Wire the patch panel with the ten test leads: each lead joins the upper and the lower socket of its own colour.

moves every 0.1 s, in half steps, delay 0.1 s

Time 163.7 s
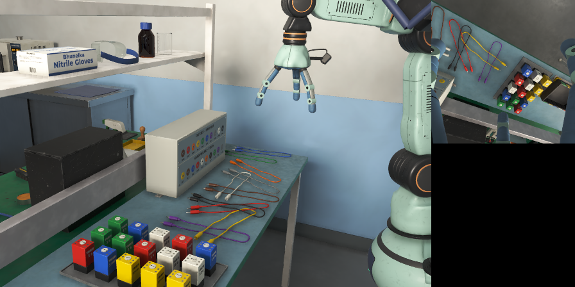C518 R553554509500600500458500409142t500418647i571541647m429541647e638508514

hold
B501499500
B503495500
B507490500
B510485500
B513480500
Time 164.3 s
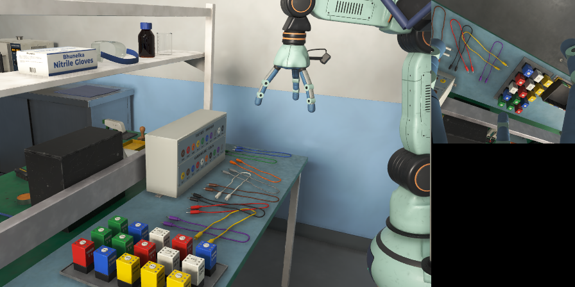C518 R553553512500600500458500409142t500418647i571541647m429541647e637508519

B516476500
B519472500
B520469500
B522467500
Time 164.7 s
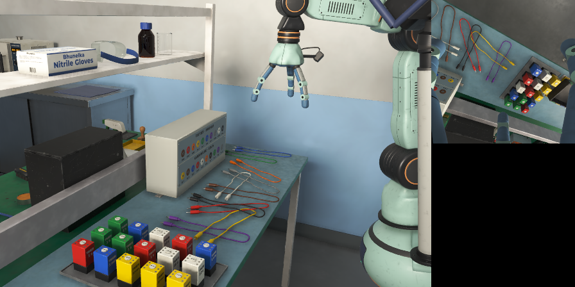C518 R551553525500600500458500409142t500418647i571541647m429541647e635508532

B524465500
B524465500
B524464500
B524464500
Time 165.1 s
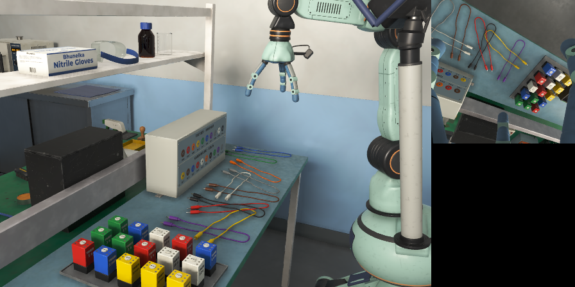C518 R548554544500600499458500409142t500418647i571541647m429541647e632508551

B524464500
B522466500
B521469500
B519472500
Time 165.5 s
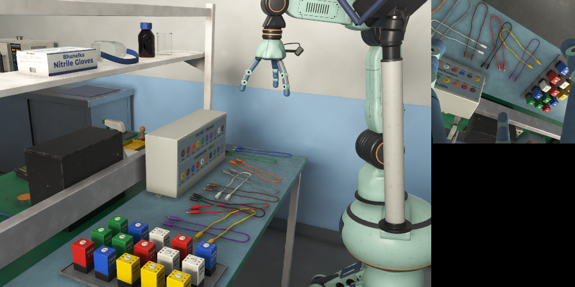C518 R545554562500600499458500409142t500418647i571541647m429541647e630508569

B517475500
B514478500
B511483500
B508487500
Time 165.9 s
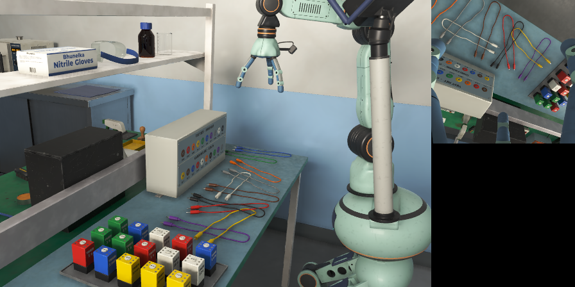C518 R543554575500600499458500409142t500418647i571541647m429541647e628508581

B505493500
hold
hold
hold
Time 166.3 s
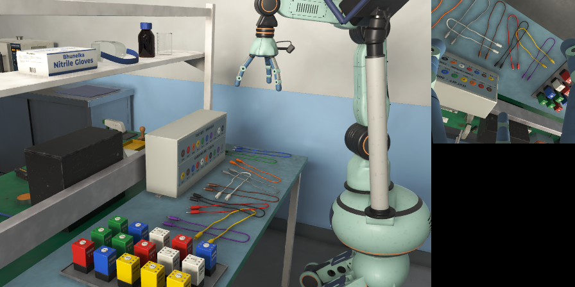C518 R543554578500600499458500409142t500418647i571541647m429541647e628508583

hold
hold
hold
hold
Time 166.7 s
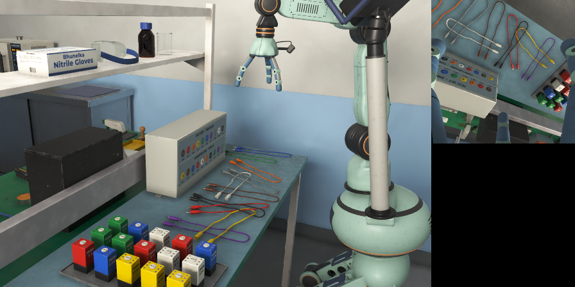C518 R543553578500600500458500409142t500418647i571541647m429541647e628508583

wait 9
E503500
E521500
E551500
E580500
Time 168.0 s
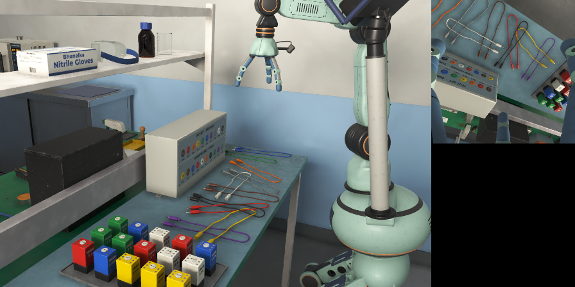C518 R543553578500600500458500409142t500418647i571541647m429541647e628508583

E595500
E589500
E564500
hold
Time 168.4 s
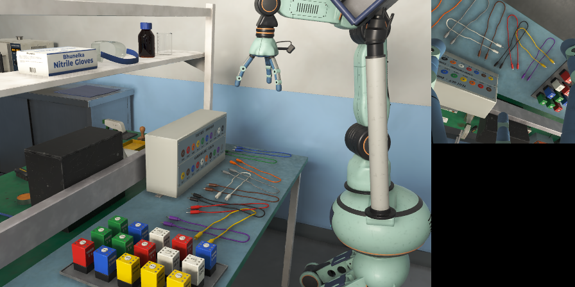C518 R543553578500600500458500409142t500418647i571541647m429541647e628508583

hold
hold
hold
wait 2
R500518522500510500500t500502500i498499500m502499500
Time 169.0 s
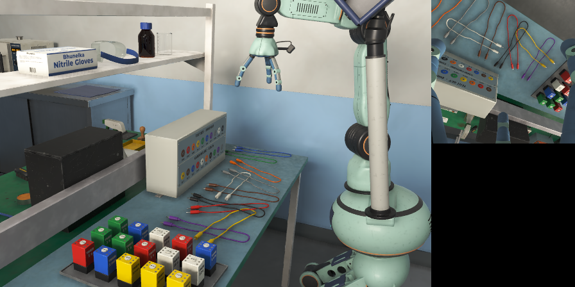C518 R543553578500600500458500409142t500418647i571541647m429541647e628508583

R499538544500520500500t500512500i490494500m510494500
R500558567500530500500i490494500m510494500
R500570582500538500500t500510499i491495499m509495499
R501578589502542499500t500507499i491495499m509495499
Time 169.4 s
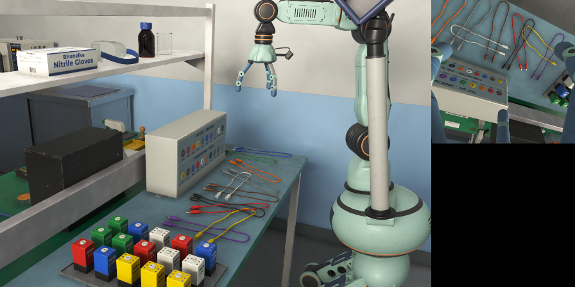C518 R543563589500600499443499418125t500429647i561535647m439535647e628507582

R499578590502542499500t500506500i490495500m510495500
R499578591503542501500t500506500i489494500m511494500
R499580591503542501500t500506500i489494500m511494500
R499580591502542499500t500507500i490494500m510494500
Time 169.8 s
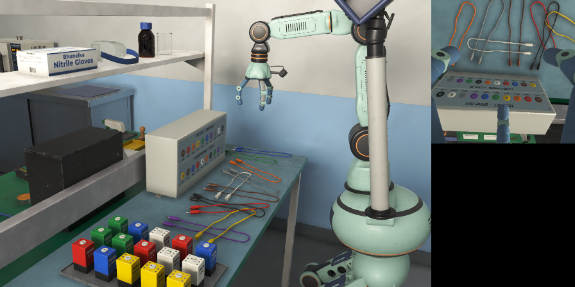C518 R542580608500600499420500440103t500437646i550529647m450529647e623508582

R500580593502542499500t500508500i490494499m510494499
R499580591503542501500t500508500i490494495m510494495
R499580591503544501500t500509500i490494492m510494492
R498578592503542501500t500509500i488493487m512493487
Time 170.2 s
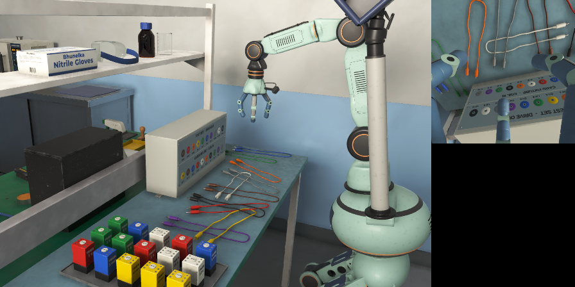C518 R542598629500600499405500469077t500446646i537522644m463521644e613511588

R496580593502542499500t500511497i489494491m511494491
R491582591502544499500t500512492i490494494m510494494
R481582588503544501500t500512489i491495498m509495498
R469580580503542501500t500512489i495497499m505497499
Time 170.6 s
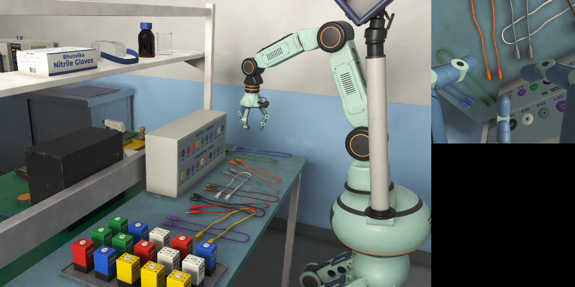C518 R541616648501600499400501501048t500461641i524514633m476514633e600518601

R458578576503540501500t500510494i495497500m505497500
R460562560503532501500t500508497i496497500m504497500
R470546543501524502500t500506499
R484522520501512502500t500505500
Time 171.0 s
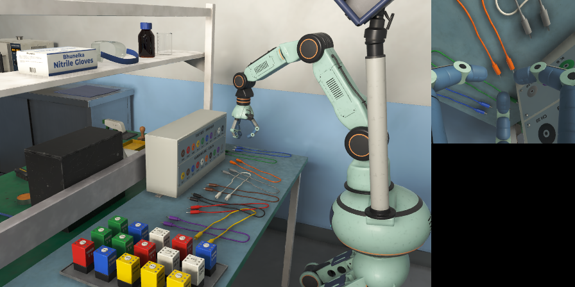C518 R533630663501600499404501528030t500473633i518510633m482510633e589529612

Rt500505500
Rt500504499i498499499m503499499
Rt500508496i491495494m509495494
Rt500502499i497499499m503499499
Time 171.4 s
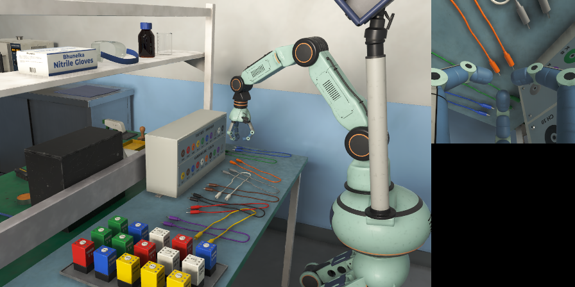C518 R532632665500600500405500531023t500479632i516509632m484509632e589530613

Rt500506498i493496496m507496496
Rt500499502i505503503m495503503
hold
R498504501
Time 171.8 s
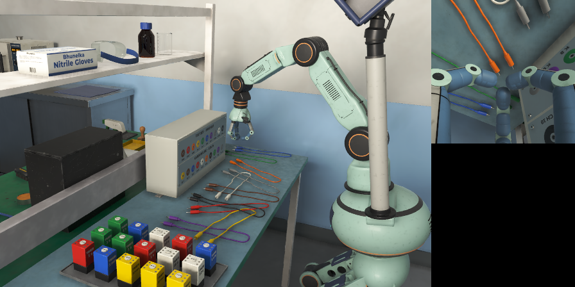C518 R532632665500600500405500531014t500483631i512507630m488507630e589529613

R499522503500502500500
R498546505500506500500
R497572508500508500500
R497592508500510500500
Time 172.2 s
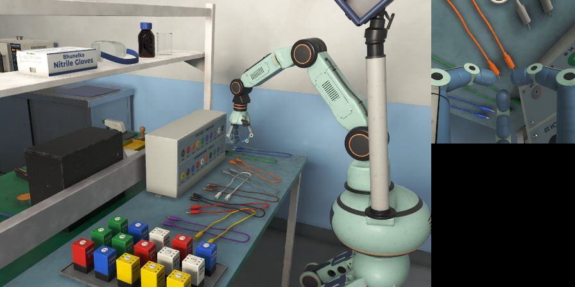C518 R531639666500600500406500534022t500481632i516509632m484509632e586534616

R498588505
R499578503500504500500
R501554502
R502536499
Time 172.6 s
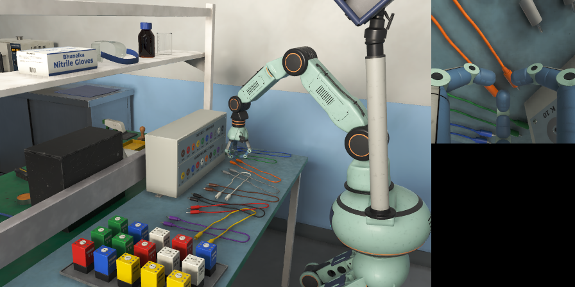C518 R531657667500600499407501538022t500481632i516509632m484509632e581541621

R502528499
R500522500
R500512500
R500504500
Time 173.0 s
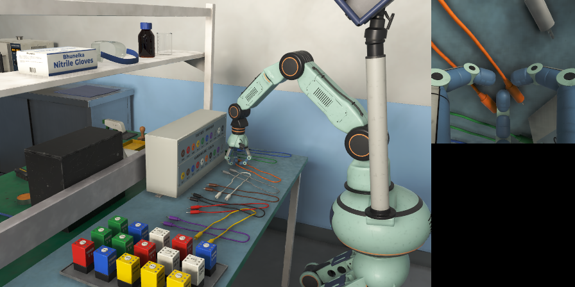C518 R531663667500600500407500538022t500481632i516509632m484509632e579544622

hold
hold
R500504500
R500508500
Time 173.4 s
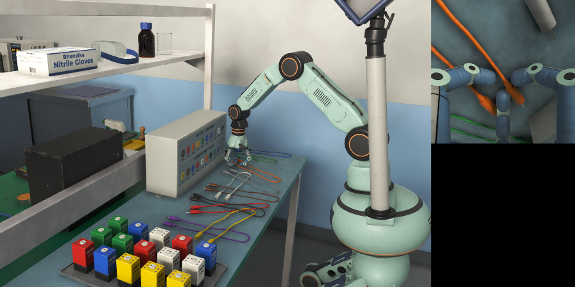C518 R531663667500600500407500538022t500481632i516509632m484509632e579544622

R500508500
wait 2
R500508500i500500501
R500512500
R500512500t500499501m499501501
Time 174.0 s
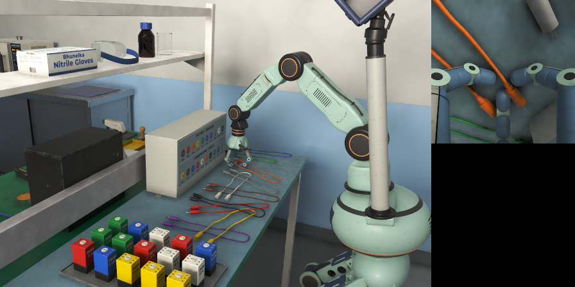C518 R531664667500600500407500538022t500481632i516509632m484509632e579544623

hold
Rt500499502
Rm499501502
Ri501501502
R499508503
R497506508t500504502i497498502m503499502
Rt500504501i496498501m504498501
R500506504t500504500m504498500
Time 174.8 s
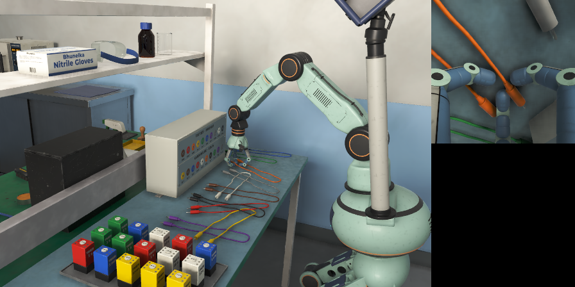C518 R531664668500600500407500538018t500483633i515508632m485508632e579545623

Rt500504500i495498500m505498500
R500506500t500504500i500501500m500501500
Rt500504500
Rt500504500m499501500
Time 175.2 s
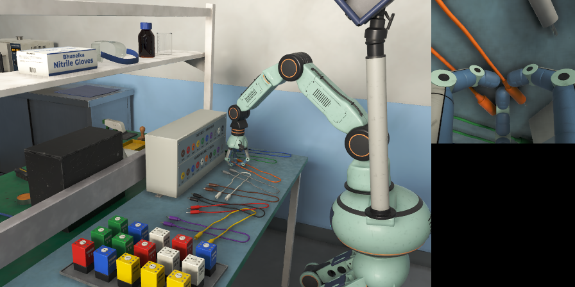C518 R531664668500600500407500538011t500488632i513507632m487507632e579545623

Rt500504501
Rt500504501
Rt500504501
Rt500504501
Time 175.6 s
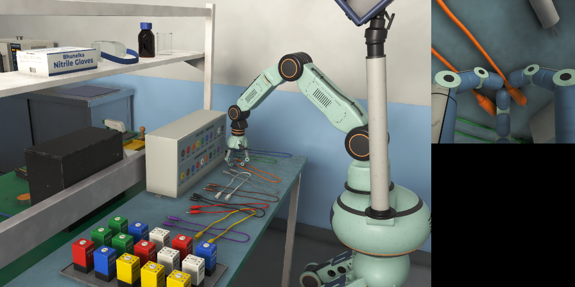C518 R531664668500600500407500538010t500493632i513508632m487508632e579545623

Rt500504501
Rt500504501
Rt500505500
Rt500502498i497498498m503498498
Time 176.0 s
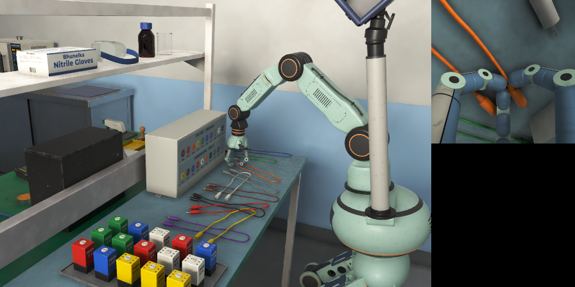C518 R531664668500600500407500538007t500497632i514508632m487508632e579545623

Rt500504497i493495496m507496496
R498504501t500505495i490494494m510494494
R498492501
R500480500
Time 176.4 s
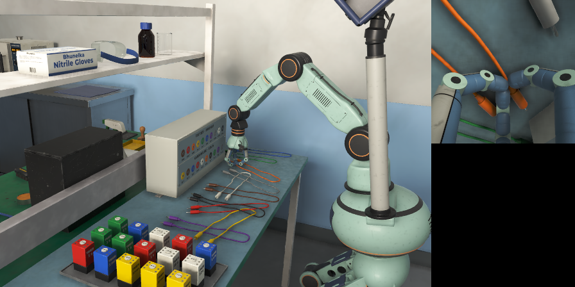C518 R531664668500600500407500538002t500498631i512507631m491505630e579545623

R500472500t500503498i495496497m503498498
R500468500
R500454500
R500440500
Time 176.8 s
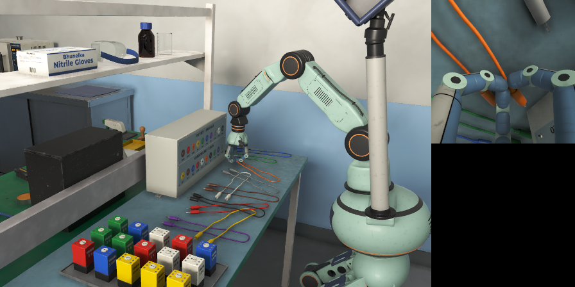C518 R531658668500600500407500538002t500498631i512507631m490505630e581540621

R500442500m504498498
R498454501
R498474501t500504497i494496496m505498497
Rt500505497i493495496
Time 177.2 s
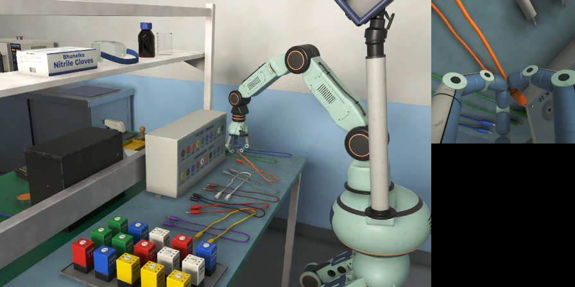C518 R531646668500600500407500538002t500498631i512507631m490505631e584536618

Rt500506496i492495495m507497496
hold
hold
R503484497501496502500i492494495m506496496
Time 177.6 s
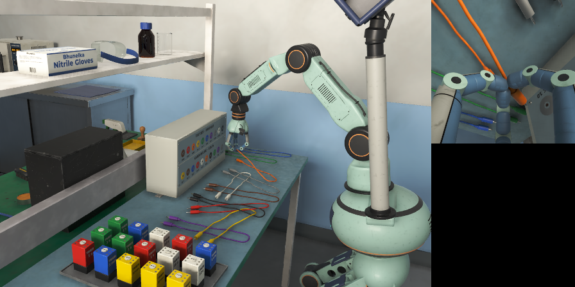C518 R531646668500600500407500538001t500498632i511507632m491505631e584536618

R509458490501490502500
R513426479503484503500
R516402471504478505500
R512406447503472507500
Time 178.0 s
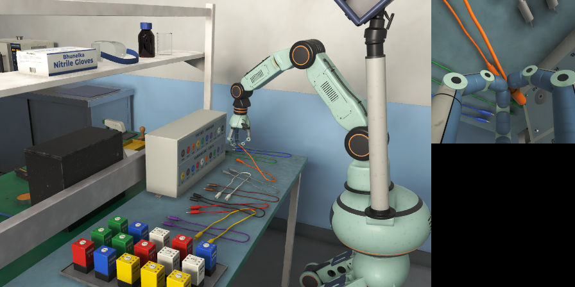C518 R533634665498600502404497529001t500498632i511507632m491505631e591527611

R502430417506466508500i491494494
R487472397506466508500
R477510388505470507500
R471536395504474505500
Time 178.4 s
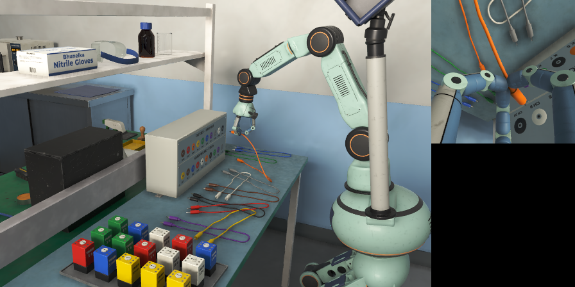C518 R532623646490599505401490505001t500498632i511507632m491505631e599518598

R467548412503480503500t500505496i493495495
R463556438501488502500t500506496i492495495
R460562462501494502500i492494494
R462558481i492495495m506497496
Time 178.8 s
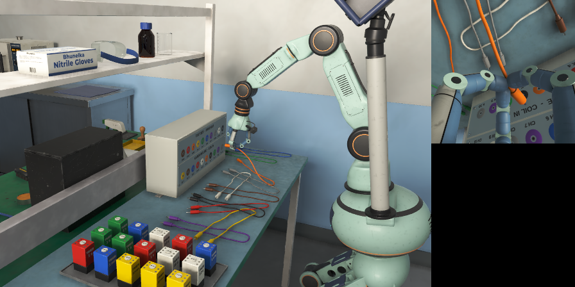C518 R524634629488599506401488492001t500498632i511507632m491505631e593520596

R467552490i491494494m507496495
R478536494t500505496i493495495m506497496
Rt500504497i494496496m504498497
hold
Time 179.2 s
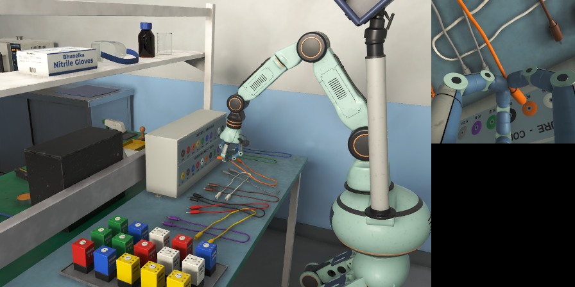C518 R518643627488599506401488492001t500498632i511507632m491505631e587525598

hold
R498500501
R488506507499498503500
R477510516500498504500
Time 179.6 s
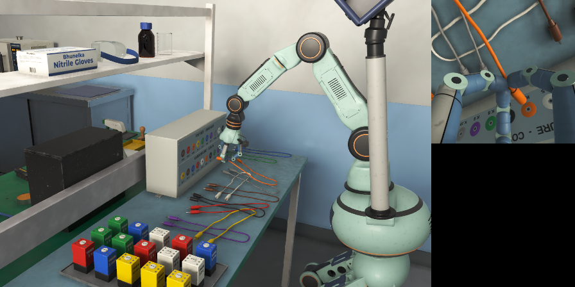C518 R518643627487599506401488492001t500498632i511507632m491505631e586525598

R472510521502500504500
R473510518502500506500
R482508514
R490506508
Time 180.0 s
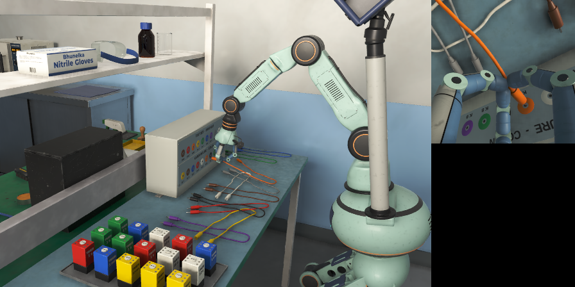C518 R512646631484598507402484491001t500498632i511507632m491505631e583528600

R492506508
R492506506
R492506506
R493506505
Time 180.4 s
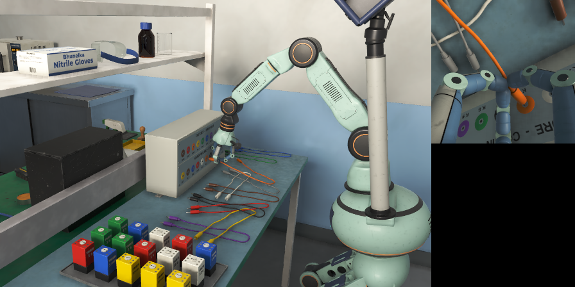C518 R510647633484598507402484491001t500498632i511507632m491505631e581530601

R493502505
R493500505
R494500502t500505497m505497497
Rt500506496i492495495m506497496
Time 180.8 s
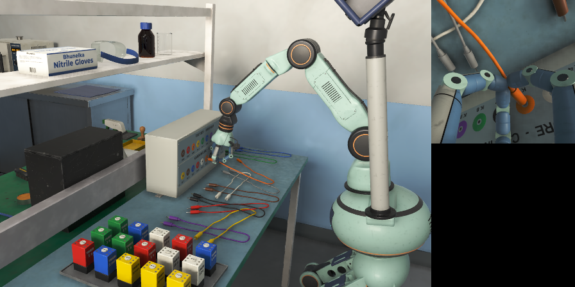C518 R509648633484598507402484491002t500498632i511507632m491505631e580531602

Ri491495494m507496496
Rt500507495m507496495
R498500501500502500500t500509493i488493491m510495493
R498500501498512501500t500516486i479488481m519490483
R496498502496522502500t500523477i472483468m526485470
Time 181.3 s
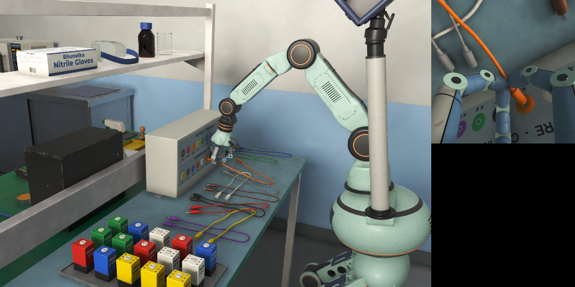C518 R509648633483598507402484493001t500498632i511507632m491505631e580531602

R496498502496528500500i472483468m526485470
R496498500496530500500
R494498500496530502500i474484470m526484470
R491500504496526502500
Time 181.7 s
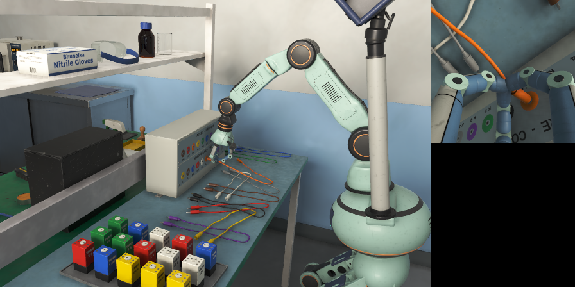C518 R509647633485599507402484513000t500500631i508506631m493505631e580531601

R486500508498514501500t500522478
R481498510m525486469
R478498509t500522479i474484471m524486470
R476498510t500521481i475486474m522488473
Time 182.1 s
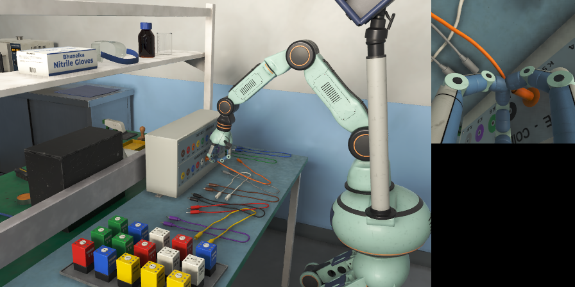C518 R507647634485599507404484522000t500499631i509505631m494502631e579532602

R477498512i475485473m523488472
Rt500522479i474485472m523488471
Rt500523479
Rt500524478i473486471m524488470
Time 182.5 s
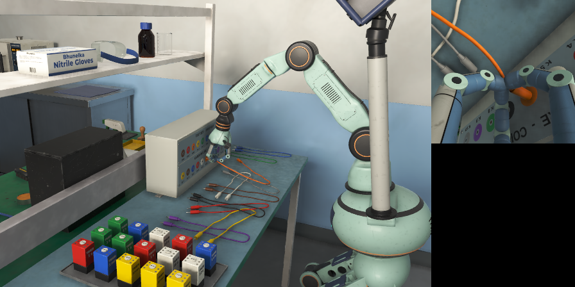C518 R507647634485599507404484522000t500498632i509504631m494501632e579532602

Ri473486470m525488469
R490500507t500525477i472485469m525488468
R499500503t500524477
R501500502t500516485i478489479m519491478
R501500502t500498496i492496494m505499493
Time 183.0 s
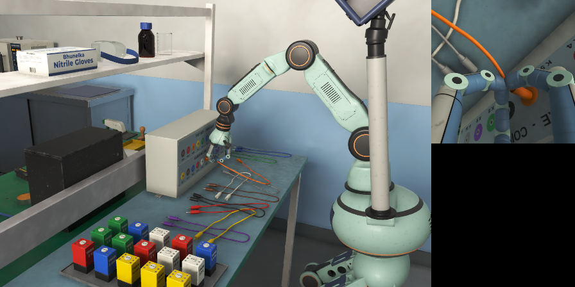C518 R507647634484599507404483522000t500499632i509505631m494502632e580531602

Rt500486501i504503501m493506500
Rt500484501i506505502m492507501
Rt500484502i505507503
Rt500492501i504505502
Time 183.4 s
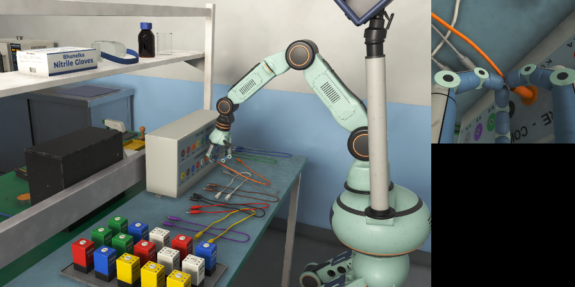C518 R507647634485599507404483522013t500485632i513507632m488506632e579531602

Rt500499500i501501501
Rt500502500i499499500
R502490499
R507470497
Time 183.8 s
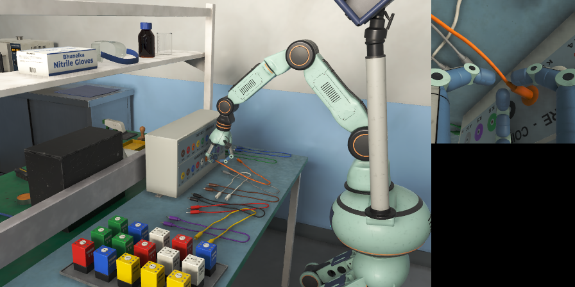C518 R507647634485599507404484522019t500482633i515509633m485508633e580531601

R520452491
R541440483500498500500
R563438475500480496500t500498500i502501500m498501500
R582442472502454490500
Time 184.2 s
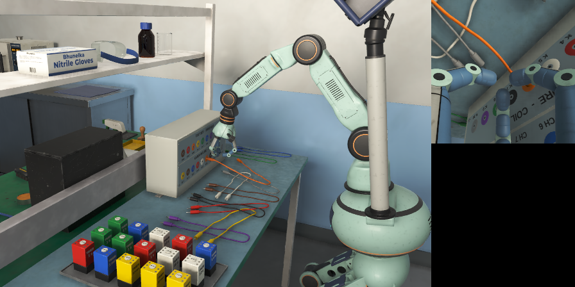C518 R514636631485599507403484520019t500483633i515508633m485508633e590522597

R587456489503434486500
R576472520503424481500
R548494547501422482500
R514518564500422485500
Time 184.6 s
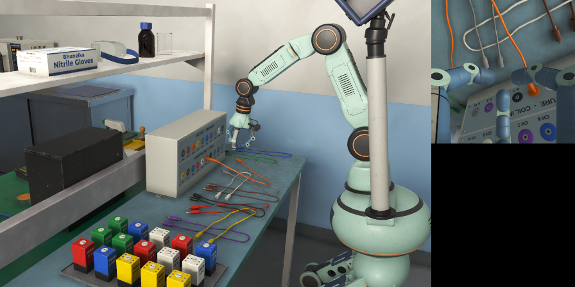C518 R531627632492600504405493470023t500481633i517509633m483509633e599517596

R489534561498430486500
R474536541498448490500
R475528523498466494500
hold
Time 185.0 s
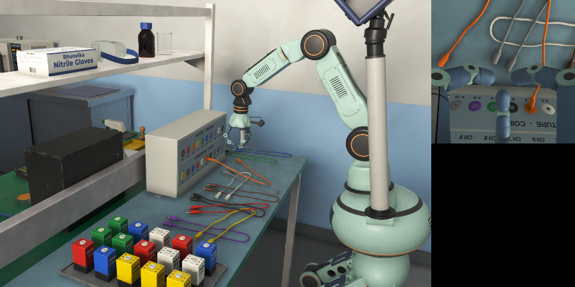C518 R529634643500600500428500431023t500481633i517509633m483509633e590525604

R498502501
hold
hold
R497512497500518500500
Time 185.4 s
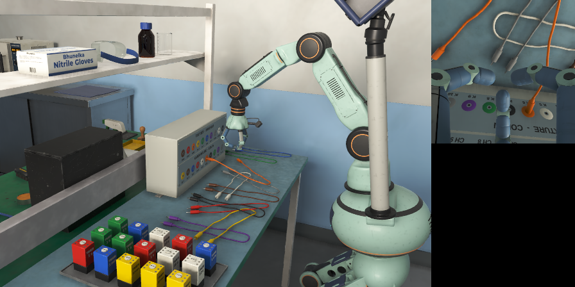C518 R528635643500600500430500428023t500481633i517509633m483509633e589525604

R493524494500538500500
R489534489500556500500
R486542487500572500500
R485548485501580502500
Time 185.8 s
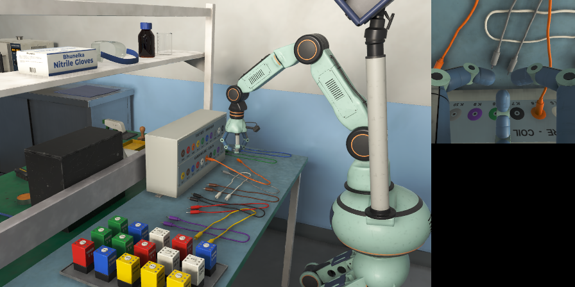C518 R526640641500600500411500455023t500481633i517509633m483509633e586528605

R485550485501580502500
R486552487500578500500
R486554488500572500500
R492558492500546500500
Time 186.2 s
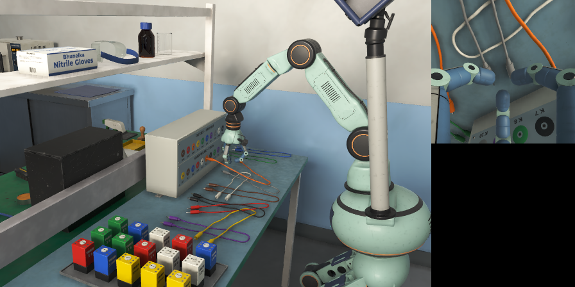C518 R523652638500600500401500513023t500481633i517509633m483509633e580533606

R498560494500520500500
R499550498
R500536500t500506500i495497500m505498500
R500518500
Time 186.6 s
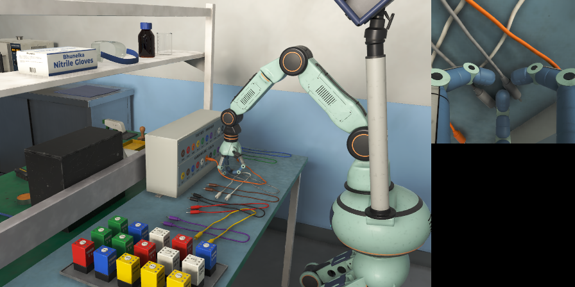C518 R522663637500600500404500528023t500481633i517509633m483509633e575539609

Rt500505500
Rt500504500i500501500m500501500
Rt500504500m499501500
Rt500504500
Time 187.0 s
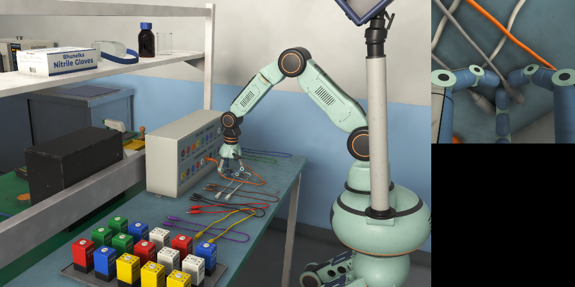C518 R522664637500600500404500528013t500488632i514507632m486508632e575539609

Rt500504500
Rt500504501i500500501
Rt500504501
Rt500504501
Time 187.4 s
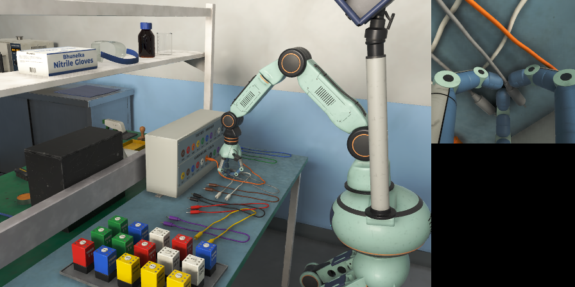C518 R522664637500600500404500528011t500492632i514508632m486508632e575539609

Rt500504501
Rt500504500
Rt500501500i499499500m501499500
Rt500503498i495497498m505497498
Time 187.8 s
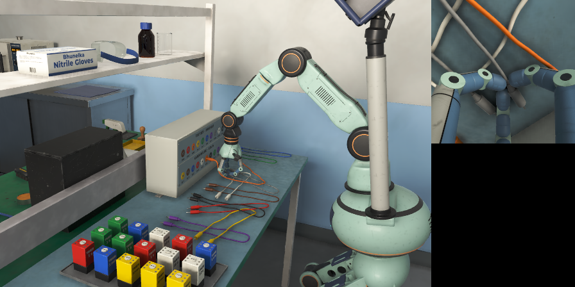C518 R522664637500600500404500528008t500496632i514508632m486508632e575539609

Rt500505496i492495495m508495495
Rt500506495i491494494m509495494
R501502502t500506496i491494495m507497496
R501492502
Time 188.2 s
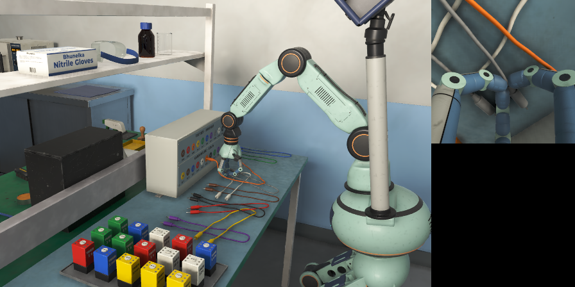C518 R522664637500600500404500528003t500497631i512508631m491505630e575539609

R500480500
R500472500t500505497i493495496m504498498
R500466500t500504498i495496497m503499499
R498452501i494495496m503499498
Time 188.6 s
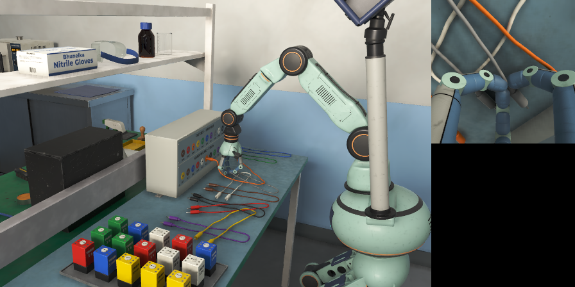C518 R522660637500600500404500528002t500497632i511508632m491505630e577536607

R498438501t500505496i493494495m504498497
R500442500t500506496i492494494m506497496
R500454500i491494494
R500474500i493494495m504498497
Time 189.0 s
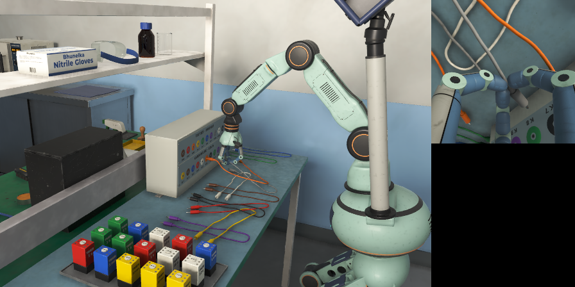C518 R522648637500600500404500528002t500497632i511508632m491505630e582531605

R500492500t500504497i494495496m503499498
hold
hold
R501474502500498500500
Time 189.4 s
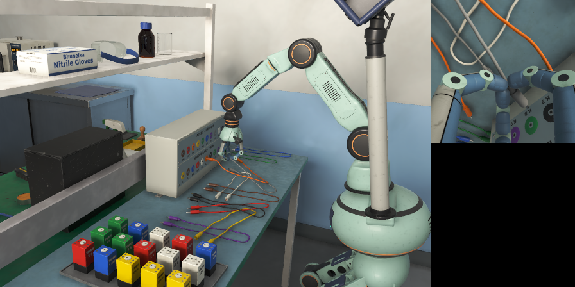C518 R522646637500600500404500528002t500497632i511508632m491505630e582530604

R502446506500496500500
R503418507500494500500
R503400507500492500500
R503392507500492500500m504498498
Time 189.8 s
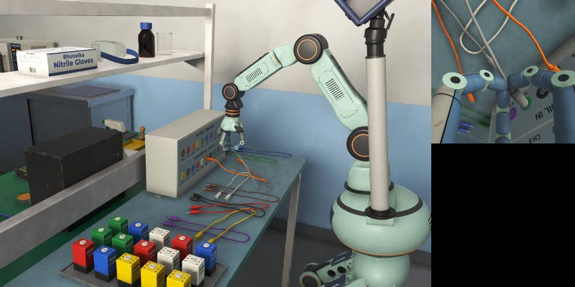C518 R522629639500600500403500523002t500497632i511508632m491505630e589524601

R504390509499490498500t500505496i493494495m505498497
R504392509500490500500t500506496i492494494m505497496
R504392509501492502500i491493494m506497496
R504392509503492503500
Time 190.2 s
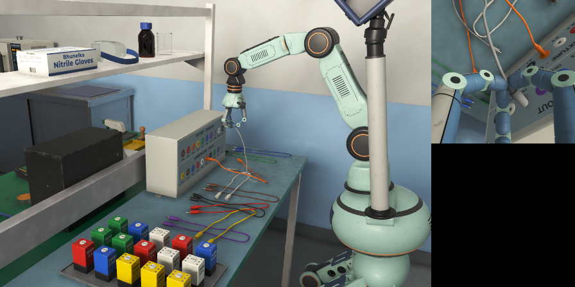C518 R523605641499600500401499517002t500498632i511508632m491505630e596519598

R503392507505492507500
R503392507506492508500
R505392507508492510500
R505392507510494513500
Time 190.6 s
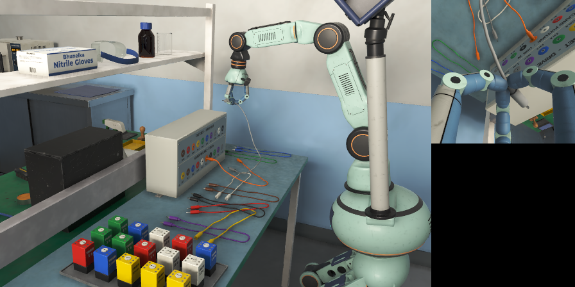C518 R524581642492600505401492510002t500498632i511508632m491505630e603515594

R504390505511494517500
R504392505512494519500
R504392505515494520500
R504390505515494520500
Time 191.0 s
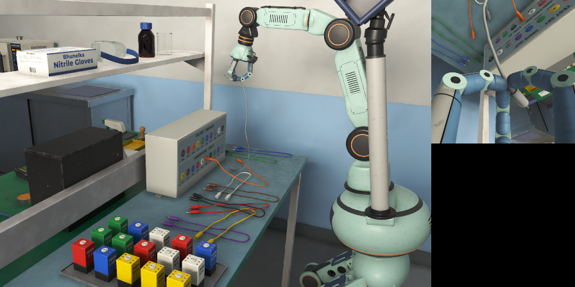C518 R525557644478597514403477504002t500498632i511508632m491505630e611512590

R504390505515494520500
R502394506515494520500
R503392507517494519500
R504392505517494519500
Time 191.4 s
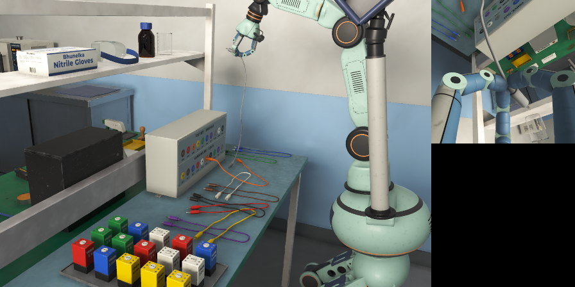C518 R525532645463590523407463496002t500498632i511508632m491505630e615510587

R504398505515494520500
R503418503513496516500
R502442504509498511500
R501468502504498505500
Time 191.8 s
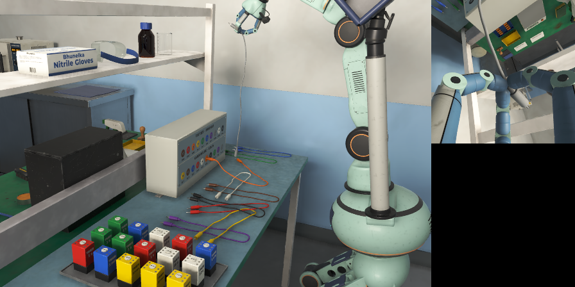C518 R526514646452582530412453489002t500498632i511508632m491505630e616510587

hold
R498500501
hold
hold
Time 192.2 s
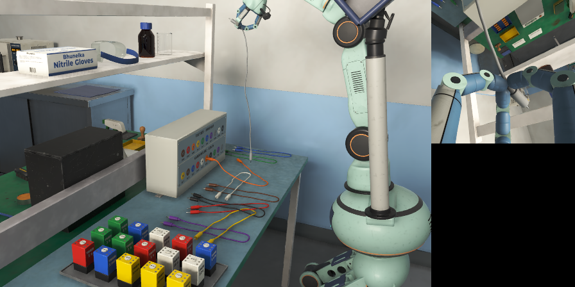C518 R526512646452582530413453488002t500498632i511508632m491505630e615510587

hold
hold
hold
hold
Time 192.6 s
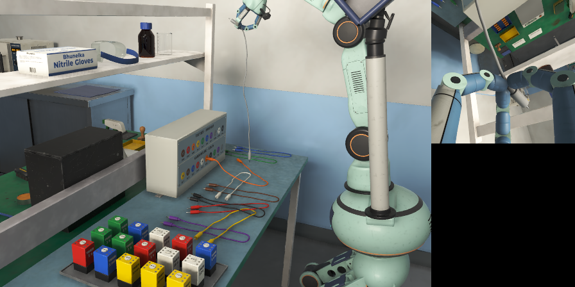C518 R526513646452582530413453488002t500498632i511508632m491505630e615510587

hold
hold
hold
hold
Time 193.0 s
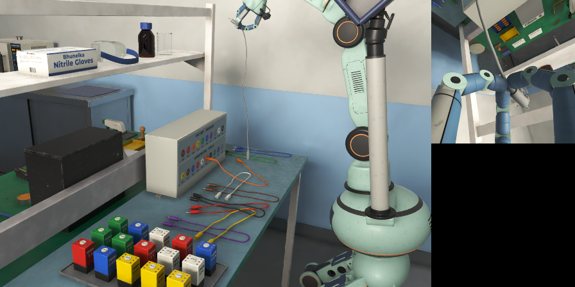C518 R526513646452582530413453488002t500498632i511508632m491505630e615510587

hold
hold
hold
hold
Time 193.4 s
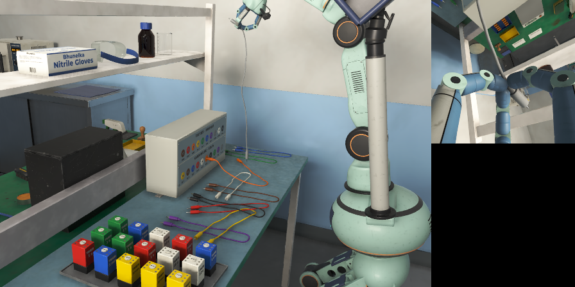C518 R526513646452582530413453488002t500498632i511508632m491505630e615510587

hold
hold
hold
hold
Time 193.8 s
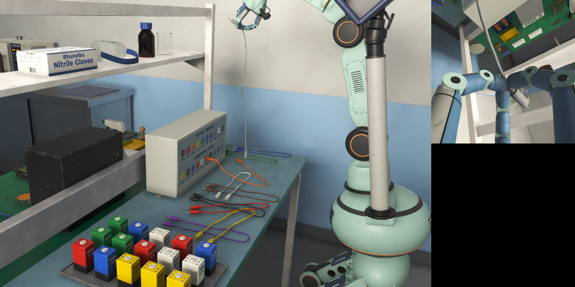C518 R526513646452582530413453488002t500498632i511508632m491505630e615510587

hold
hold
hold
hold
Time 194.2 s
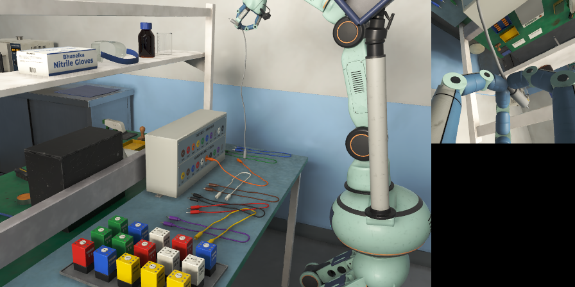C518 R526513646452582530413453488002t500498632i511508632m491505630e615510587

hold
hold
hold
hold
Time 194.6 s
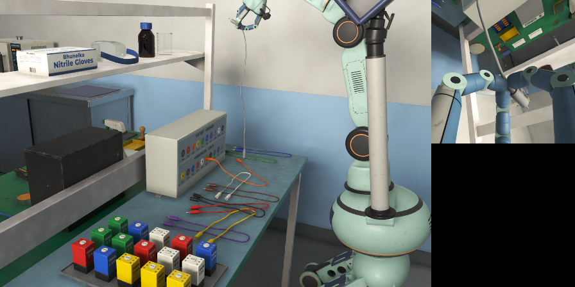C518 R526513646452582530413453488002t500498632i511508632m491505630e615510587

hold
hold
hold
hold
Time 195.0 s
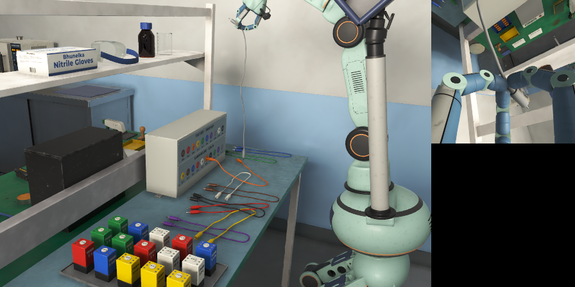C518 R526513646452582530413453488002t500498632i511508632m491505630e615510587

hold
hold
hold
hold
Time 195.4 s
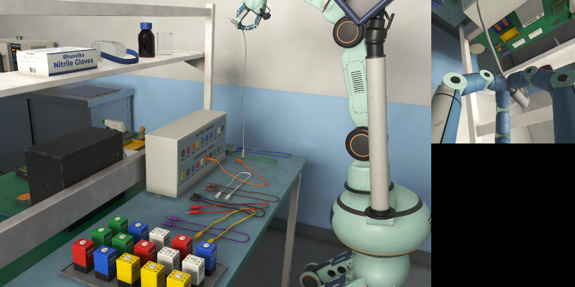C518 R526513646452582530413453488002t500498632i511508632m491505630e615510587

hold
R529504522500502494500
R557506543498502486500
R567506552499502483500
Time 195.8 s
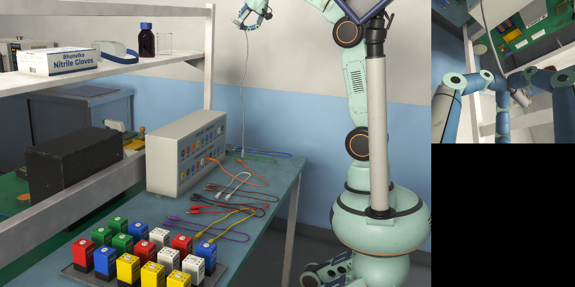C518 R532513651456585530410457489002t500498632i511508632m491505630e615510588

R567508552499502483500
R567508550500502485500
R567508552500504485500
R567508550501504487500
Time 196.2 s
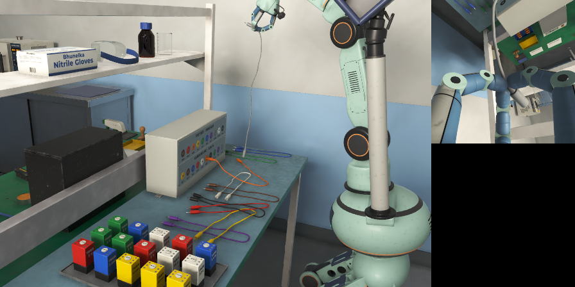C518 R547515662466589530406467491002t500498632i511508632m491505630e615511592

R567508552502502488500
R569508551502502490500
R569508549505502491500
R569508549505502491500t500504497i494495496m503498498
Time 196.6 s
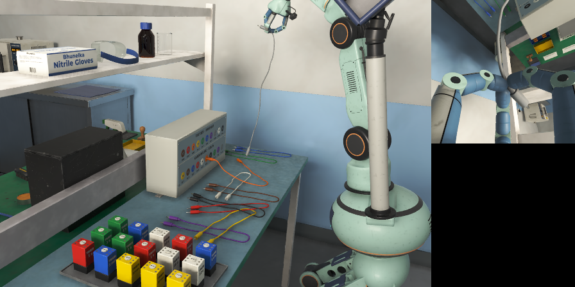C518 R562517674473591532404474491002t500498632i511508632m491505630e617511594

R569508549505504491500t500505497i493495496m504498498
R567508552506504493500i494495496m503498498
R561512548503502492500i493495495m504498497
R535530526493500490500
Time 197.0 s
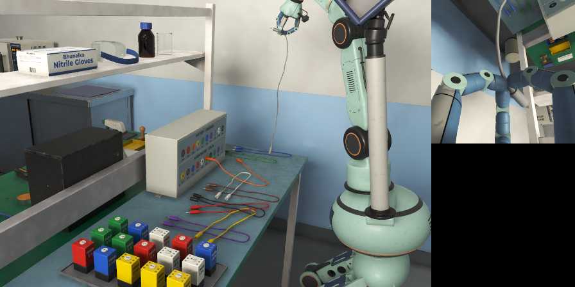C518 R576519684478591536402479492002t500498632i511508632m491505631e618511596

R507550506482500488500t500506496i492494495m505498497
R484568487477502486500t500505496i493495495m504498497
R473580472476502484500t500505497i494495496m504498498
R462584455477500486500
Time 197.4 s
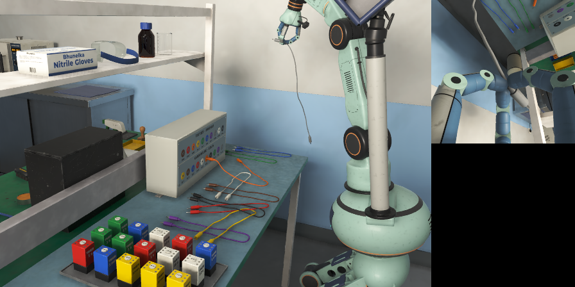C518 R575533682488597521401489495002t500498632i511508632m491505631e616512599

R456580447479500487500t500505496i493494495m505498497
R453580444480500489500t500506495i491493494m506497496
R453580444481500491500t500507495m507496495
R457582440484500492500
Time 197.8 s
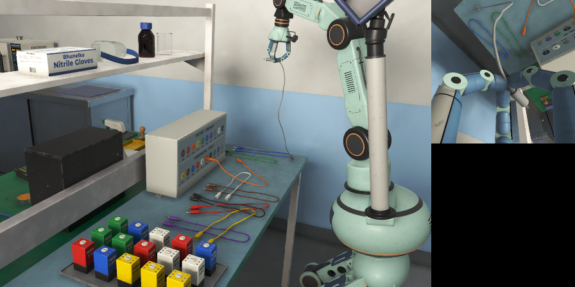C518 R565551670497600507400497496002t500498632i511508632m491505631e614512596

R465584437487500495500
R471586432
R479588429
R482586427499500503500
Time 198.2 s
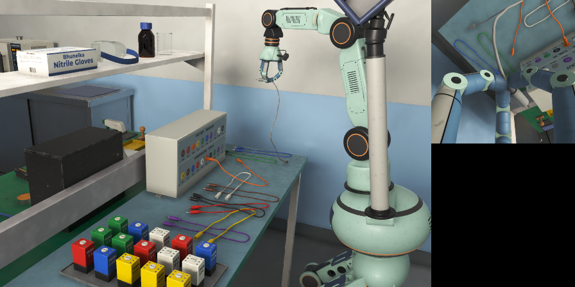C518 R559571655499600501400500497002t500498632i511508632m491505631e617510589

R483588429500502504500
R479596439
R476598458500502504500
R467604494
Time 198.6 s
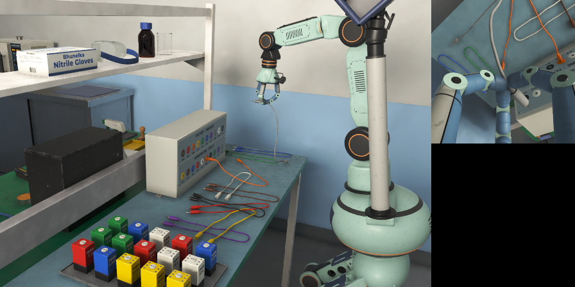C518 R554592642497600501400497498002t500498632i511508632m491505631e619509585

R463600531502500504500
R461594556
R463590566502502504500
R464592565
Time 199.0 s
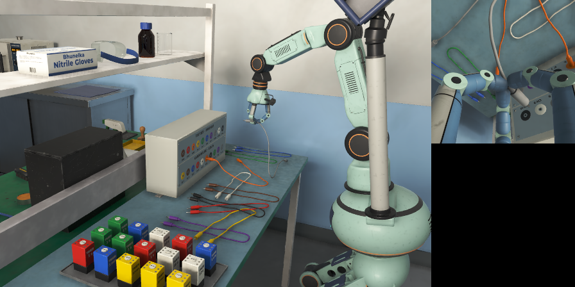C518 R546613652496600502400496499001t500498632i511508632m491505631e607515597

R467590560502502504500
R473584548
R477572538
R478568531
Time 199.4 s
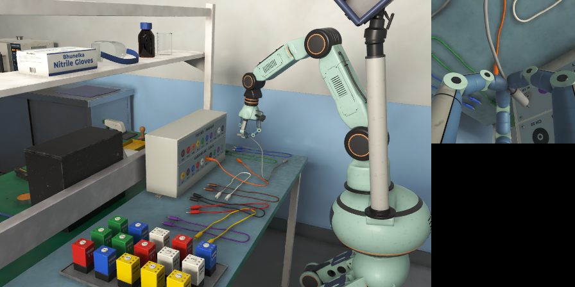C518 R539632662495600502400495500001t500498632i511508632m491505631e595524609

R479566526
R481558521
R485546517
R493526509t500506496i492494495m505497497
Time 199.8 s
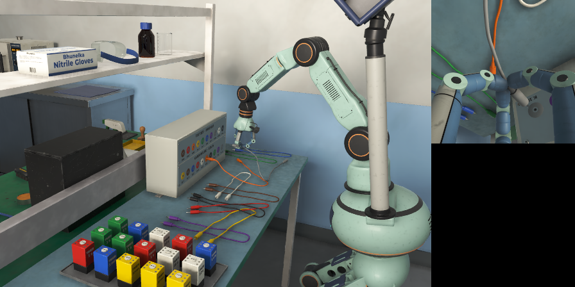C518 R535644667494600502400494500001t500498632i511508632m491505631e589531616

R499508503501500502500t500505497i494495496m504498498
hold
Ri493494495m504498497
R498500501
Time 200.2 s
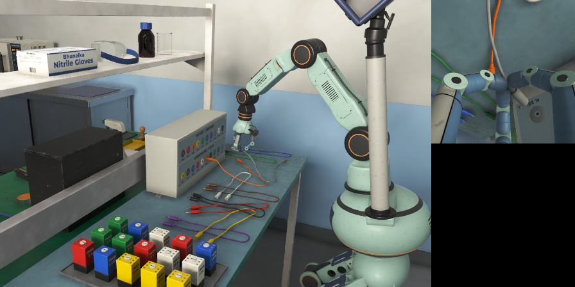C518 R535645667494600503400494500002t500498633i511508633m491505631e588532616

R488500503
R478498505500498500500
R473498507
R475498508
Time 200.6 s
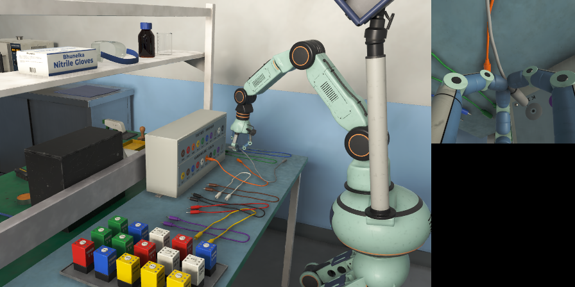C518 R531645668494600503400494499002t500498633i511508633m491505631e586533617

R482502510
R489506509
R492508508
R492506506
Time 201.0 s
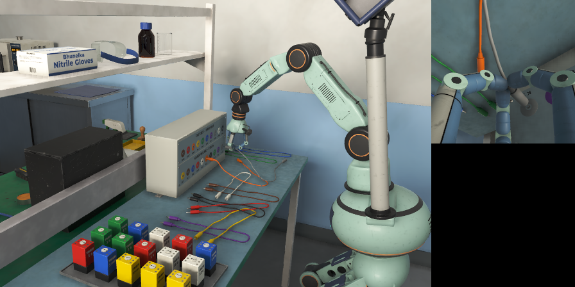C518 R528646670494600502400494499002t500498633i511508633m491505631e585536618

R492506506
R494506507
R493504505
R493500503
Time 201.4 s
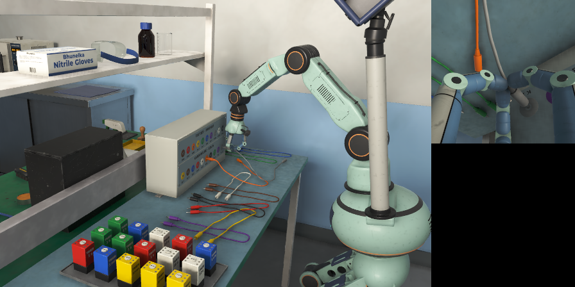C518 R526647671494600502400494499002t500498633i511508633m491505631e583538619

R494500502
Rt500507495i492494494m505497496
Ri491494494m506497496
Rt500508494i490493493m507496495
R496498502503502501500t500510492i487491490m510495492
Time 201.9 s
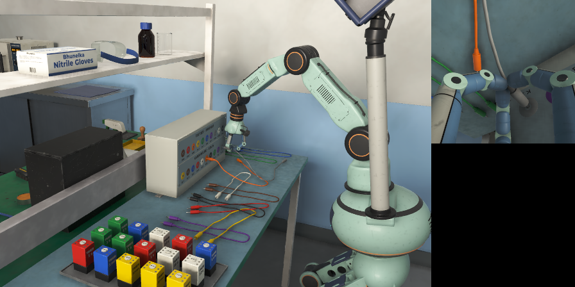C518 R526648671494600502400494499002t500497633i511508633m491505631e583538620

R496498502502510504500t500517485i479486480m519490483
R496498502501518508500t500524476i471482466m526485470
R496498502503522512500
R496500502503524512500i473484468m526485470
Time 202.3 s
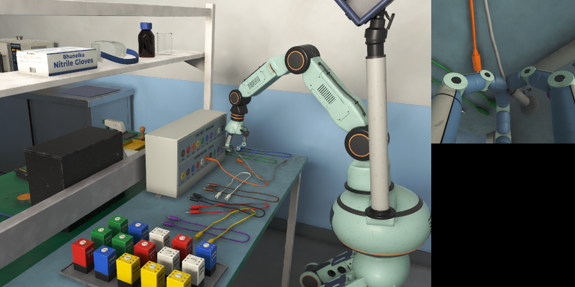C518 R526647672490599504401490508000t500501630i507505630m493503630e585536619

R493500503502522510500t500521480i474484471m525487471
R489498505500516506500
R485496506502510504500t500521479
R480498509501504502500i473484469m526487469
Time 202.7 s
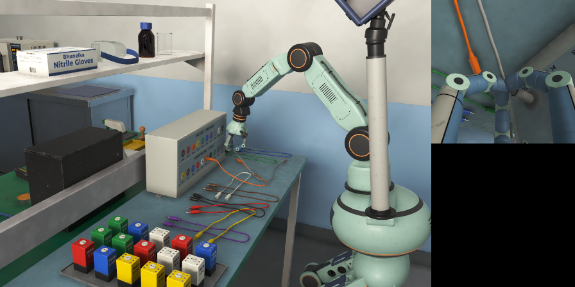C518 R525647672485599507404484521000t500501631i508505631m493502631e585535618

R477498512t500522478
R473498514
R477498512
hold
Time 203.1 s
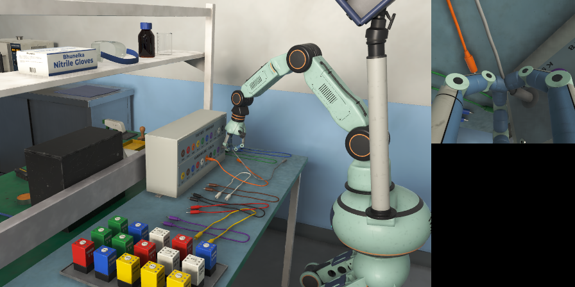C518 R524647672485599507404484521000t500499631i508504631m491500631e584536619

hold
R492496506
R499496503t500523478m527489469
R501496502t500515486i479489479m521492479
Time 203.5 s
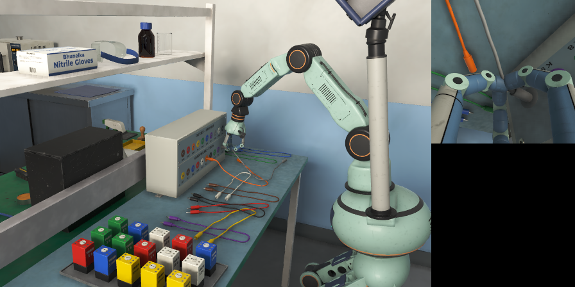C518 R524647672484598507404483521000t500500631i508504631m491500631e585536618

R501496502t500497496i493497493m507499493
Rt500484502i505503501m495506501
R501498502t500482502i506505502m494507502
Rt500483502i506507502
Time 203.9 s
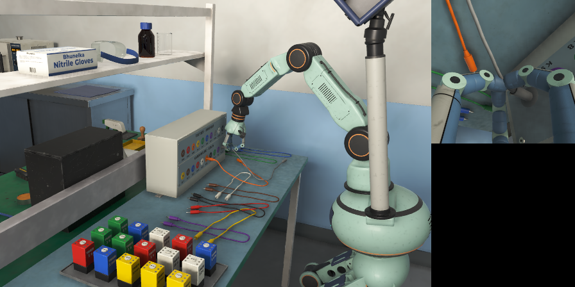C518 R524647672484598508404483522006t500492631i512504631m488502631e585535618

Rt500490500i504505501m497505501
Rt500499499i501502500
Rt500503500i499500500m500502500
R504490498i499499500
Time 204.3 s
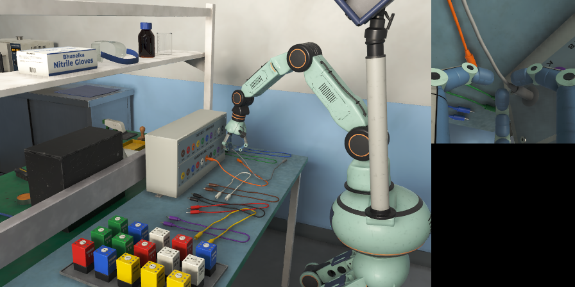C518 R524647672484598508404483522021t500480632i516510633m485508632e585535618

R507470497
R521450489500498500500
R542436476500494500500
R558434452503480497500t500498500i501500500m498501500
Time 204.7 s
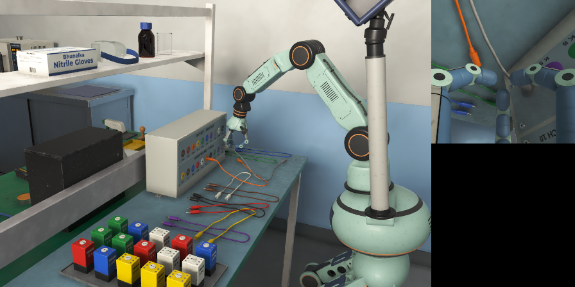C518 R528639671484598508404483520019t500483633i515509633m485508633e591528613

R563442423505454491500
R546458398506434489500m499501500
R515474387505426487500
R488488384505422487500
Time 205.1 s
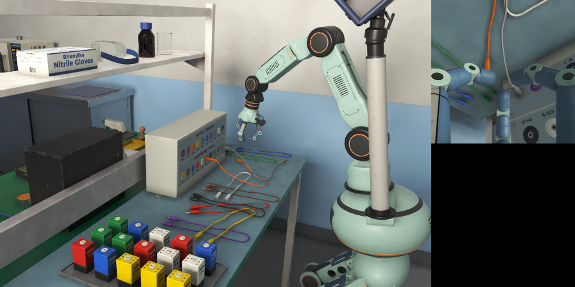C518 R539628653487599507402488484022t500481633i516509633m484509633e602517599

R468496379503422488500
R458500381502426488500
R456500380502424488500
R457502382501424491500
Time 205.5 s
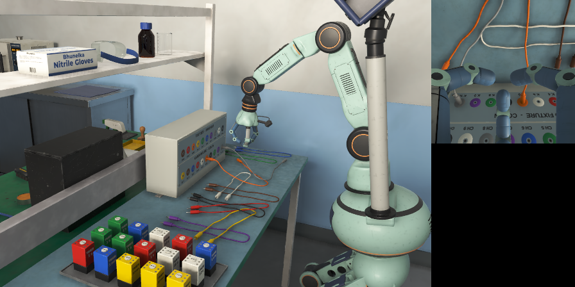C518 R532627626493600504427498432022t500481633i516509633m484509633e601516592

R457508382499426492500
R457518383497426493500
R458528385497426493500
R466532404498436494500
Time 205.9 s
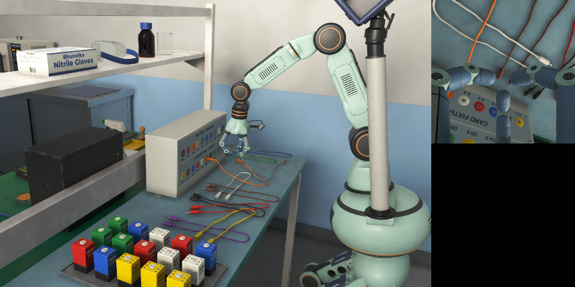C518 R524629601498600502475501403022t500481633i516509633m484510633e594518587

R473530425497450497500
R482520453497468497500
R492508482
hold
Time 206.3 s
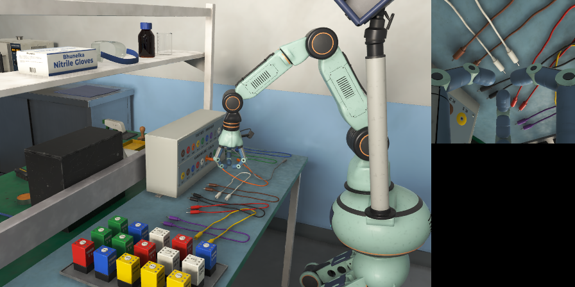C518 R519635586501600500507500400022t500481633i516509633m484510633e588521584

hold
R500520496t500497500i503502500m497501500
R500546489
R498572486500498500500
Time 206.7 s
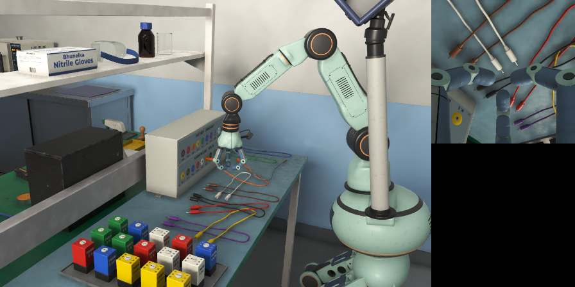C518 R519638586500600500507500400024t500479633i517510633m483510633e586522584

R497588484m499501500
R499586487
R501574493501498502500
R501554497
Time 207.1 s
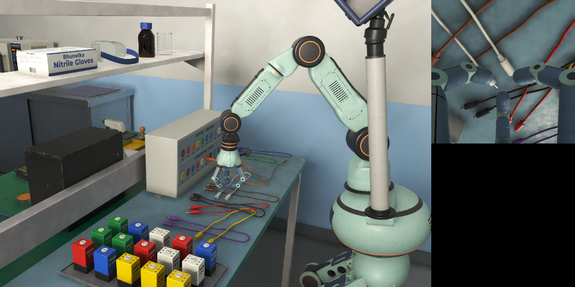C518 R518656583501600500508500400028t500478633i519511633m481511633e576530584

R500534500
R500528500
R500522500
R500514500
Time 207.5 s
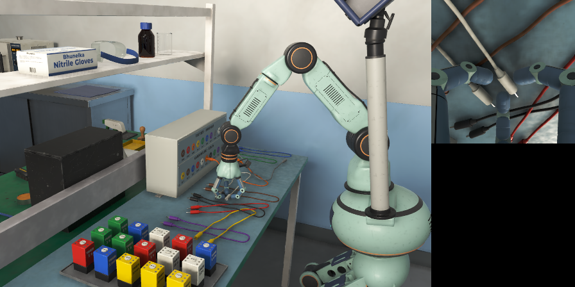C518 R518664583500600500509500400028t500478633i519511633m481511633e572533584

hold
hold
R506502508
R509500516
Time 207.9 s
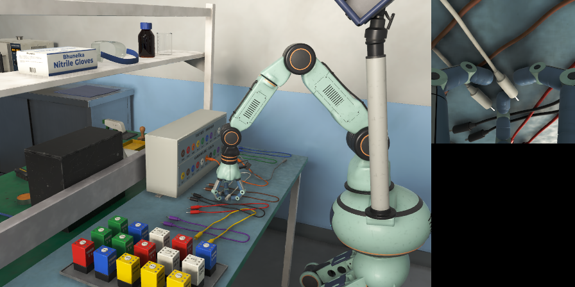C518 R518664583500600500509500400028t500478632i518511632m481511632e573533584

R509502520i501500501
R508504518i501500501m499500501
R505504511
Rt500499501
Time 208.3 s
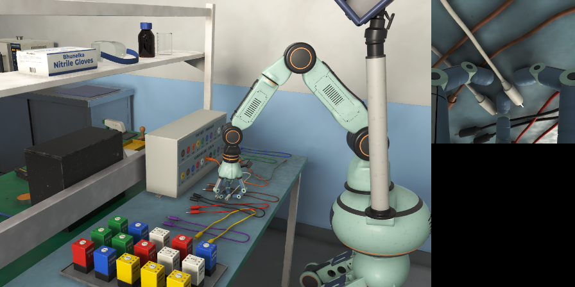C518 R520664586500600500509500400028t500479632i518511632m481511632e573533586

hold
Rt500504501i497497501m504497501
hold
Rt500504500i496497500
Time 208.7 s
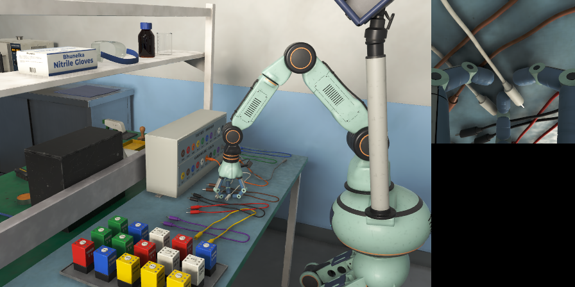C518 R520664587500600500509500400022t500481633i516510632m483510633e573533586

Rt500504500i496497500m504497500
Rt500504500i496498500m504497500
Ri496498500m504498500
Rt500504500i500500501m500501500
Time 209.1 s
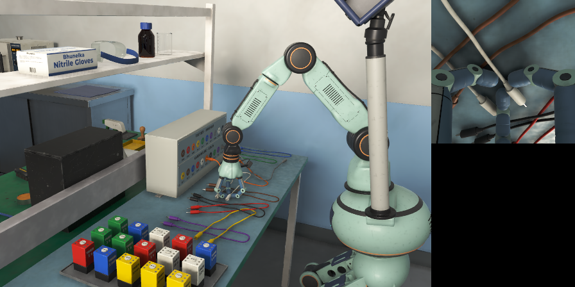C518 R520664587500600500509500400014t500486632i513507632m487507632e573533586

Rt500504500i501501500m499501500
Rt500504500
Rt500504500
Rt500504501
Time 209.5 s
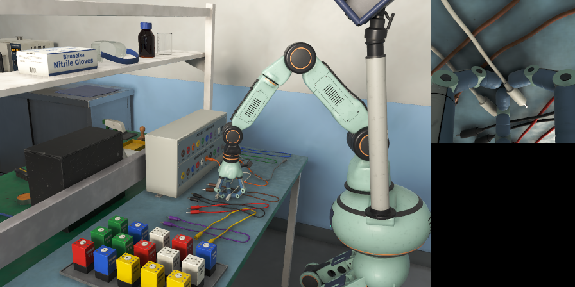C518 R520664587500600500509500400012t500490632i513508632m487508632e573533586

Rt500504501
Rt500504501
Rt500504501
Rt500504501
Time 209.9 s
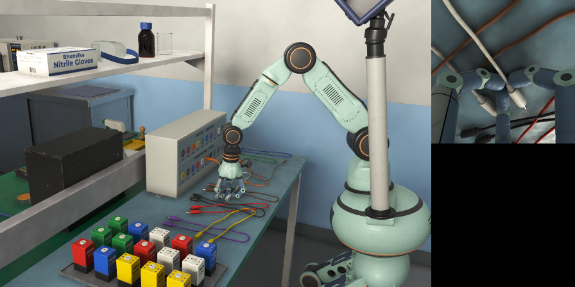C518 R520664587500600500509500400009t500495632i514508632m486508632e573533586

Rt500505501
Rt500501500i499499500m501499500
Rt500503497i495496497m505497497
Rt500505496i491494495m509495495
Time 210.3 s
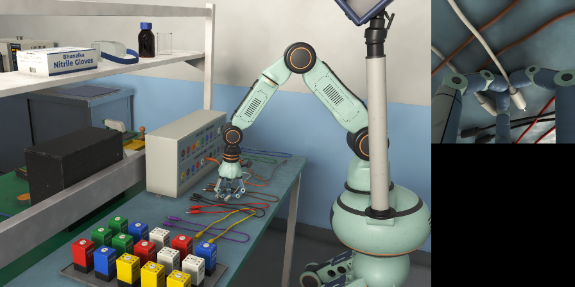C518 R520664587500600500509500400006t500498632i514509632m487507632e573533586

Rt500506496i490494495m509495495
R500496500i492494495
R500484500
R500476500i494495496m505498497
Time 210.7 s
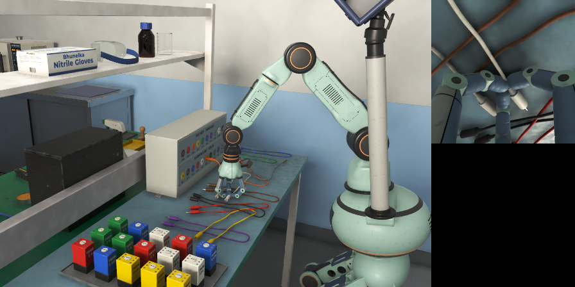C518 R520663587500600500509500400001t500499631i511508631m491505630e574532586

R500470500t500504498i495496497m504498498
R500460500
R499446498
R500440500
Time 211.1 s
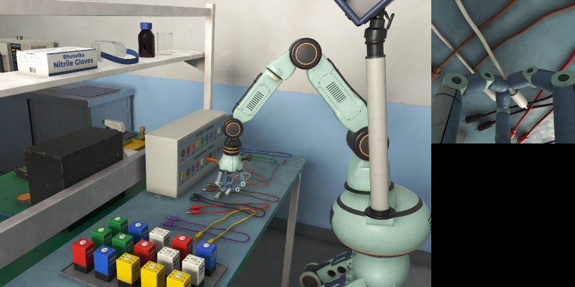C518 R520654587500600500509500400002t500499632i511508632m490505631e579527585

R500446500
R500464500
R498484501t500505497i493495496m505497497
R498496501t500506496i492494495m506497496
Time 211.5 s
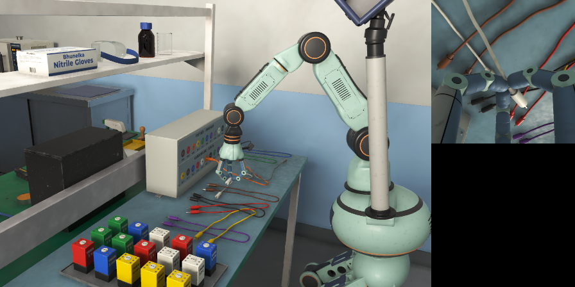C518 R520646587500600500509500400002t500499632i511508632m490505631e584524585

Ri492494494m507496495
Ri491494494
Rt500506495
hold
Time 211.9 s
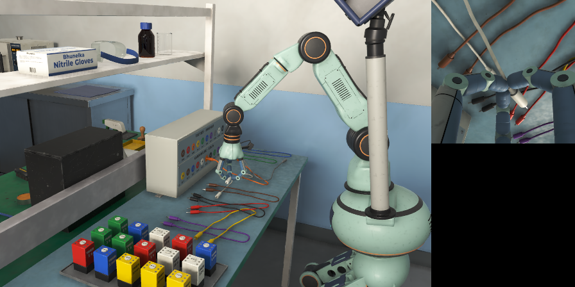C518 R520646587500600500509500400001t500499632i511508632m491505631e584524585

hold
hold
hold
R500474504500510500500
R497446508500522500500
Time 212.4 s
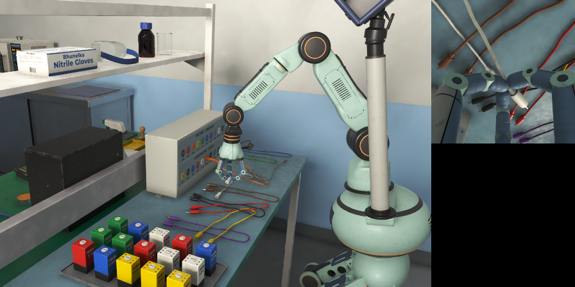C518 R520644587500600500506500400001t500499632i511508632m491505631e585523585

R496418510500534500500
R495400513500540500500
R494392516500544500500
R494392516500544500500
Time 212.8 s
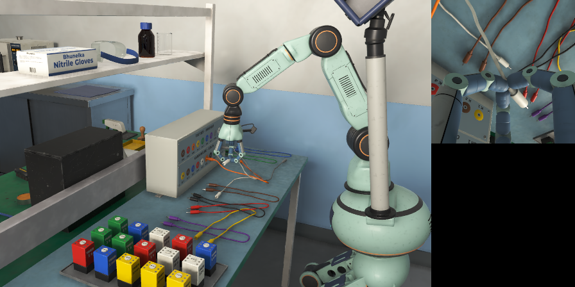C518 R519623590500600500477500403001t500499632i511508632m491505631e595518585

R494392516500544500500
R494390516498544501500
R495394515500540504500
R495394513500540506500
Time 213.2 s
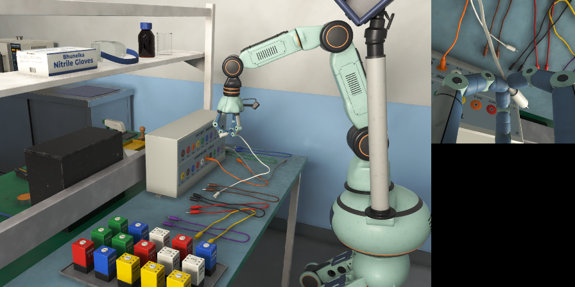C518 R518599593498600500447499415001t500499632i511508632m491505631e603514584

R495392513501538508500
R495392513500536511500
R497392512500536515500
R498390512501534517500
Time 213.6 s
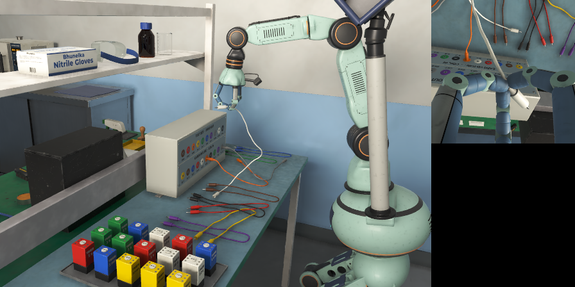C518 R516575596489599502425493434001t500499632i511508632m491505631e610511584

R498392510500532520500
R496394510499532522500
R496392510499532522500
R498392510499530522500
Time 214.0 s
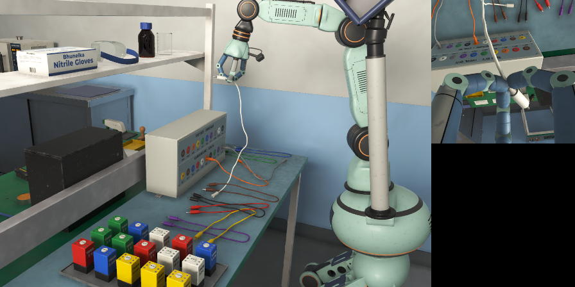C518 R516551599475597506413480454001t500499632i511508632m491505631e615510583

R498392510497530523500
R498394512495530524500
R497394512492528523500
R496396510492528523500
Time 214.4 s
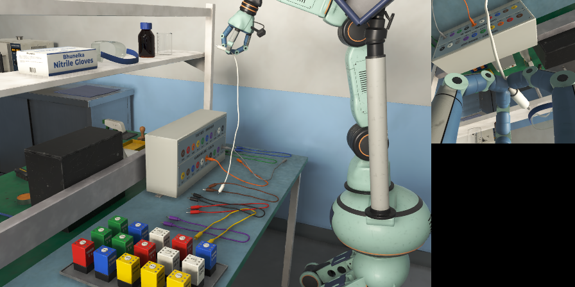C518 R515526601460591509410463475001t500499632i511508632m491505631e616510583

R497416508493522520500
R498438505495516515500
R499468503497510508500
R498492501
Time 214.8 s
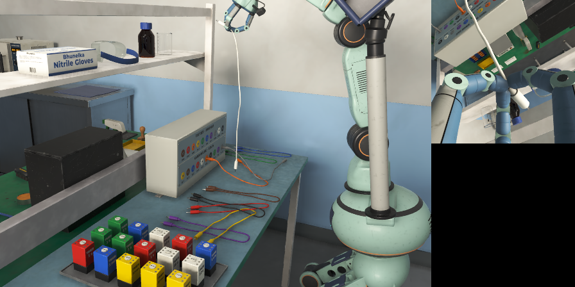C518 R514512602452587512413453489001t500499632i511508632m491505631e613510583

hold
hold
hold
hold
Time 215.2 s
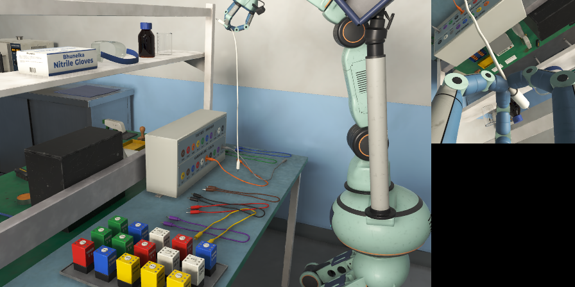C518 R514512602451587512413452489001t500499632i511508632m491505631e613510583

hold
hold
hold
hold
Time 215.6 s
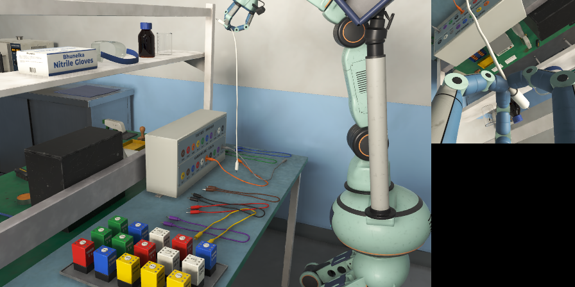C518 R514512602451587512413452489001t500499632i511508632m491505631e613510583

hold
Rt500506496
hold
hold
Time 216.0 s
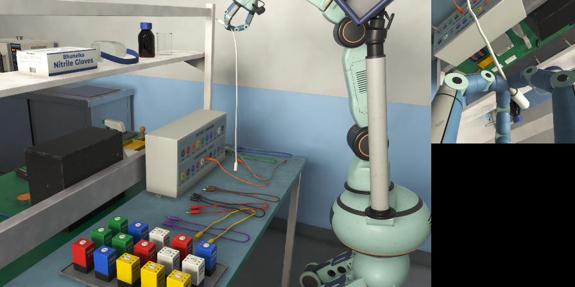C518 R514512602451587512413452489001t500499632i511508632m491505631e613510583

hold
hold
hold
hold
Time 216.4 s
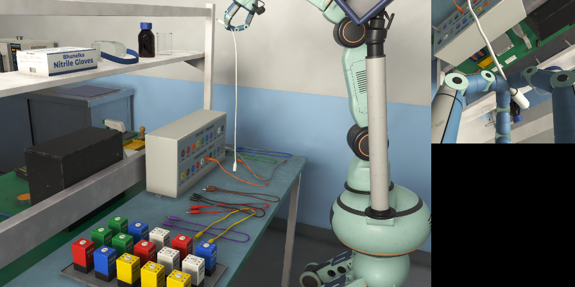C518 R514512602451587512413452489001t500499632i511508632m491505631e613510583

hold
hold
hold
hold
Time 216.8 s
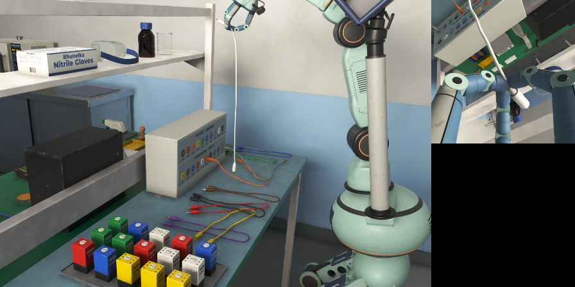C518 R514512602451587512413452489001t500499632i511508632m491505631e613510583

hold
hold
hold
hold
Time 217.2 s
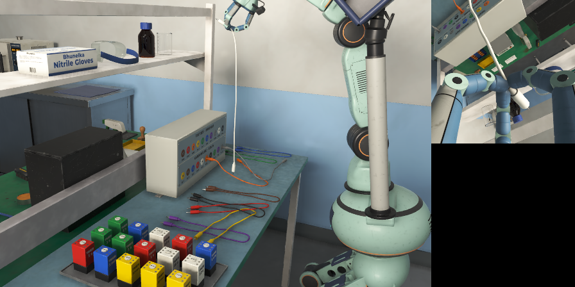C518 R514512602451587512413452489001t500499632i511508632m491505631e613510583

hold
hold
hold
hold
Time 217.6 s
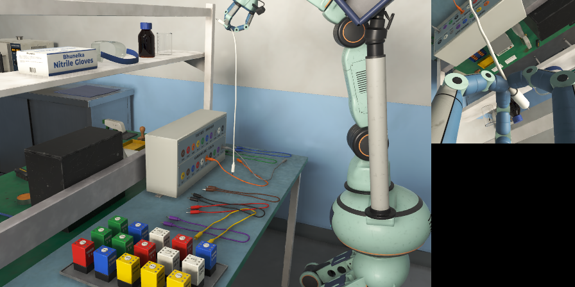C518 R514512602451587512413452489001t500499632i511508632m491505631e613510583

hold
hold
hold
hold
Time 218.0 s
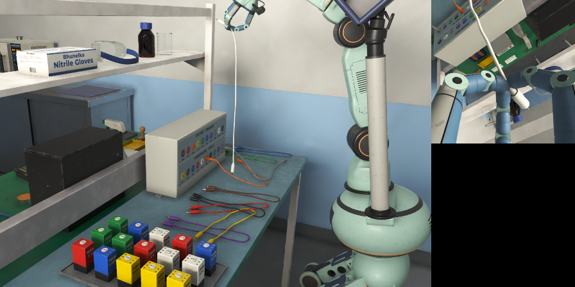C518 R514512602451587512413452489001t500499632i511508632m491505631e613510583

hold
hold
hold
hold
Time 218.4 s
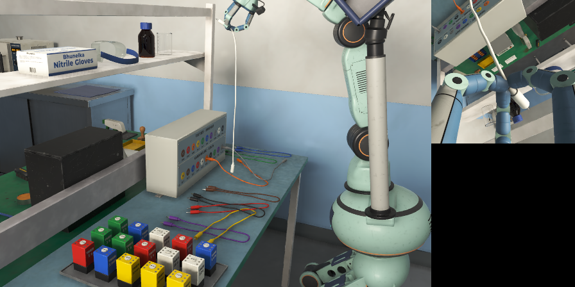C518 R514512602451587512413452489001t500499632i511508632m491505631e613510583

hold
R533502532501500493500
R565506562503502486500
R581506574504502483500
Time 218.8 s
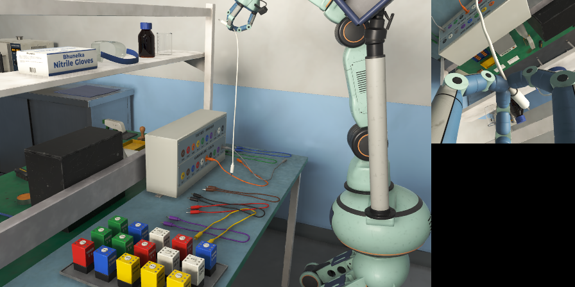C518 R521513609456589513410457489001t500499632i511508632m491505631e616510584

R578506571504502483500
R579510573506502484500
R576508572506502484500
R580508572505504487500
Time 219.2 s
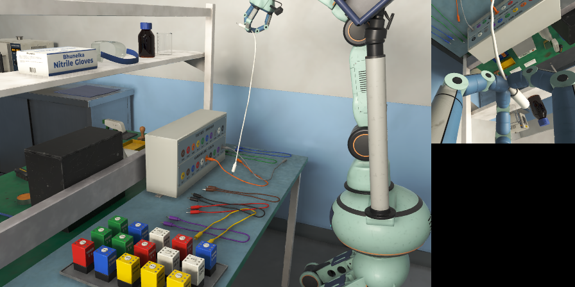C518 R538515625466593516406468488001t500499632i511508632m491505631e622508583

R579508573506504489500
R579508573506502489500
R578508571507502491500
R579508573508502492500
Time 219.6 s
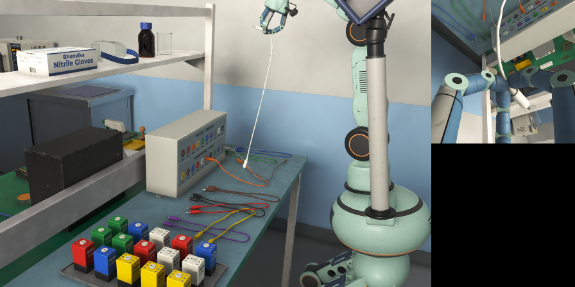C518 R555517641472594520404474489001t500499632i511508632m491505631e625508580

R580508572510502492500
R579508573509504490500
R572514567505504491500
R541532541495502487500
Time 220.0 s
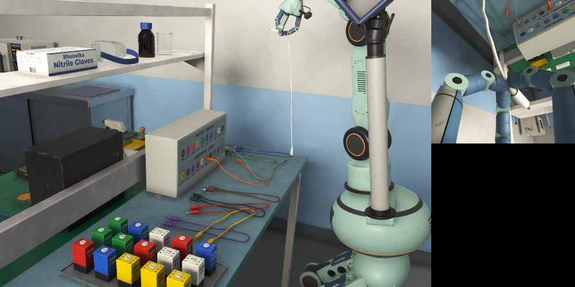C518 R572519656477594525403480489001t500499632i511508632m491505631e624508579

R509554511484500483500
R482574484481500482500i493494495m506497497
R473584466481500482500t500504498i494495496m504497498
R466586449483500485500t500505497i494495495m505497497
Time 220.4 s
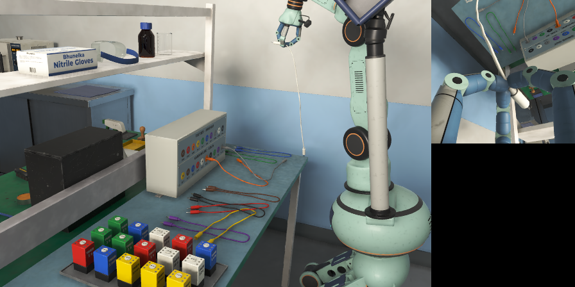C518 R571534654490599513401491491001t500499632i511508633m491506631e623508581

R459586439486500488500t500506496i492494494m506496496
R456584436488500492500i491494493m507496495
R458582435489500494500t500507495i491493493m508496495
R459586433491500493500
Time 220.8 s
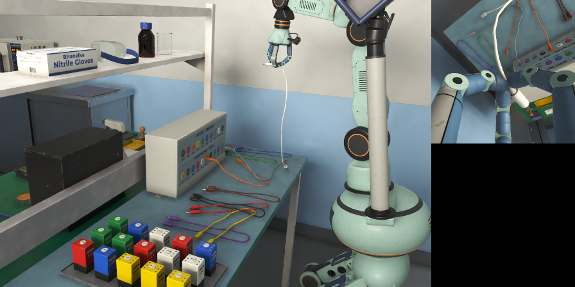C518 R562553640498600504400498492001t500499632i511508633m491505631e625508579

R463586429494502496500
R468588424
R470590419497502503500
R471588421
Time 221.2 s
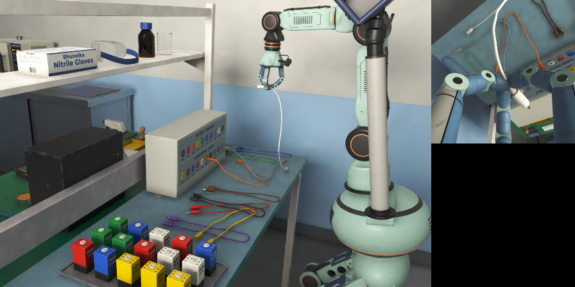C518 R555572623500600501400500493001t500499632i511508633m491506631e629507578

R471590421500502504500
R468592420
R467590427500502504500
R451592451500502504500
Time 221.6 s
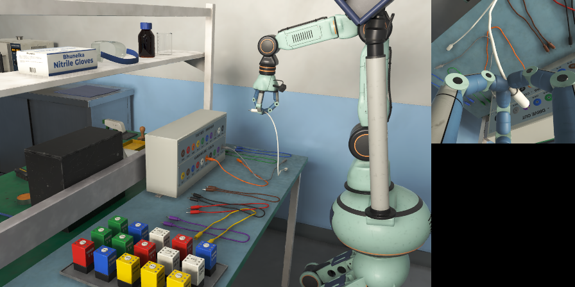C518 R548593606498600502400498495001t500499632i511508633m491506631e629507580

R435592480500502504500
R422586516500502504500
R418580543500502504500
R422582552500502504500
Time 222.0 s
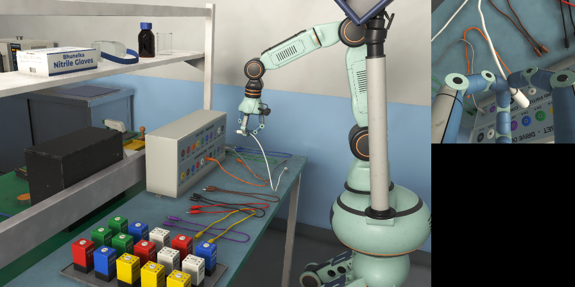C518 R533612607496600502400496496001t500499632i511508633m491506631e611511586

R430588549502502504500
R443586539502502504500
R455582532
R465576526
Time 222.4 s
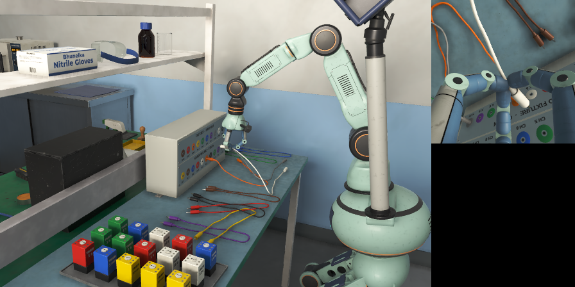C518 R520631615495600502400495497001t500499632i511508633m491506631e592520592

R470570521
R475564519
R480552515
R489530509
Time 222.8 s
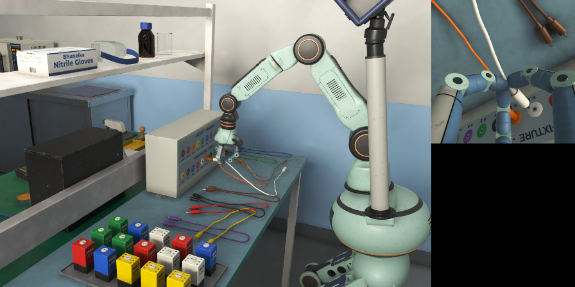C518 R514644619495600502400495497001t500499632i511508633m491506631e582527596

R497510503t500505497i494495495m505497497
R501500502501500502500
hold
hold
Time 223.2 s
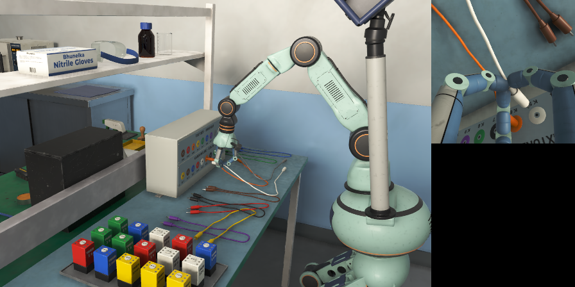C518 R514646619494600503400494498001t500499632i511508633m491506631e582528597

R492500501501500502500
R482500503502500504500
R476500506502502506500
R477500507502502506500
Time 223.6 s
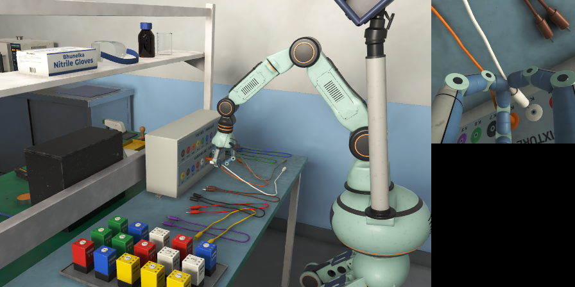C518 R510646620491600504400491498001t500499632i511508633m491506631e580529597

R482502508
R488504507
R492506506
R492506506
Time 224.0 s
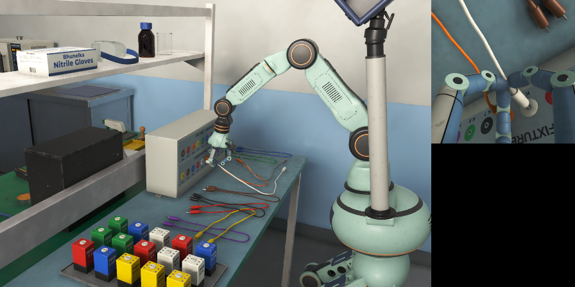C518 R507647622490599504400490498001t500499632i511508633m491506631e579531597

R492506508
R492506508
R493504505
R493502503
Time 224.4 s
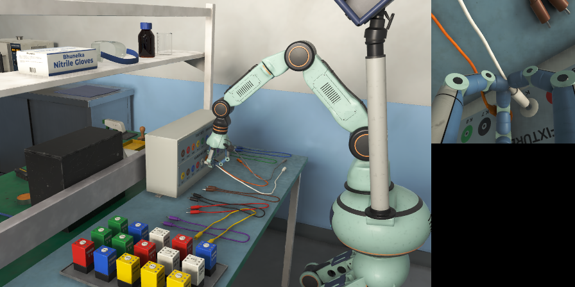C518 R506648623490599504400490498001t500499633i511508633m491506631e577532598

R494500502
Ri493494495
Rt500506496i492494494m506496496
Rt500507495i491493493m507496495
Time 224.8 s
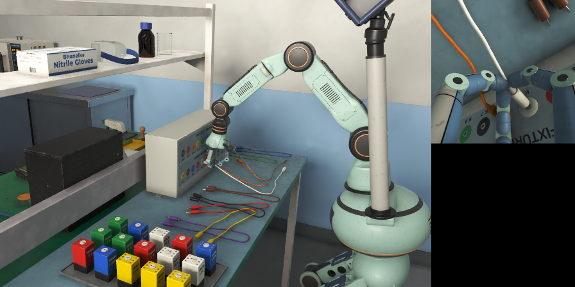C518 R505648623490599504400490498001t500499633i511508633m491506631e577533598

Ri490493493m508495495
R498500501501502502500t500511491i486490488m512493490
R496498502500512504500t500518484i477485477m521488480
R497498499500520506500t500523476i471482466m527484469
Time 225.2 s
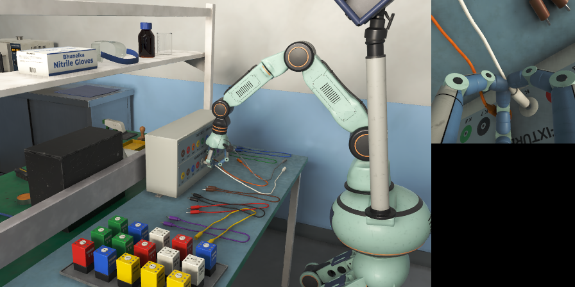C518 R505648623489599505401489502000t500500632i509506632m491505631e577532598

R497498499499524509500m527484469
R496498500499526509500i474484469
R493498503500520506500
R489498505500514504500
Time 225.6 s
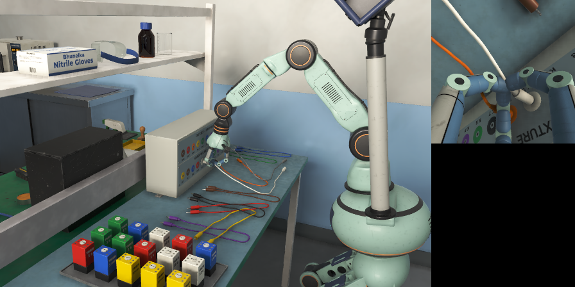C518 R505647623485599507403483519000t500501631i508505631m493504631e578531598

R483498507
R481498510m526485469
R477498512
R474498511
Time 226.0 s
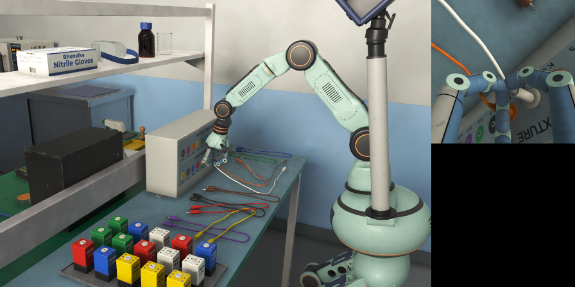C518 R503648624484598507404483521000t500500631i508504631m492503631e577532598

Rt500522478
Ri473486470
hold
hold
R492496506
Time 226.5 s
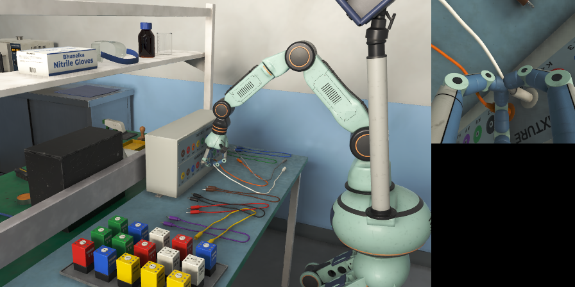C518 R503647624484598507404483521000t500499631i509503631m492502631e577532598

R499496503t500523478m527487469
R500498500t500515486i479490479m521490479
R500498500t500498497i493498494m507498494
Rt500485501i505504501m495505501
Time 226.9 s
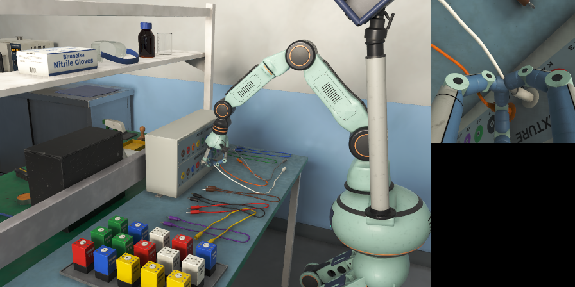C518 R503647624483598507404482521000t500500631i509503631m491502631e578531598

Rt500483502i506506502m494507502
Rt500483502i507508502m495506502
Rt500488501i504506501
Rt500497500i501502501m498501501
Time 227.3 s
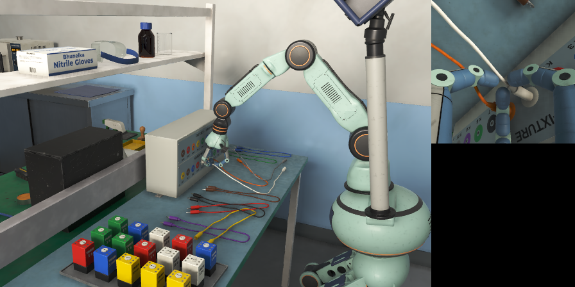C518 R503647624484598507404482522019t500481633i515509632m486508632e578531598

Rt500502500i499499500
R502488499t500504500
R507468497t500503500
R523450488
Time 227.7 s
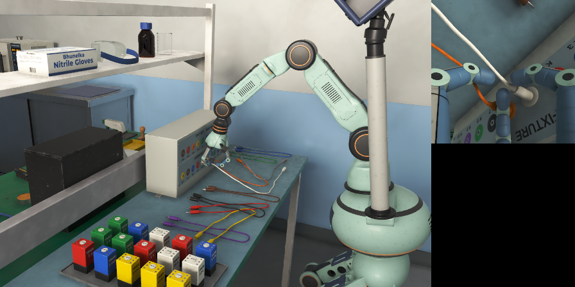C518 R503645624484598507404482522019t500482633i515509633m485508633e580530597

R545436477499500498500
R563434458498500496500t500498500i502501500m498501500
R572440435497500493500
R551454411496500491500
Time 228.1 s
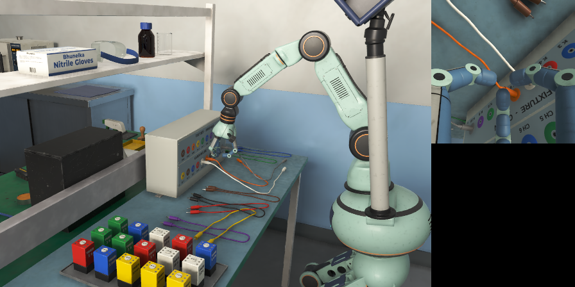C518 R514632617485599507404484522020t500482633i516509633m484509633e594519591

R511474393495498489500
R473490385495498489500
R451500384495498489500
R435512402493500490500
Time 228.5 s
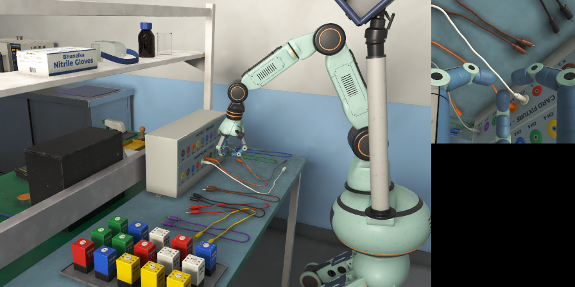C518 R515626594492600504403491521023t500481633i517510633m483509633e592519584

R413528433493500490500
R409538465494498492500
R424536489496498495500
R453524502497500499500
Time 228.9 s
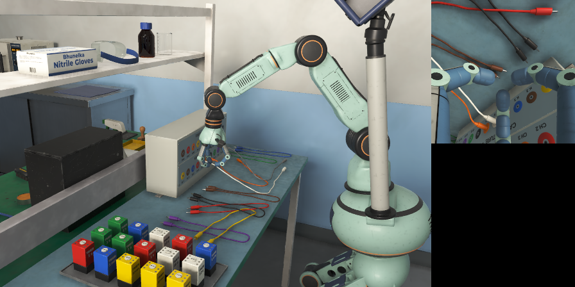C518 R498632581500600501402499521023t500481633i517510633m483509633e574531582

R482510503
hold
hold
R500500500500500500500
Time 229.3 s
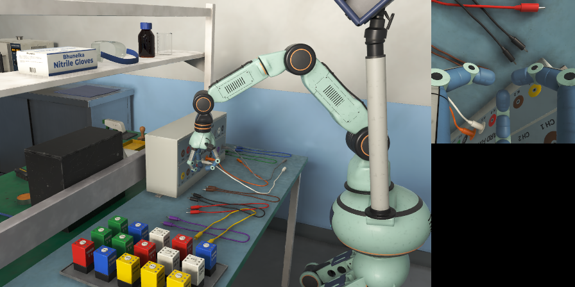C518 R494635581500600500402500521023t500481633i517510633m483509633e572533582

hold
hold
R500508500500484500500
R502518499500466500500
R502528499500448500500
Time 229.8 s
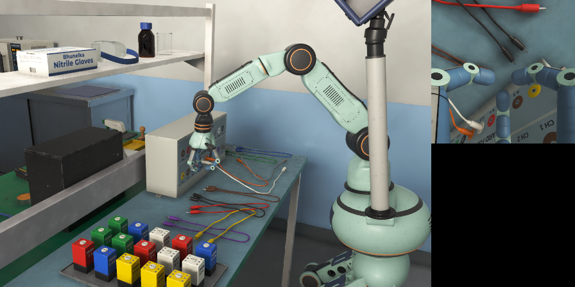C518 R494636581500600500401500513023t500481633i517510633m483509633e571534582

R501534497500432500500
R501538497500428500500
R501540497500424500500
R503540497500424500500
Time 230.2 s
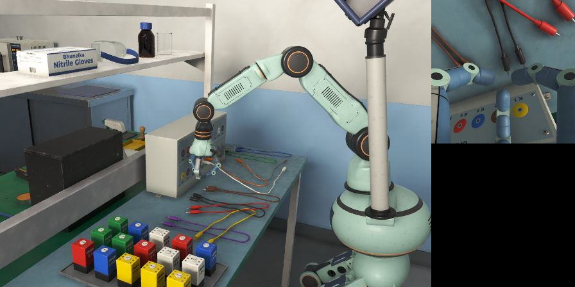C518 R494643580500600500407500463023t500481633i517510633m483509633e569537582

R503540497500426500500
R501544497500430500500
R501552497500438500500
R499554498500460500500
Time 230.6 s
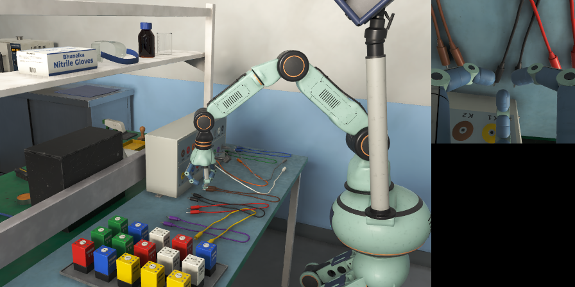C518 R495653580500600500440500420023t500481633i517510633m483509633e565541582

R500552500
R500542500
R502530499t500504500i496498500m504498500
R502516499t500503499i497498498m503498498
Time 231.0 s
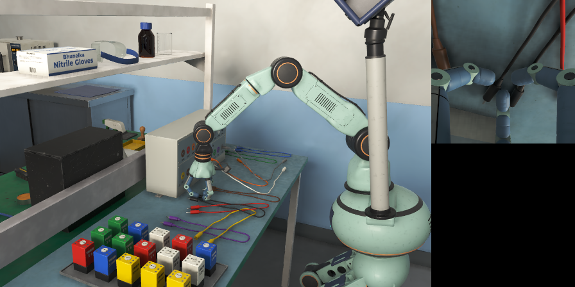C518 R495663580500600500449500414023t500481633i517510633m483509633e561546582

Rt500505497i494497496m506497496
Rt500506496i492495494m509495494
Ri493496496
Rm505496497
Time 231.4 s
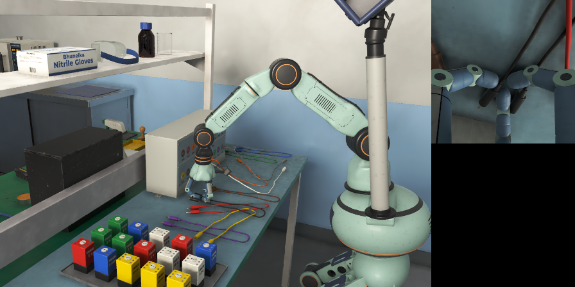C518 R495664580500600500449500414009t500486630i510506628m490506629e561546582

R500498500t500503500i498499500m502498500
R500488500t500501501i501500502m499500502
R500478500t500501501m498500502
R500472500t500502500m499499501
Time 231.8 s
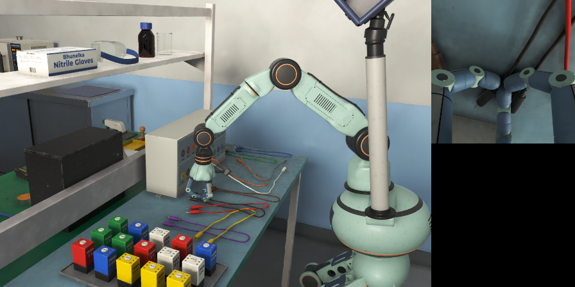C518 R495663580500600500449500414006t500487631i508505629m492506629e562545582

R500468500i500499501
R498452501m501499500
R498440501
R500442500t500502500i499499500m501498500
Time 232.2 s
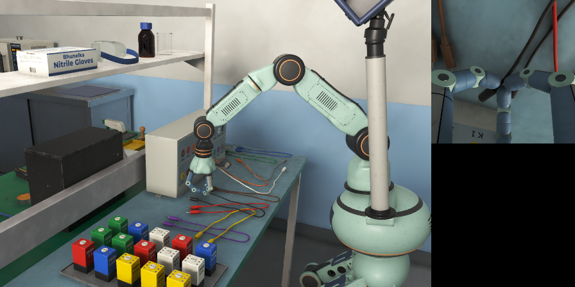C518 R495654580500600500449500414006t500488631i508505630m492506630e566540582

R500454500
R500474500t500503499
Rm501498499
Ri499499499m502498499
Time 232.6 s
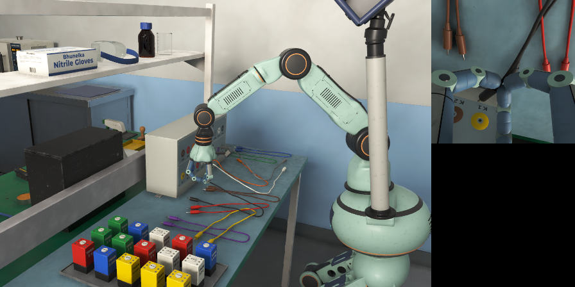C518 R495646580500600500449500414005t500488632i508505631m492506631e569537582

hold
R502496499
R507474495500498500500t500503499i498498499
R514448492500496500500
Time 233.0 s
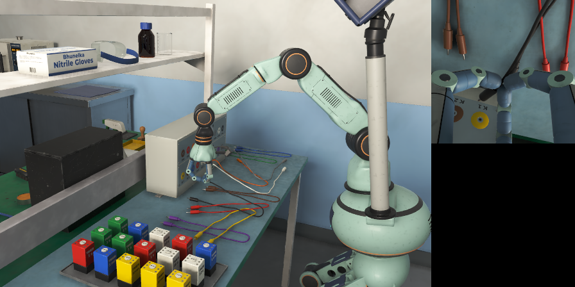C518 R495645579500600500449500414004t500489632i508505631m493506631e570536582

R521422489500494500500m501497499
R527402487500492500500
R531392485500492500500t500503498m502497498
R530390483500492500500i497498498
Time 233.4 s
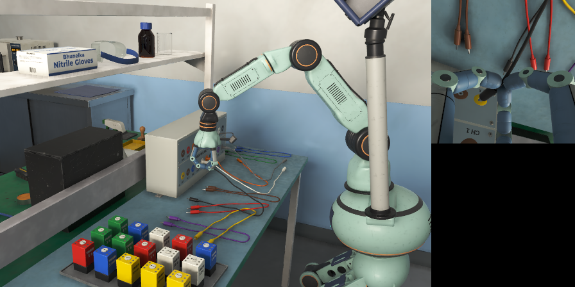C518 R500626577499600500454499411004t500489632i508505631m493506632e581526581

R530394483500492500500t500504498m503497498
R529392486501492502500m503496497
R529392486499492509500t500505497i496497497m504496496
R529392486499492518500t500505497i495497496m504495496
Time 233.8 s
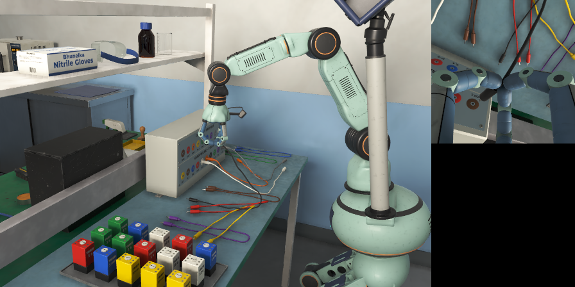C518 R507602574497600500459499409004t500489632i508505631m493506631e595517580

R531390485499492524500t500506497i494496496m505495496
R529390488498492531500
R528390488499492539500
R528392488499494544500t500503498i497498498m502496498
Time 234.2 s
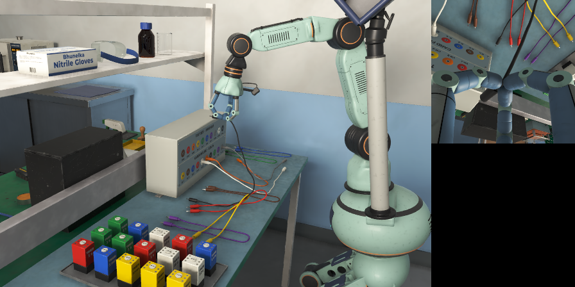C518 R512578570476597498466490406003t500490632i508505631m494506631e617509582

R528394488498494551500
R528394488499494555500
R528392488500494556500i497498498
R525394487500496556500t500504498
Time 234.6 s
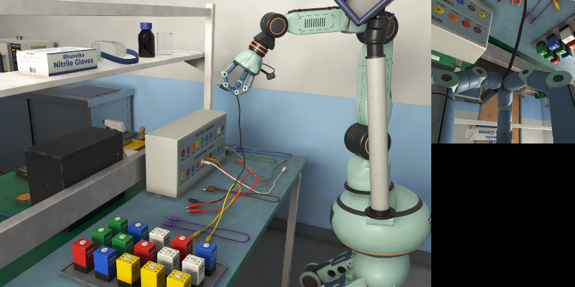C518 R518554568441580496477478405003t500490632i508505631m494506631e643508586

R525392487499496559500t500503498
R526394489501496558500t500504498
R526398489502496556500
R522402486501496554500
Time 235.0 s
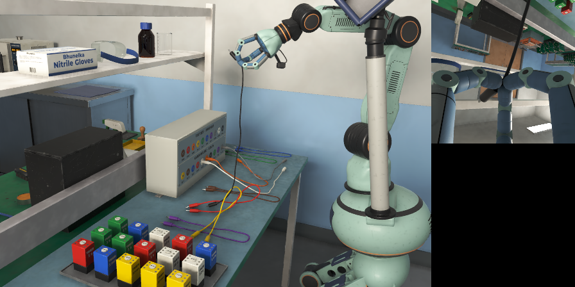C518 R522530566412548494491471405003t500490632i508505632m494506632e661512595

R519416488501496548500
R514440492501498534500
R507468495501500517500
R499490498500500506500
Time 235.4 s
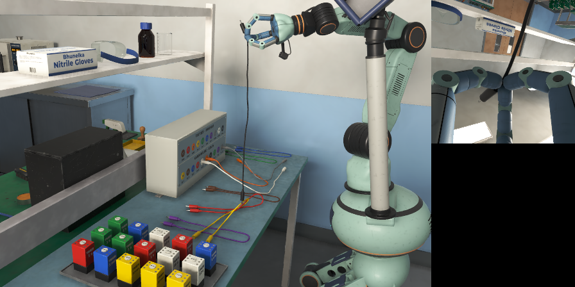C518 R526513563402519493501471404003t500490632i508505632m494506632e666515601

hold
hold
hold
hold
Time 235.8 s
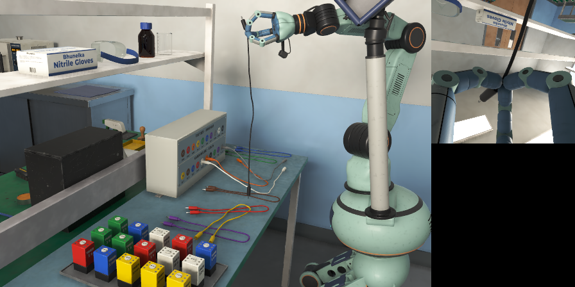C518 R526512563402518493502471404003t500490632i508505632m494506632e666515601

hold
hold
hold
hold
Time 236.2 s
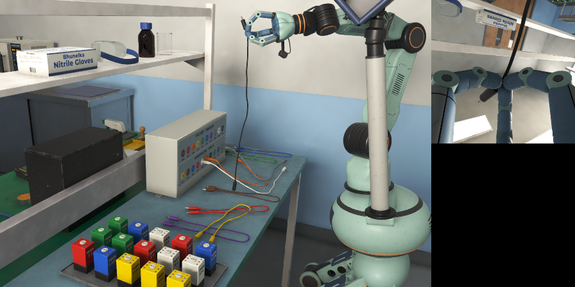C518 R526512563402518493502471404003t500490632i508505632m494506632e666515601

hold
hold
hold
hold
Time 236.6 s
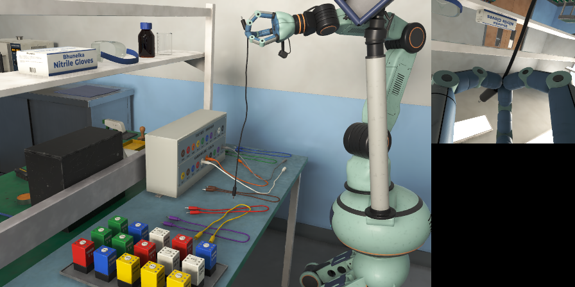C518 R526512563402518493502471404003t500490632i508505632m494506632e666515601

hold
hold
hold
hold
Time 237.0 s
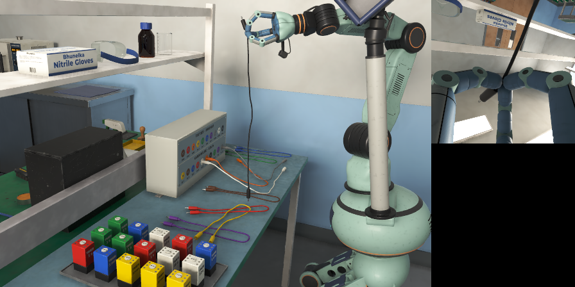C518 R526512563402518493502471404003t500490632i508505632m494506632e666515601

hold
hold
hold
hold
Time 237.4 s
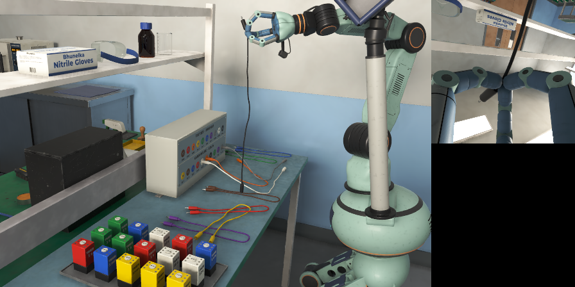C518 R526512563402518493502471404003t500490632i508505632m494506632e666515601

hold
hold
hold
hold
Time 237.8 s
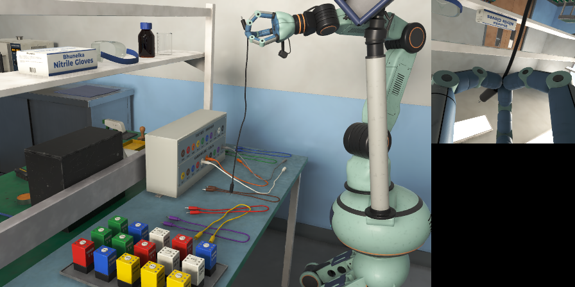C518 R526512563402518493502471404003t500490632i508505632m494506632e666515601

hold
hold
hold
hold
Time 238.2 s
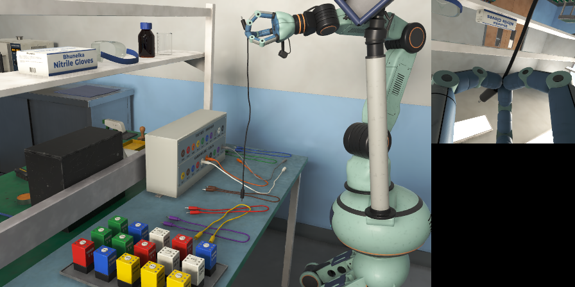C518 R526512563402518493502471404003t500490632i508505632m494506632e666515601

hold
hold
hold
hold
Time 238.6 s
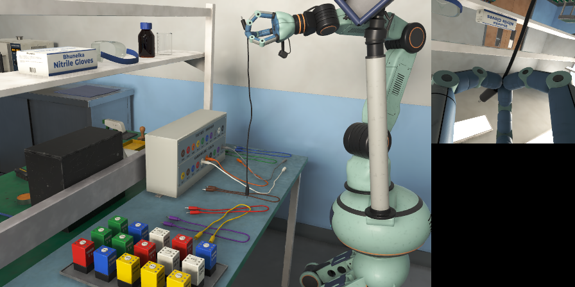C518 R526512563402518493502471404003t500490632i508505632m494506632e666515601

hold
hold
hold
hold
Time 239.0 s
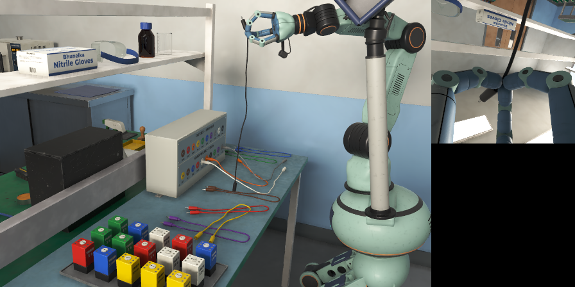C518 R526512563402518493502471404003t500490632i508505632m494506632e666515601

hold
hold
R506500526503504486500
R514500548506506469500
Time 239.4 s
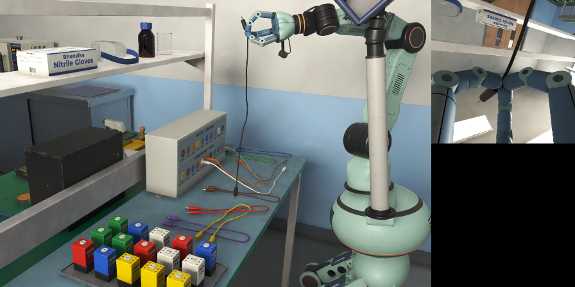C518 R526513564402519494501471404003t500490632i508505632m494506632e667515600

R519498551507504465500
R518500547508504462500
R515500546508504462500
R518500568509506450500
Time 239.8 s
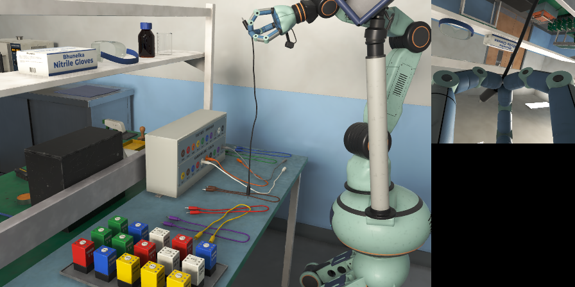C518 R530513575411545499490478403003t500490632i508505632m494506632e666513591

R531502604514508429500
R541502628516508419500
R544504640514508425500
R544508644512508441500
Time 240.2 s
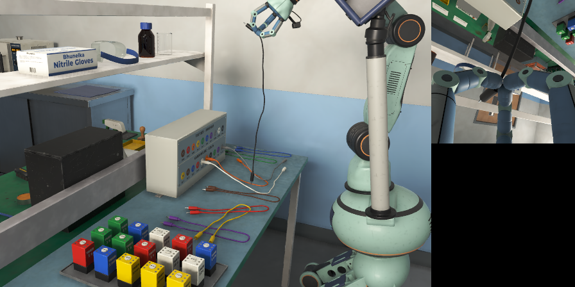C518 R538514598443582508479495402003t500490632i508505632m494506632e643507577

R550508648511508454500
R551508646513508469500
R552510645514506481500
R552510643512504488500
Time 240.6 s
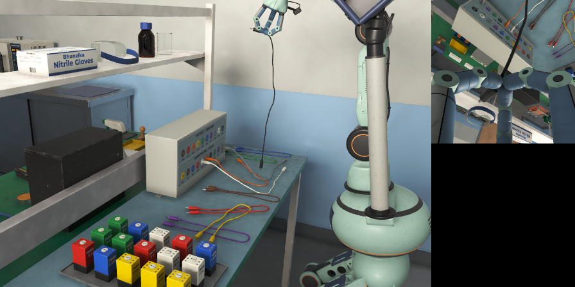C518 R549516629470594516476509403003t500490632i508505632m494506632e625508580

R552510645513504490500
R551510648513504490500
R553510647511504491500
R542520615507504491500
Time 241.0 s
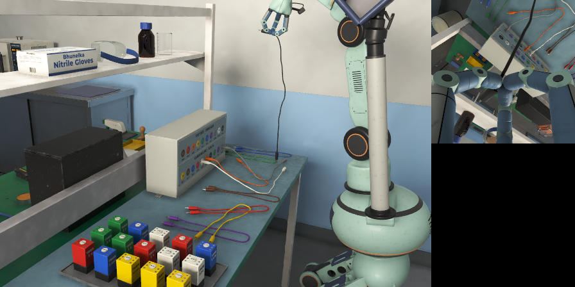C518 R560518660476594523476517404003t500490632i508505632m494506632e617511592

R521540561501504491500
R497560508493502490500
R484574477488502488500
R474582463486502487500
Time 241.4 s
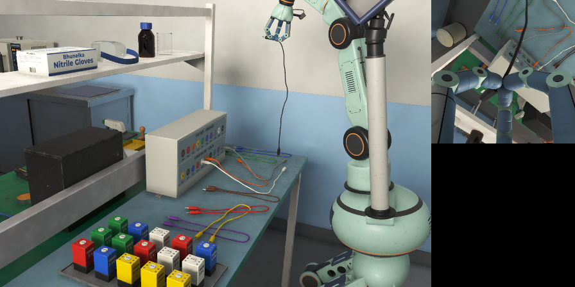C518 R563528670483596521476516404003t500490632i508505632m494506632e616511594

R464584450484500487500
R460582441484500487500
R458582437484500487500
R460582436484500487500
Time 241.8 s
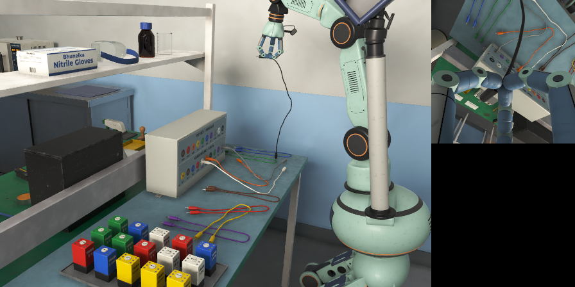C518 R556547658493599509477507403003t500490632i508505632m494506632e615511591

R460580436487500490500
R461580434492500497500
R459584428496502502500
R461584428500502504500
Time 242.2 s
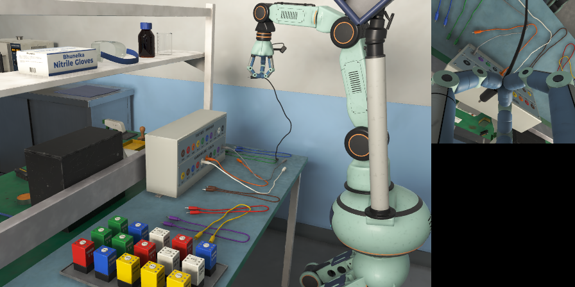C518 R547565644499600502477501403003t500490632i508505632m494506632e616510588

R462586425501502508500
R462586425501502508500
R463584429501502508500
R461588434501500508500
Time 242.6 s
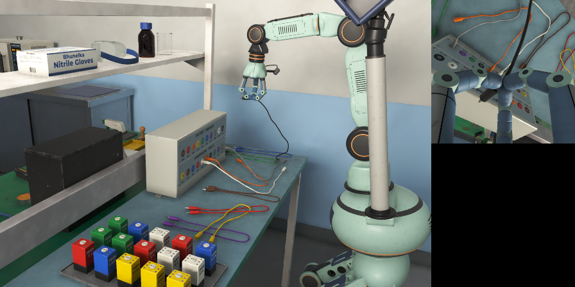C518 R539584628495600503475502403003t500490632i508505632m494506632e618509585

R461594443501500508500
R462598472503502507500
R470594521503502507500
R477598553501502508500
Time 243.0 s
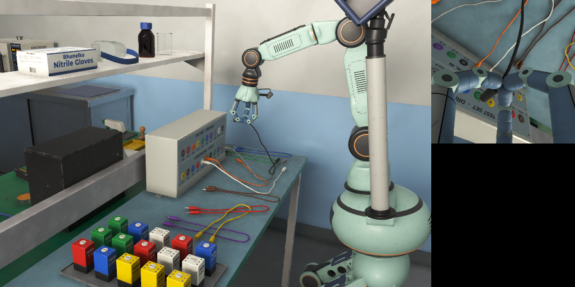C518 R531605619490599505474503403003t500490632i508505632m494506632e611511587

R483598562501502508500
R487596556503502507500
R486586543
R484574533
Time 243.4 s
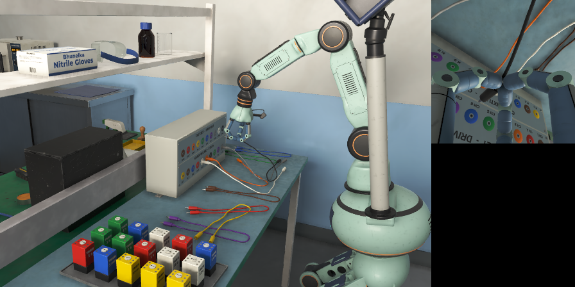C518 R527626630485599506473502404003t500490632i508505632m494506632e599517594

R479572528501500502500
R480566524
R483554520
R488540514
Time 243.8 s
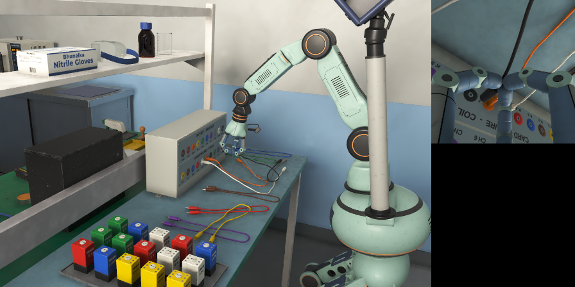C518 R522641636485599506473502404003t500490632i508505632m494506632e589524600

R494520507
hold
hold
hold
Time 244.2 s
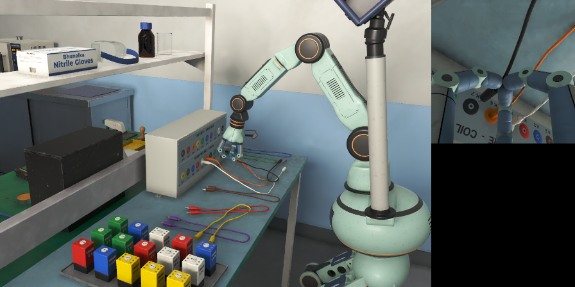C518 R521645637484599507473502404003t500490632i508505632m494506632e588525602

R490500507
R479500513
R477502516
R478500514501500502500
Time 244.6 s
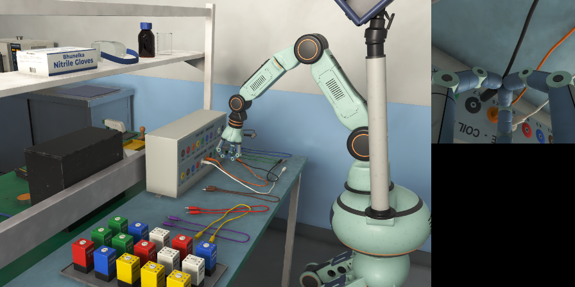C518 R518645639484599507473502404003t500490632i508505632m494506632e586527603

R484502509
R488504503
R489506500
R489508500
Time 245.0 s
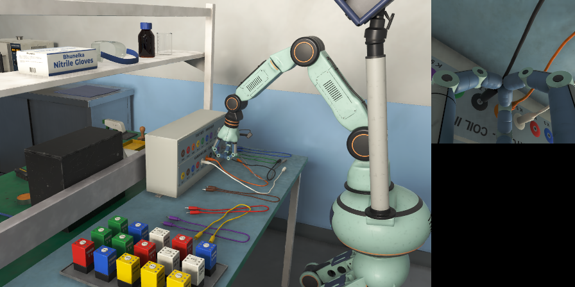C518 R515645641484598507473502404003t500490632i508505632m494506632e584529604

R490508502
R490506502
R492502501
R492500501
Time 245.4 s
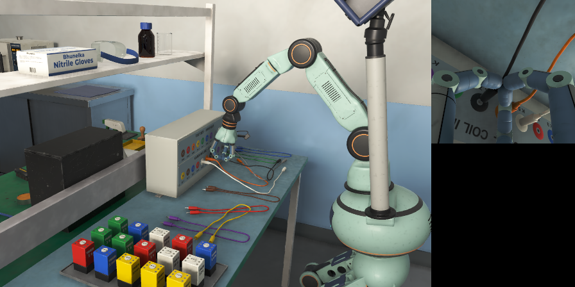C518 R513647641484598507473502404003t500490632i508505632m494507632e582531604

hold
hold
Ri496497497m503495497
Rt500505497i495497496
R497500503502498499500i494496496m504494496
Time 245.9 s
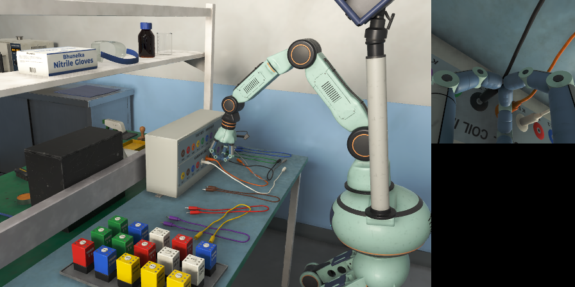C518 R512647641484598507473502404003t500490632i508505632m494507632e582531604

R495498504501488497500t500506496m505494495
R495496504502480495500i493495495
R493496505502476495500i494496496
R491496504502476495500t500504498i497498498m502496498
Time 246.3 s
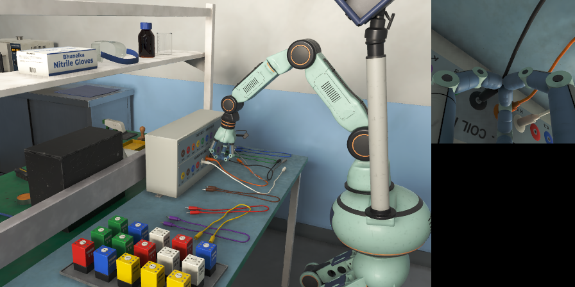C518 R512647641486599507483504402002t500490632i508505632m495507632e581531605

R485498506501486497500
R483498507
R479496511i496497497
R477498512
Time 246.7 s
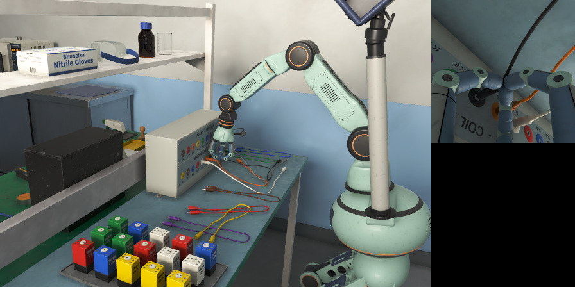C518 R511646642487599506491505401004t500490633i509506633m495507632e580533606

R480498509
hold
hold
R492498501
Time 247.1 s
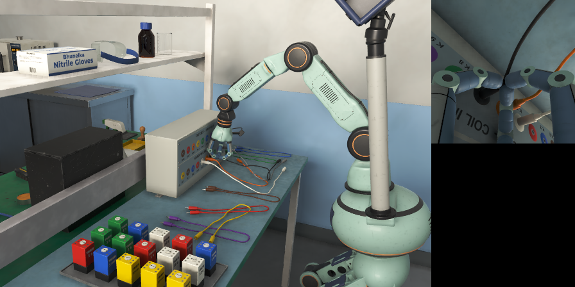C518 R509646643488599506491505401004t500490633i510506633m496507632e579534606

R497498499m501496498
R499498498500498500500t500501498i497498498m499497499
R499498498t500497499i501501499m494500500
R500500500t500494500i505502500m491502501
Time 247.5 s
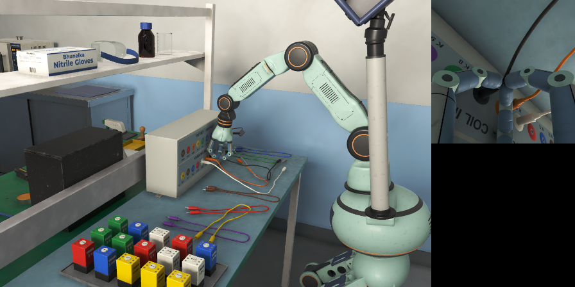C518 R510646643487599506492505400005t500489633i510506633m495507632e580533606

Rt500494500i505503500m491502501
R500500500t500495500i505502500
Rt500498499i502501500m495501500
hold
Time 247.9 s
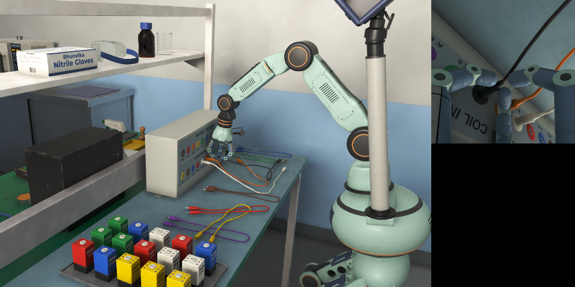C518 R510646642487599506492505400017t500482633i515509632m487509632e580533606

R500494500t500501500m496500500
R504476498m496500501
R512454493m496499501
R535438481
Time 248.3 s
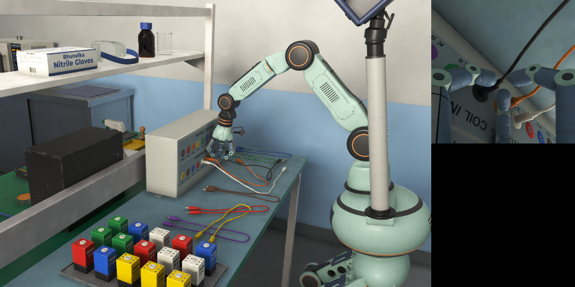C518 R511643642487599506492505400019t500483633i515509632m484509632e583530604

R553436460t500498500i502501500m499501500
R557444428499500498500m500501500
R550460403498498496500m501501500
R531474387498496494500
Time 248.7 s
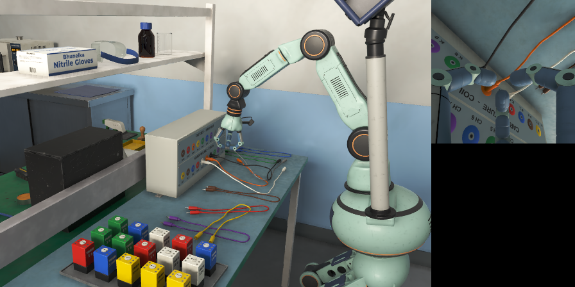C518 R521630630487599506492505400022t500481633i516509632m483509633e596518594

R510482381498496494500
R485490378498496494500
R469498381498498494500
R461502382496498495500
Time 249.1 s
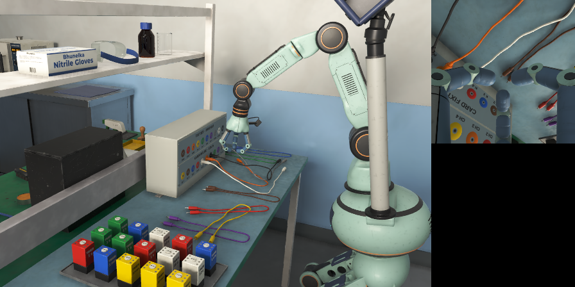C518 R522626605491599505495505400022t500481633i517510632m484509633e598516587

R458502381496496495500
R457500383
R459500383497498497500
R459500383497496497500
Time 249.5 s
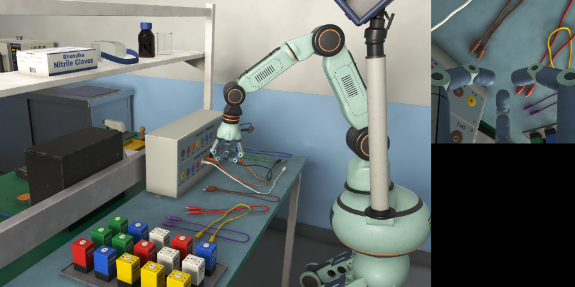C518 R513626579494600504497504400022t500481633i517510632m484509633e590519580

R458502381497496497500
R460502384497498497500
R460502384497496497500
R460506384497496497500
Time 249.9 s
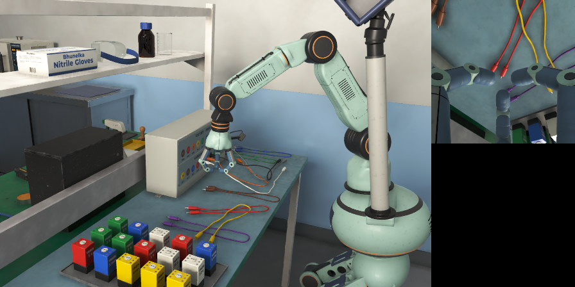C518 R505627553497600502499502400022t500481633i517510632m484509633e581526571

R459514383497498497500
R460526389497498497500
R464534400497496497500
R473532420
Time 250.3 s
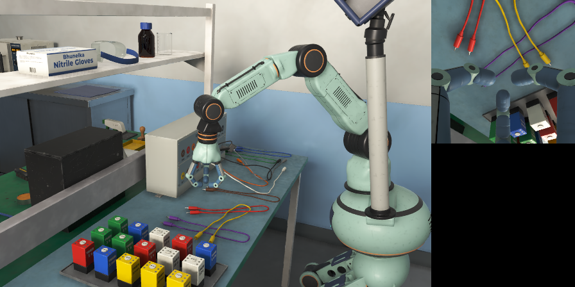C518 R496631528500600501501501400022t500481633i517510632m484509633e569538558

R482522447
R491510473
hold
hold
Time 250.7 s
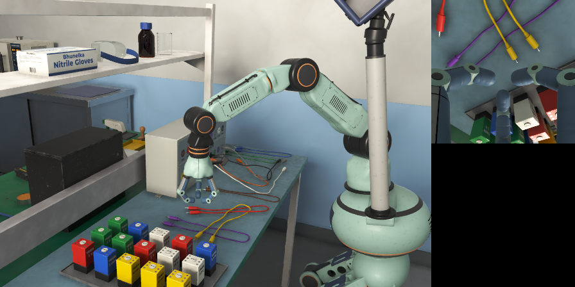C518 R493634518500600500502500400022t500481633i517510632m484509633e567543554

R500524496t500498500i502501500m498501500
R500552489500502500500t500497500m497502500
R499578483500504500500
R500594480500504500500
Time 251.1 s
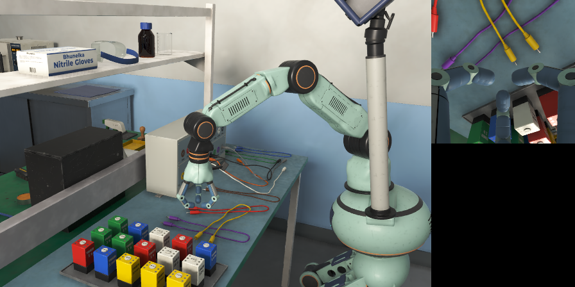C518 R493642516500600500501500400026t500479633i518510632m482510633e564547552

R501590487
R501574493
R499552498
R501538502
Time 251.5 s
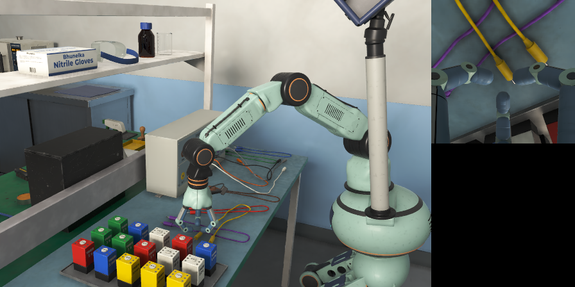C518 R493660514500600500500500400028t500478633i519511632m481511633e559555549

R507520510
R513510521
R515506524
R514506522
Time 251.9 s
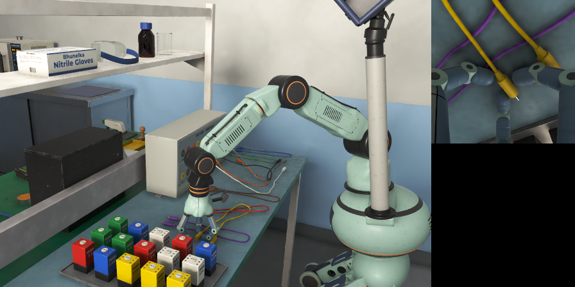C518 R495664516500600500500500400027t500479632i518511632m481511632e560554551

R509506516
Rt500498501i502501501m500499501
hold
Rt500504501i497498501m503497501
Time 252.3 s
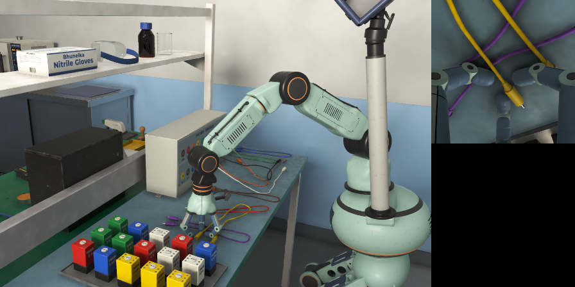C518 R496664519500600500500500400026t500480631i518511632m481511632e560552552

Rm503497501
Rm504498501
Rt500504500i496497500m504498500
Rt500504500i496497500m504498500
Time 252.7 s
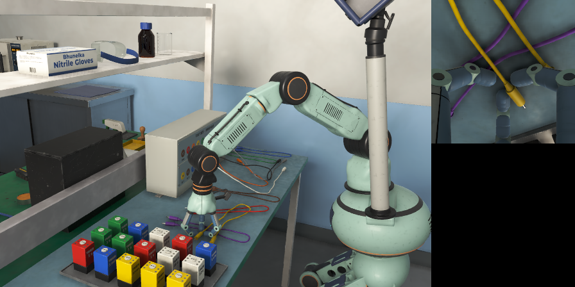C518 R496664519500600500500500400020t500482632i515509632m485509632e560552552

Rm504497500
Rt500504500i501500500m499500500
Rt500504500m499501500
Rt500504500
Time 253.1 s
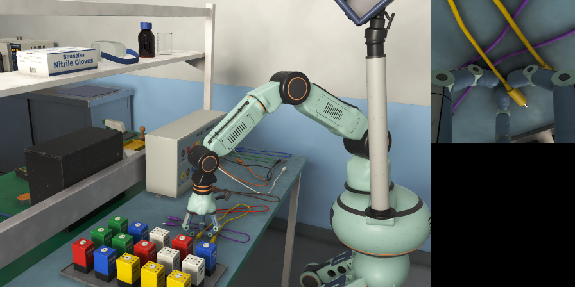C518 R496664519500600500500500400013t500486632i513507632m487507632e560552552

Rt500504501
Rt500504501
Rt500504501
Rt500504501
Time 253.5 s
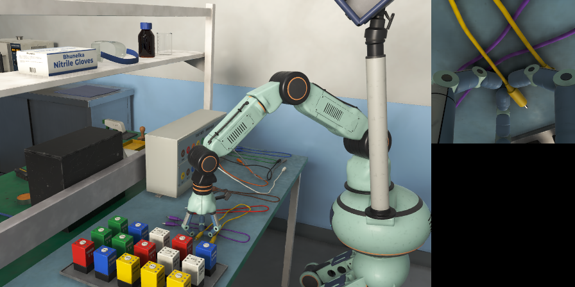C518 R496664519500600500500500400011t500491632i514508632m486508632e560552552

Rt500504501
Rt500504501
Rt500504501
Rt500504501
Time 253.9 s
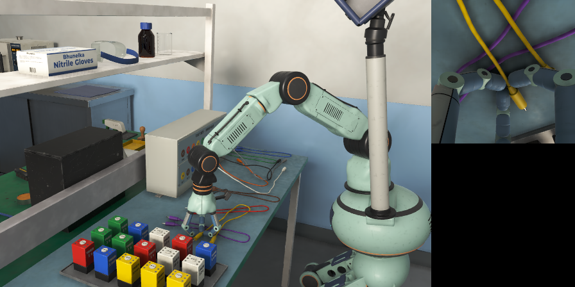C518 R496664519500600500500500400008t500496632i514508632m486508632e560552552

Rt500501499i498499499m502499499
Rt500503497i494496497m506497497
Rt500505496i491494495m509495495
R499502498
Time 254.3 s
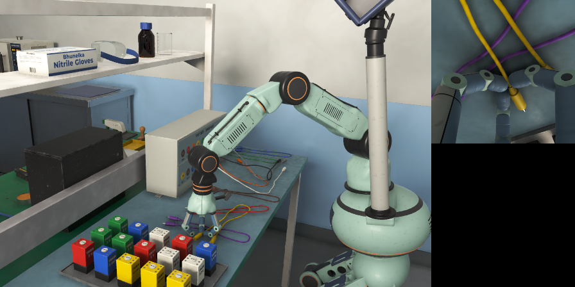C518 R496664519500600500500500400004t500498631i512508631m489507631e560552552

R499492498
R497480499t500505497i493495496m506497497
R498472501t500503499i496496498m503498499
R500466500t500502500i498498499m501499500
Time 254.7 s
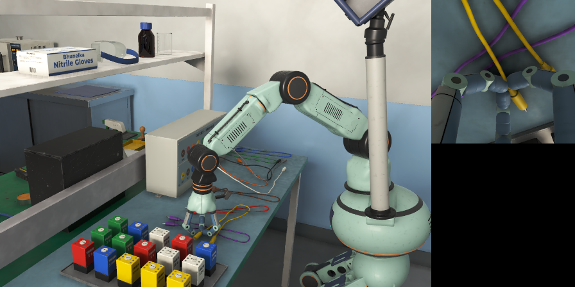C518 R496662519500600500500500400001t500499631i511507631m491506630e561551552

R500452500t500502499
R500440500i497497498m502499499
R500442500
R500454500
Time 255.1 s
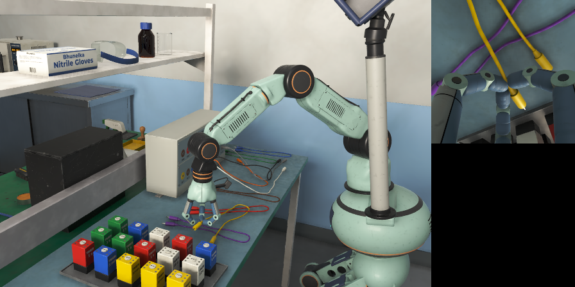C518 R496650519500600500500500400002t500498632i511507632m490506631e564545553

R500474500
hold
hold
hold
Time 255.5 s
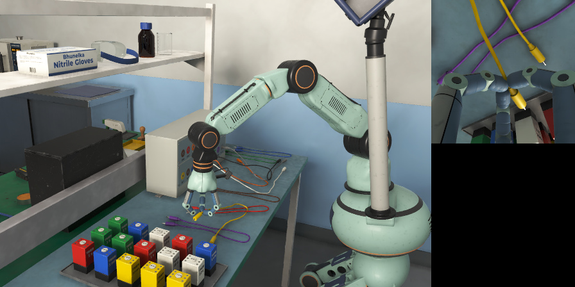C518 R496646519500600500500500400002t500498632i511507632m490506631e565544554

R501476513500516500500
R504448529501534502500
R507422547500552504500
R508408560500564504500
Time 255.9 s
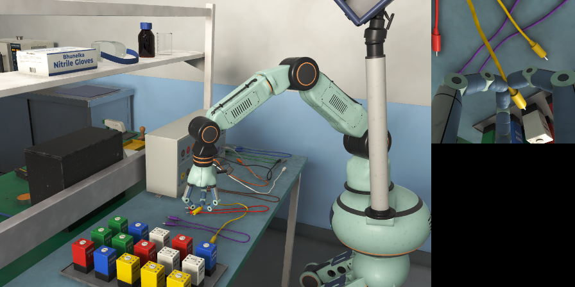C518 R497638523499600501482500402002t500498632i511507632m490506631e570537558

R508410575500572504500t500503498i496497497m503498498
R509424589500574506500t500504497i495496496m504498497
R514456605500574506500t500505497i494496496m505497497
R516488615500574504500t500505496i493495495m506497496
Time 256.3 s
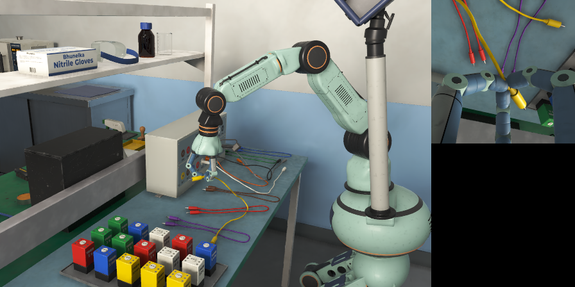C518 R498620541494600502434498425002t500499632i511507632m490506631e580527568

R515522617498574505500t500506496i492495495m507496496
R512544612499570507500i492494495
R507556595498556505500
R499562574498540505500t500506496m507496495
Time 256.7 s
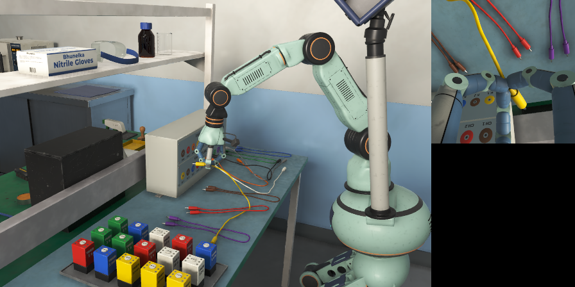C518 R501626566491600504405493470000t500499632i510507632m491506631e582524577

R491564556499524503500
R488562544501510502500
R485558537t500505496i494495495m506496496
R486548528t500505497i494496496m505497497
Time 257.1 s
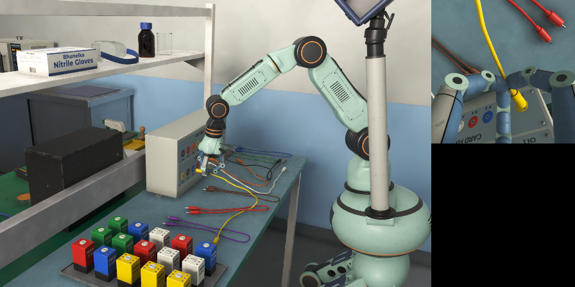C518 R499640578490599504402491485000t500499632i510507632m491506631e576530581

R492528516500500500500t500504498i495496497m504497498
Rt500503499i497497498m502498499
Rt500503498
Rm503498498
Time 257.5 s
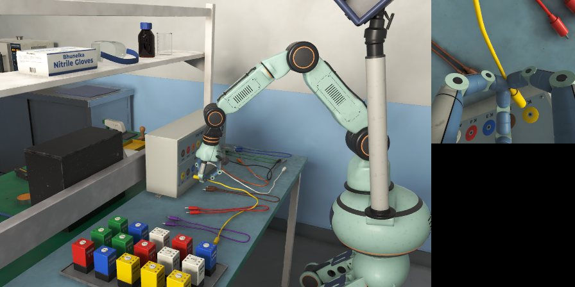C518 R498645581491599504402491485001t500499633i511507633m490506632e574532581

R498500501
R488500503501500502500
R479502507503500503500
R473504509504500505500
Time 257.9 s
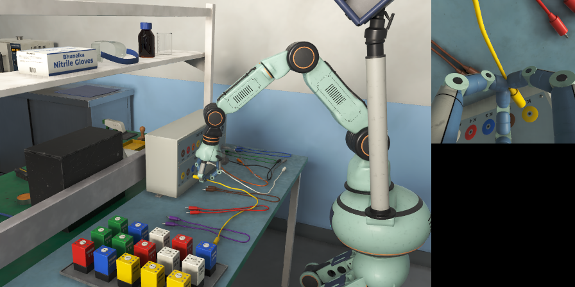C518 R496645581490599504402490485001t500499633i511507633m490506632e573533581

R475502508
R482502508501498502500
R488504507
R492508506501500502500
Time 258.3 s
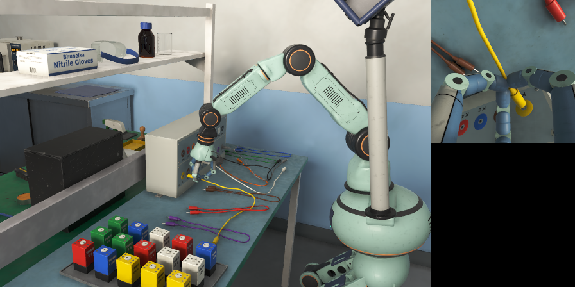C518 R491646583488599506402489484001t500499633i511507633m490506632e571535582

R492506506
R492506506
R492506506
R493504505
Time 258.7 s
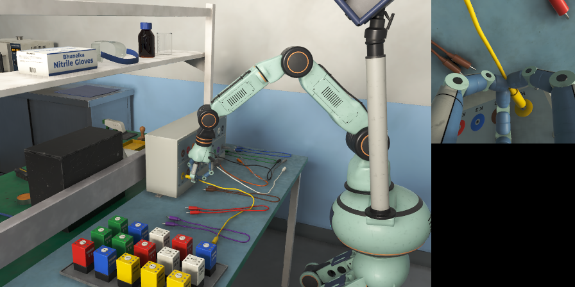C518 R490647584487599506402488484001t500499633i511507633m490506632e569536582

R493500505t500505497i495497496m504498497
Ri494497496m505497497
Rt500507496i493496495m506497496
Rt500507495i492496494m507497495
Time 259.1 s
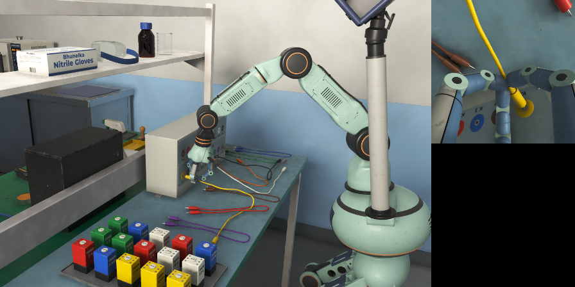C518 R489647585487599506402488484001t500498633i511506633m490505632e569537582

Rt500508495i491496494m508496495
R494498500500502500500t500510492i487494491m511494492
R494498500498512501500t500517485i479489480m519489482
R494498500497522503500t500524476i472485467m527485469
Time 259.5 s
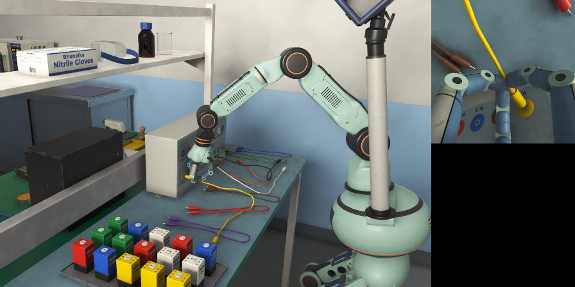C518 R489647585487599506401488488000t500499632i510504632m491505631e569537582

R494498500496526506500
R497498499495528504500i474485470
R499498498497528503500t500521479
R499498498497526503500
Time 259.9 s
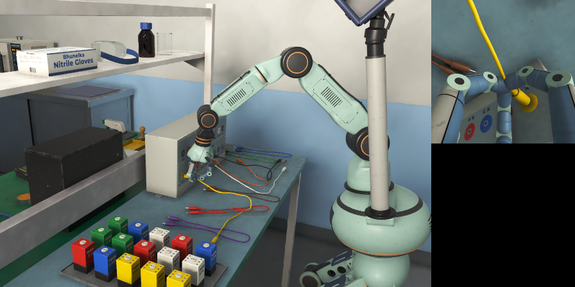C518 R489647585485599507402485508000t500502630i509504630m493505630e569536582

R496498500497524503500
R493496503497520503500m525484470
R487498505
R482498508
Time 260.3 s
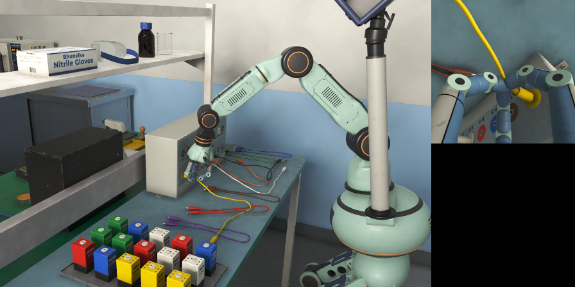C518 R488647585484599507404483522000t500502631i509503630m493504631e569536582

R478498509
R474498511
R476498510m527486469
hold
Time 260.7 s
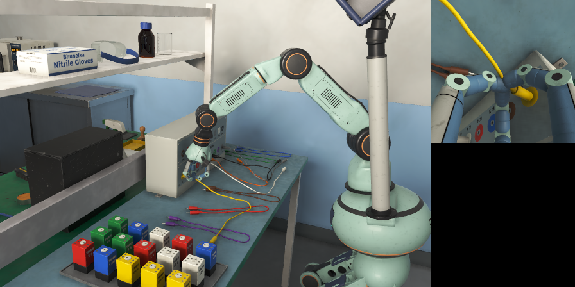C518 R486647585485599507404483522000t500500631i509501631m492503631e568537582

R485494506
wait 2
R493494503
R498494501
R499496498t500514486i478491480m521489479
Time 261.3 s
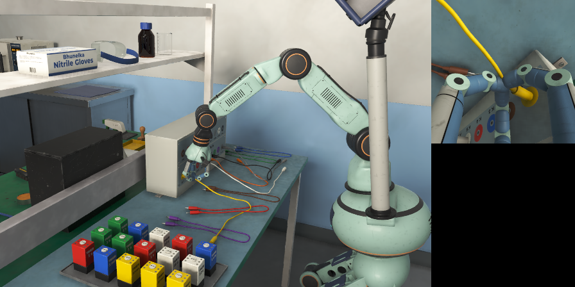C518 R487647585484598507404483522000t500501631i509502631m492503631e569537582

R499496498t500496496i492499494m507497493
Rt500483502i504506501m495504501
R500496500t500482502i506507502m494506502
Rt500482502i506510503
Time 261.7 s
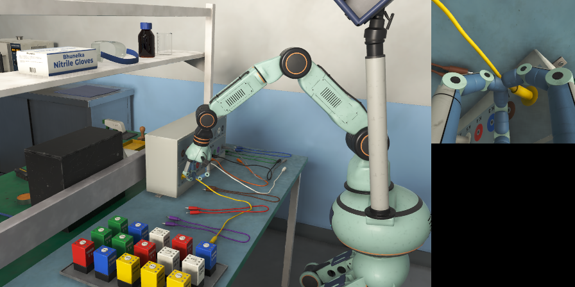C518 R486647586484598507404483522004t500494631i513501631m489504631e569537582

Rt500488501i503507502
Rt500498500i501502500
Rt500503500i499500500
R502490499i499499500
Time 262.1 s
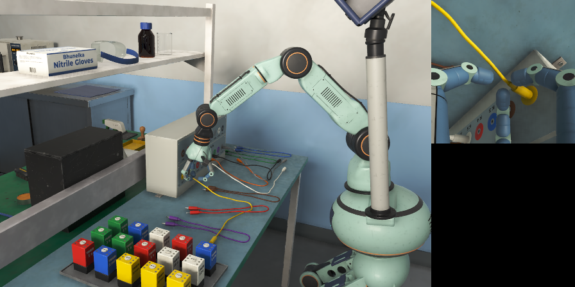C518 R487646585484598507404483522022t500479633i516510633m485508633e569536582

R507470497i499499500
R522450491500498500500t500501500
R542436480500494500500
R560438477502476495500t500498500i502500500m498501500
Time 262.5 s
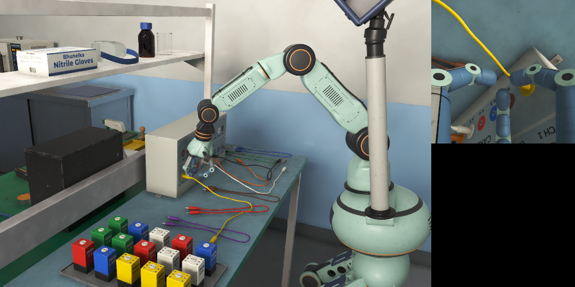C518 R490638584484598507404483520019t500483633i515509633m485508633e576530582

R569452478506446489500
R563468484508424488500
R558476493507416486500
R550484509505416487500
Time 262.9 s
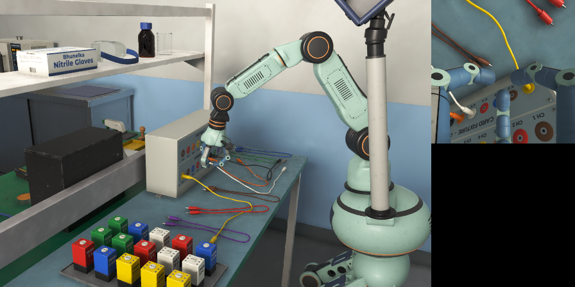C518 R504629580487599505403489477022t500481633i517509633m483509633e587521581

R541490530505418487500
R528498545503416488500
R511510552502416488500
R492520549502418490500
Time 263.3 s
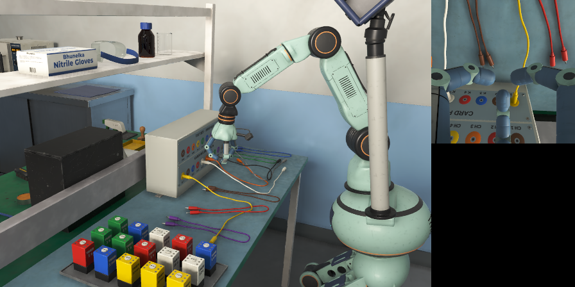C518 R512627587494600502435498424023t500481633i517509633m483509633e590520584

R474530541501418491500
R468530531501426491500
R471526523500444496500
R482516514499464498500
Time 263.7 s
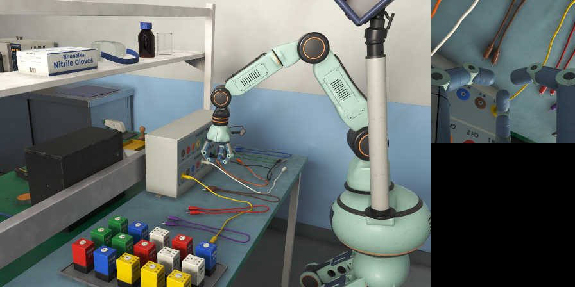C518 R507633595500600500487500401023t500481633i517509633m483509633e581527587

R493506505500484500500
hold
R500500500
hold
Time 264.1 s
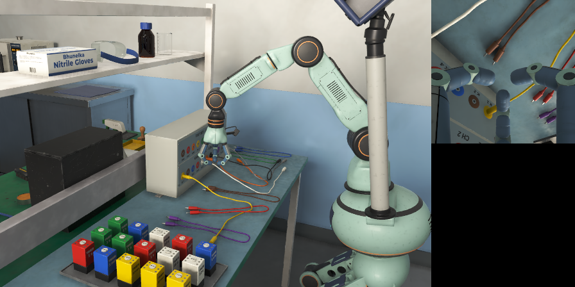C518 R505635596500600500498500400023t500481633i517509633m483509633e580527588

R500506500500508500500t500489500i510506500m490506500
R500516500500522500500t500484505i520512512m480512512
R500524500500534500500t500476513i522514513m478513513
R500528500500540500500t500480513i517510511m483510511
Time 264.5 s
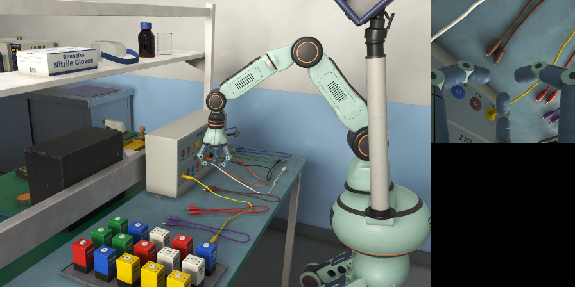C518 R505637596500600500487500401050t500469636i529516640m471517640e578529588

R499530498500542500500t500487508
R499532498500544500500
R500530500500544500500
R500532500500544500500
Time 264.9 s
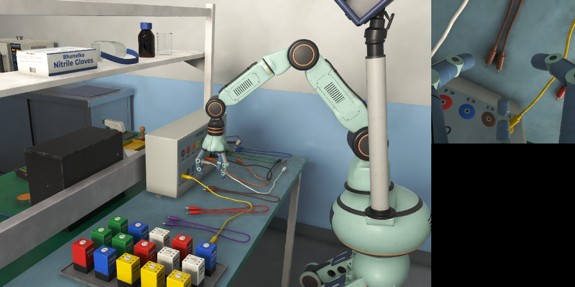C518 R505643596500600500456500410079t500452647i541524647m459524647e575531588

R500532500500542500500
R500530500500542500500
R500528500500540500500
R500526500501538502500
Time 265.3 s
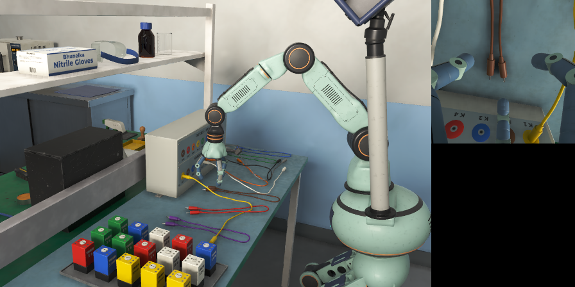C518 R505650596501600500429500429080t500452647i541524647m459524647e572534589

R500518500501526502500
hold
R500502500500502500500
hold
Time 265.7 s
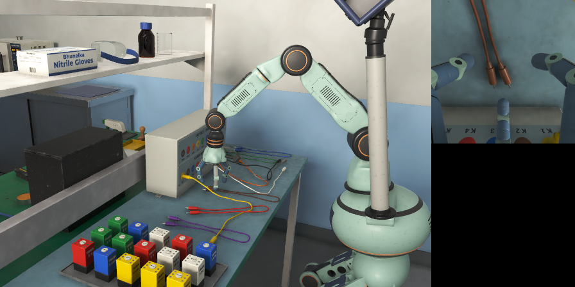C518 R505653596500600500419500441080t500452647i541524647m459524647e571535589

hold
hold
R503514501
R505528502
R504532500
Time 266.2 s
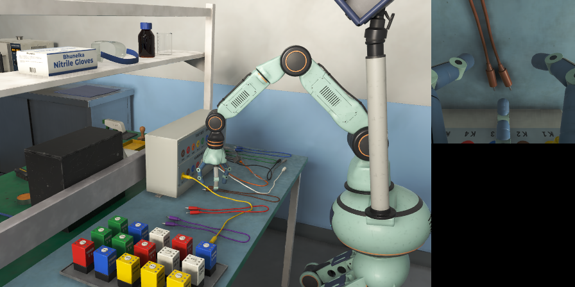C518 R506657596500600500419500441080t500452647i541524647m459524647e570536589

R503526501
R504520505
R509512511
R515510520
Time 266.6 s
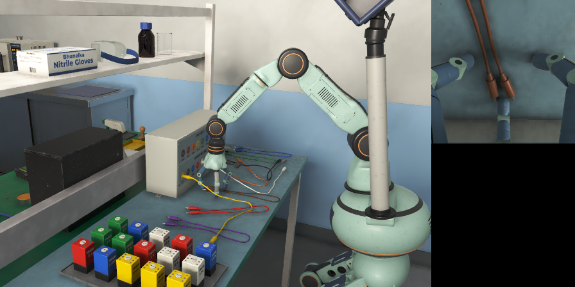C518 R507660597499600500419499441081t500452647i542526646m459525646e569537590

R519510525
R520510526m499498500
R520506526i497495501
R513488516
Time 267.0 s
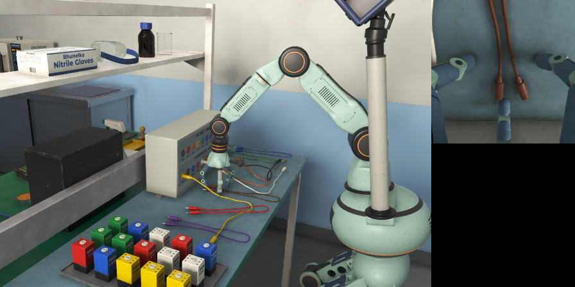C518 R510660602499600499419499441082t500453647i544527646m459525646e571536592

R507464506t500505497i495494500m504495498
R498448496502504499500t500511492i489494491m510494491
R493446490500508500500t500512490i489494489m511494490
R490448487500512500500t500513489i489494488m512494489
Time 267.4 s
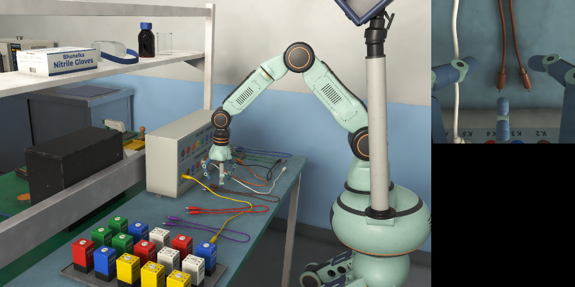C518 R510651602500600500418500443059t500462640i532518640m467518639e576531591

R487450486500514500500t500510493i491495492m510495493
R487452486499516498500i491495496m510495496
R487454486499516498500t500503499i492496499m508496499
R487456486500514500500t500502500m505497500
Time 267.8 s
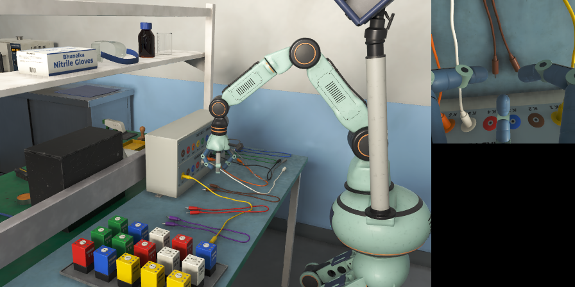C518 R508640599500600500412500453036t500472633i522512633m479513633e579528589

R490462487500512500500t500503500i495497500m504497500
R492476492500508500500t500506500m503498500
Rt500507497i494497496m506497496
Rt500515491i482490486m518490486
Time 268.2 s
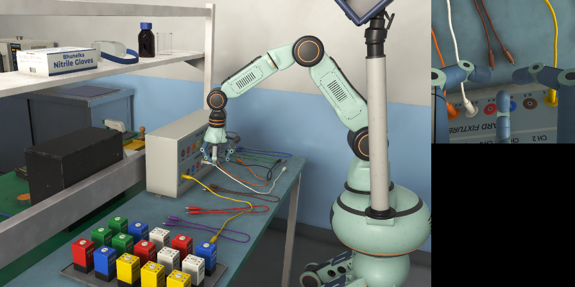C518 R506634597500600500409500459025t500478632i517510632m483510632e580527588

Rt500502499i496498498m504498498
Rt500507497i490494494m510494494
Rt500495505i509505507m491505507
Rt500493504i512507506m488507506
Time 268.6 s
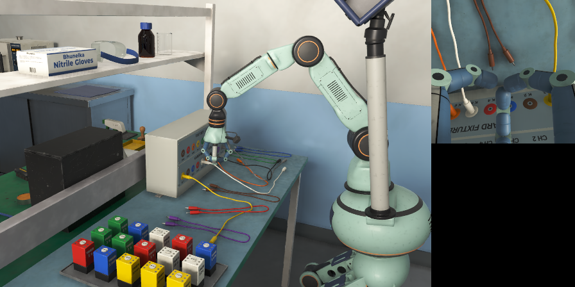C518 R506635597500600500409500459006t500485629i508504627m493504627e580527588

Rt500492504
Rt500495501i507504502
hold
hold
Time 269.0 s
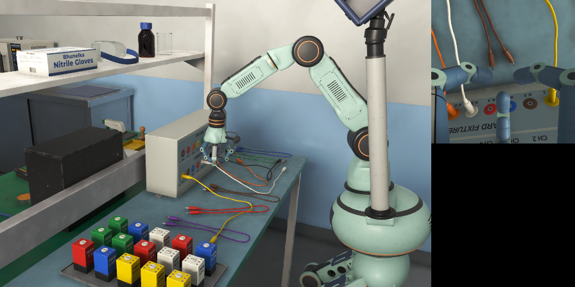C518 R506635597500600500409500459030t500477632i520511633m480511633e580527588

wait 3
Rt500503499i497498498m503498498
Rt500511495i488493492m512493492
Rt500504499i496498498m505497498
Rt500510495i488493492m512493492
Rt500500501i499499501m501500501
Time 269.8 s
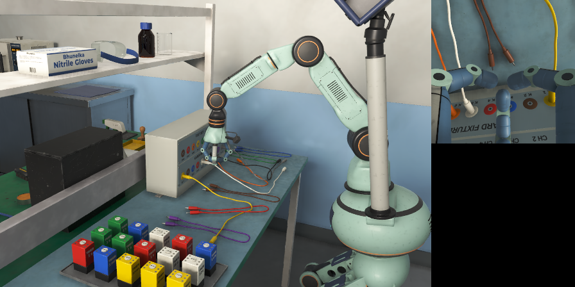C518 R506635597500600500409500459013t500484630i512507628m488507628e580527588

Rt500507497i491495496m509495496
Rt500494504i508505506m492504506
Ri508505506
hold
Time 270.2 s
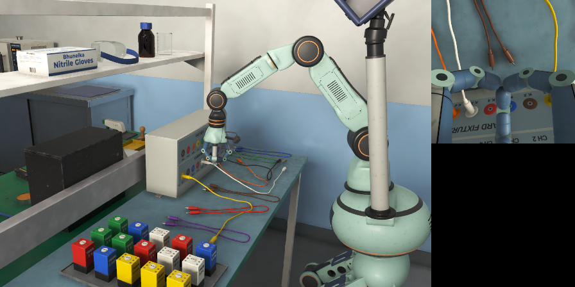C518 R506635597500600500409500459014t500484631i513507630m487507630e580527588

hold
hold
R500526500500506500500
R500556500500512500500
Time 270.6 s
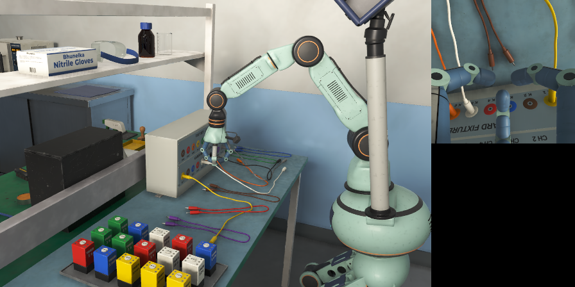C518 R506637597500600500408500460022t500481632i516510633m484509632e579528588

R502586499500516500500
R503600501500516500500
R501592502500512500500
R500572500
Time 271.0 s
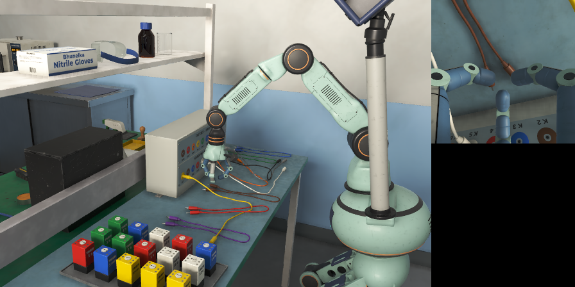C518 R506656597501600500404501471022t500481632i516510633m484509632e571536590

R502552499
R502534499
R500518500
hold
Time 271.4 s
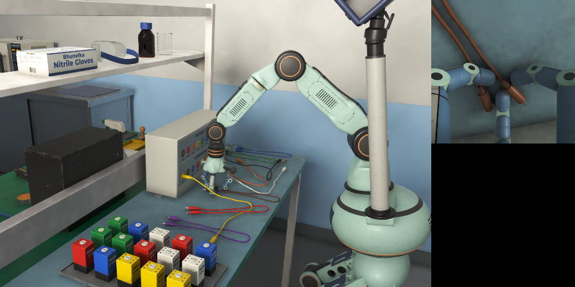C518 R506664597500600500404500471022t500481632i516509632m483509632e567540590

R500504500t500505501i496498501m504498501
hold
hold
Rt500504500i500500501
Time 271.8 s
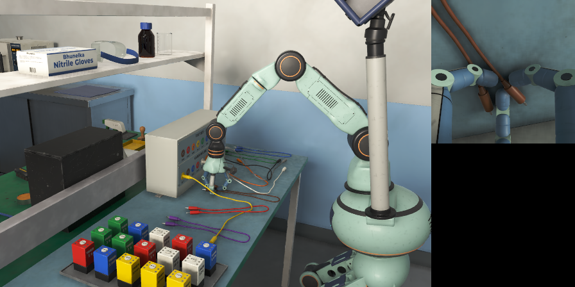C518 R506664597500600500404500471015t500485633i514508633m486507633e567540590

Rt500504500i501500500m500501500
Rt500504500
Rt500504500
Rt500504500
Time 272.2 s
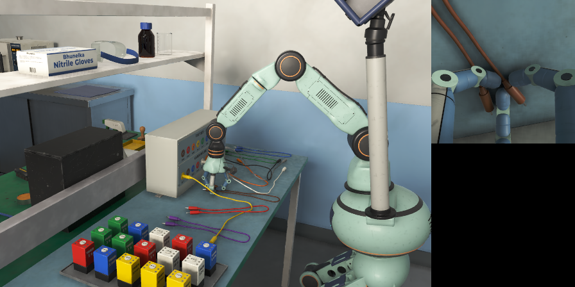C518 R506664597500600500404500471013t500490632i514508632m486508632e567540590

Rt500504500
Rt500504501
Rt500504501
Rt500504501
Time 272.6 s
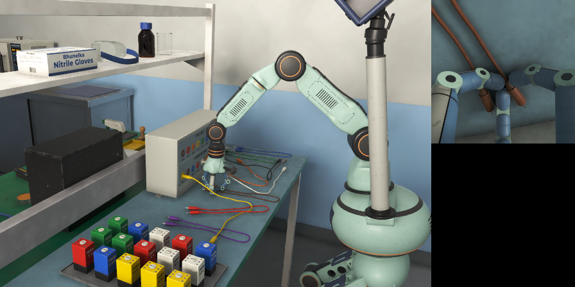C518 R506664597500600500404500471009t500494632i514508632m486508632e567540590

Rt500500499i499499500m501499500
Rt500502498i495497498m505497498
Rt500505496i491495495m509495495
Ri491495495m509495495
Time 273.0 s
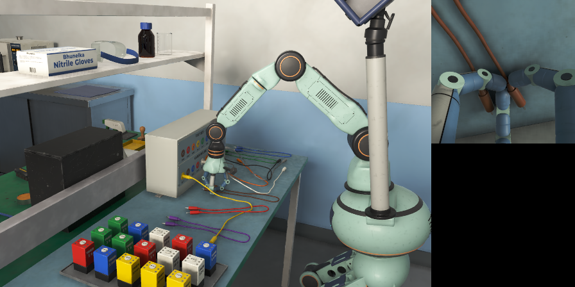C518 R506664597500600500404500471005t500496631i513508631m489506631e567540590

R500496500
R500486500t500505497
R500474500t500504498i493495497m504498498
R500470500t500503498i495496497m503499498
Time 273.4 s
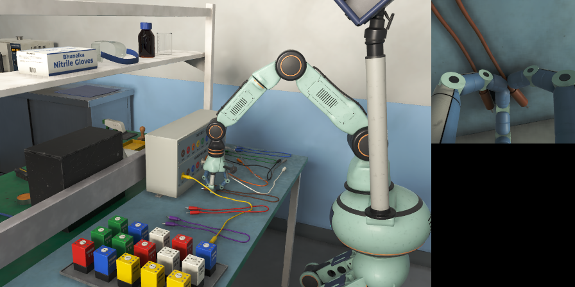C518 R506661597500600500404500471003t500497631i512508631m491505630e568538590

R500460500
R500444500t500504498i494496497
R500440500
R500446500
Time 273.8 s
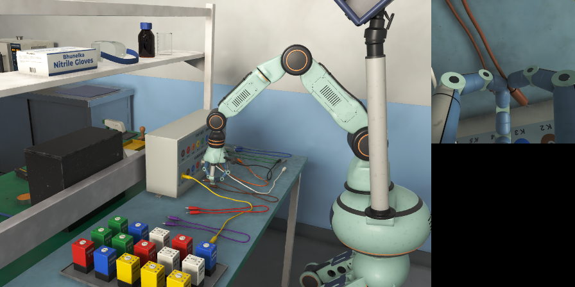C518 R506651597500600500404500471003t500497632i512508632m491505630e573533589

R500462500
R500484500m504498498
hold
hold
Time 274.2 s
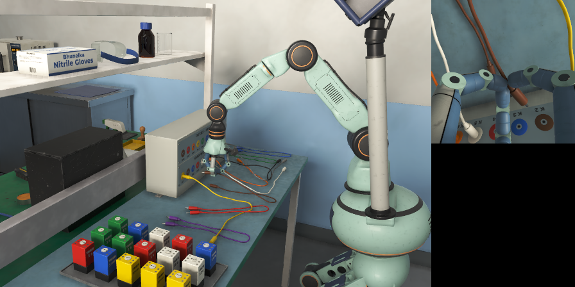C518 R507646597500600500404500471003t500497632i512508632m491505631e576531589

R502482490502508504500
R504460479502518506500t500505497
R504446468503530507500
R498448464502536510500i493495496
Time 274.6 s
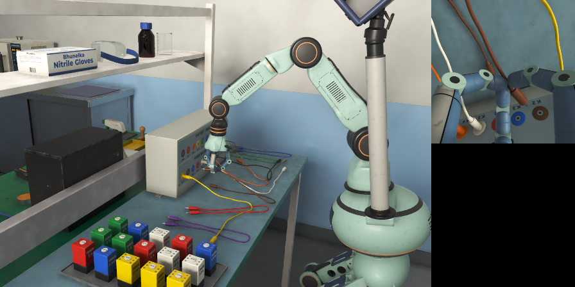C518 R507638593497600502401497483003t500497632i512508632m491505631e581527586

R486488478500526506500
R474534496501510502500
R471552504
R478544505
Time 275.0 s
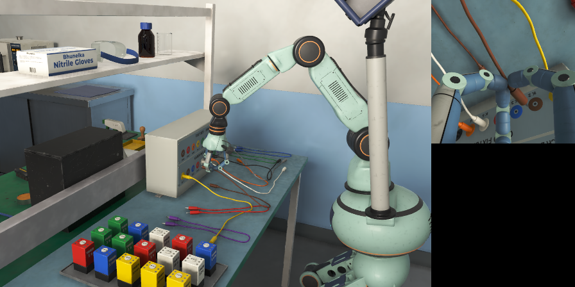C518 R502642590494600503400494495003t500497632i512508632m491505631e577529585

R491524504m505498497
hold
hold
hold
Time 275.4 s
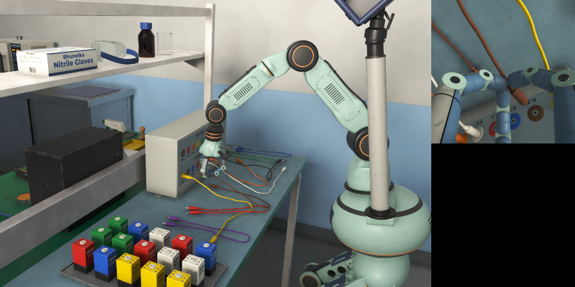C518 R501645591494600503400494495003t500497632i512508632m491505631e575531586

R486500504498502501500
R474500506
R471502508501502502500
R473502509501502502500
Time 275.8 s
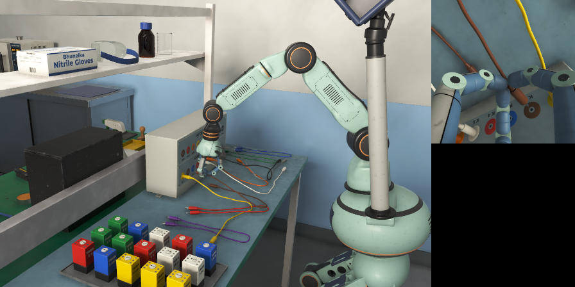C518 R497645592493600503400493496003t500497632i512508632m491505631e573533586

R482504508
R488506507
R492508508
R492508508
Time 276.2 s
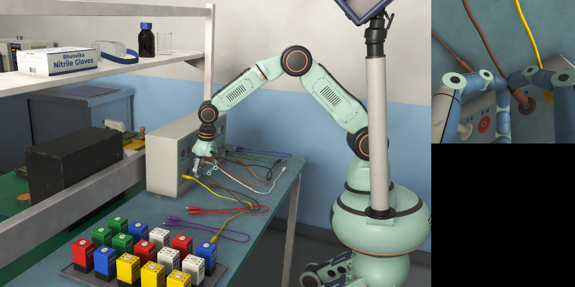C518 R494646594493600503400493497003t500497632i512508632m491505631e570536587

R492506508
R492506508
R493504505
R494502502
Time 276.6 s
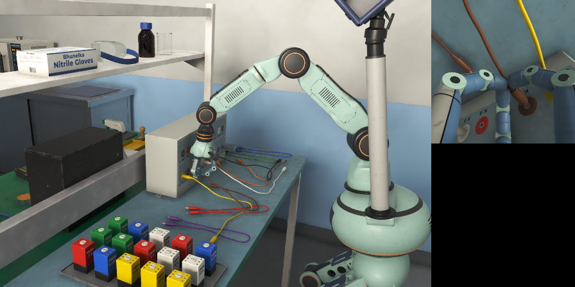C518 R492647595493600503400493497003t500497633i512508633m491505631e569537587

hold
R496500502t500506495i492494494m506497496
Rt500507495i491494494
Ri490494493m507497495
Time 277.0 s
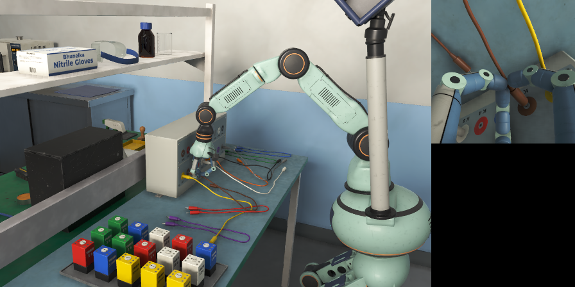C518 R492647595493600503400493497002t500497632i512507632m491504631e569537587

R498498501500502500500t500509493i487492491m510495493
R496498502500512504500t500516486i479487481m518490483
R496498500501520508500t500523477i471483468m526486470
R497498499502524510500i472483468m526485470
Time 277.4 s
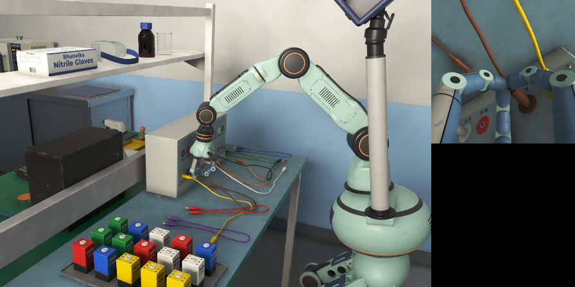C518 R492647595490599504401490505000t500498631i509506631m492505631e570536587

R496498500502524510500i474484470
R494498502499522509500t500522479
R491498504499518507500m526486470
R485498506500512504500i474483470
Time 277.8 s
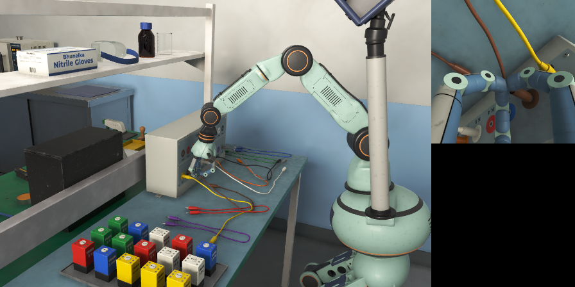C518 R491647595485599506403484520000t500499631i508506630m493502631e571535587

R482498510t500522479
R481498510
R477498512m526487469
Rt500523478m526487468
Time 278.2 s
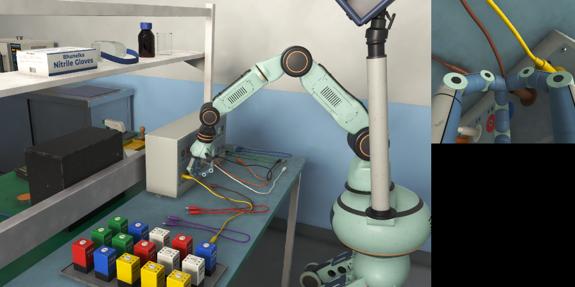C518 R490647595485599507404484522000t500498631i508505631m493501631e570536587

Ri473484469
hold
hold
R490498508
R500498504
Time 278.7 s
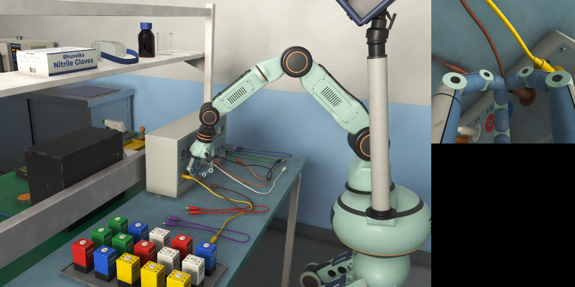C518 R490647595484599507404483522000t500498632i508505631m494501632e571536587

R502500504t500516485i479488478m520492478
R501500502t500499496i493496493m505500493
Rt500486501i505502501m493507500
Rt500484502i507503502m492508501
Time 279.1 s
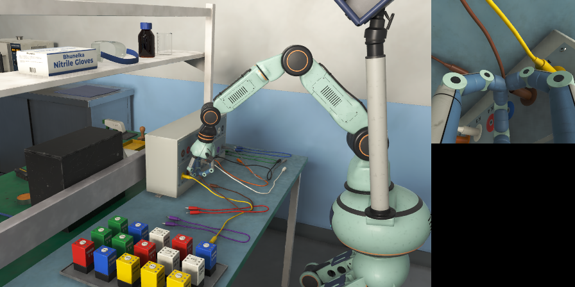C518 R490647595484598507404483522000t500496630i510505630m492500630e571535587

R503498501t500483503i507505503m492508503
Rt500488502m496504502
Rt500498500i502502501
Rt500503500i499500500
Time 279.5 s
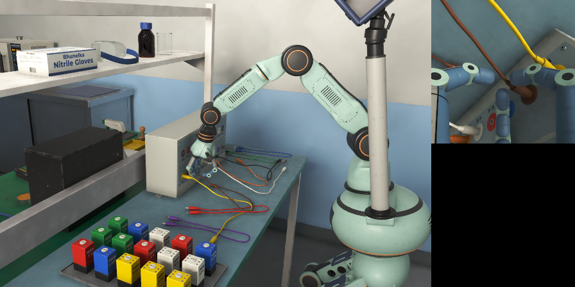C518 R490646595484598507404483522022t500479633i516509633m485509633e571535587

R502490499i499500500
R506470498
R522452491502498499500
R543436480502494499500
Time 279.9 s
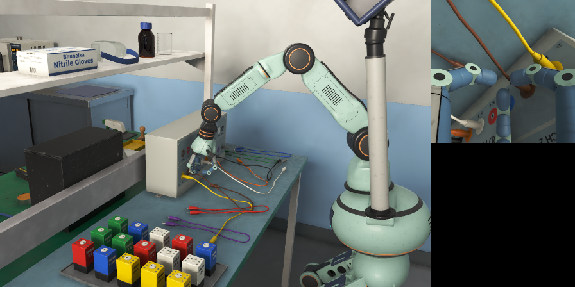C518 R492641595484598507404483522019t500483633i515509633m485509633e575531586

R561436474502476495500t500498500i502501500m498501500
R570450475504446490500
R570464481505424487500
R564474492505418485500
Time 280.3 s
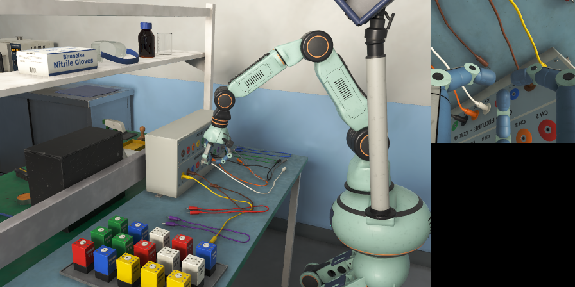C518 R507629590487599505402488486022t500481633i516510633m484510633e588521584

R551484513505418485500
R536496539503418486500
R515512550501418487500
R491526550502418488500
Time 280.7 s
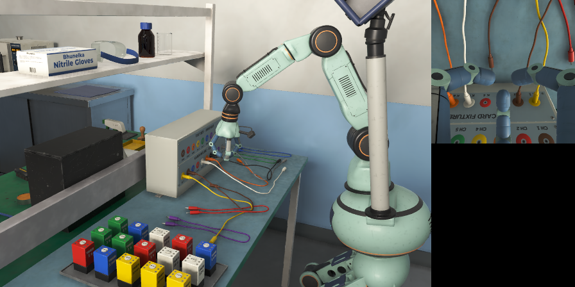C518 R515628596495600501428497430023t500481633i517510633m483510633e591520587

R477534538501428491500
R473532524500444494500
R482522514500464496500
R492508506
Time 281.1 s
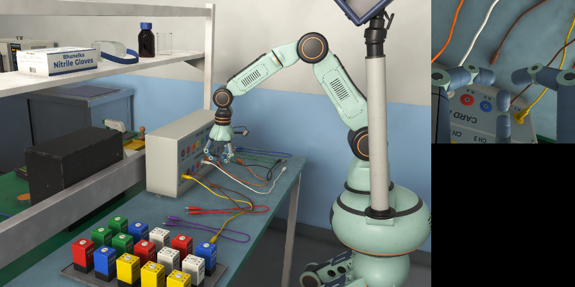C518 R511635602500600500464500407023t500481633i517510633m483510633e583525590

R498500501500498500500
hold
hold
R500508500500516500500
R501518502500534500500
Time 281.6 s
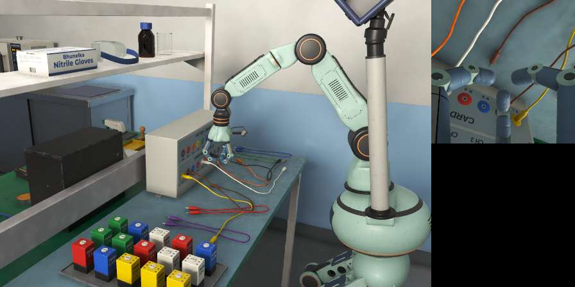C518 R510635602500600500463500407023t500481633i517510633m483510633e582526590

R500528504500552500500
R500534504500566500500
R500538504500574500500
R500540504501578502500
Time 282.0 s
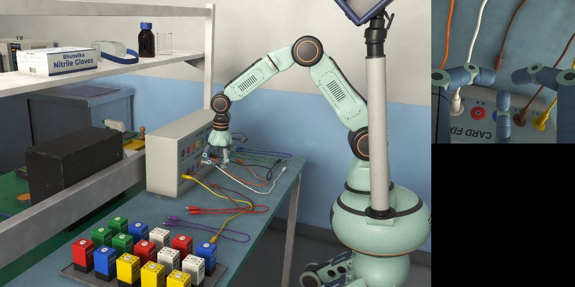C518 R510641603501600500428500431023t500481633i517510633m483510633e579529591

R500538504501576502500
R500540504500576500500
R500544504500570500500
R499550503500562500500
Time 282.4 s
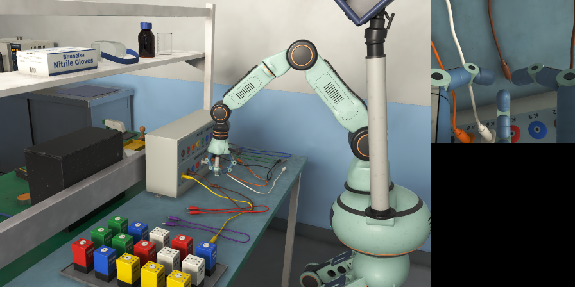C518 R510650604500600500402500482023t500481633i517510633m483510633e575532592

R498554501500538500500
R500552500
R502542499501502502500
R500530500t500506500i495497500m505497500
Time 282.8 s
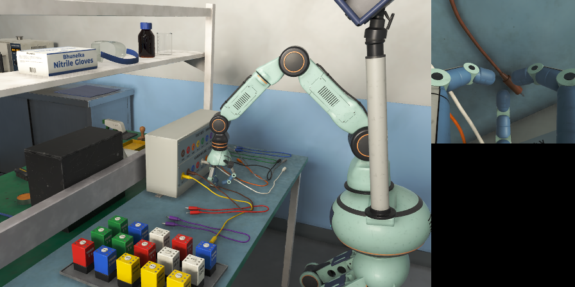C518 R510661604501600500400501505023t500481633i517510633m483510633e570538593

R500516500m501499500
Rt500505500
Rt500504500i496497500m498501500
Rt500504500i496497500
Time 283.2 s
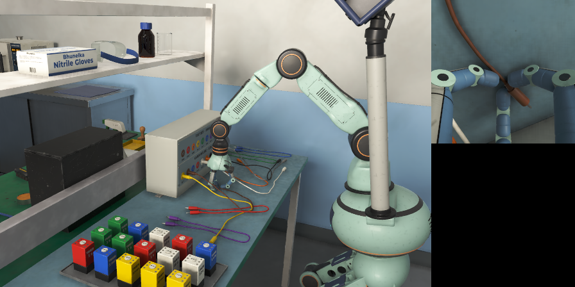C518 R510664604500600500400500505014t500486632i512507632m486509632e569538593

Ri500500501
Rt500504500i501501500
Rt500504500
Rt500504500
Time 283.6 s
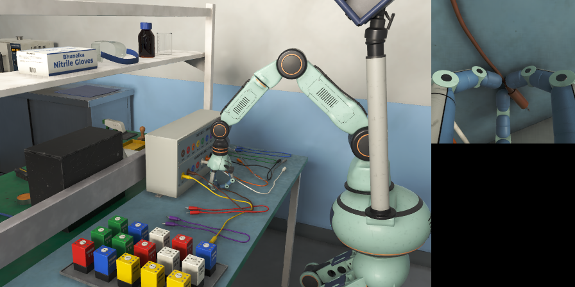C518 R510664604500600500400500505011t500491632i511507632m484509632e569538593

Rt500504501
Rt500504501
Rt500504501
Rt500504501
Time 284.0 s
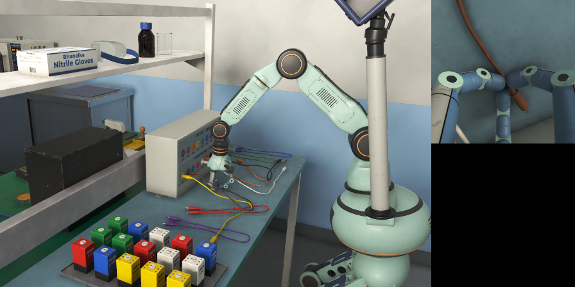C518 R510664604500600500400500505008t500495632i511508632m485509632e569538593

hold
Rt500502498i497497498m504498498
Rt500504497i493495496m507496496
Rt500505495i491493494m509494494
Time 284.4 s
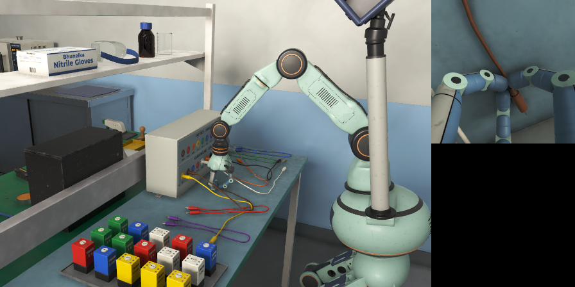C518 R510664604500600500400500505006t500498632i511508632m486508631e569538593

R498492501m507496496
R498480501
R500472500t500506496
R500468500
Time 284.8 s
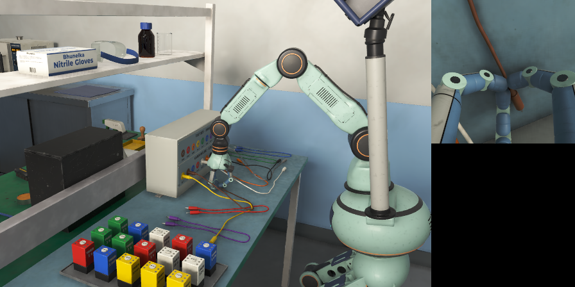C518 R510661604500600500400500505002t500497632i510508632m490506629e571537593

R500452500
R500438500
R500442500i491493494
R500456500
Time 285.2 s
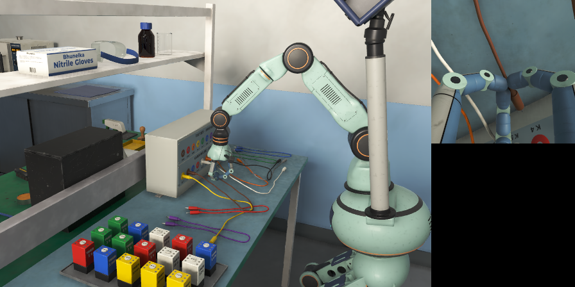C518 R510650604500600500400500505002t500498632i510508632m490506629e576531592

R498474501
R500492500
hold
hold
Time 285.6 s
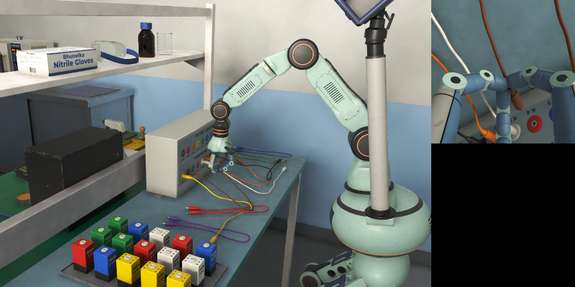C518 R510646604500600500400500505002t500498632i510507632m490506629e578530592

R500474494500496500500
R498446490501490502500
R498418486501486502500
R497396482502482504500
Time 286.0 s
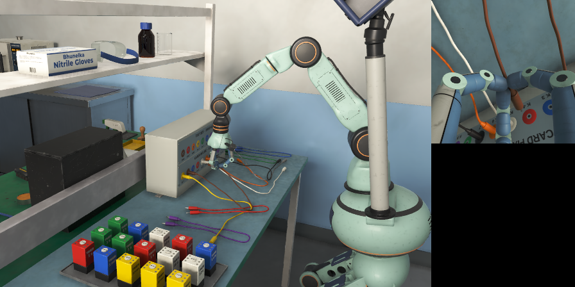C518 R510638603499600501400499500002t500498632i510507632m490506629e583525590

R496386476502480504500
R495396467502480504500
R490432439503478503500
R483478414503476503500
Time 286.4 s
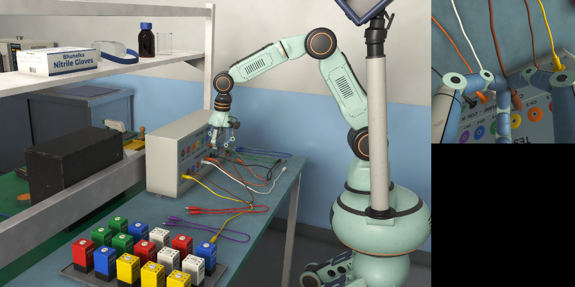C518 R509615596495600502401496485002t500498632i510507632m490506629e592519585

R472516423501482502500
R461538449501490502500
R459542474
R460536488
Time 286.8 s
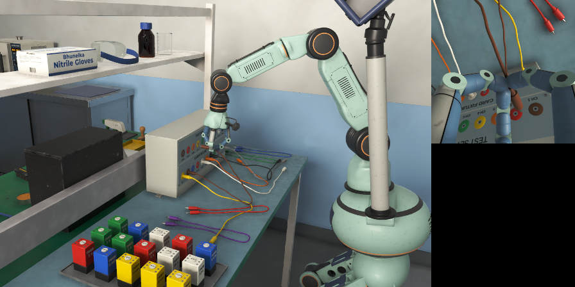C518 R502619582494600503404495473002t500498632i510507632m490506629e585523582

R477520497
R493508499
R500500500
hold
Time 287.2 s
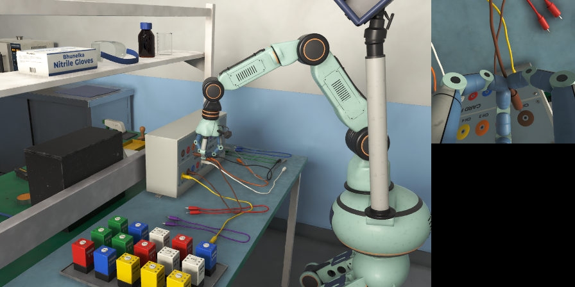C518 R498623581494600503404495474002t500498632i510507632m490506629e582525581

hold
hold
R489500505500498500500
R479500507
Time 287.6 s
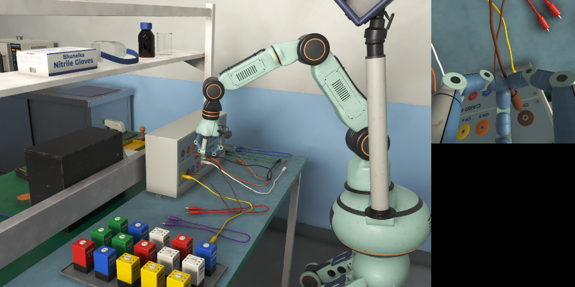C518 R497622581493600503404494473002t500498632i510507632m490506629e581526582

R475500508500496500500
R476502510
R482504508
R489504505
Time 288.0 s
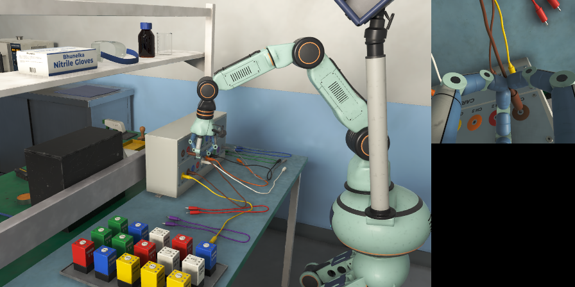C518 R492623583494600503404495471002t500498632i510507632m490506629e577529582

R492506506
R492506506
R492506506
R493506505
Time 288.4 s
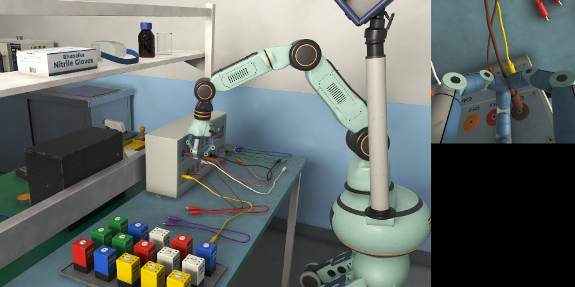C518 R490624584494600503404495471002t500498632i510507632m490506629e576530582

R493504505
R493502503t500505497i494495496m502499499
Rt500503498i496496498m500500501
Rt500504498i495496497m501500500
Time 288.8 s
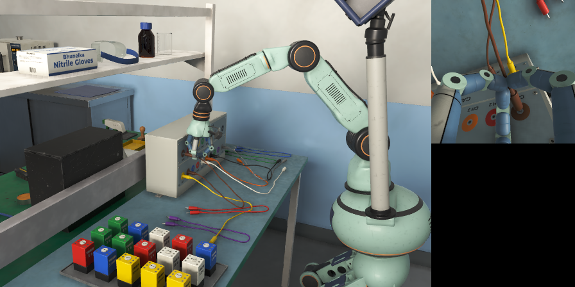C518 R490625585493600503404494471002t500497633i510507633m490505630e575531583

Rt500505497i494495496m502499499
R496500502t500506496i492495495m503499498
Rt500507495i491494494m504498497
R496500502499508498500t500513489i484490486m512494490
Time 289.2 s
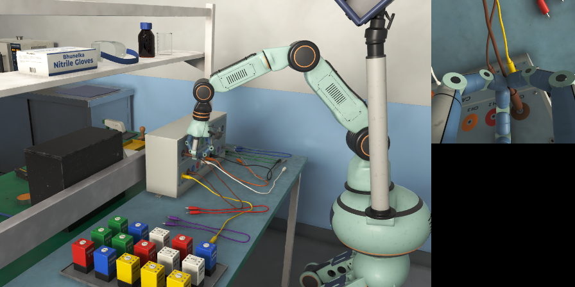C518 R490625585493600503404494471002t500497633i510507633m490505630e575531583

R496498500497520499500t500520481i475485474m521489480
R497498499498528501500t500524475i471482465m525486472
R498498501498530501500
R497498499498532501500t500524476i471481466
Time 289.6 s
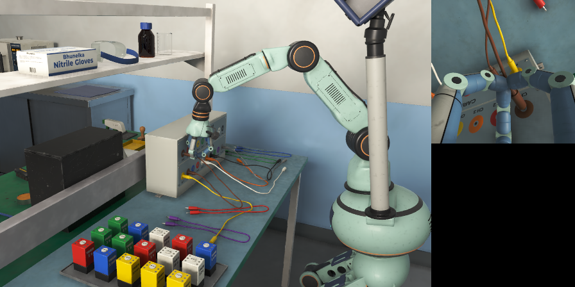C518 R489624585494600503401494490000t500499632i509508632m492505631e574531583

R497498499498532501500m524485471
R498498501496530502500
R496498502496530502500m524485470
R491498504498522501500
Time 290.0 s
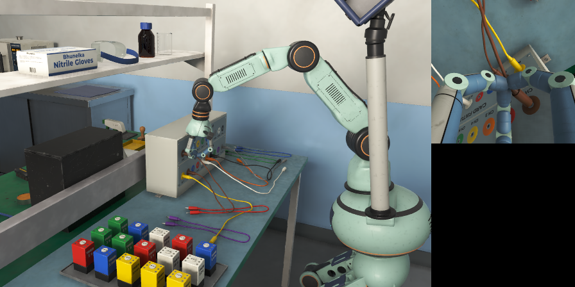C518 R489624584494600502401493513000t500499632i509508632m492506631e574531583

R483498507
R480498509500502500500
R478498509
R481500510
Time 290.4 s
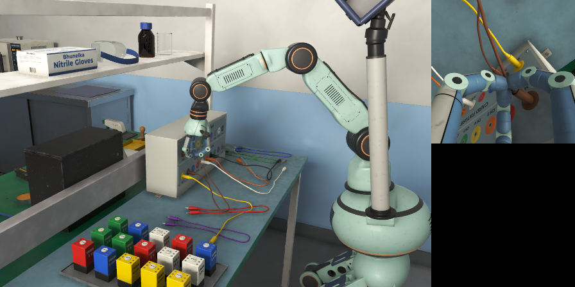C518 R487624585494600502402494516000t500498632i509507632m492505631e572533583

R484498509i471481465
Rm525486469
hold
Rt500525475
R488500507
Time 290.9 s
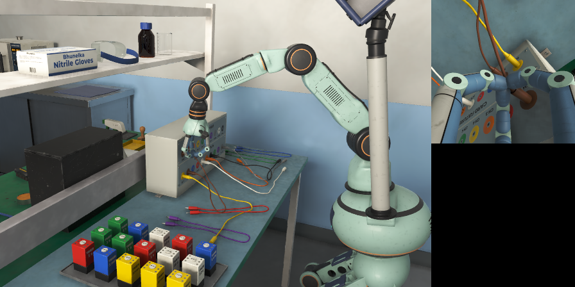C518 R487624585494600502402494516000t500498633i509507633m492504631e572534583

R495500504m525486469
R501498502t500524476i471482466m524486470
R501498502t500514486i479486479m517490482
R499500503t500496496i495495494m503498495
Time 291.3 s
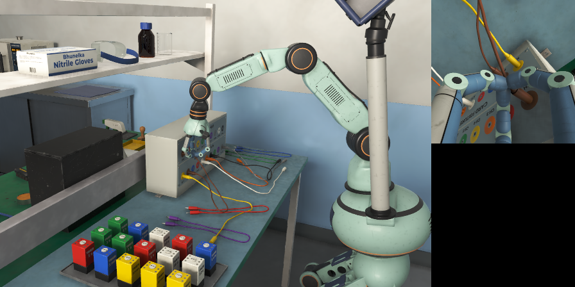C518 R487624585494600502402493516000t500498633i509507633m492505631e573532583

Rt500486500i505501500m493504501
Rt500485500i506503500
Rt500486501i506505501
Rt500495501i503503501
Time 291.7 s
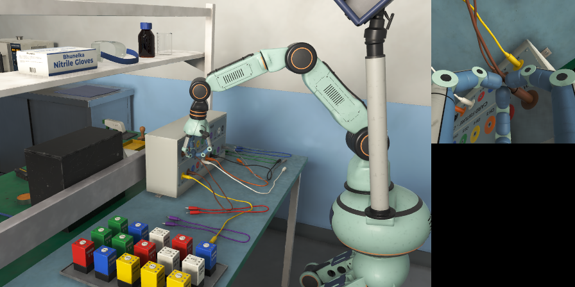C518 R487624585494600502402493517015t500484632i513507632m487507631e573533583

Rt500501500i500501500
hold
hold
hold
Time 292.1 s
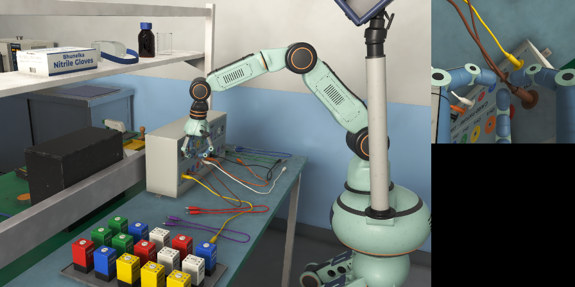C518 R487624585494600502402493517018t500483632i515509632m486508632e573533583

hold
hold
hold
hold
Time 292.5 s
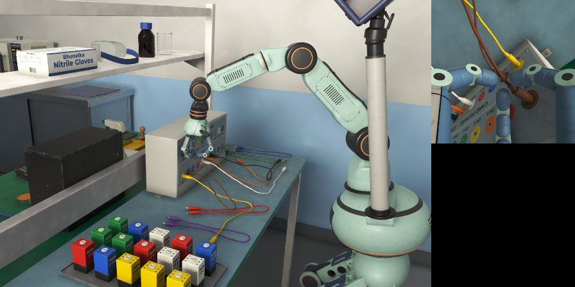C518 R487624585494600502402493517018t500483632i515509632m486508632e573533583

hold
hold
hold
hold
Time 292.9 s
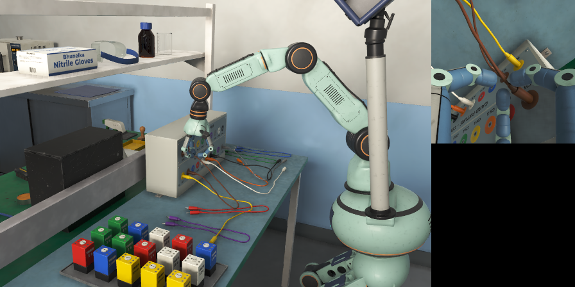C518 R487624585494600502402493517018t500483632i515509632m486508632e573533583

R507482497
R517462493
R529448488
R540444481500494500500t500498500i502501500m498501500
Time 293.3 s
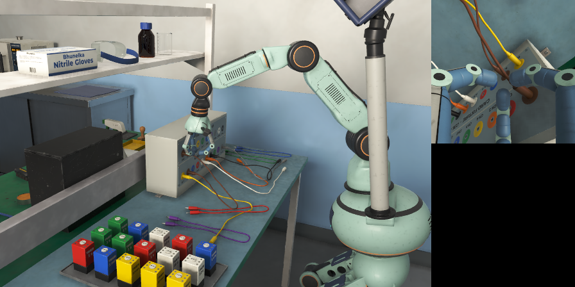C518 R490618584494600502402493517018t500483632i515509632m486508632e578528582

R550462470501468497500
R559484460502440495500
R549506457504428494500
R536518457504424494500
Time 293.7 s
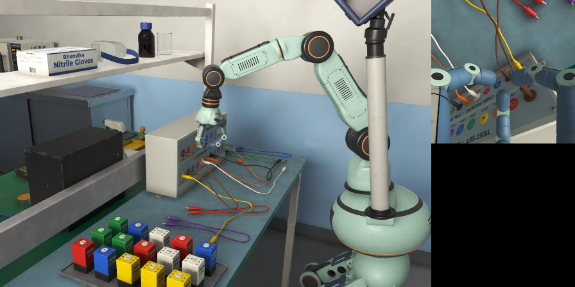C518 R501612577494600502401495486022t500481632i516510632m484509632e587521580

R517528454502422495500
R500536454500422496500
R486540456500422496500
R478544453500422496500
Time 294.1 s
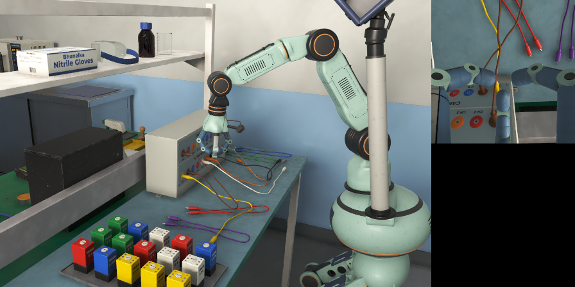C518 R504618567497600501425498433022t500481632i517510632m484509632e584523577

R474544454500424496500
R474544454501424497500
R477544455499422498500
R478542457499426498500
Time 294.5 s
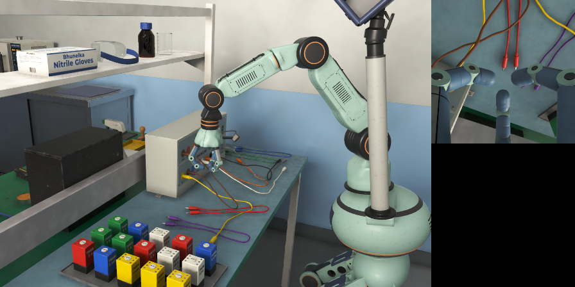C518 R498628557499600501475500403022t500481632i517510632m484509632e575530573

R482534467499442498500
R485524476500458500500
R493510488500480500500
hold
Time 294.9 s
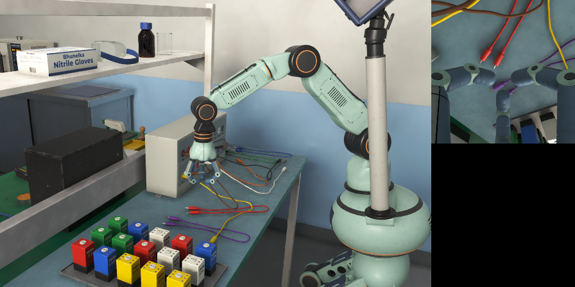C518 R495635551500600500514500401022t500481632i517510632m484509632e571535570

hold
R502526499498500501500
R502558499500498500500
R504586498500496500500
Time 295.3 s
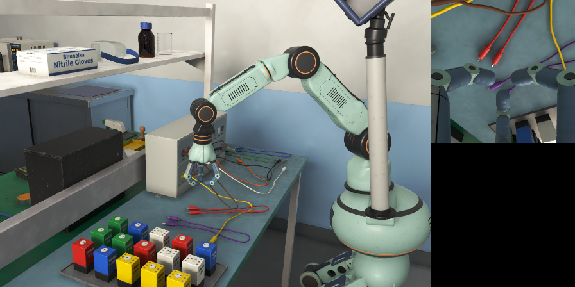C518 R495639550500600500515500401022t500481632i517510632m484509632e569537569

R504598498
R502592499
R500574500
R502552499
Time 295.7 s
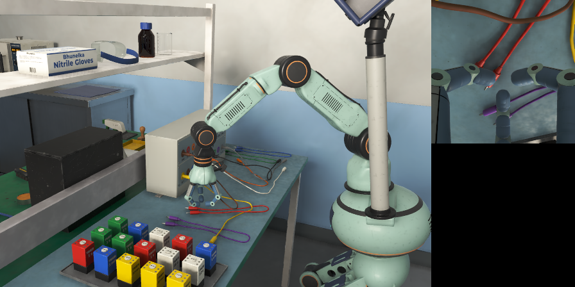C518 R495658550500600500516500401022t500481632i517510632m484509632e562545568

R502534499
R500516500
hold
Rt500499501i499499499m501499499
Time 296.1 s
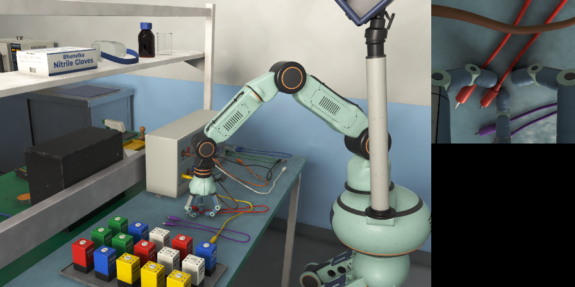C518 R495664550500600500516500401021t500483631i517510632m484509632e561547568

Rt500502501i496497498m504498498
Rt500504499i493496496m507496496
Rt500505498i492495495m508495495
Ri493496496m507496496
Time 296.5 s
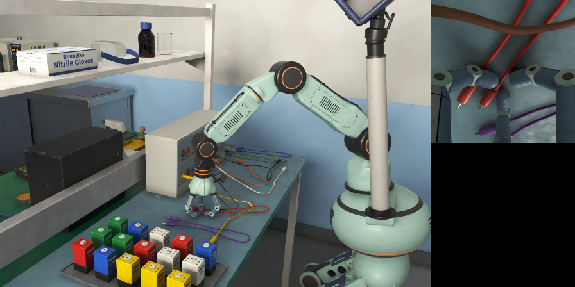C518 R495664550500600500516501401012t500486629i512507630m488507630e561547568

Rt500503500m505497498
Rt500503500i497498499
hold
R500498500t500501502i500500502m499499501
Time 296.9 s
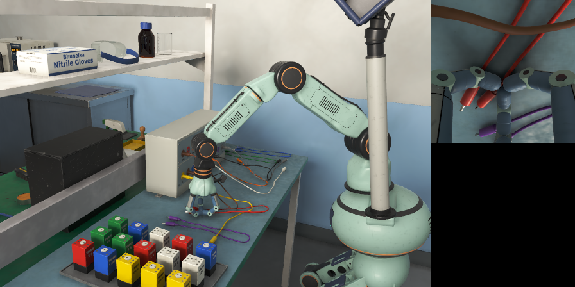C518 R495664550500600500516500401004t500489629i508505628m493506628e561547568

R500486500i501500502
R500476500i500500501m500499501
R500470500t500502500m501498500
R499460498
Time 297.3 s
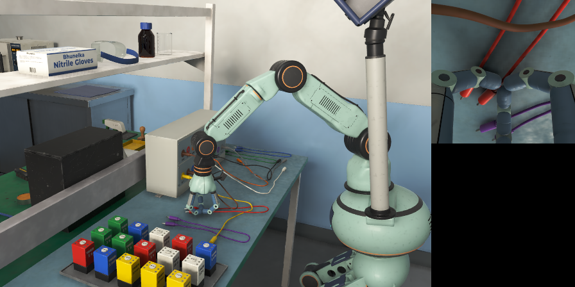C518 R495661550500600500516500401005t500489631i508505630m492506630e562544568

R499444498i499499500
R500438500
R501446502
R500464500t500502499
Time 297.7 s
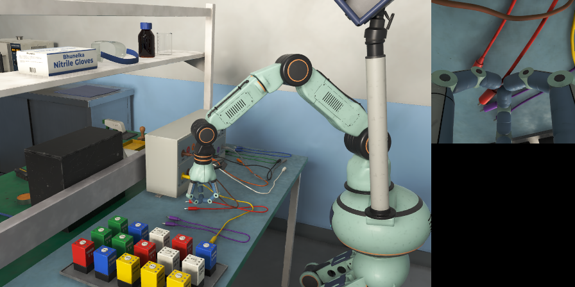C518 R495649550500600500516500401004t500489631i508505630m492506631e567539569

hold
hold
hold
hold
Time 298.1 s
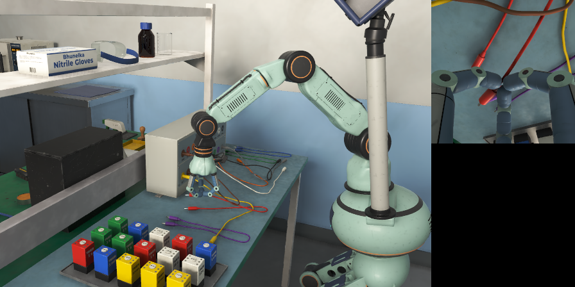C518 R495646550500600500516500401004t500489631i508505630m492506631e567538569

hold
R507474501500502500500
R517444504500506500500
R526416504500510500500
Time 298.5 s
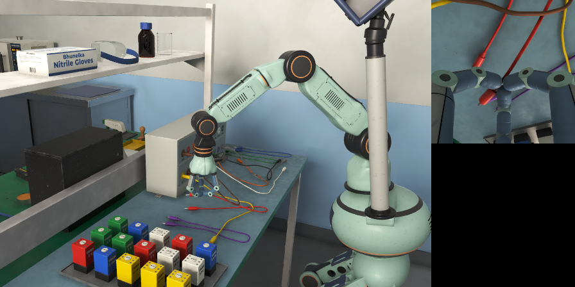C518 R496642550500600500515500401004t500489631i508505630m492506631e571535570

R532402504500512500500t500502499i499499500m502497499
R533392506500514500500t500502499
R534390508500514500500t500503499i498499499m503497498
R533394506500512500500t500504498i497498498m504496497
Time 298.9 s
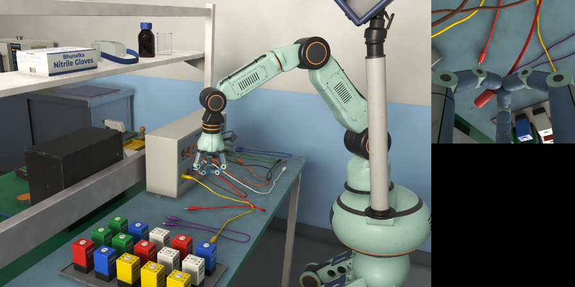C518 R503620551499600500506500400003t500490631i507504630m492506631e583524572

R532392504499512503500m505496496
R532392504498514510500t500506497i495497497m506495495
R533392506498514516500i495497497m507494495
R533392506497512523500
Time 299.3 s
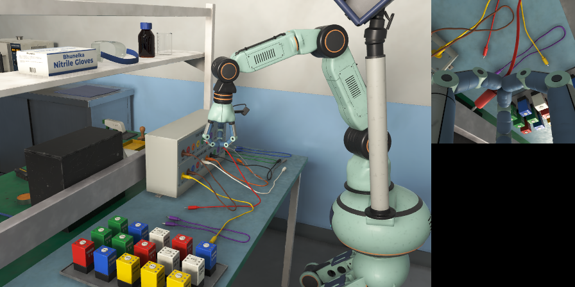C518 R510596553493600499496499400001t500491631i506503630m493506631e599515576

R532392504494510531500t500506496i495497496m507494494
R532390504492510538500t500505498i497498498m505495497
R533392506490510543500t500503499i499500500m502497499
R530394505488508549500
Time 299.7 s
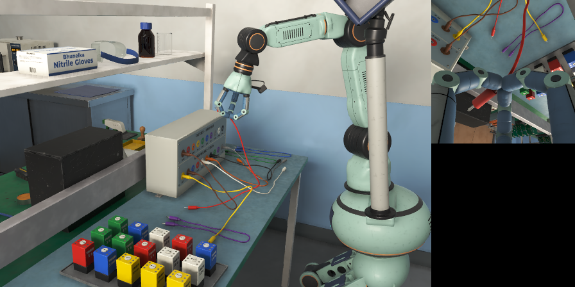C518 R517572553468595496489492401000t500491632i506503630m494506631e623508583

R528392505488508553500i498500499
R530394505487508556500m503496498
R530392505485508558500t500503498i497499499
R528394504485506556500t500504498i496498498m504497497
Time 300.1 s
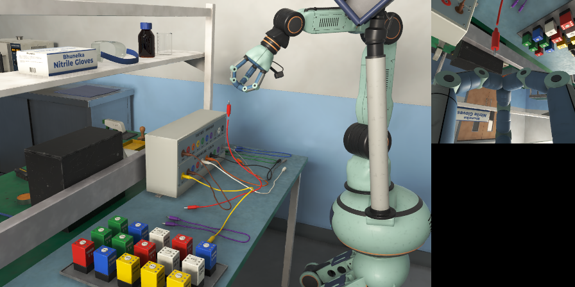C518 R522548555432573490489477403000t500492632i506503631m494504632e648509593

R526396504484506555500t500505497i495497497m505496496
R526398504484504555500i494497496m506496495
R527398502484504555500t500506497m507496495
R522418501486502545500t500506496i493496495m508495494
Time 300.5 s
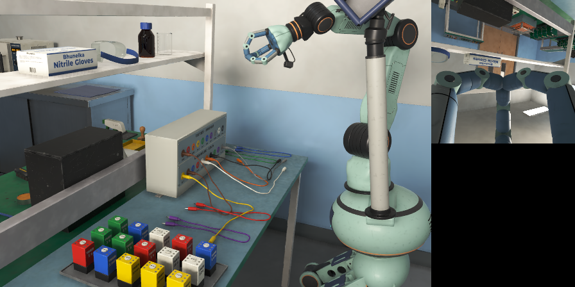C518 R527524556408538487498463407000t500493632i506503631m494504631e663515604

R515438500490500533500t500502499i498499499m503498499
R506468500494500518500m502498499
Rt500501499i499499499m501498499
R498500501
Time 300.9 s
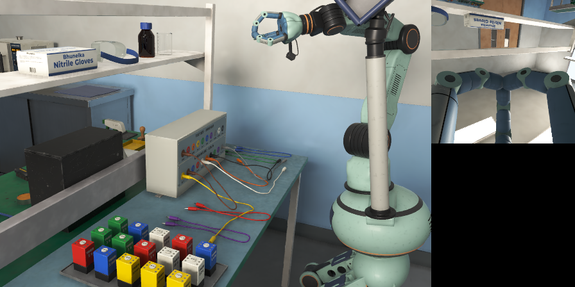C518 R530512556403518486505457410000t500492633i506504631m494504632e665517607

hold
Ri498499499
Rm502499498
hold
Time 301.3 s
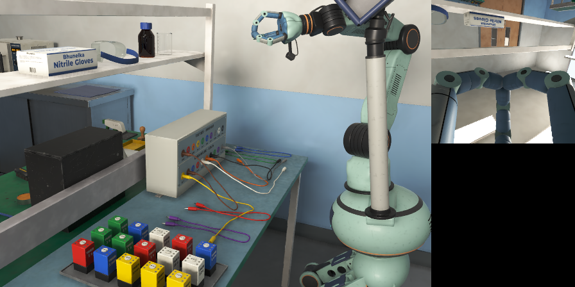C518 R530512556403518486505457410000t500492633i507504631m493504632e665517607

hold
hold
hold
hold
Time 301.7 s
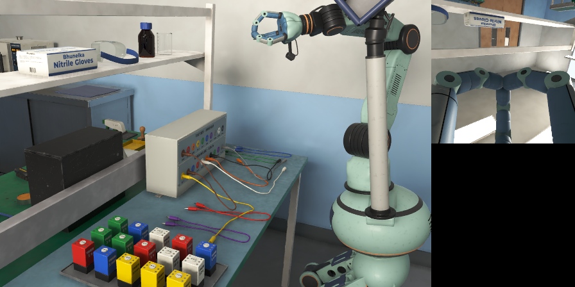C518 R530512556403518486505457410000t500492633i507504631m493504632e665517607

hold
hold
hold
hold
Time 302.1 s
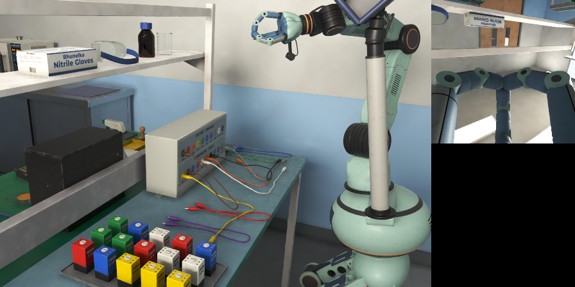C518 R530512556403518486505457410000t500492633i507504631m493504632e665517607

hold
hold
hold
R490524498499500492500
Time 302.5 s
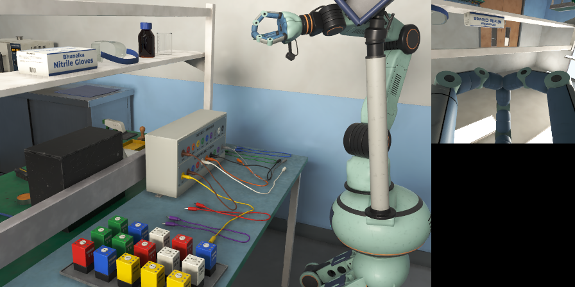C518 R530512556403518486505457410000t500492633i507504631m493504632e665517607

R479550496497502484500t500499499i501501500m499500499
R466576492495502474500t500493500i506504501m494503500
R460596488495504467500t500490500i509506501m491505500
R456604488495504463500t500491500i509505501m492505501
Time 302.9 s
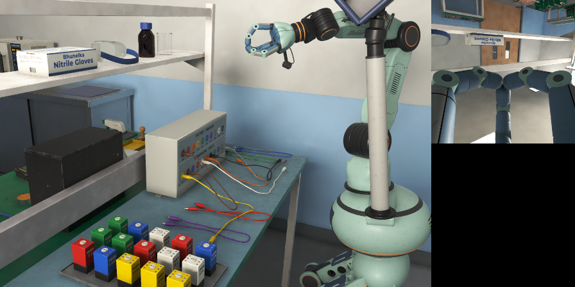C518 R524528554407535487495454411010t500486632i511507632m489506632e660513600

R454606489497504462500t500495500
R454606489497506462500
R454608489497506462500
R456608488497506462500
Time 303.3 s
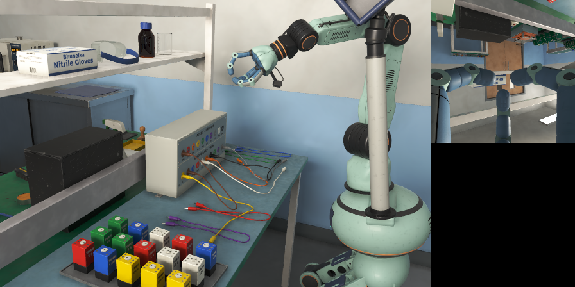C518 R514553552420559489479456413022t500481632i517509633m484509632e644508591

R454608489497506462500
R454610489497508462500
R454606489498508464500
R455606491500508463500
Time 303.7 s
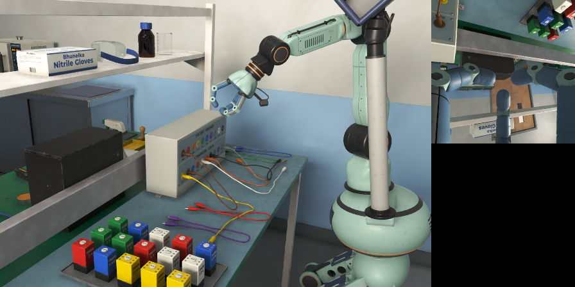C518 R504577549440579491463462415022t500481632i517510633m484510632e622508582

R456610493500510463500
R461612499500510463500
R467614510502510462500
R476612521502510462500
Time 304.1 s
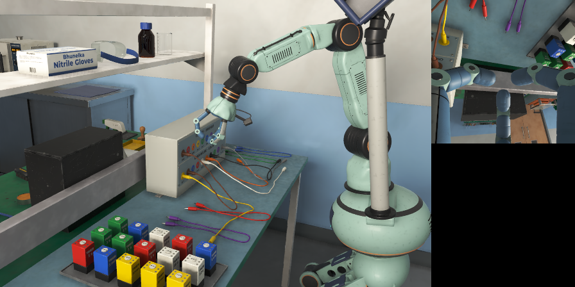C518 R497602549464593495448476418022t500481632i517510633m484510632e598515576

R482614529502510462500
R488610538502510464500
R494604542503510466500
R497582534504508474500
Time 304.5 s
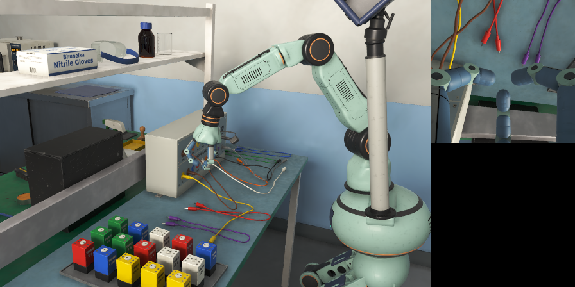C518 R494627557491600498437493423022t500481632i517510633m484510632e577528574

R499558524503506481500
R501530513
R500508504501500497500
hold
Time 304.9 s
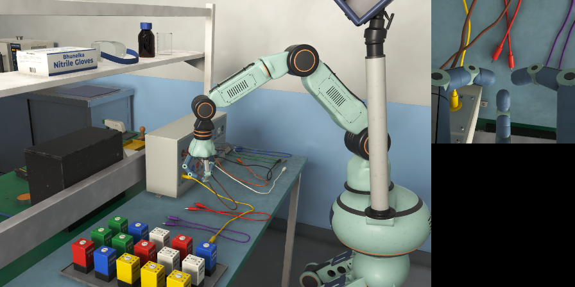C518 R495635560500600500435500424022t500481632i517510633m484510632e571534574

hold
hold
hold
R492516497500484500500
R484534492500466500500
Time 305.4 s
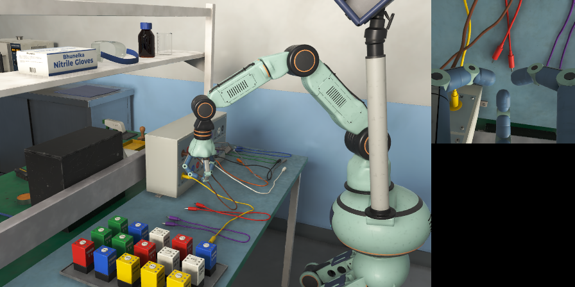C518 R494636560500600500438500421022t500481632i517510633m484510632e570535574

R473554487500448500500
R468568485500434500500
R468576485500434500500
R473576487501444502500
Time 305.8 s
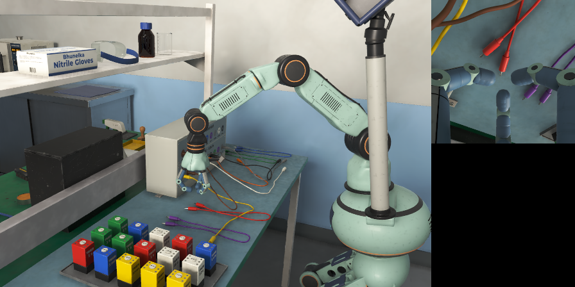C518 R488650557501600500478500402022t500481632i517510633m484510632e562545571

R484568494501464502500
R495558498
R498542501
R500530500t500505500i496498500m504497500
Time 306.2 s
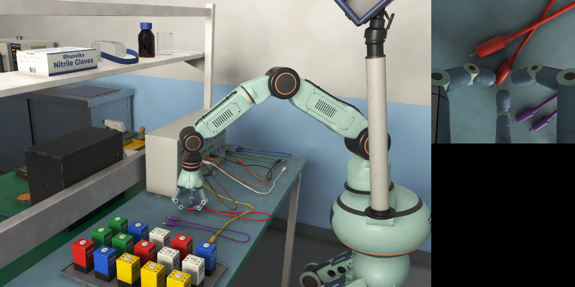C518 R485662556500600501494501400022t500481632i517510633m484510632e557552570

R500516500
Rt500500501
Rt500499500i500499500m501500500
Rt500502498i497498497m503498497
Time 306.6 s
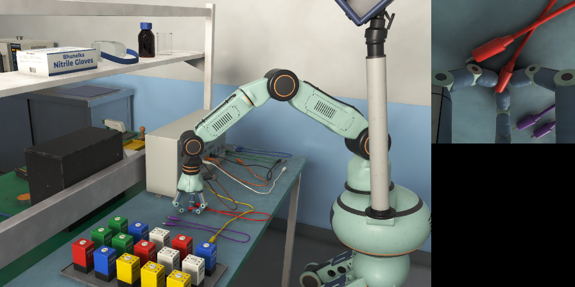C518 R485664556500600500494500400017t500483632i514508632m487508632e556553570

Rt500506497i494496496m506496496
R502504499t500507496i492495495m508495495
R499498487t500506497i494496496m506496496
R493492473i496496497m506495496
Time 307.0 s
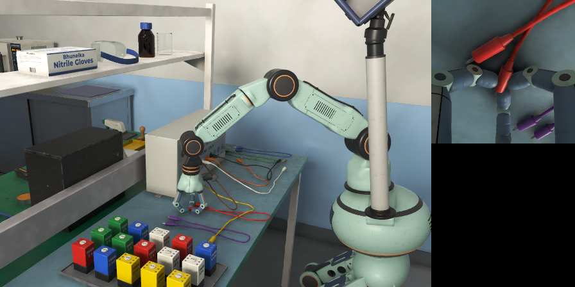C518 R485664555500600500494500400011t500485631i510507630m490507631e556553569

R490490461t500505498i499497500m503496498
R491494458t500503499i500498500m501497499
R493498473t500501500i500499500m500499500
Rt500499499i500501499m499501499
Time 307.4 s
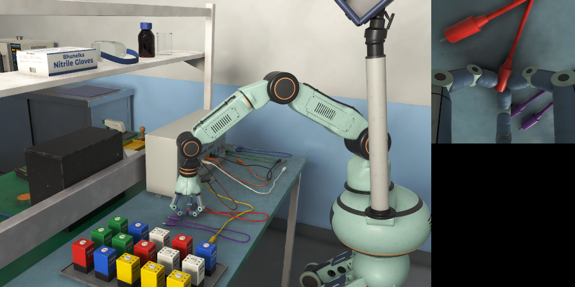C518 R484663548500600501494501400012t500484632i511507631m489508631e556555566

R499500498t500498499i502501499m498501499
hold
hold
R500494500i502501501m498501501
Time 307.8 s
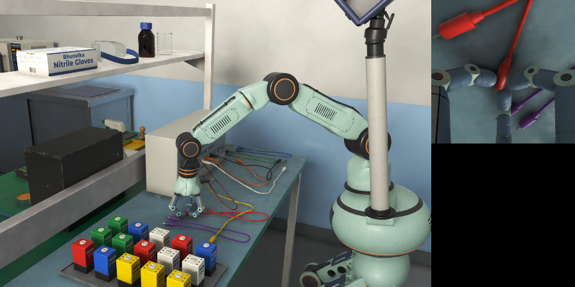C518 R483663547500600501494501400016t500482631i512508630m488509630e555555565

R500470500t500499501i502501502m497501502
R500440500i503501502m497501502
R500408500
R498390501m498500501
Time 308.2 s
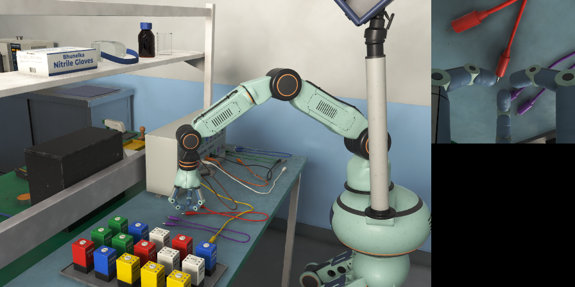C518 R483650547500600500494500400020t500481632i515509631m485510632e559549566

R500404500i501500501
R500428500i501500501
R500462500
hold
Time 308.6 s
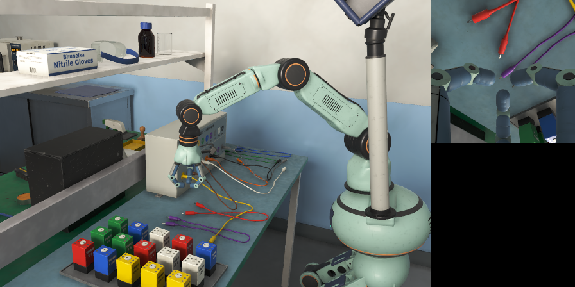C518 R483635547500600500494500400022t500481632i516509632m484509632e563543567

hold
R500500500
R501498502500502500500
R503486503500516500500
R506470504500532500500
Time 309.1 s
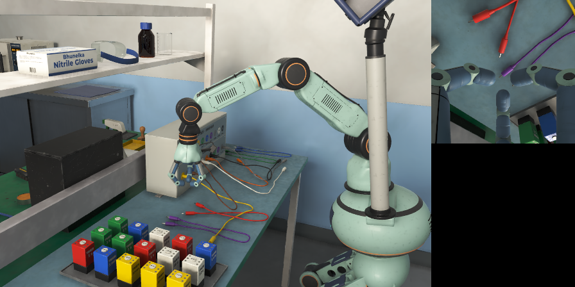C518 R484634547500600500492500400022t500481632i516509632m484509633e564543567

R509450507498550501500
R513440510498566501500
R516444513500574500500
R517456515500574500500
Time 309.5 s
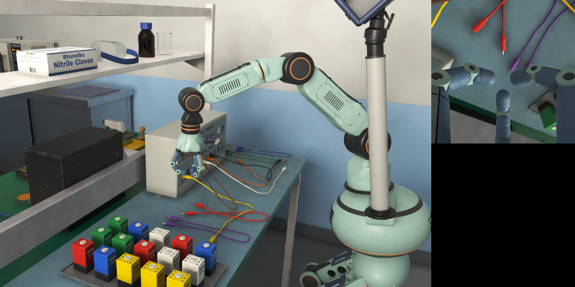C518 R486623549500600500452499412022t500481632i516509632m484509633e568537569

R520476516500576500500
R524500516499576498500
R527526519499574498500
R528544521500576500500
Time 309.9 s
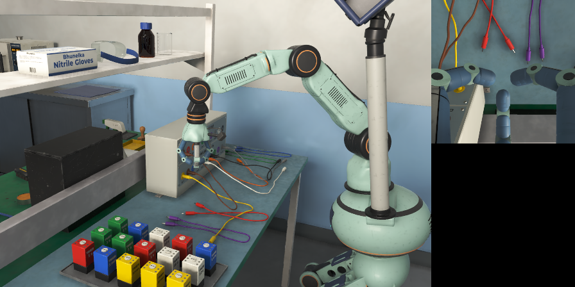C518 R491620553500600500412500453022t500481632i516509632m484509633e573533571

R528554521500574500500
R528554521500568500500
R523546519500556500500
R516532513500540500500
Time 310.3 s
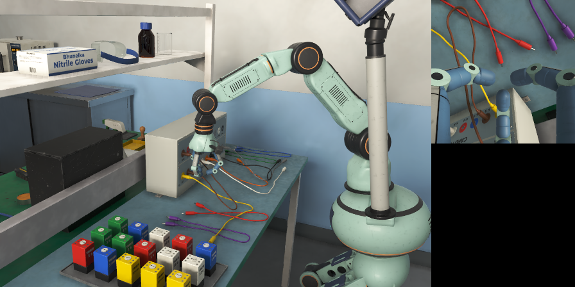C518 R497631557500600500400500504022t500481632i516509632m484509633e574531573

R509518505500520500500
R503506501500506500500
R500500500
hold
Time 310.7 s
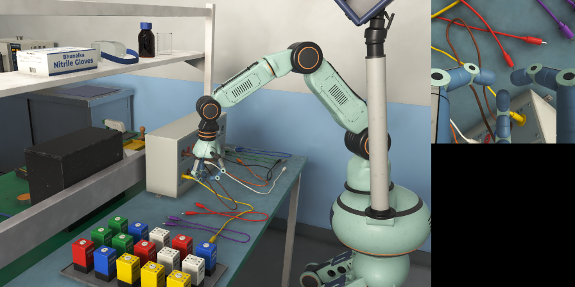C518 R498635558500600500402500518022t500481632i516509632m484509633e574531573

R500504500
R499526503500502500500
R497554508500506500500
R496582510500508500500
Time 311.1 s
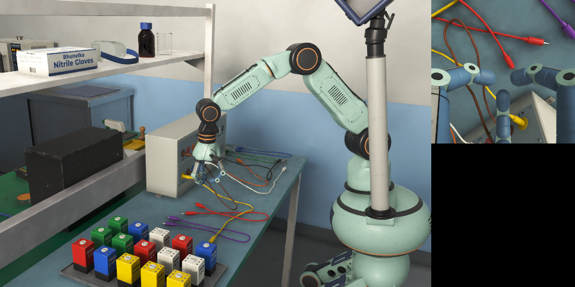C518 R498641559500600500402500520022t500481632i516509632m484509633e571534573

R496598510500510500500
R496594506
R499574503
R501552502
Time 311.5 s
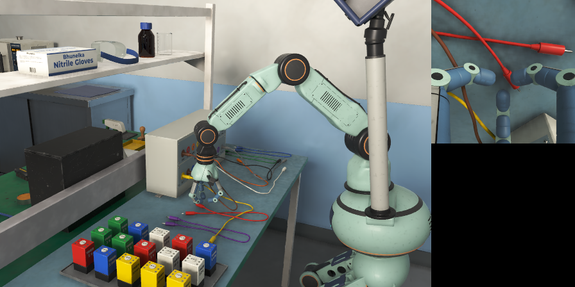C518 R497660561501600500403501524022t500481632i516509632m484509633e564542573

R501534502
R500516500
R500506500
Rt500505500i496498500m504498500
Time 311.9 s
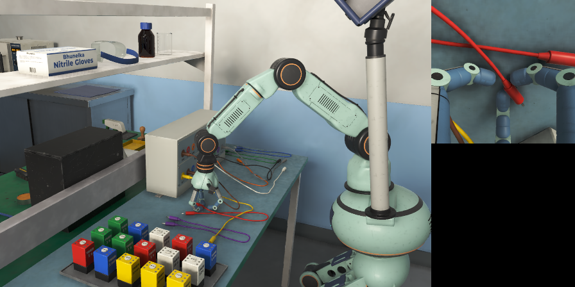C518 R497664561500600500403500524021t500481632i516509632m484509632e562545573

hold
hold
Rt500503501i501501501m499501501
Rt500503501
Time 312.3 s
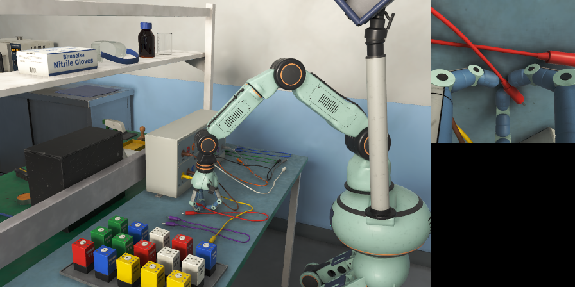C518 R497664561500600500403500524015t500486632i514508632m486508632e562545573

Rt500504501
Rt500504500
Rt500504500
Rt500504501
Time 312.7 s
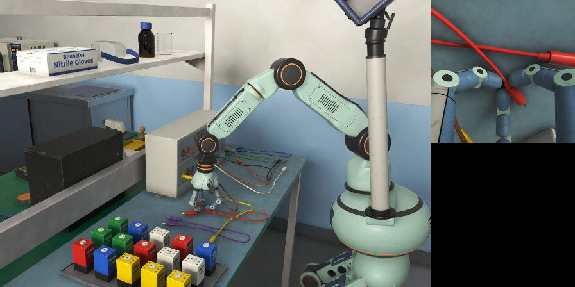C518 R497664561500600500403500524012t500491632i514508632m486508632e562545573

Rt500504501
Rt500504501
Rt500504501
Rt500504501
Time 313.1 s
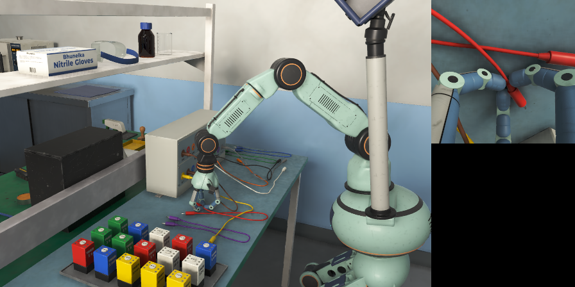C518 R497664561500600500403500524009t500496632i514509632m486509632e562545573

Rt500501500i499499500m501499500
Rt500503497i495496497m505497497
Rt500505496i491494495m509495495
R500498500t500506496i491494495m509495495
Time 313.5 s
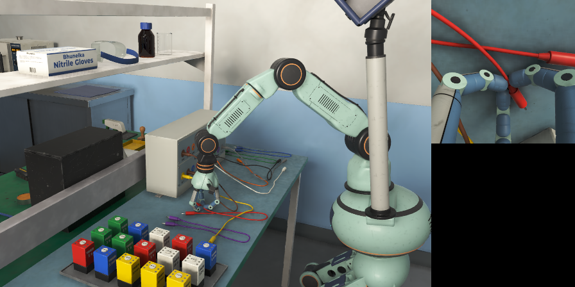C518 R497664561500600500403500524004t500498631i513508631m489506630e562545573

R500486500
R500476500t500504498m504498498
R500470500i495496497m503498499
R500460500
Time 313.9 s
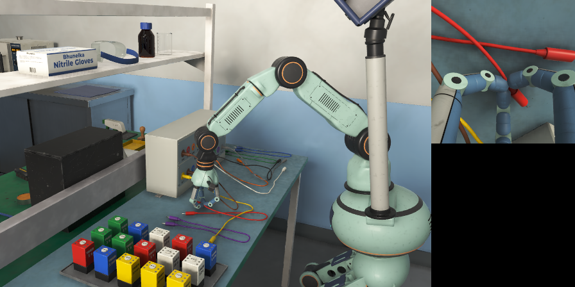C518 R497660561500600500403500524002t500499631i512508631m490506630e564542573

R500444500
R500440500
R500446500
R500464500t500505497i493495496m505497497
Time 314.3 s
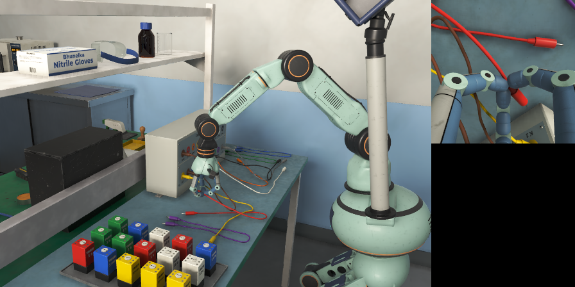C518 R497648561500600500403500524002t500499632i512508632m490506631e568537574

R500482500t500505496i492495495m505497496
Rt500506496i492494495m506496496
hold
hold
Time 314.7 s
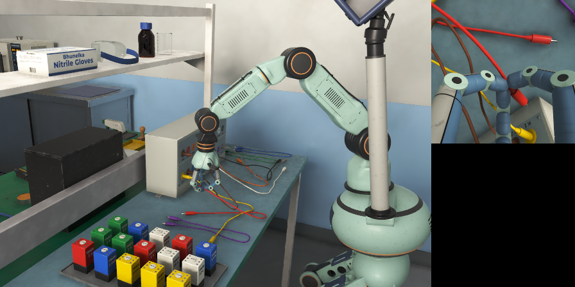C518 R497646561500600500403500524001t500499632i511507632m491506631e569536574

Rm506496496
Ri492494495
Ri492494494
Rt500507495
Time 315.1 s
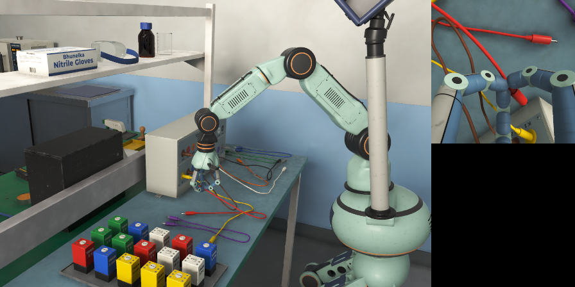C518 R497646561500600500403500524001t500499632i511507632m491506631e569536574

hold
R504482498
R511456495500498500500
R518426492500494500500
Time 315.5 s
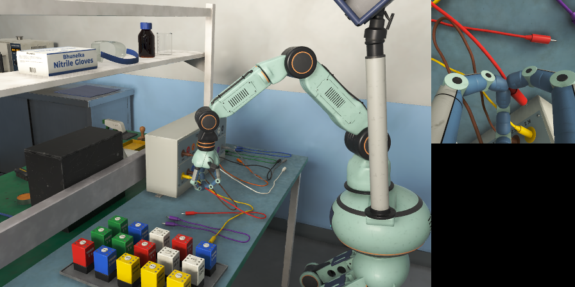C518 R498641560500600500403500524000t500499632i511507632m491506631e572533574

R525406492500492500500
R527396493500492500500
R527392493500492500500
R527392491500492500500
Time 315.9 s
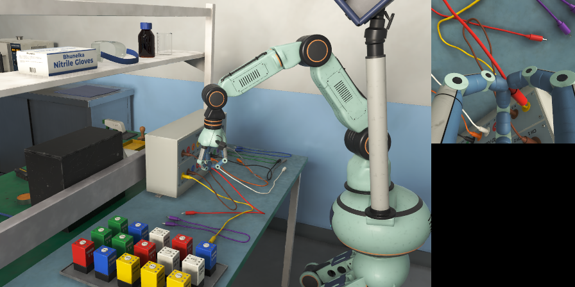C518 R504619559499600500402499517000t500499632i511507632m491506631e584524575

R527392491501492502500
R525394492499492507500
R527392491497492514500
R527390493497492523500
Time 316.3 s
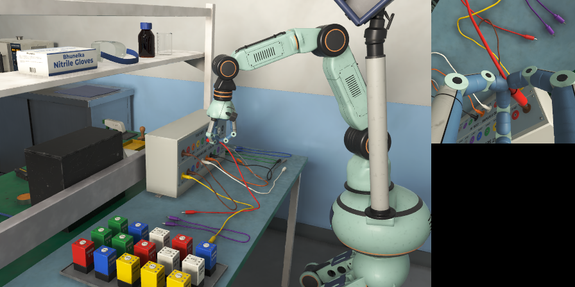C518 R510595557493600499401493511000t500499632i511507632m491506631e598516577

R527390493497494529500
R527394493495494535500
R526392494494494544500
R526390494493494551500
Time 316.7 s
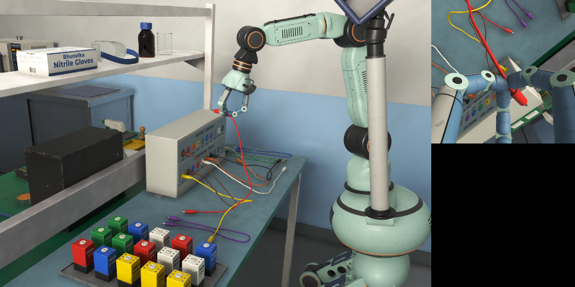C518 R515571555466594495406466507000t500499632i511507632m491506631e620509582

R526392494492494553500
R526394494493494555500i492494494
R524394494494494557500
R524392494494494559500t500506496
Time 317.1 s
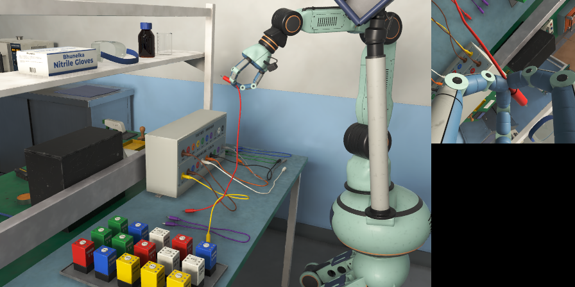C518 R519547554431572488428431506000t500499632i511507632m491506631e644508590

R523394493496496558500t500505497i494496496m504497497
R523396493495498556500
R521398493495496556500
R519414494497496549500i493495495m505497497
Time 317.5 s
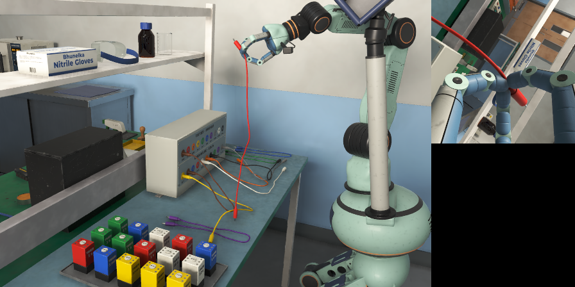C518 R524523552408536484463407508001t500499632i511507632m491506631e658513600

R515432494497498538500t500506496
R507462495499498522500t500507495i492494494m507496495
R501486497i491494494
R500498500
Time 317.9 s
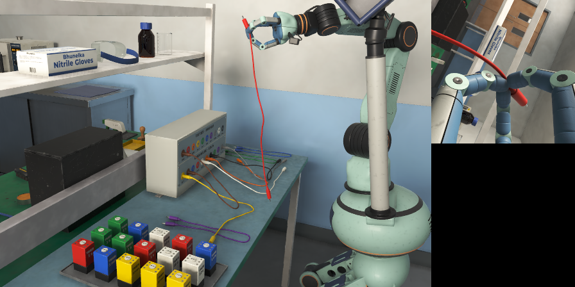C518 R526513551403518483481402509000t500499632i511507632m491506631e661515604

hold
hold
hold
hold
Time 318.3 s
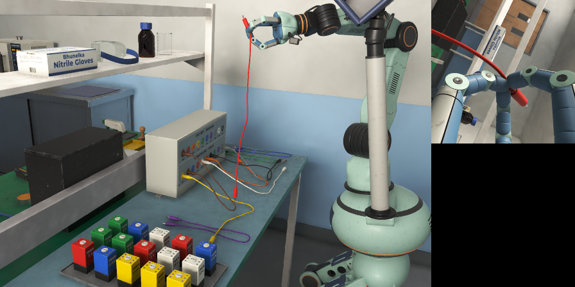C518 R526512552403518483481402508000t500499632i511507632m491506631e661515604

hold
hold
hold
hold
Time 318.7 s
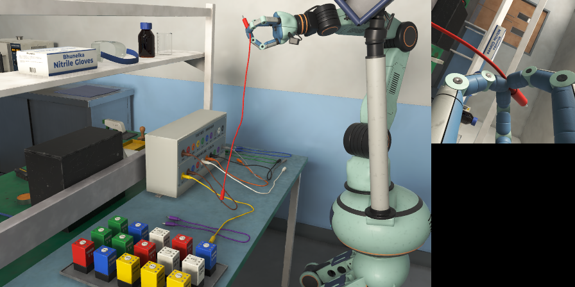C518 R526513552403518483481402508000t500499632i511507632m491506631e661515604

hold
hold
hold
hold
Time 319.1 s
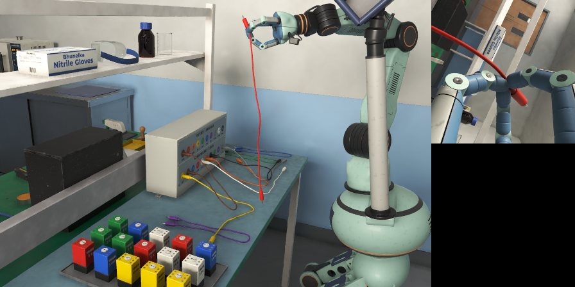C518 R526513552403518483481402508000t500499632i511507632m491506631e661515604

hold
hold
hold
hold
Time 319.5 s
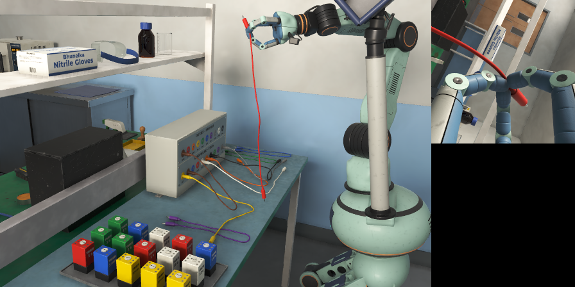C518 R526513552403518483481402508000t500499632i511507632m491506631e661515604

hold
hold
hold
hold
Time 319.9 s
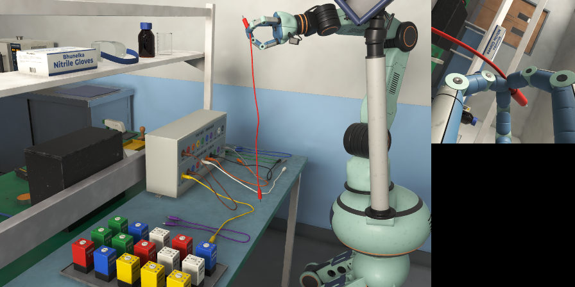C518 R526513552403518483481402508000t500499632i511507632m491506631e661515604

hold
hold
hold
hold
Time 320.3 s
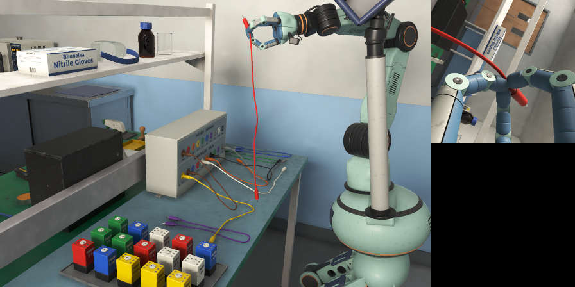C518 R526513552403518483481402508000t500499632i511507632m491506631e661515604

hold
hold
hold
hold
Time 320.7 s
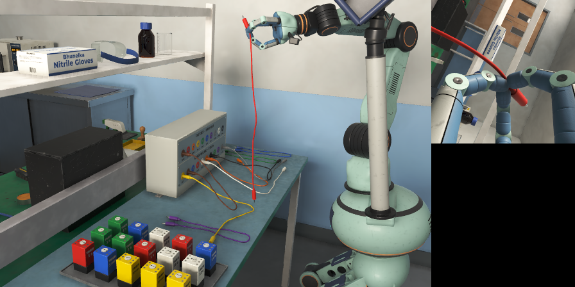C518 R526513552403518483481402508000t500499632i511507632m491506631e661515604

hold
hold
hold
hold
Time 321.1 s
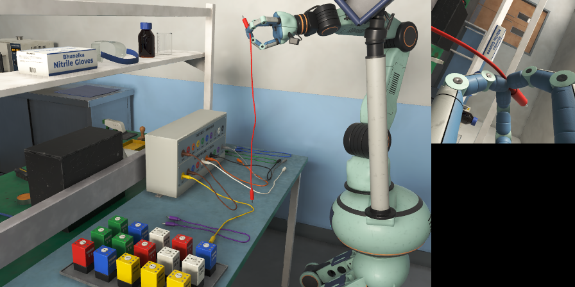C518 R526513552403518483481402508000t500499632i511507632m491506631e661515604

hold
hold
hold
hold
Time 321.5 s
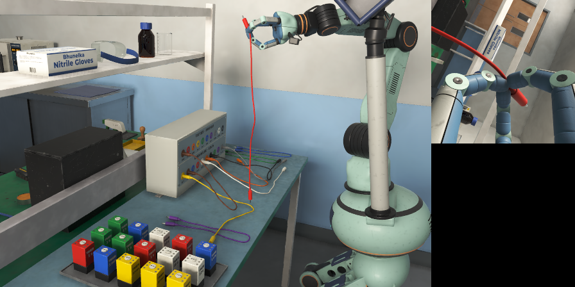C518 R526513552403518483481402508000t500499632i511507632m491506631e661515604

hold
hold
R505500533507508497500
R510502565516514491500
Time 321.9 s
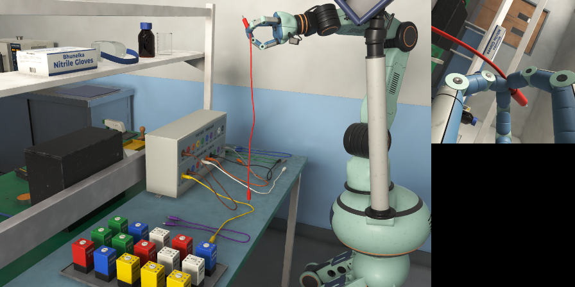C518 R526513554403519485480402507000t500499632i511507632m491506631e662515604

R512500580517514480500
R511500578516512467500
R508500577517510452500
R508500575516508439500
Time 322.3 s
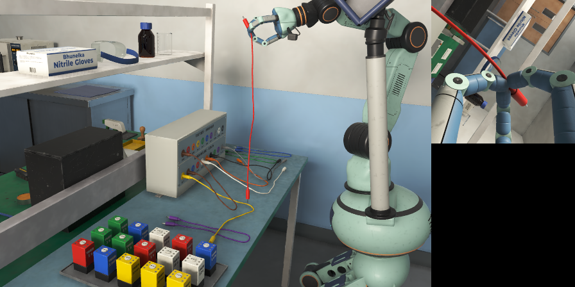C518 R529514572410543498458410497000t500499632i511507632m491506631e665513595

R508498575513508427500
R506498576510506420500
R504500576508504427500
R504504576507504440500
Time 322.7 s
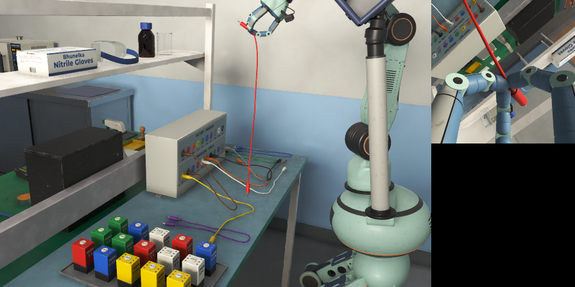C518 R531514588444583505417444492000t500499632i511507632m491506631e641507583

R510504580507506454500
R511504578506506467500
R514506579507504480500
R512506580508504492500
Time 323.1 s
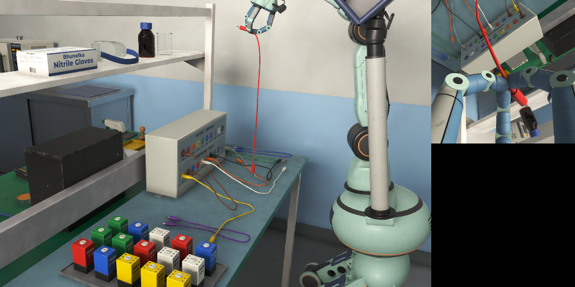C518 R534515605467594509406467493000t500499632i511507632m491506631e623508582

R514504579507504497500
R514504579507502497500
R513506577507502497500
R513506577507502497500t500505497i494495496m504497498
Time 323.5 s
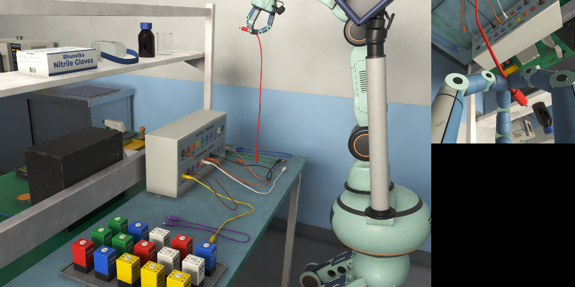C518 R537516622469594513405470492000t500499632i511507632m491506631e620509583

R513504577507502497500
R512504575508502499500t500506496i493495495m505496497
R512504575508502499500t500505496i494495495
R515504576511502500500t500504497i496496497m503498498
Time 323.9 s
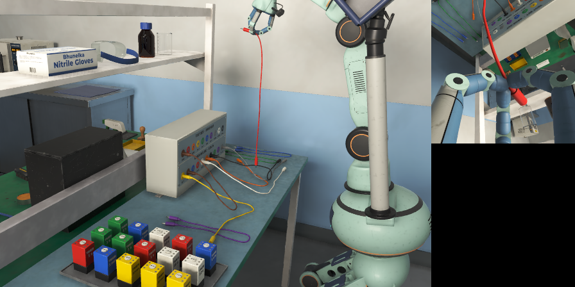C518 R540517639470594518405471492001t500499633i511507633m491506631e616510587

R513504577512502502500
R515504576512502503500i495496497
R514504574513502505500i496496497
R513504573513502505500i495496497m504497498
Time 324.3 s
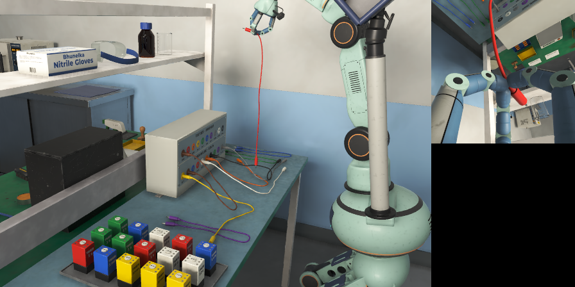C518 R543518656468591526405469490001t500499633i511507633m490506632e615511590

R514504574516502506500t500505496i494495496m505497497
R512508571513502505500t500504497m504497498
R506528539500500496500t500505496m505497497
R496552506487500486500i495496496m504498497
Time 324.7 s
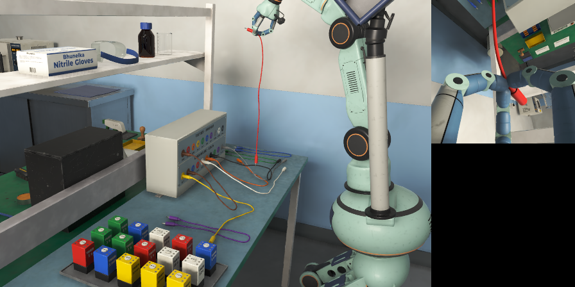C518 R545521669466589532406468489001t500499633i511507633m490506632e614512593

R486572482480502478500t500504497i496497497m503498498
R476580464479500476500
R469584448477500477500i495496497m504497498
R466584436478500479500t500505496i494495496m505497497
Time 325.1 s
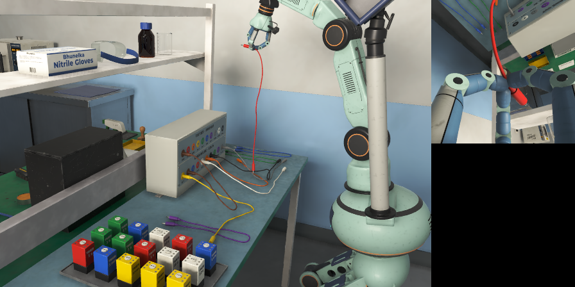C518 R541538662482597518402483493001t500499633i511507633m490506632e609514596

R465586432478500479500t500506496i493495495m506496496
R467584432479500481500t500507495i492494494m507496495
R467580427483500485500i491494493
R473580420487500490500t500508494m508495494
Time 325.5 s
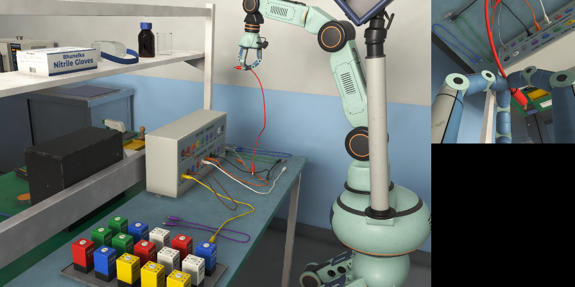C518 R534557646496600504400497495000t500499633i511507633m491506632e605515595

R478580412
R483578407499498503500i491493493
R486574406
R486576404500500504500
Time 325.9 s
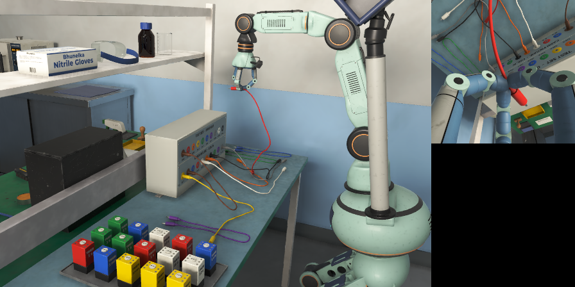C518 R530574626497600502400497494000t500500633i511508633m491506632e610512588

R483574407500500506500
R484578405500500506500
R484582411500498506500
R480588422502498506500
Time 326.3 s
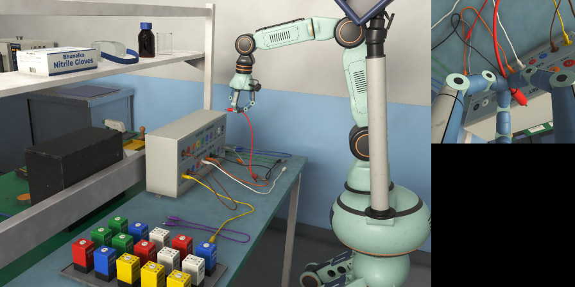C518 R527592606494600503400494494000t500500633i511508633m491506632e613510585

R474598448502500506500
R470610480500500506500
R468612511500498506500
R468608533500498506500
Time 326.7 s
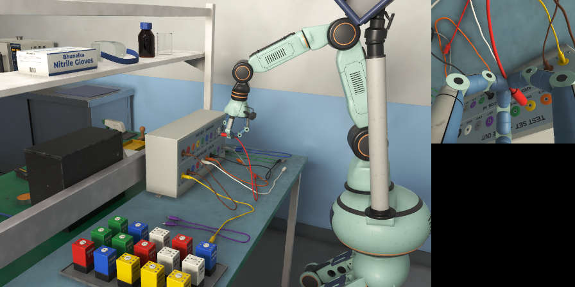C518 R520615600490599505401490493000t500500633i511508633m491506632e603514586

R472594536
R474582531502500504500
R474576526
R474572522
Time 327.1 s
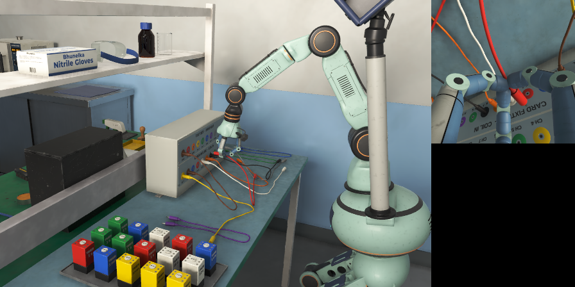C518 R514634607488599505401488493000t500500633i511508633m491506632e590521589

R477562516
R481552512
R490530508t500506495i492494494m506496495
Rt500505496i493495495m505497496
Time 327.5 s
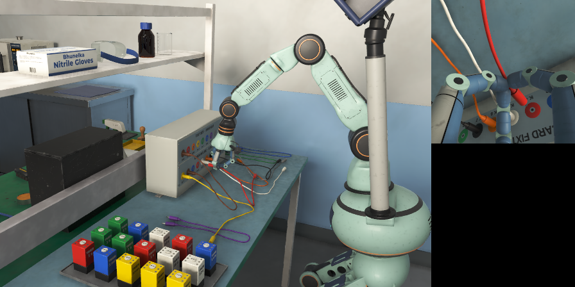C518 R510645610488599506401488493000t500500633i511508633m491506632e582526592

hold
Rm505497497
hold
R492500501
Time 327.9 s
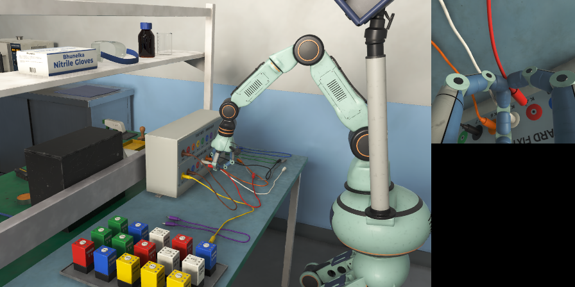C518 R510645610487599506401488493000t500500633i511508633m491506632e582526592

R479500507
R472500510
R472500510500498500500
R478502509
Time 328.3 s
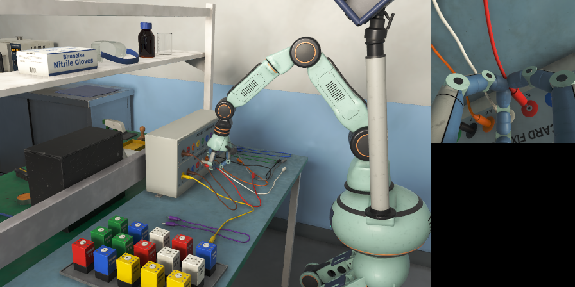C518 R505645611487599506401488492000t500500633i511508633m491506632e579529593

R488504507
R492504506
R492506506
R492506508
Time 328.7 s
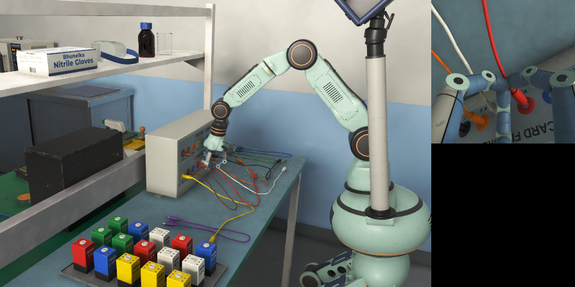C518 R502646613487599506401488492000t500500633i511508633m491506632e577531594

R492506508
R493506505
R493502503
R493500503t500506495i492495494m506496496
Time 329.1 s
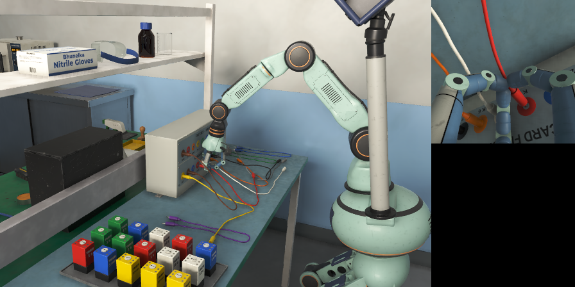C518 R501647614487599506401488492001t500499633i511507633m491506632e576532594

Rt500507495i491494494m507496495
Rt500508494i490494493m508496495
hold
hold
R494498502499508503500t500515488i482489485m516491487
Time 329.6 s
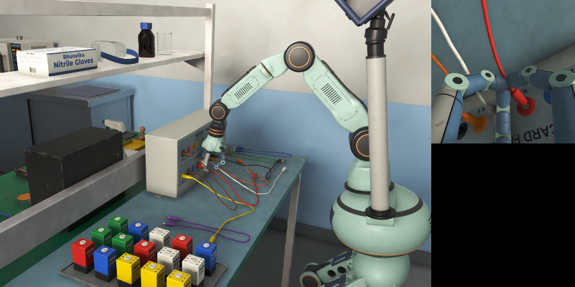C518 R501648614487599506401488492000t500499633i511507633m491505632e576532594

R494498502500518504500t500521479i474485472m524486474
R494496500498526505500t500524475i472483466m527485468
R496498500498528505500i473484468
R496498502498526505500t500522478m526484469
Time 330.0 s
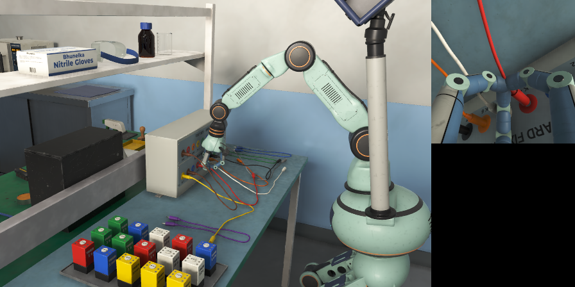C518 R501647614486599506401485506000t500501631i508506630m493504631e576532594

R494498502498526505500i474483470m525485469
R489498505497518503500
R483496507498508501500
R478496509
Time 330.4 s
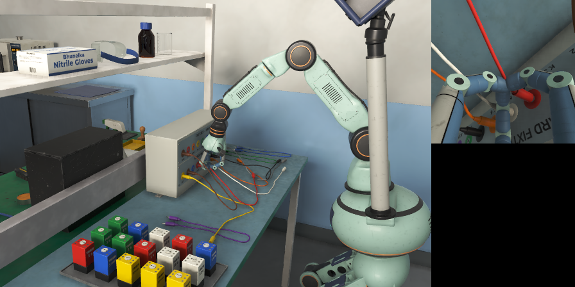C518 R500647614484598507404483521000t500501631i508506631m493503631e576532594

R474498511
R477500512
hold
hold
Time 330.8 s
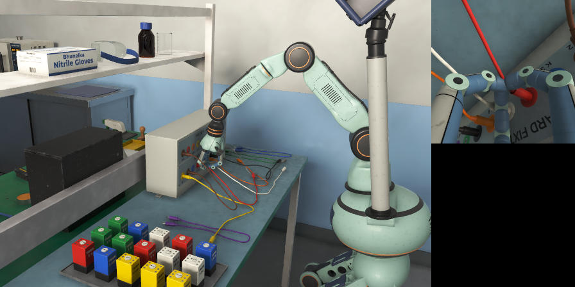C518 R499647614485599507404484521000t500499631i508504631m492502631e575533594

R492498506
R501498502
R503498501t500515485i479489479m521491478
R503498501t500498496i493496494m507499493
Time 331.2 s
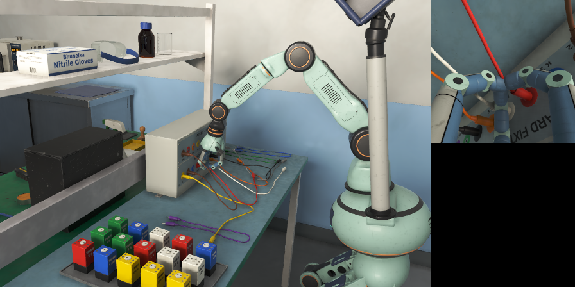C518 R499647614484598507404483521000t500500631i508505631m492502631e576532594

Rt500485501i505503501m495506500
Rt500483502i507505502m494507502
Rt500483502i507507503m495506502
Rt500487502i504505502
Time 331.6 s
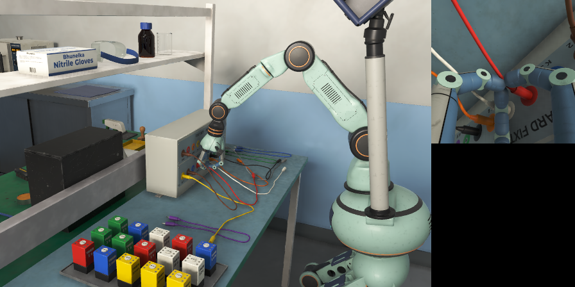C518 R499647615484598507404483522013t500486632i514507632m487507632e576532594

Rt500498500i501501501
Rt500502500i499500500
R502490499i498499499
R507470497t500502499
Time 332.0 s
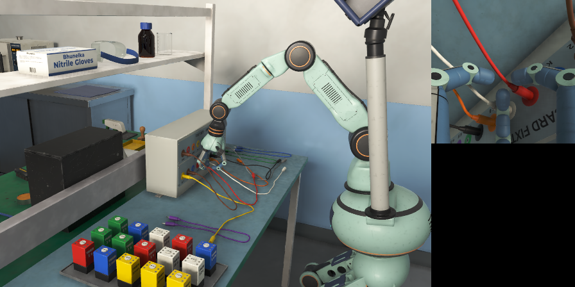C518 R499646614484598507404483522020t500481633i516509633m485508632e577531594

R520450491t500501500
R539438486t500501500
R558426489499498498500t500499500i502501500m498501500
R571418503499494498500
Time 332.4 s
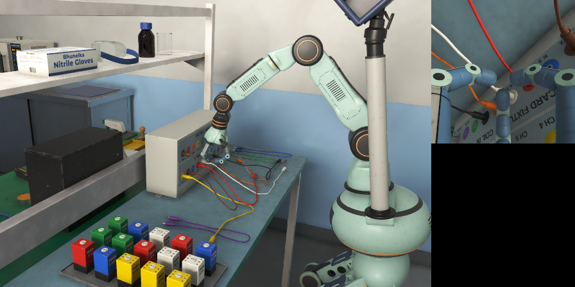C518 R506635612484598507404483521019t500483633i515509632m485508632e588522591

R578418521500492496500m499501500
R581422538500490494500t500499500
R576436557500488494500
R569456582500488494500
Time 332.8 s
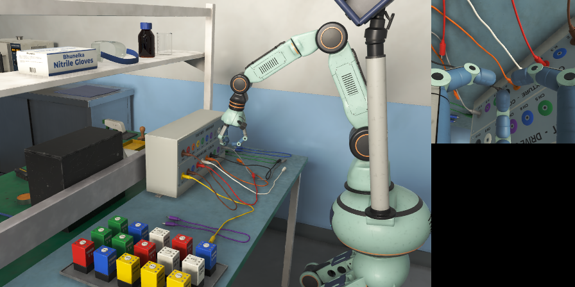C518 R523617618485599506402485515022t500481633i517510633m484509632e605513589

R562476600499490492500
R554492607499490492500
R548500610501490493500
R550502613502490495500
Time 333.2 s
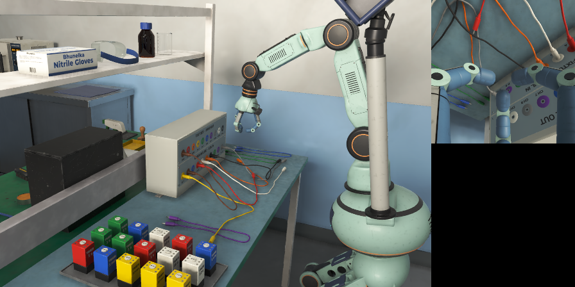C518 R536613639489599504401489506022t500481633i517510633m484509632e607514593

R550502613500490496500
R549500612500490494500
R548502614501490493500
R547502611502490495500
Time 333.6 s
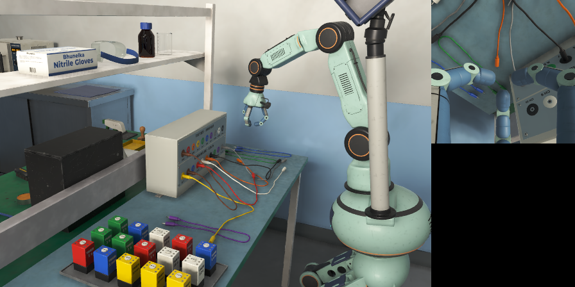C518 R546613664493600502400493498022t500481633i517510633m484509632e604518604

R541508613500488496500
R526518613500488496500
R505536611500488494500
R483552603500488494500
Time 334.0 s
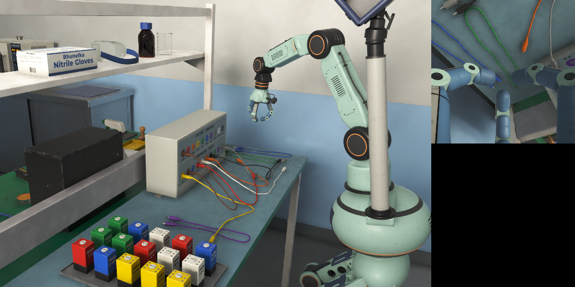C518 R554615688496600501401496489022t500481633i517510633m484509632e599528620

R462562594500490496500
R448568583501490497500
R448566567501490497500
R459550548501494497500
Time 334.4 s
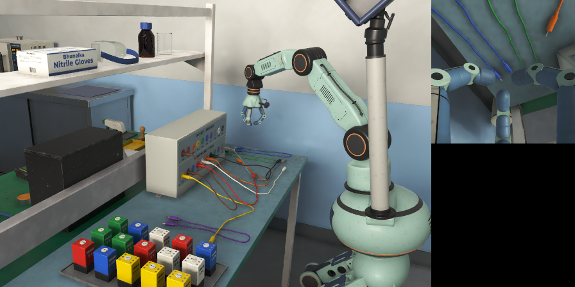C518 R546629708499600499402499481022t500481633i517510633m484509632e590549638

R473532529502496499500
R488514512
hold
R500498500
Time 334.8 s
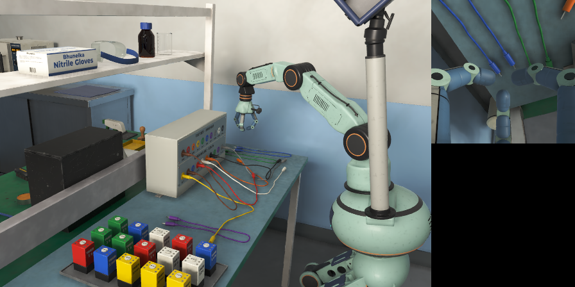C518 R541635713500600500402500478022t500481633i517510633m484509632e588556642

hold
hold
R496526502
R495558504500498500500
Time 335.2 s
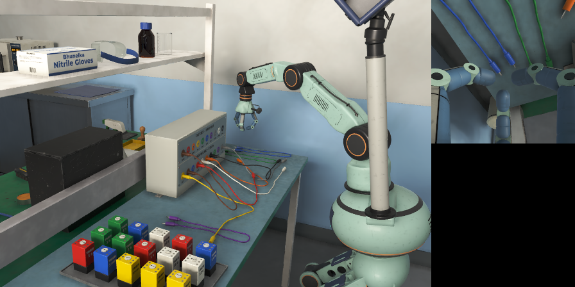C518 R541636713500600500402500479022t500481633i517510633m484509632e588557642

R494588507500496500500
R492602508
R495590504500498500500
R498572501
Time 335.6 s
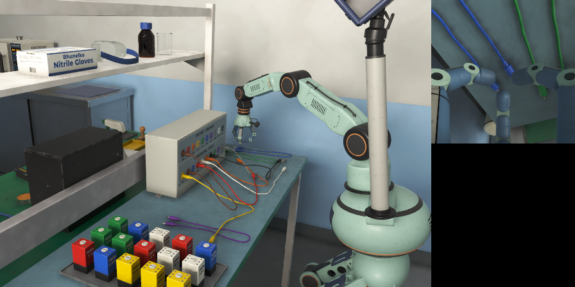C518 R540656715500600500403500476022t500481633i517510633m484509632e585567646

R500552500
R500536500
R500518500
hold
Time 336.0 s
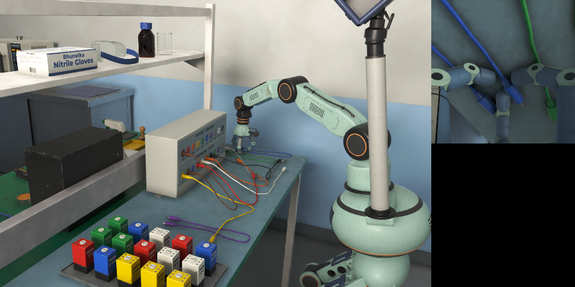C518 R540664715500600500403500476022t500481632i517510632m484509632e584571647

Rt500505501i496498501m504498501
hold
hold
Rt500504500i501500500m500501500
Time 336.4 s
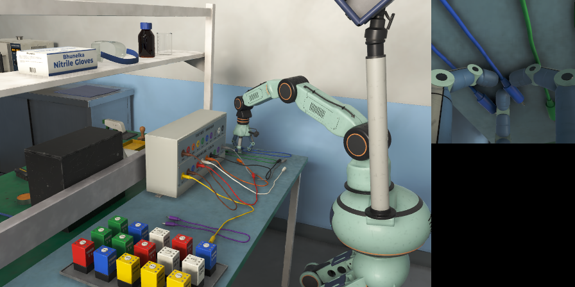C518 R539664715500600500403500476015t500486633i514508633m486508633e584571647

Rt500504500m499501500
Rt500504500
Rt500504500
Rt500504500
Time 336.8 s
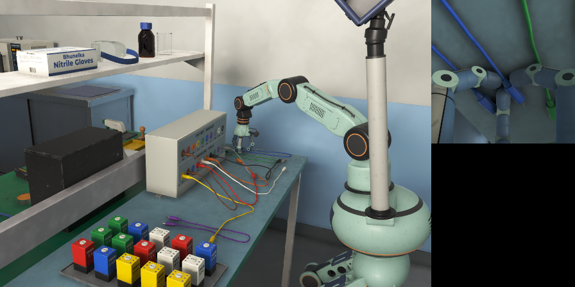C518 R540664715500600500403500476013t500490632i515509632m486508632e584571647

Rt500504501
Rt500504501
Rt500504501
Rt500501499i498499499m502499499
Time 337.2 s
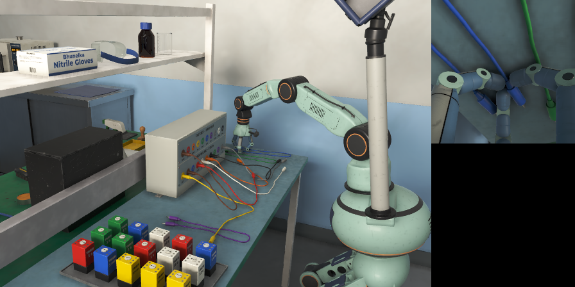C518 R540664715500600500403500476010t500495632i515509632m486508632e584571647

Rt500502498i494496497m506496497
Rt500505496i490494495m510494495
R499498498
R500486500
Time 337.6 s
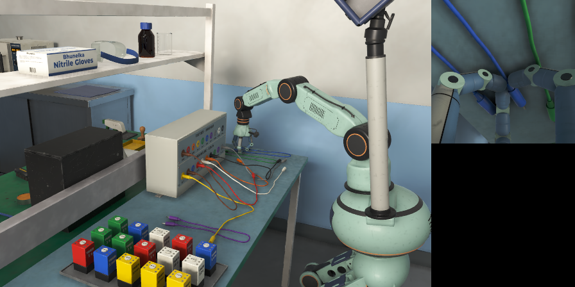C518 R540664715500600500403500476004t500496631i513508631m490505630e584571647

R500476500t500505497
R500470500t500503498i494496497m503499498
R500460500
R500444500
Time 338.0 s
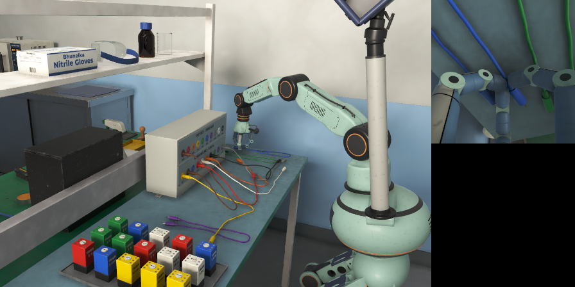C518 R540658715500600500403500476004t500496631i513508632m490505630e585567646

R500438500t500504498
R500446500
R500466500
R500484500
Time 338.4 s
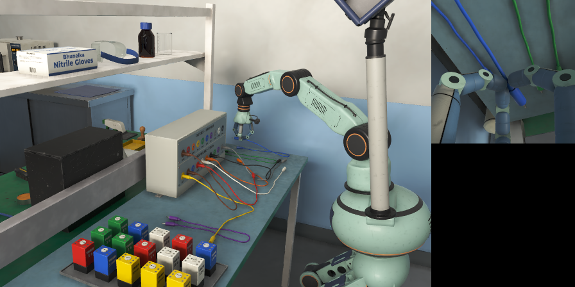C518 R540646715500600500403500476004t500496632i513508632m490505630e586563644

hold
hold
hold
R501476497501502502500t500504497i492495496m505498498
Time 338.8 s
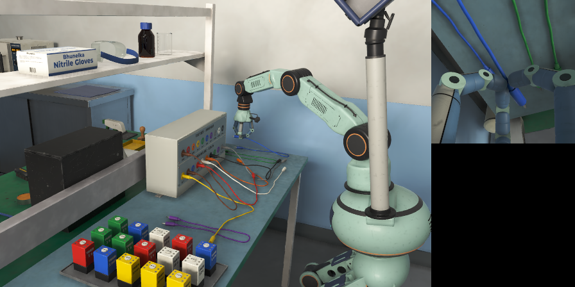C518 R540646715500600500403500476004t500496632i513508632m490505630e586563644

R504446494m505498497
R507416491503502501500t500505497i492495495
R509398490505504502500
R511390489503504503500
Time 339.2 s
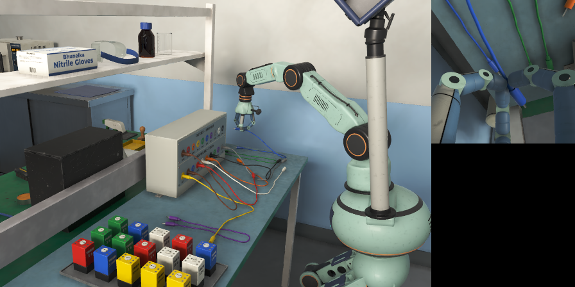C518 R541629713499600502402499478004t500497632i513508632m491505631e589553640

R510390487503504503500
R508392488503504503500t500505496i491494494m506497496
R508390488506504504500i492495495m506498497
R509392490507504506500
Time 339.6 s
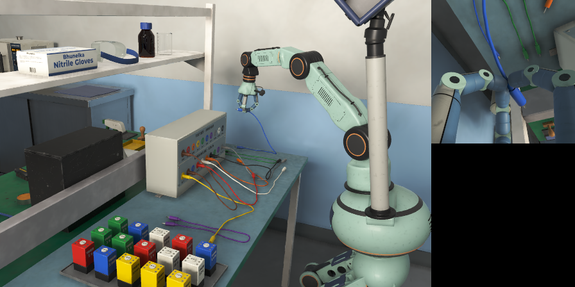C518 R543605710496600506402497481003t500497632i513508632m491504631e593542634

R509390490509504507500
R509392490513504510500
R508390488514504512500
R508392488516504513500
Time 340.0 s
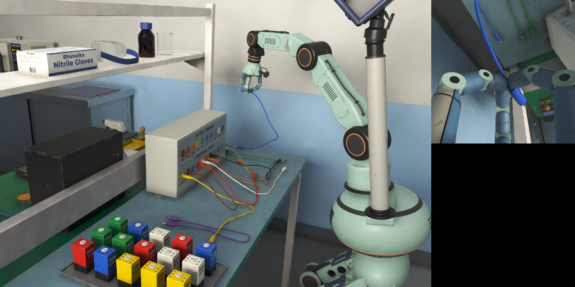C518 R544581708489598515402491484003t500497632i513508632m491505631e598532626

R509394490519504514500
R509390490520502516500
R509390490522502517500
R507392491522502517500
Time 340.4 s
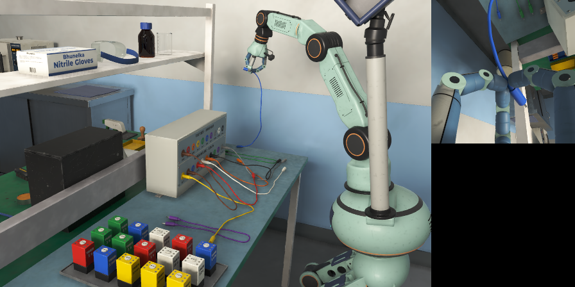C518 R546557706478593530403482484003t500497632i513508632m491505631e604523617

R506390489523502519500
R507392491523504519500
R509390490523504519500
R509394490523502519500
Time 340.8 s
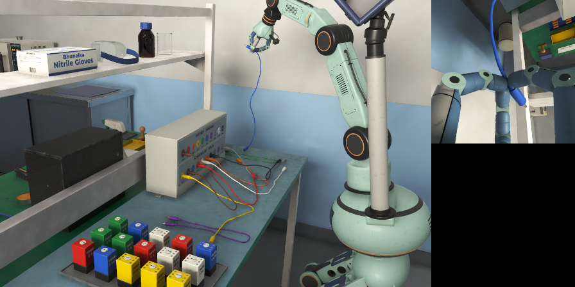C518 R547533705467582546406472482003t500497632i513508632m491505631e609517608

R507398491520502517500
R506414493517502515500
R502438495513502510500t500506496i491494495m506497496
R501468497507500506500i490494493m507497495
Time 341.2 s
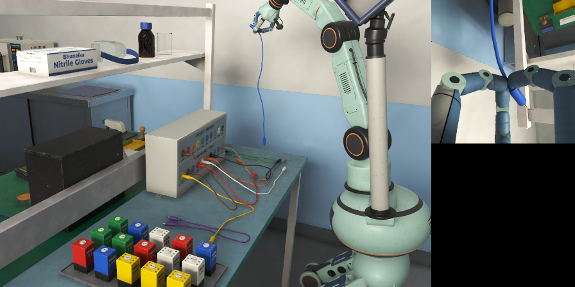C518 R548514703459572556409464480003t500497632i513508632m491505631e612515605

R500490500t500507495i489493493m508496495
Ri490493493m507497495
Rt500505497i492494495m505498497
hold
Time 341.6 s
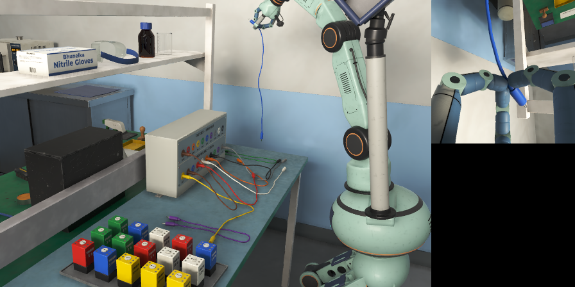C518 R548513703458571557409464479003t500497632i512508632m491504631e612515605

Rt500505496
Rt500506496
hold
hold
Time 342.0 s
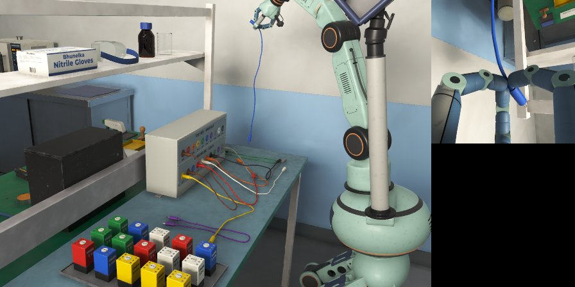C518 R548513703458571557409464479003t500497632i513508633m491504631e612515605

hold
hold
hold
hold
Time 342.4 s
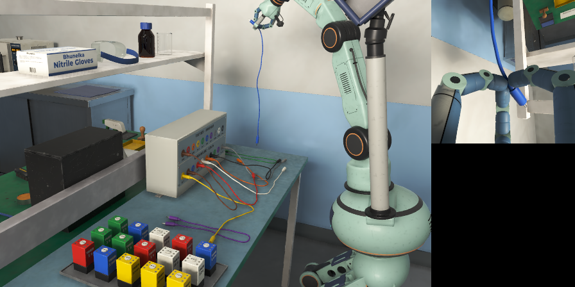C518 R548513703458571557409464479003t500497633i513508633m491504631e612515605

hold
hold
hold
hold
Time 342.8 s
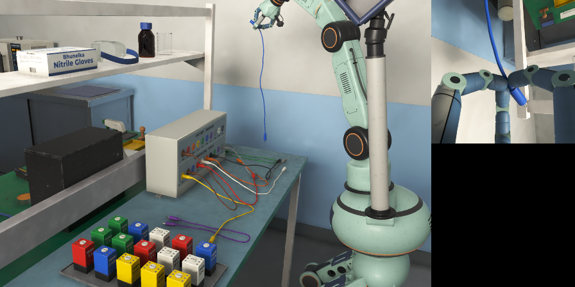C518 R548513703458571557409464479003t500497633i513508633m491504631e612515605

hold
hold
hold
hold
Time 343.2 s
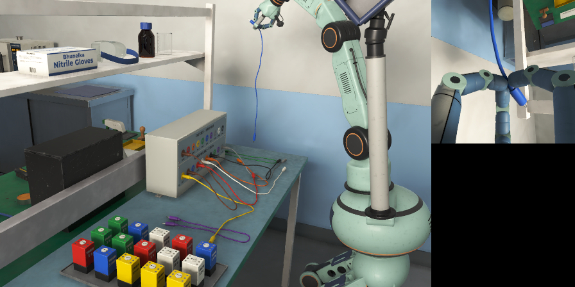C518 R548513703458571557409464479003t500497633i513508633m491504631e612515605

hold
hold
hold
hold
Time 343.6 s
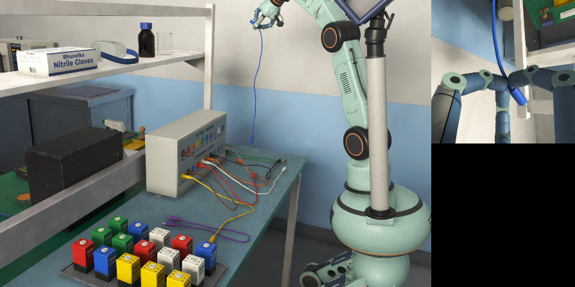C518 R548513703458571557409464479003t500497633i513508633m491504631e612515605

hold
hold
hold
hold
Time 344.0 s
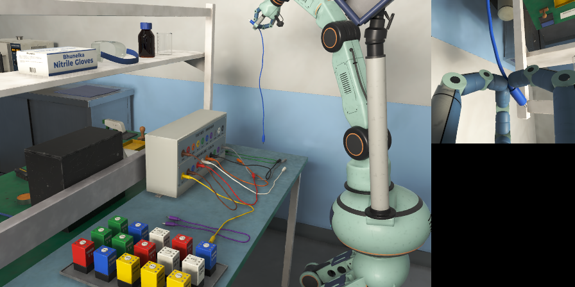C518 R548513703458571557409464479003t500497633i513508633m491504631e612515605

hold
hold
hold
hold
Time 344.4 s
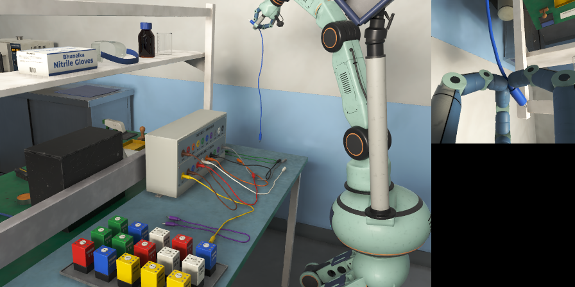C518 R548513703458571557409464479003t500497633i513508633m491504631e612515605

hold
hold
hold
hold
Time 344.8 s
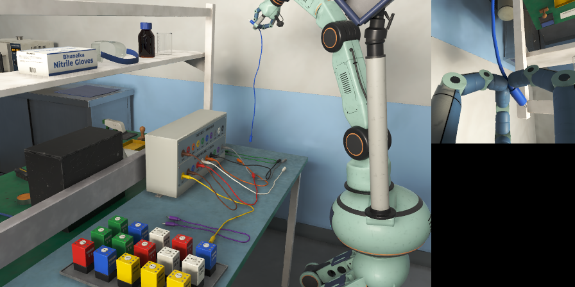C518 R548513703458571557409464479003t500497633i513508633m491504631e612515605

hold
hold
hold
R501500497
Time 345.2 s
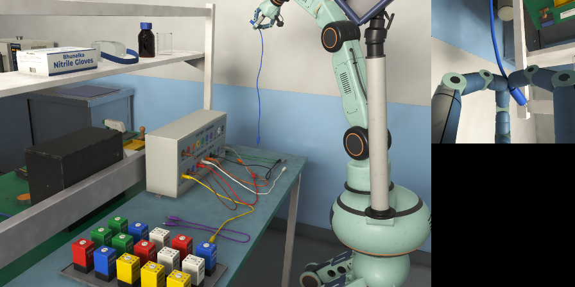C518 R548513703458571557409464479003t500497633i513508633m491504631e612515605

R505504487497500499500
R508506477495500498500
R510506472494500496500
R510506472491500495500
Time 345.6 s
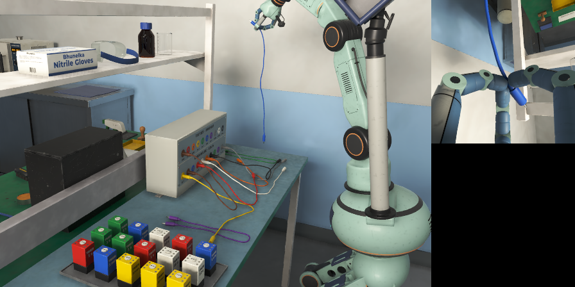C518 R550514699460573555409465480003t500497633i513508633m491504631e613514601

R510508472491500493500
R510508472491500493500
R509508470489500494500
R508508473489498494500
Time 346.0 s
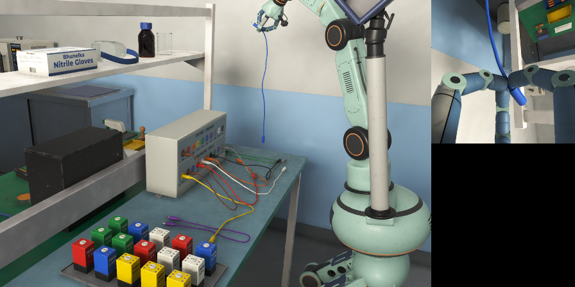C518 R552516692463579549407468482003t500497633i513508633m491504631e614513599

R509508475491498493500
R510508472491500495500
R509506470491500495500
R510506472491500495500
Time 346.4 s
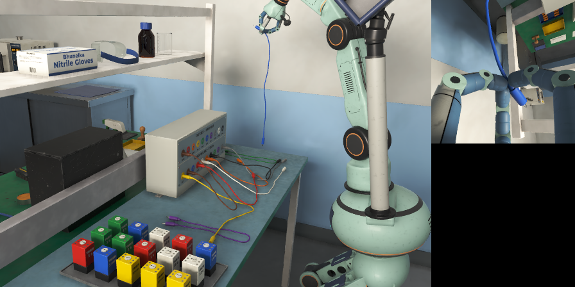C518 R554517686466583544406470484003t500497633i513508633m491504631e615512597

R511508474491500495500
R509512475491500493500
R502530484485500489500
R492554490479500485500
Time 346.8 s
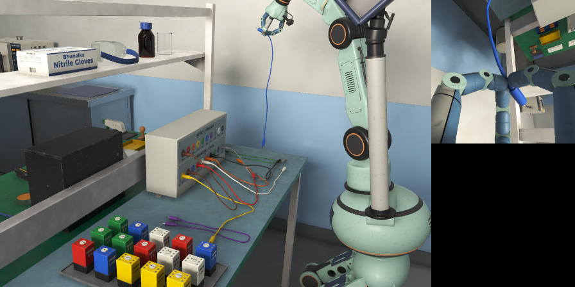C518 R556521681471588537404474486003t500497633i513508633m491504631e615512597

R479574487475500482500
R469582472474500479500
R458586457474500479500
R448584448477500481500i491494494m506497496
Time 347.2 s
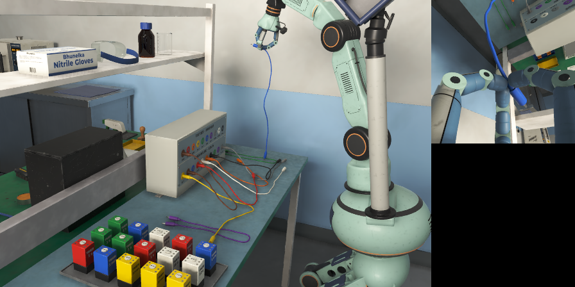C518 R550539675485597519401487490003t500497633i513508633m491504631e609515602

R446584445477500481500t500507495i490493493m507496495
R448584444478500483500t500508494i489493492m508496494
R451586440482500488500i488492492m509496494
R457590434485500491500
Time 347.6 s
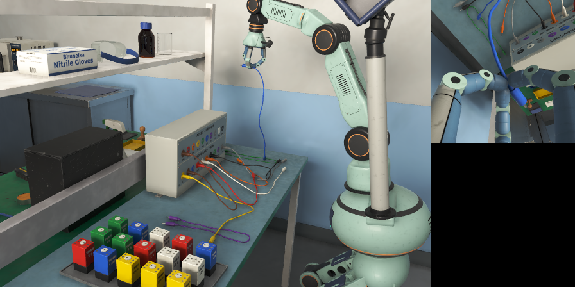C518 R539558662497600504400498491002t500497632i512508633m491505631e602518602

R463586429
R466590425499502503500
R470588424500504506500
R470588424
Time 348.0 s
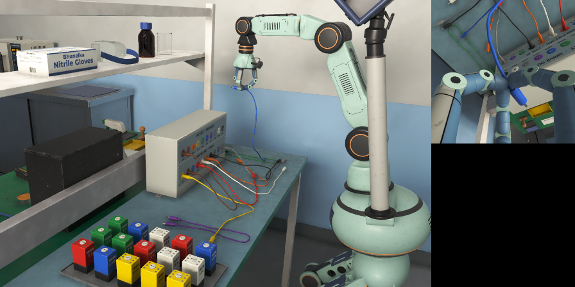C518 R531578645498600502400498493002t500497632i512508633m491504631e604515595

R467592423500502504500
R467592421502502506500
R467588423502502506500
R467590423500502504500
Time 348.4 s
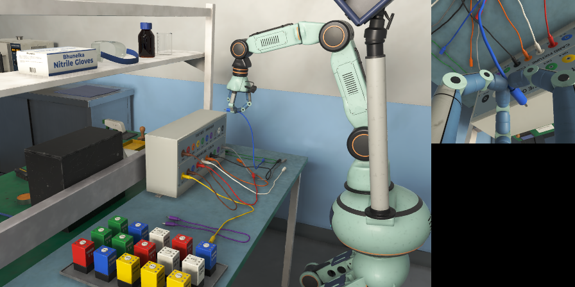C518 R524598628495600503400495495002t500497632i512508633m491505631e604514591

R467592423500502504500
R468590424500502504500
R468592424500502504500
R467592427500502506500
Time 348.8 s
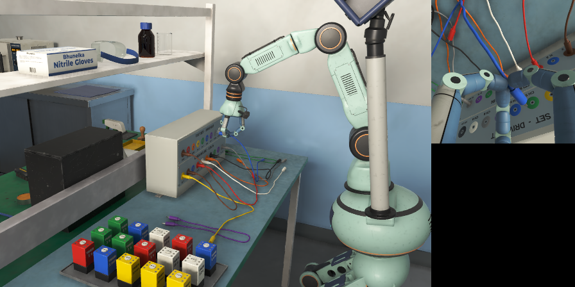C518 R517618611493600504400493496002t500497632i512508633m491505631e597517589

R468582444500502504500
R468574461
R466570475
R465566484
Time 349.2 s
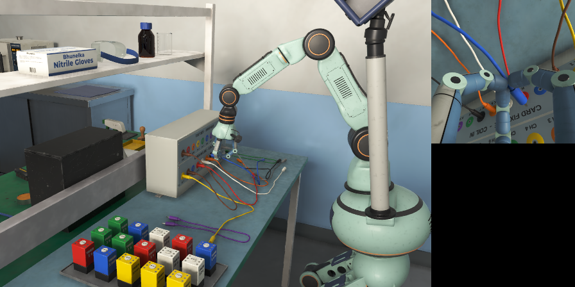C518 R510635602491600504400491497002t500497632i512508633m491505631e586523589

R467558490501500502500
R474550494
R485528495
Rt500506496i492494494m506497496
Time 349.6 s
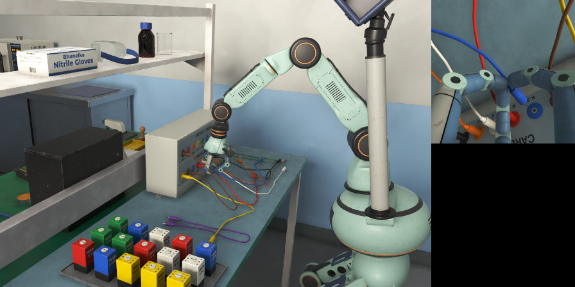C518 R504646600491599504400491497002t500497632i512508633m491505631e578529589

hold
hold
R499500503
R490500507
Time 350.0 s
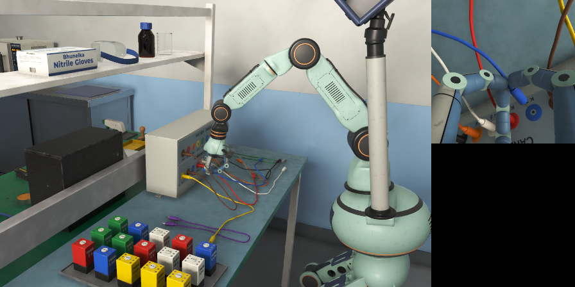C518 R504646600491599504400491497003t500497633i512508633m491505631e578529589

R480500509
R476500510
R478500509
R484502509
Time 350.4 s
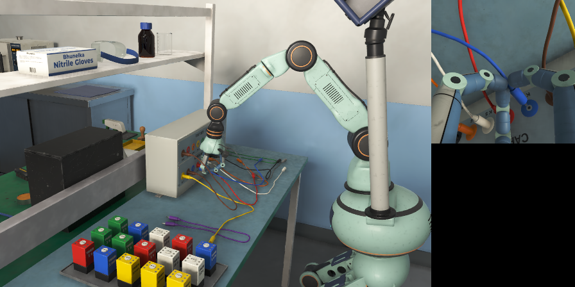C518 R499646602491599504400491497003t500497633i512508633m491505631e575532590

R489504509
R490506508
R492508506
R493508505
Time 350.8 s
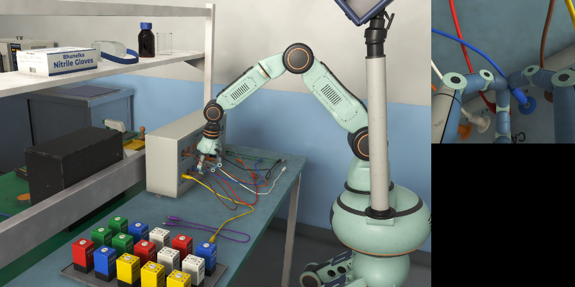C518 R497647604491599504400491497003t500497633i512508633m491505631e573534591

R492506508
R492502506
R494502502
R496500502i491494494
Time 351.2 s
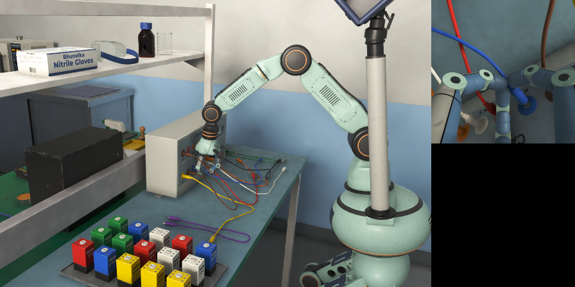C518 R496648605491599504400491497003t500497633i513508633m491504631e572535591

R496500502t500507495i489493493m507496495
Rt500508494i488493492m508496494
Rm509496494
Rt500511492i485491489m512494491
R498498501500510504500t500518484i476486478m520489480
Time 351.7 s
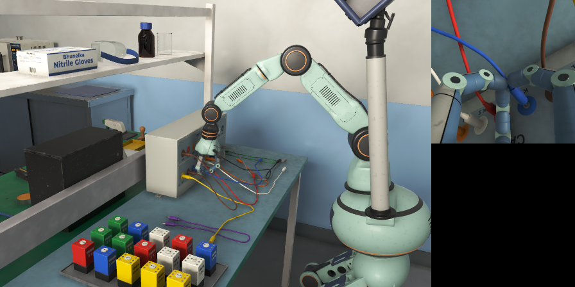C518 R496648605491599504400491497002t500497633i512507633m491504631e572535591

R498496501499520507500t500523476i470483467m526485469
R497496503499524509500t500523476m527485468
R497496503499526509500t500522478i473484469m526485469
R494496502499522507500
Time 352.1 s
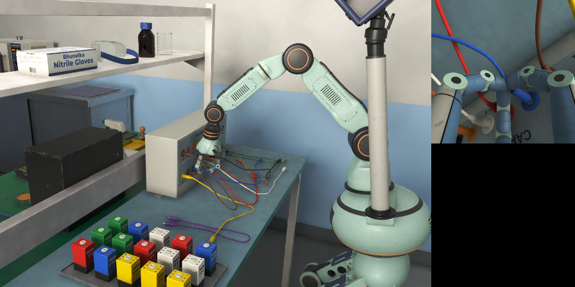C518 R496647605486599506402485514000t500499631i509505631m493505631e574533591

R491496504500516504500
R485498506500508504500t500522479m525485469
R481498510
R477498512i473485469
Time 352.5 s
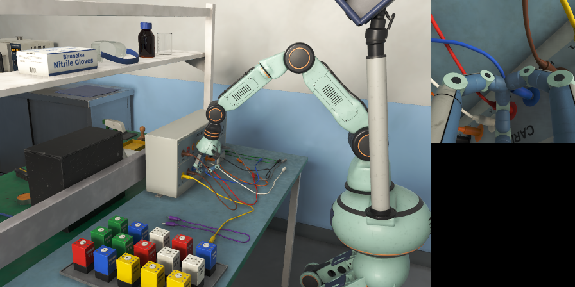C518 R495647605484598507404483520000t500499631i509505631m494503631e574533591

R475498513500502500500m525486468
R478496514t500523478
Ri472485469
hold
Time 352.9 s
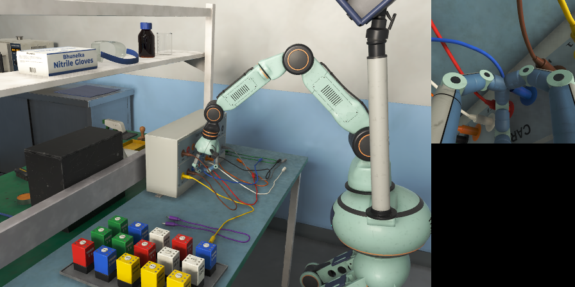C518 R494647605485599507404483521000t500498631i510504631m494501631e573534591

hold
R492498508t500522481i474487473m523489472
R502498504t500521482i475488475m522489474
R503500503t500513488i481491483m516493482
R503498503t500497497i494497494m503500494
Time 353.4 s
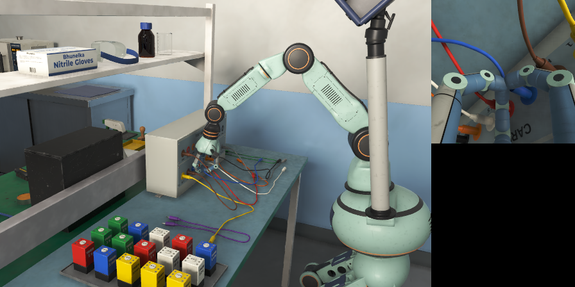C518 R494647605484598507404483521000t500499632i510505632m494502632e574533591

Rt500486501i504503500m492506500
Rt500484502i505504501m491507501
Rt500483503i503505501
R502500499i502504501
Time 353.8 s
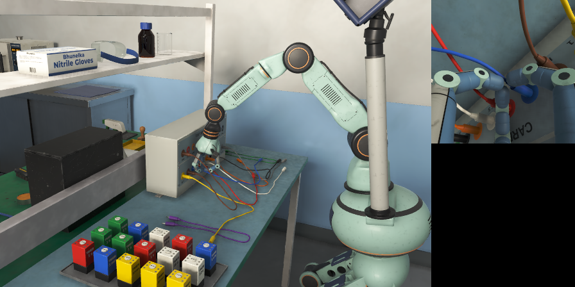C518 R495646606484598507404483521014t500485632i514507632m488507631e574533591

Rt500499500i501501500m498501501
Ri499500500
R502494499t500503500i499499500
R506474498
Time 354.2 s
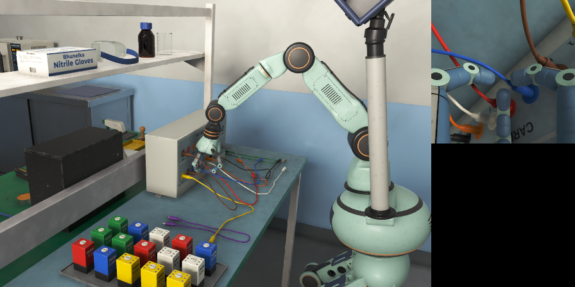C518 R495646606484598507404483521020t500482633i515509633m486509632e574533591

R517454493
R539436484500502500500
R558424484497510499500t500498500i502501500m498501500
R574416495495526498500
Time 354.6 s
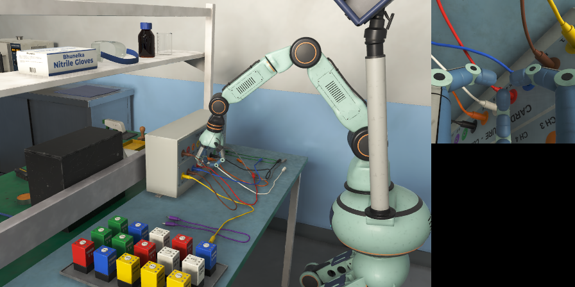C518 R501635603484598507404482523019t500483633i515509633m485509633e585524588

R582414513492540497500
R583420532490548496500
R583432554490554496500
R577458580491554495500
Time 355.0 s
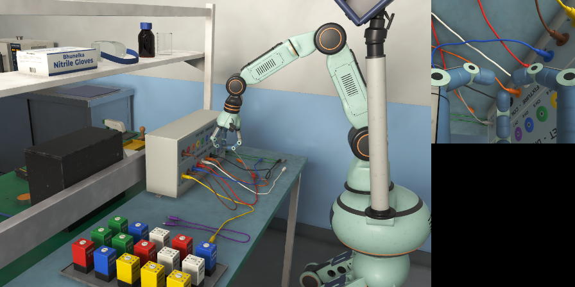C518 R519617607487599505415486551023t500481633i517510633m483510633e604514587

R568480599491552495500
R561494609493552494500
R558498612493550494500
R558500612495550493500
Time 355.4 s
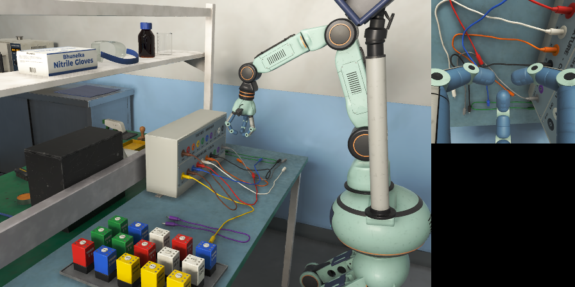C518 R533613629491600503441493581023t500481633i517510633m483510633e608513591

R556504613496550495500
R556512611498550494500
R554526607497548493500
R552540602498548494500
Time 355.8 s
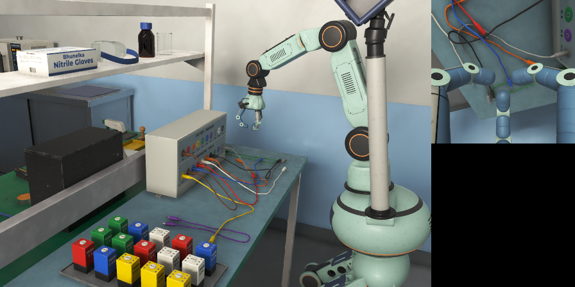C518 R546615653496600501475498597023t500481633i517510633m483510633e605516600

R547548591498544494500
R536542570500534496500
R523530545501522497500
R511516521501512497500
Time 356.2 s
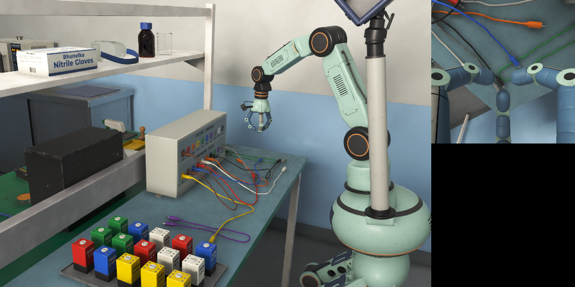C518 R555624670499600499504501600023t500481633i517510633m483510633e601521610

hold
hold
hold
hold
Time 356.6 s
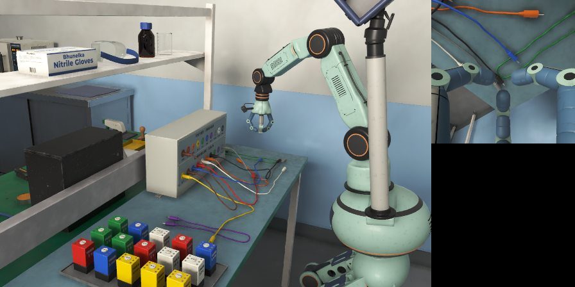C518 R556625672500600500507500600023t500481633i517510633m483510633e601521610

R503524503500498500500
R507552506500496500500
R509582511500494500500
R513602514500494500500
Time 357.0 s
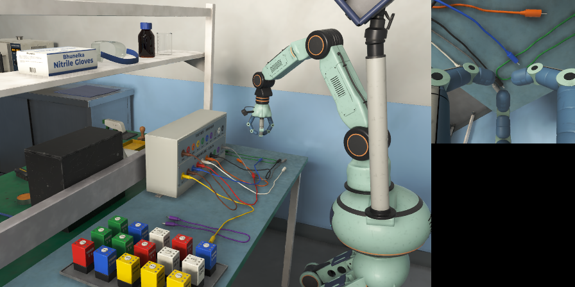C518 R556632673500600500505500600023t500481633i517510633m483510633e599525615

R513608514501494502500
R511604511501494502500
R507584506
R503564503
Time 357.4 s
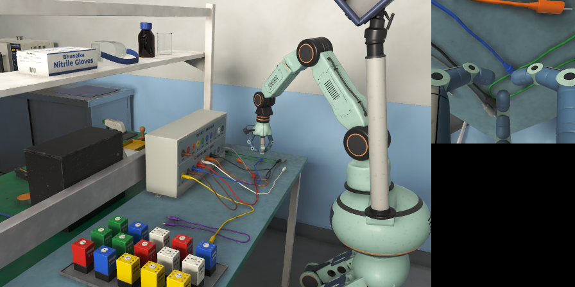C518 R559655676500600499500501600023t500481633i517510633m483510633e593534624

R500546500
R500532500t500506500i496497500m504497500
R500516500
Ri496498500
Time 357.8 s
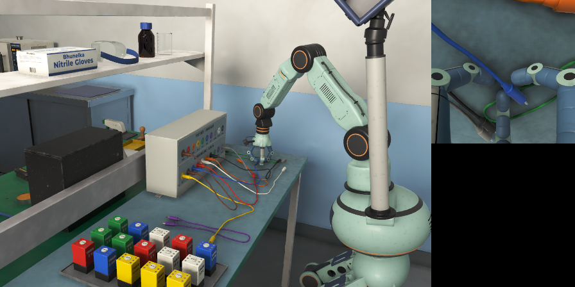C518 R559664676500600500500500600019t500484632i515509632m484509632e591537627

Rt500504500i496498500m504498500
Rt500504500i496498500m504498500
Ri500501500m504498500
Rt500504500i501501500m500501500
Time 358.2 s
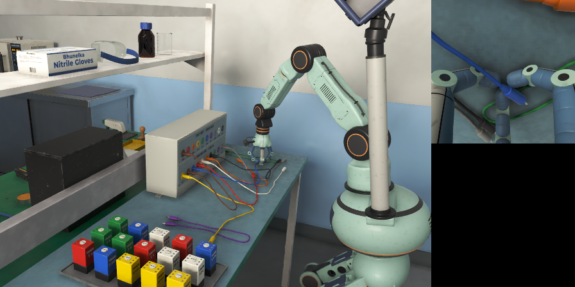C518 R559664676500600500500500600010t500489632i511506632m487507632e591537627

Rt500504500
R499506498t500504501
Rt500504501
Rt500504501
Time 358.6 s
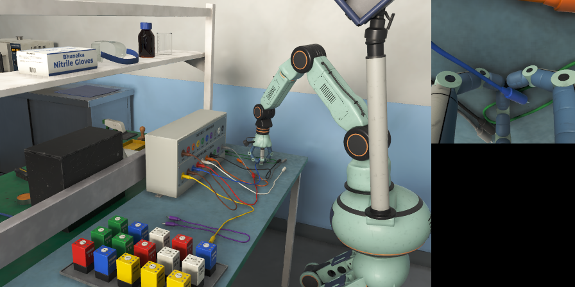C518 R559664676500600500500500600007t500494632i512507632m487508631e591537627

Rt500504501
Rt500502501
Rt500501499i497498499m503498499
Rt500503497i494495496m507496496
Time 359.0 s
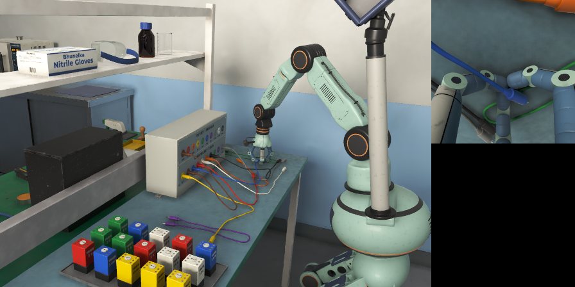C518 R559664676500600500500500600005t500499632i512508632m487508631e591537627

Rt500504496i491494495m509495495
R499502498t500504497
R495496489
R492488475
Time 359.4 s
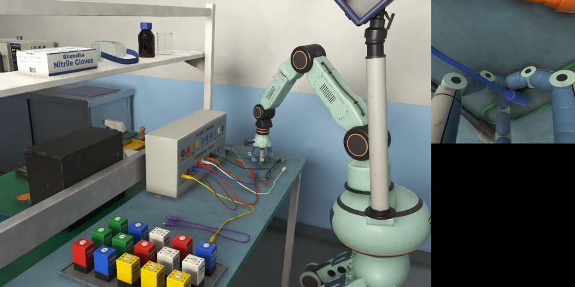C518 R559664676500600500500500600000t500499630i509506631m491506630e591537626

R486486462t500505498m506496497
R483482455t500505497
R487458469
R494434485t500505497i493495495m506496496
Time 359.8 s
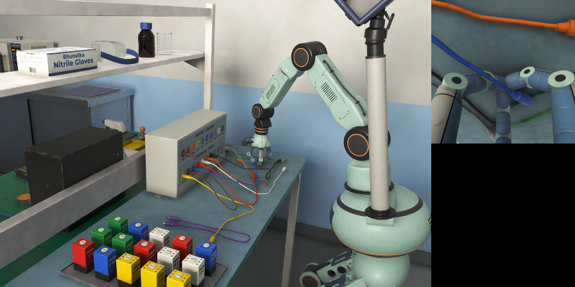C518 R556661667500600500500500600000t500499631i509506631m491506631e591532620

R500428496
R500438500
R500466500
R500490500
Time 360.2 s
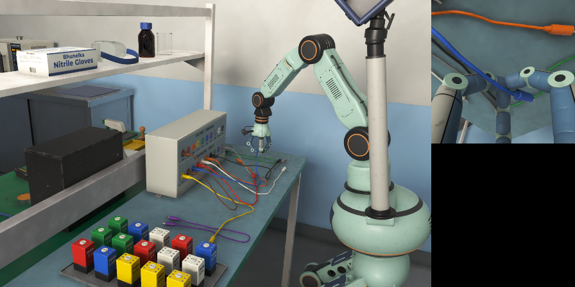C518 R556646666499600500500500600000t500499631i509506631m491506631e596526615

hold
hold
hold
R499510483500492500500
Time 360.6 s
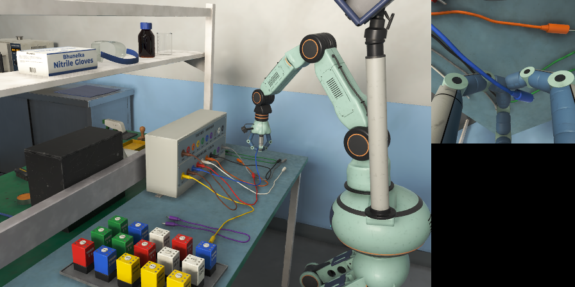C518 R556646666500600500500500600000t500499631i509506631m491506631e596526615

R501522467500486500500
R502530458500482500500
R501536461500484500500i492495495
R499542472500488500500
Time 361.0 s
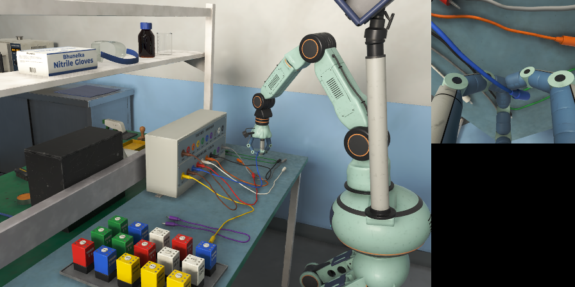C518 R556651659500600500490500599000t500499631i509506632m491506631e594526613

R500544485
R501542493500498500500t500506496
R500536500t500505496i493495494
R500524500t500497499i498498497m501499498
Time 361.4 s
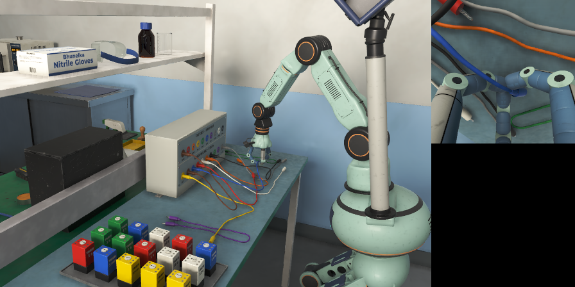C518 R556660656500600500486500599000t500499631i509506632m491506631e591530616

Rt500483502i509504500m491505501
Rt500475502i516509501m484509502
Rt500475502i516509501m485509502
Rt500485501
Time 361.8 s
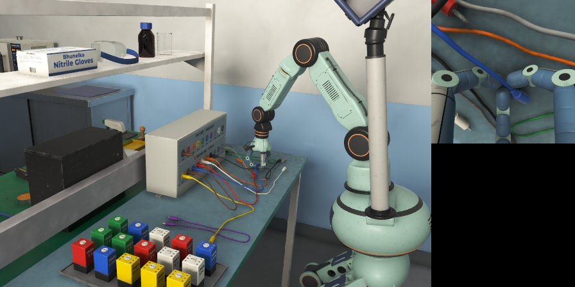C518 R556662656500600500486500599026t500480633i518510632m481511632e590531616

hold
Rt500498499
R500496500
R500480500t500500499
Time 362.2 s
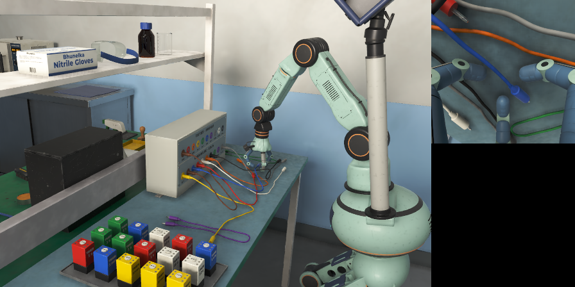C518 R556662656500600500486500599044t500470633i526515632m474515632e590530616

R500460500
R500446500
R500442500t500504500i495498500m505497500
R500432500t500506500i490495500m509495500
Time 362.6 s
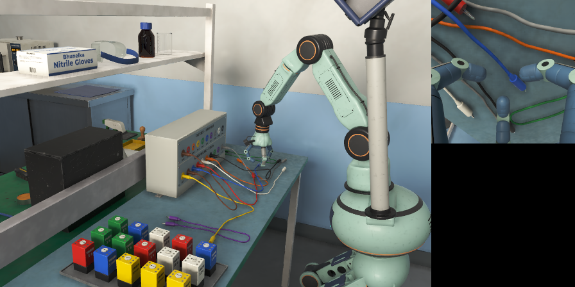C518 R556653656500600500486500599044t500470632i526515632m474515632e595525612

R501426502
R501430502t500504500i496498500m504497500
R500442500t500503500i498498500m503498500
R500468500t500503500
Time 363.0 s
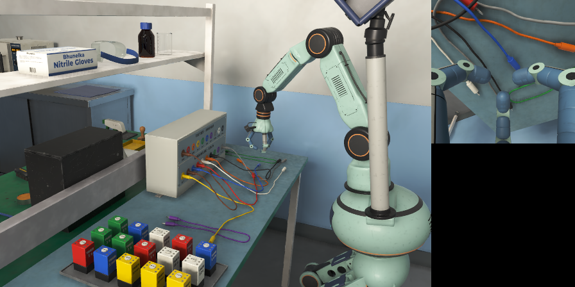C518 R556638657500600500486500599027t500476632i518510632m482510633e601519605

Rt500503500
R498500501t500500499i498499499m502499499
Rt500502499i495498498m504498498
R500504500t500502500i500500501m500501500
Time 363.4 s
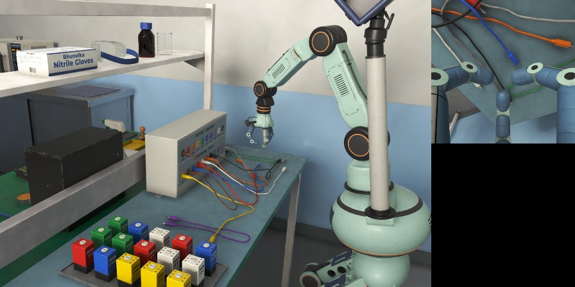C518 R556635657500600500486500599023t500479632i516509632m484509632e601519605

R500524504492496501500t500501501i502501501m498501501
R500550511483494505500t500498501i505503501m495503501
R498576516475494508500t500496500i505503500m495503500
R498590516475492508500t500497500m496502500
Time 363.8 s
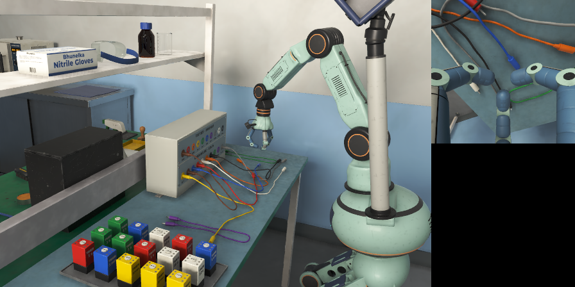C518 R556643658497600491483508598025t500479633i518510632m483510633e597525614

R499582509485494506500
R501566502494498502500
R502546499
R502532499
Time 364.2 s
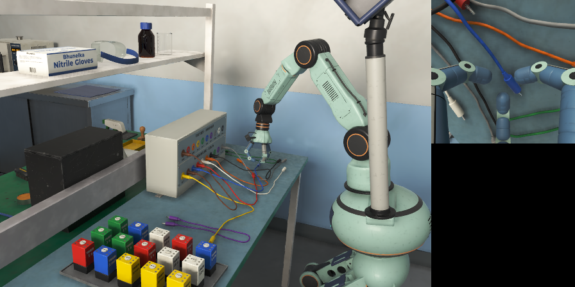C518 R555659659495598481479518596031t500477633i520512632m480512632e592534623

R500516500
hold
hold
Rt500506500i496498500m504498500
R500500500
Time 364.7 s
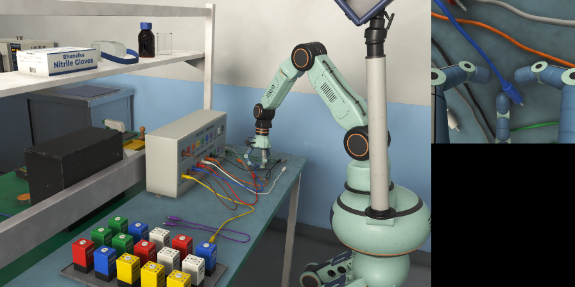C518 R555662659495598481479517596031t500477633i520512632m480512632e591535624

Ri496498500m504498500
Rt500504500i496498500m504497500
Rt500503500i496498500m504497500
Rt500503500i496498500m504498500
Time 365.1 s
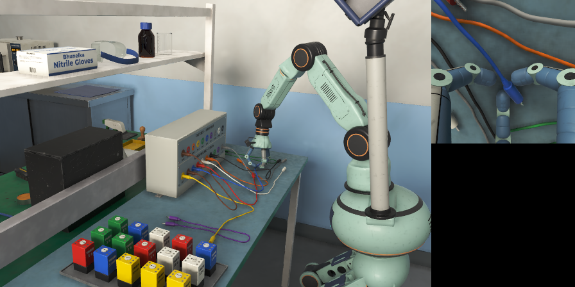C518 R555662659495598481479517596019t500483633i516509633m484509633e591535624

Rt500504500i498499500m501500500
Rt500504500i501500500m500501500
Rt500504500
Rt500505500
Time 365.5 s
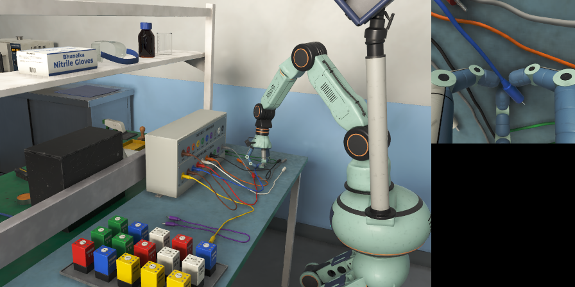C518 R555662659495598481479517596015t500488633i515508633m485508633e591535624

Rt500505500
Rt500505500
Rt500505500
Rt500505500
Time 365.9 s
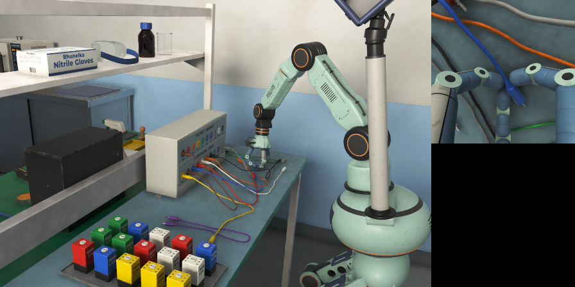C518 R555662659495598481479517596012t500493633i516509633m485509633e591535624

Rt500501499i499500499m501499499
Rt500502497i495498497m504497497
Rt500505496i491495495m508495495
Rt500507496i489494494m510494494
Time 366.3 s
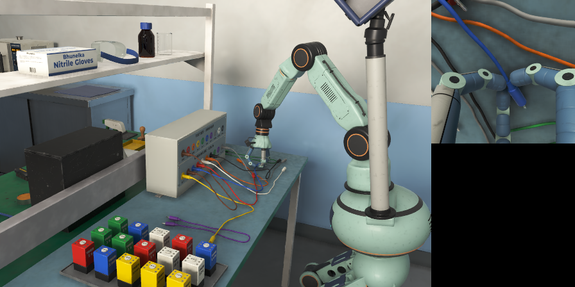C518 R555662659495598481479517596008t500496632i514509632m487507631e591535624

R500498500
R500488500
R500478500
R500474500
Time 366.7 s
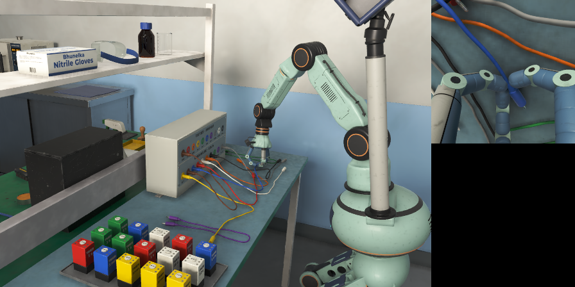C518 R555660659495598481479517596003t500498632i513509632m490505630e592534623

R500468500
R500454500
R500442500
R500442500
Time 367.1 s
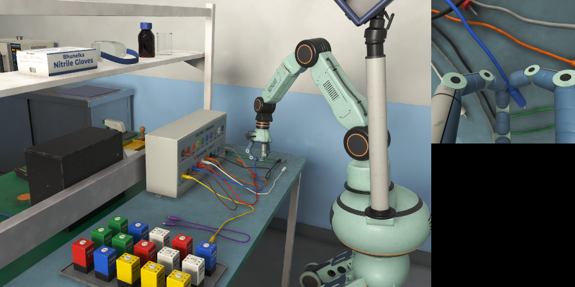C518 R555652659495598481479517596003t500498632i513509632m490505630e595529619

R500454500498500501500
R500474500
hold
R500500500
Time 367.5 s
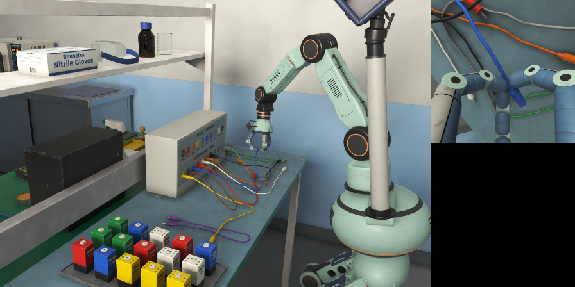C518 R555643659494598481479518596003t500498632i513509632m490505630e597526616

hold
R499498498500498500500
R489488489503484503500
R477474477508466508500
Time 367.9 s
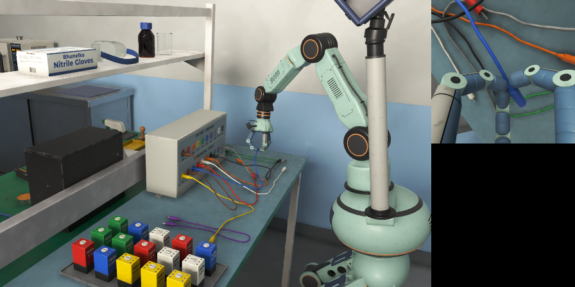C518 R555642658494598481474517595003t500498632i513509632m490505630e597526615

R466458460513446510500
R457448449516430513500
R451444447515424511500
R449442446517420510500
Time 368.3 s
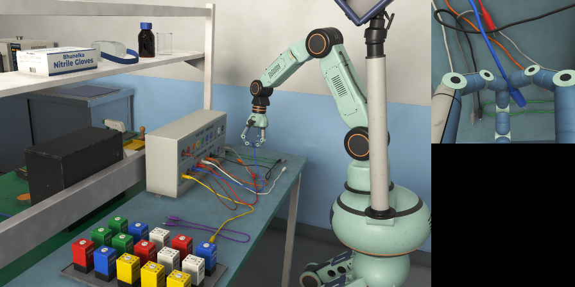C518 R546632648493599489431503573003t500498632i513509632m490505630e600520604

R449446446516422508500
R449450446518422506500
R444454445517422504500
R441460447517426504500
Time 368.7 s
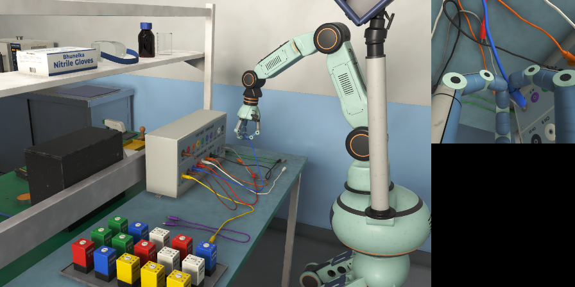C518 R534621637492600499403492521003t500498632i513509632m490505630e603516595

R436480456514438503500
R437502470511456500500
R446524486504478500500
R457532496501492502500
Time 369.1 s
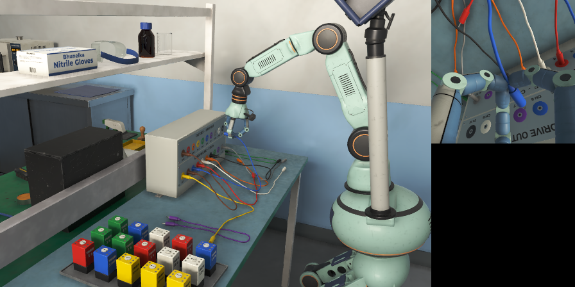C518 R521620630491599504401492486003t500498632i513509632m490505630e597518594

R477522501
hold
hold
hold
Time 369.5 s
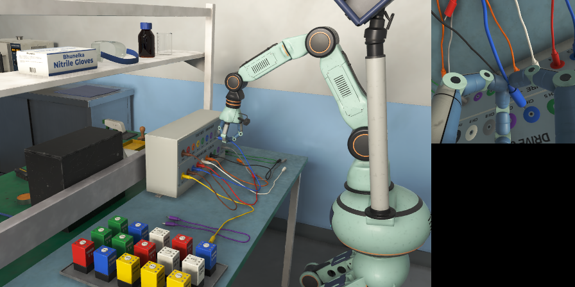C518 R518623630490599504402491485003t500498632i513509632m490505630e594520595

R486500502500506500500
R473502503500510500500
R468504502498512501500
R471504504498510501500
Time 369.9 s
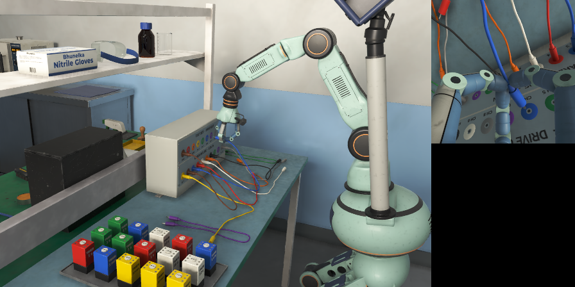C518 R514623630490599504401491491003t500498632i513509632m490505630e591522596

R479504507500506500500
R488506507
R492506506
R492508506
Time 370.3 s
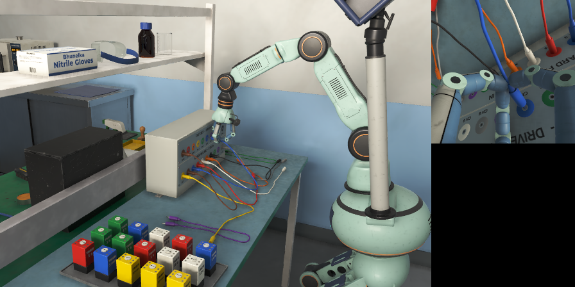C518 R510624631491599504401491494003t500498632i513509632m490505630e588524598

R492508508
R494506507
R493502505
R494500502
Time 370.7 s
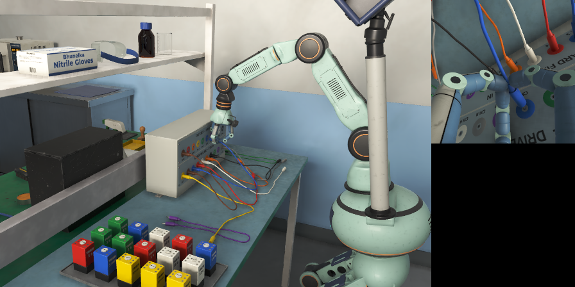C518 R509626633491599504401491494003t500498632i513509632m490505630e586525599

R496500502
hold
hold
R499500503500512504500t500512491i483489487m514493490
R499498503500522506500t500519483i475484475m522488478
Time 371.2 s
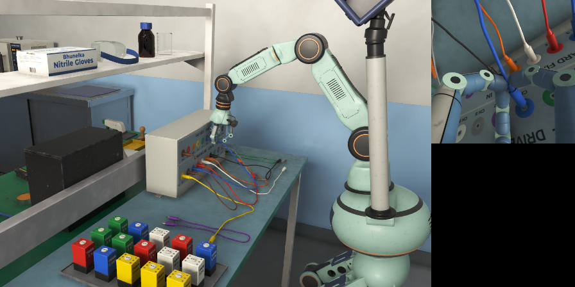C518 R508626633489599505401489498003t500498632i513508632m491505630e586525598

R500496504499526507500t500522478i471482468m526486471
R500496504499528507500
R496496506499526509500t500521480i473483471
R493498505499520507500i475485474
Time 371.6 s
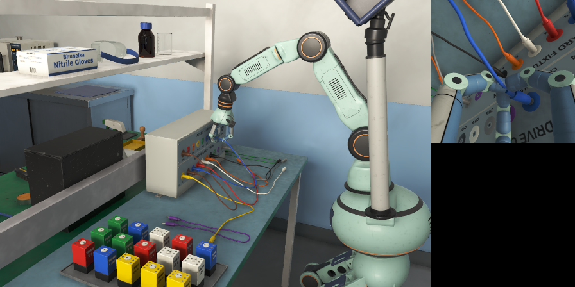C518 R508625633485599507403484517000t500500630i509506629m492505630e588524598

R488498507
R482498510m525485471
R479498511500502500500
R475498513
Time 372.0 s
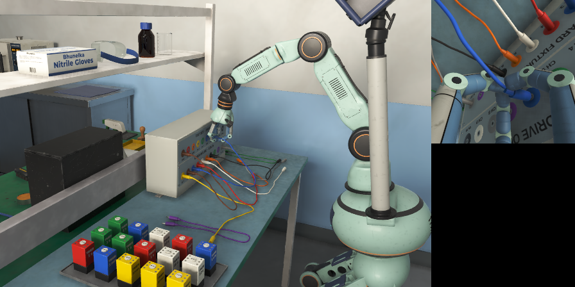C518 R507625634485599507404483521000t500499630i509504629m492504630e588524598

Rt500522480
R482498508t500522479i474489471m526485470
Rt500523479i474489470
Rt500523478
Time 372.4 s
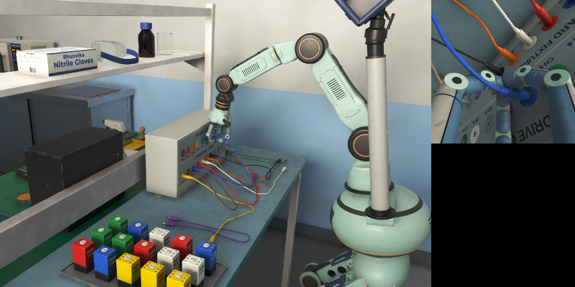C518 R506626635484598507404483522000t500499631i508501631m492504631e586525599

Rm527485469
R494492502i473488469
R498492501m527484468
R502492499t500519481i476489473m524485473
R504492498t500504492i487496488m512492488
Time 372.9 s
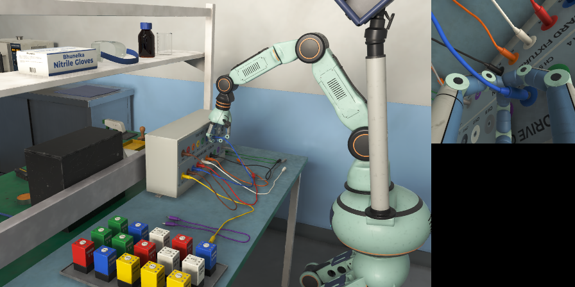C518 R506625635484598507404483522000t500500631i509502631m492505631e587525599

R506492493499498498500t500487501i502504499m497501499
R513492486498496494500t500485501i504506501m494503501
R514494487498496494500t500499502i495502502m499501502
R508498492498498496500t500499501i496501502m499501501
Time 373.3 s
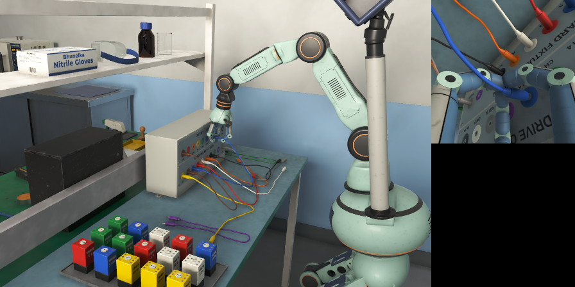C518 R508624633486599506403485520009t500488632i512505631m488506632e588524598

Rt500506496i493497495m508496495
Rt500516487i481490481m521489482
R494500502t500518485i478488477m524487478
R488498507t500511493i485492487m515492488
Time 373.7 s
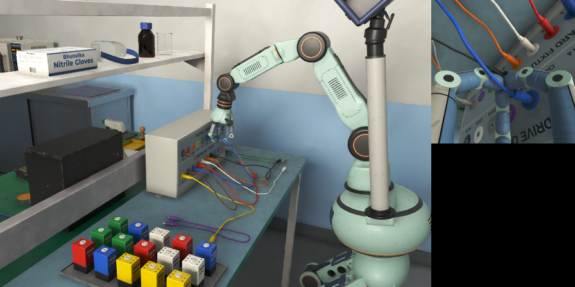C518 R508625633487599505403486520000t500494629i506504630m493504629e587524598

R480498509
R476500510t500514490i482490483m518490484
R478500509t500517487i480489479m520490480
R483498507t500503502i497499502m503500502
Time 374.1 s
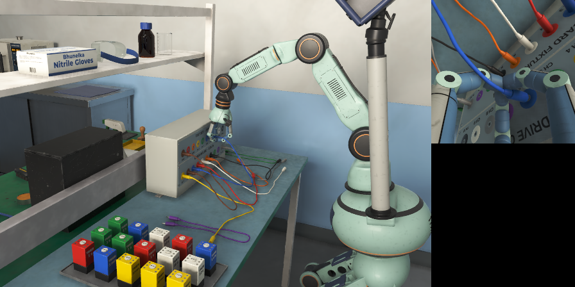C518 R506625634487599505403486520000t500494631i506502631m494502631e585526599

Rt500501500i498499499m502500499
Rt500511492i485492487m515493488
Rt500521481i473486469m526487471
Rt500518485i477488476m522490478
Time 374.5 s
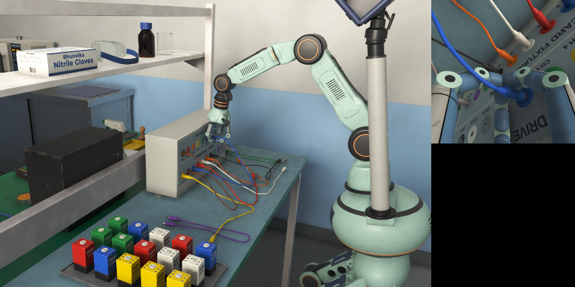C518 R505625634487599506403486521000t500493632i506502633m494501632e585526599

Rt500513490i483492484m517493485
Rt500509493i488495489m512496490
R498500501500500500500t500504497i493498494m507500495
Rt500501499i498501498m502503499
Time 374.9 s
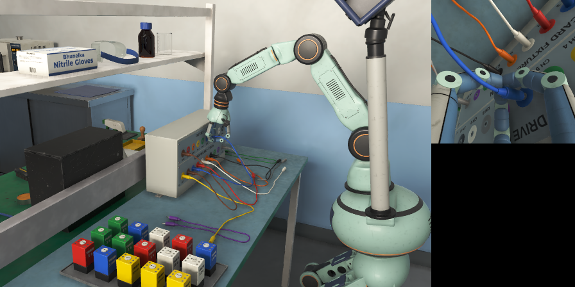C518 R505625634486599506403485521000t500493632i506502633m494501632e585526599

R498500501t500500499
hold
Rm502502498
R500500500
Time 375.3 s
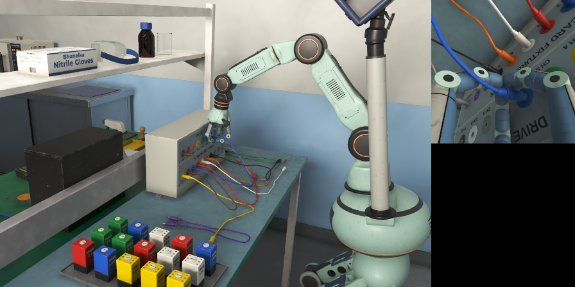C518 R505625634486599506403485521000t500491632i507503633m493502632e586526599

R504500498
R506498500t500500499i498501498m501503499
R507498497t500494500i504504499m496505500
Rt500487501i511507500m489508501
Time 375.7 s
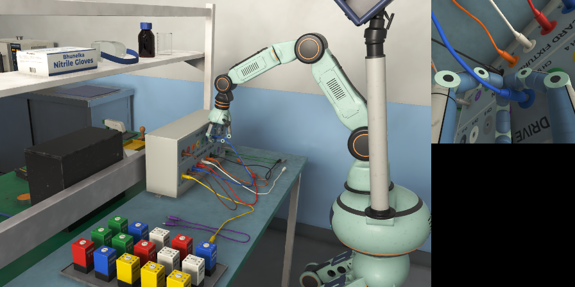C518 R506625634486599506403486521003t500490632i507505633m492505632e586525598

R504500498t500486501i512508500m488508501
R502500499499496498500t500491500i511506500m490507500
R501498502501492497500i506503500m493504500
R497498503501488497500i502500500
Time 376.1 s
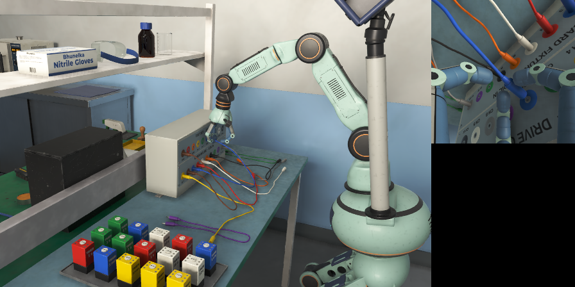C518 R507625633487599506403486518029t500477632i519513632m481510632e587525598

R497498503500486496500t500501500m497503501
R495498504500484494500i499499500
R493498503500484494500
R491498504500484496500m499505501
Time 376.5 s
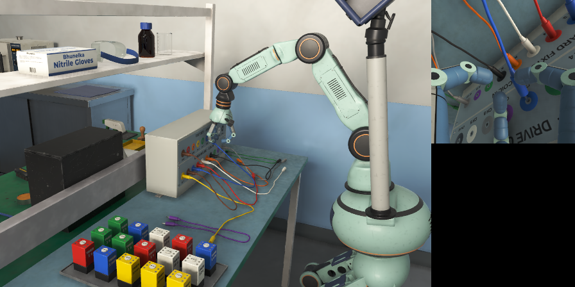C518 R508625633489599505401489510028t500478632i519512632m479506632e586525599

R490498502500482494500
R490498502500480494500i500499500m501509501
R488498503501480493500m501511502
R486500502501482493500m501513502
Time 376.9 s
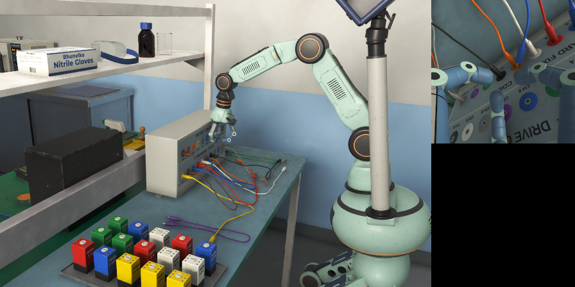C518 R509624634490599504401490501027t500478632i519511632m480502631e586526599

R485500500m501515502
Rm501516502
Rm500517502
Rm500518502
R488496497t500501499i499499499m504508500
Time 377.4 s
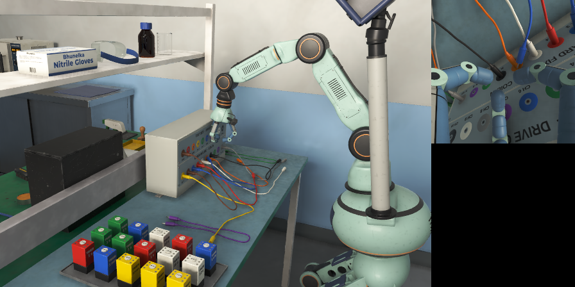C518 R509624634490599504401490499026t500478632i519511632m481504632e586525599

R497486488t500504499i495497498m507503498
R507478482t500506498i492496496m509499496
R521474478t500507497i492495495m508497495
R528474479t500499501i501501502m496502502
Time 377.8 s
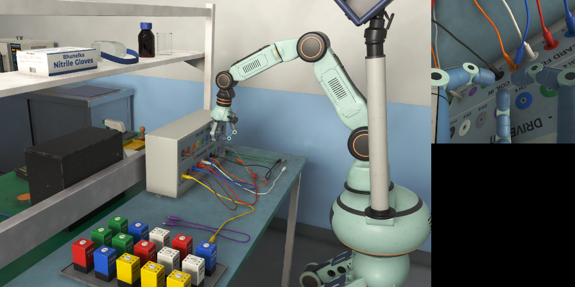C518 R510621631491600504400491496015t500483631i514508630m489507630e590523597

R526476480
R518484486
R508494494499500498500t500499501
R502498499
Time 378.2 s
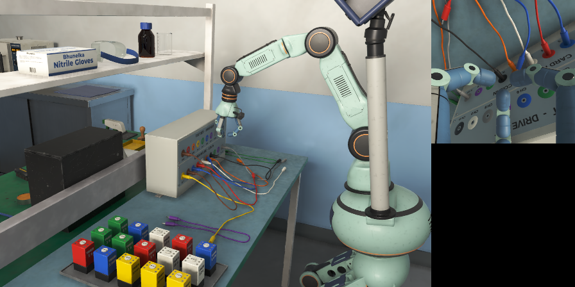C518 R515617628492600504400492495021t500481632i516509632m484509632e594520595

hold
hold
R499514483499498498500t500498500i502501500m498501500
R496530465498496496500
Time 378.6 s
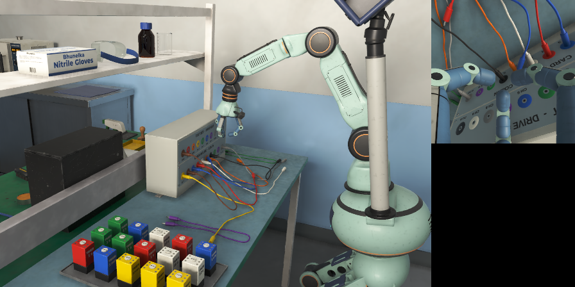C518 R515617627492600503400493495022t500481632i516509632m484510632e593520594

R496538454498496494500
R496540450497496493500
R497540451498494494500
R495540452498494494500
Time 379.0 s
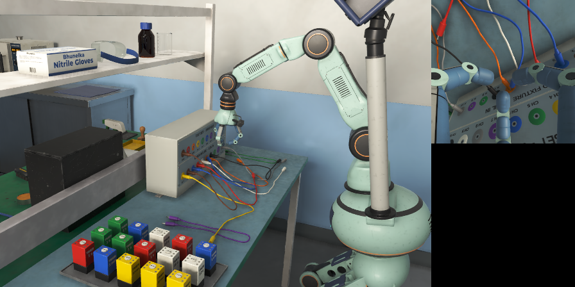C518 R514625617497600502400497492026t500479632i518510632m482510632e589522593

R497538456498496494500
R497532462498496496500
R498518479
R500506494497500499500
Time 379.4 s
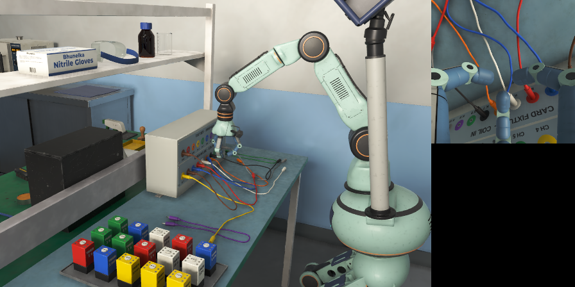C518 R514633608500600501401500488026t500479632i518510633m482510632e585524591

hold
R500498500500500500500
hold
hold
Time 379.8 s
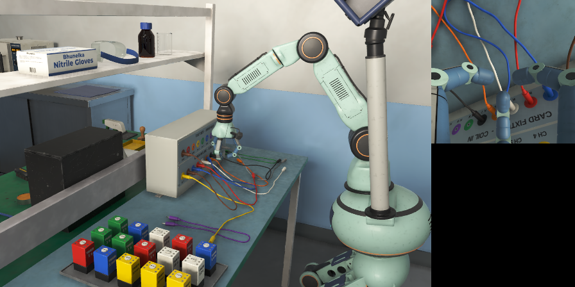C518 R514633608501600500401501489026t500479632i518510633m482510632e585524591

R500520504504504509500
R498542510508508518500
R496552510508512525500
R496554510509512527500
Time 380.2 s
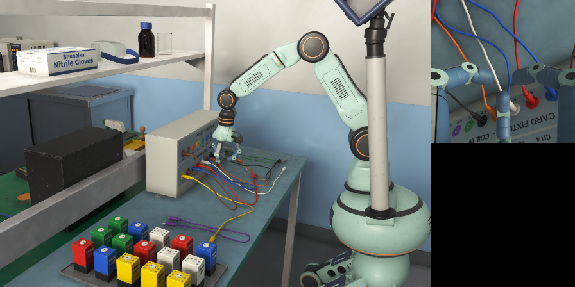C518 R513639609492600504401492493026t500479632i518510633m482510632e586524591

R497548508509508520500
R500540504505504513500
R499534503501502508500
R498532501
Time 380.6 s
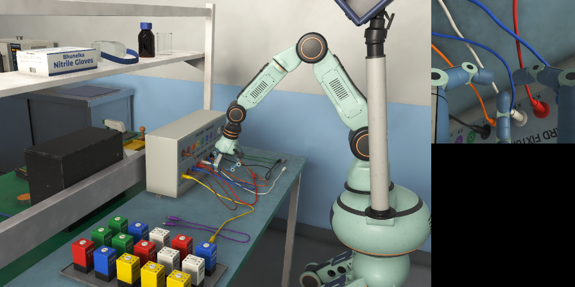C518 R512649611479597509402479497026t500479632i518510633m482510632e584525592

R498532501
R498532501
R498532501
R498530501
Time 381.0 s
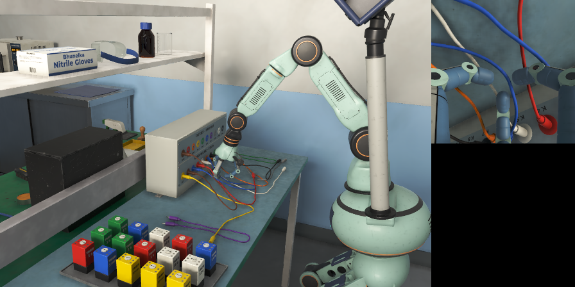C518 R512656611478597509402478498026t500479632i518510632m482511632e580529593

R498518501
hold
hold
Rt500505500i496498500m504498500
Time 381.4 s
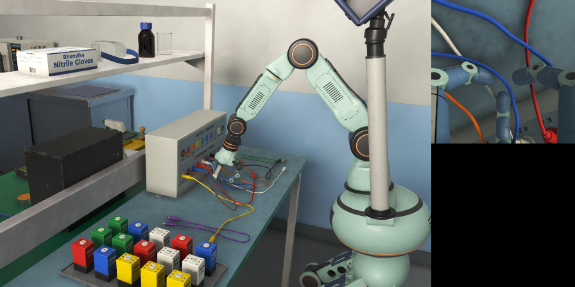C518 R512659611478597509402478498026t500479632i518510632m482511632e578530594

hold
Rt500505500i496498500m504498500
Rt500504500i496497500m504498500
Rt500503500i496497500m504498500
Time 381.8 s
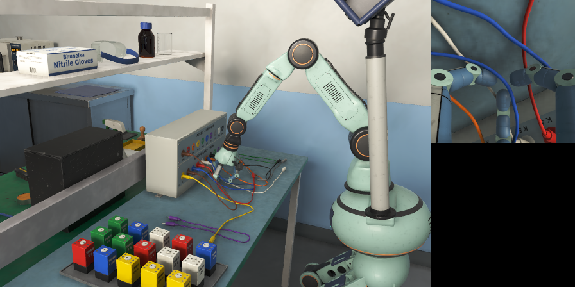C518 R511659611478597509402478498017t500484632i514508632m485509632e578530594

Rt500503500i496498500m504498500
Rt500504500i496498500m504497500
Rt500504500i496498500m504497500
Rt500504500i496498500m504497500
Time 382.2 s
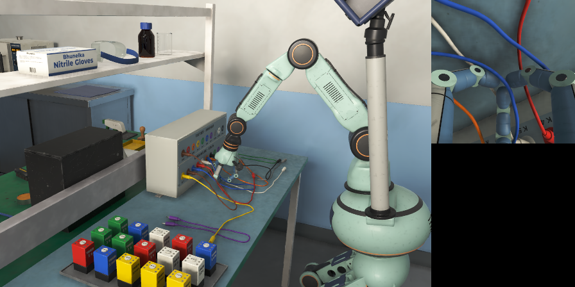C518 R511659611478597509402478498007t500489632i510505633m490506633e578530594

Rt500504500i495498500m504498500
Rt500504500i495498500m504498500
Rt500505500i495497500m505498500
R500498500t500505500i495497499m505497499
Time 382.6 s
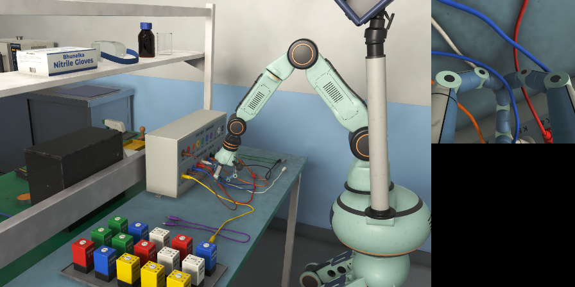C518 R511659611478597509402478498000t500493634i506504634m493504634e578530594

R502482499t500506499i494496498m506497499
R502462499t500507498m507496498
R504450498t500505496i494496495m506496495
R502444499t500508494i490494492m510494492
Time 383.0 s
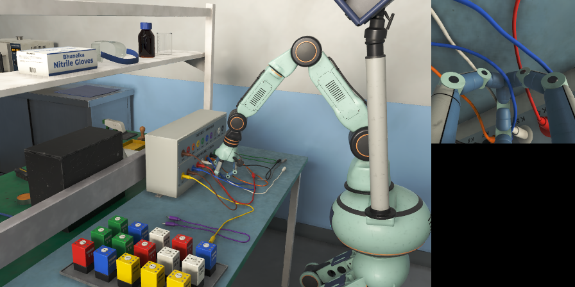C518 R512652611478597509402478498000t500494636i506504636m494504636e583526592

R502442499t500510491i486491488m513492488
R502444499t500511492
R504448498m513492489
R504458498
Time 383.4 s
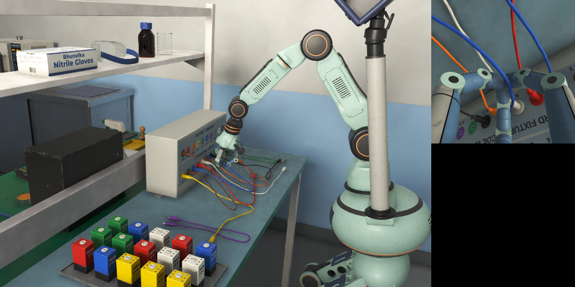C518 R512639611478597509402478498000t500495634i505504635m494504635e590521591

R502476499
hold
R498500501
hold
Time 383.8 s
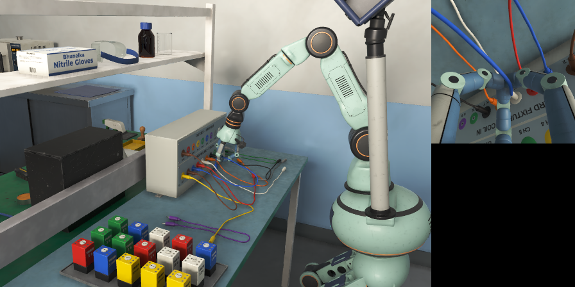C518 R513636611478597509402478498000t500495634i505504635m494504635e592520590

hold
R506486500499508498500
R514462498497516497500
R520440496492524497500
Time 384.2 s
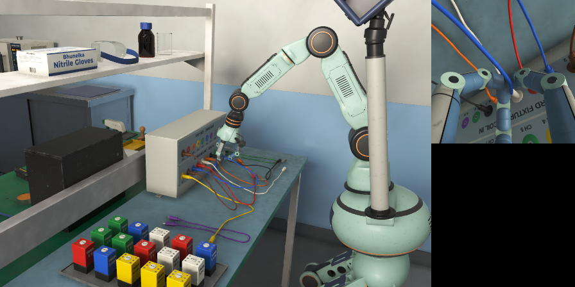C518 R514633611480597509402479504000t500495634i505504635m494504635e594518589

R526426495490532498500
R535426505490538496500
R544434516489540494500
R553450534491542493500
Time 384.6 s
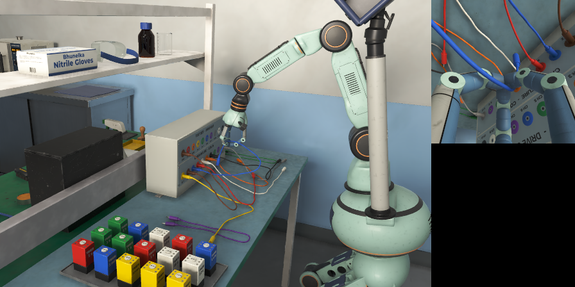C518 R522617612484599506407483531000t500495634i505504635m494504635e605513587

R558472549491540493500
R559486558491538493500
R562492561492536492500
R561498561495536493500
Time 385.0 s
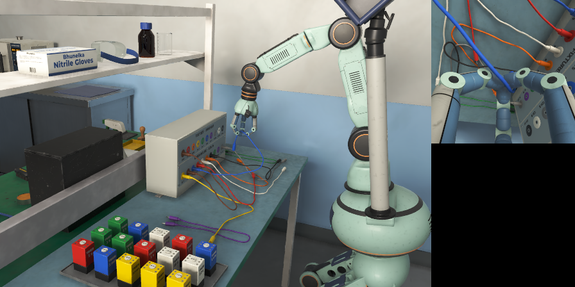C518 R535613623491600503419490558000t500495634i505504635m494504635e611511588

R556502561495536493500
R548510558495534493500
R541520556497532493500
R534526551497528493500
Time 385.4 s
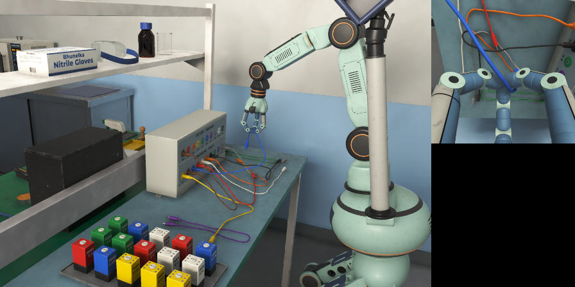C518 R546615636495600501437496577000t500495634i505504635m494504635e611512590

R529532548498528494500
R523534545498526496500
R521532539498522496500
R513520527500516496500
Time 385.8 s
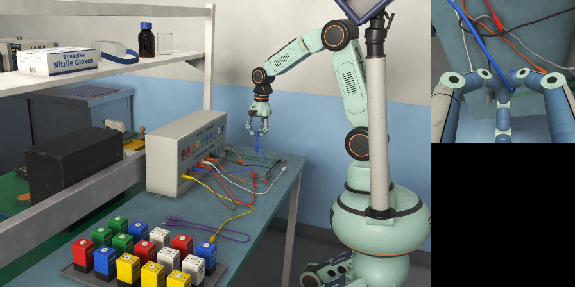C518 R552622646499600499452500588000t500495634i505504635m494504635e607514596

R507508510
R501502502
hold
R500500500
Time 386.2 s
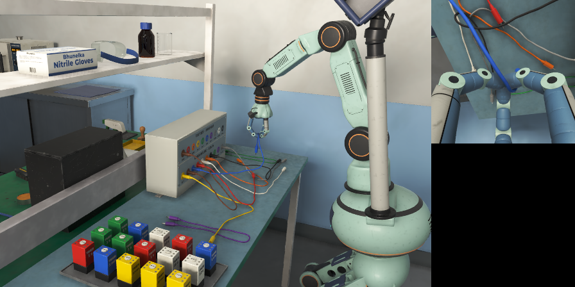C518 R552623648500600500455500590000t500495634i505504635m494504635e606515597

hold
hold
hold
hold
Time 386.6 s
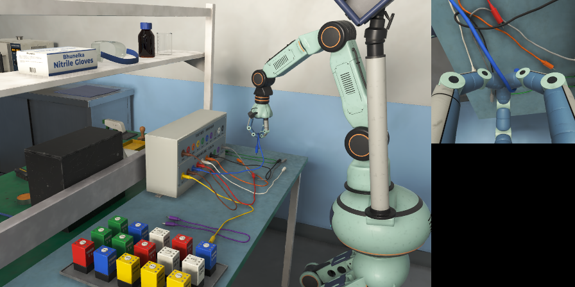C518 R553623647500600500455500589000t500495634i505504635m494504635e606515597

hold
hold
hold
hold
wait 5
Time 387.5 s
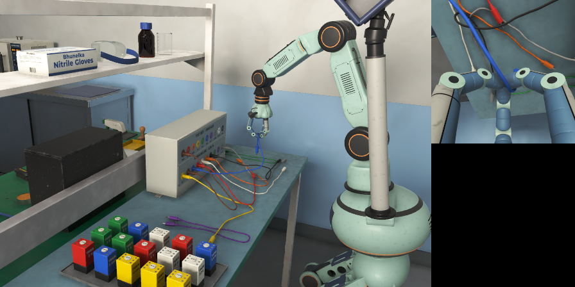C518 R553623647500600500455500589000t500495634i505504635m494504635e606515597

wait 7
R511512515
R520524533
R527532543
R528534547
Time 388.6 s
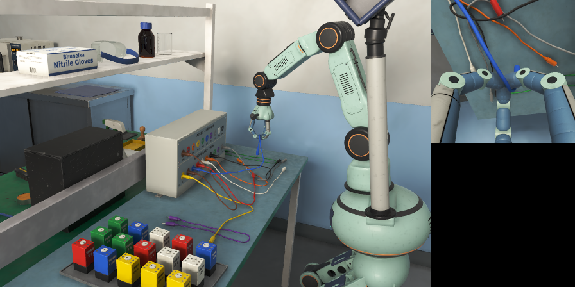C518 R556627653500600499455501589000t500495634i505504635m494504635e605516600

R530536546
R527534543
R520534533
R513534521
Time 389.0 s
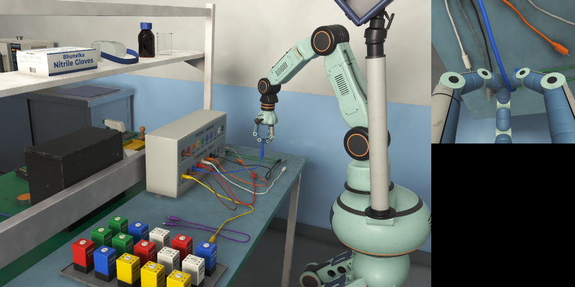C518 R562635662500600499455501590000t500495634i505504635m494504635e603519607

R505534507
R497534497
R489526483
R482522473
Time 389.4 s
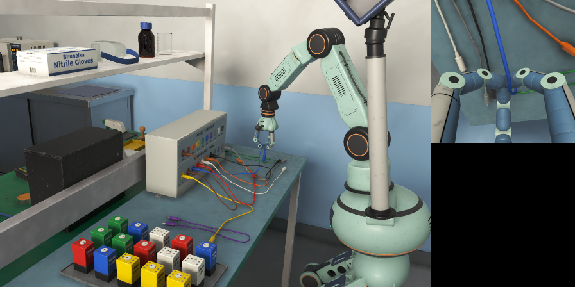C518 R561642662500600499455501590000t500495634i505504635m494504635e600522610

R478520468
R478520468
R479524470
R479526472
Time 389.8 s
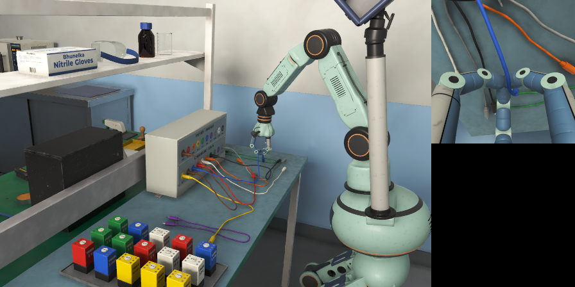C518 R557647655500600500455500589000t500495634i505504635m494504635e597523609

R482528473
R482530473
R484528477
R484524478t500510493
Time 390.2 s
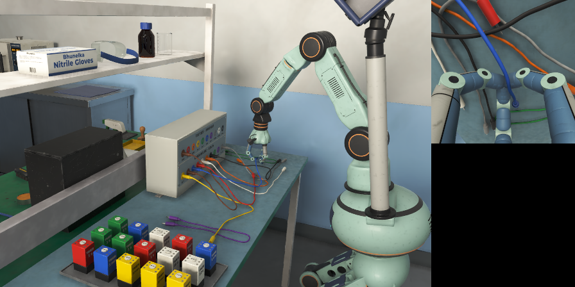C518 R553653649500600500455500590000t500495634i505504635m494504635e593525609

R490516487t500502496i495496493m505497494
Rt500488499i509505497m491505497
Rt500477500i519510498m481510498
Rt500478501i519511499m481511499
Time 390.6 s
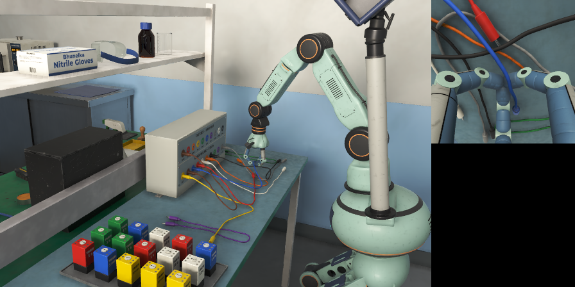C518 R551655648500600500455500589014t500484633i512507632m488507632e592526609

Rm486508501
hold
Rt500498499
R500496500
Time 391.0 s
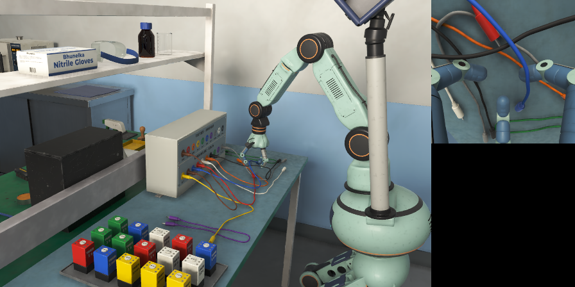C518 R551655648500600500455500589044t500470634i525515633m474515633e592526609

R500482500t500500499
R500468500
R501460502
R502456506500504500500t500504500i495497500m505497500
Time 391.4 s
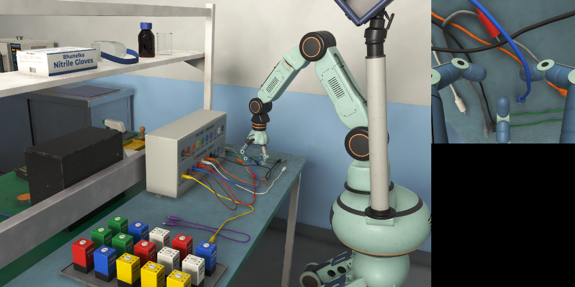C518 R552649648500600500455500589044t500470633i526515633m474515633e595523607

R507456523500516500500t500506500i491494500m510495500
R513458540500528500500t500506500i494496500m506496500
R519464551500536500500t500504500i495497500m505497500
R518464553500536500500t500503500i497499500m503498500
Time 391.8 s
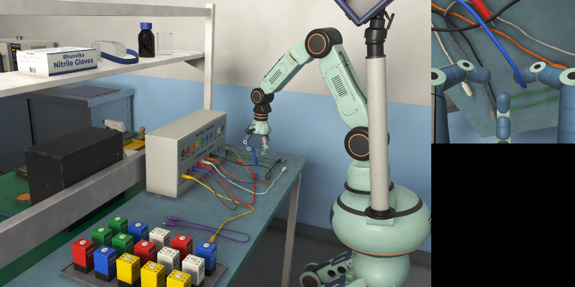C518 R554640655500600500473500596029t500476633i519511633m481511633e599521607

R515468546500532500500t500503500
R513476536500526500500t500503500
R509486520500516500500t500500499i498499499m502499499
R502496506t500502498i494496497m506497497
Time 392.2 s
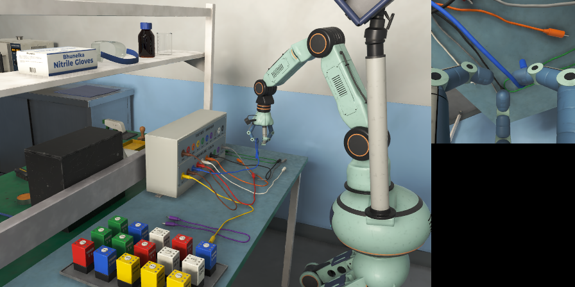C518 R557635663499600499492501600024t500479632i517510633m484509633e601521608

Rt500501500i498499499m502499499
Rt500504499i496497498m504498498
Rt500501501i503502501m497502501
R501508502
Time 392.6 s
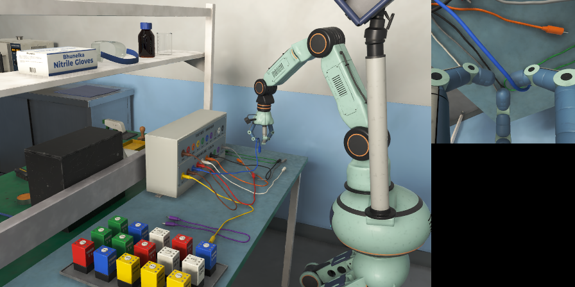C518 R557635663500600499492501600017t500482631i513508631m487508631e601521608

R503526501
R503540503m498501501
R505544502
R504546500
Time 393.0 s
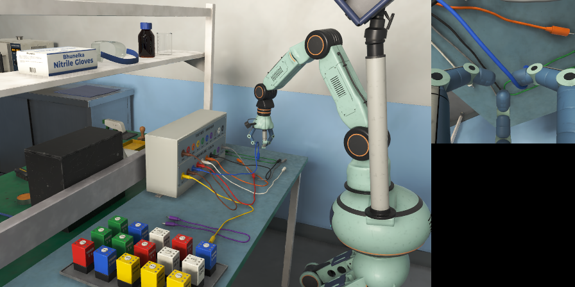C518 R558642664500600499492501600022t500481632i516510632m484510632e598523611

R502546495
R497542488
R492536482
R491532478
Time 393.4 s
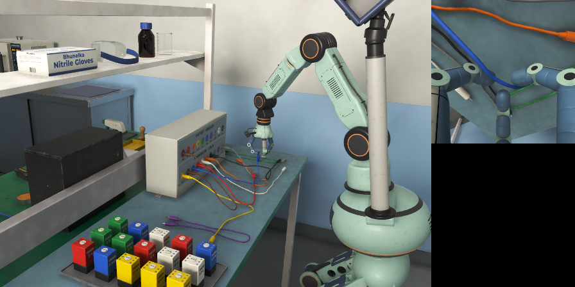C518 R557651661500600499492501600022t500481632i516510632m484510632e595526614

R490530476
R489528474
R489524474
R492518482t500489500i509505500m490505500
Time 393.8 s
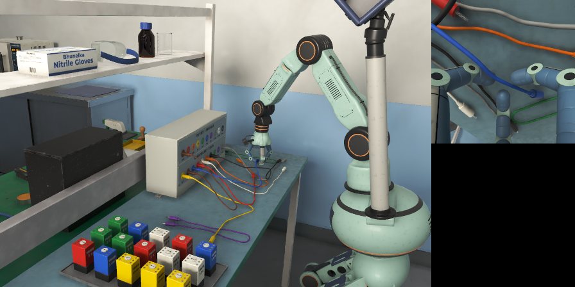C518 R555657656500600500492500600022t500481632i516510632m484510632e592528614

R496510491t500484505i517510508m482510508
Rt500482508m484509508
hold
hold
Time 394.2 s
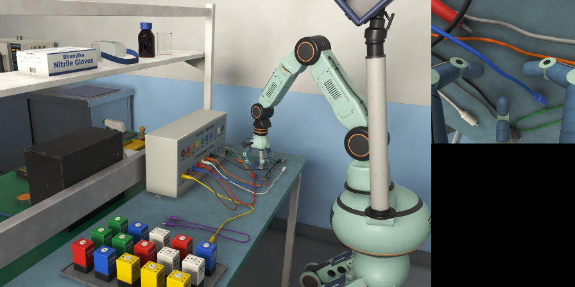C518 R554659655500600500492500600059t500463640i532519640m467519640e591529614

Ri502501501
hold
hold
hold
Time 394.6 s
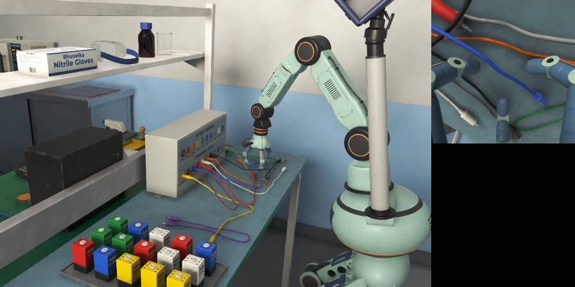C518 R554659655500600500492500600062t500461641i534520641m467519641e591529614

hold
R496496502
R490486507
R488472507
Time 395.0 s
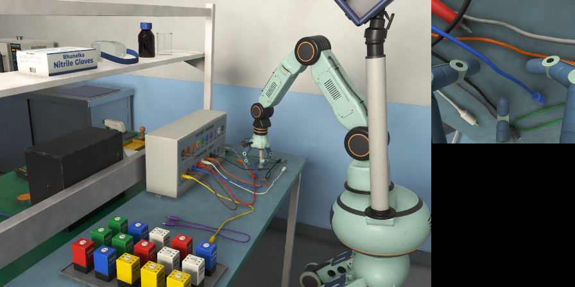C518 R553657655500600500492500600062t500461640i534520641m467519641e591528614

R496458506
R503450507
R507446510
R509446516t500505497i491494492m509495492
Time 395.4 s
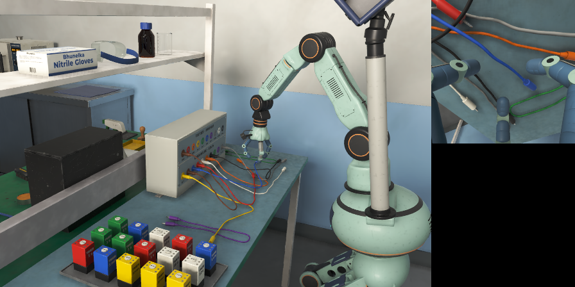C518 R553647657499600500492500600062t500461640i534520641m467519641e596524611

R512450523t500513492i490494492m510494492
R515456524i490494493m510495493
R515458524t500507495i493496497m507496497
R512468519m504498499
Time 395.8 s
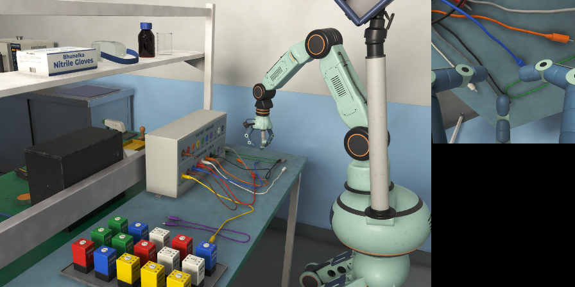C518 R556637662499600499492500600037t500473633i523513633m477513633e600521609

R504484509t500502500
Rt500496502
Rt500500499i495497498m505497498
Rt500502499i499500500m501499500
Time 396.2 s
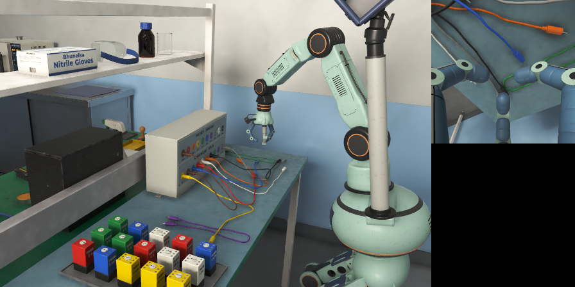C518 R557634663500600499492501600033t500472634i520511632m480512632e601521608

Rt500506497i496498498m504498498
Rt500504500i502501501m498501501
R499512503494498500500i502501501
R496534510484492504500t500500501
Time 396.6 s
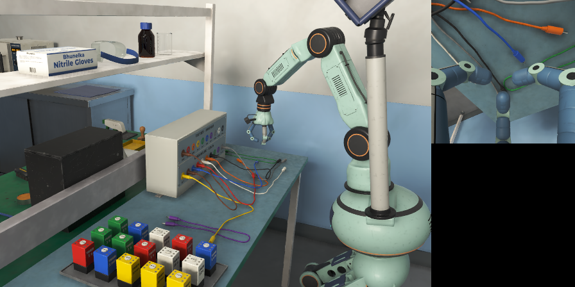C518 R557635663499600498491502600028t500477632i519511632m481511632e600522610

R493558518475486508500
R489582524466482512500
R491586521471484512500
R496576510483490507500
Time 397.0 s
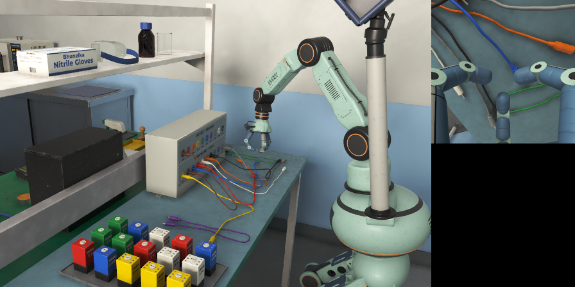C518 R555651667494597476479522595030t500477633i520511632m480512632e594534625

R498556501
R500540500
R500526500t500506500i496498500m504498500
R500510500
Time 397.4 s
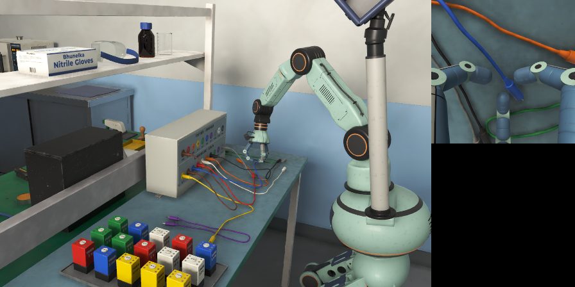C518 R554661667493596474477524594029t500478633i519511632m481511632e591540630

Ri496498500m504498500
Rt500504500i496498500m504498500
Rt500503500i496498500m504498500
Rt500503500i496497500m504498500
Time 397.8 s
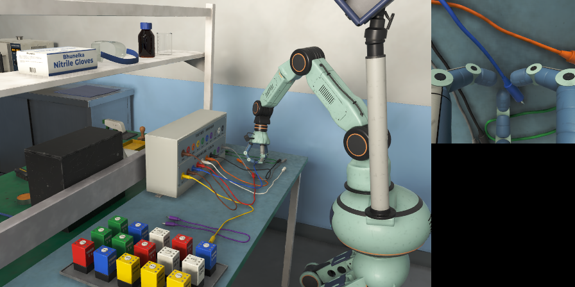C518 R554661667493596474477524594017t500484633i514509633m485509632e591540630

Rt500504500i496497500m504497500
Rt500504500i500500499m499500500
Rt500504500i501501500m499501500
Rt500504500
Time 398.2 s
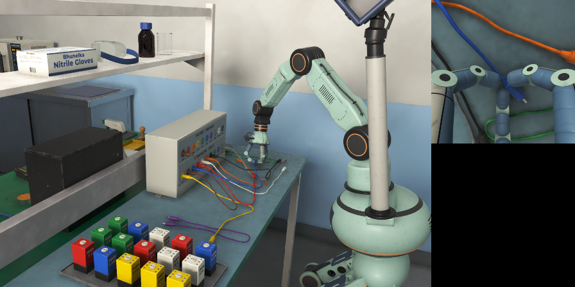C518 R554661667493596474477524594013t500489633i513507632m486508633e591540630

Rt500505500
Rt500505500
Rt500505500
Rt500505500
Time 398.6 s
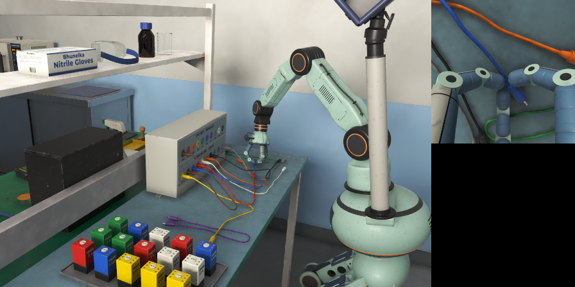C518 R554661667493596474477524594010t500494633i514508633m486508633e591540630

Rt500502498i496498498m504498498
Rt500503497i492496496m508495496
Rm507496496
Ri496498498m503498498
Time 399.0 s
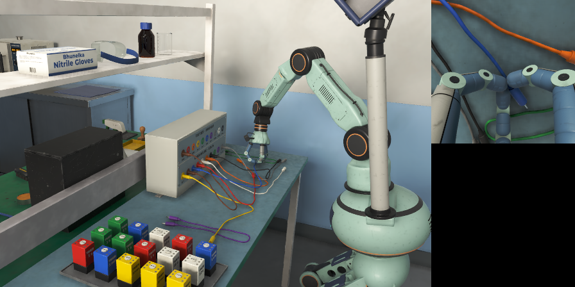C518 R554661667493596474477524594003t500497631i512507632m490505631e591540630

R500496500t500502499i495497497m503499499
R500484500t500503498i494497496m504498498
R500474500i493496496
R500470500t500504498m505498497
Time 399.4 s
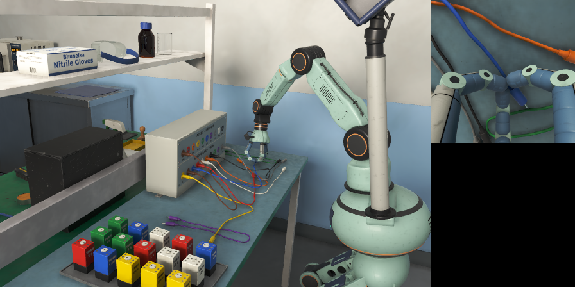C518 R554658667493596474477524594002t500497631i512507632m490505631e592538629

R500464500498500501500
R501448502i493496495m505497497
R501440502i492495495m505497497
R500444500t500504497
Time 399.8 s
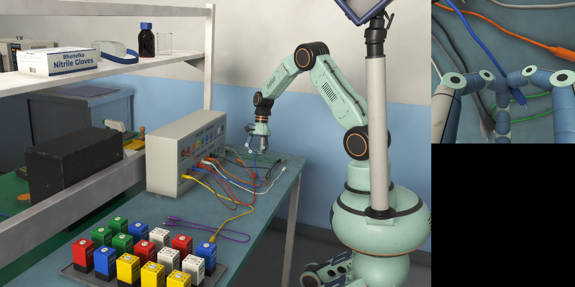C518 R554647667493596474477524594002t500498632i511507633m491505631e595534625

R499460498t500505497i492495494m506497496
hold
R500498500i491495494
hold
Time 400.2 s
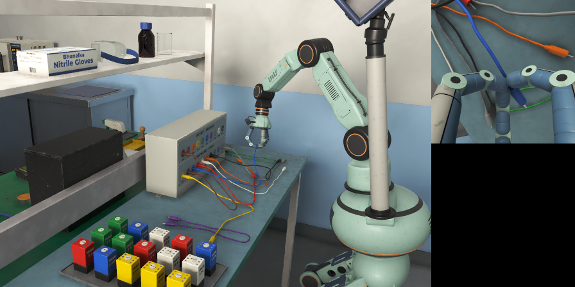C518 R554642667493596474477524594001t500498632i511507633m491505631e596531623

Rt500505496i491494493m506496496
R495492493503492503500m507496496
R483476479508478508500t500506496
R468458459514458512500i490494493m507496495
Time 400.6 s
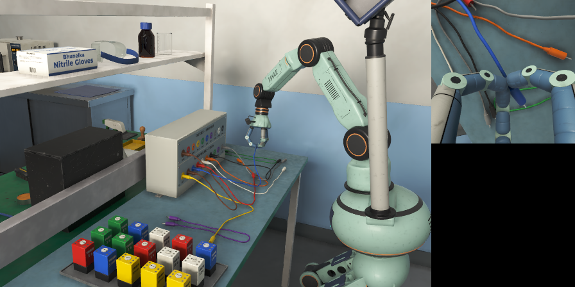C518 R553640665492597476470521593001t500498632i511507633m491505631e596529621

R453442440519438514500
R447432431521428515500
R446424429521422515500
R451420436523422512500
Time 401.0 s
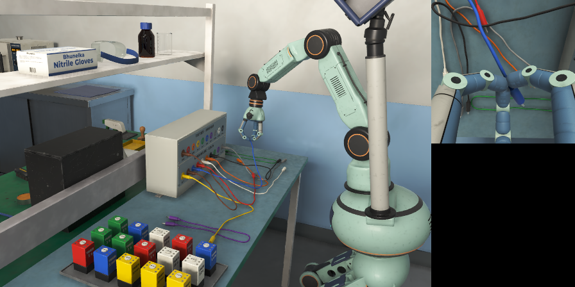C518 R542626652491599487425502567001t500498632i511507633m491505631e600520605

R456416442524422510500
R457430440525420507500
R452472433524422505500
R445508432520432502500
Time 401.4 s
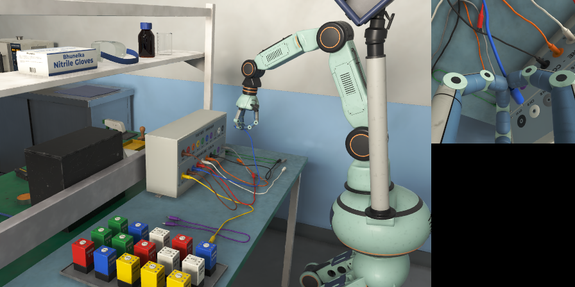C518 R532612638489599500401489512001t500498632i511507633m491505631e605515594

R443532446515452500500
R445542467509474501500
R450542484503490501500
R465530495
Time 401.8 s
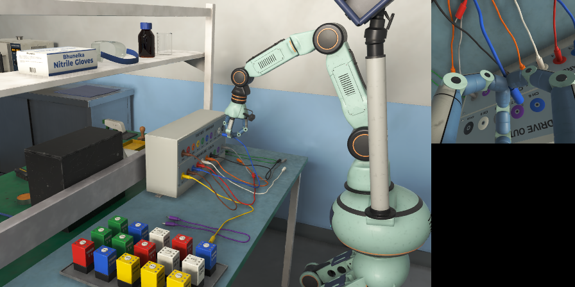C518 R520620630489599506401489487001t500498632i511507633m491505631e597518594

R485514500
hold
R502500499
hold
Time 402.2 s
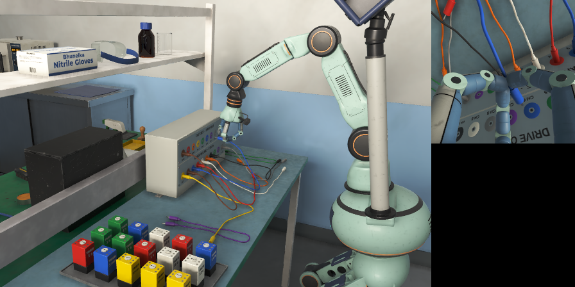C518 R518622630488599505401489487001t500498632i511507633m491505631e595519595

R494500500501498502500
R482502503
R474502505
R470502506501498502500
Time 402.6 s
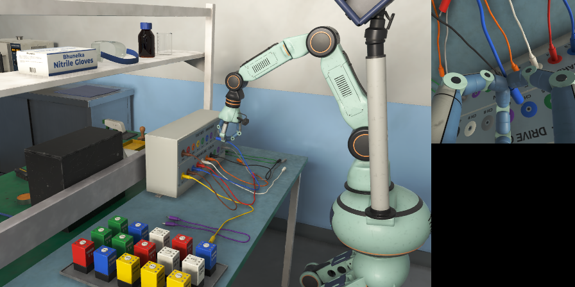C518 R515622630487599506402488486001t500498632i511507633m491505631e593520595

R474504506
R483506507
R490504507
R492506506
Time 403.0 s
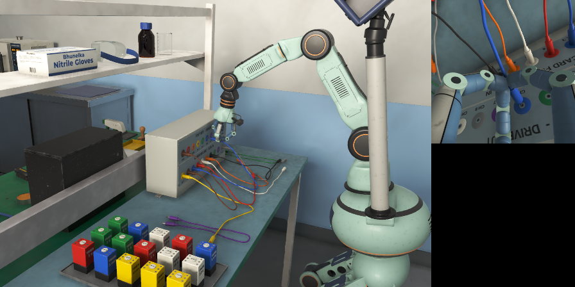C518 R511623632487599506402488485001t500498632i511507633m491505631e590522597

R492506506
R492506508
R492504506
R493502503
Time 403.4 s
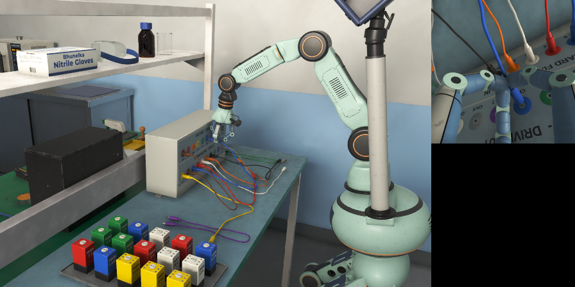C518 R509624633487599506402488485001t500498632i511507633m491505631e588524598

R493502503i490494492
hold
Rt500507495
hold
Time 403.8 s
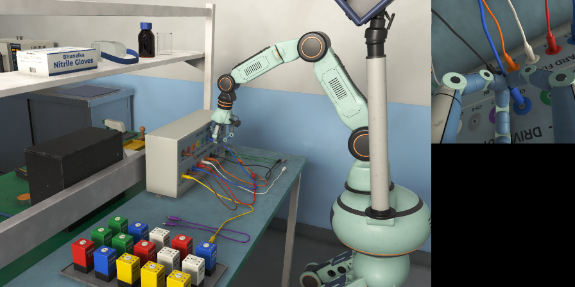C518 R509625633487599506402488485001t500497632i511506633m491504631e588524598

Rm508497495
R496498502500504500500t500512491i483491486m514493489
R496496502499516503500t500519483i475486474m523488478
R496496502497524503500t500523477i470483465m527486469
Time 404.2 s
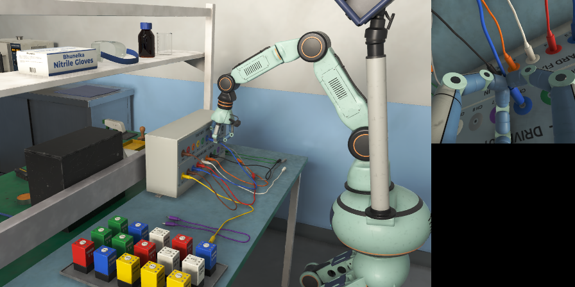C518 R509625633487599506401487490000t500497632i511506633m492504631e588524598

R494496502497528503500i470483464
R496498502497530503500t500523477m527485468
R497496503498528505500
R495496504498526505500t500521479i472483467m526486471
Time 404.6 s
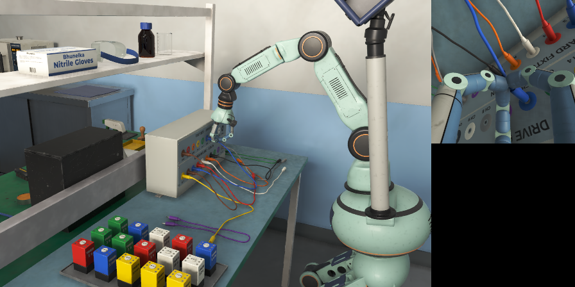C518 R509624633485599507402485511000t500499632i510507633m492504631e589523597

R492496506498520505500t500520481i473484470m524487473
R488496507499512503500t500520482i474484472m523487475
R482496510t500518484i476486475m521489478
R479496511t500517485i477486477m520489480
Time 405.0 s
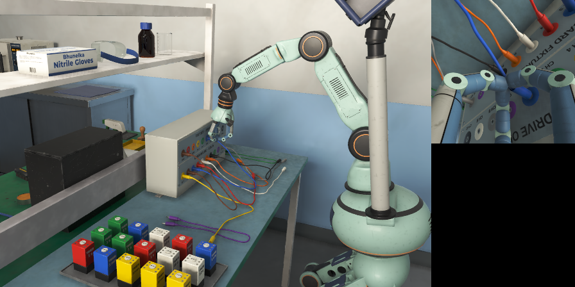C518 R508624634485599507403484520000t500498632i510506633m492504632e588524598

R477496512501502502500t500518484i476486476m521489479
R477496512i475486475m521489478
R479498511t500520483i475487474m522489477
Rt500521482i474487473
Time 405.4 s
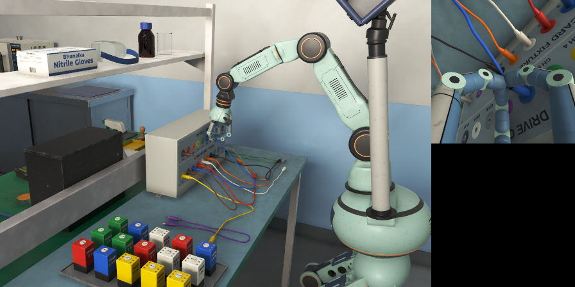C518 R506623634485599507403484521000t500496633i510504634m492502632e587525598

Rt500522481i474487472m523489475
Ri474487471
R484498509t500523480i473487470m524489474
R493498505
R499500503t500521482i474487472m522490476
R501498502t500509490i483492484m513495487
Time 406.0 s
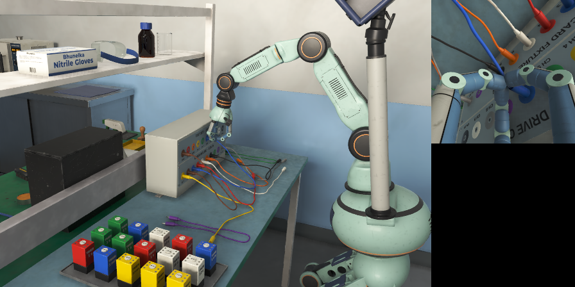C518 R507623634484599507404483520000t500497632i510505634m492503632e588524598

Rt500493498i498500495m499502497
Rt500486501i504504499m493506501
Rt500486501i504505499
Rt500487503i503506500
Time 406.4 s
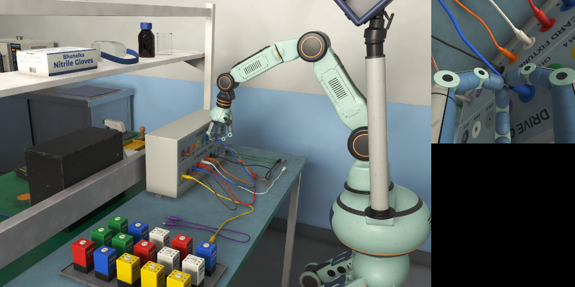C518 R507623634484598507404483521013t500485632i514507632m488507632e588524598

R502500499t500496501
Rt500501500i501501500
Ri500499500
R504492498
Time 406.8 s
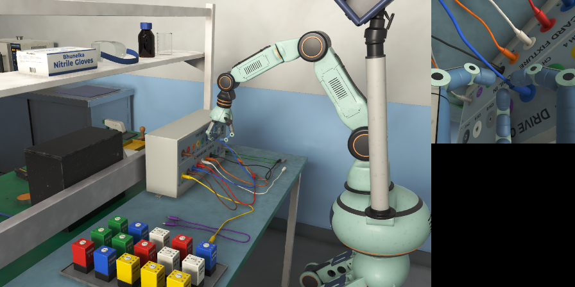C518 R507623634484598507404483521019t500482633i515509632m486508633e588524598

R509476496
R520458491
R535446485497502499500
R557452476495514498500t500498500i501501500m498501500
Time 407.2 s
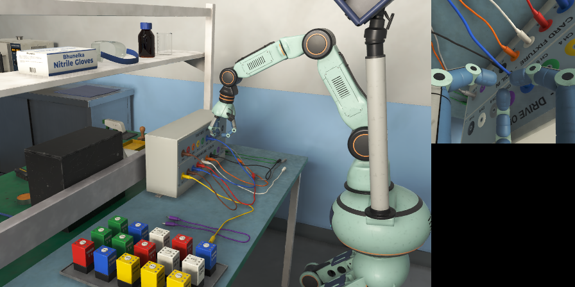C518 R511615632484599507404483522018t500483633i515508632m486509633e594520595

R583476469491536495500
R596512470488556492500
R594546482487566490500
R585570495487570490500
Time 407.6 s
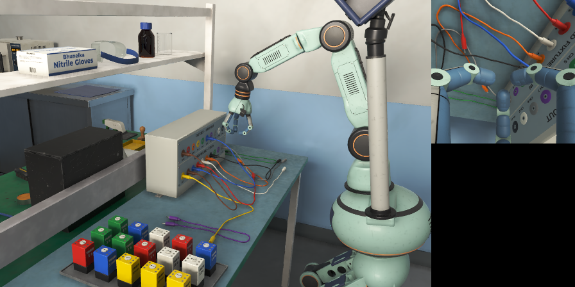C518 R531617627491599504418490557022t500481633i516509632m484509633e606514590

R573582504489568489500
R561576507493558488500
R546560507493544490500
R530538505498528494500
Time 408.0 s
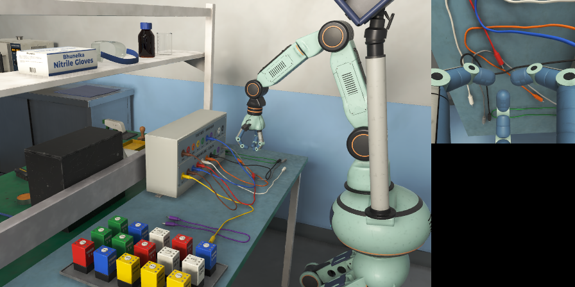C518 R544632628499600500450500586022t500481633i516509632m484510633e603515593

R514518503499514498500
hold
hold
hold
hold
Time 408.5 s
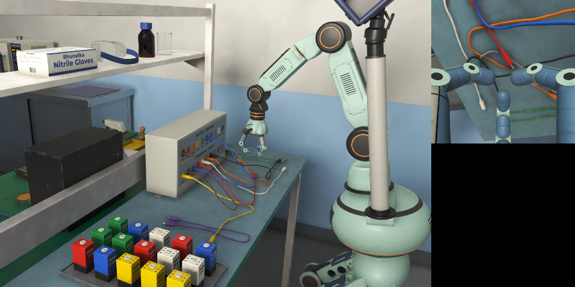C518 R546635628500600499455501589022t500481633i516509632m484510633e603515594

R502524499
R504554500
R505580502
R508594503
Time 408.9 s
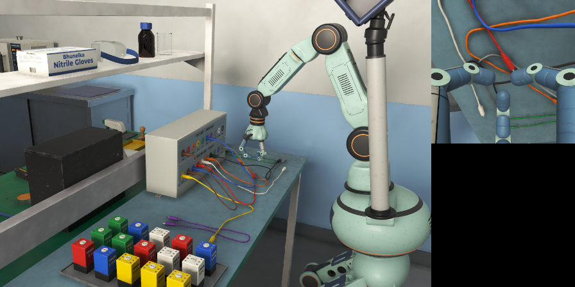C518 R547645628500600499455501589022t500481633i516509632m484510633e597519598

R505584502
R503570501
R500550500
R500532500
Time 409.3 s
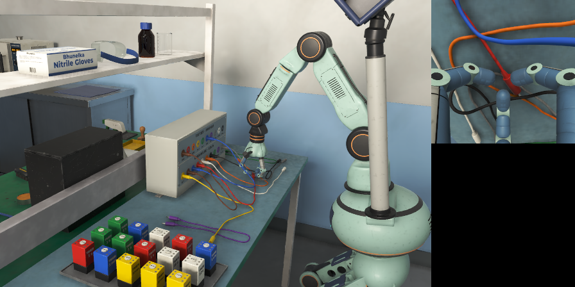C518 R548661628500600499455501589022t500481633i516509632m484510633e588526603

R500518500
hold
hold
Rt500506500i496498500
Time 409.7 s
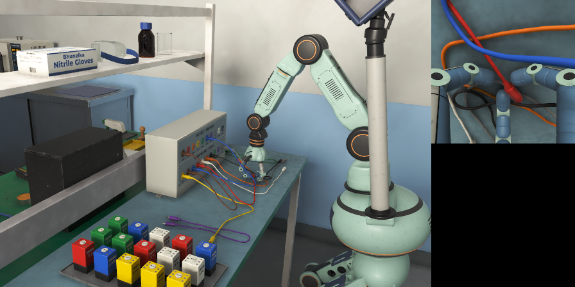C518 R548663628500600499455500589022t500481633i516509632m484510632e587527604

hold
Ri496498500
Rt500504500i496498500
Rt500504500i499500500
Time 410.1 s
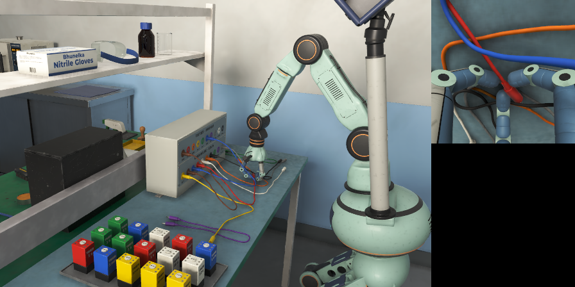C518 R548663628500600499455500589015t500487633i513507633m484510632e587527604

Rt500504500i501500500
Rt500505500
Rt500505500
Rt500505500
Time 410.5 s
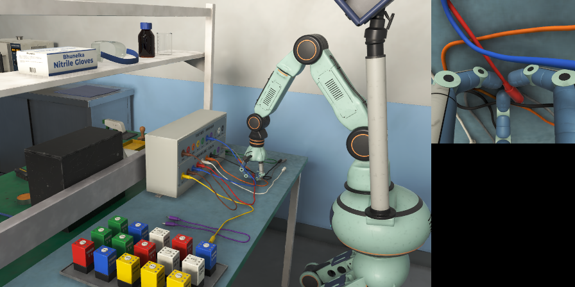C518 R548663628500600499455500589013t500492633i514507633m484510632e587527604

Rt500501499i498499499m501499500
Rt500503497i494497497m505497498
hold
R500498500m504497498
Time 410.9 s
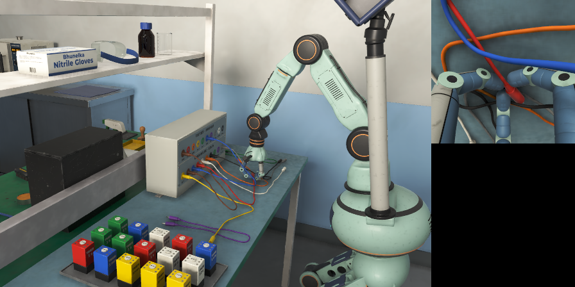C518 R548663628500600499455500589008t500495632i512507632m486508632e587527604

R500488500t500503499i494497497m504498498
R500478500t500503498i494497496
R500472500i496498498
R500468500t500501500
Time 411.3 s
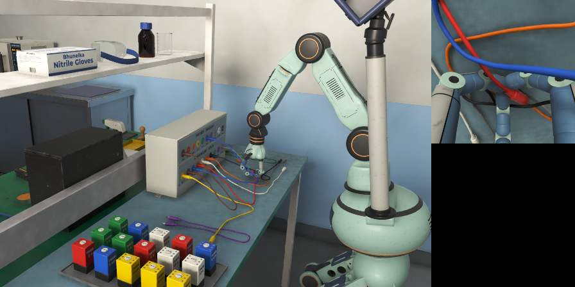C518 R548659628500600499455500589002t500497630i509506631m489506630e589525603

R500454500t500502500i496497498m502499499
R500440500t500503499i495497497m503498498
R500442500t500503501i497498501m502499502
R500454500
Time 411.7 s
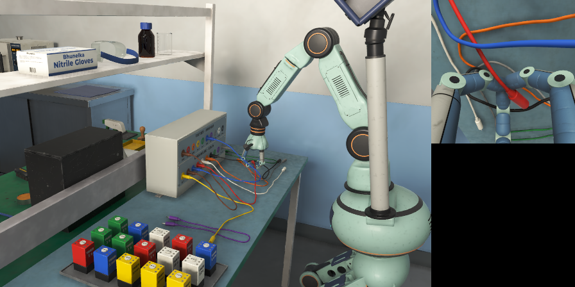C518 R548648628499600499455500589001t500497631i509506632m490506631e596519598

R500474500t500503501m502499502
Ri495496499m504498500
Ri494496498m505497499
Rt500498499m505497499
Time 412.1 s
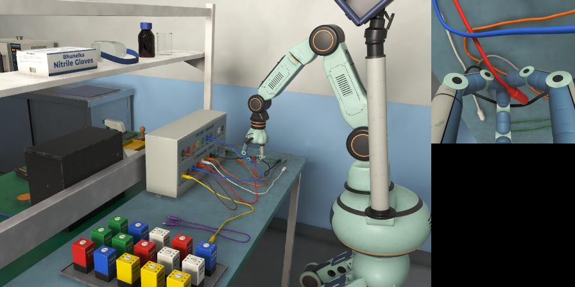C518 R548644628500600499455500589000t500497634i509506635m490506634e598518597

Rm506496499
Rt500500498i496497497m502499498
Rt500503497i495498496m503499497
Rt500503497m503499496
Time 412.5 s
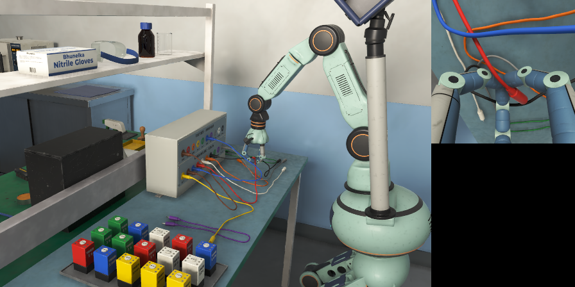C518 R548644628500600499455501589000t500495634i508504635m491504634e598518597

Ri495498496
hold
hold
R487520499500484500500t500502498i496498497m503499498
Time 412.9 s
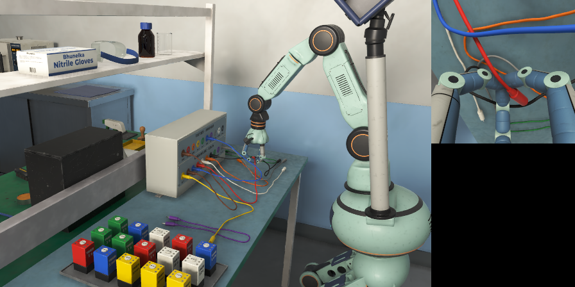C518 R548644628500600499455501589000t500495633i507504634m492504633e598518597

R473540498500470500500i496499497
R469550498500468500500t500506498i496498497
R473550498500472500500t500508496i493496494m506497496
R485544500500482500500t500510494i489494491m509495493
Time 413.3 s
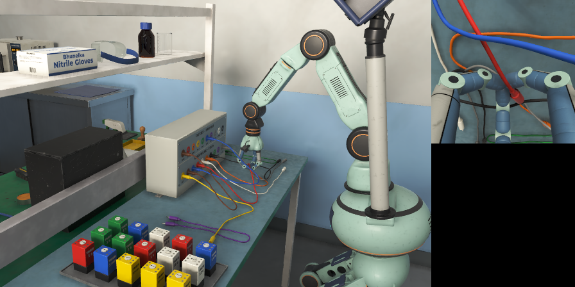C518 R542654628500600499437501577000t500496633i507505634m492505633e589524601

R494538500501492502500t500509494
R499536498t500509494i489492491m509494493
R499532498500498500500i490492492
R500520500t500502497i495495495m504497496
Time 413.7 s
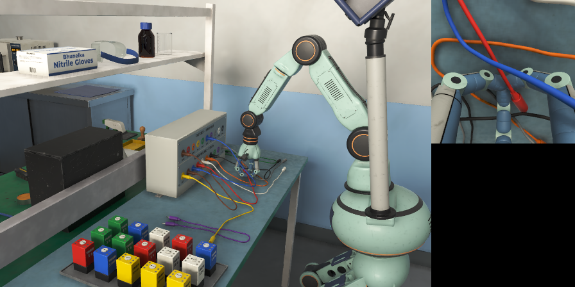C518 R541662628500600499433501575000t500497633i507506633m493505632e584528604

Rt500489499i505501498m495502499
Rt500481500i512505499m488506500
R500500500t500482501i512506500
hold
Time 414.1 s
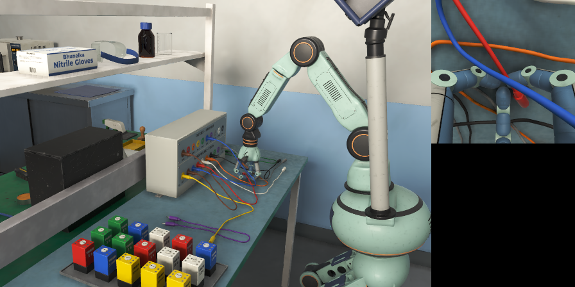C518 R541663628500600499433501574021t500481633i515509632m484509632e584529604

Rt500496500m496502501
Ri502501500
hold
hold
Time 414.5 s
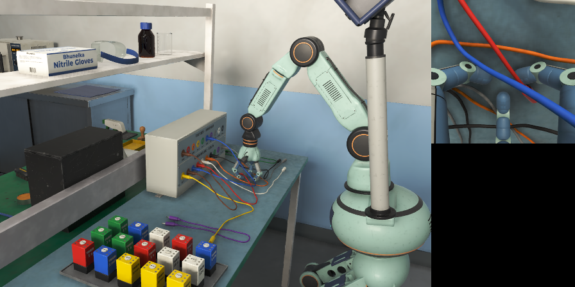C518 R541663628500600499433501574030t500477633i520511633m481511632e584529604

hold
hold
R491500499t500497500i503502500m497502500
R481500497
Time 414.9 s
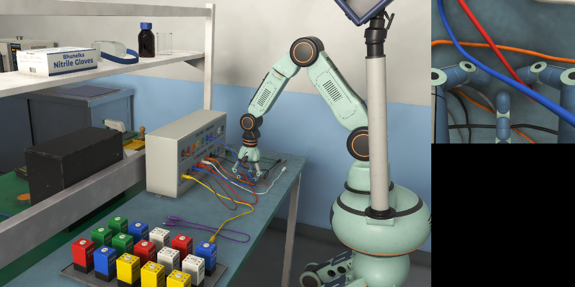C518 R540663628500600499433501574031t500477633i520512633m480512633e584529604

R479500496
R480500498
R487500499
hold
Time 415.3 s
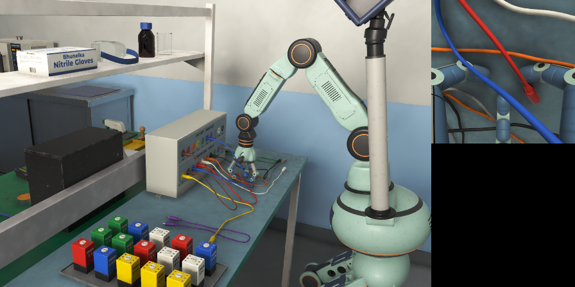C518 R536663627500600499433501575036t500474633i523513633m478513633e582530604

hold
hold
R510494502t500495500i504502500m495502500
R519490503
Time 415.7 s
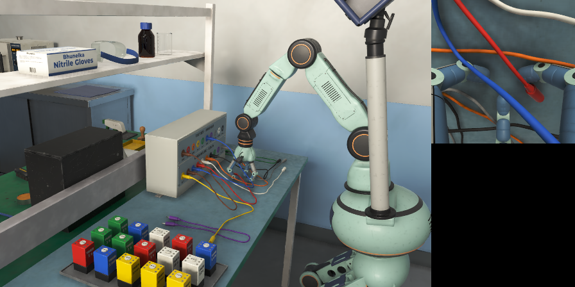C518 R537663627500600499433501574038t500473633i524514633m477514633e582530604

R523488503m496502500
R520488502t500497500i503502501m497502501
R512492502t500495505i507504507m493505508
Rt500492508i507504507m493504508
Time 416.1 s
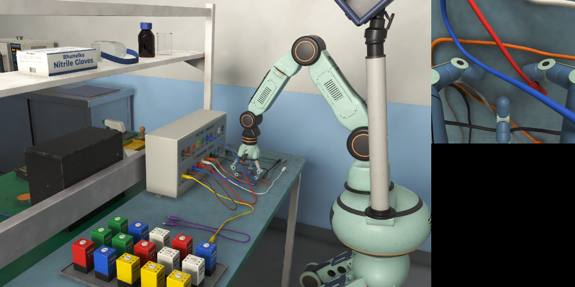C518 R541660628500600499433500574050t500468634i529517635m472517635e585527603

Ri505503506
hold
hold
hold
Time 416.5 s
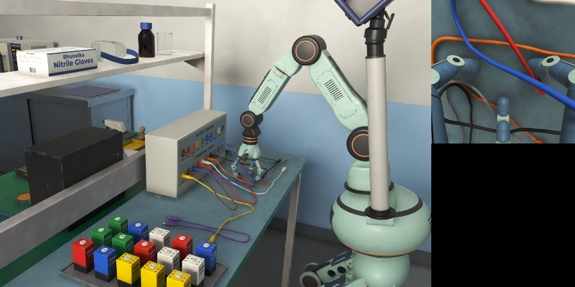C518 R541660628500600499433501574062t500461641i534520641m466520641e585527603

hold
hold
hold
hold
R504500500t500495505i505503506m495503506
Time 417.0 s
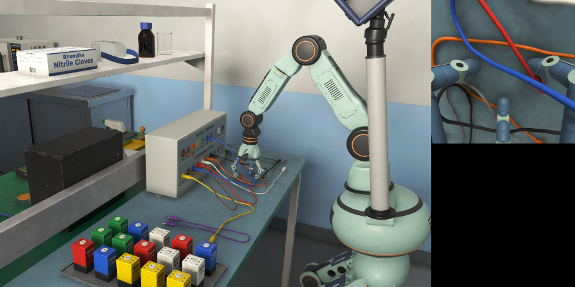C518 R541660628500600499433501574062t500461641i534520641m466520641e585527603

R509500501t500488506i510506506m490506506
R509500501m490505505
R507500501m492504502
R504502500i505502500m494503501
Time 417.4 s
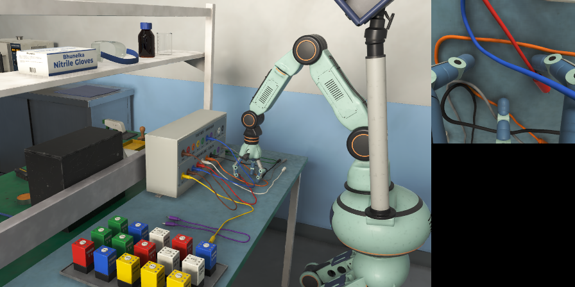C518 R543660628500600499433500574081t500450647i541524647m459524646e586527603

Ri504502500m494502501
hold
Ri501500500
Ri499500500
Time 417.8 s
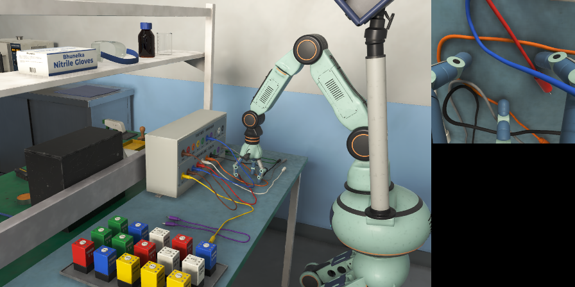C518 R543660628500600500433500574086t500449647i545526647m456526647e586527603

Ri499499500
R501500502t500505500i496498500m501498500
R496488502i496498500m503498500
R491474504t500510496i491495496m509495496
R486470504t500511491i490494492m510494493
R484476504t500512488i489494489m510494490
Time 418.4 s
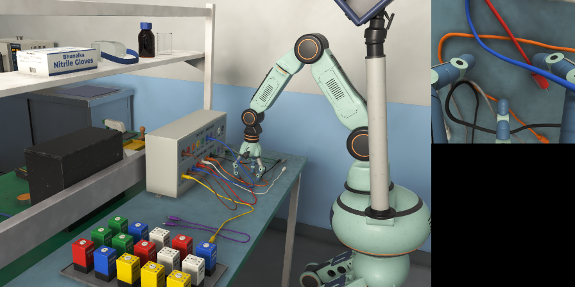C518 R542656629500600500433500574071t500458645i538522645m462522645e588525602

R484486503500498500500t500511490i489494490m511494489
R484492503t500509494i490494493m510495492
R486496502500498500500i491495496m509495495
R484496504m507496498
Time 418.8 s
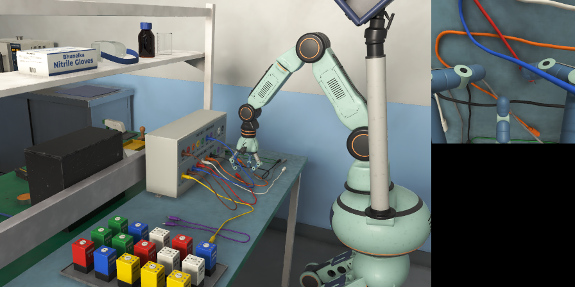C518 R538653629500600499433500574042t500471633i525514633m475515634e588525602

R483496505500498500500t500502500
R484496503t500504500i498499500
R484496503500498500500t500496501i497498499m502498499
R486496504t500503499i500499500m500499500
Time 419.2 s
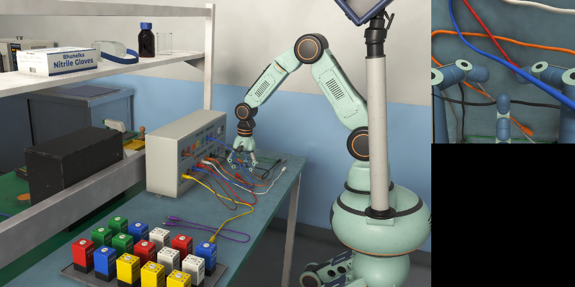C518 R535652630500600499432501573032t500475633i520512632m480512632e586526602

R493498503i498498499m503498499
Rt500508497i495497497m506497497
R500500500t500501500i500501501m500501501
Rt500504501i499500502m501500502
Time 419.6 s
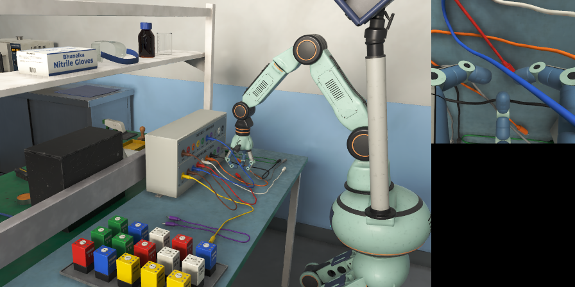C518 R533652630500600499431501573024t500478631i517509631m484509631e586527602

Rt500500501i500500501m500500501
Rt500503501i499499501m501499501
Rt500502499i497498498m503498498
Rt500501500i500500501m500499500
hold
Ri501500501m499501501
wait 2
R500520500
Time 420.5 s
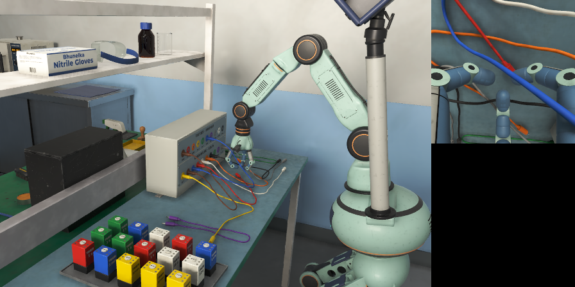C518 R533652630500600499431500573022t500481633i517509633m484509632e586527602

R500540500500498500500
R500546500
R500542500
R500534500
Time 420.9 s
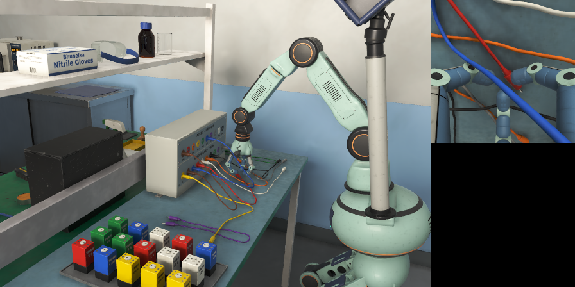C518 R533660630500600499431501572022t500481633i517509633m484510633e581531605

R500526500
R500514500
hold
Rt500505500i496498500m504497500
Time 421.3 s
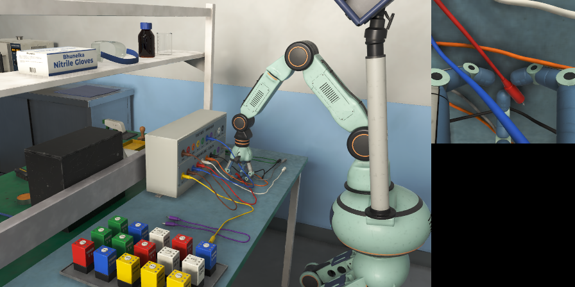C518 R533664630500600500431500572022t500481632i517509632m484510632e580533605

hold
hold
Rt500504501i501501501m499501501
hold
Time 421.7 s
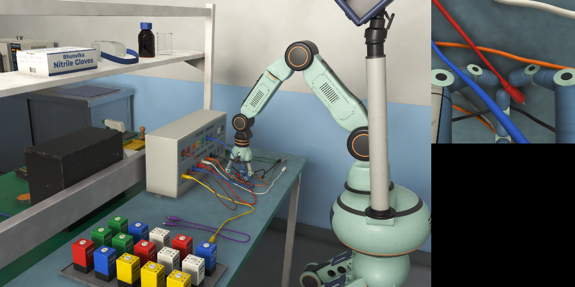C518 R533664630500600500431500572015t500485632i515508632m486508632e580533605

Rt500504500
Rt500504500
Rt500504500
Rt500504501
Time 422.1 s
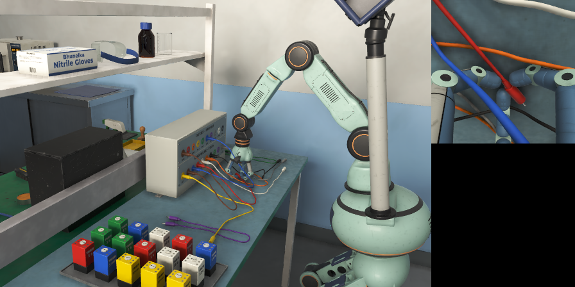C518 R533664630500600500431500572013t500490632i515508632m486508632e580533605

Rt500504501
Rt500504501
Rt500504501
Rt500504501
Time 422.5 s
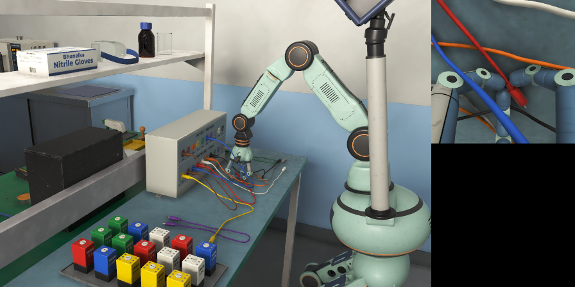C518 R533664630500600500431500572010t500495632i515509632m486509632e580533605

Rt500501500i500500501m500499500
Rt500502498i496497498m504497498
Rt500504497i492495496m507495496
Rt500506496i490494495m509495495
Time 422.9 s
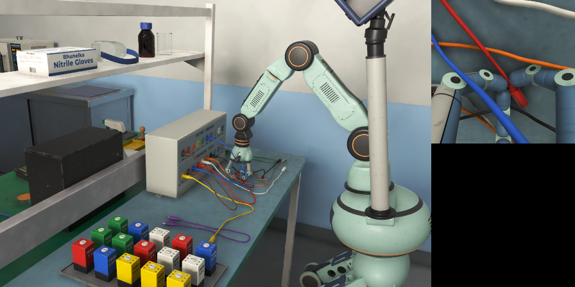C518 R533664630500600500431500572006t500497632i514508632m488507631e580533605

hold
R500496500i492495495
R500486500m505497497
R500476500i493495496m504497497
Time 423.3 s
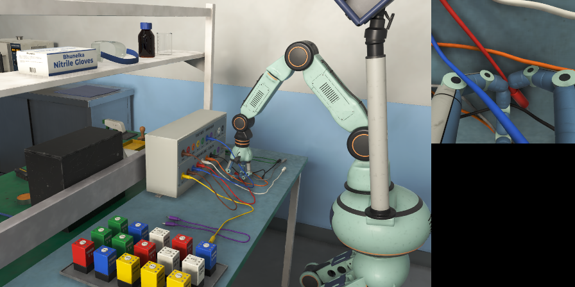C518 R533664630500600499431500572002t500498631i512508631m491506630e580532605

R500470500t500504498i495496497m503498498
R500460500
R500446500
R500440500
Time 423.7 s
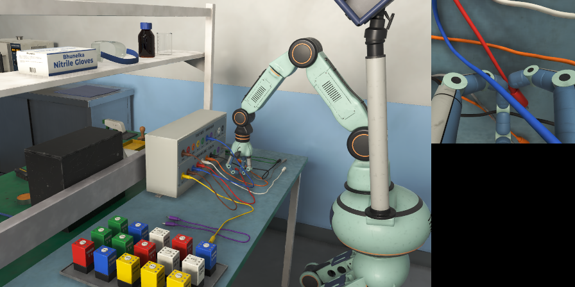C518 R533656630500600500431500572003t500498632i512508632m490506630e585527602

R500446500
R500464500
R500484500i494496496
hold
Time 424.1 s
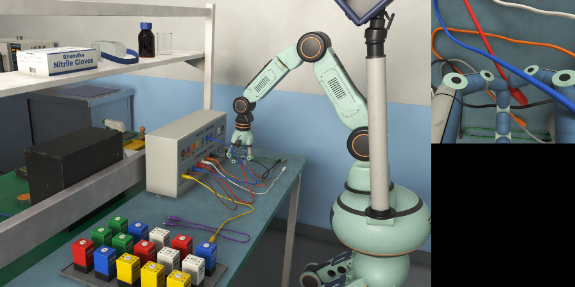C518 R533646630500600500431500572003t500498632i512508632m490506630e589524600

hold
hold
R519486494503494501500
R541466489503488501500
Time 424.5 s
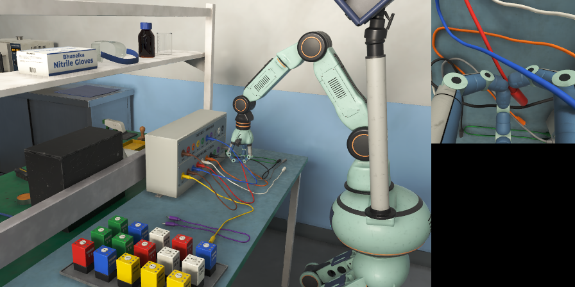C518 R535645630500600500429500571003t500498632i512508632m490506630e591523599

R562446483501480502500
R575432473501476502500
R572424459501472502500i494495496m504498498
R559422445501470502500t500505496i493495495m505497497
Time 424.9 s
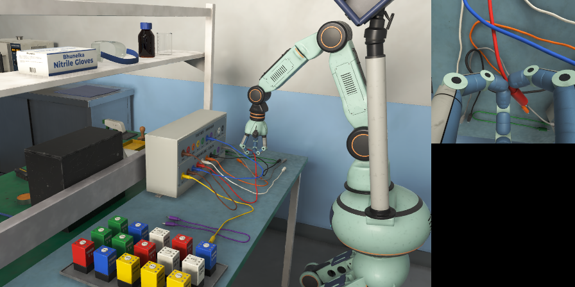C518 R549631624497600501418497557003t500498632i512508632m491506631e609512590

R540424429503470501500t500506496i492494495m506496496
R519424416503470501500
R485432413501468502500
R455444419501466502500i491494494
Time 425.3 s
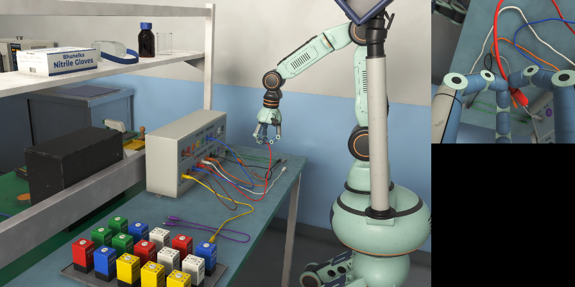C518 R553615607495600503407494537002t500498632i512508632m491505631e627508581

R422462438503468501500m506496496
R397482457503468501500
R385498470501470502500t500506496
R381506476502472504500
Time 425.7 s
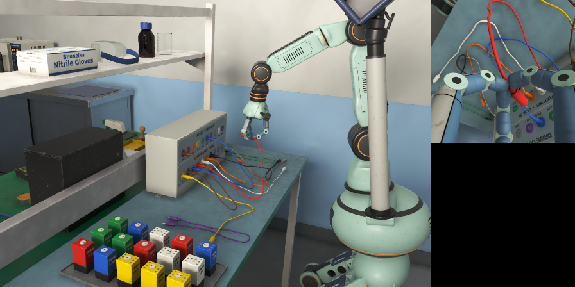C518 R534609596493600504401493514001t500499632i511508632m491505631e616510583

R385520479502472504500
R392534480503474503500
R411540485503482503500
R429542486
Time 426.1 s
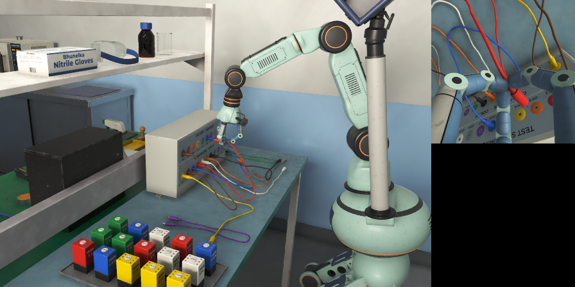C518 R511616592492600505400492496001t500499632i511508632m491505631e595517584

R446538490499496503500
R458534492
R476520495i493495495
Rt500505497i495496496m504498497
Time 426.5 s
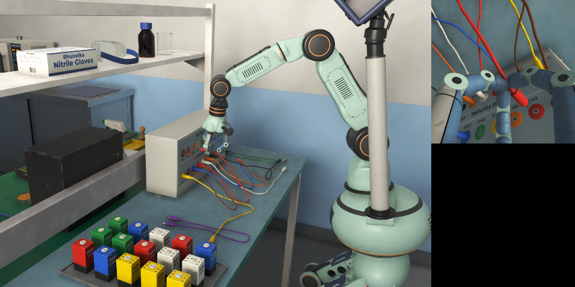C518 R502622590491600504401492494001t500499632i511508632m491505631e586523584

R500500500
hold
R498500501i494495496m504497498
R491500504501502502500
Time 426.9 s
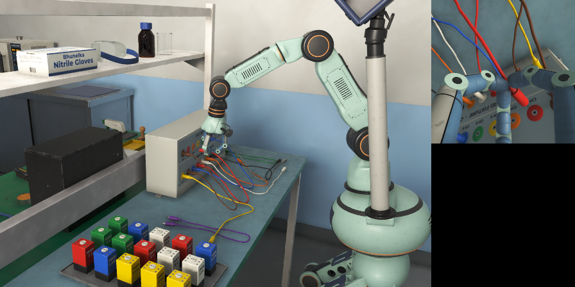C518 R502622590491599504401491494002t500499632i512508632m491506631e586523584

R480502509
R473504509m504497497
R472504510500502500500
R478504509
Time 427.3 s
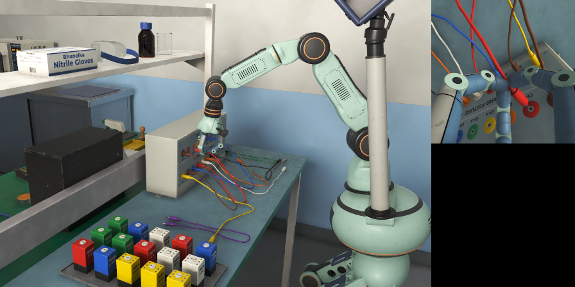C518 R496623592490599504401490495002t500499632i512508632m491506631e582525585

R488506507
R492506506
R492506506
R492508506
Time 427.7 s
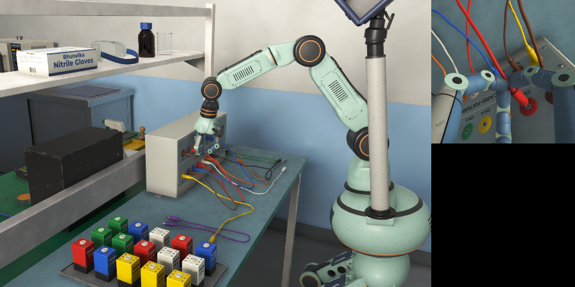C518 R494624594490599504401490496002t500499632i512508632m491506631e580527586

R492506508
R493504505
R494502502
R494500502t500506496i492495495m505497496
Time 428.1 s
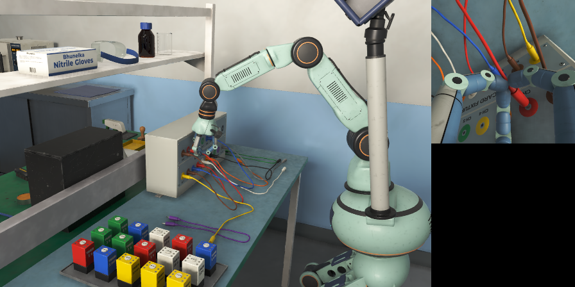C518 R493625595490599504401490496002t500498633i512508632m491506631e578528586

Ri491494494m506496496
Rt500507494m507496495
hold
Rt500509494i489493492m508495494
R496500502499508503500t500515487i481488483m517490485
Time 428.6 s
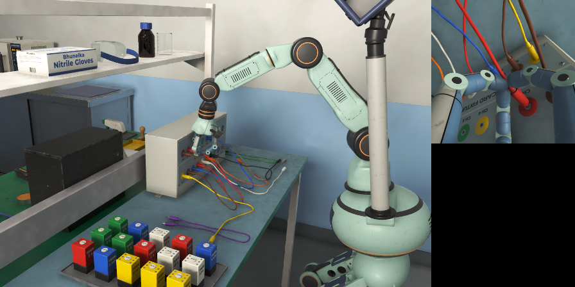C518 R493625595490599505401490495002t500498632i512507632m491505631e578528586

R496498502500518504500t500522479i473484471m525486473
R496498502499524507500t500523476i472484468m526485470
R496498500499526509500t500522479i474485471
R494496502499524507500m526484470
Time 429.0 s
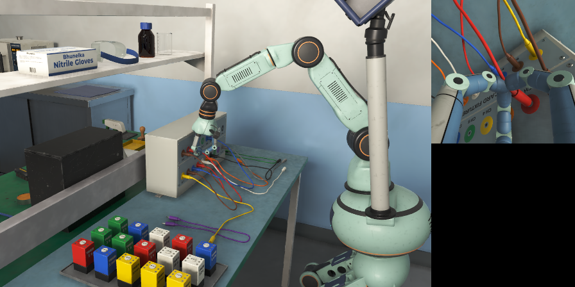C518 R492625595487599505401486509000t500501630i508505630m493505630e580527586

R493498503498520505500
R487498505500512504500
R484498509501506502500t500522478i474484470m525485469
R481498510
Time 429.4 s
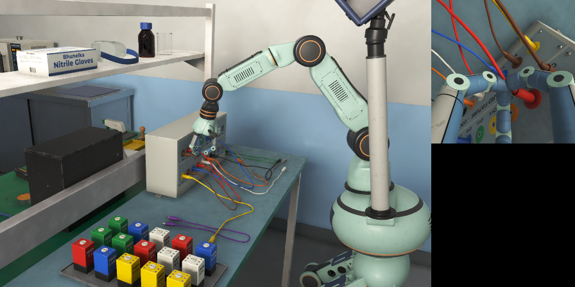C518 R491625595484598507404483521000t500501631i509505631m494504631e580527586

R479498511
R479498511i473485469
Rm525486468
hold
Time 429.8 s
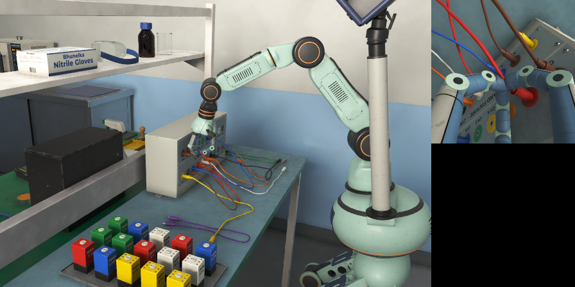C518 R490625595485599507404483521000t500499632i509504631m494503631e579528586

hold
R492498506
R499498503i473486469
R501500502t500515485i479489479m519490478
R501498502t500497496i493497494m505498493
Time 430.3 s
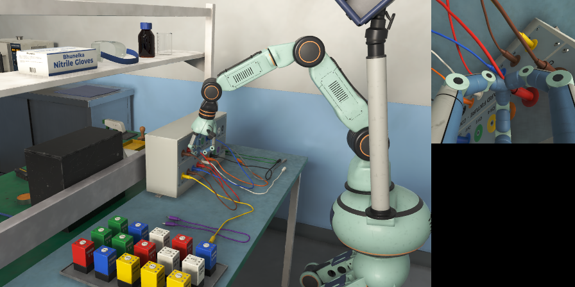C518 R491625595484598507404483521000t500500632i509504631m494503632e580527586

R501498502t500484501i504503501m493504500
Rt500482502i506505502m491506501
Rt500482503i506507503
Rt500493501i505506502
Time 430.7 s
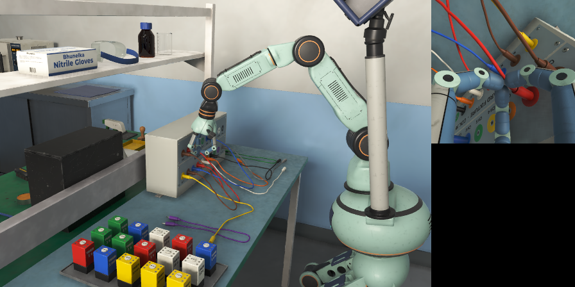C518 R491624595484598507404483521013t500485632i513506632m488506631e580527586

Rt500499500
R499498498t500503499i503505501
R505482496i503505502
R516462491
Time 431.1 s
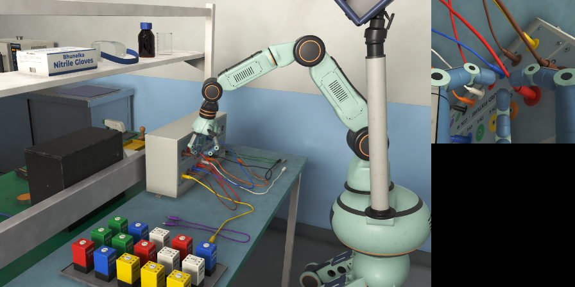C518 R492624596484599507404483521019t500482633i515508632m485508632e581526586

R532440484
R555426481501498502500t500498500i503500496m499501500
R586454498499492498500i501498497
R604490526500488496500i500498498
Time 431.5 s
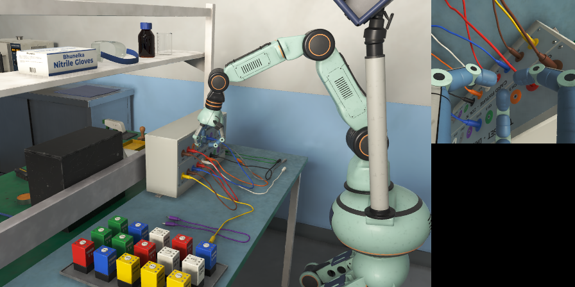C518 R501612593484598507404482520022t500482632i518512633m485509632e594518584

R600506558500486494500
R584506580500486494500i499498500m499500500
R568504599501486493500
R556502611501486493500
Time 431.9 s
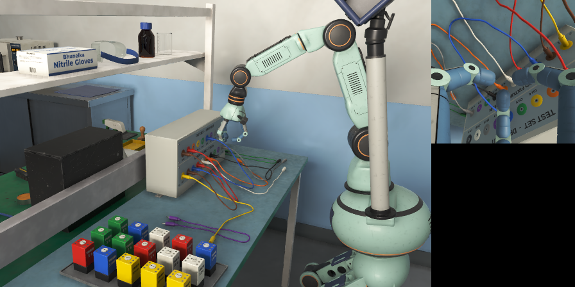C518 R521613607486599505401486510023t500481632i517510632m484509632e606513587

R550502613501486493500i499500500
R550502613501486493500
R550500613500486496500
R549500616500486496500
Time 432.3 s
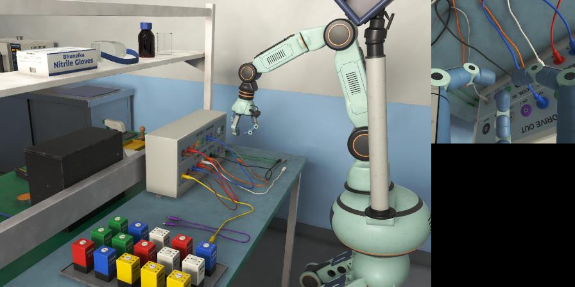C518 R532613631490599504401490499022t500481632i517510632m483509632e607513592

R550500613502486495500
R547502612502486495500
R550500613502486495500
R548502614502486495500
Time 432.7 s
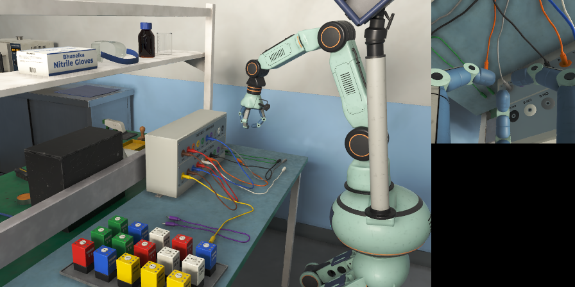C518 R543613656492600502401492488022t500481632i516510632m483509632e605516600

R548502614500486494500
R543508608500484494500
R517534586501480493500
R487560556501478493500
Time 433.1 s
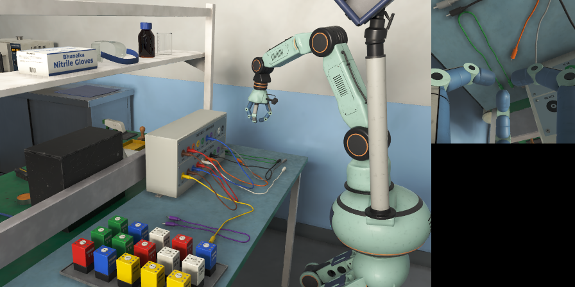C518 R553615680496600501403496476022t500481632i516510632m483509632e601523614

R454576509500480496500
R437578468500484496500
R442562459501488497500
R458544468499492498500
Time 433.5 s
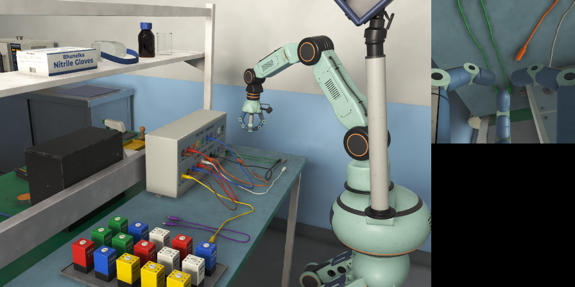C518 R543630680500600500407500463022t500481632i516510632m483509632e592531619

R480524484500496500500
R494508496
hold
hold
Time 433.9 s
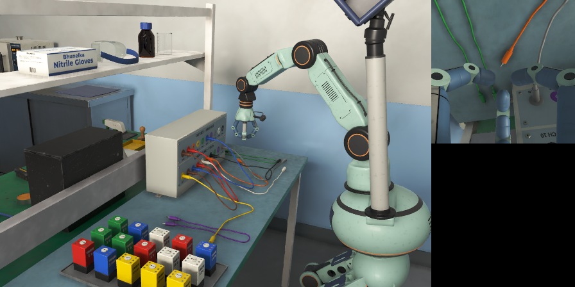C518 R539635677500600500408500460022t500481632i516510632m483509632e590532619

R495526493500498500500
R492556486500494500500
R487584479500490500500
R486598478500490500500
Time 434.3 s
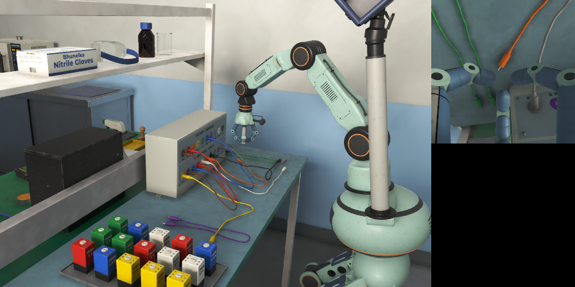C518 R538643675500600500410500457022t500481632i516510632m483509632e587536621

R491590484500494500500
R497572493
R499552498
R500536500t500504500i497498500m504498500
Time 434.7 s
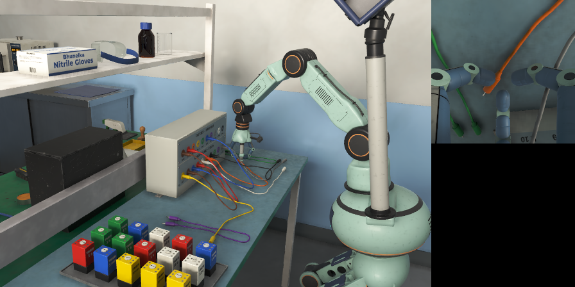C518 R536661672500600500411500454022t500481632i516510632m483509632e581543624

R500518500t500502500i498498499m503499499
Rt500503500i497498500m503499500
Rt500501499i498499499m502499499
Rt500503498i495497497m505497497
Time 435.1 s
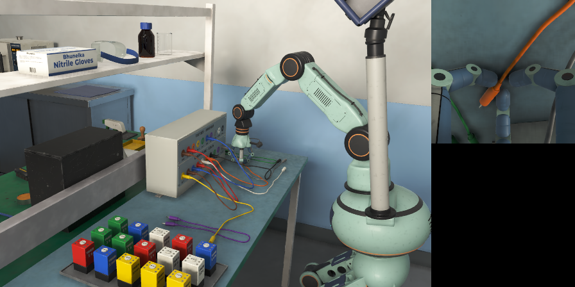C518 R536664672500600500411500454016t500484632i514508631m486508632e581544625

Rt500506497i492496495m508495495
hold
R500502500i495497498
R500500500t500503500i498498500m502498500
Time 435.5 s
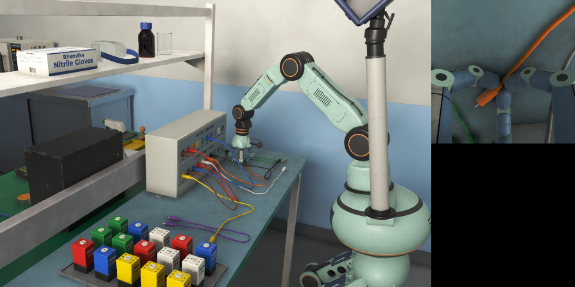C518 R536665672500600500411500454005t500487630i508505628m492506628e581544625

R500490500i499498500
R500478500i500499500m501498500
R500472500t500502500i501499501m500499501
R500468500i500499501
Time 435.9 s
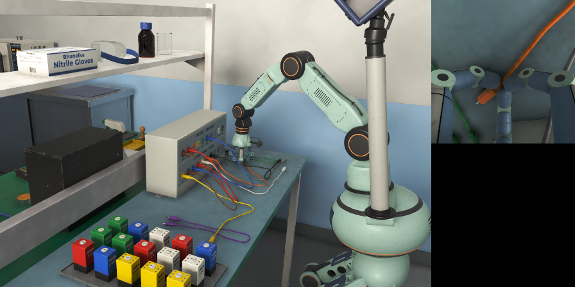C518 R536662672500600500411500454005t500487631i508505629m493506629e582542624

R501452502
R501440502t500503499m500498500
R500440500i499499500m501498500
R500452500
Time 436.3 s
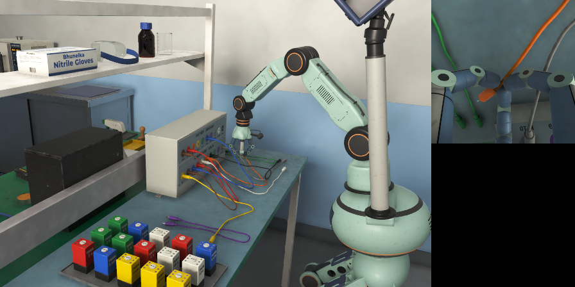C518 R536651672500600500411500454005t500488632i508505630m493506630e585537621

R500474500
Rt500504498i499498499m501498499
hold
hold
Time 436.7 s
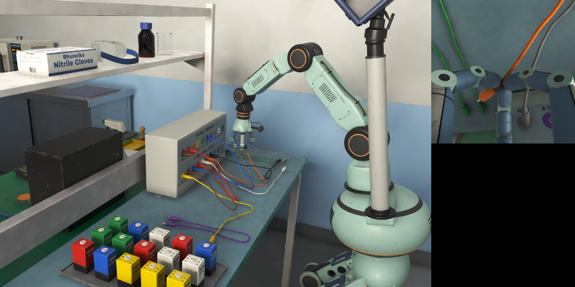C518 R536646672500600500411500454004t500488632i507505631m493506631e586535620

R508484484500494500500
R519466464501488502500
R532448443502482504500
R540436429502476504500
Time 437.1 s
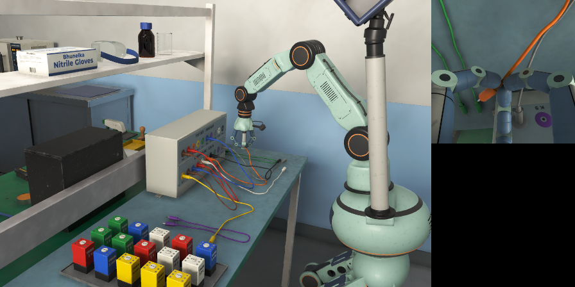C518 R539641667499600501414499449004t500488632i507505631m493506631e592528613

R538430421501474502500i498498499m502497499
R533428414501474502500t500504498i497497498m503497498
R525432409501474502500t500505497i496497497m504496497
R517434406501472502500t500506496i495496496m505496496
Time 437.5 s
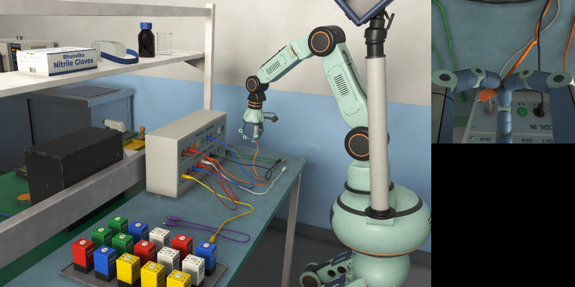C518 R547626649496600502426498433004t500488632i507505631m493506631e605515597

R505438404501474502500t500507496i494496496m506495496
R495438400503474501500i493495495m506495495
R488442399503474501500
R480448400502472504500i494496496m505495496
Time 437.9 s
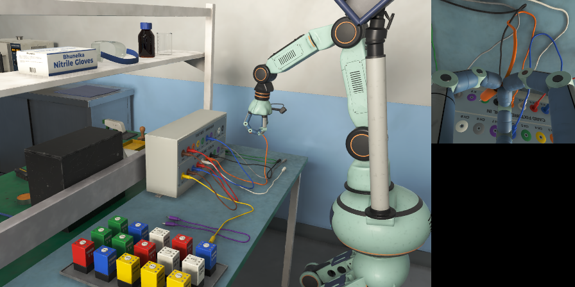C518 R547612628494600504440499420002t500489632i507505631m494506631e619509584

R457464408502470504500t500507496m505494495
R432480416502470504500
R408504437503472501500t500505497i496497497m503495497
R399524456503474501500t500504498i498498499m501496498
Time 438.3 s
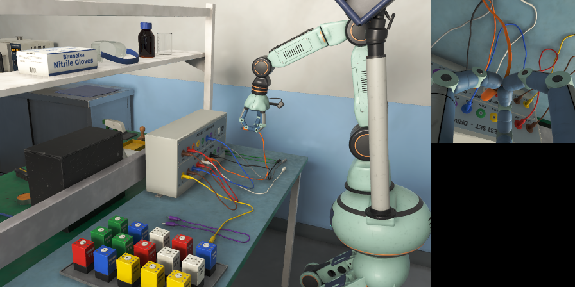C518 R537606609490599505459501409002t500489632i507505631m494506631e617509584

R396536466502474504500
R403542471502476504500t500505497i496497498m503496497
R416546477502484504500
R430546484502490504500t500506496i495496496m505495496
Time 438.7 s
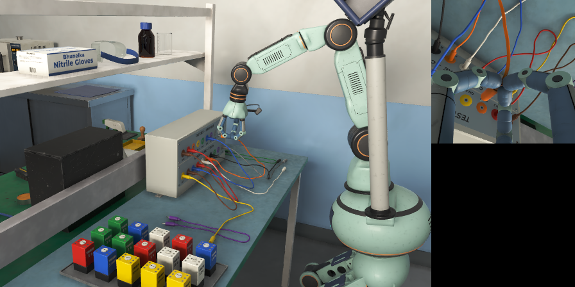C518 R515614602489599505477502403002t500489633i507505631m494506632e598516586

R447540492
R459534496t500508495i493496495m506494494
R477522497t500507496i494496496m505494495
Rt500505497i497498498m502496497
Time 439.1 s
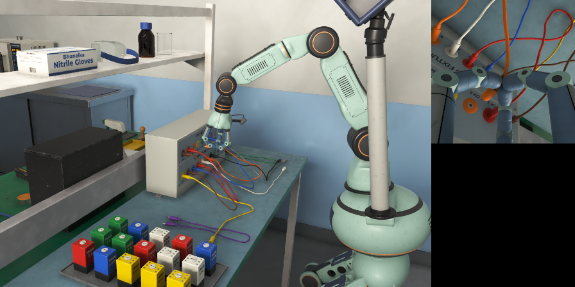C518 R505622600488599505479503402002t500489633i507504631m495506632e589521587

R500500500t500504498i498498499m501496498
hold
R498500501
R490500507502506504500
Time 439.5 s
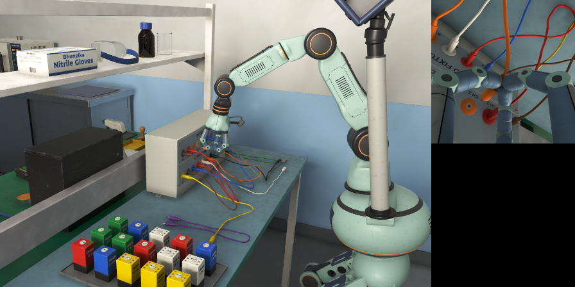C518 R504622600487599505479503402003t500489633i507505631m494506632e589521587

R481500510501512508500
R477500512502516510500
R477500512501514508500
R482502508500508506500
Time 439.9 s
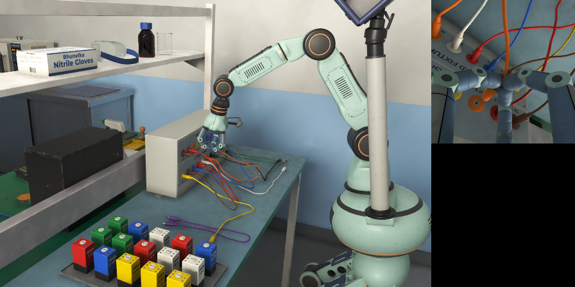C518 R500622602482598508470502405003t500489633i507505632m494506632e588522587

R488504503
R489506500
R489506500
R490506502
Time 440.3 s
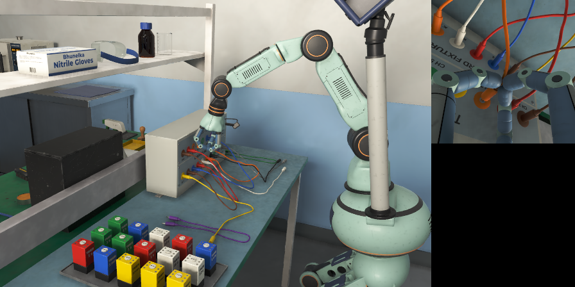C518 R497623603481598508468502405003t500489633i507505632m494506632e586523587

R490506502
R492504501
R492500501
Rt500505497i496497497m503496497
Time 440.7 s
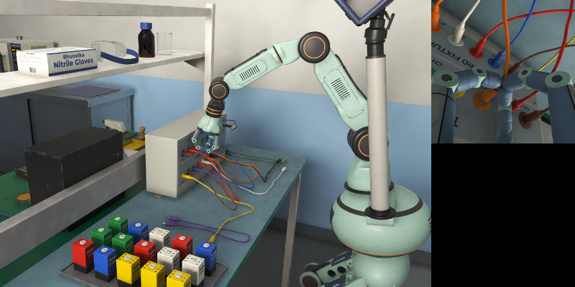C518 R495624603481598508468502405003t500489633i507505632m494506632e584524588

Rt500506497m504495497
Rt500506496i495496496m505494496
Rt500507495i494496495m505494495
R496500502502498499500t500510493i490494492m509492491
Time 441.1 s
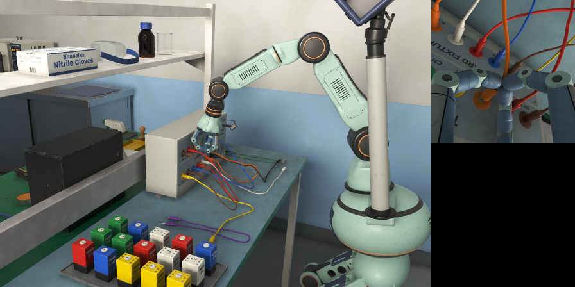C518 R495624603481598508468502405002t500490633i507505632m495506632e584524588

R496500502500488496500t500514490i485491487m514489486
R494500502501478491500t500512492i488492490m511490489
R495498504502472490500t500509494i491494493m507492493
R494500502501472491500t500506496i495496496m504494496
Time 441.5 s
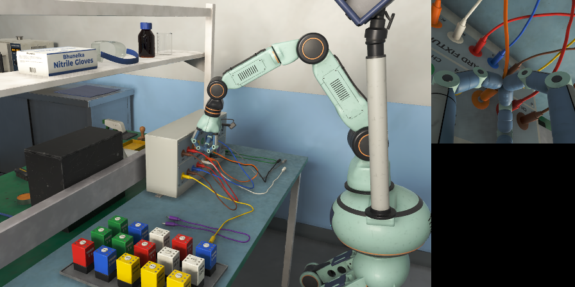C518 R495624603484598507479504402001t500490633i506505631m495506631e582525588

R490498502500480494500t500504498i497497498m501496498
R485498506500490496500
R480498509
R476500510500498500500
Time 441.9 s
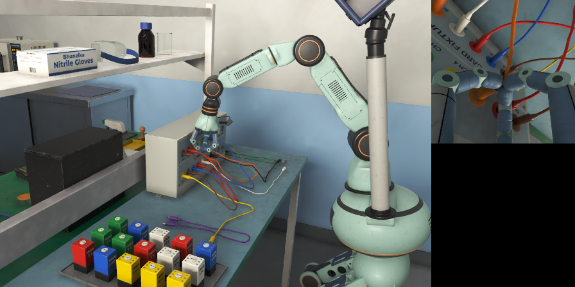C518 R494624604488599506491505401003t500490633i507506632m495507632e580528589

R482500508
Rm502495497
hold
hold
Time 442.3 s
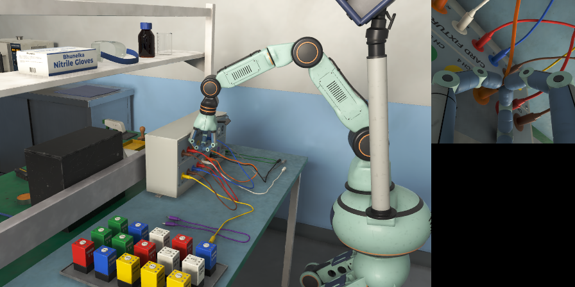C518 R493624604488599506491504400003t500490633i508506632m495507632e579528589

R494500500
R499500498
R501500497t500502498i498498498m500497498
R501500497t500497499i503501500m495500500
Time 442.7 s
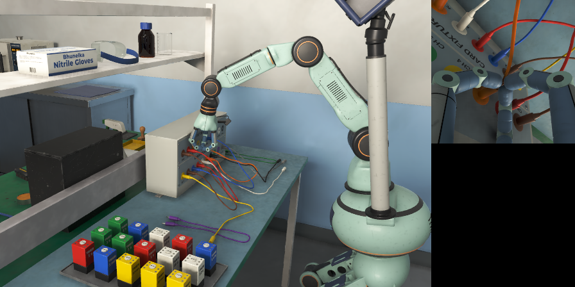C518 R493624604487599506491505400003t500490633i508506632m494506632e580527589

Rt500494499i507503500m492502500
Rt500494500i507503501m491502501
Rt500495500i506502501m494502501
Rt500498500i502501500
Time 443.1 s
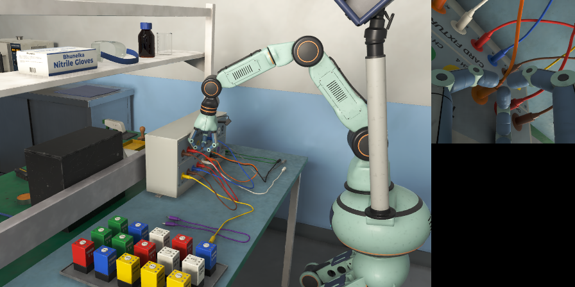C518 R493624604487599506492505400016t500484633i513508632m487508632e580527589

R500496500i501500500
R507482497m498501500
R516464491
R531448485500498500500
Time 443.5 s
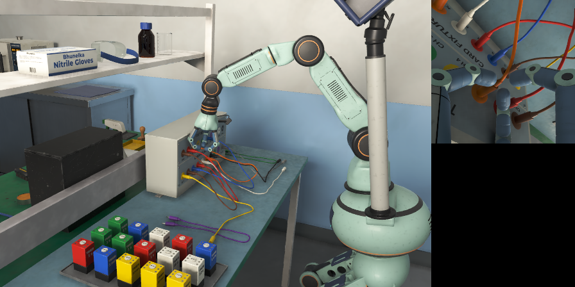C518 R494621603487599506492505400019t500482633i515508632m485509633e583525588

R547442472501494497500t500499500i502501500m499501500
R559462445502478495500
R563490419504460494500m499500500
R551504400503450492500t500499500
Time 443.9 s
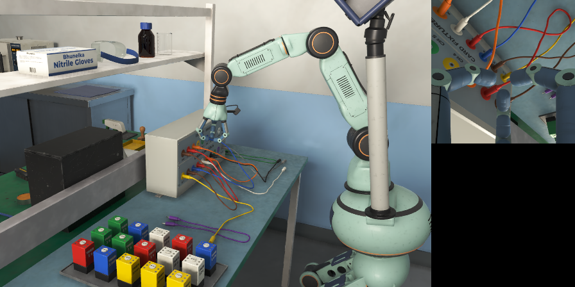C518 R505612594488599506504506400021t500482633i516509632m484510633e595517584

R532508391503446492500
R511506382501444493500
R496502382501446491500
R489502381501446491500
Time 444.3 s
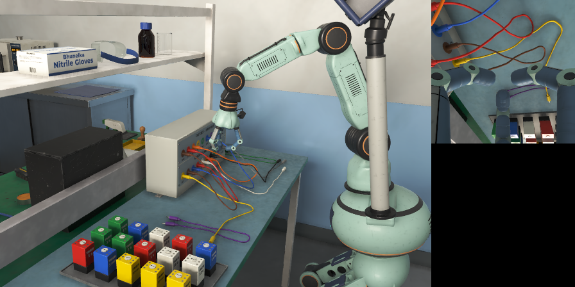C518 R511613570491600504544508410022t500481632i517509632m483509633e595517578

R489504381501446493500
R490506383500446494500
R490514383500444494500
R490534389498444494500
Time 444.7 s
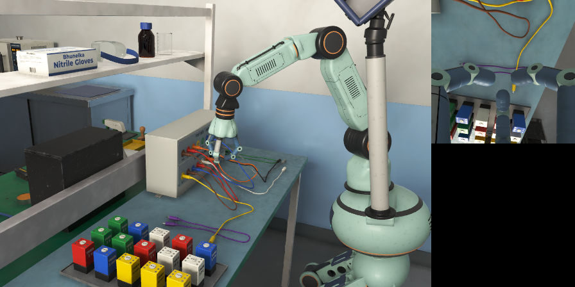C518 R509614544495600503576506436022t500481632i517509632m483509633e587521569

R491554395498442494500
R492570408498444494500
R494578418498448496500
R496566439497460497500
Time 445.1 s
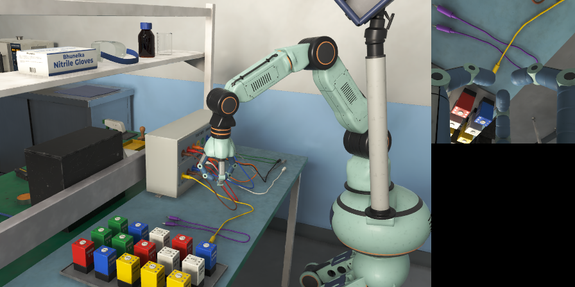C518 R508626522499600502596501474022t500481632i517509632m483509633e577531558

R496546458497472499500
R498524479497486499500
R500506494498496501500
R501500502
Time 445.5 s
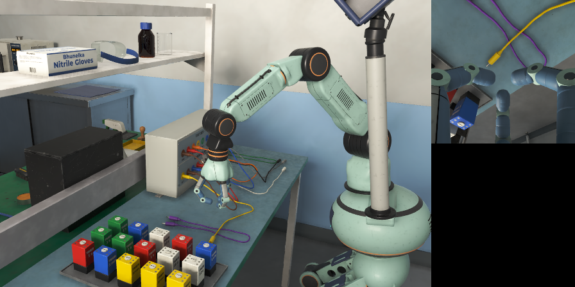C518 R507635514500600500600500491022t500481632i517509632m483509633e574534554

hold
R498500501500504500500
R498508501500518500500
R499518498500534500500
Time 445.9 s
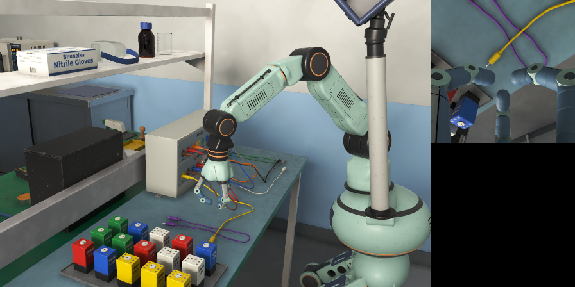C518 R507635514500600500599500488022t500481632i517509632m483509633e574535554

R499526498500552500500
R499534498500568500500
R497538497500576500500
R497538497500578500500
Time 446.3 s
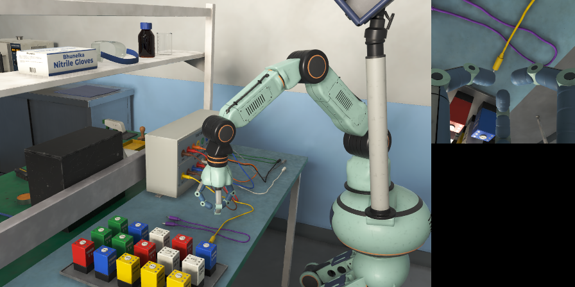C518 R507641513500600500585500448022t500481632i517509632m483509633e571538553

R498538496500578500500
R499538498500576500500
R499544498498574501500
R499550498498568501500
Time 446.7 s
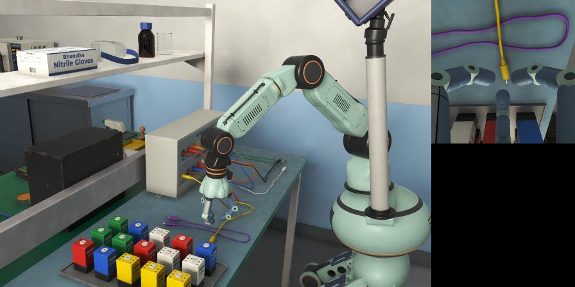C518 R506650513500600500542500409022t500481632i517509632m483509633e568542551

R499552498500542500500
R500554500
R500544500500502500500
R500532500t500505500i496498500m505498500
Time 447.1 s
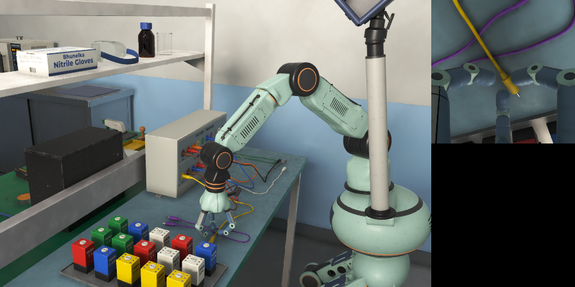C518 R506661513501600500518500402022t500481632i517509632m483509633e564547549

R500516500
R500506500t500505500i496498500m504498500
Rt500504500i500501500m499501500
Rt500504500i501501500m499501500
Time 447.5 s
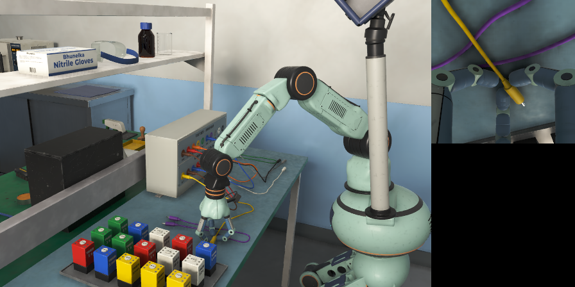C518 R506664512500600500518500402015t500486632i514508632m486507632e564548549

hold
Rt500503501
Rt500503501
Rt500504501
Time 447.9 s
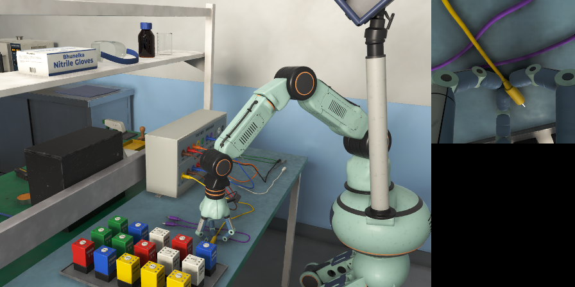C518 R506664513500600500518500402013t500490632i515509632m486508632e564548549

Rt500504501
Rt500504501
Rt500504501
Rt500504501
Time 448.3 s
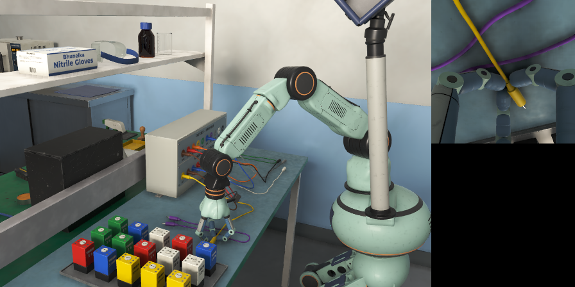C518 R506664513500600500518500402010t500495632i515509632m486508632e564548549

Rt500501500i498499500m501499500
Rt500502498i494496498m505496498
Rt500505496i491494495m509494495
R500502500i491494495
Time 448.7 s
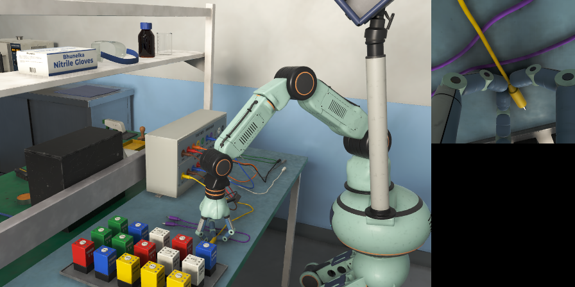C518 R506664513500600500518500402006t500497631i514508631m488507631e564548549

R500492500
R500480500t500505497m506497497
R500472500t500503498i495496497m503499498
R500466500t500504498
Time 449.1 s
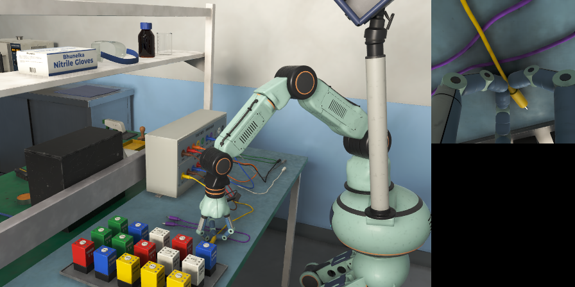C518 R506661513500600500518500402003t500498631i513508631m491505630e565546550

R500454500i494496497
R500440500
R500440500
R500452500m504498498
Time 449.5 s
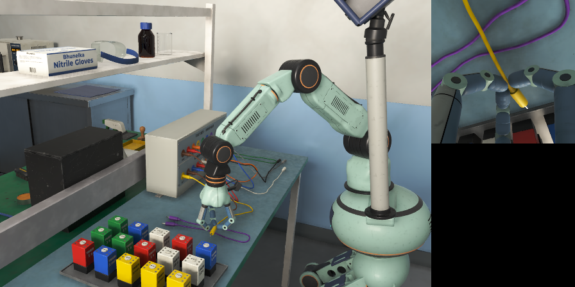C518 R506650513500600500518500402003t500498632i513508632m490505631e569541551

R500474500
hold
hold
hold
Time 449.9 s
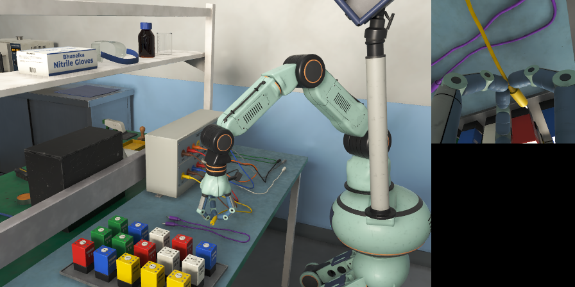C518 R506646513500600500518500402003t500498632i513508632m490505631e570539552

R509484516501510502500
R520466537501522502500
R531446558501534502500
R537434573501544502500
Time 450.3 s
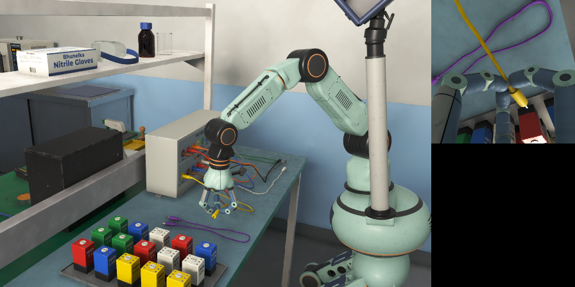C518 R510639520499600500502500400003t500498632i513508632m490505631e575532557

R540430581500548500500t500505497i493495496
R542428584500550500500t500505496i492495495m505497496
R542430584501550502500t500506496i491494495m506497496
R541430587501550502500i491494494
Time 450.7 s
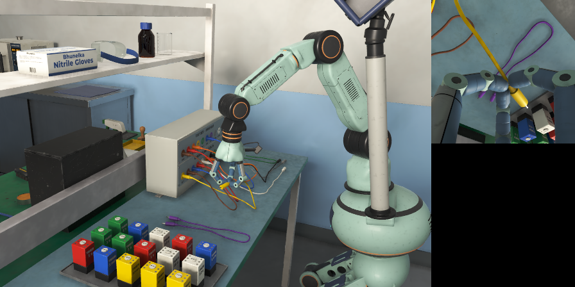C518 R519623538497600500466499406003t500498632i513508632m490505631e590519569

R539432588500548500500
R537434588500548500500
R531440593501552502500
R520452600501554502500
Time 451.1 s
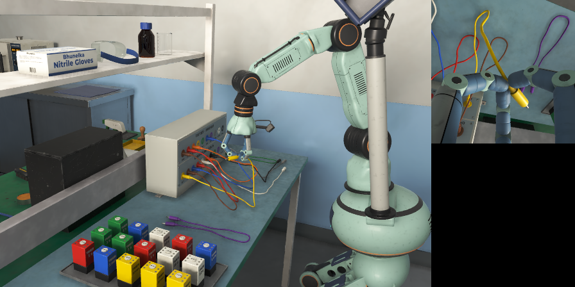C518 R527609558496600501433498425002t500498632i512508632m491505631e606512578

R500472608501556502500
R479496611501554502500
R463514609501552502500
R456526606499550503500
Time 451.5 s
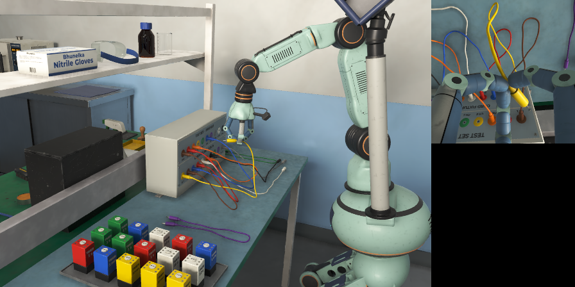C518 R524607582495600502409496459002t500498632i512508632m491505631e607512582

R456536601499546503500
R457544598499544503500
R461546582501532502500
R467544562501518502500
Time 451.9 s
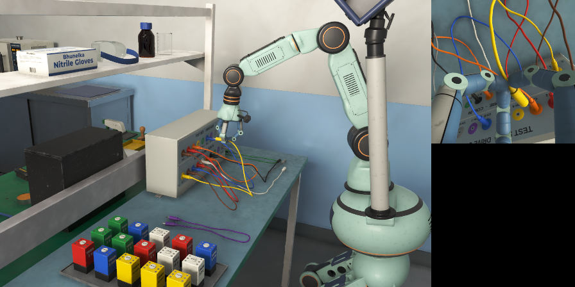C518 R514615602494600502401495488002t500499632i512508632m491505631e596517587

R474540546
R479534537i492494495
R487520521t500504497i494495496m504498498
hold
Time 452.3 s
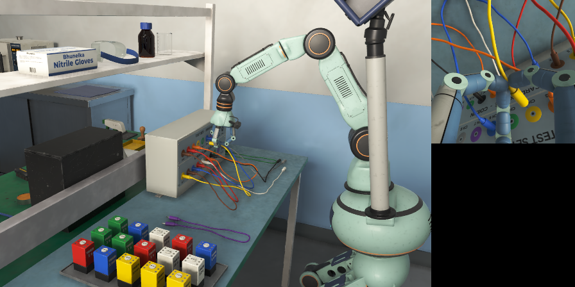C518 R510622610494600502401494491002t500498632i512508632m491505631e590521591

R500500500503500501500
hold
hold
R488500503
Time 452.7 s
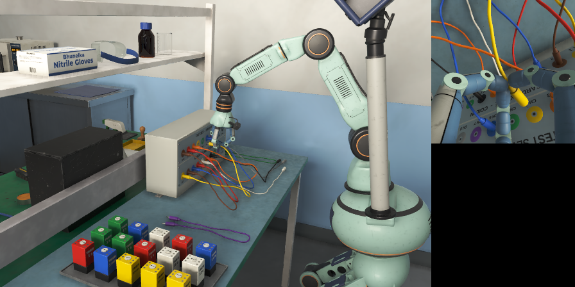C518 R510622610494600503401494491003t500498632i512508632m491506631e590521590

R477500507498502501500
R471502508498504501500
R473502509500504500500
R482502508
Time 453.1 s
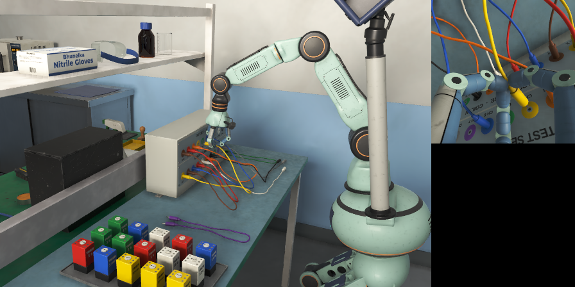C518 R504623612494600503400494494003t500498632i512508632m491506631e585524592

R490506507
R492506506
R492508506
R492508508
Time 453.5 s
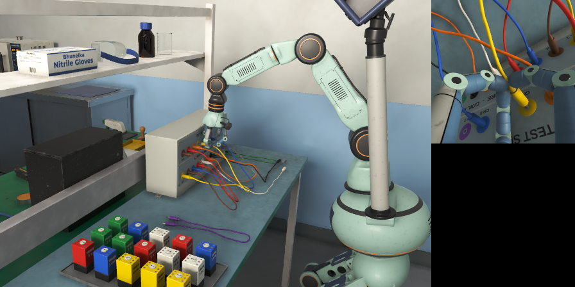C518 R502624613494600503400494494003t500498632i512508632m491506631e583526592

R492506508
R493504505
R494502502
R494500502
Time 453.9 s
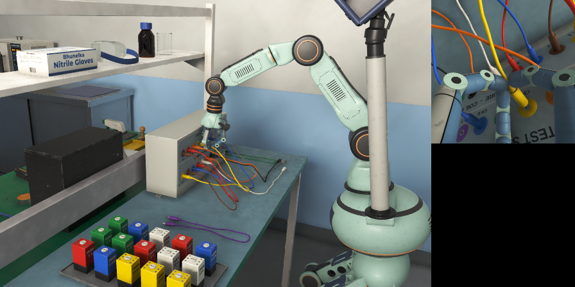C518 R501625614494600503400494494003t500498632i513508632m491505631e582527593

Rt500506496i492495495m505497496
Rm506497496
Rt500507495i491494494
R498500501500502500500t500509493i488493491m509495493
R498500501500512504500t500516486i479487481m518490483
R496500502501520508500t500523477i471483468m526486471
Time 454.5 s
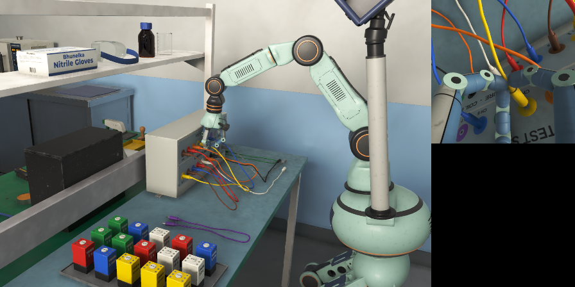C518 R501625614492600503400492497001t500498632i511507632m491505631e582527593

R496498502502524510500m526486471
R496498500500526511500i475486472m525485471
R496500502500526511500t500521480i475486473
R493498503501522508500t500521480m524486471
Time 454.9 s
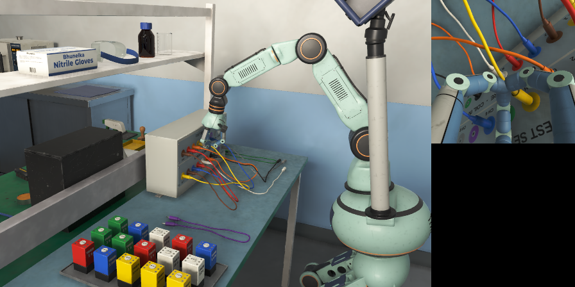C518 R500625614486599506402485516000t500501630i508505630m494504630e585525592

R487498505500514504500i475485472
R480498509i474485472m524486470
R475498513
R477498512i474485471
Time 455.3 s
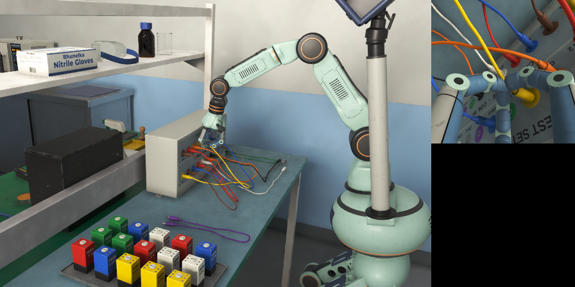C518 R499625614485599506404484521000t500500631i509504630m494503631e584525592

R479496511501500502500
hold
Rm526487469
Ri473487471
Rt500523478
R492498506
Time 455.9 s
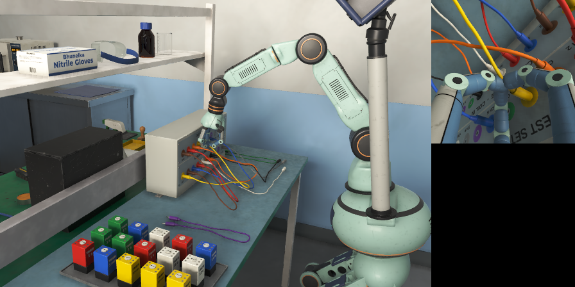C518 R499625615484599507404483521000t500499631i509502630m492501631e584525592

R501498502
R503498501t500515486i479490480m521491478
R503498501t500497496i493498494m507499493
Rt500484501i504504501m495506500
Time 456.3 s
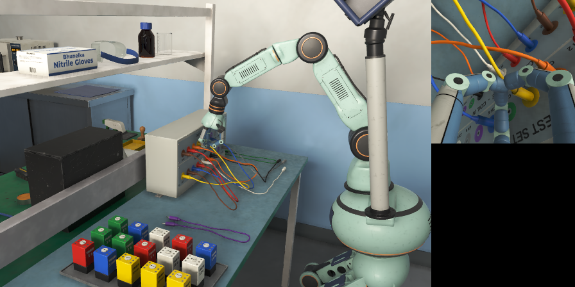C518 R499625615484598507404483521000t500499631i509503630m491502631e585524592

Rt500482502i506506502m494506501
Rt500482503i506508504
Rt500488502i504506503m497503502
Rt500498501i501502501
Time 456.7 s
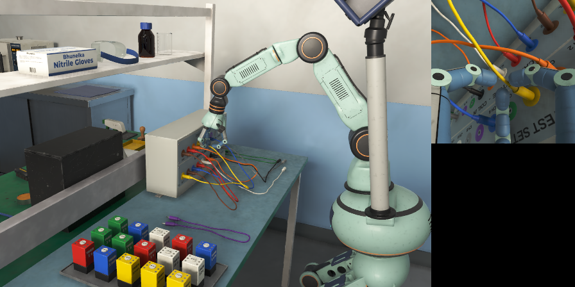C518 R500624615484598507404483521021t500480633i516509633m486508632e585524592

R500498500t500503500i499499500
R506482498
R515464494
R534448488t500501500
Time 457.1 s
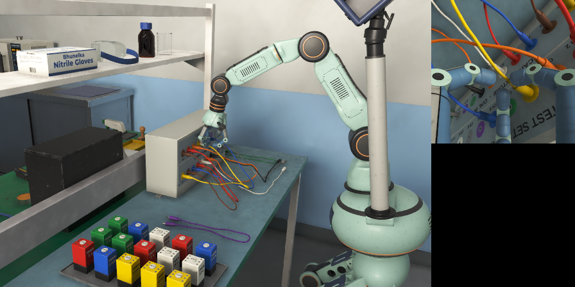C518 R501620614484598507404483521019t500482633i515509633m485508633e588522591

R553440486500496500500t500499500i502501500m498501500
R580460499501484497500
R604488519504472494500
R602504550503464492500
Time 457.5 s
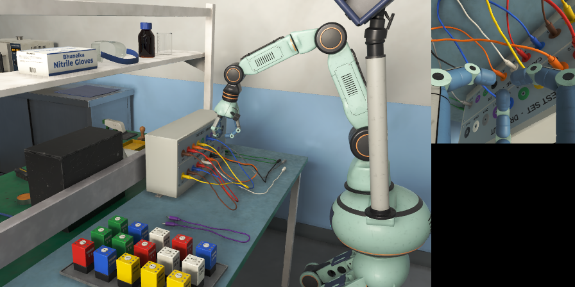C518 R518612614484599507402484510022t500481633i516510633m484509633e603514588

R585506577503462492500
R567504598503462492500
R554502607503464492500
R548500614503464492500
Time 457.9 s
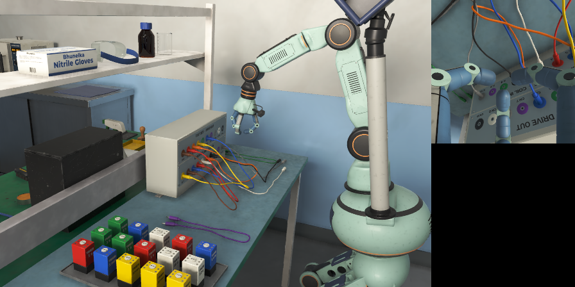C518 R533613634487599504403488481022t500481633i517510633m484509633e608513591

R548502614505464491500
R548502614505464491500
R551500615503462492500
R549500616502462495500
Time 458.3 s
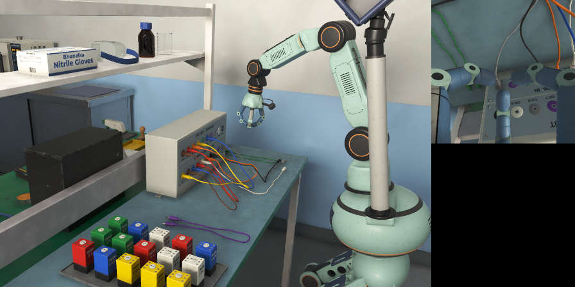C518 R544613659491600503411494454022t500481633i517510633m484509633e605516600

R547502612502464495500
R546502615504464494500
R538500612504462494500
R495502597502458495500
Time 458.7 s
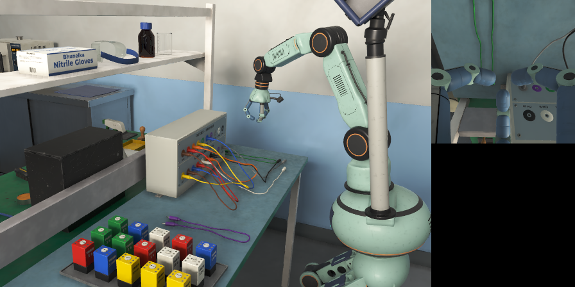C518 R554613683494600502428497431022t500481633i517510633m484509633e603522613

R445506580501456493500
R413528556501458493500
R402552535500460496500
R404572525501462497500
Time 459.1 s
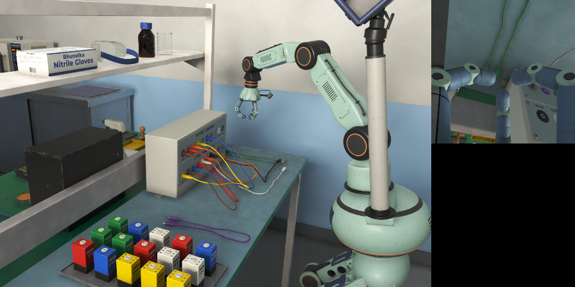C518 R538619697498600500453499412022t500481633i517510633m484509633e590539628

R415582521501464497500
R433574515501470497500
R451554512500478500500
R474528506
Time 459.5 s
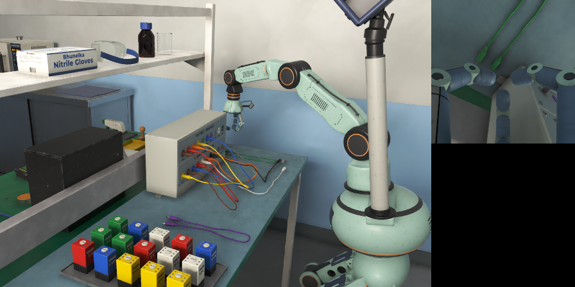C518 R524633700500600500474500403022t500481633i517510633m484509633e580557636

hold
R497500499
hold
R497502499
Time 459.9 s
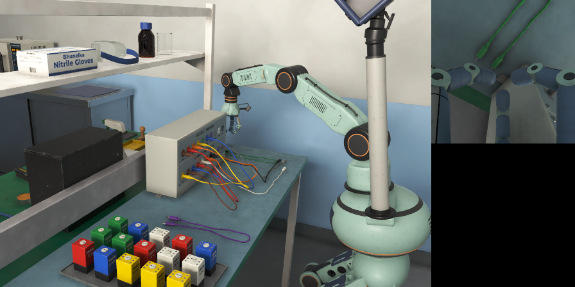C518 R523635701500600500475500403022t500481633i517510633m484509633e579559636

R497524497500502500500
R491552495500508500500
R486580493500512500500
R485600491500514500500
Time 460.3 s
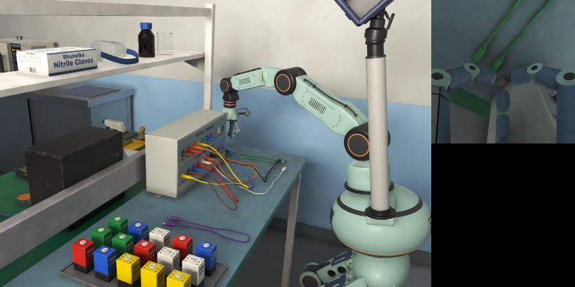C518 R521645700500600500470500405022t500481633i517510633m484509633e577563637

R491592493500510500500
R496574495
R499554498
R500538500t500504500i496498500m503498500
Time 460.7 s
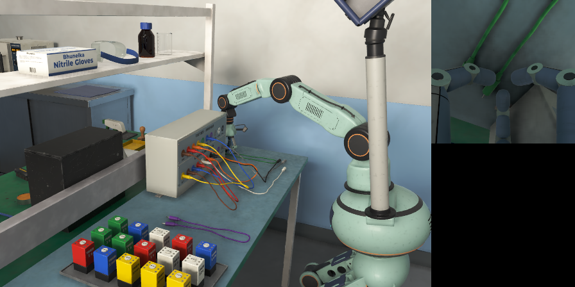C518 R520662699500600499466499406022t500481633i517510633m484509633e575570639

R500520500t500503499i497498498m503498498
Rt500504498i494496496m506496496
Rt500506496i491495494m509495494
R500504500502502499500
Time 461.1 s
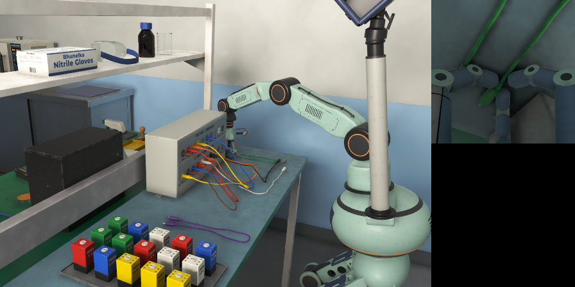C518 R520664699500600500466500406011t500486630i511506630m488507630e575571639

R499502498i495497497
R499500498500500500500t500504499i497498499
R499492498t500505499m504496498
R499480498m505496498
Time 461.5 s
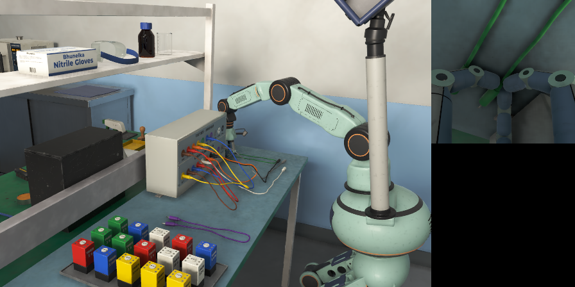C518 R520664699500600500465500406007t500487631i507505629m491507629e575571639

R498470501i498498499m504496498
R498466501t500503499i500499501m501497500
R500454500
R502440499
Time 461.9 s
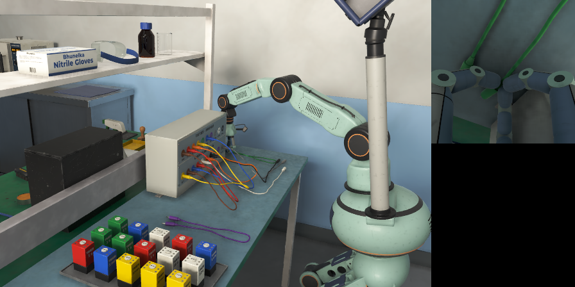C518 R519657699500600500466500406005t500487632i507505629m493507630e576567638

R500438500t500503499
R499452498
R500472500t500504498i499499499m501497499
R500490500t500505498i498498499m502496499
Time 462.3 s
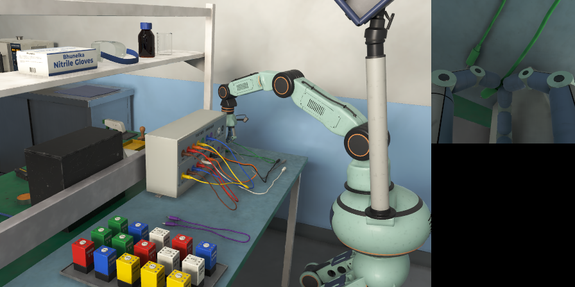C518 R520646699500600500466500406005t500488632i507505630m493507630e577563636

Rt500506497i497497498m503496498
Rm504495497
R502498499t500508495i495496496m506494495
R514482498
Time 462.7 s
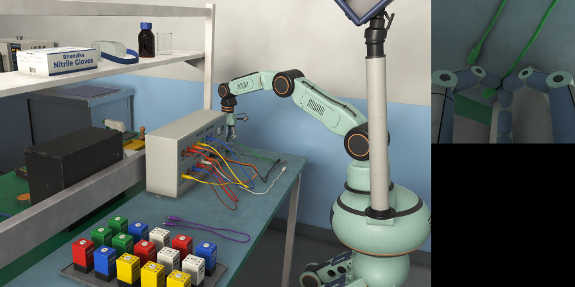C518 R520646699500600500466500406003t500489632i507505630m494507630e577563636

R533462495502500504500m505494496
R553440493502498506500
R572422491505498507500
R578414489503498507500
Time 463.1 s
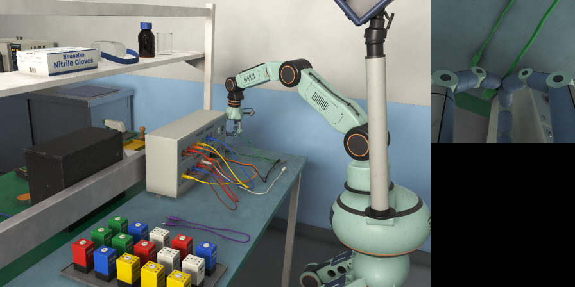C518 R530634697496600502466501406003t500489632i507505630m494507631e585546631

R576414485502498506500
R567420468503498507500
R550428444504496509500
R518452419503496507500
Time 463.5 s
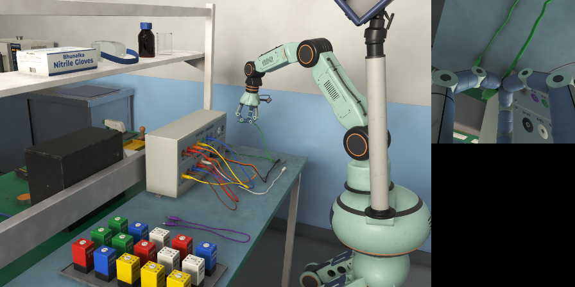C518 R545616690489599505468501405003t500489632i507505630m494507631e598527619

R487480397503498507500t500507496i495496497m504494496
R469510391503498507500i494496496m505494495
R466530393503498507500i495496497m504494496
R467548401503498507500t500508495i494496496m505493495
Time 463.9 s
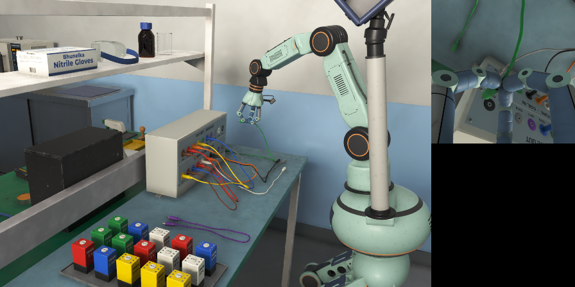C518 R540617667483598508470503405003t500489633i506505630m494507631e603518604

R469562411503498507500
R467568427500498506500
R467564449500498504500
R466564466
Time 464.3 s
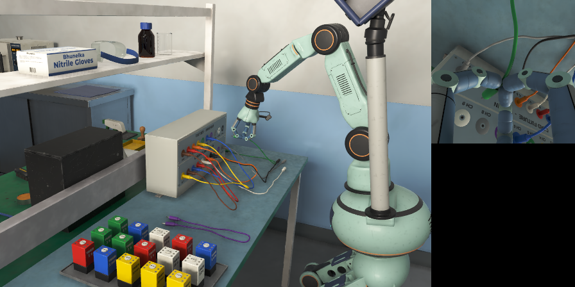C518 R533631651479597510471503404003t500489633i506505631m494507631e600518600

R463562479
R466554486t500507496i495496497m504494496
R472544490t500506497i496497498m503494497
R483528496t500505497i497497498m503495497
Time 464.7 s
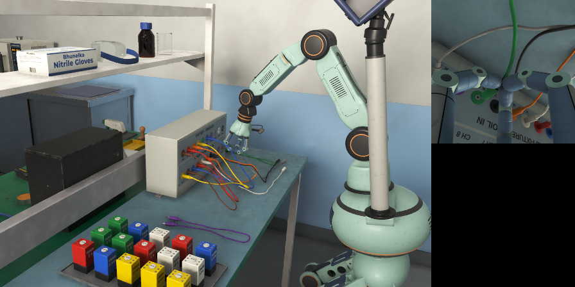C518 R525643647479597510471503404003t500489633i506505631m494507631e592524604

Rt500504498i499498499m501496499
R500500500501500502500m501496498
hold
hold
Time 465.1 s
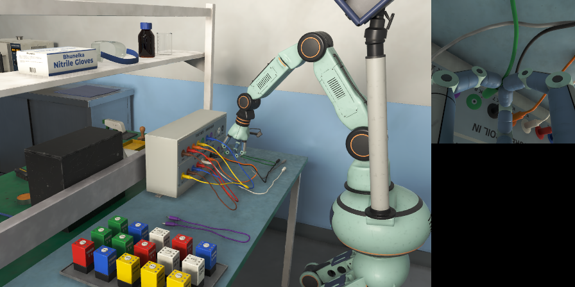C518 R525644647478597510471503404003t500489633i507505631m494507632e591524604

R504518509495496489500
R509538520490492476500
R509552527488492471500
R508556525490494472500
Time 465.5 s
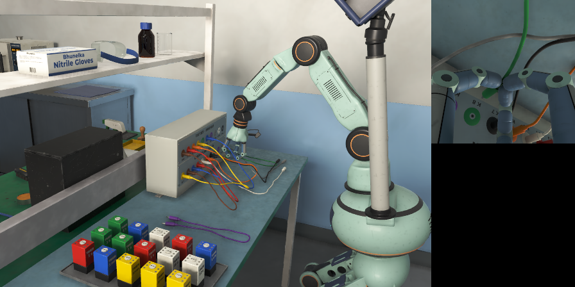C518 R526651651492600503475501403003t500489633i507505631m494507632e584531610

R504554516495496483500
R499548507498498494500
R497538503
R498530501500500500500
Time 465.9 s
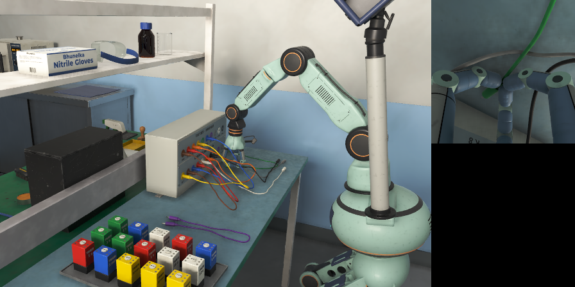C518 R527661653500600500477500403003t500489633i507505631m494507632e578540615

R500518500t500502498i501499499m499498499
Rt500496499i506502501m494500500
Rt500492500i509504502m490502501
R500502500t500492500i510504502m489503502
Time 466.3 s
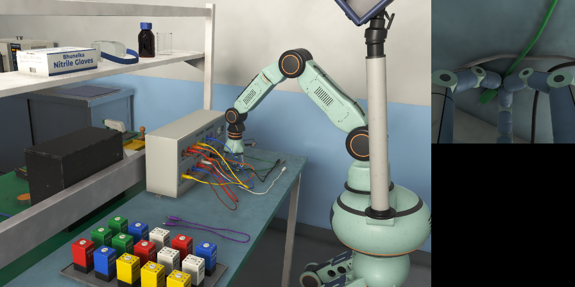C518 R527664653500600500477500403010t500486632i511507632m490507631e577541615

Rt500493500
Rm497501501
Rt500497500i501501500
hold
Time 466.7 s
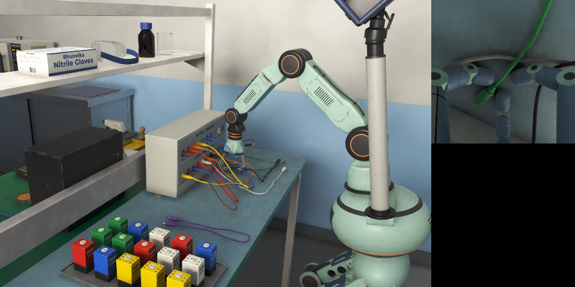C518 R527664653500600500477500403024t500479632i517509632m483509633e577541615

Rt500500501
hold
hold
R495500504t500501500
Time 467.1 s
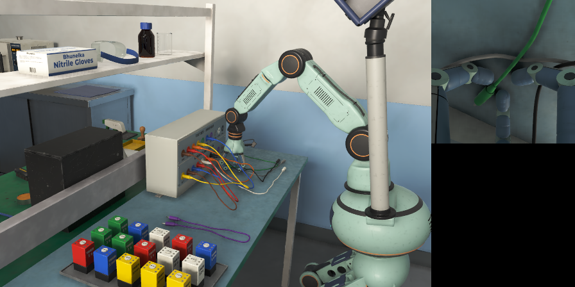C518 R527664653500600500477500403024t500479633i517510632m483509633e577541615

R490500507500502500500t500501500
R490504507t500501500
R493506505t500501500
R497504503
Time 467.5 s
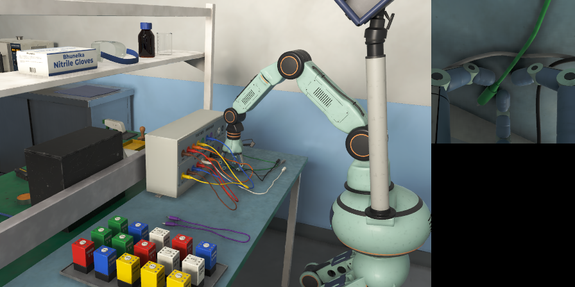C518 R525664654500600500476500403022t500481632i517510632m484509632e576542616

hold
Rt500504500i496498500m503498500
R498504501t500502499i497498499m503498499
Rt500504497i494496496m507496496
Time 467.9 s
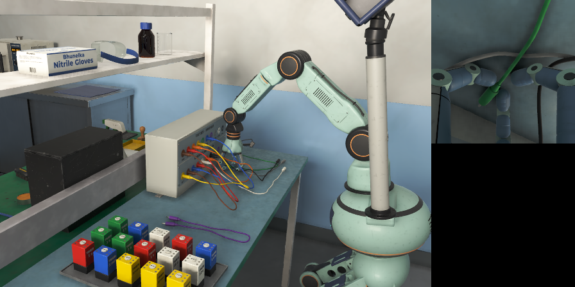C518 R525664654499600500476500403017t500484632i515509632m486508632e576542616

Rt500506496i492495494m509495494
Ri493496496
Rm505497497
R500498500t500502500i500500501m500499501
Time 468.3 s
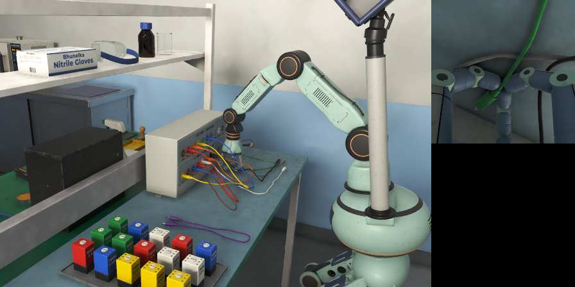C518 R525664654500600500476500403005t500488629i508505628m493505628e576542616

R500490500t500500502i502501503m498500503
R500478500i501501502
R502472499t500501500i500500501m500499501
R504468498t500502499i500499500
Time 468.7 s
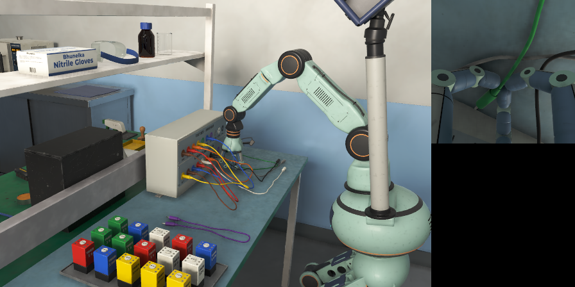C518 R525661654500600500476500403006t500487631i509506630m492506630e577540615

R506452498t500503499i499498500m502498499
R511438495t500504498i498498499m503498498
R513440495t500504498i497497498m503497498
R509454496t500503499i497498499
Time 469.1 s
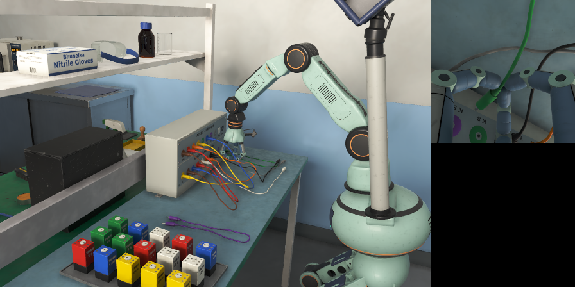C518 R527649653499600500476500403004t500489631i508505630m493505630e583533612

R504476498t500502500i499499500m500498500
hold
R500500500i499499500m501498500
Rt500503499
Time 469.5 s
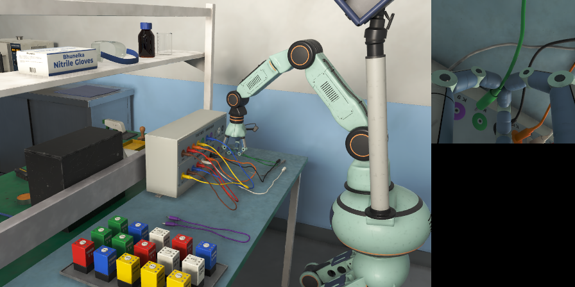C518 R527646653500600500476500403004t500489632i508505631m493505631e584532611

hold
R498508501i498498499
R496526502
R493544503
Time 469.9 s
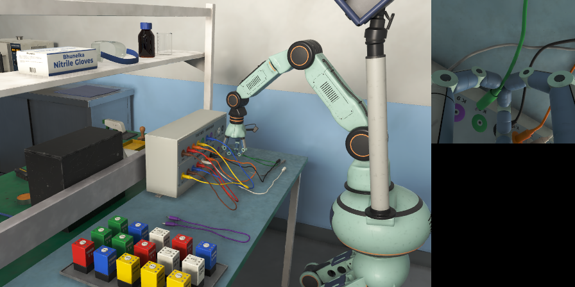C518 R527648653500600500476500403004t500489632i508505631m493506631e583533612

R493554503
R493552503
R494546502
R496536502
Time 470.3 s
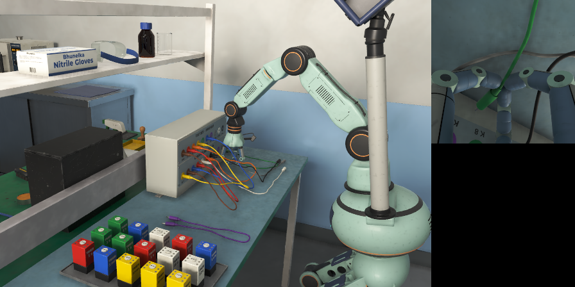C518 R526659654500600500476500403004t500489632i508505631m493506631e578539615

R498530501
R500522500i499499499
Rt500498499i503501500m497500500
Rt500493500i508504501m492503501
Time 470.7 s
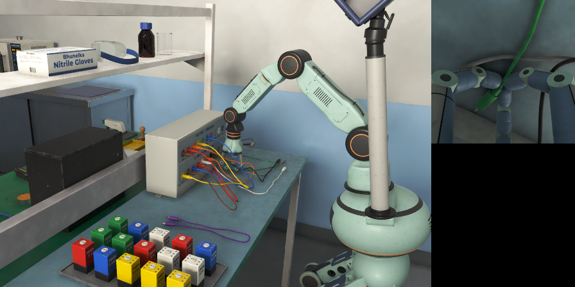C518 R525664654500600500476500403005t500488632i508506631m493506631e577542616

Rt500491501i510505502m490505502
Rt500492501m491505502
Rt500494500m495503500
Rm498501500
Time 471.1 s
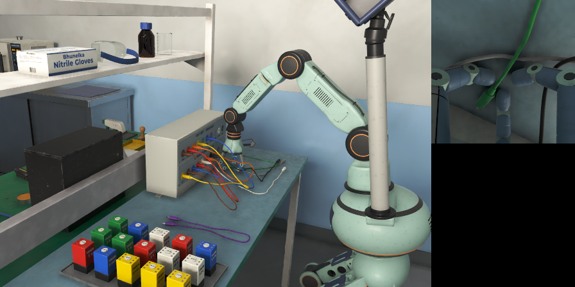C518 R525664654500600500476500403025t500479633i517510633m483510633e577542616

hold
hold
hold
R495498504t500502500i498499500m502499500
R492494508500496500500i498499499m502499499
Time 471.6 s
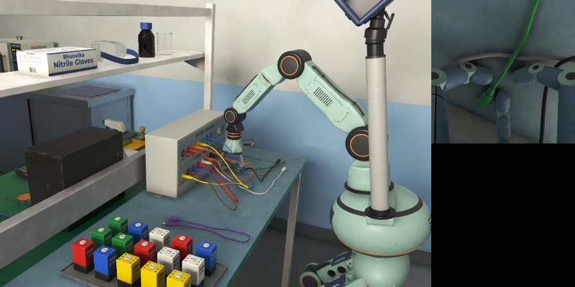C518 R525664654500600500476500403027t500477632i518510633m482510633e577542616

R490494508t500504498i495497497m505497497
R492496508t500501500i498499499m502499499
R493498505t500503499i496497498m504497498
Rt500499501i500500501m500500501
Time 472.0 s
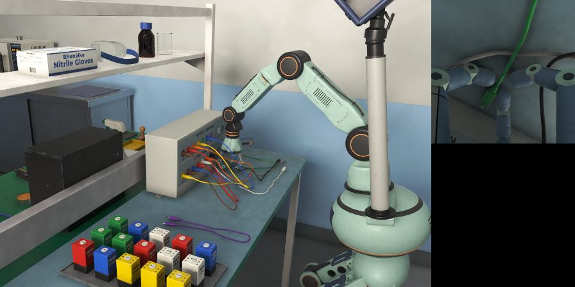C518 R524663656499600500478500403019t500481631i514508631m486508631e576543617

Rt500502499i497498499m503498499
Rt500500501i500500501m500500501
Rt500503499i497498499m503498499
Rt500500501i501500501m499500501
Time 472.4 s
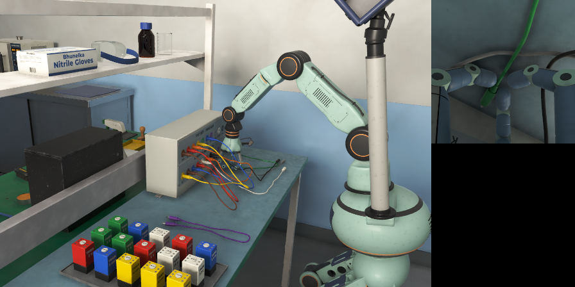C518 R523663656499600500478500403015t500483631i513507631m488507631e576543617

Rt500502500i497498499m503498499
Rt500500501i500500501m500500501
Rt500502499i497499499m503499499
Rt500504501i497499502m502499502
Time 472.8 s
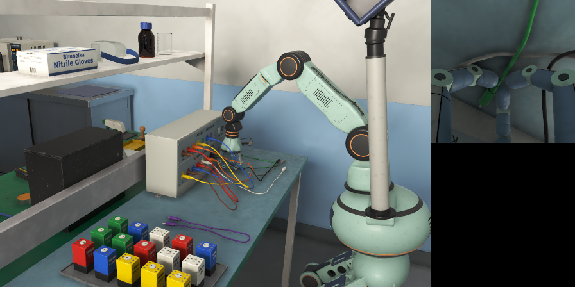C518 R523663656499600500478500403011t500485632i511506631m489506631e576543617

Rm503498501
Rt500504501i497498501
Rt500502500i496497500m504497500
Rt500500499i495497500m504497500
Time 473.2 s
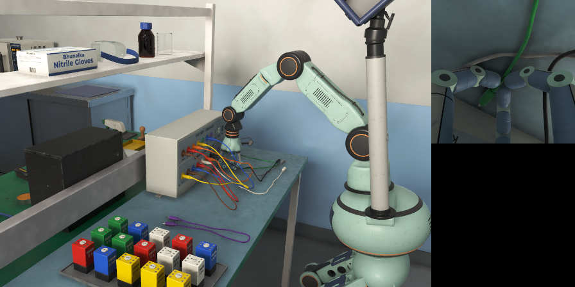C518 R523663656499600500478500403006t500488633i509505633m491506633e576543617

Rt500499499i495497499m504497500
Ri494497499m505497500
Ri494497498m505497499
Ri494497498m506497499
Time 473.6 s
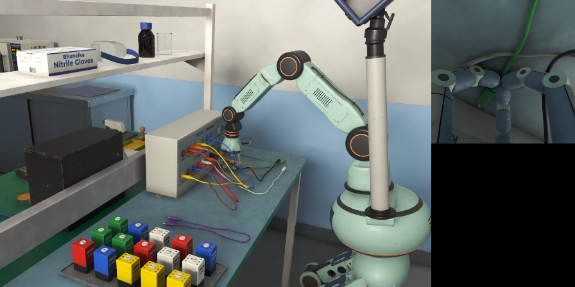C518 R523663656499600500478500403002t500486633i506503635m494503634e576543617

Rt500503498i495498496m504498497
Rt500506497i492496493m507496494
Rt500509495i488495490m511495490
R500498500i488494490
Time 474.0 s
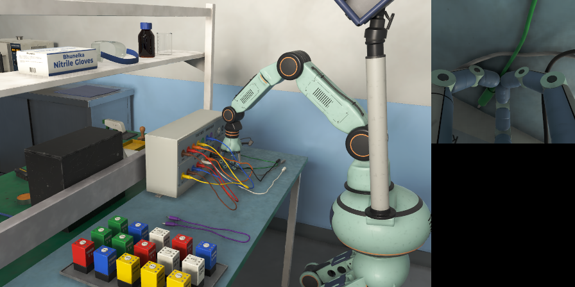C518 R523663656499600500478500403001t500487633i506502635m495503634e576543617

R502488499m511494491
R502478499
R504472498m510494492
R506468498i488494490m511494491
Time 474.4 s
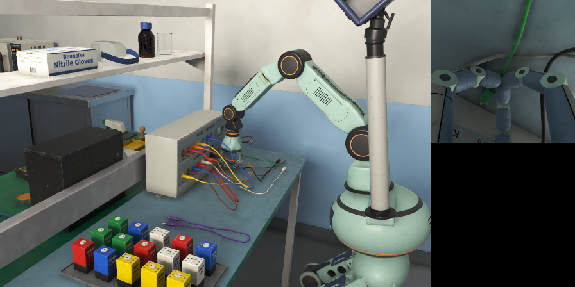C518 R524660655499600500478500403000t500488633i506502634m495503634e578540616

R511454495
R517442493
R518442492
R517454493
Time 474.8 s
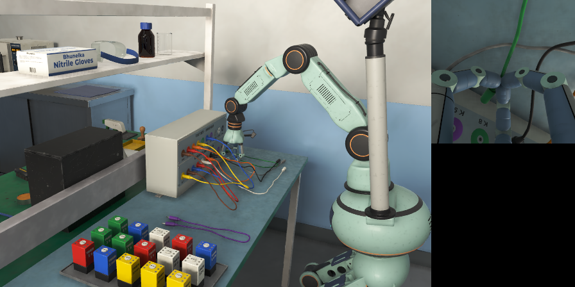C518 R527650654499600500478500403000t500488633i506502634m495503634e583533612

R507476497
R502492499499500498500
hold
hold
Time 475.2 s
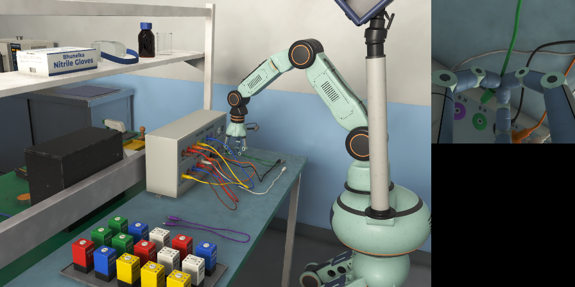C518 R528645653500600500478500402000t500488633i506502634m495503634e585531611

hold
R496500484504512509500
R492498471508524518500
R490494465507526521500
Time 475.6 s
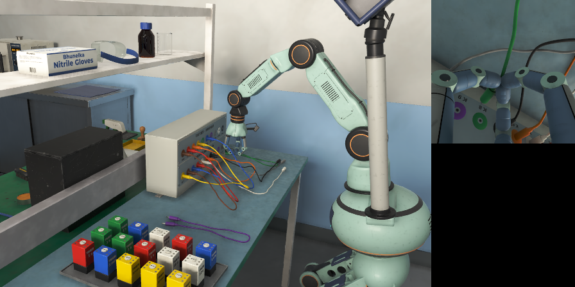C518 R527645651495600502472501404000t500488633i506502634m495503634e587529608

R489496468504524520500
R494498481504514514500
hold
R500500500
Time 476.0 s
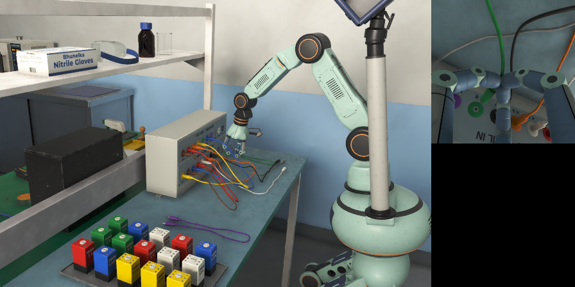C518 R526644646484598507459500409000t500488633i506502634m495503634e590525605

hold
hold
hold
hold
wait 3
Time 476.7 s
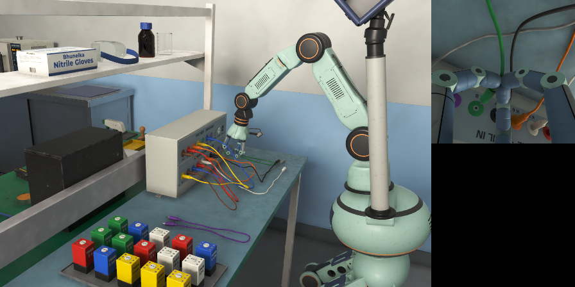C518 R526644646484598507459500409000t500488633i506502634m495503634e589525605

hold
hold
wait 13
R489500505
R479502511
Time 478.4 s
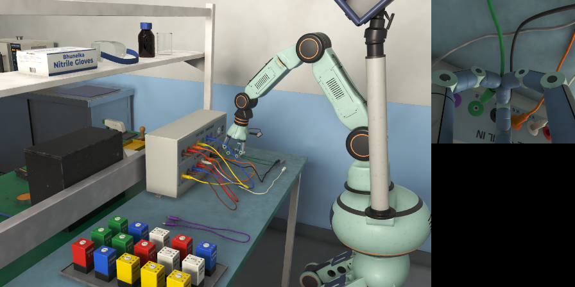C518 R525644647484598507459500409000t500488633i506502634m495503634e589526605

R475504513
R475502513
R482504508
R486504504
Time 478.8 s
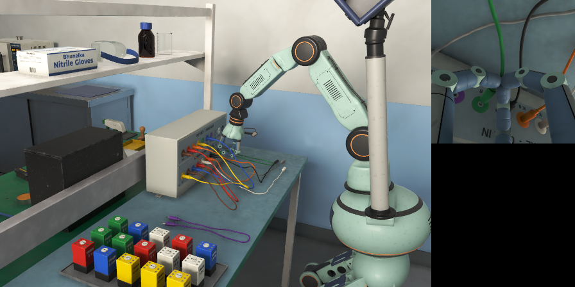C518 R520645649484598507459500409000t500488633i506502634m495503634e586529607

R490506502
R490506502
R490506502
R490504502
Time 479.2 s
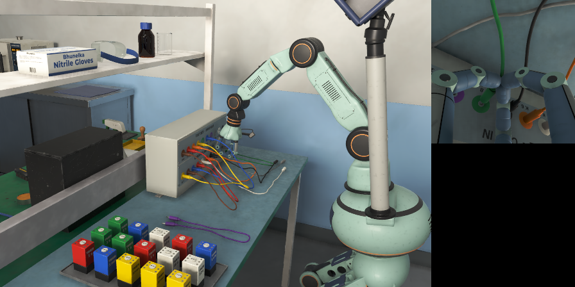C518 R518646649484598507459500409000t500488633i506502634m495503634e584530608

R493502503
R493502503t500505497i491496493m508495494
Rt500504497i492496494m506496495
hold
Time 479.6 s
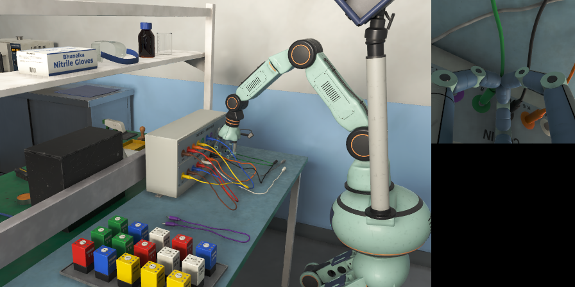C518 R516647650484598507459500409000t500488633i506502635m495503634e583531608

hold
R496498502500490494500
R494498502500480489500
R494498502499474487500
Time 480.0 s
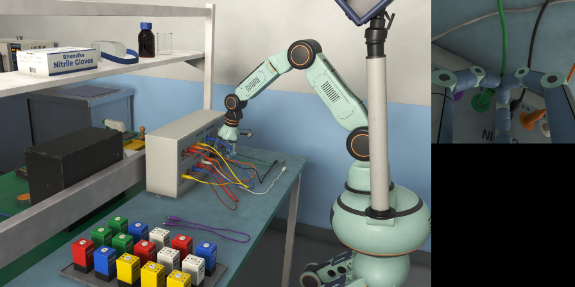C518 R516647650488599506465501406000t500488633i506502634m495503634e582532608

R494496502497474488500
R495498504497474488500
R493498505497476488500
R489498505497484493500
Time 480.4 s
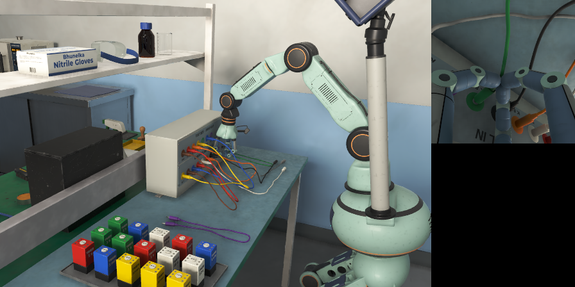C518 R516646650496600502484501401000t500488633i506502635m495503634e580535610

R483498505498492496500
R478498509t500504498
R476498510
hold
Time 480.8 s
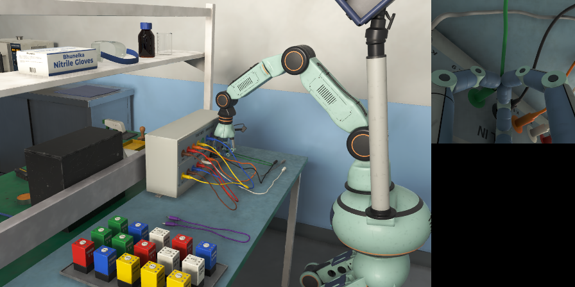C518 R514646651498600501487501401001t500488633i508502635m496504633e578537611

hold
hold
R494498500
R499498498i490497493
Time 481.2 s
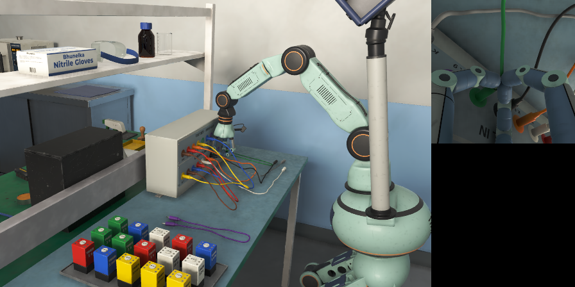C518 R514646651497600502487501401001t500488633i508502635m497504633e578537611

R501500497t500502498i494499495m501498497
R501500497t500498499i501504497m494502499
R501500497t500496500i506507498m489505500
Rt500496500i507506498
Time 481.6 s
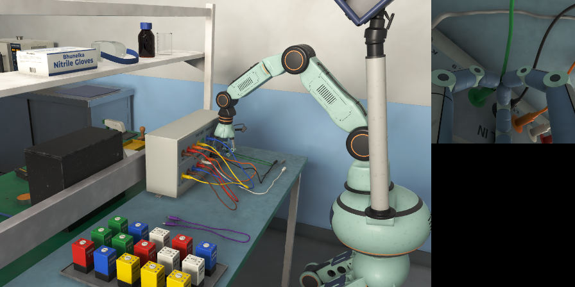C518 R515646651497600501487501401007t500485633i509505633m492505632e578536610

Rt500497500
Rm494502501
R498496501i501500500m494502501
R502478499m494502501
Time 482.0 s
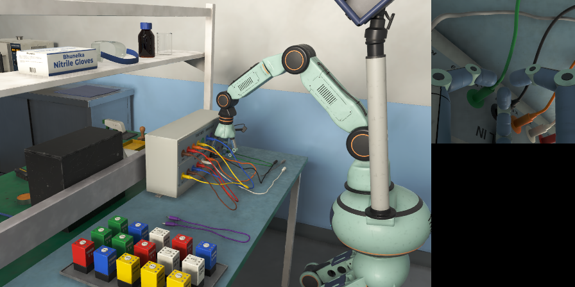C518 R515646651497600501487501401017t500483632i515509633m488508632e579536610

R509458496m494501501
R529440488m495500501
R551430481500506500500t500499500i502501500m497501500
R567416485500518500500m500501500
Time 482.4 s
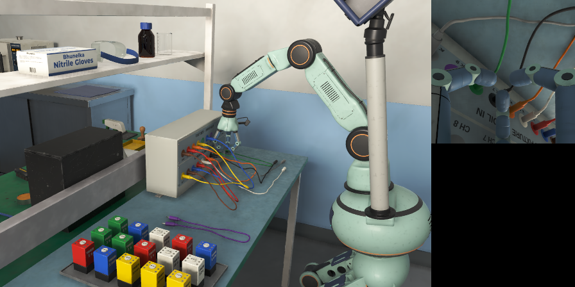C518 R521634648497600502486501401021t500482632i515508633m482509633e586528606

R579410497497530499500t500499500i501501500m501500500
R584416519497538497500t500499500
R581428542497544497500
R570452573497546499500m501500500
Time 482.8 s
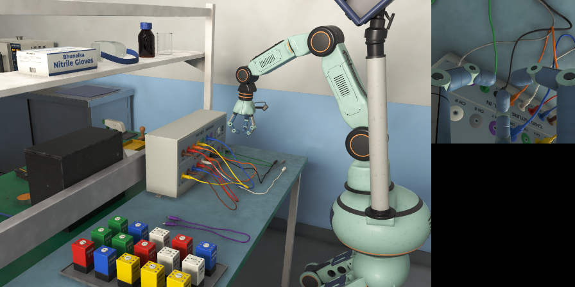C518 R539616652497600501460500408022t500481632i516509633m483510633e601518600

R560478596499544498500
R554494612498542496500
R549500616499540498500
R541502613499540498500
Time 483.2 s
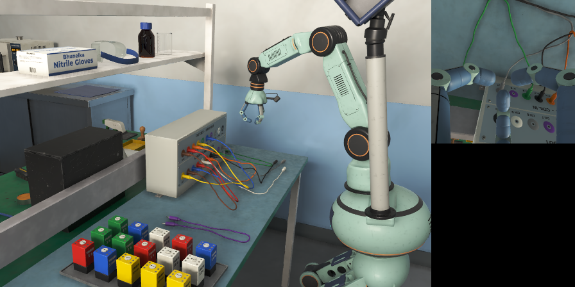C518 R551613675498600500433499426022t500481632i516509633m483510633e602521610

R525500611499542498500
R478502603502546499500
R432510585502546499500
R406532566502544499500
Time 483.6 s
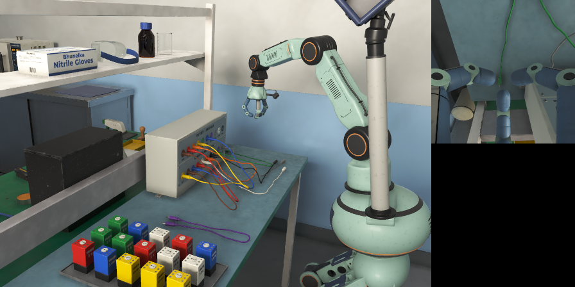C518 R547614696499600500412499452022t500481632i516509633m483510633e595534626

R405554553500542500500
R413574545500540500500
R423584539502538499500
R441570529503530501500
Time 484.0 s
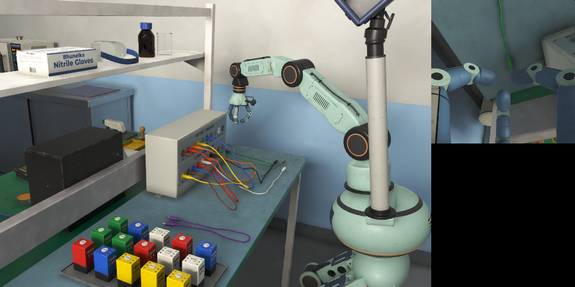C518 R529628707501600500402501481022t500481632i516509633m483510633e582559639

R456550519501522502500
R478526509501512502500
R493510503
R498500501
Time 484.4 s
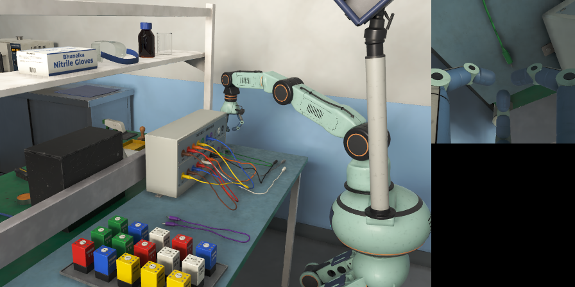C518 R523635709500600500400500492022t500481632i516509633m483510633e579572643

hold
hold
R500526500500510500500
R502556499500522500500
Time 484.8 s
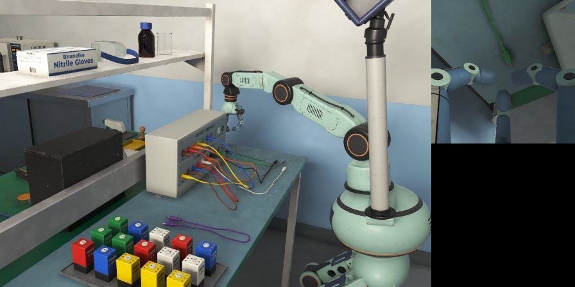C518 R523637710500600500400500495022t500481632i516509633m483510633e579572643

R502584499500530500500
R503598501500534500500
R503592501500524500500
R502574499
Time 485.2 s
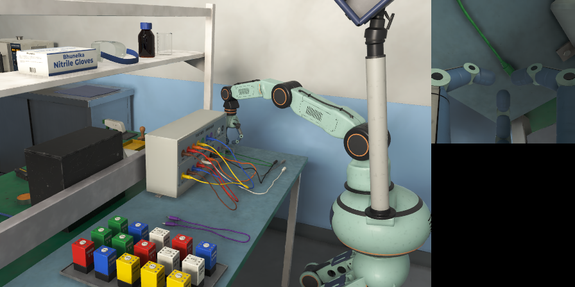C518 R524656710500600500401501516022t500481632i516509633m483510633e578577644

R499554498501502502500
R500534500t500505500i496497500m504497500
R500516500
R500508500i496498500m504497500
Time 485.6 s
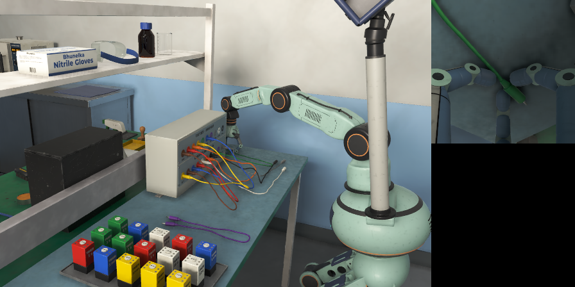C518 R523664710499600500401499517016t500484632i514508632m486508632e577580645

Rt500504500i501500500m500501500
Ri501501500m499501500
Rt500504500
Rt500503501
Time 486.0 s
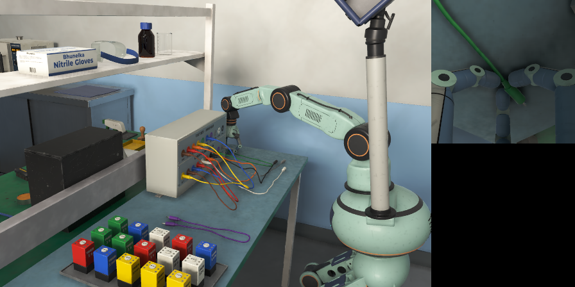C518 R523664710499600500401499517014t500488632i514508632m486508632e577580645

Rt500503501
Rt500503501
Rt500503501
Rt500503501
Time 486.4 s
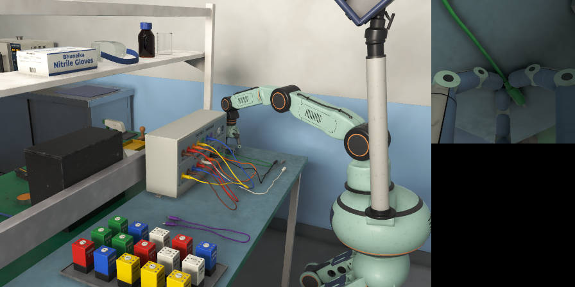C518 R523664710500600500401500517011t500492632i514508632m486508632e577580645

Rt500504501
Rt500504501
Rt500504501
Rt500499500i499499500m501499500
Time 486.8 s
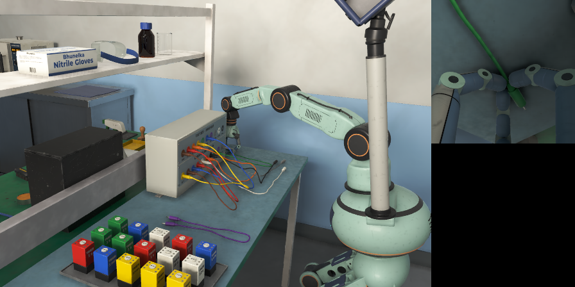C518 R524664710500600500401500517008t500497632i514508632m486508632e577580645

Rt500502498i495497498m505497498
Rt500504496i492495495m508495495
Rt500506496i491495495m508495495
R500502500t500505497m506497496
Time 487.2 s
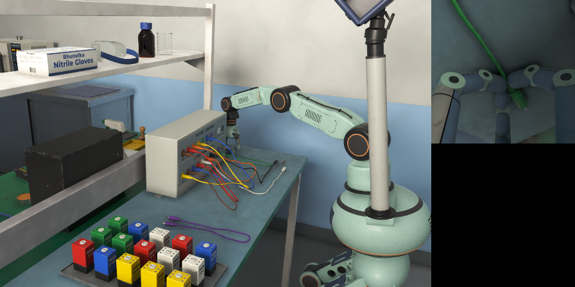C518 R523664709499600500401500517003t500497630i512508630m490505629e577580645

R500492500
R501482502
R501472502t500503499i495497498m502499499
R500466500
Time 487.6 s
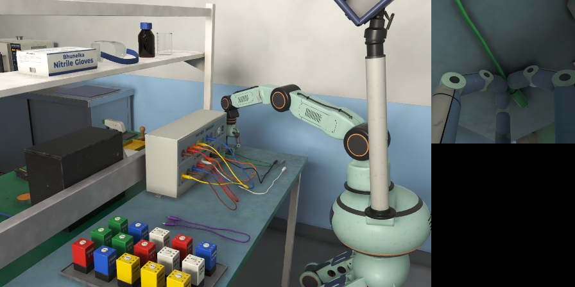C518 R523661710500600500401500517003t500497631i512508631m491505630e577579644

R500450500
R500440500i494496497m503499499
R500442500t500504498
R500452500
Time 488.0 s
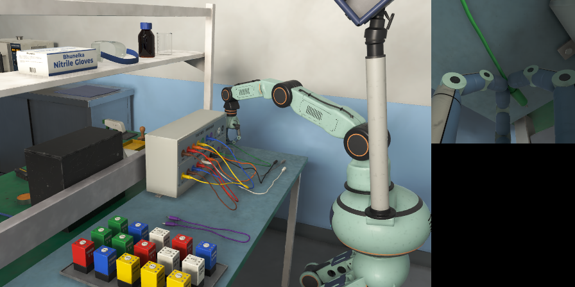C518 R523649710499600500401499517003t500497632i512508632m490505631e578574643

R500474500m504498498
Rt500504497
R500500500
hold
R504496498
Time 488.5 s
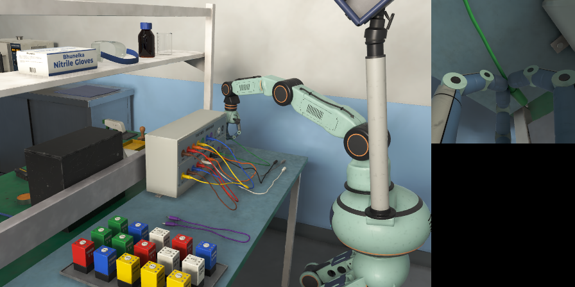C518 R523646710500600500401500517003t500498632i512508632m491505631e579573643

R517482489
R535466474500498500500
R556444459500494500500t500505497i493495496
R571430446501494502500
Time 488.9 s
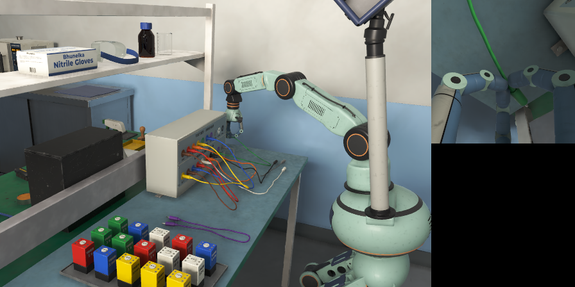C518 R529641706500600500401500515003t500498632i512508632m491505631e583556638

R567426433501494502500t500505496i492495495m505497496
R559426419500494500500t500506495i491494494m506496495
R542430404500494500500m507496495
R526436396500492500500
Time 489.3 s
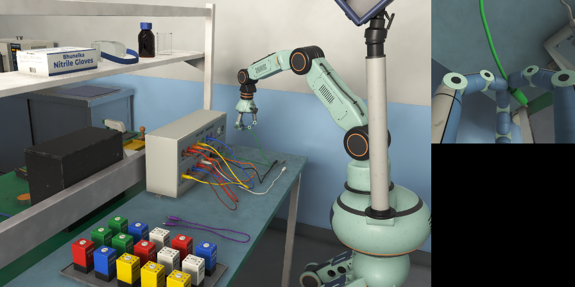C518 R543625691498600502401498511002t500498632i512508632m491505631e594531621

R514440390498492501500
R509444388498494501500
R506446387498494501500
R501450389498494501500
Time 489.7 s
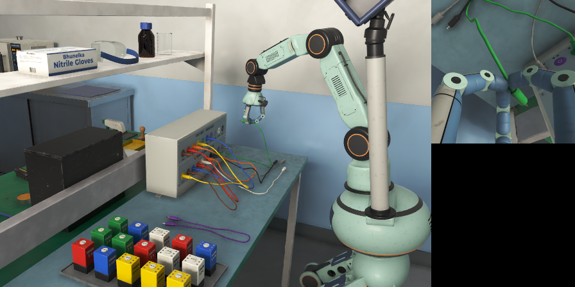C518 R546612667496600502400496506002t500498632i511508632m491505631e604517602

R485462387500492500500
R464480389500492500500
R441502397498494501500
R424522406498494501500
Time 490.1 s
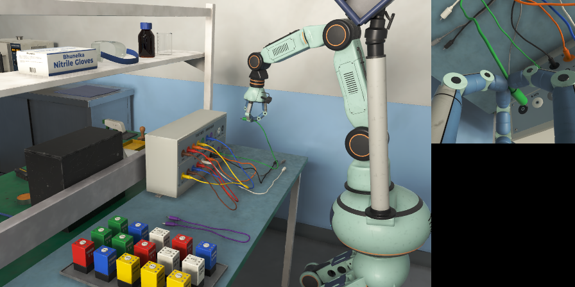C518 R541605643495600503400495500002t500498632i511508632m491505631e609513591

R419538415498494501500
R419546421499494503500
R427548440499494503500
R435548458
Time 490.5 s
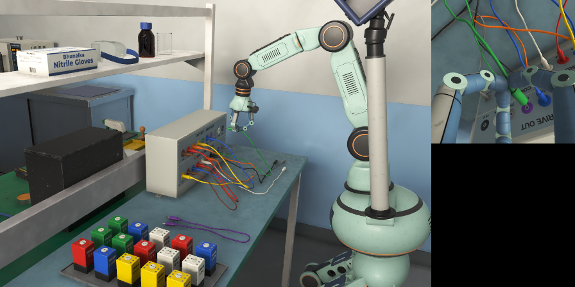C518 R525614625494600503400495496002t500498632i511508632m491505631e600516592

R446542475
R454534485t500505496i493495495m505497497
R475520493t500505497i494495496m504498498
Rt500504497
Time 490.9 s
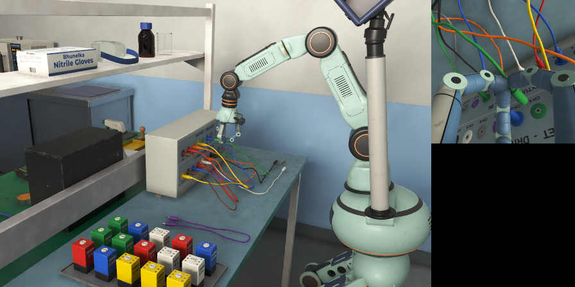C518 R514622620494600503400495495002t500498632i512508632m491505631e591521593

hold
R500500500501500502500t500505497
hold
R500500500
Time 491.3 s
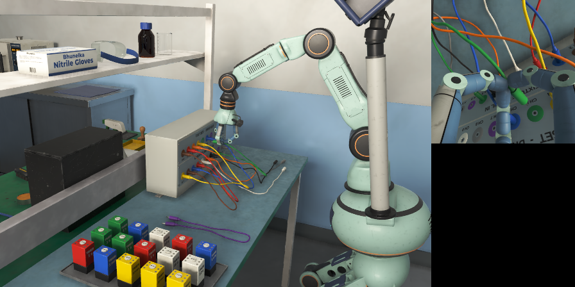C518 R514622619494600503400494495002t500498632i512508632m491505631e591521593

R498500501
R489500505501500502500
R480500509502500504500
R475498508502500504500
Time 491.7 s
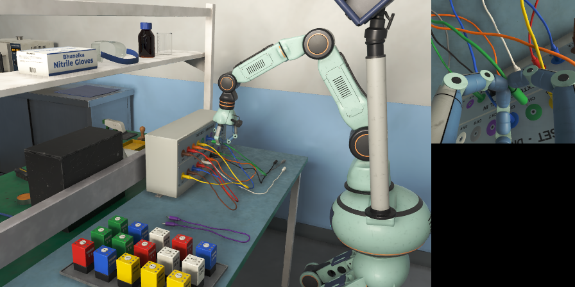C518 R511622620492600503400492495002t500498633i512508632m491505631e590522593

R475500508502500504500
R482504508
R490506507
R492506508
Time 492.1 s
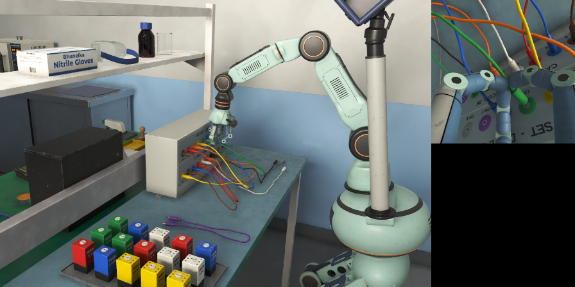C518 R507623622491599504401491495002t500498633i512508632m491505631e587523594

R492506508
R492506506
R492506506
R493504505
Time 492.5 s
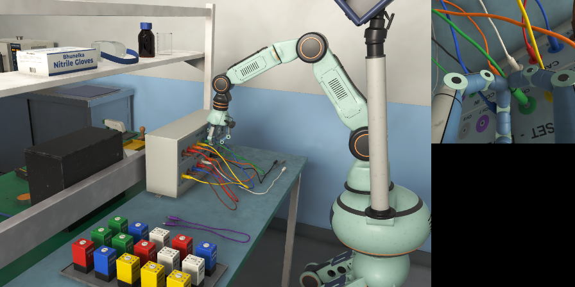C518 R506624624491599504401491495002t500498633i512508632m491505631e586525595

R494502502
R494500502i493495495m505497497
Rt500506495i492494494m506497496
Rt500507495i491494494m507496496
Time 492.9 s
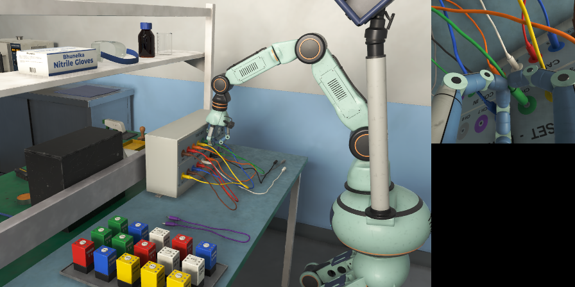C518 R505625624491599504401491495002t500498633i512507633m491505631e585525596

Ri490494493m507496495
R497500499499502503500t500510493i487492491m510495493
R497500499500512504500t500517485i479487480m518490482
R496498502500520506500t500523476i471483467m526485469
R496498502499524507500t500524476m526485469
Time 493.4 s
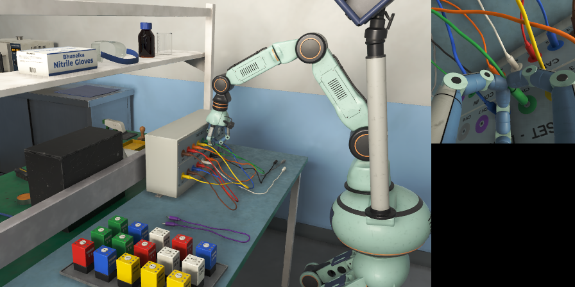C518 R505625624489599505401489500000t500499632i510507631m492505631e586525595

R496498500499526507500i474483470
R494498502499526507500t500522479
R491500504500520506500
R485500506500512504500i474483471
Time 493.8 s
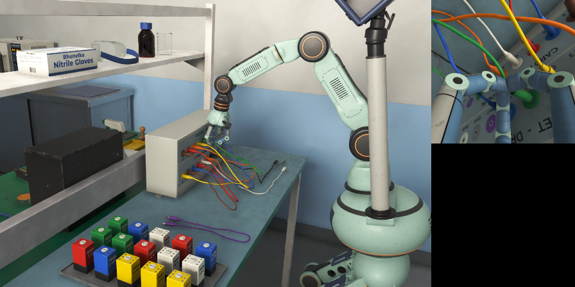C518 R505624624485599506403484518000t500500631i508507630m493504631e587523595

R480498509m525486469
R477498512i474483470
R477498512t500523478i473483470
R479498513m525487468
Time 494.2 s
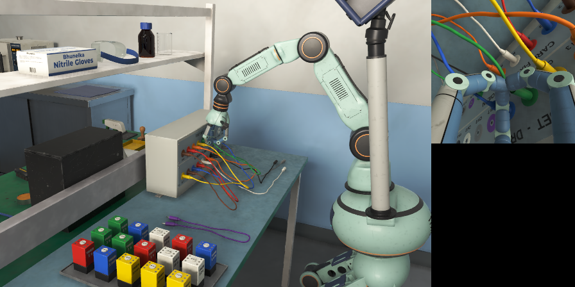C518 R503624624484599506404483521000t500499631i508505631m493502631e586525595

R481498512t500524477i473484469
Rm525487468
hold
R483498511m525487467
R492498508
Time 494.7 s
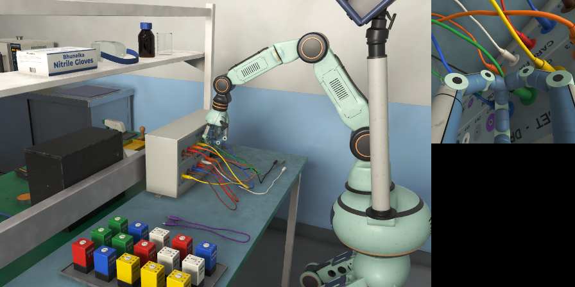C518 R503624624484599506404483521000t500499632i509505631m494501632e586525595

R502500504t500524477
R503500503t500515485i479487479m520491478
R503498503t500498496i493495494m505499493
Rt500485501i505502501m494506500
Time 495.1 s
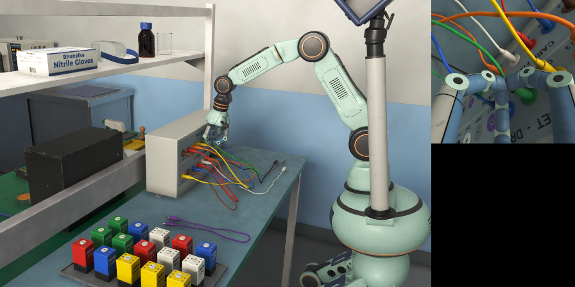C518 R503624624483598507404482521000t500499632i509505631m492501632e587524595

Rt500483502i507504502m493507501
Rt500483502i506506503
Ri504505501
Rt500499499i501502500
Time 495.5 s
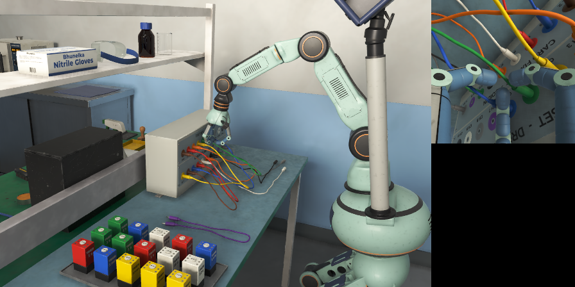C518 R504624624484598507404482522020t500480633i516509633m486508633e587524595

Ri499500500
R504490498t500503500
R511472495i499499500m499501500
R524454485
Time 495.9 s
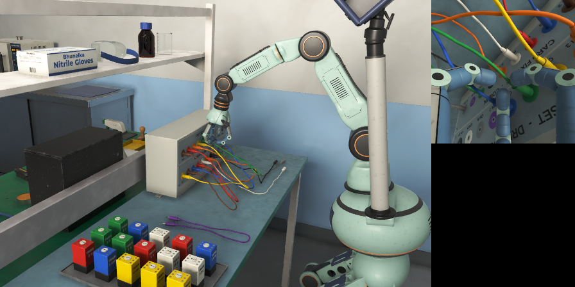C518 R505621624484598507404483522019t500482633i515509633m485508633e589522594

R540440477
R550450455501494497500t500498500i501501500m498501500
R556478422500488496500
R541502396500486494500
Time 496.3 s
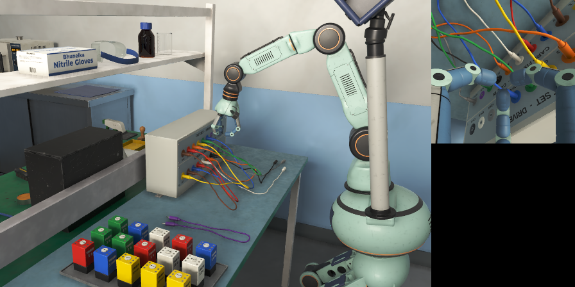C518 R515612614484599507403483517021t500481633i516509633m484509633e601515588

R512508384499484492500i501500500
R483506383499482492500
R463504386500482494500
R452502386500482494500
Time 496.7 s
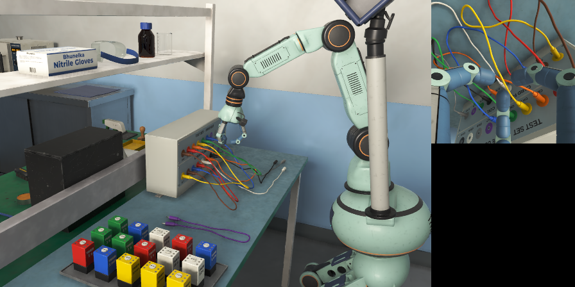C518 R513613588489599505401488505023t500481633i516510633m483510633e600515583

R451502388498482494500
R447502385498482494500
R449500389498484494500
R448504387498484494500
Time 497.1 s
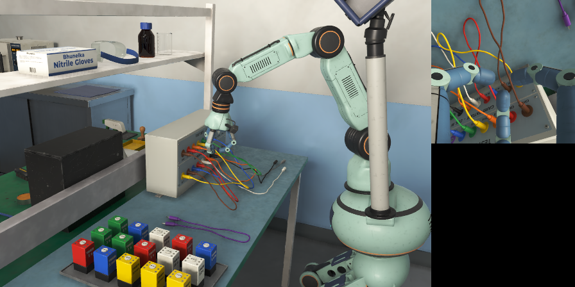C518 R503613564493600504401493492023t500481633i517510633m483510633e588521576

R446508388498482494500
R440522399498482494500
R433542409497482497500
R430562427497482497500
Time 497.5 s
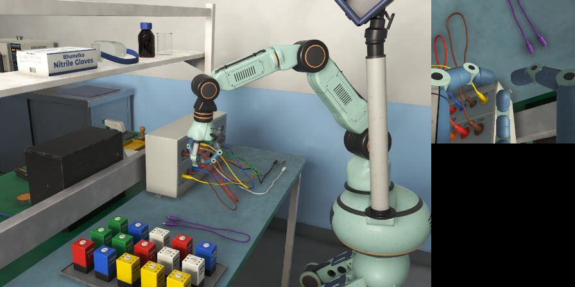C518 R490618541497600502402497479023t500481633i517510633m483510633e572534565

R429576445496482495500
R436574462497486497500
R451560475497490499500
R470538485500492500500
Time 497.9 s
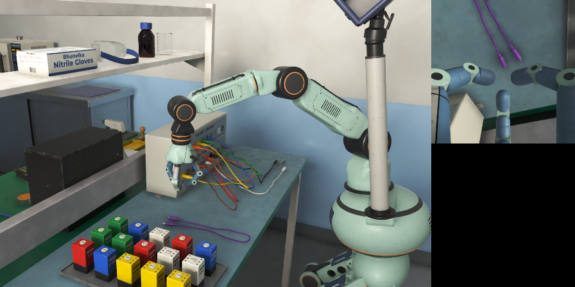C518 R477633531501600500405501468023t500481633i517510633m483510633e558554558

R487514495
hold
hold
hold
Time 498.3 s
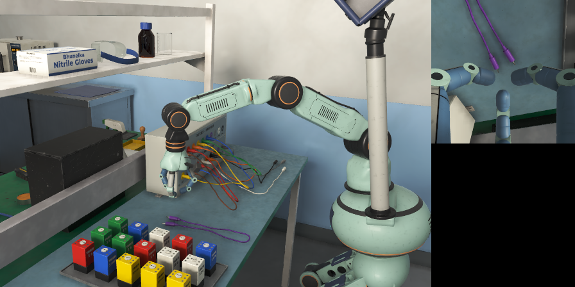C518 R475635530500600501406500466023t500481633i517510633m483510633e556557557

hold
R500528500
R500558500
R500586500500498500500
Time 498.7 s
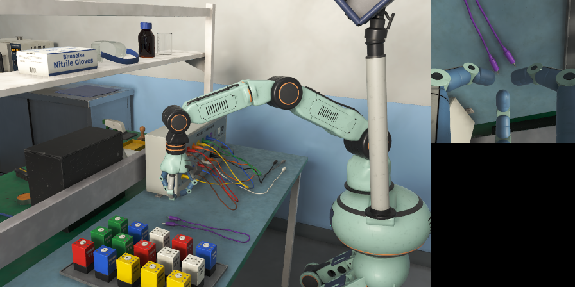C518 R475641530500600501406500466023t500481633i517510633m483510633e555558557

R503598501
R503592501498498501500
R500574500
R500550500
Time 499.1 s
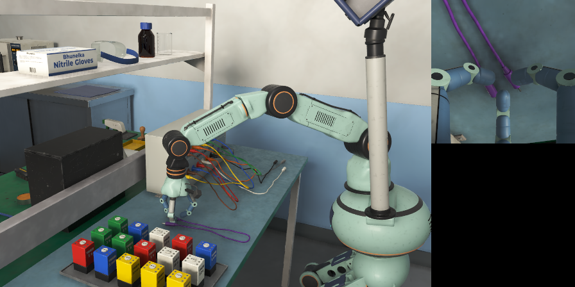C518 R475660530500600500406500465023t500481633i517510633m483510633e552566556

R500534500
R500518500
R500506500
Rt500505500i496498500m504498500
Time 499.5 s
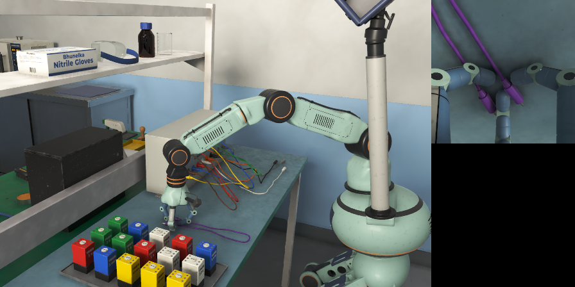C518 R475664530500600500406500465022t500481632i516509632m483509632e551568556

hold
hold
Rt500503501i501501501m500501501
Rt500503501
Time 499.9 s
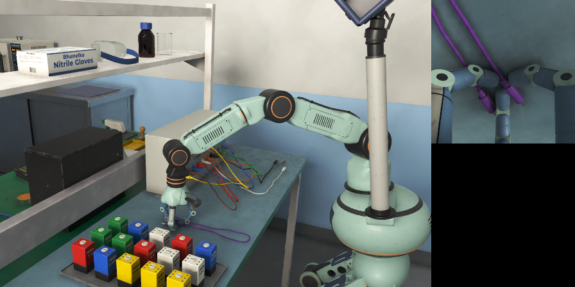C518 R475664530500600500406500465015t500487632i514508632m486508632e551568556

Rt500504500
Rt500504500
Rt500504500
Rt500504501
Rt500504501
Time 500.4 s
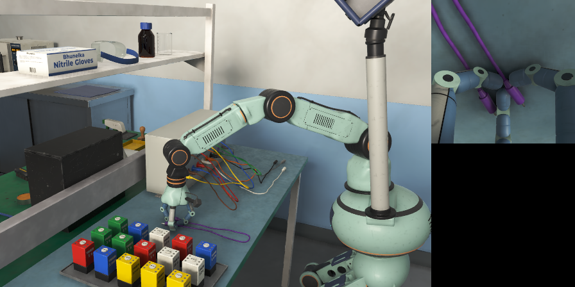C518 R475664530500600500406500465012t500492632i515508632m486508632e551567556

Rt500504501
Rt500501499i497498499m503498499
Rt500503497i493496496m507495496
Rt500505496i490494494m510494494
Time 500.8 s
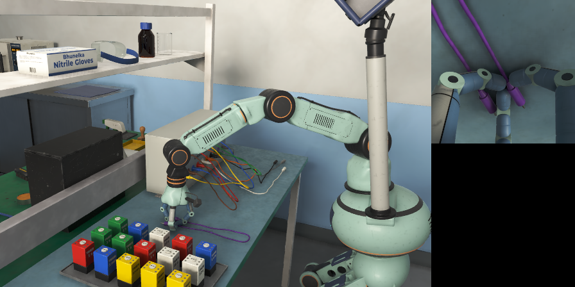C518 R475664530500600500406500465008t500495631i514508631m488507631e551568556

R500498500
R500486500
R500474500t500503498i493495496m504499498
R500470500i494496497m503499499
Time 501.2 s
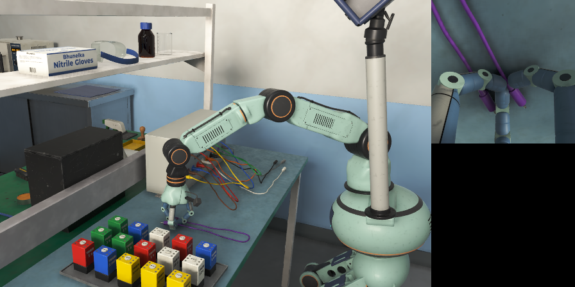C518 R475661530500600500406500465004t500496631i513508631m491504630e552566556

R500462500
R500444500t500503498
R502438499
R500446500
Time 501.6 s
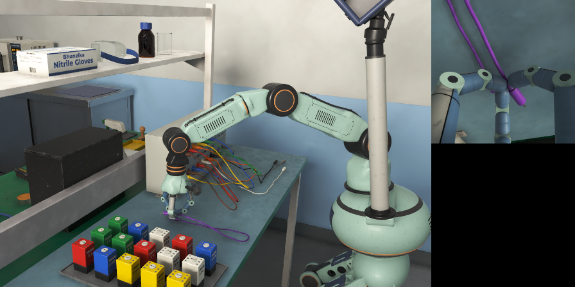C518 R476651530500600500406500465004t500496631i513508632m490504630e554561557

R500462500
hold
hold
hold
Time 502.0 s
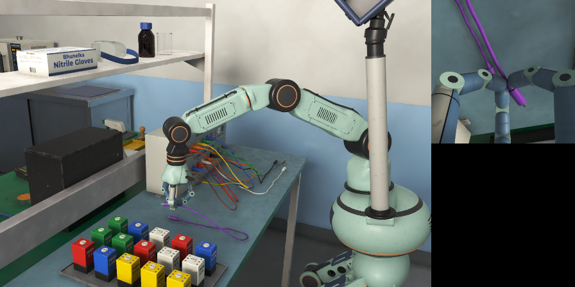C518 R476646530500600500406500465004t500496631i513508632m490504630e555559557

hold
hold
hold
R503474501500502500500
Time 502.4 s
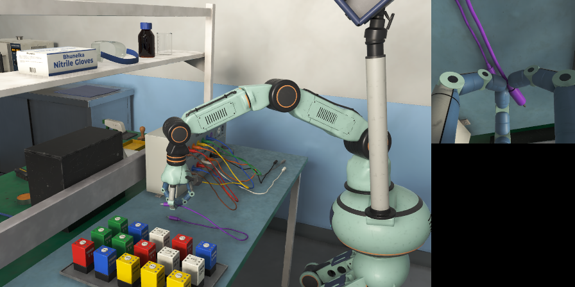C518 R476646530500600500406500465004t500496631i513508632m490504630e555559557

R506444504501504502500
R509418507500504504500
R512400508498506505500
R512392508499508503500
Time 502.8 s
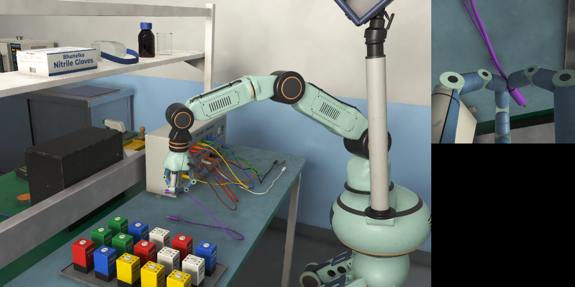C518 R477629532497600499405497468004t500496631i513508632m490504630e560550559

R512390508499508503500
R512390508499506507500
R513392510498506510500m504499498
R515388509497506512500
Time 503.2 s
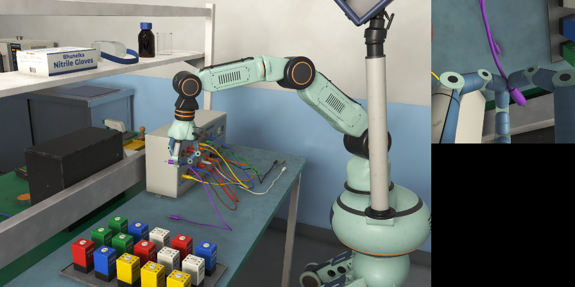C518 R480605533492600498404492474004t500496631i513508632m490504630e568539561

R514390507494506518500
R512390508495506524500
R512390508493506529500
R514392507491506534500
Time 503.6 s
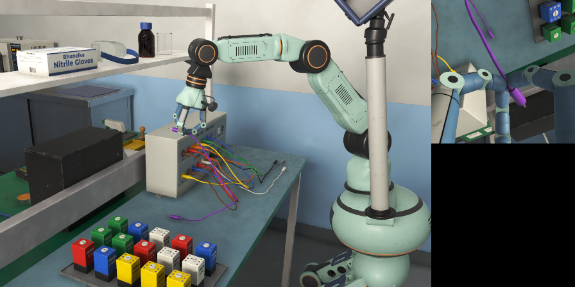C518 R482581535474596494406474479004t500496631i513508632m490504630e581526566

R514394507490506539500
R514392507488504544500
R513392505488504549500
R514392507488504549500
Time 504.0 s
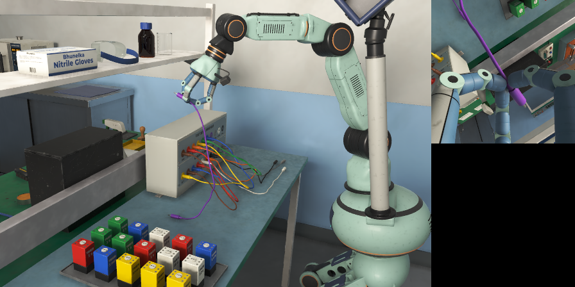C518 R484557536444582488419443486004t500496631i513508632m490504630e600514573

R513394505485504547500
R511396506485502547500
R511396506487502547500
R511394506486502549500
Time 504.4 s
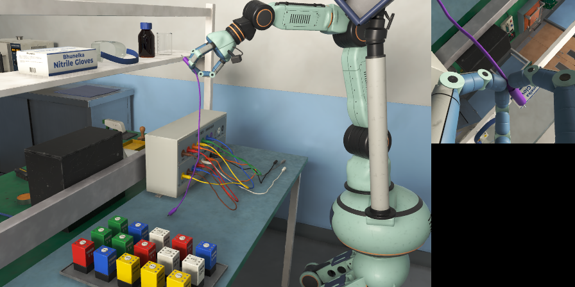C518 R486533538419556483444417495004t500496631i513508632m490504630e617509580

R511400506485502547500
R509418505488502538500
R505440502492500527500i493495496
R502468499495500515500t500504497i492495495m505498497
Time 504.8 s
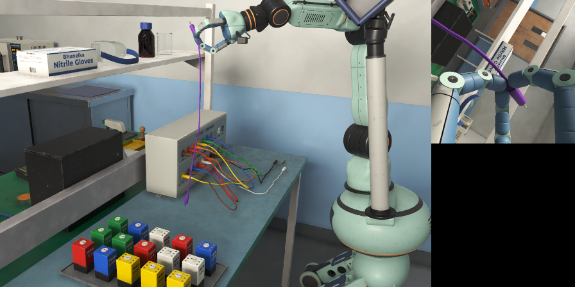C518 R488514539406529480470405504004t500496631i513508632m490504630e626508584

R500492500498500505500t500505497i491494495m506498497
Rt500503498i493495496m504499498
hold
Rt500504498
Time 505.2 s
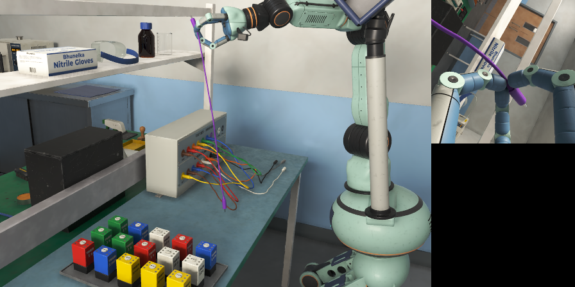C518 R488513539406526480472404505004t500495632i512508632m491504631e627508584

hold
hold
hold
hold
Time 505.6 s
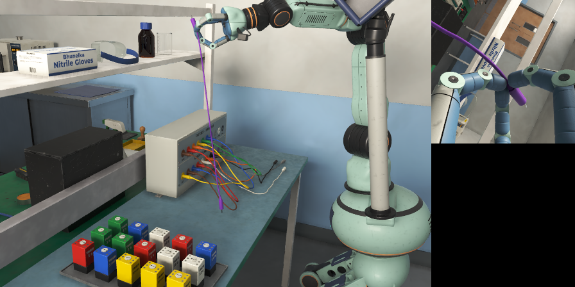C518 R488513539406526480472404505004t500496632i512508632m491504631e627508584

hold
hold
hold
hold
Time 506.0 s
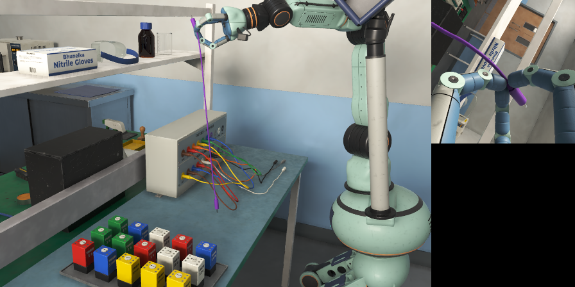C518 R488513539406526480472404505004t500496632i513508632m491504631e627508584

hold
hold
hold
hold
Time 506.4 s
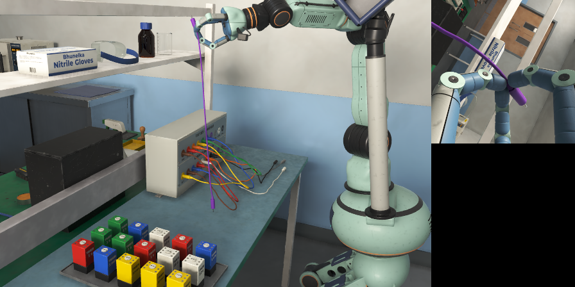C518 R488513539406526480472404505004t500496632i513508632m491504631e627508584

hold
hold
hold
hold
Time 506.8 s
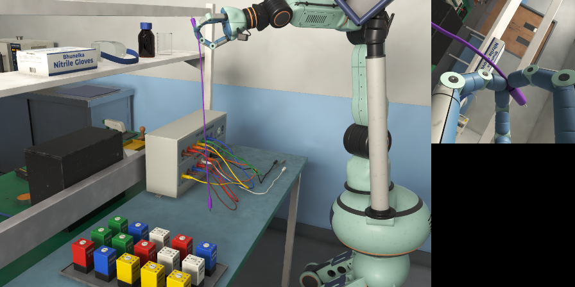C518 R488513539406526480472404505004t500496632i513508632m491504631e627508584

hold
hold
hold
hold
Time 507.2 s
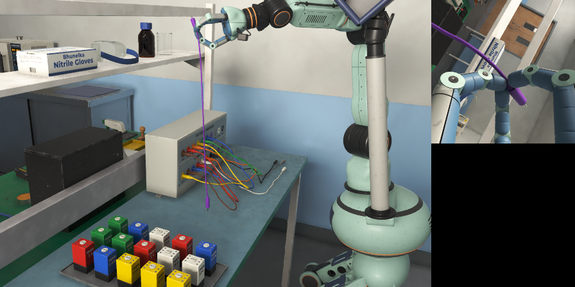C518 R488513539406526480472404505004t500496632i513508632m491504631e627508584

hold
hold
hold
hold
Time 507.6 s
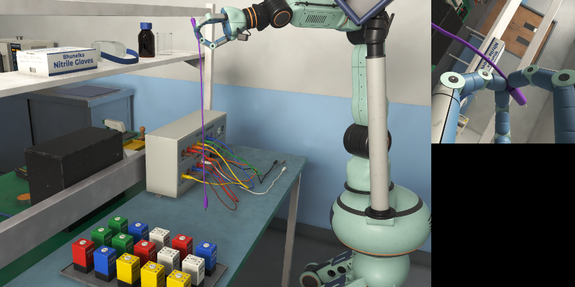C518 R488513539406526480472404505004t500496632i513508632m491504631e627508584

hold
hold
hold
hold
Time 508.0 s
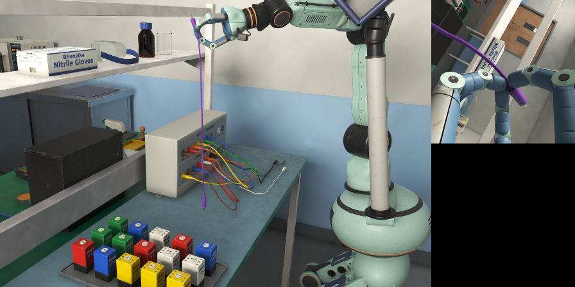C518 R488513539406526480472404505004t500496632i513508632m491504631e627508584

R502498504503502501500
R504498509
R510498518503504501500
R511496526504504500500
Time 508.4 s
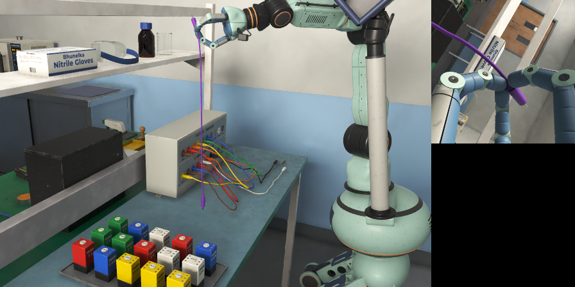C518 R489512541405526482473404503004t500496632i513508632m491504631e628508585

R516494532506504500500
R519494540507506497500
R524492551510508493500
R526492561511508491500
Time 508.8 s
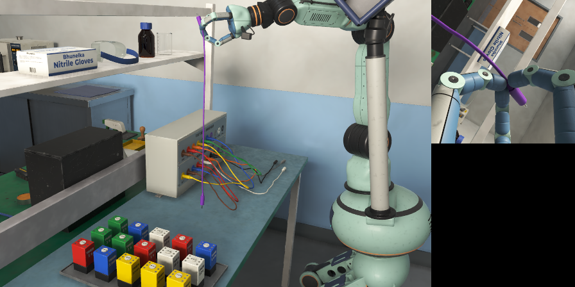C518 R493511550405529487471404499004t500496632i513508632m491504631e633508586

R529490568511508485500
R532490576512508477500t500505497i492495495m505498497
R535488583515508470500t500505496i491494494m506498496
R537488593516510461500t500506496i490494494m507497496
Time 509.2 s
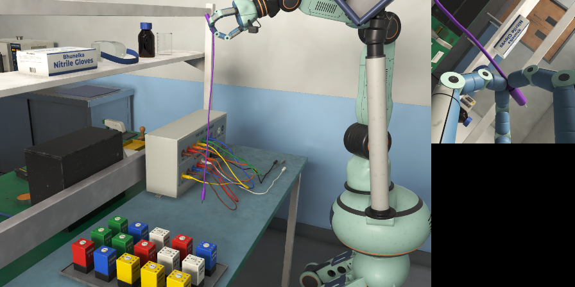C518 R500509567410544496456410492003t500496632i512508632m491504631e637507586

R541488602514510457500
R546490609515510454500
R550490618515510454500
R549490622515510459500
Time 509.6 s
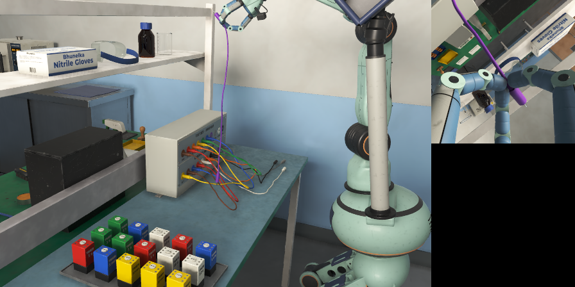C518 R510507590429570507430430486003t500496632i512508632m491504631e630507582

R551492626516510465500
R553496625517510473500
R555496625517510480500
R555498625518510486500
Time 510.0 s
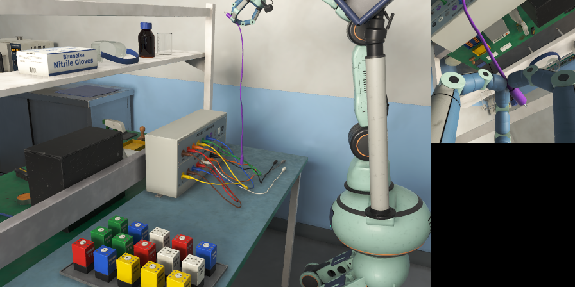C518 R522506617445581519417448483003t500496632i512508632m491504631e622508582

R553500625518508490500
R555500625518508492500
R555500625517508495500
R553502625517508495500
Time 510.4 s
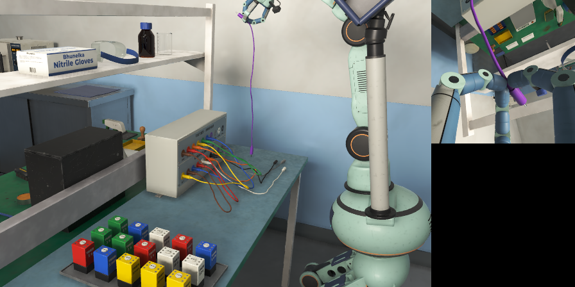C518 R534506643450581530413454481003t500496632i512508632m491504631e620509584

R548502623520508496500
R541504622521508498500
R527508616519508499500
R514510616518508501500
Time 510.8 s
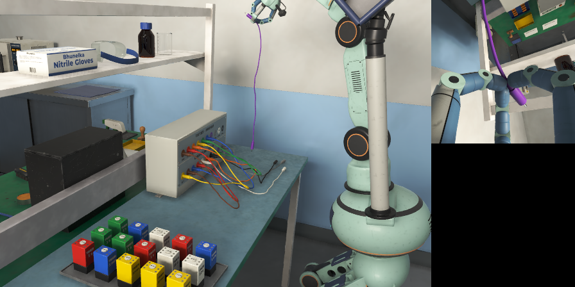C518 R543507669453577543412458478003t500496632i512508632m491504631e617510589

R498514614519506505500
R486516606519504505500
R475516600520504507500
R466518595522504510500
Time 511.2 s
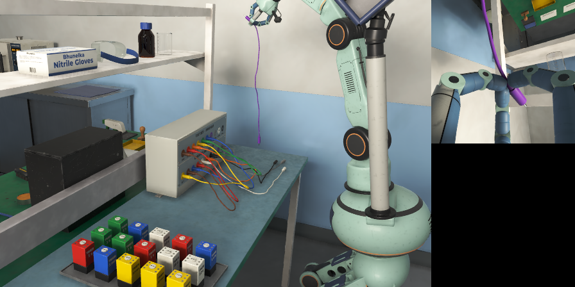C518 R540509692451569554413458475003t500496632i512508632m491504631e613513599

R460520586521504513500
R458518576519502514500
R453518568519502514500
R449518559518502512500
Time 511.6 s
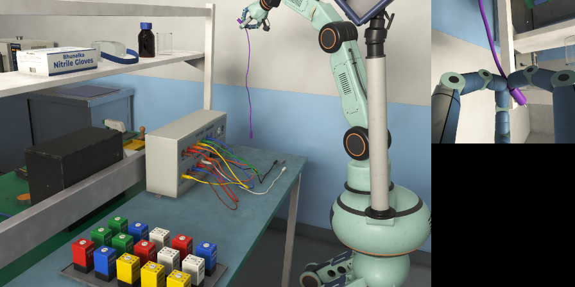C518 R531513710446556563416454470003t500496632i512508632m491504631e609517606

R445518549516500513500
R442518542514500513500
R440518534512500512500
R444516528509498511500
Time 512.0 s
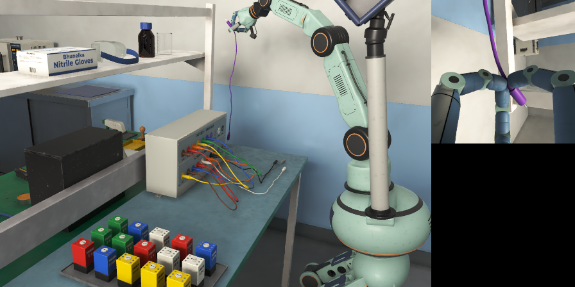C518 R518516719442545568421450466003t500496632i512508632m491504631e603521612

R455512521509498511500i491494494m506498496
R466510517508498510500t500504497i493495495m504499497
R482506508
hold
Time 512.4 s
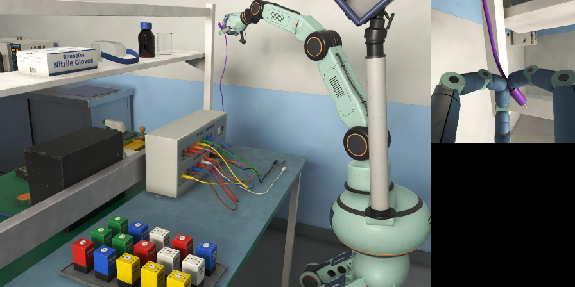C518 R511518723439538569424447462003t500496632i512508632m491504631e600524615

hold
hold
R508522510499502498500
R519548518497502493500
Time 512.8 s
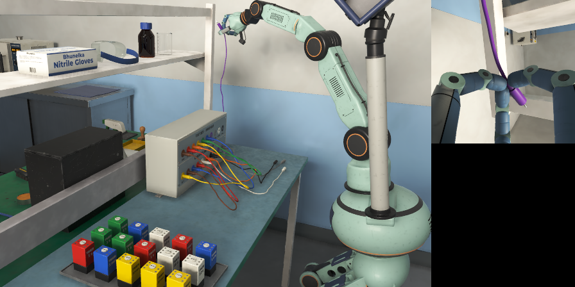C518 R511520723439538570424447463003t500496632i512508632m491504631e600524615

R529566516490502487500
R540578507481502480500
R547582489471502473500
R554584473464502467500t500505496i491494494m506498496
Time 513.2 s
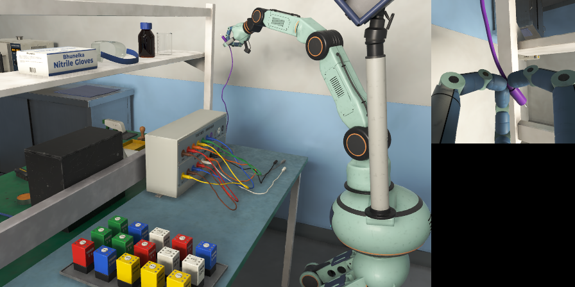C518 R520537724447555564416454470003t500496632i512508632m491504631e602524615

R557584465459502465500t500506496i490494494m507497496
R558584463458502463500
R559584460463502468500
R561588455468502475500i490493493
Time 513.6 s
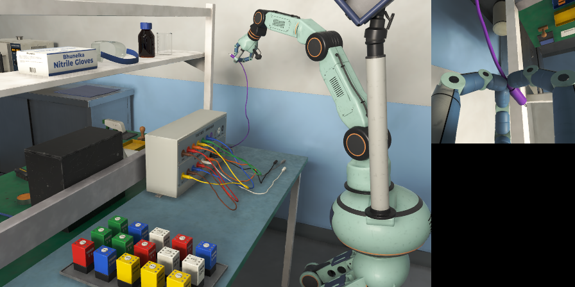C518 R533557716465582545406470482003t500496632i512508633m491504631e602524617

R564582447476502484500
R568582441482502488500
R569584438485502491500
R568584441485502491500
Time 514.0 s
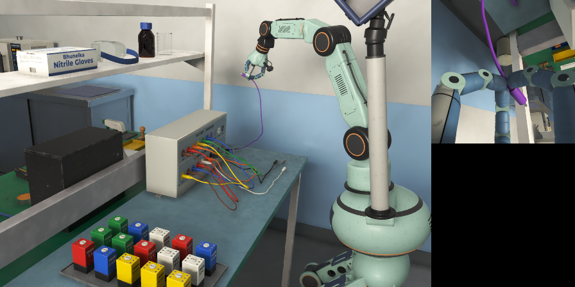C518 R547575703473591533404476487003t500496632i512508633m491504631e608518608

R568582441485502491500
R566584440486502493500
R550586433485502491500
R528586427484502492500
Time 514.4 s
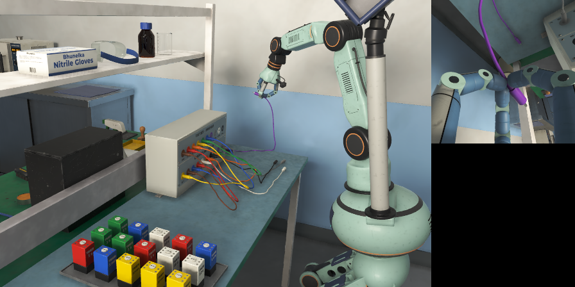C518 R561594690479595524402480491003t500496632i512508633m491504631e613513600

R488578425484502492500
R451568425485502491500
R429564430485502491500
R423566437486502493500i491494494m506498496
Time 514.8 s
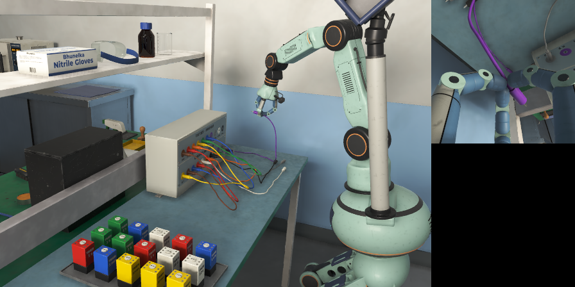C518 R553610673485598514401486494003t500496632i512508633m491504631e609514600

R426576442487502495500i490493493m507497495
R435586449487502495500
R448582463491500495500
R457574475495500498500
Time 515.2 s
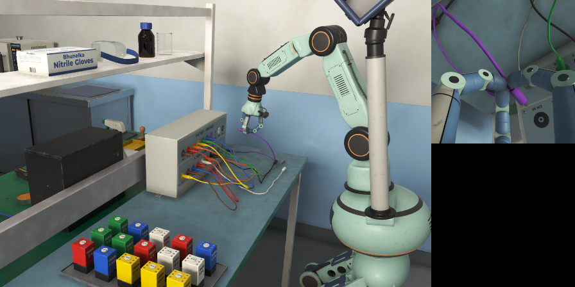C518 R539628662491599506400491497003t500496632i512508633m491504631e598521606

R463568483
R465566489
R467560490
R475548491
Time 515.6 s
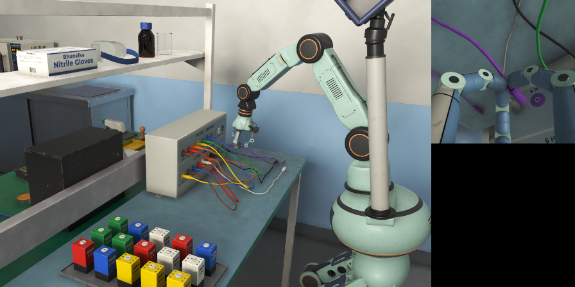C518 R531642659491599504400491497003t500496632i512508633m491504631e590528610

R485528495i491494494m506498496
Rt500505497i492495495m504499497
hold
hold
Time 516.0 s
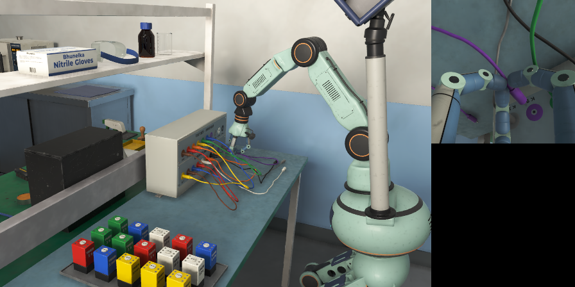C518 R529646658491599504400491497003t500496632i512508633m491504631e588530611

R490498502
R481498506
R476498506498500501500
R476498506
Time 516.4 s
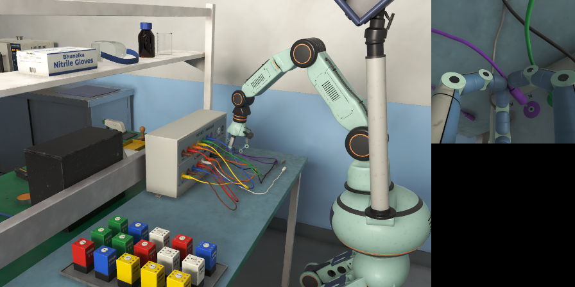C518 R526645659490599504401490497003t500496632i512508633m491504631e586531612

R483502507
R488504507
R492506508
R494508507
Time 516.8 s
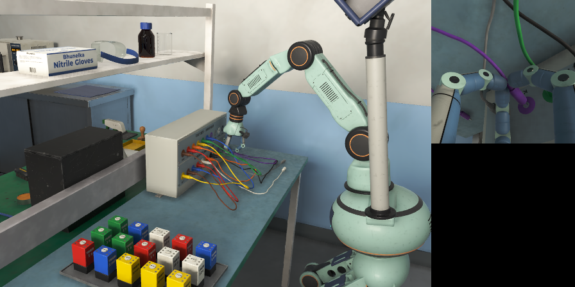C518 R523646661490599504401490497003t500496632i512508633m491504631e584533613

R492508508
R492506506
R493504505
R494502502
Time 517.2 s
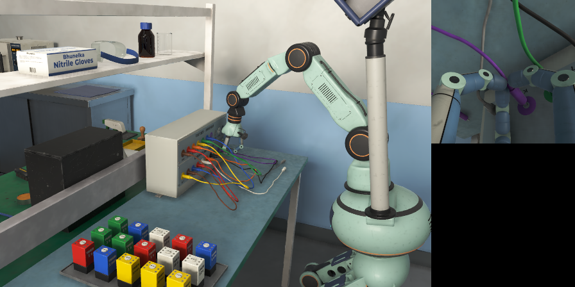C518 R522647662490599504401490497003t500496632i512508633m491504631e583535615

R496500502
hold
Rt500505496i491494494m506498497
Rt500506496i490494494m507497496
R498500501500502500500t500509493i486491490m510495493
R498498501502510504500t500516486i478486480m519490483
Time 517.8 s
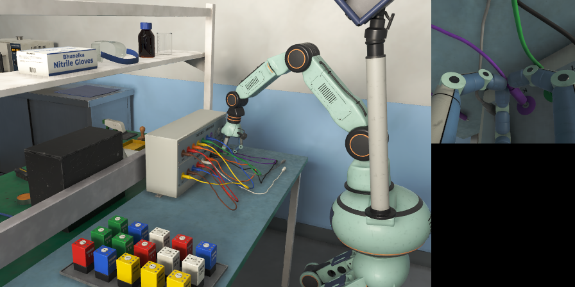C518 R521647662490599504401490497003t500496633i512508633m491504631e583535615

R499498503500520506500t500523477i470482466m526486470
R499496503501524508500m526486469
R497496503501526508500i473484469m526486470
R493496505500522506500t500520481i474485472m525486473
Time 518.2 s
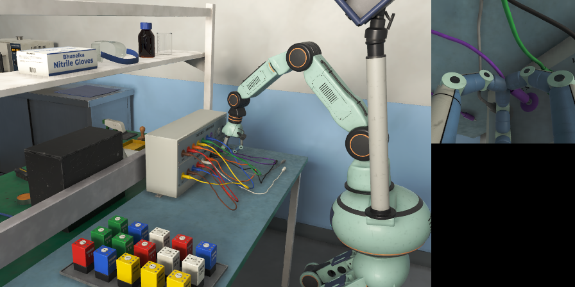C518 R521647662486599506402486511000t500498631i509505631m492504631e584533614

R492498506500516504500t500519484i476486476m523487477
R488498507t500516487i478487480m520490480
R482498510499504503500t500515488i480489482m518491483
R477498512t500513490i482490485m515493486
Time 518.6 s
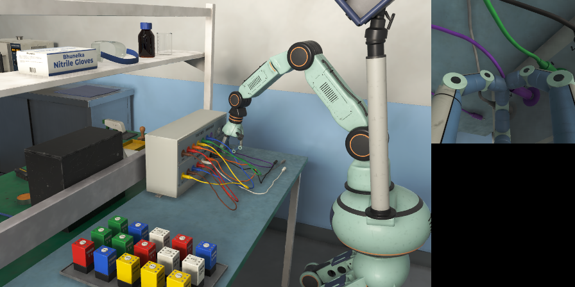C518 R521647663485599507403483520000t500498631i510505632m493502631e584534614

R475498513t500511492i485492488m512495489
Rt500509494i488494491m509497492
R485498511t500508496i491497494m507499495
Rt500506498i494500497m503501498
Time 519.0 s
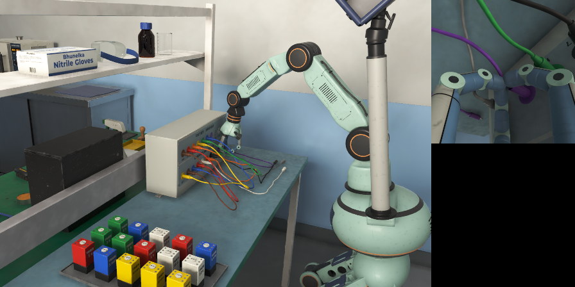C518 R519646663484599507404483521001t500495633i512502633m492502632e583535614

hold
hold
R496502502
R502502499i491501496
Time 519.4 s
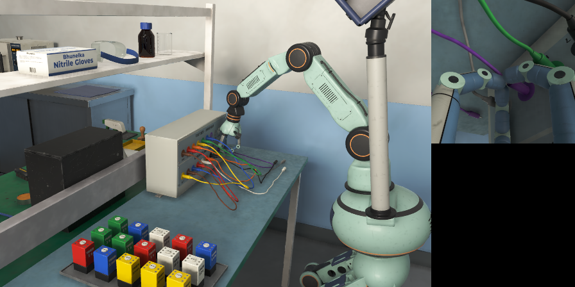C518 R518646664484598507404483521003t500495634i514501633m491504632e583534614

R504504498t500501498i493502497m502500498
R504502498t500493499i497504498m498502499
Rt500487500i501504499m495504500
Rt500487500i502505499
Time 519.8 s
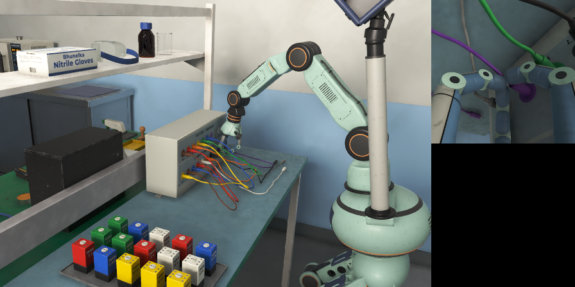C518 R519646663484598507404483521006t500493632i514503633m490505632e584534614

Rt500489501i502505500m496503501
Rt500496500i500504500
R500498500t500499500i500502500
R504480498t500502500
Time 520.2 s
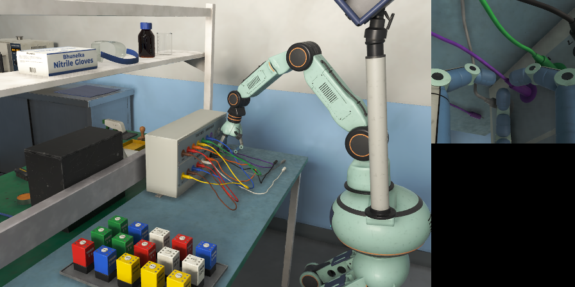C518 R519646664484598507404483521019t500481633i515509632m486509633e584534614

R511458495i500499500
R533440486t500501500
R554430479499500498500t500498500i501501500m498501500
R568418482500498496500
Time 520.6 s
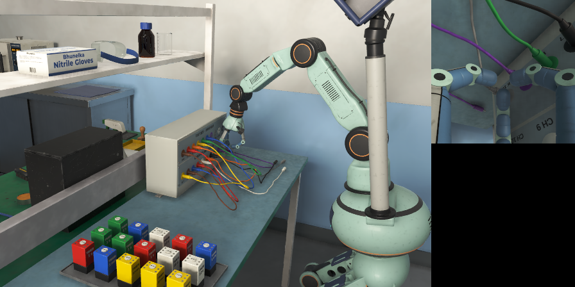C518 R524636662484598507404483521018t500483633i515508632m485509633e592526609

R578412489500494494500i501501500
R584414508497494493500
R582424530497494493500
R574450567497494493500
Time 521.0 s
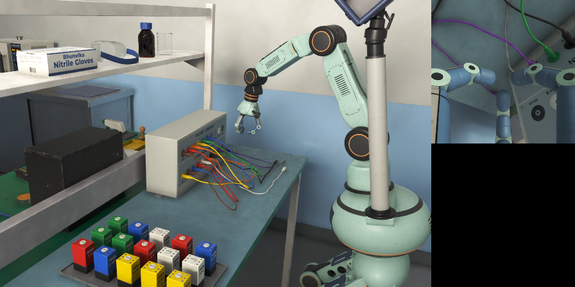C518 R541618661487599506403486518022t500481633i516510632m484510633e605517601

R564476595497494493500
R551492611497494493500
R537500613499494492500
R492502605499494492500
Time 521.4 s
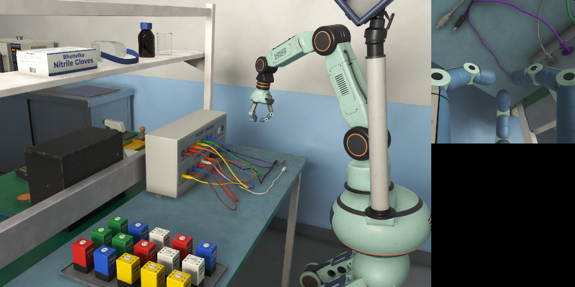C518 R554612682491600503401491513022t500481633i516509632m484510633e603522613

R446508592500494494500
R419532575500494494500
R413556561500494494500
R418574548500494496500
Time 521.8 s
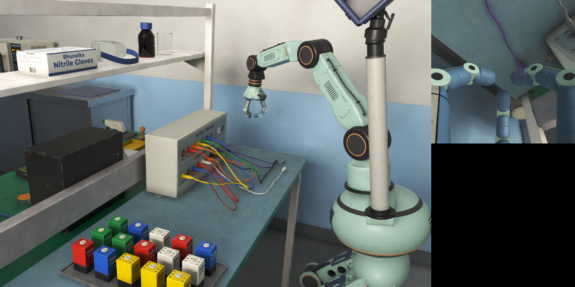C518 R543617701497600501400497509022t500481633i516509632m484510633e591541632

R428582541500494496500
R442572531499496498500
R459552522500498500500
R479526511502498499500
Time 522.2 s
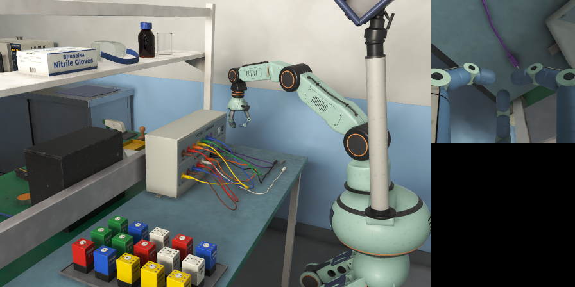C518 R529633709500600499400500505022t500481633i516509632m484510633e582564642

R493508503
hold
hold
R499526503500504500500
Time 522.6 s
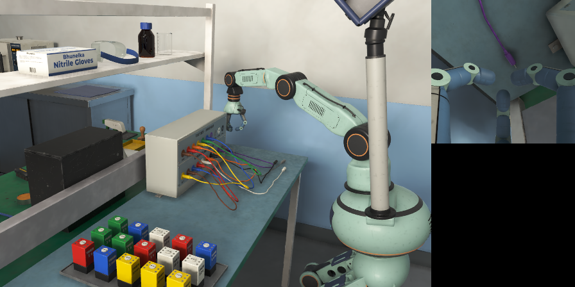C518 R527635710500600500400500504022t500481633i516509632m484510633e581566642

R497558503500510500500
R495586504500514500500
R493598505501516502500
R497594503
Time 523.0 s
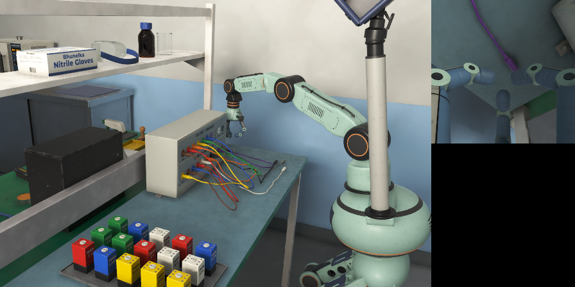C518 R526649711501600500401501512022t500481633i516509632m484510633e579573644

R498574501500504500500
R500552500
R500536500
R500518500
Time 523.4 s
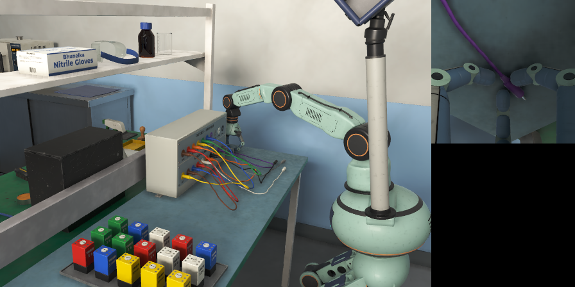C518 R526664711500600500401500516022t500481633i516509632m484510633e578579645

hold
Rt500505500i496498500m504498500
hold
hold
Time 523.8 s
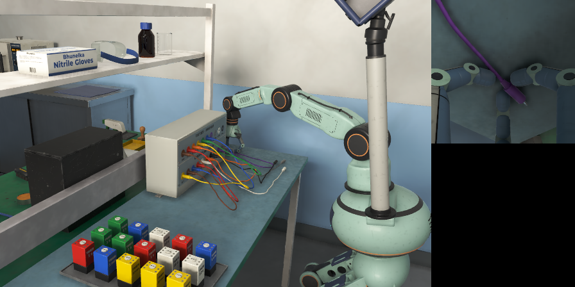C518 R526664711500600500401500516018t500483632i515509632m485509632e578579645

Rt500503501i501501501m499500501
Rt500503501
Rt500504501
Rt500504501
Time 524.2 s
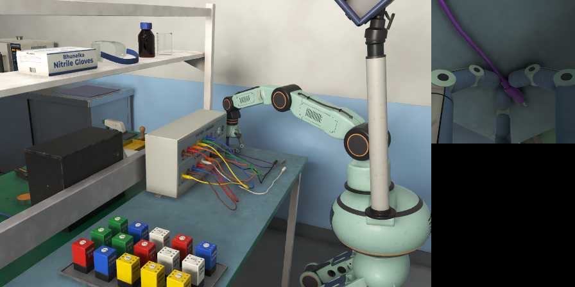C518 R526664711500600500401500516015t500487632i514509632m486508632e578579645

Rt500504501
Rt500504501
Rt500504501
Rt500504501
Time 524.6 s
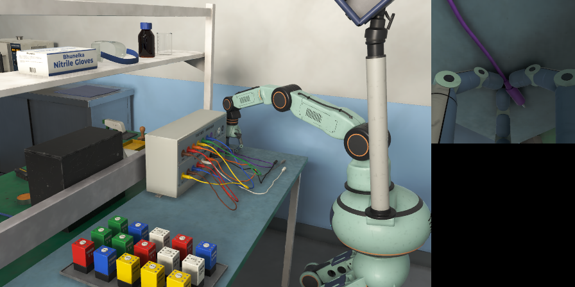C518 R526664711500600500401500516011t500493632i514509632m486508632e578579645

Rt500504501
Rt500500501
Rt500501498i497497498m504498498
Rt500504497i493495496m507496496
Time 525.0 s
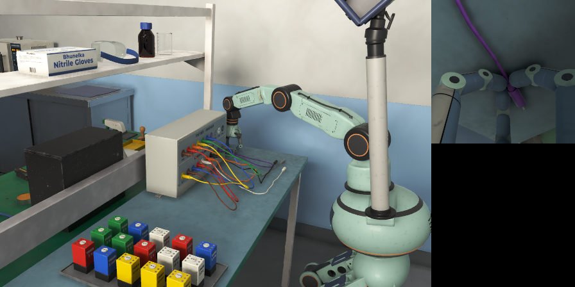C518 R526664711500600500401500516009t500496632i514509632m486508632e578579645

Rt500506496i491494495m509495495
R500500500
R500488500
R500476500
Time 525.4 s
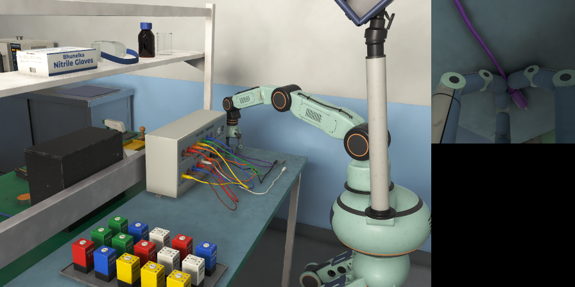C518 R526664711500600500401500516003t500497631i512508631m491505630e578579645

R500470500t500503498i495496497m503499499
R500458500
R500444500
R500440500t500504498
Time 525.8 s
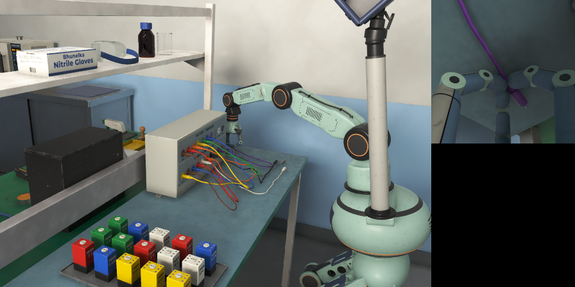C518 R526656711500600500401500516003t500497631i512508631m490505630e579575644

R502446499
R500462500
Ri494496497
R500498500
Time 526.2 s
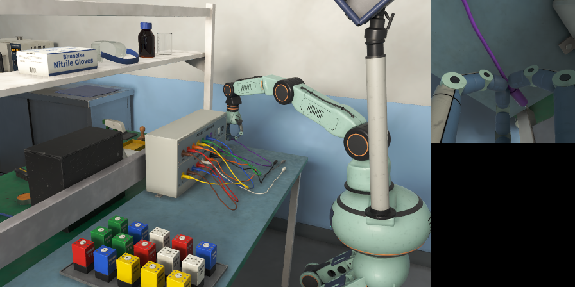C518 R526646711500600500401500516003t500497632i512508632m490505631e579572644

hold
hold
R516484487t500504497i494495496m504498498
R532466473500498500500
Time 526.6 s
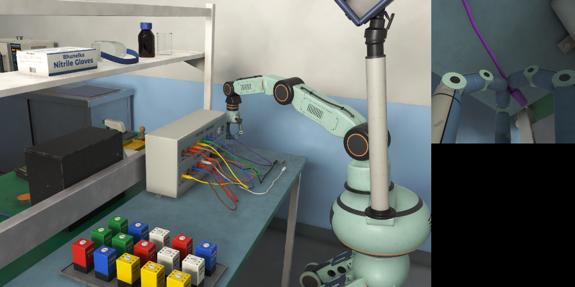C518 R527645710500600500401500516003t500497632i512508632m490505631e580568642

R549444457501494502500i493495496
R562434446501492502500i494495496
R562428435500492500500t500505497i493495496m505498497
R553428425500494500500t500506496i492494495m505497496
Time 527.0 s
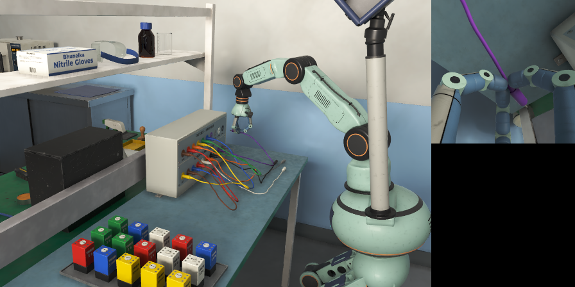C518 R539632699499600501401499510003t500497632i512508632m491505631e589543631

R538430415498494501500i491494494m506497495
R524432407497492499500
R513434401499492498500t500506496m506497496
R507436399500492500500
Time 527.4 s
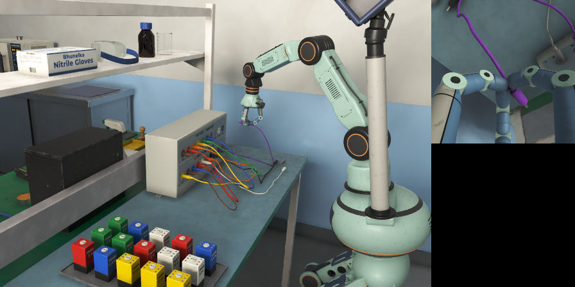C518 R545617679498600502400498505002t500498632i512508632m491505630e598525614

R503438399498492501500
R498444399497492499500
R478470401497492499500
R455496399498492501500
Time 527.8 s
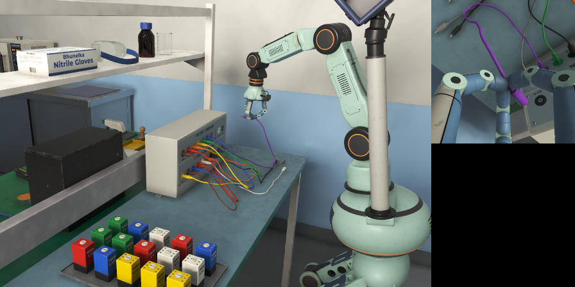C518 R544606657497600502400497499002t500498632i512508632m491505631e605516599

R440526410498494501500
R436544425500494500500i492494495
R437552448
R444550471498496501500i491493494
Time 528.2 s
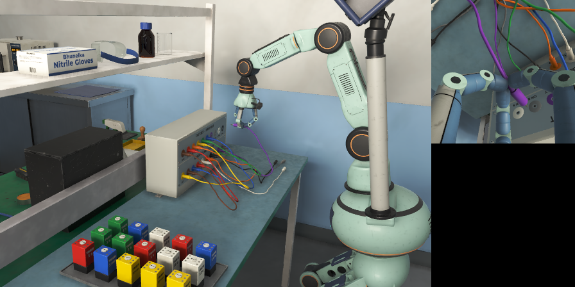C518 R531614641498600502400498495002t500498632i512508632m491505631e600517597

R453544485
R460536493i492494495m505497497
R477520497t500505497i493495496m504498498
Ri494495496
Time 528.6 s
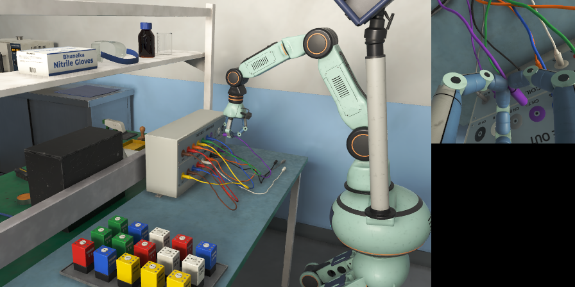C518 R523622638498600501400498494002t500498632i512508632m491505631e593521599

hold
hold
R487500505502500504500
R476500510502502506500
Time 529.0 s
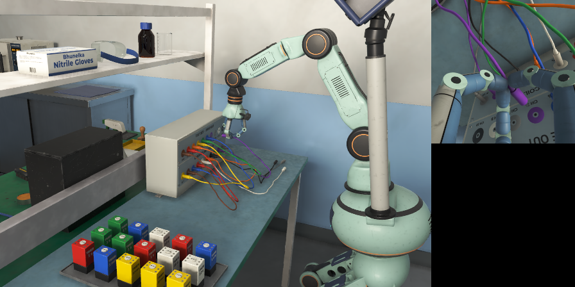C518 R522622639496600502400496494002t500498633i512508632m491505631e593522599

R472502510502502506500i493495496
R473502509502500506500
R480504509
R488506507
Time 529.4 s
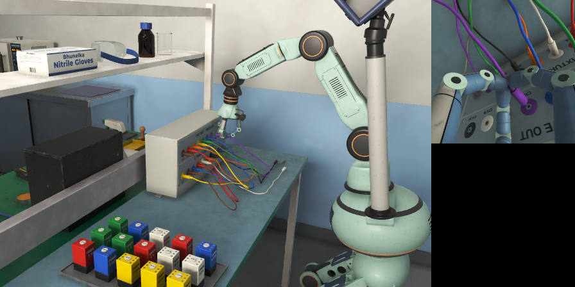C518 R516622641493600503400493494003t500498633i512508633m491505631e590524601

R492508506
R492506506
R492506508
R492506508
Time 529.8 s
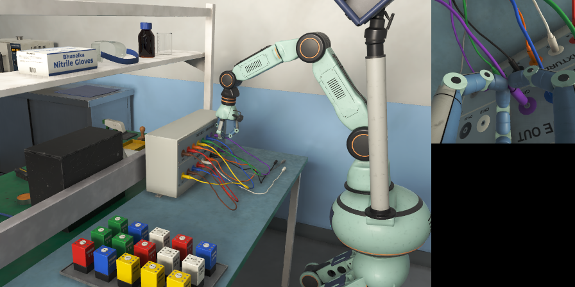C518 R515624642493600503400493494003t500498633i512508633m491505631e588525602

R493506505
R494502502
hold
R496500502t500506496i492494495m505497497
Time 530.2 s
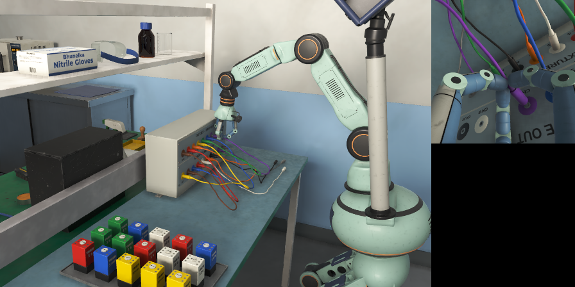C518 R514624643493600503400493494003t500497633i512508633m491505631e587526602

R496500502t500506495i492494494m506497496
Rt500507494i491494493
Rt500508494i490493493m507496495
R498498501501508502500t500514488i482489485m515492487
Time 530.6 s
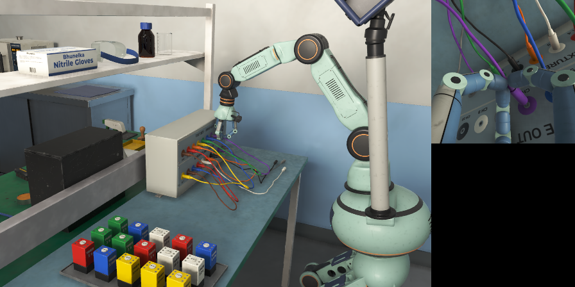C518 R514624643493600503400493494002t500497633i512508632m491505631e587526602

R498498501500518506500t500521480i474484473m523487475
R496498502500524511500t500524476i472483467m526485469
R496500502500526511500t500523477i473483469
R494500500499526509500m526485470
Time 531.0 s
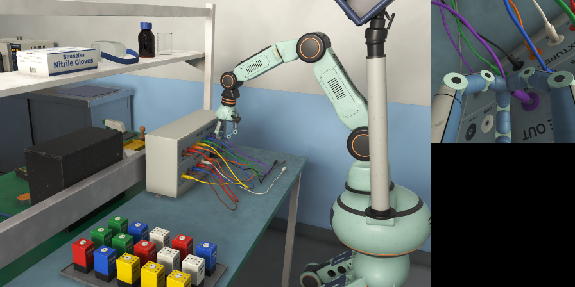C518 R513624643487599505401487510000t500500631i508507630m493504631e589524601

R494500500501522508500t500522479i475483471
R489498505500516506500
R484498509
R479498513i474483470
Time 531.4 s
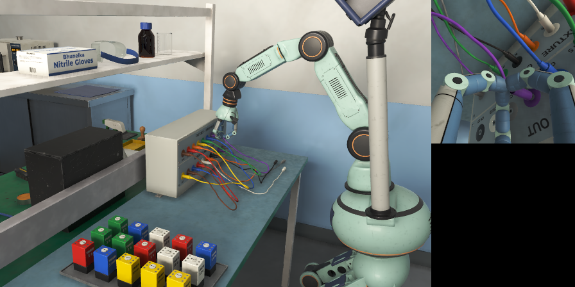C518 R513624643485599506404484521000t500499631i508506630m493503631e590524601

R473498513m525487469
R473498513t500523478
hold
hold
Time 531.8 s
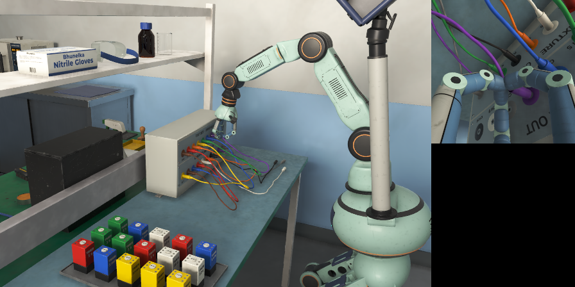C518 R512624644485599506404484521000t500497632i508504631m494500631e589525602

Rt500525477m525489468
R490500507
R500500500t500524478i474486471m525489469
R502500499t500516485i480489480m519492478
Rt500498496i494496494m504500493
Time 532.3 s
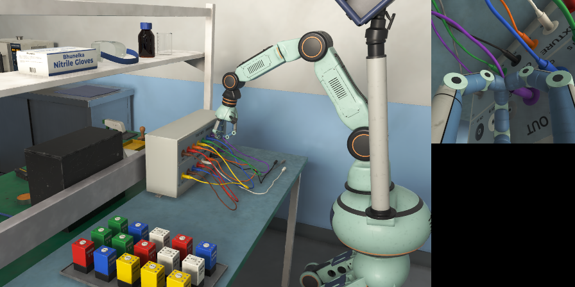C518 R512624643484598507404483521000t500499632i508505631m494501631e590523601

R500500500498498496500t500485501i506503501m492507500
R498502496499498492500t500483502i507505502m490509501
R500502496500498494500t500482503i507507504m492508503
Rt500490501i504504502
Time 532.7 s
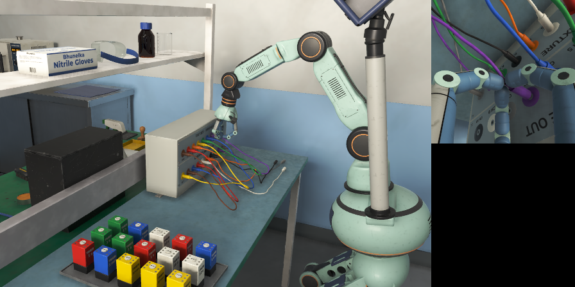C518 R512624643487599506403486520015t500485633i514507631m487507631e589524601

Rt500499500i501501501
Rt500508499i496498500m504498500
Rt500507500i496497500
Rt500506500i496497500m505497500
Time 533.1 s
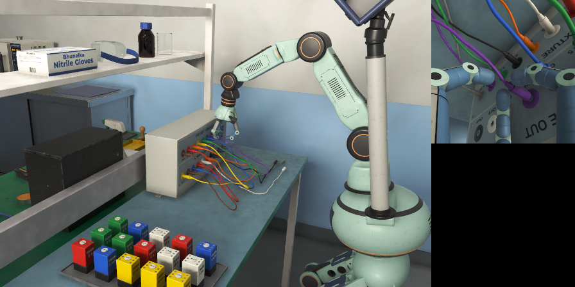C518 R512624643487599506403486519017t500483633i514509633m486508633e589524601

Rt500504500i496497500m505497500
Rt500504500i495497500m504497500
Rt500505500i495497500m505497500
Rt500505500i500500499m501500500
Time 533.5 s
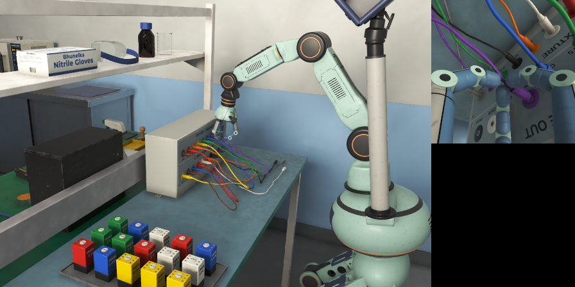C518 R512624643487599506403486519007t500489633i510506633m491505633e589524601

Rt500505499
Rt500506499m500501499
Rt500506499
R496500502t500505496i495497497m506497496
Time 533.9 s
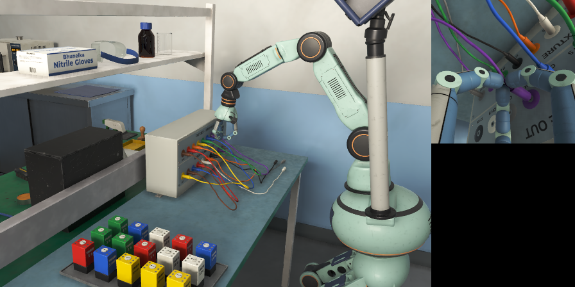C518 R513624643487599506403486519004t500492634i511506632m491505633e589524601

R489500505i494497497m507496496
R482502508t500505495
R478500509i494498497
R476500510t500506496i495500498
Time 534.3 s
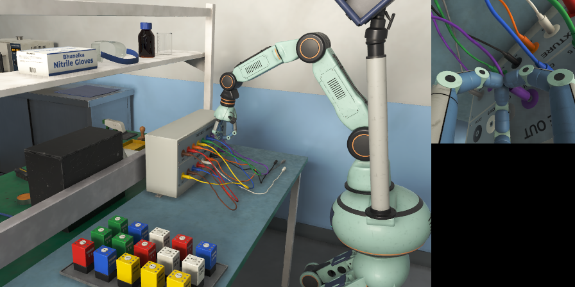C518 R512625643488599506403487519002t500491634i510502632m493501632e587526602

R478500509
hold
Rt500509495
Rt500510494i494502497m506502497
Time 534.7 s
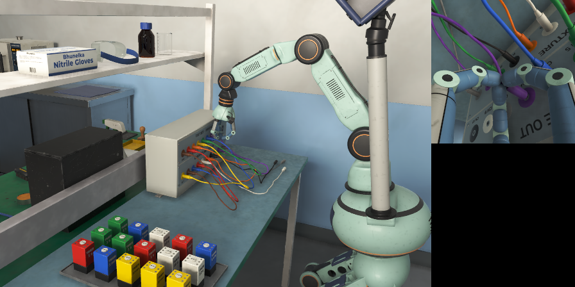C518 R510624643488599506403487519004t500488635i511501632m492499631e587526602

Rt500511494i493501497m507502497
R486498508t500511493i492501496m507501496
R486498513
R485498511t500512492i491500495m509501495
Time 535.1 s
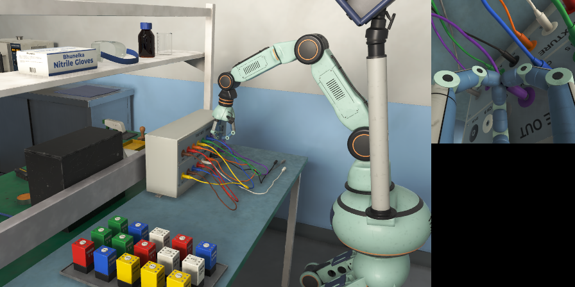C518 R510624644488599506403487519004t500488635i511500632m493499631e587526602

R484496509t500513492i490500495m509500495
R483496505i489500494m510500494
R484498503t500514491i488500493m511500493
R484500503
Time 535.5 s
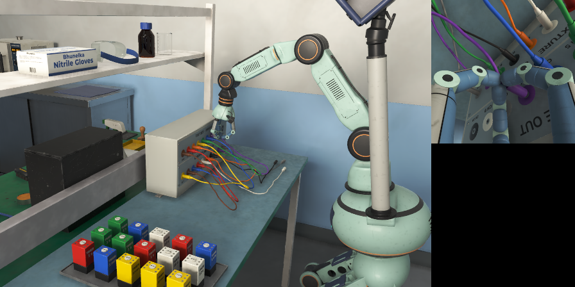C518 R510624644488599506403487519004t500489635i511500632m493499631e586526602

R487504501t500514491i487498492m512498492
R488506503
R489508505t500515490i486497491m513497491
R490508508t500515489i486497490m514497490
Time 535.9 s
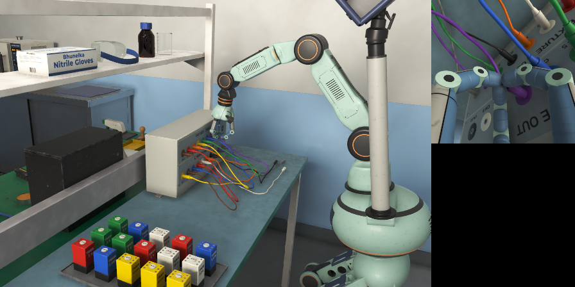C518 R509624644487599506403486519003t500490635i510501632m493499631e586527602

R491506510i485496489m514497489
R490504508t500516488m515496489
R490500508i484496488m515496488
R490500507
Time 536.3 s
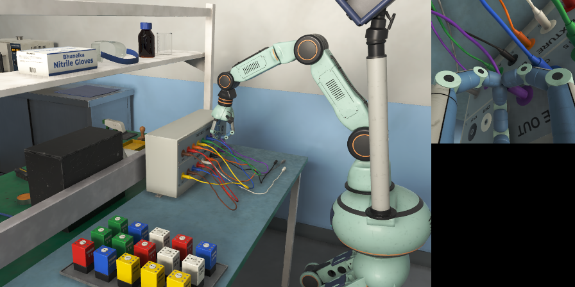C518 R509624644487599506403487519002t500490635i510501631m493500631e586527602

R490500507t500517487i483495487m517495487
hold
Rt500518486i482494486m518494485
Ri481494485
R493500505t500519485i481494484m519494484
R499500503i481492483m519493483
R503500501t500516487i484494487m515495487
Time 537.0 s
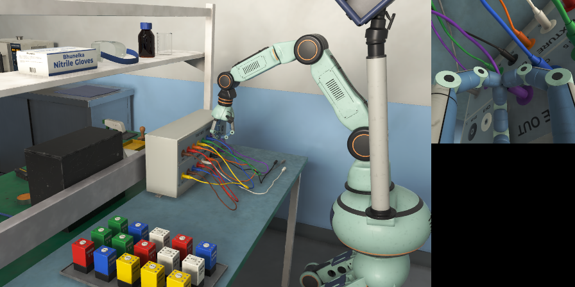C518 R510624644487599506403487519002t500491634i510501631m493500631e587526602

R503500501t500504494i493499495m505500495
Rt500494498i503505500m495506500
Rt500491499i505506501m492508501
Rt500490500i505507502
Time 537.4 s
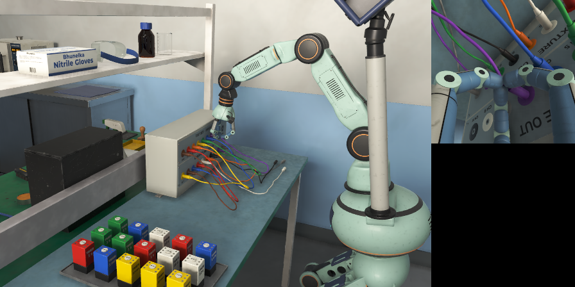C518 R510624644487599506403486519006t500489632i512504631m492502630e587526602

Ri504506502m493507503
Rt500498500m495506502
Rt500501500m496506502
Rm496506502
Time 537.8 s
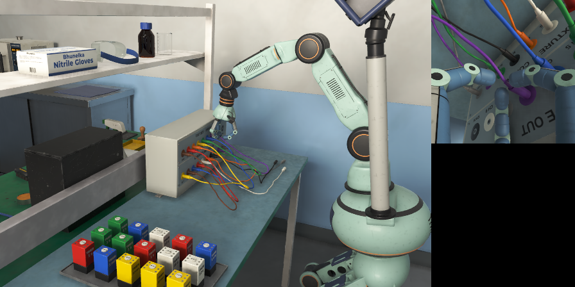C518 R511624644487599506403486520018t500481633i514509632m486506632e588525602

R500488500i503502502m497506502
R507470497m497506502
R524452490i501499500
R547440482t500499500m498502500
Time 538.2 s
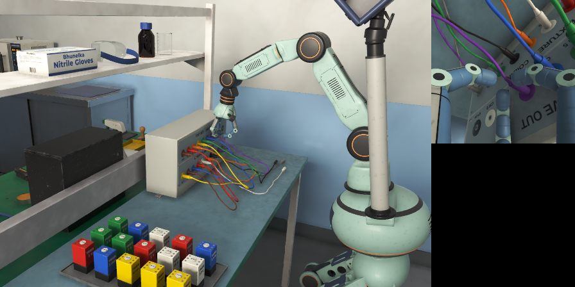C518 R512620643487599506403486520023t500483633i516511634m483511634e591522600

R575452483498500496500t500498500i500499499m500498499
R604480489496502495500
R614500508495502493500t500499500
R612506535497502493500m501499499
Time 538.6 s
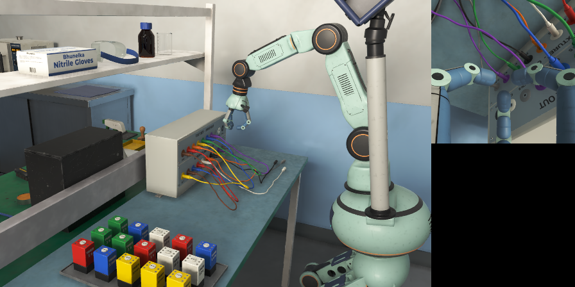C518 R530612641489599505403488520023t500481633i516510633m483511633e605514594

R607510557497502493500
R599512571497502493500
R593524576496502491500
R589544573498502490500
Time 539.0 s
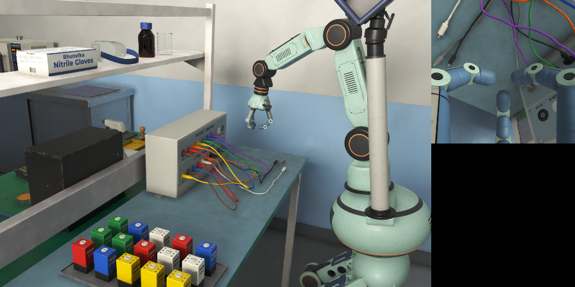C518 R553614653493600502403493522023t500481633i516510633m483510632e610513596

R580562566499502492500
R571578561499502492500
R558576549
R543562536500500496500
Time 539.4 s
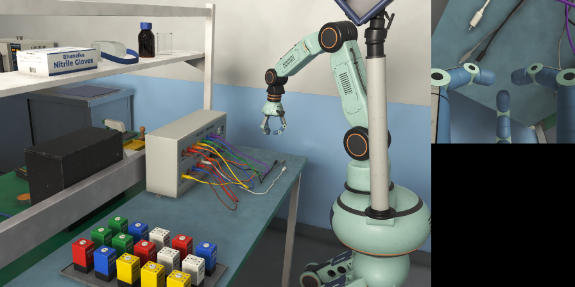C518 R569628667498600500403498523023t500481633i516510633m483510632e607517606

R526538520500500496500
R509514507
hold
hold
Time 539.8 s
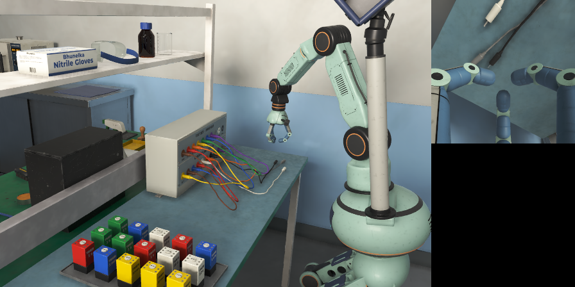C518 R574635671500600500403500523023t500481633i516510633m483510632e606519610

R500504500
R499526503
R497554503500498500500
R498584505
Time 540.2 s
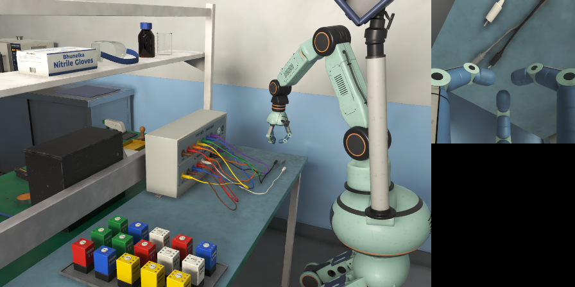C518 R574639671500600500403500523023t500481633i516510633m483510632e604521613

R500600506500496500500
R500592504
R500570500
R499552498
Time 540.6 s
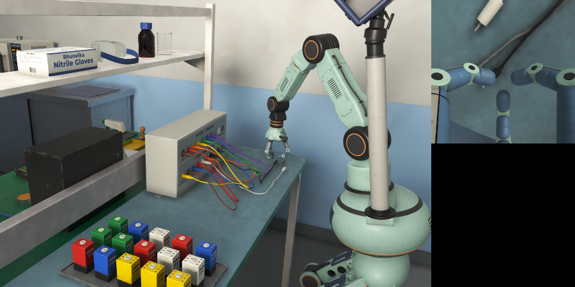C518 R574659672501600500402501521023t500481633i516510633m483510632e598530623

R500534500
R500518500
hold
Ri499500500m501499500
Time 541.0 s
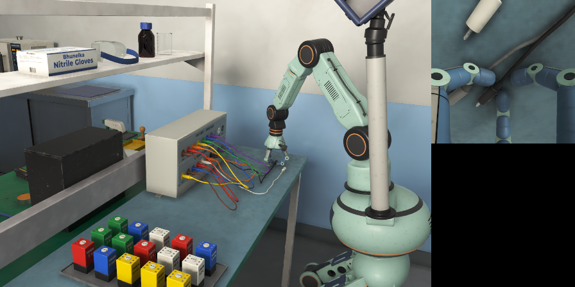C518 R574664672500600500402500521022t500481632i516509632m483510632e597532625

Rt500503499i496498498m504497498
Rt500505498i493496496m507495496
Rt500506497i492495495m508495495
Rt500506498i494496497
hold
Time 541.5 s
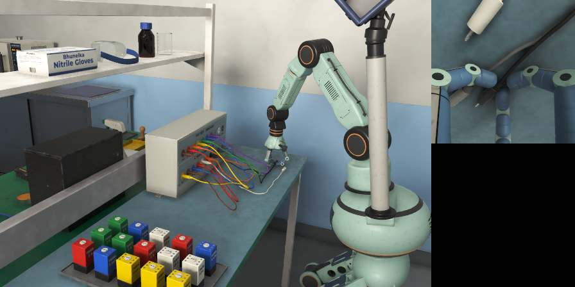C518 R574665672501600500402501521010t500484630i509506628m490506628e597532625

R498496501t500505499i498499500m503498499
R498486501t500505499i498499500
R498476501t500505498m504497499
R500470500t500503499i500500501m502498500
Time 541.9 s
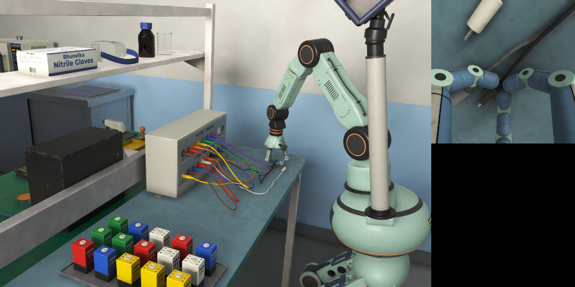C518 R574663672500600500402500521007t500486631i507505628m491507629e598531624

R500460500t500504499i500499501m502497500
R500444500
R500440500i499499500m503496499
R500446500
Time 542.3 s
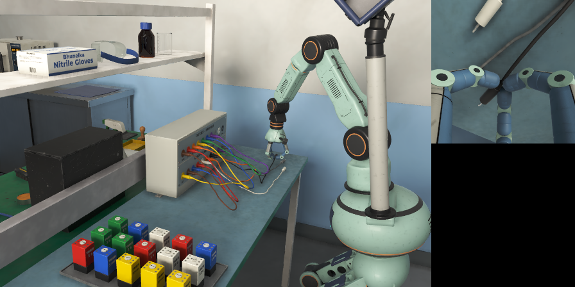C518 R574653672500600500402500521007t500487632i507505629m491507630e601525618

R500462500t500505498i498498499
hold
hold
Ri498498499m504496497
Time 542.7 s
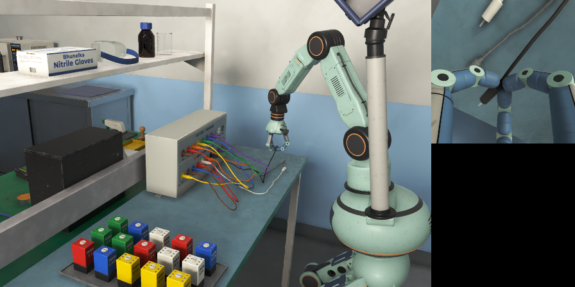C518 R574646672500600500402500521006t500487632i507505630m491507631e603523616

hold
R500512500
R500536500
R500556500
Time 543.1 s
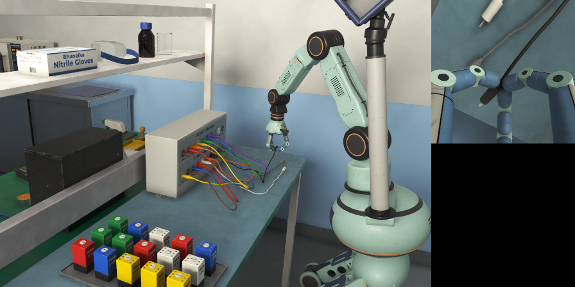C518 R574648672500600500402500521006t500487632i507504630m492507631e601525618

R500564500
R500558500
R500544500t500506497i497498498m503496498
R500528500t500505497i498498499m502496498
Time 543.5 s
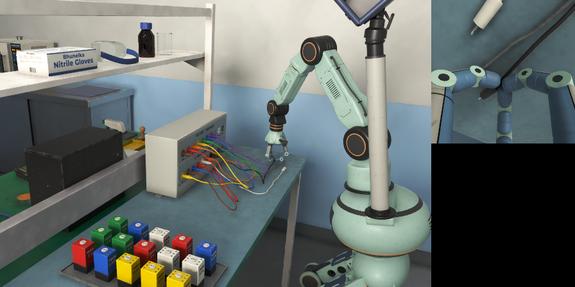C518 R574661672501600500402500521004t500487632i506504630m493506630e598531624

Rt500500499i503501501m497499500
Rt500494500i509504502m492502502
Rt500493500i510505502m491503502
Rt500493501i510505503m491503503
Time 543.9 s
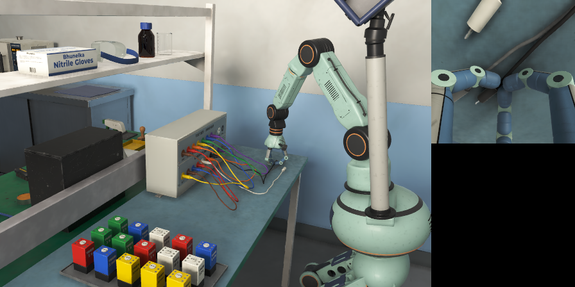C518 R574663672500600500402500521011t500485632i510506631m489507631e597532625

Rt500497501i505502501m495502501
Rm498501500
hold
R499504498
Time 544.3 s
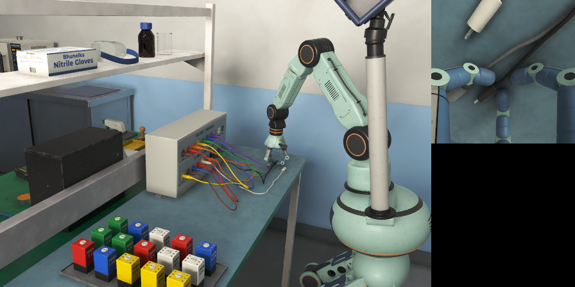C518 R574663672500600500402500521023t500481633i517509632m483510633e597532625

R498508494i499500500
R497508493t500502499m501499499
Rt500504498i496498498m504498498
Rt500506497i493496496m507496496
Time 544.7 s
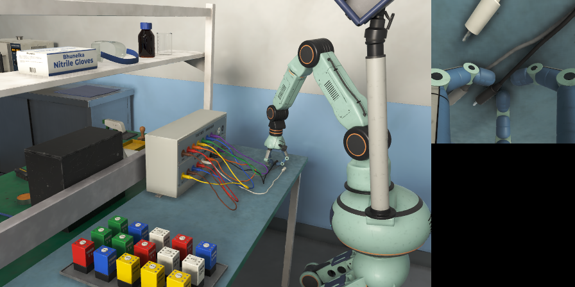C518 R573664671500600500402500521021t500481632i515509632m484509632e597532625

Rt500507497i493495495m508495495
Ri494496496
R500502500t500504499i496498498m504498498
R500496500i498499501m502499501
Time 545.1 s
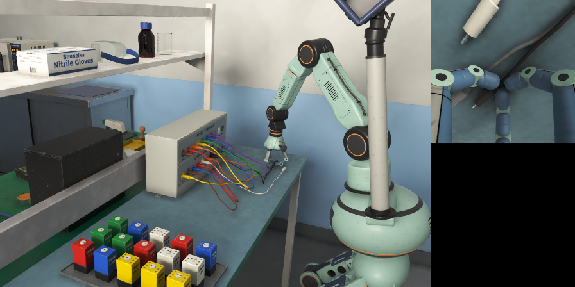C518 R573665671500600500402500521007t500487630i509505628m491505627e597532625

R500484500t500501501i501501502m499500502
R500476500i502501502m498500502
R500472500t500502500i501500501m499500501
R500460500
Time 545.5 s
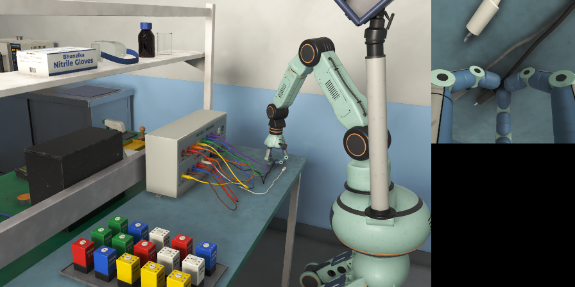C518 R573661671500600500402500521007t500487631i509506629m491506630e598529622

R500446500
R500440500i500499501m501499500
R500446500
R500462500
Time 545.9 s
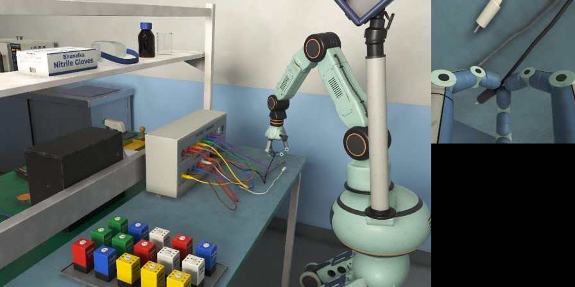C518 R573649671500600500402500521006t500488631i509506630m491506630e602524616

R499484503t500502500
Ri499499500
R500502500
Rt500503499m502498500
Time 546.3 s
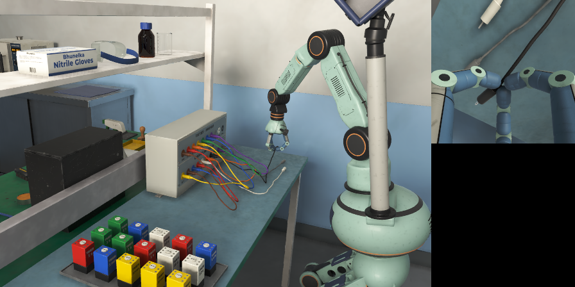C518 R573646671500600500402500521006t500488632i508505630m491506630e603523615

R493494494501490502500
R480482489501474502500m502498499
R466468482502454504500i498498499
R454456474502436506500t500503498
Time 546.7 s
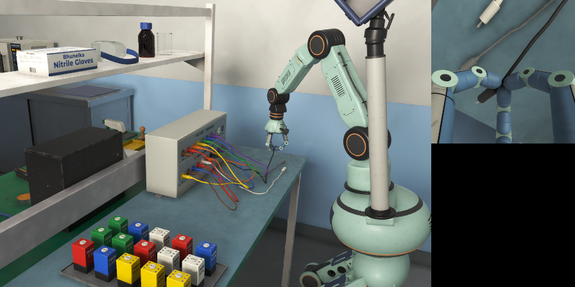C518 R571643669499600501400499507005t500489632i508505631m492506631e603521612

R445448467504424505500m502497498
R442446466506420504500t500504498i497498498m503497498
R444448469506420504500t500505497i496497497m504496497
R442446477507420506500t500506497i495497497m504496497
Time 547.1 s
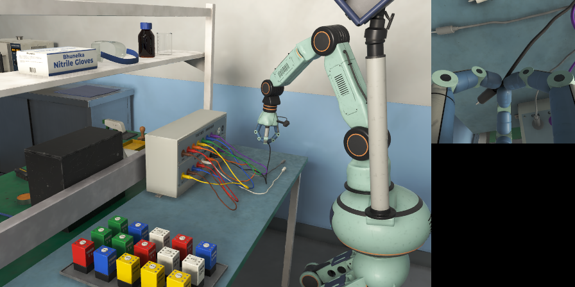C518 R559632662495600503412497452004t500489632i508505631m493506631e604518604

R441444490509420505500t500506496i494496496m505495496
R442444507510420502500t500507496i493496496m505495496
R443456520510430502500i493496495
R441480525508444503500m505494496
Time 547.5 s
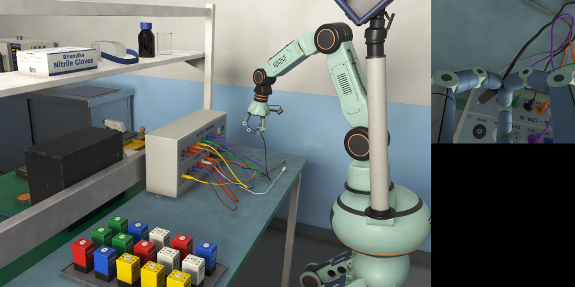C518 R546620661490599505456500410003t500490632i508505631m495506630e604517602

R447504524505462502500t500507496i493496495
R457524520
R471528514t500504498i496498498m500496499
R487514505i497498499m499497500
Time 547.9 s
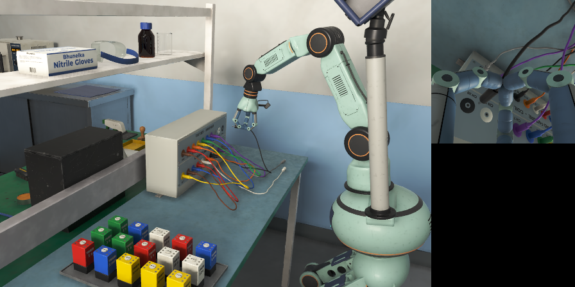C518 R535622666487599505477502403002t500490632i508505631m496506630e597522607

hold
hold
hold
R490500508499500498500
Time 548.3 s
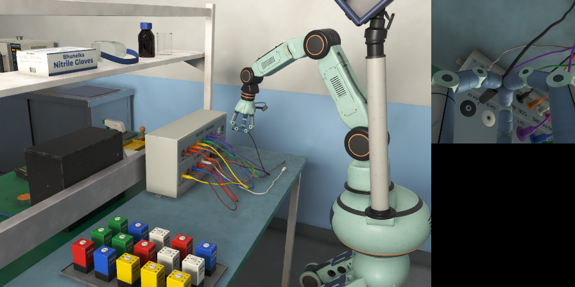C518 R534623666487599506477502403003t500490633i508505632m495506631e597522608

R479500513498502496500
R474500515498502496500
R476500515498502496500
R482502508
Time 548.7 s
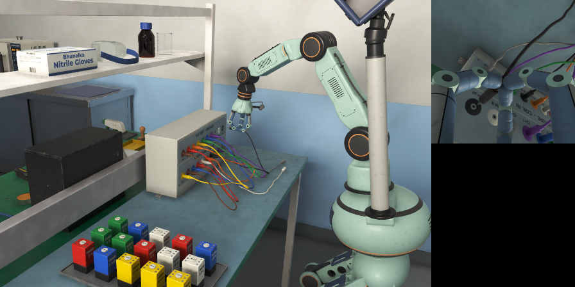C518 R530622669490599505476502403003t500490633i508505632m495506631e593526611

R486504504
R489506500
R489508500
R489508500
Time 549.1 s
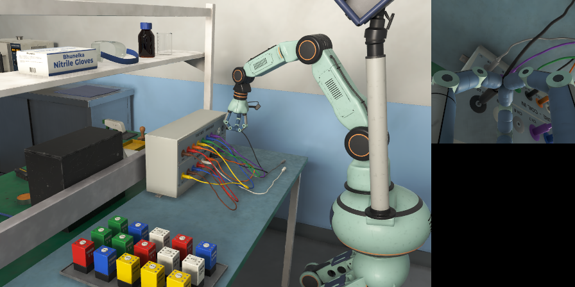C518 R527624670490599504475502403003t500490633i508505632m495506631e591528612

R490506502
R493502503
R493500503m500496499
Rt500505497i496497497m501496498
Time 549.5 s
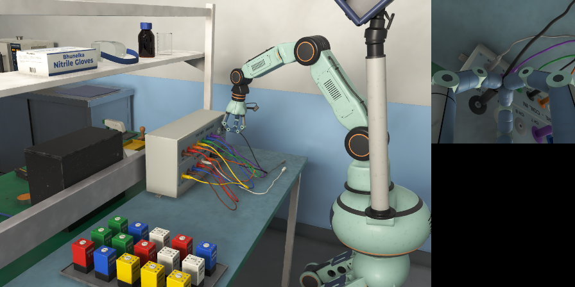C518 R525625670490599504475502403003t500490633i508505632m495507631e590529613

hold
Ri495497497
Ri496497497
hold
R494498502503490501500
R495496504503480503500
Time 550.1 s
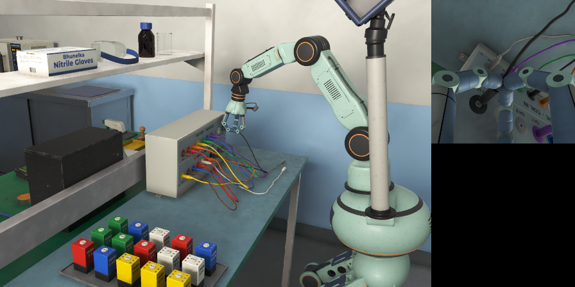C518 R525625670490599505476502403003t500490633i508505632m495507631e590529613

R493496505503478503500
R492496506503480503500
R487496505503488501500
R483496507
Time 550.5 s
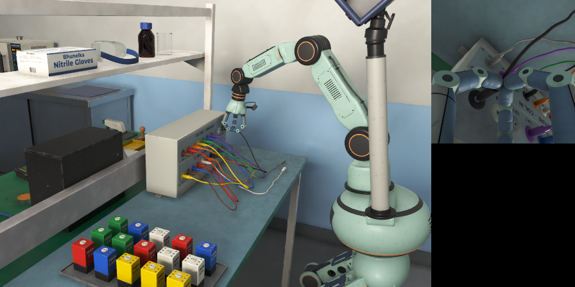C518 R524624671488599505491504401003t500490633i508505632m495507631e590528613

R480498509
R478500509
hold
hold
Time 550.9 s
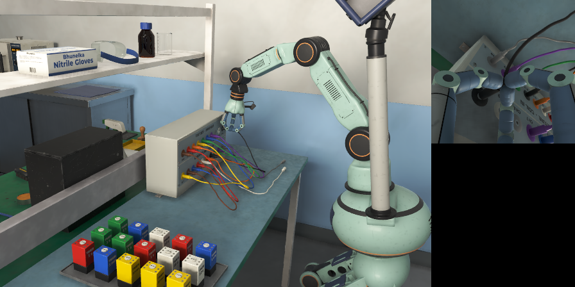C518 R522624672488599505491504400004t500491633i511505633m496508631e589530614

hold
hold
R496498500t500505497i492497496m501494497
R499498498m503495497
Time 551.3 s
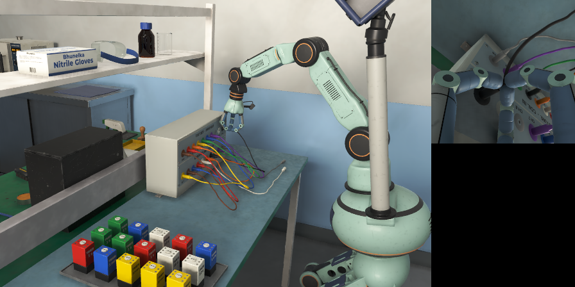C518 R522624672488599505491504400004t500491633i510505633m496508631e589530614

R501498497500498500500t500502498i495498497m500497498
R502500499t500497499i501501499m495500500
Rt500493500i505503500m491502501
Rt500493500i505503500m491502501
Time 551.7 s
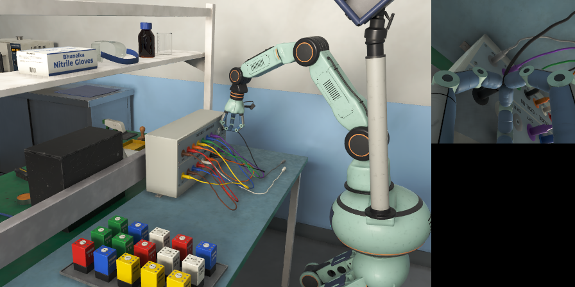C518 R523624671487599505492504400006t500489633i510506632m493507631e590529613

Ri505503501m493501501
R500500500i504502501
R500496500i501501501
R506480498
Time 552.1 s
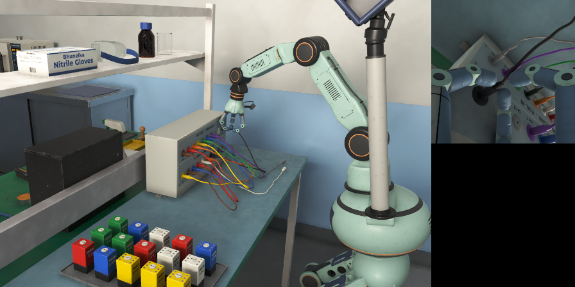C518 R523624671487599505492504400018t500483633i516509633m486509632e590529613

R515462494i499500500m497500501
R533446486500504500500m499500500
R550442479497510499500t500498500i501500500m499501500
R571462477495536498500
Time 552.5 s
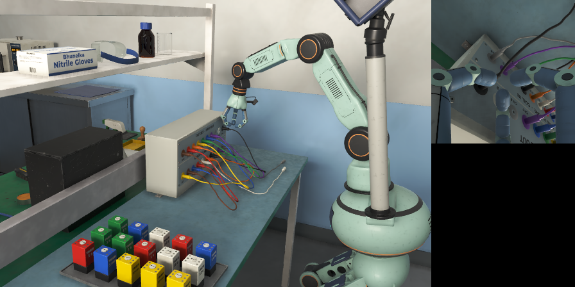C518 R528615669487599506490504401020t500482633i515509633m484509633e596523608

R585490479491564499500t500499500
R588506487488576498500
R589510495488580498500
R585508505490580498500
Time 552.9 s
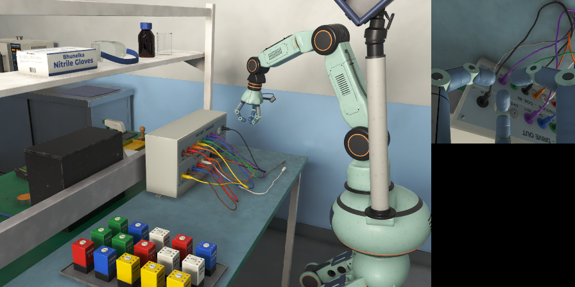C518 R546612666490599504446498416022t500481633i516509633m484509633e606516602

R586506514492582497500
R579514519491580495500
R574526521491580495500
R567544520494582496500
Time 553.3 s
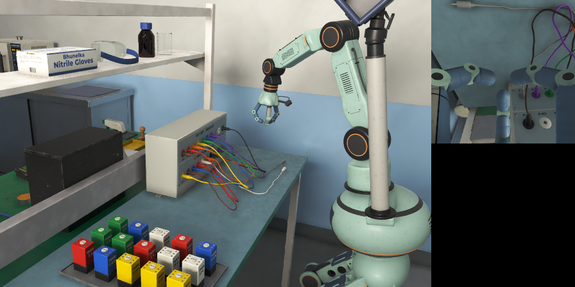C518 R564615669494600502407495463022t500481633i516509633m484509633e610515602

R559556516496582495500
R551564513496578495500
R549568512496576495500
R539554510498560496500
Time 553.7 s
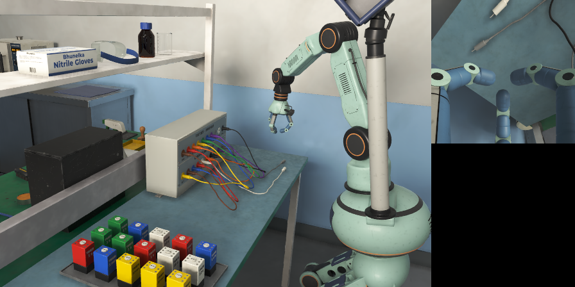C518 R577628672498600501403498524022t500481633i516509633m484509633e609517608

R526538506498542496500
R514520503499524498500
hold
hold
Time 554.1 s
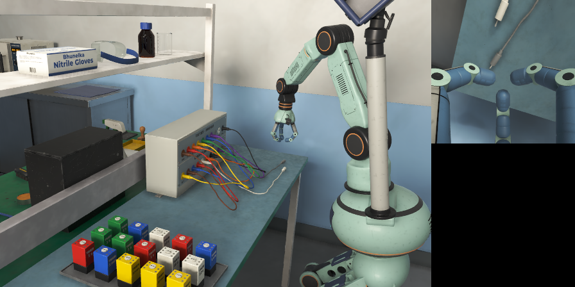C518 R582635674500600500413500550022t500481633i516509633m484509633e609519611

hold
R500508500500514500500
R501518502500534500500
R502528504500552500500
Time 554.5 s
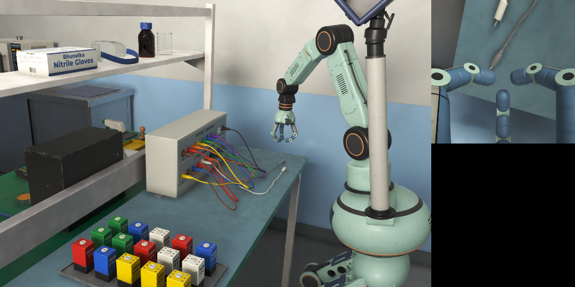C518 R582636674500600500417500556022t500481633i516509633m484509633e608519612

R503534503500566500500
R503538503500574500500
R503540501500578500500
R503540501502578499500
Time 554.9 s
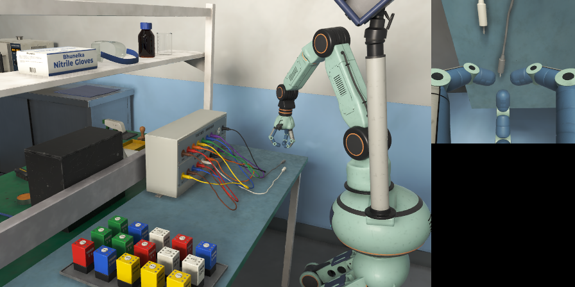C518 R583644674500600499455501589022t500481633i516509633m484509633e606522616

R503540503503574501500
R503544503501572502500
R503550501500562500500
R501554502500538500500
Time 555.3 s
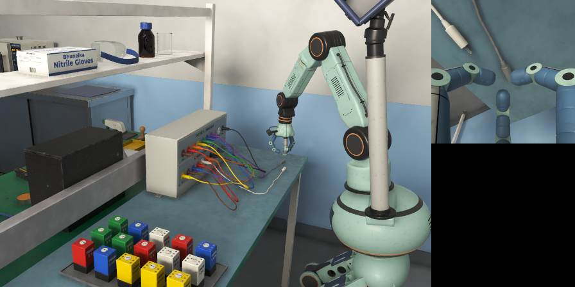C518 R584653675500600500508500600022t500481633i516509633m484509633e604526622

R500552500
R500542500
R502530499500500500500t500505500i495497500m505498500
R500516500
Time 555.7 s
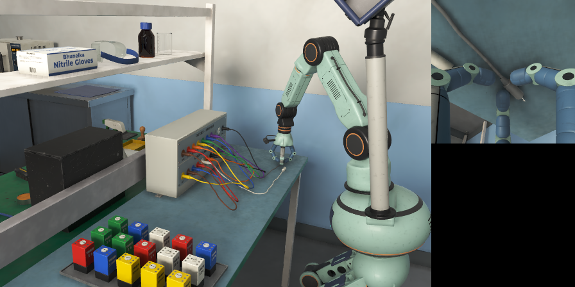C518 R584664675500600500519500598022t500481633i516509633m484509633e601531627

Rt500505500i495498500m504498500
Rt500504500i500501500m499500500
R502506499500500500500t500504500i501501500
Rt500504500
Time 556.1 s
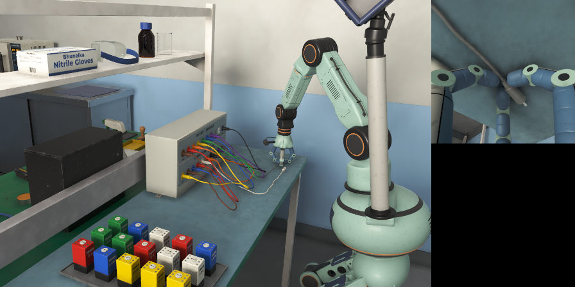C518 R583664675500600500520500598013t500487632i513507632m486508632e601531627

R502506499t500504501
Rt500504501
Rt500504501
Rt500504501
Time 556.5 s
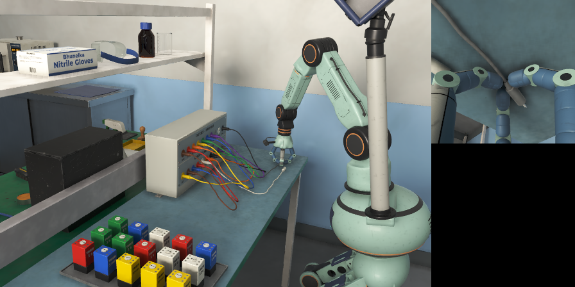C518 R584664675500600500520500598011t500492632i514508632m486508632e601531627

Rt500504501
Rt500504501
Rt500504501
Rt500501500i499499500m501499500
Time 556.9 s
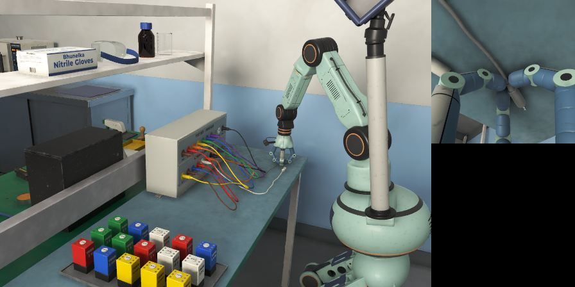C518 R584664675500600500520500598008t500497632i514508632m486508632e601531627

Rt500502498i495497498m505497498
Rt500505496i491494495m509495495
R501504502t500506496i491494495
R500492500
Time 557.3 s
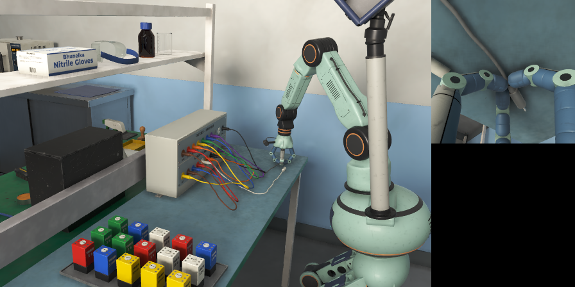C518 R583664675500600500520500598003t500498631i512508631m490505630e601531627

R500480500m505497497
R500472500i493495496m504498498
R500468500t500504498i495496497m503499499
R500454500
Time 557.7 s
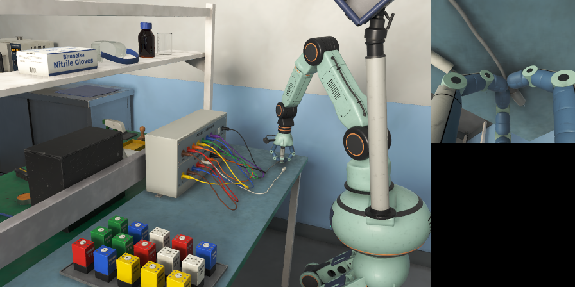C518 R583660675500600500520500598002t500498631i511507632m490505630e603528624

R500440500i494496496
R500442500m504498498
R500454500
R501474502t500505497i493495496m505497497
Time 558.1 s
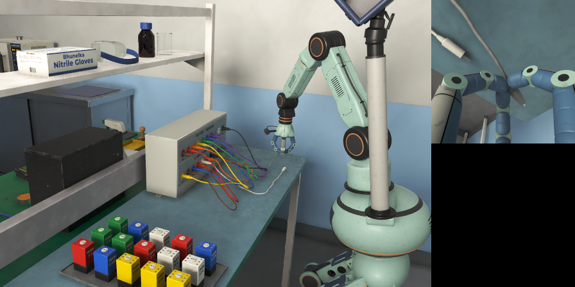C518 R583648675500600500520500598002t500498632i512508632m490505631e606523617

Rt500506496i492494495m506497496
R500500500i491494494
Rt500507495m507496495
R499500498
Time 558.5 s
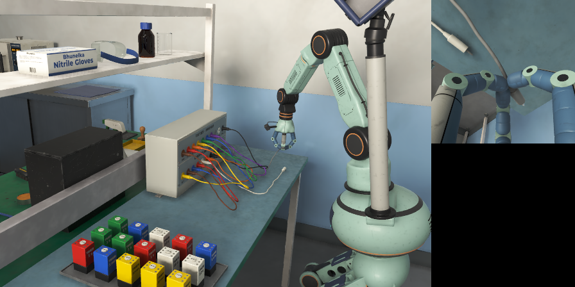C518 R584646675500600500520500598001t500499632i511508632m491505631e606523617

R495490487500488500500
R489474470501474502500
R481456449502456504500
R473442431503438503500
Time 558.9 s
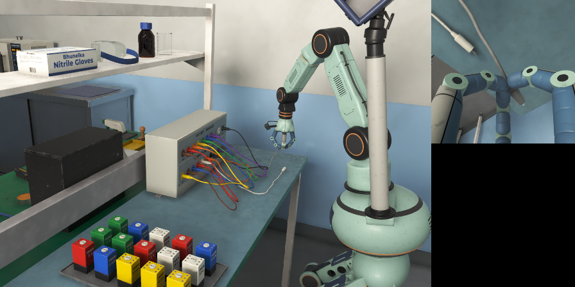C518 R582642670499600500506500600001t500499632i511508632m491505631e608519610

R466432423503428503500i491493494
R460428421503426503500
R457430425503426503500
R451430425503424503500
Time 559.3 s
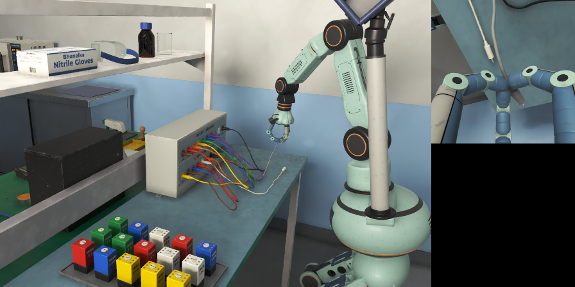C518 R574628654496600503455496589001t500499632i511508632m491505631e615511592

R443430437505424502500
R435432454505424502500
R420450480505426502500
R403474506508426503500
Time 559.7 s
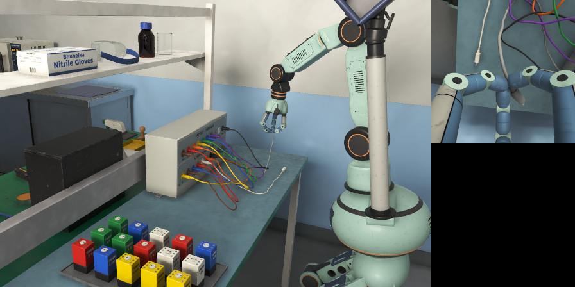C518 R561613642492600504414491550001t500499632i511508632m491505631e619509585

R394500521508424503500
R395518523507428501500
R406530520507444501500
R425536518505466502500
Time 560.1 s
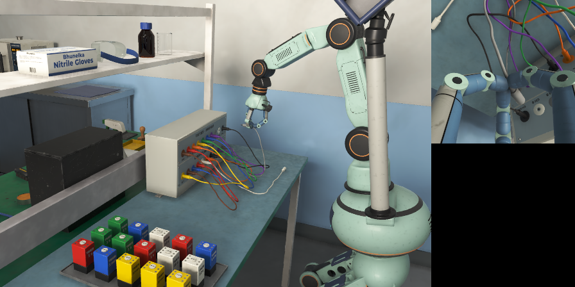C518 R539613645489599505401489497001t500499632i511508632m491505631e606514595

R443538515503484503500
R459538511
R476526506501500502500m506496496
Rt500505497i494495496m504498498
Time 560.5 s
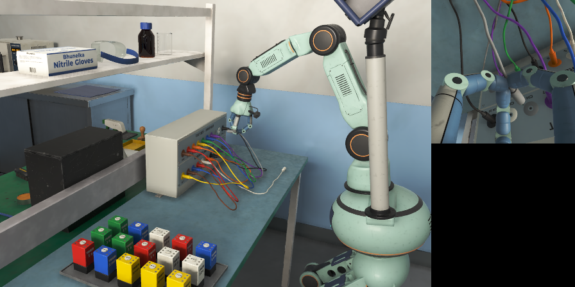C518 R528621648488599505402489486001t500499632i511508633m491505631e598519600

hold
hold
R498500501i493495495
R494500502501500502500m505497497
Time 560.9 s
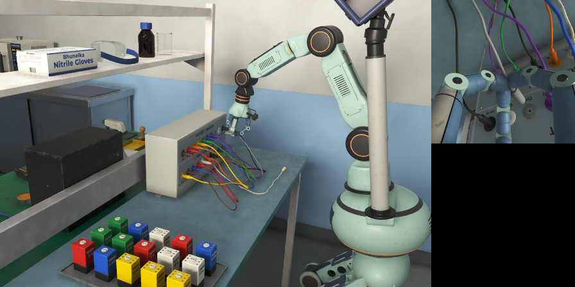C518 R527622648487599506402488486001t500499633i511508633m490506631e598519600

R485502506502500504500
R476504510502500504500
R472504512502498504500
R476504510502498504500
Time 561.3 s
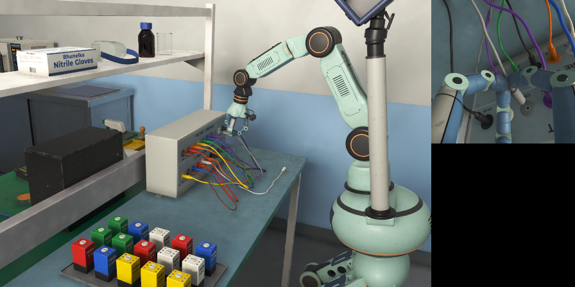C518 R523622650485599506402486486001t500499633i511508633m491506631e595521601

R483504507
R489506505
R492506506
R492506506
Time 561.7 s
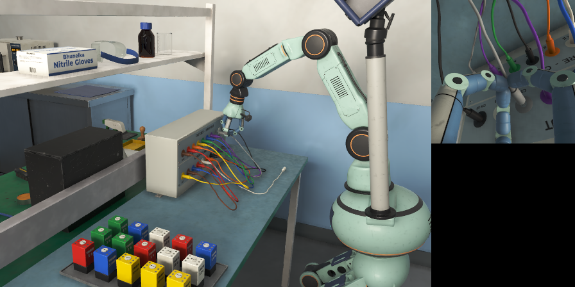C518 R520623651484598507402485485001t500499633i511508633m491506631e593523603

R493506505
R493504505
R493502505
R493500503
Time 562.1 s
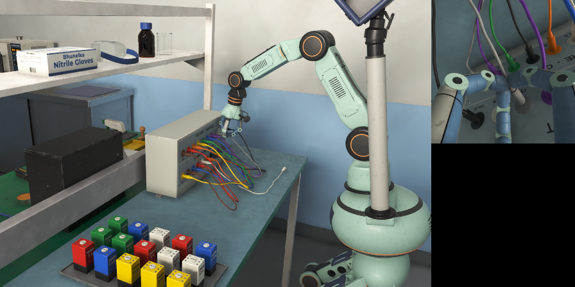C518 R518624652484598507402485485001t500499633i511508633m491505631e592524604

Rt500506495i492494494m506497496
Rt500507495i491494494
Ri490493493m507496495
hold
R498500501498506501500t500512490i485490487m513493489
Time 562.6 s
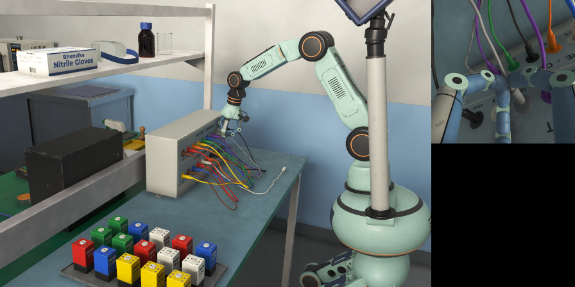C518 R518624653484598507402485485001t500498633i511507633m491505631e591524604

R496500502497516503500t500519483i476485476m521488479
R496500502497526503500t500524475i471482465m527485469
R496500502496530502500
R496500502494532502500t500522478i474483468
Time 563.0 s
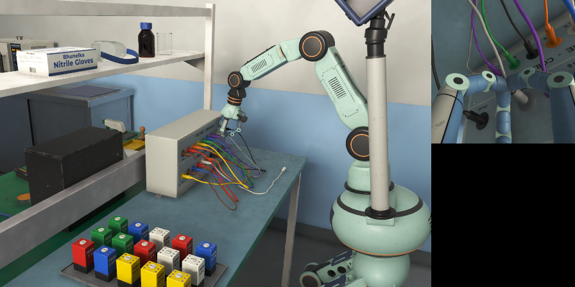C518 R518624653484598507401483502000t500501631i508507631m493503631e592524604

R494498502494532502500i473482469
R493498503496528502500
R485500506498516501500t500521480i474482471m524487472
R480500509498506501500t500519483i476484475m522488476
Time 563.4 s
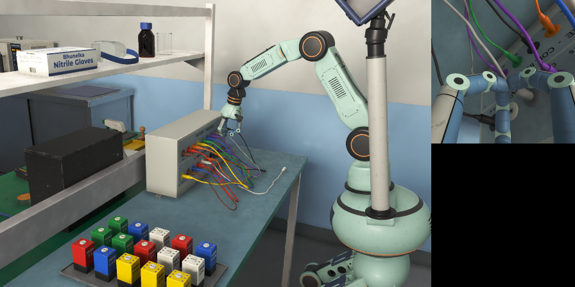C518 R517624652484598507404483520000t500501631i508507631m492503631e591524604

R475500513t500518485i477485478m521489478
R473498514t500518483i477485476m522489476
Rt500520482i476485475m524490475
Rt500521481i475485474m525490474
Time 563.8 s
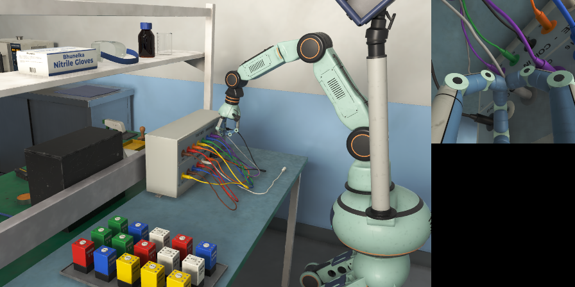C518 R515624653484598507404483521000t500498632i509505632m491501632e590525605

Rt500522480i474485473m525490473
Ri474485472m525490472
R486500508t500522479m526490471
R495500504t500523479i473485471
R501500502t500521480i474485472m525489472
R503500501t500510489i483490484m516494484
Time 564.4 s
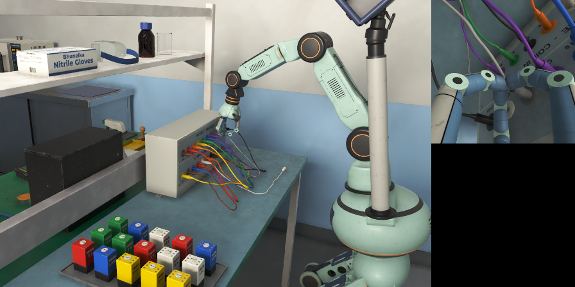C518 R516624653483598507404482521000t500499632i509506632m491501632e591525604

Rt500493498i497498496m502502496
R501500502t500484501i505502501m494507500
Rt500484501i505504501m494506501
Rt500485502m496506502
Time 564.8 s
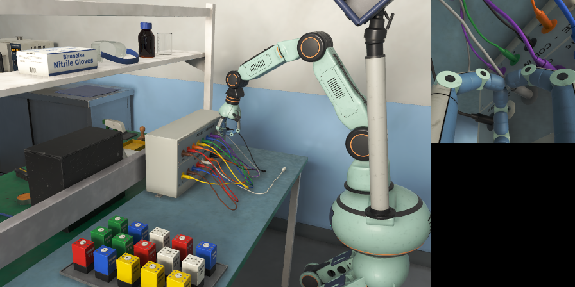C518 R516624653483598507404482521012t500486632i513507632m487506632e591524604

Rt500495501
R502494499t500501500i500501500
R507478497i499500500
R520460491500502500500
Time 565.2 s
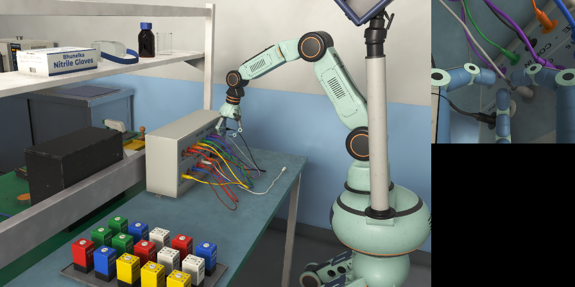C518 R517622653483598507404482521019t500483633i515509632m485508633e592523604

R535446485
R552448480497510499500t500498500i502500500m498501500
R579470477494528496500
R602492479490546496500
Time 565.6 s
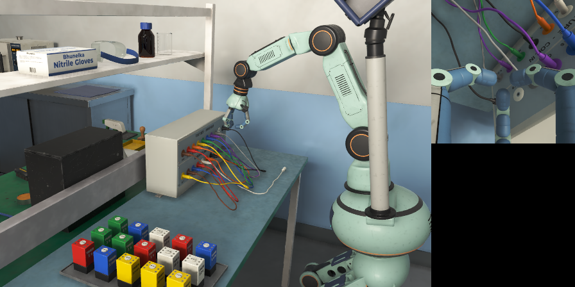C518 R529612649485599507406484531021t500482633i516509632m484509633e602516597

R610504488490556496500
R612508498489560494500
R613510505489564494500
R611518510491566493500
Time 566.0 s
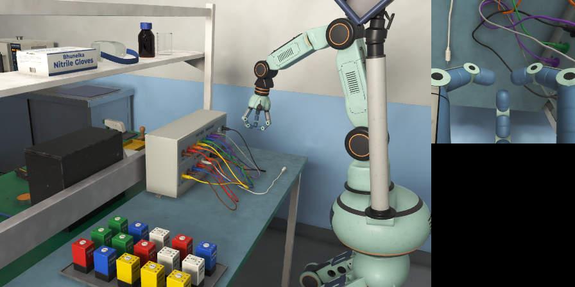C518 R553614648490599504429490570022t500481633i517509632m484509633e614511591

R602538511491564493500
R593558509492564492500
R579574508493562490500
R566576507494556492500
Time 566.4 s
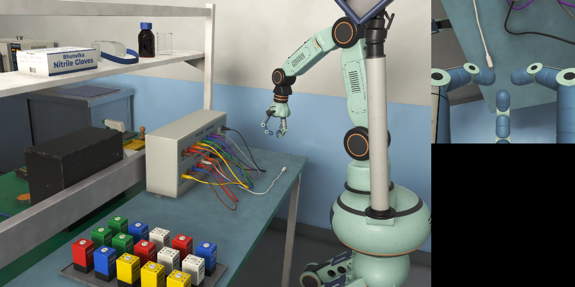C518 R574625650497600501470498595022t500481633i517509632m484509633e615511591

R550562505498542494500
R531538502500526496500
R515516500501514497500
R504504500499504498500
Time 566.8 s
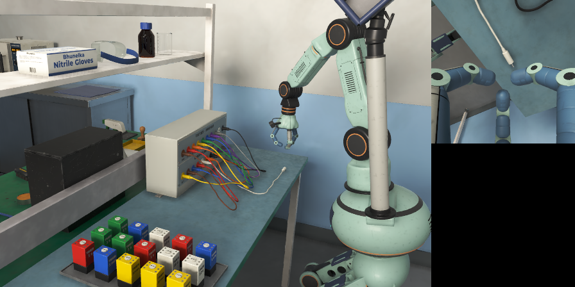C518 R582635650500600500492500600022t500481633i517509632m484509633e613512596

hold
R498500501
hold
R500502500
R500522500500504500500
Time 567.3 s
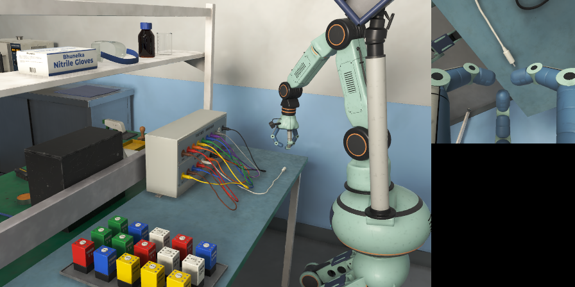C518 R582635650500600500492500600022t500481633i517509632m484509633e613512596

R501548502500512500500
R499578503500520500500
R498598501500524500500
R500594500501518502500
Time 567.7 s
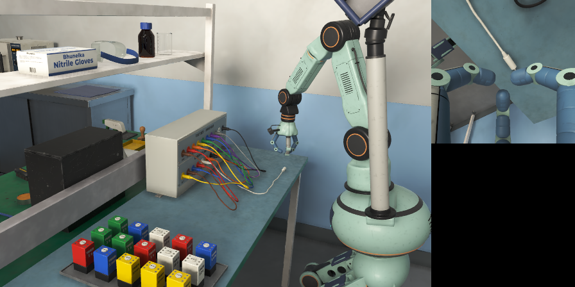C518 R581648651501600499503501600022t500481633i517509632m484509633e606518606

R502576499
R502556499
R500538500
R500520500
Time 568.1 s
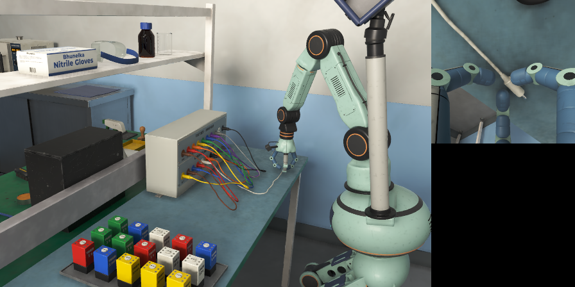C518 R582663651500600500509500600022t500481633i517509632m484509633e600524615

hold
Rt500505501i496498501m504498501
hold
hold
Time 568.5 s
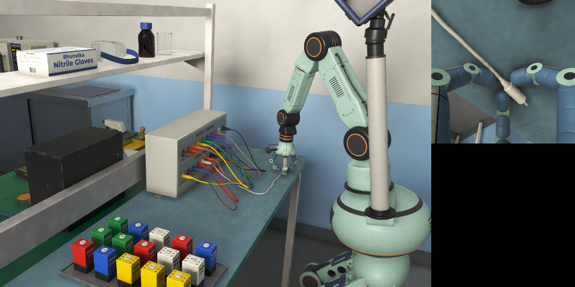C518 R582664651500600500509500600018t500484632i515508632m485508632e600524615

Rt500504500i500501500m504498500
Rt500504500m500501500
Rt500504500
Rt500504500
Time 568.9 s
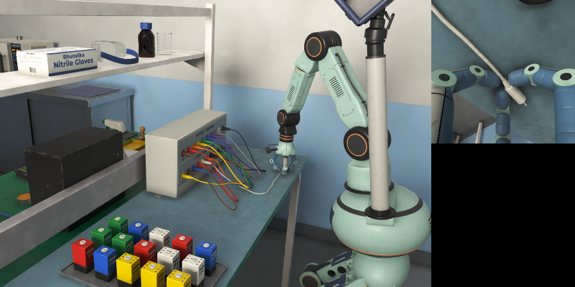C518 R582664651500600500509500600012t500489632i514508632m487507632e600524615

Rt500504501
hold
Rt500504501
Rt500504501
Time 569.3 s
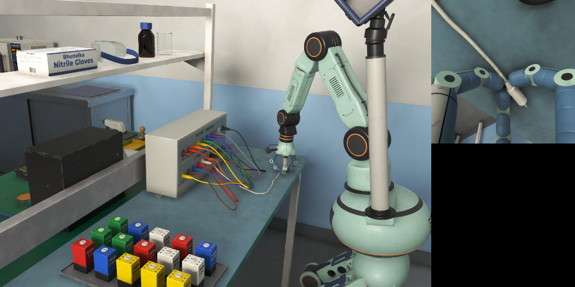C518 R582664651500600500509500600010t500493632i514508632m487508632e600524615

Rt500504501i501500501m499500501
Rt500504501
Rt500501499i498499499m502499499
Rt500503498i494496497m506496497
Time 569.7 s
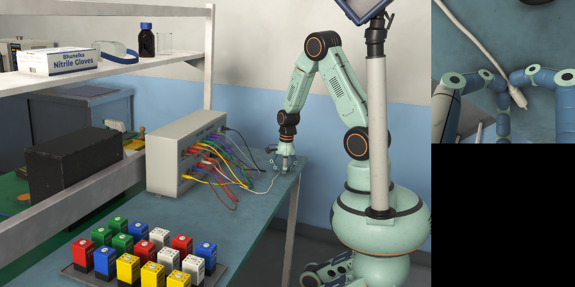C518 R582664651500600500509500600007t500498632i514509632m487508632e600524615

Rt500505496i491494495m509494495
R500500500m508495495
R500488500i492495495
R500476500i493495496m505497497
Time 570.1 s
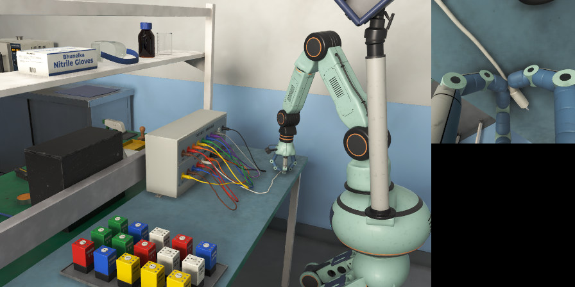C518 R582664651500600500509500600002t500498631i512508631m491505630e600524615

R500470500t500503498i495496497m503498498
R500464500
R500448500t500504498
R500440500
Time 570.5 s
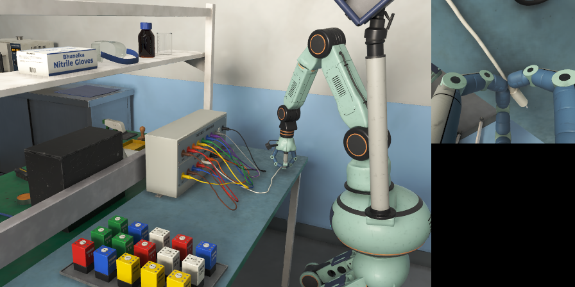C518 R581657651500600500509500600003t500498631i512508632m491505630e604519609

R500446500
R500460500i494496497m504498498
R500480500
R500494500
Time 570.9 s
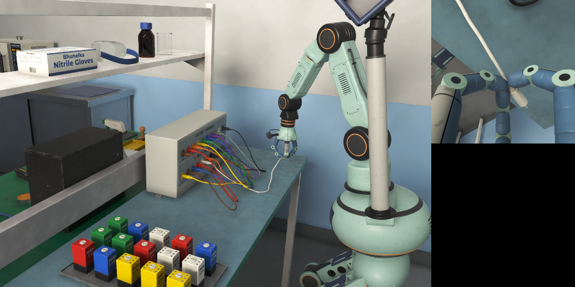C518 R581646651499600500509500600003t500498632i512508632m491505631e608516603

Ri494496496
hold
R493496499500494500500
R478482494500478500500
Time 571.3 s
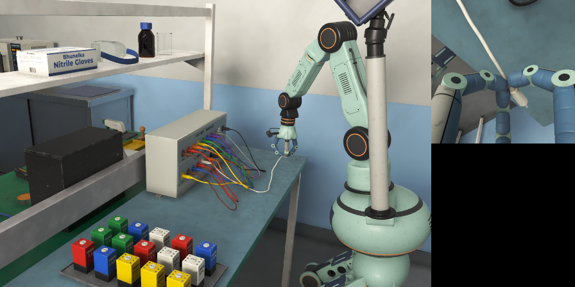C518 R581646651500600500507500600003t500498632i512508632m491505631e608516603

R460466488503460501500
R442450481503440503500
R431436481504426505500t500505497i493496496m505497497
R435428486504424505500t500506496i492495495m506497496
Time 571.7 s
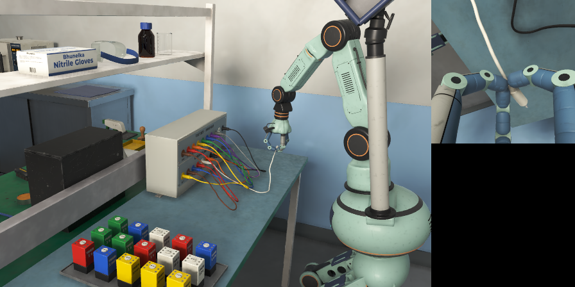C518 R569635647497600502465497594002t500498632i512508632m491505631e610513596

R444420495504422505500m507496495
R454414504506422504500t500506495i491494494
R455416512506420504500
R448436520508420503500
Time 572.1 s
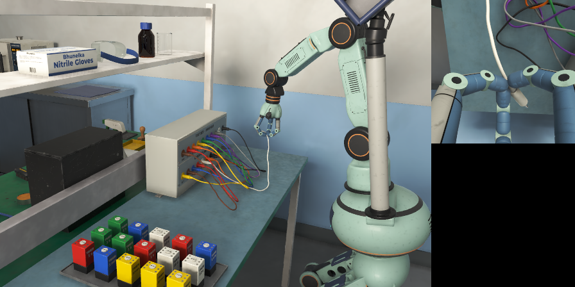C518 R558617648493600504419492558002t500498632i512508632m491505631e614511590

R437464525510422502500
R424496532510422502500
R419520534509428501500
R424534532507450501500
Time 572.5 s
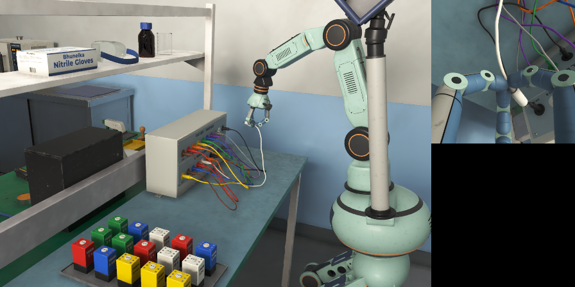C518 R542614654489599505401489503002t500498632i512508632m491505631e606515597

R437540526505470502500
R454540519503486501500
R469532513
R485518506t500505497i494495496m504497497
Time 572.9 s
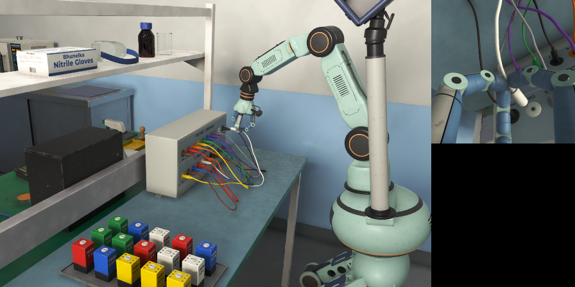C518 R531622658488599505401489489002t500498632i512508632m491505631e597521604

Rt500504497i494496496
hold
R500498500501500502500
hold
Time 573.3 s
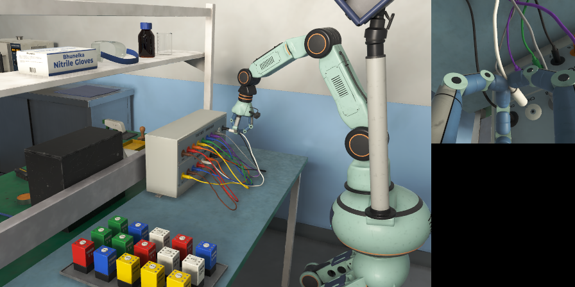C518 R531623659487599506401488489002t500498632i512508632m491505631e597521604

hold
R490500502499502498500
R478502505498504496500
R471502508498504496500
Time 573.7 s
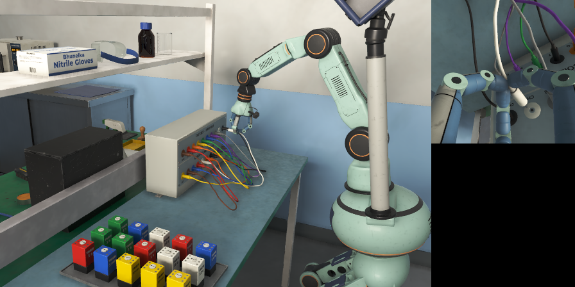C518 R529623659489599505401489490002t500498632i512508632m491505631e595522605

R473502507497502497500
R481502506
R488506507
R492506508
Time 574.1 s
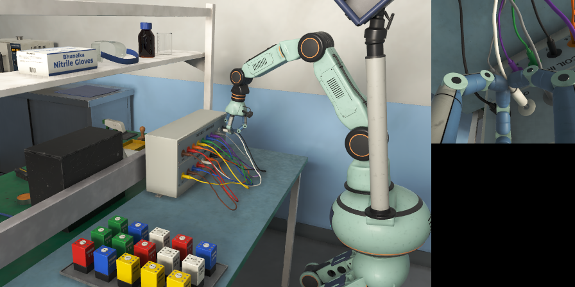C518 R524623661490599504401490491002t500498632i512508632m491505631e592525608

R494506507
R492506506
R492506506
R493504505
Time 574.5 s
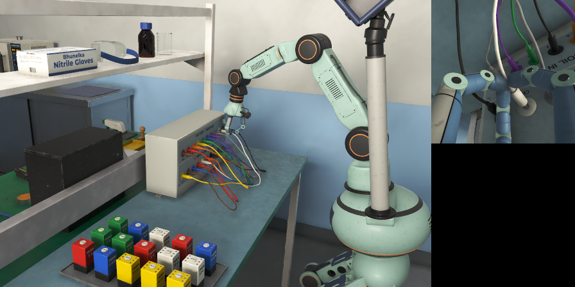C518 R522625662490599504401490491002t500498632i512508632m491505631e590527609

R494502502t500505497
R494500502i493496496m505497497
Rt500506496i492495495m506497496
Rt500507495i491495494m507497495
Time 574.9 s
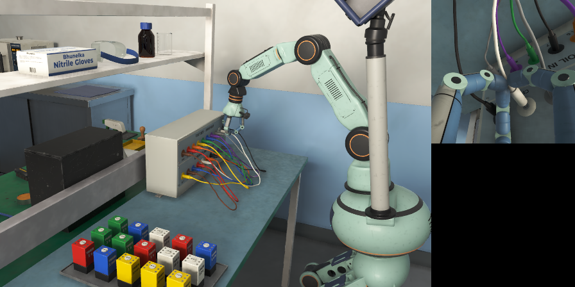C518 R522625662490599504401490491002t500498633i512507632m491505631e589527610

Rm507496495
R498500501500502500500t500510493i488493491m510495493
R498498501501512502500t500517486i479488481m519490483
R496498502500522504500t500523477i472483468m526485470
R496498500499528507500t500523476i472483467m526485469
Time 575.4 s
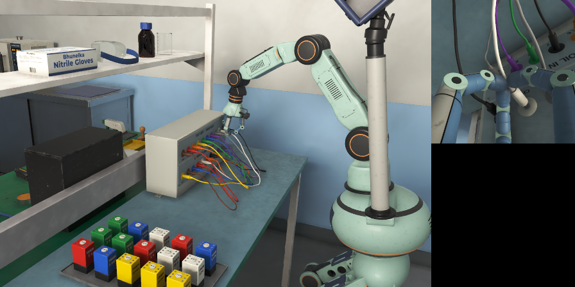C518 R522625662489599505401489497000t500499632i510507632m492505631e590527609

R496498502499528507500t500523477i474484469m526484469
R494498502500526506500t500522479i475484472
R493498503500524506500
R487498505500514504500i474483471m526486469
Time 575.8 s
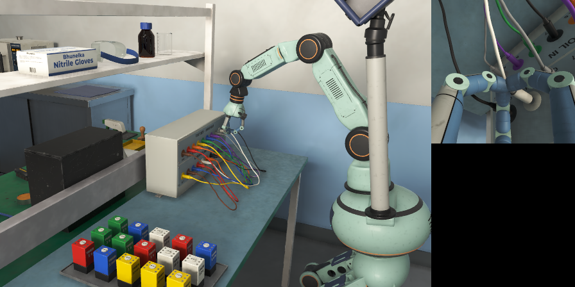C518 R522625662486599507403485517000t500500631i508506630m493503631e591526608

R480498509t500522478
R477498512
R473498514
R475498513
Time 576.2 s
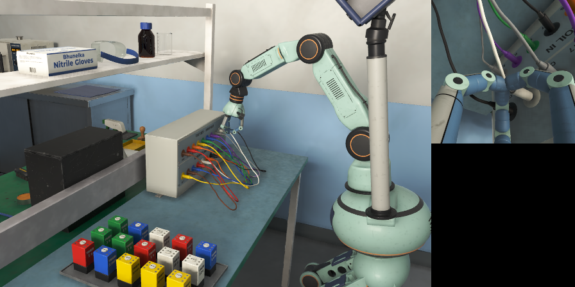C518 R520624663485599507403484520000t500499631i508505631m493502631e590527609

Ri473485470
Rt500524477m526487467
hold
hold
R492500508
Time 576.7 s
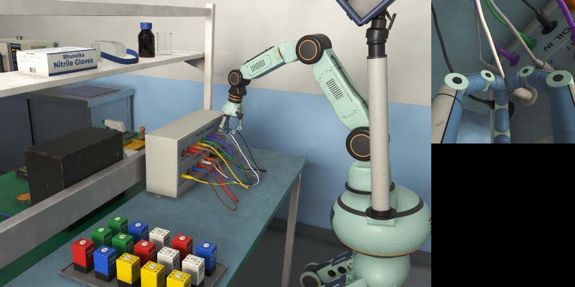C518 R520624663485599507403484520000t500499632i508504631m493502632e590527609

R502500504m526487468
R503500503t500515485i479488480m520490478
Rt500498496i493496494m506498493
R501500502t500485501i505502501m495506500
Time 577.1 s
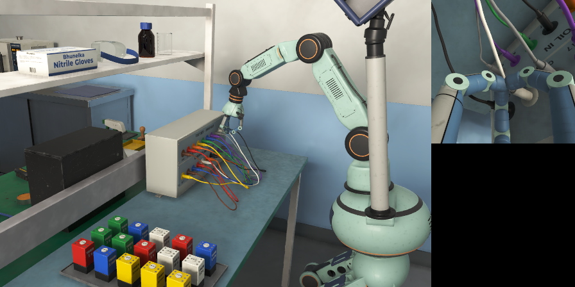C518 R520624663484599507404483520000t500498632i509505631m491502632e591526608

Rt500483501i506504502m494507501
Rt500483502i506506503m495506502
Rt500491501i504505502
R503496501t500499500i502502501m498502501
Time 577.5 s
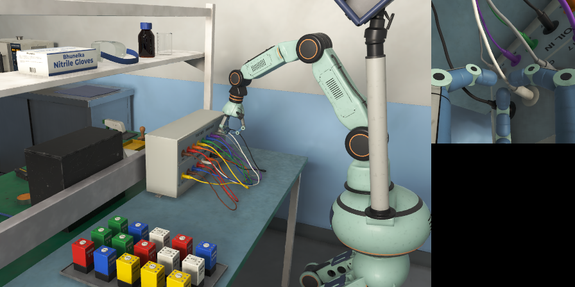C518 R520624663485599507404483521020t500480633i516509633m486508632e591526608

R508482499t500503500i499500500m498501501
R517464493
R531446485m499500500
R545434479t500494500i505502500m495503500
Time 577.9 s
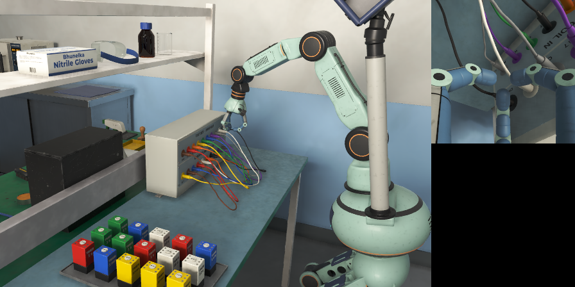C518 R524617661484599507404483521019t500483633i515509633m485509633e596522605

R564430471t500487500i512506500m489507500
R581428466i511506500m490506500
R589426469t500492500
R592426476
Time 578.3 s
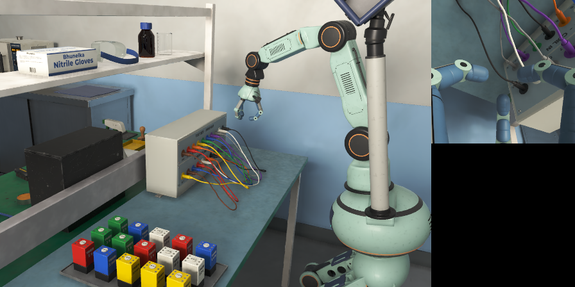C518 R541601655484598508404483520043t500470633i525514633m475515633e611512593

R589426491
R590422503
R588422513
R584424519
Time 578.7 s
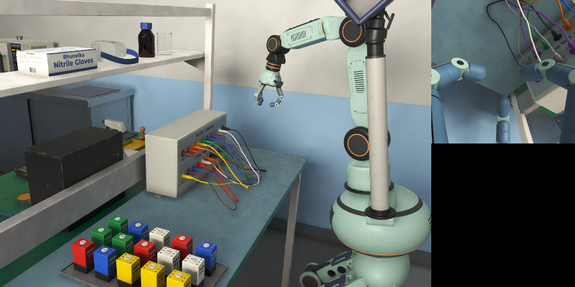C518 R560584654484598507404482520045t500469633i526515633m474515633e622508582

R568438517
R547456513499502498500
R523478508
R508492503
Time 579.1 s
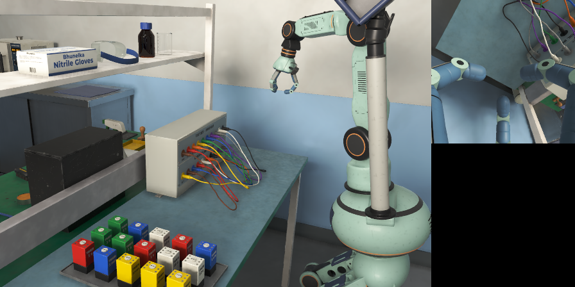C518 R571574657484598507404483521045t500469633i526515633m474515633e625508578

hold
hold
hold
hold
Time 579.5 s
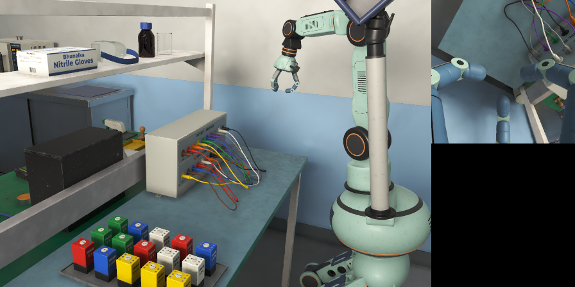C518 R571574657484599507404483521045t500469633i526515633m474515633e625508578

hold
hold
hold
hold
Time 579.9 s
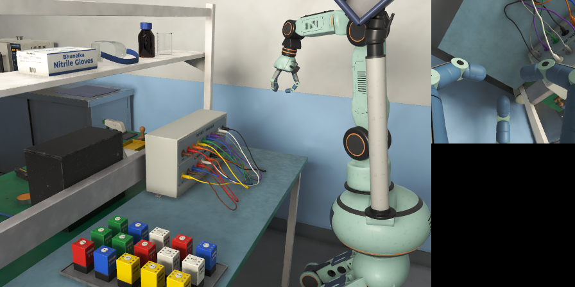C518 R571574657485599507404483521045t500469633i526515633m474515633e625508578

done
